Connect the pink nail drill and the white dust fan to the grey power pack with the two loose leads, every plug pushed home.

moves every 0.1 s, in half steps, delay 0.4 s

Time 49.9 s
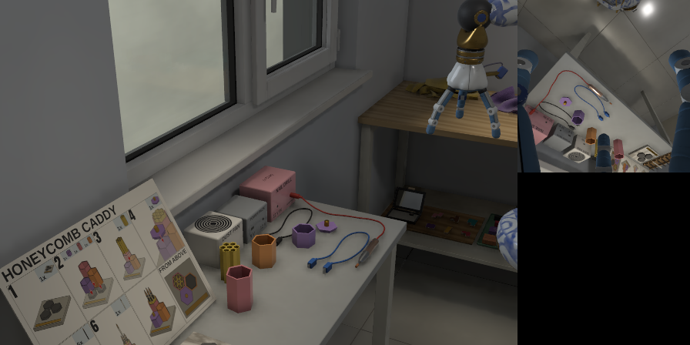C524 R616629602499600500479500402142t500418647i571541647m429541647e697570610

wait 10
B502503500
B508510500
B516521500
B524531501
B531539501
B536545501
B539549501
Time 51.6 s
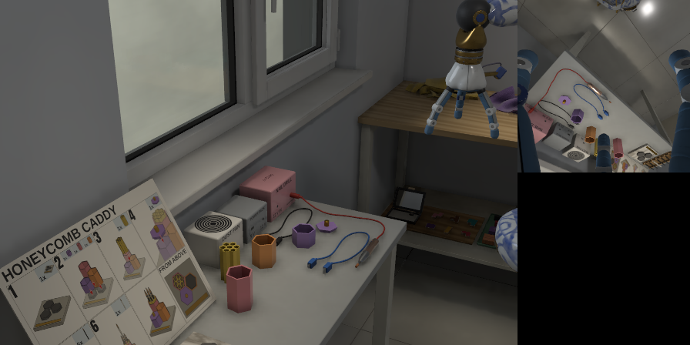C524 R613629600499600500479499402142t500418647i571541647m429541647e695570609

B539550501
B538549501
B536545501
B532540501
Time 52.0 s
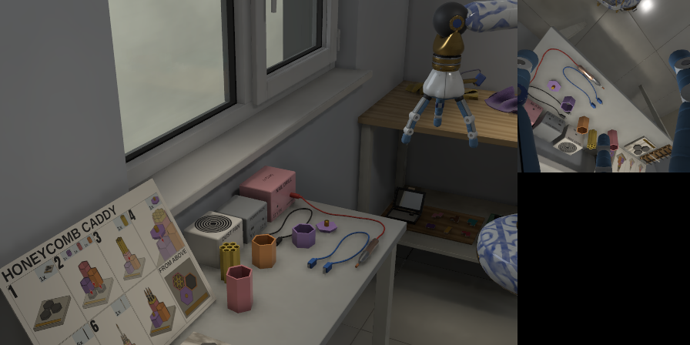C524 R596629585499600500479499402142t500418647i571541647m429541647e680570596

B526533501
B518524500
B510513500
hold
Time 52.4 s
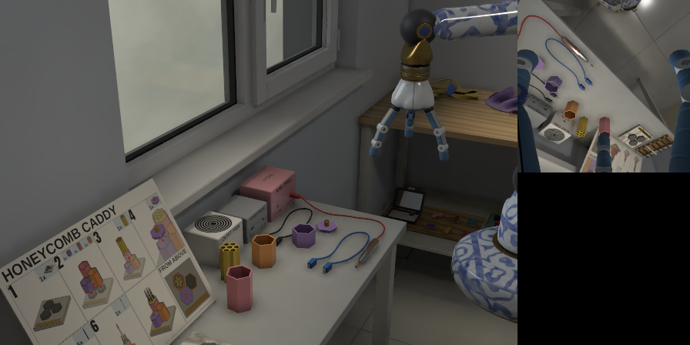C524 R576629568499600500480500402142t500418647i571541647m429541647e659570579

hold
hold
hold
hold
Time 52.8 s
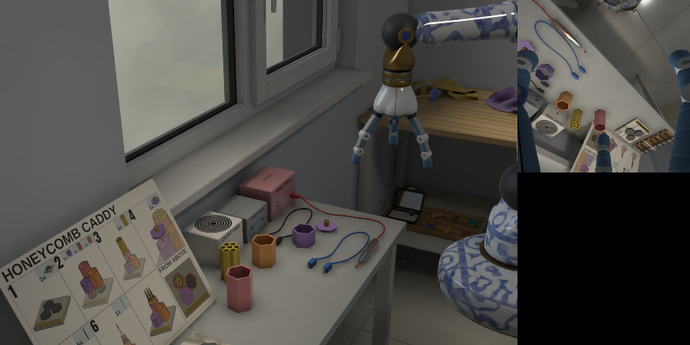C524 R567629561499600500480500402142t500418647i571541647m429541647e649570571

R500506500e500506500
R500518500e500518500
R500532500e500534500
R500544500e500542500
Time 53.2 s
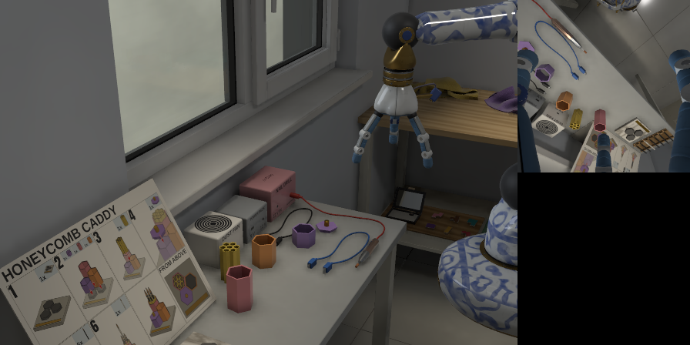C524 R568629562499600500480500402142t500418647i571541647m429541647e649570571

R500554500e500544500
R500550500e500542500
R500542500e500542500
R500542500e500542500
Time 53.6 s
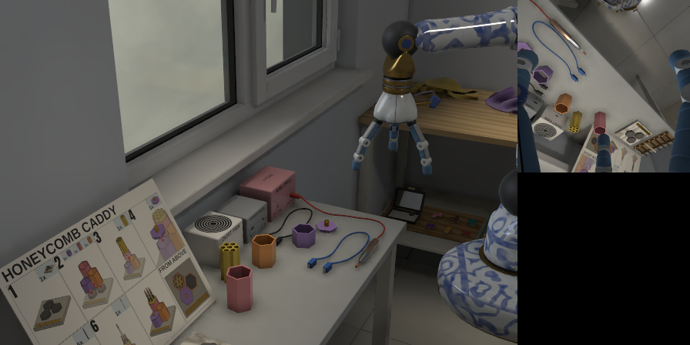C524 R568634562499600500480500402142t500418647i571541647m429541647e649574571

R500542500e500542500
R500540500e500542500
R500540500e500542500
R500540500e500542500
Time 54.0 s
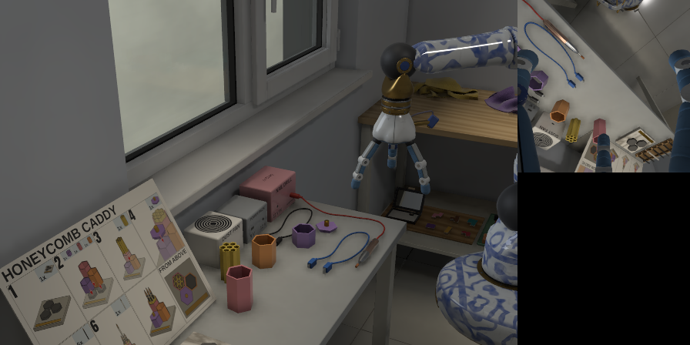C524 R568645561499600500480500402142t500418647i571541647m429541647e649583571

R500540502e500542500
R500538502e500542500
R500530500e500542500
R500518500e500530500
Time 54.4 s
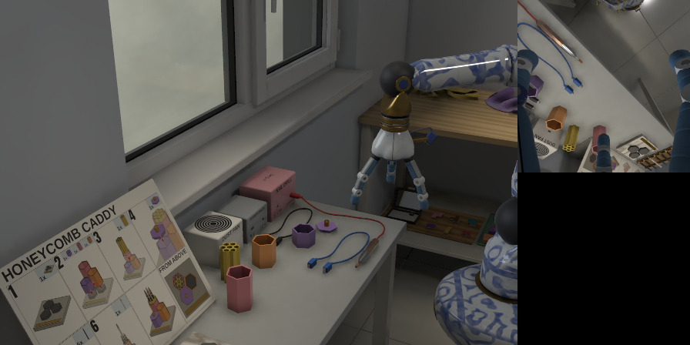C524 R568654561499600500480500402142t500418647i571541647m429541647e649592571

R500506500
hold
hold
hold
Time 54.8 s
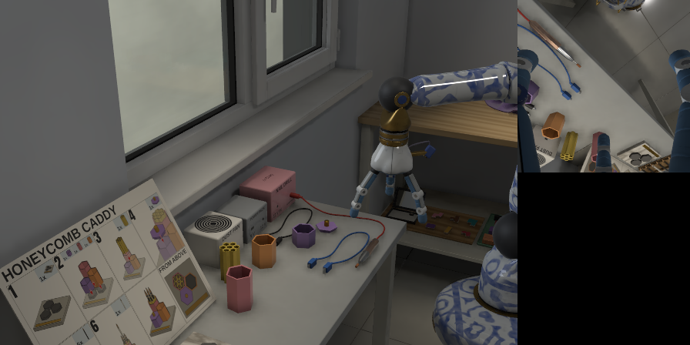C524 R568661562499600500480500402142t500418647i571541647m429541647e649601571

R495504506t500503500i498499500m502499500
R487510513t500508500i493496500m507496500
R480514522t500512500i490494500m510494500
R476516526t500510500i491495500m509495500
R471520533500498500500t500508500i491495500m509495500
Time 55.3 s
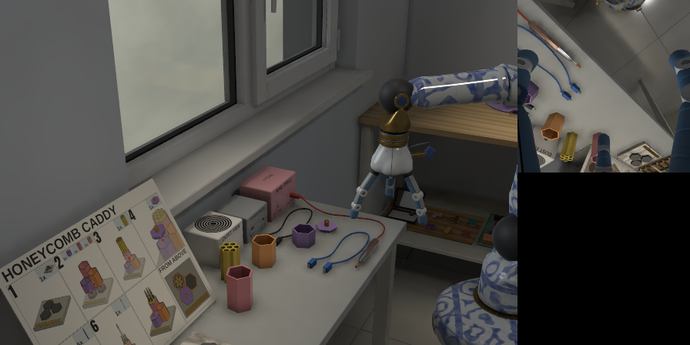C524 R568661562499600500480500402142t500418647i571541647m429541647e649603571

R465524539t500506500i491495500m509495500
R461526543t500505500i491495500m509495500
R461526543t500506500i491495500m509495500
R461526543t500507500i491495500m509495500
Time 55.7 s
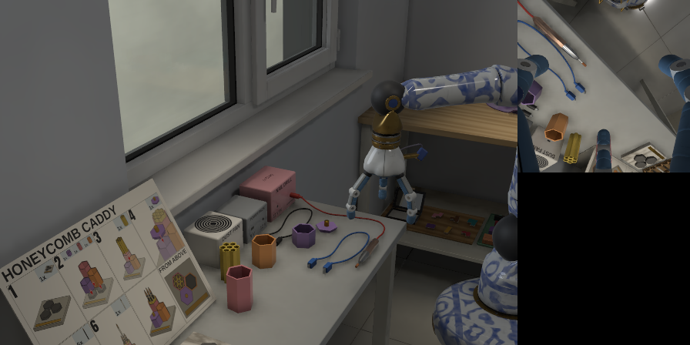C524 R564664566499600500480499402124t500430647i561535647m439535647e645603571

R461526541500498500500t500507500i491494500m509494500
R461528541t500508500i491494500m509494500
R459528543502498502500t500508500i496498500m504498500
R461526543t500508500i496498500m504498500
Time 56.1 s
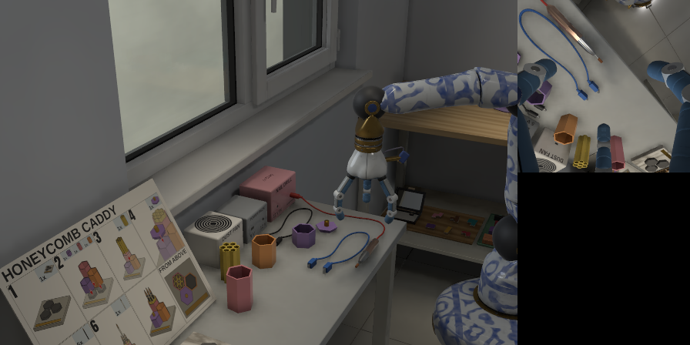C524 R556669574500600499480499402104t500437647i550529647m450529647e637603571

R461524543t500508500
R461526541t500502499i494497499m506497499
R461528541500498500500t500515497i478487494m522487494
R461526543t500503499i497498499m503498499
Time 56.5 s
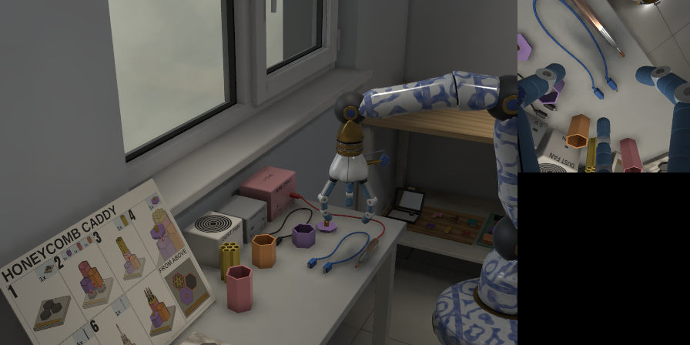C524 R547675583500600499482499402082t500447647i541523647m459523647e627605572

R461526543t500500501i506503501m495503501
R463524541t500495501
R465524537i506504501
R469520533502498500500m497502500
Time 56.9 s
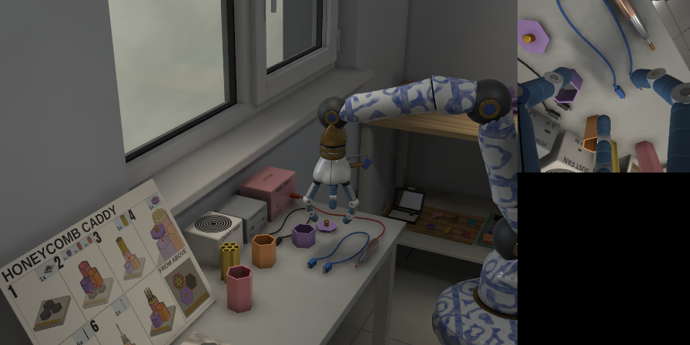C524 R539681593500600500482500402064t500456646i533519646m467519646e617607575

R474518528
R480514524
R485510517500500502500
R489508511
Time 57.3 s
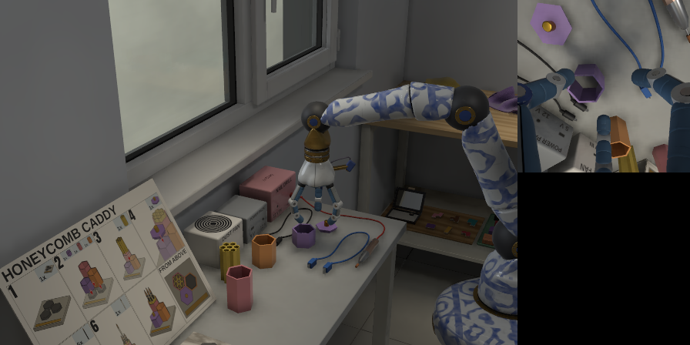C524 R531686601500600500483500401070t500456646i537521647m463521647e608612578

R493504507
R496502504
hold
hold
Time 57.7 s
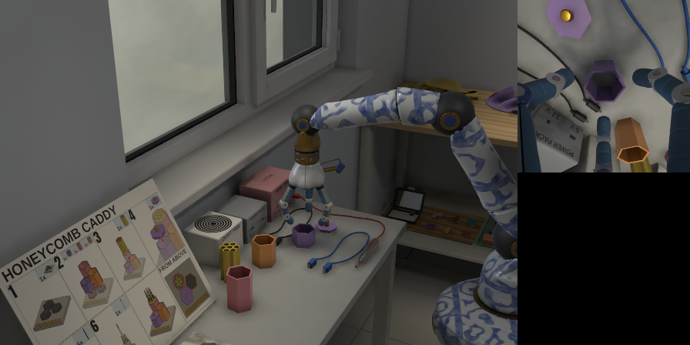C524 R526689607501600500484500401072t500456646i538522647m462522647e602615580

hold
R500516498500498500500
R498532496
R498542494500498500500
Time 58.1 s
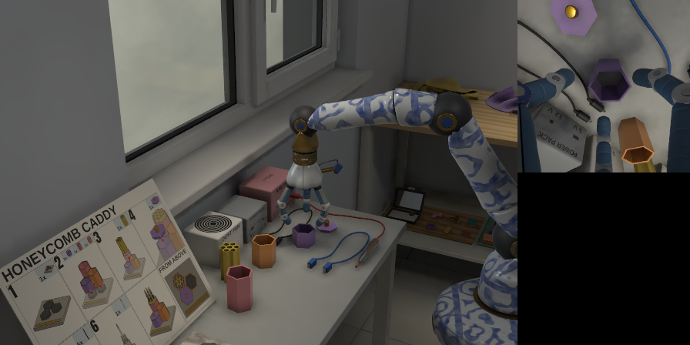C524 R525690608500600500484500401072t500456646i538522647m462522647e601616581

R498542494500496500500
R498534496
R498524498
hold
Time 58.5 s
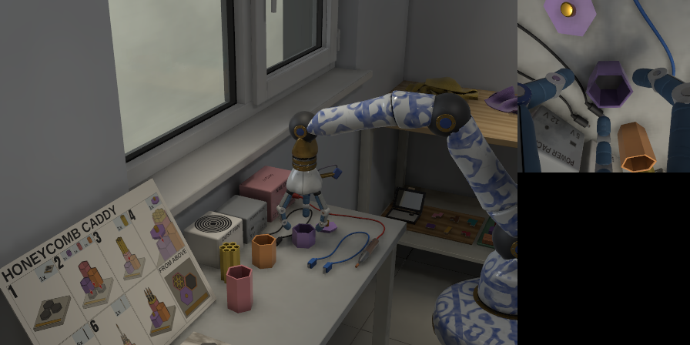C524 R525695607500600500485500401072t500456646i538522647m462522647e600616581

hold
hold
R500500500t500505494i496498494m505497494
hold
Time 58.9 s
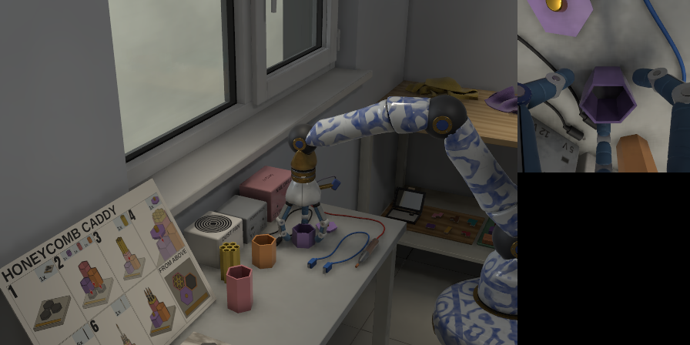C524 R524701606500600500486500401072t500456646i538522647m462522647e599617581

Rt500505494i497498494m504498494
Rt500505494i497498494m503498494
Ri496498494m504498494
Ri496497494m504498494
Rt500501499i496497496m504498496
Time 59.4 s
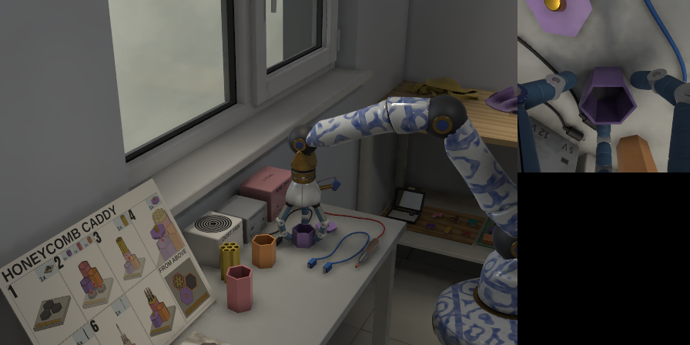C524 R524701606500600500486500401063t500460642i534520642m466520642e599617581

Rt500501498i496497497m504497497
Rt500502497i496498499m504497499
Rt500503498i500501500m499500500
Rt500501502i498499499m502499499
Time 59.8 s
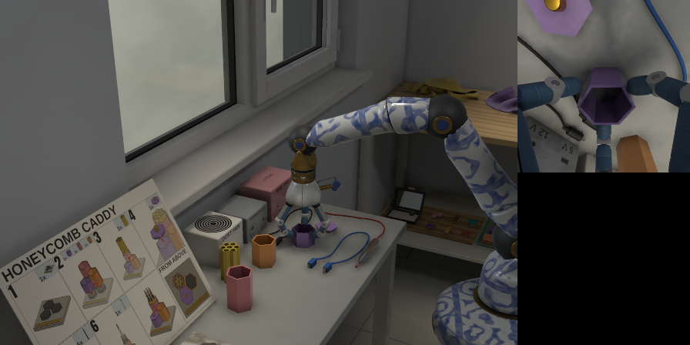C524 R524701606500600500486500401053t500465636i529517635m471517635e599617581

Rt500503502i495497497m506498497
Rt500505500i492495496m509496496
Ri493496497m507496497
R500496500
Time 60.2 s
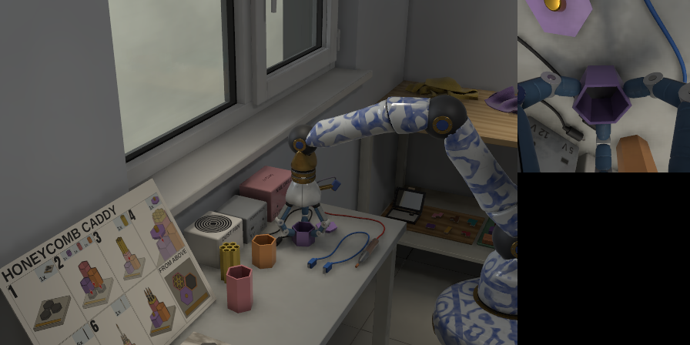C524 R524701606500600500486500401049t500466634i527515633m473515633e599617581

R500490500t500505498
R500484500m506497498
R500478500
R500476500
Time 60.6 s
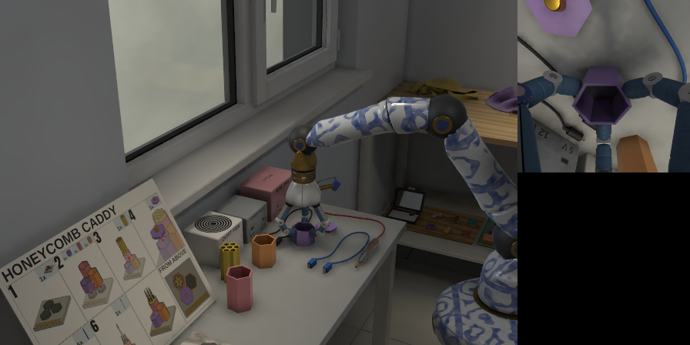C524 R524701606500600500486500401047t500467636i527515632m474515632e599617581

R500478500
R500486502
hold
R500498500
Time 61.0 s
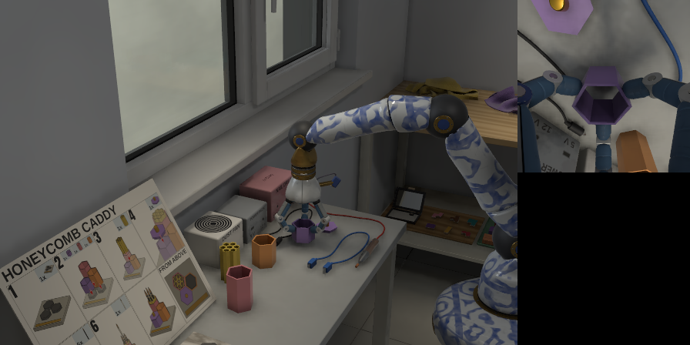C524 R524698606500600500486500401047t500467636i526515632m474515632e599617581

hold
hold
R501490484
R503484462
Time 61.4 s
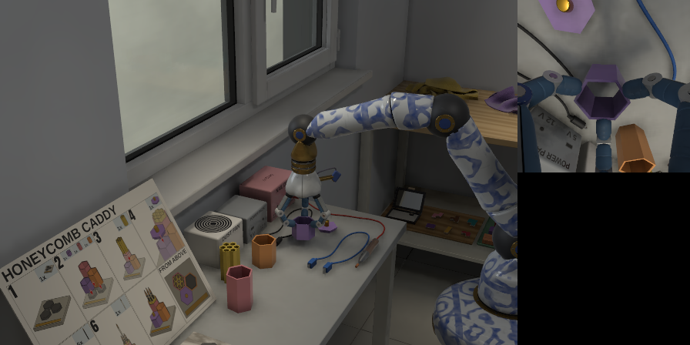C524 R524695606500600500486500401047t500467636i526515632m474515632e600617581

R507482433
R507486413
R506490401t500506498i495497499
R508496397
R508498397
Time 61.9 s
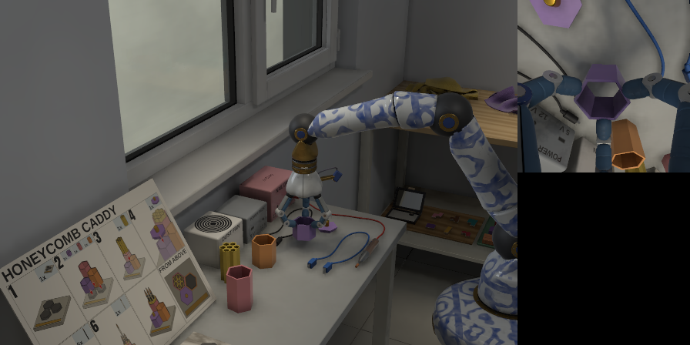C524 R525693601500600500486500401047t500467636i526515632m474515632e601616580

R508500397
R508500397
R508502397
R508506401
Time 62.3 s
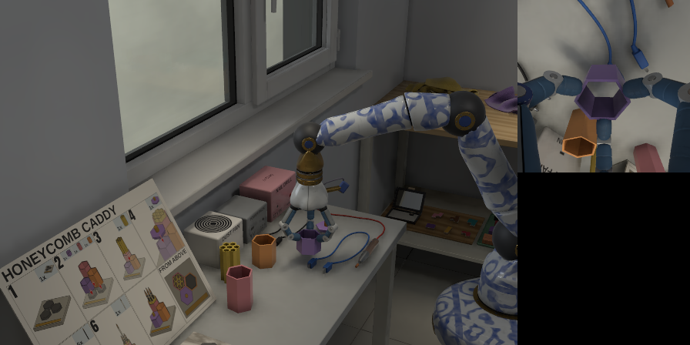C524 R526691580500600500486500401047t500467636i527515633m474515632e605613573

R507512411
R507518433e498504472
R504524455e496504478
R502526474
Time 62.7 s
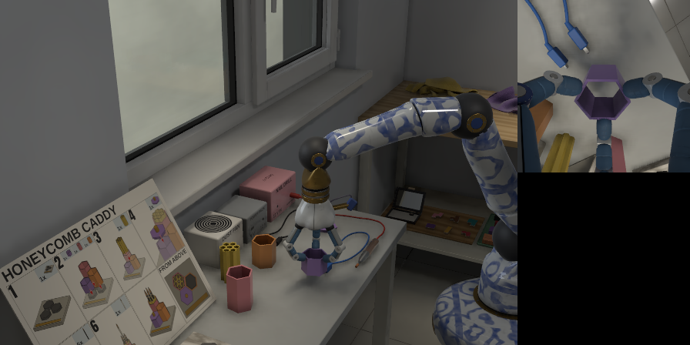C524 R528692558500600501486501401047t500467636i527515633m474516632e607612567

R501528490
R500526498
R500520500t500505497i495497498m504497499
R500510502t500501500i498499500m501499500
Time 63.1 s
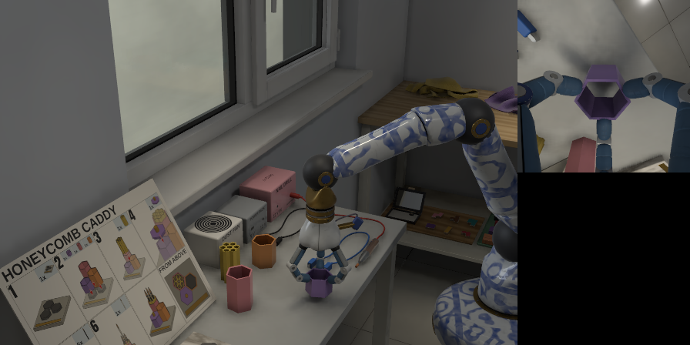C524 R529696544500600500486500401047t500467636i527515633m474516632e606613561

Rt500499502i501500500m499500500
Rt500498502
Rt500498503i502501501m499501501
Rt500497504i502501502m498501503
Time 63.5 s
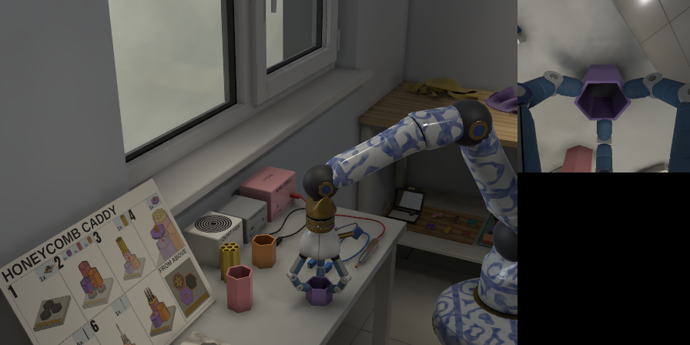C524 R529700544500600500486500401047t500468635i526515633m474516632e605614561

R500500500t500495506i507504508m494504508
Rt500493507i509505511m491505511
Rt500496504i506504509
hold
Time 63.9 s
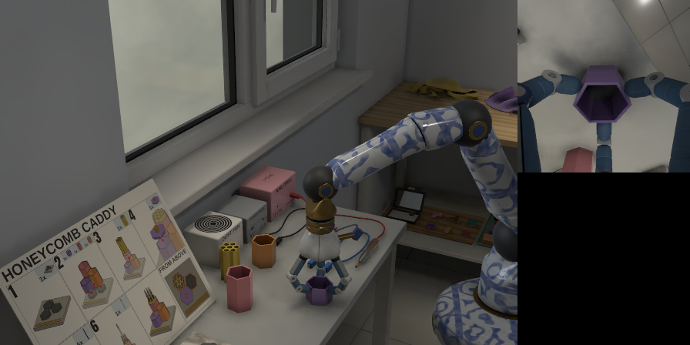C524 R529701544500600500486500401051t500465638i528516634m472517633e605614561

Rm500500501
hold
hold
Rt500499500
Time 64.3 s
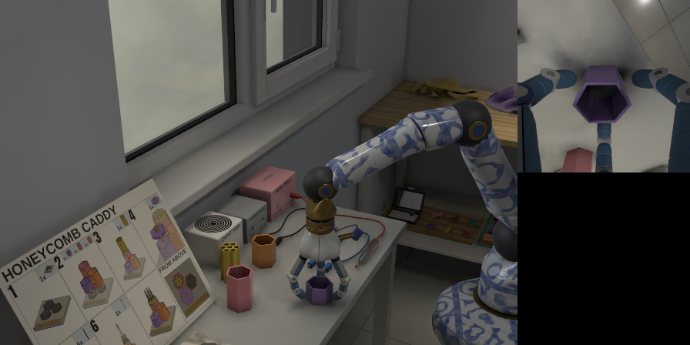C524 R529701544500600500486500401069t500459645i537521644m463522644e605614561

hold
hold
R500480500
R502458502
R513436511500498502500
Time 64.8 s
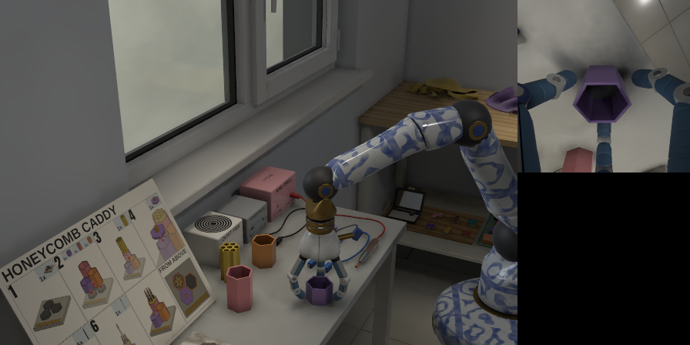C524 R529701544500600500486500401069t500458645i537521645m463522645e605614561

R524428524502498502500t500502497i498499497m503498497
R519442555502496504500t500506493i493496490m507495490
R505466584504494504500t500511489i490494488m510494489
R492482599504494504500t500512491i490495491m509494492
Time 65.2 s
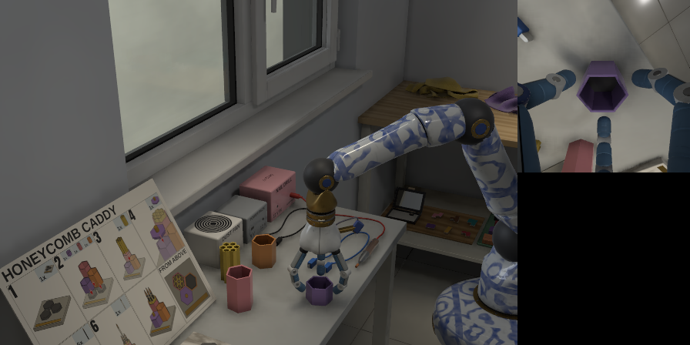C524 R530695544500600500486500401069t500458645i537521645m463522645e606613561

R484490602504494504500i491495496m509495497
R480496602502494504500i492495499m508495499
R478500602502494504500t500502499i490494499m510494499
R476500600504494504500t500504500i495497500m505497500
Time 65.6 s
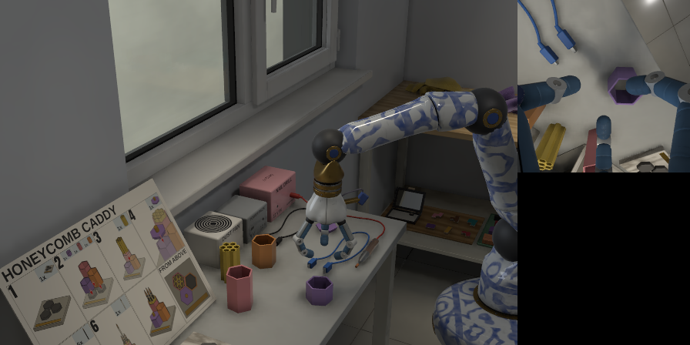C524 R532685558497600502490502401049t500467636i528516635m472516635e613609565

R474504598504494504500t500505500i495497500m504498500
R472508599504496506500t500506500i498499500m502499500
R470514599502496506500
R468522595502496506500t500504500
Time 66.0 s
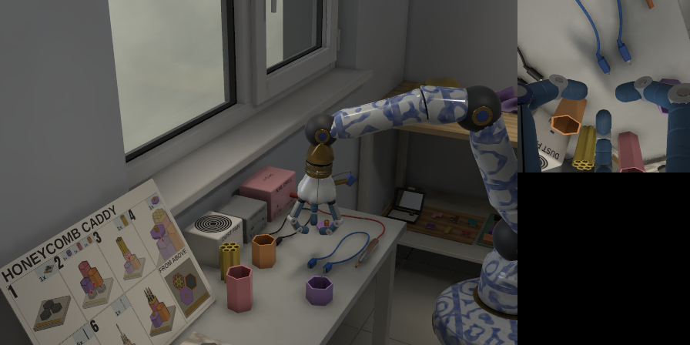C524 R528684580494600503494503400029t500473633i518510633m482510633e612609571

R465532591504496504500t500500499i499499499m502499499
R464546579504496504500t500502498i496497497m504498497
R461558567t500501500i499500500m501500500
R464558553500498502500t500503500i498499499m502499499
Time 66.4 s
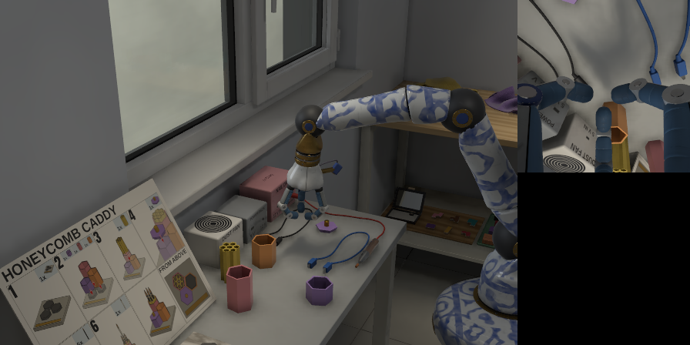C524 R522686601491599505498505400021t500479633i515509633m485509633e606612576

R471550539t500504499i496498498m504498498
R480534526t500500501i501500500m499500500
R487520515502500504500t500500501i503502502m497501502
R495510506m496502502
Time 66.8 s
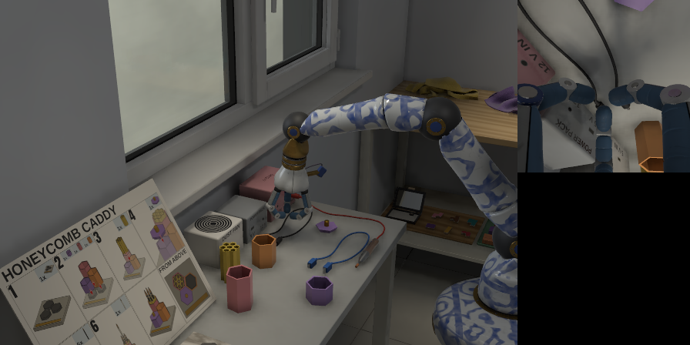C524 R514696617489599506500506400017t500481632i513507631m487508632e596619584

hold
hold
hold
R500502500
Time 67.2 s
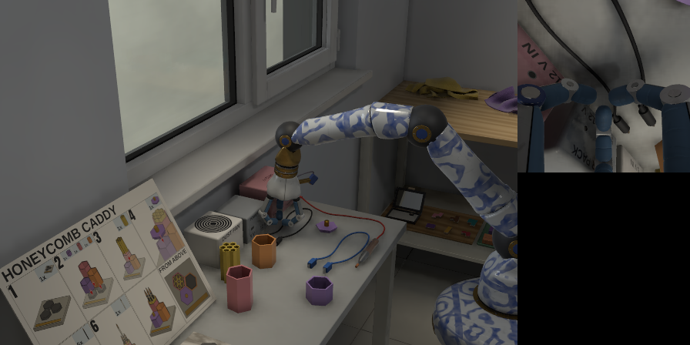C524 R510703622488599507501507400016t500483633i514508632m487507632e591625588

R500506500
R500510500
R498510500
R498510500e494506495
R500510500
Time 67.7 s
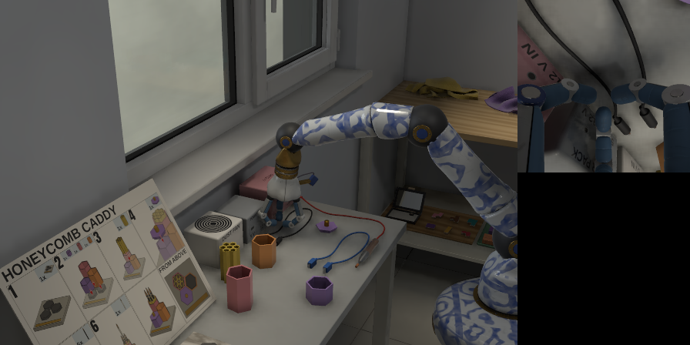C524 R510704622488599507501507400018t500483633i515509633m485508633e591625588

R500510500
R500508500
R500508500
R500508500
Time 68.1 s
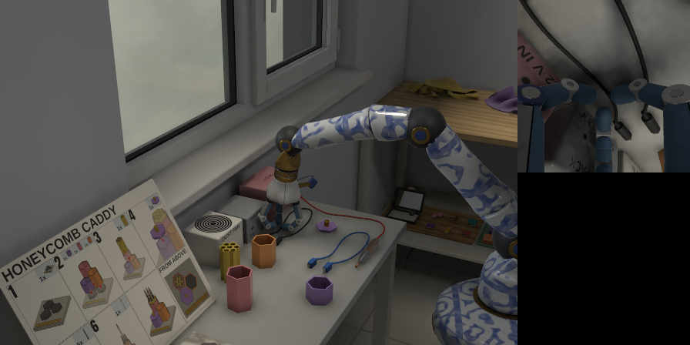C524 R509706622488599507501507400018t500483633i515509633m485508633e590625588

R500510500
R500500500
hold
hold
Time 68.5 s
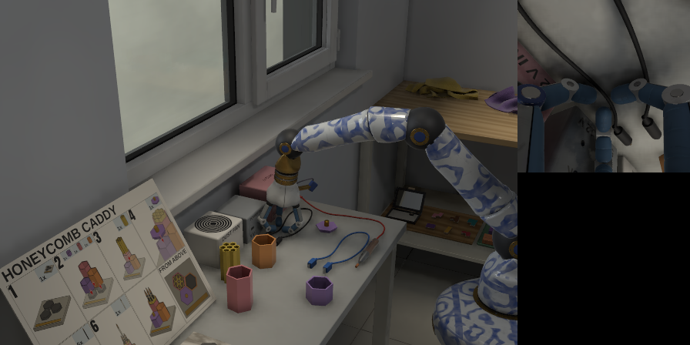C524 R509708622488599507501507400018t500483633i515509633m485508633e590626587

hold
hold
hold
Rt500503500i499499501m502499500
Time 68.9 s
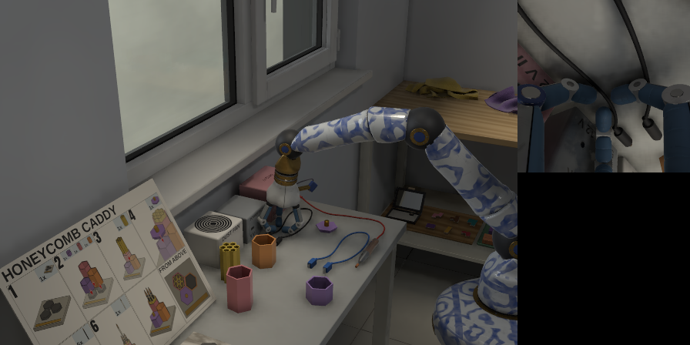C524 R509708622488599507501507400018t500483633i515509632m485508633e589626587

Rt500506500i496498501m504498500
Rm504498500
Rt500505500i496497500m504498500
Rt500505500i495497500m504497500
Rt500505500m504497500
Rt500505500i495497500m504497500
Rt500505500i495497500m505498500
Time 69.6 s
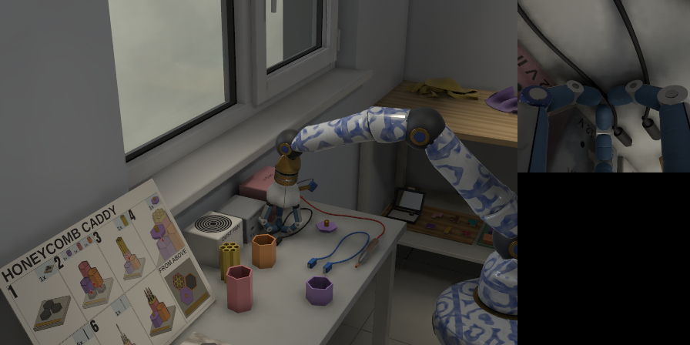C524 R509708622488599507501507400009t500488633i511507633m489507633e589626587

R500500500t500501499i495496499m505498499
Ri499498498m506497498
Rt500503497i497497497m503498497
Rt500506496i494496495m505497495
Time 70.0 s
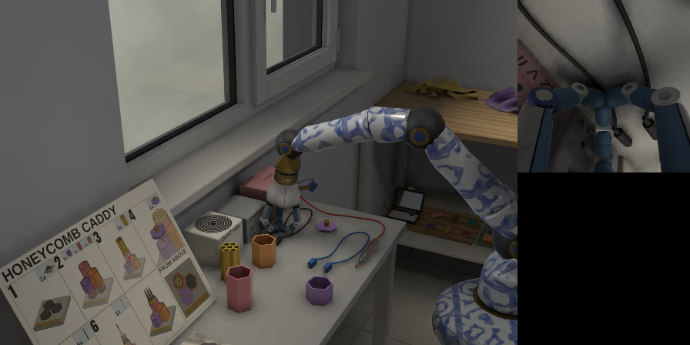C524 R509708623488599507501507400001t500493634i507505634m492504634e590626587

R500502500500500498500t500508496i491495494m507496494
R504502500495500492500
R506504502491500485500
R513504509491500485500
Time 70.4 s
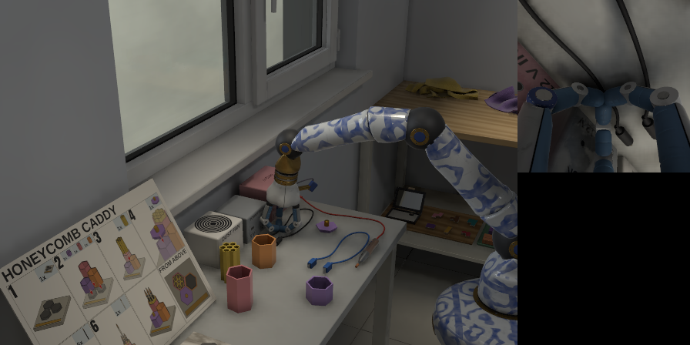C524 R509708622488599507501507400000t500492634i507504634m493504634e590626587

R519504516493500489500
R528504526
R533504531
R541504535500500498500
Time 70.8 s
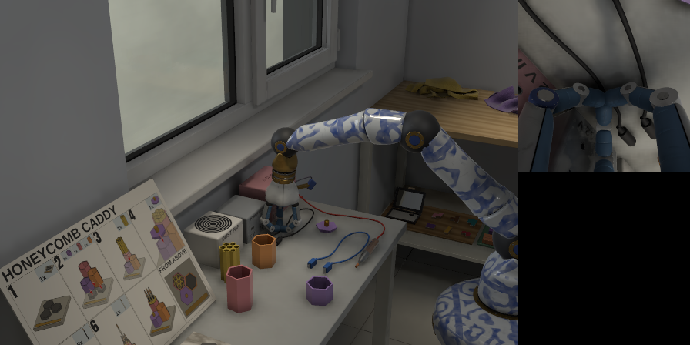C524 R510708622494600503501503400000t500493634i507505634m493504634e587628589

R543504535
R544504528
R542504521
R533504513
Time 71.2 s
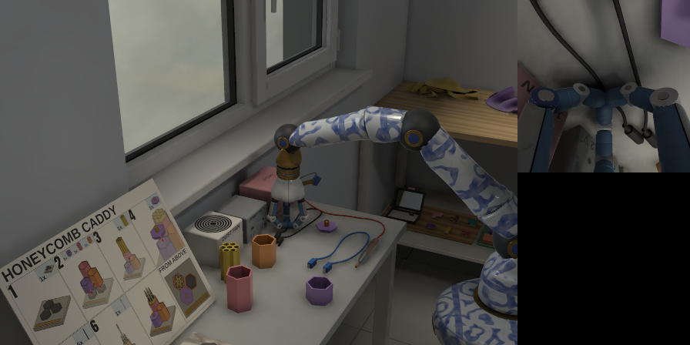C524 R516708627498600501501501400000t500494634i507505634m493504634e588629592

R523504508
R512504505
hold
R504504502
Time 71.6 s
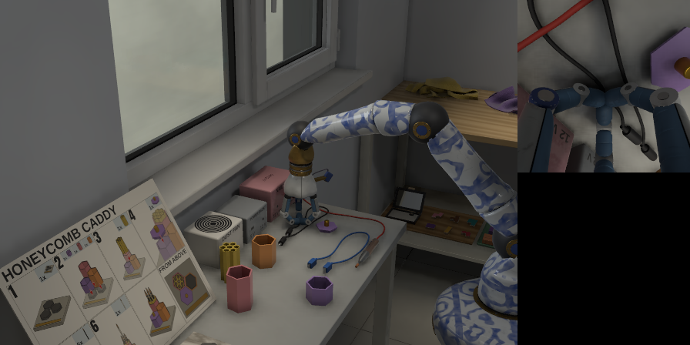C524 R524708632498600501501501400000t500493634i507505634m493504634e593625593

hold
hold
R498504504500502500500
R495504506500506500500
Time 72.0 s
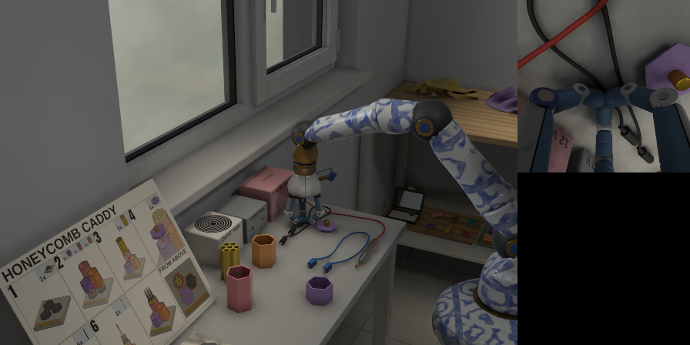C524 R526708633498600501501501400000t500493634i507505634m493504634e595623593

R493504507500508500500
R490502505500506500500i492494494
R492502505500504500500t500502496i495496495m504497495
R496500502t500501498i497497497m502498498
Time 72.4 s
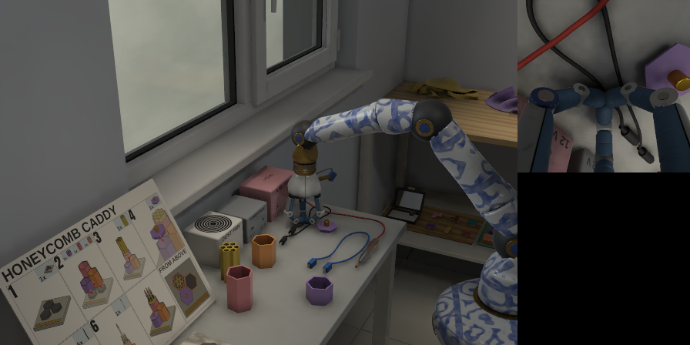C524 R526708633498600501500501400000t500494634i507505634m493504634e595623593

R500494500t500493499i504502499m495502499
R500484500t500498499i501500499m499501499
R504470498t500493499i506503499m494504499
R509458493500504498500t500492500i508504500m492505500
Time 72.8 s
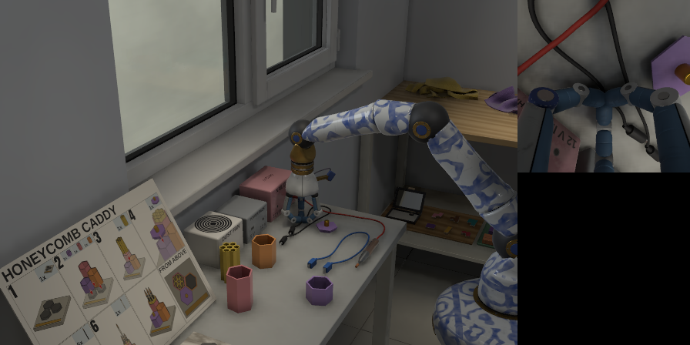C524 R525708634499600501496501400000t500493634i507505634m493504633e593625594

R524446480496518494500i507504500
R538442471491532491500
R532456471489544487500
R516474477485554483500
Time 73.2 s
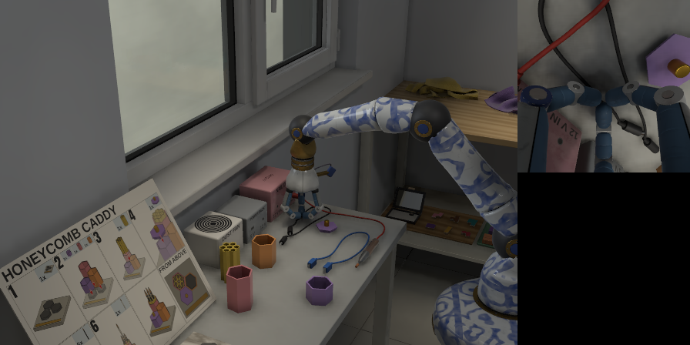C524 R525703634499600501496501400009t500487632i511506632m490506632e594624593

R505488484481556484500
R499494488479556486500
R495498490479556490500
R493500491477556492500
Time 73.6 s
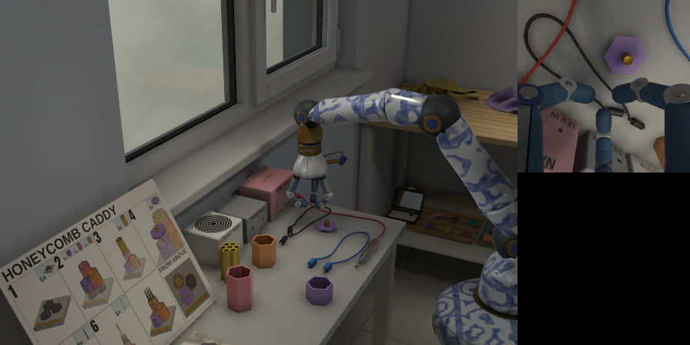C524 R532693628505600494470496405022t500481633i516509633m483510633e598620591

R493500491477558494500
R493502493478556496500
R491504493476556500500
R490506495476556502500e511494507
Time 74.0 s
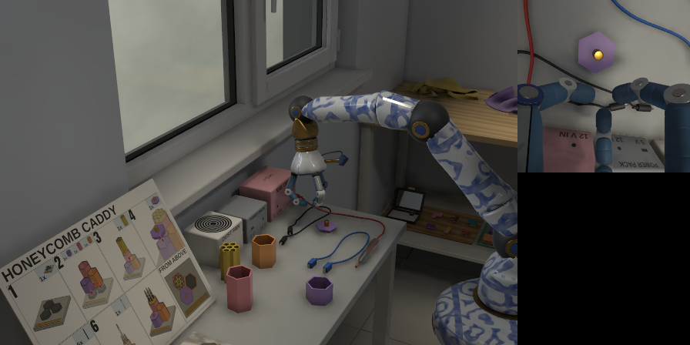C524 R531692625508597476433487427022t500481633i516509633m483510633e594625595

R484512497478556504500
R476518500480554506500
R469526509483544507500
R465532513489532507500
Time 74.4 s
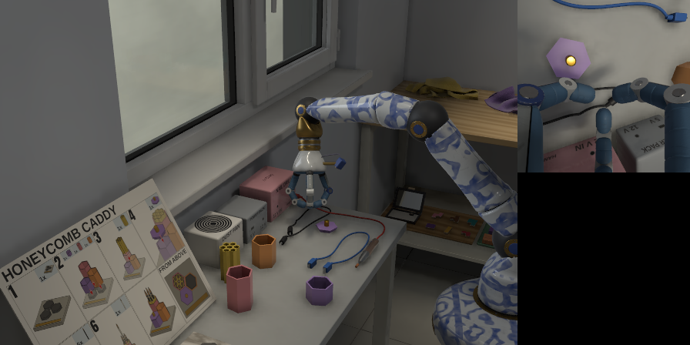C524 R529692623496591458409479463022t500481633i516509633m483510633e594626598

R469528513492520505500
R479518508496512504500
R490510505
hold
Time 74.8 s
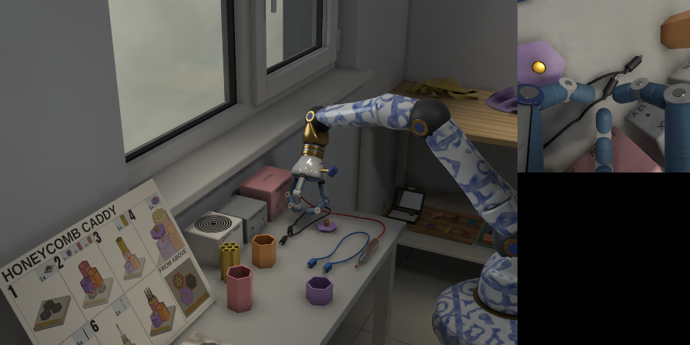C524 R523697623476584451404473501022t500481633i516509633m483510633e596625600

R500500500500500500500
hold
hold
R500502498500496500500
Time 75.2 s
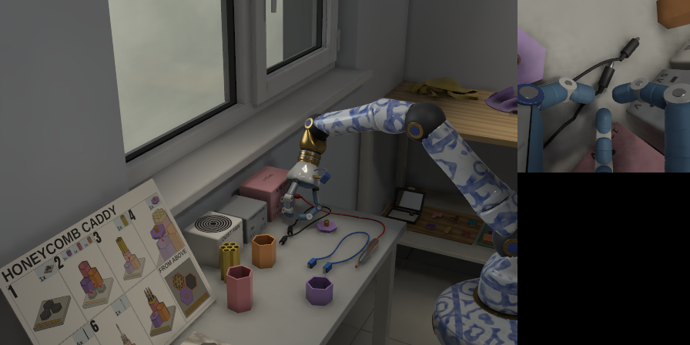C524 R519700625471582451405471509022t500481633i516509633m483510633e594628602

R498506494500494500500
R495508492500494500500
R495506492500494500500
R495506492500494500500
R495508490500494500500
R495508490500494500500
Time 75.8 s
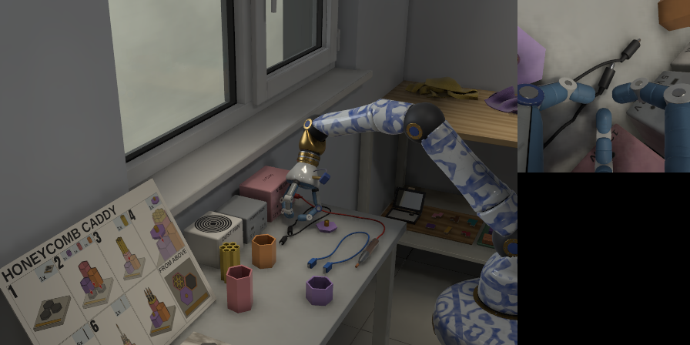C524 R518701624472582450404472507022t500481633i516509633m483510633e593628602

R495506492500494500500
R495506492500494500500
R496508494500494500500
R498508496
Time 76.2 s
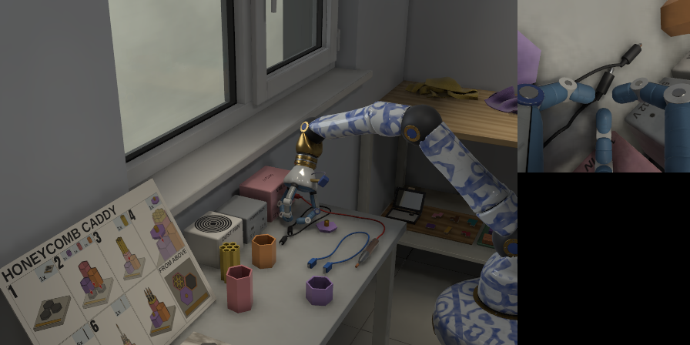C524 R518703622474582449404472502022t500481633i516509633m483510633e592630602

R500500500500500500500
hold
hold
hold
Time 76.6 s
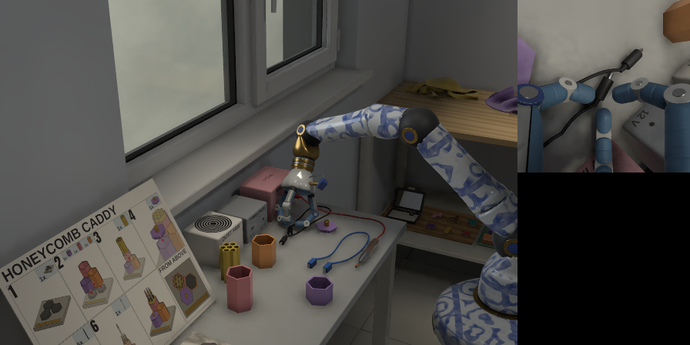C524 R517704621477582448404472498022t500481633i516509633m483509633e591631603

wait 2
Rt500502500i499500500m501500500
R500502500t500502499i498499499m502499499
R500504500t500505497i493496496m506496496
R500504500t500508495i489493493m511494493
Rt500510494i487493491m513493491
Rt500498502i502501503m498501503
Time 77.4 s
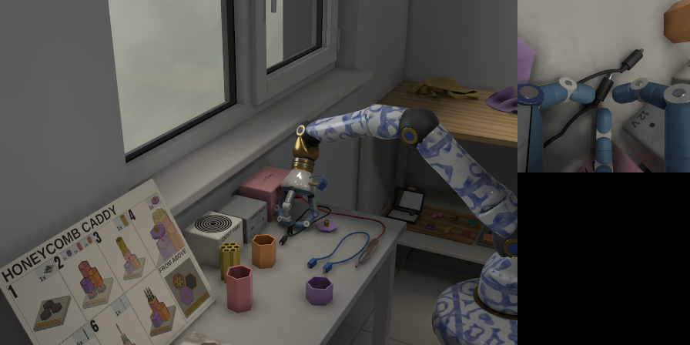C524 R517704621477582448404472498022t500482633i516509633m484509632e591631603

R500496500t500499505i502502506m498501506
R500492500t500496504i503502504m497502505
R500488500t500500501i500501502m499501502
R500484500t500502499i498499499m502499499
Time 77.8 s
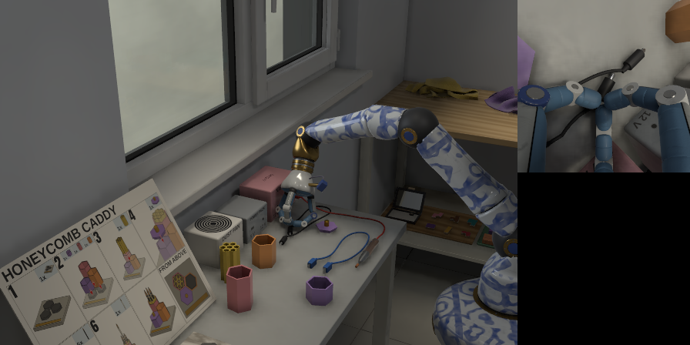C524 R517705621477582448404472498002t500490628i507503627m492504627e591631603

R500480500t500506497i492496495m507496495
R500474500t500501500i499499500m501499500
R500474500t500503498i495497497m505497497
R500478500t500499502i503502502m498501502
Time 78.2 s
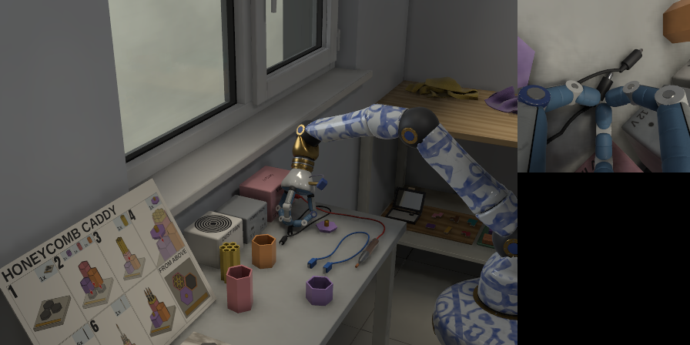C524 R517703621477582448404472498008t500487632i510505632m490506632e591631603

R500488500
hold
Ri501501501m499501501
hold
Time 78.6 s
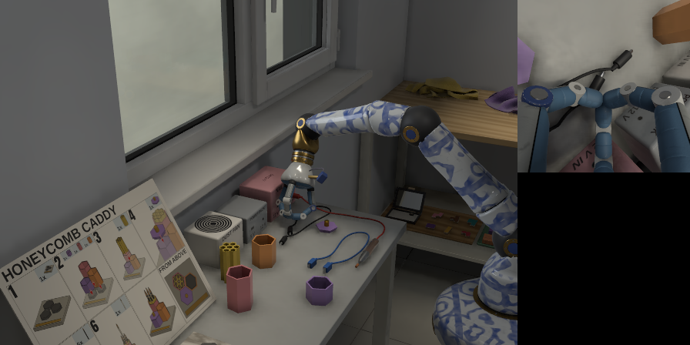C524 R517699621477582448404472498002t500490631i507503631m492504631e592630602

Rt500497500i502502500m498502500
R500504498498504500500t500492500i507504500m493504500
R500508498498506502500
R502512500498508502500
R500512500498510502500
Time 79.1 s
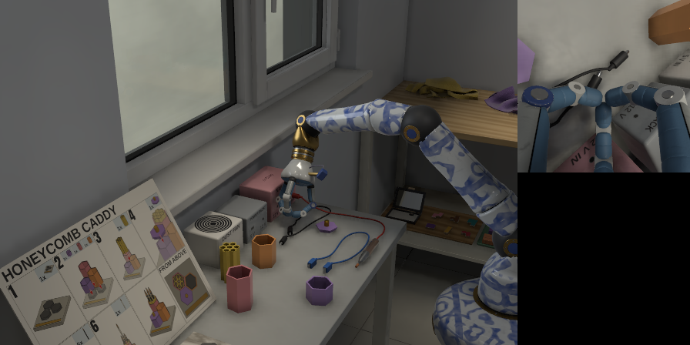C524 R517697621477582448404472498005t500489633i509505632m491505632e592630602

R500512500496510502500
R500510500496508502500
R500510500498508502500
R498510498
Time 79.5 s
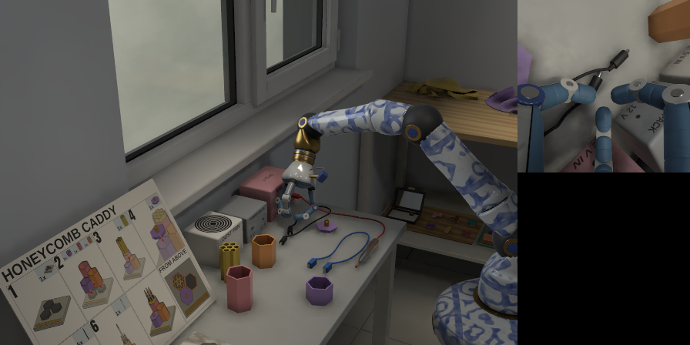C524 R517699621474581448404471502020t500482633i515509632m485509632e593629602

R500510498
R500510500
R500510500
R500510500
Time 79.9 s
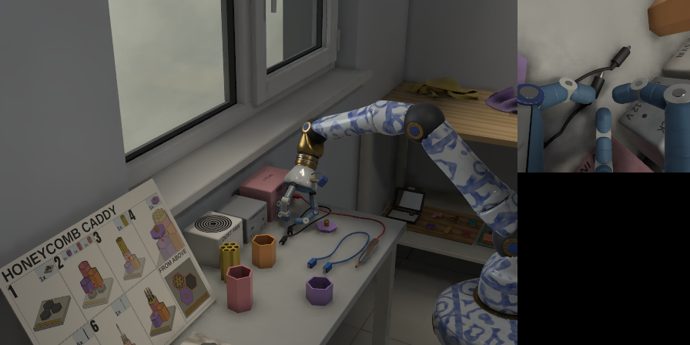C524 R516701621469580448405469509021t500482633i516509633m484509632e594628602

R500508500
R500508500
R500508500
R500510500
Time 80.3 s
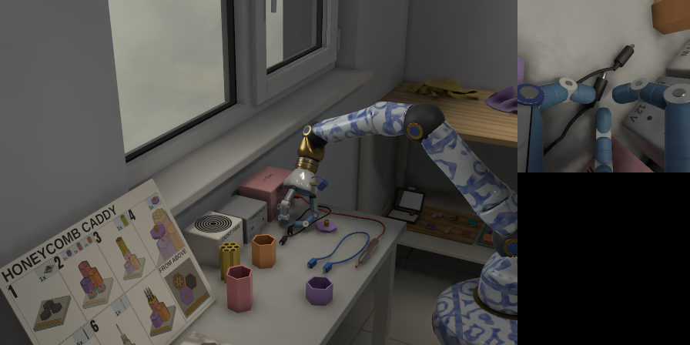C524 R516703620469580448405469510021t500481633i516509633m484509632e593628602

R500510500
R500512500
R500498500
hold
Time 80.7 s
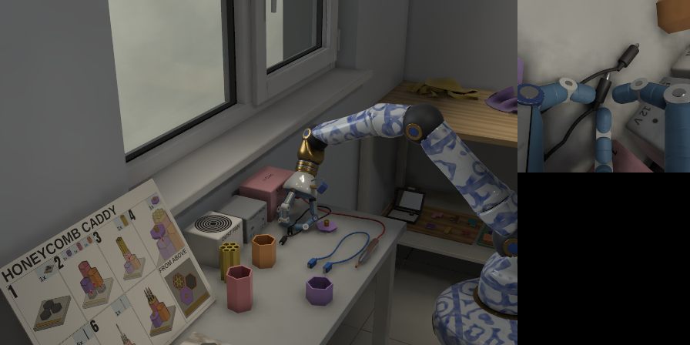C524 R516705620469580448405469510021t500482633i516509633m484509632e593629602

Rt500498501
hold
hold
hold
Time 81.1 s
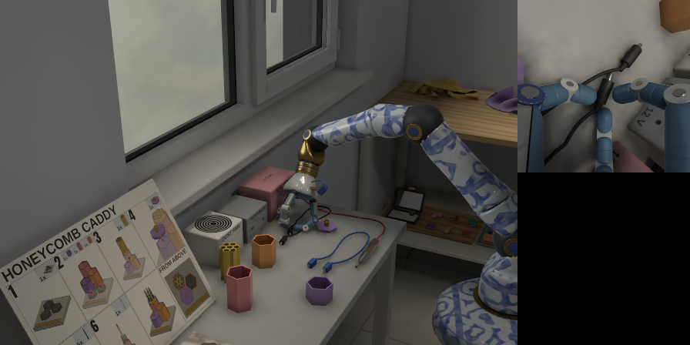C524 R516706620469580448405470510021t500483632i516509633m484509632e593629602

R500502500t500501500i498499499m501499499
R500504500t500504498i495497497m505497497
R500506500t500505500i496498500m504498500
R500506500t500504501i497498501
Rt500503502i497499502m502499502
R498504500t500501501i499499501m499500501
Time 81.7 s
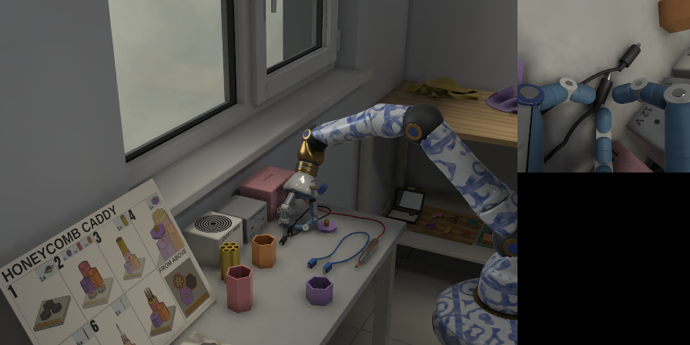C524 R516706620469580448405469510021t500482632i516509632m484509632e593629602

R498500500t500503498i495497497m504497497
R498498500t500504498m505497497
R498492500i495497497
R498484500t500504497i496498498m505496497
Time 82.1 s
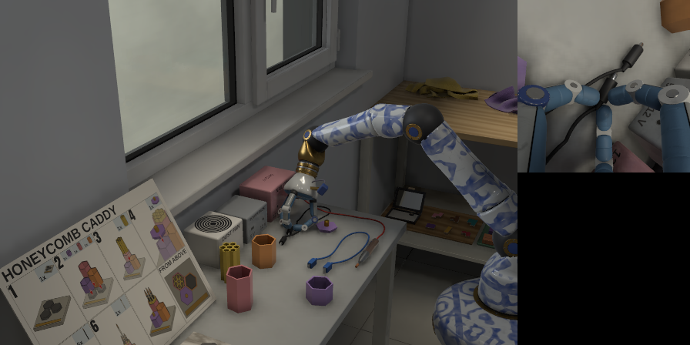C524 R517706620469580448405470510012t500486632i512507633m488507632e593629602

R500478500t500504498i496498498m505496497
R500474500t500505497i496498498m505496497
R500474500i498499499
R500478500t500504498
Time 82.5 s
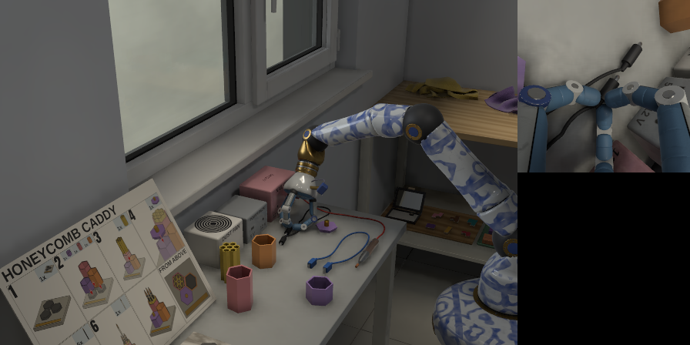C524 R516705621469580448405469510006t500488632i508505630m490506631e593629602

R500486500i499500500m504496498
Ri500500501m503496498
Rt500503499
Rt500502499i501501501m502497499
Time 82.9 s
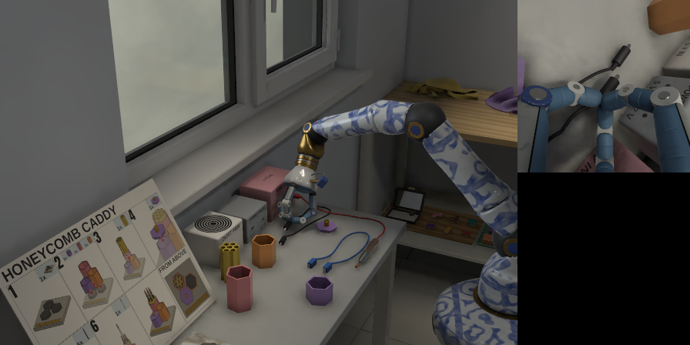C524 R516701621469580448405469510003t500489632i505503629m491507631e594627602

R500500500498502500500
R502500502498510500500i500500501
R504500506498524500500
R507500509498538502500
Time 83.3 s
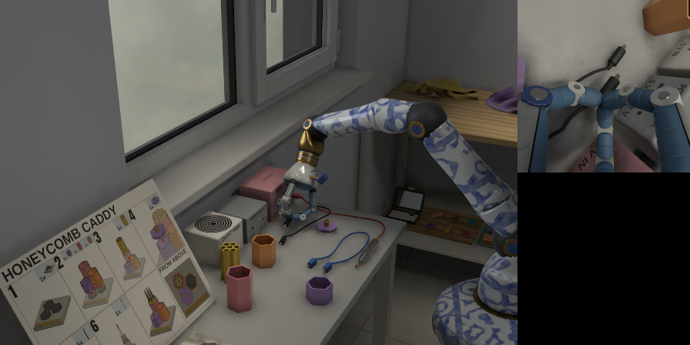C524 R516699621469580448405469510003t500489633i505503630m492507632e594627602

R509500511496550504500
R511500511496558504500
R511500513496560504500
R509500513496562504500t500504498i499499499m503496497
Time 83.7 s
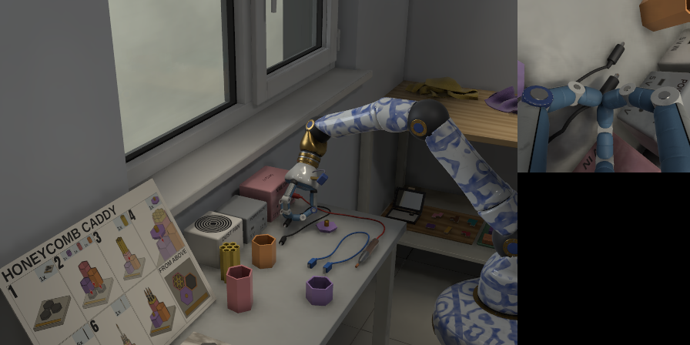C524 R516699621465579450407469518003t500489633i506503631m492507633e596625601

R509500513498562506500i498499499m504496497
R509500511500560506500
R509500511500560506500t500505497i497499498m505495496
R507500511500562506500
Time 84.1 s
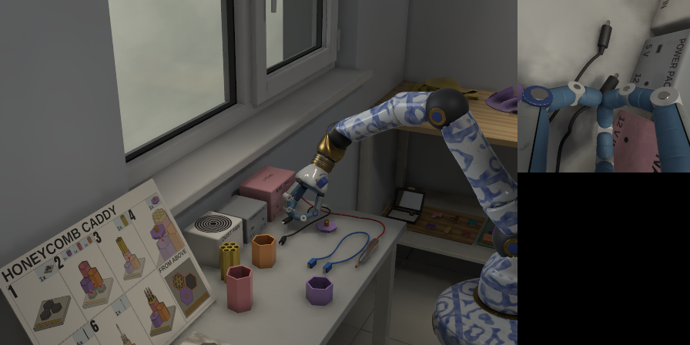C524 R518699624445576466422468554003t500489633i506503631m491507633e605617595

R507500511500562506500
R507500511502560506500
R507500511502558506500
R505500508502550504500
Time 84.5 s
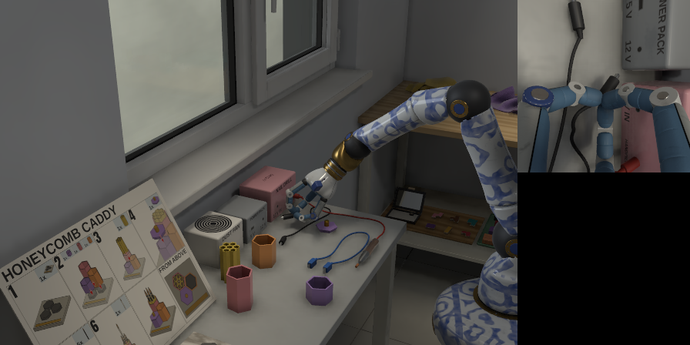C524 R519699628432573493455466583002t500490633i505503631m492507633e614611587

R502502506502540502500e485502463
R500502506502528502500i499499499e476504454
R498498502504518502500t500504498m504496497e478506456
R500496502502510502500t500503498
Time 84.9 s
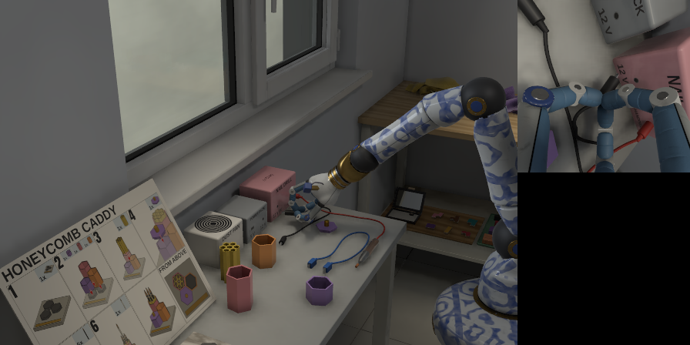C524 R521699631432570524497465594002t500490633i505503631m492507633e619608581

Ri500500501m503496498
hold
hold
Ri499500499e488504481
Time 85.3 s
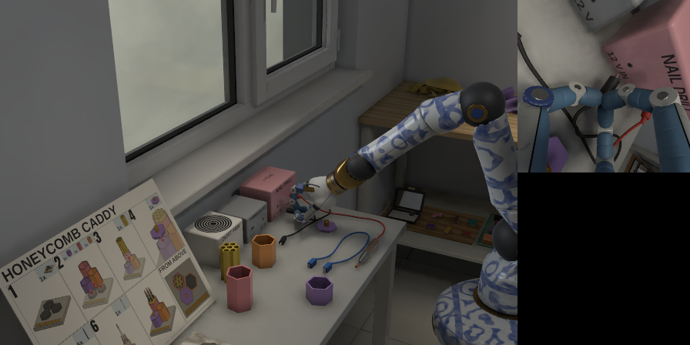C524 R521700633438568539519464591002t500490633i505503631m492507633e615608573

R496500502500500498500i499499499m504496497e479508470
R492498503500502498500t500504498e477512468
R493498507500504498500e478512472
R492498505e478510476
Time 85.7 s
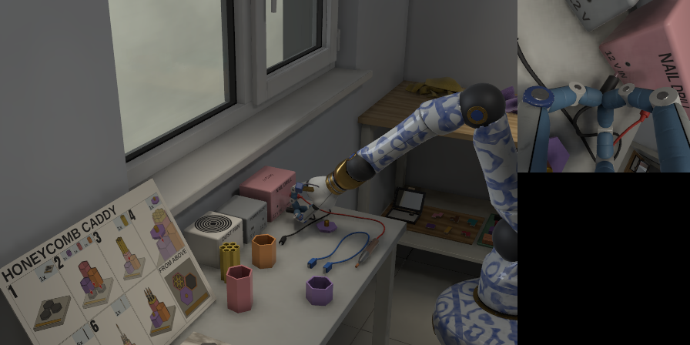C524 R521699633439568540520464591002t500490633i505503631m492507633e615608572

R492498505500502500500e480510480
R492498505500504498500e482512481
R492498505e482512481
R492498505
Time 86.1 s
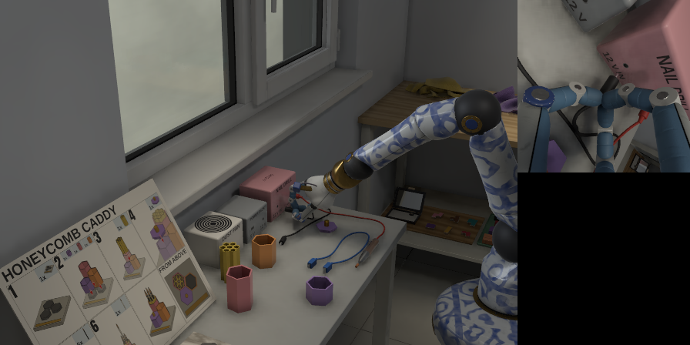C524 R520699634440569541521464591002t500490633i505503631m492507633e610611566

R492498505500502500500
R494500504
R494500504500500500500
R494500504
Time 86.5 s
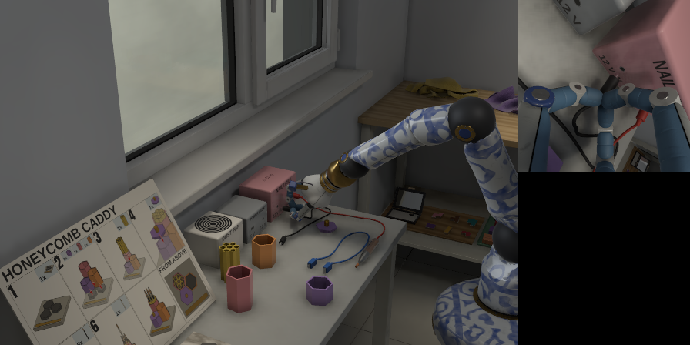C524 R519699635442570542522464591002t500490633i505503631m492507633e606613562

R494500504
R492500503
R492500505
R492500505i498499498m505495496
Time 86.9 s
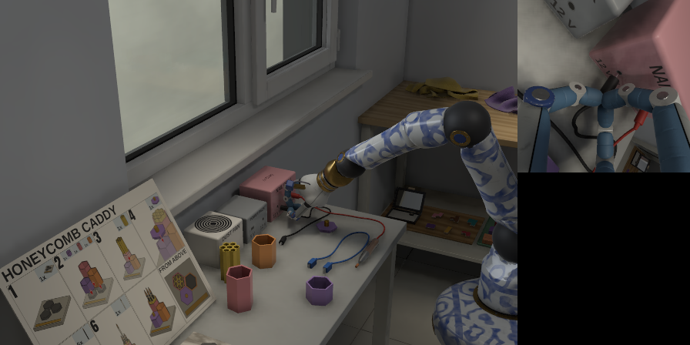C524 R517699635442570542523464591002t500490633i505503631m492507633e604614560

R490500505t500505497i497499498m506495495
R490500505i497498498m507494495
R491500507t500505497i496498498m508494494
R491500509t500506496i496497497
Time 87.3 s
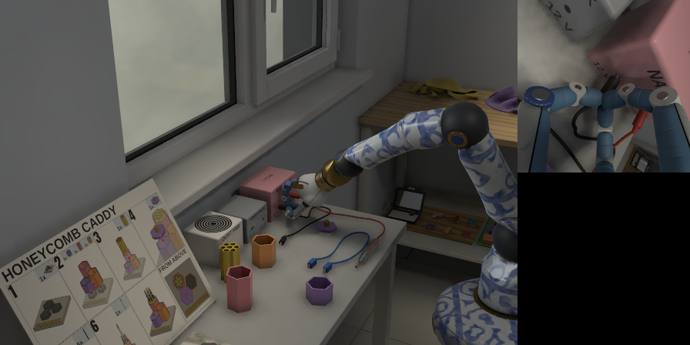C524 R516699636442570542523464591002t500490633i505503631m491507634e603615561

R491500507m509493493
R500500500i496497497
hold
hold
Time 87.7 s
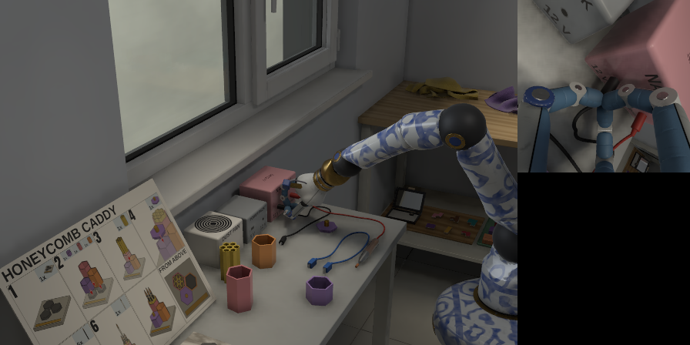C524 R515699637442570542523464591002t500491632i504503630m491507634e602616560

R498500502
hold
hold
hold
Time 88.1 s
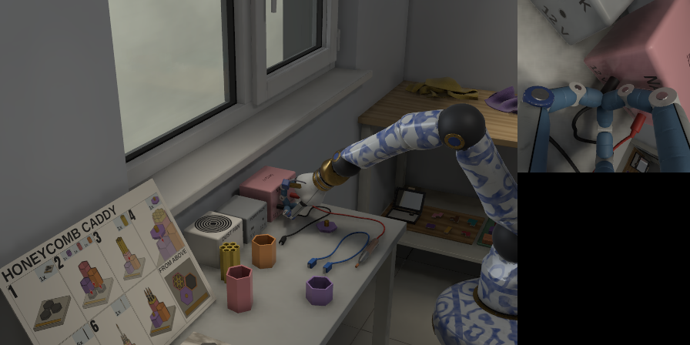C524 R515699637442570542523464591001t500490632i504503630m491507634e602616560

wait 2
R500500502t500503498i499499499m505496495
Rt500497499i506503501m499499497
R502500500t500493500i510506502m494502499
Rt500492500i510506502m493503499
R504498498t500494501i508504502m494503501
R506496498t500498501i503502501m498501501
R513484493
R519474488498498500500t500499500i501501500m499501500
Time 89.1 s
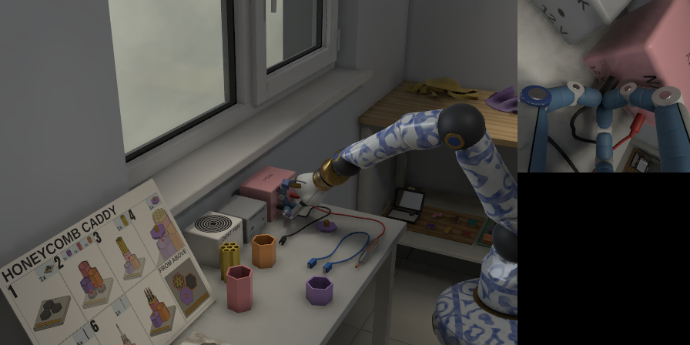C524 R515699637442570542523464591007t500487632i508505631m490506632e602616561

R517472483498484498500
R510480481498468496500
R504488480498454494500m499500500
R498494476498444494500
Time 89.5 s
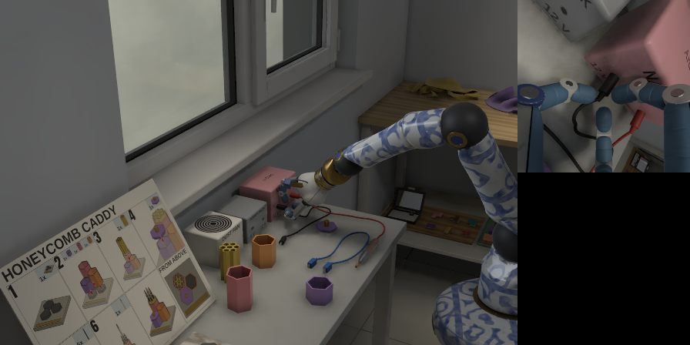C524 R516698636442570542523464591020t500482633i515509633m485509633e604615560

R494498476498438494500
R492498477498436494500e476510530
R492500475497436492500
R490500475497436492500
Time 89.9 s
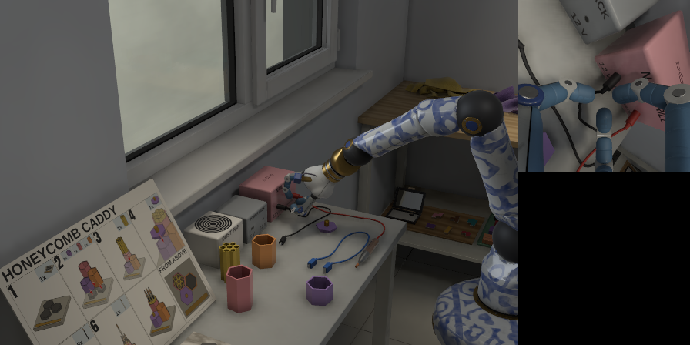C524 R519693632436572529503465594022t500481633i516510633m484510633e612610566

R490500477500436494500
R492502477500434494500
R492502475502436494500
R490504475502436494500
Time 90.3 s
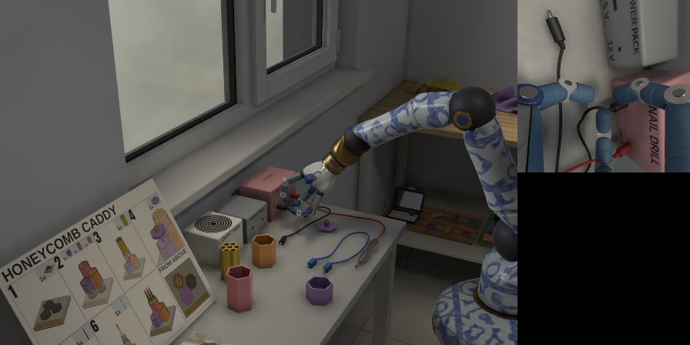C524 R517693625434575498460466585022t500481633i516510633m483509633e609611573

R490506475502438494500
R490512477504440496500
R490520477504446496500e454544522
R492528479502456498500e457542516
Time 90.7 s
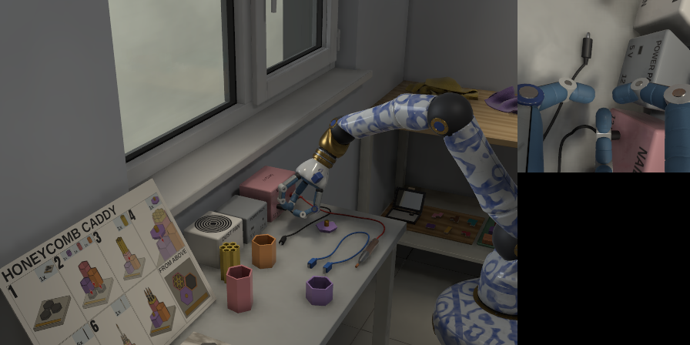C524 R516693619445578470424468557022t500481633i516510633m483509633e600616580

R493528485500470498500
R497522490500482500500
R500512496502492500500
hold
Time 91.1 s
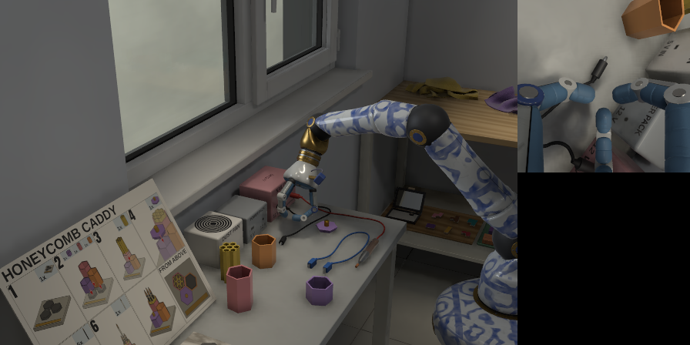C524 R514695613466581453406471518022t500481633i516510633m483509633e590625586

R500500500500500500500
hold
hold
R498502498
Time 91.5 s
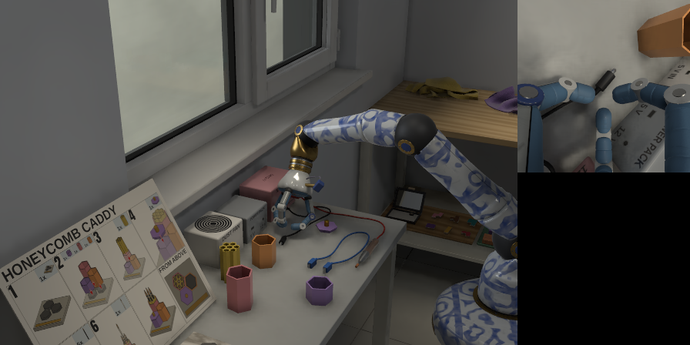C524 R514700611475582448404471502022t500481633i516510633m483509633e586630588

R496506494
R495508492500498500500
R495508492
R496508494
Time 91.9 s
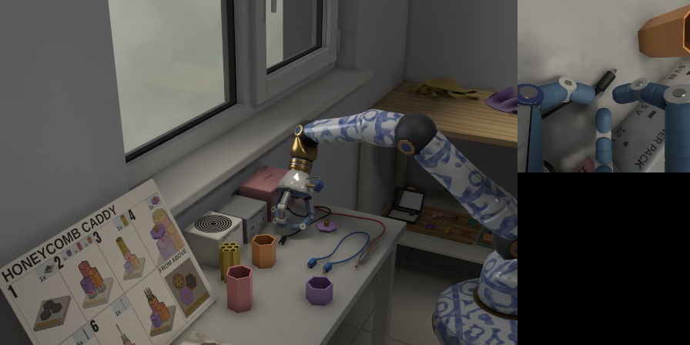C524 R514700611475582448404471502022t500481633i516510633m483509633e586630588

R496508494
R495508492500498500500
R498508494
R500508498
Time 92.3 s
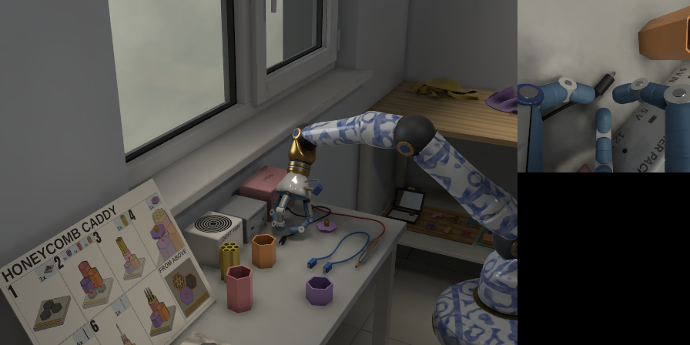C524 R512702609475582448404471501022t500481633i516510633m483509633e585631588

R500508500
R500508500
R500508500
R500510500
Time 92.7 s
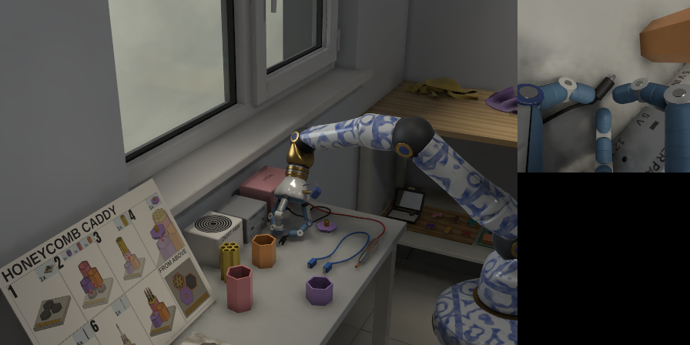C524 R512704608476582448404472500022t500481633i516510633m483509633e584631587

R500510500
R500510500
R500500500t500502499i498499499m501499499
Rt500505497i493496495m507495495
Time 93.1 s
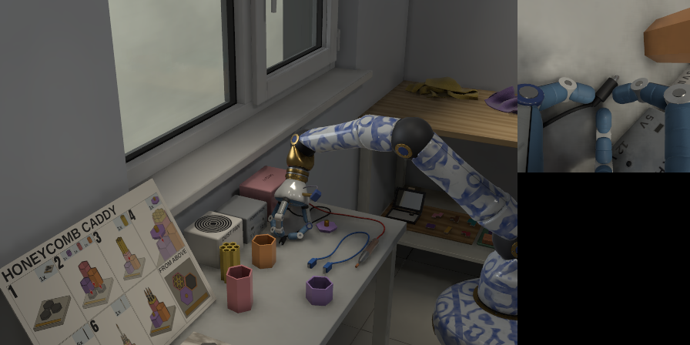C524 R512706608476582448404471500022t500481633i516510633m483509633e584632587

Rt500509495i488493492m512492492
R500498498t500509494i488493491m512492491
Rt500507497i491495495m508495495
Ri493497497m507497497
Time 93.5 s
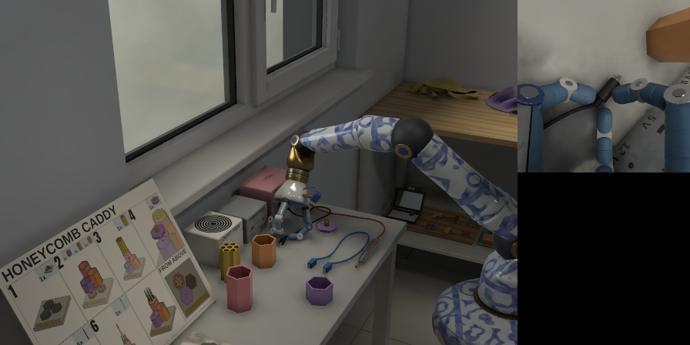C524 R512706608476582448404472500020t500482632i515509632m485509632e584632588

R500500500t500501501i496500500m504499500
R500502500t500496505i503504505m496503505
R500504500t500497504i502503504m498502504
Rt500501501i497500500m503499500
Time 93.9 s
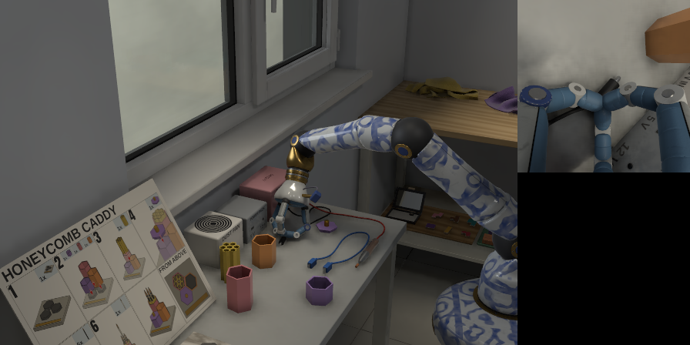C524 R512706608476582448404472500001t500491627i508502627m492503627e584632588

Rt500505498i491495494m509495495
R500500498t500506497i490494492m509494493
R498496498t500503499i494497496m505496497
R500490500t500501501i497499499m502499499
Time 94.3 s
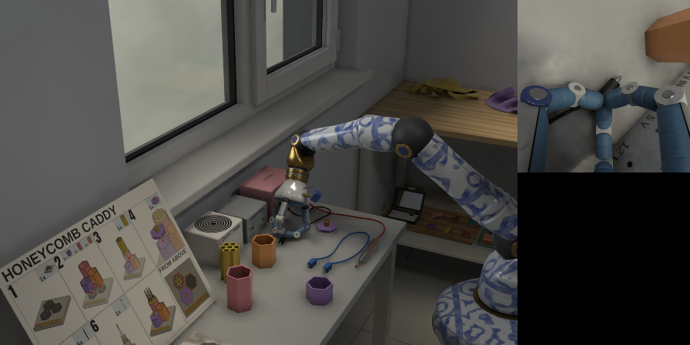C524 R512706608475582448404471500003t500491629i509505631m492505630e584632588

R500482500t500497504i503502503m496502503
R500474500m496502503
R500476500
Ri501501501
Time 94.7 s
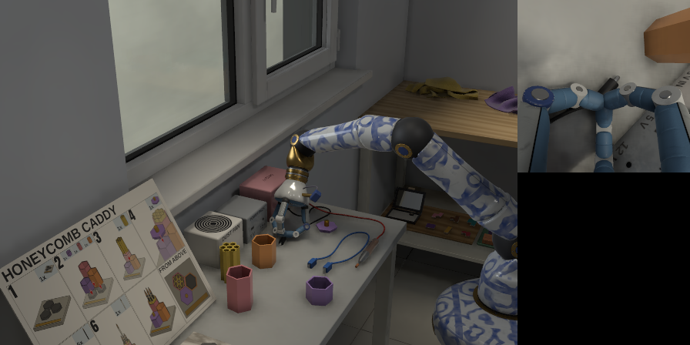C524 R512706608476582448404472500000t500492629i507503629m494504629e584632588

hold
R500500500t500499500
R500502500t500493500i505503500m494503500
R500504500500502500500t500492500i507504500m493504500
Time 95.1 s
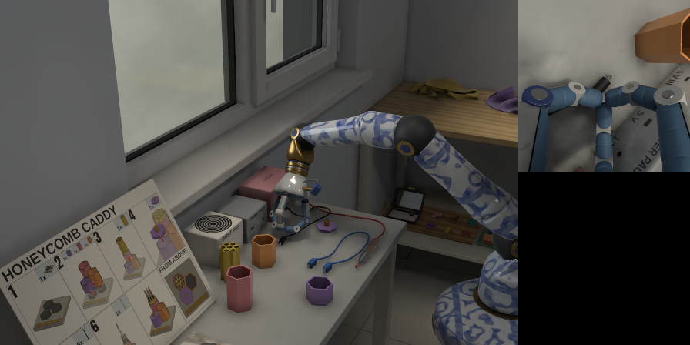C524 R512701608476582448404471500005t500490632i509505632m491505632e585630587

R500508498500504500500
R500508498t500497500
R500508498
R500508500
R500508500
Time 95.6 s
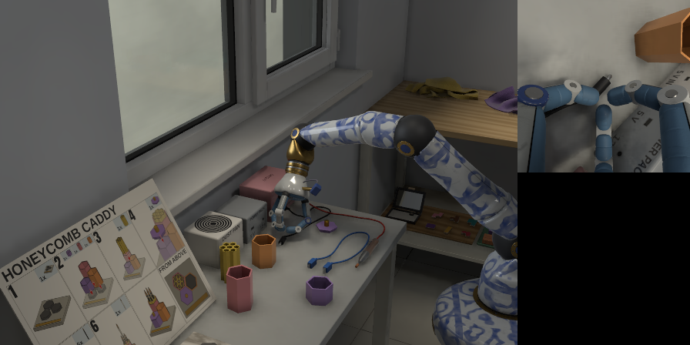C524 R512702608475582448404472501015t500484632i513507632m487508632e585630587

R500508500
R500508500
R500508500
R500508500
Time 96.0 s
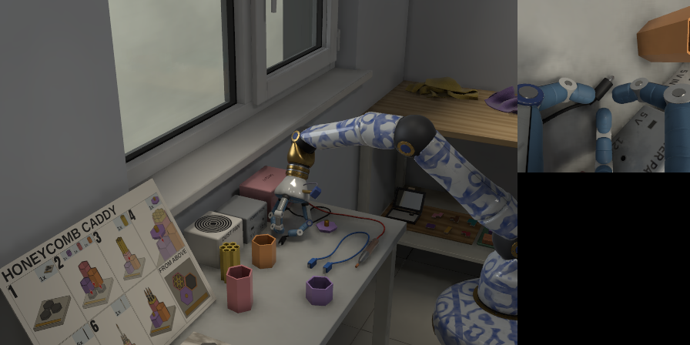C524 R512703608475582448404471502022t500481632i516509632m484509632e585630587

R500510500
R500510500
R500500500
Rm499500501
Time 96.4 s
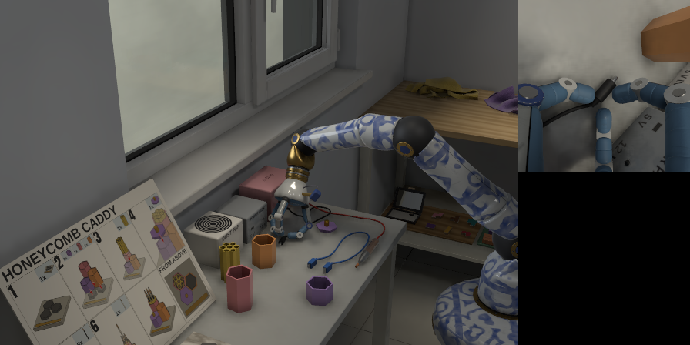C524 R511705608475582448404471502022t500481632i516509632m484509632e584631587

hold
hold
hold
hold
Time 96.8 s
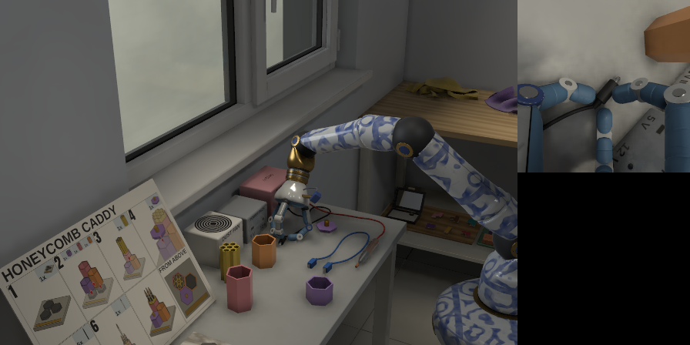C524 R511706608475582449404472502022t500481632i516509632m484510632e584631587

Rm499499501
R500502500t500502499i498499499m502498499
R500504500t500504498i494497497m505496497
R500506500500502500500t500506497i492496495m507496495
R500506500t500506497i492496495m507495495
R500506500500500500500t500505498i493496496m507496496
R500504500t500501500i499499501m502499500
R500500500t500500501i501500503m500500501
R500496500t500501501m500499501
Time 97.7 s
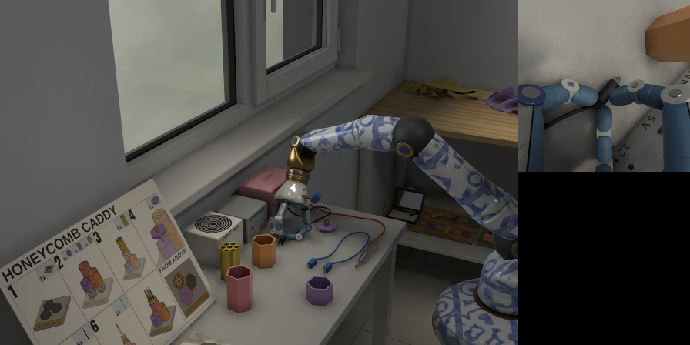C524 R512707608474582449404471502012t500485630i512507630m488507630e584631587

R500490498
R500484498t500502500i500500501m501499500
R500478500t500503499i498499500m503498499
R500474502t500503499i497498499m504498498
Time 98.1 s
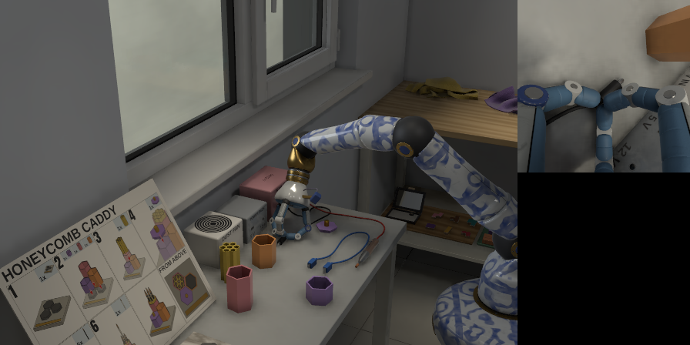C524 R512707608474582449404471502006t500487630i508505627m491506629e584631587

R500474500t500504499i497498499m504497498
R500478500t500505498i496498498m505496497
R500486500i498499499m504496498
Ri498499499
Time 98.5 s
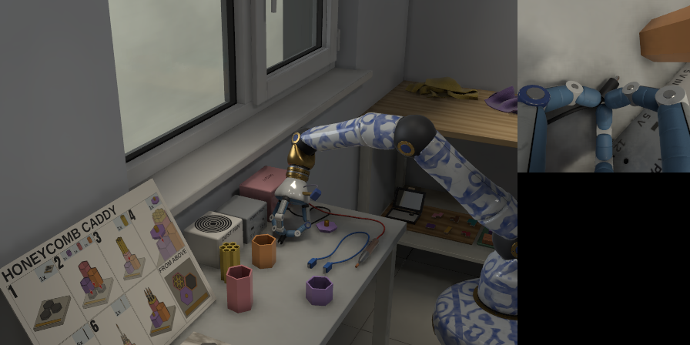C524 R512704608474582449404471502006t500488631i508505630m491506630e585630587

Ri498499500
Ri499500500
R500500500500502500500t500504498i500500501m503496498
R500500502498512500500
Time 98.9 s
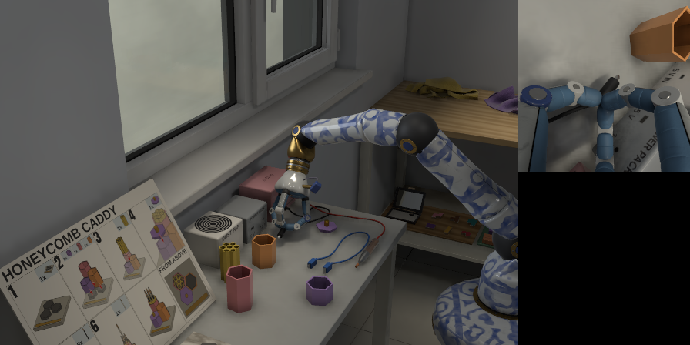C524 R512699608474582449404471502003t500489632i505503629m492507631e586629587

R500500504496524502500t500503499i501501501m502497499
R500500506496540504500
R500500506496552504500
R503500508495560506500t500503498m503496498
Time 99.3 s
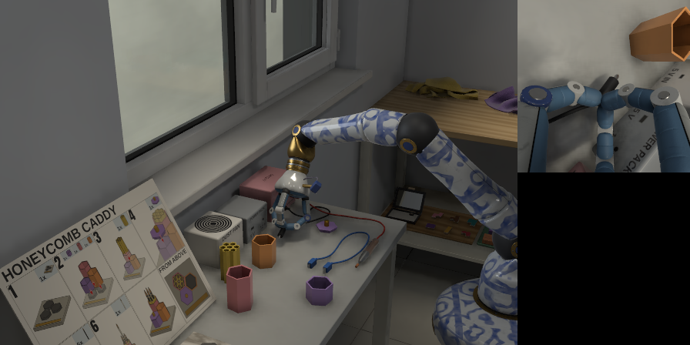C524 R512699608474582449404471503003t500489632i505503629m492507631e586629587

R503500508495562506500i499500500e543460462
R503498508497562506500t500504497m504496497e543464460
R501500508499564508500i498499499e547466462
R499500508499564508500t500505497i498499499
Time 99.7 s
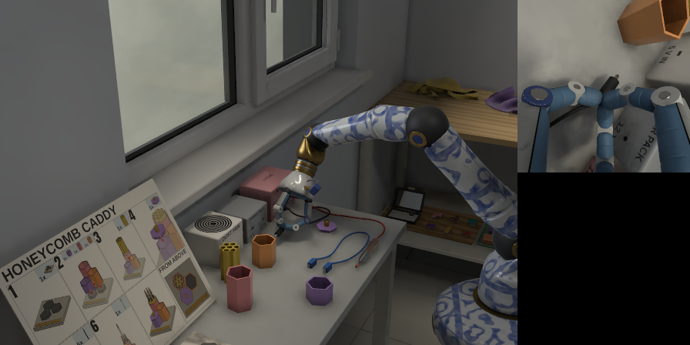C524 R511699609459580455409470529003t500489633i506503630m492507632e592623584

R498498506499562508500m505495496
R498498506501562510500i498499499
R498500506503562510500
R498500506503562508500
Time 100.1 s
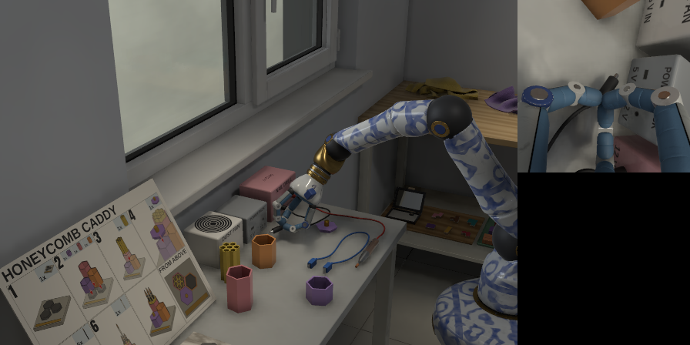C524 R511699612438575477434467568003t500489633i506503630m492507632e601615576

R497500506503560508500
R496500504504554506500e494506454
R496502502504544504500e476520424
R494498500504530506500e471528416
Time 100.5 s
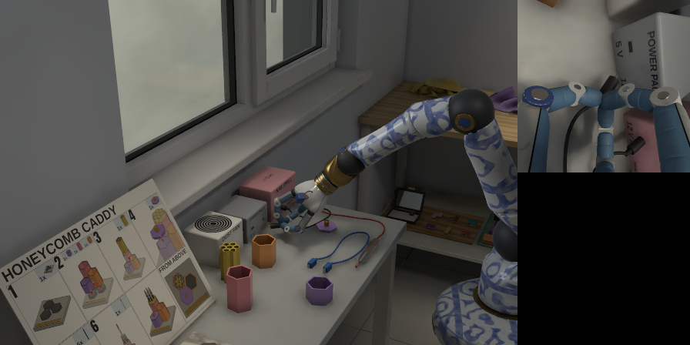C524 R510699614430571507473465590002t500490633i505503630m492507632e610611570

R496496500502518504500
R496496500502510502500i499500500m504495497
Rt500503498i500500501m502496498
hold
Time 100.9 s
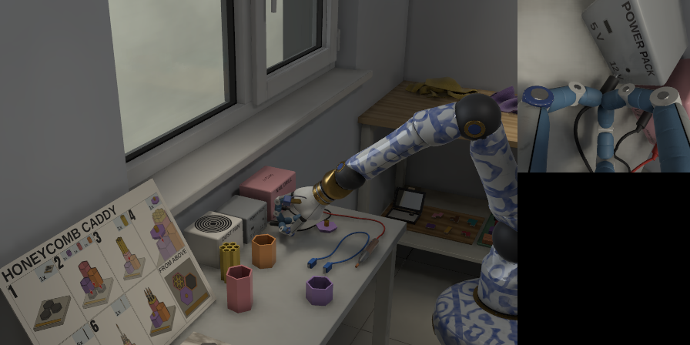C524 R510700616435568535511463592002t500490633i505503630m492507632e609612560

hold
R500500500
R498500502500504498500i499500499m503496497
R494498502498508498500
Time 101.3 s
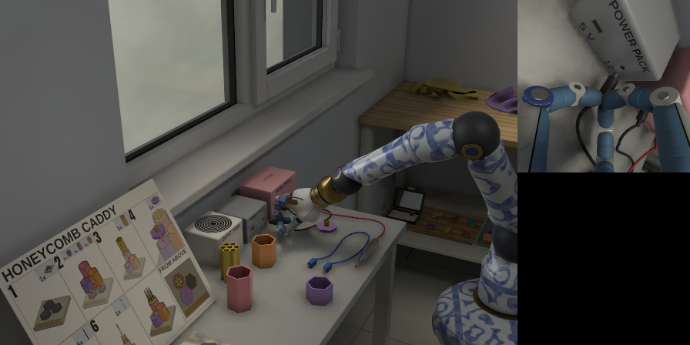C524 R510699616437566541520463591002t500490633i505503631m492507633e605616549

R490498501498510498500
R492496505500510498500
R492498503
R494500500500502500500
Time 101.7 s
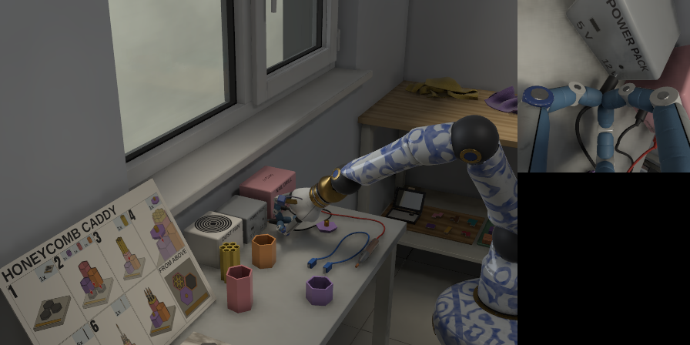C524 R509699617439567542522463590002t500490633i505503631m492507633e604618547

R494500504
R494498504
R494500504
R494500504
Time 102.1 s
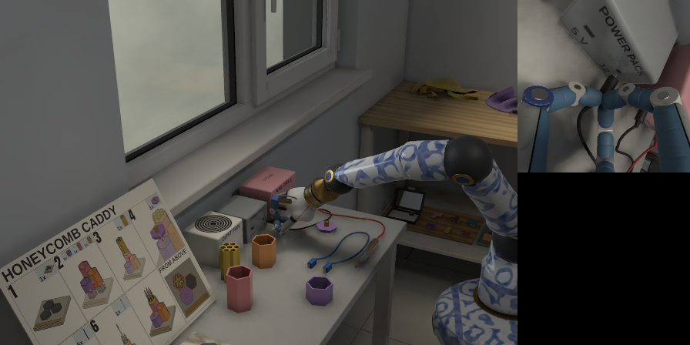C524 R508699617442568545526463589002t500490633i505503630m492507633e599624538

R492500505
R492500505t500504498i499499499m504495497
R490500505i498499499
R491500507t500505498m506494496
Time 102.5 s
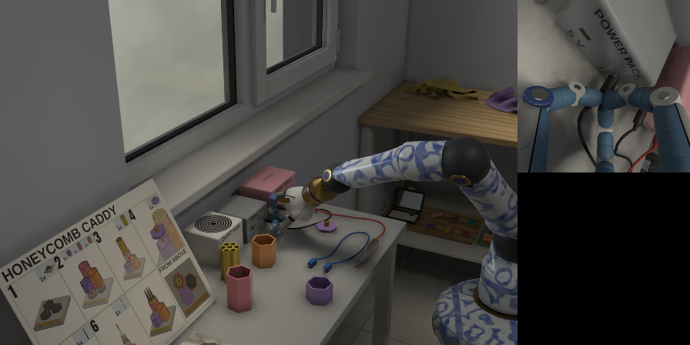C524 R507699618442568545526463589002t500490633i505503630m492507633e598625539

R491500507i497498498m507494495
R491500507t500505497i497498498m508494494
Rt500506497i496498497
R500500500
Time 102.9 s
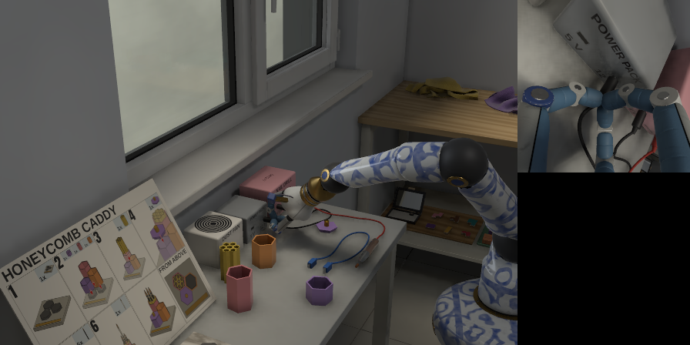C524 R505699618442568545526463589002t500490632i505503630m491507633e597626539

R500500502
hold
hold
hold
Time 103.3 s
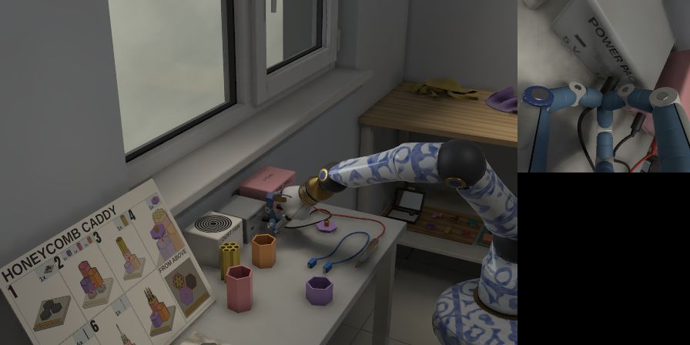C524 R505699619442568545526463589002t500490632i504503630m491507633e596627539

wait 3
Rt500505497
Rt500502498i500499499m505495495
R502500502t500496500i506503501m498499498
Rt500493500i510505502m494502499
R502500498t500493501i509506503m493502500
R504498498
R506496498i503502501
R511484493m500501500
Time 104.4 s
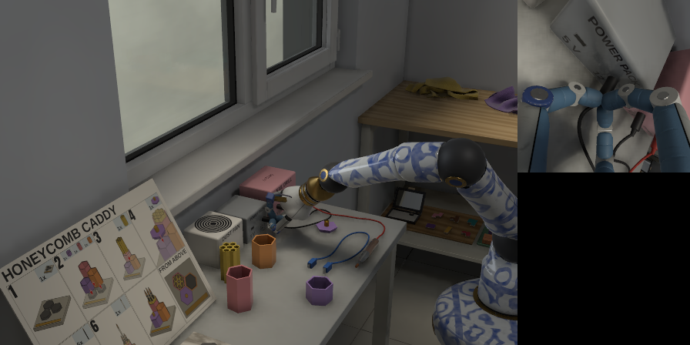C524 R505699619442567545526463589003t500489632i506503630m491506633e596626539

R517472489i501500500
R517458485498494496500
R511448483495488492500t500498500i502501500m498501500
R500442476491474487500t500492500i507504500m493504500
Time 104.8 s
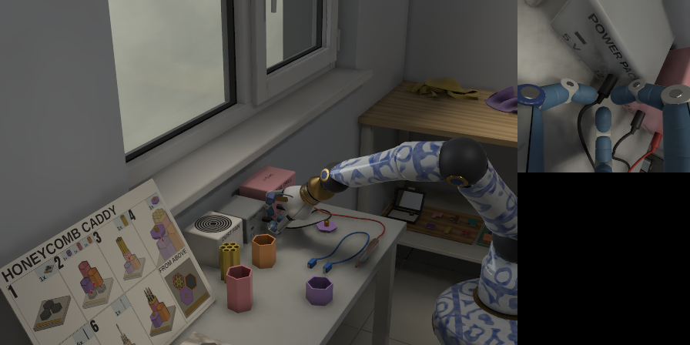C524 R506699619442568545526463589019t500483633i514509633m485508633e597626539

R491444469488460479500t500487501i512507500m488506500
R487458467488452473500t500485504i515508506m485508506
R487474463488448471500t500485509i516509512m484509512
R485486461489448469500t500487512i512507512m488507512e468504547
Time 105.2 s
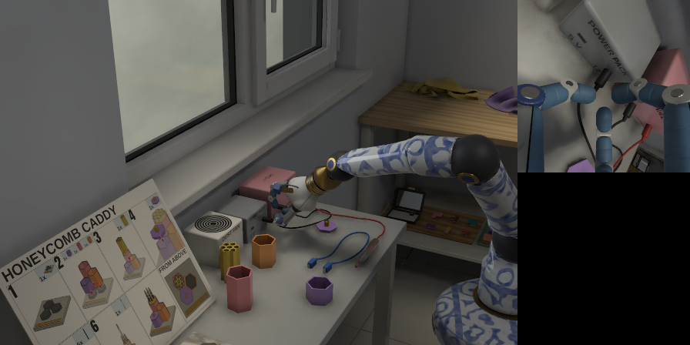C524 R509690615441570541521464591020t500482633i515509633m485509633e602623537

R485490459493446466500m493504508e455518540
R482496457497446466500t500497504e447526538
R483498459497446468500e445530537
R480502457501446468500
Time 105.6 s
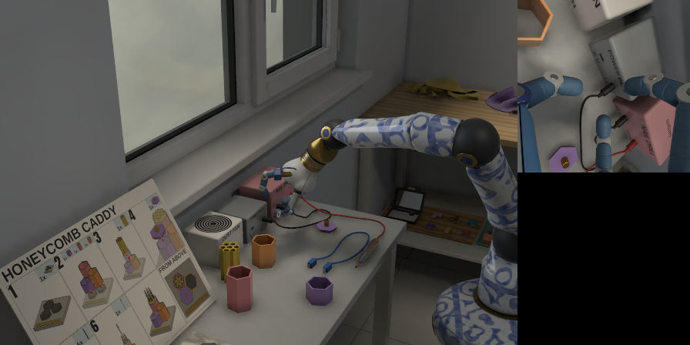C524 R507682607446582517485471594055t500465638i531518639m469518639e603618547

R480504457505446467500t500499500
R482506457508448469500
R484506457510450471500t500499500
R485510461510456477500
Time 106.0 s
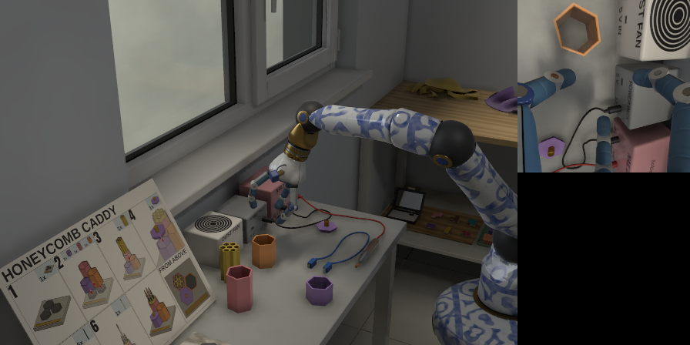C524 R504680598465594497444482581071t500457647i538522646m462522647e593623554

R487516467509464483500
R492514477507476487500
R495510484505486492500
R498506494
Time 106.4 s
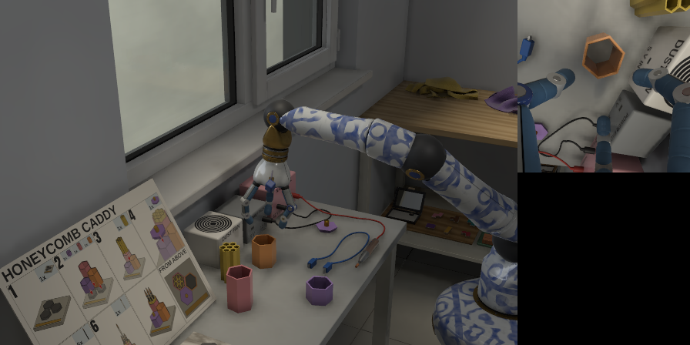C524 R501681589489599495415493553071t500457647i538522646m462522647e581633560

R500502498500498500500
hold
hold
R502516500t500503497i498499497m502499497
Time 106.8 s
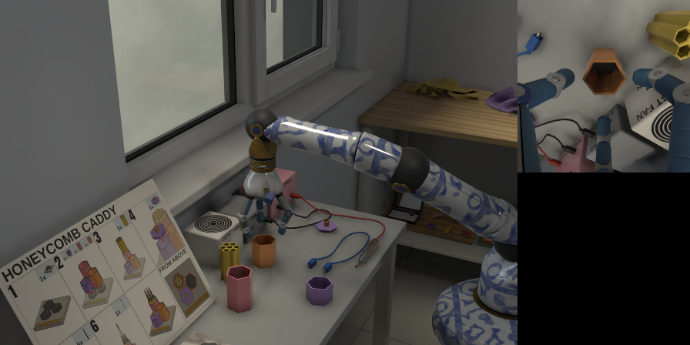C524 R500684583500600500406500535072t500456646i538522646m462522647e576640562

R504532502500502500500t500503499i496498499m504498499
R502540502t500506499i492495498m508496498
R502542500t500501500i499500500m501500500
R502534500t500502499i497498499m503498499e501506482
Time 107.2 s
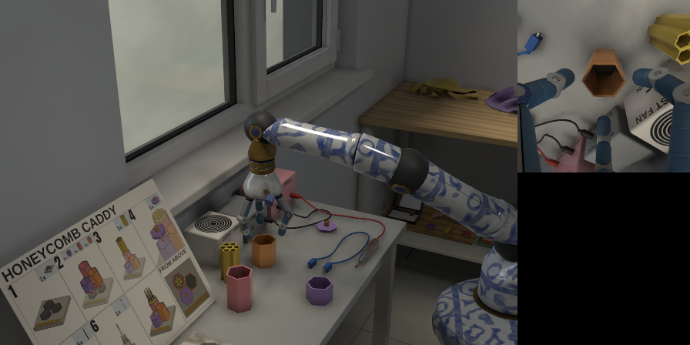C524 R499685583500600500406500534072t500456646i538522646m462522647e576640561

R500522500t500498498i502501498m497501498
R498510498t500502494i499499494m500500494
Rm500500494
R498494498t500504494i498499494m502499494
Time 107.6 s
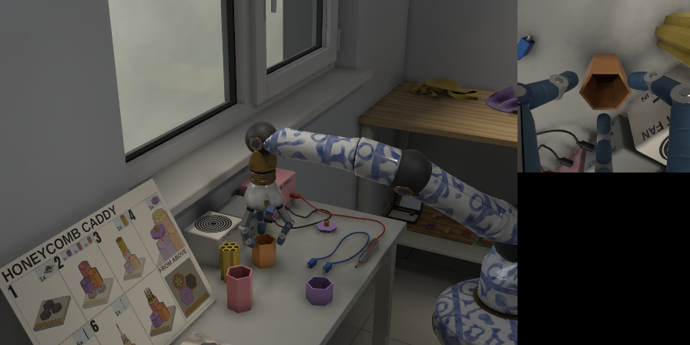C524 R500693583500600500406500535060t500461645i532519644m468519645e576640558

R498488500t500503496i497498494m504498494
R500482500i496498494m504498494
R500476500t500501498i496498497m504498496
R500476500t500502498i496498499m504498499
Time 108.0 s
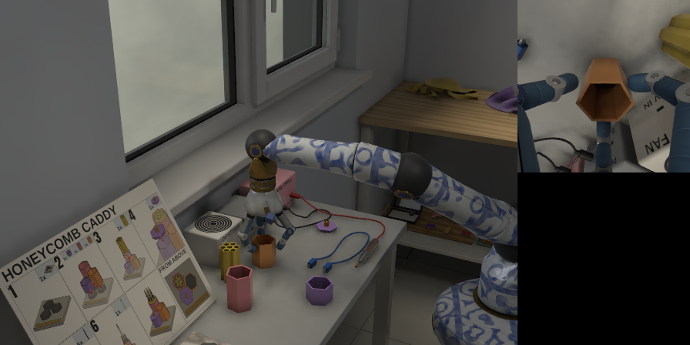C524 R500696583500600500406500535058t500462640i531518639m468519640e576641557

R500480500t500503497i495497500m504497500
Rt500504498m504497500
R500496500t500504499i495497500m505497500
Rt500503500i495497500m505497500
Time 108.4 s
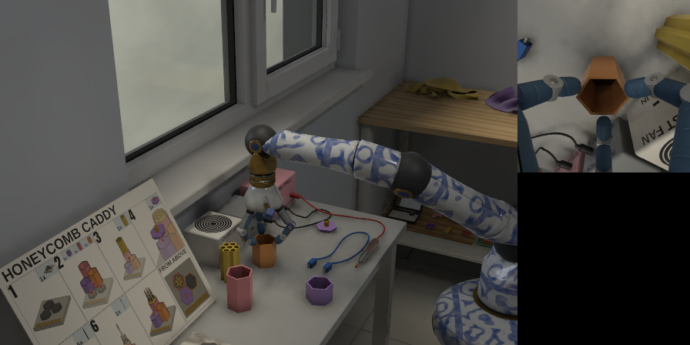C524 R500692583500600500406500535050t500465636i527516633m472516633e576641558

Rt500503500m505498500
Rt500504500i495497500m505497500
Rt500506500i495497500m505497500
Rt500505500i495497500m505497500
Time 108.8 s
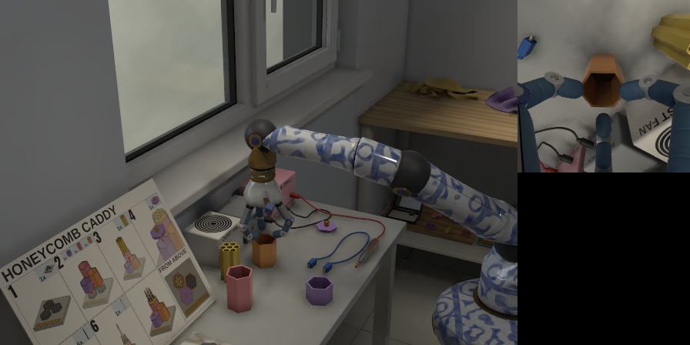C524 R499689583500600500406500535039t500470633i522513633m477513633e576641559

Rt500505500i495497500m505497500
Rt500505500i495497500m505497500
Rt500505500i495497500m505497500
Rt500505500i495497500m505497500
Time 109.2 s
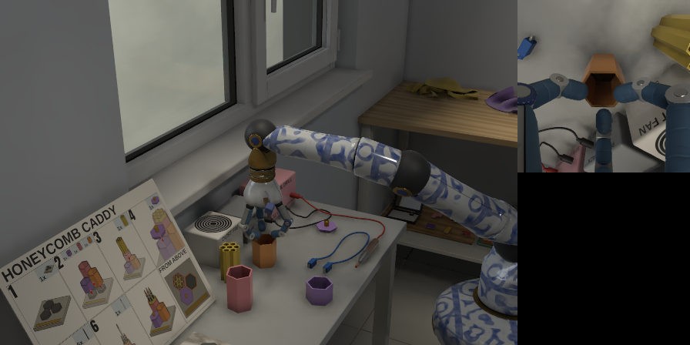C524 R500689583500600500406500535027t500474633i517510633m483510633e576641559

Rt500505499i495497499m505497499
Rt500505499i495497499m505497499
Rt500505500i495497500m505497500
Rt500505500m504498500
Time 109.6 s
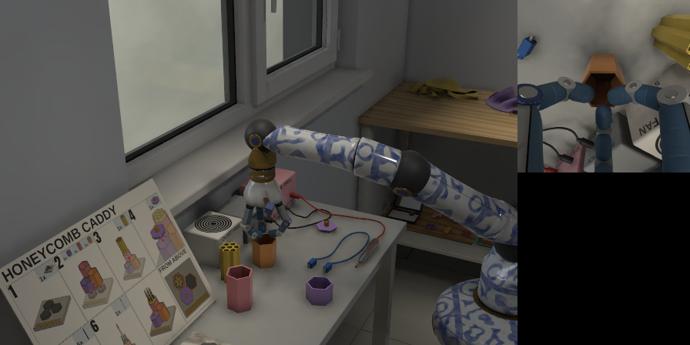C524 R500689583500600500406500535014t500481633i511506633m489507633e576641559

Rt500505500i497499499
R500496500t500498500i506504498m495504498
R502488502t500491500i511507498m490507498
R502484502t500485501i515509499m486509499
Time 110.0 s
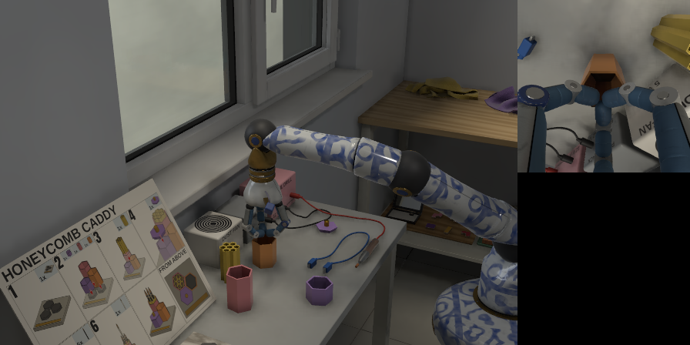C524 R500689583500600500406500535003t500487632i506503633m493503633e576641559

R502484502t500484501i515509500m485509500
R502488502t500500499i501501500m499501500
Rt500500499i501501500m498501500
R500498500t500496500i504503500m496502500
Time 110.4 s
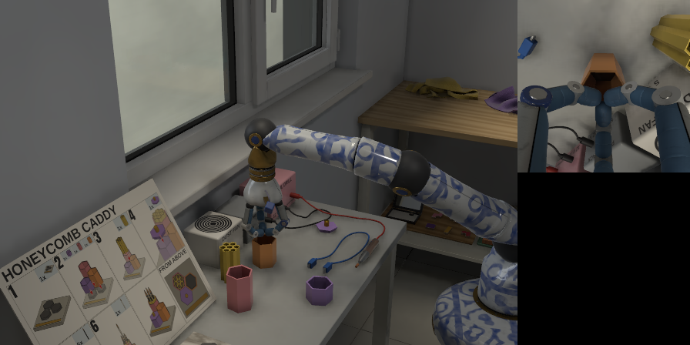C524 R500688583500600500406500535009t500486633i510505632m490506633e576640559

Rt500488503i511507504m489506504
Rt500487507i514508510m486508510
Rt500490508
hold
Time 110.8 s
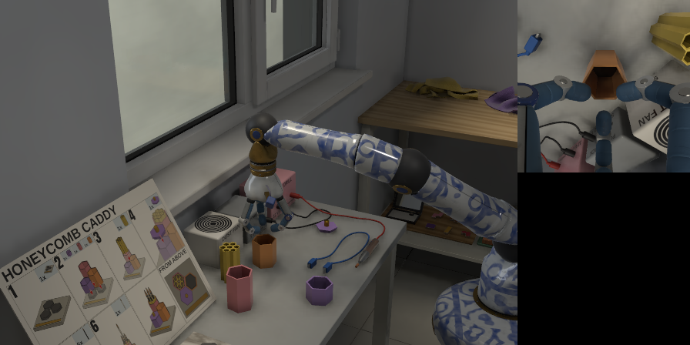C524 R500686583500600500406500535029t500478633i520511632m481511633e576640560

hold
Rt500498501
Rt500499500
Rt500498500
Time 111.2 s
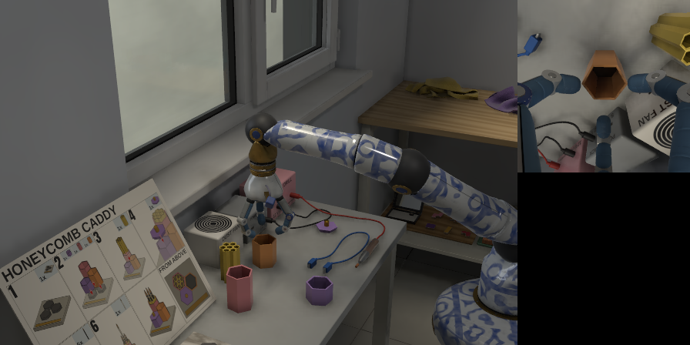C524 R500686583500600500406500535060t500463639i533519641m467519641e576640560

hold
hold
hold
R500514500
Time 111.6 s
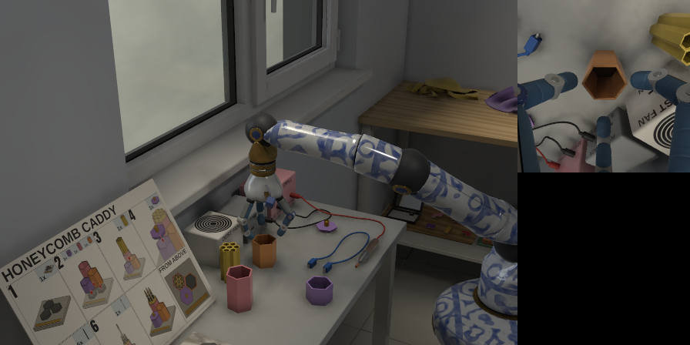C524 R500686583500600500406500535064t500460642i535520642m465520643e576640560

R502530500
R502538500
R500538502
R500530502
R500520500
R502510500
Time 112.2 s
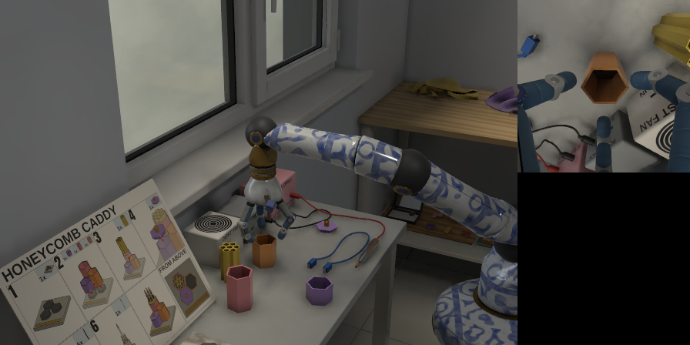C524 R500689583500600500406500535065t500459642i535520642m465520643e576640559

hold
hold
Rt500503498i498499497m502499497
Rt500506493i496498494m504498494
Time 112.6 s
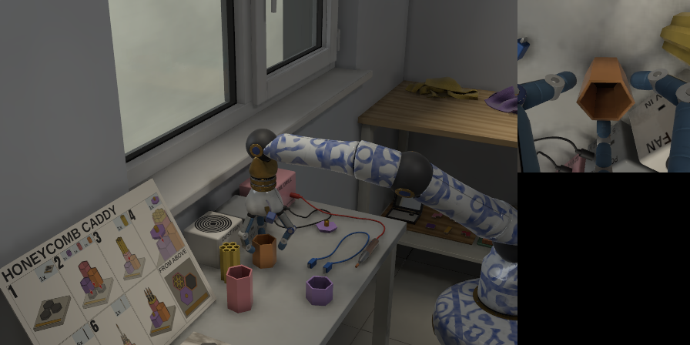C524 R500696583500600500406500535065t500459642i535520642m465520643e576640557

Ri496498494m504498494
Ri496498494m504498494
Ri496498495m504498495
Rt500501499i496497497m504497497
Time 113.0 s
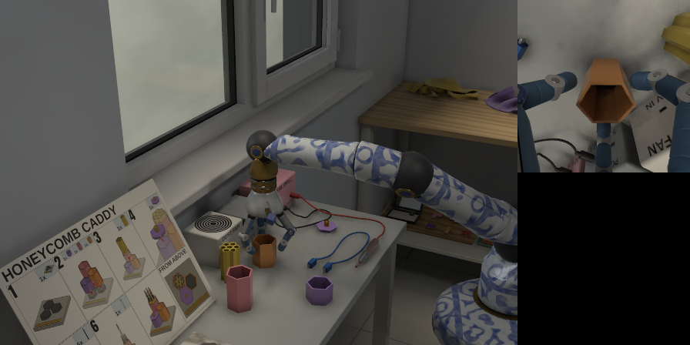C524 R500696583500600500406500535062t500461641i534519641m466519641e577640557

Rt500502498i496497498m504497498
Rt500503498i499499500m501499500
Rt500502501i498499499m502500499
Rt500503502i495498498m505498498
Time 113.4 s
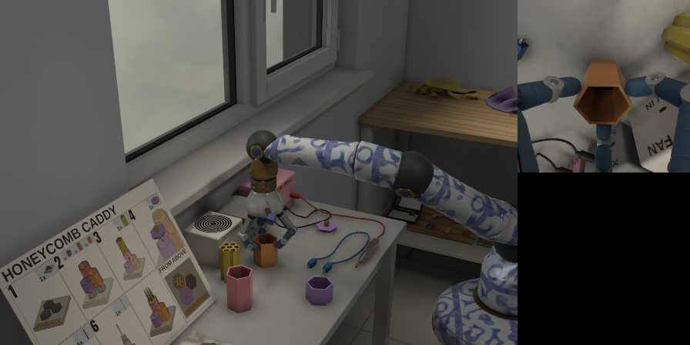C524 R500696583500600500406500535051t500465635i528516633m472516633e577640557

Rt500505501i492496496m508496496
Rt500505499
R500498500m506496497
R500492500t500505498
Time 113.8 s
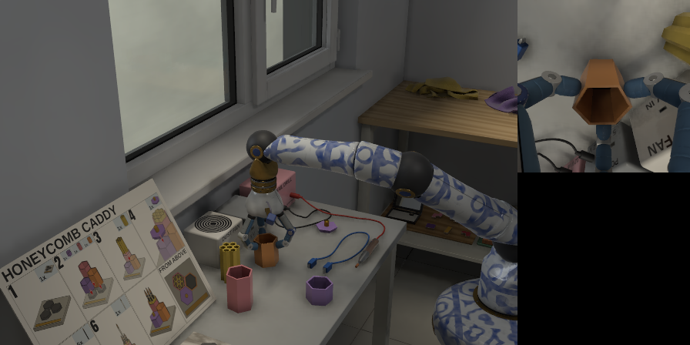C524 R500696583500600500406500535049t500466635i527515633m473516633e577640557

R500488500i494497498
R500480502m506497498
R500476502
R500476500
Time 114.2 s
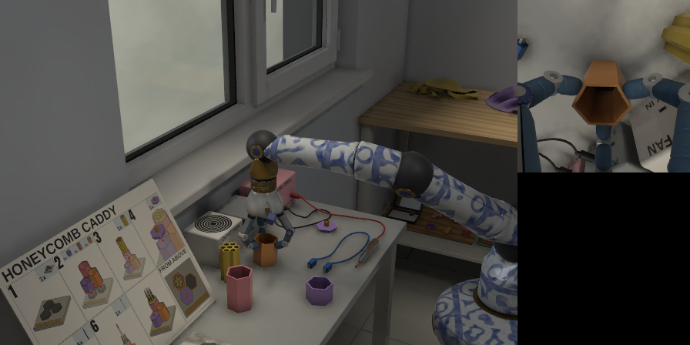C524 R500696583500600500406500535047t500467637i526515632m474515632e577640557

R500482498
R500490500
hold
hold
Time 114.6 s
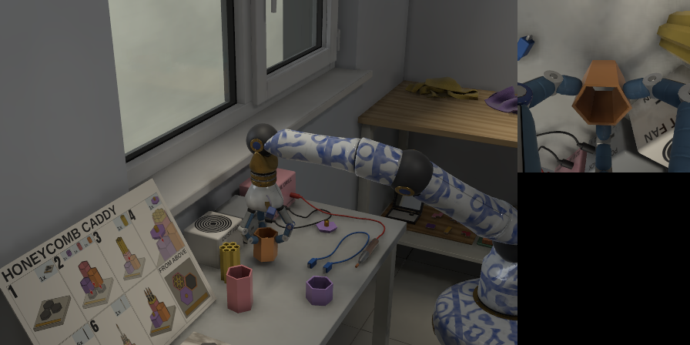C524 R500692583500600500406500535047t500467636i526515632m474515632e577640558

hold
R505500484500486500500
R509498465500472500500e512490471
R515498445500456500500
R518500432500442500500
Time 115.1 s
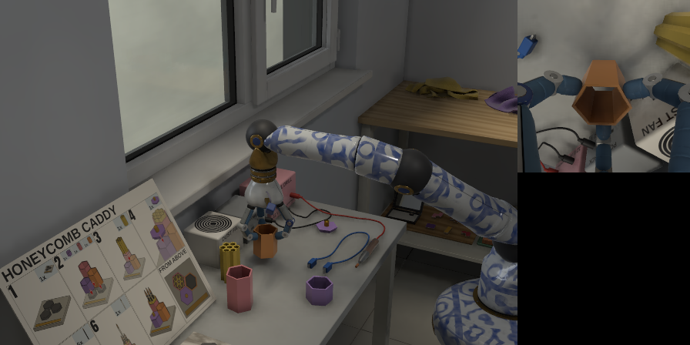C524 R500690583500600500406500535047t500467636i526515632m474515632e577640559

R520498424500434500500
R520498422500432500500
R522500422500434498500
R522500424500436498500
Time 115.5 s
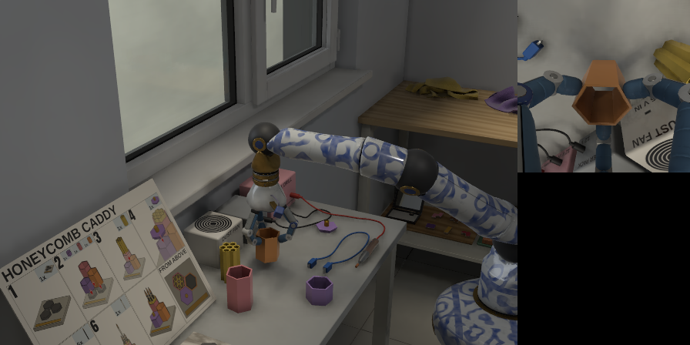C524 R502690577500600500401500516047t500467636i526515632m474515632e579637554

R517500434500446500500t500506497
R514504449498456500500e516494479
R509514467498472498500
R505524482500484498500
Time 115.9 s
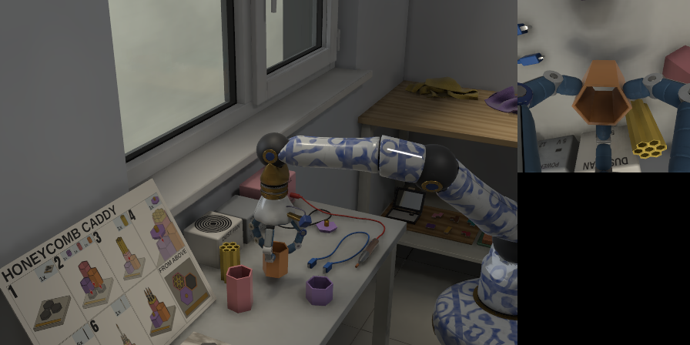C524 R506690560500600500405500467047t500467636i526515632m474515632e586632546

R502524494
R502522498t500505497i496497499m504497499
Rt500501500i499499500m502499500
R500504500t500499501i501500500m499500500
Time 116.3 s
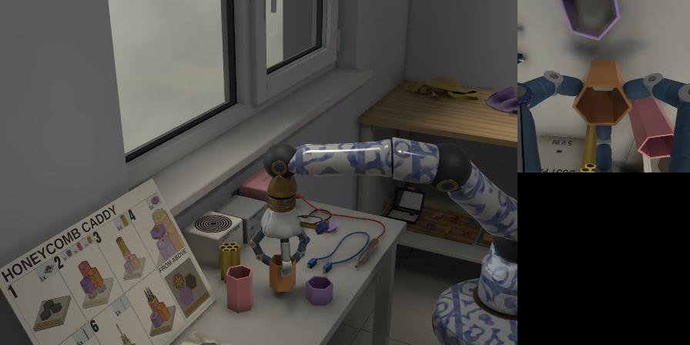C524 R510692549500600500421500438047t500467636i526515632m474515633e590630542

Rt500499502i501501500m499501500
Rt500498503i501501501m498501501
Ri502501502m498501502
Rt500495505i506503507m494503507
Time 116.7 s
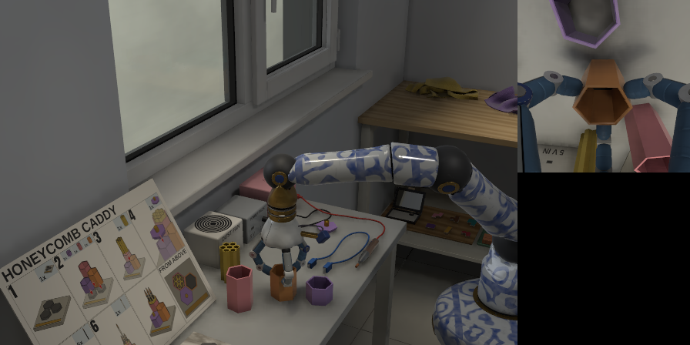C524 R510696548500600500423500436047t500467635i527516633m473516633e590631541

Rt500492508i508505511m492505511
Rt500494505
Ri503502505
hold
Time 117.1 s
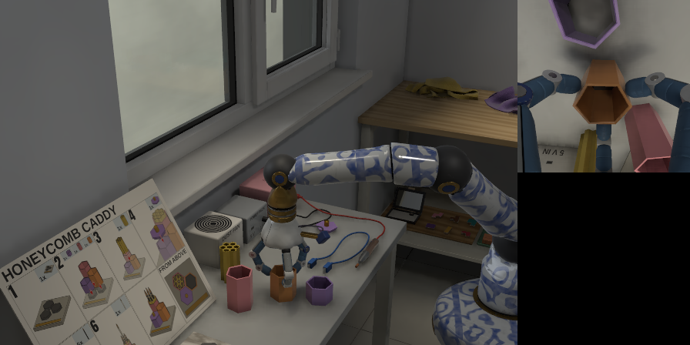C524 R510696548500600500423500436052t500465639i529517634m471517634e590631541

hold
hold
hold
hold
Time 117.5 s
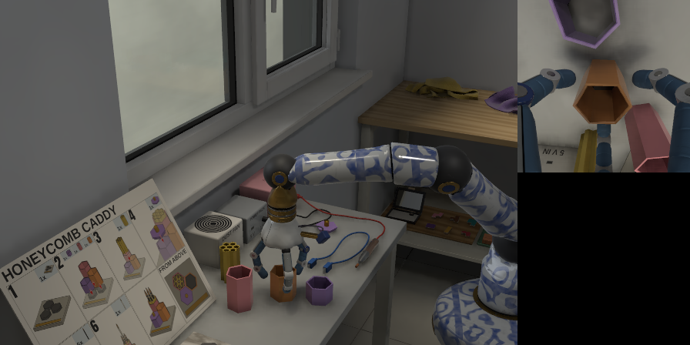C524 R510696548500600500423500436069t500458645i537522645m463522645e590631541

hold
R500480500
R502460500500498500500
R507444507498494500500
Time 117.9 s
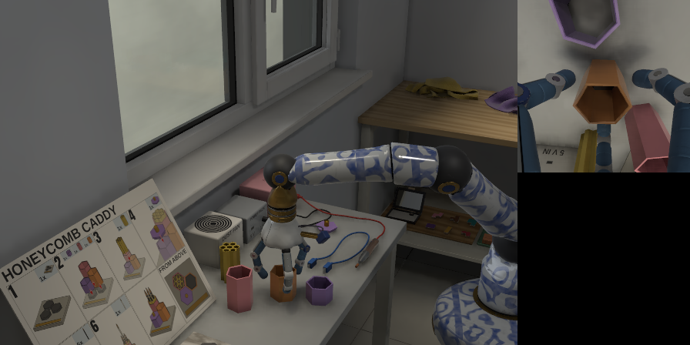C524 R510696548500600500423500436069t500458645i537522645m463522645e590631541

R513442515494486498500t500503497i498498497m502498497
R522462524492476499500t500507493i493495490m507495490
R527486532490470497500t500511489i490494488m510494488
R531498534488468495500t500511491i490495491m510495491
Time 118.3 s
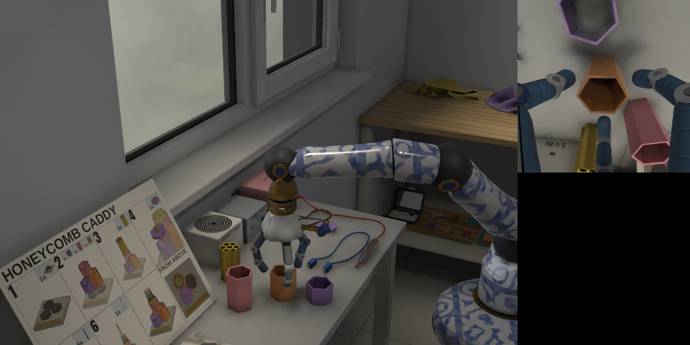C524 R510691548500600500424500435069t500458645i537522645m463522645e591630542

R531500536488466495500i491495496m509495496
R531500534489466493500t500504498i492495499m508495499
R531500534489468493500t500502499i489494500m511494500
R529500534489468493500t500504500i490494500m509494500e499494518
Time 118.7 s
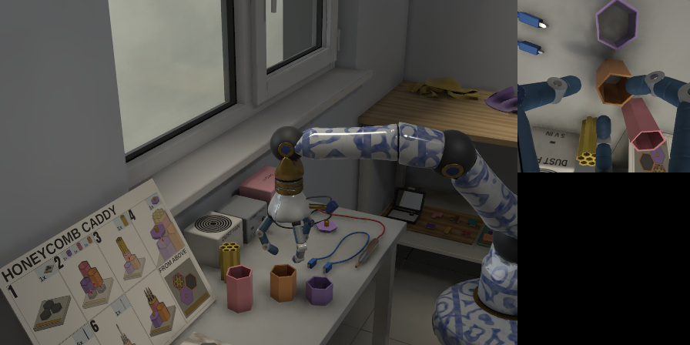C524 R515684553502600494436496423049t500467636i528516635m472516635e594625547

R531502536489466491500t500505500i495497500m505497500
R529508534491466491500t500508500i497498500m503498500
R531512536491468491500t500505499i499499499m501499499
R531524534493468491500t500501498i495497497m505497497
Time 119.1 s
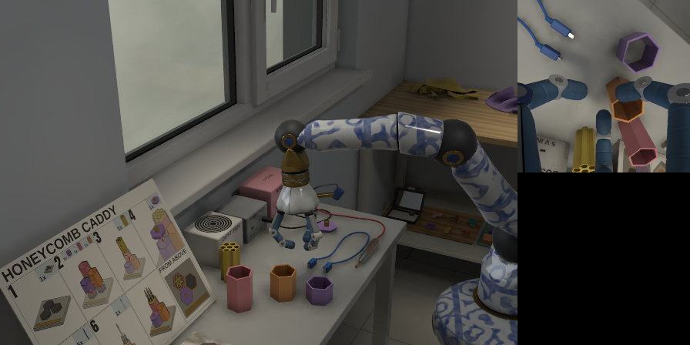C524 R522684560509599487457492410029t500473633i517510633m483510633e596621553

R529536532493468491500t500501500i499500500m501500500
R522548524495476492500t500504501
R515552517498486494500t500505501m499501501
R509544509500492498500t500501500i500499500
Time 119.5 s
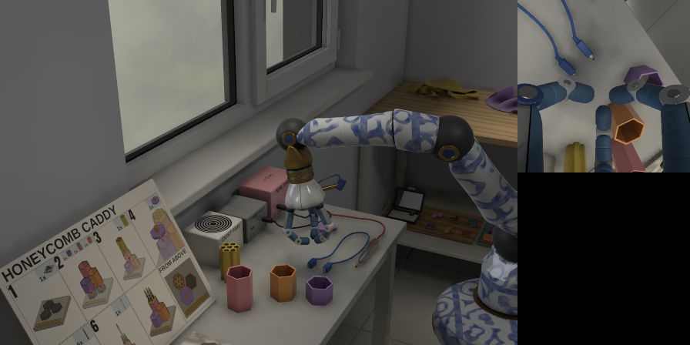C524 R528686568519597483480487403017t500480632i513507633m487507633e595621557

R504528506500496500500t500502499i497498498m503498498
Rt500502500i501500500m499500500
R502502500i501501500m499500500
R502500500500500500500
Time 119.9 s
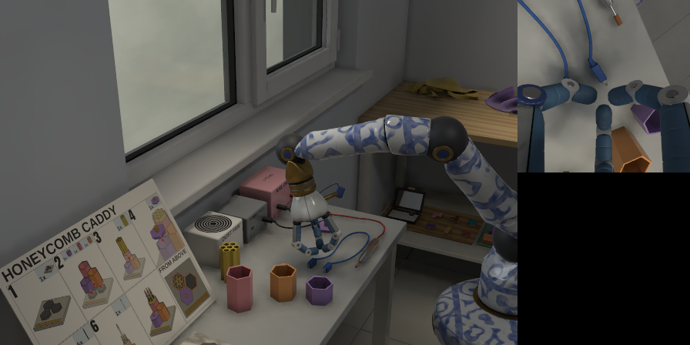C524 R533696572526595484494485401014t500484633i512507633m488507633e593622559

hold
hold
R500502502
R502506504500502500500
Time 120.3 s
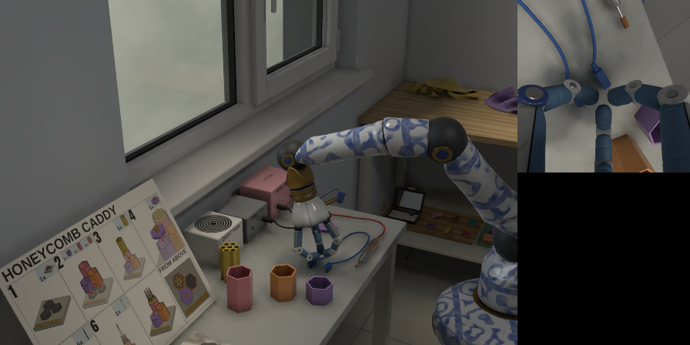C524 R533699573526595484496485401012t500486633i512507632m488507632e593622559

R502510506500504500500
R502510506
R502510506500502500500
R502510504500502500500
R502510506500504500500
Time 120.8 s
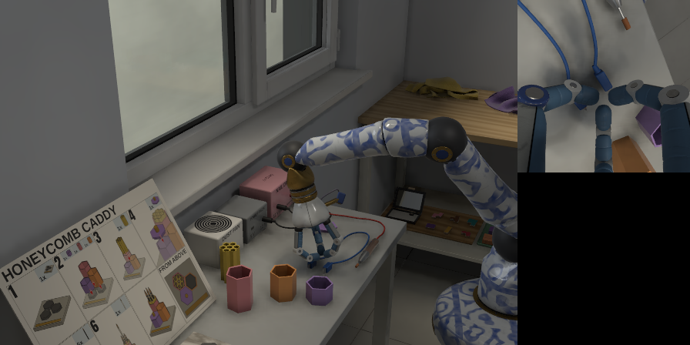C524 R534700573526595484495484401013t500486633i512507632m488507632e593622559

R502510504
R502508502e497504492
R500508500
R500510500
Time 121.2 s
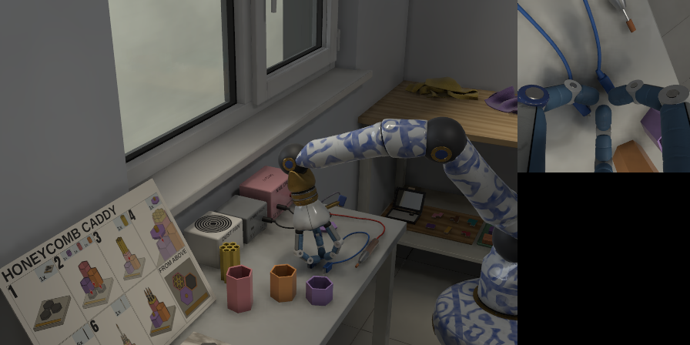C524 R534702574526595483493484401013t500486633i512507632m488507632e592622560

R500510500
R500508500
R500508500
R500510500
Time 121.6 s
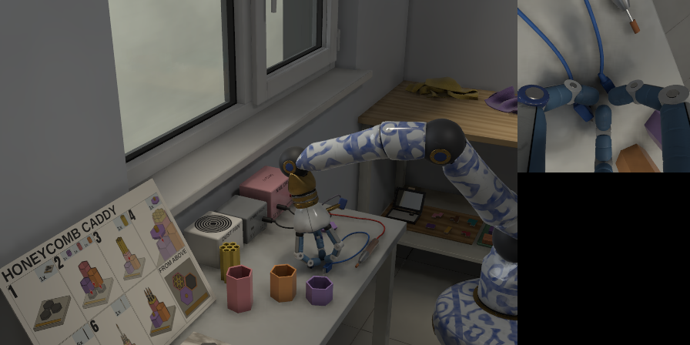C524 R534704575526595483492484402013t500486633i512507632m488507632e592623559

R500498500i500500501
Ri501500503
hold
hold
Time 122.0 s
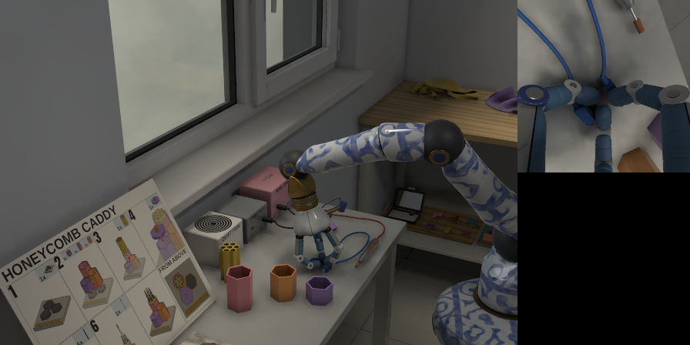C524 R534706575526595483492484402012t500486633i512507631m488507632e591623559

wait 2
R504502496502500502500
R507502493504500504500
R511500491509498513500i501501501
R513500493514498523500
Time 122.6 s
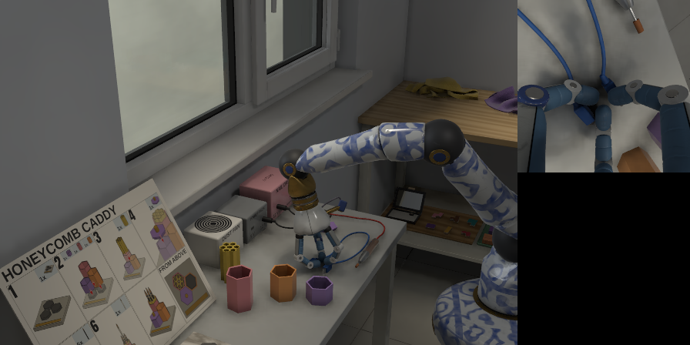C524 R534705575526595483492484402012t500486633i512507632m488507632e591623559

R513498491518500529500i503502502
R511500491521500530500i503502503
R511502493523500530500i503502503
R511502493523500530500
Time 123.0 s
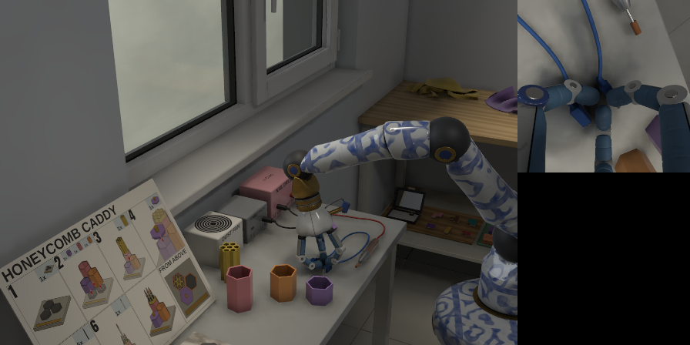C524 R535706574521597486493487401011t500486633i511506631m488507632e595621558

R509506493518500525500i504502504
R510508495512500519500
R508510495507500509500i504502505m501501501
R506512496i504502506
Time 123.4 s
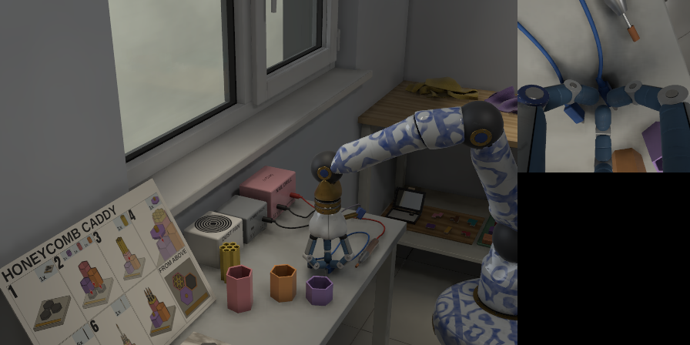C524 R537705573500600500494500400012t500486633i511506631m487507632e610612556

R504512498i504502505
Ri502501503m501502500
Ri499499500m500503501
R500504502i498498499m500503502
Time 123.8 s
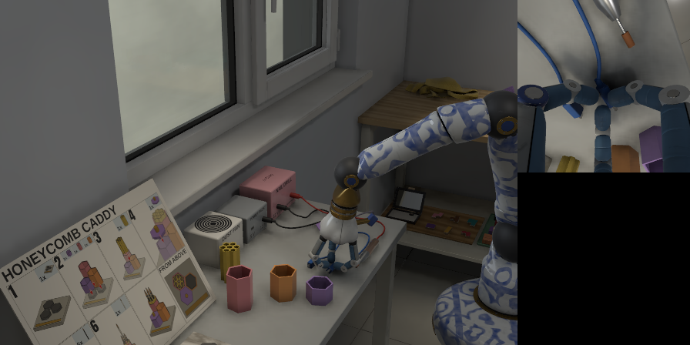C524 R539705572486599509494508401013t500485632i512507631m487506632e620608557

Rt500499502i497498498
Ri496497497
Rt500498502m499502503
Rt500498502i495497496
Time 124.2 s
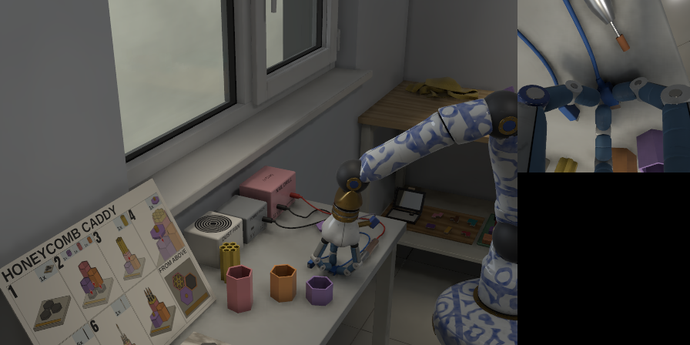C524 R539706571485598510494509401014t500487631i516510636m489506631e620608557

Ri495496496m498502503
R500504502i494496496
R502504500t500497503i494496496
R504504500i494496495m498503503
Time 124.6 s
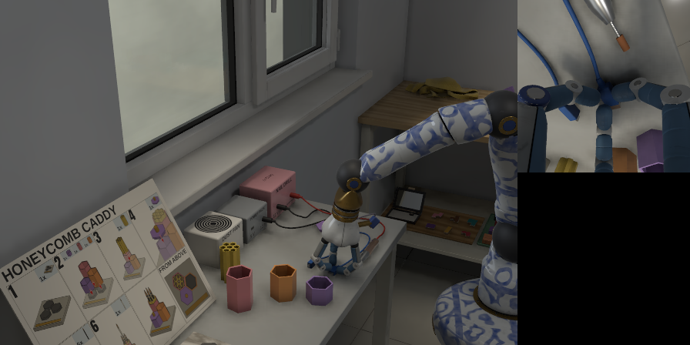C524 R539706571485598510494509401014t500487632i516509636m489507632e621608557

R506504498i494496495m498503503
R506506498
hold
Ri499500500
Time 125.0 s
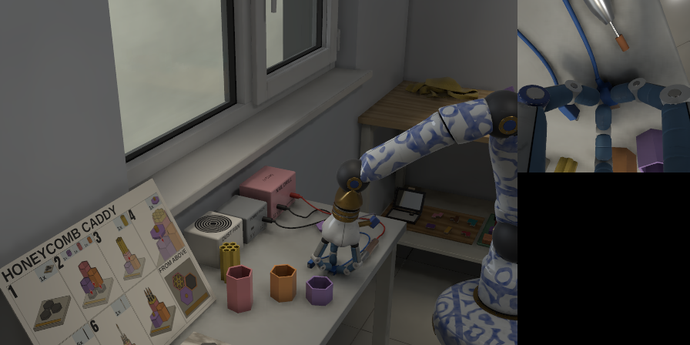C524 R540706571485598510494509401013t500486632i514508634m488506632e621608557

Ri502502502
Ri503502502
Ri503502502
Rm498502502
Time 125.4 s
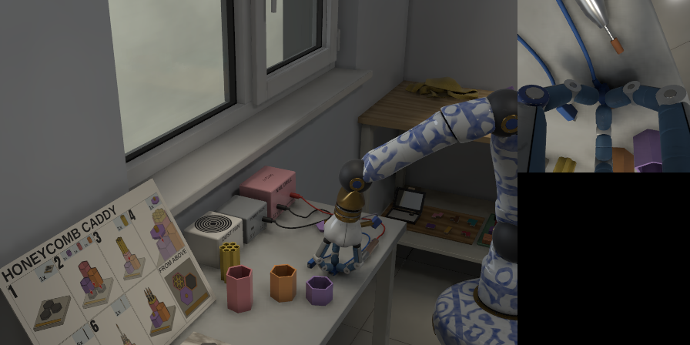C524 R541706570485598510494509401010t500486633i509505630m488507633e622607557

Rt500499501
hold
hold
R500504500
hold
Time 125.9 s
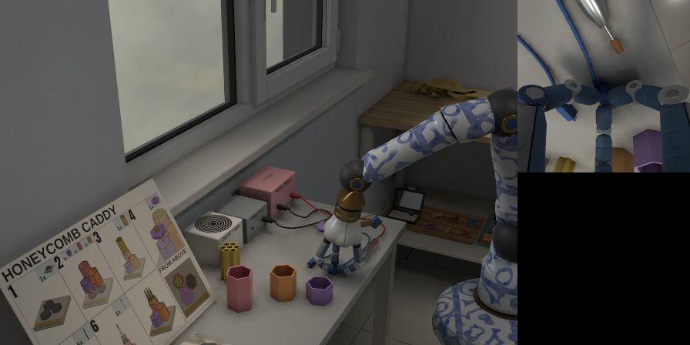C524 R541706570485598510494509401013t500486633i512507632m488507633e622607557

R500502502
R500500502
R500500500
R500500500
R500498500
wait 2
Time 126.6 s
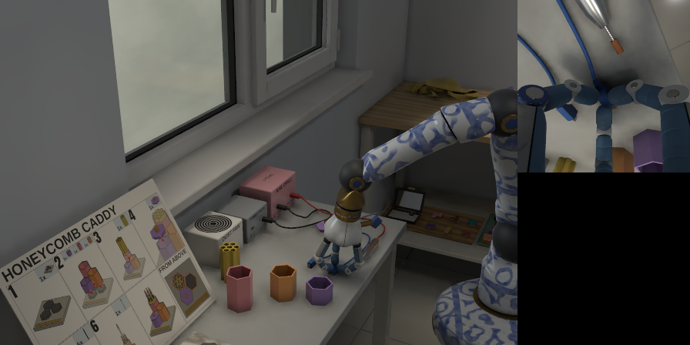C524 R541706570486598510494509401013t500485633i512507632m487508633e622607557

R500498502m501499499
hold
R500498500t500501499
R500498500m501499499
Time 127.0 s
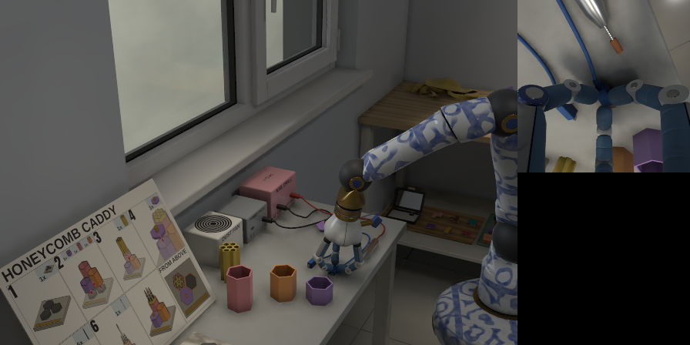C524 R541705570486599510494509401015t500485634i512507632m486509634e622607557

R500496500
hold
R500498500
R500498500
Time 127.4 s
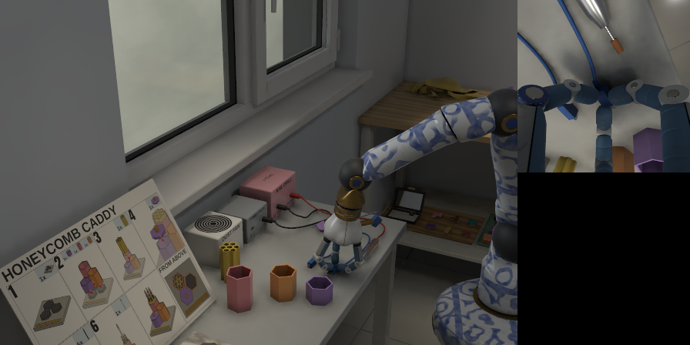C524 R541705570486599510494509401014t500485633i512507632m487508633e622607558

R500496500
hold
R500498500
R500496500
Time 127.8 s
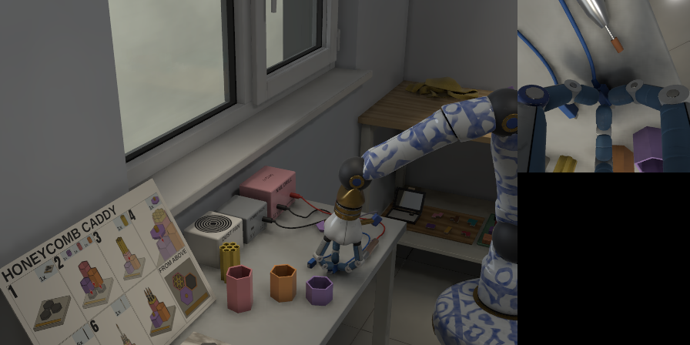C524 R541704570486599510494509401013t500486633i512507632m488507633e622607558

R500494500
R500482502498506498500
R498472502496514496500t500497500i502501500m498501500
R498480504491528491500t500495500i504502500m496502500e483508485
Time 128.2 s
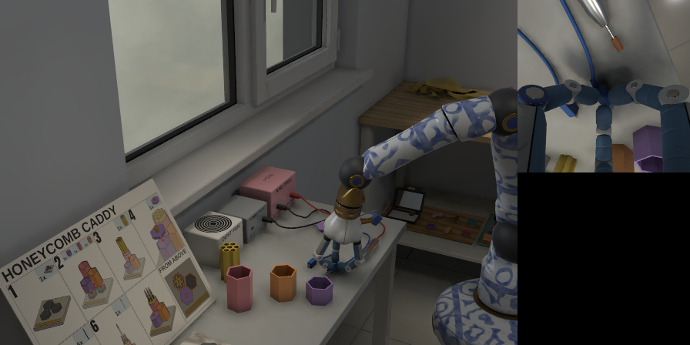C524 R541704570486599510494509401013t500486633i512507632m488507633e623607558

R500494504487542483500
R500500506482552481500
R501500510479554484500
R501500508477554486500
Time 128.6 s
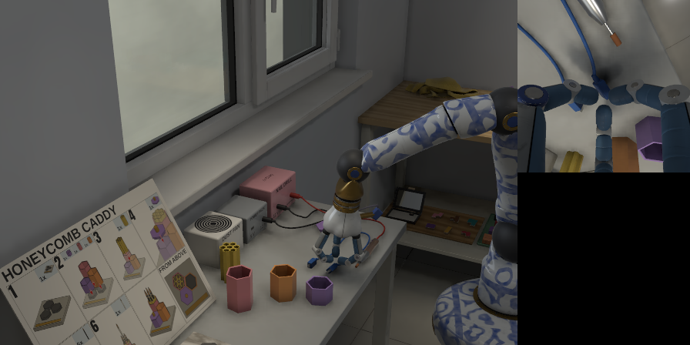C524 R541700571488599508487507401015t500484633i513508632m487508633e623607558

R501502508475556486500
R503502510473556490500
R503500510473556494500
R505500508472554496500e493500515
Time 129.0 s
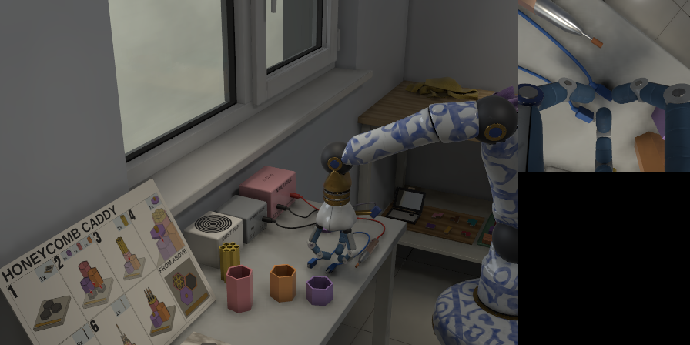C524 R541700572502600496451498413022t500481633i516509632m484509633e615610555

R505502508472554498500
R505502510472554502500
R505500508472556504500
R507500507474554506500
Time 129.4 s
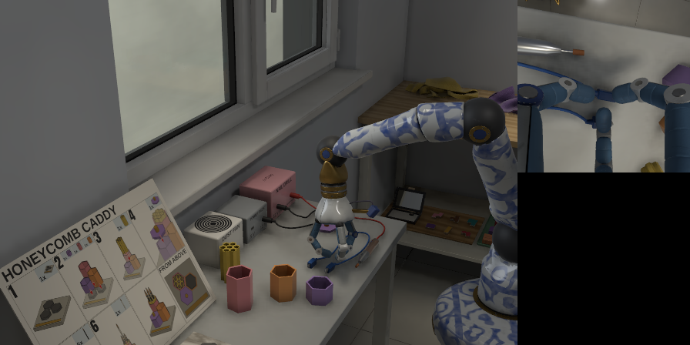C524 R542700573503597475420487441022t500481633i516509632m484509633e610612558

R507502507477552510500
R506502505479546510500
R504500504483536509500
R502500502491526507500
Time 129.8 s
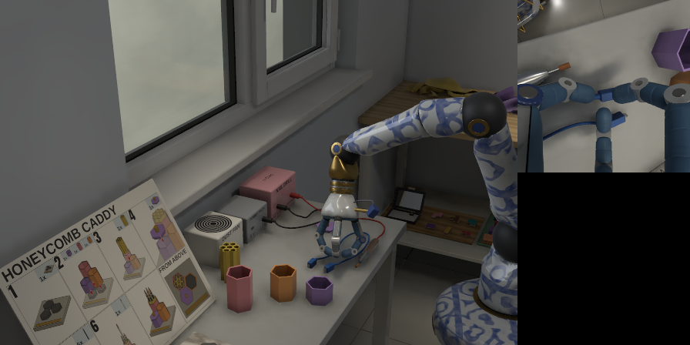C524 R542700574488590457404478482022t500481633i516509632m484509633e612610562

R502500502494516504500
hold
hold
R500500500500500500500
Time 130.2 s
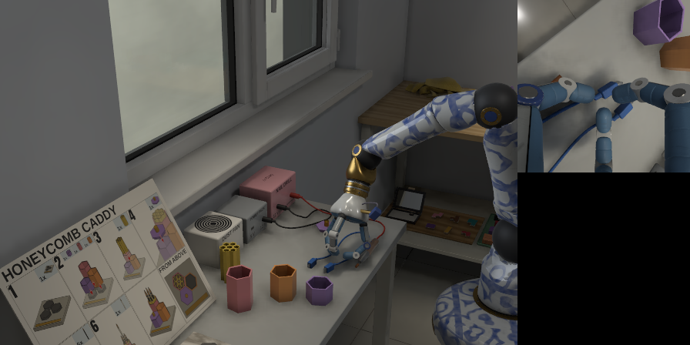C524 R542700575467581452405471515022t500481633i516509632m484509633e620607567

hold
R500500500500498500500t500504500i498499500m503498500
R498500500502488500500t500502499i498499499m502499499
R494498498506476498500t500504498i495498498m505497497e462512483
R488498499508460495500t500503500i497499500m502499500
R486498497509448493500t500501500i499499499m502499499
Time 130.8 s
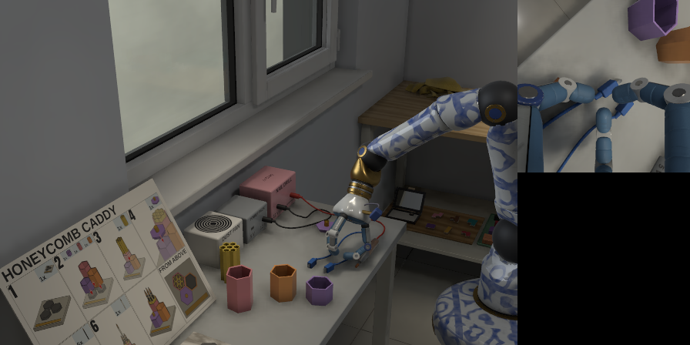C524 R543700575464580452407470521022t500481633i516509632m484509633e623606568

R486498497512440495500t500500501i500500501m500500501
R486498495514438497500i499499500m501499500
R484498495514438499500t500503498i496498498m504498498
R484498495514438499500t500501500i499500500m501500500
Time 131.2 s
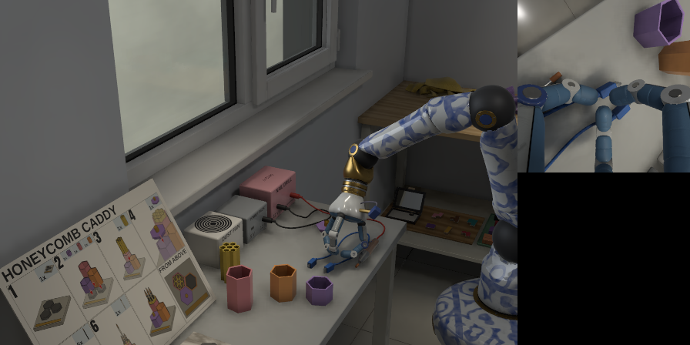C524 R542700575474582450404471503014t500485632i513508631m488507631e615608565

R486498495514438501500i501500501m499501501e461528485
R486498495512438503500i502501502e467524485
R486498495512438505500e475520488
R488498495510440505500e483514489
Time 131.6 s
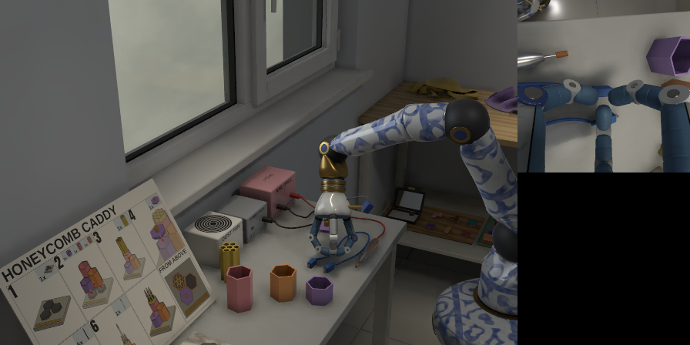C524 R539699574499588452412476458011t500486632i512507631m489506632e603614563

R490498495510448505500e489510489
R492496497508458505500e495506490
R494498497504470506500
R496500496502482504500
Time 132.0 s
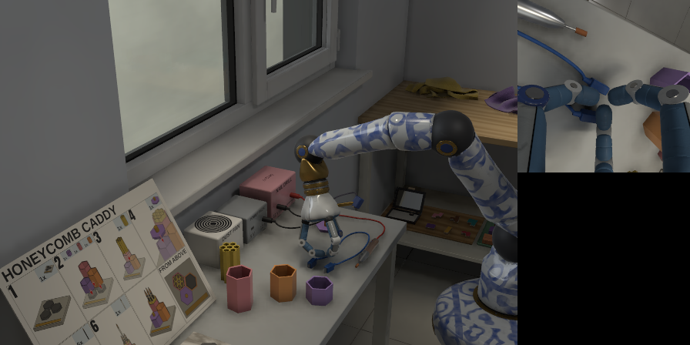C524 R536699574517592465442481421012t500486632i512507632m488507632e596620560

R498500500502492502500
R500500500
hold
hold
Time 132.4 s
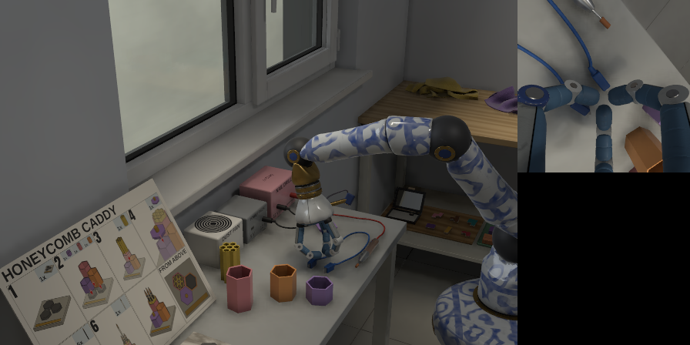C524 R535699573522595477471484406012t500486632i512507633m488507632e594621558

R500502502
R502506502
R504508504500498500500
R504510504
R502510504
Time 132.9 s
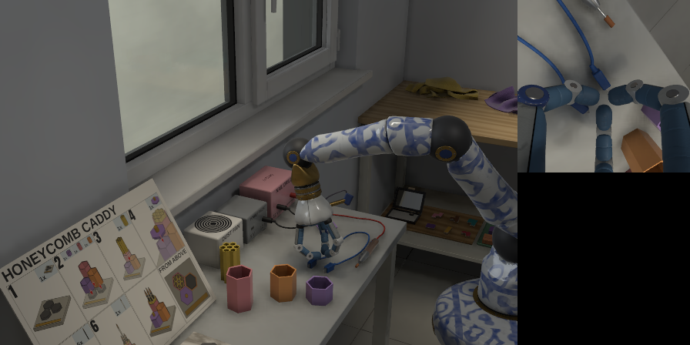C524 R535699573522595479474485405012t500486632i512507633m488507632e594621558

R502510504
R502510504
R502510502
R502510500
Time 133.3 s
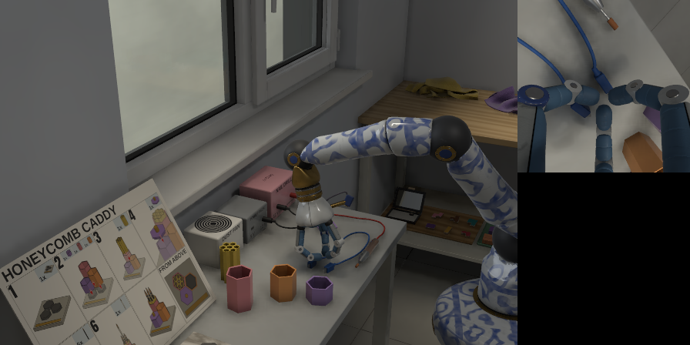C524 R535701574523595479475485404012t500486632i512507633m488507632e594621558

R502510500
R500510500
R500508500
R500508500
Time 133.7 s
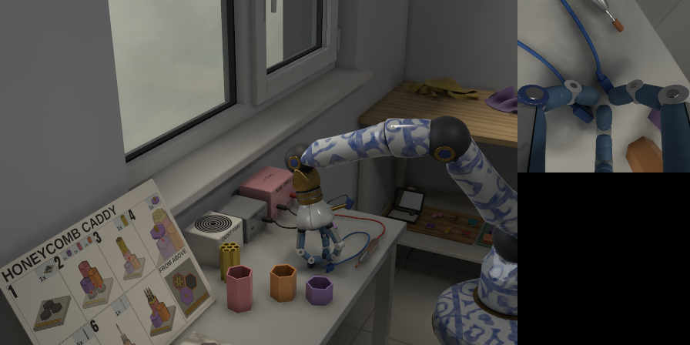C524 R536703574523595479475485404012t500486632i512507633m488507632e594621558

R500508500
R500500500
hold
hold
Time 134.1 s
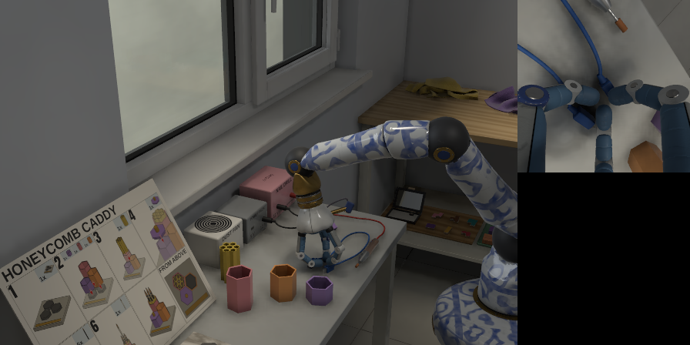C524 R536705574523595479475485404012t500486632i512507633m488507632e594622558

hold
Ri500500501
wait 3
R504502498500498502500
R508502495507498509500
R509500491515500517500
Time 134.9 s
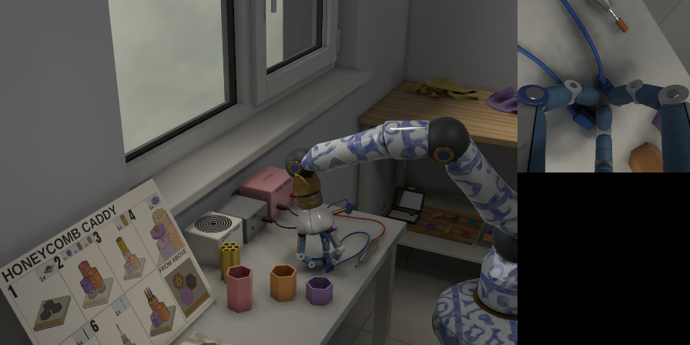C524 R536705574523595479475485404012t500486632i512507632m488507632e593622558

R511498491522500522500i502501502
R511498491526500526500
R511500491528500528500i503501503
R509502491528500528500
R509506491524500524500i503502503
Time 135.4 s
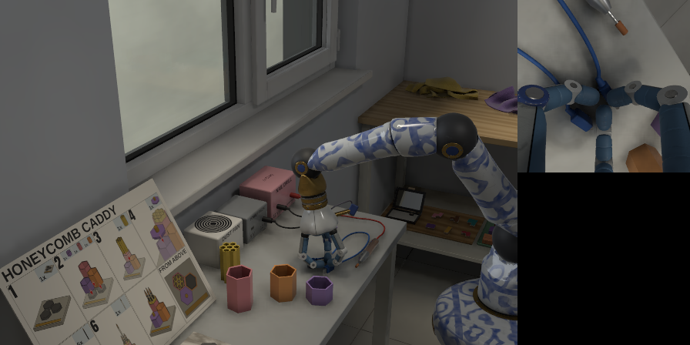C524 R537705573516597484476488404011t500486632i511506631m488507632e598619557

R507508491518500519500i504502504
R507510493511500511500
R506512496
R502510498t500500501
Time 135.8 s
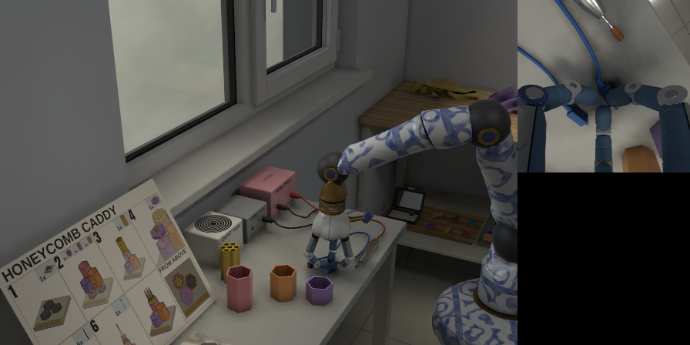C524 R538705572497600503477502403012t500486632i511506631m487507633e613611554

R500506498i501500502
Ri499499501
Ri498499500m500501502
Rt500499502i497499499
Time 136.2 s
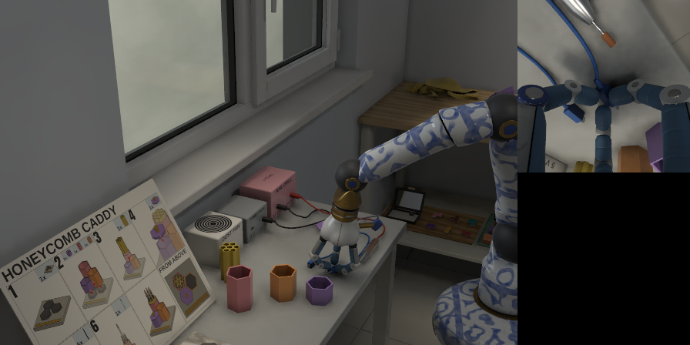C524 R540706571487599512477508403014t500486632i514508634m488507632e620609554

Ri497499498
Rt500498502i497498497
R498504500500504500500i496498496m499502502
R496504498500508500500i496498496
R490504497500514500500i496498496
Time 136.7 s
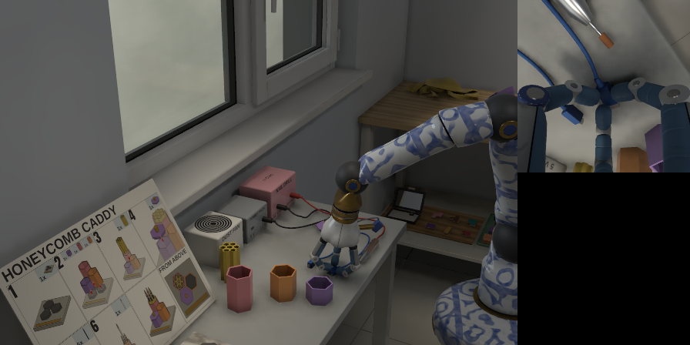C524 R540706570487598512477509403014t500487632i515509636m488506632e620609554

R486504495500518498500i496498497
R484504495500522498500m498502502
R482504495500526500500i497499498e478516472
R481502494500526500500m499500500
R479502494500526500500m500499499
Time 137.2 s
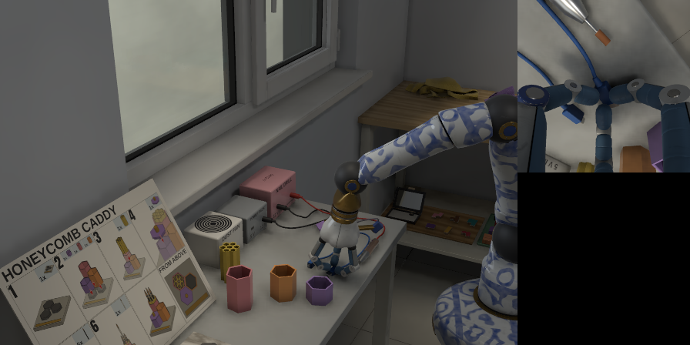C524 R539706570488598512471508405012t500486632i513507633m489507632e619609553

R482504495500524500500i498500499
R486504497500518500500i498500500
R492502499500512500500i501500501
R494502498500508500500t500497502i502501501
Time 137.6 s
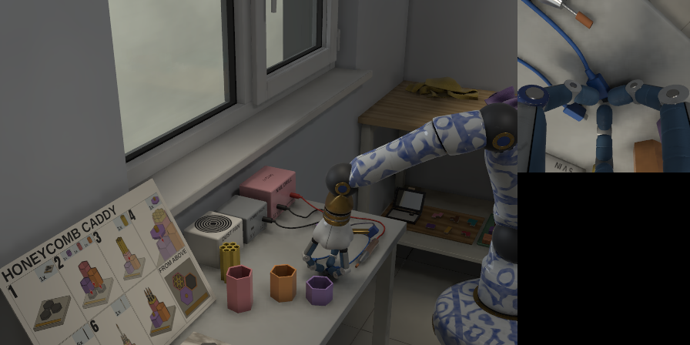C524 R536706569491599514456509411013t500486632i512507632m487508634e615612548

R496502500500506500500t500491502i507504501m495503499
Rt500490502
Rt500491502m496502500
Rt500494502
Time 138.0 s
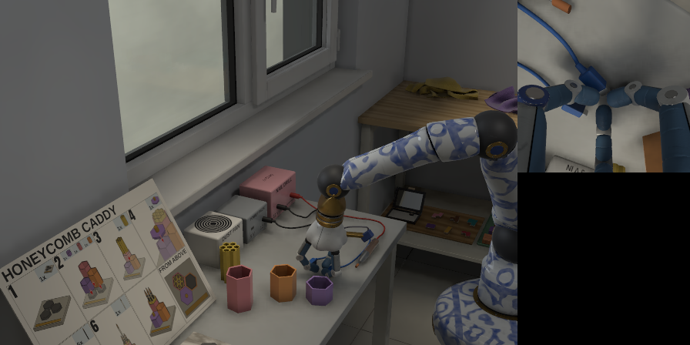C524 R533706568493599516444509418012t500486632i510507631m487507633e612614545

hold
hold
hold
Rt500499501
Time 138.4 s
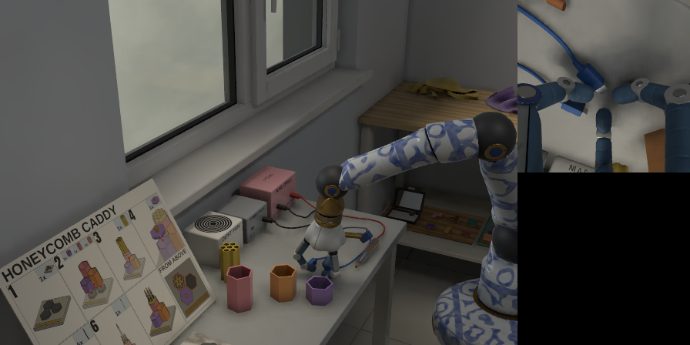C524 R532706568493598516442509419024t500479633i517510632m483510632e611615544

hold
R500500500t500500501
hold
R500498500t500501501
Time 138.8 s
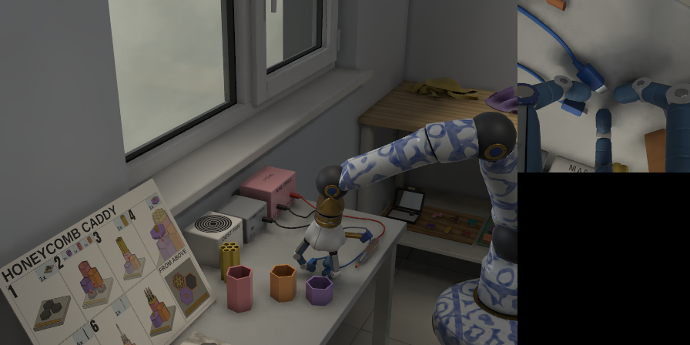C524 R532706568493598516442509419027t500477633i517510632m483510633e611615544

hold
R500498502t500501500
R500496502t500501500
Rt500501499
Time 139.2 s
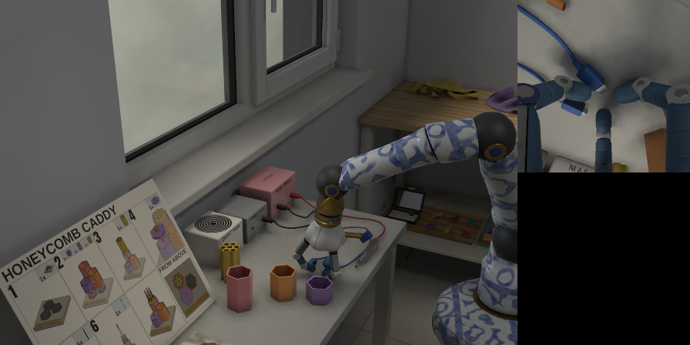C524 R532706568493598516442509419026t500477633i517510632m483510633e611615544

R500496500t500501499
hold
R500496500
R500496500
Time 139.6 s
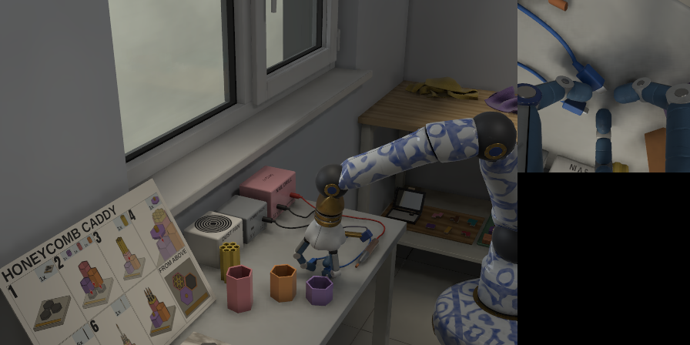C524 R532705568493599516442509419026t500478634i517510632m483510633e611615545

R500494500
R500494500
R500494500
R500492500
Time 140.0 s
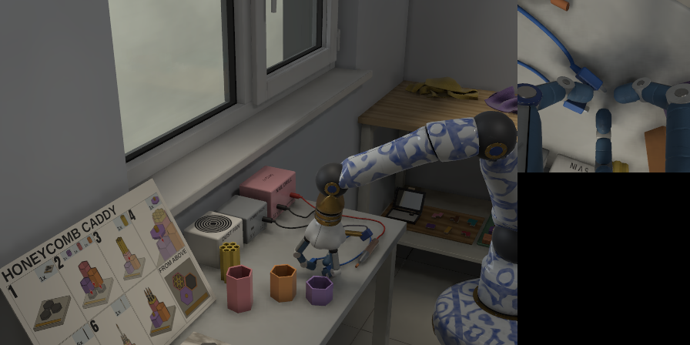C524 R532705568493599516442509419025t500479633i517510632m483510633e612614545

R502482500496504498500
R502474502492514497500
R507480507486530495500t500502499i497498499m503498499
R509492509477544494500t500502500i499499500m501500500
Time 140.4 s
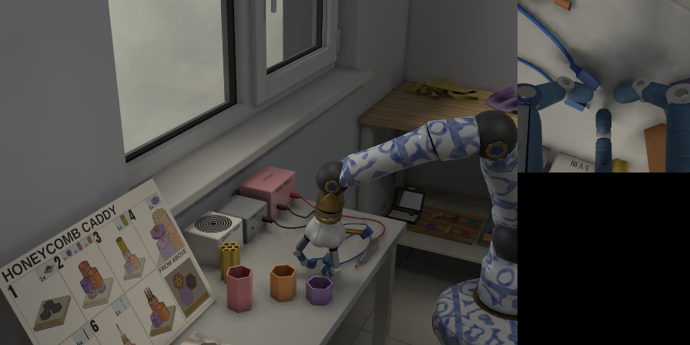C524 R532704568493599516442509419025t500479633i517510632m483510633e612614545

R511500511471552494500t500502499i498498499m503499499e483504513
R513502511470554496500t500501500i501500500m499500500e489500517
R515502511470556500500e500494524
R515500511470556502500t500500501i501501501e510488527
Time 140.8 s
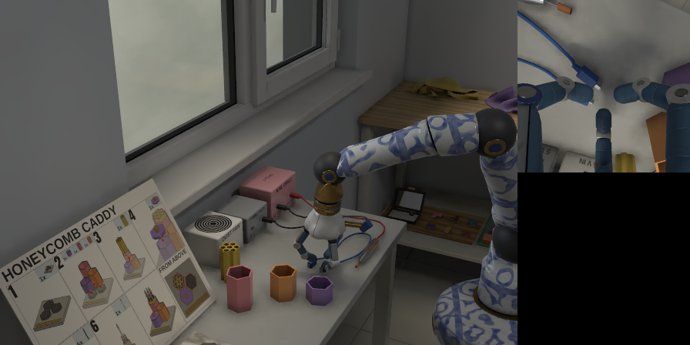C524 R533699568497599511433506426024t500480633i517510632m483510633e612614547

R515500511470556506500e521482530
R515502511471556510500e531478532
R517502511471556512500e543476535
R517500509473554514500e555476540
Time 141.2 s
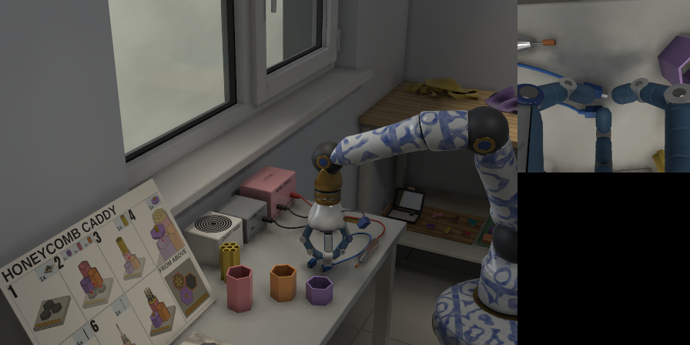C524 R536700570499599489410495457021t500481632i516509632m484509632e610613551

R519500508475554518500e568474547
R519502508478554520500
R517502507482546520500
R512502505487536515500
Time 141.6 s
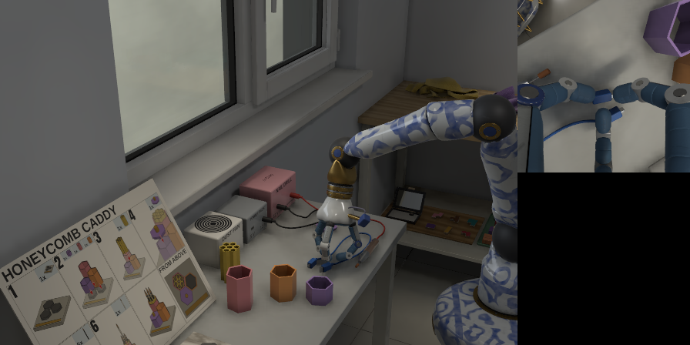C524 R539700571484594471401483500022t500481633i517510633m483509632e616609557

R508500503493526511500
R504500502497516508500
R502500500498508504500
hold
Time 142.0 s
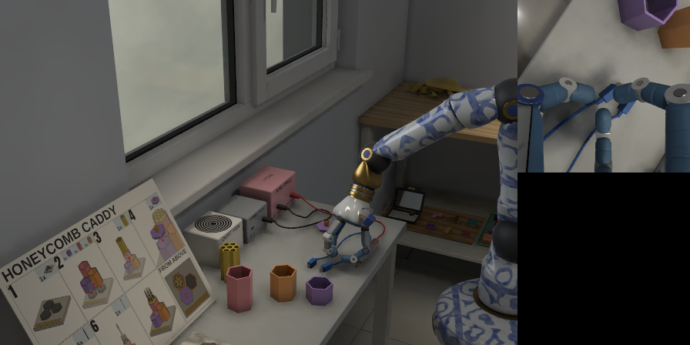C524 R542700573459585466412474540022t500481633i517510633m483509632e631604569

hold
R496498500502500494500t500503500i498498500m502499500
R492498501505502486500t500505500i496497500m504498500
R488498501508506475500t500501500i499499500m501500500
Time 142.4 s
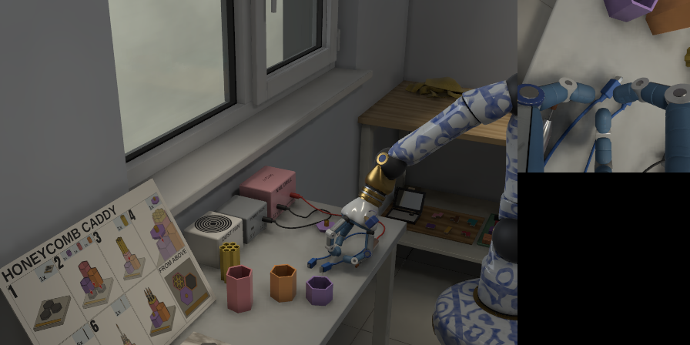C524 R543700574450581469420471553022t500481633i517510633m483509632e639603576

R486498501508508469500t500502498i496498498m504498498
R484498501507510465500t500501500i498499500m502499500
R484498501507512463500t500501499i498499499m502499499
R484498501505512463500t500503499i496498498m503498498
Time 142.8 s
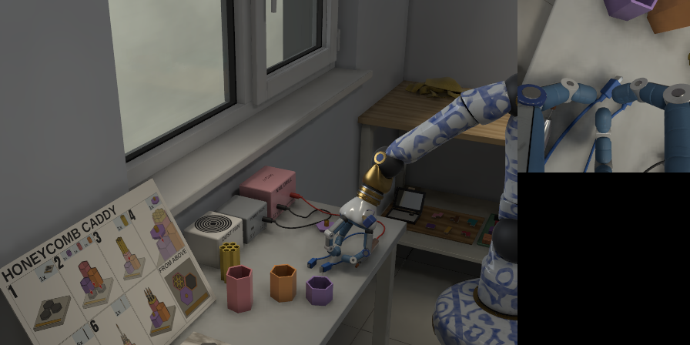C524 R542700574454584471420474553018t500484633i515508633m485508632e637603574

R484498501501514464500t500500501i500500501m500500501
R484498501499514466500t500501500i498499500m501500500
R484498501499514466500t500499501i501501502m499501502
R484498503497516466500i501501501
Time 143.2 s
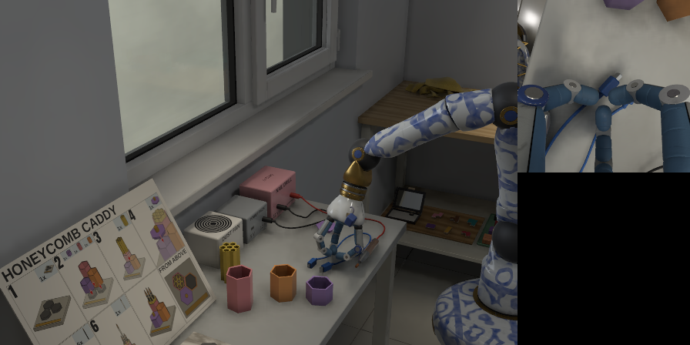C524 R539700574474594478419491558013t500485632i513507632m487507632e624606561

R484500503495516468500
R488500503496514472500
R490500501496512476500e450538498
R494500500497510484500
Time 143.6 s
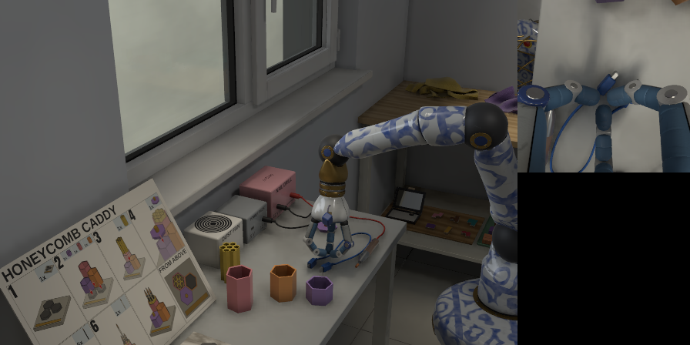C524 R537699575497598481426511566011t500486632i511506632m488507632e608614552

R496500502497506490500
hold
R498500500
hold
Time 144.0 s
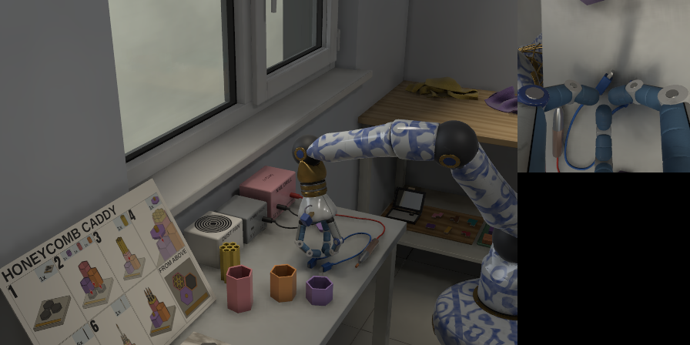C524 R534699575516596477438528573012t500486633i512507633m488507633e594623551

hold
hold
R502504500
R502510500
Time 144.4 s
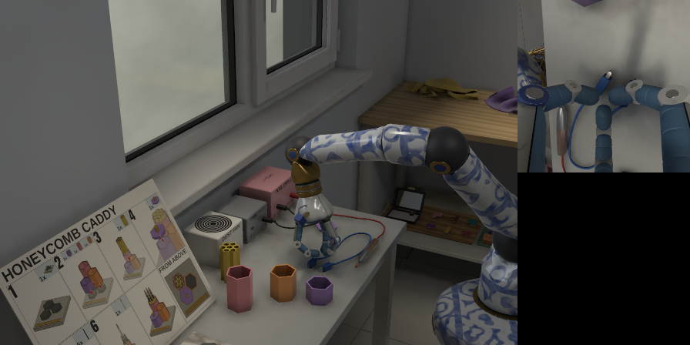C524 R534699575520595476441531574012t500486633i512507633m488507633e592625552

R500512500500498500500
R500510502
R500510502
R500512500
R500512500
R502510500
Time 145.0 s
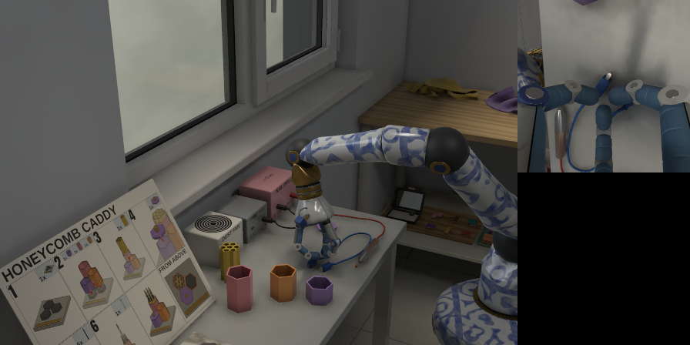C524 R534701575520595476440531574012t500486633i512507633m488507633e591625552

R502508500
R500508500
R500508500
R500498500
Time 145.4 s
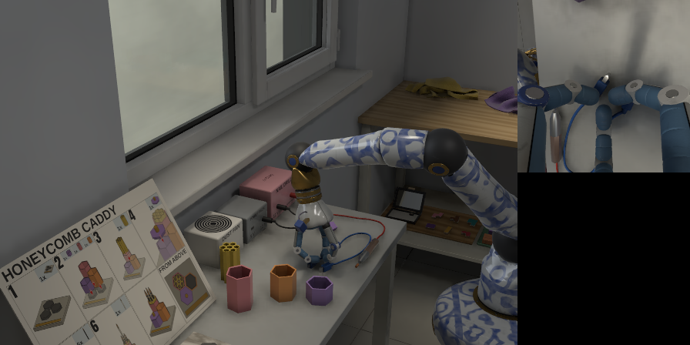C524 R534703575520595476440531574012t500486633i512507633m488507633e591626552

hold
Ri501502501
hold
hold
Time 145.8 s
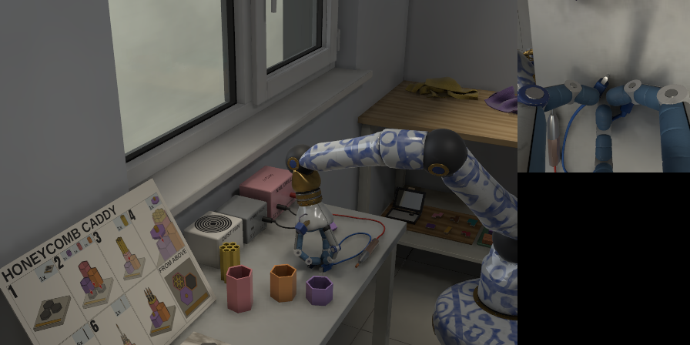C524 R534705575519595476440531574011t500486633i511505631m488507633e591626552

hold
R502500500502500502500
R504500496504500504500
R507500491513498511500
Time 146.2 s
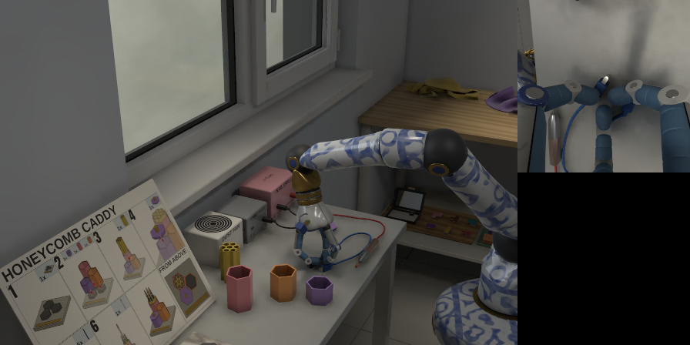C524 R534704575520595476440531574012t500486633i512507632m488507633e591626552

R509498489522500518500
R511496489526500522500
R509498489530500522500
R507500489532500523500i500499500
R507500489530500524500
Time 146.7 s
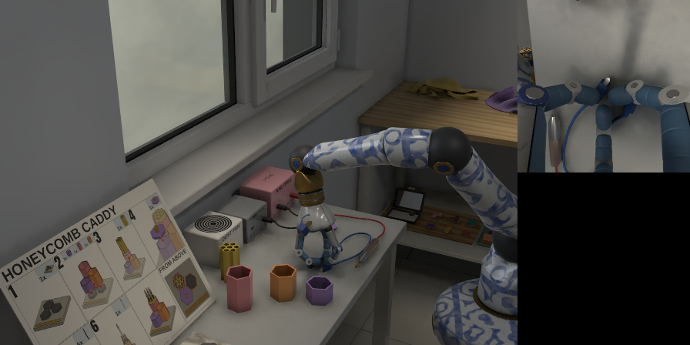C524 R535705574516597480439526575013t500486633i512507633m488507633e594624550

R507502493524500518500
R505504494517500513500
R505502494509500507500
R505502494
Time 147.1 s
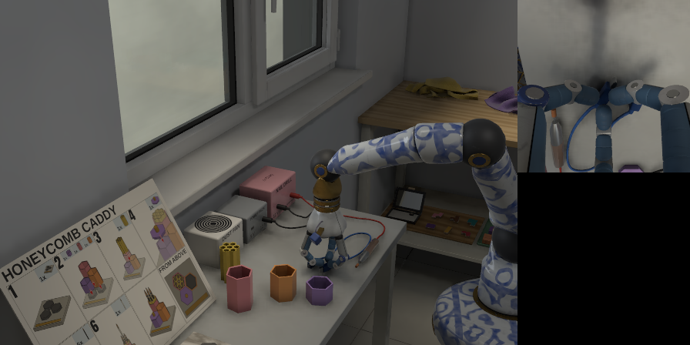C524 R536705573500600501437499578013t500486633i512508633m488507633e608617542

hold
R502502498
Ri500501500
hold
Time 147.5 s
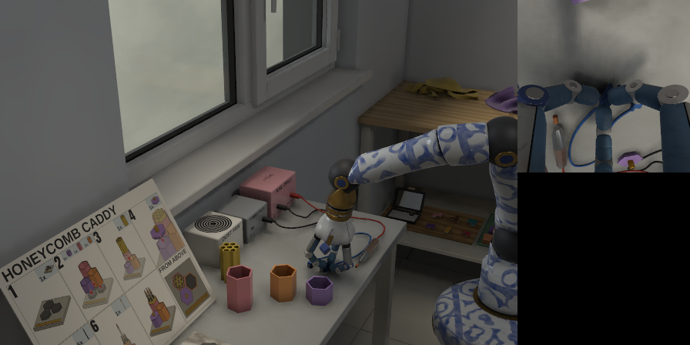C524 R537705571489599513438483577012t500486633i512507632m488507633e616615538

hold
hold
hold
R498488500498498498500i501500501
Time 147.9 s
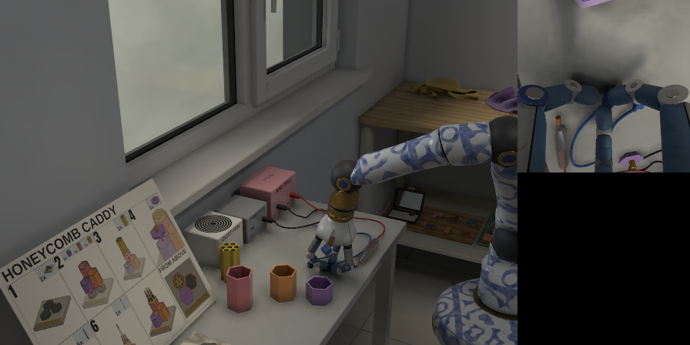C524 R538705571489598513438483577012t500486633i512507632m488507632e617615538

R498478502496496494500
R495480506487492489500
R491490509481490484500
R487496513476488480500
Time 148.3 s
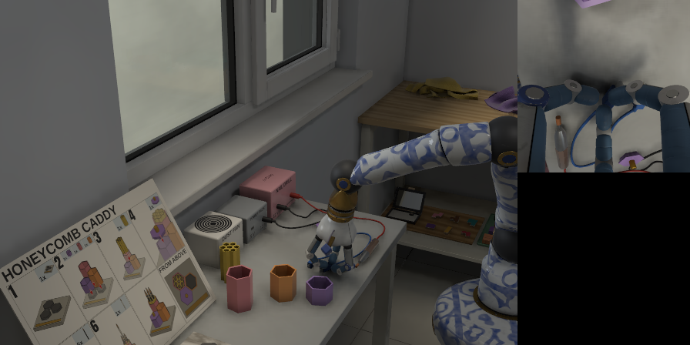C524 R538705571489599513438483576012t500486633i512507632m488507632e617615538

R487496511476488476500
R487496511476488476500
R489496511476488478500
R491498511480490480500
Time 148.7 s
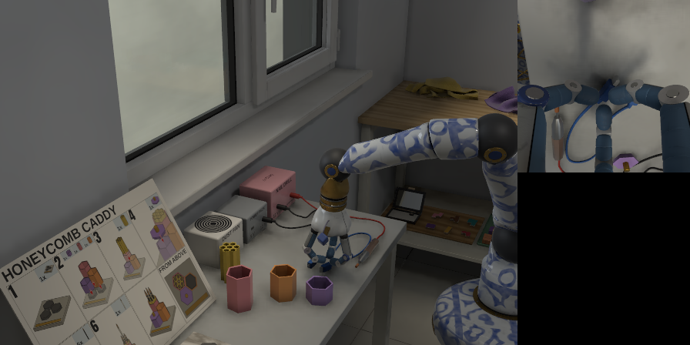C524 R537702572498600503432497574013t500486633i513507633m488507633e612615542

R493498509485492483500
R494498504489494489500
R496498502493496493500
hold
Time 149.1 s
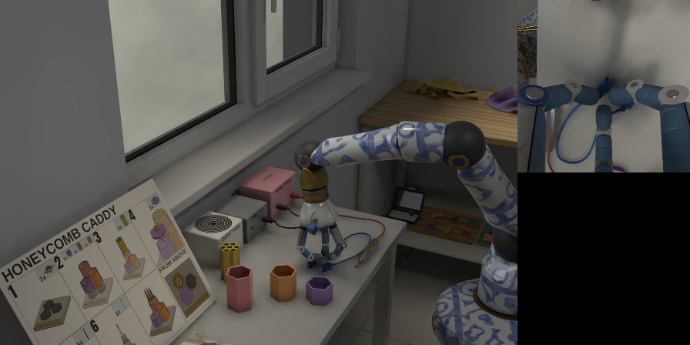C524 R535701574515598486427521566013t500486633i513507633m488507633e598621549

hold
hold
R500502500
R502506502500498502500
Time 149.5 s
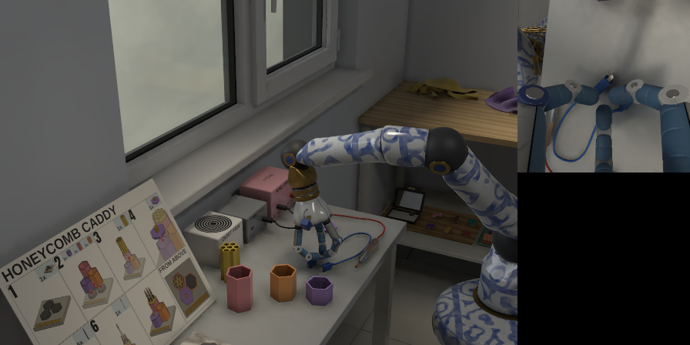C524 R534700575524595481427531561013t500486633i513507633m488507633e591625552

R504510504502496504500e505498490
R504510502504494506500
R502510502504494504500
R500510502
R500510502
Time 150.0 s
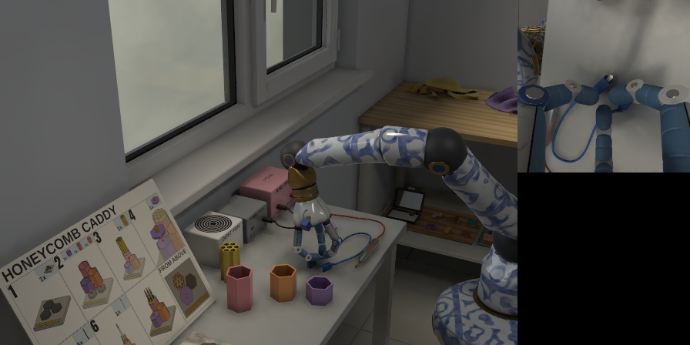C524 R534701575524595481426530560013t500486633i513507633m488507633e591625552

R500508500500500502500
R500508500
R500508500
R500510500
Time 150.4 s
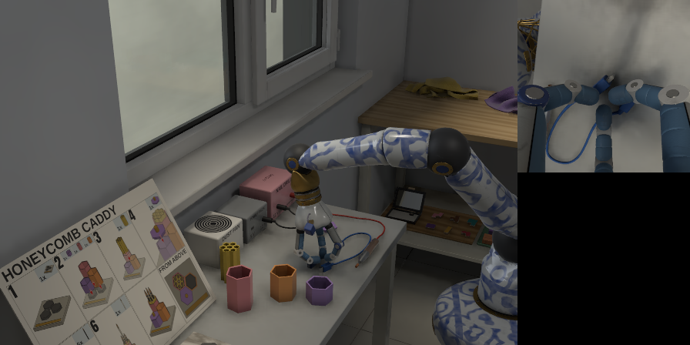C524 R534703575522596484424527559013t500486633i513507633m488507633e592625551

R500510500
R500498500i499500500
hold
hold
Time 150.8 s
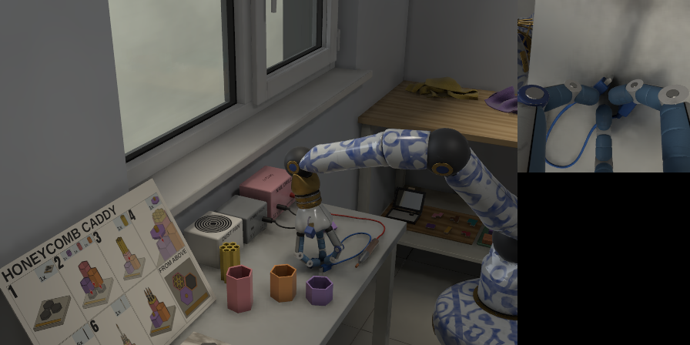C524 R534705575521596484423526559013t500486633i513507633m488507633e592625550

hold
hold
hold
R504500498500506500500
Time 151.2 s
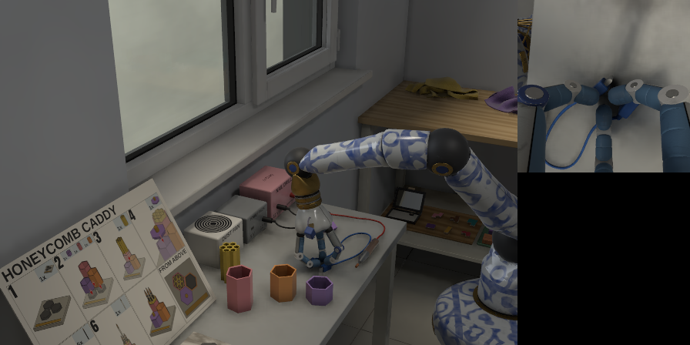C524 R534705575521596484423526559013t500486633i512507633m488507633e592625550

R506502496502512504500
R507500493509520509500
R509498491515526515500
R511498489520524520500
R509500489524518522500i501500500
R509502489528512522500
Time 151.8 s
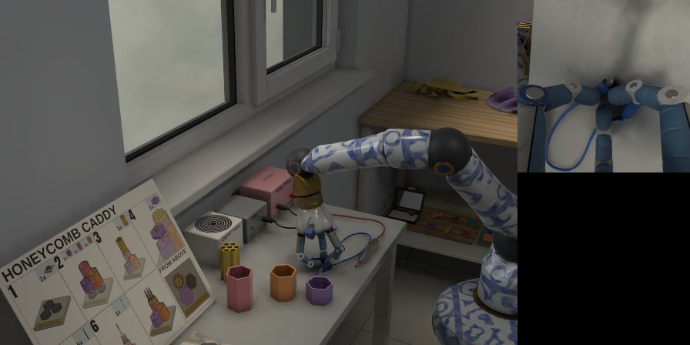C524 R535706575519597484426525562012t500486632i512507633m488507633e593624550

R507504489530508522500t500499502
R507506491526504520500t500499502i501499500
R505506494517500515500
R504506496511498507500i501499500m499499500
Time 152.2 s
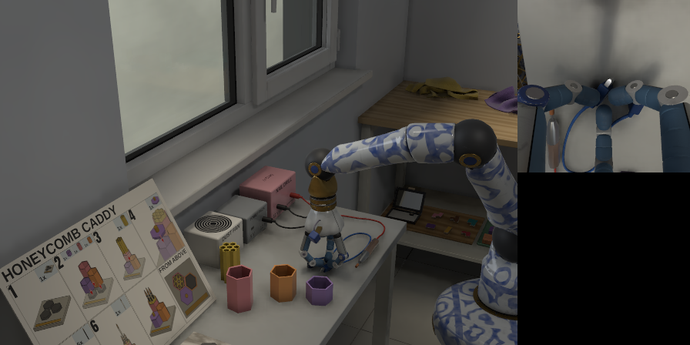C524 R536705573504600495435507576012t500486632i512508633m488507633e604618545

R502506496504500502500
R502504498
R502502498t500502499m499500501
hold
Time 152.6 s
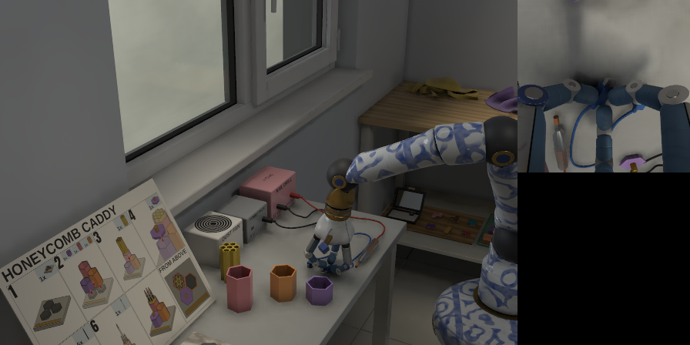C524 R538706572490599512439485578013t500484634i512507632m488507632e615615539

Ri501501502m499500502
Rt500501499
hold
R500502500500498498500t500501499
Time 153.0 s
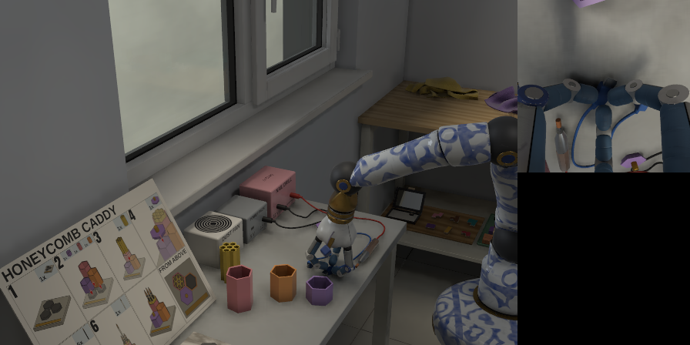C524 R538706571489599513439483577013t500485634i512506632m488507632e616615538

R502502502493494493500t500501499i502501502
R504502502487488487500t500497500i504502502m496502502
R506502503485480485500t500494500i507504501m493504501
R508502505483472489500i508504501m492504501e482498528
R508504505486468497500i507504501m493504501
R506504505489466507500m498501500
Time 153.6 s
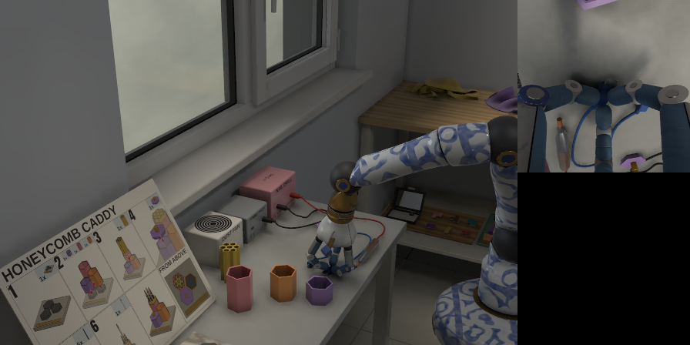C524 R538706571491599512437485577012t500486632i512507632m488507632e616615539

R506504505487470517500m502499499
R504506506486476525500
R502506504484480529500i501500502
R502506502482484530500i500499502
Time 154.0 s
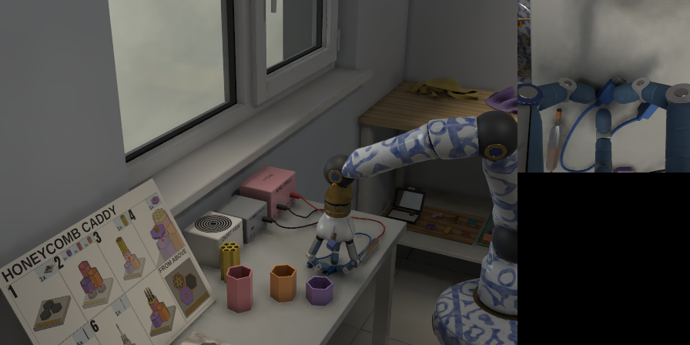C524 R540706571496600500424497565025t500481632i518510632m481511634e613614545

R500506502480490530500
R500506502480494530500i499498502
R500502502484496525500
R502502500488498521500i500499500m501500500
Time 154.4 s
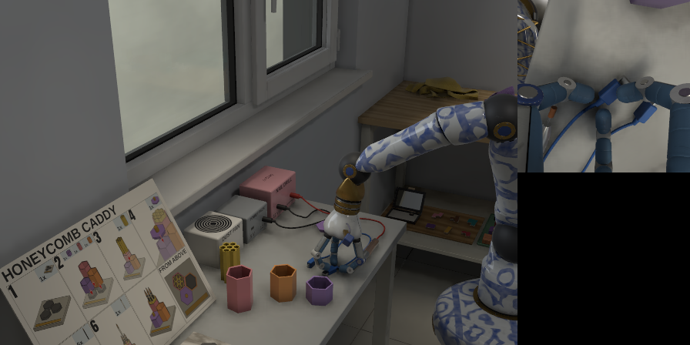C524 R540707572480597488414489550026t500480632i520512632m482510633e621608556

R500502500489500515500t500502499i496498497m503498499
R500502500493500509500t500504498i493497495m506496497
R498502500i493497496
Ri496498498m502498498
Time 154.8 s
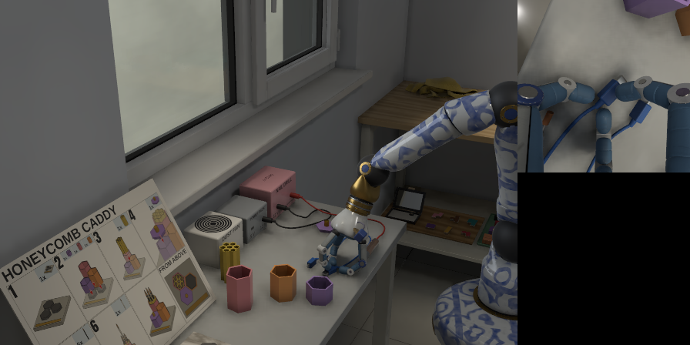C524 R540707572462589475415477548024t500481632i519511634m484509632e627605565

R498500500500500502500t500499501i500500501m499501500
Rm497502502
Rt500498502i502501502
Rt500496503i504502503m496502503
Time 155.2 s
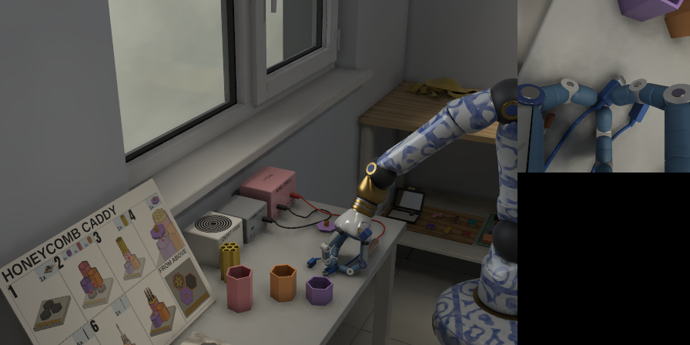C524 R540707572455584470417474549014t500484630i514508630m488507630e628605567

Rt500495503i504502502m495503503
R498502498t500494502m494503502
Rt500493502i503501500m494503502
R500502498i502501500m494503502
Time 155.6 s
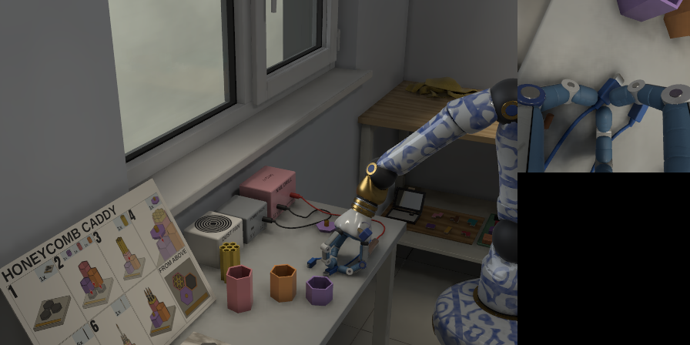C524 R540707572455584470417473549015t500484631i513508631m487508630e628605568

Rt500494502
hold
Rm496501501
hold
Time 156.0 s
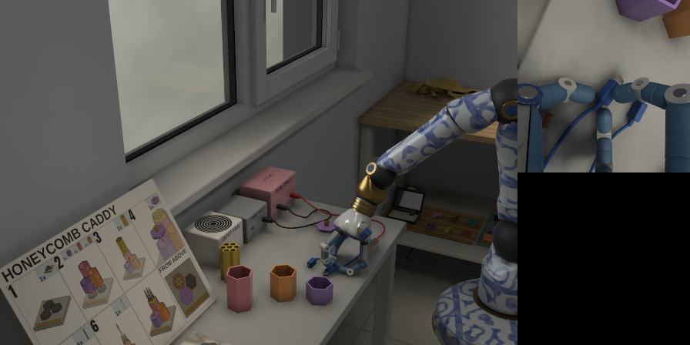C524 R540707572455584470417473549023t500480632i517510633m483510632e628605567

hold
Rt500504501i496498500m503498501
Rt500505501
Rt500505500m504497500
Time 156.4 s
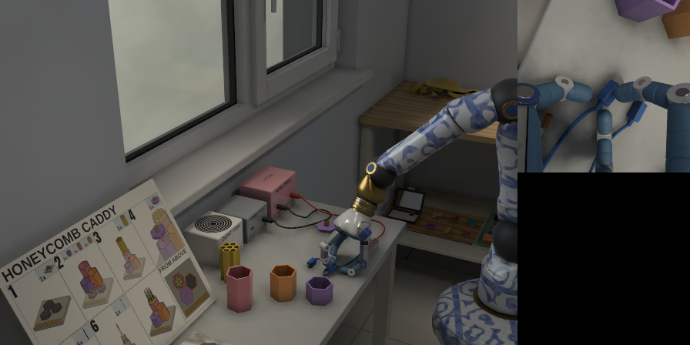C524 R540707572455584470417473549027t500478632i519511633m482511632e629605568

Rt500502499i497498498m502497498
Rt500505497i491495495m508495495
Rt500509494i487492490m512492491
R498504500t500509495i488493492m512493492
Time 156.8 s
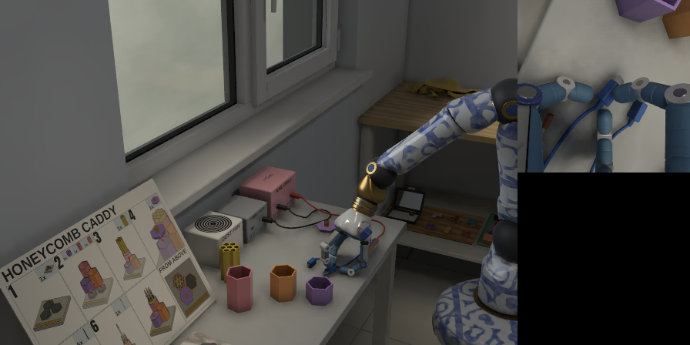C524 R540707572455584470417473549023t500481633i516509633m483511633e629605568

R500504500t500507497i494497497m508495495
Rt500503500i498499501m504497499
R500502500t500504498i496499499m506496497
R498500500t500505497i495498498m507495496
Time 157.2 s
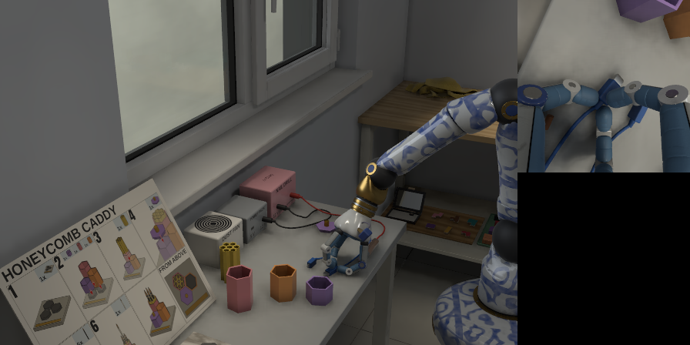C524 R540707572455584470417473549009t500486630i508505628m489507629e628605567

R498496500t500506496i494497496m508494494
R498490500
R500486500t500506497i496498498m506496496
R500482500
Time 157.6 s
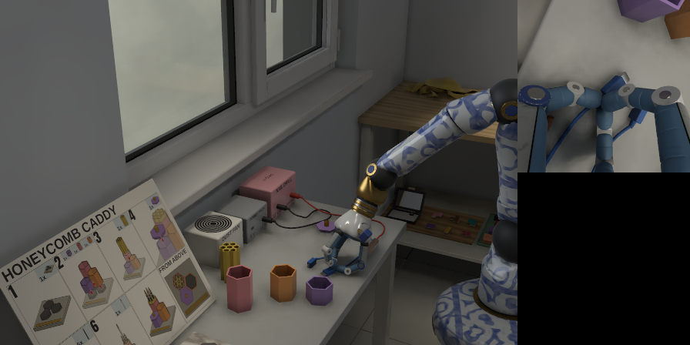C524 R540707572455584470417473549002t500489630i505502627m492506629e628605567

R500476500i495498498
R500474500m507495496
R500476500
R500482500t500505498
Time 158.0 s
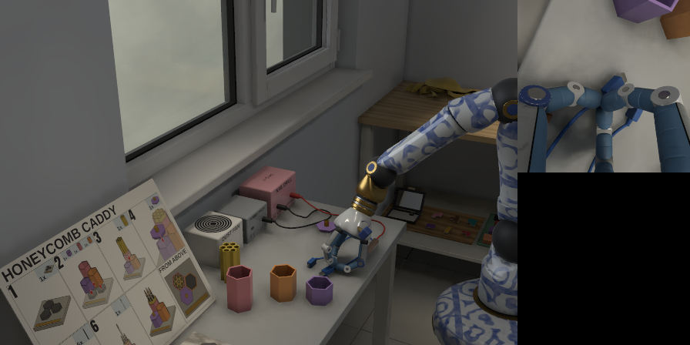C524 R540706572455584470417473549002t500489630i505502628m492505629e630605568

Ri496498498m506496496
Rt500504498m505496497
Ri497499499m504497497
Rt500502499i499500500m503498499
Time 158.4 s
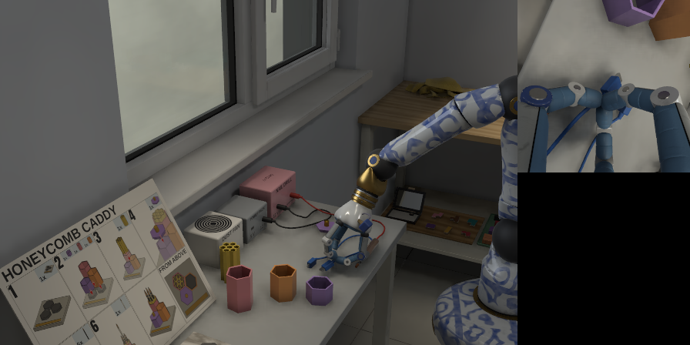C524 R540701572455584470417473549001t500490631i505502629m492505630e634604571

R494492504500506502500m502498499
R483480515500516506500i499500500
R470476529501532512500t500502499
R455484540503548518500t500501501i501501502m501500501
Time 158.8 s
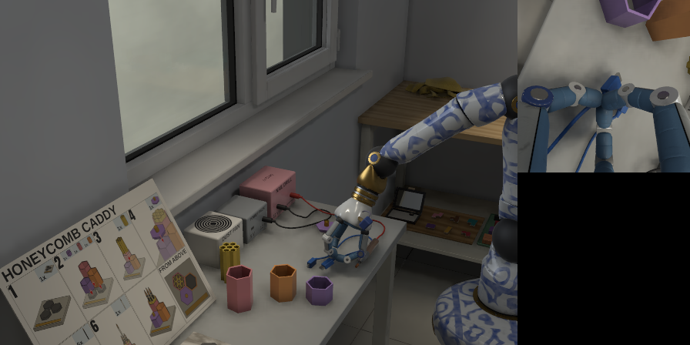C524 R540700572455584470417473549001t500490632i505503630m492505631e634604571

R457490538505546518500t500504501i498499502m503499501
R478496522i498499502m503498501
Ri499500501m502499500
Rt500504497i497498498m504497497
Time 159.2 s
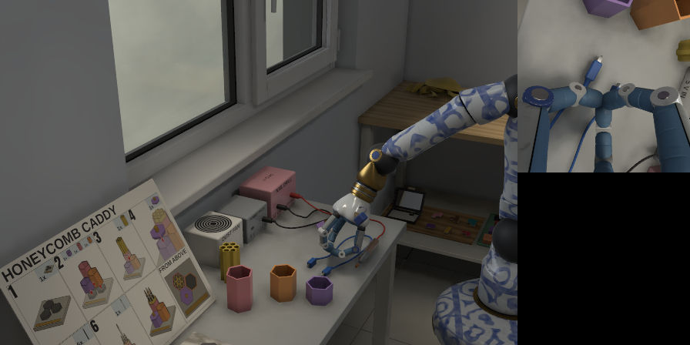C524 R536696575448582476425470559000t500491632i505503630m492504631e637604573

Rm505497496
R500500498500498498500
R500500496499496492500t500500498i500499499m501499498
R500502494501494484500t500496499i504502500m497502499
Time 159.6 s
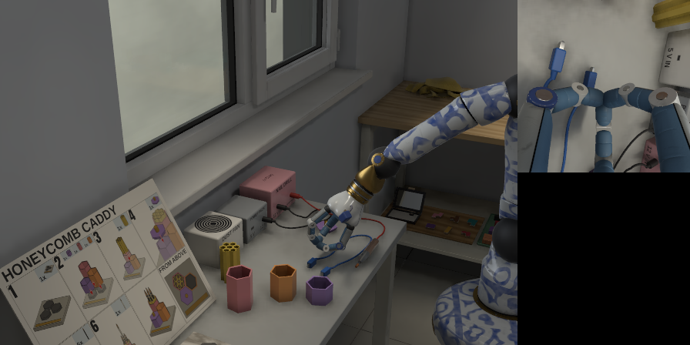C524 R530695580438578489441463572000t500492634i506504633m492504634e637604573

R499502490500492474500t500494499i506504500m495503499
R501504486501488466500
R501504484501488464500i504502500
R499506484499490462500
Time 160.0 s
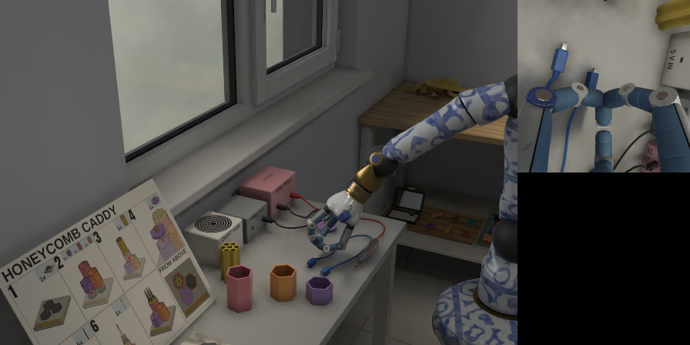C524 R530695580442580488438466571000t500491633i506503632m493504633e636604572

R499506484499492462500
R499506482499492462500
R499504484497492462500
R499506484497494460500
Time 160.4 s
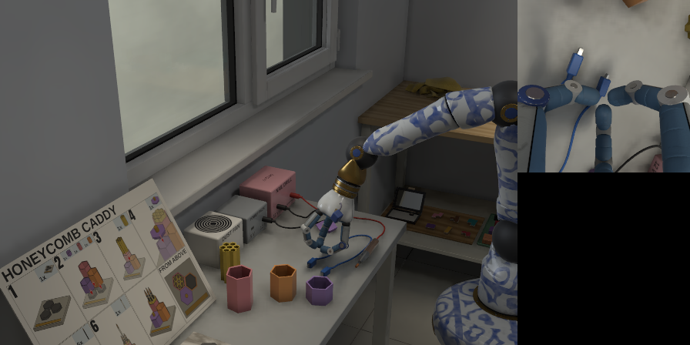C524 R531696577464592485426482565011t500486633i512507632m488507632e627605565

R499508484497496460500
R499506484497498462500
R499506486497498468500
R501506488498498474500
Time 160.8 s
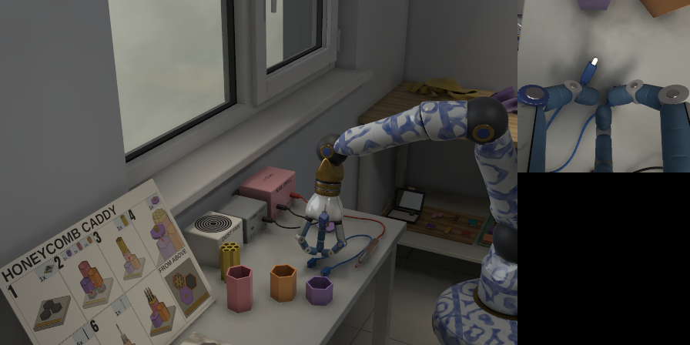C524 R532698573492598483421504561012t500486632i512507632m488507632e611611558

R501504492499500482500
R500502496499500490500
R500500498500500496500
hold
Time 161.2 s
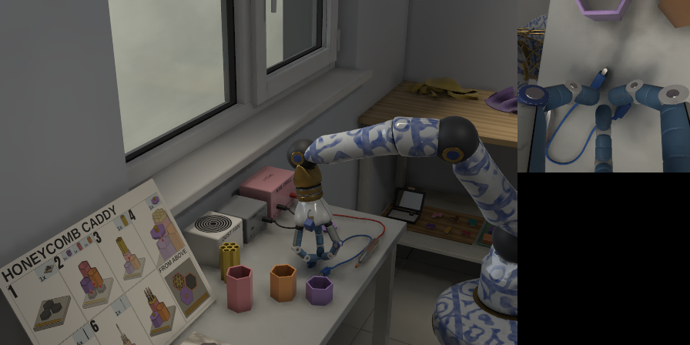C524 R532699570517597481423525559012t500486632i512507632m488507632e597620554

hold
hold
R502502500
R502508502
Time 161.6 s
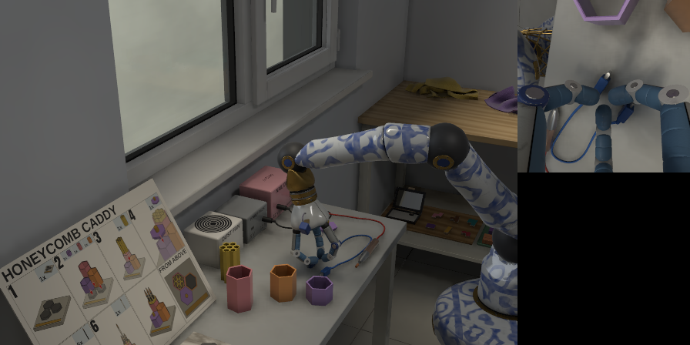C524 R532699569524595481425531559012t500486632i512507632m488507632e592624554

R502510502
R502510502
R502510502
R502512502
R502512502
R500510500
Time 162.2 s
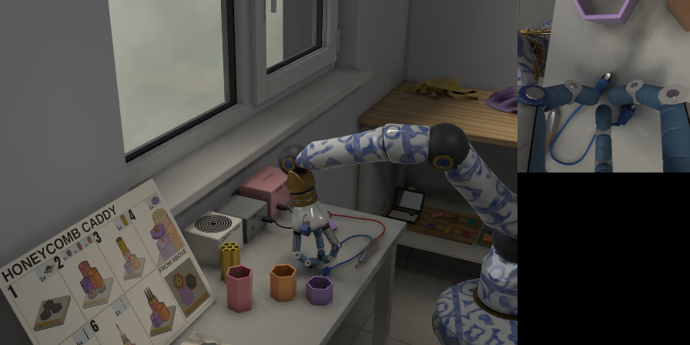C524 R533701569524595481425531559012t500486632i512507632m488507632e592624554

R500508500
R500506500
R500508500
R500510500
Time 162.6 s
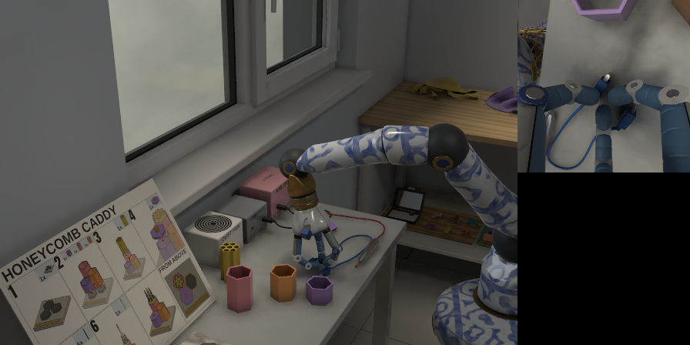C524 R533703569524595481425531559012t500486632i512507632m488507632e592624554

R500510502
R500498500
R500498500
hold
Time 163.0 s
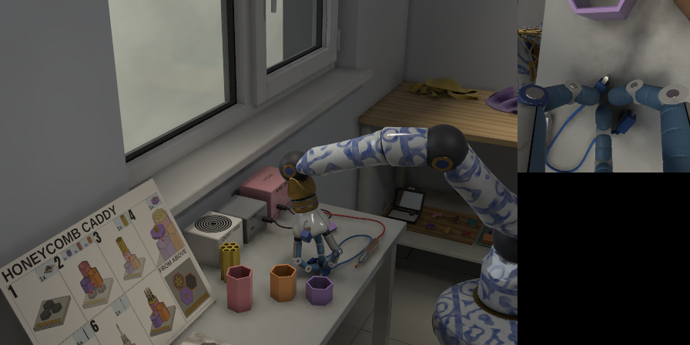C524 R533705569524595481425531559012t500486632i512507632m488507632e591624554

hold
hold
hold
R504500500
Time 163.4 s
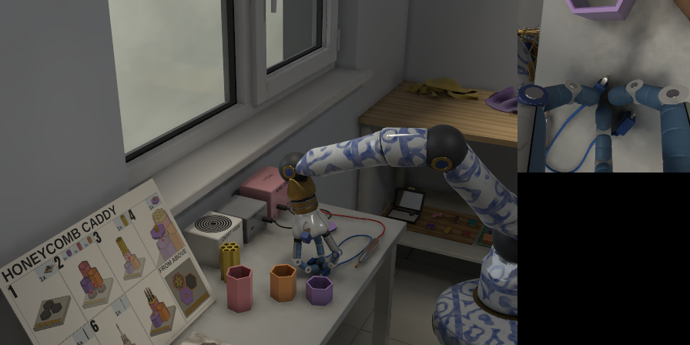C524 R533705569524595481425531559012t500486632i512507632m488507632e591625554

R506502498502500504500t500499501
R510500495511500513500
R511498491518500521500
R513498489520500526500
R511500491524500528500t500498502
R509502493525500530500
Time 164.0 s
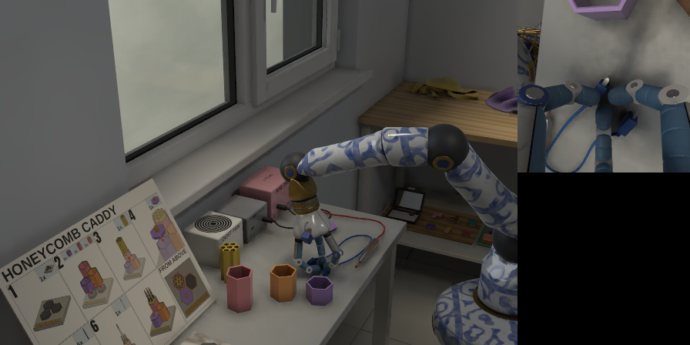C524 R534706569523596481425530559012t500487632i512507632m488507632e593624554

R509504493524500528500t500499502i500500501m499500501
R507506493520500524500
R505506494515500517500
R506504496507500509500t500502499i501500501
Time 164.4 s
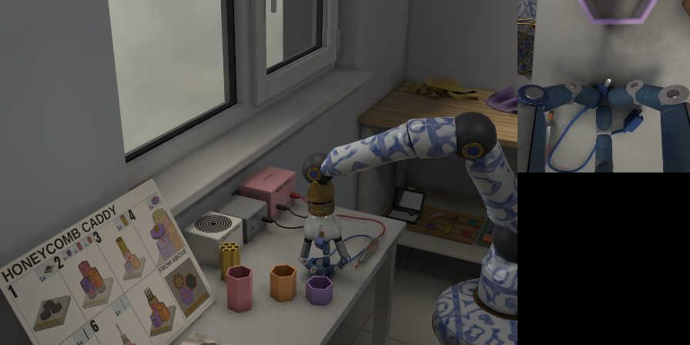C524 R536705568506600495422507562012t500486632i512507632m488507632e606616550

R504504498
R504504498t500503499
Rt500502499i502500502
Rt500502499m499500502
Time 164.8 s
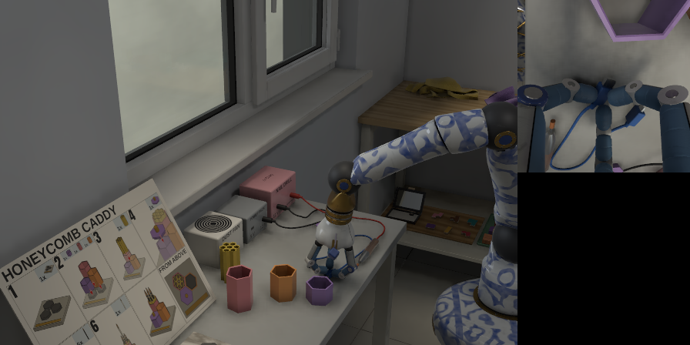C524 R537706567488599510423485562013t500484634i511507632m488507632e617611549

Rt500501499
Rt500501499m498500502
hold
hold
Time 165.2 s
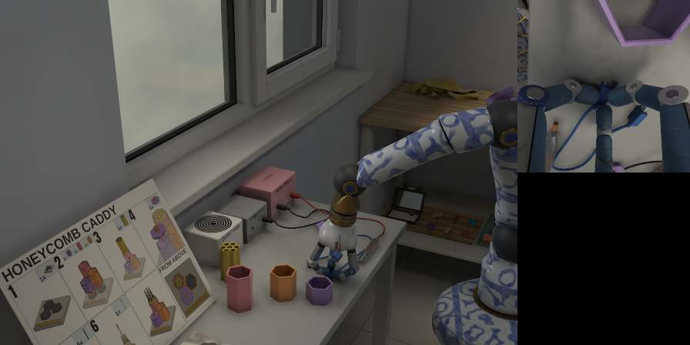C524 R538706566486599510423483562012t500486634i511507632m488507632e619610549

Rt500500499i503500502
hold
Rm497500502
hold
R500504500500498496500
R502502500495492490500t500500501i503501503
R504502502491486483500t500496501i507503503m493502503
R506502505487480483500i507503502m493503502
R507504507485472487500t500496500i507503502m493503501
R507504507486466497500m495503501
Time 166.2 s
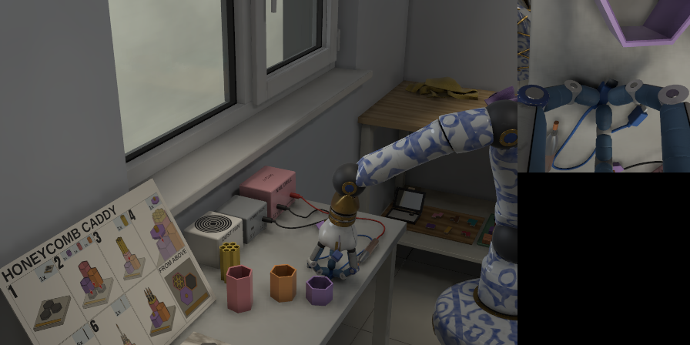C524 R538706566488599510422484561012t500486632i512507632m488507632e619610549

R505506508487466507500i504502502m500501500
R504506506483472515500m503500499
R502508506480478522500i502501502
R502508504478482524500m502499499
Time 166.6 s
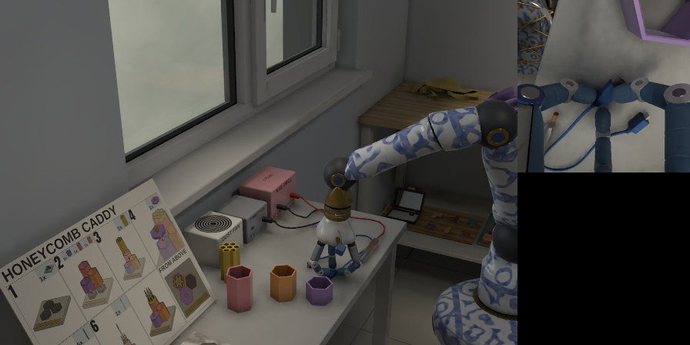C524 R539706567496600500412497547023t500482633i517509632m481509634e615611552

R500508502476486524500i501500503
R500508502474490524500i500499502
R500506502474494524500
R500504502478496520500i499499502
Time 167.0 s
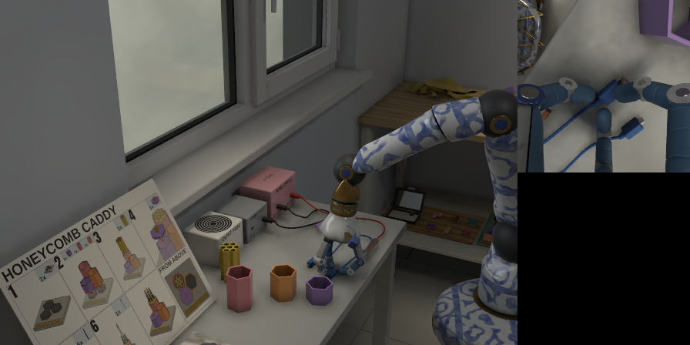C524 R540707568485598486405489530024t500481633i519511632m483510633e619608559

R500502502483498515500i499498502
R500502500487500511500
R498502500491500509500t500498501i500499500m498501501
Ri500500499
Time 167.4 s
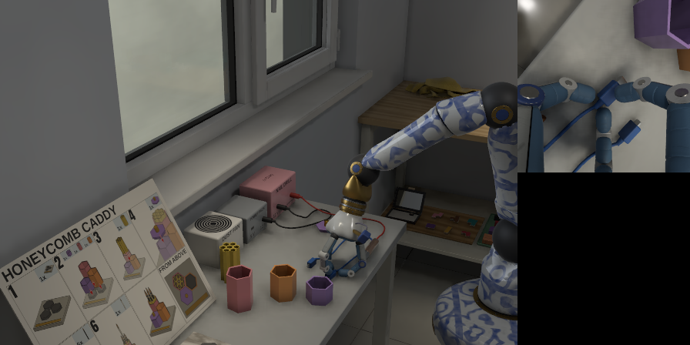C524 R539707568469589468406478527023t500482633i518511634m484509632e622606566

R498502498t500497501i500501498m497501501
hold
Rm497501501
Rt500497501i500500499m497501501
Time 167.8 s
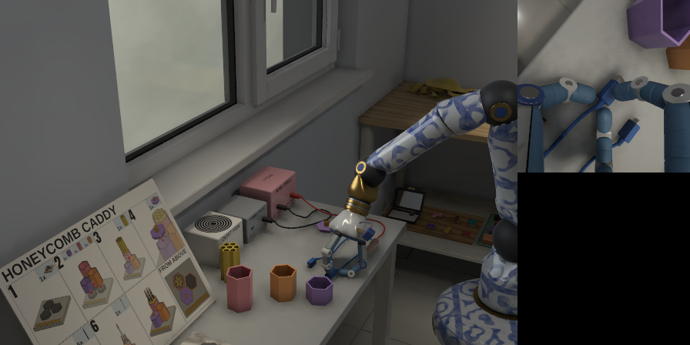C524 R539707568463584461408473529022t500482632i518509635m484509632e623606568

hold
Rm497501501
Rm497501501
R498502500
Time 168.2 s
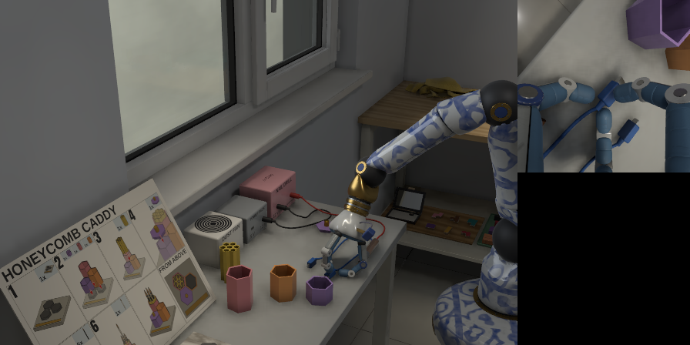C524 R539707568463584461408473529023t500481632i517510633m484510632e623606569

R494500500
R492500501t500502501i497498500m502499501
R494502500t500504499i496498498m504498498
R496506500t500508496i491495494m509495494
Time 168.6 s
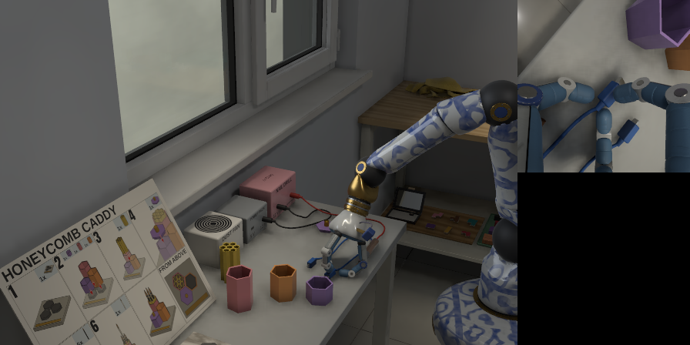C524 R539707568463584461408473529024t500480632i517510632m483510632e623606569

R498506500t500511493i487492490m514492490
R498506500t500509495
Rt500506498i493496497m507496497
Rt500506498i495498499m506494497
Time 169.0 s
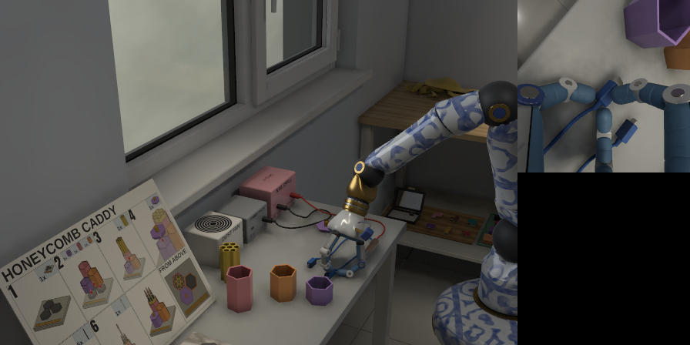C524 R538707568463584460408473529019t500482632i514508631m485509632e623606568

R496498500t500507497i495498499m507493496
R496492500t500508497i494497498m508493495
R498486500t500508496m508492494
R500482500t500506497i496499499m506495496
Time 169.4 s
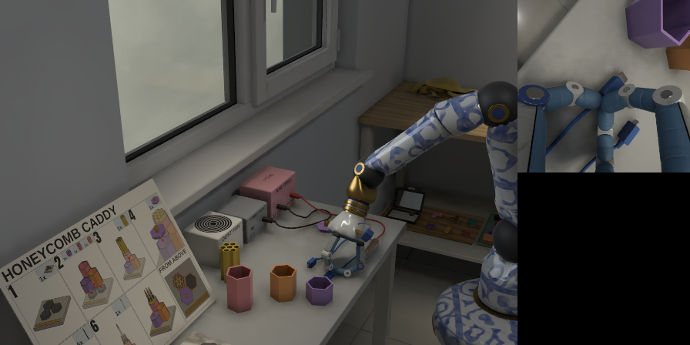C524 R538707568463584460408474529003t500488629i506502626m492506628e622606568

R500478500t500507497m506494496
R500474502
R500474502t500506497
R498480500t500505497i497499499m505494497
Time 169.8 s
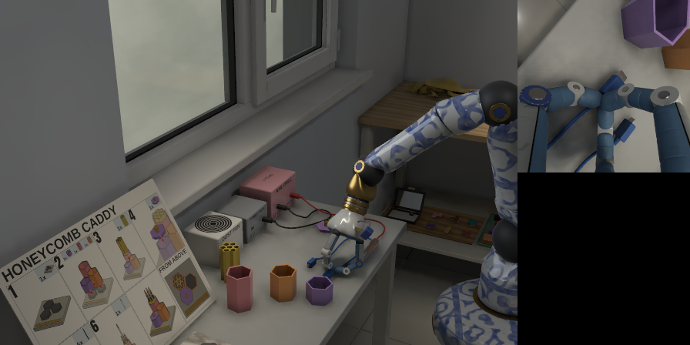C524 R538705568463584460408473529002t500489631i505502628m493506630e623606568

R498490500t500504498i499500500m503495498
R500496500t500503499i500500501m502496499
Rt500502499i501501501m501497499
Rm501497499
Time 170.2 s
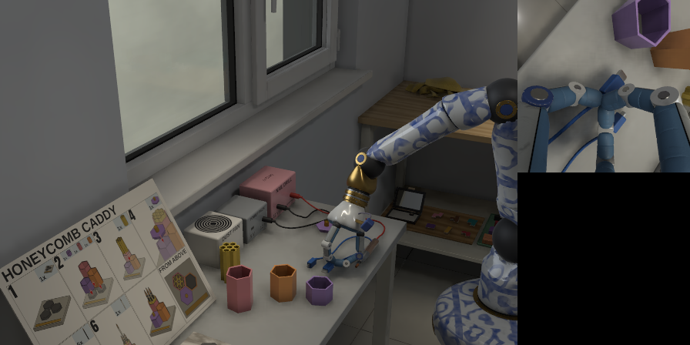C524 R538700568463584460408473529002t500490632i505503629m493507631e626605569

Ri501501501
Rt500501499i501501501m501498499
R498496502500502500500m500499499
R493488507500510502500i502501501
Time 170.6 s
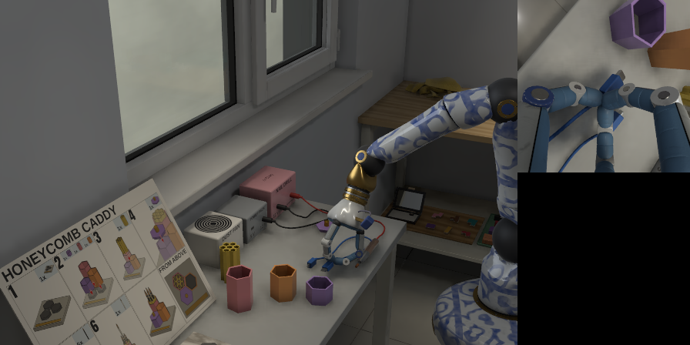C524 R538700568463584460408473529002t500490633i506503630m492506632e627605570

R489480513500518502500
R484476519500526504500i501501501
R478476526500534506500t500499500
R476482528500538506500
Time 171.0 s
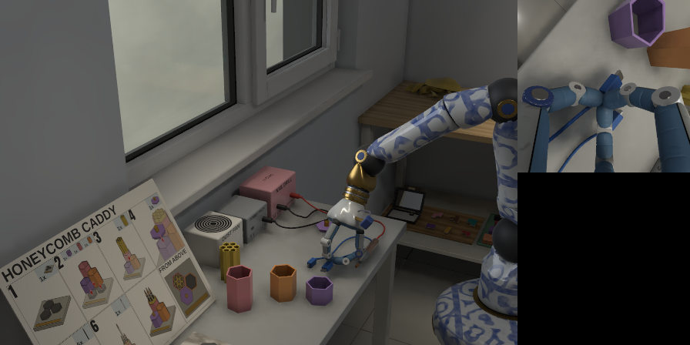C524 R538699568462584461409473530003t500490632i507504631m491506632e627605570

R474490528501538508500
R474496528503538508500t500501500m500499500
R474498528502538506500m501499500
R474498528502538506500
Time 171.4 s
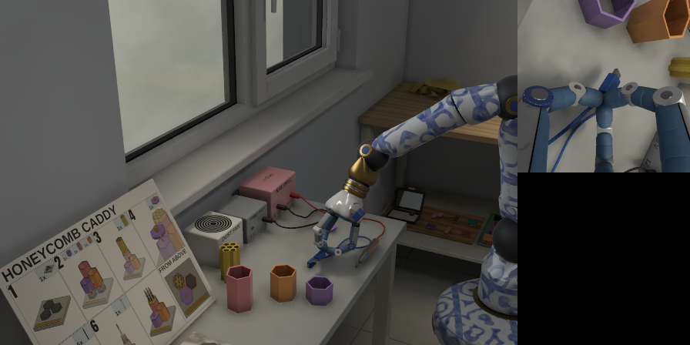C524 R534694573452582470418470549004t500490632i508505632m491506632e631604571

R474500528503540508500
R474500528503540508500
R474500528504538506500
R474500528504538506500
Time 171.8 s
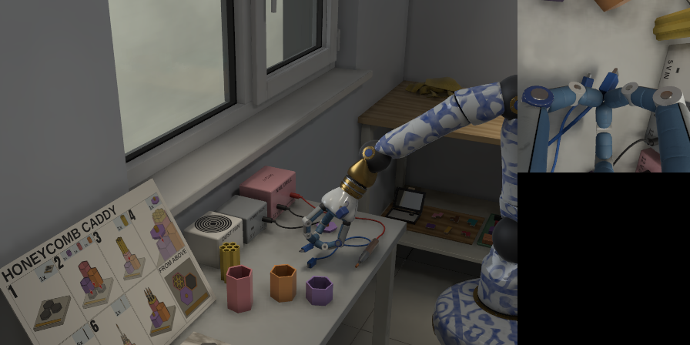C524 R528693580442580485436467569004t500490632i508505632m491505632e633604571

R472500528504540506500e470508456
R472502528504540506500
R472502526506540505500
R472504530506540503500
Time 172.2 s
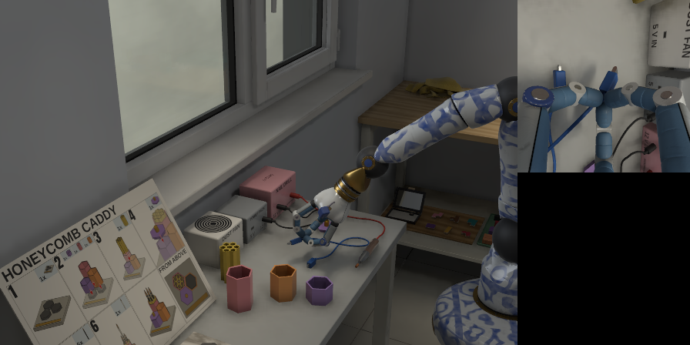C524 R522693586437578504459462583004t500490632i508505632m491505632e631604569

R470506531506540503500
R470514531506538505500
R470520529506534503500
R466524529504526502500
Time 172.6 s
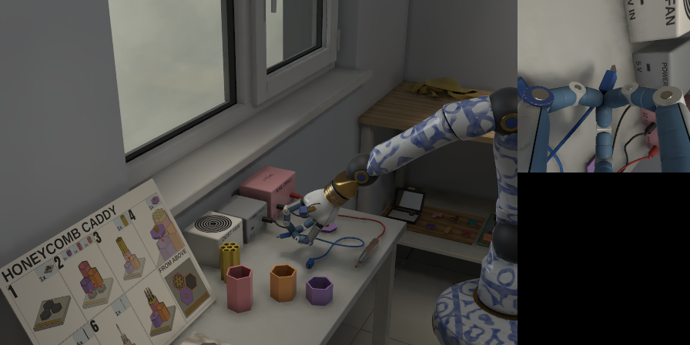C524 R516694593439575525486459590004t500490632i508505632m491505632e624607558

R464522527502516502500t500499500i501500501m499500500
R470514521
R479506514
R491500507
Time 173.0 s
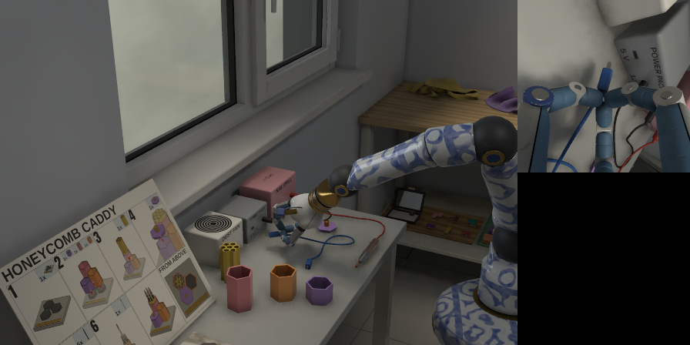C524 R510697599446573543510455589003t500490632i508505632m492505632e611616541

hold
hold
hold
R504502502496494498500t500495500i505503500m496503500
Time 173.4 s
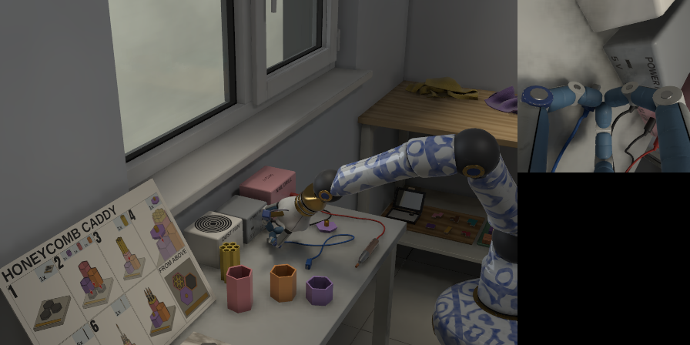C524 R504700603448572546515455588005t500489632i508505632m491505632e602622540

R510504503492488497500t500492500i508505500m493504500
R519504506488480495500i507504500
R523504506483472493500
R525502508481470494500
R521502506483472493500m499501500
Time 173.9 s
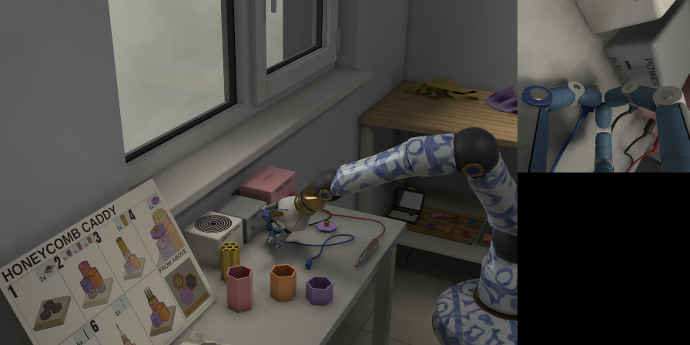C524 R504700603447573544513456589007t500488632i509505633m490506632e603621542

R512510503487478493500
R504518504492484495500
R498522502
R496522502
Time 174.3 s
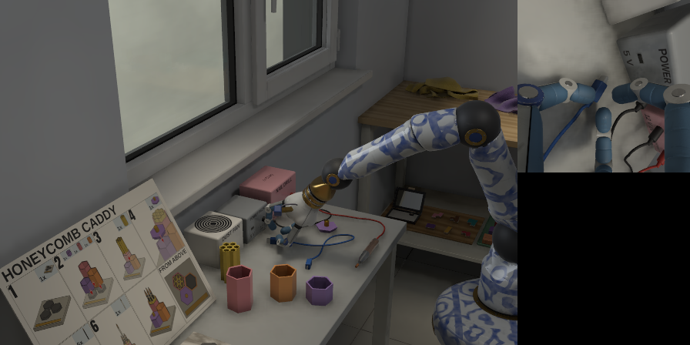C524 R508701605444579527495465594021t500481632i516509633m484509632e609612560

hold
R500504500
hold
Rt500501500i499499500m501499500
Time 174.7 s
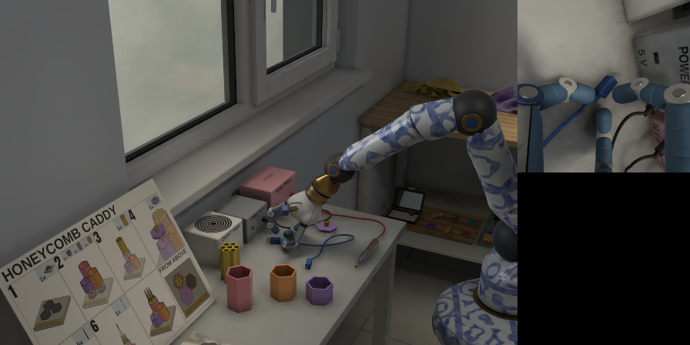C524 R510704605444582515483471594022t500481632i516509633m484510632e609611569

Rt500503499i496498498m504498498
R500502500t500501500i499500500m501500500
Rt500502499i497498498m503498498
Rt500501501i499499501m501499501
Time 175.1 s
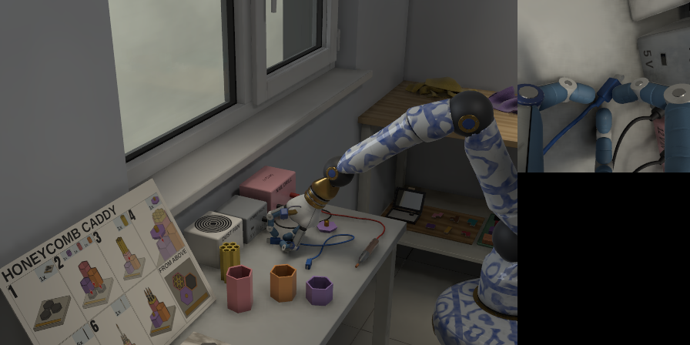C524 R509706605444582515483471594022t500481632i516509633m484510632e608612569

Rt500504501i501500501m503498501
R500502500m503498501
Rt500505500m504498501
R502502498t500500498i497499499m501499498
R503500494t500501498i495497498m502499497
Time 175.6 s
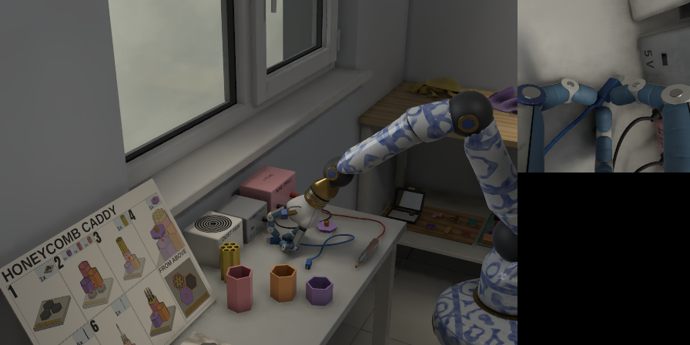C524 R509706605444582515483471594016t500484632i514508631m487508631e608612570

R507498487500502500500t500502498i493496497m504498497
R510498479500508500500
R514500475500510500500m503498499
R512500477500512500500t500502499i497498499m503497498
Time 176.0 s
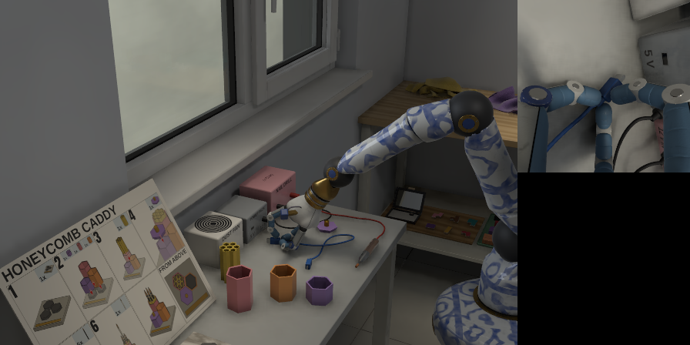C524 R510706605444582515483471594011t500488632i515508632m490506633e608612570

R509500485500510500500i498499500m503498498
Rt500499500i502501501m499500499
Rt500495501i505503503m496502501
Rt500494501i506504503m494503501
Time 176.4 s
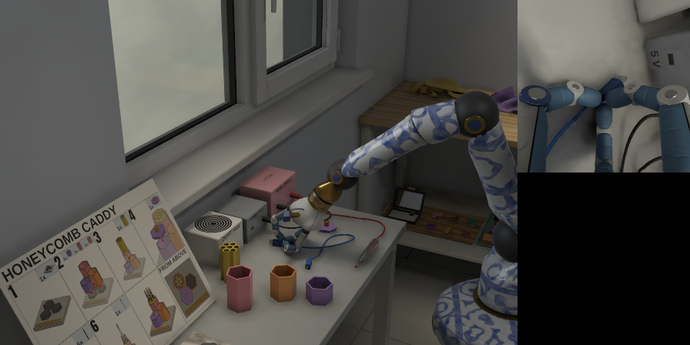C524 R512706601445582517487471595007t500488631i510505630m490506632e610611566

R500500500t500494501i506504503
R500500500t500498500
R500496500498502496500i501501500m499500500
R500488500493504493500
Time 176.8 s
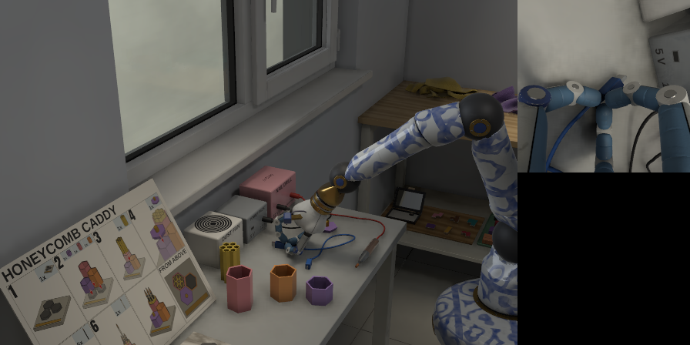C524 R513706599446582520492471595009t500487632i510506630m490506631e611611562

R498480502489508487500
R496476502482510481500i500499500
R492480503480512478500
R493486507478514476500t500503499i497498498m503498498
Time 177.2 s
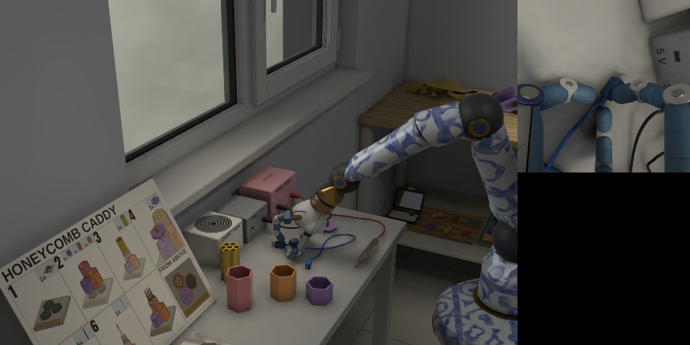C524 R513706599447582519492472596020t500482632i516509633m485509633e611611562

R491492507476514476500t500502500i498499500m502499500
R491494507474512476500t500501500i499500500m501499500
R490496505472512478500t500502499i497498498m503498498
R491496507470512478500t500499500i499500500m501500500
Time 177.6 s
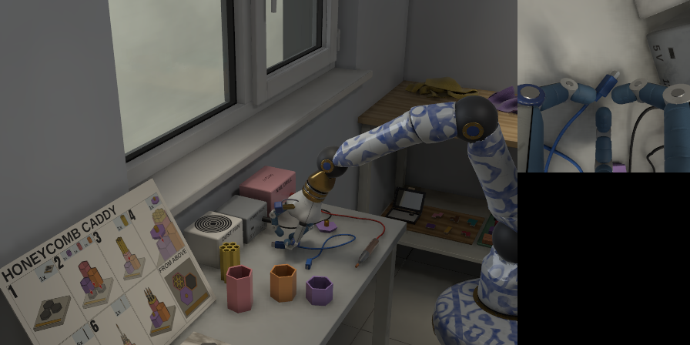C524 R513702599459590513495484599020t500482632i515509632m485509633e607613562

R493496507470510478500t500502499i497499499m503499499
R491496509470510480500t500501501i500500502m500500502
R493496507473508484500t500501500i499499500m501499500
R493498507477506486500t500500501i501500501m499500501
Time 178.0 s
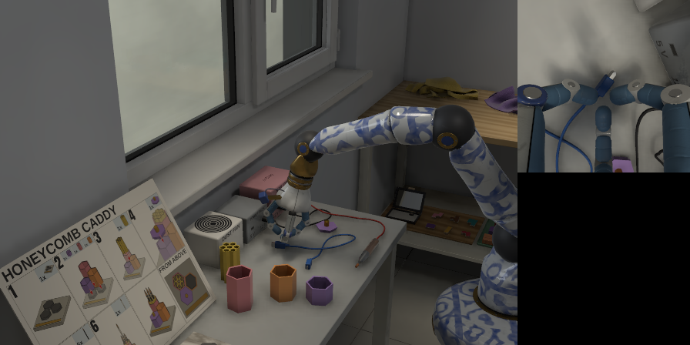C524 R511700600476597499504502600015t500485632i513508632m487507632e597619566

R494498504481504490500
R496500502487504493500
R500500502492502497500
R500500500
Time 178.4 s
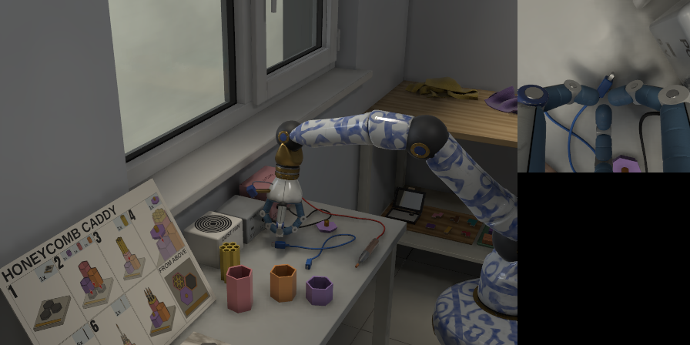C524 R510699601489597479513522597012t500486632i512507632m488507632e587627575

hold
hold
hold
R500502500
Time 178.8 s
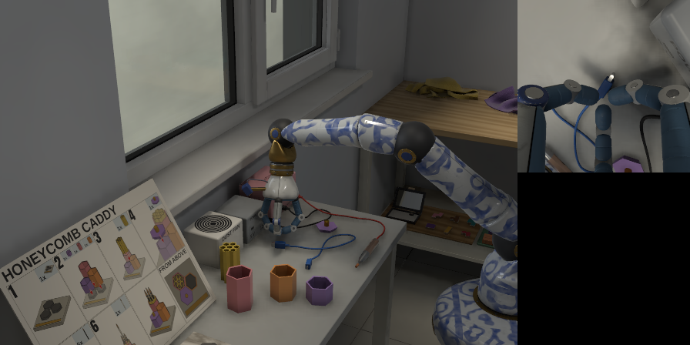C524 R509699601495595470517531594012t500486632i512507632m488507632e582632580

R502506502
R502510504500498500500
R502510504
R502510502500498500500
R502510502500496500500
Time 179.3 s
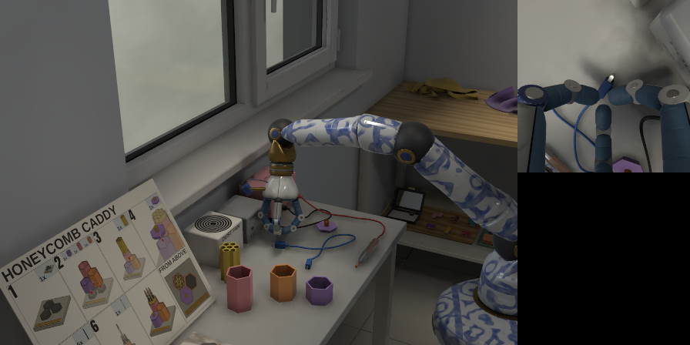C524 R509700601495595469516531594012t500486632i512507632m488507632e582632580

R502510504
R502510504
R502510500
R500508500
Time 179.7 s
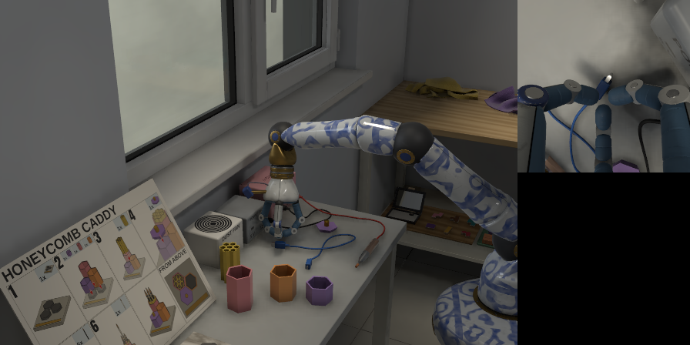C524 R510702602495595469515531594012t500486632i512507632m488507632e582632580

R500508500
R500508500
R500508500
R500510500
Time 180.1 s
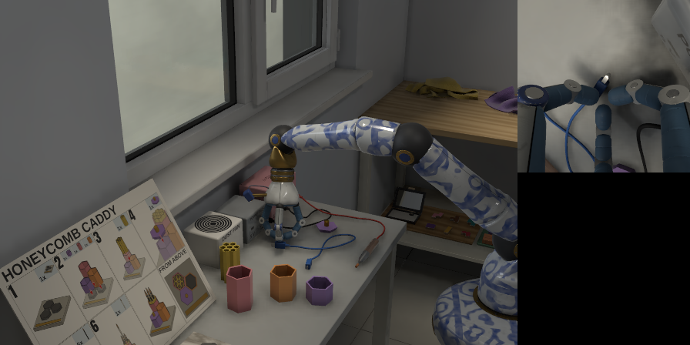C524 R510704602495595469514531594012t500486632i512507632m488507632e582633581

R500498500
hold
Rt500500501
hold
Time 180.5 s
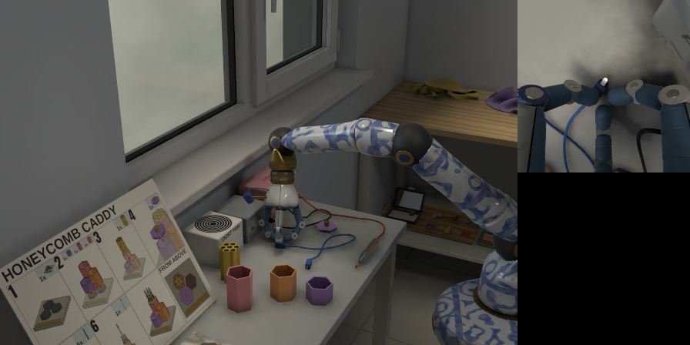C524 R510705602495595469514531594012t500486632i512507632m488507632e581633581

R500500500
hold
R500500500502500500500
R500502496504500500500
R499502492510500499500
R499500488520500496500
R499498484530498494500
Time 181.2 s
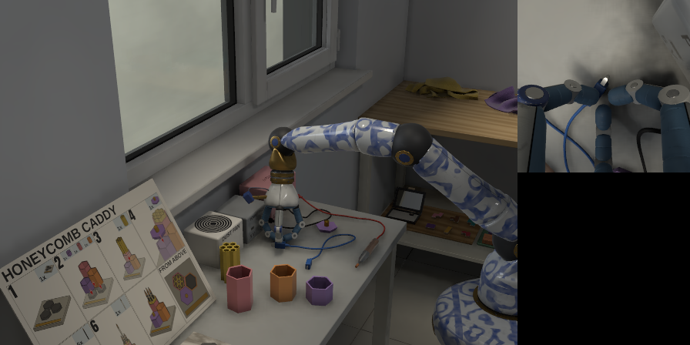C524 R510705602495595469514531594012t500486633i512507632m488507632e582633580

R499500484536498495500
R499502486538500495500
R499504486538500495500t500498502
R497504486536500493500
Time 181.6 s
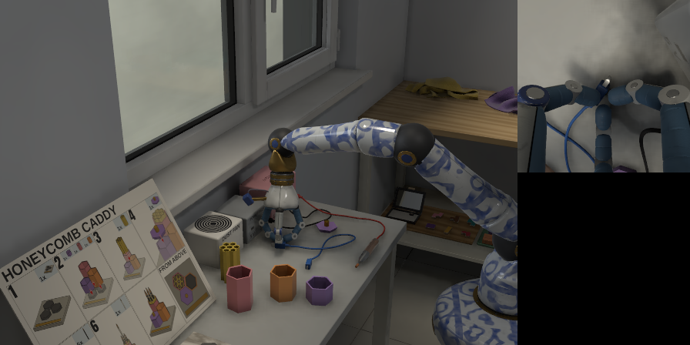C524 R510705601496597477514524596012t500487631i512507632m488507632e582632577

R497506488530500496500t500499502
R497506492520500496500
R500506494510500499500t500501500i500500501m499500501
R500504496504500500500
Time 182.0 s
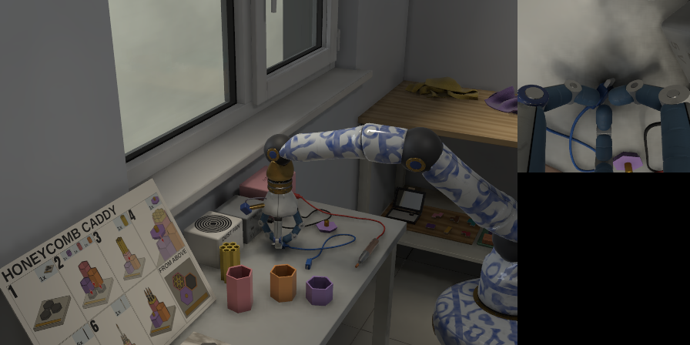C524 R510705599500600502514498599013t500486632i512507632m488507632e583630565

R500502496t500502499
Rm499501501
Rt500502498i501500501m499501501
hold
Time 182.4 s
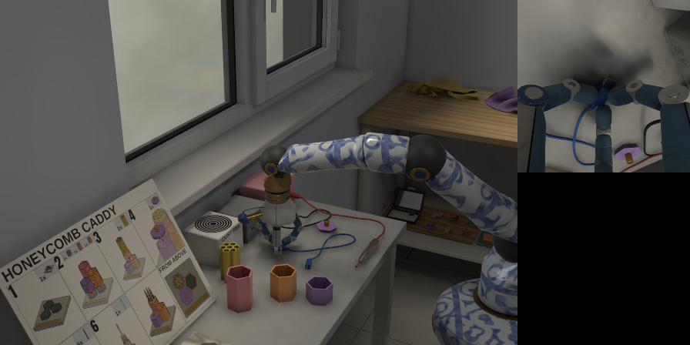C524 R509706597502599517514483597013t500484634i512507632m488507632e583632559

hold
R502502500490494499500
R504502500480488500500t500498500i504501502m496502502
R506504500478480502500t500496500i506502501m495503501
R508504499482474505500i507503501m494503501
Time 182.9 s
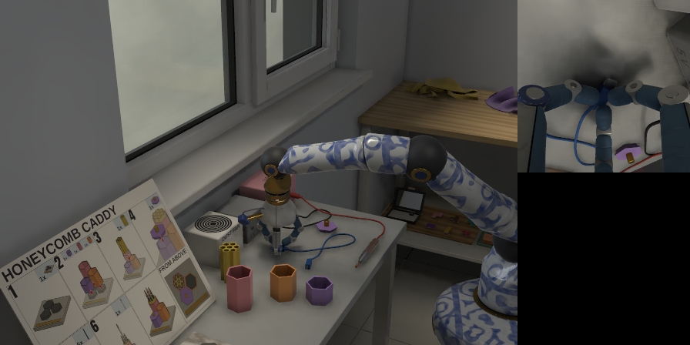C524 R509706597502598518514482597012t500486633i512507632m488507632e583632558

R510504499489468509500
R510504499497466512500t500499500i505502502m495502502
R508506499504470520500m500500501
R506506500508476527500i502501503m502499500
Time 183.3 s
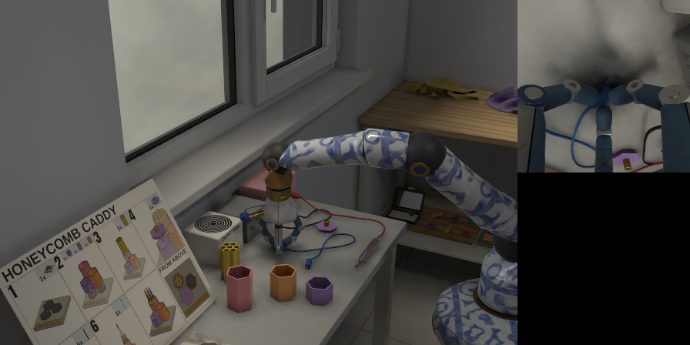C524 R510706596501600508506492600015t500484632i513508632m487508632e584630562

R504508502511482531500
R504508500511486533500i501500503m502499499
R504508500509488533500
R502508500509492533500i500500503
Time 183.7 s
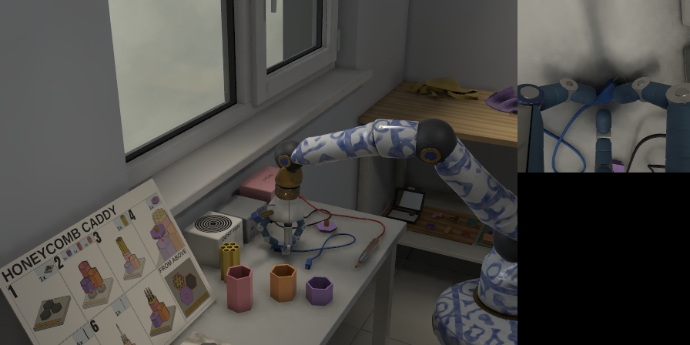C524 R511706596490599504484494599024t500482632i518510631m482510634e590624564

R502506500508496529500i499499502
R502502500506498524500
R500502500503500516500
R500502500503500510500t500497501m498501500
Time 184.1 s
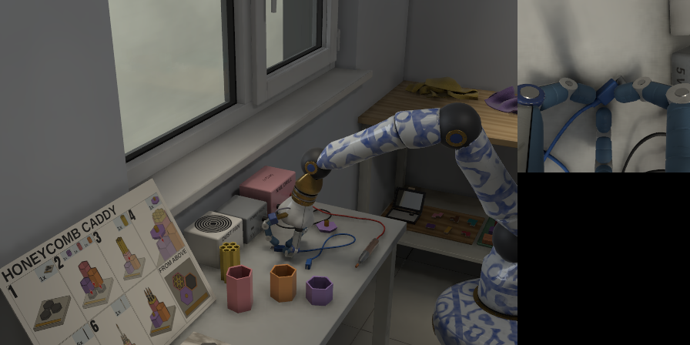C524 R511707597465593509476482595023t500482632i518511633m484509633e602615564

R500504500502500506500i500500498
Rt500496501
hold
Rt500496502
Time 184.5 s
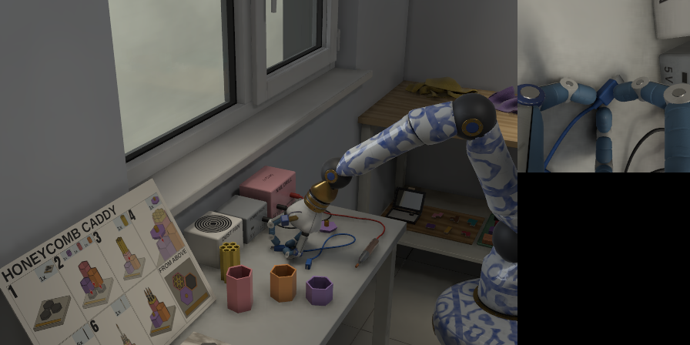C524 R511707597449585512478474594021t500482632i518510635m485509632e608612565

hold
hold
R498504498503500508500t500499501i499500499m500499500
R498502498503500514500t500504499i494496496m506496497
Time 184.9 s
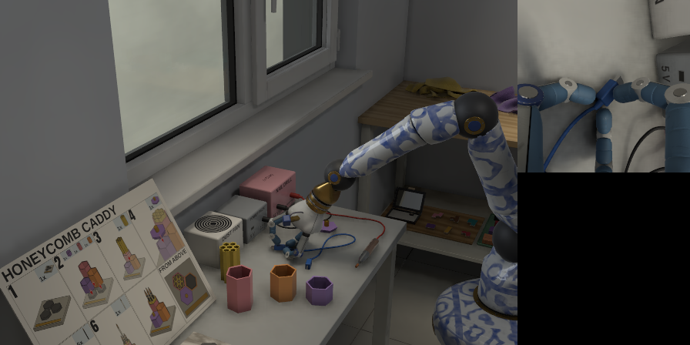C524 R511707597447584513479473594023t500482631i517510633m483510632e609611566

R498504500503500514500t500508496i489494492m511493493
R500506500503500508500t500510495i486492491m513492491
R500506502502500504500t500508496m510494493
Rt500506498i494496498m507496496
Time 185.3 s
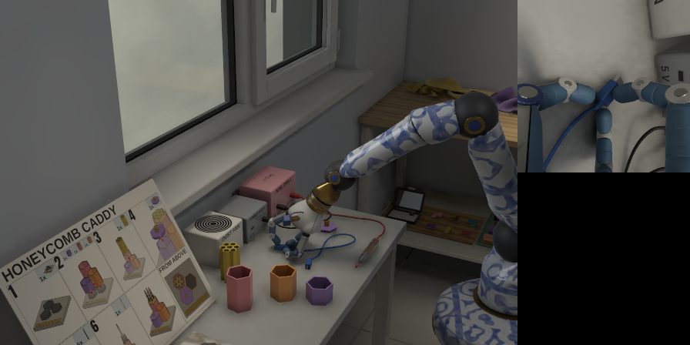C524 R511706597445583513479472594023t500481631i517510633m483510632e610611566

R498500502t500506498i495497499m508495496
R498496502t500507497i494497498m509495495
R498490500t500508496i493496497m510494494
R500484500t500505498i496498500m506496497
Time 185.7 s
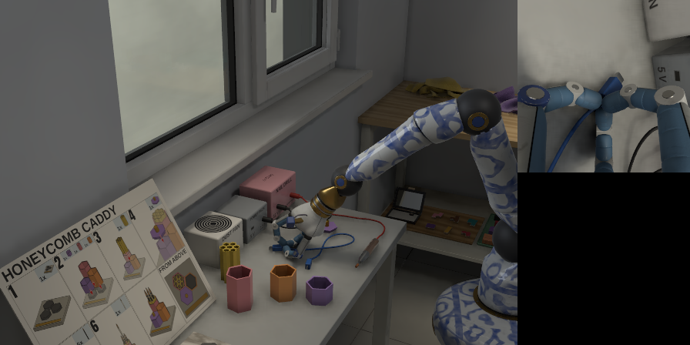C524 R511707596440579514481469593003t500489628i506503625m491505628e611610568

R500480500t500506497i496498499m507496496
R500478500i495497498m508495495
R500478500t500506497i496498498m507495495
R500480500i497498499m506496496
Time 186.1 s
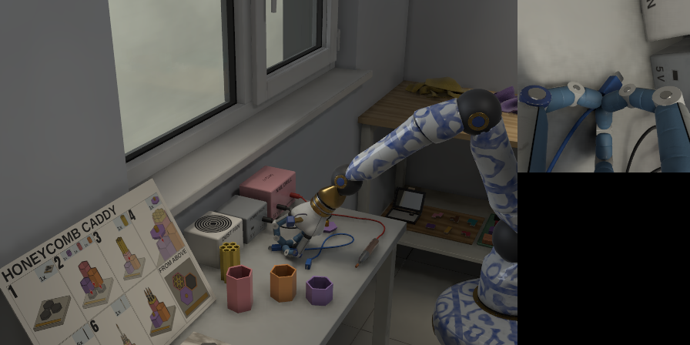C524 R511706597440579514481469593002t500489630i506503627m492505630e612610568

Rt500505498m505497497
Rt500503498i499499500m504497497
Rt500503499i500500501m503498498
R500498500t500502499i501500501m502498499
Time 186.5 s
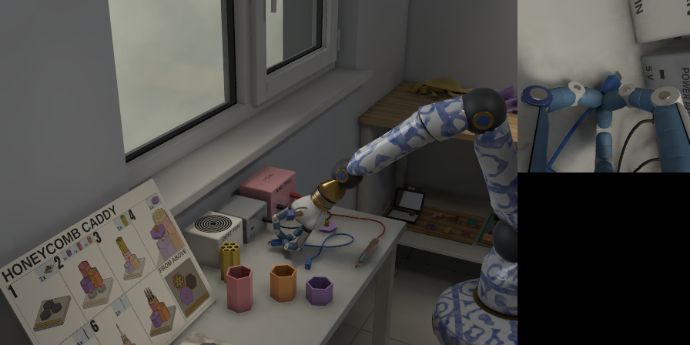C524 R511702597440579514481469593002t500490632i505503629m492505631e614609567

R500498500500502500500
R496500504502508502500i501500501
R493500507502514506500m501498499
R489500509505522510500t500501499i501501501
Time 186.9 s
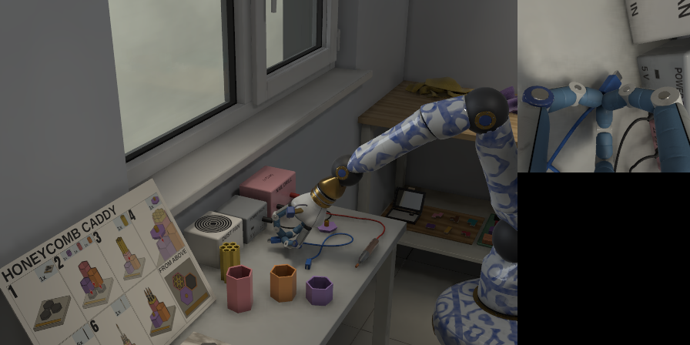C524 R511700597440579514481469593002t500490632i506503630m492506632e615609566

R487500513505530512500i501501501
R483498513507534513500
R481496516507534513500m501499500
R483496513509528511500
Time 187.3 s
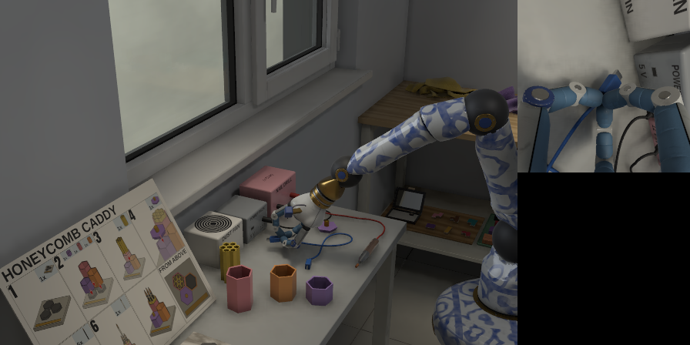C524 R510700597439578518487468594002t500490633i506504631m492506632e614609564

R483496513507522509500t500501500
R481498512504514506500i501500501
R483502511m500499499
R491502507
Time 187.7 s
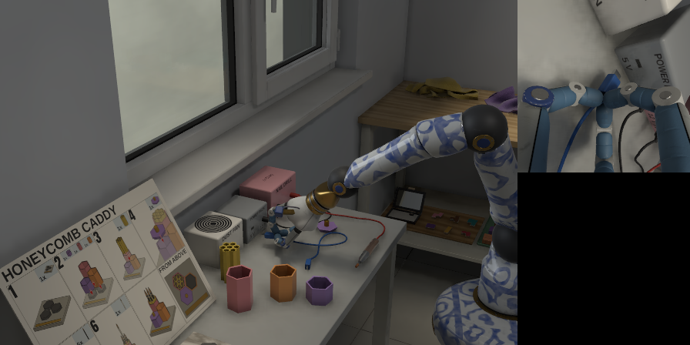C524 R507700601439571535511465593003t500490633i507504631m492506632e609614550

hold
R500500500
Rm501499500
hold
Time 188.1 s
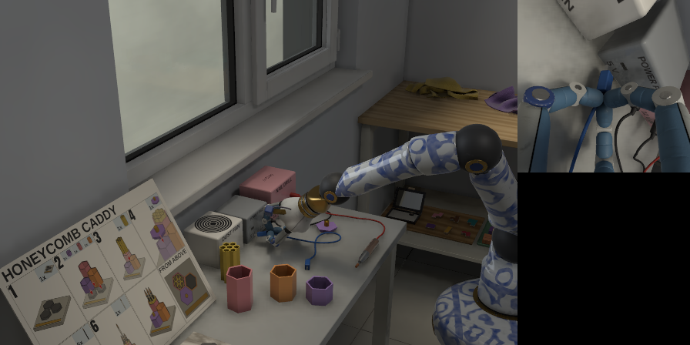C524 R503699604440568543523462590003t500490633i508504632m492506633e604620541

R504504500493494493500
R508508499487488483500
R512510501484486477500
R514514497484484473500
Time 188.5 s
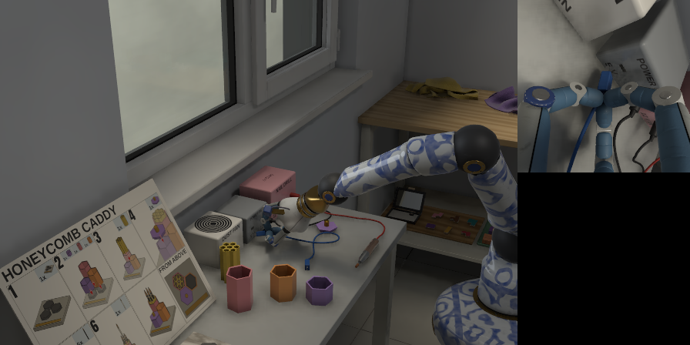C524 R502699604440568544523462590003t500491633i508504632m491505633e603620542

R514514497484484473500
R512512499484484471500
R508510499483484469500
R504508502485484469500
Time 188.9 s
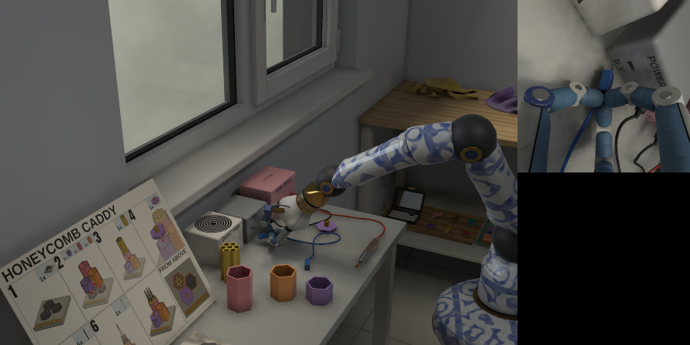C524 R504701604445576535513467593003t500491633i508504632m492505633e604617550

R500504502485484469500t500499500i501501500m499501500
R498502502488486471500t500497500i503502500m498501500
R498502502490490477500t500493500i506504500m494503500
R498500500493494485500
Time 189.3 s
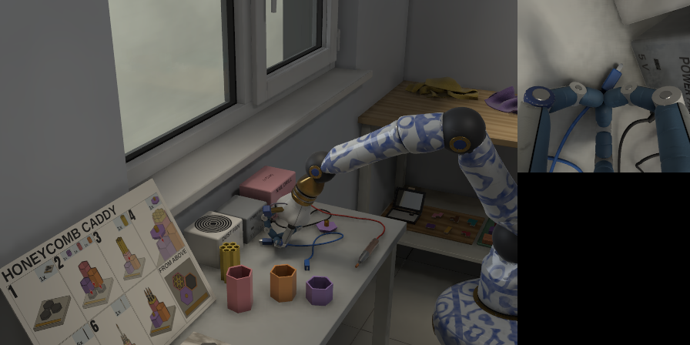C524 R507704603460589520496477597003t500491633i508504632m492505633e600617559

R496500502i504502501
R492502503t500499500
hold
hold
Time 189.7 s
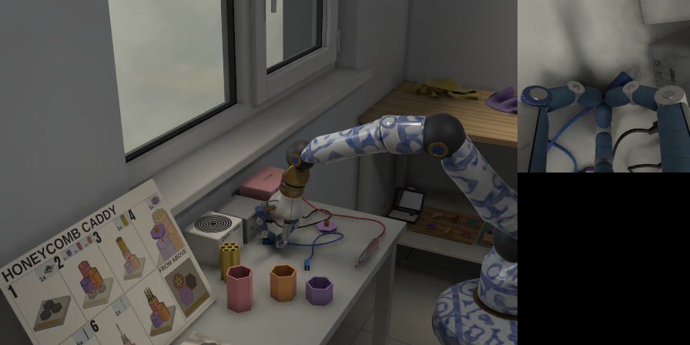C524 R507705603477597508482487598008t500488633i510506632m490506633e592622564

hold
Ri502501502
hold
R498500500502500502500t500498500i504503502m498501500
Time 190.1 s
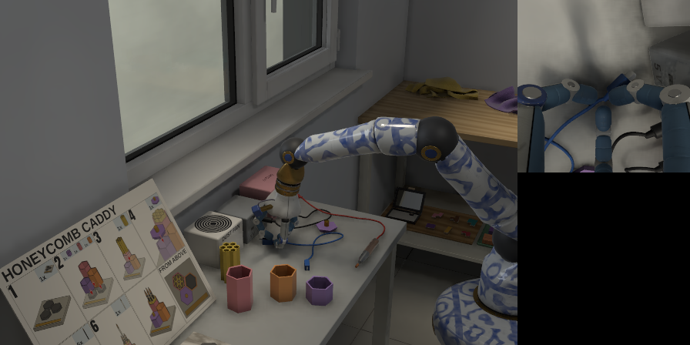C524 R506705603480598507481490598015t500484633i513507631m486508633e590624565

R498502500505498512500i505503502
R498502502508498521500i505503502
R498504504508496527500i504502502m499501500e533476489
R494506504508496527500
R494504504508496527500i501500501
R494506504508498525500i500500501
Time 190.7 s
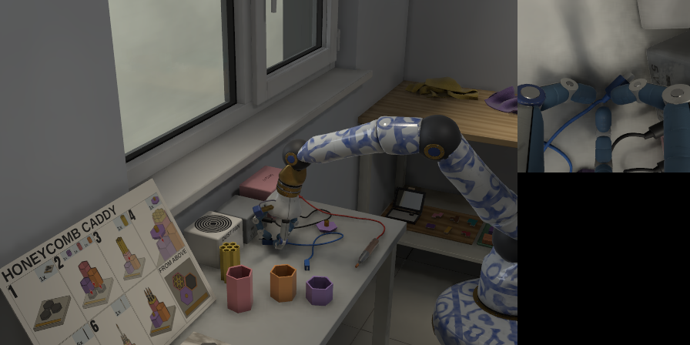C524 R506705603475596509481486597020t500482633i515509632m485508633e591623565

R496506504506498520500
R498504502503498514500t500498500i501501500m499501500
R500504500503498508500
hold
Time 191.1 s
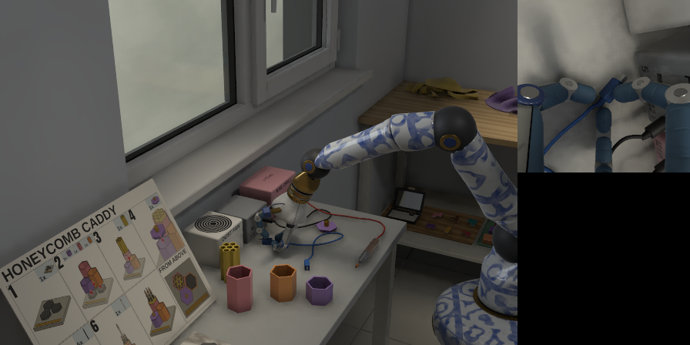C524 R504706604456589513482477596022t500482633i518510633m484509633e598618563

R500502500i500501500
Ri499500500
hold
Rt500498501
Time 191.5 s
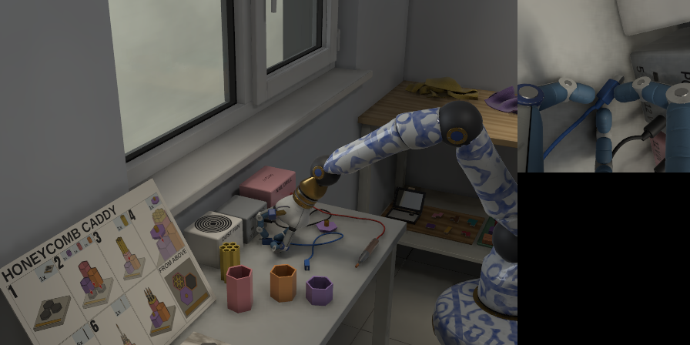C524 R504706604447584515483472595024t500481632i518510633m483510633e602616565

Rt500502501i497498500m503498500
Rt500501500i497498499m502498499
R500500500t500503498i495497497m505497497
hold
Rt500503499i495497498
Ri497498499m502499499
R500502500
Rt500501500i498499500m502499500
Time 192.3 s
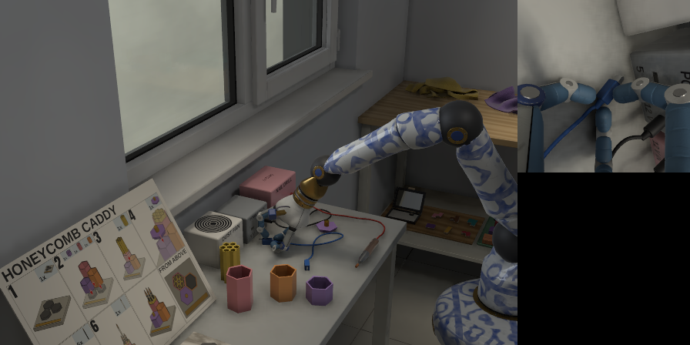C524 R504706605447584515483472595019t500482632i516510632m486508632e602615565

Rt500501500
Ri498499500
hold
hold
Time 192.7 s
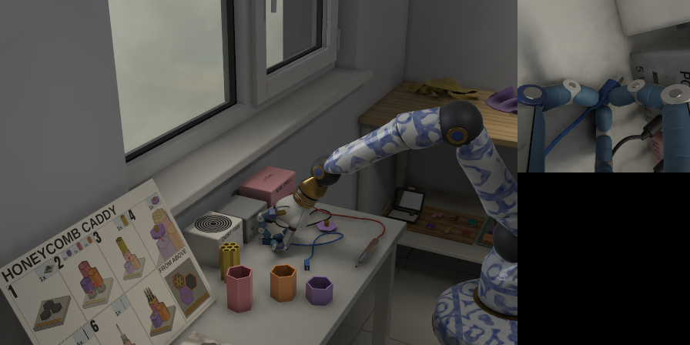C524 R504706605447584515483472595013t500485631i513507630m489507630e602616565

hold
hold
hold
hold
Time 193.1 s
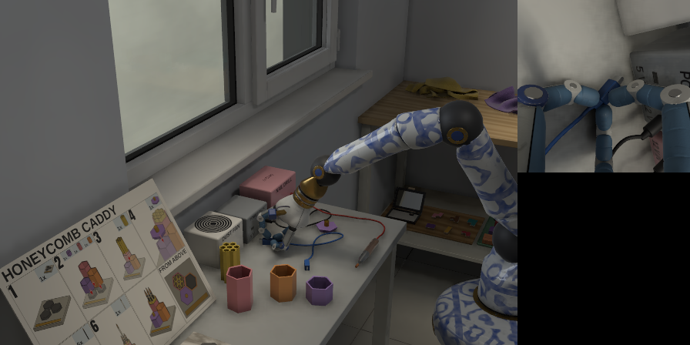C524 R504706605447584515483472595011t500486631i513507630m489506631e602615565

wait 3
R504500496
R507498487
R512496477500508500500t500502500i497498500m502499500
R518496470500516500500m502499499
R516496475500514500500m502499499
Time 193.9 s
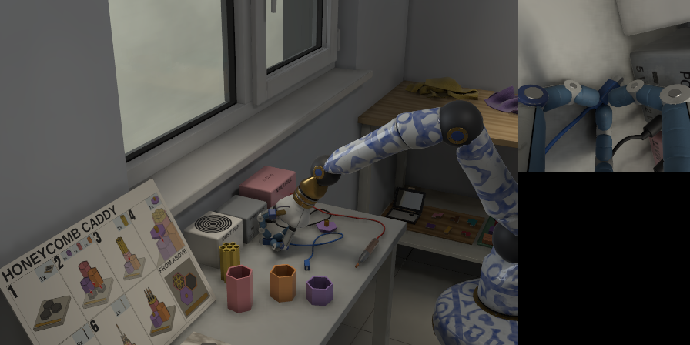C524 R504706604447584515483472595011t500486631i512507630m490506630e602615565

R509498487500508500500t500502499i497499499m502498499
Rt500503499i497498499m503498499
Rt500498502i502501503m497501503
Rt500498502i503501503m497502503
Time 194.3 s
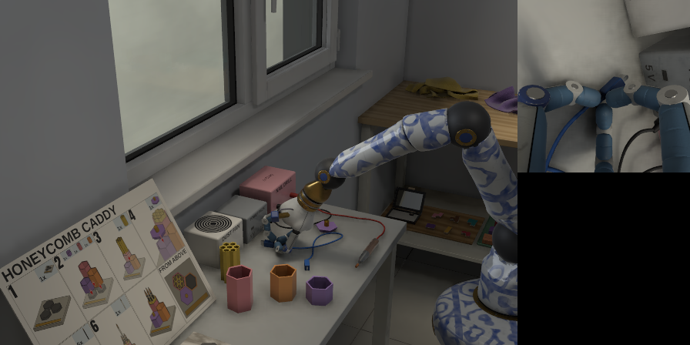C524 R507706599449584519490472596007t500488631i510506630m491506630e604615561

R500492500500494494500t500496502i504502502m496503503
R498480502497484488500t500494501i506504501m493504502
R494478504496472478500t500490500i509506500m491505500
R490486505496464470500i508505500m491505500
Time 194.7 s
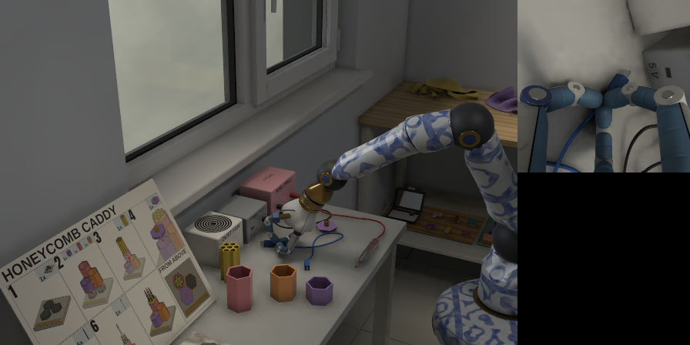C524 R508705599449584520492472596005t500488631i509505631m492505631e605614558

R484494503497456464500t500495500
R482494505499454462500t500498500
R482496505503454460500
R484498503507454461500
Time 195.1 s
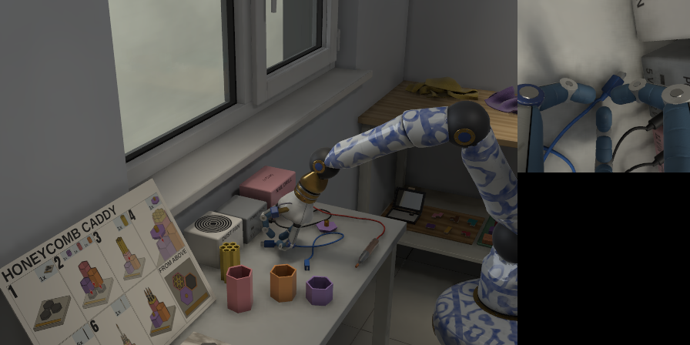C524 R507702599457590511475476594023t500480633i516510632m484509632e604615561

R486498501507458467500
R488498501508466473500
R492498501508476479500
R494500500507484487500
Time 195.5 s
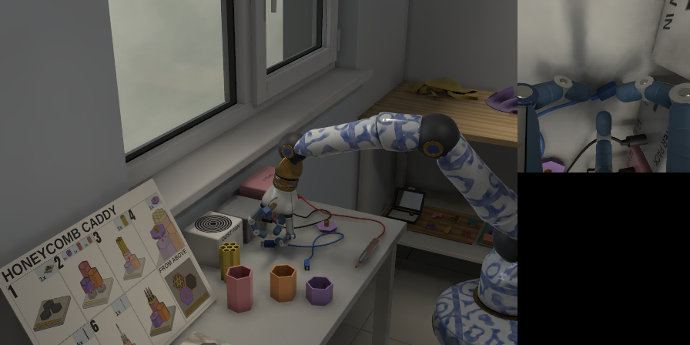C524 R504701599482598502440487579031t500477632i520512632m480512633e591623567

R496500500503492494500
hold
hold
hold
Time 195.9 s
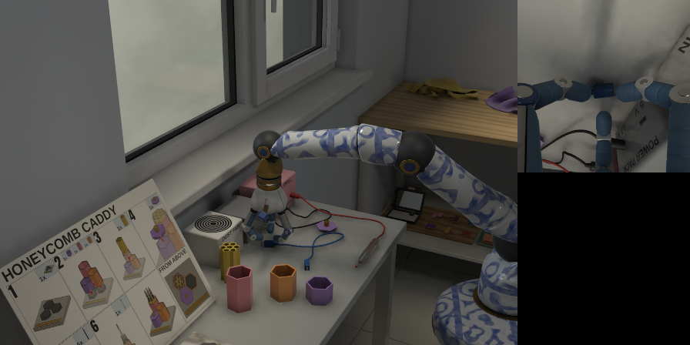C524 R502701600499600506422496562031t500477632i520512632m479512633e580633570

R502508500498492500500m501499500
R504518500496484500500
R504522500
R502522500498496500500
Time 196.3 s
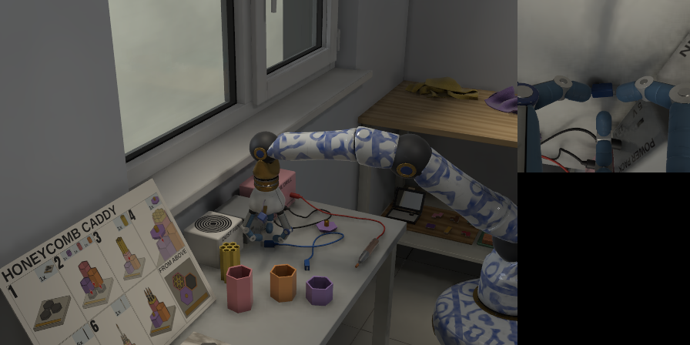C524 R502701600501600507420496560031t500477632i520512632m479512633e579635570

R500518498
R500514500
R500508500
hold
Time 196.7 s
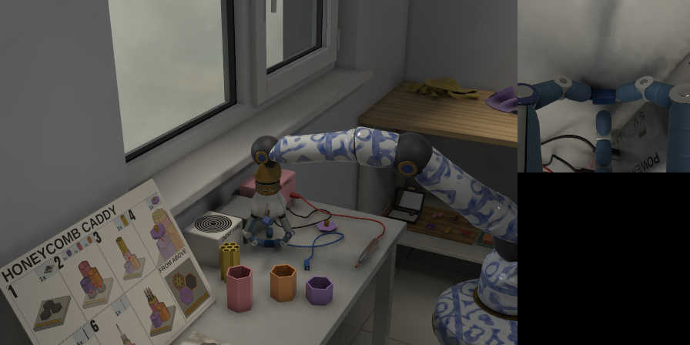C524 R503705600500600505416497555030t500477632i520512632m480511633e579635571

hold
Rt500503500i498499500m503499500
Rt500505500i496497500m504498500
Rm504497500
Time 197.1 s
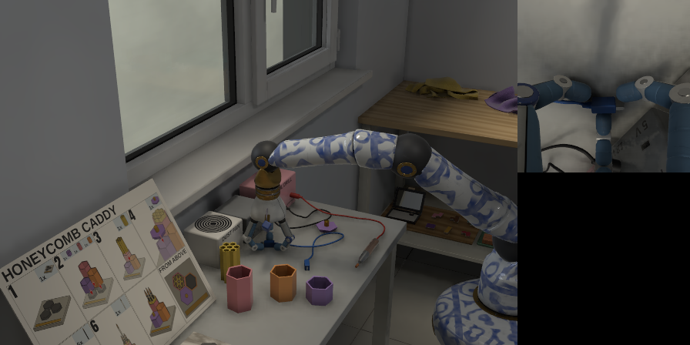C524 R503708600501600505416498554030t500477632i520512632m480511633e579635571

Rt500504500i496497500m504497500
Rt500503500i496498500m504497500
Rt500504500i496498500m505498500
Rt500499500i499500500m501500499
Rt500501498i497499497m504498496
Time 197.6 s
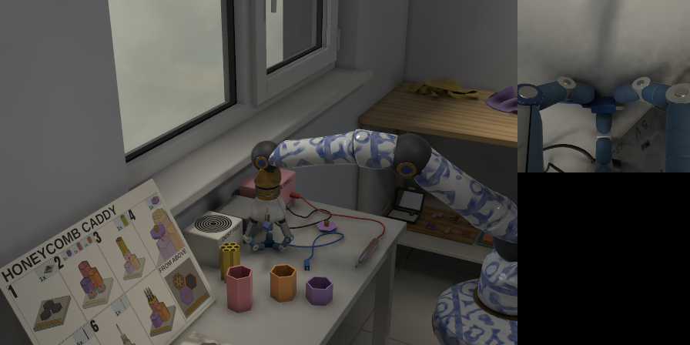C524 R503708600500600505416498554023t500481632i517510633m484510633e579635571

Rt500502498i495497496m506496495
R502496498t500503498m506497496
R503494494500502500500i495498498
R509494489500510500500i495499498
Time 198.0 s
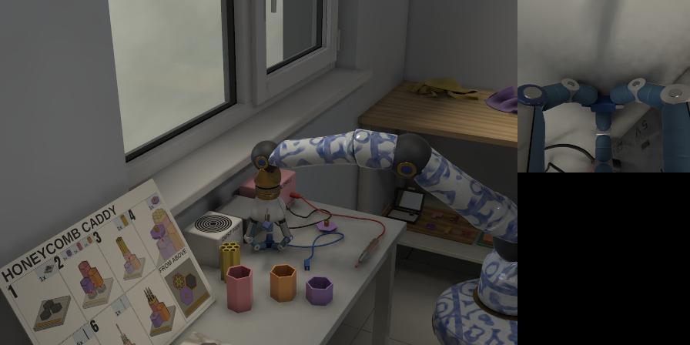C524 R503707600500600505416498554017t500483633i515508633m486508634e579635571

R513496483500518500500t500501500i496500498m505499498
R512498481500520500500
R513500483500520500500
R509504487500514500500t500501499m505498497
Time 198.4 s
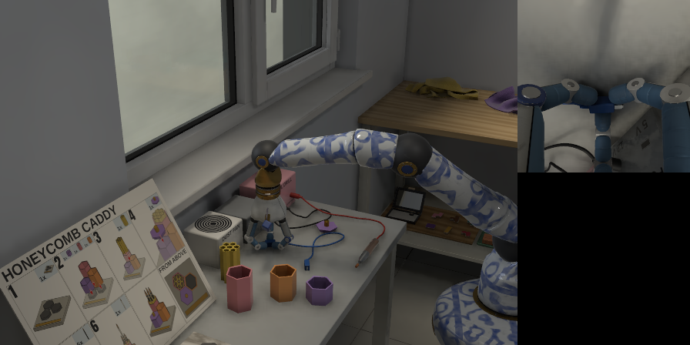C524 R503707599500600505416498555016t500484631i514506632m486507632e579635570

R505504492i497500498m504499498
Rt500500499i499500500m501499500
Rt500499500i501500500m499500500
Rt500498500i501501500m499501500
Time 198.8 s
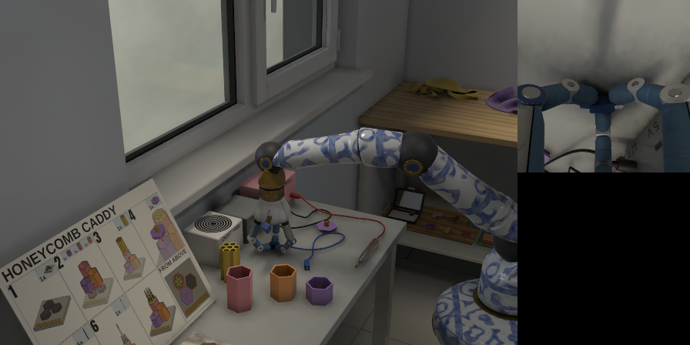C524 R506707595501600505425498566016t500484632i514507632m486507632e581632567

Rt500498501i502501500m499501500
Rt500497500i502502500m498501499
Rt500497500i503502500m497502499
Rt500498500
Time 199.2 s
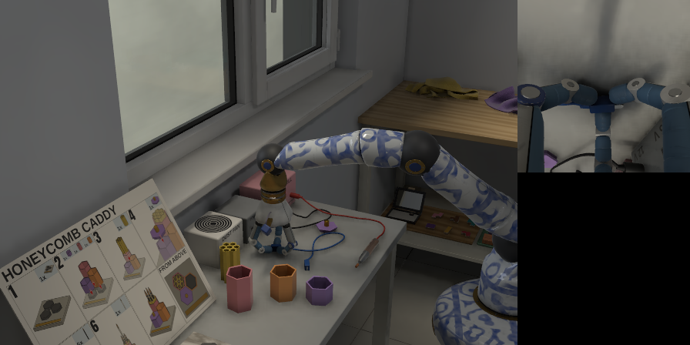C524 R506707594501600505426498568017t500483631i515507632m485507633e582632567

Ri502502500m498502500
Rt500499501
hold
R500494500
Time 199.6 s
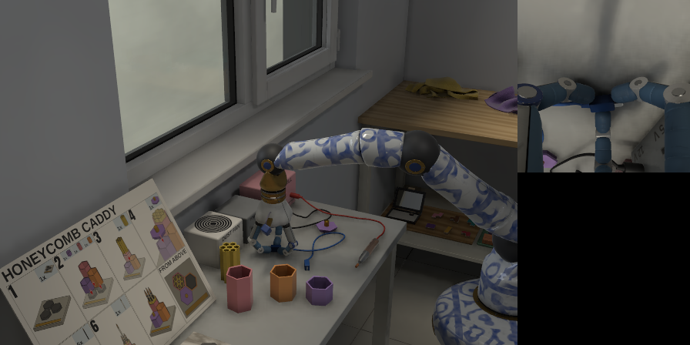C524 R506707594501600505426498567023t500480632i517508632m483509632e582632567

R500486500502500500500
R500478500506500500500
R500474498512500497500t500503500i498499500m502499500
R500474496520500496500t500506500i496498500m504498500
R500480494526500494500
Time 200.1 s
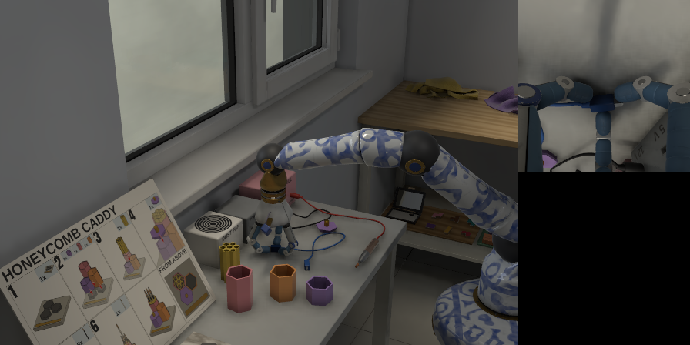C524 R506707594501600505426498567027t500479633i519510632m481511632e582632567

R497486492526500494500t500504500i496498500m504498500
R498490494522500494500t500499500i499500500m501500500
R500494496516500497500t500501499i497499499m503498499
R500494498510500499500t500501500i498499500m501499500
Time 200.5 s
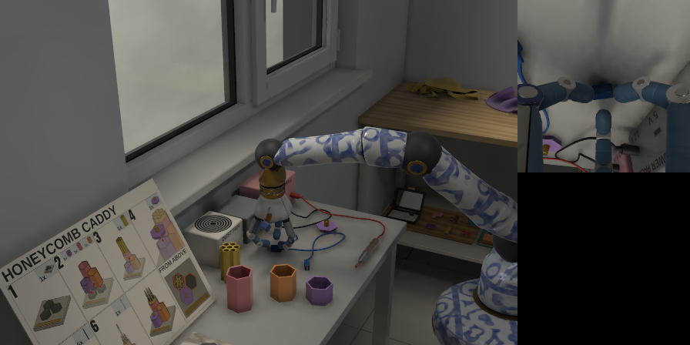C524 R506702594503599513426493567023t500481633i517509632m483510632e582632564

Rt500501499i499499499m501499499
Rt500503499i496498498m504498498
Rt500501500i499500500m501500500
Rt500502499i497499499m502499499
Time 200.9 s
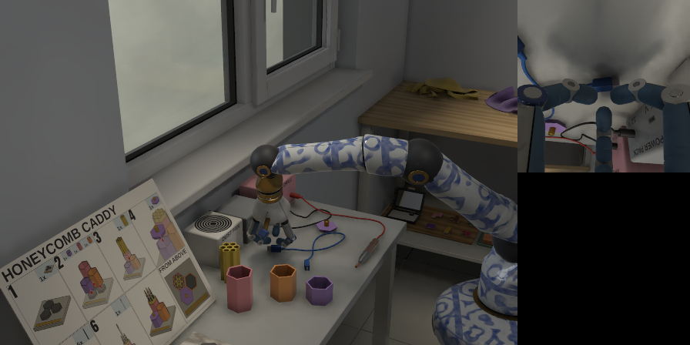C524 R506700593506596528426485565017t500484632i514508632m486508632e581634558

R500500500500498500500t500499501i502501502m498501502
R502504500500494500500i501500502m499500502
R502510498500488500500
R504510498500486500500
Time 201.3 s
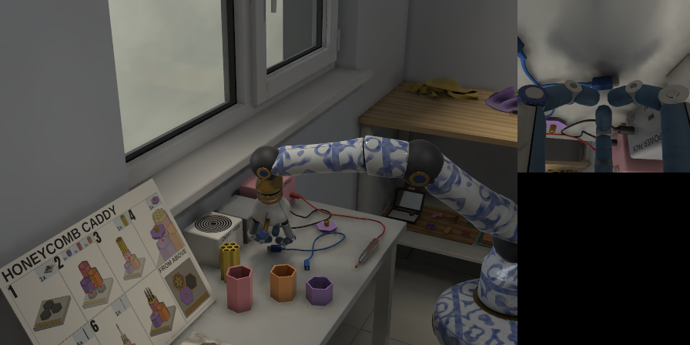C524 R506699593506595530426484565011t500487632i511507631m489507631e581634558

R504510498500484500500
R504510500500484500500
R502512500500486500500e505496492
R502510500500490500500
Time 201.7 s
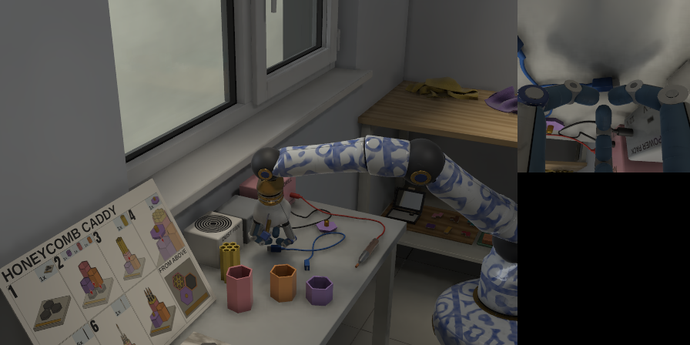C524 R506700593505595530423484562013t500486632i512507633m487507633e582633557

R500510500
R500508500
R500508500
R500508500
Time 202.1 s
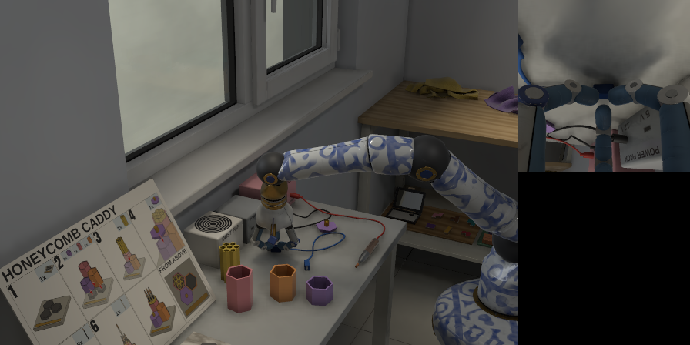C524 R507703593502595531417484553013t500486632i512507633m487507633e584631556

R500508500
R500510500
R500500500
hold
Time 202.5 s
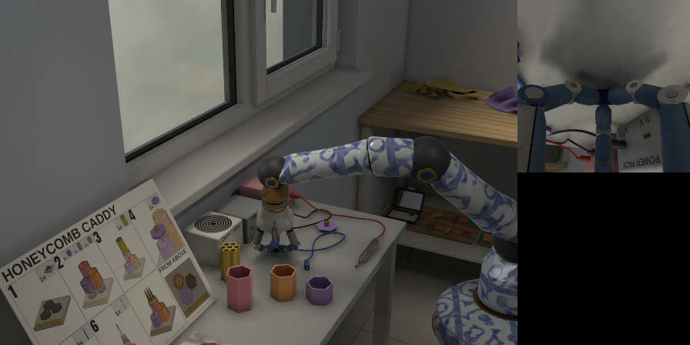C524 R507705593501595531415484551013t500486632i512507633m487507633e584631556

R500498500
hold
hold
hold
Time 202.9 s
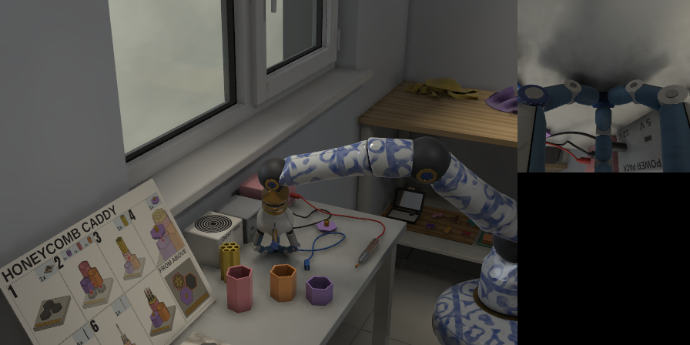C524 R507705593501595531416484551013t500486632i512507633m487507632e584632555

R502500504498500498500
R503502508494502498500
R501502512484502501500
R501500514472500502500
R501500516464500501500m499501501
R501502516462500501500i500501499
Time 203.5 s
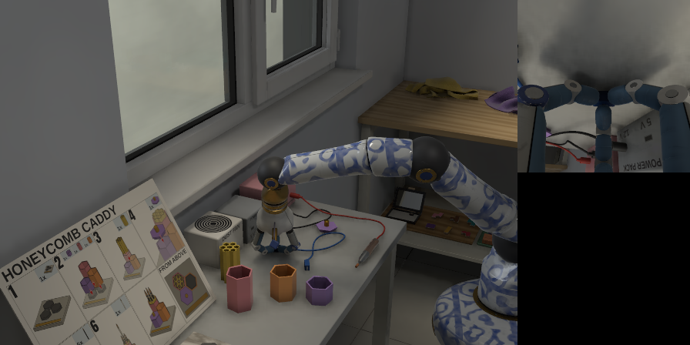C524 R507705593502595530415485551012t500486632i512507633m488507633e584632556

R501504516462500501500
R501506514464500501500m499501502
R499508512472500502500
R499508508482500501500i500501501m500500501
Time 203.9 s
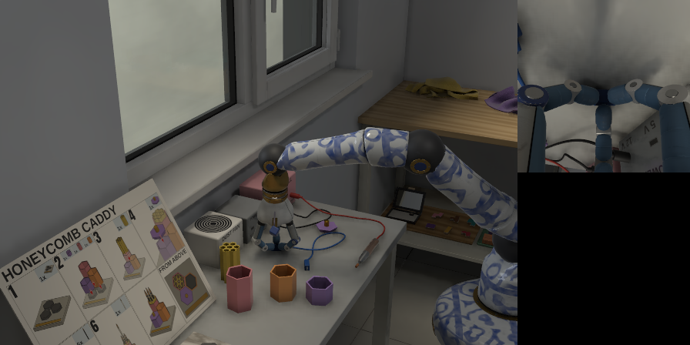C524 R507705595501599510416495554012t500486632i513506633m488507631e583631564

R500506506t500500501
R500506504
R500504504
R500504504m502499499
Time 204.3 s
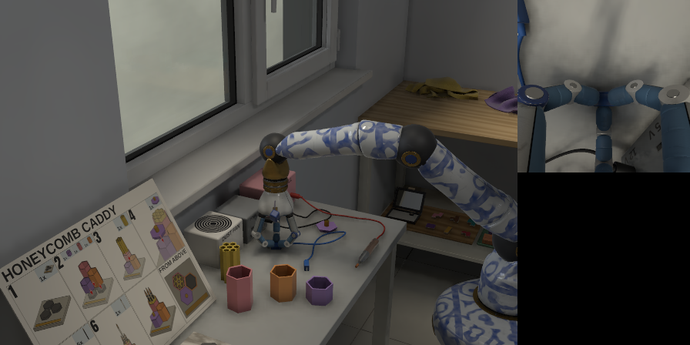C524 R507705598499599488416506554013t500486632i512507632m486508634e582632575

Rt500499502i501501502m502498499
hold
Rm502499499
hold
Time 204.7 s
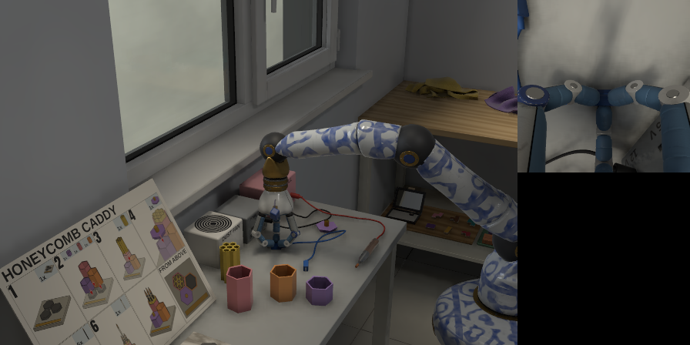C524 R507706599499599486416507553013t500486632i512507632m486508634e582632577

Rt500498502m501499499
hold
Ri502501502m501499499
hold
Rt500498502m501500498
hold
Rt500497502
hold
Rm501500500
Ri502501502
hold
R502504502504504500500m500500501
R504504504512512497500t500497502i503502502m499500501
R506504503516520497500t500494502i506504502m496502501
R508504501516528499500t500493501
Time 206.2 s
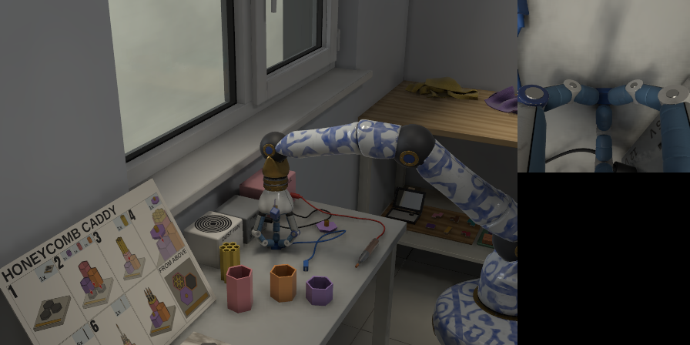C524 R507706599499599486416507553012t500486633i512507632m488507632e582632577

R510506501512534503500i505504502
R510506499507538509500
R508506499503536516500t500502499
R506508498500532522500t500503499
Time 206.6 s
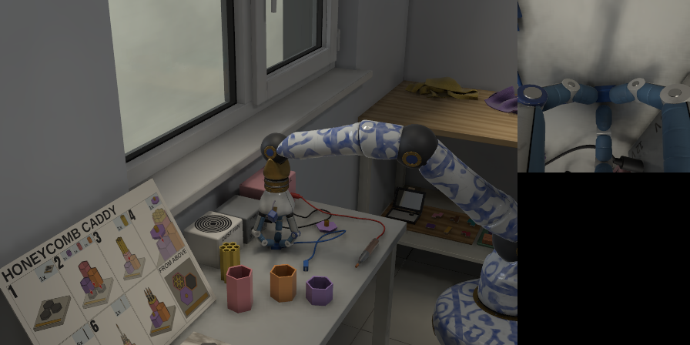C524 R508705600499600494422503562018t500483633i515508633m486508633e582631574

R506508498498526528500t500503499i501502502
R506508498498524530500
R504510498501520532500i500502502
R502510498501516534500i499501502
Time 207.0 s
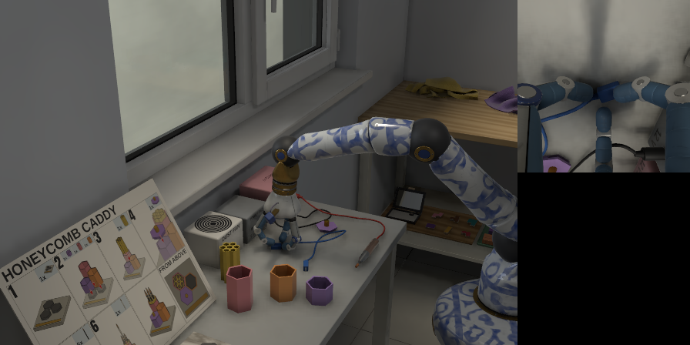C524 R509706599489599499441495580023t500480633i518510632m485509633e587626569

R502508498503510532500
R502506500502504528500i499501502
R502504500502502522500i499500501
R502502502501502516500t500499500m499500500
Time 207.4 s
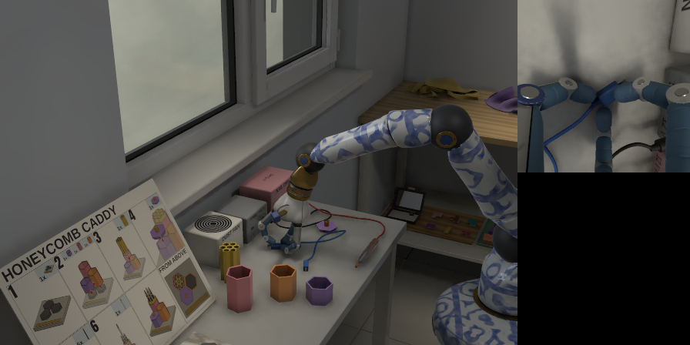C524 R509707599467594501457483589022t500482633i518510633m484509633e597618567

Rt500498500i500500499m497501500
Rt500497501i500499499
Ri500499499
Rm497501501
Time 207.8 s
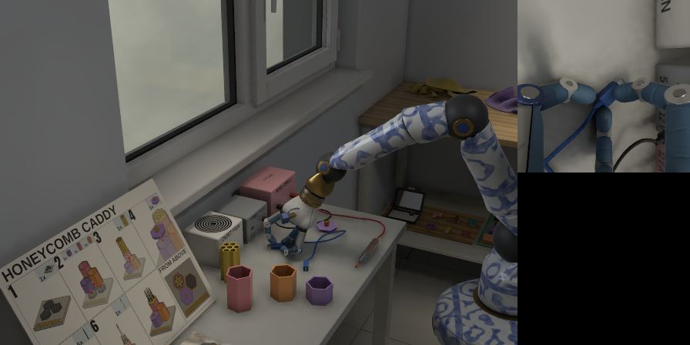C524 R509707599449586504464475590021t500482632i517511634m485509632e605613569

hold
Rt500497501
Rt500499501i499499499
R500502498502500502500m499500500
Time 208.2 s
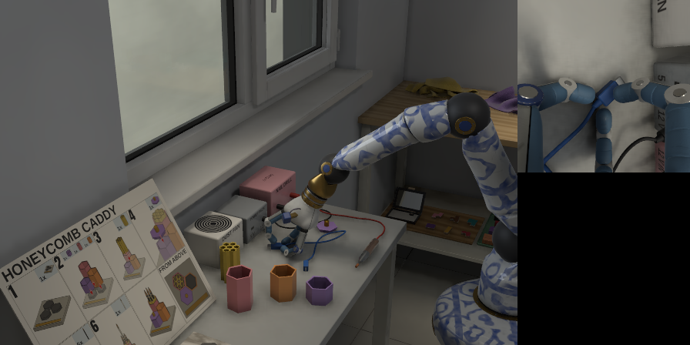C524 R509707599448585504465474590023t500481632i517510633m483510632e607613569

R500502498502500504500t500505498i493496496m506497497
R500504500500500506500t500508495i488494492m511493493
R500506500500500506500t500510494i486492491m514492491
Ri491495494m509495494
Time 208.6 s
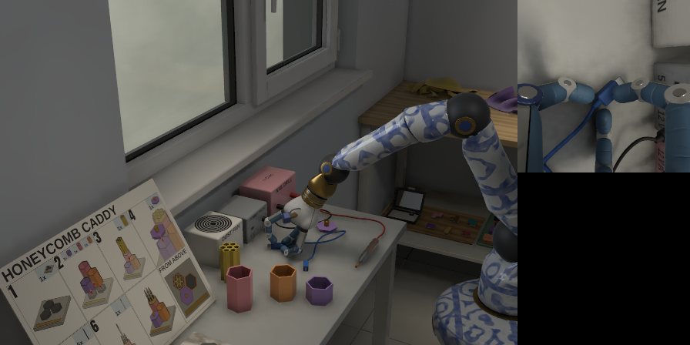C524 R509707599448585504465474590023t500481632i517509633m483510632e607613569

R500504500t500506498i496497498m506496497
R498502502t500507498i496498499m506495497
R498498502t500507497i494498498m507494496
R498492500t500508496i493497497
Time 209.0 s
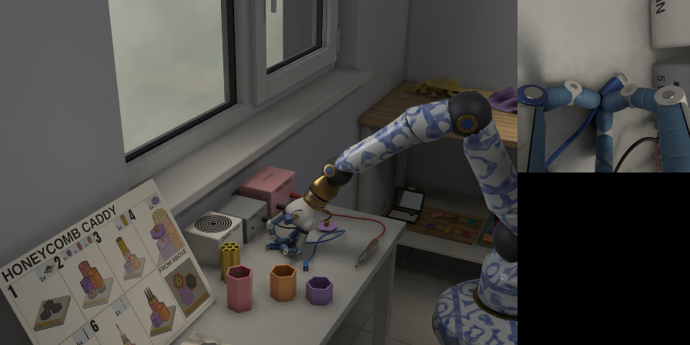C524 R509707599445583505466472590004t500487629i506503625m492506627e608612570

R500486498t500505498i497499499m504495498
R500482500t500506498i497499499m504494498
R500478502i496499498m505494497
R500476500t500503499i498500500m502496500
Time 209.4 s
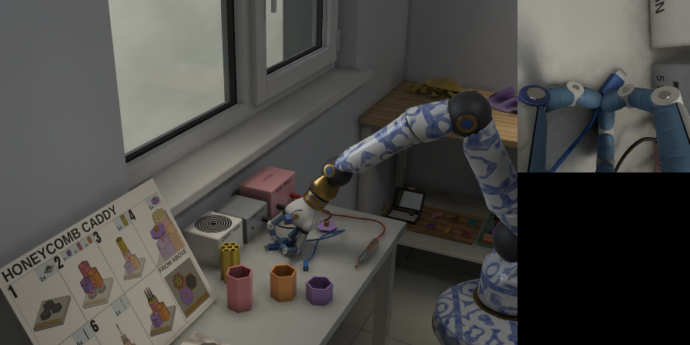C524 R509707599445583505466472590002t500489630i505502627m493507628e608612570

R500476500t500498502i504503504m497500503
R500484500
R500494500m498501502
hold
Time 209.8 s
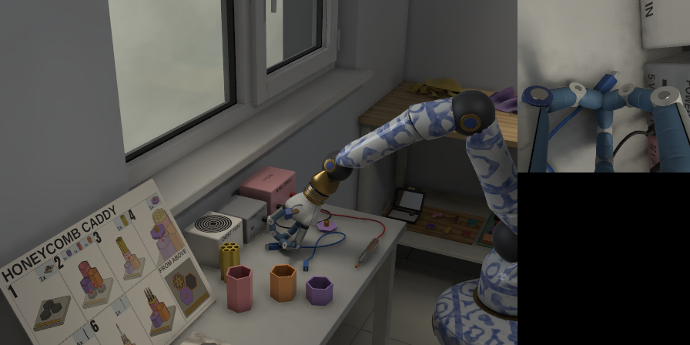C524 R509703599445583505466472590000t500491630i505503629m493505629e609611570

Rt500498500i502501500m498501500
R498498498502494494500t500497500i503502500m497502500
R496498498505486484500
R494500497510476473500
R492498497515468465500
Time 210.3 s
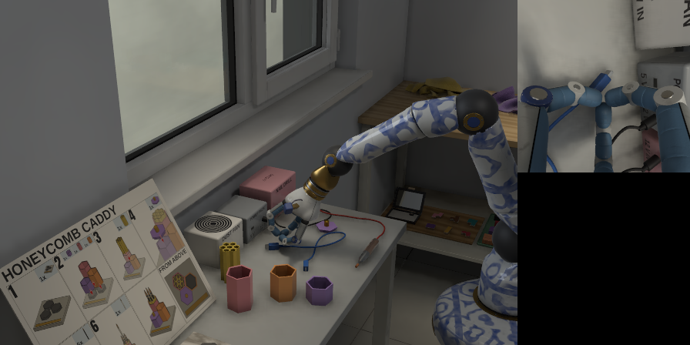C524 R509700599445583505466472590005t500489632i509505633m491505632e611611569

R490498495521464458500
R487500493525464458500
R487500491527464460500
R489500491531466461500
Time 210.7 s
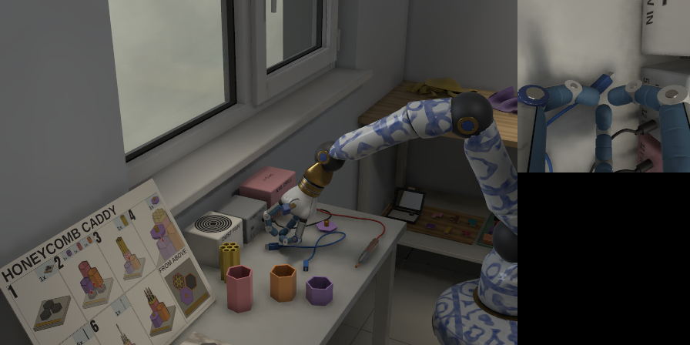C524 R508700598454589503454473585012t500486632i512507633m488507632e607613568

R491500491531470467500
R491500493528474474500
R494500495521482482500
R498500496513490489500
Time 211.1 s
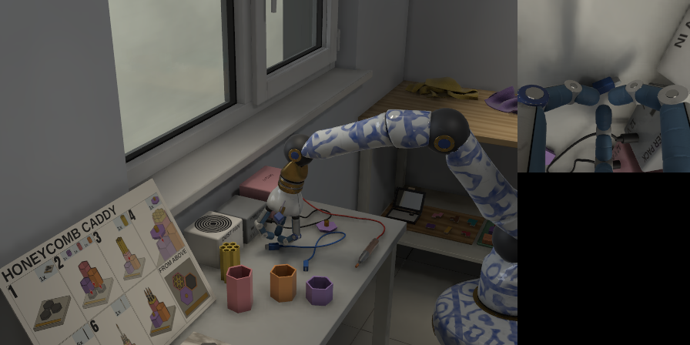C524 R507700597480598510426478564012t500486632i512507633m488507632e594621565

R500500498507494493500
hold
hold
hold
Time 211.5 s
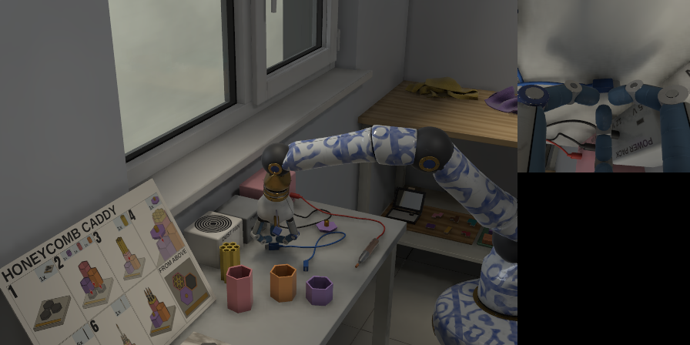C524 R505700596496596528412484545012t500486632i512507633m488507632e586628560

hold
R500506500
R502510500500498500500
R502512500
R502510500
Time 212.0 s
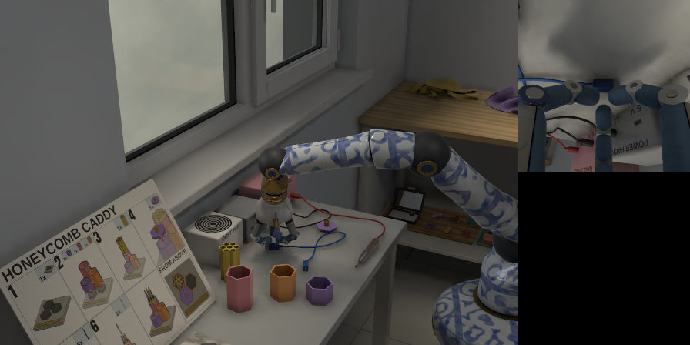C524 R505700596498595531410485542012t500486632i512507633m488507632e585630559

R500510500500498500500
R500510500
R500510500
R500508500
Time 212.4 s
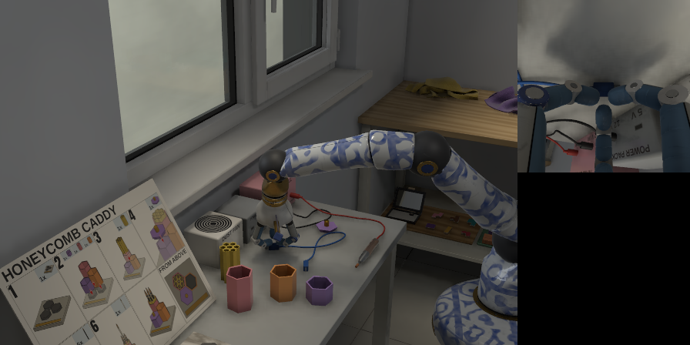C524 R506702596498595531410485541012t500486632i512507633m488507632e585630559

R500506500
R500508500
R500508500
R500500500
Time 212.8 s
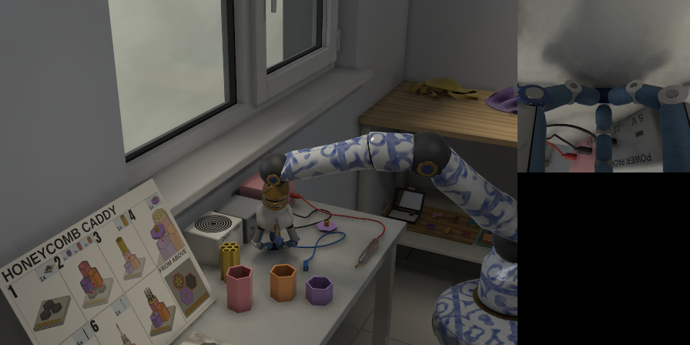C524 R506704596498595531410485540012t500486632i512507633m488507632e585630559

R500498500m500500501
Rm500500501
Rm500500501
Rm500500501
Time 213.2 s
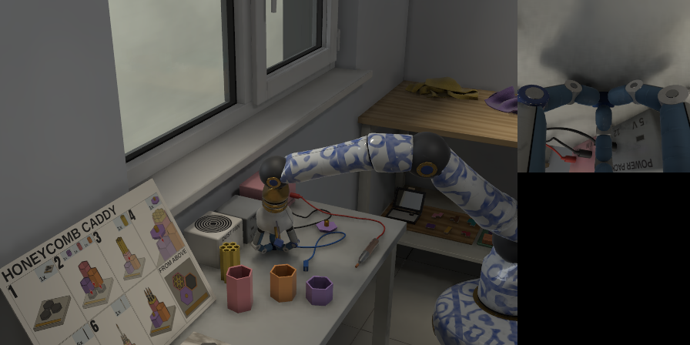C524 R506706596498595531410485540012t500486632i512507633m488507632e585630559

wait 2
R500502502498500500500
R500502506494502500500
R501502510486502499500
R499500514476500498500
R499500516466500499500m498501502
R499502516462500497500
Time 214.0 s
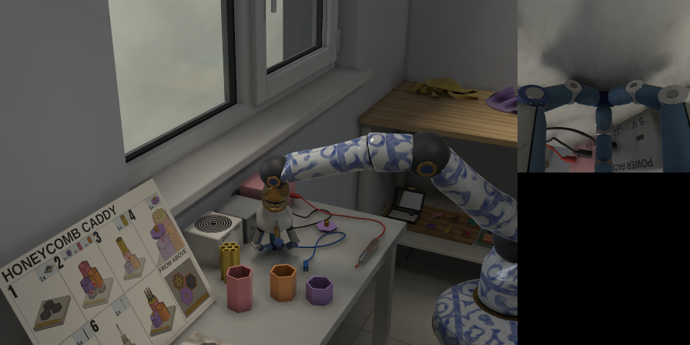C524 R506705596498595530410485540012t500486632i512507633m488507632e585630559

R499504514466500497500
R499506512472500498500m498501503
R499508510482500499500t500499501
R498508506
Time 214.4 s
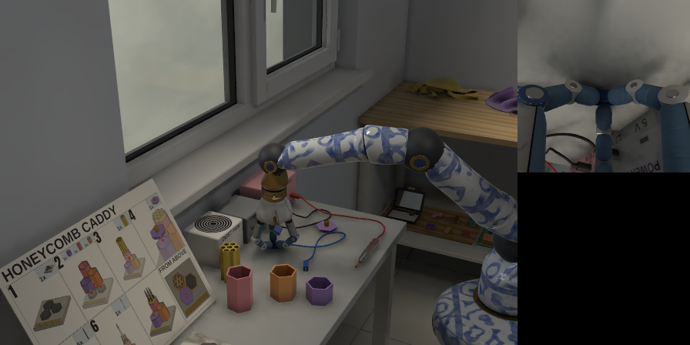C524 R506705598499599512410494543012t500486632i512507633m489507632e584630566

R500508504m501499500
R498508506i501501501m502499498
Rm502498498
R500506504m502498498
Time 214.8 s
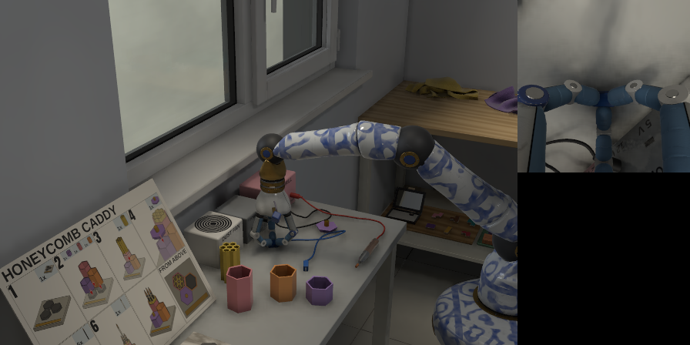C524 R505705600500600495410502543014t500486632i512507632m486508635e581633576

R502504506504506504500t500499502i502501502m502498498
R504502506513516509500t500497502i504502502m500500498
R506502505513524507500t500494502i506504502m497502499
R506504503508530501500t500493502i506504501
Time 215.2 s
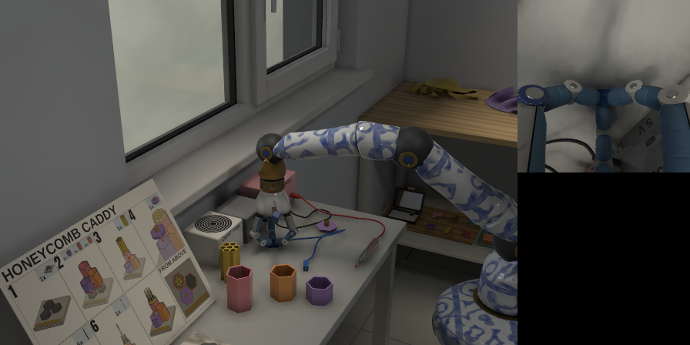C524 R505706601500600495410502543013t500486632i511507632m486508634e581633577

R506504503500534502500t500493502
R508506501493534507500m498501501
R508508501489530515500m498500501
R508508499490528523500t500498501i501501501
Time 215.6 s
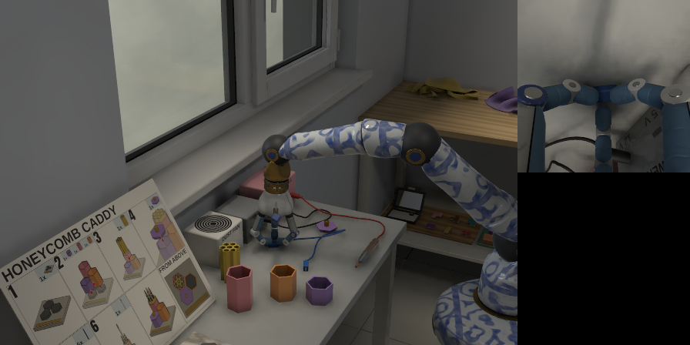C524 R506706602495600502416495554017t500484632i515508633m486508632e584630574

R506508500490524527500t500502499m497500501
R504508498492520531500t500503499i500501502
R502508498495516533500i499501502m498500500
R504508498497512532500m500499500
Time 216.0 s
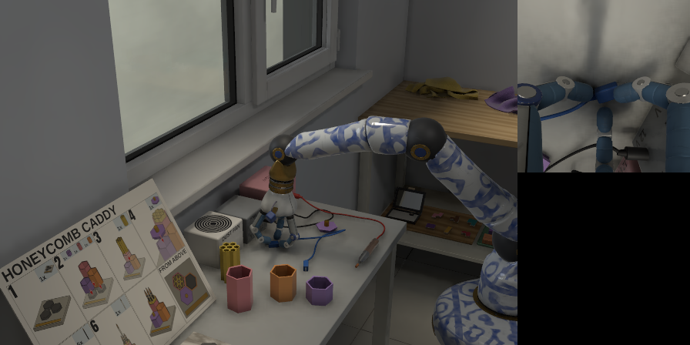C524 R507706602488599498431493572024t500478634i518510632m485510632e586627573

R502506500498508526500i499500503m501500500
R502504500497504518500i499500502
R502504500499502512500i498500502m501500500
R502504500t500498500i500501501m499501500
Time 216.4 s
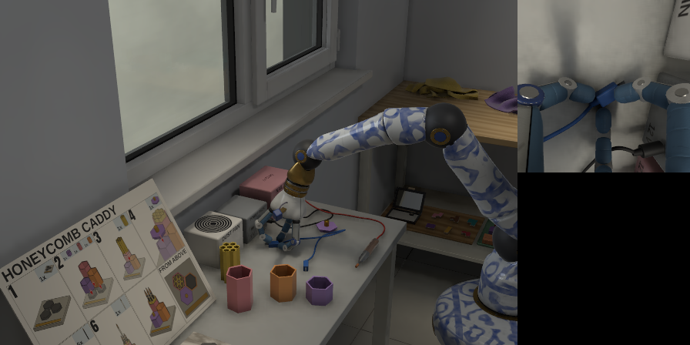C524 R507707602465594496444483581023t500481633i518510632m483509633e596619573

R502504500500500502500t500497500i501501500m497501500
Rt500497500
Rt500497500i501501499
Rt500497501i500500499
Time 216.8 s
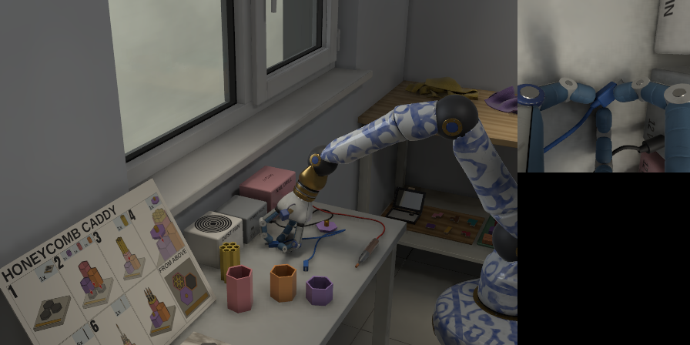C524 R507707602454588497449477583022t500482633i518510634m484509633e602615574

R500502500m498501501
hold
Rm498501501
Rt500498502m498501501
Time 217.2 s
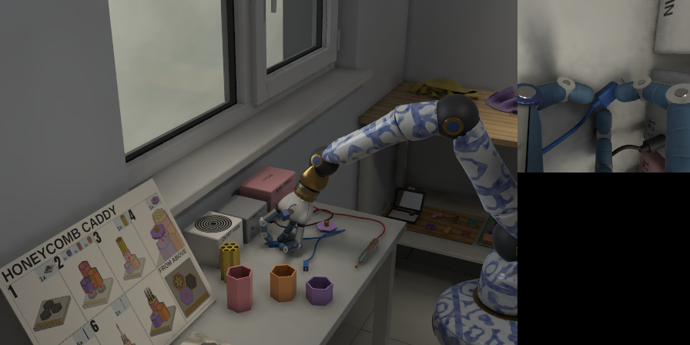C524 R507707602453588497449476583025t500480632i518511634m483510632e603615574

hold
R496502498500504500500m498501501
R490500499500510500500
R486500497m498500501
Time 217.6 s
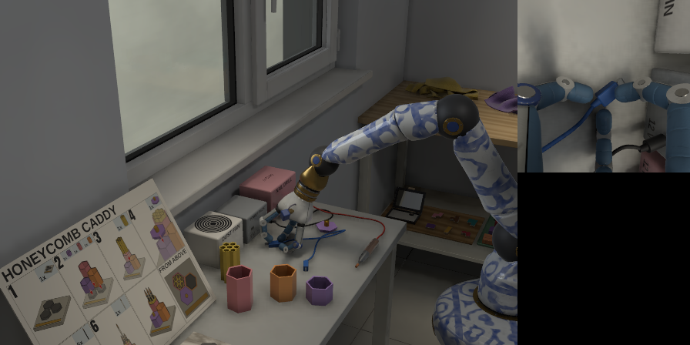C524 R507707602453588496449476583026t500479632i518511633m482510632e603615574

R486502497
R490502499m500500501
hold
R498504500m501500500
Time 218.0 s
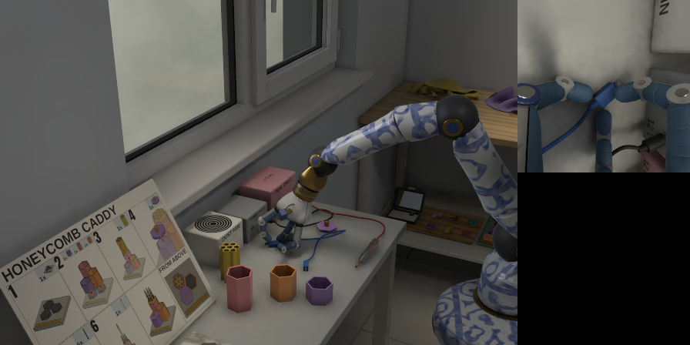C524 R506707602453588498453477585028t500478633i518511633m481511633e602615574

Rt500501500i498498499m502499500
Ri498499499m502499499
Rt500504498i494496497m506497497
Rt500507496i491495494m509495494
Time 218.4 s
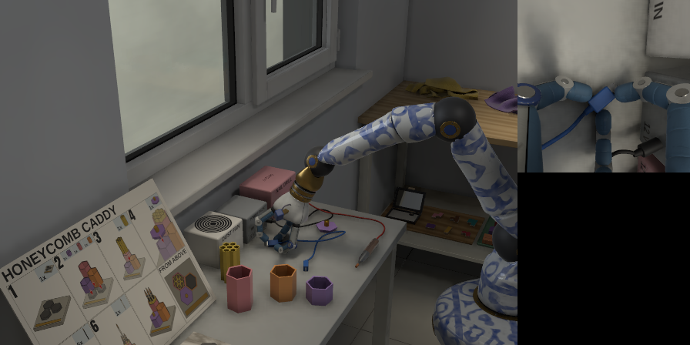C524 R504706602453588498453477585028t500478633i518511633m481511633e601616573

Rt500508496i490494493m510494494
R500496500i493496496
R500490500t500503499i496498498m505497497
R500482500t500504499
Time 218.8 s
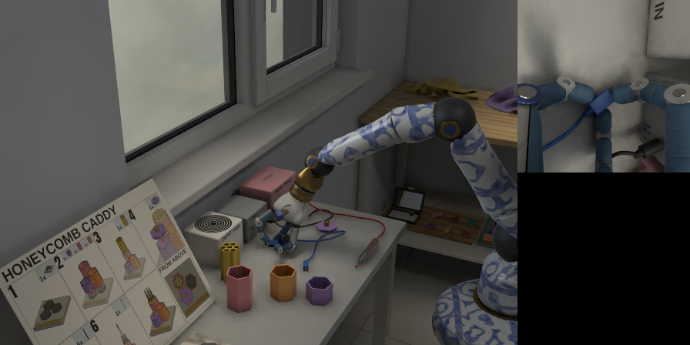C524 R504707602453588498453477585020t500481632i515509631m485509631e601616573

R500480500500502500500i496498498m506496497
R500480500
R500482500
R500488500t500503499i496498498m505497497
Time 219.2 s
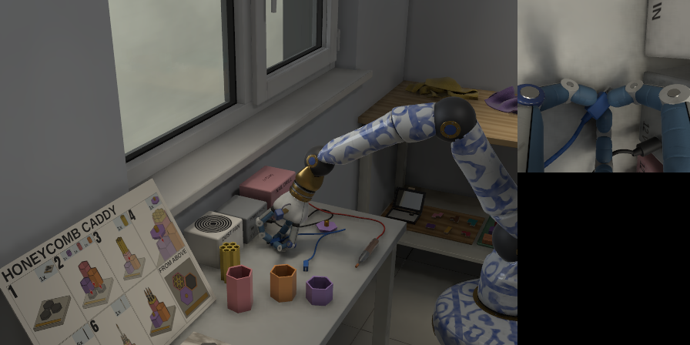C524 R504706602453588498453476585015t500483631i512506630m486508631e601616573

Rt500502499i497499499m504497498
Ri498499499m503497498
Rt500501499i499500499m502498498
hold
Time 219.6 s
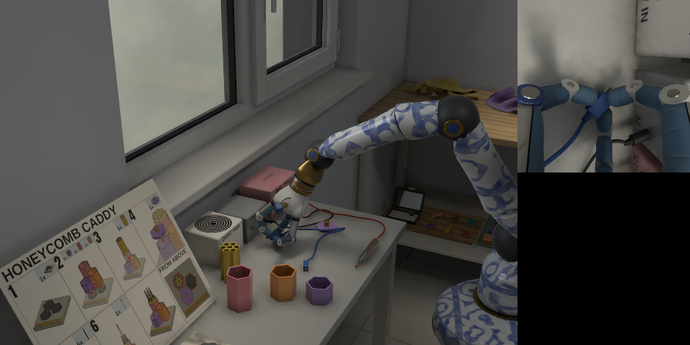C524 R504702602453588499454476585015t500484631i512506630m486509631e602615573

R498498502500504504500t500503499i497499498m504497497
R498498502499512508500
R496498504501520514500
R493498507501528518500i497498498
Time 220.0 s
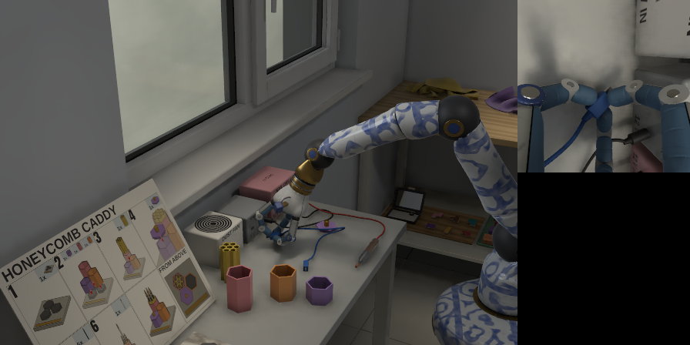C524 R504702602453588499454476585015t500483631i512506631m486509631e602615572

R490496505502532520500
R492496505504534520500
R492498505508534519500
R491498507508534519500t500503498i496498497m505496496
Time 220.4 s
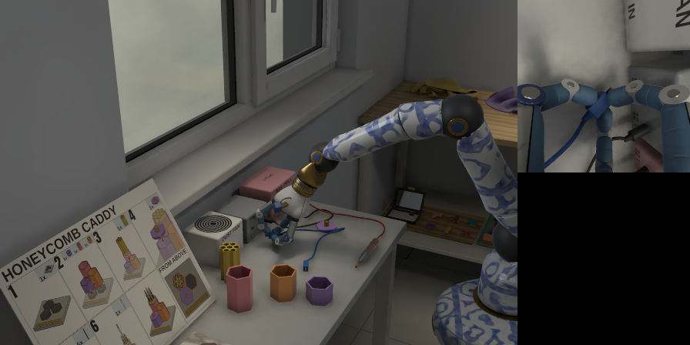C524 R503701603447585504465473590015t500484631i512507630m486509631e604614572

R490498505507530517500t500504498i495497497m506495496
R492496505507524513500t500504497i494497496m507495495
R494496502507518509500
R496498502505512508500t500503499i497498498m505496497
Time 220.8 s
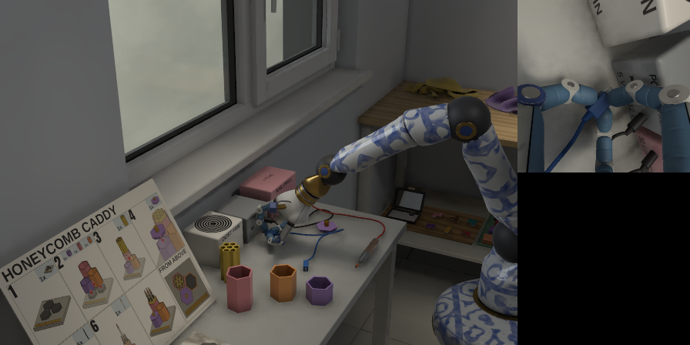C524 R501700604438576521492468594015t500484631i512506630m486509631e606613565

R498500500502506504500t500502499
R500500502i497499498
hold
hold
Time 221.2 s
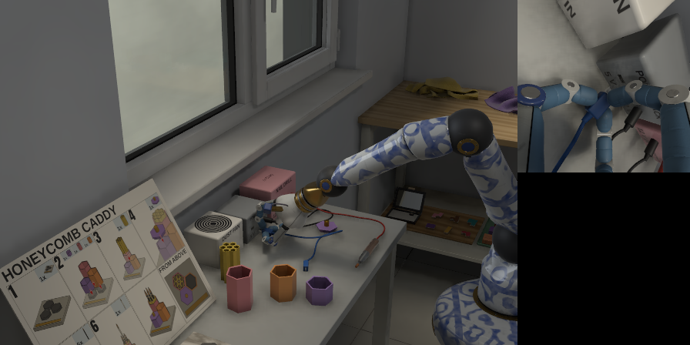C524 R499700605436569534511464593015t500484631i512506630m486509631e603616554

R498502502503498508500
R494506502505498516500
R495508506506496522500
R493508507506494528500
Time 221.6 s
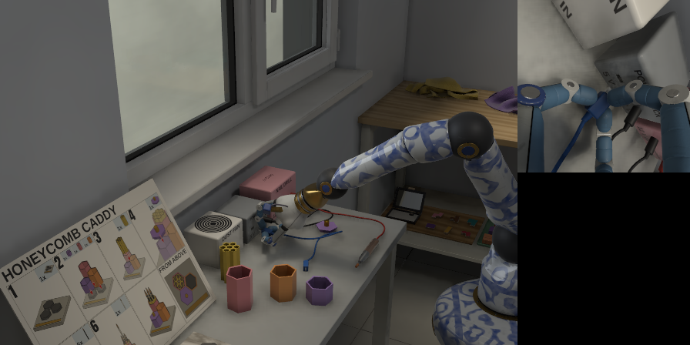C524 R499700606436568536513464592015t500484631i512506631m486509631e603617552

R493504507506494530500
R492504503506494526500
R494504500503496518500
R496504502501496512500
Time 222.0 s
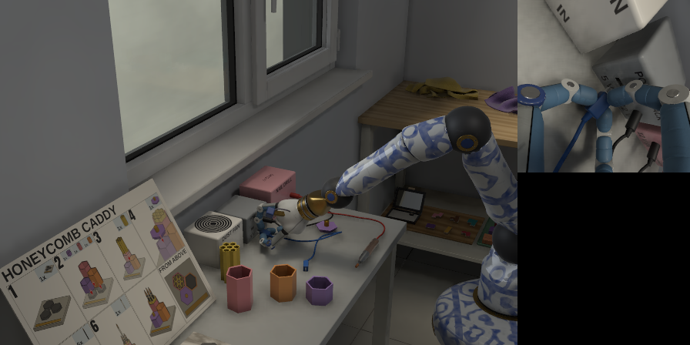C524 R498701606427558536515462591015t500484631i512506631m486509631e603616557

R498502500500498506500
hold
hold
hold
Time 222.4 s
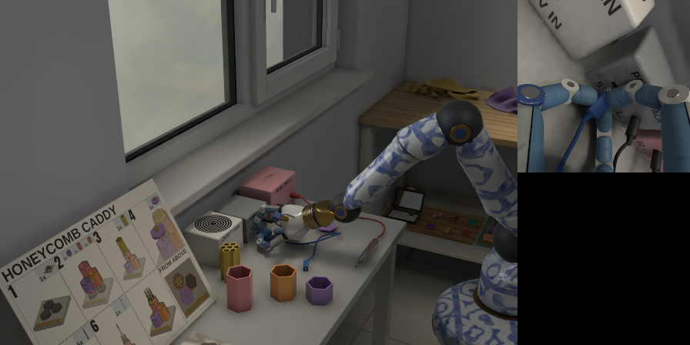C524 R496701607418544536519461590015t500484631i512506631m486509631e602615566

hold
R498500502496500502500
R496502504492502505500
R496502504491502507500
R496502504491502507500
hold
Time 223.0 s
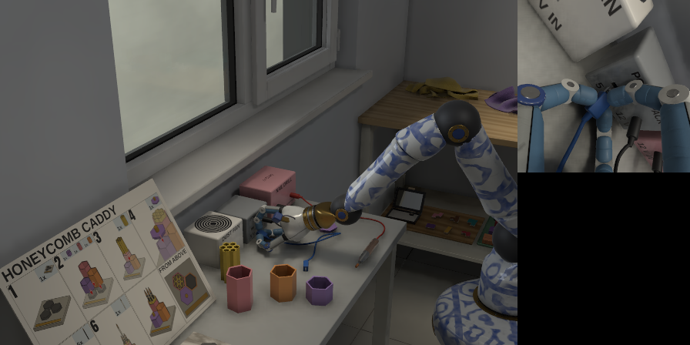C524 R496701607417543536519462590015t500484631i512506631m486509631e601616567

hold
hold
hold
R498500500
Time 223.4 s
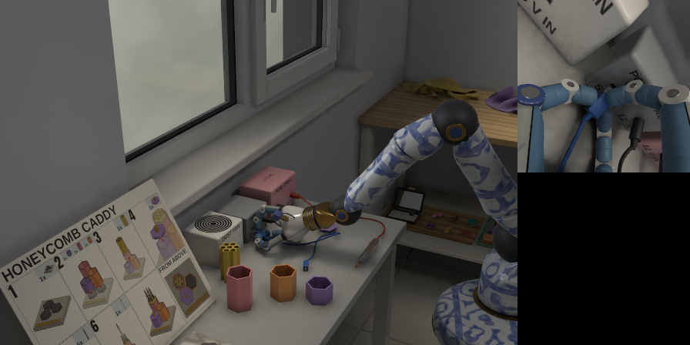C524 R495702608416541534522468592015t500484631i512506631m486509631e600616569

R496500500504500502500
R496500502506500502500
R496500502
R496498502
R494500502
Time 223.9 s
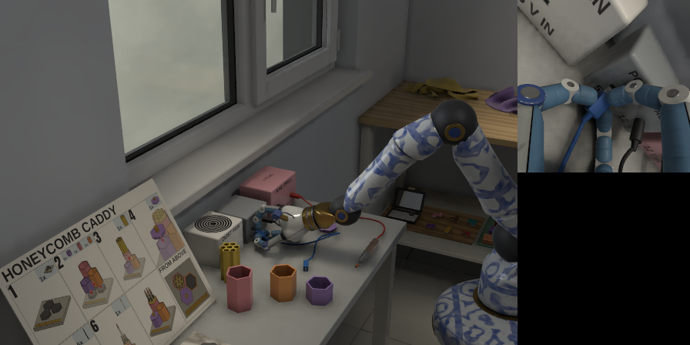C524 R495702608415541534522469592015t500484631i512506631m486509631e600616569

R500500500t500504498i496498498m506496496
Ri497499499
hold
hold
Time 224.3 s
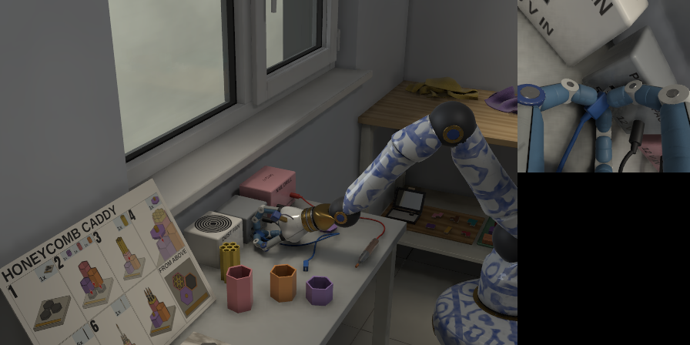C524 R494702608415540535522466592014t500483631i511506630m486508631e599617569

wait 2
R500498500
R502496500i496498498m507496496
R502496500500500498500
hold
R498498500
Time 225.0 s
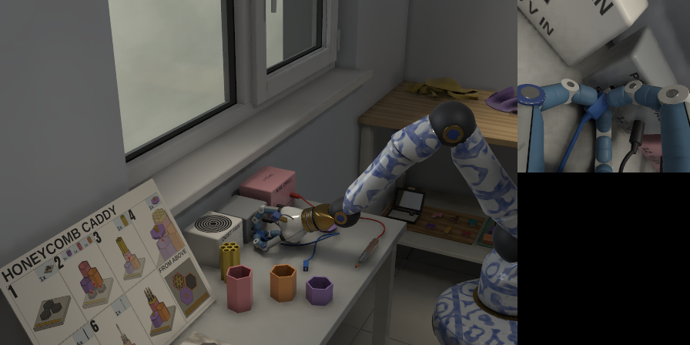C524 R494702608415540535522466592014t500483631i511506630m486508631e599617569

hold
hold
R498500502
hold
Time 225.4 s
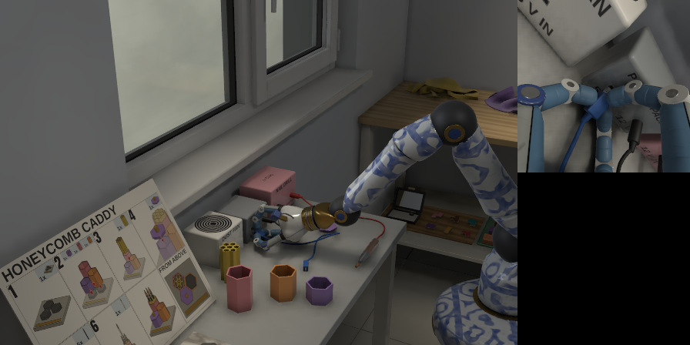C524 R495701608416541535522466592014t500484631i511506630m486508632e600616568

R496500502
R500500500t500505497i495498497m507494494
hold
hold
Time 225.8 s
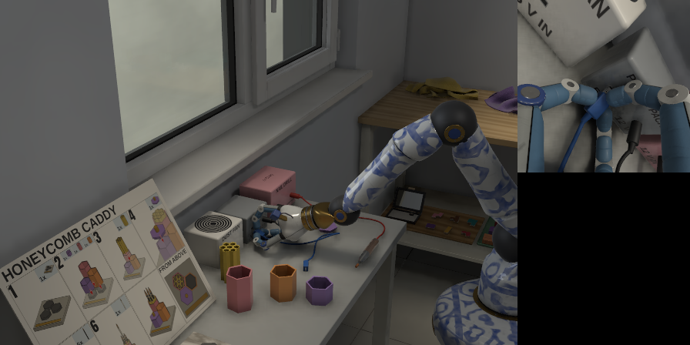C524 R494701608416541535522466592014t500483631i511505630m486508632e600617569

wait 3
R508498495497500492500t500504498i496499498m506495495
R517498491495500484500
R527496486494500476500m507494494
R531496483492500471500m506495495
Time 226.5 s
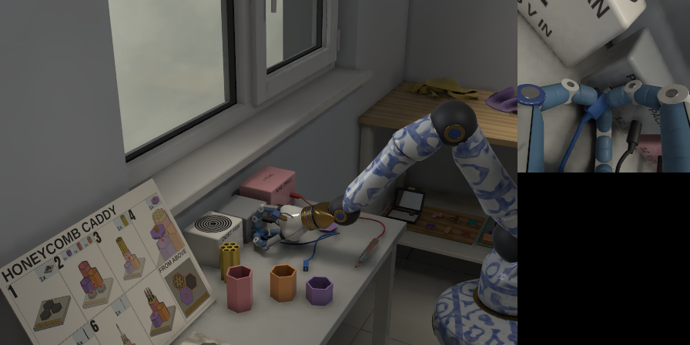C524 R494701608416541535522466592014t500484631i511505630m486508632e600616569

R527498484489500465500t500505497i495498497m508494494
R519500488489500463500t500506497i494498496m509493493
R515502489489500465500t500507496i493497495m510493492
R515502491491502467500
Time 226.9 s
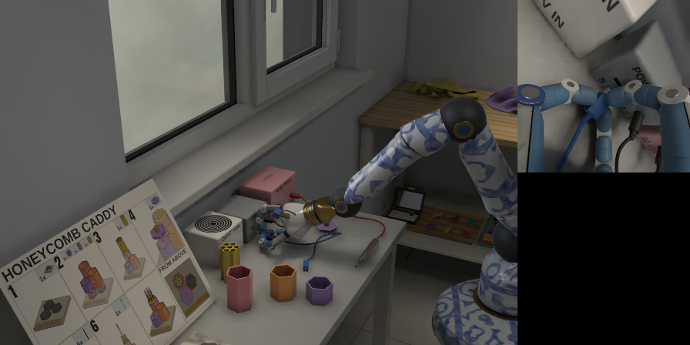C524 R499701606422552533517467593014t500483631i511505630m486508632e604614567

R513504493492502471500t500505497i495498497m508494494
R510508495494502476500t500506497i494498496m509493493
R506516500t500504498i496499498m506494495
R502518498498500496500
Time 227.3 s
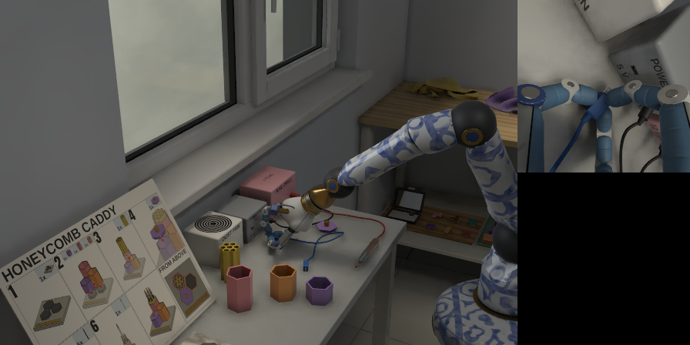C524 R504702603438573528509471595014t500484631i511506630m486508632e606614559

R500512500
hold
hold
hold
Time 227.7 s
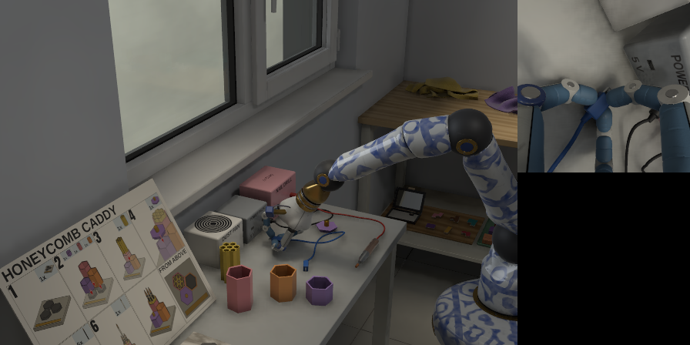C524 R506705602448582526506474596014t500484632i511506630m486508632e603616554

hold
R500504500
R500508502
R500508502
R500500500
Rt500505497i495499497m507494494
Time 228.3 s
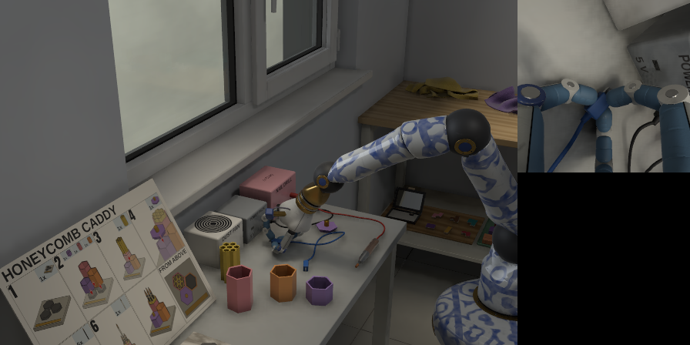C524 R505706602448582525506474596014t500484632i511506630m486508632e603617555

hold
hold
Rm507493494
hold
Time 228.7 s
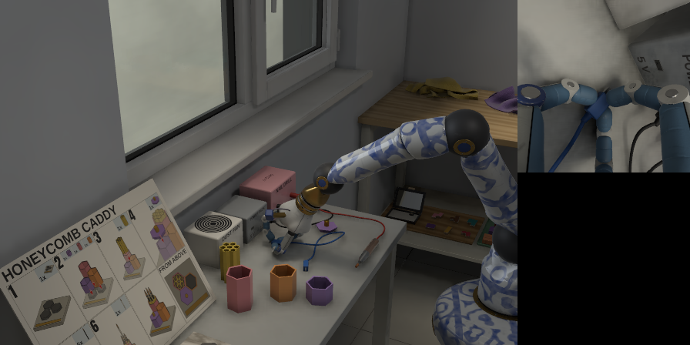C524 R505706602449582525506474596014t500484632i511506630m486508632e602617555

Rt500504497i497499498m506494494
hold
R502498500t500504498m506495495
Rt500502499i499500499m503497498
Rt500500501i500500501m500500501
Rt500499500i501501500m499501500
Rt500498500i502501500m498501500
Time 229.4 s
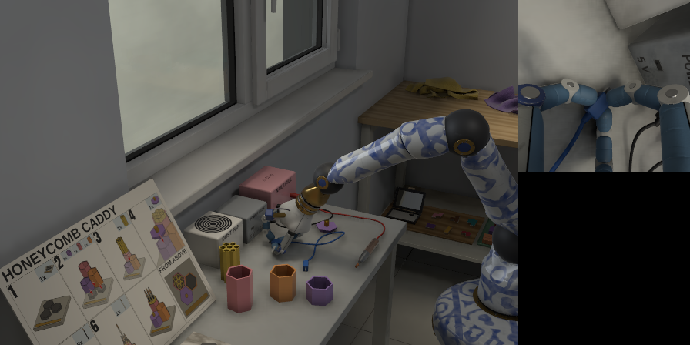C524 R505706602448582525506474596014t500483631i511505630m486508631e602617555

Rt500497500i503502500m498501500
Rt500496500i504502500m497501500
hold
hold
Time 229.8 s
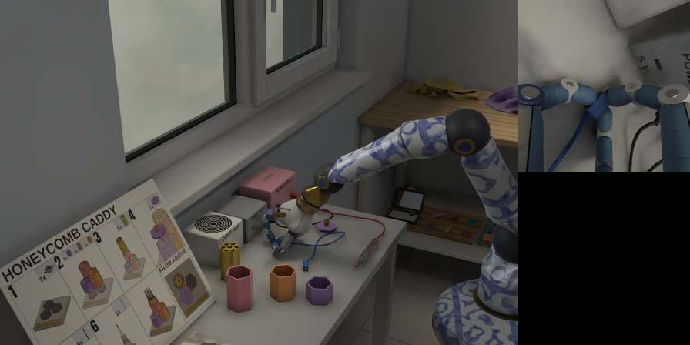C524 R506706602448582525506474596016t500482632i512506631m485509632e602617555

hold
Rt500501500
R500496500
R500492500m499501500
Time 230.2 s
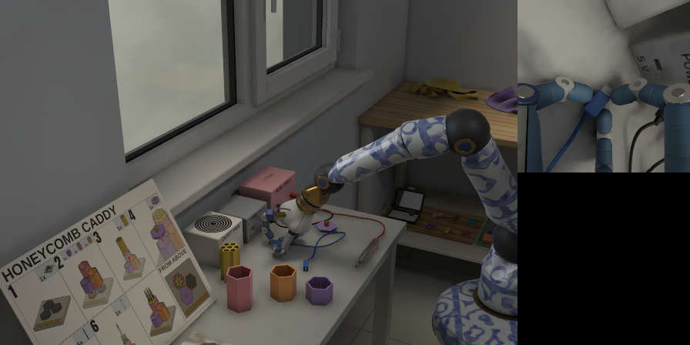C524 R506706602448582525506474596023t500478632i515508630m483510632e602617555

R500482500i502501501m499500500
R500472500t500499500i502502501
R500476500i503502502
Rm499500501
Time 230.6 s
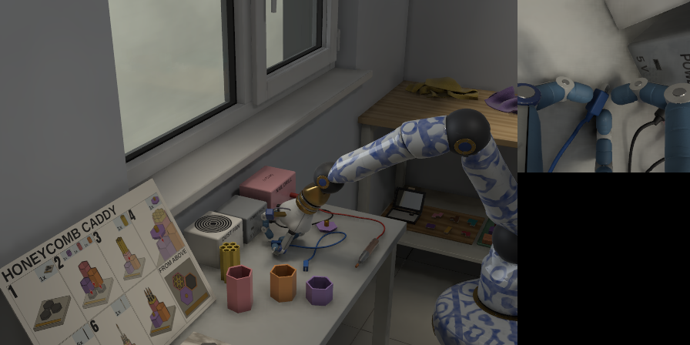C524 R506706602448582525506474596024t500479632i516508630m482510632e603617555

Rt500500501i501501501
hold
Rt500501500i499500500m501500500
R500500500500496496500t500505500i496498500m505498500
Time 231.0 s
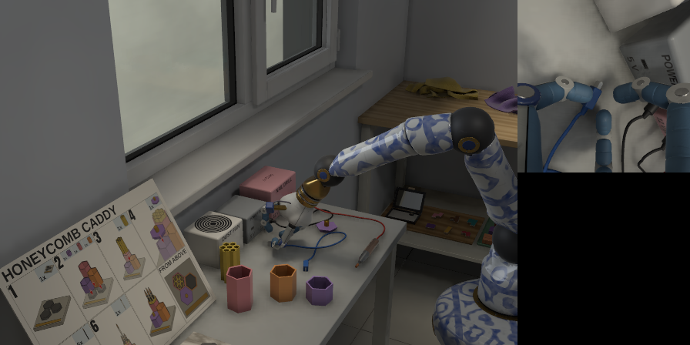C524 R506701602448582525506474596026t500478632i518510632m482510632e604616555

R500498500499492490500t500505500
R500498500499484482500t500504500i496498500m504497500
R500498496500478476500i499499500m501499500
R500498498500476474500t500502499i497498498m504498498
R500496496500474472500t500502500i498499500m502499500
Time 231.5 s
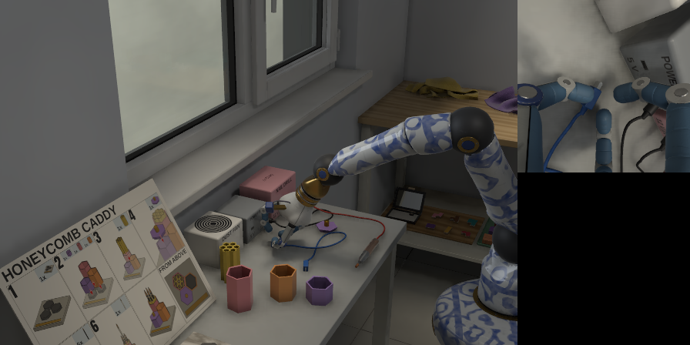C524 R506701602450583524504474597022t500481633i517509632m483510633e604616555

R500496498502474470500t500502499i496498498m504498498
R500498496504474470500t500500501i501501501m500500501
R500498496506476471500t500501499i498499499m502499499
R500498496508476471500t500500501i501501501m499501501
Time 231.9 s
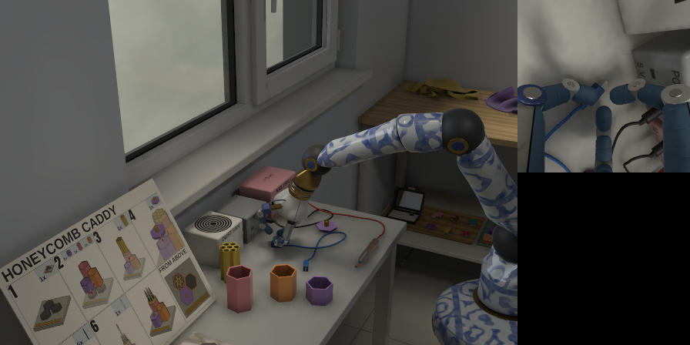C524 R506701601461591517484475596015t500484632i514507632m487508632e600617558

R498498494510476471500i500500501m499500501
R498498494510476471500
R500498494512476471500
R500498496514476471500
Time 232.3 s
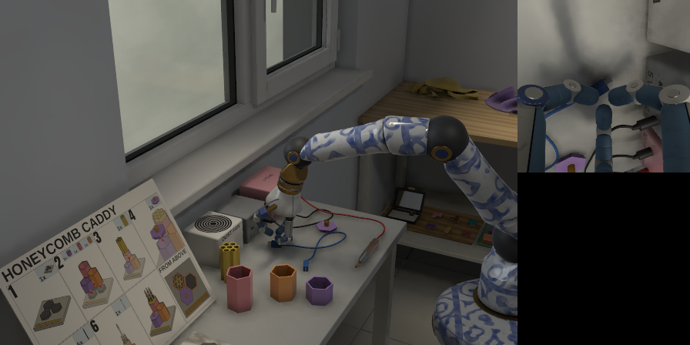C524 R507701600479597515461478589012t500486632i512507631m489507632e593622560

R500498496514480475500
R500498496512484481500
R500498494509488485500
R500500496507492489500
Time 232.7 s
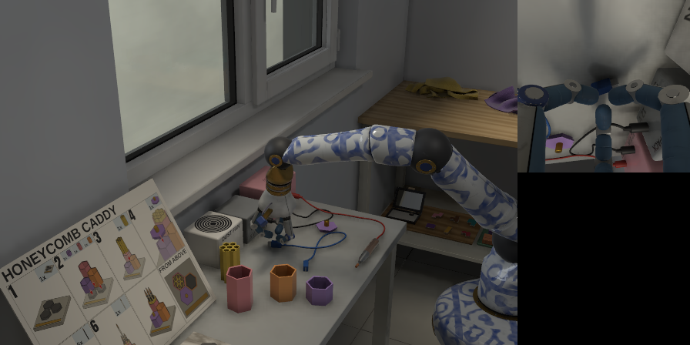C524 R507700599497598521441481579013t500485633i512507632m488507633e586629560

hold
R500500500502498498500
hold
hold
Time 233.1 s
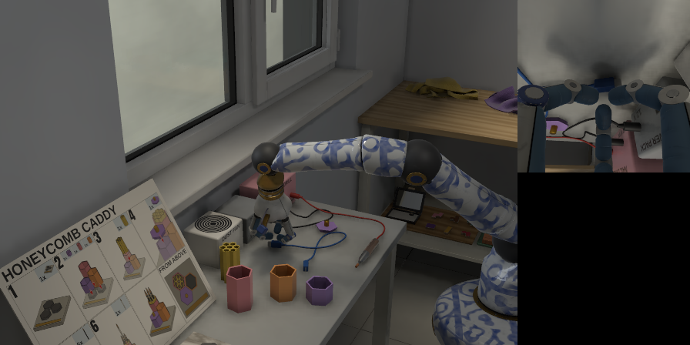C524 R507700599507595529430484570013t500485633i512507632m488507633e581634559

hold
R502502500
R502508500
R502510500500498500500
R500512498
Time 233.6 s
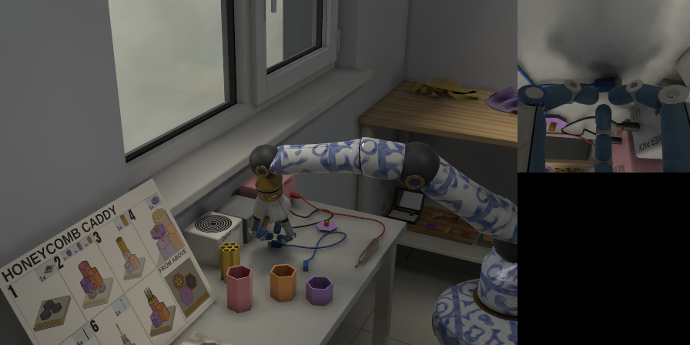C524 R507700599509595530429484569013t500485633i512507632m488507633e580636558

R500510498
R500510500500498500500
R502510500
R502510500
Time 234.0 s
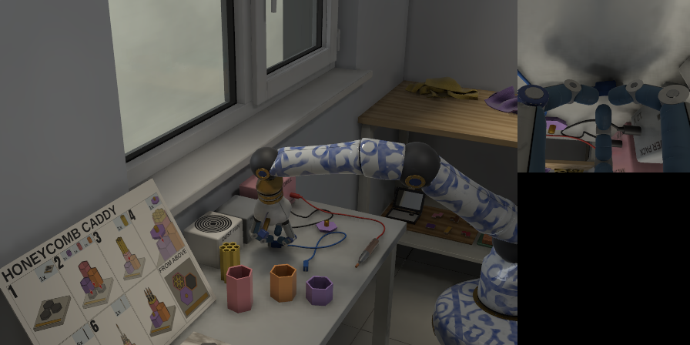C524 R507702599508595531429484568013t500485633i512507632m488507633e580635558

R500508500
R500506500
R500506500
R500508500
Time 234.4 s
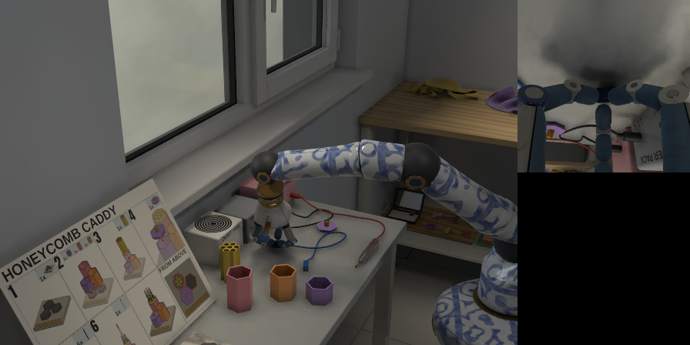C524 R507704598508595531428484568013t500485633i512507632m488507633e580636558

R500500500
hold
hold
hold
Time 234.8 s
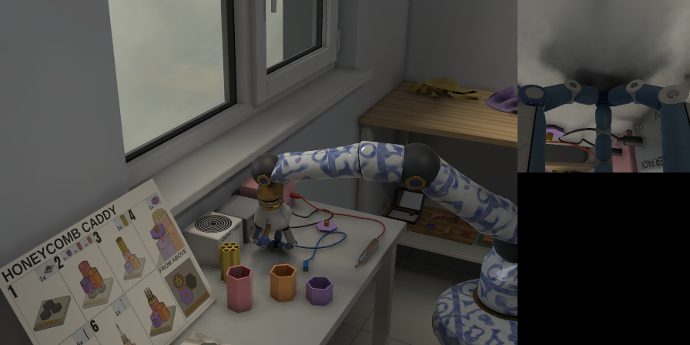C524 R507705598508595531428484568013t500485633i512507632m488507632e580636557

Rm500501500
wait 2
R500500502498500502500
R502500506494500502500
R503500512484500503500
R503500514474500506500
R503500516469500509500m499500501
R501500514465502509500m499500502
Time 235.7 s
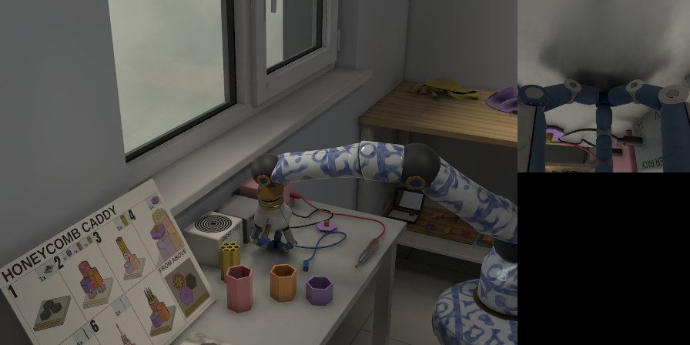C524 R507705598508595530428484568013t500485633i512507632m488507632e580636558

R501502514465502509500
R503504514467500509500
R503506512476500506500t500501499i499501500m498501503
R501508508488500503500
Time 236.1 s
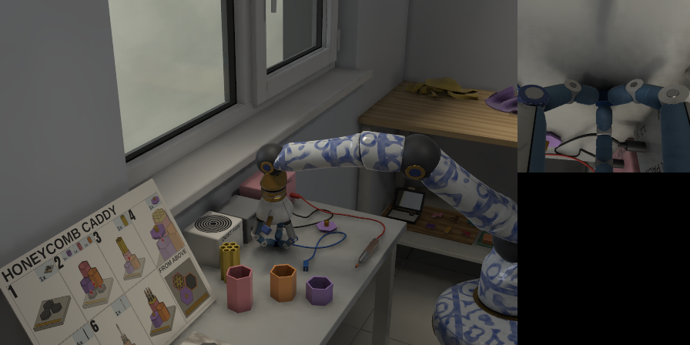C524 R508705601503599515428492569013t500485633i513507632m489507631e581633565

R498510506i499502500
R500510506i499502501
Rt500501500m501499500
R500506504
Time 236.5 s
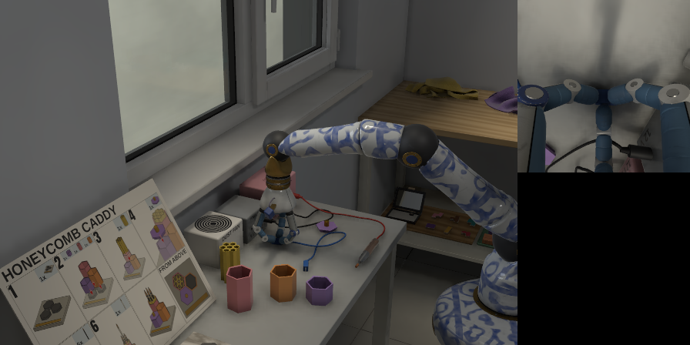C524 R508705603498600493429503570013t500485633i513506632m487507633e583631574

Ri501501502m502498499
R498502502t500500501m502498498
Ri502501502
R500500500m502499498
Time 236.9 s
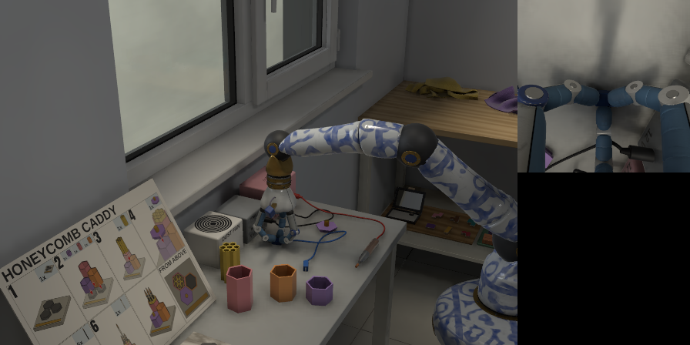C524 R508706604497600491429504570013t500486632i511508632m486508635e583631575

R500498500i502500502
R500498500t500499501i502500502
R500496500t500499500i502500501m501501499
R500494500
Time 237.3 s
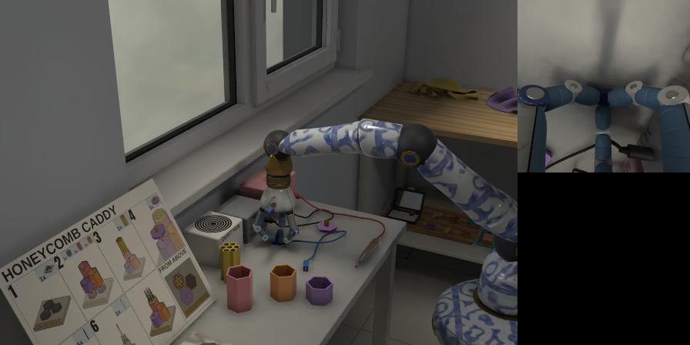C524 R508706604497600491429504570012t500487632i511507632m487506633e582631576

R500490500i501500500
R500488502i499500499
R500486502m499501501
R500486500
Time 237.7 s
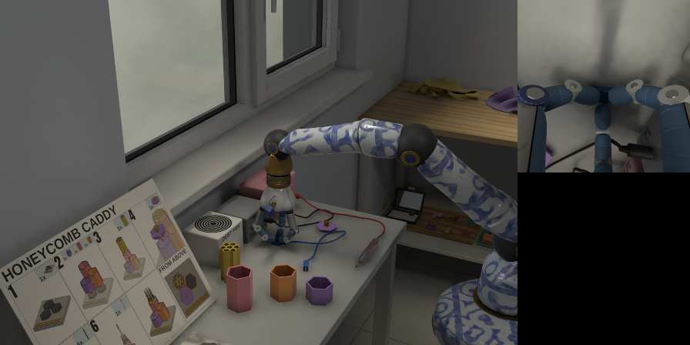C524 R508705604497600491429504570012t500486633i513507634m489506632e583631576

R500490500
hold
R502498500
hold
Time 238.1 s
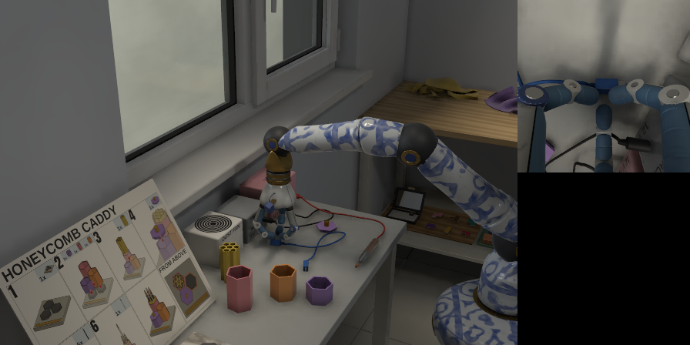C524 R508703604497600491429504570012t500485633i513507633m489507632e583631576

hold
R500486500
R500468500500500502500
R500462500501506510500
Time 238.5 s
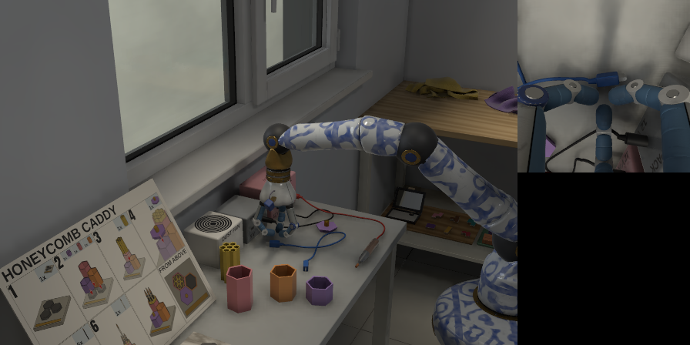C524 R508701604497600491429504570013t500485633i512507633m488507632e583631576

R502470498500514520500
R504480496500518528500
R503486494501518532500
R502488494503518534500
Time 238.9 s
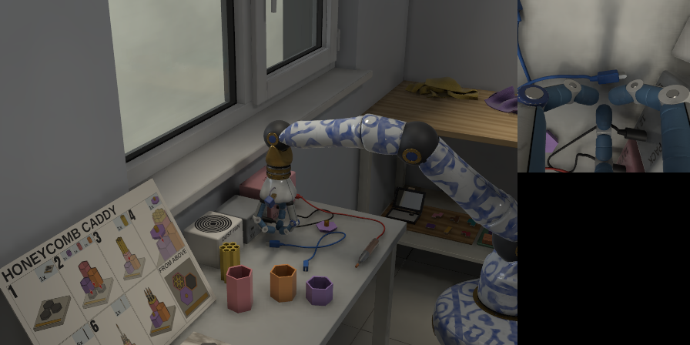C524 R508698604497600491429504570013t500485633i512507633m488507632e584630576

R503488494505518532500
R503488492505518532500
R503490494507518532500
R503490494507518532500
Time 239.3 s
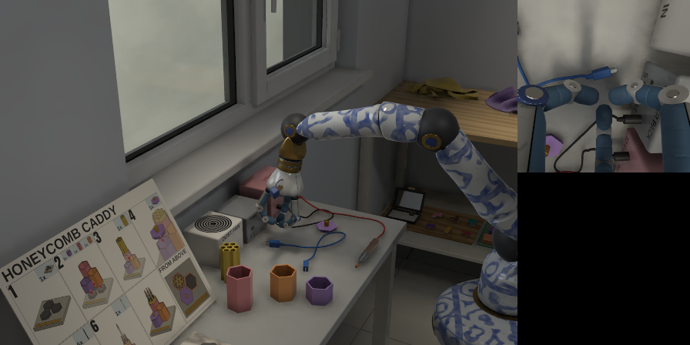C524 R508693604478597493438491578013t500485633i512507633m488507632e594620573

R501490492509518531500
R502490494508514529500
R502492494508512523500
R502494496505510518500
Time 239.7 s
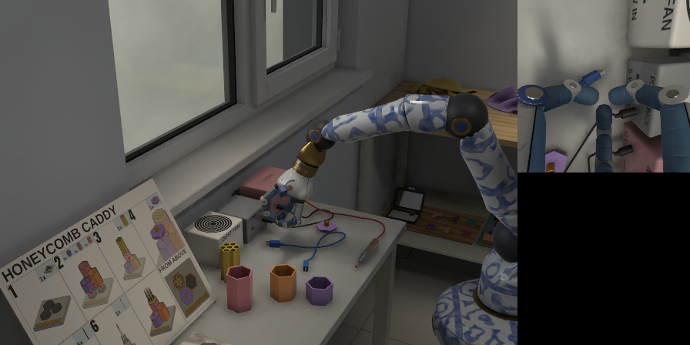C524 R508691602455589501453476585013t500485633i512507633m488507632e607612570

R500496496505506512500
R500498500502502506500
hold
hold
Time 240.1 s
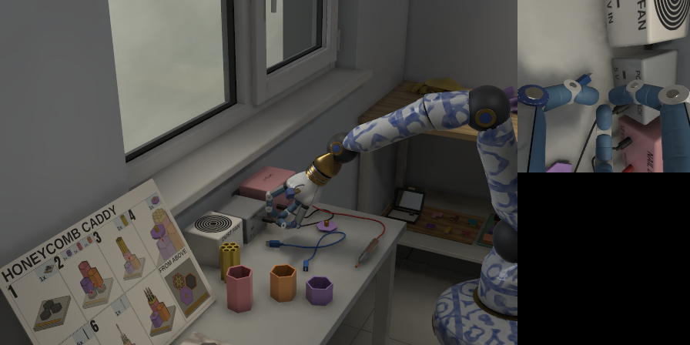C524 R508689601438578511469463588013t500485633i512507633m488507632e617608568

hold
Rt500499501i501500501m499500501
Rt500489508i510505508m490505508
Rt500470516i529517517m470517517
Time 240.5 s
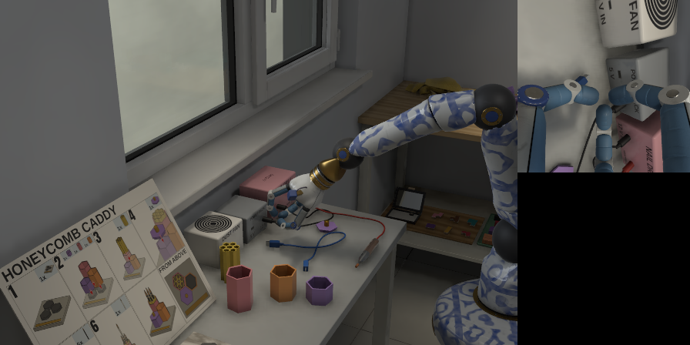C524 R508688601434574514474460588013t500485633i512507633m488507632e619608568

Rt500449514i543525514m456525514
Rt500449506i548528505m452528505
Rm467519498
Rt500482497i517510496
Rt500492498
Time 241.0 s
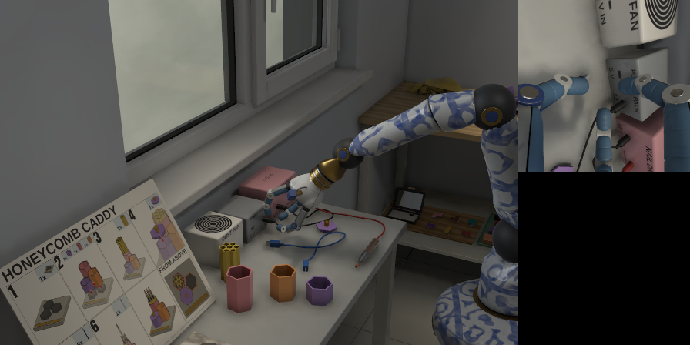C524 R508688601434574514474460588053t500465646i530517646m470517646e619608568

Rt500495499
Rt500497499
Rt500508500i497498500m503498500
Rt500513500i492495500m508496500
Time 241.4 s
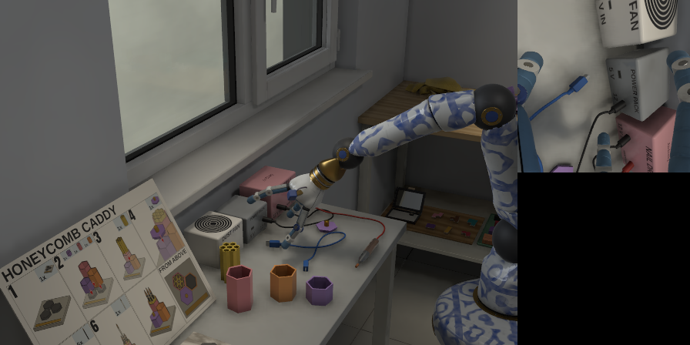C524 R508688601434574514474460588142t500421648i570540647m430540647e619608568

R500502498t500512500i490494500m510495500
R500502498502500500500t500509499i491495499m509495499
R500504498t500506499i491495499m509495499
R500504498502500502500t500505500i490494500m509494500
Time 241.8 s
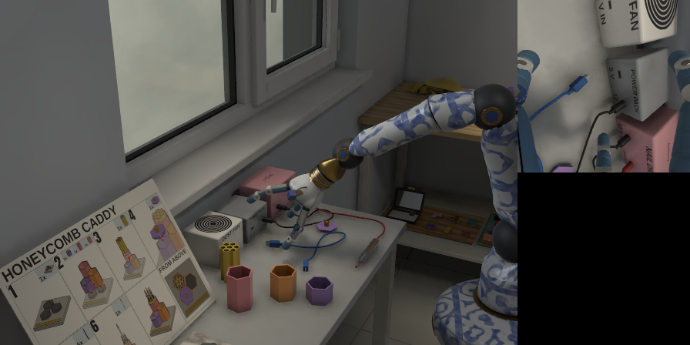C524 R508688601434574514474460588141t500422647i568540647m432539647e619608568

Rt500505500i489494500m510494500
R500504498t500506500i489494500m511494500
R500506498t500507500i490494500m510494500
R500506498502500500500t500508500i489494500m510494500
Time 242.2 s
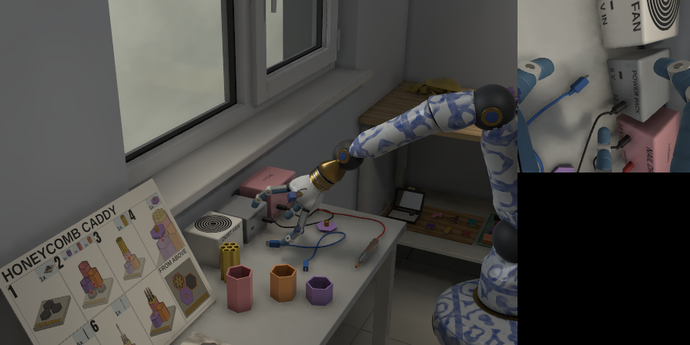C524 R508689601434574515474459587114t500435646i556532646m444533647e618608567

R500504498t500508500i490494500m510494500
R498506496502500502500t500508500i490494500m510494500
R498506496t500508500i490494500m510494500
R500506496502500502500t500510500i490494500m511494500
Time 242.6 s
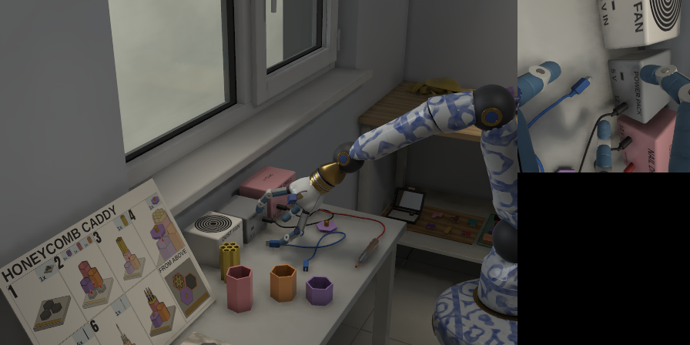C524 R508690600434573516474458587090t500442647i543525646m456525647e618608567

R500506496t500512500i490494500m511494500
R500506496502500500500t500512500i490494500m511494500
R500508498502500500500t500512500i490494500m510494500
R500506498502500502500t500512500i495497500m505497500
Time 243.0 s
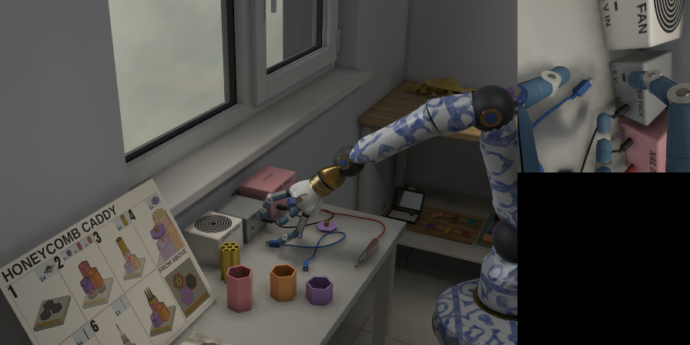C524 R507691600433572517474456586065t500452647i531518647m468518647e618608567

R498506498502500502500t500512500i496498500m504497500
R498506496t500507500m502499499
R500506496502500500500t500504498i491495496m509495496
R500504496t500502500i499499500m501500500
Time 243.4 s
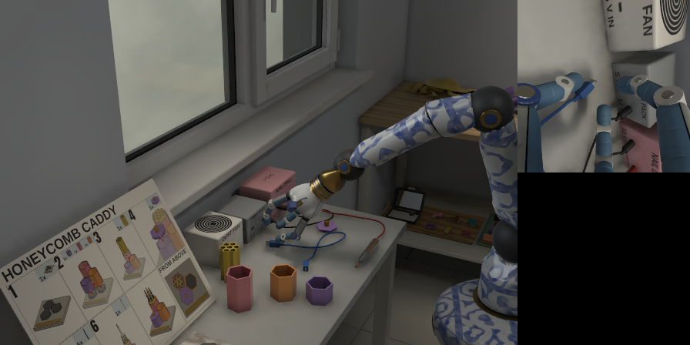C524 R507693599433572518475455586036t500468647i520511647m480512647e617608566

R500504496502500502500t500503499i497498499m502499499
R500504500t500509497i492495496m508495496
R500506498502500500500t500501501i502501501m498501501
R500506498502500500500t500501500i499499500m502499500
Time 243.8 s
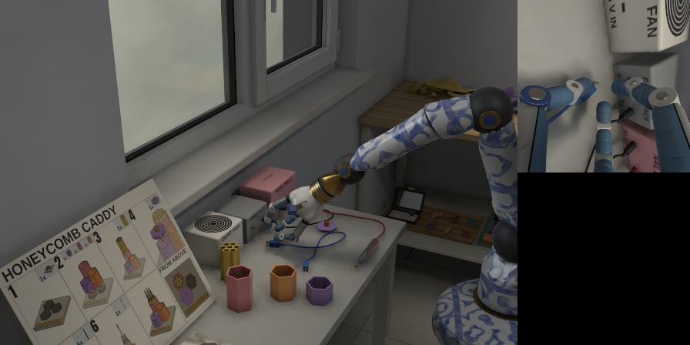C524 R507694598432571519475454585021t500477646i514508645m486508645e616609565

R500504498t500498502i506504503m494504503
R500504498
hold
R500504498502500500500
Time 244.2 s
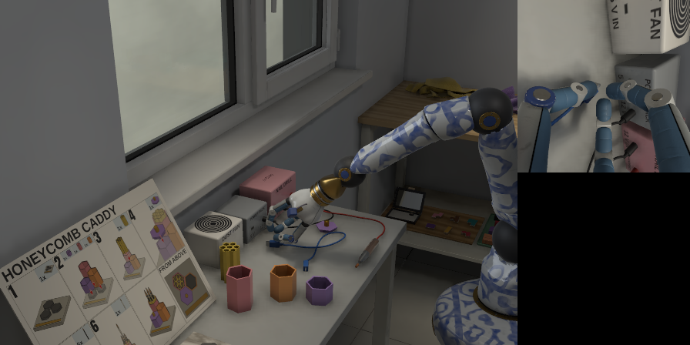C524 R507695598432571520475452584015t500482645i512507645m488507644e616609565

hold
R498502498i501500500
R498502500500500502500
R500502498
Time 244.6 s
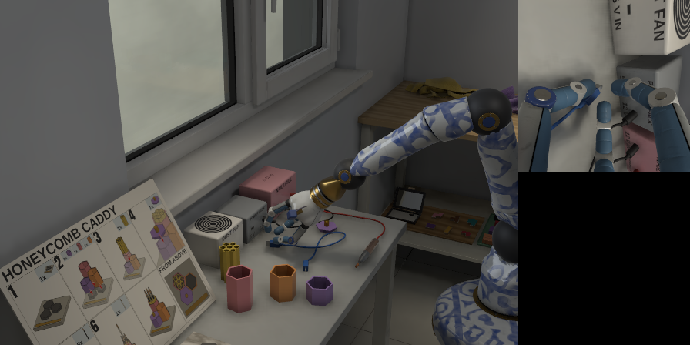C524 R507696597432570520475452584022t500481646i516509646m484510646e615609564

hold
hold
R500500500
R500502500502500500500
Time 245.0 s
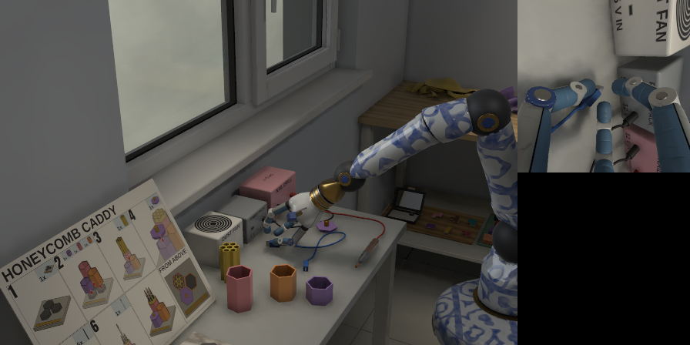C524 R506697597431570521475451584023t500481646i517509647m484510646e615609564

hold
hold
R500500500
hold
hold
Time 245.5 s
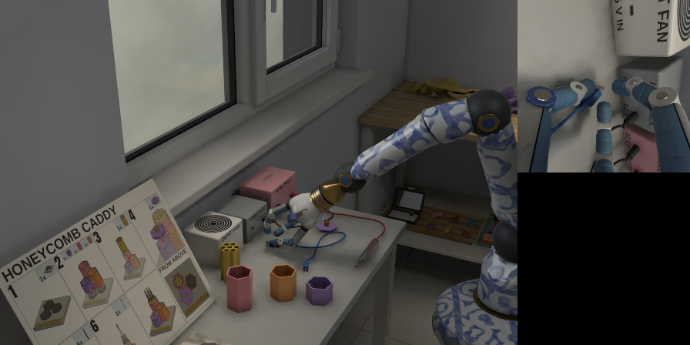C524 R507697597431570521475450583023t500481646i517509647m484510646e615609564

R500500500
R500504500500498500500
R500508500
R500510502
R500510502
R500508500
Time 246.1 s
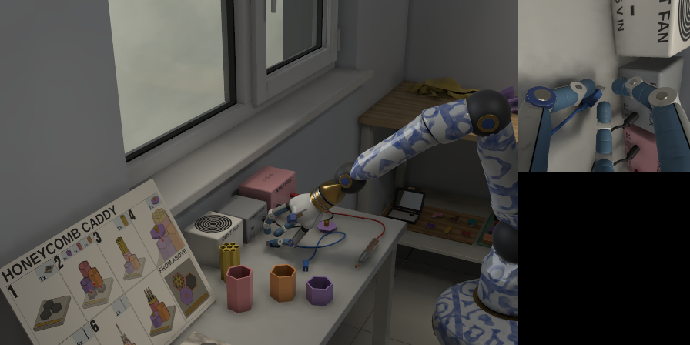C524 R506697597431570521475450583023t500481646i517509647m484510646e615609563

R500508500
R500508500
R502506502
R502506500
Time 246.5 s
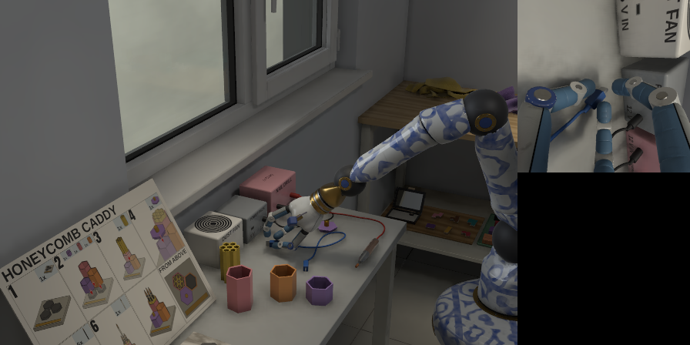C524 R506699597431569521475450583023t500481646i517509647m484510646e614610565

R500506498m497499501
R498498500
Rm495498501
R500498500m495498501
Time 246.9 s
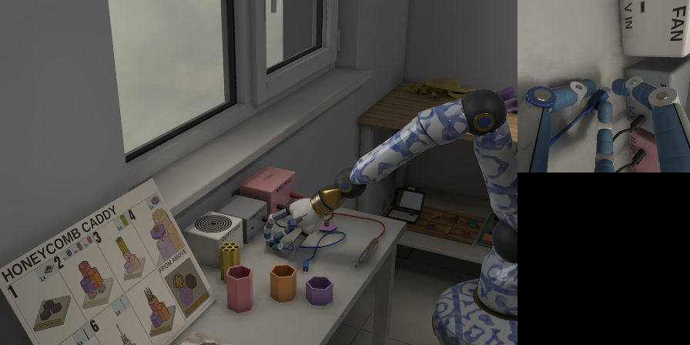C524 R507701597431569521475450583022t500481646i517509647m486511646e613610566

hold
Rm496498501
Rm496498502
Rm495498502
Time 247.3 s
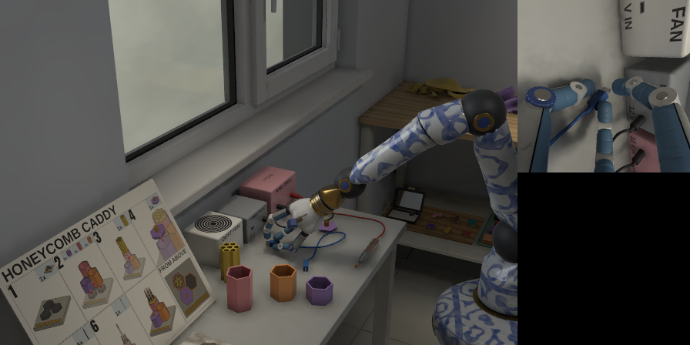C524 R507700597431569521475450583022t500481646i517509647m484510646e613610566

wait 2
R498502502502498500500
R498504504504498500500
R500504506504498498500m494499501
R501504508504500498500
R501504512m493499502
R501502514
R501504516500500500500m492500503
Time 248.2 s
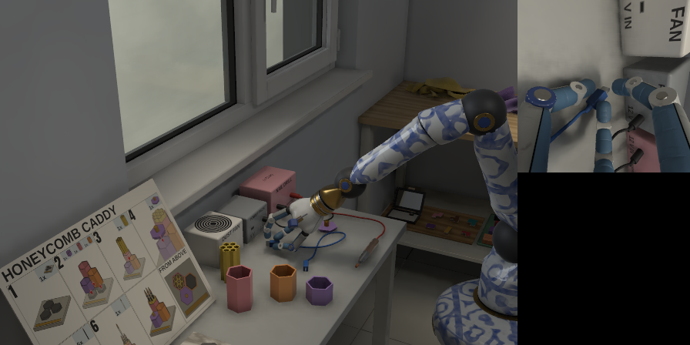C524 R507700598431569521474449582022t500481646i517509647m485509646e613610566

R501506512m493499502
R501506510
R501504510m500499500
R501506510500500502500m504500499
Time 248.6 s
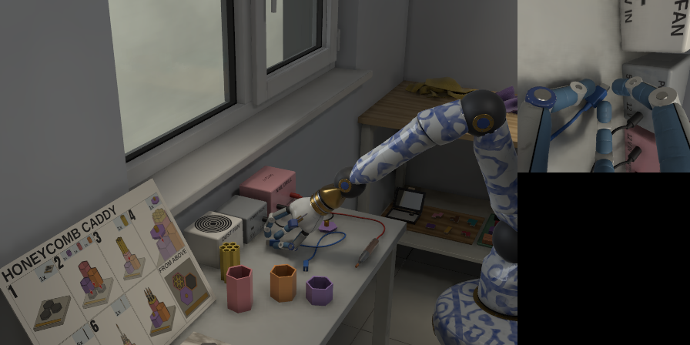C524 R507700600431569523474448581022t500481646i517509647m484510646e613610566

R503506510498500504500m505501498
R503506508492498505500
R503506508487498507500
R503506508481500510500t500498501m501500500
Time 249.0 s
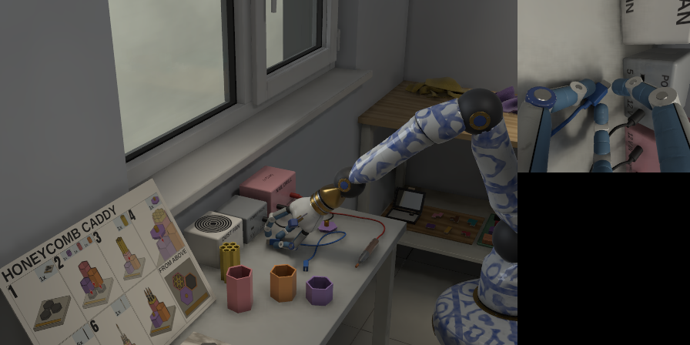C524 R507702602431569523474447581026t500481646i517509647m478509648e612610569

R502506506479500510500
R500506504481498508500t500496502
R500504504485498507500
R498502502490498505500t500495502
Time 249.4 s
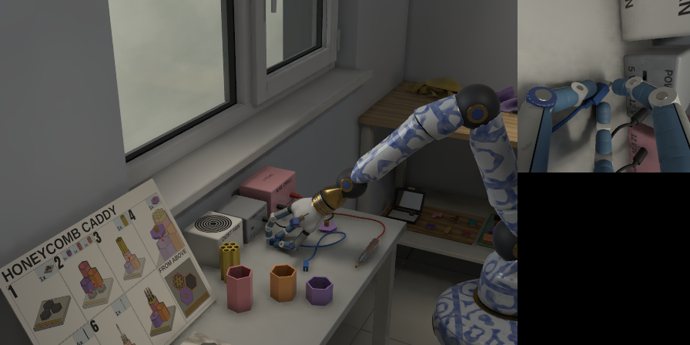C524 R507703604429568519475450583022t500483646i517509647m483510646e614610577

R498504500t500495502
hold
Rt500495502
hold
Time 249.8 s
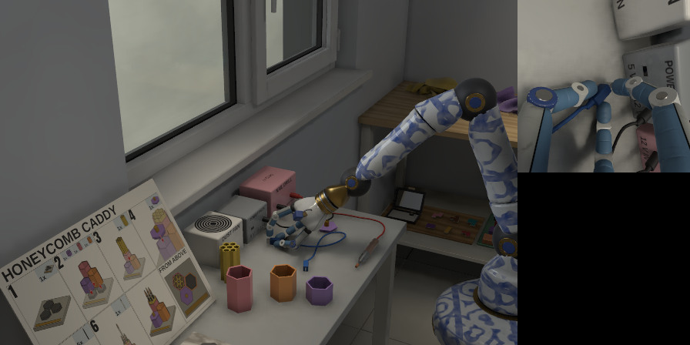C524 R508703605424565510478460589022t500483646i517509647m483510647e617611592

Rt500494502
R500502498
R500490498
R500478496t500499501i498499500m502499500
R497478492504504496500t500505498i496498498m504498498
R497484488509506493500t500510496i492495496m508495496
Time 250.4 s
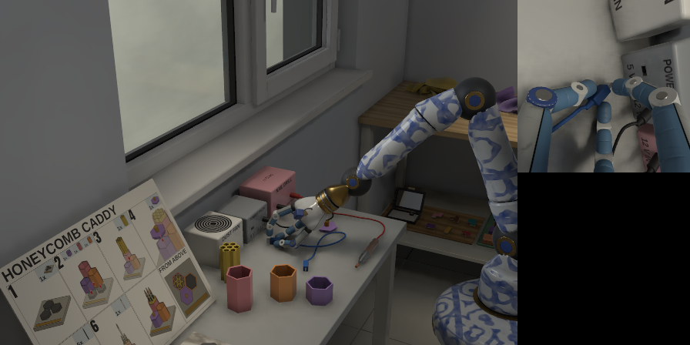C524 R508703605424564508478462590022t500482646i517509647m483510647e618611594

R497482484511506493500t500503499i499500500m501499500
R499486488509508493500t500501500i498499500m501499500
R497492488509508493500t500504499i495497498m505497498
R497494490509506493500t500498501i502501501m498501501
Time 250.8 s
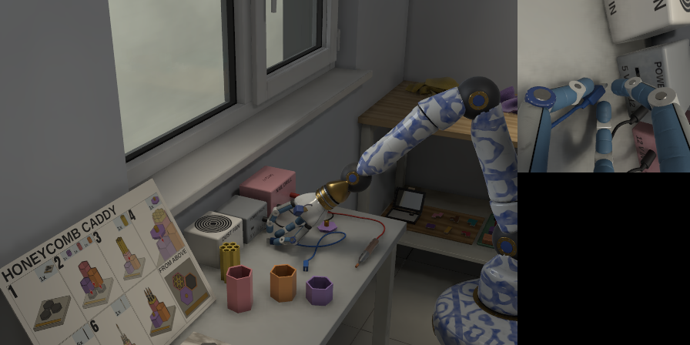C524 R508700604425565510478461590021t500480647i515509646m485509646e619610590

R497496492510506495500t500498501m497502502
R500498496508506497500
Rt500499501
R500500500i501501501
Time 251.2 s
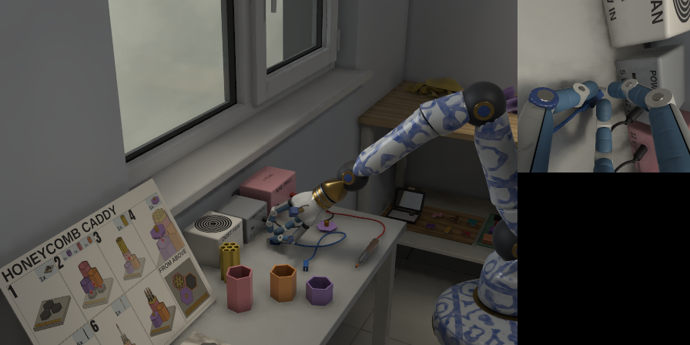C524 R507698601429568518480456588011t500485645i511506645m489507645e616609574

hold
hold
hold
R500498500
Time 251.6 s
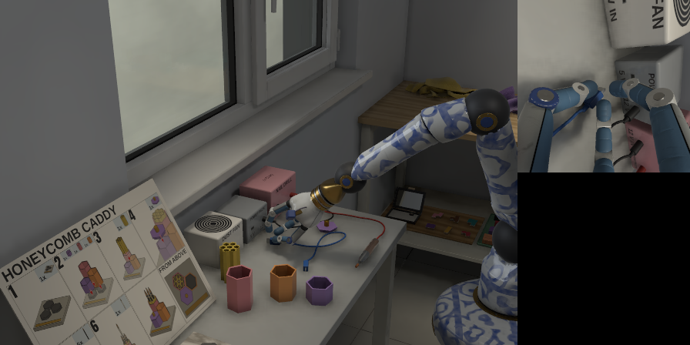C524 R507697600431569523482453586017t500483646i514508646m486508646e615609565

Re504508498
Re508514495
Re510518495
Re511520493
Re511524493
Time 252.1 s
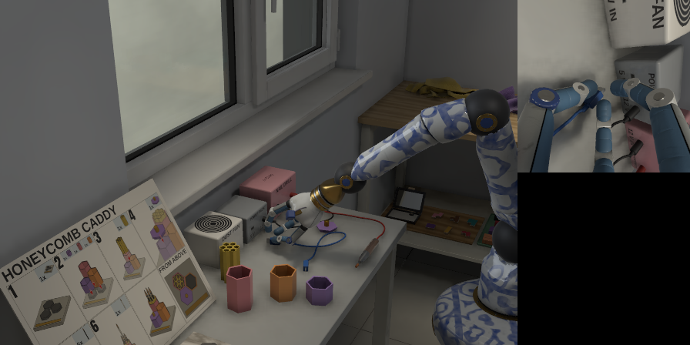C524 R507697600431569523482452586018t500483647i515509647m486508646e614609564

R500498502e514528495
Re516532495
Re516536497
Re516536499
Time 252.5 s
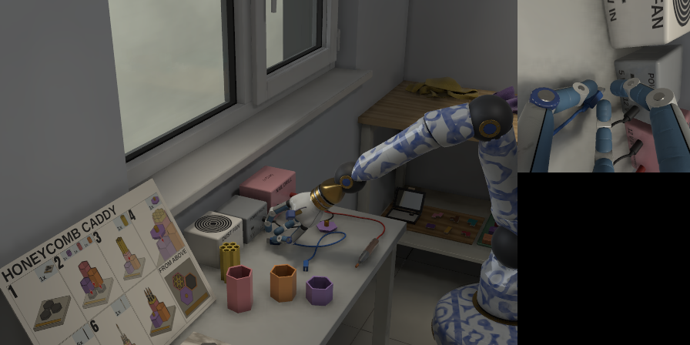C524 R507697600431569523482452586018t500483647i515509647m486508646e616613563

Re516536499
Re514536501
Re514536501
Re512538503
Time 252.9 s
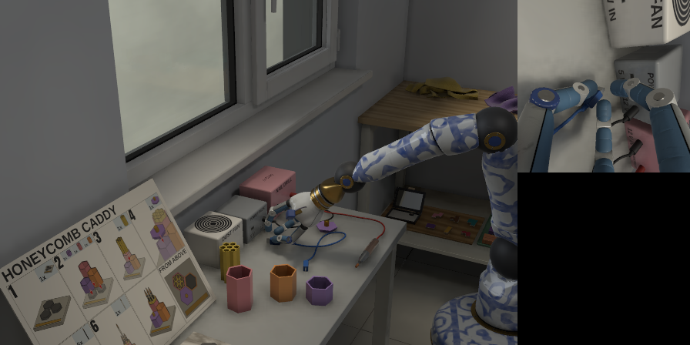C524 R507697600431569523482453586018t500483647i515509647m486508646e620619562

Re512538503
R498500500e510538505
Re510538505
Re510540505
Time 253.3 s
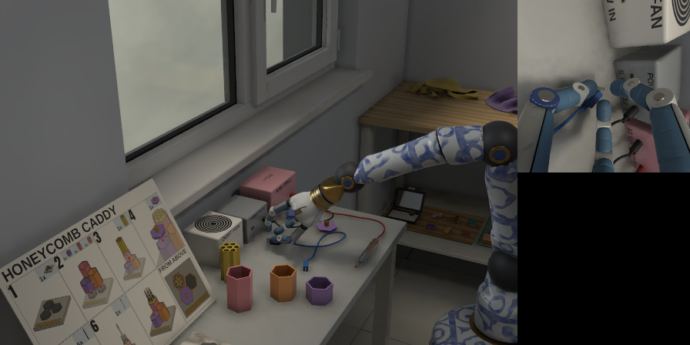C524 R507697600431569523482453586018t500483647i515509647m486508646e623627563

Re508536505
R500500500e506528503
Re504520502
Re502516502
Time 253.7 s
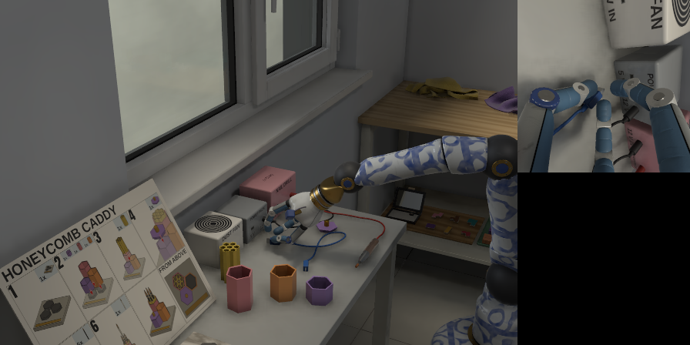C524 R507697600431569523482453586018t500483647i515509647m486508646e626635564

R500502500
hold
hold
hold
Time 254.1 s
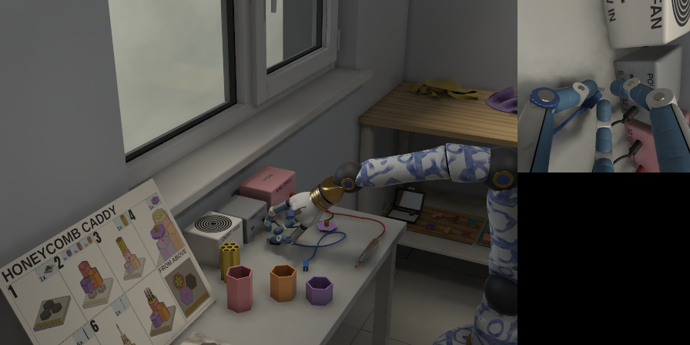C524 R507697600431569523482453586018t500483647i515509647m486508646e627641564

R500502500
R502506502
R502510504
R502510504502500498500
R500510502
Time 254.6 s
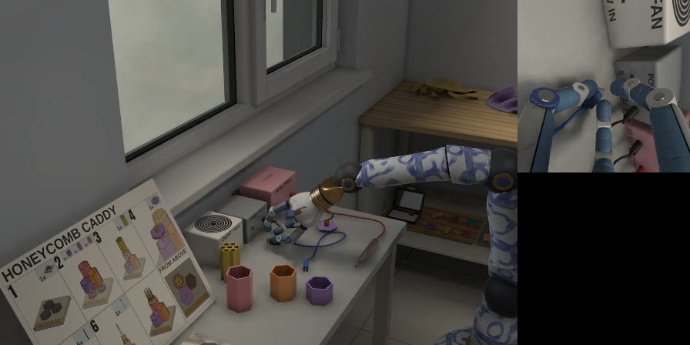C524 R507697600431569523482453586018t500483647i515509647m486508646e628642564

R500508500500500500500
R500506500
R500504500
R500506500
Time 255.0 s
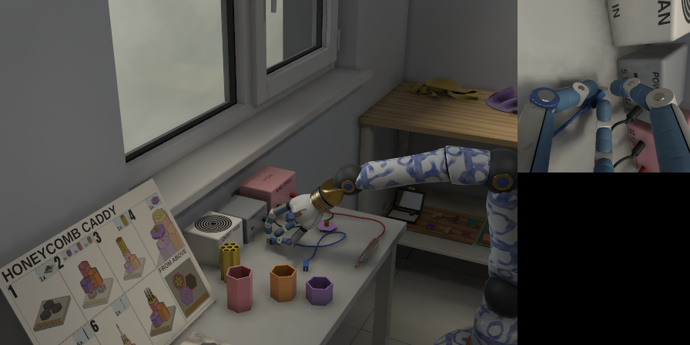C524 R507699600432569524481452586018t500483647i515509647m486508646e627643564

R500506500
R500500500
Rm498499501
Rm497499501
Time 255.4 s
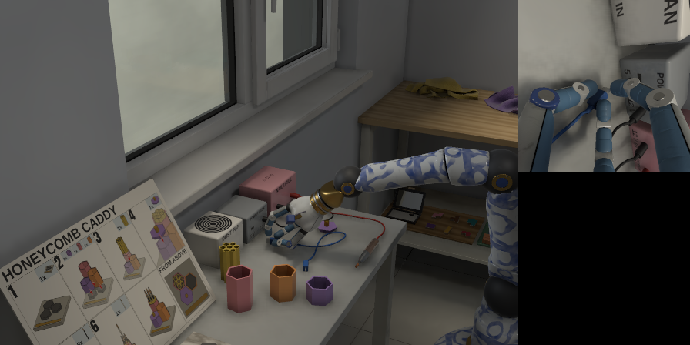C524 R507700600431569523481452586018t500483647i515509647m486508646e627643564

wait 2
Rm497499501
hold
R500502502506500500500
R500504504516500497500m496499501
R502506506522500494500
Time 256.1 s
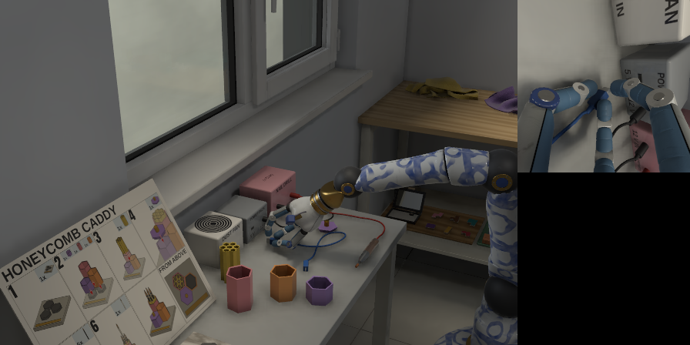C524 R507700600431569523481452586017t500483647i515509647m487509646e627643564

R503506508524500494500
R503508510520500496500
R501508512516500497500m494500502
R501506512510500499500
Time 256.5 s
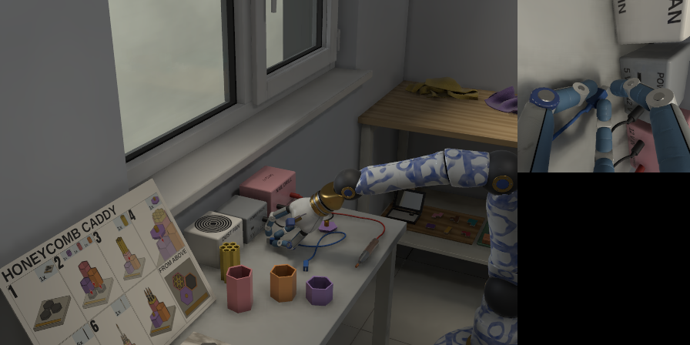C524 R507701601432568528480446582017t500483647i515509647m487508646e627643563

R501506514500500504500
R505504514493498507500m498498500
R505502514491498507500m500499500
R503502512489498507500m502499499
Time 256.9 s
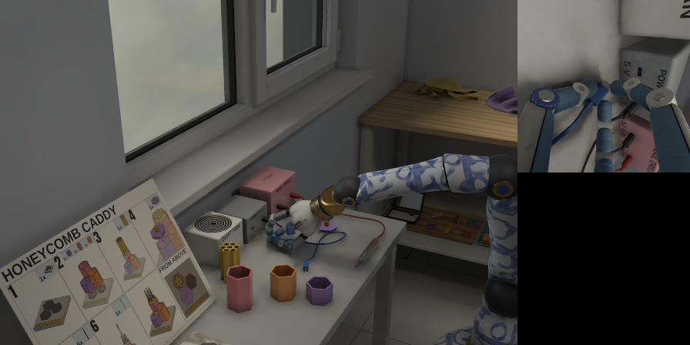C524 R508702604434565537479436574019t500483647i515509647m484510647e626644559

R503504510485498507500
R503504508479500508500m503499499
R502506506473500508500m503499499
R500506506471500508500m504499499
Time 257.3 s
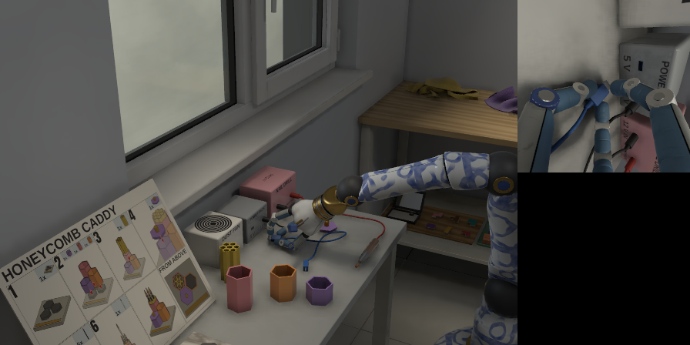C524 R508702606431564534481439577020t500483647i515509647m482508648e627643562

R500506506470500506500
R500506502478498504500m504498498
Rt500498501
hold
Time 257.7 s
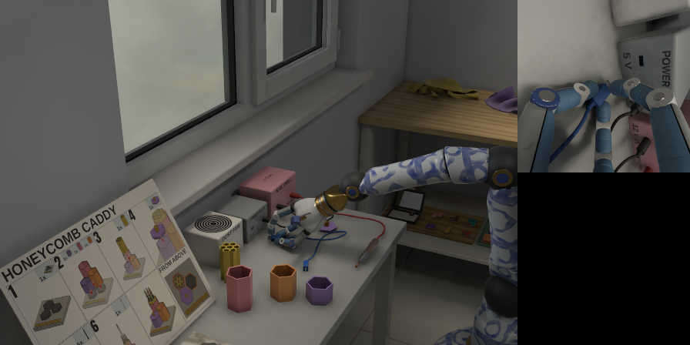C524 R509703607427564523484452586019t500485646i515509647m483509647e629642568

R500504498500500500500t500497501m503497499
hold
Rt500496501m503496499
Rt500497501i499499500m502497499
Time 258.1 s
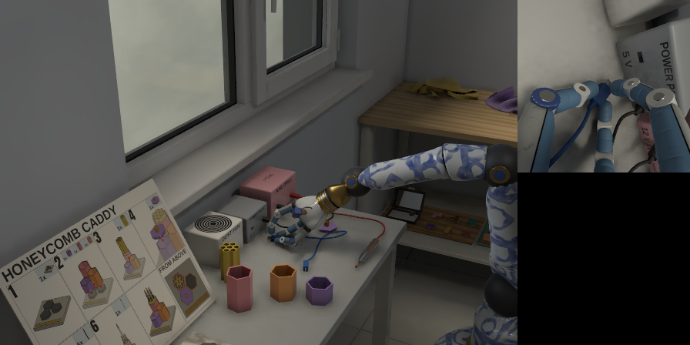C524 R509704608425564514485462591017t500485646i515509647m485510647e629642570

Rt500498501i496497500m500498499
Ri495497500
Ri495497500m500499500
Ri495497500
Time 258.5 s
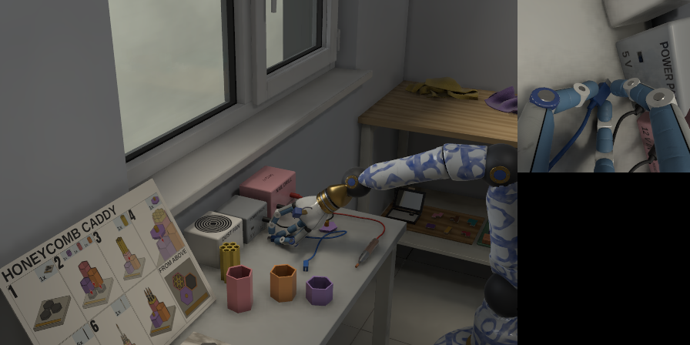C524 R509704608425564514485462591017t500484646i515509647m486510647e629642571

Ri495497500
Ri495497500m500498500
Rt500502499i495498497m504496497
Rt500508496i490494492m512491493
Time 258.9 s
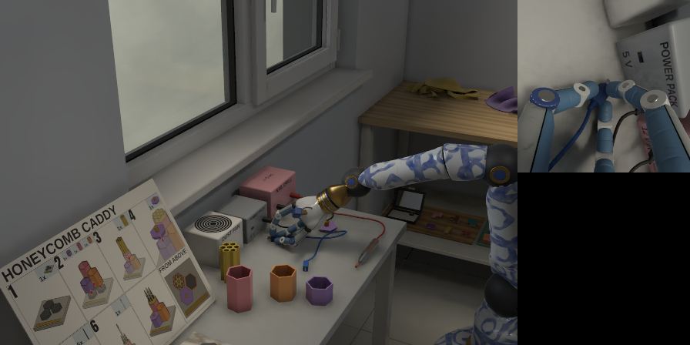C524 R509704608425564514485462591014t500485646i510506647m485510647e629642571

Rt500513494i484491488m518488489
Rt500513494i485491489m519488489
R500500500
R500494500i487492491
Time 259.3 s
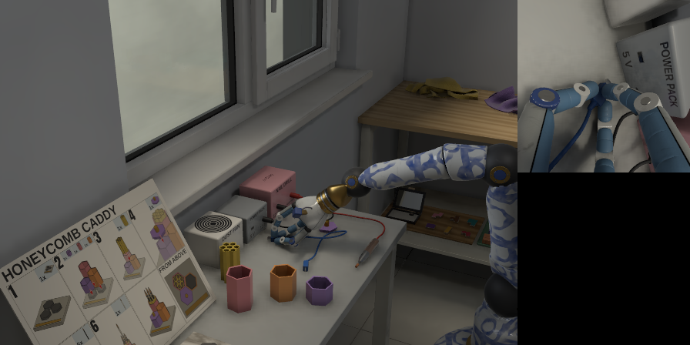C524 R509704608425564514485462591010t500485646i505503646m486510647e629642570

R500486500t500512493i488493492m518487488
R500480498i491495494m517487489
R500476498t500509496i497498498m512490492
R500474500m512489492
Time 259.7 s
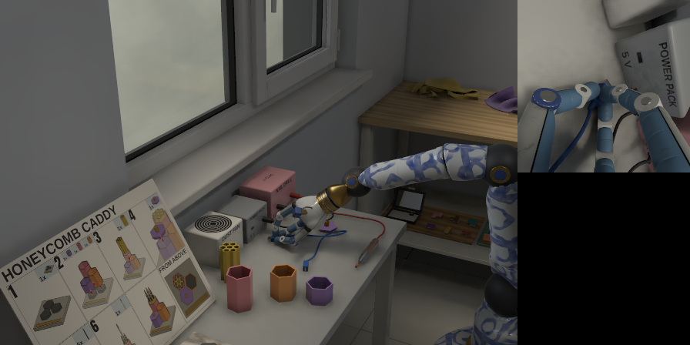C524 R509703608425564514485462591006t500487645i502501644m487510646e629642571

R500482502
Ri497498498
hold
hold
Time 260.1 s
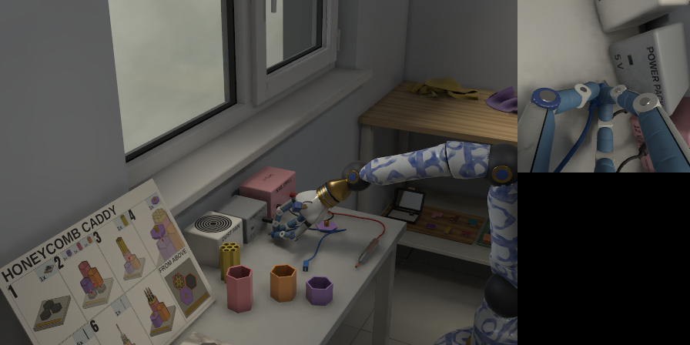C524 R509699608425564514485462591005t500486645i502501643m487510646e630642571

R496498496500506502500t500510495i498498499m511488492
R491498493500514506500
R487498489499522510500
R485496487499528512500
R483496483499530514500i499499499m511487491
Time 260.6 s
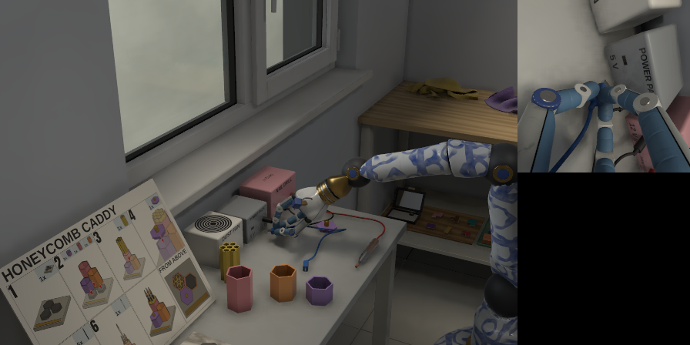C524 R509697608425564514485462591005t500486646i502501644m487510646e631642571

R481494484499528514500t499511494i498499499m512487491
R481494490501524512500t499513493i496498498m514486490
R482496495501518510500t499512494i498499499m512487491
R482498501500510506500t499511494
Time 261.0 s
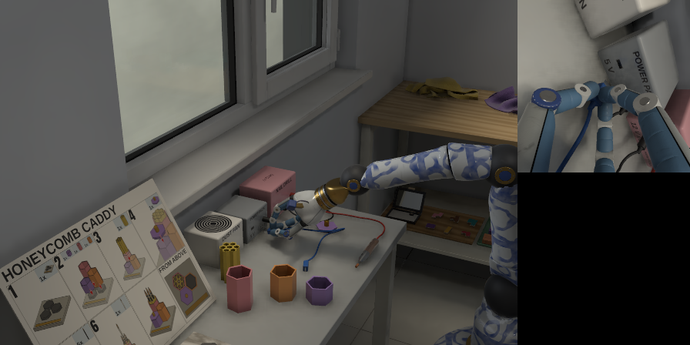C524 R506697606424560525501462593006t500486646i502501644m487509646e630642568

R485500507t499511494i499499499
R491500507t499511494
Rt499511494
Rt499511494i499499500m511486491
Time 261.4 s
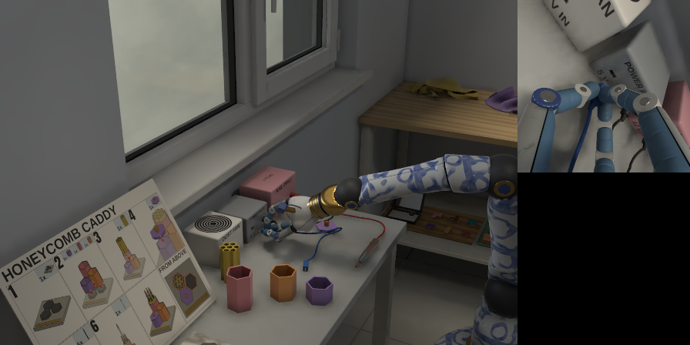C524 R502696604425554538519463591005t500486646i502501644m487509646e626644558

hold
hold
R498502502500502502500
R496504502502502506500
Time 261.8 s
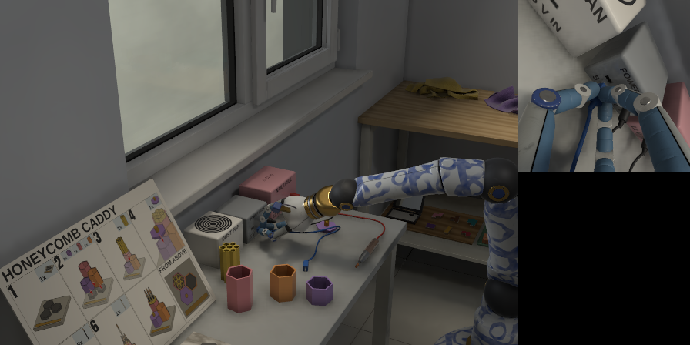C524 R500696605425553539521464591006t500486646i502501644m487509646e623644557

R494504500
R494502502
R494500504
hold
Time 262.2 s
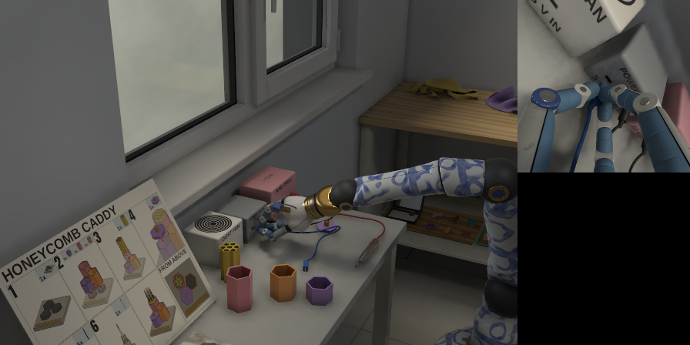C524 R500696605425553539522464591006t500486645i502501644m487509646e623645557

R496500502
R496500502
R494500502
R494500502t499513493m513485490
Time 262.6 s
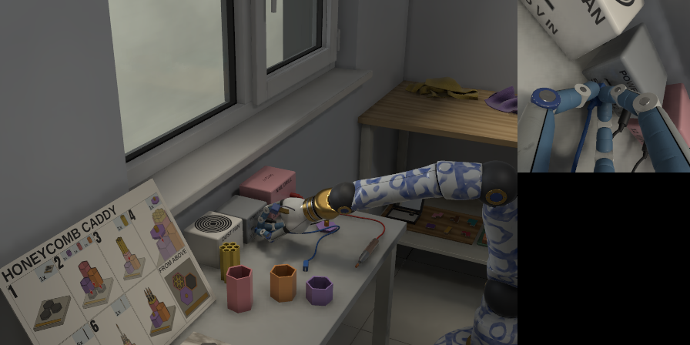C524 R499696606424551540523463590006t500486645i502501644m487509646e621645555

R500500500t499513493
Rt499513493i498499499m514485490
Rt499513493
Rt499513493m514485489
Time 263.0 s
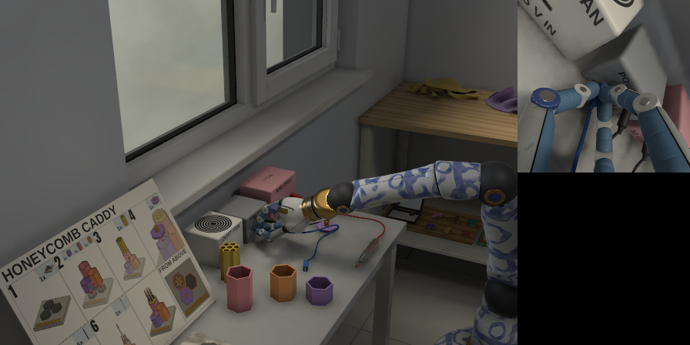C524 R498696606424551540523463590006t500486645i502501644m487509646e621645555

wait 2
Rt499515492i497498498m516483488
R500500500500502500500t499521487i488493492m523479480
Rt499522486i487492491m525479479
R498500502t499522486
R496500502t499522486m525478478
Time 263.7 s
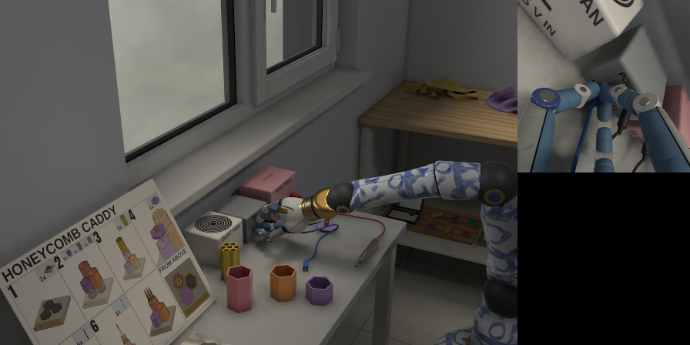C524 R498697606424551540523463590006t500486645i502501644m487509646e621645555

R494500502t499523485i487492490m527478476
R494502504t499526482i484490487m530476472
R492502505t499528480i481488484m532475468
R490504505t499529478i480488482m534474466
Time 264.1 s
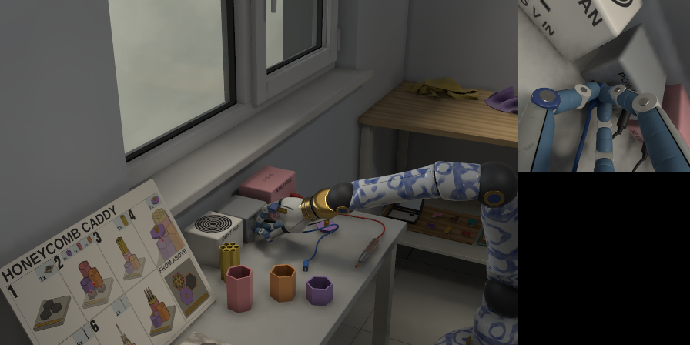C524 R498696606424550541524463590005t500487645i502500644m487509646e620646555

R488504505t499529479i480488483
R487504507t499528480i481488484m533474467
R485506507
R485506507t500525484i473484472m534479471
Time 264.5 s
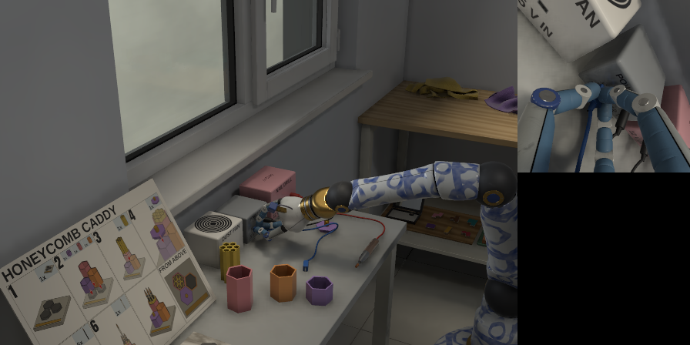C524 R498696606424551541524463590004t500487644i501500643m487509645e620646555

R496502502
R502504500
Rt500516489i496496497m515484484
Rt500513492i506503511m502490498
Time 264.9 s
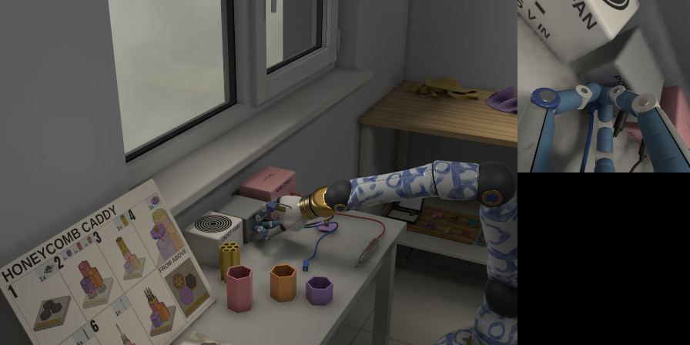C524 R497695607424551541524463590003t500488644i500500643m488509645e619646556

Rt500512492i505503512m501490500
Rt500515492i503503508m505488497
Rt500496507i522515522m484500515
Rt500492508i527518523m479503516
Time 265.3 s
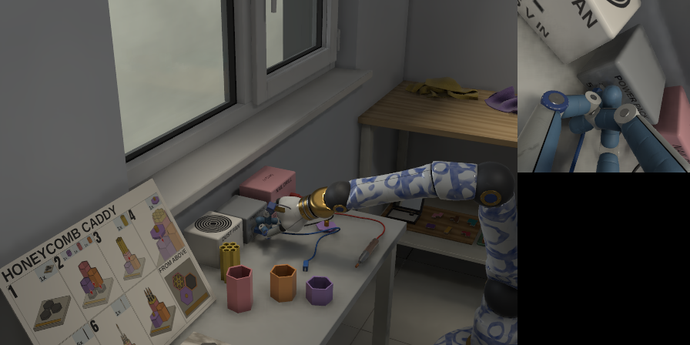C524 R497696607424551541524463590017t500502637i474485617m517499626e619646556

Rm480502514
Rt500518488i496500499m509485489
R498500500t500531477i482491482m525477470
Rm525477469
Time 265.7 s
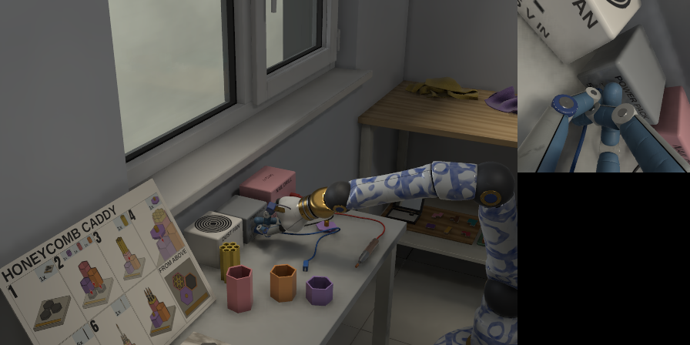C524 R497696607424551541524463590016t500504641i478485625m517500633e619646555

Rt500493503i524515518m481499510
hold
hold
hold
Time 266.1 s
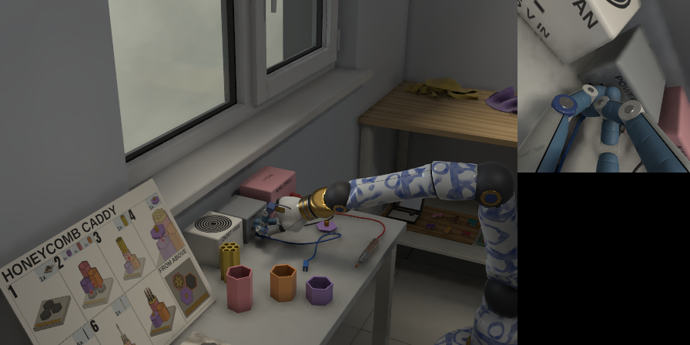C524 R497696607424551541524463590012t500503643i479487629m515503637e619646555

hold
hold
hold
hold
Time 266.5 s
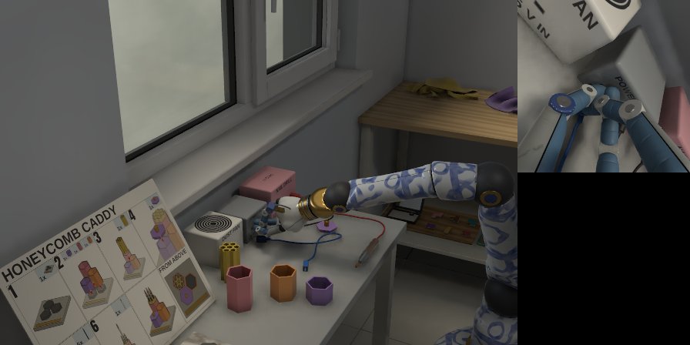C524 R497696607424551541524463590003t500494647i487492635m505506644e619646555

hold
Rt500504498i514506509m501494498
Rt500505498i513505509
hold
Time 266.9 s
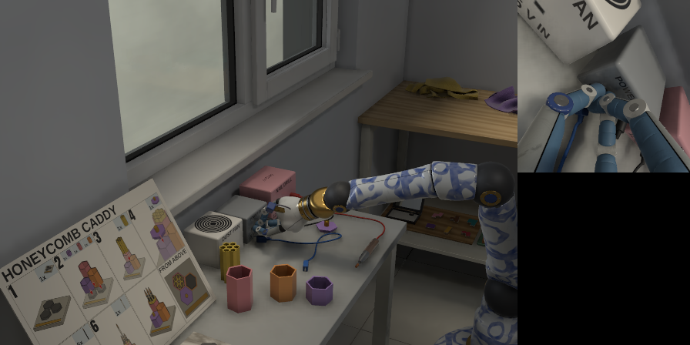C524 R497696607424551541524463590002t500493648i488495637m498507647e619646555

hold
Rt500504498
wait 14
R502496500
R504490498i514506509m502495498
R506482498t500500499i517507510m498497499
R508478497t500493499i523511510m492501499
R511482493t500489499i527513510m488503500
R515488491
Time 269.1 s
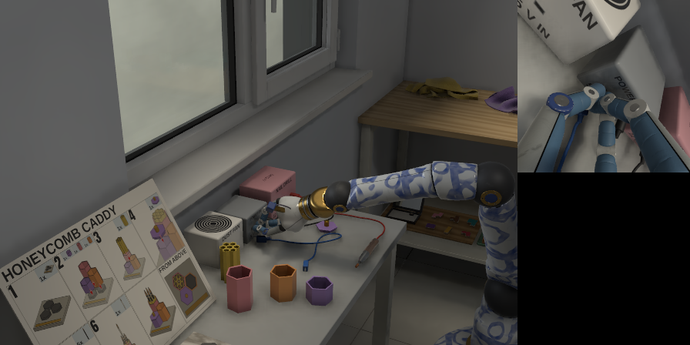C524 R497696607424551541524463590002t500493648i488496637m497507647e619646555

R513494493m493499499
R510500495i506503501
R506502498t500499500
hold
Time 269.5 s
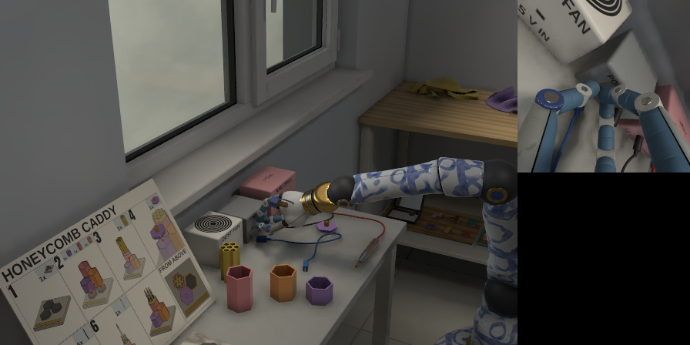C524 R499692606424551541524463590010t500485647i507504645m489510647e622645556

hold
hold
R500506502500496496500
R500512504499490492500
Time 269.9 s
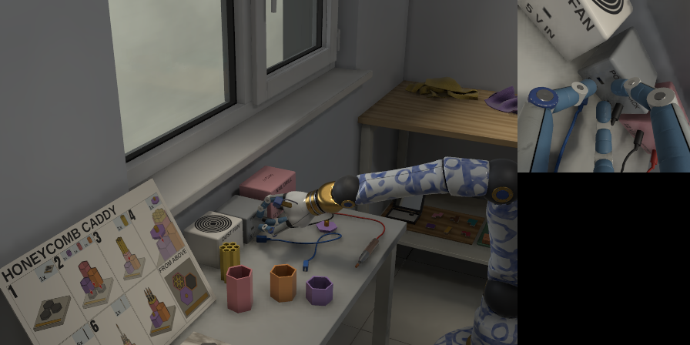C524 R501692605424551541524463590021t500482647i516509647m484509646e625644556

R499518510499482488500
R499522510499478486500
R499520508499480486500
R498516504501482488500
R500512504501486492500
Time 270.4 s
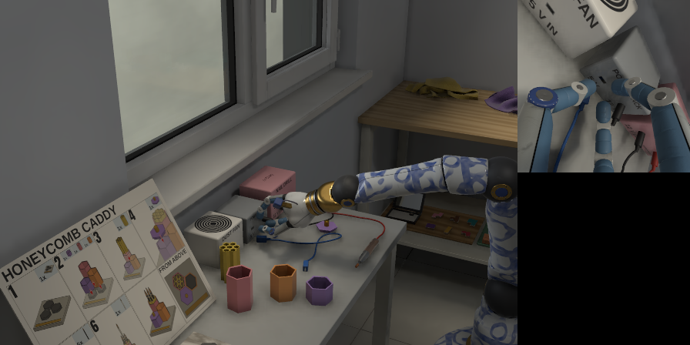C524 R501693605424553538520463591021t500482647i516509647m484509646e625644558

R500508504500492496500
R500504500500496498500
hold
hold
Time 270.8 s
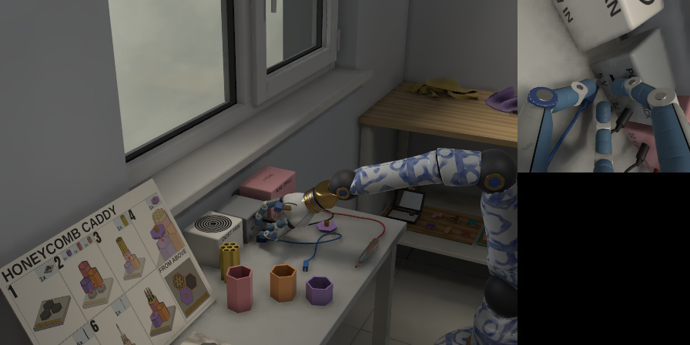C524 R500698606425560528503461592021t500481647i516509647m484509646e624643566

hold
R496508502500494498500
R493514507500490498500
R493516507
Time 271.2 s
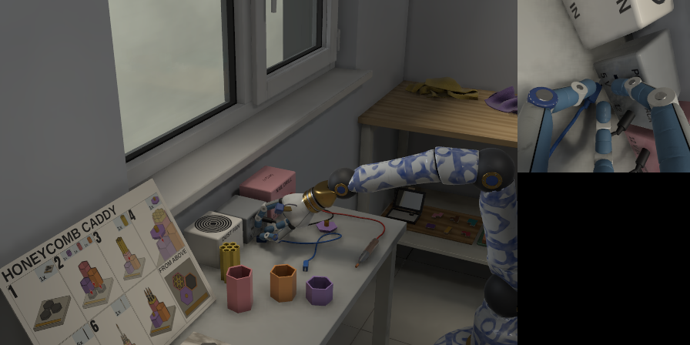C524 R500699607425561525499461592021t500481647i516509647m484509646e623643568

R496516502
R498514502
R498510502
Rm500501501
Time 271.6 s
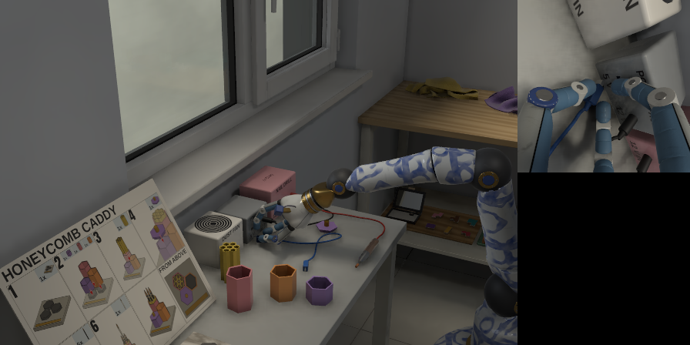C524 R499701607425562522495461592021t500481647i516509647m484509646e622644569

hold
Rt500503500i497499500m502499500
Rt500505500i495498500m505497500
Rt500501499i498499499m502499499
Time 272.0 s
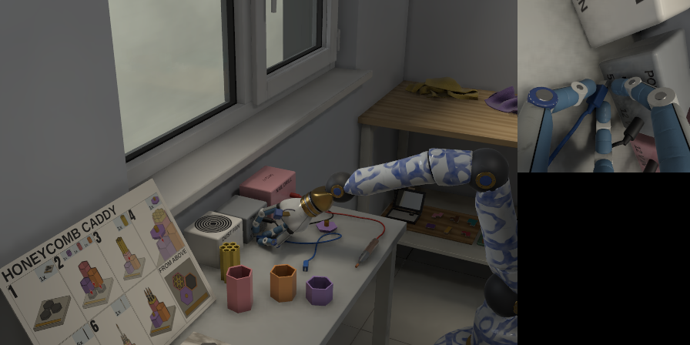C524 R499703608425562522494461592021t500482647i516509647m484509646e621644569

Rt500504498i494496497m507496497
R502500502t500507497i491495495m510494495
R507500509
R516498519500498502500i495497498
R527498534500496502500
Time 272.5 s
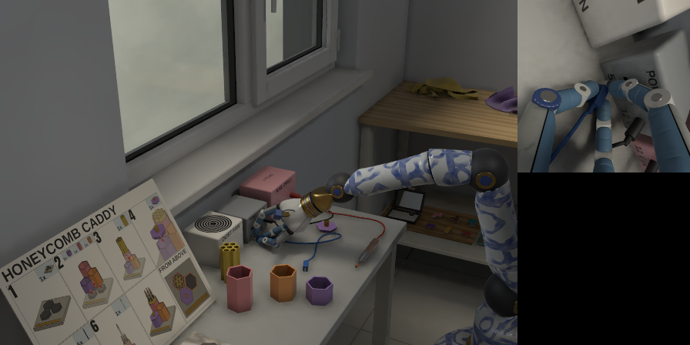C524 R499703608425562522494461592015t500485646i513507646m486508647e621644569

R540500551498496500500
R549500564498496500500
R554498568500494500500i499499500m506496497
R554498568500496500500t500505498m505496497
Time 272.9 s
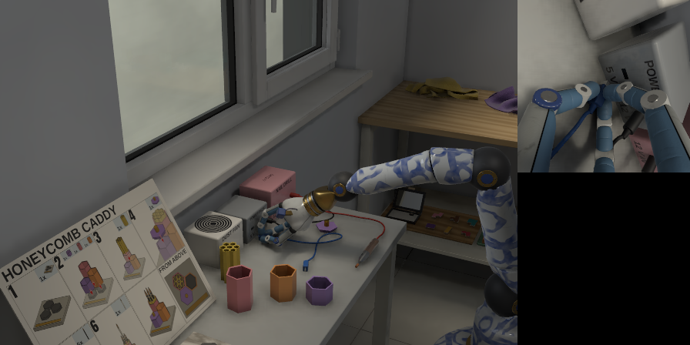C524 R501703610424561521494460592007t500486646i507504644m489507646e622644570

R547498564500496500500t500505498m505495497
R541494559t500506498i480514497m506494497
R537494557t500506498i474513495m507493496
R531492554496508502500
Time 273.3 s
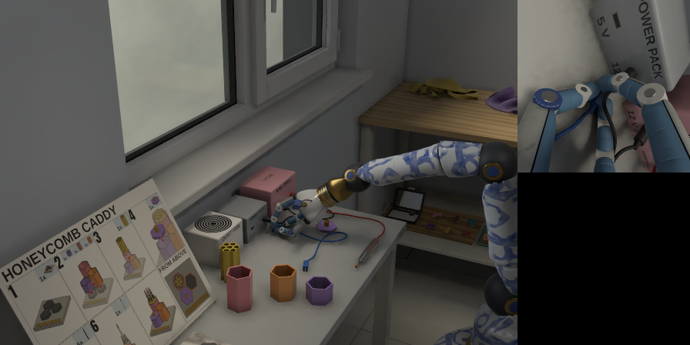C524 R510703621423561518489461591016t500486646i519491645m490508646e628642575

R504498506498500500500 B500500500
hold
R507498509496502502500
hold
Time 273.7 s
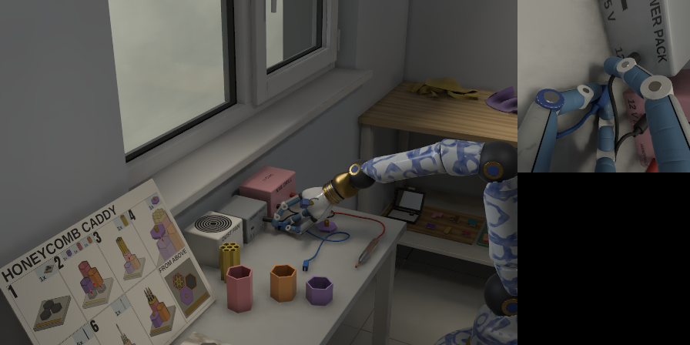C524 R513704623423562514483459590024t500489645i533490648m490510646e629642576

hold
hold
R509498515
R507498513
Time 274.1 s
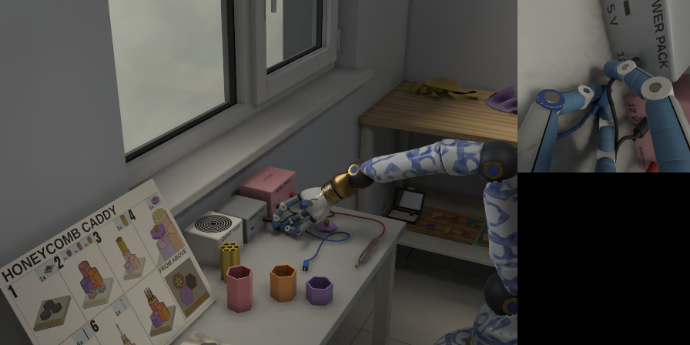C524 R512704622424563514482458589022t500489645i530491647m490510646e629642576

R507498511
R507498509
R505498510
R505498510
R505498510
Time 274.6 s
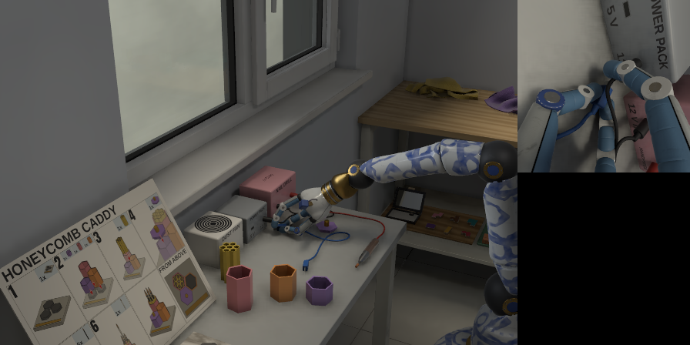C524 R512704622423563514482458589021t500489646i529491647m490510646e629642576

R505498508
R505498508
R505498508
R505498510
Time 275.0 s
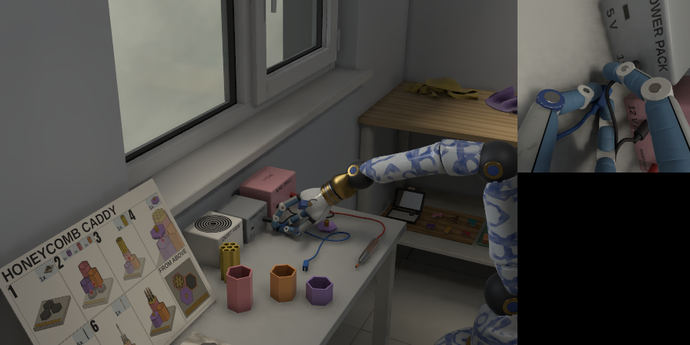C524 R512704621423563514482459589020t500489646i527492647m490510646e629642576

hold
hold
hold
hold
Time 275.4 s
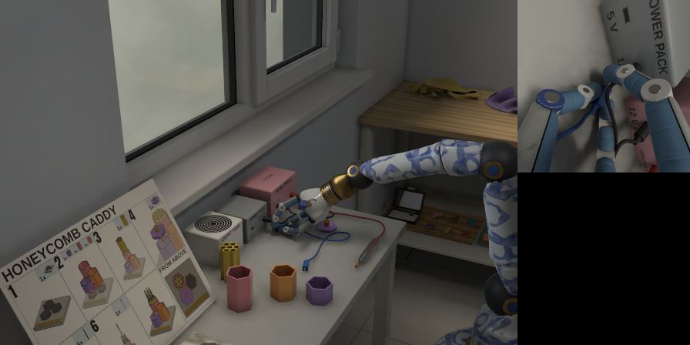C524 R512704620423563514483459589019t500489646i525493647m490510646e629642576

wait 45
R504498506
R504498502
R503498494498504502500
R501498488
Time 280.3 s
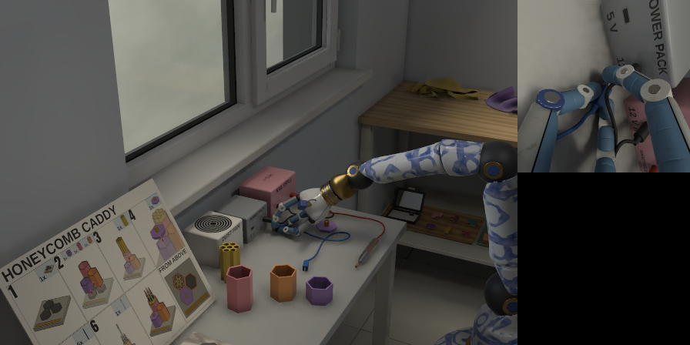C524 R511704620423563514483459589018t500488646i524493647m490510646e629642576

R500498480498504502500
R498498472496504502500
R497496464
R495496458498504500500
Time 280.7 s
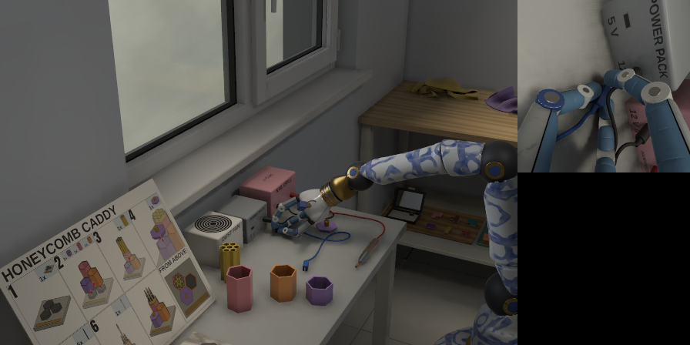C524 R511704619423562515484459590015t500488646i520498647m490510646e629642575

R490496457498504502500i495499498
R490498457498504502500t500504498i499500500m505495497
R493498462
R494500470500504500500t500503498i499501500m504495498
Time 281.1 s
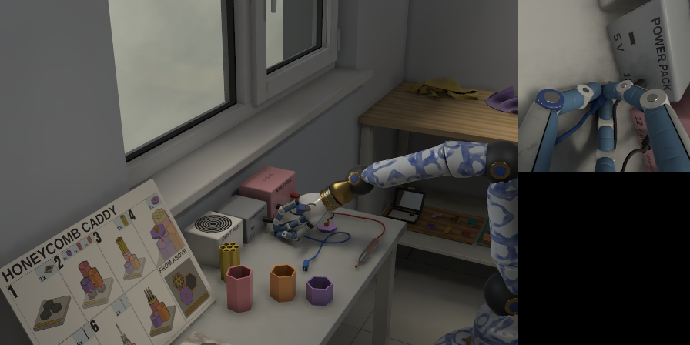C524 R510703613423562515486460591007t500488646i508503644m489509646e631642574

R494500480
R497498486
Rt500504498i499500500m506495497
R500500498t500505498i499499499
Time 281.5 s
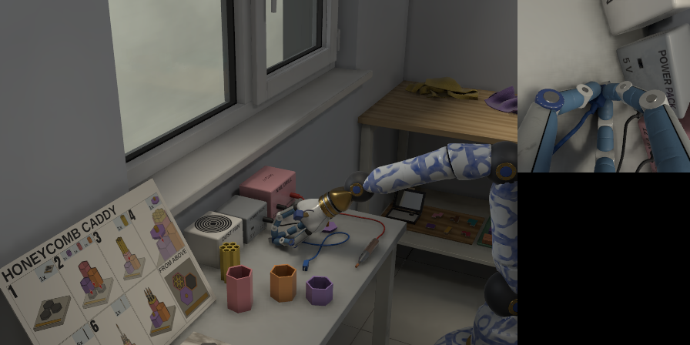C524 R509703604423561517489461591007t500487647i507503644m489509646e632641573

hold
Ri498499499
Rm506494496
R500504500
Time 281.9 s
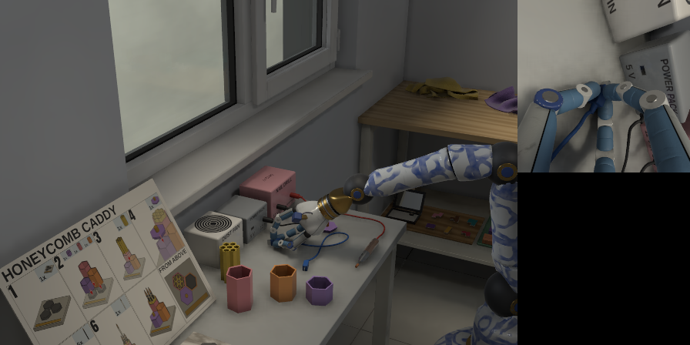C524 R508703602423561518490461592008t500487646i507504644m489509647e632641572

R500506500t500504498m505496497
R500504500t500501500i499500500m501499500
Rt500499500i501500500m499500500
Rt500498500i502501500m499501500
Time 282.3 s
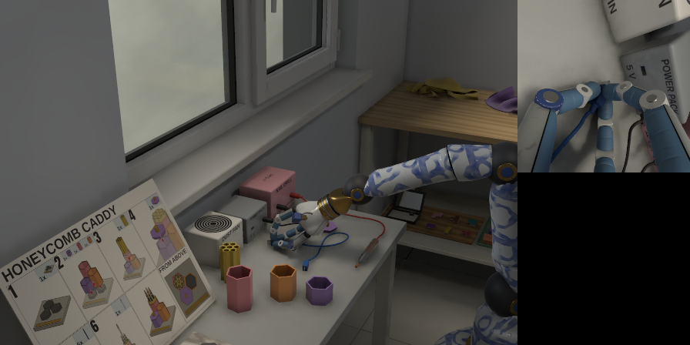C524 R508703602423561518490461591007t500487646i507503644m489509647e632641572

Rt500498500m499501500
Rt500498500i502501500m499501500
Rt500497500i502501500m499500500
hold
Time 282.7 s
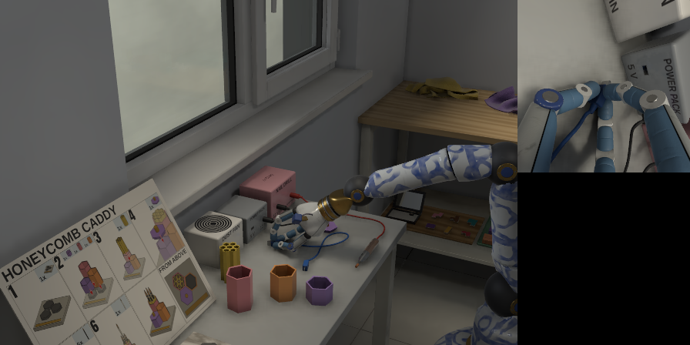C524 R508703602423561518490461591009t500486647i508504644m488509647e632641572

R500498500
R500486500t500497501
R500472500
R498470494503500494500t500500501i502501501
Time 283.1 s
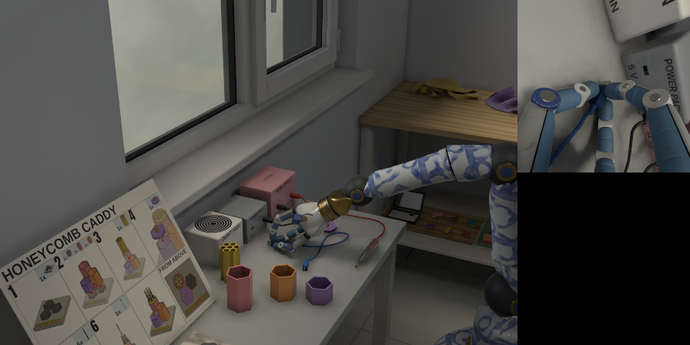C524 R508704602423561518490461591013t500485646i510505644m487510647e632641572

R495476488509500487500t500501500i503502502m499499500
R495484486513500485500i503502502
R495488488513502485500
R495492490511502489500i502501501
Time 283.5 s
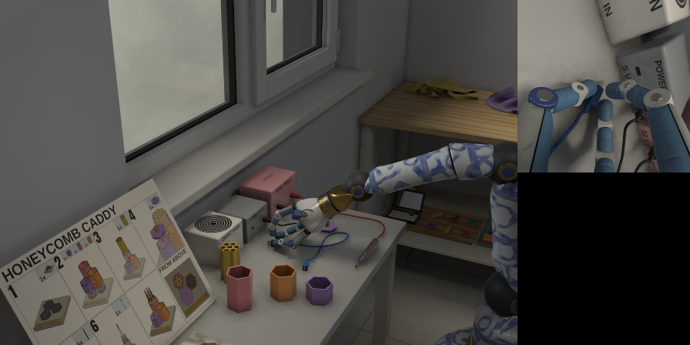C524 R508700602423562518490461591015t500482647i510505644m487510647e632641572

R498496494507500493500m500499499
R500498498504500496500
hold
Ri500501500
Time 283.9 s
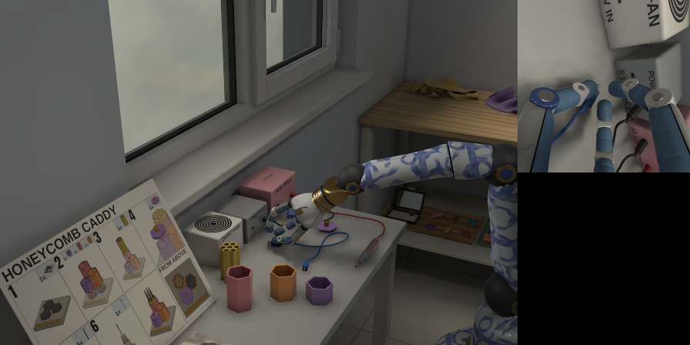C524 R507697599430568524486454588017t500483647i513507646m486509647e630642571

hold
R500500500
R502502500500492500500
R504506500500482500500
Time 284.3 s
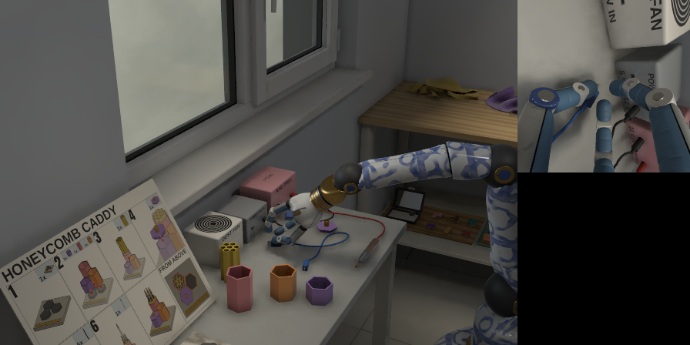C524 R507697598432569525484453587017t500483647i514508647m486508646e629642570

R506508502500478500500
R506508500500478500500
R506506500498478500500
R506504502498480500500
R504506502500486500500
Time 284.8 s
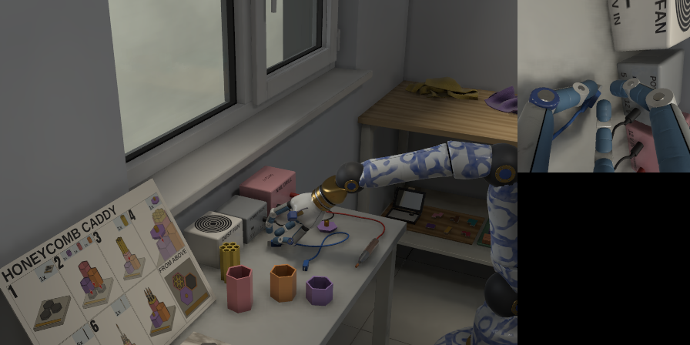C524 R507697598430569520477452585017t500483647i514509647m486508646e630642571

R500506500
R500506498
R500506500
R500504500
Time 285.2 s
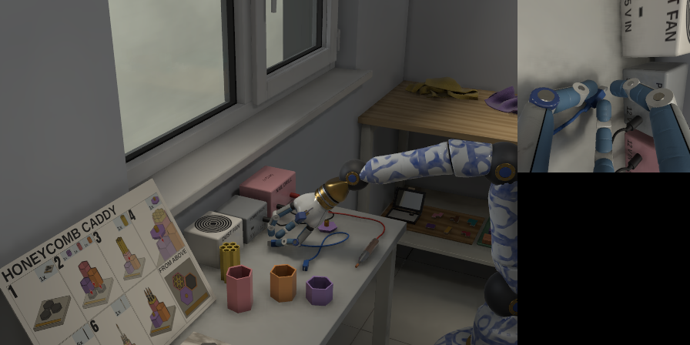C524 R509699598428569509465453581017t500483647i514509647m486508646e631642572

R500506500
R500506500m499500501
R500498500
Rm497499502
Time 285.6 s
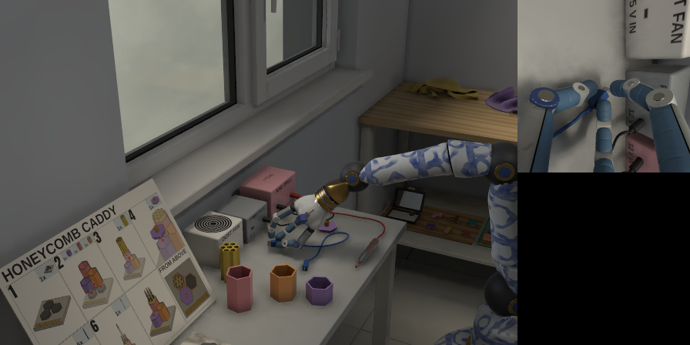C524 R509700598428569508464452580017t500483647i514509647m486508646e631642572

Rm496499501
hold
hold
hold
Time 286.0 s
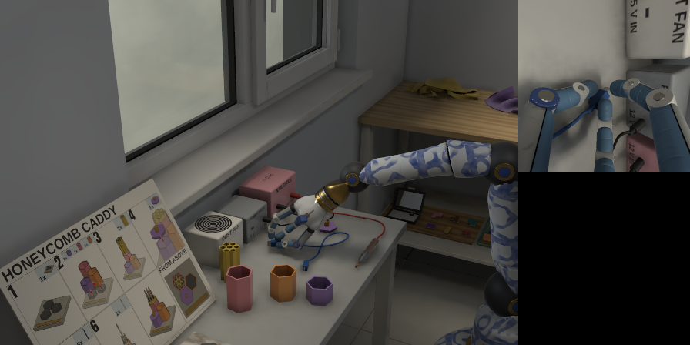C524 R509700598428569508464452580017t500483647i514509647m487509646e631642572

Rm497500501
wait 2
R500504502510500499500m496499501
R498506504520500500500
R498506506524500500500
R499506510522500500500m495500502
R499508512520500500500
R501508512514500501500m494500503
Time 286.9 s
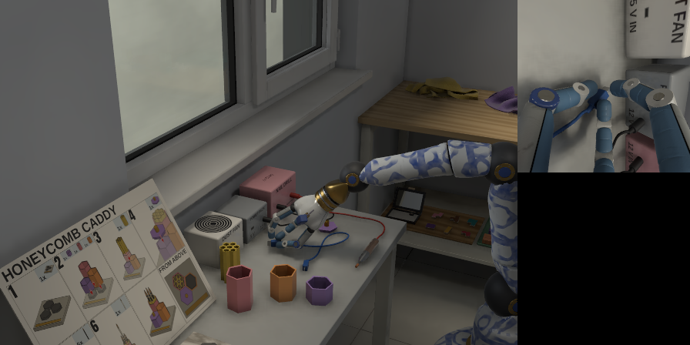C524 R509700598428569510464450579017t500483647i514509647m487508646e631642572

R499508512
R499506514498500502500
R501504514492498505500
R501502514488498505500m500497499
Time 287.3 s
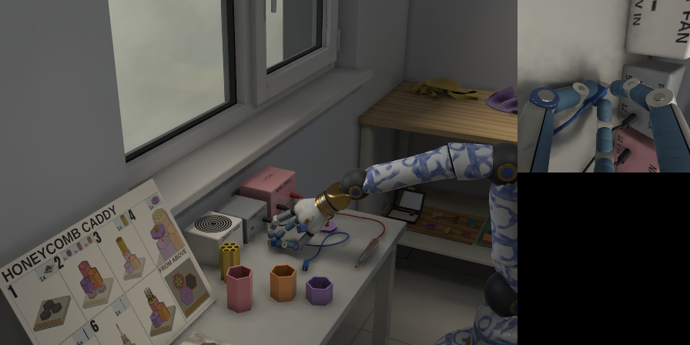C524 R509701600428566521464438570017t500483647i514509647m487509646e631642571

R501502512484500505500m501498499
R501502508480500504500m503500498
R501504508476498504500m504500498
R501504508472498504500m504500498
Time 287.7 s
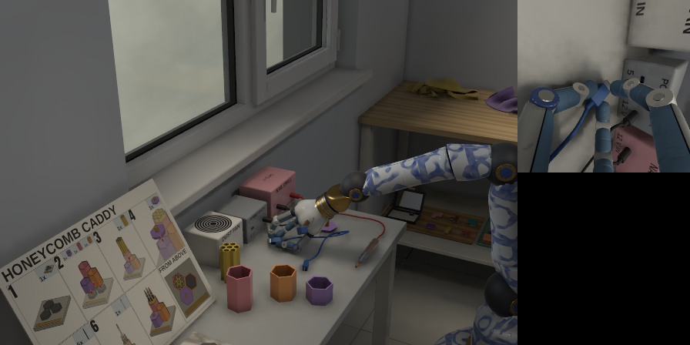C524 R508702603426564521465437570020t500483647i514509647m482509649e631642572

R500504506470500502500m504499499
R498506504472500500500t500499501
R498504502482500499500
R500504500492500501500t500498501
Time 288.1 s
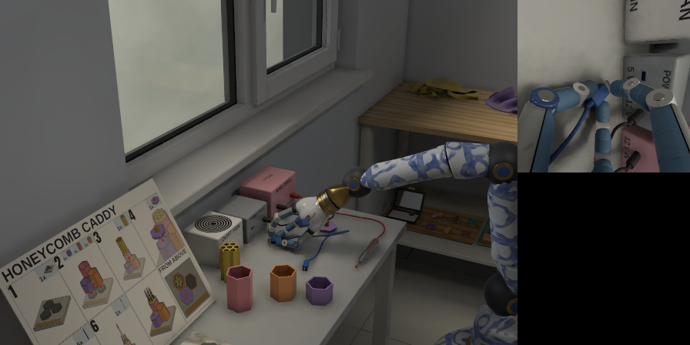C524 R509703605424564511466447578018t500484646i514509647m483509647e631642573

hold
Rm503497499
Rt500497501
hold
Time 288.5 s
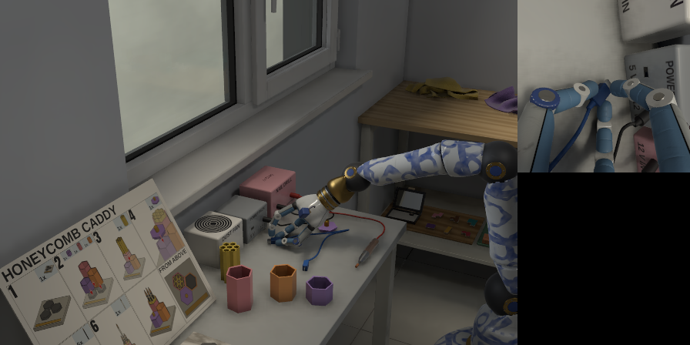C524 R509703606423564500467461586017t500485646i514509647m485510647e629642575

Rm502497498
Rt500497501
Rt500498501i499499500m502497499
Rt500502499i496497498m505496498
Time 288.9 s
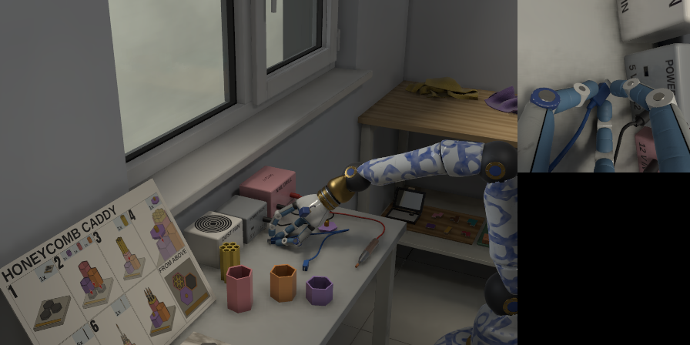C524 R509703606423564499467462587017t500484646i514509647m486510647e629642575

Rt500506498i492495496m509494496
Rt500508496i490494494m512492493
Rm511491494
Ri496498498m509490494
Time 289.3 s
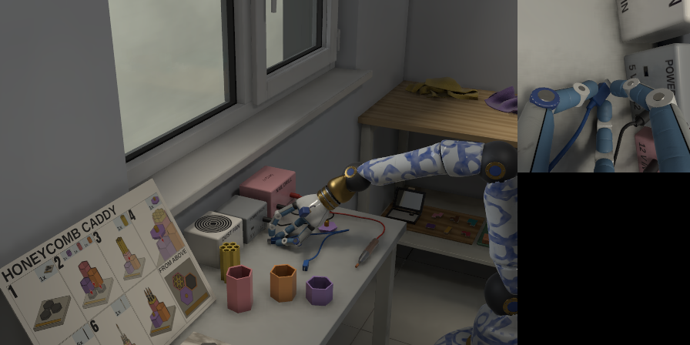C524 R509703606423564499467462587017t500484646i514508647m486509647e629642575

Rt500504499i502501502m505491497
R498496500
R498490500t500505498i501501501m506490496
R500482500m505491496
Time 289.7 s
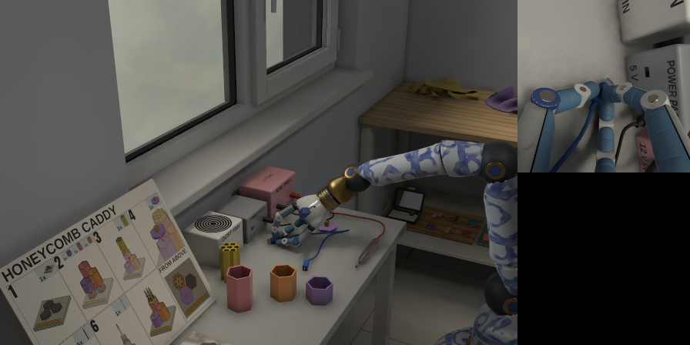C524 R509704606423564499467462586008t500486645i505503642m489511646e629642575

R502474500t500503499i503502501m502494498
R500472500
R500476502m502494498
R500486502t500504498m503494498
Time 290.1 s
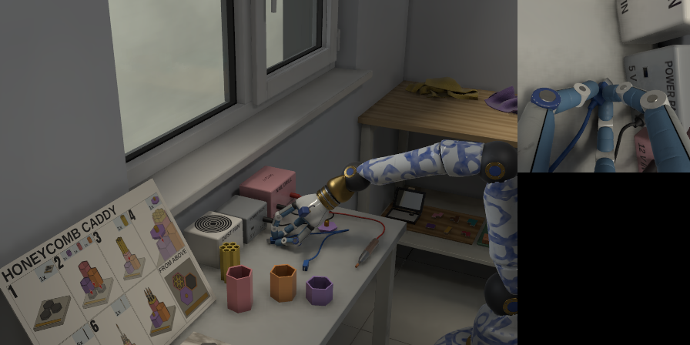C524 R508703606423564499467462586009t500485646i506504643m488510647e629642575

hold
hold
hold
R498500498500508500500
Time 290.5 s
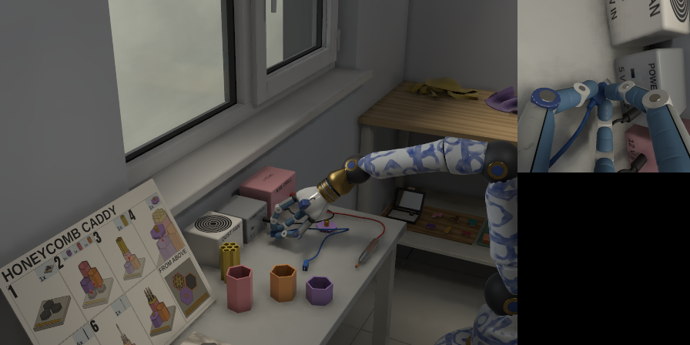C524 R509698606423564499467462586012t500484647i509505644m487509647e630642575

R494500497500516500500
R490500495500524498500
R486500495500532498500
R483498493502536500500i499499500m504494497
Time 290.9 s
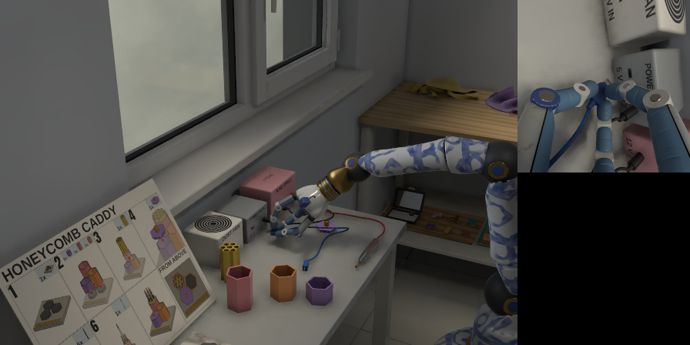C524 R509697606423564499467462586013t500484646i509506644m486509647e630642575

R483498493502538502500
R483498493500536502500t500505497i498499499m506493496
R484498495500534502500t500506497i497499499m507493496
R482498499500528500500i499499500m505494497
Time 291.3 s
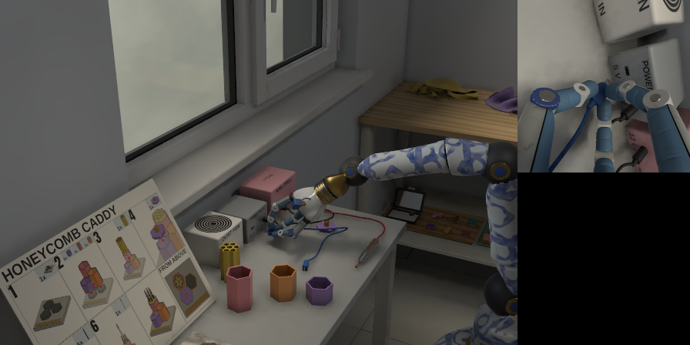C524 R507697605425565512482463591013t500484646i509506644m486509647e630642573

R480496504502520500500t500504499i501501501m503494498
R483498507502512500500i502501501
R485500509
R491500507
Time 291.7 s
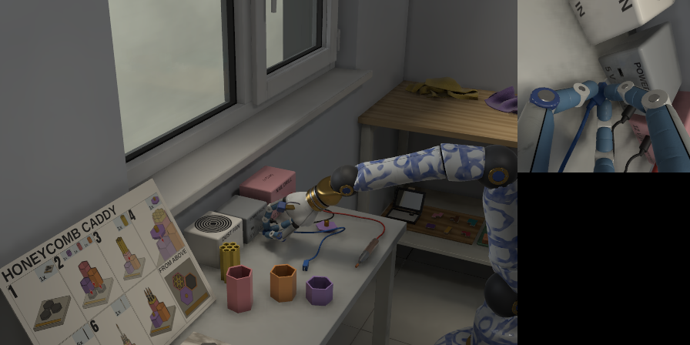C524 R503697604430565530505462592011t500484646i508505644m487509647e626643570

Rm504495497
hold
hold
R500500500500502500500
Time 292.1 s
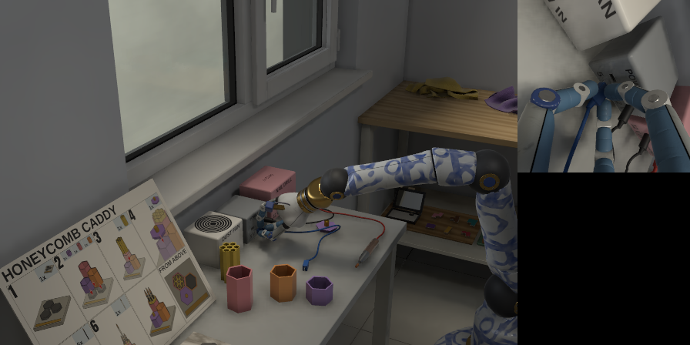C524 R500697606433564538514462591012t500484647i508505644m486508647e620644567

R498498500500504500500
R496498500500506500500
R496498502
R496500502
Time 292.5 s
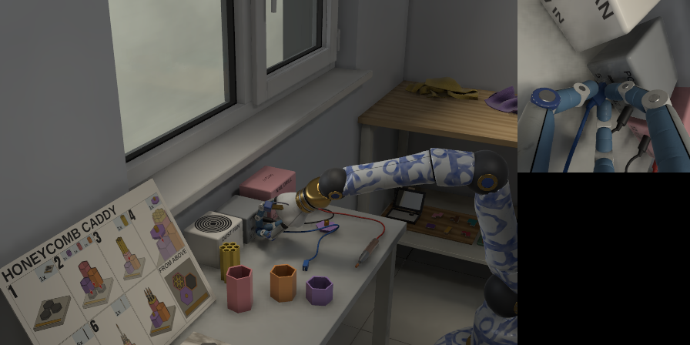C524 R499697606433564538514462591012t500484647i509505644m486509647e620644567

R496500502
R500500500t500505498m505495498
Ri499499499m506495497
hold
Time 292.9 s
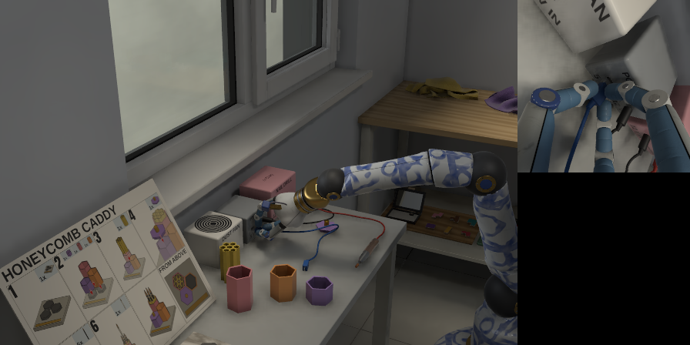C524 R499697606435564540517462591012t500484646i509505644m486509647e619645566

hold
Rm505494497
hold
Rt500504498i501501501m504495498
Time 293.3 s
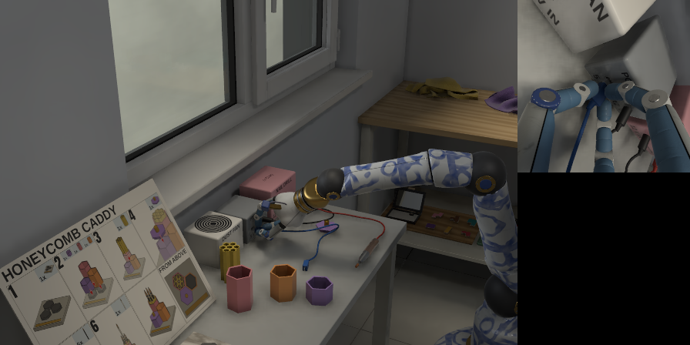C524 R499697606435564540517462591012t500485646i509505644m486509647e618645566

R500498498
R502496498500498500500
R502496498
R500496500
hold
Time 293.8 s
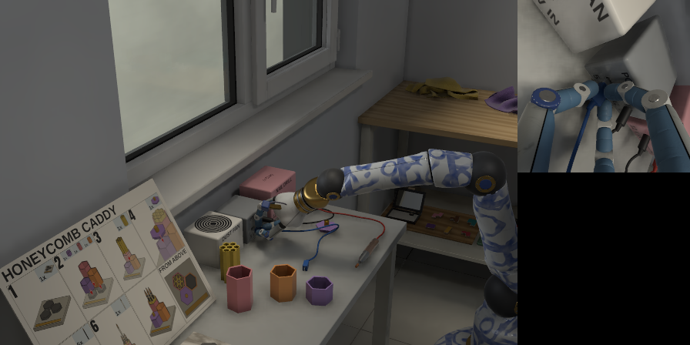C524 R499697606435564540517462591012t500485646i508505644m486509647e618645567

R498498500
R496500500
R496500502
hold
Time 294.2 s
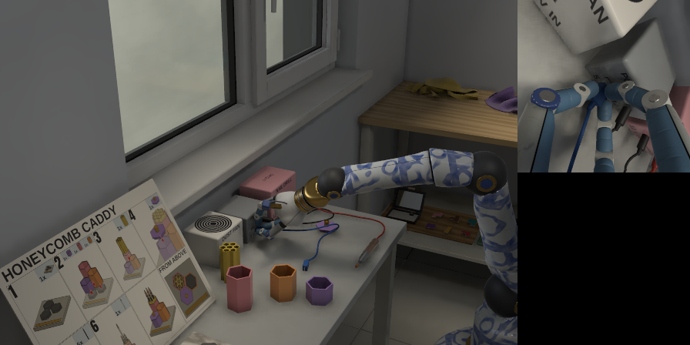C524 R499696606434564539516462591012t500485646i509505644m486509647e619645567

R498500502
R496500502
R496500502
R500500500t500504498i499499499m506494496
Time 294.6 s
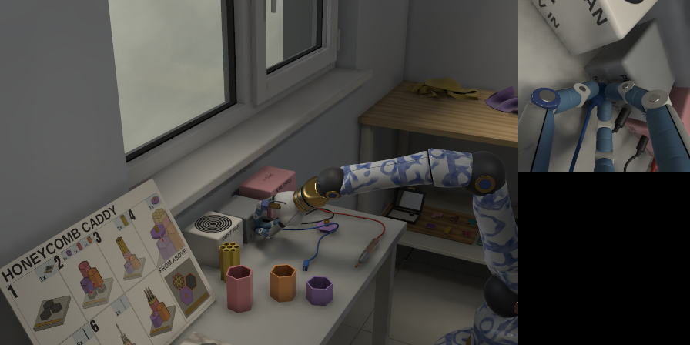C524 R498696606434564539516462591012t500485646i509505644m486509647e618645567

hold
hold
R500500500m505495497
hold
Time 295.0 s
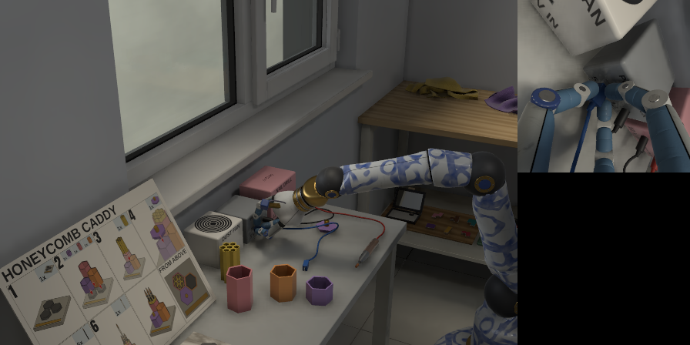C524 R498696606434564539516462591012t500485646i509505644m486509647e618645567

hold
Rt500505498m506494497
Rt500506498i499499500
R498500500500502502500
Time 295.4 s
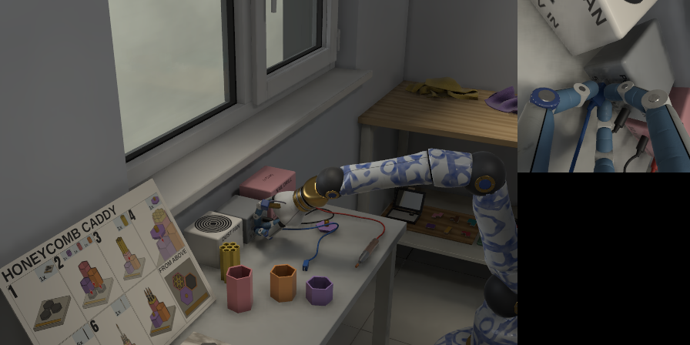C524 R498696606434564539516462591011t500485646i508505644m486509647e618645567

hold
Rt500506497i498499499m508493496
R498500502t500507497i497499498m509492495
R496500502t500508496i496498497m511491494
R494500504t500509496i495497497m512489493
Rt500511495i495497497m514488492
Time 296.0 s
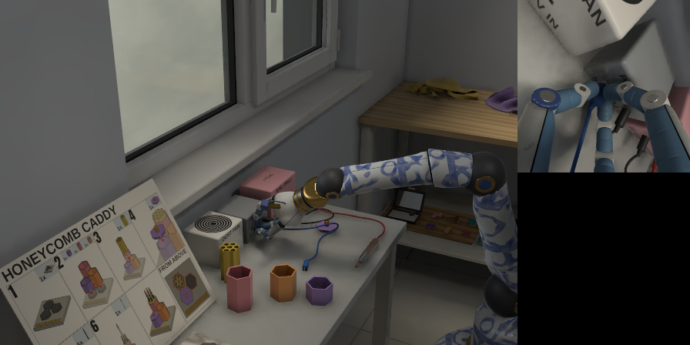C524 R498696606434564540518462591010t500485646i507504644m486509647e618645566

R494500502t500512494i495497497m515488490
R492500505
R492502505i497498498
R492504505
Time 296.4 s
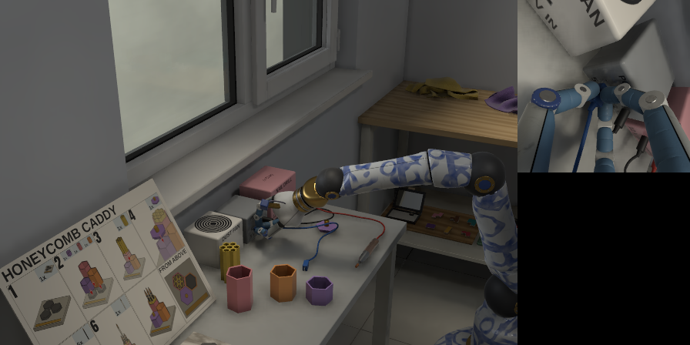C524 R498696606434564540518462591007t500486646i503502641m487509647e618645566

R490504505
hold
R500500500
R500502502
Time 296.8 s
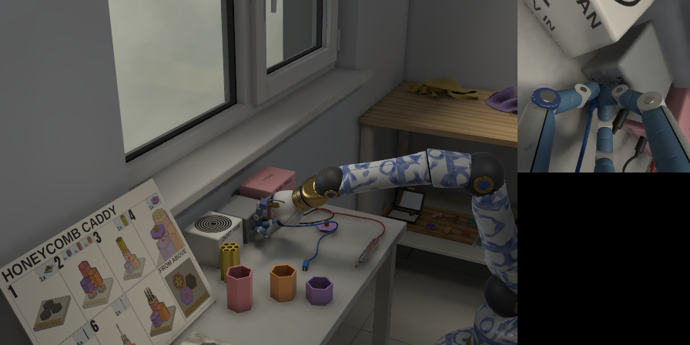C524 R497695607434564540518462591005t500486645i502501640m487509646e617645566

hold
hold
Rm514487491
hold
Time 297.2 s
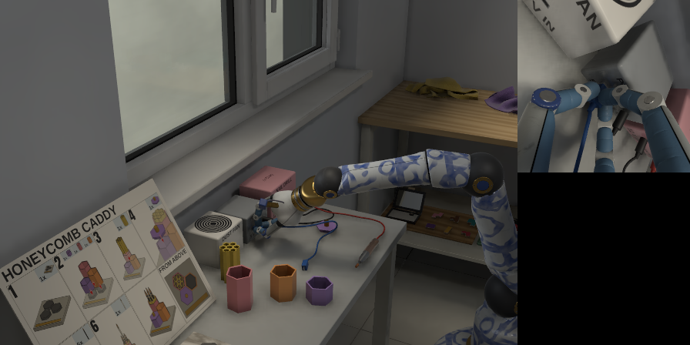C524 R497696607434564540518462591005t500486645i502501640m487509646e617645566

hold
hold
hold
Rt500509496i498499499m512489493
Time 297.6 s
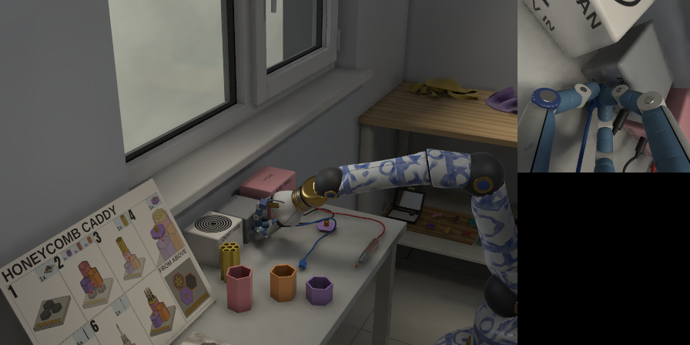C524 R497696607434564540518462591005t500486645i502501640m487509646e617645566

R500502500t500503499i499500500m505496498
R504502500502498502500t500499500i501500500m499500500
R508502497504498506500t500499500i501501500m499500500
R514502495507498511500t500498499i502501500m499500499
R517506493509498513500m499500499
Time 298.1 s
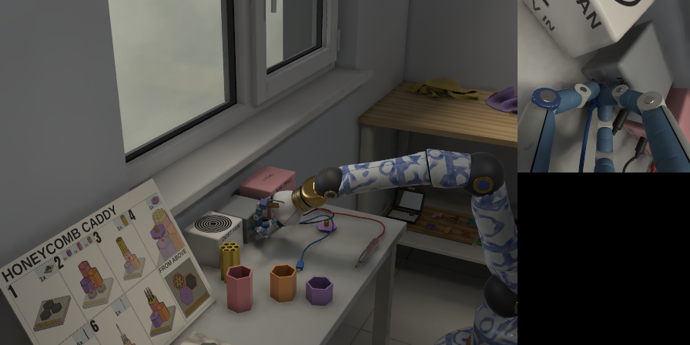C524 R497696607434564540518462591005t500486646i502501640m487509647e617645566

R515512493509498513500
R511514493507498511500
R507510493505498508500t500501500
R504506496502498506500
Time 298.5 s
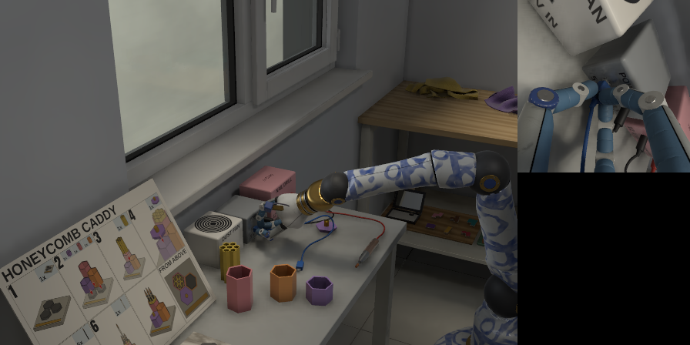C524 R499696606430558541519459589009t500484646i503502640m485511647e620644566

hold
hold
Ri501501500
Rt500502501i506503506m503497500
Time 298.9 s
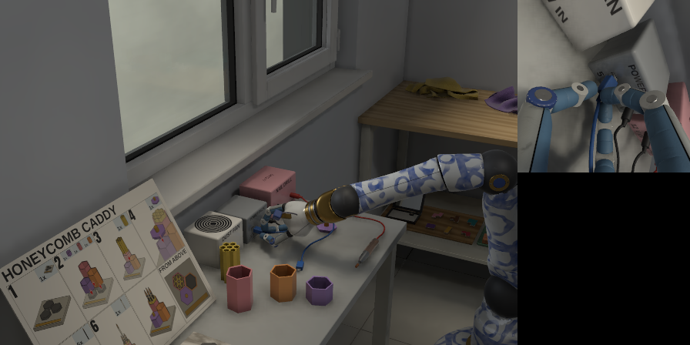C524 R501698605425551542520457588010t500484645i504502640m485511646e624643565

R500500500
Rt500502501i504502505m503497500
Rt500503501m504497500
Rm504497500
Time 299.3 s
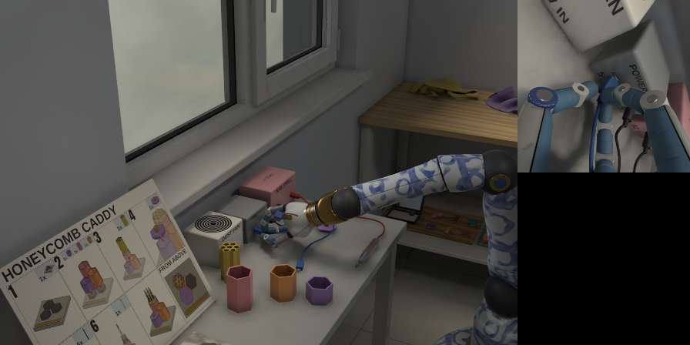C524 R501699604425550542520457588010t500484645i504503641m485511646e625643564

Rt500502499i496498498m503497498
Rt500506497i491495496m507495496
Rt500505498i492496497
Rt500505498i492496496
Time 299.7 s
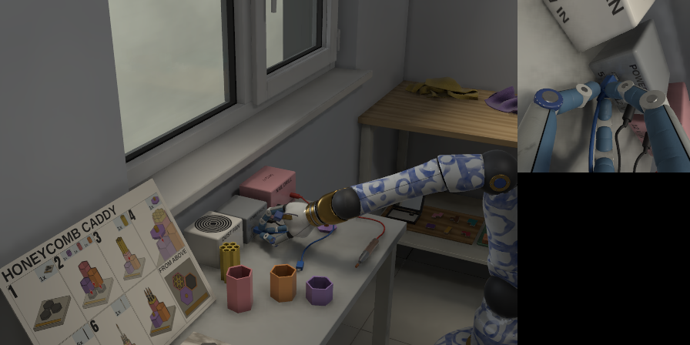C524 R501699604425550542520457588009t500487647i510505647m488507647e625643564

Ri493496496
hold
Rm506497497
hold
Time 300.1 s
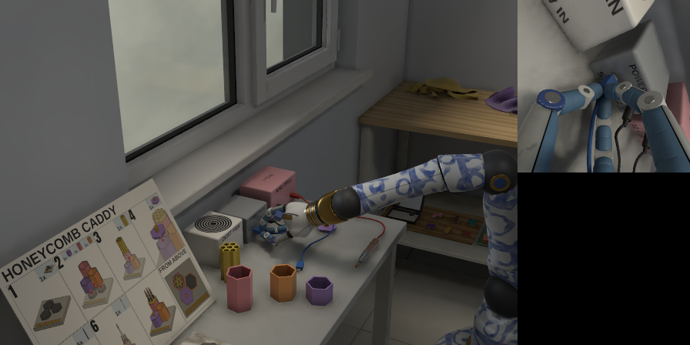C524 R501698604425550542520457588005t500490646i507504646m490506646e625643564

hold
R498498502
R496496502
R496494502
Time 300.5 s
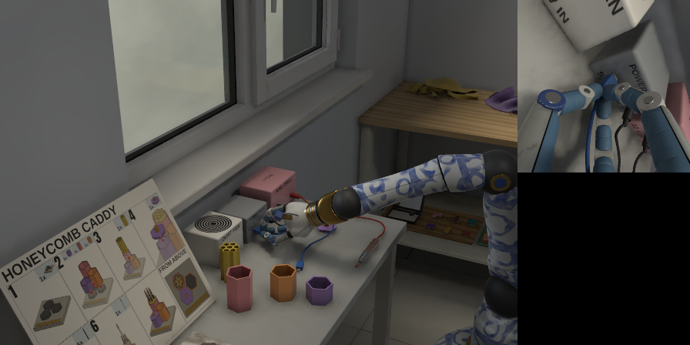C524 R501698604425550542520457588003t500490646i506503645m490506646e625643564

R494494502
R492494505
R489496507
R485498507
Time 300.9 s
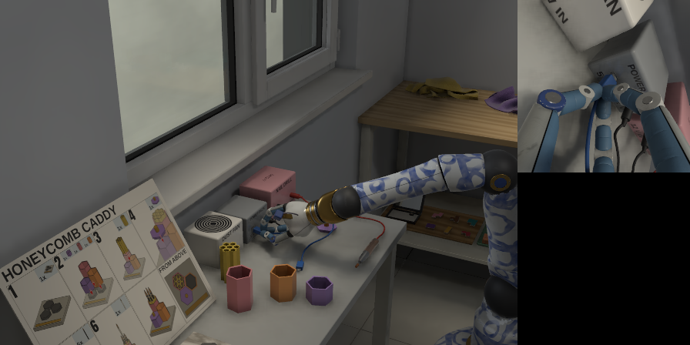C524 R501698604425551542520457588002t500490646i504503645m490505646e625643564

R481500510
R481502512
R481502512
R477502512
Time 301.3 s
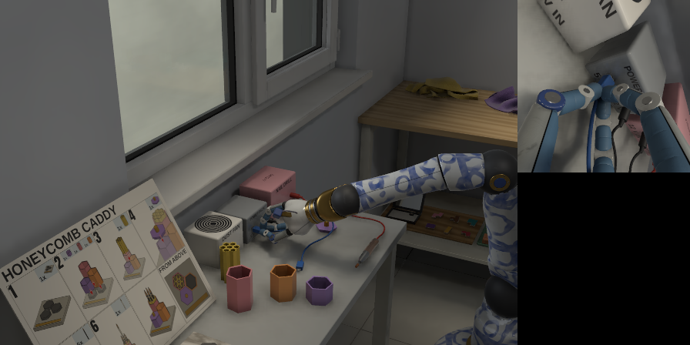C524 R501697605425551542520457588002t500490646i504502644m489505646e625643565

R475502514
hold
R479504512
R491504507
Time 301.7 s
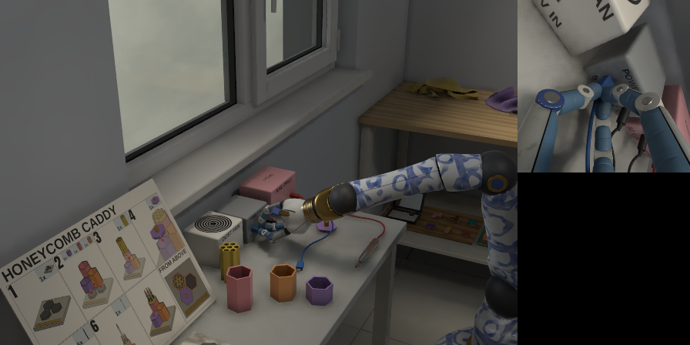C524 R500697605425551542520457588003t500489646i503502644m488505645e623644564

R500504502
R500504502500502502500
hold
hold
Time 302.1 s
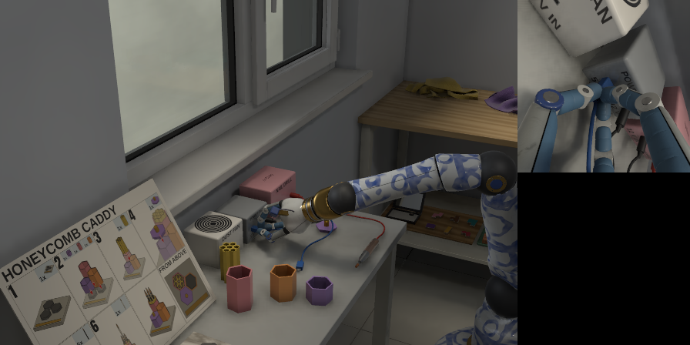C524 R499697605425551542520457588003t500489645i502502644m487507646e622644565

R498502502
R500502502i498498499
R502502500t500501499i501500500m505497497
R504502500t500496500i508504501m499500499
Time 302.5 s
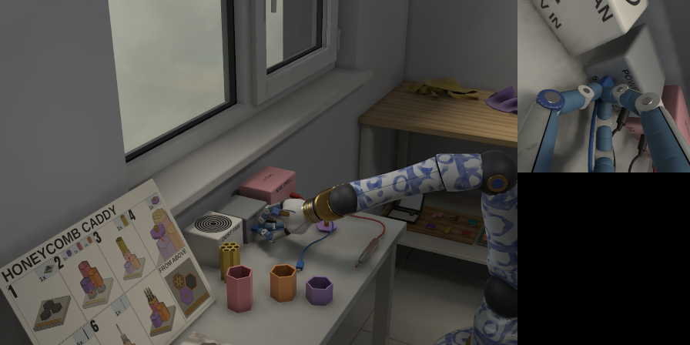C524 R500697605425550542521457588003t500490645i503503644m489507647e624643564

R506500498t500493501i512506502m495502501
R508494495t500493501m494503501
R515482491
R523470486500496500500t500500501i502501501m499501501
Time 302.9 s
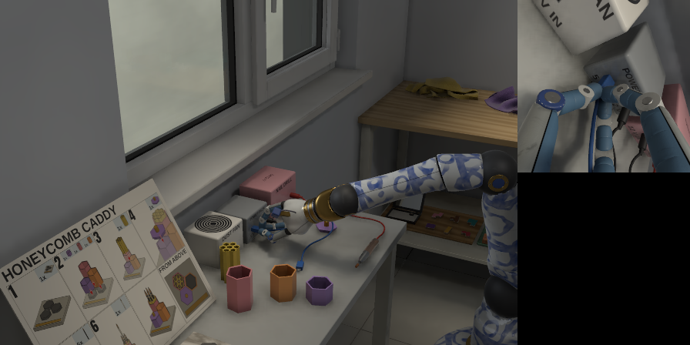C524 R500697605425550542521457588002t500489645i504503644m490506645e624643564

R529468482500484496500t500501500
R528474480500470494500
R524482480501460492500
R518488480501456492500
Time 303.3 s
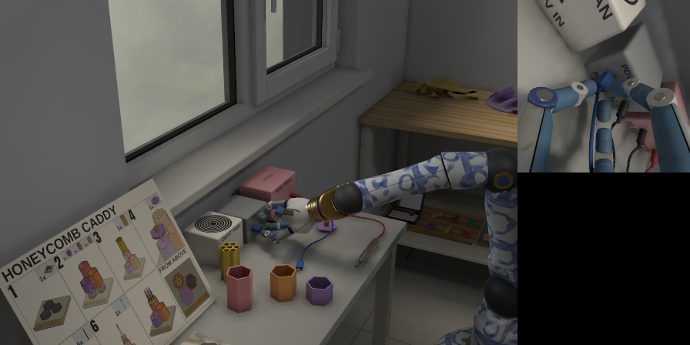C524 R503695604425550542521457588019t500482646i515508646m485509646e627643565

R514490481501454492500
R514488479503448494500e521502540
R516488475503442494500e517504557
R520492472503436492500e512510577
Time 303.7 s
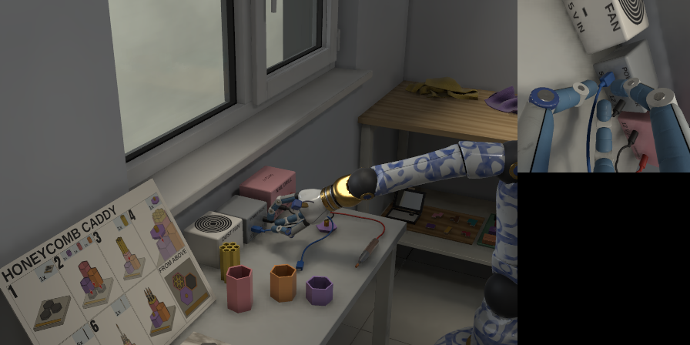C524 R508690599419554525498456590018t500483646i515509647m486509647e637641572

R522494472505436492500e506516592
R524500472507436491500
R524504472509434493500
R526508472510434495500
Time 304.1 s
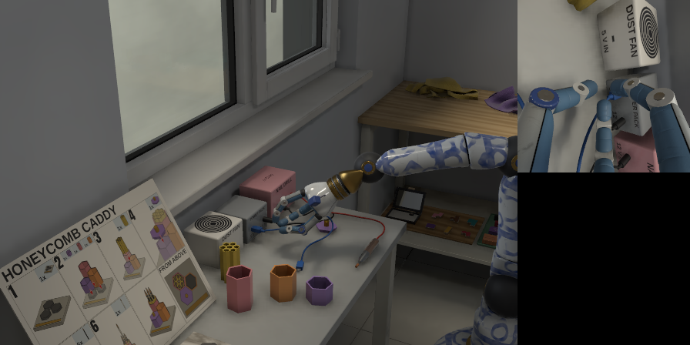C524 R511688593418557495463455581018t500483646i515509647m486509647e642641580

R528512474510436495500
R528512472510438495500
R524512472510440497500
R520516476508448499500
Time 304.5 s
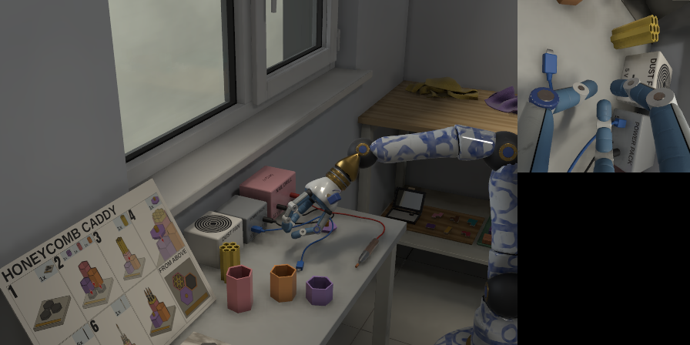C524 R517688586432562462428453552018t500483646i515508647m486509647e641646600

R517522483506460500500
R511526489504478500500
R503524494
R502516498
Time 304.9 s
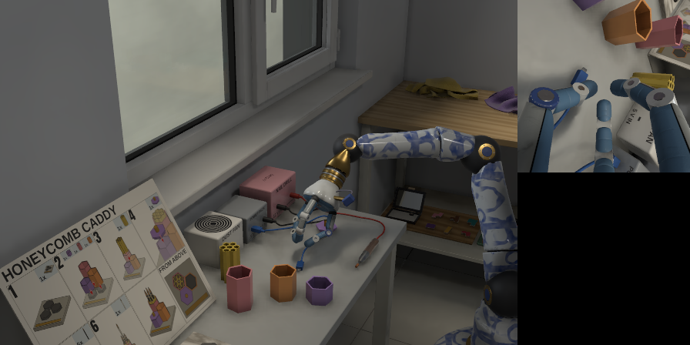C524 R523691580455567441413453512018t500483646i515508647m486509647e633654615

R500506500500500500500
hold
hold
R498500500498498498500t500495500i504502500m495502500
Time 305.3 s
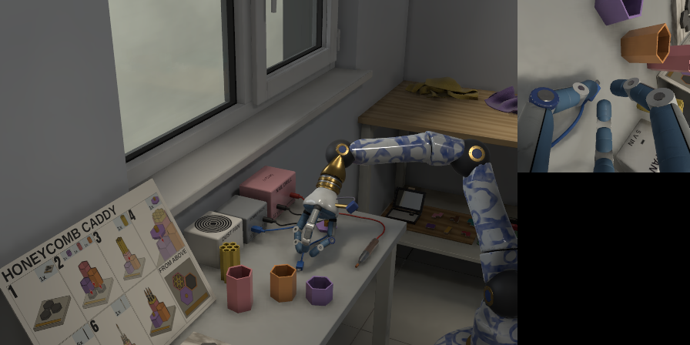C524 R525696578464569437412453499018t500483646i515508647m486509647e629658619

R494502500496492494500t500494500i505503500m495503500
R490504503493488493500
R488506503491486491500
R488508501491486491500
R488508501491488491500
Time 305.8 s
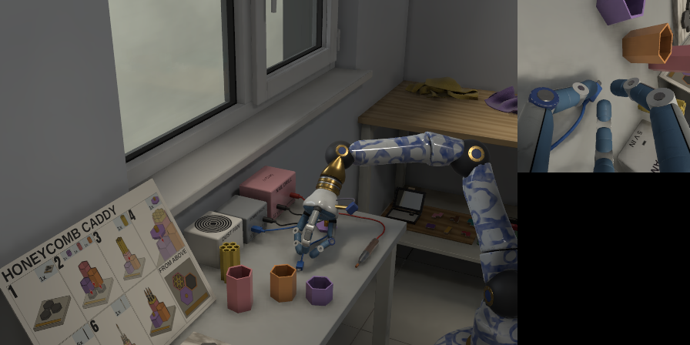C524 R525697578465568436412453498019t500482646i515509647m485509647e628658620

R488506501491488493500
R490506501494490495500
R496510500
R500510500
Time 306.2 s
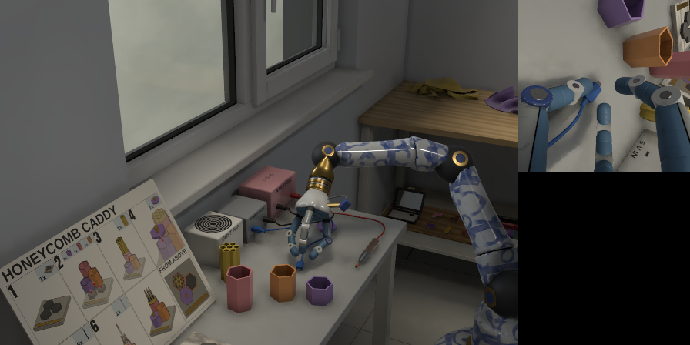C524 R523698578476566429409458492029t500477646i520511647m481511647e619664623

R500510500
R500510500
R500508500
R500506500
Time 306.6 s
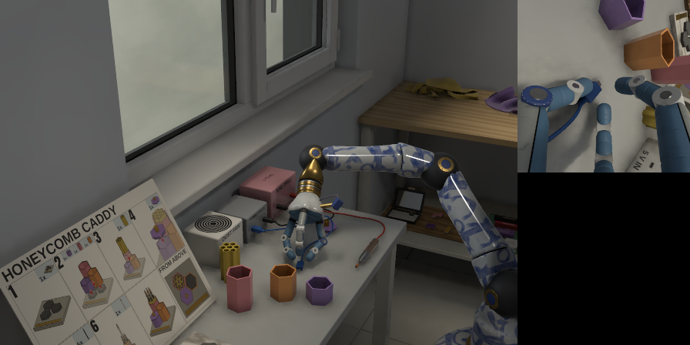C524 R521700578483564425408462488029t500477646i520511647m481511647e613669625

R500506500
R502506500
hold
R500504500
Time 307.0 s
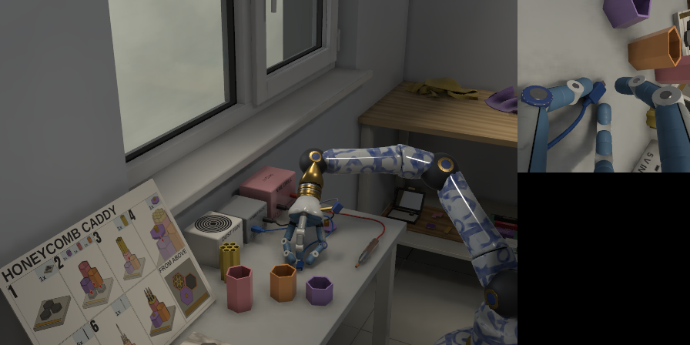C524 R521702578483564425408462488029t500477646i520511647m481511647e613670626

hold
R500500500
hold
hold
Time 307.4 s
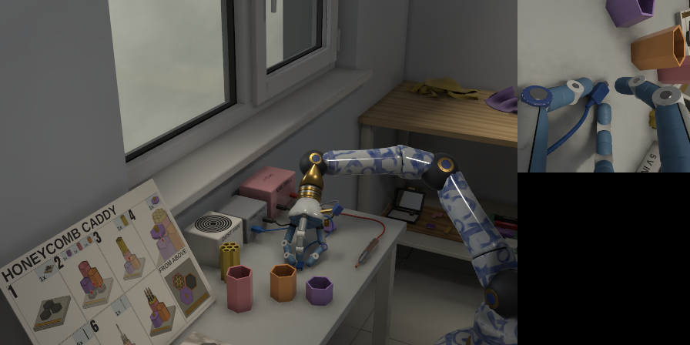C524 R521703578483564425408462488029t500477646i520511647m481511647e613670626

hold
Rt500499501
hold
Ri499500500m501499500
Rt500505500i495497500m505497500
R500502500
Rt500505500i495497500m505497500
R500502500t500502500i497498499m503498499
Rt500505498i494496497m507496496
Rt500508496i491495495m511493494
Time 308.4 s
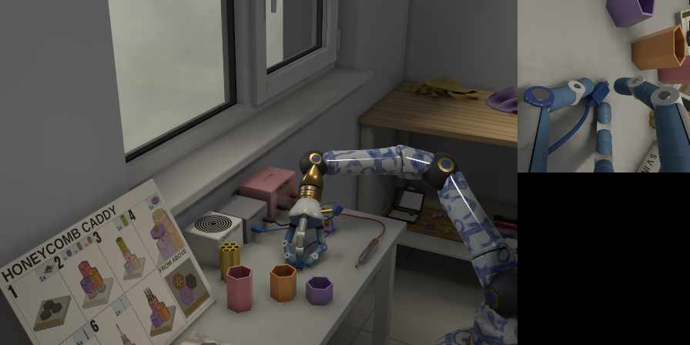C524 R521703578483564425408462488024t500480647i518510647m483510647e613670626

Rt500509496i491495495m510493494
Rt500505497i497499498m504494497
R500494500t500502499i503502502m500494499
R500488500
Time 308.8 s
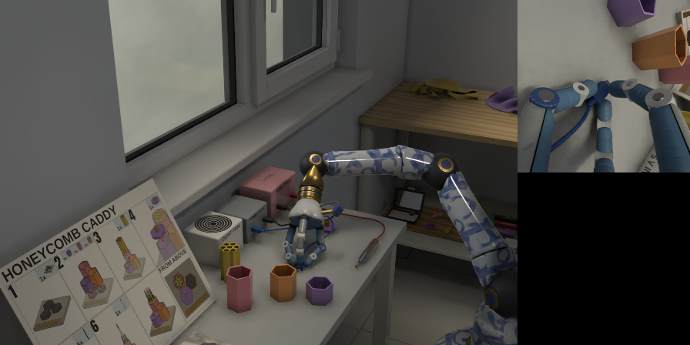C524 R521704578483564425408462488015t500484646i512507645m487509646e613670626

R500482500t500503499
R500476500
R500474500
R500474498
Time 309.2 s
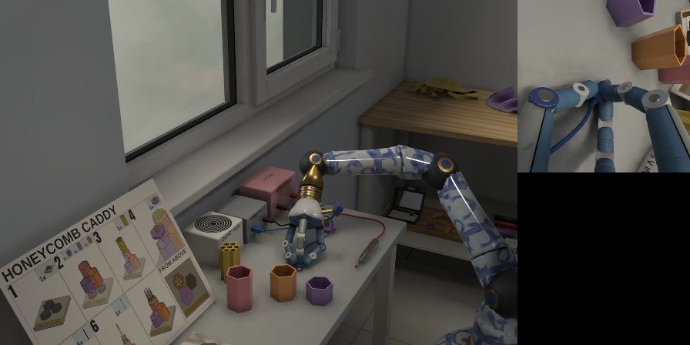C524 R521703578483564425408462488011t500484646i508505643m488509646e613670626

R500482498
R500492500
hold
hold
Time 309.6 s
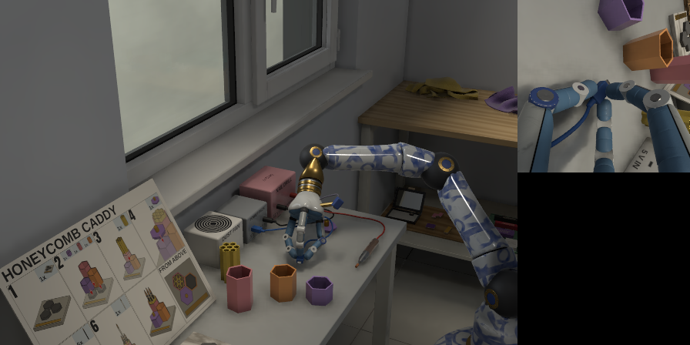C524 R521698578483564425408462488013t500483646i510506644m487508646e613669625

R498498500500510498500
R496498500500522498500
R494496498500534500500
R490494499500542500500
R490492499500548500500t500504498m502495498
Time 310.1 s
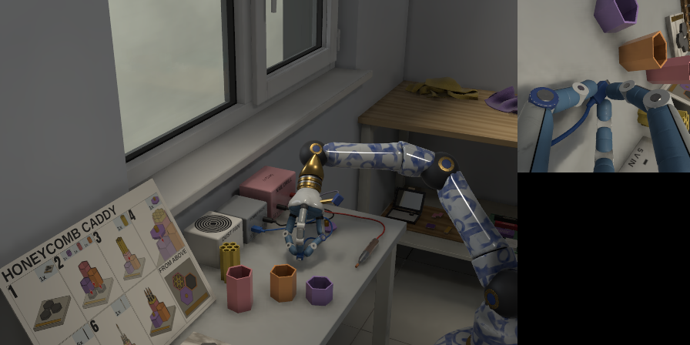C524 R521696578483564425408462488013t500483646i510506644m487508646e613668624

R490492499500550500500t500505498i499499499m503494498
R490494499500552498500t500506497i498499498m504493497
R488494497500552498500t500505498i499499499m504494497
R486494497500552500500t500504499i501500501m503495498
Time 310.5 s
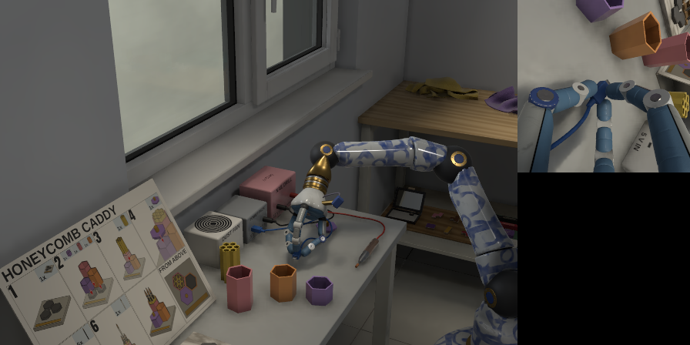C524 R519696578467564431408463509013t500483646i510506644m487508646e621662622

R482496497500550500500i502501501m502496498
R478498500500550500500t500504498i501500500m503495497
R474500500500552500500t500505497i499499499m505494497
R470502500500552498500t500506497i497499498m506493496
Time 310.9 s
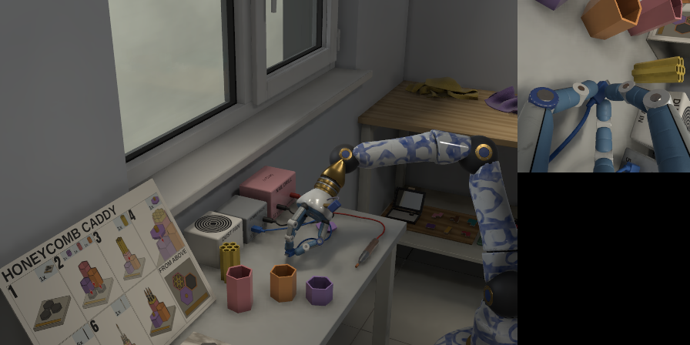C524 R516694578445565448417464543012t500484646i509505643m486508646e632652611

R468504501500550498500t500507497i496498498m507493496
R468502501500550500500i496498498m508492495
R468500501500552500500t500507497
R466500499500552500500m508491495
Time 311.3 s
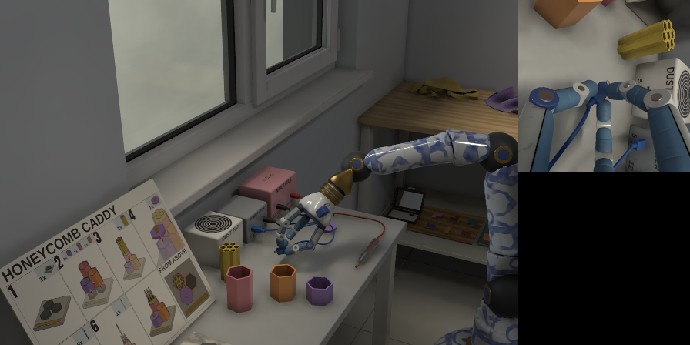C524 R511694578430565471439465571013t500484646i510505644m486508646e636644592

R464500499502552500500
R462502501502550502500e443514515
R464502503502548502500e434520522
R466502505500542502500e433524520
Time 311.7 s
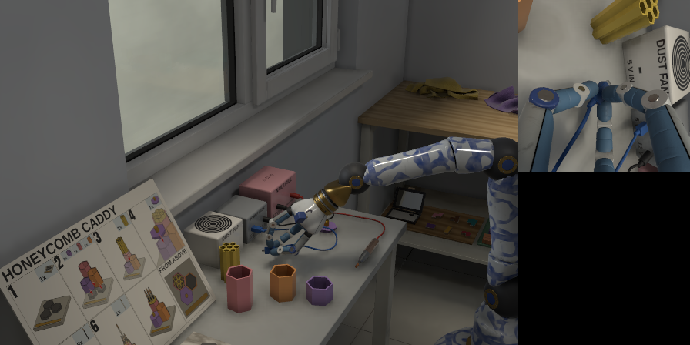C524 R504695579425566498468466589009t500484646i506503642m487509646e632642579

R468502505500532502500e437526517
R467504511502520502500t500506497i501501501m505492496e446526521
R467504515502510500500t500505498i502501502m504492497e454524524
R471504514t500503499i505503503m501495499e466522523
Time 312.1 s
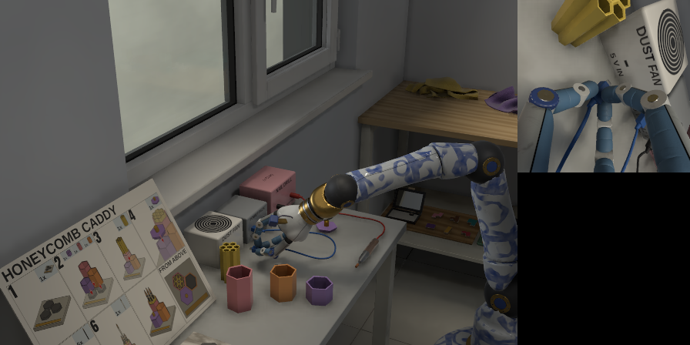C524 R497696580429566524501467594009t500484646i505503641m487508646e620645581

R477502512e477516518
R487500507e489510509
hold
hold
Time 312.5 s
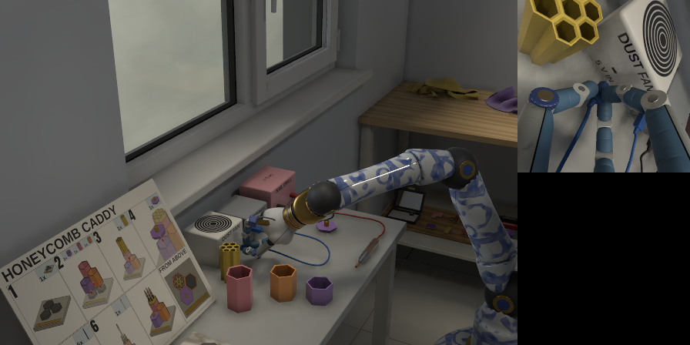C524 R490696582434566536517466593009t500484646i506504642m487508646e609650586

hold
R500500498502500500500
R500498496504498498500e493506507
R498498496506498498500e489508509
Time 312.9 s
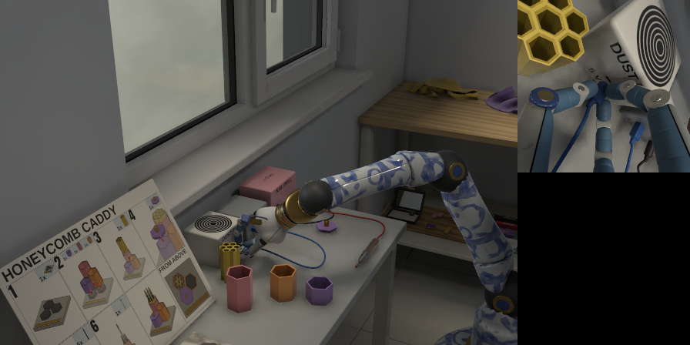C524 R487697584434566536517466593014t500484646i510506644m486508647e605653588

R498498498506498498500e489508507
R500498496504498498500
hold
hold
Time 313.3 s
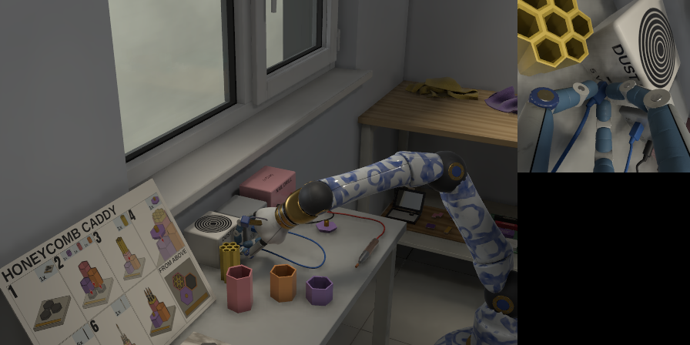C524 R487696584434566537516464592014t500484646i510506644m486508647e605653588

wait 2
R498500502
Re493506511
R496500500
R496498500e491508511
R498498500e493508511
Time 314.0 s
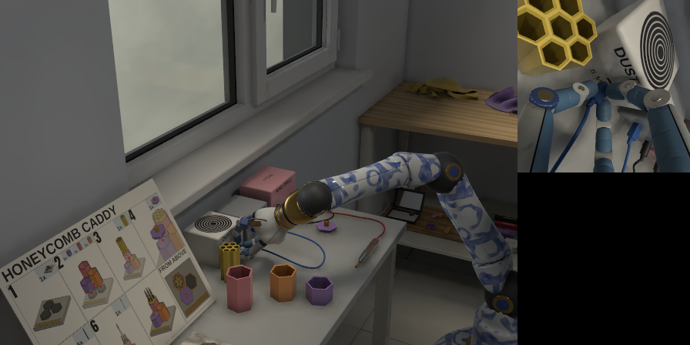C524 R486696583435566538514462591014t500484646i510506644m486508647e603654589

R498498502e493508511
R498500502e493508511
R498500502e493506509
R500500500m504496498
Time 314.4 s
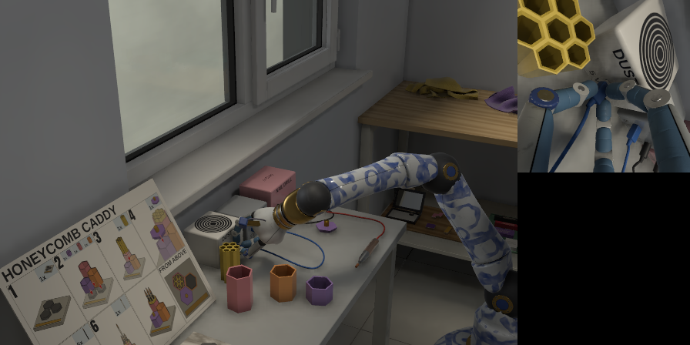C524 R486696583435566538514462591014t500484646i510506644m486508647e602655591

hold
hold
Rt500503499
hold
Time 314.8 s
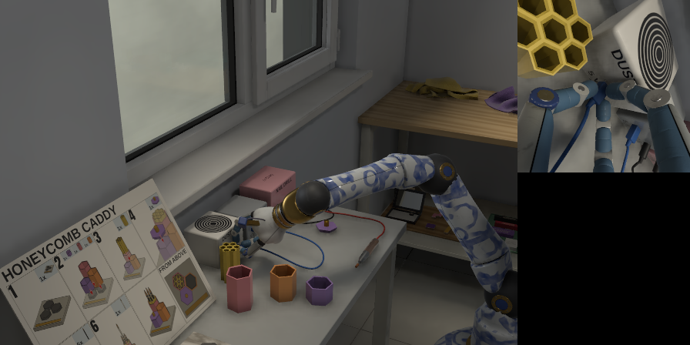C524 R486696584435566538514462591014t500484646i510506644m485508647e601657594

hold
hold
hold
R502500500502500500500
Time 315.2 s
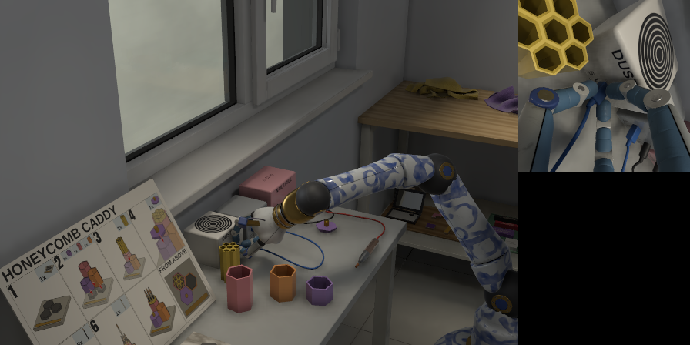C524 R486696584435566538514462591014t500484646i510506644m486508647e601657594

R504502500
hold
hold
hold
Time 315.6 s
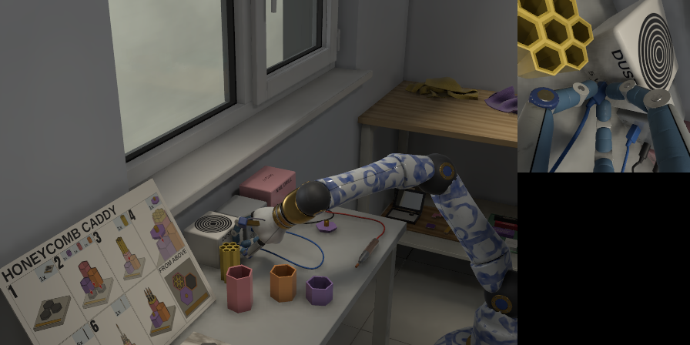C524 R486696584435566538514462591014t500484646i510506644m486508647e601657594

R500500502
R498500502
hold
R496500502
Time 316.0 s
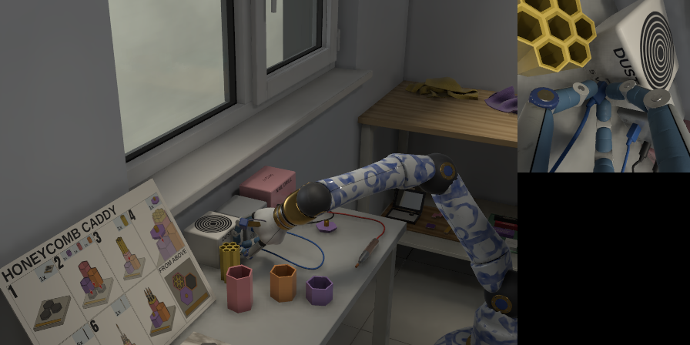C524 R486697584435566538514461591014t500483646i510506644m486508647e601656594

hold
R496500502
R496500502t500505498i499499499m506496497
Ri498499499m507496497
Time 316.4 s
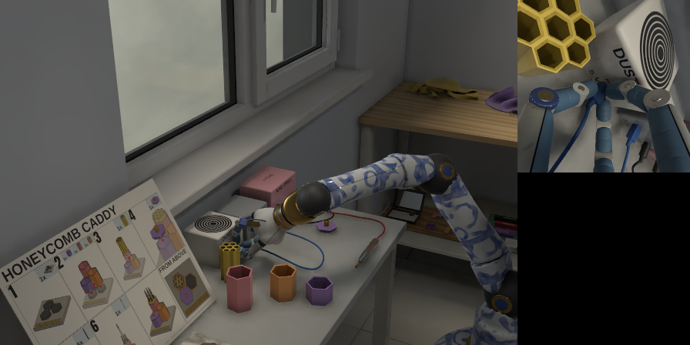C524 R486697584435566538514461591014t500483646i510506644m486508647e601657594

R500500500t500507497i497498498m508495496
hold
hold
Rm507493496
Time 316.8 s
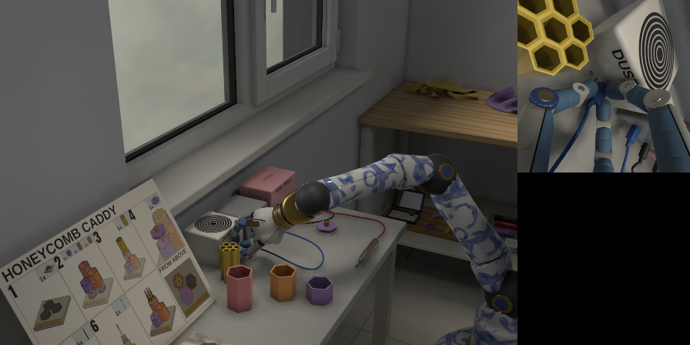C524 R486697584435566538514461591013t500484646i510506644m486508646e601657594

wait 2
R500500500500502502500t500508496i496498498m510491494
R502502500502502506500t500509495i495497497m511490493
R502504500505500510500t500507496i498499499m509491494
R502504500507498511500t500504498i504502502m504493497
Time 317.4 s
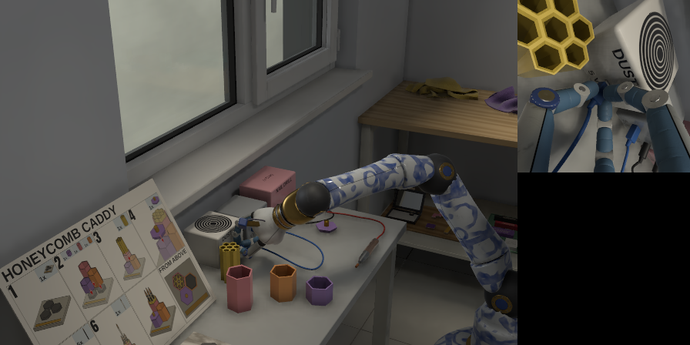C524 R486697584435566538514461591010t500485646i507504642m487509646e601657594

R500502500505500510500t500503499i506503504m502493498
R498500500502500504500i505503503
Rm503494498
R498502502t500505498i499500500m506494497
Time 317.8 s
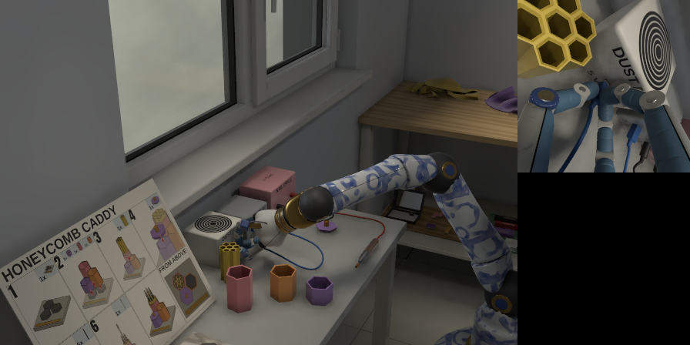C524 R486697584432561540517460590007t500485645i504502640m488509646e602656593

R496500502t500506497i497499498m507494496
R496500504t500507497i496498498m509493495
R496500504t500508496i496497497m510492494
R494500504t500509496i496497498m511491494
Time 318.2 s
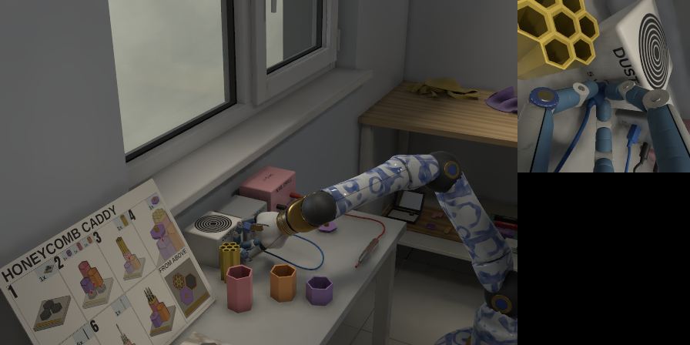C524 R486697584430559541518459589013t500484646i509505644m486508646e603655593

R500500500i497498498
Rm511490494
hold
hold
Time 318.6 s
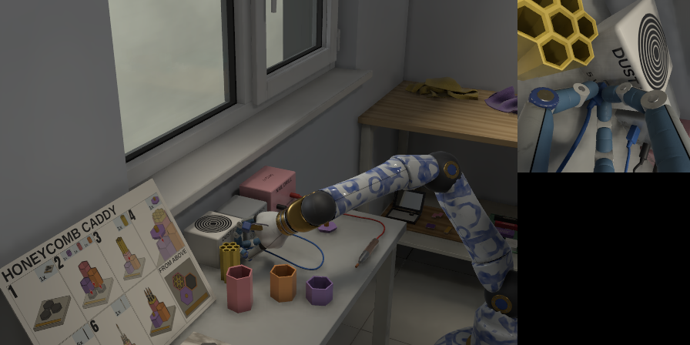C524 R486697584430559541518459589009t500485645i505503641m487508646e603655593

hold
hold
hold
R500500500
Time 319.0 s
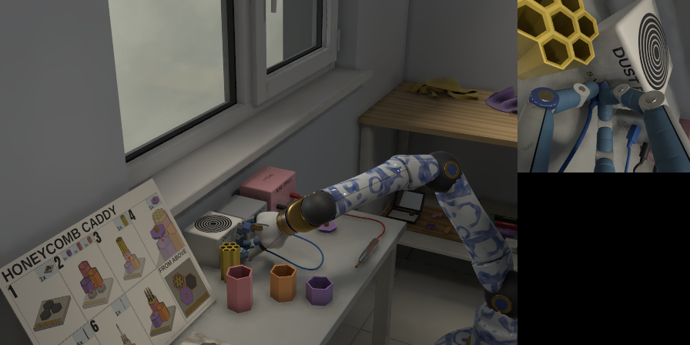C524 R486697584430559541518459589006t500485645i503502640m488509646e603655593

R502500500m509489493
Rt500508497i501501501m507489495
Rt500505498i505503503m503492497
Rt500504498i507504504m501493498
Ri505503503
R498500502
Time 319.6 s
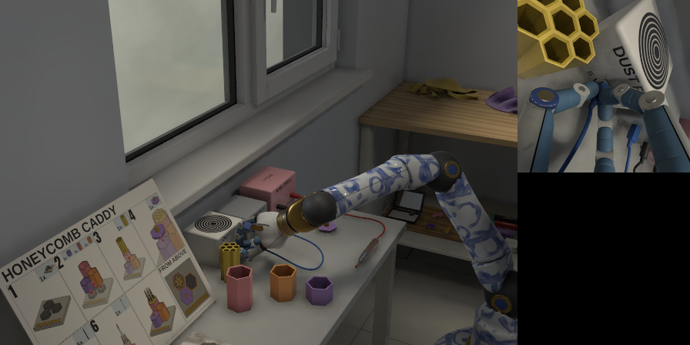C524 R486697584430559541518459589006t500485645i503502640m488509646e603655593

Rm503494498
R498500502
R496500502i499499499m506494497
Rt501506498i498499499m508493496
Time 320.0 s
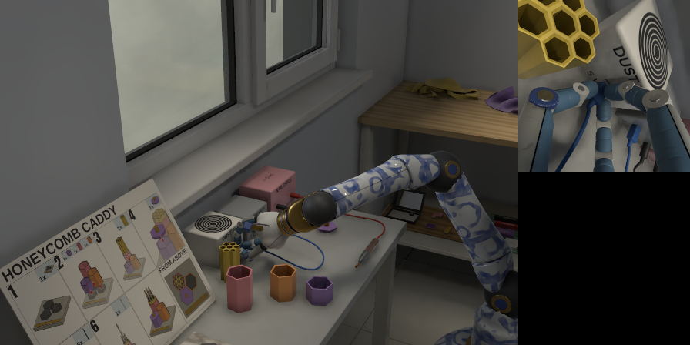C524 R486697584430559541518459589012t500484646i509505644m486508646e603655593

R496500502i496498498m509492495
R496498504t500508497i496498498m511492494
R494500504t500509496i495497497m512491493
R500500500
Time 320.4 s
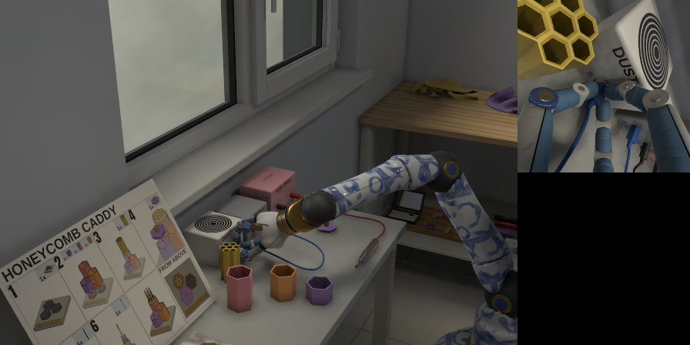C524 R486697584430559541518459589012t500484645i509505643m485508647e603655593

Rm511490493
hold
Rm510489493
hold
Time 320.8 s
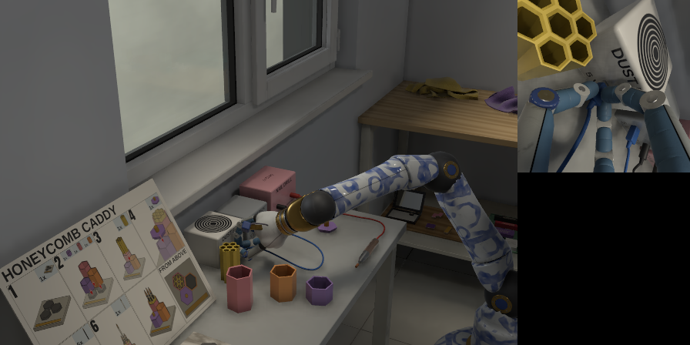C524 R485697584430559541518459589008t500485646i504502641m487508646e603655593

hold
hold
hold
R498498502502498500500
hold
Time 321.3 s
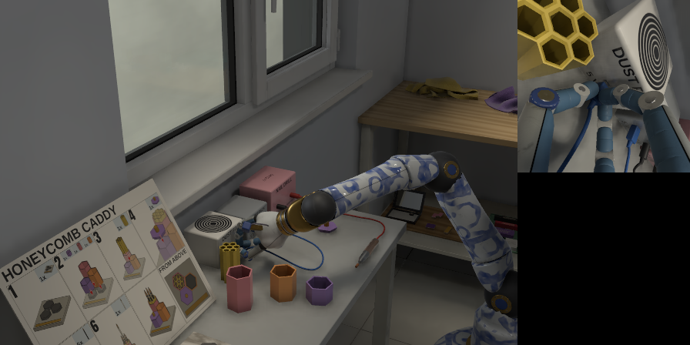C524 R486697584430559541518459589006t500485646i502501640m488509646e603655593

R496500504m509488494
R494500504
R494500504
R494500504
R492500505
R492502505
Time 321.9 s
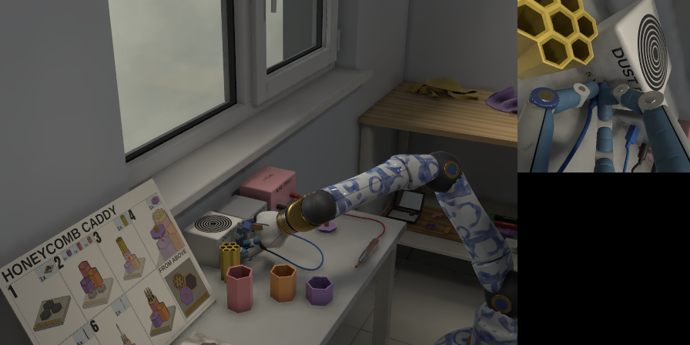C524 R486697584430559541517458589006t500485646i502501640m488508646e603655593

R500500500
R500502502
hold
hold
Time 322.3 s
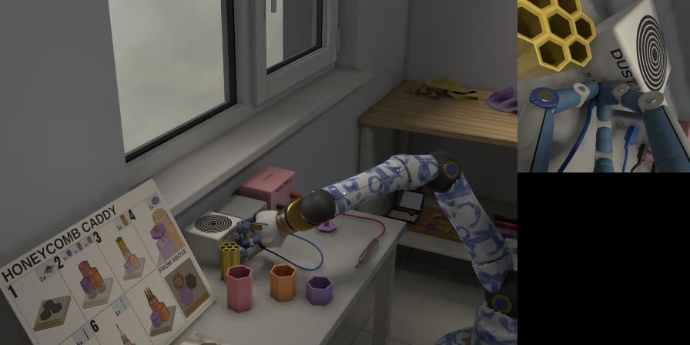C524 R485696584430559541517458589006t500485646i502501640m487508646e603655593

hold
hold
Rt501510496m511489493
Rt501511494i498499498m512488491
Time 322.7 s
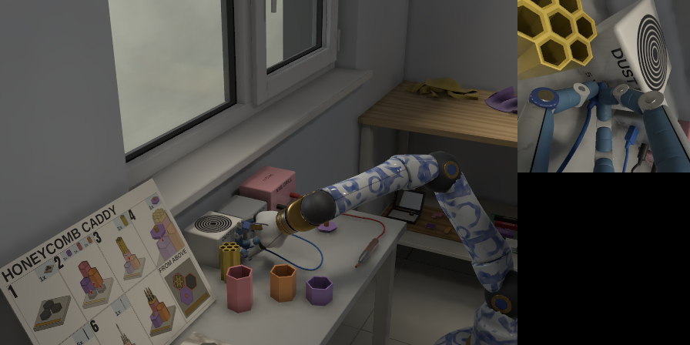C524 R485697584430559541517458589007t500485646i502501640m487508646e603655593

R494502502498502500500t501511494m513488491
hold
R492500505t501511495m512487492
R493500507
R491502507
hold
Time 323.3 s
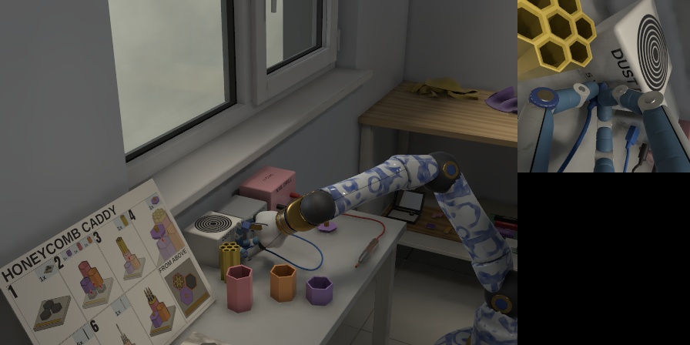C524 R485697584431559541518459589005t500485645i501501639m488508646e603655593

R489504507
R492502505
R493502507
R492502505
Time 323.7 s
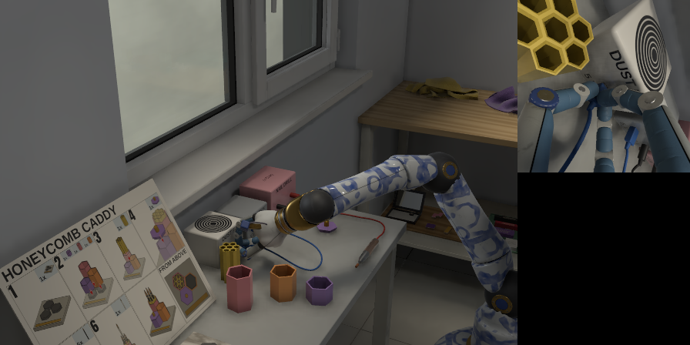C524 R485696585431559541518459589005t500485645i501501638m488508646e602656593

R493502507
R493502507t501511495m510486492
R493502507
R490504505
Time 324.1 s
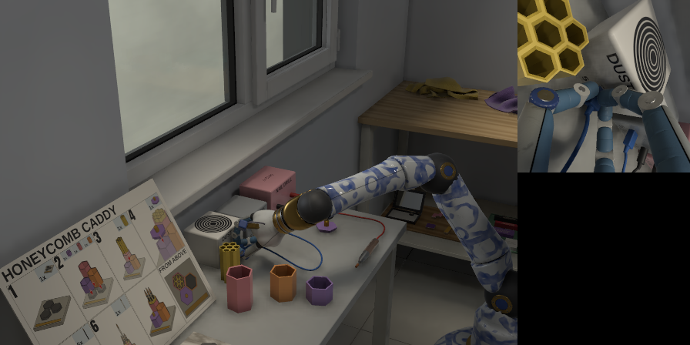C524 R484697585430559541518459589005t500485645i501501638m488509646e601656594

hold
R493504507
hold
hold
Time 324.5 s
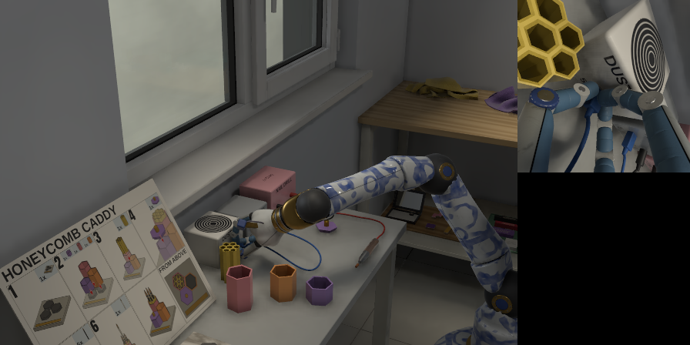C524 R483696585430559541518459589004t500485645i501501638m488508645e601657594

hold
hold
Rt501511495m509485493
hold
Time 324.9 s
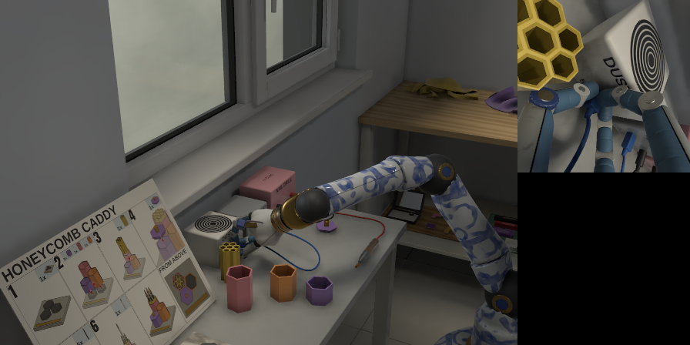C524 R483696585430559541517459590004t500485645i501501638m488508645e600657594

hold
hold
R494506504
R496508504
hold
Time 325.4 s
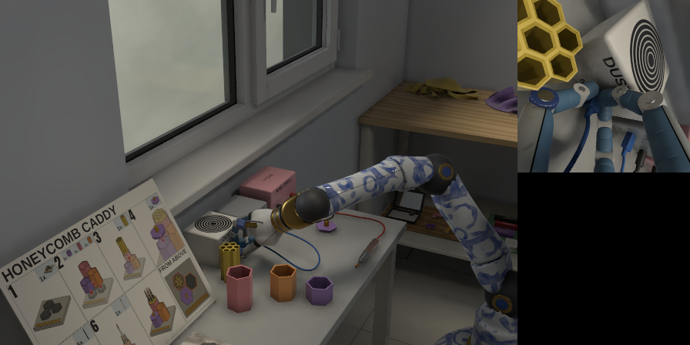C524 R483696586430559541518459590005t500485645i501501638m488508645e600657594

R495508506
hold
R493508507
hold
R491508507
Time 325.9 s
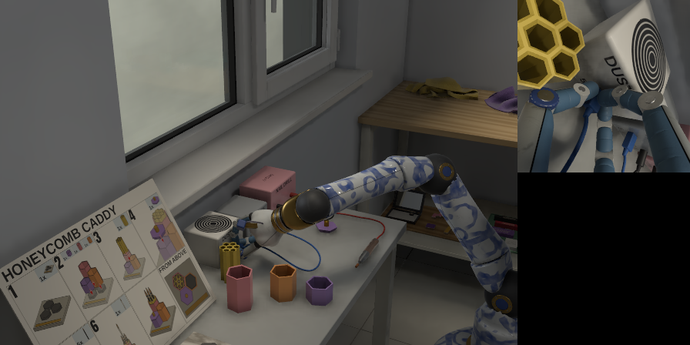C524 R483697586430559541518459589005t500485645i501501638m488508645e601657594

Rt501511495m508485493
hold
hold
R493510507502500504500
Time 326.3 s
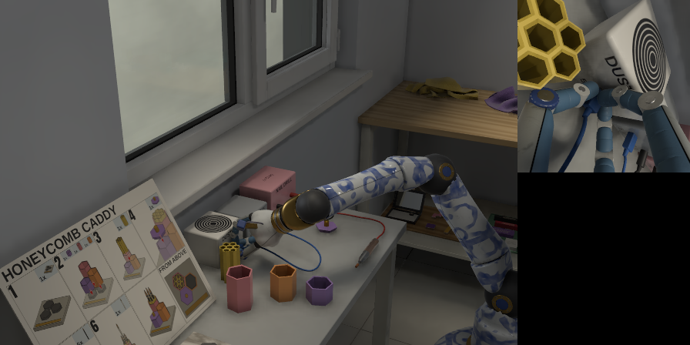C524 R483697586430559541518459589004t500485645i501501638m488508645e600657594

R493510507505500510500e501502508
R493510507507500511500e501504510
R493508507507500509500e501504508
R495508506507500509500t501511495i498500500m508485494e500500504
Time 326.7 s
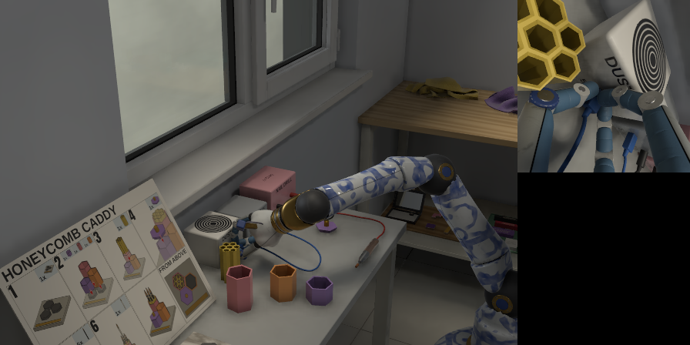C524 R483697586430559541518459589005t500485645i501501638m488508645e600657594

R495508506505500510500
R493508507t501511495i499500500
R489506509502500502500
hold
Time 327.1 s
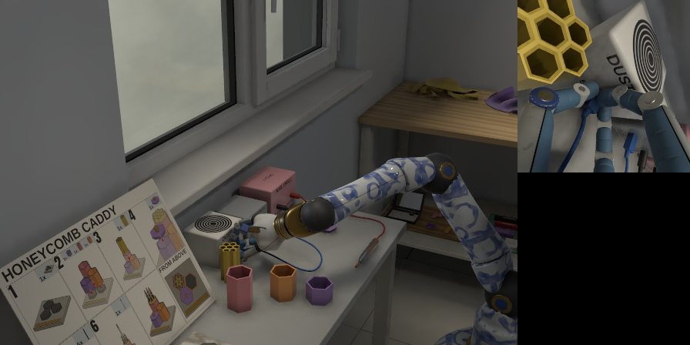C524 R483697585426552543521456588005t500485645i501501638m488508645e601657595

R489506509
hold
hold
hold
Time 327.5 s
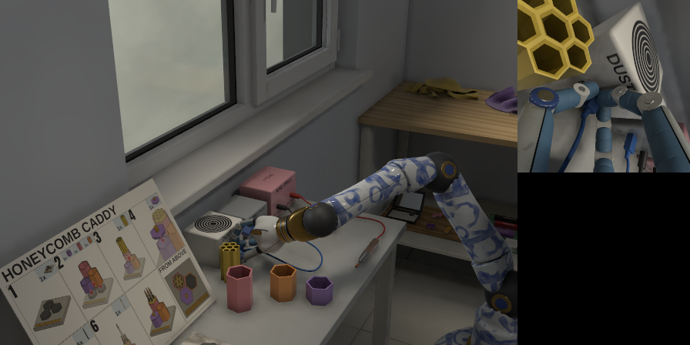C524 R483697586424548544522455587005t500485645i500501639m487507645e602656595

R489506509t500505498m505493498
Rt500501500m501500500
R491504507t500499500i501501500m499500500
Rt500499500i502501500m499501500
R498504502t500498500m499501500
R506502500m499501500
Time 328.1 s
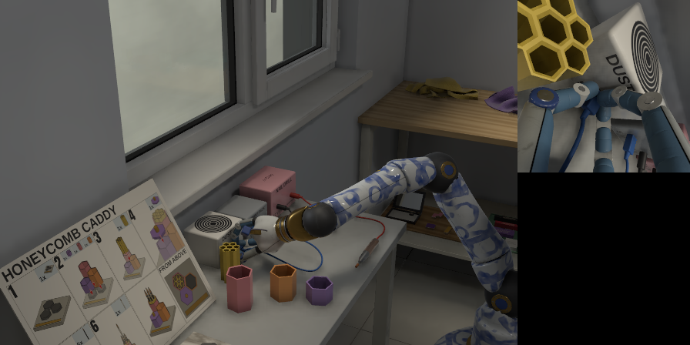C524 R482697586424548544522455587006t500484645i500501639m486507646e602656595

R515502493
R521502488
R521506488498500498500
R519508490496500496500
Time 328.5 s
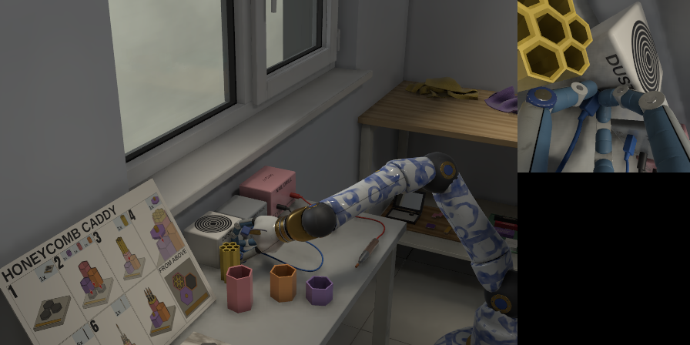C524 R482698586424548544522455587009t500482645i502502638m485509646e602656595

R515512491496500498500t500501500
R509514493
R506510498t500500501i507504503
Rt500499501i511506506m499500501
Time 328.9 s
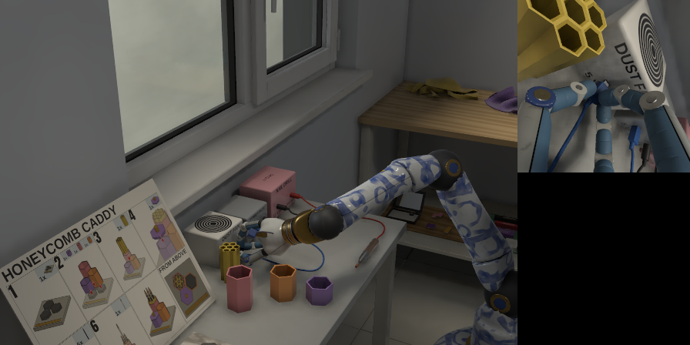C524 R486699584425549544522456587010t500482645i502502639m484509646e604655594

Rt500498501i512506506m499501501
Ri509505505m499501501
Rt500503500i503501503m502499500
Rt500505500i499499502m504498500
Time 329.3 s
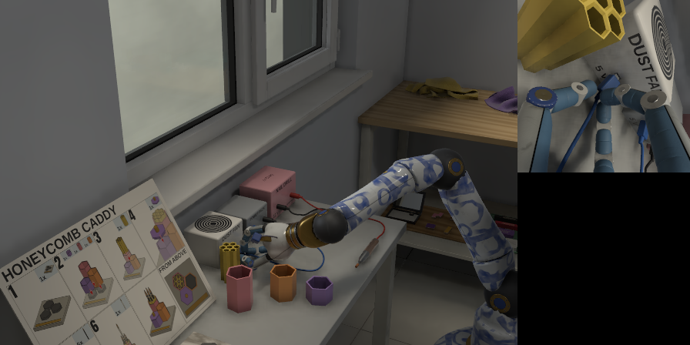C524 R488701583425550543522457588012t500482646i505503640m484509645e606654594

R498500500t500505500
Rt500505500i496498500m504498500
Rt500504500i496498500m504498500
Rt500501499i497499499m502499499
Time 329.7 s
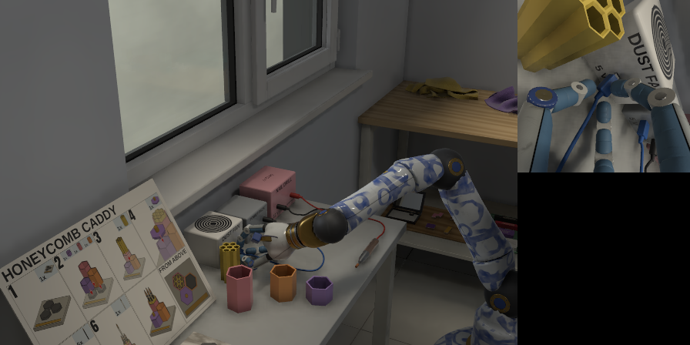C524 R488701583425550543522457588019t500483647i515509646m484509646e606654594

Rt500504498i494497497m505496497
hold
Rt500504498
Rt500505498i496497498m505497497
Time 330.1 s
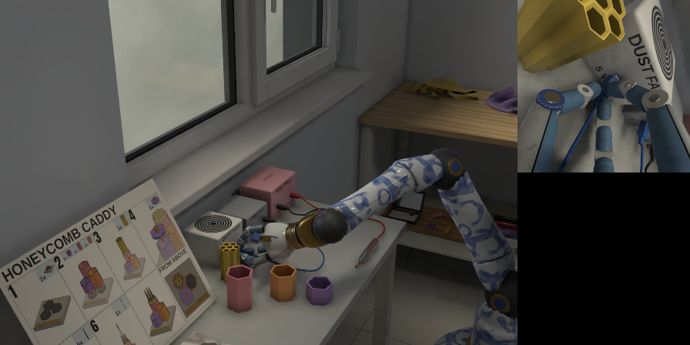C524 R488701583425550543522457588010t500488647i511506647m488507647e606654594

hold
R498502502
hold
R498500502
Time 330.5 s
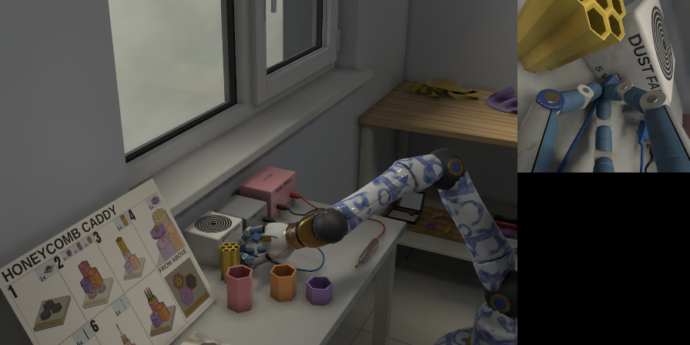C524 R488701583425550543522457588005t500489646i507505645m490506645e606654594

R498498502
hold
R498498502
hold
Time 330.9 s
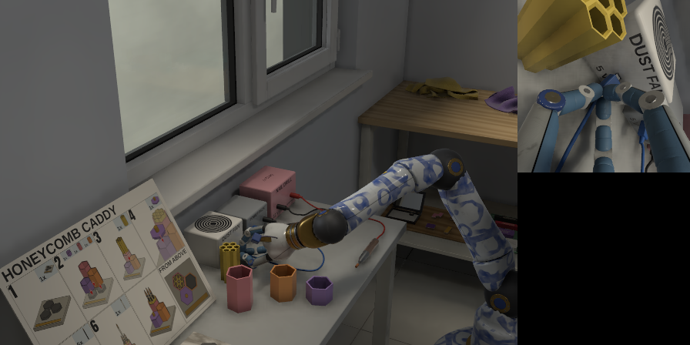C524 R488701583425550543522457588003t500490646i506504644m491505645e606654594

hold
hold
R498496502
R496494502
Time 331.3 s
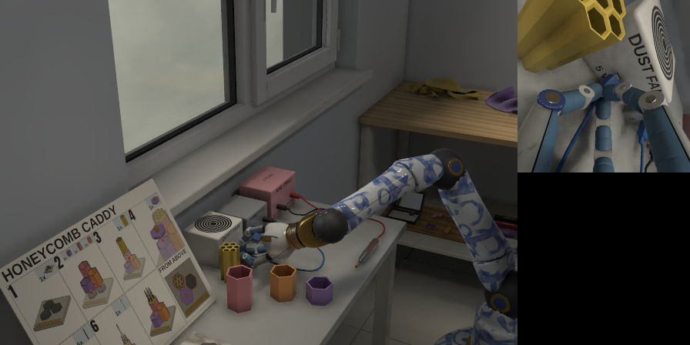C524 R488701583425550543522457588003t500490646i506503644m491505645e606654594

R496492502
R498492502
R498490502t500504498i498499499m506498498
R496492502
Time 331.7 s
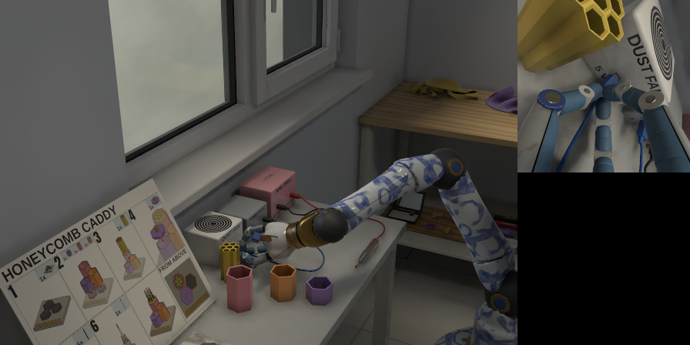C524 R488700583425550543522457588003t500490646i506503644m490505645e606654594

R496492502
R496494502
hold
hold
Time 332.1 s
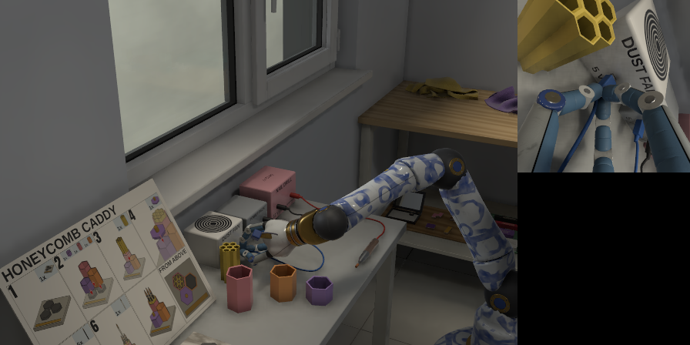C524 R489699582425550543522457588002t500490645i505503644m490505645e606654594

R494498502
R492498505
R491498507
R487500507
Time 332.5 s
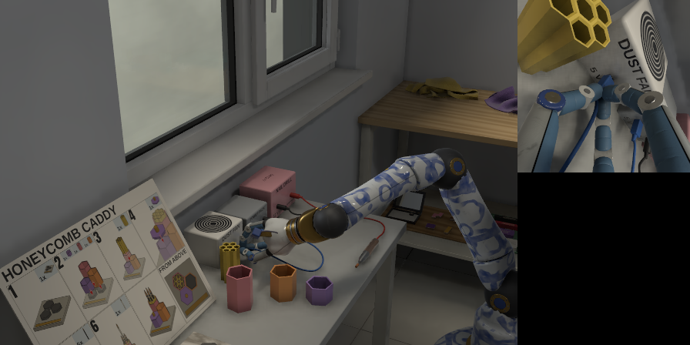C524 R489698582425550543522457588002t500490645i505503644m489505646e606653594

R485500509
R483502511
R483502513
R483504515
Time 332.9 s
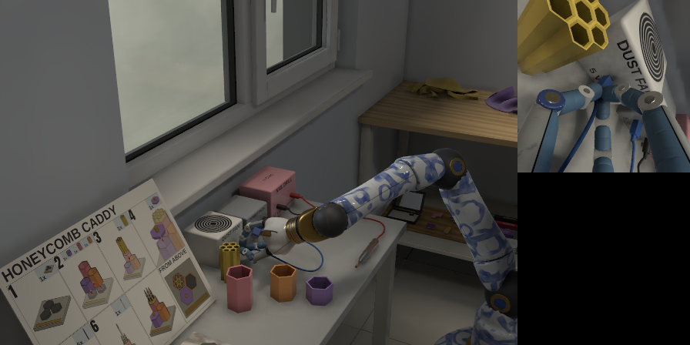C524 R488697582425550543521457588003t500490645i505503644m489505646e606654594

R481504518
R482506520
R484506519t500508497i498499499m508495496
R482506522i497498498m509494495
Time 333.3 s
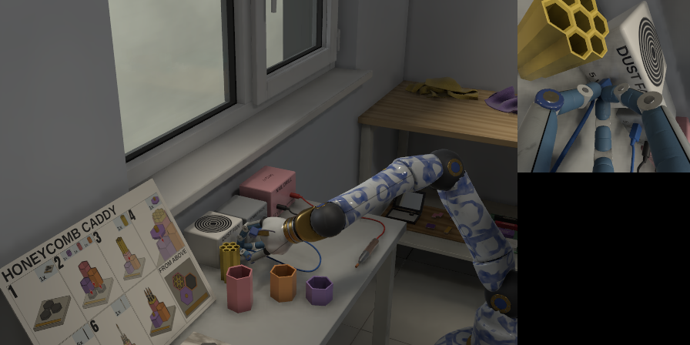C524 R487697582425550542521457588004t500488646i504503643m488505646e605654594

Rt500509497i497498498m510493495
R484504521t500510496i496498497m511492494
hold
Rt500511496i495497497m513491493
hold
R486506525
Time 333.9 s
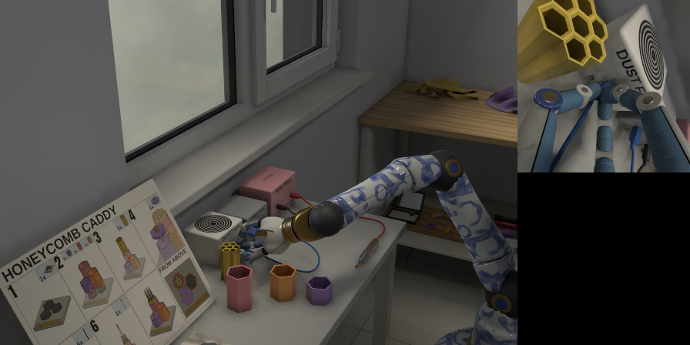C524 R486697582424550542520457588003t500488646i502501642m489508646e604655595

R486506527
R486506527
R486506529
R486506529
R486506529
hold
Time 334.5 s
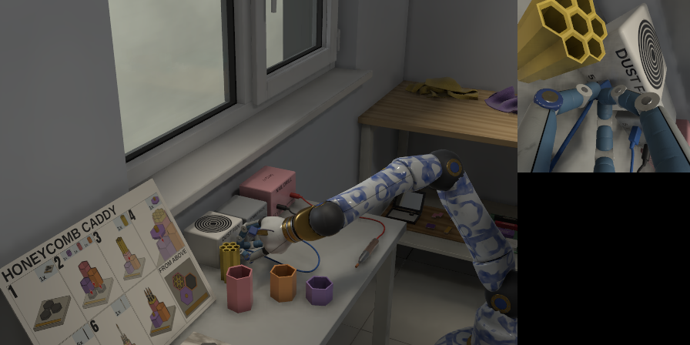C524 R486697582424550541520457588002t500487646i501501642m490507646e605655595

hold
R486506529
R487506531
R487506533
R487506533
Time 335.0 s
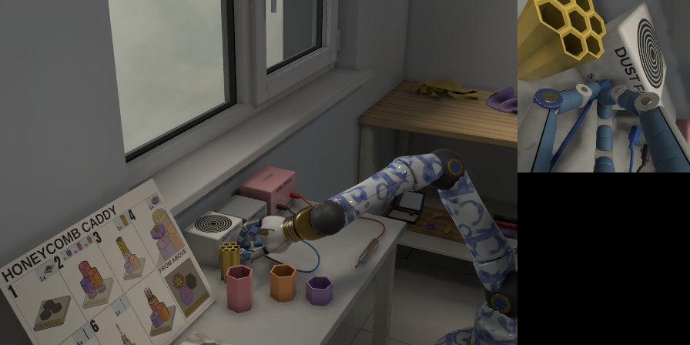C524 R486697583424550541520458588001t500487646i501500641m491507646e605655595

R487508535
R487508535
R487508535
hold
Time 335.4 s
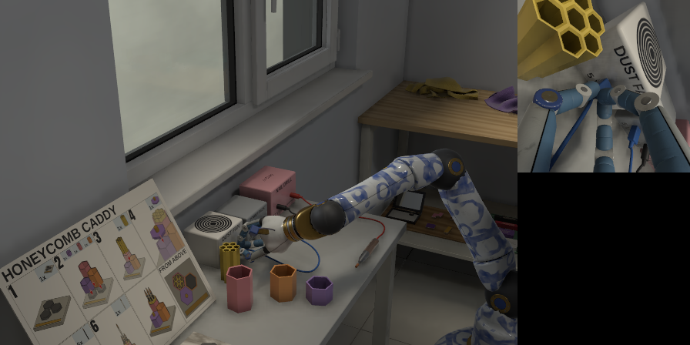C524 R487697583424550541519458589001t500486646i501500641m491506646e606654595

hold
R485508531
hold
Rt500513494
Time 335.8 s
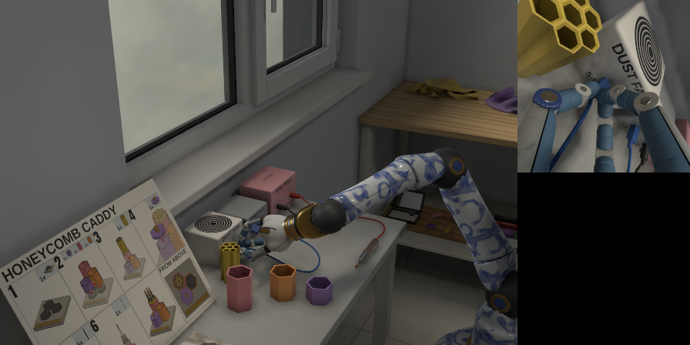C524 R487697584424550540519458589001t500485647i501499641m493506645e606654596

Rm508492494
R486506523t500513495i498501499m507492494
R489504515t500512495
R495502506m506493495
R498500502t500512496i498501500
R500500502t500508497i502504501m502495497e499498490
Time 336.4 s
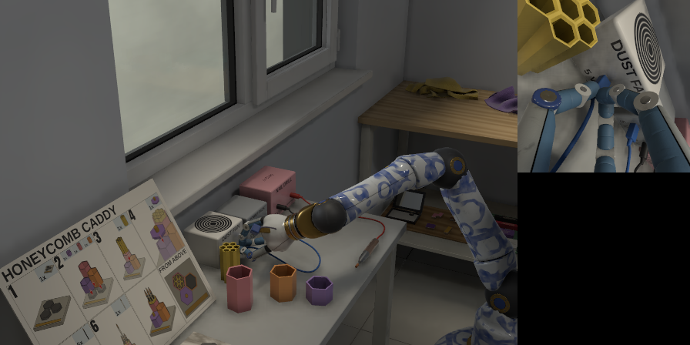C524 R487697584424550541519458588001t500486646i501498641m494507645e607654596

R502500502t500500499i509507504m495499500
R504498502t500494500i514510505m491502501
R506498500i513509505m492503502
R511494493t500494501m494503502
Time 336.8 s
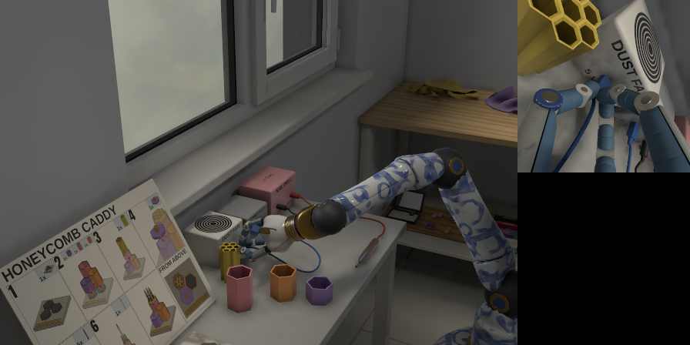C524 R488697584424550542521457588001t500487647i501499641m494507645e606654595

R517490491t500498500
R519488490
R517488491
R509492493
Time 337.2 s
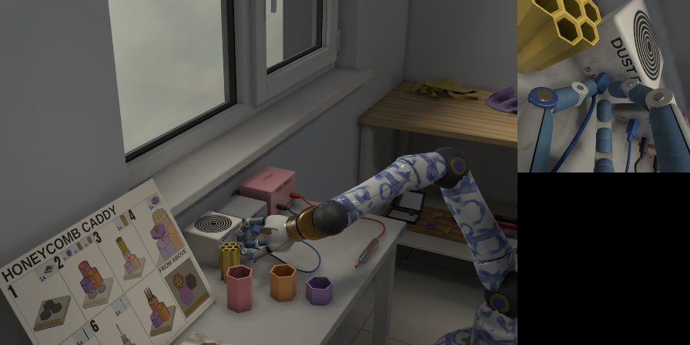C524 R489697584425550543522457588018t500482646i514508646m486509646e607653594

R504496498
hold
hold
hold
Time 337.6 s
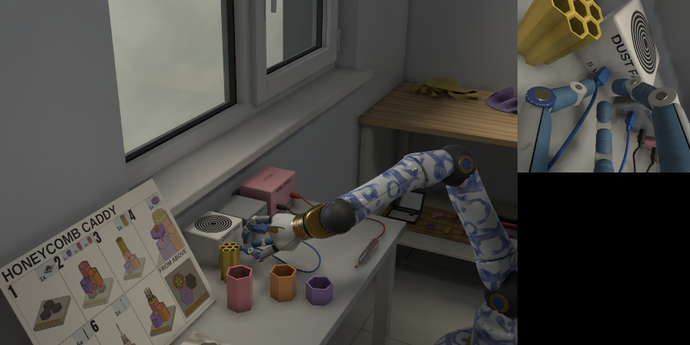C524 R492694581425550543522457588022t500481646i517509647m484509647e611651592

R500494500e500494498
R500484500e500482498
R500470500e500470498
R500460500e500462500
R500452500e500458500
R500450500e500456500
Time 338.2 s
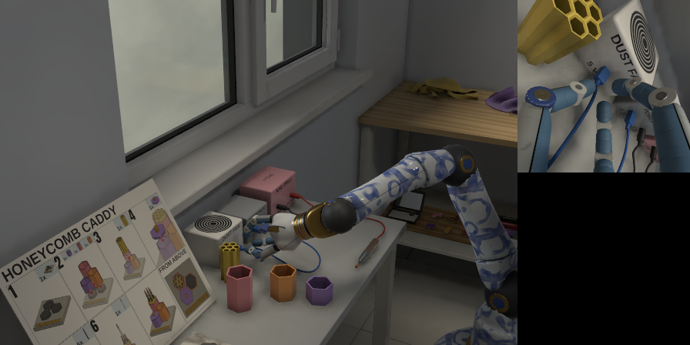C524 R493694581425550543522457588022t500481646i517510647m484509647e611650592

R500450500e500456500
R500454500e500456500
R500458500e500458500
R500458500e500458500
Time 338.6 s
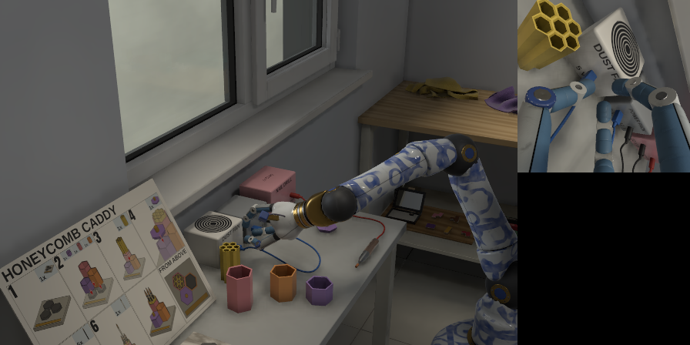C524 R493685581425550543522457588022t500481646i517510647m484509647e611643592

R502458500e500458500
R502458500e500458500
R500460500e500458500
R500458500e500458498
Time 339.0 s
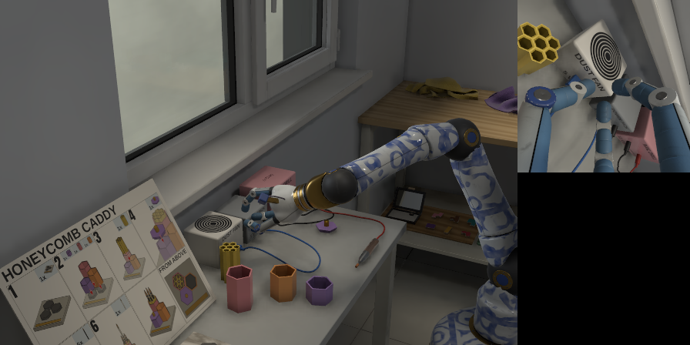C524 R493675581425550543522457588022t500481646i517510647m484509647e611633592

R500460500e498460500
R500460500e498460500
R500460502e500458500
R500458500e500458500
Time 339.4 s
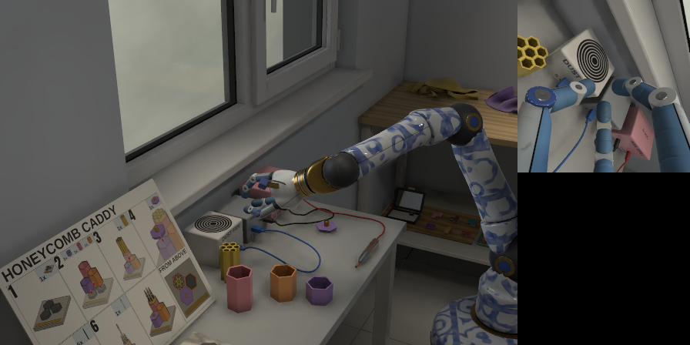C524 R493666581425550543522457588022t500481646i517510647m484509647e611624592

R500458500e500458500
R500462500e498458500
R500472500e498460500
R500484500e498476500
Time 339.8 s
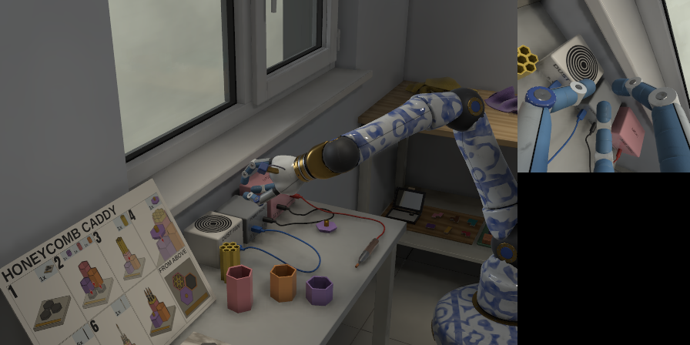C524 R493657581425550543522457588022t500481646i517510647m484509647e611615592

Re498492500
hold
hold
Re495506508
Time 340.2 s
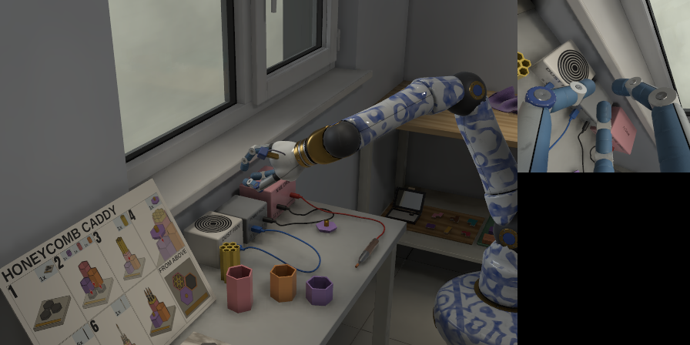C524 R493650581425550543522457588022t500481646i517510647m484509647e611607592

Re484516529
Re476528546
R498500500e468536553
Re466544551
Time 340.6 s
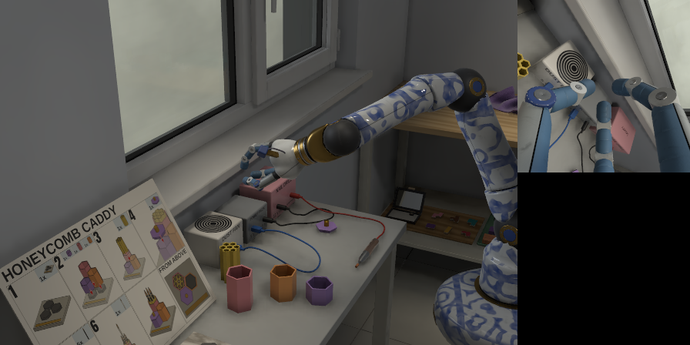C524 R493649581425550543522457588022t500481646i517510647m484509647e611606592

Re471538540
R500498502
hold
hold
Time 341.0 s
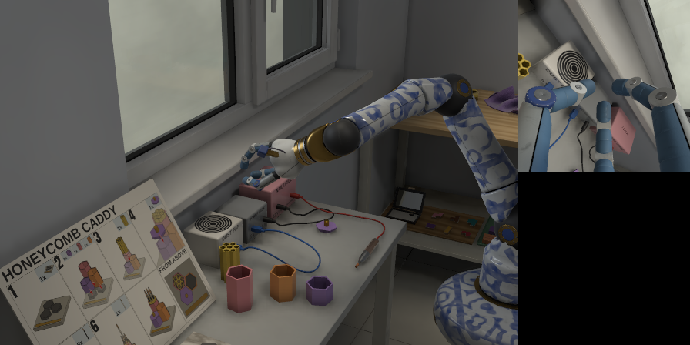C524 R493649581425550543522457588022t500481646i517510647m484509647e607611600

hold
hold
R502496504502500498500
R509486511504500496500
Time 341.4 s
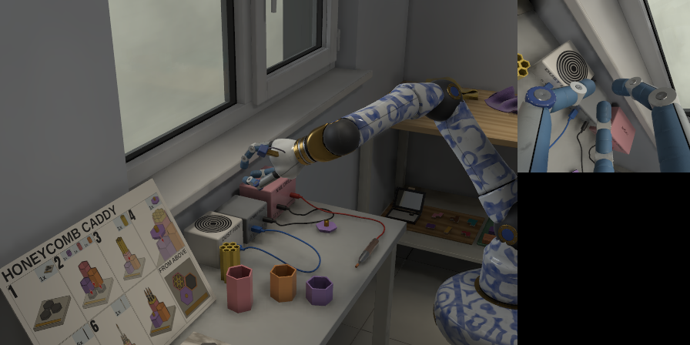C524 R493649581425550543522457588022t500481646i517510647m484509647e603616606

R518472523505500494500
R527458534509500491500
R537446541513500487500e546472494
R548434542514498481500e557464485
R559426539516496477500e564462479
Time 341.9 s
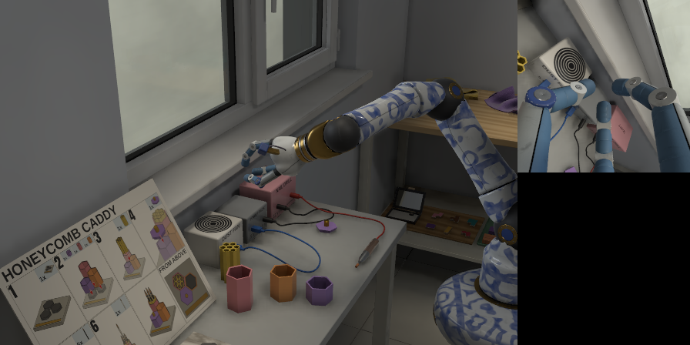C524 R494647583426551544521455587022t500481646i517510647m484509647e604615606

R567424533520492474500e570460470
R572424518522486472500e573460456
R574426498523480468500e569462442
R572434476525476464500e562464427
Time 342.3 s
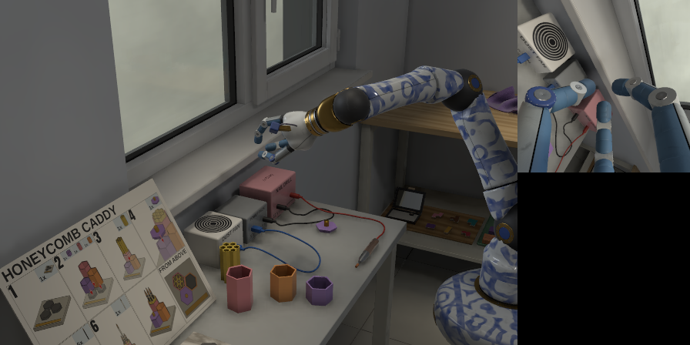C524 R503635591431554548514445582022t500481646i517510647m484509647e613609605

R565448457527470460500e551468412
R551466436528462456500e538476399
R533488419528456454500e519484392
R521510414528454450500e499494388
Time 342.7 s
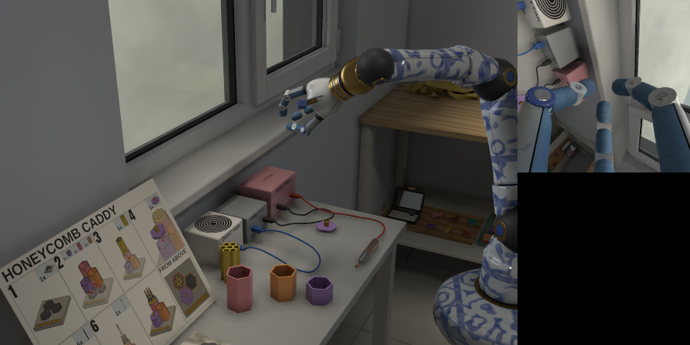C524 R518619594437560549491432572022t500481646i517510647m484509647e629601596

R509534417527452444500e479504389
R493556420525448440500e459512397
R478574424519444440500e440520409
R466590431511444441500
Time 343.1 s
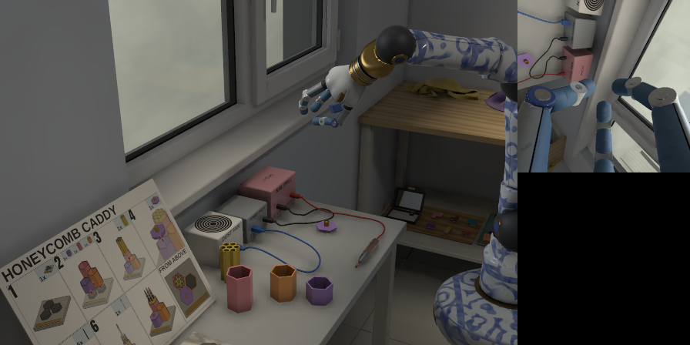C524 R528614579444569545450428548022t500481646i517510647m484509647e637596577

R461602439503442444500
R458610449498442446500
R457610461490442451500e413542473
R458606471484446457500e418544485
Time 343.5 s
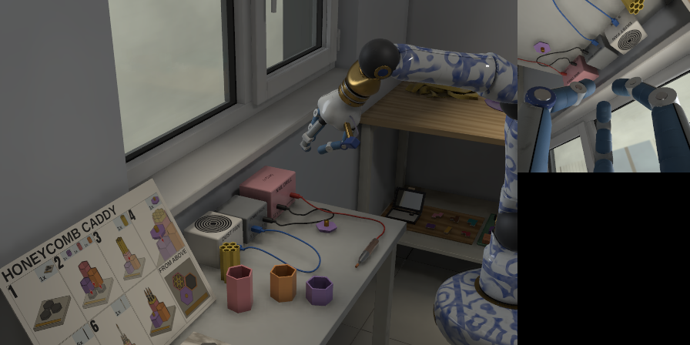C524 R526627562460583539412453510022t500481646i517510647m484509647e629598555

R464598479481452465500e425542496
R469588487480458472500e434540505
R473576492478462478500e445536511
R480562496481470484500
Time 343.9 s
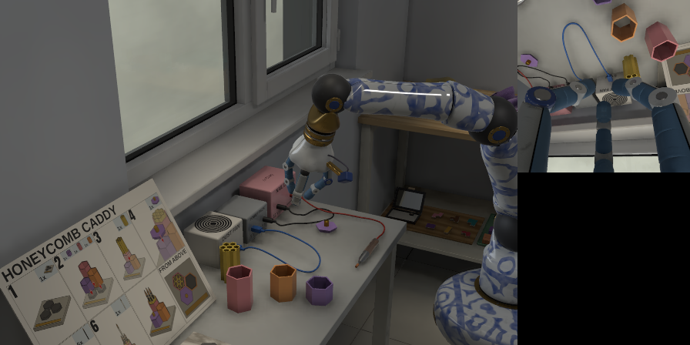C524 R518651551481595525405488471022t500481646i517510647m484509647e611607545

R486546497485478489500
R490530501489484493500
R494514500494492497500
R498504500
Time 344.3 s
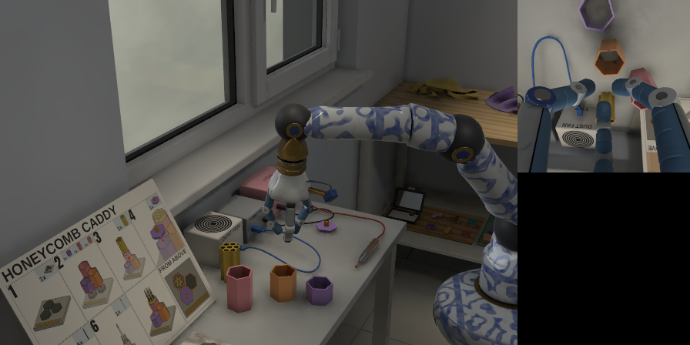C524 R512669548496600507417501444022t500481646i517510647m484509647e596616545

hold
hold
hold
R500502500t500499500i501501500m499501500
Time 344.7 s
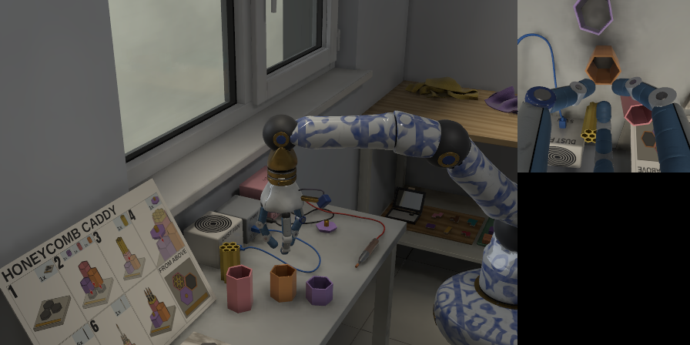C524 R510675548500600500423501437022t500481646i517510647m484509647e590620547

R500506500t500493500i506503500m494504500
R502508500t500488500i511506500m489506500
R502510502t500484500i514508500m485508500
R500512502t500483500i516509500m484509500
R500514502498500500500t500487500i512507500m488507500
R500516500
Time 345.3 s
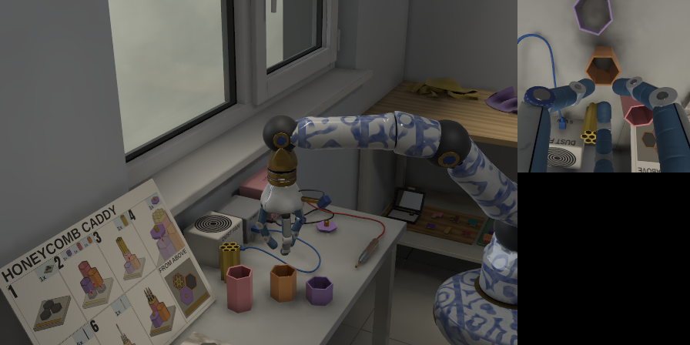C524 R510676548500600500423501437026t500479646i518510647m482511647e590620547

R500516502
R500520502m498501500
R500522502
R500524502
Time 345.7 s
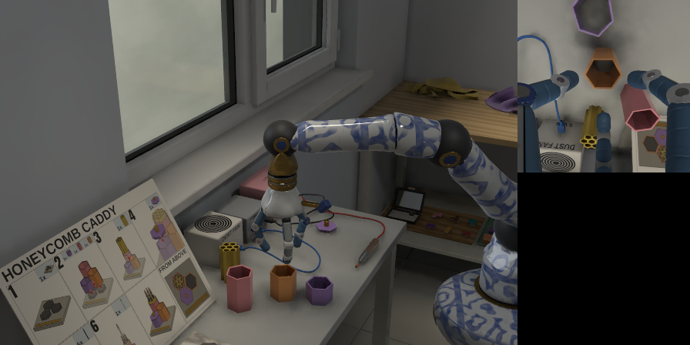C524 R510678548500600500423500437065t500459647i535520647m465520647e591619547

R500524502e501502490
R500518500e501504490
R500510500
R500504500
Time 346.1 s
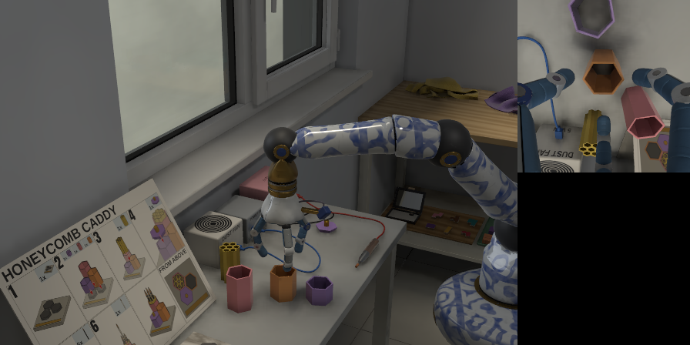C524 R510683548500600500423500437071t500456646i537522647m462522647e591619547

R500504500
R500514500
R502524502
R502526500
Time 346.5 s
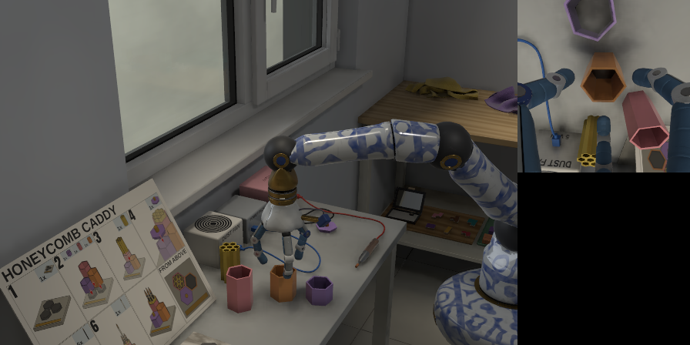C524 R510687548500600500423500437071t500456646i538522647m462522647e591620545

R500526500
R500524500
R500520500
R500514500
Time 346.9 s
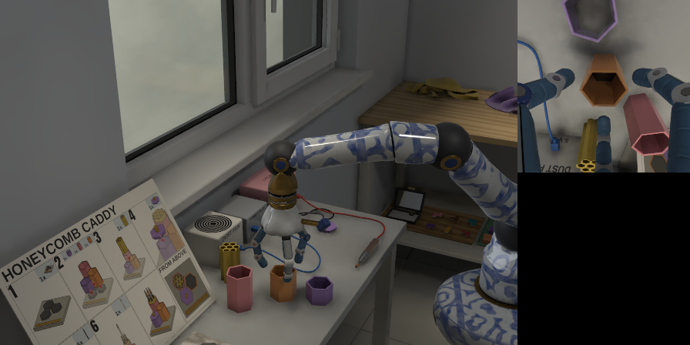C524 R510690548500600500423500437071t500456646i538522647m462522647e591620545

R500510500
hold
hold
Rt500503500i497499500m503499500
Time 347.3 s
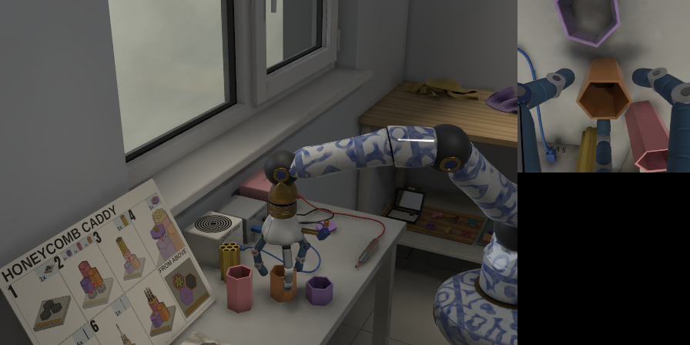C524 R510695548500600500423500437071t500456646i538522647m462522647e590621545

Rt500505500i495498500m505497500
Rt500505500i496497500
Rt500505500i496497500m505497500
Rt500505500i496497500m505497500
Rt500505500i495497500m505497500
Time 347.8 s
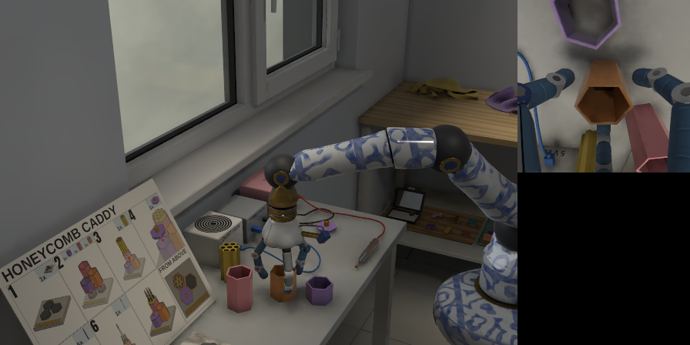C524 R510696548500600500423500437071t500457647i537521647m462522647e590621544

Rt500505500i495497500m505497500
Rt500505500i495497500m505497500
Rt500505500i495497500m505497500
Rt500501499i498499499m502499499
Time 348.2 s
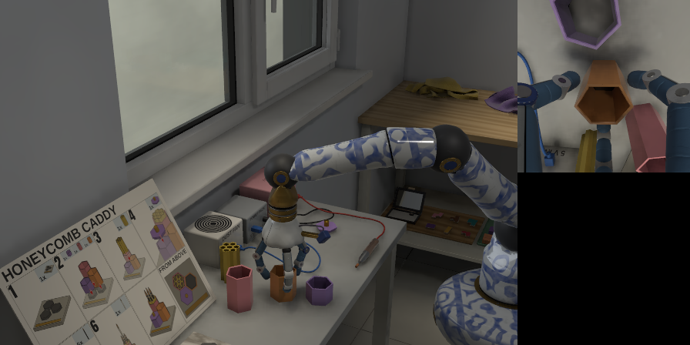C524 R510696548500600500423500437058t500463647i532518647m468518647e590621544

Rt500504498i493496497m506496497
Rt500508498i489494496m511494496
Rt500509498i488494496m512493496
R500494500i489494496
R500486500
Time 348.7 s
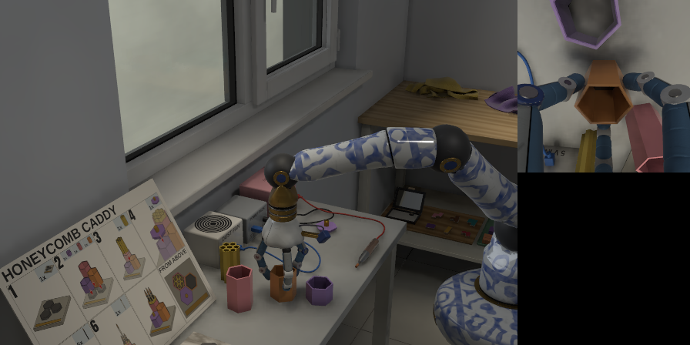C524 R510696548500600500423500437048t500468647i528516647m472516647e590621544

R500478500
R500472500m511494496
R500470500
R500472500
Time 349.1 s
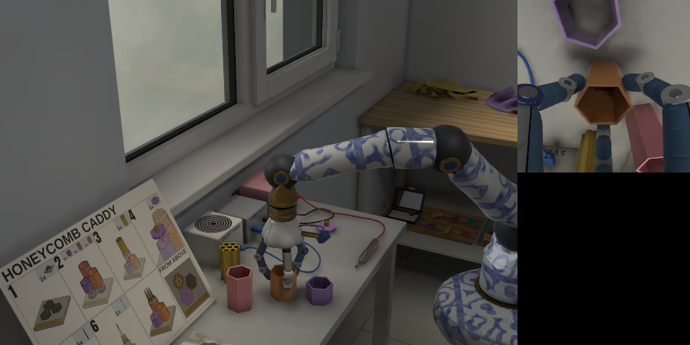C524 R510696548500600500423500437046t500469647i527515646m473515646e590621544

R500482500
hold
hold
hold
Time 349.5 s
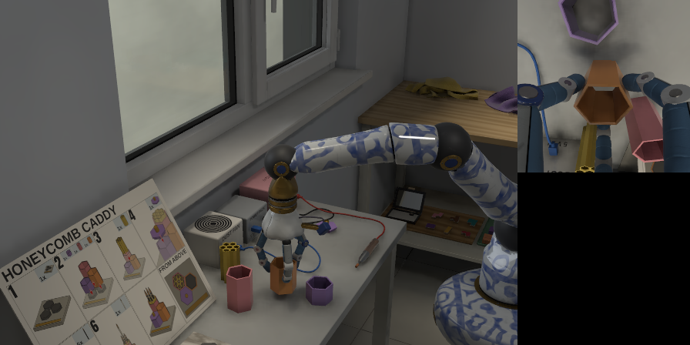C524 R510690548500600500423500437046t500469647i527515646m473515646e591620545

R497486518500512500500
R493474539500528500500
R489474561500546500500
R486482577500558500500
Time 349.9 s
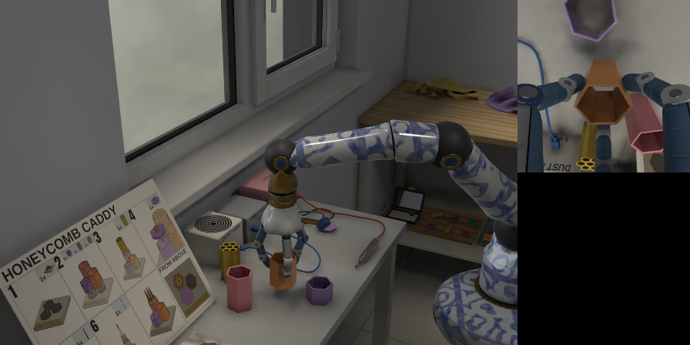C524 R510688548500600500423500437046t500469647i527515646m473515646e591620546

R485492588500564500500e476516522
R483498590500566500500
R483500588500568500500
R485502590500566500500
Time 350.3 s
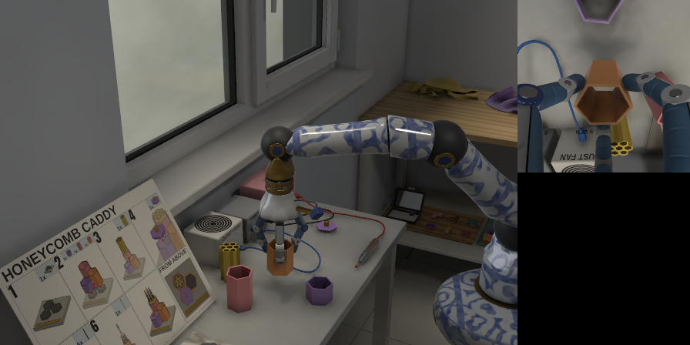C524 R508684558500600499409500458046t500469647i527515646m473515646e589620549

R487516581502560500500
R487532567502550500500
R491546539502530502500
R497552514500510502500
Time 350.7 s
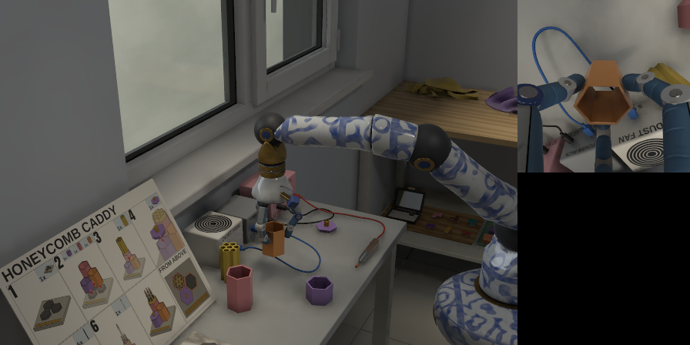C524 R505683577500600499400500506046t500469647i527515646m473515646e583624555

R500542500
R500528500t500507498i492495498m509496498
R500512498t500502499i497498499m503498499
R502504498t500499500i501500500m499500500
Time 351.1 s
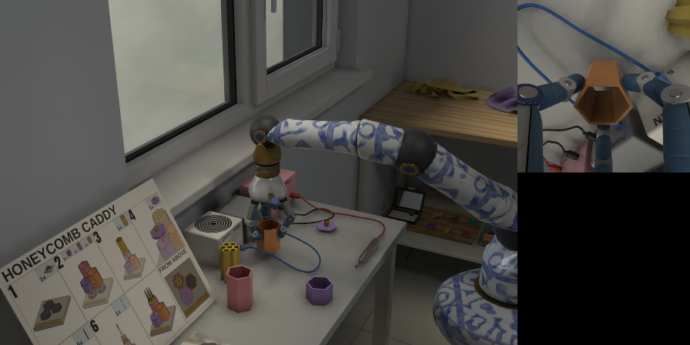C524 R502691588500600499407500536046t500469647i527515646m473515646e578629560

Rt500498500i501501500m499500500
Rt500498500i501501500m498501500
Rt500498500i502501500m498501500
Rt500495500i505503500m495503500
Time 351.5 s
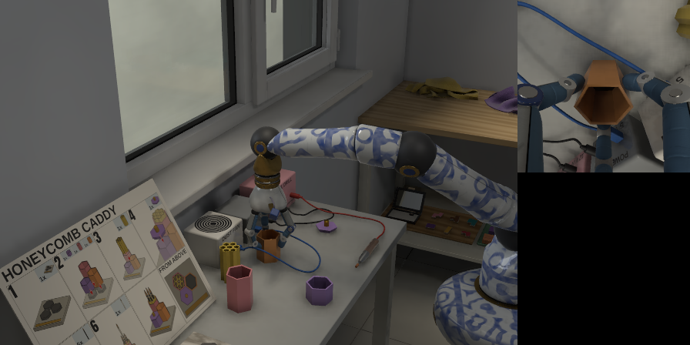C524 R502696588500600499406500535048t500468646i528516647m473516647e578630559

Rt500493500i507504500m493504500
hold
hold
Ri503502500
hold
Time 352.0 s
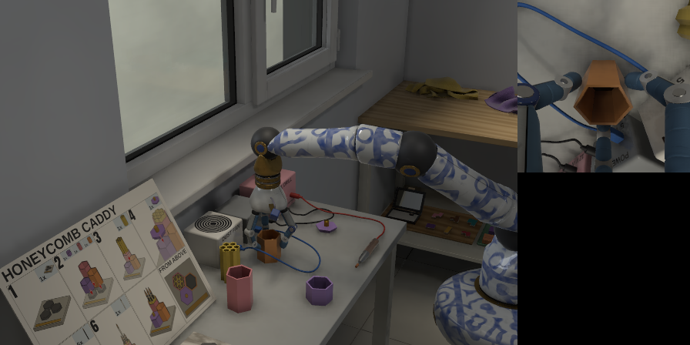C524 R502696588500600499406500535057t500463647i531518647m469518647e578629559

Ri502502500
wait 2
R500480500
R500460498i500501500
R505442492500502500500i499500500
R512436479500504500500t500497500i501500500m498502500e515484491
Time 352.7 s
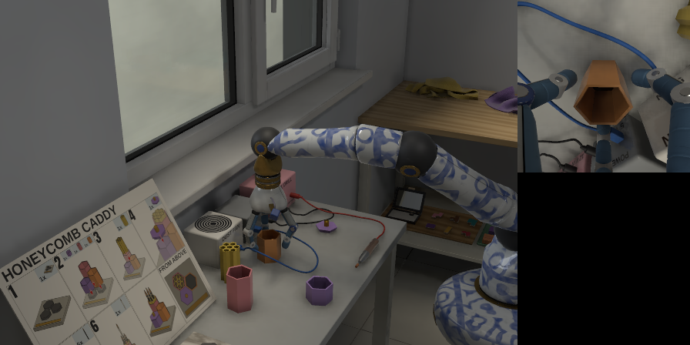C524 R502696588500600499406500535067t500459647i537521647m464520647e578629559

R530454453500510500500
R544482428500516500500m498501500
R551498416500518498500
R551502416500516498500
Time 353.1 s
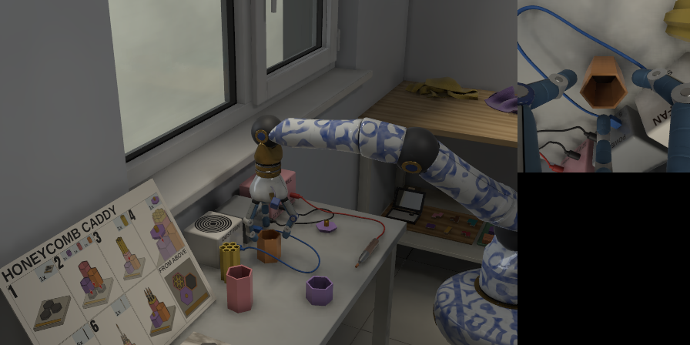C524 R503687587499600500407500536068t500459647i537522647m464521647e579628560

R551502416500516498500
R551504416500518500500
R549512418500516500500e555478457
R546518424500514498500
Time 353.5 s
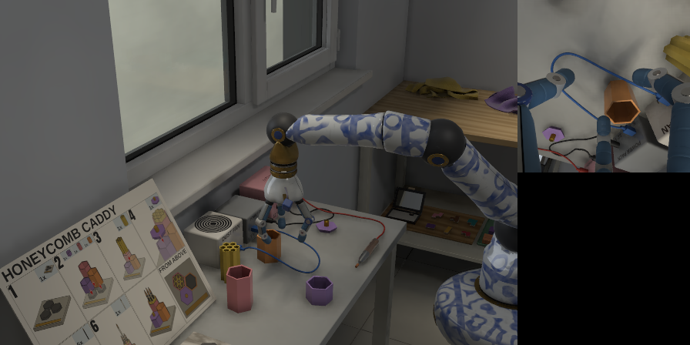C524 R512683572499600499411500546071t500456647i538522647m462522647e589620550

R539520435500510498500
R530520449500508500500
R519518466500506500500
R512512481
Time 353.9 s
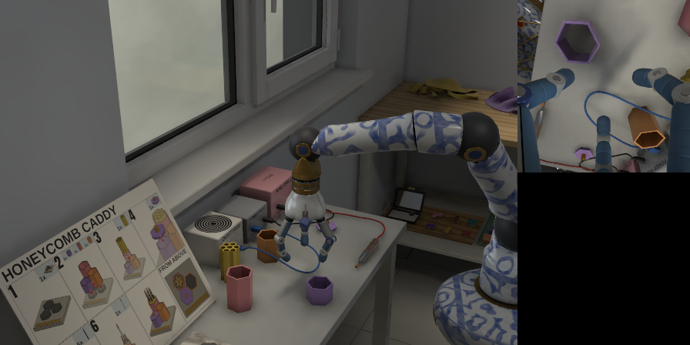C524 R523685554499600499417500556071t500456647i538522647m462522647e602614541

hold
R502500498
hold
hold
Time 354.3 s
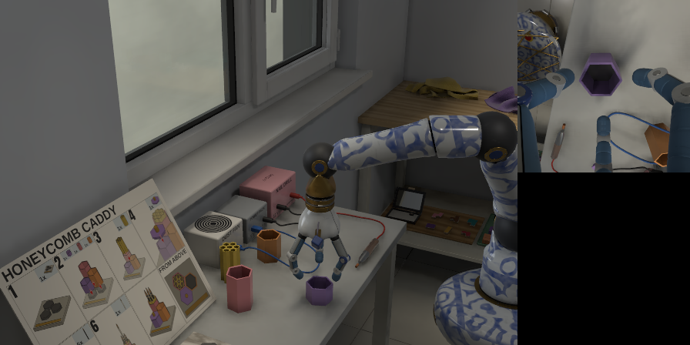C524 R529690544499600500421500561071t500456647i538522647m462522647e608612536

R500516502
R500534502
R500544502
R500544502
R500534502
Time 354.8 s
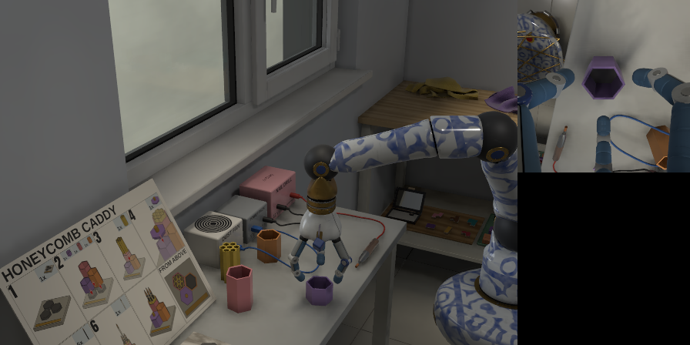C524 R529690544500600500421500561071t500456647i538522647m462522647e609612536

R500522500
R502512500
R500504500
hold
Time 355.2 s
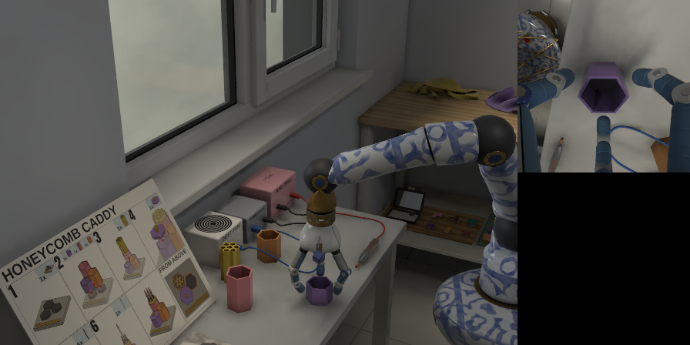C524 R529698544500600500421500561071t500456647i538522647m462522647e607613535

Rt500503500i498499500m503499500
Rt500505500i496498500m505498500
Rt500505500
Rt500505500i496498500m504497500
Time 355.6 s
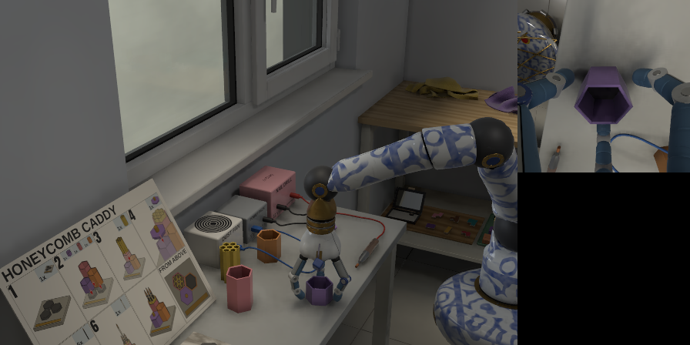C524 R529701544500600500421500561071t500456647i538522647m462522647e606614534

Rt500505500i496497500m504497500
Rt500505500i496497500m504497500
Rt500505500i496497500m505497500
Rt500505500i495498500m505497500
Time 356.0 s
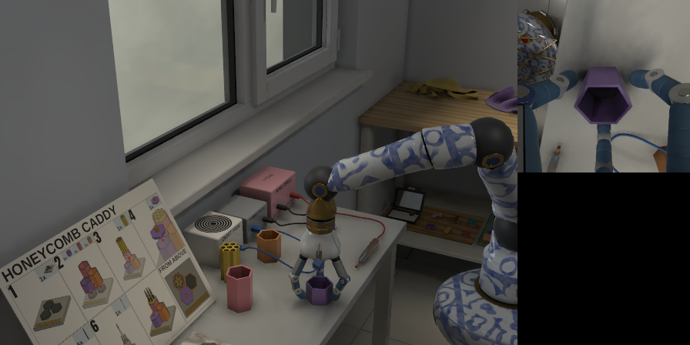C524 R529701544500600500421500561063t500461647i534520647m466520647e606614534

Rt500505500i495498500m505497500
Rt500501500i495498500m501500500
Rt500502499i498499499m503498499
Rt500505498i494496498m508495497
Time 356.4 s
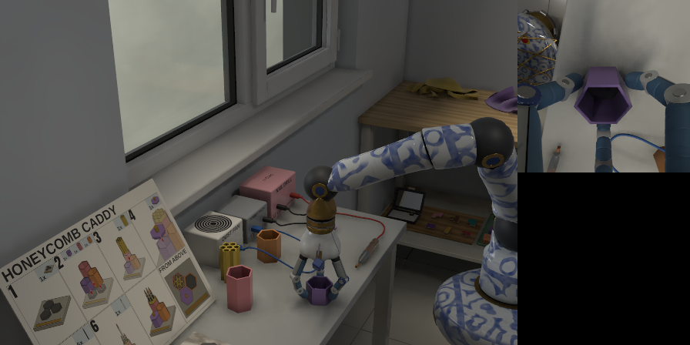C524 R529701544500600500421500561051t500467647i530517647m471517647e606614534

Rt500509497i490494496m512493495
Rt500510497i489493496m513493495
R500498500i489494496m512493496
R500494500m511493496
R500486500
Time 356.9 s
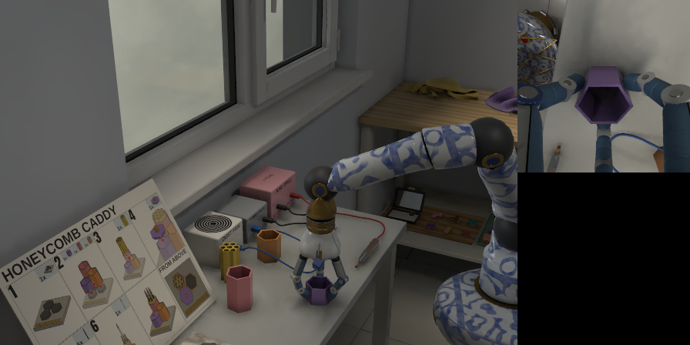C524 R529701544500600500421500561047t500469646i527516647m473516647e606614534

R500478500e506498498
R500472500
R500470500
R500472502
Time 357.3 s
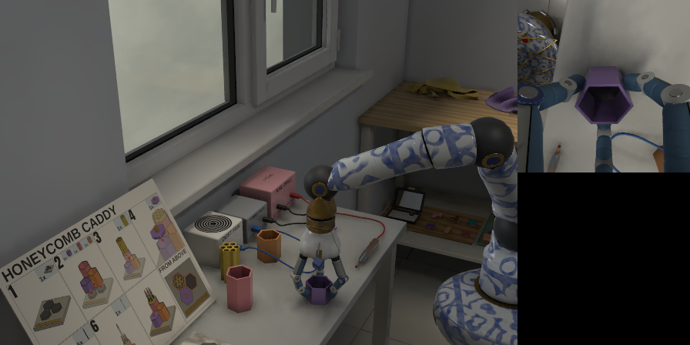C524 R529701544500600500421500561046t500469646i527515646m473516646e606614534

R500482500
R500494500
hold
hold
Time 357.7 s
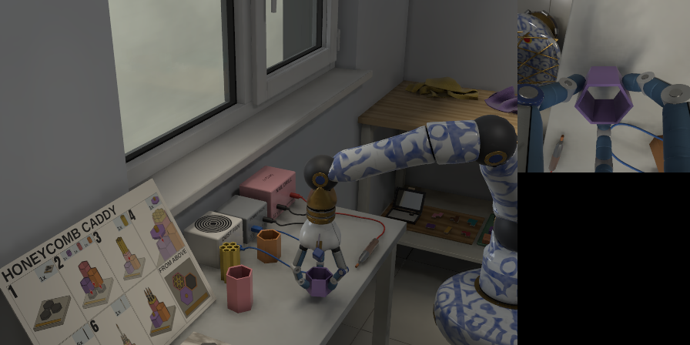C524 R529695544499600499421500561046t500469646i527515646m473516646e608613535

R499488516
R499474536
R497464560
R494460579
R494470595500502500500
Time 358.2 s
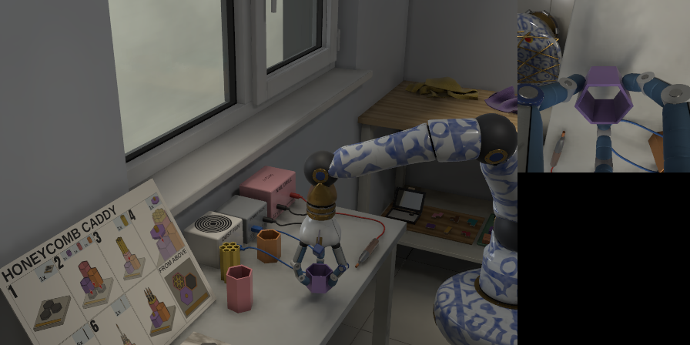C524 R529693544500600500421500561046t500469646i527515646m473516646e608613535

R494482603e477500532
R493492605
R493498605500502500500
R495502607m510492496
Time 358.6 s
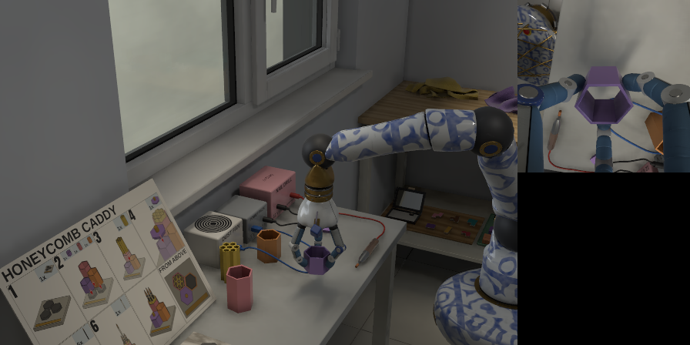C524 R529687556499600499421500561046t500469646i527515646m473516646e607610541

R495502605
R493504605502502500500
R494512601e459522537
R496540575e462524525
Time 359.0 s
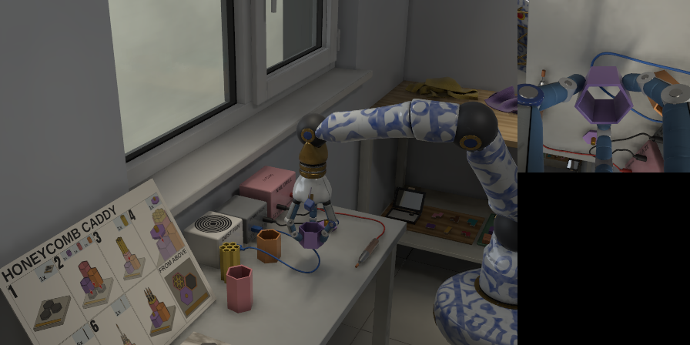C524 R527684578499600499422500562046t500469646i527515646m473516646e602611548

R498564546e469522515
R498564524e476518506
R499550512
R500536504
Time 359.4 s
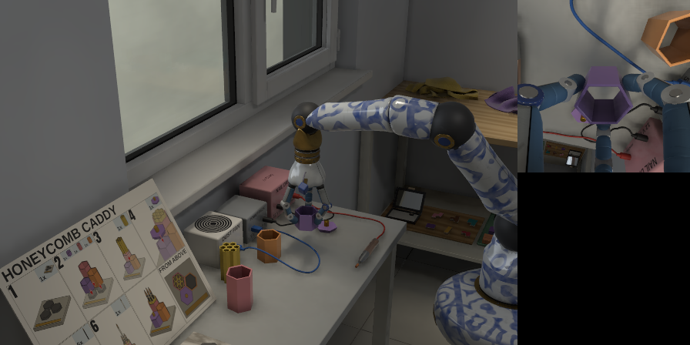C524 R526686600500600499422500563046t500469646i527515646m473515646e594614557

R500524500t500507498i492495497m508495497
R500512500t500502499i497498499m503498499
Rt500499500i501500500m499500500
Rt500499500i501501500m499500500
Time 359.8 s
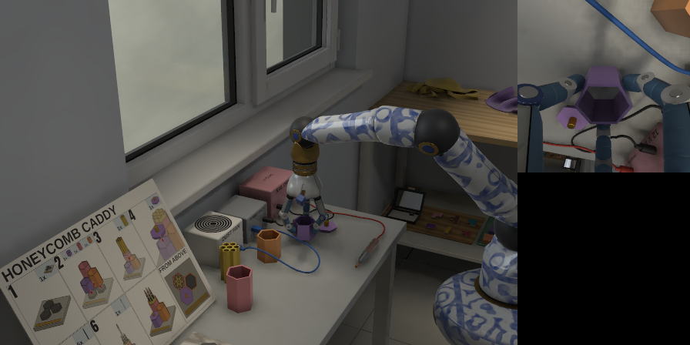C524 R525698607500600499422500563046t500469646i527515646m473515646e588618560

Rt500498500i502501500m499501500
Rt500498500i502501500m498501500
Rt500494500i505503500m495503500
Rt500492500i507504500m494504500
Rt500494500
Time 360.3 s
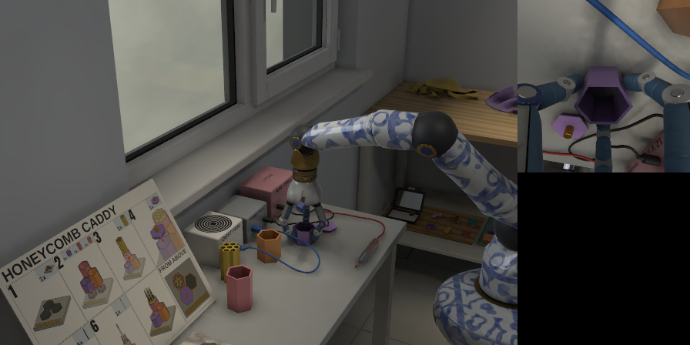C524 R525702608500600500422500563050t500467646i528516646m471516646e587619560

Rm497502500
hold
hold
R502482500
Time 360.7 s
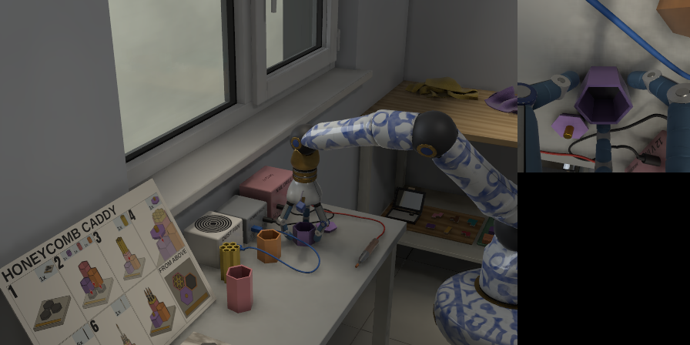C524 R525702608499600500422500563062t500460647i534519646m466519646e587619559

R502460500
R506436498
R515424493
R539426481
R560436471e567456482
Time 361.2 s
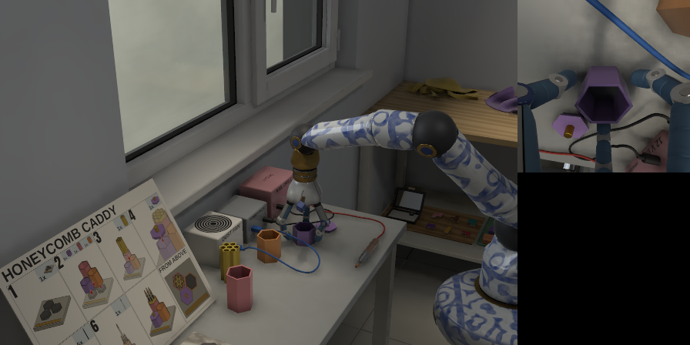C524 R525700607500600500422500563066t500459646i536521646m464520646e588618560

R571444466
R575446464
R575448466
R571450466
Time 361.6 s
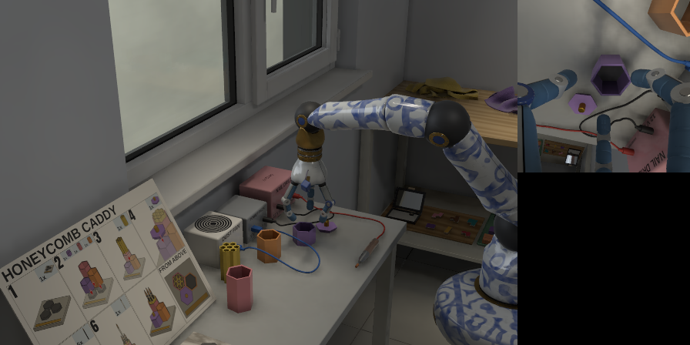C524 R529686606499600500422499563067t500459646i536521646m464520646e595612559

R562458471
R550466478
R535478485
R521486490
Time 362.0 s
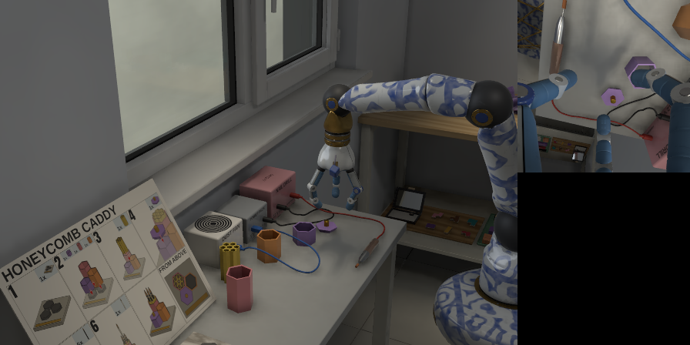C524 R545674598498600500422499563067t500459646i536521646m464520646e615602558

R509494493
R504498498
hold
hold
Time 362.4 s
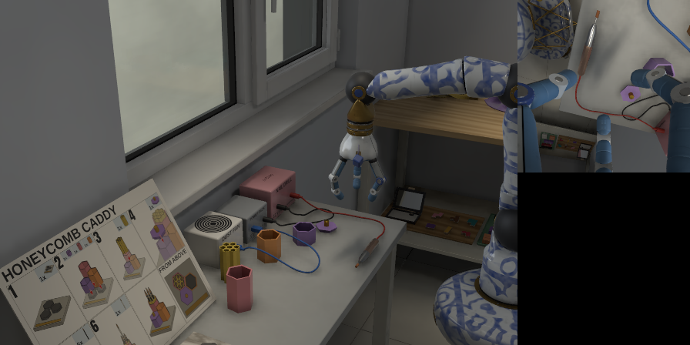C524 R555667594499600500422499563067t500459646i536521646m464520646e633596569

hold
hold
hold
hold
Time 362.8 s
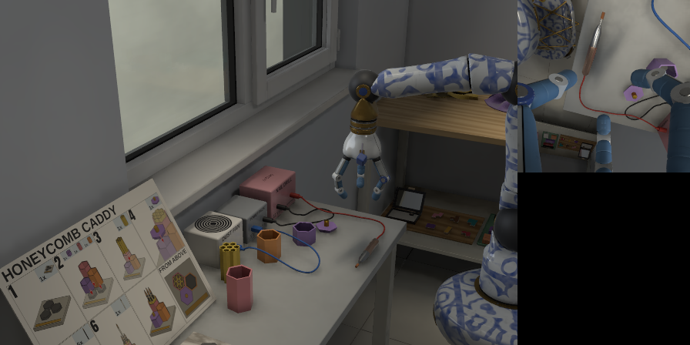C524 R557666593499600500422500563067t500459646i536521646m464520646e635596571

hold
hold
hold
hold
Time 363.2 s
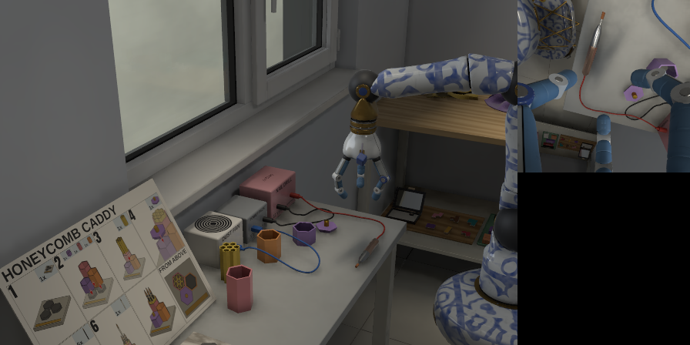C524 R557666593500600500422500563067t500459646i536521646m464520646e635596571

hold
hold
hold
hold
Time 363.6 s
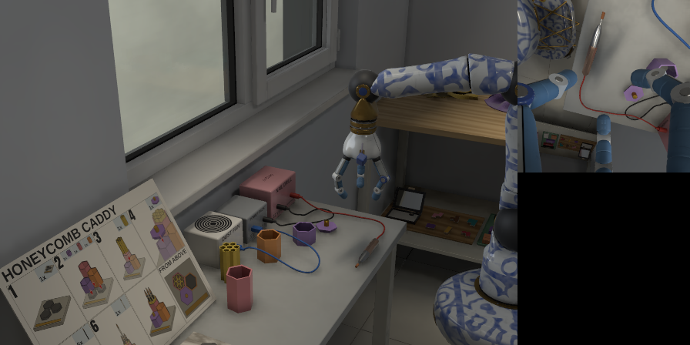C524 R557666593500600500422500563067t500459646i536521646m464520646e635596571

done
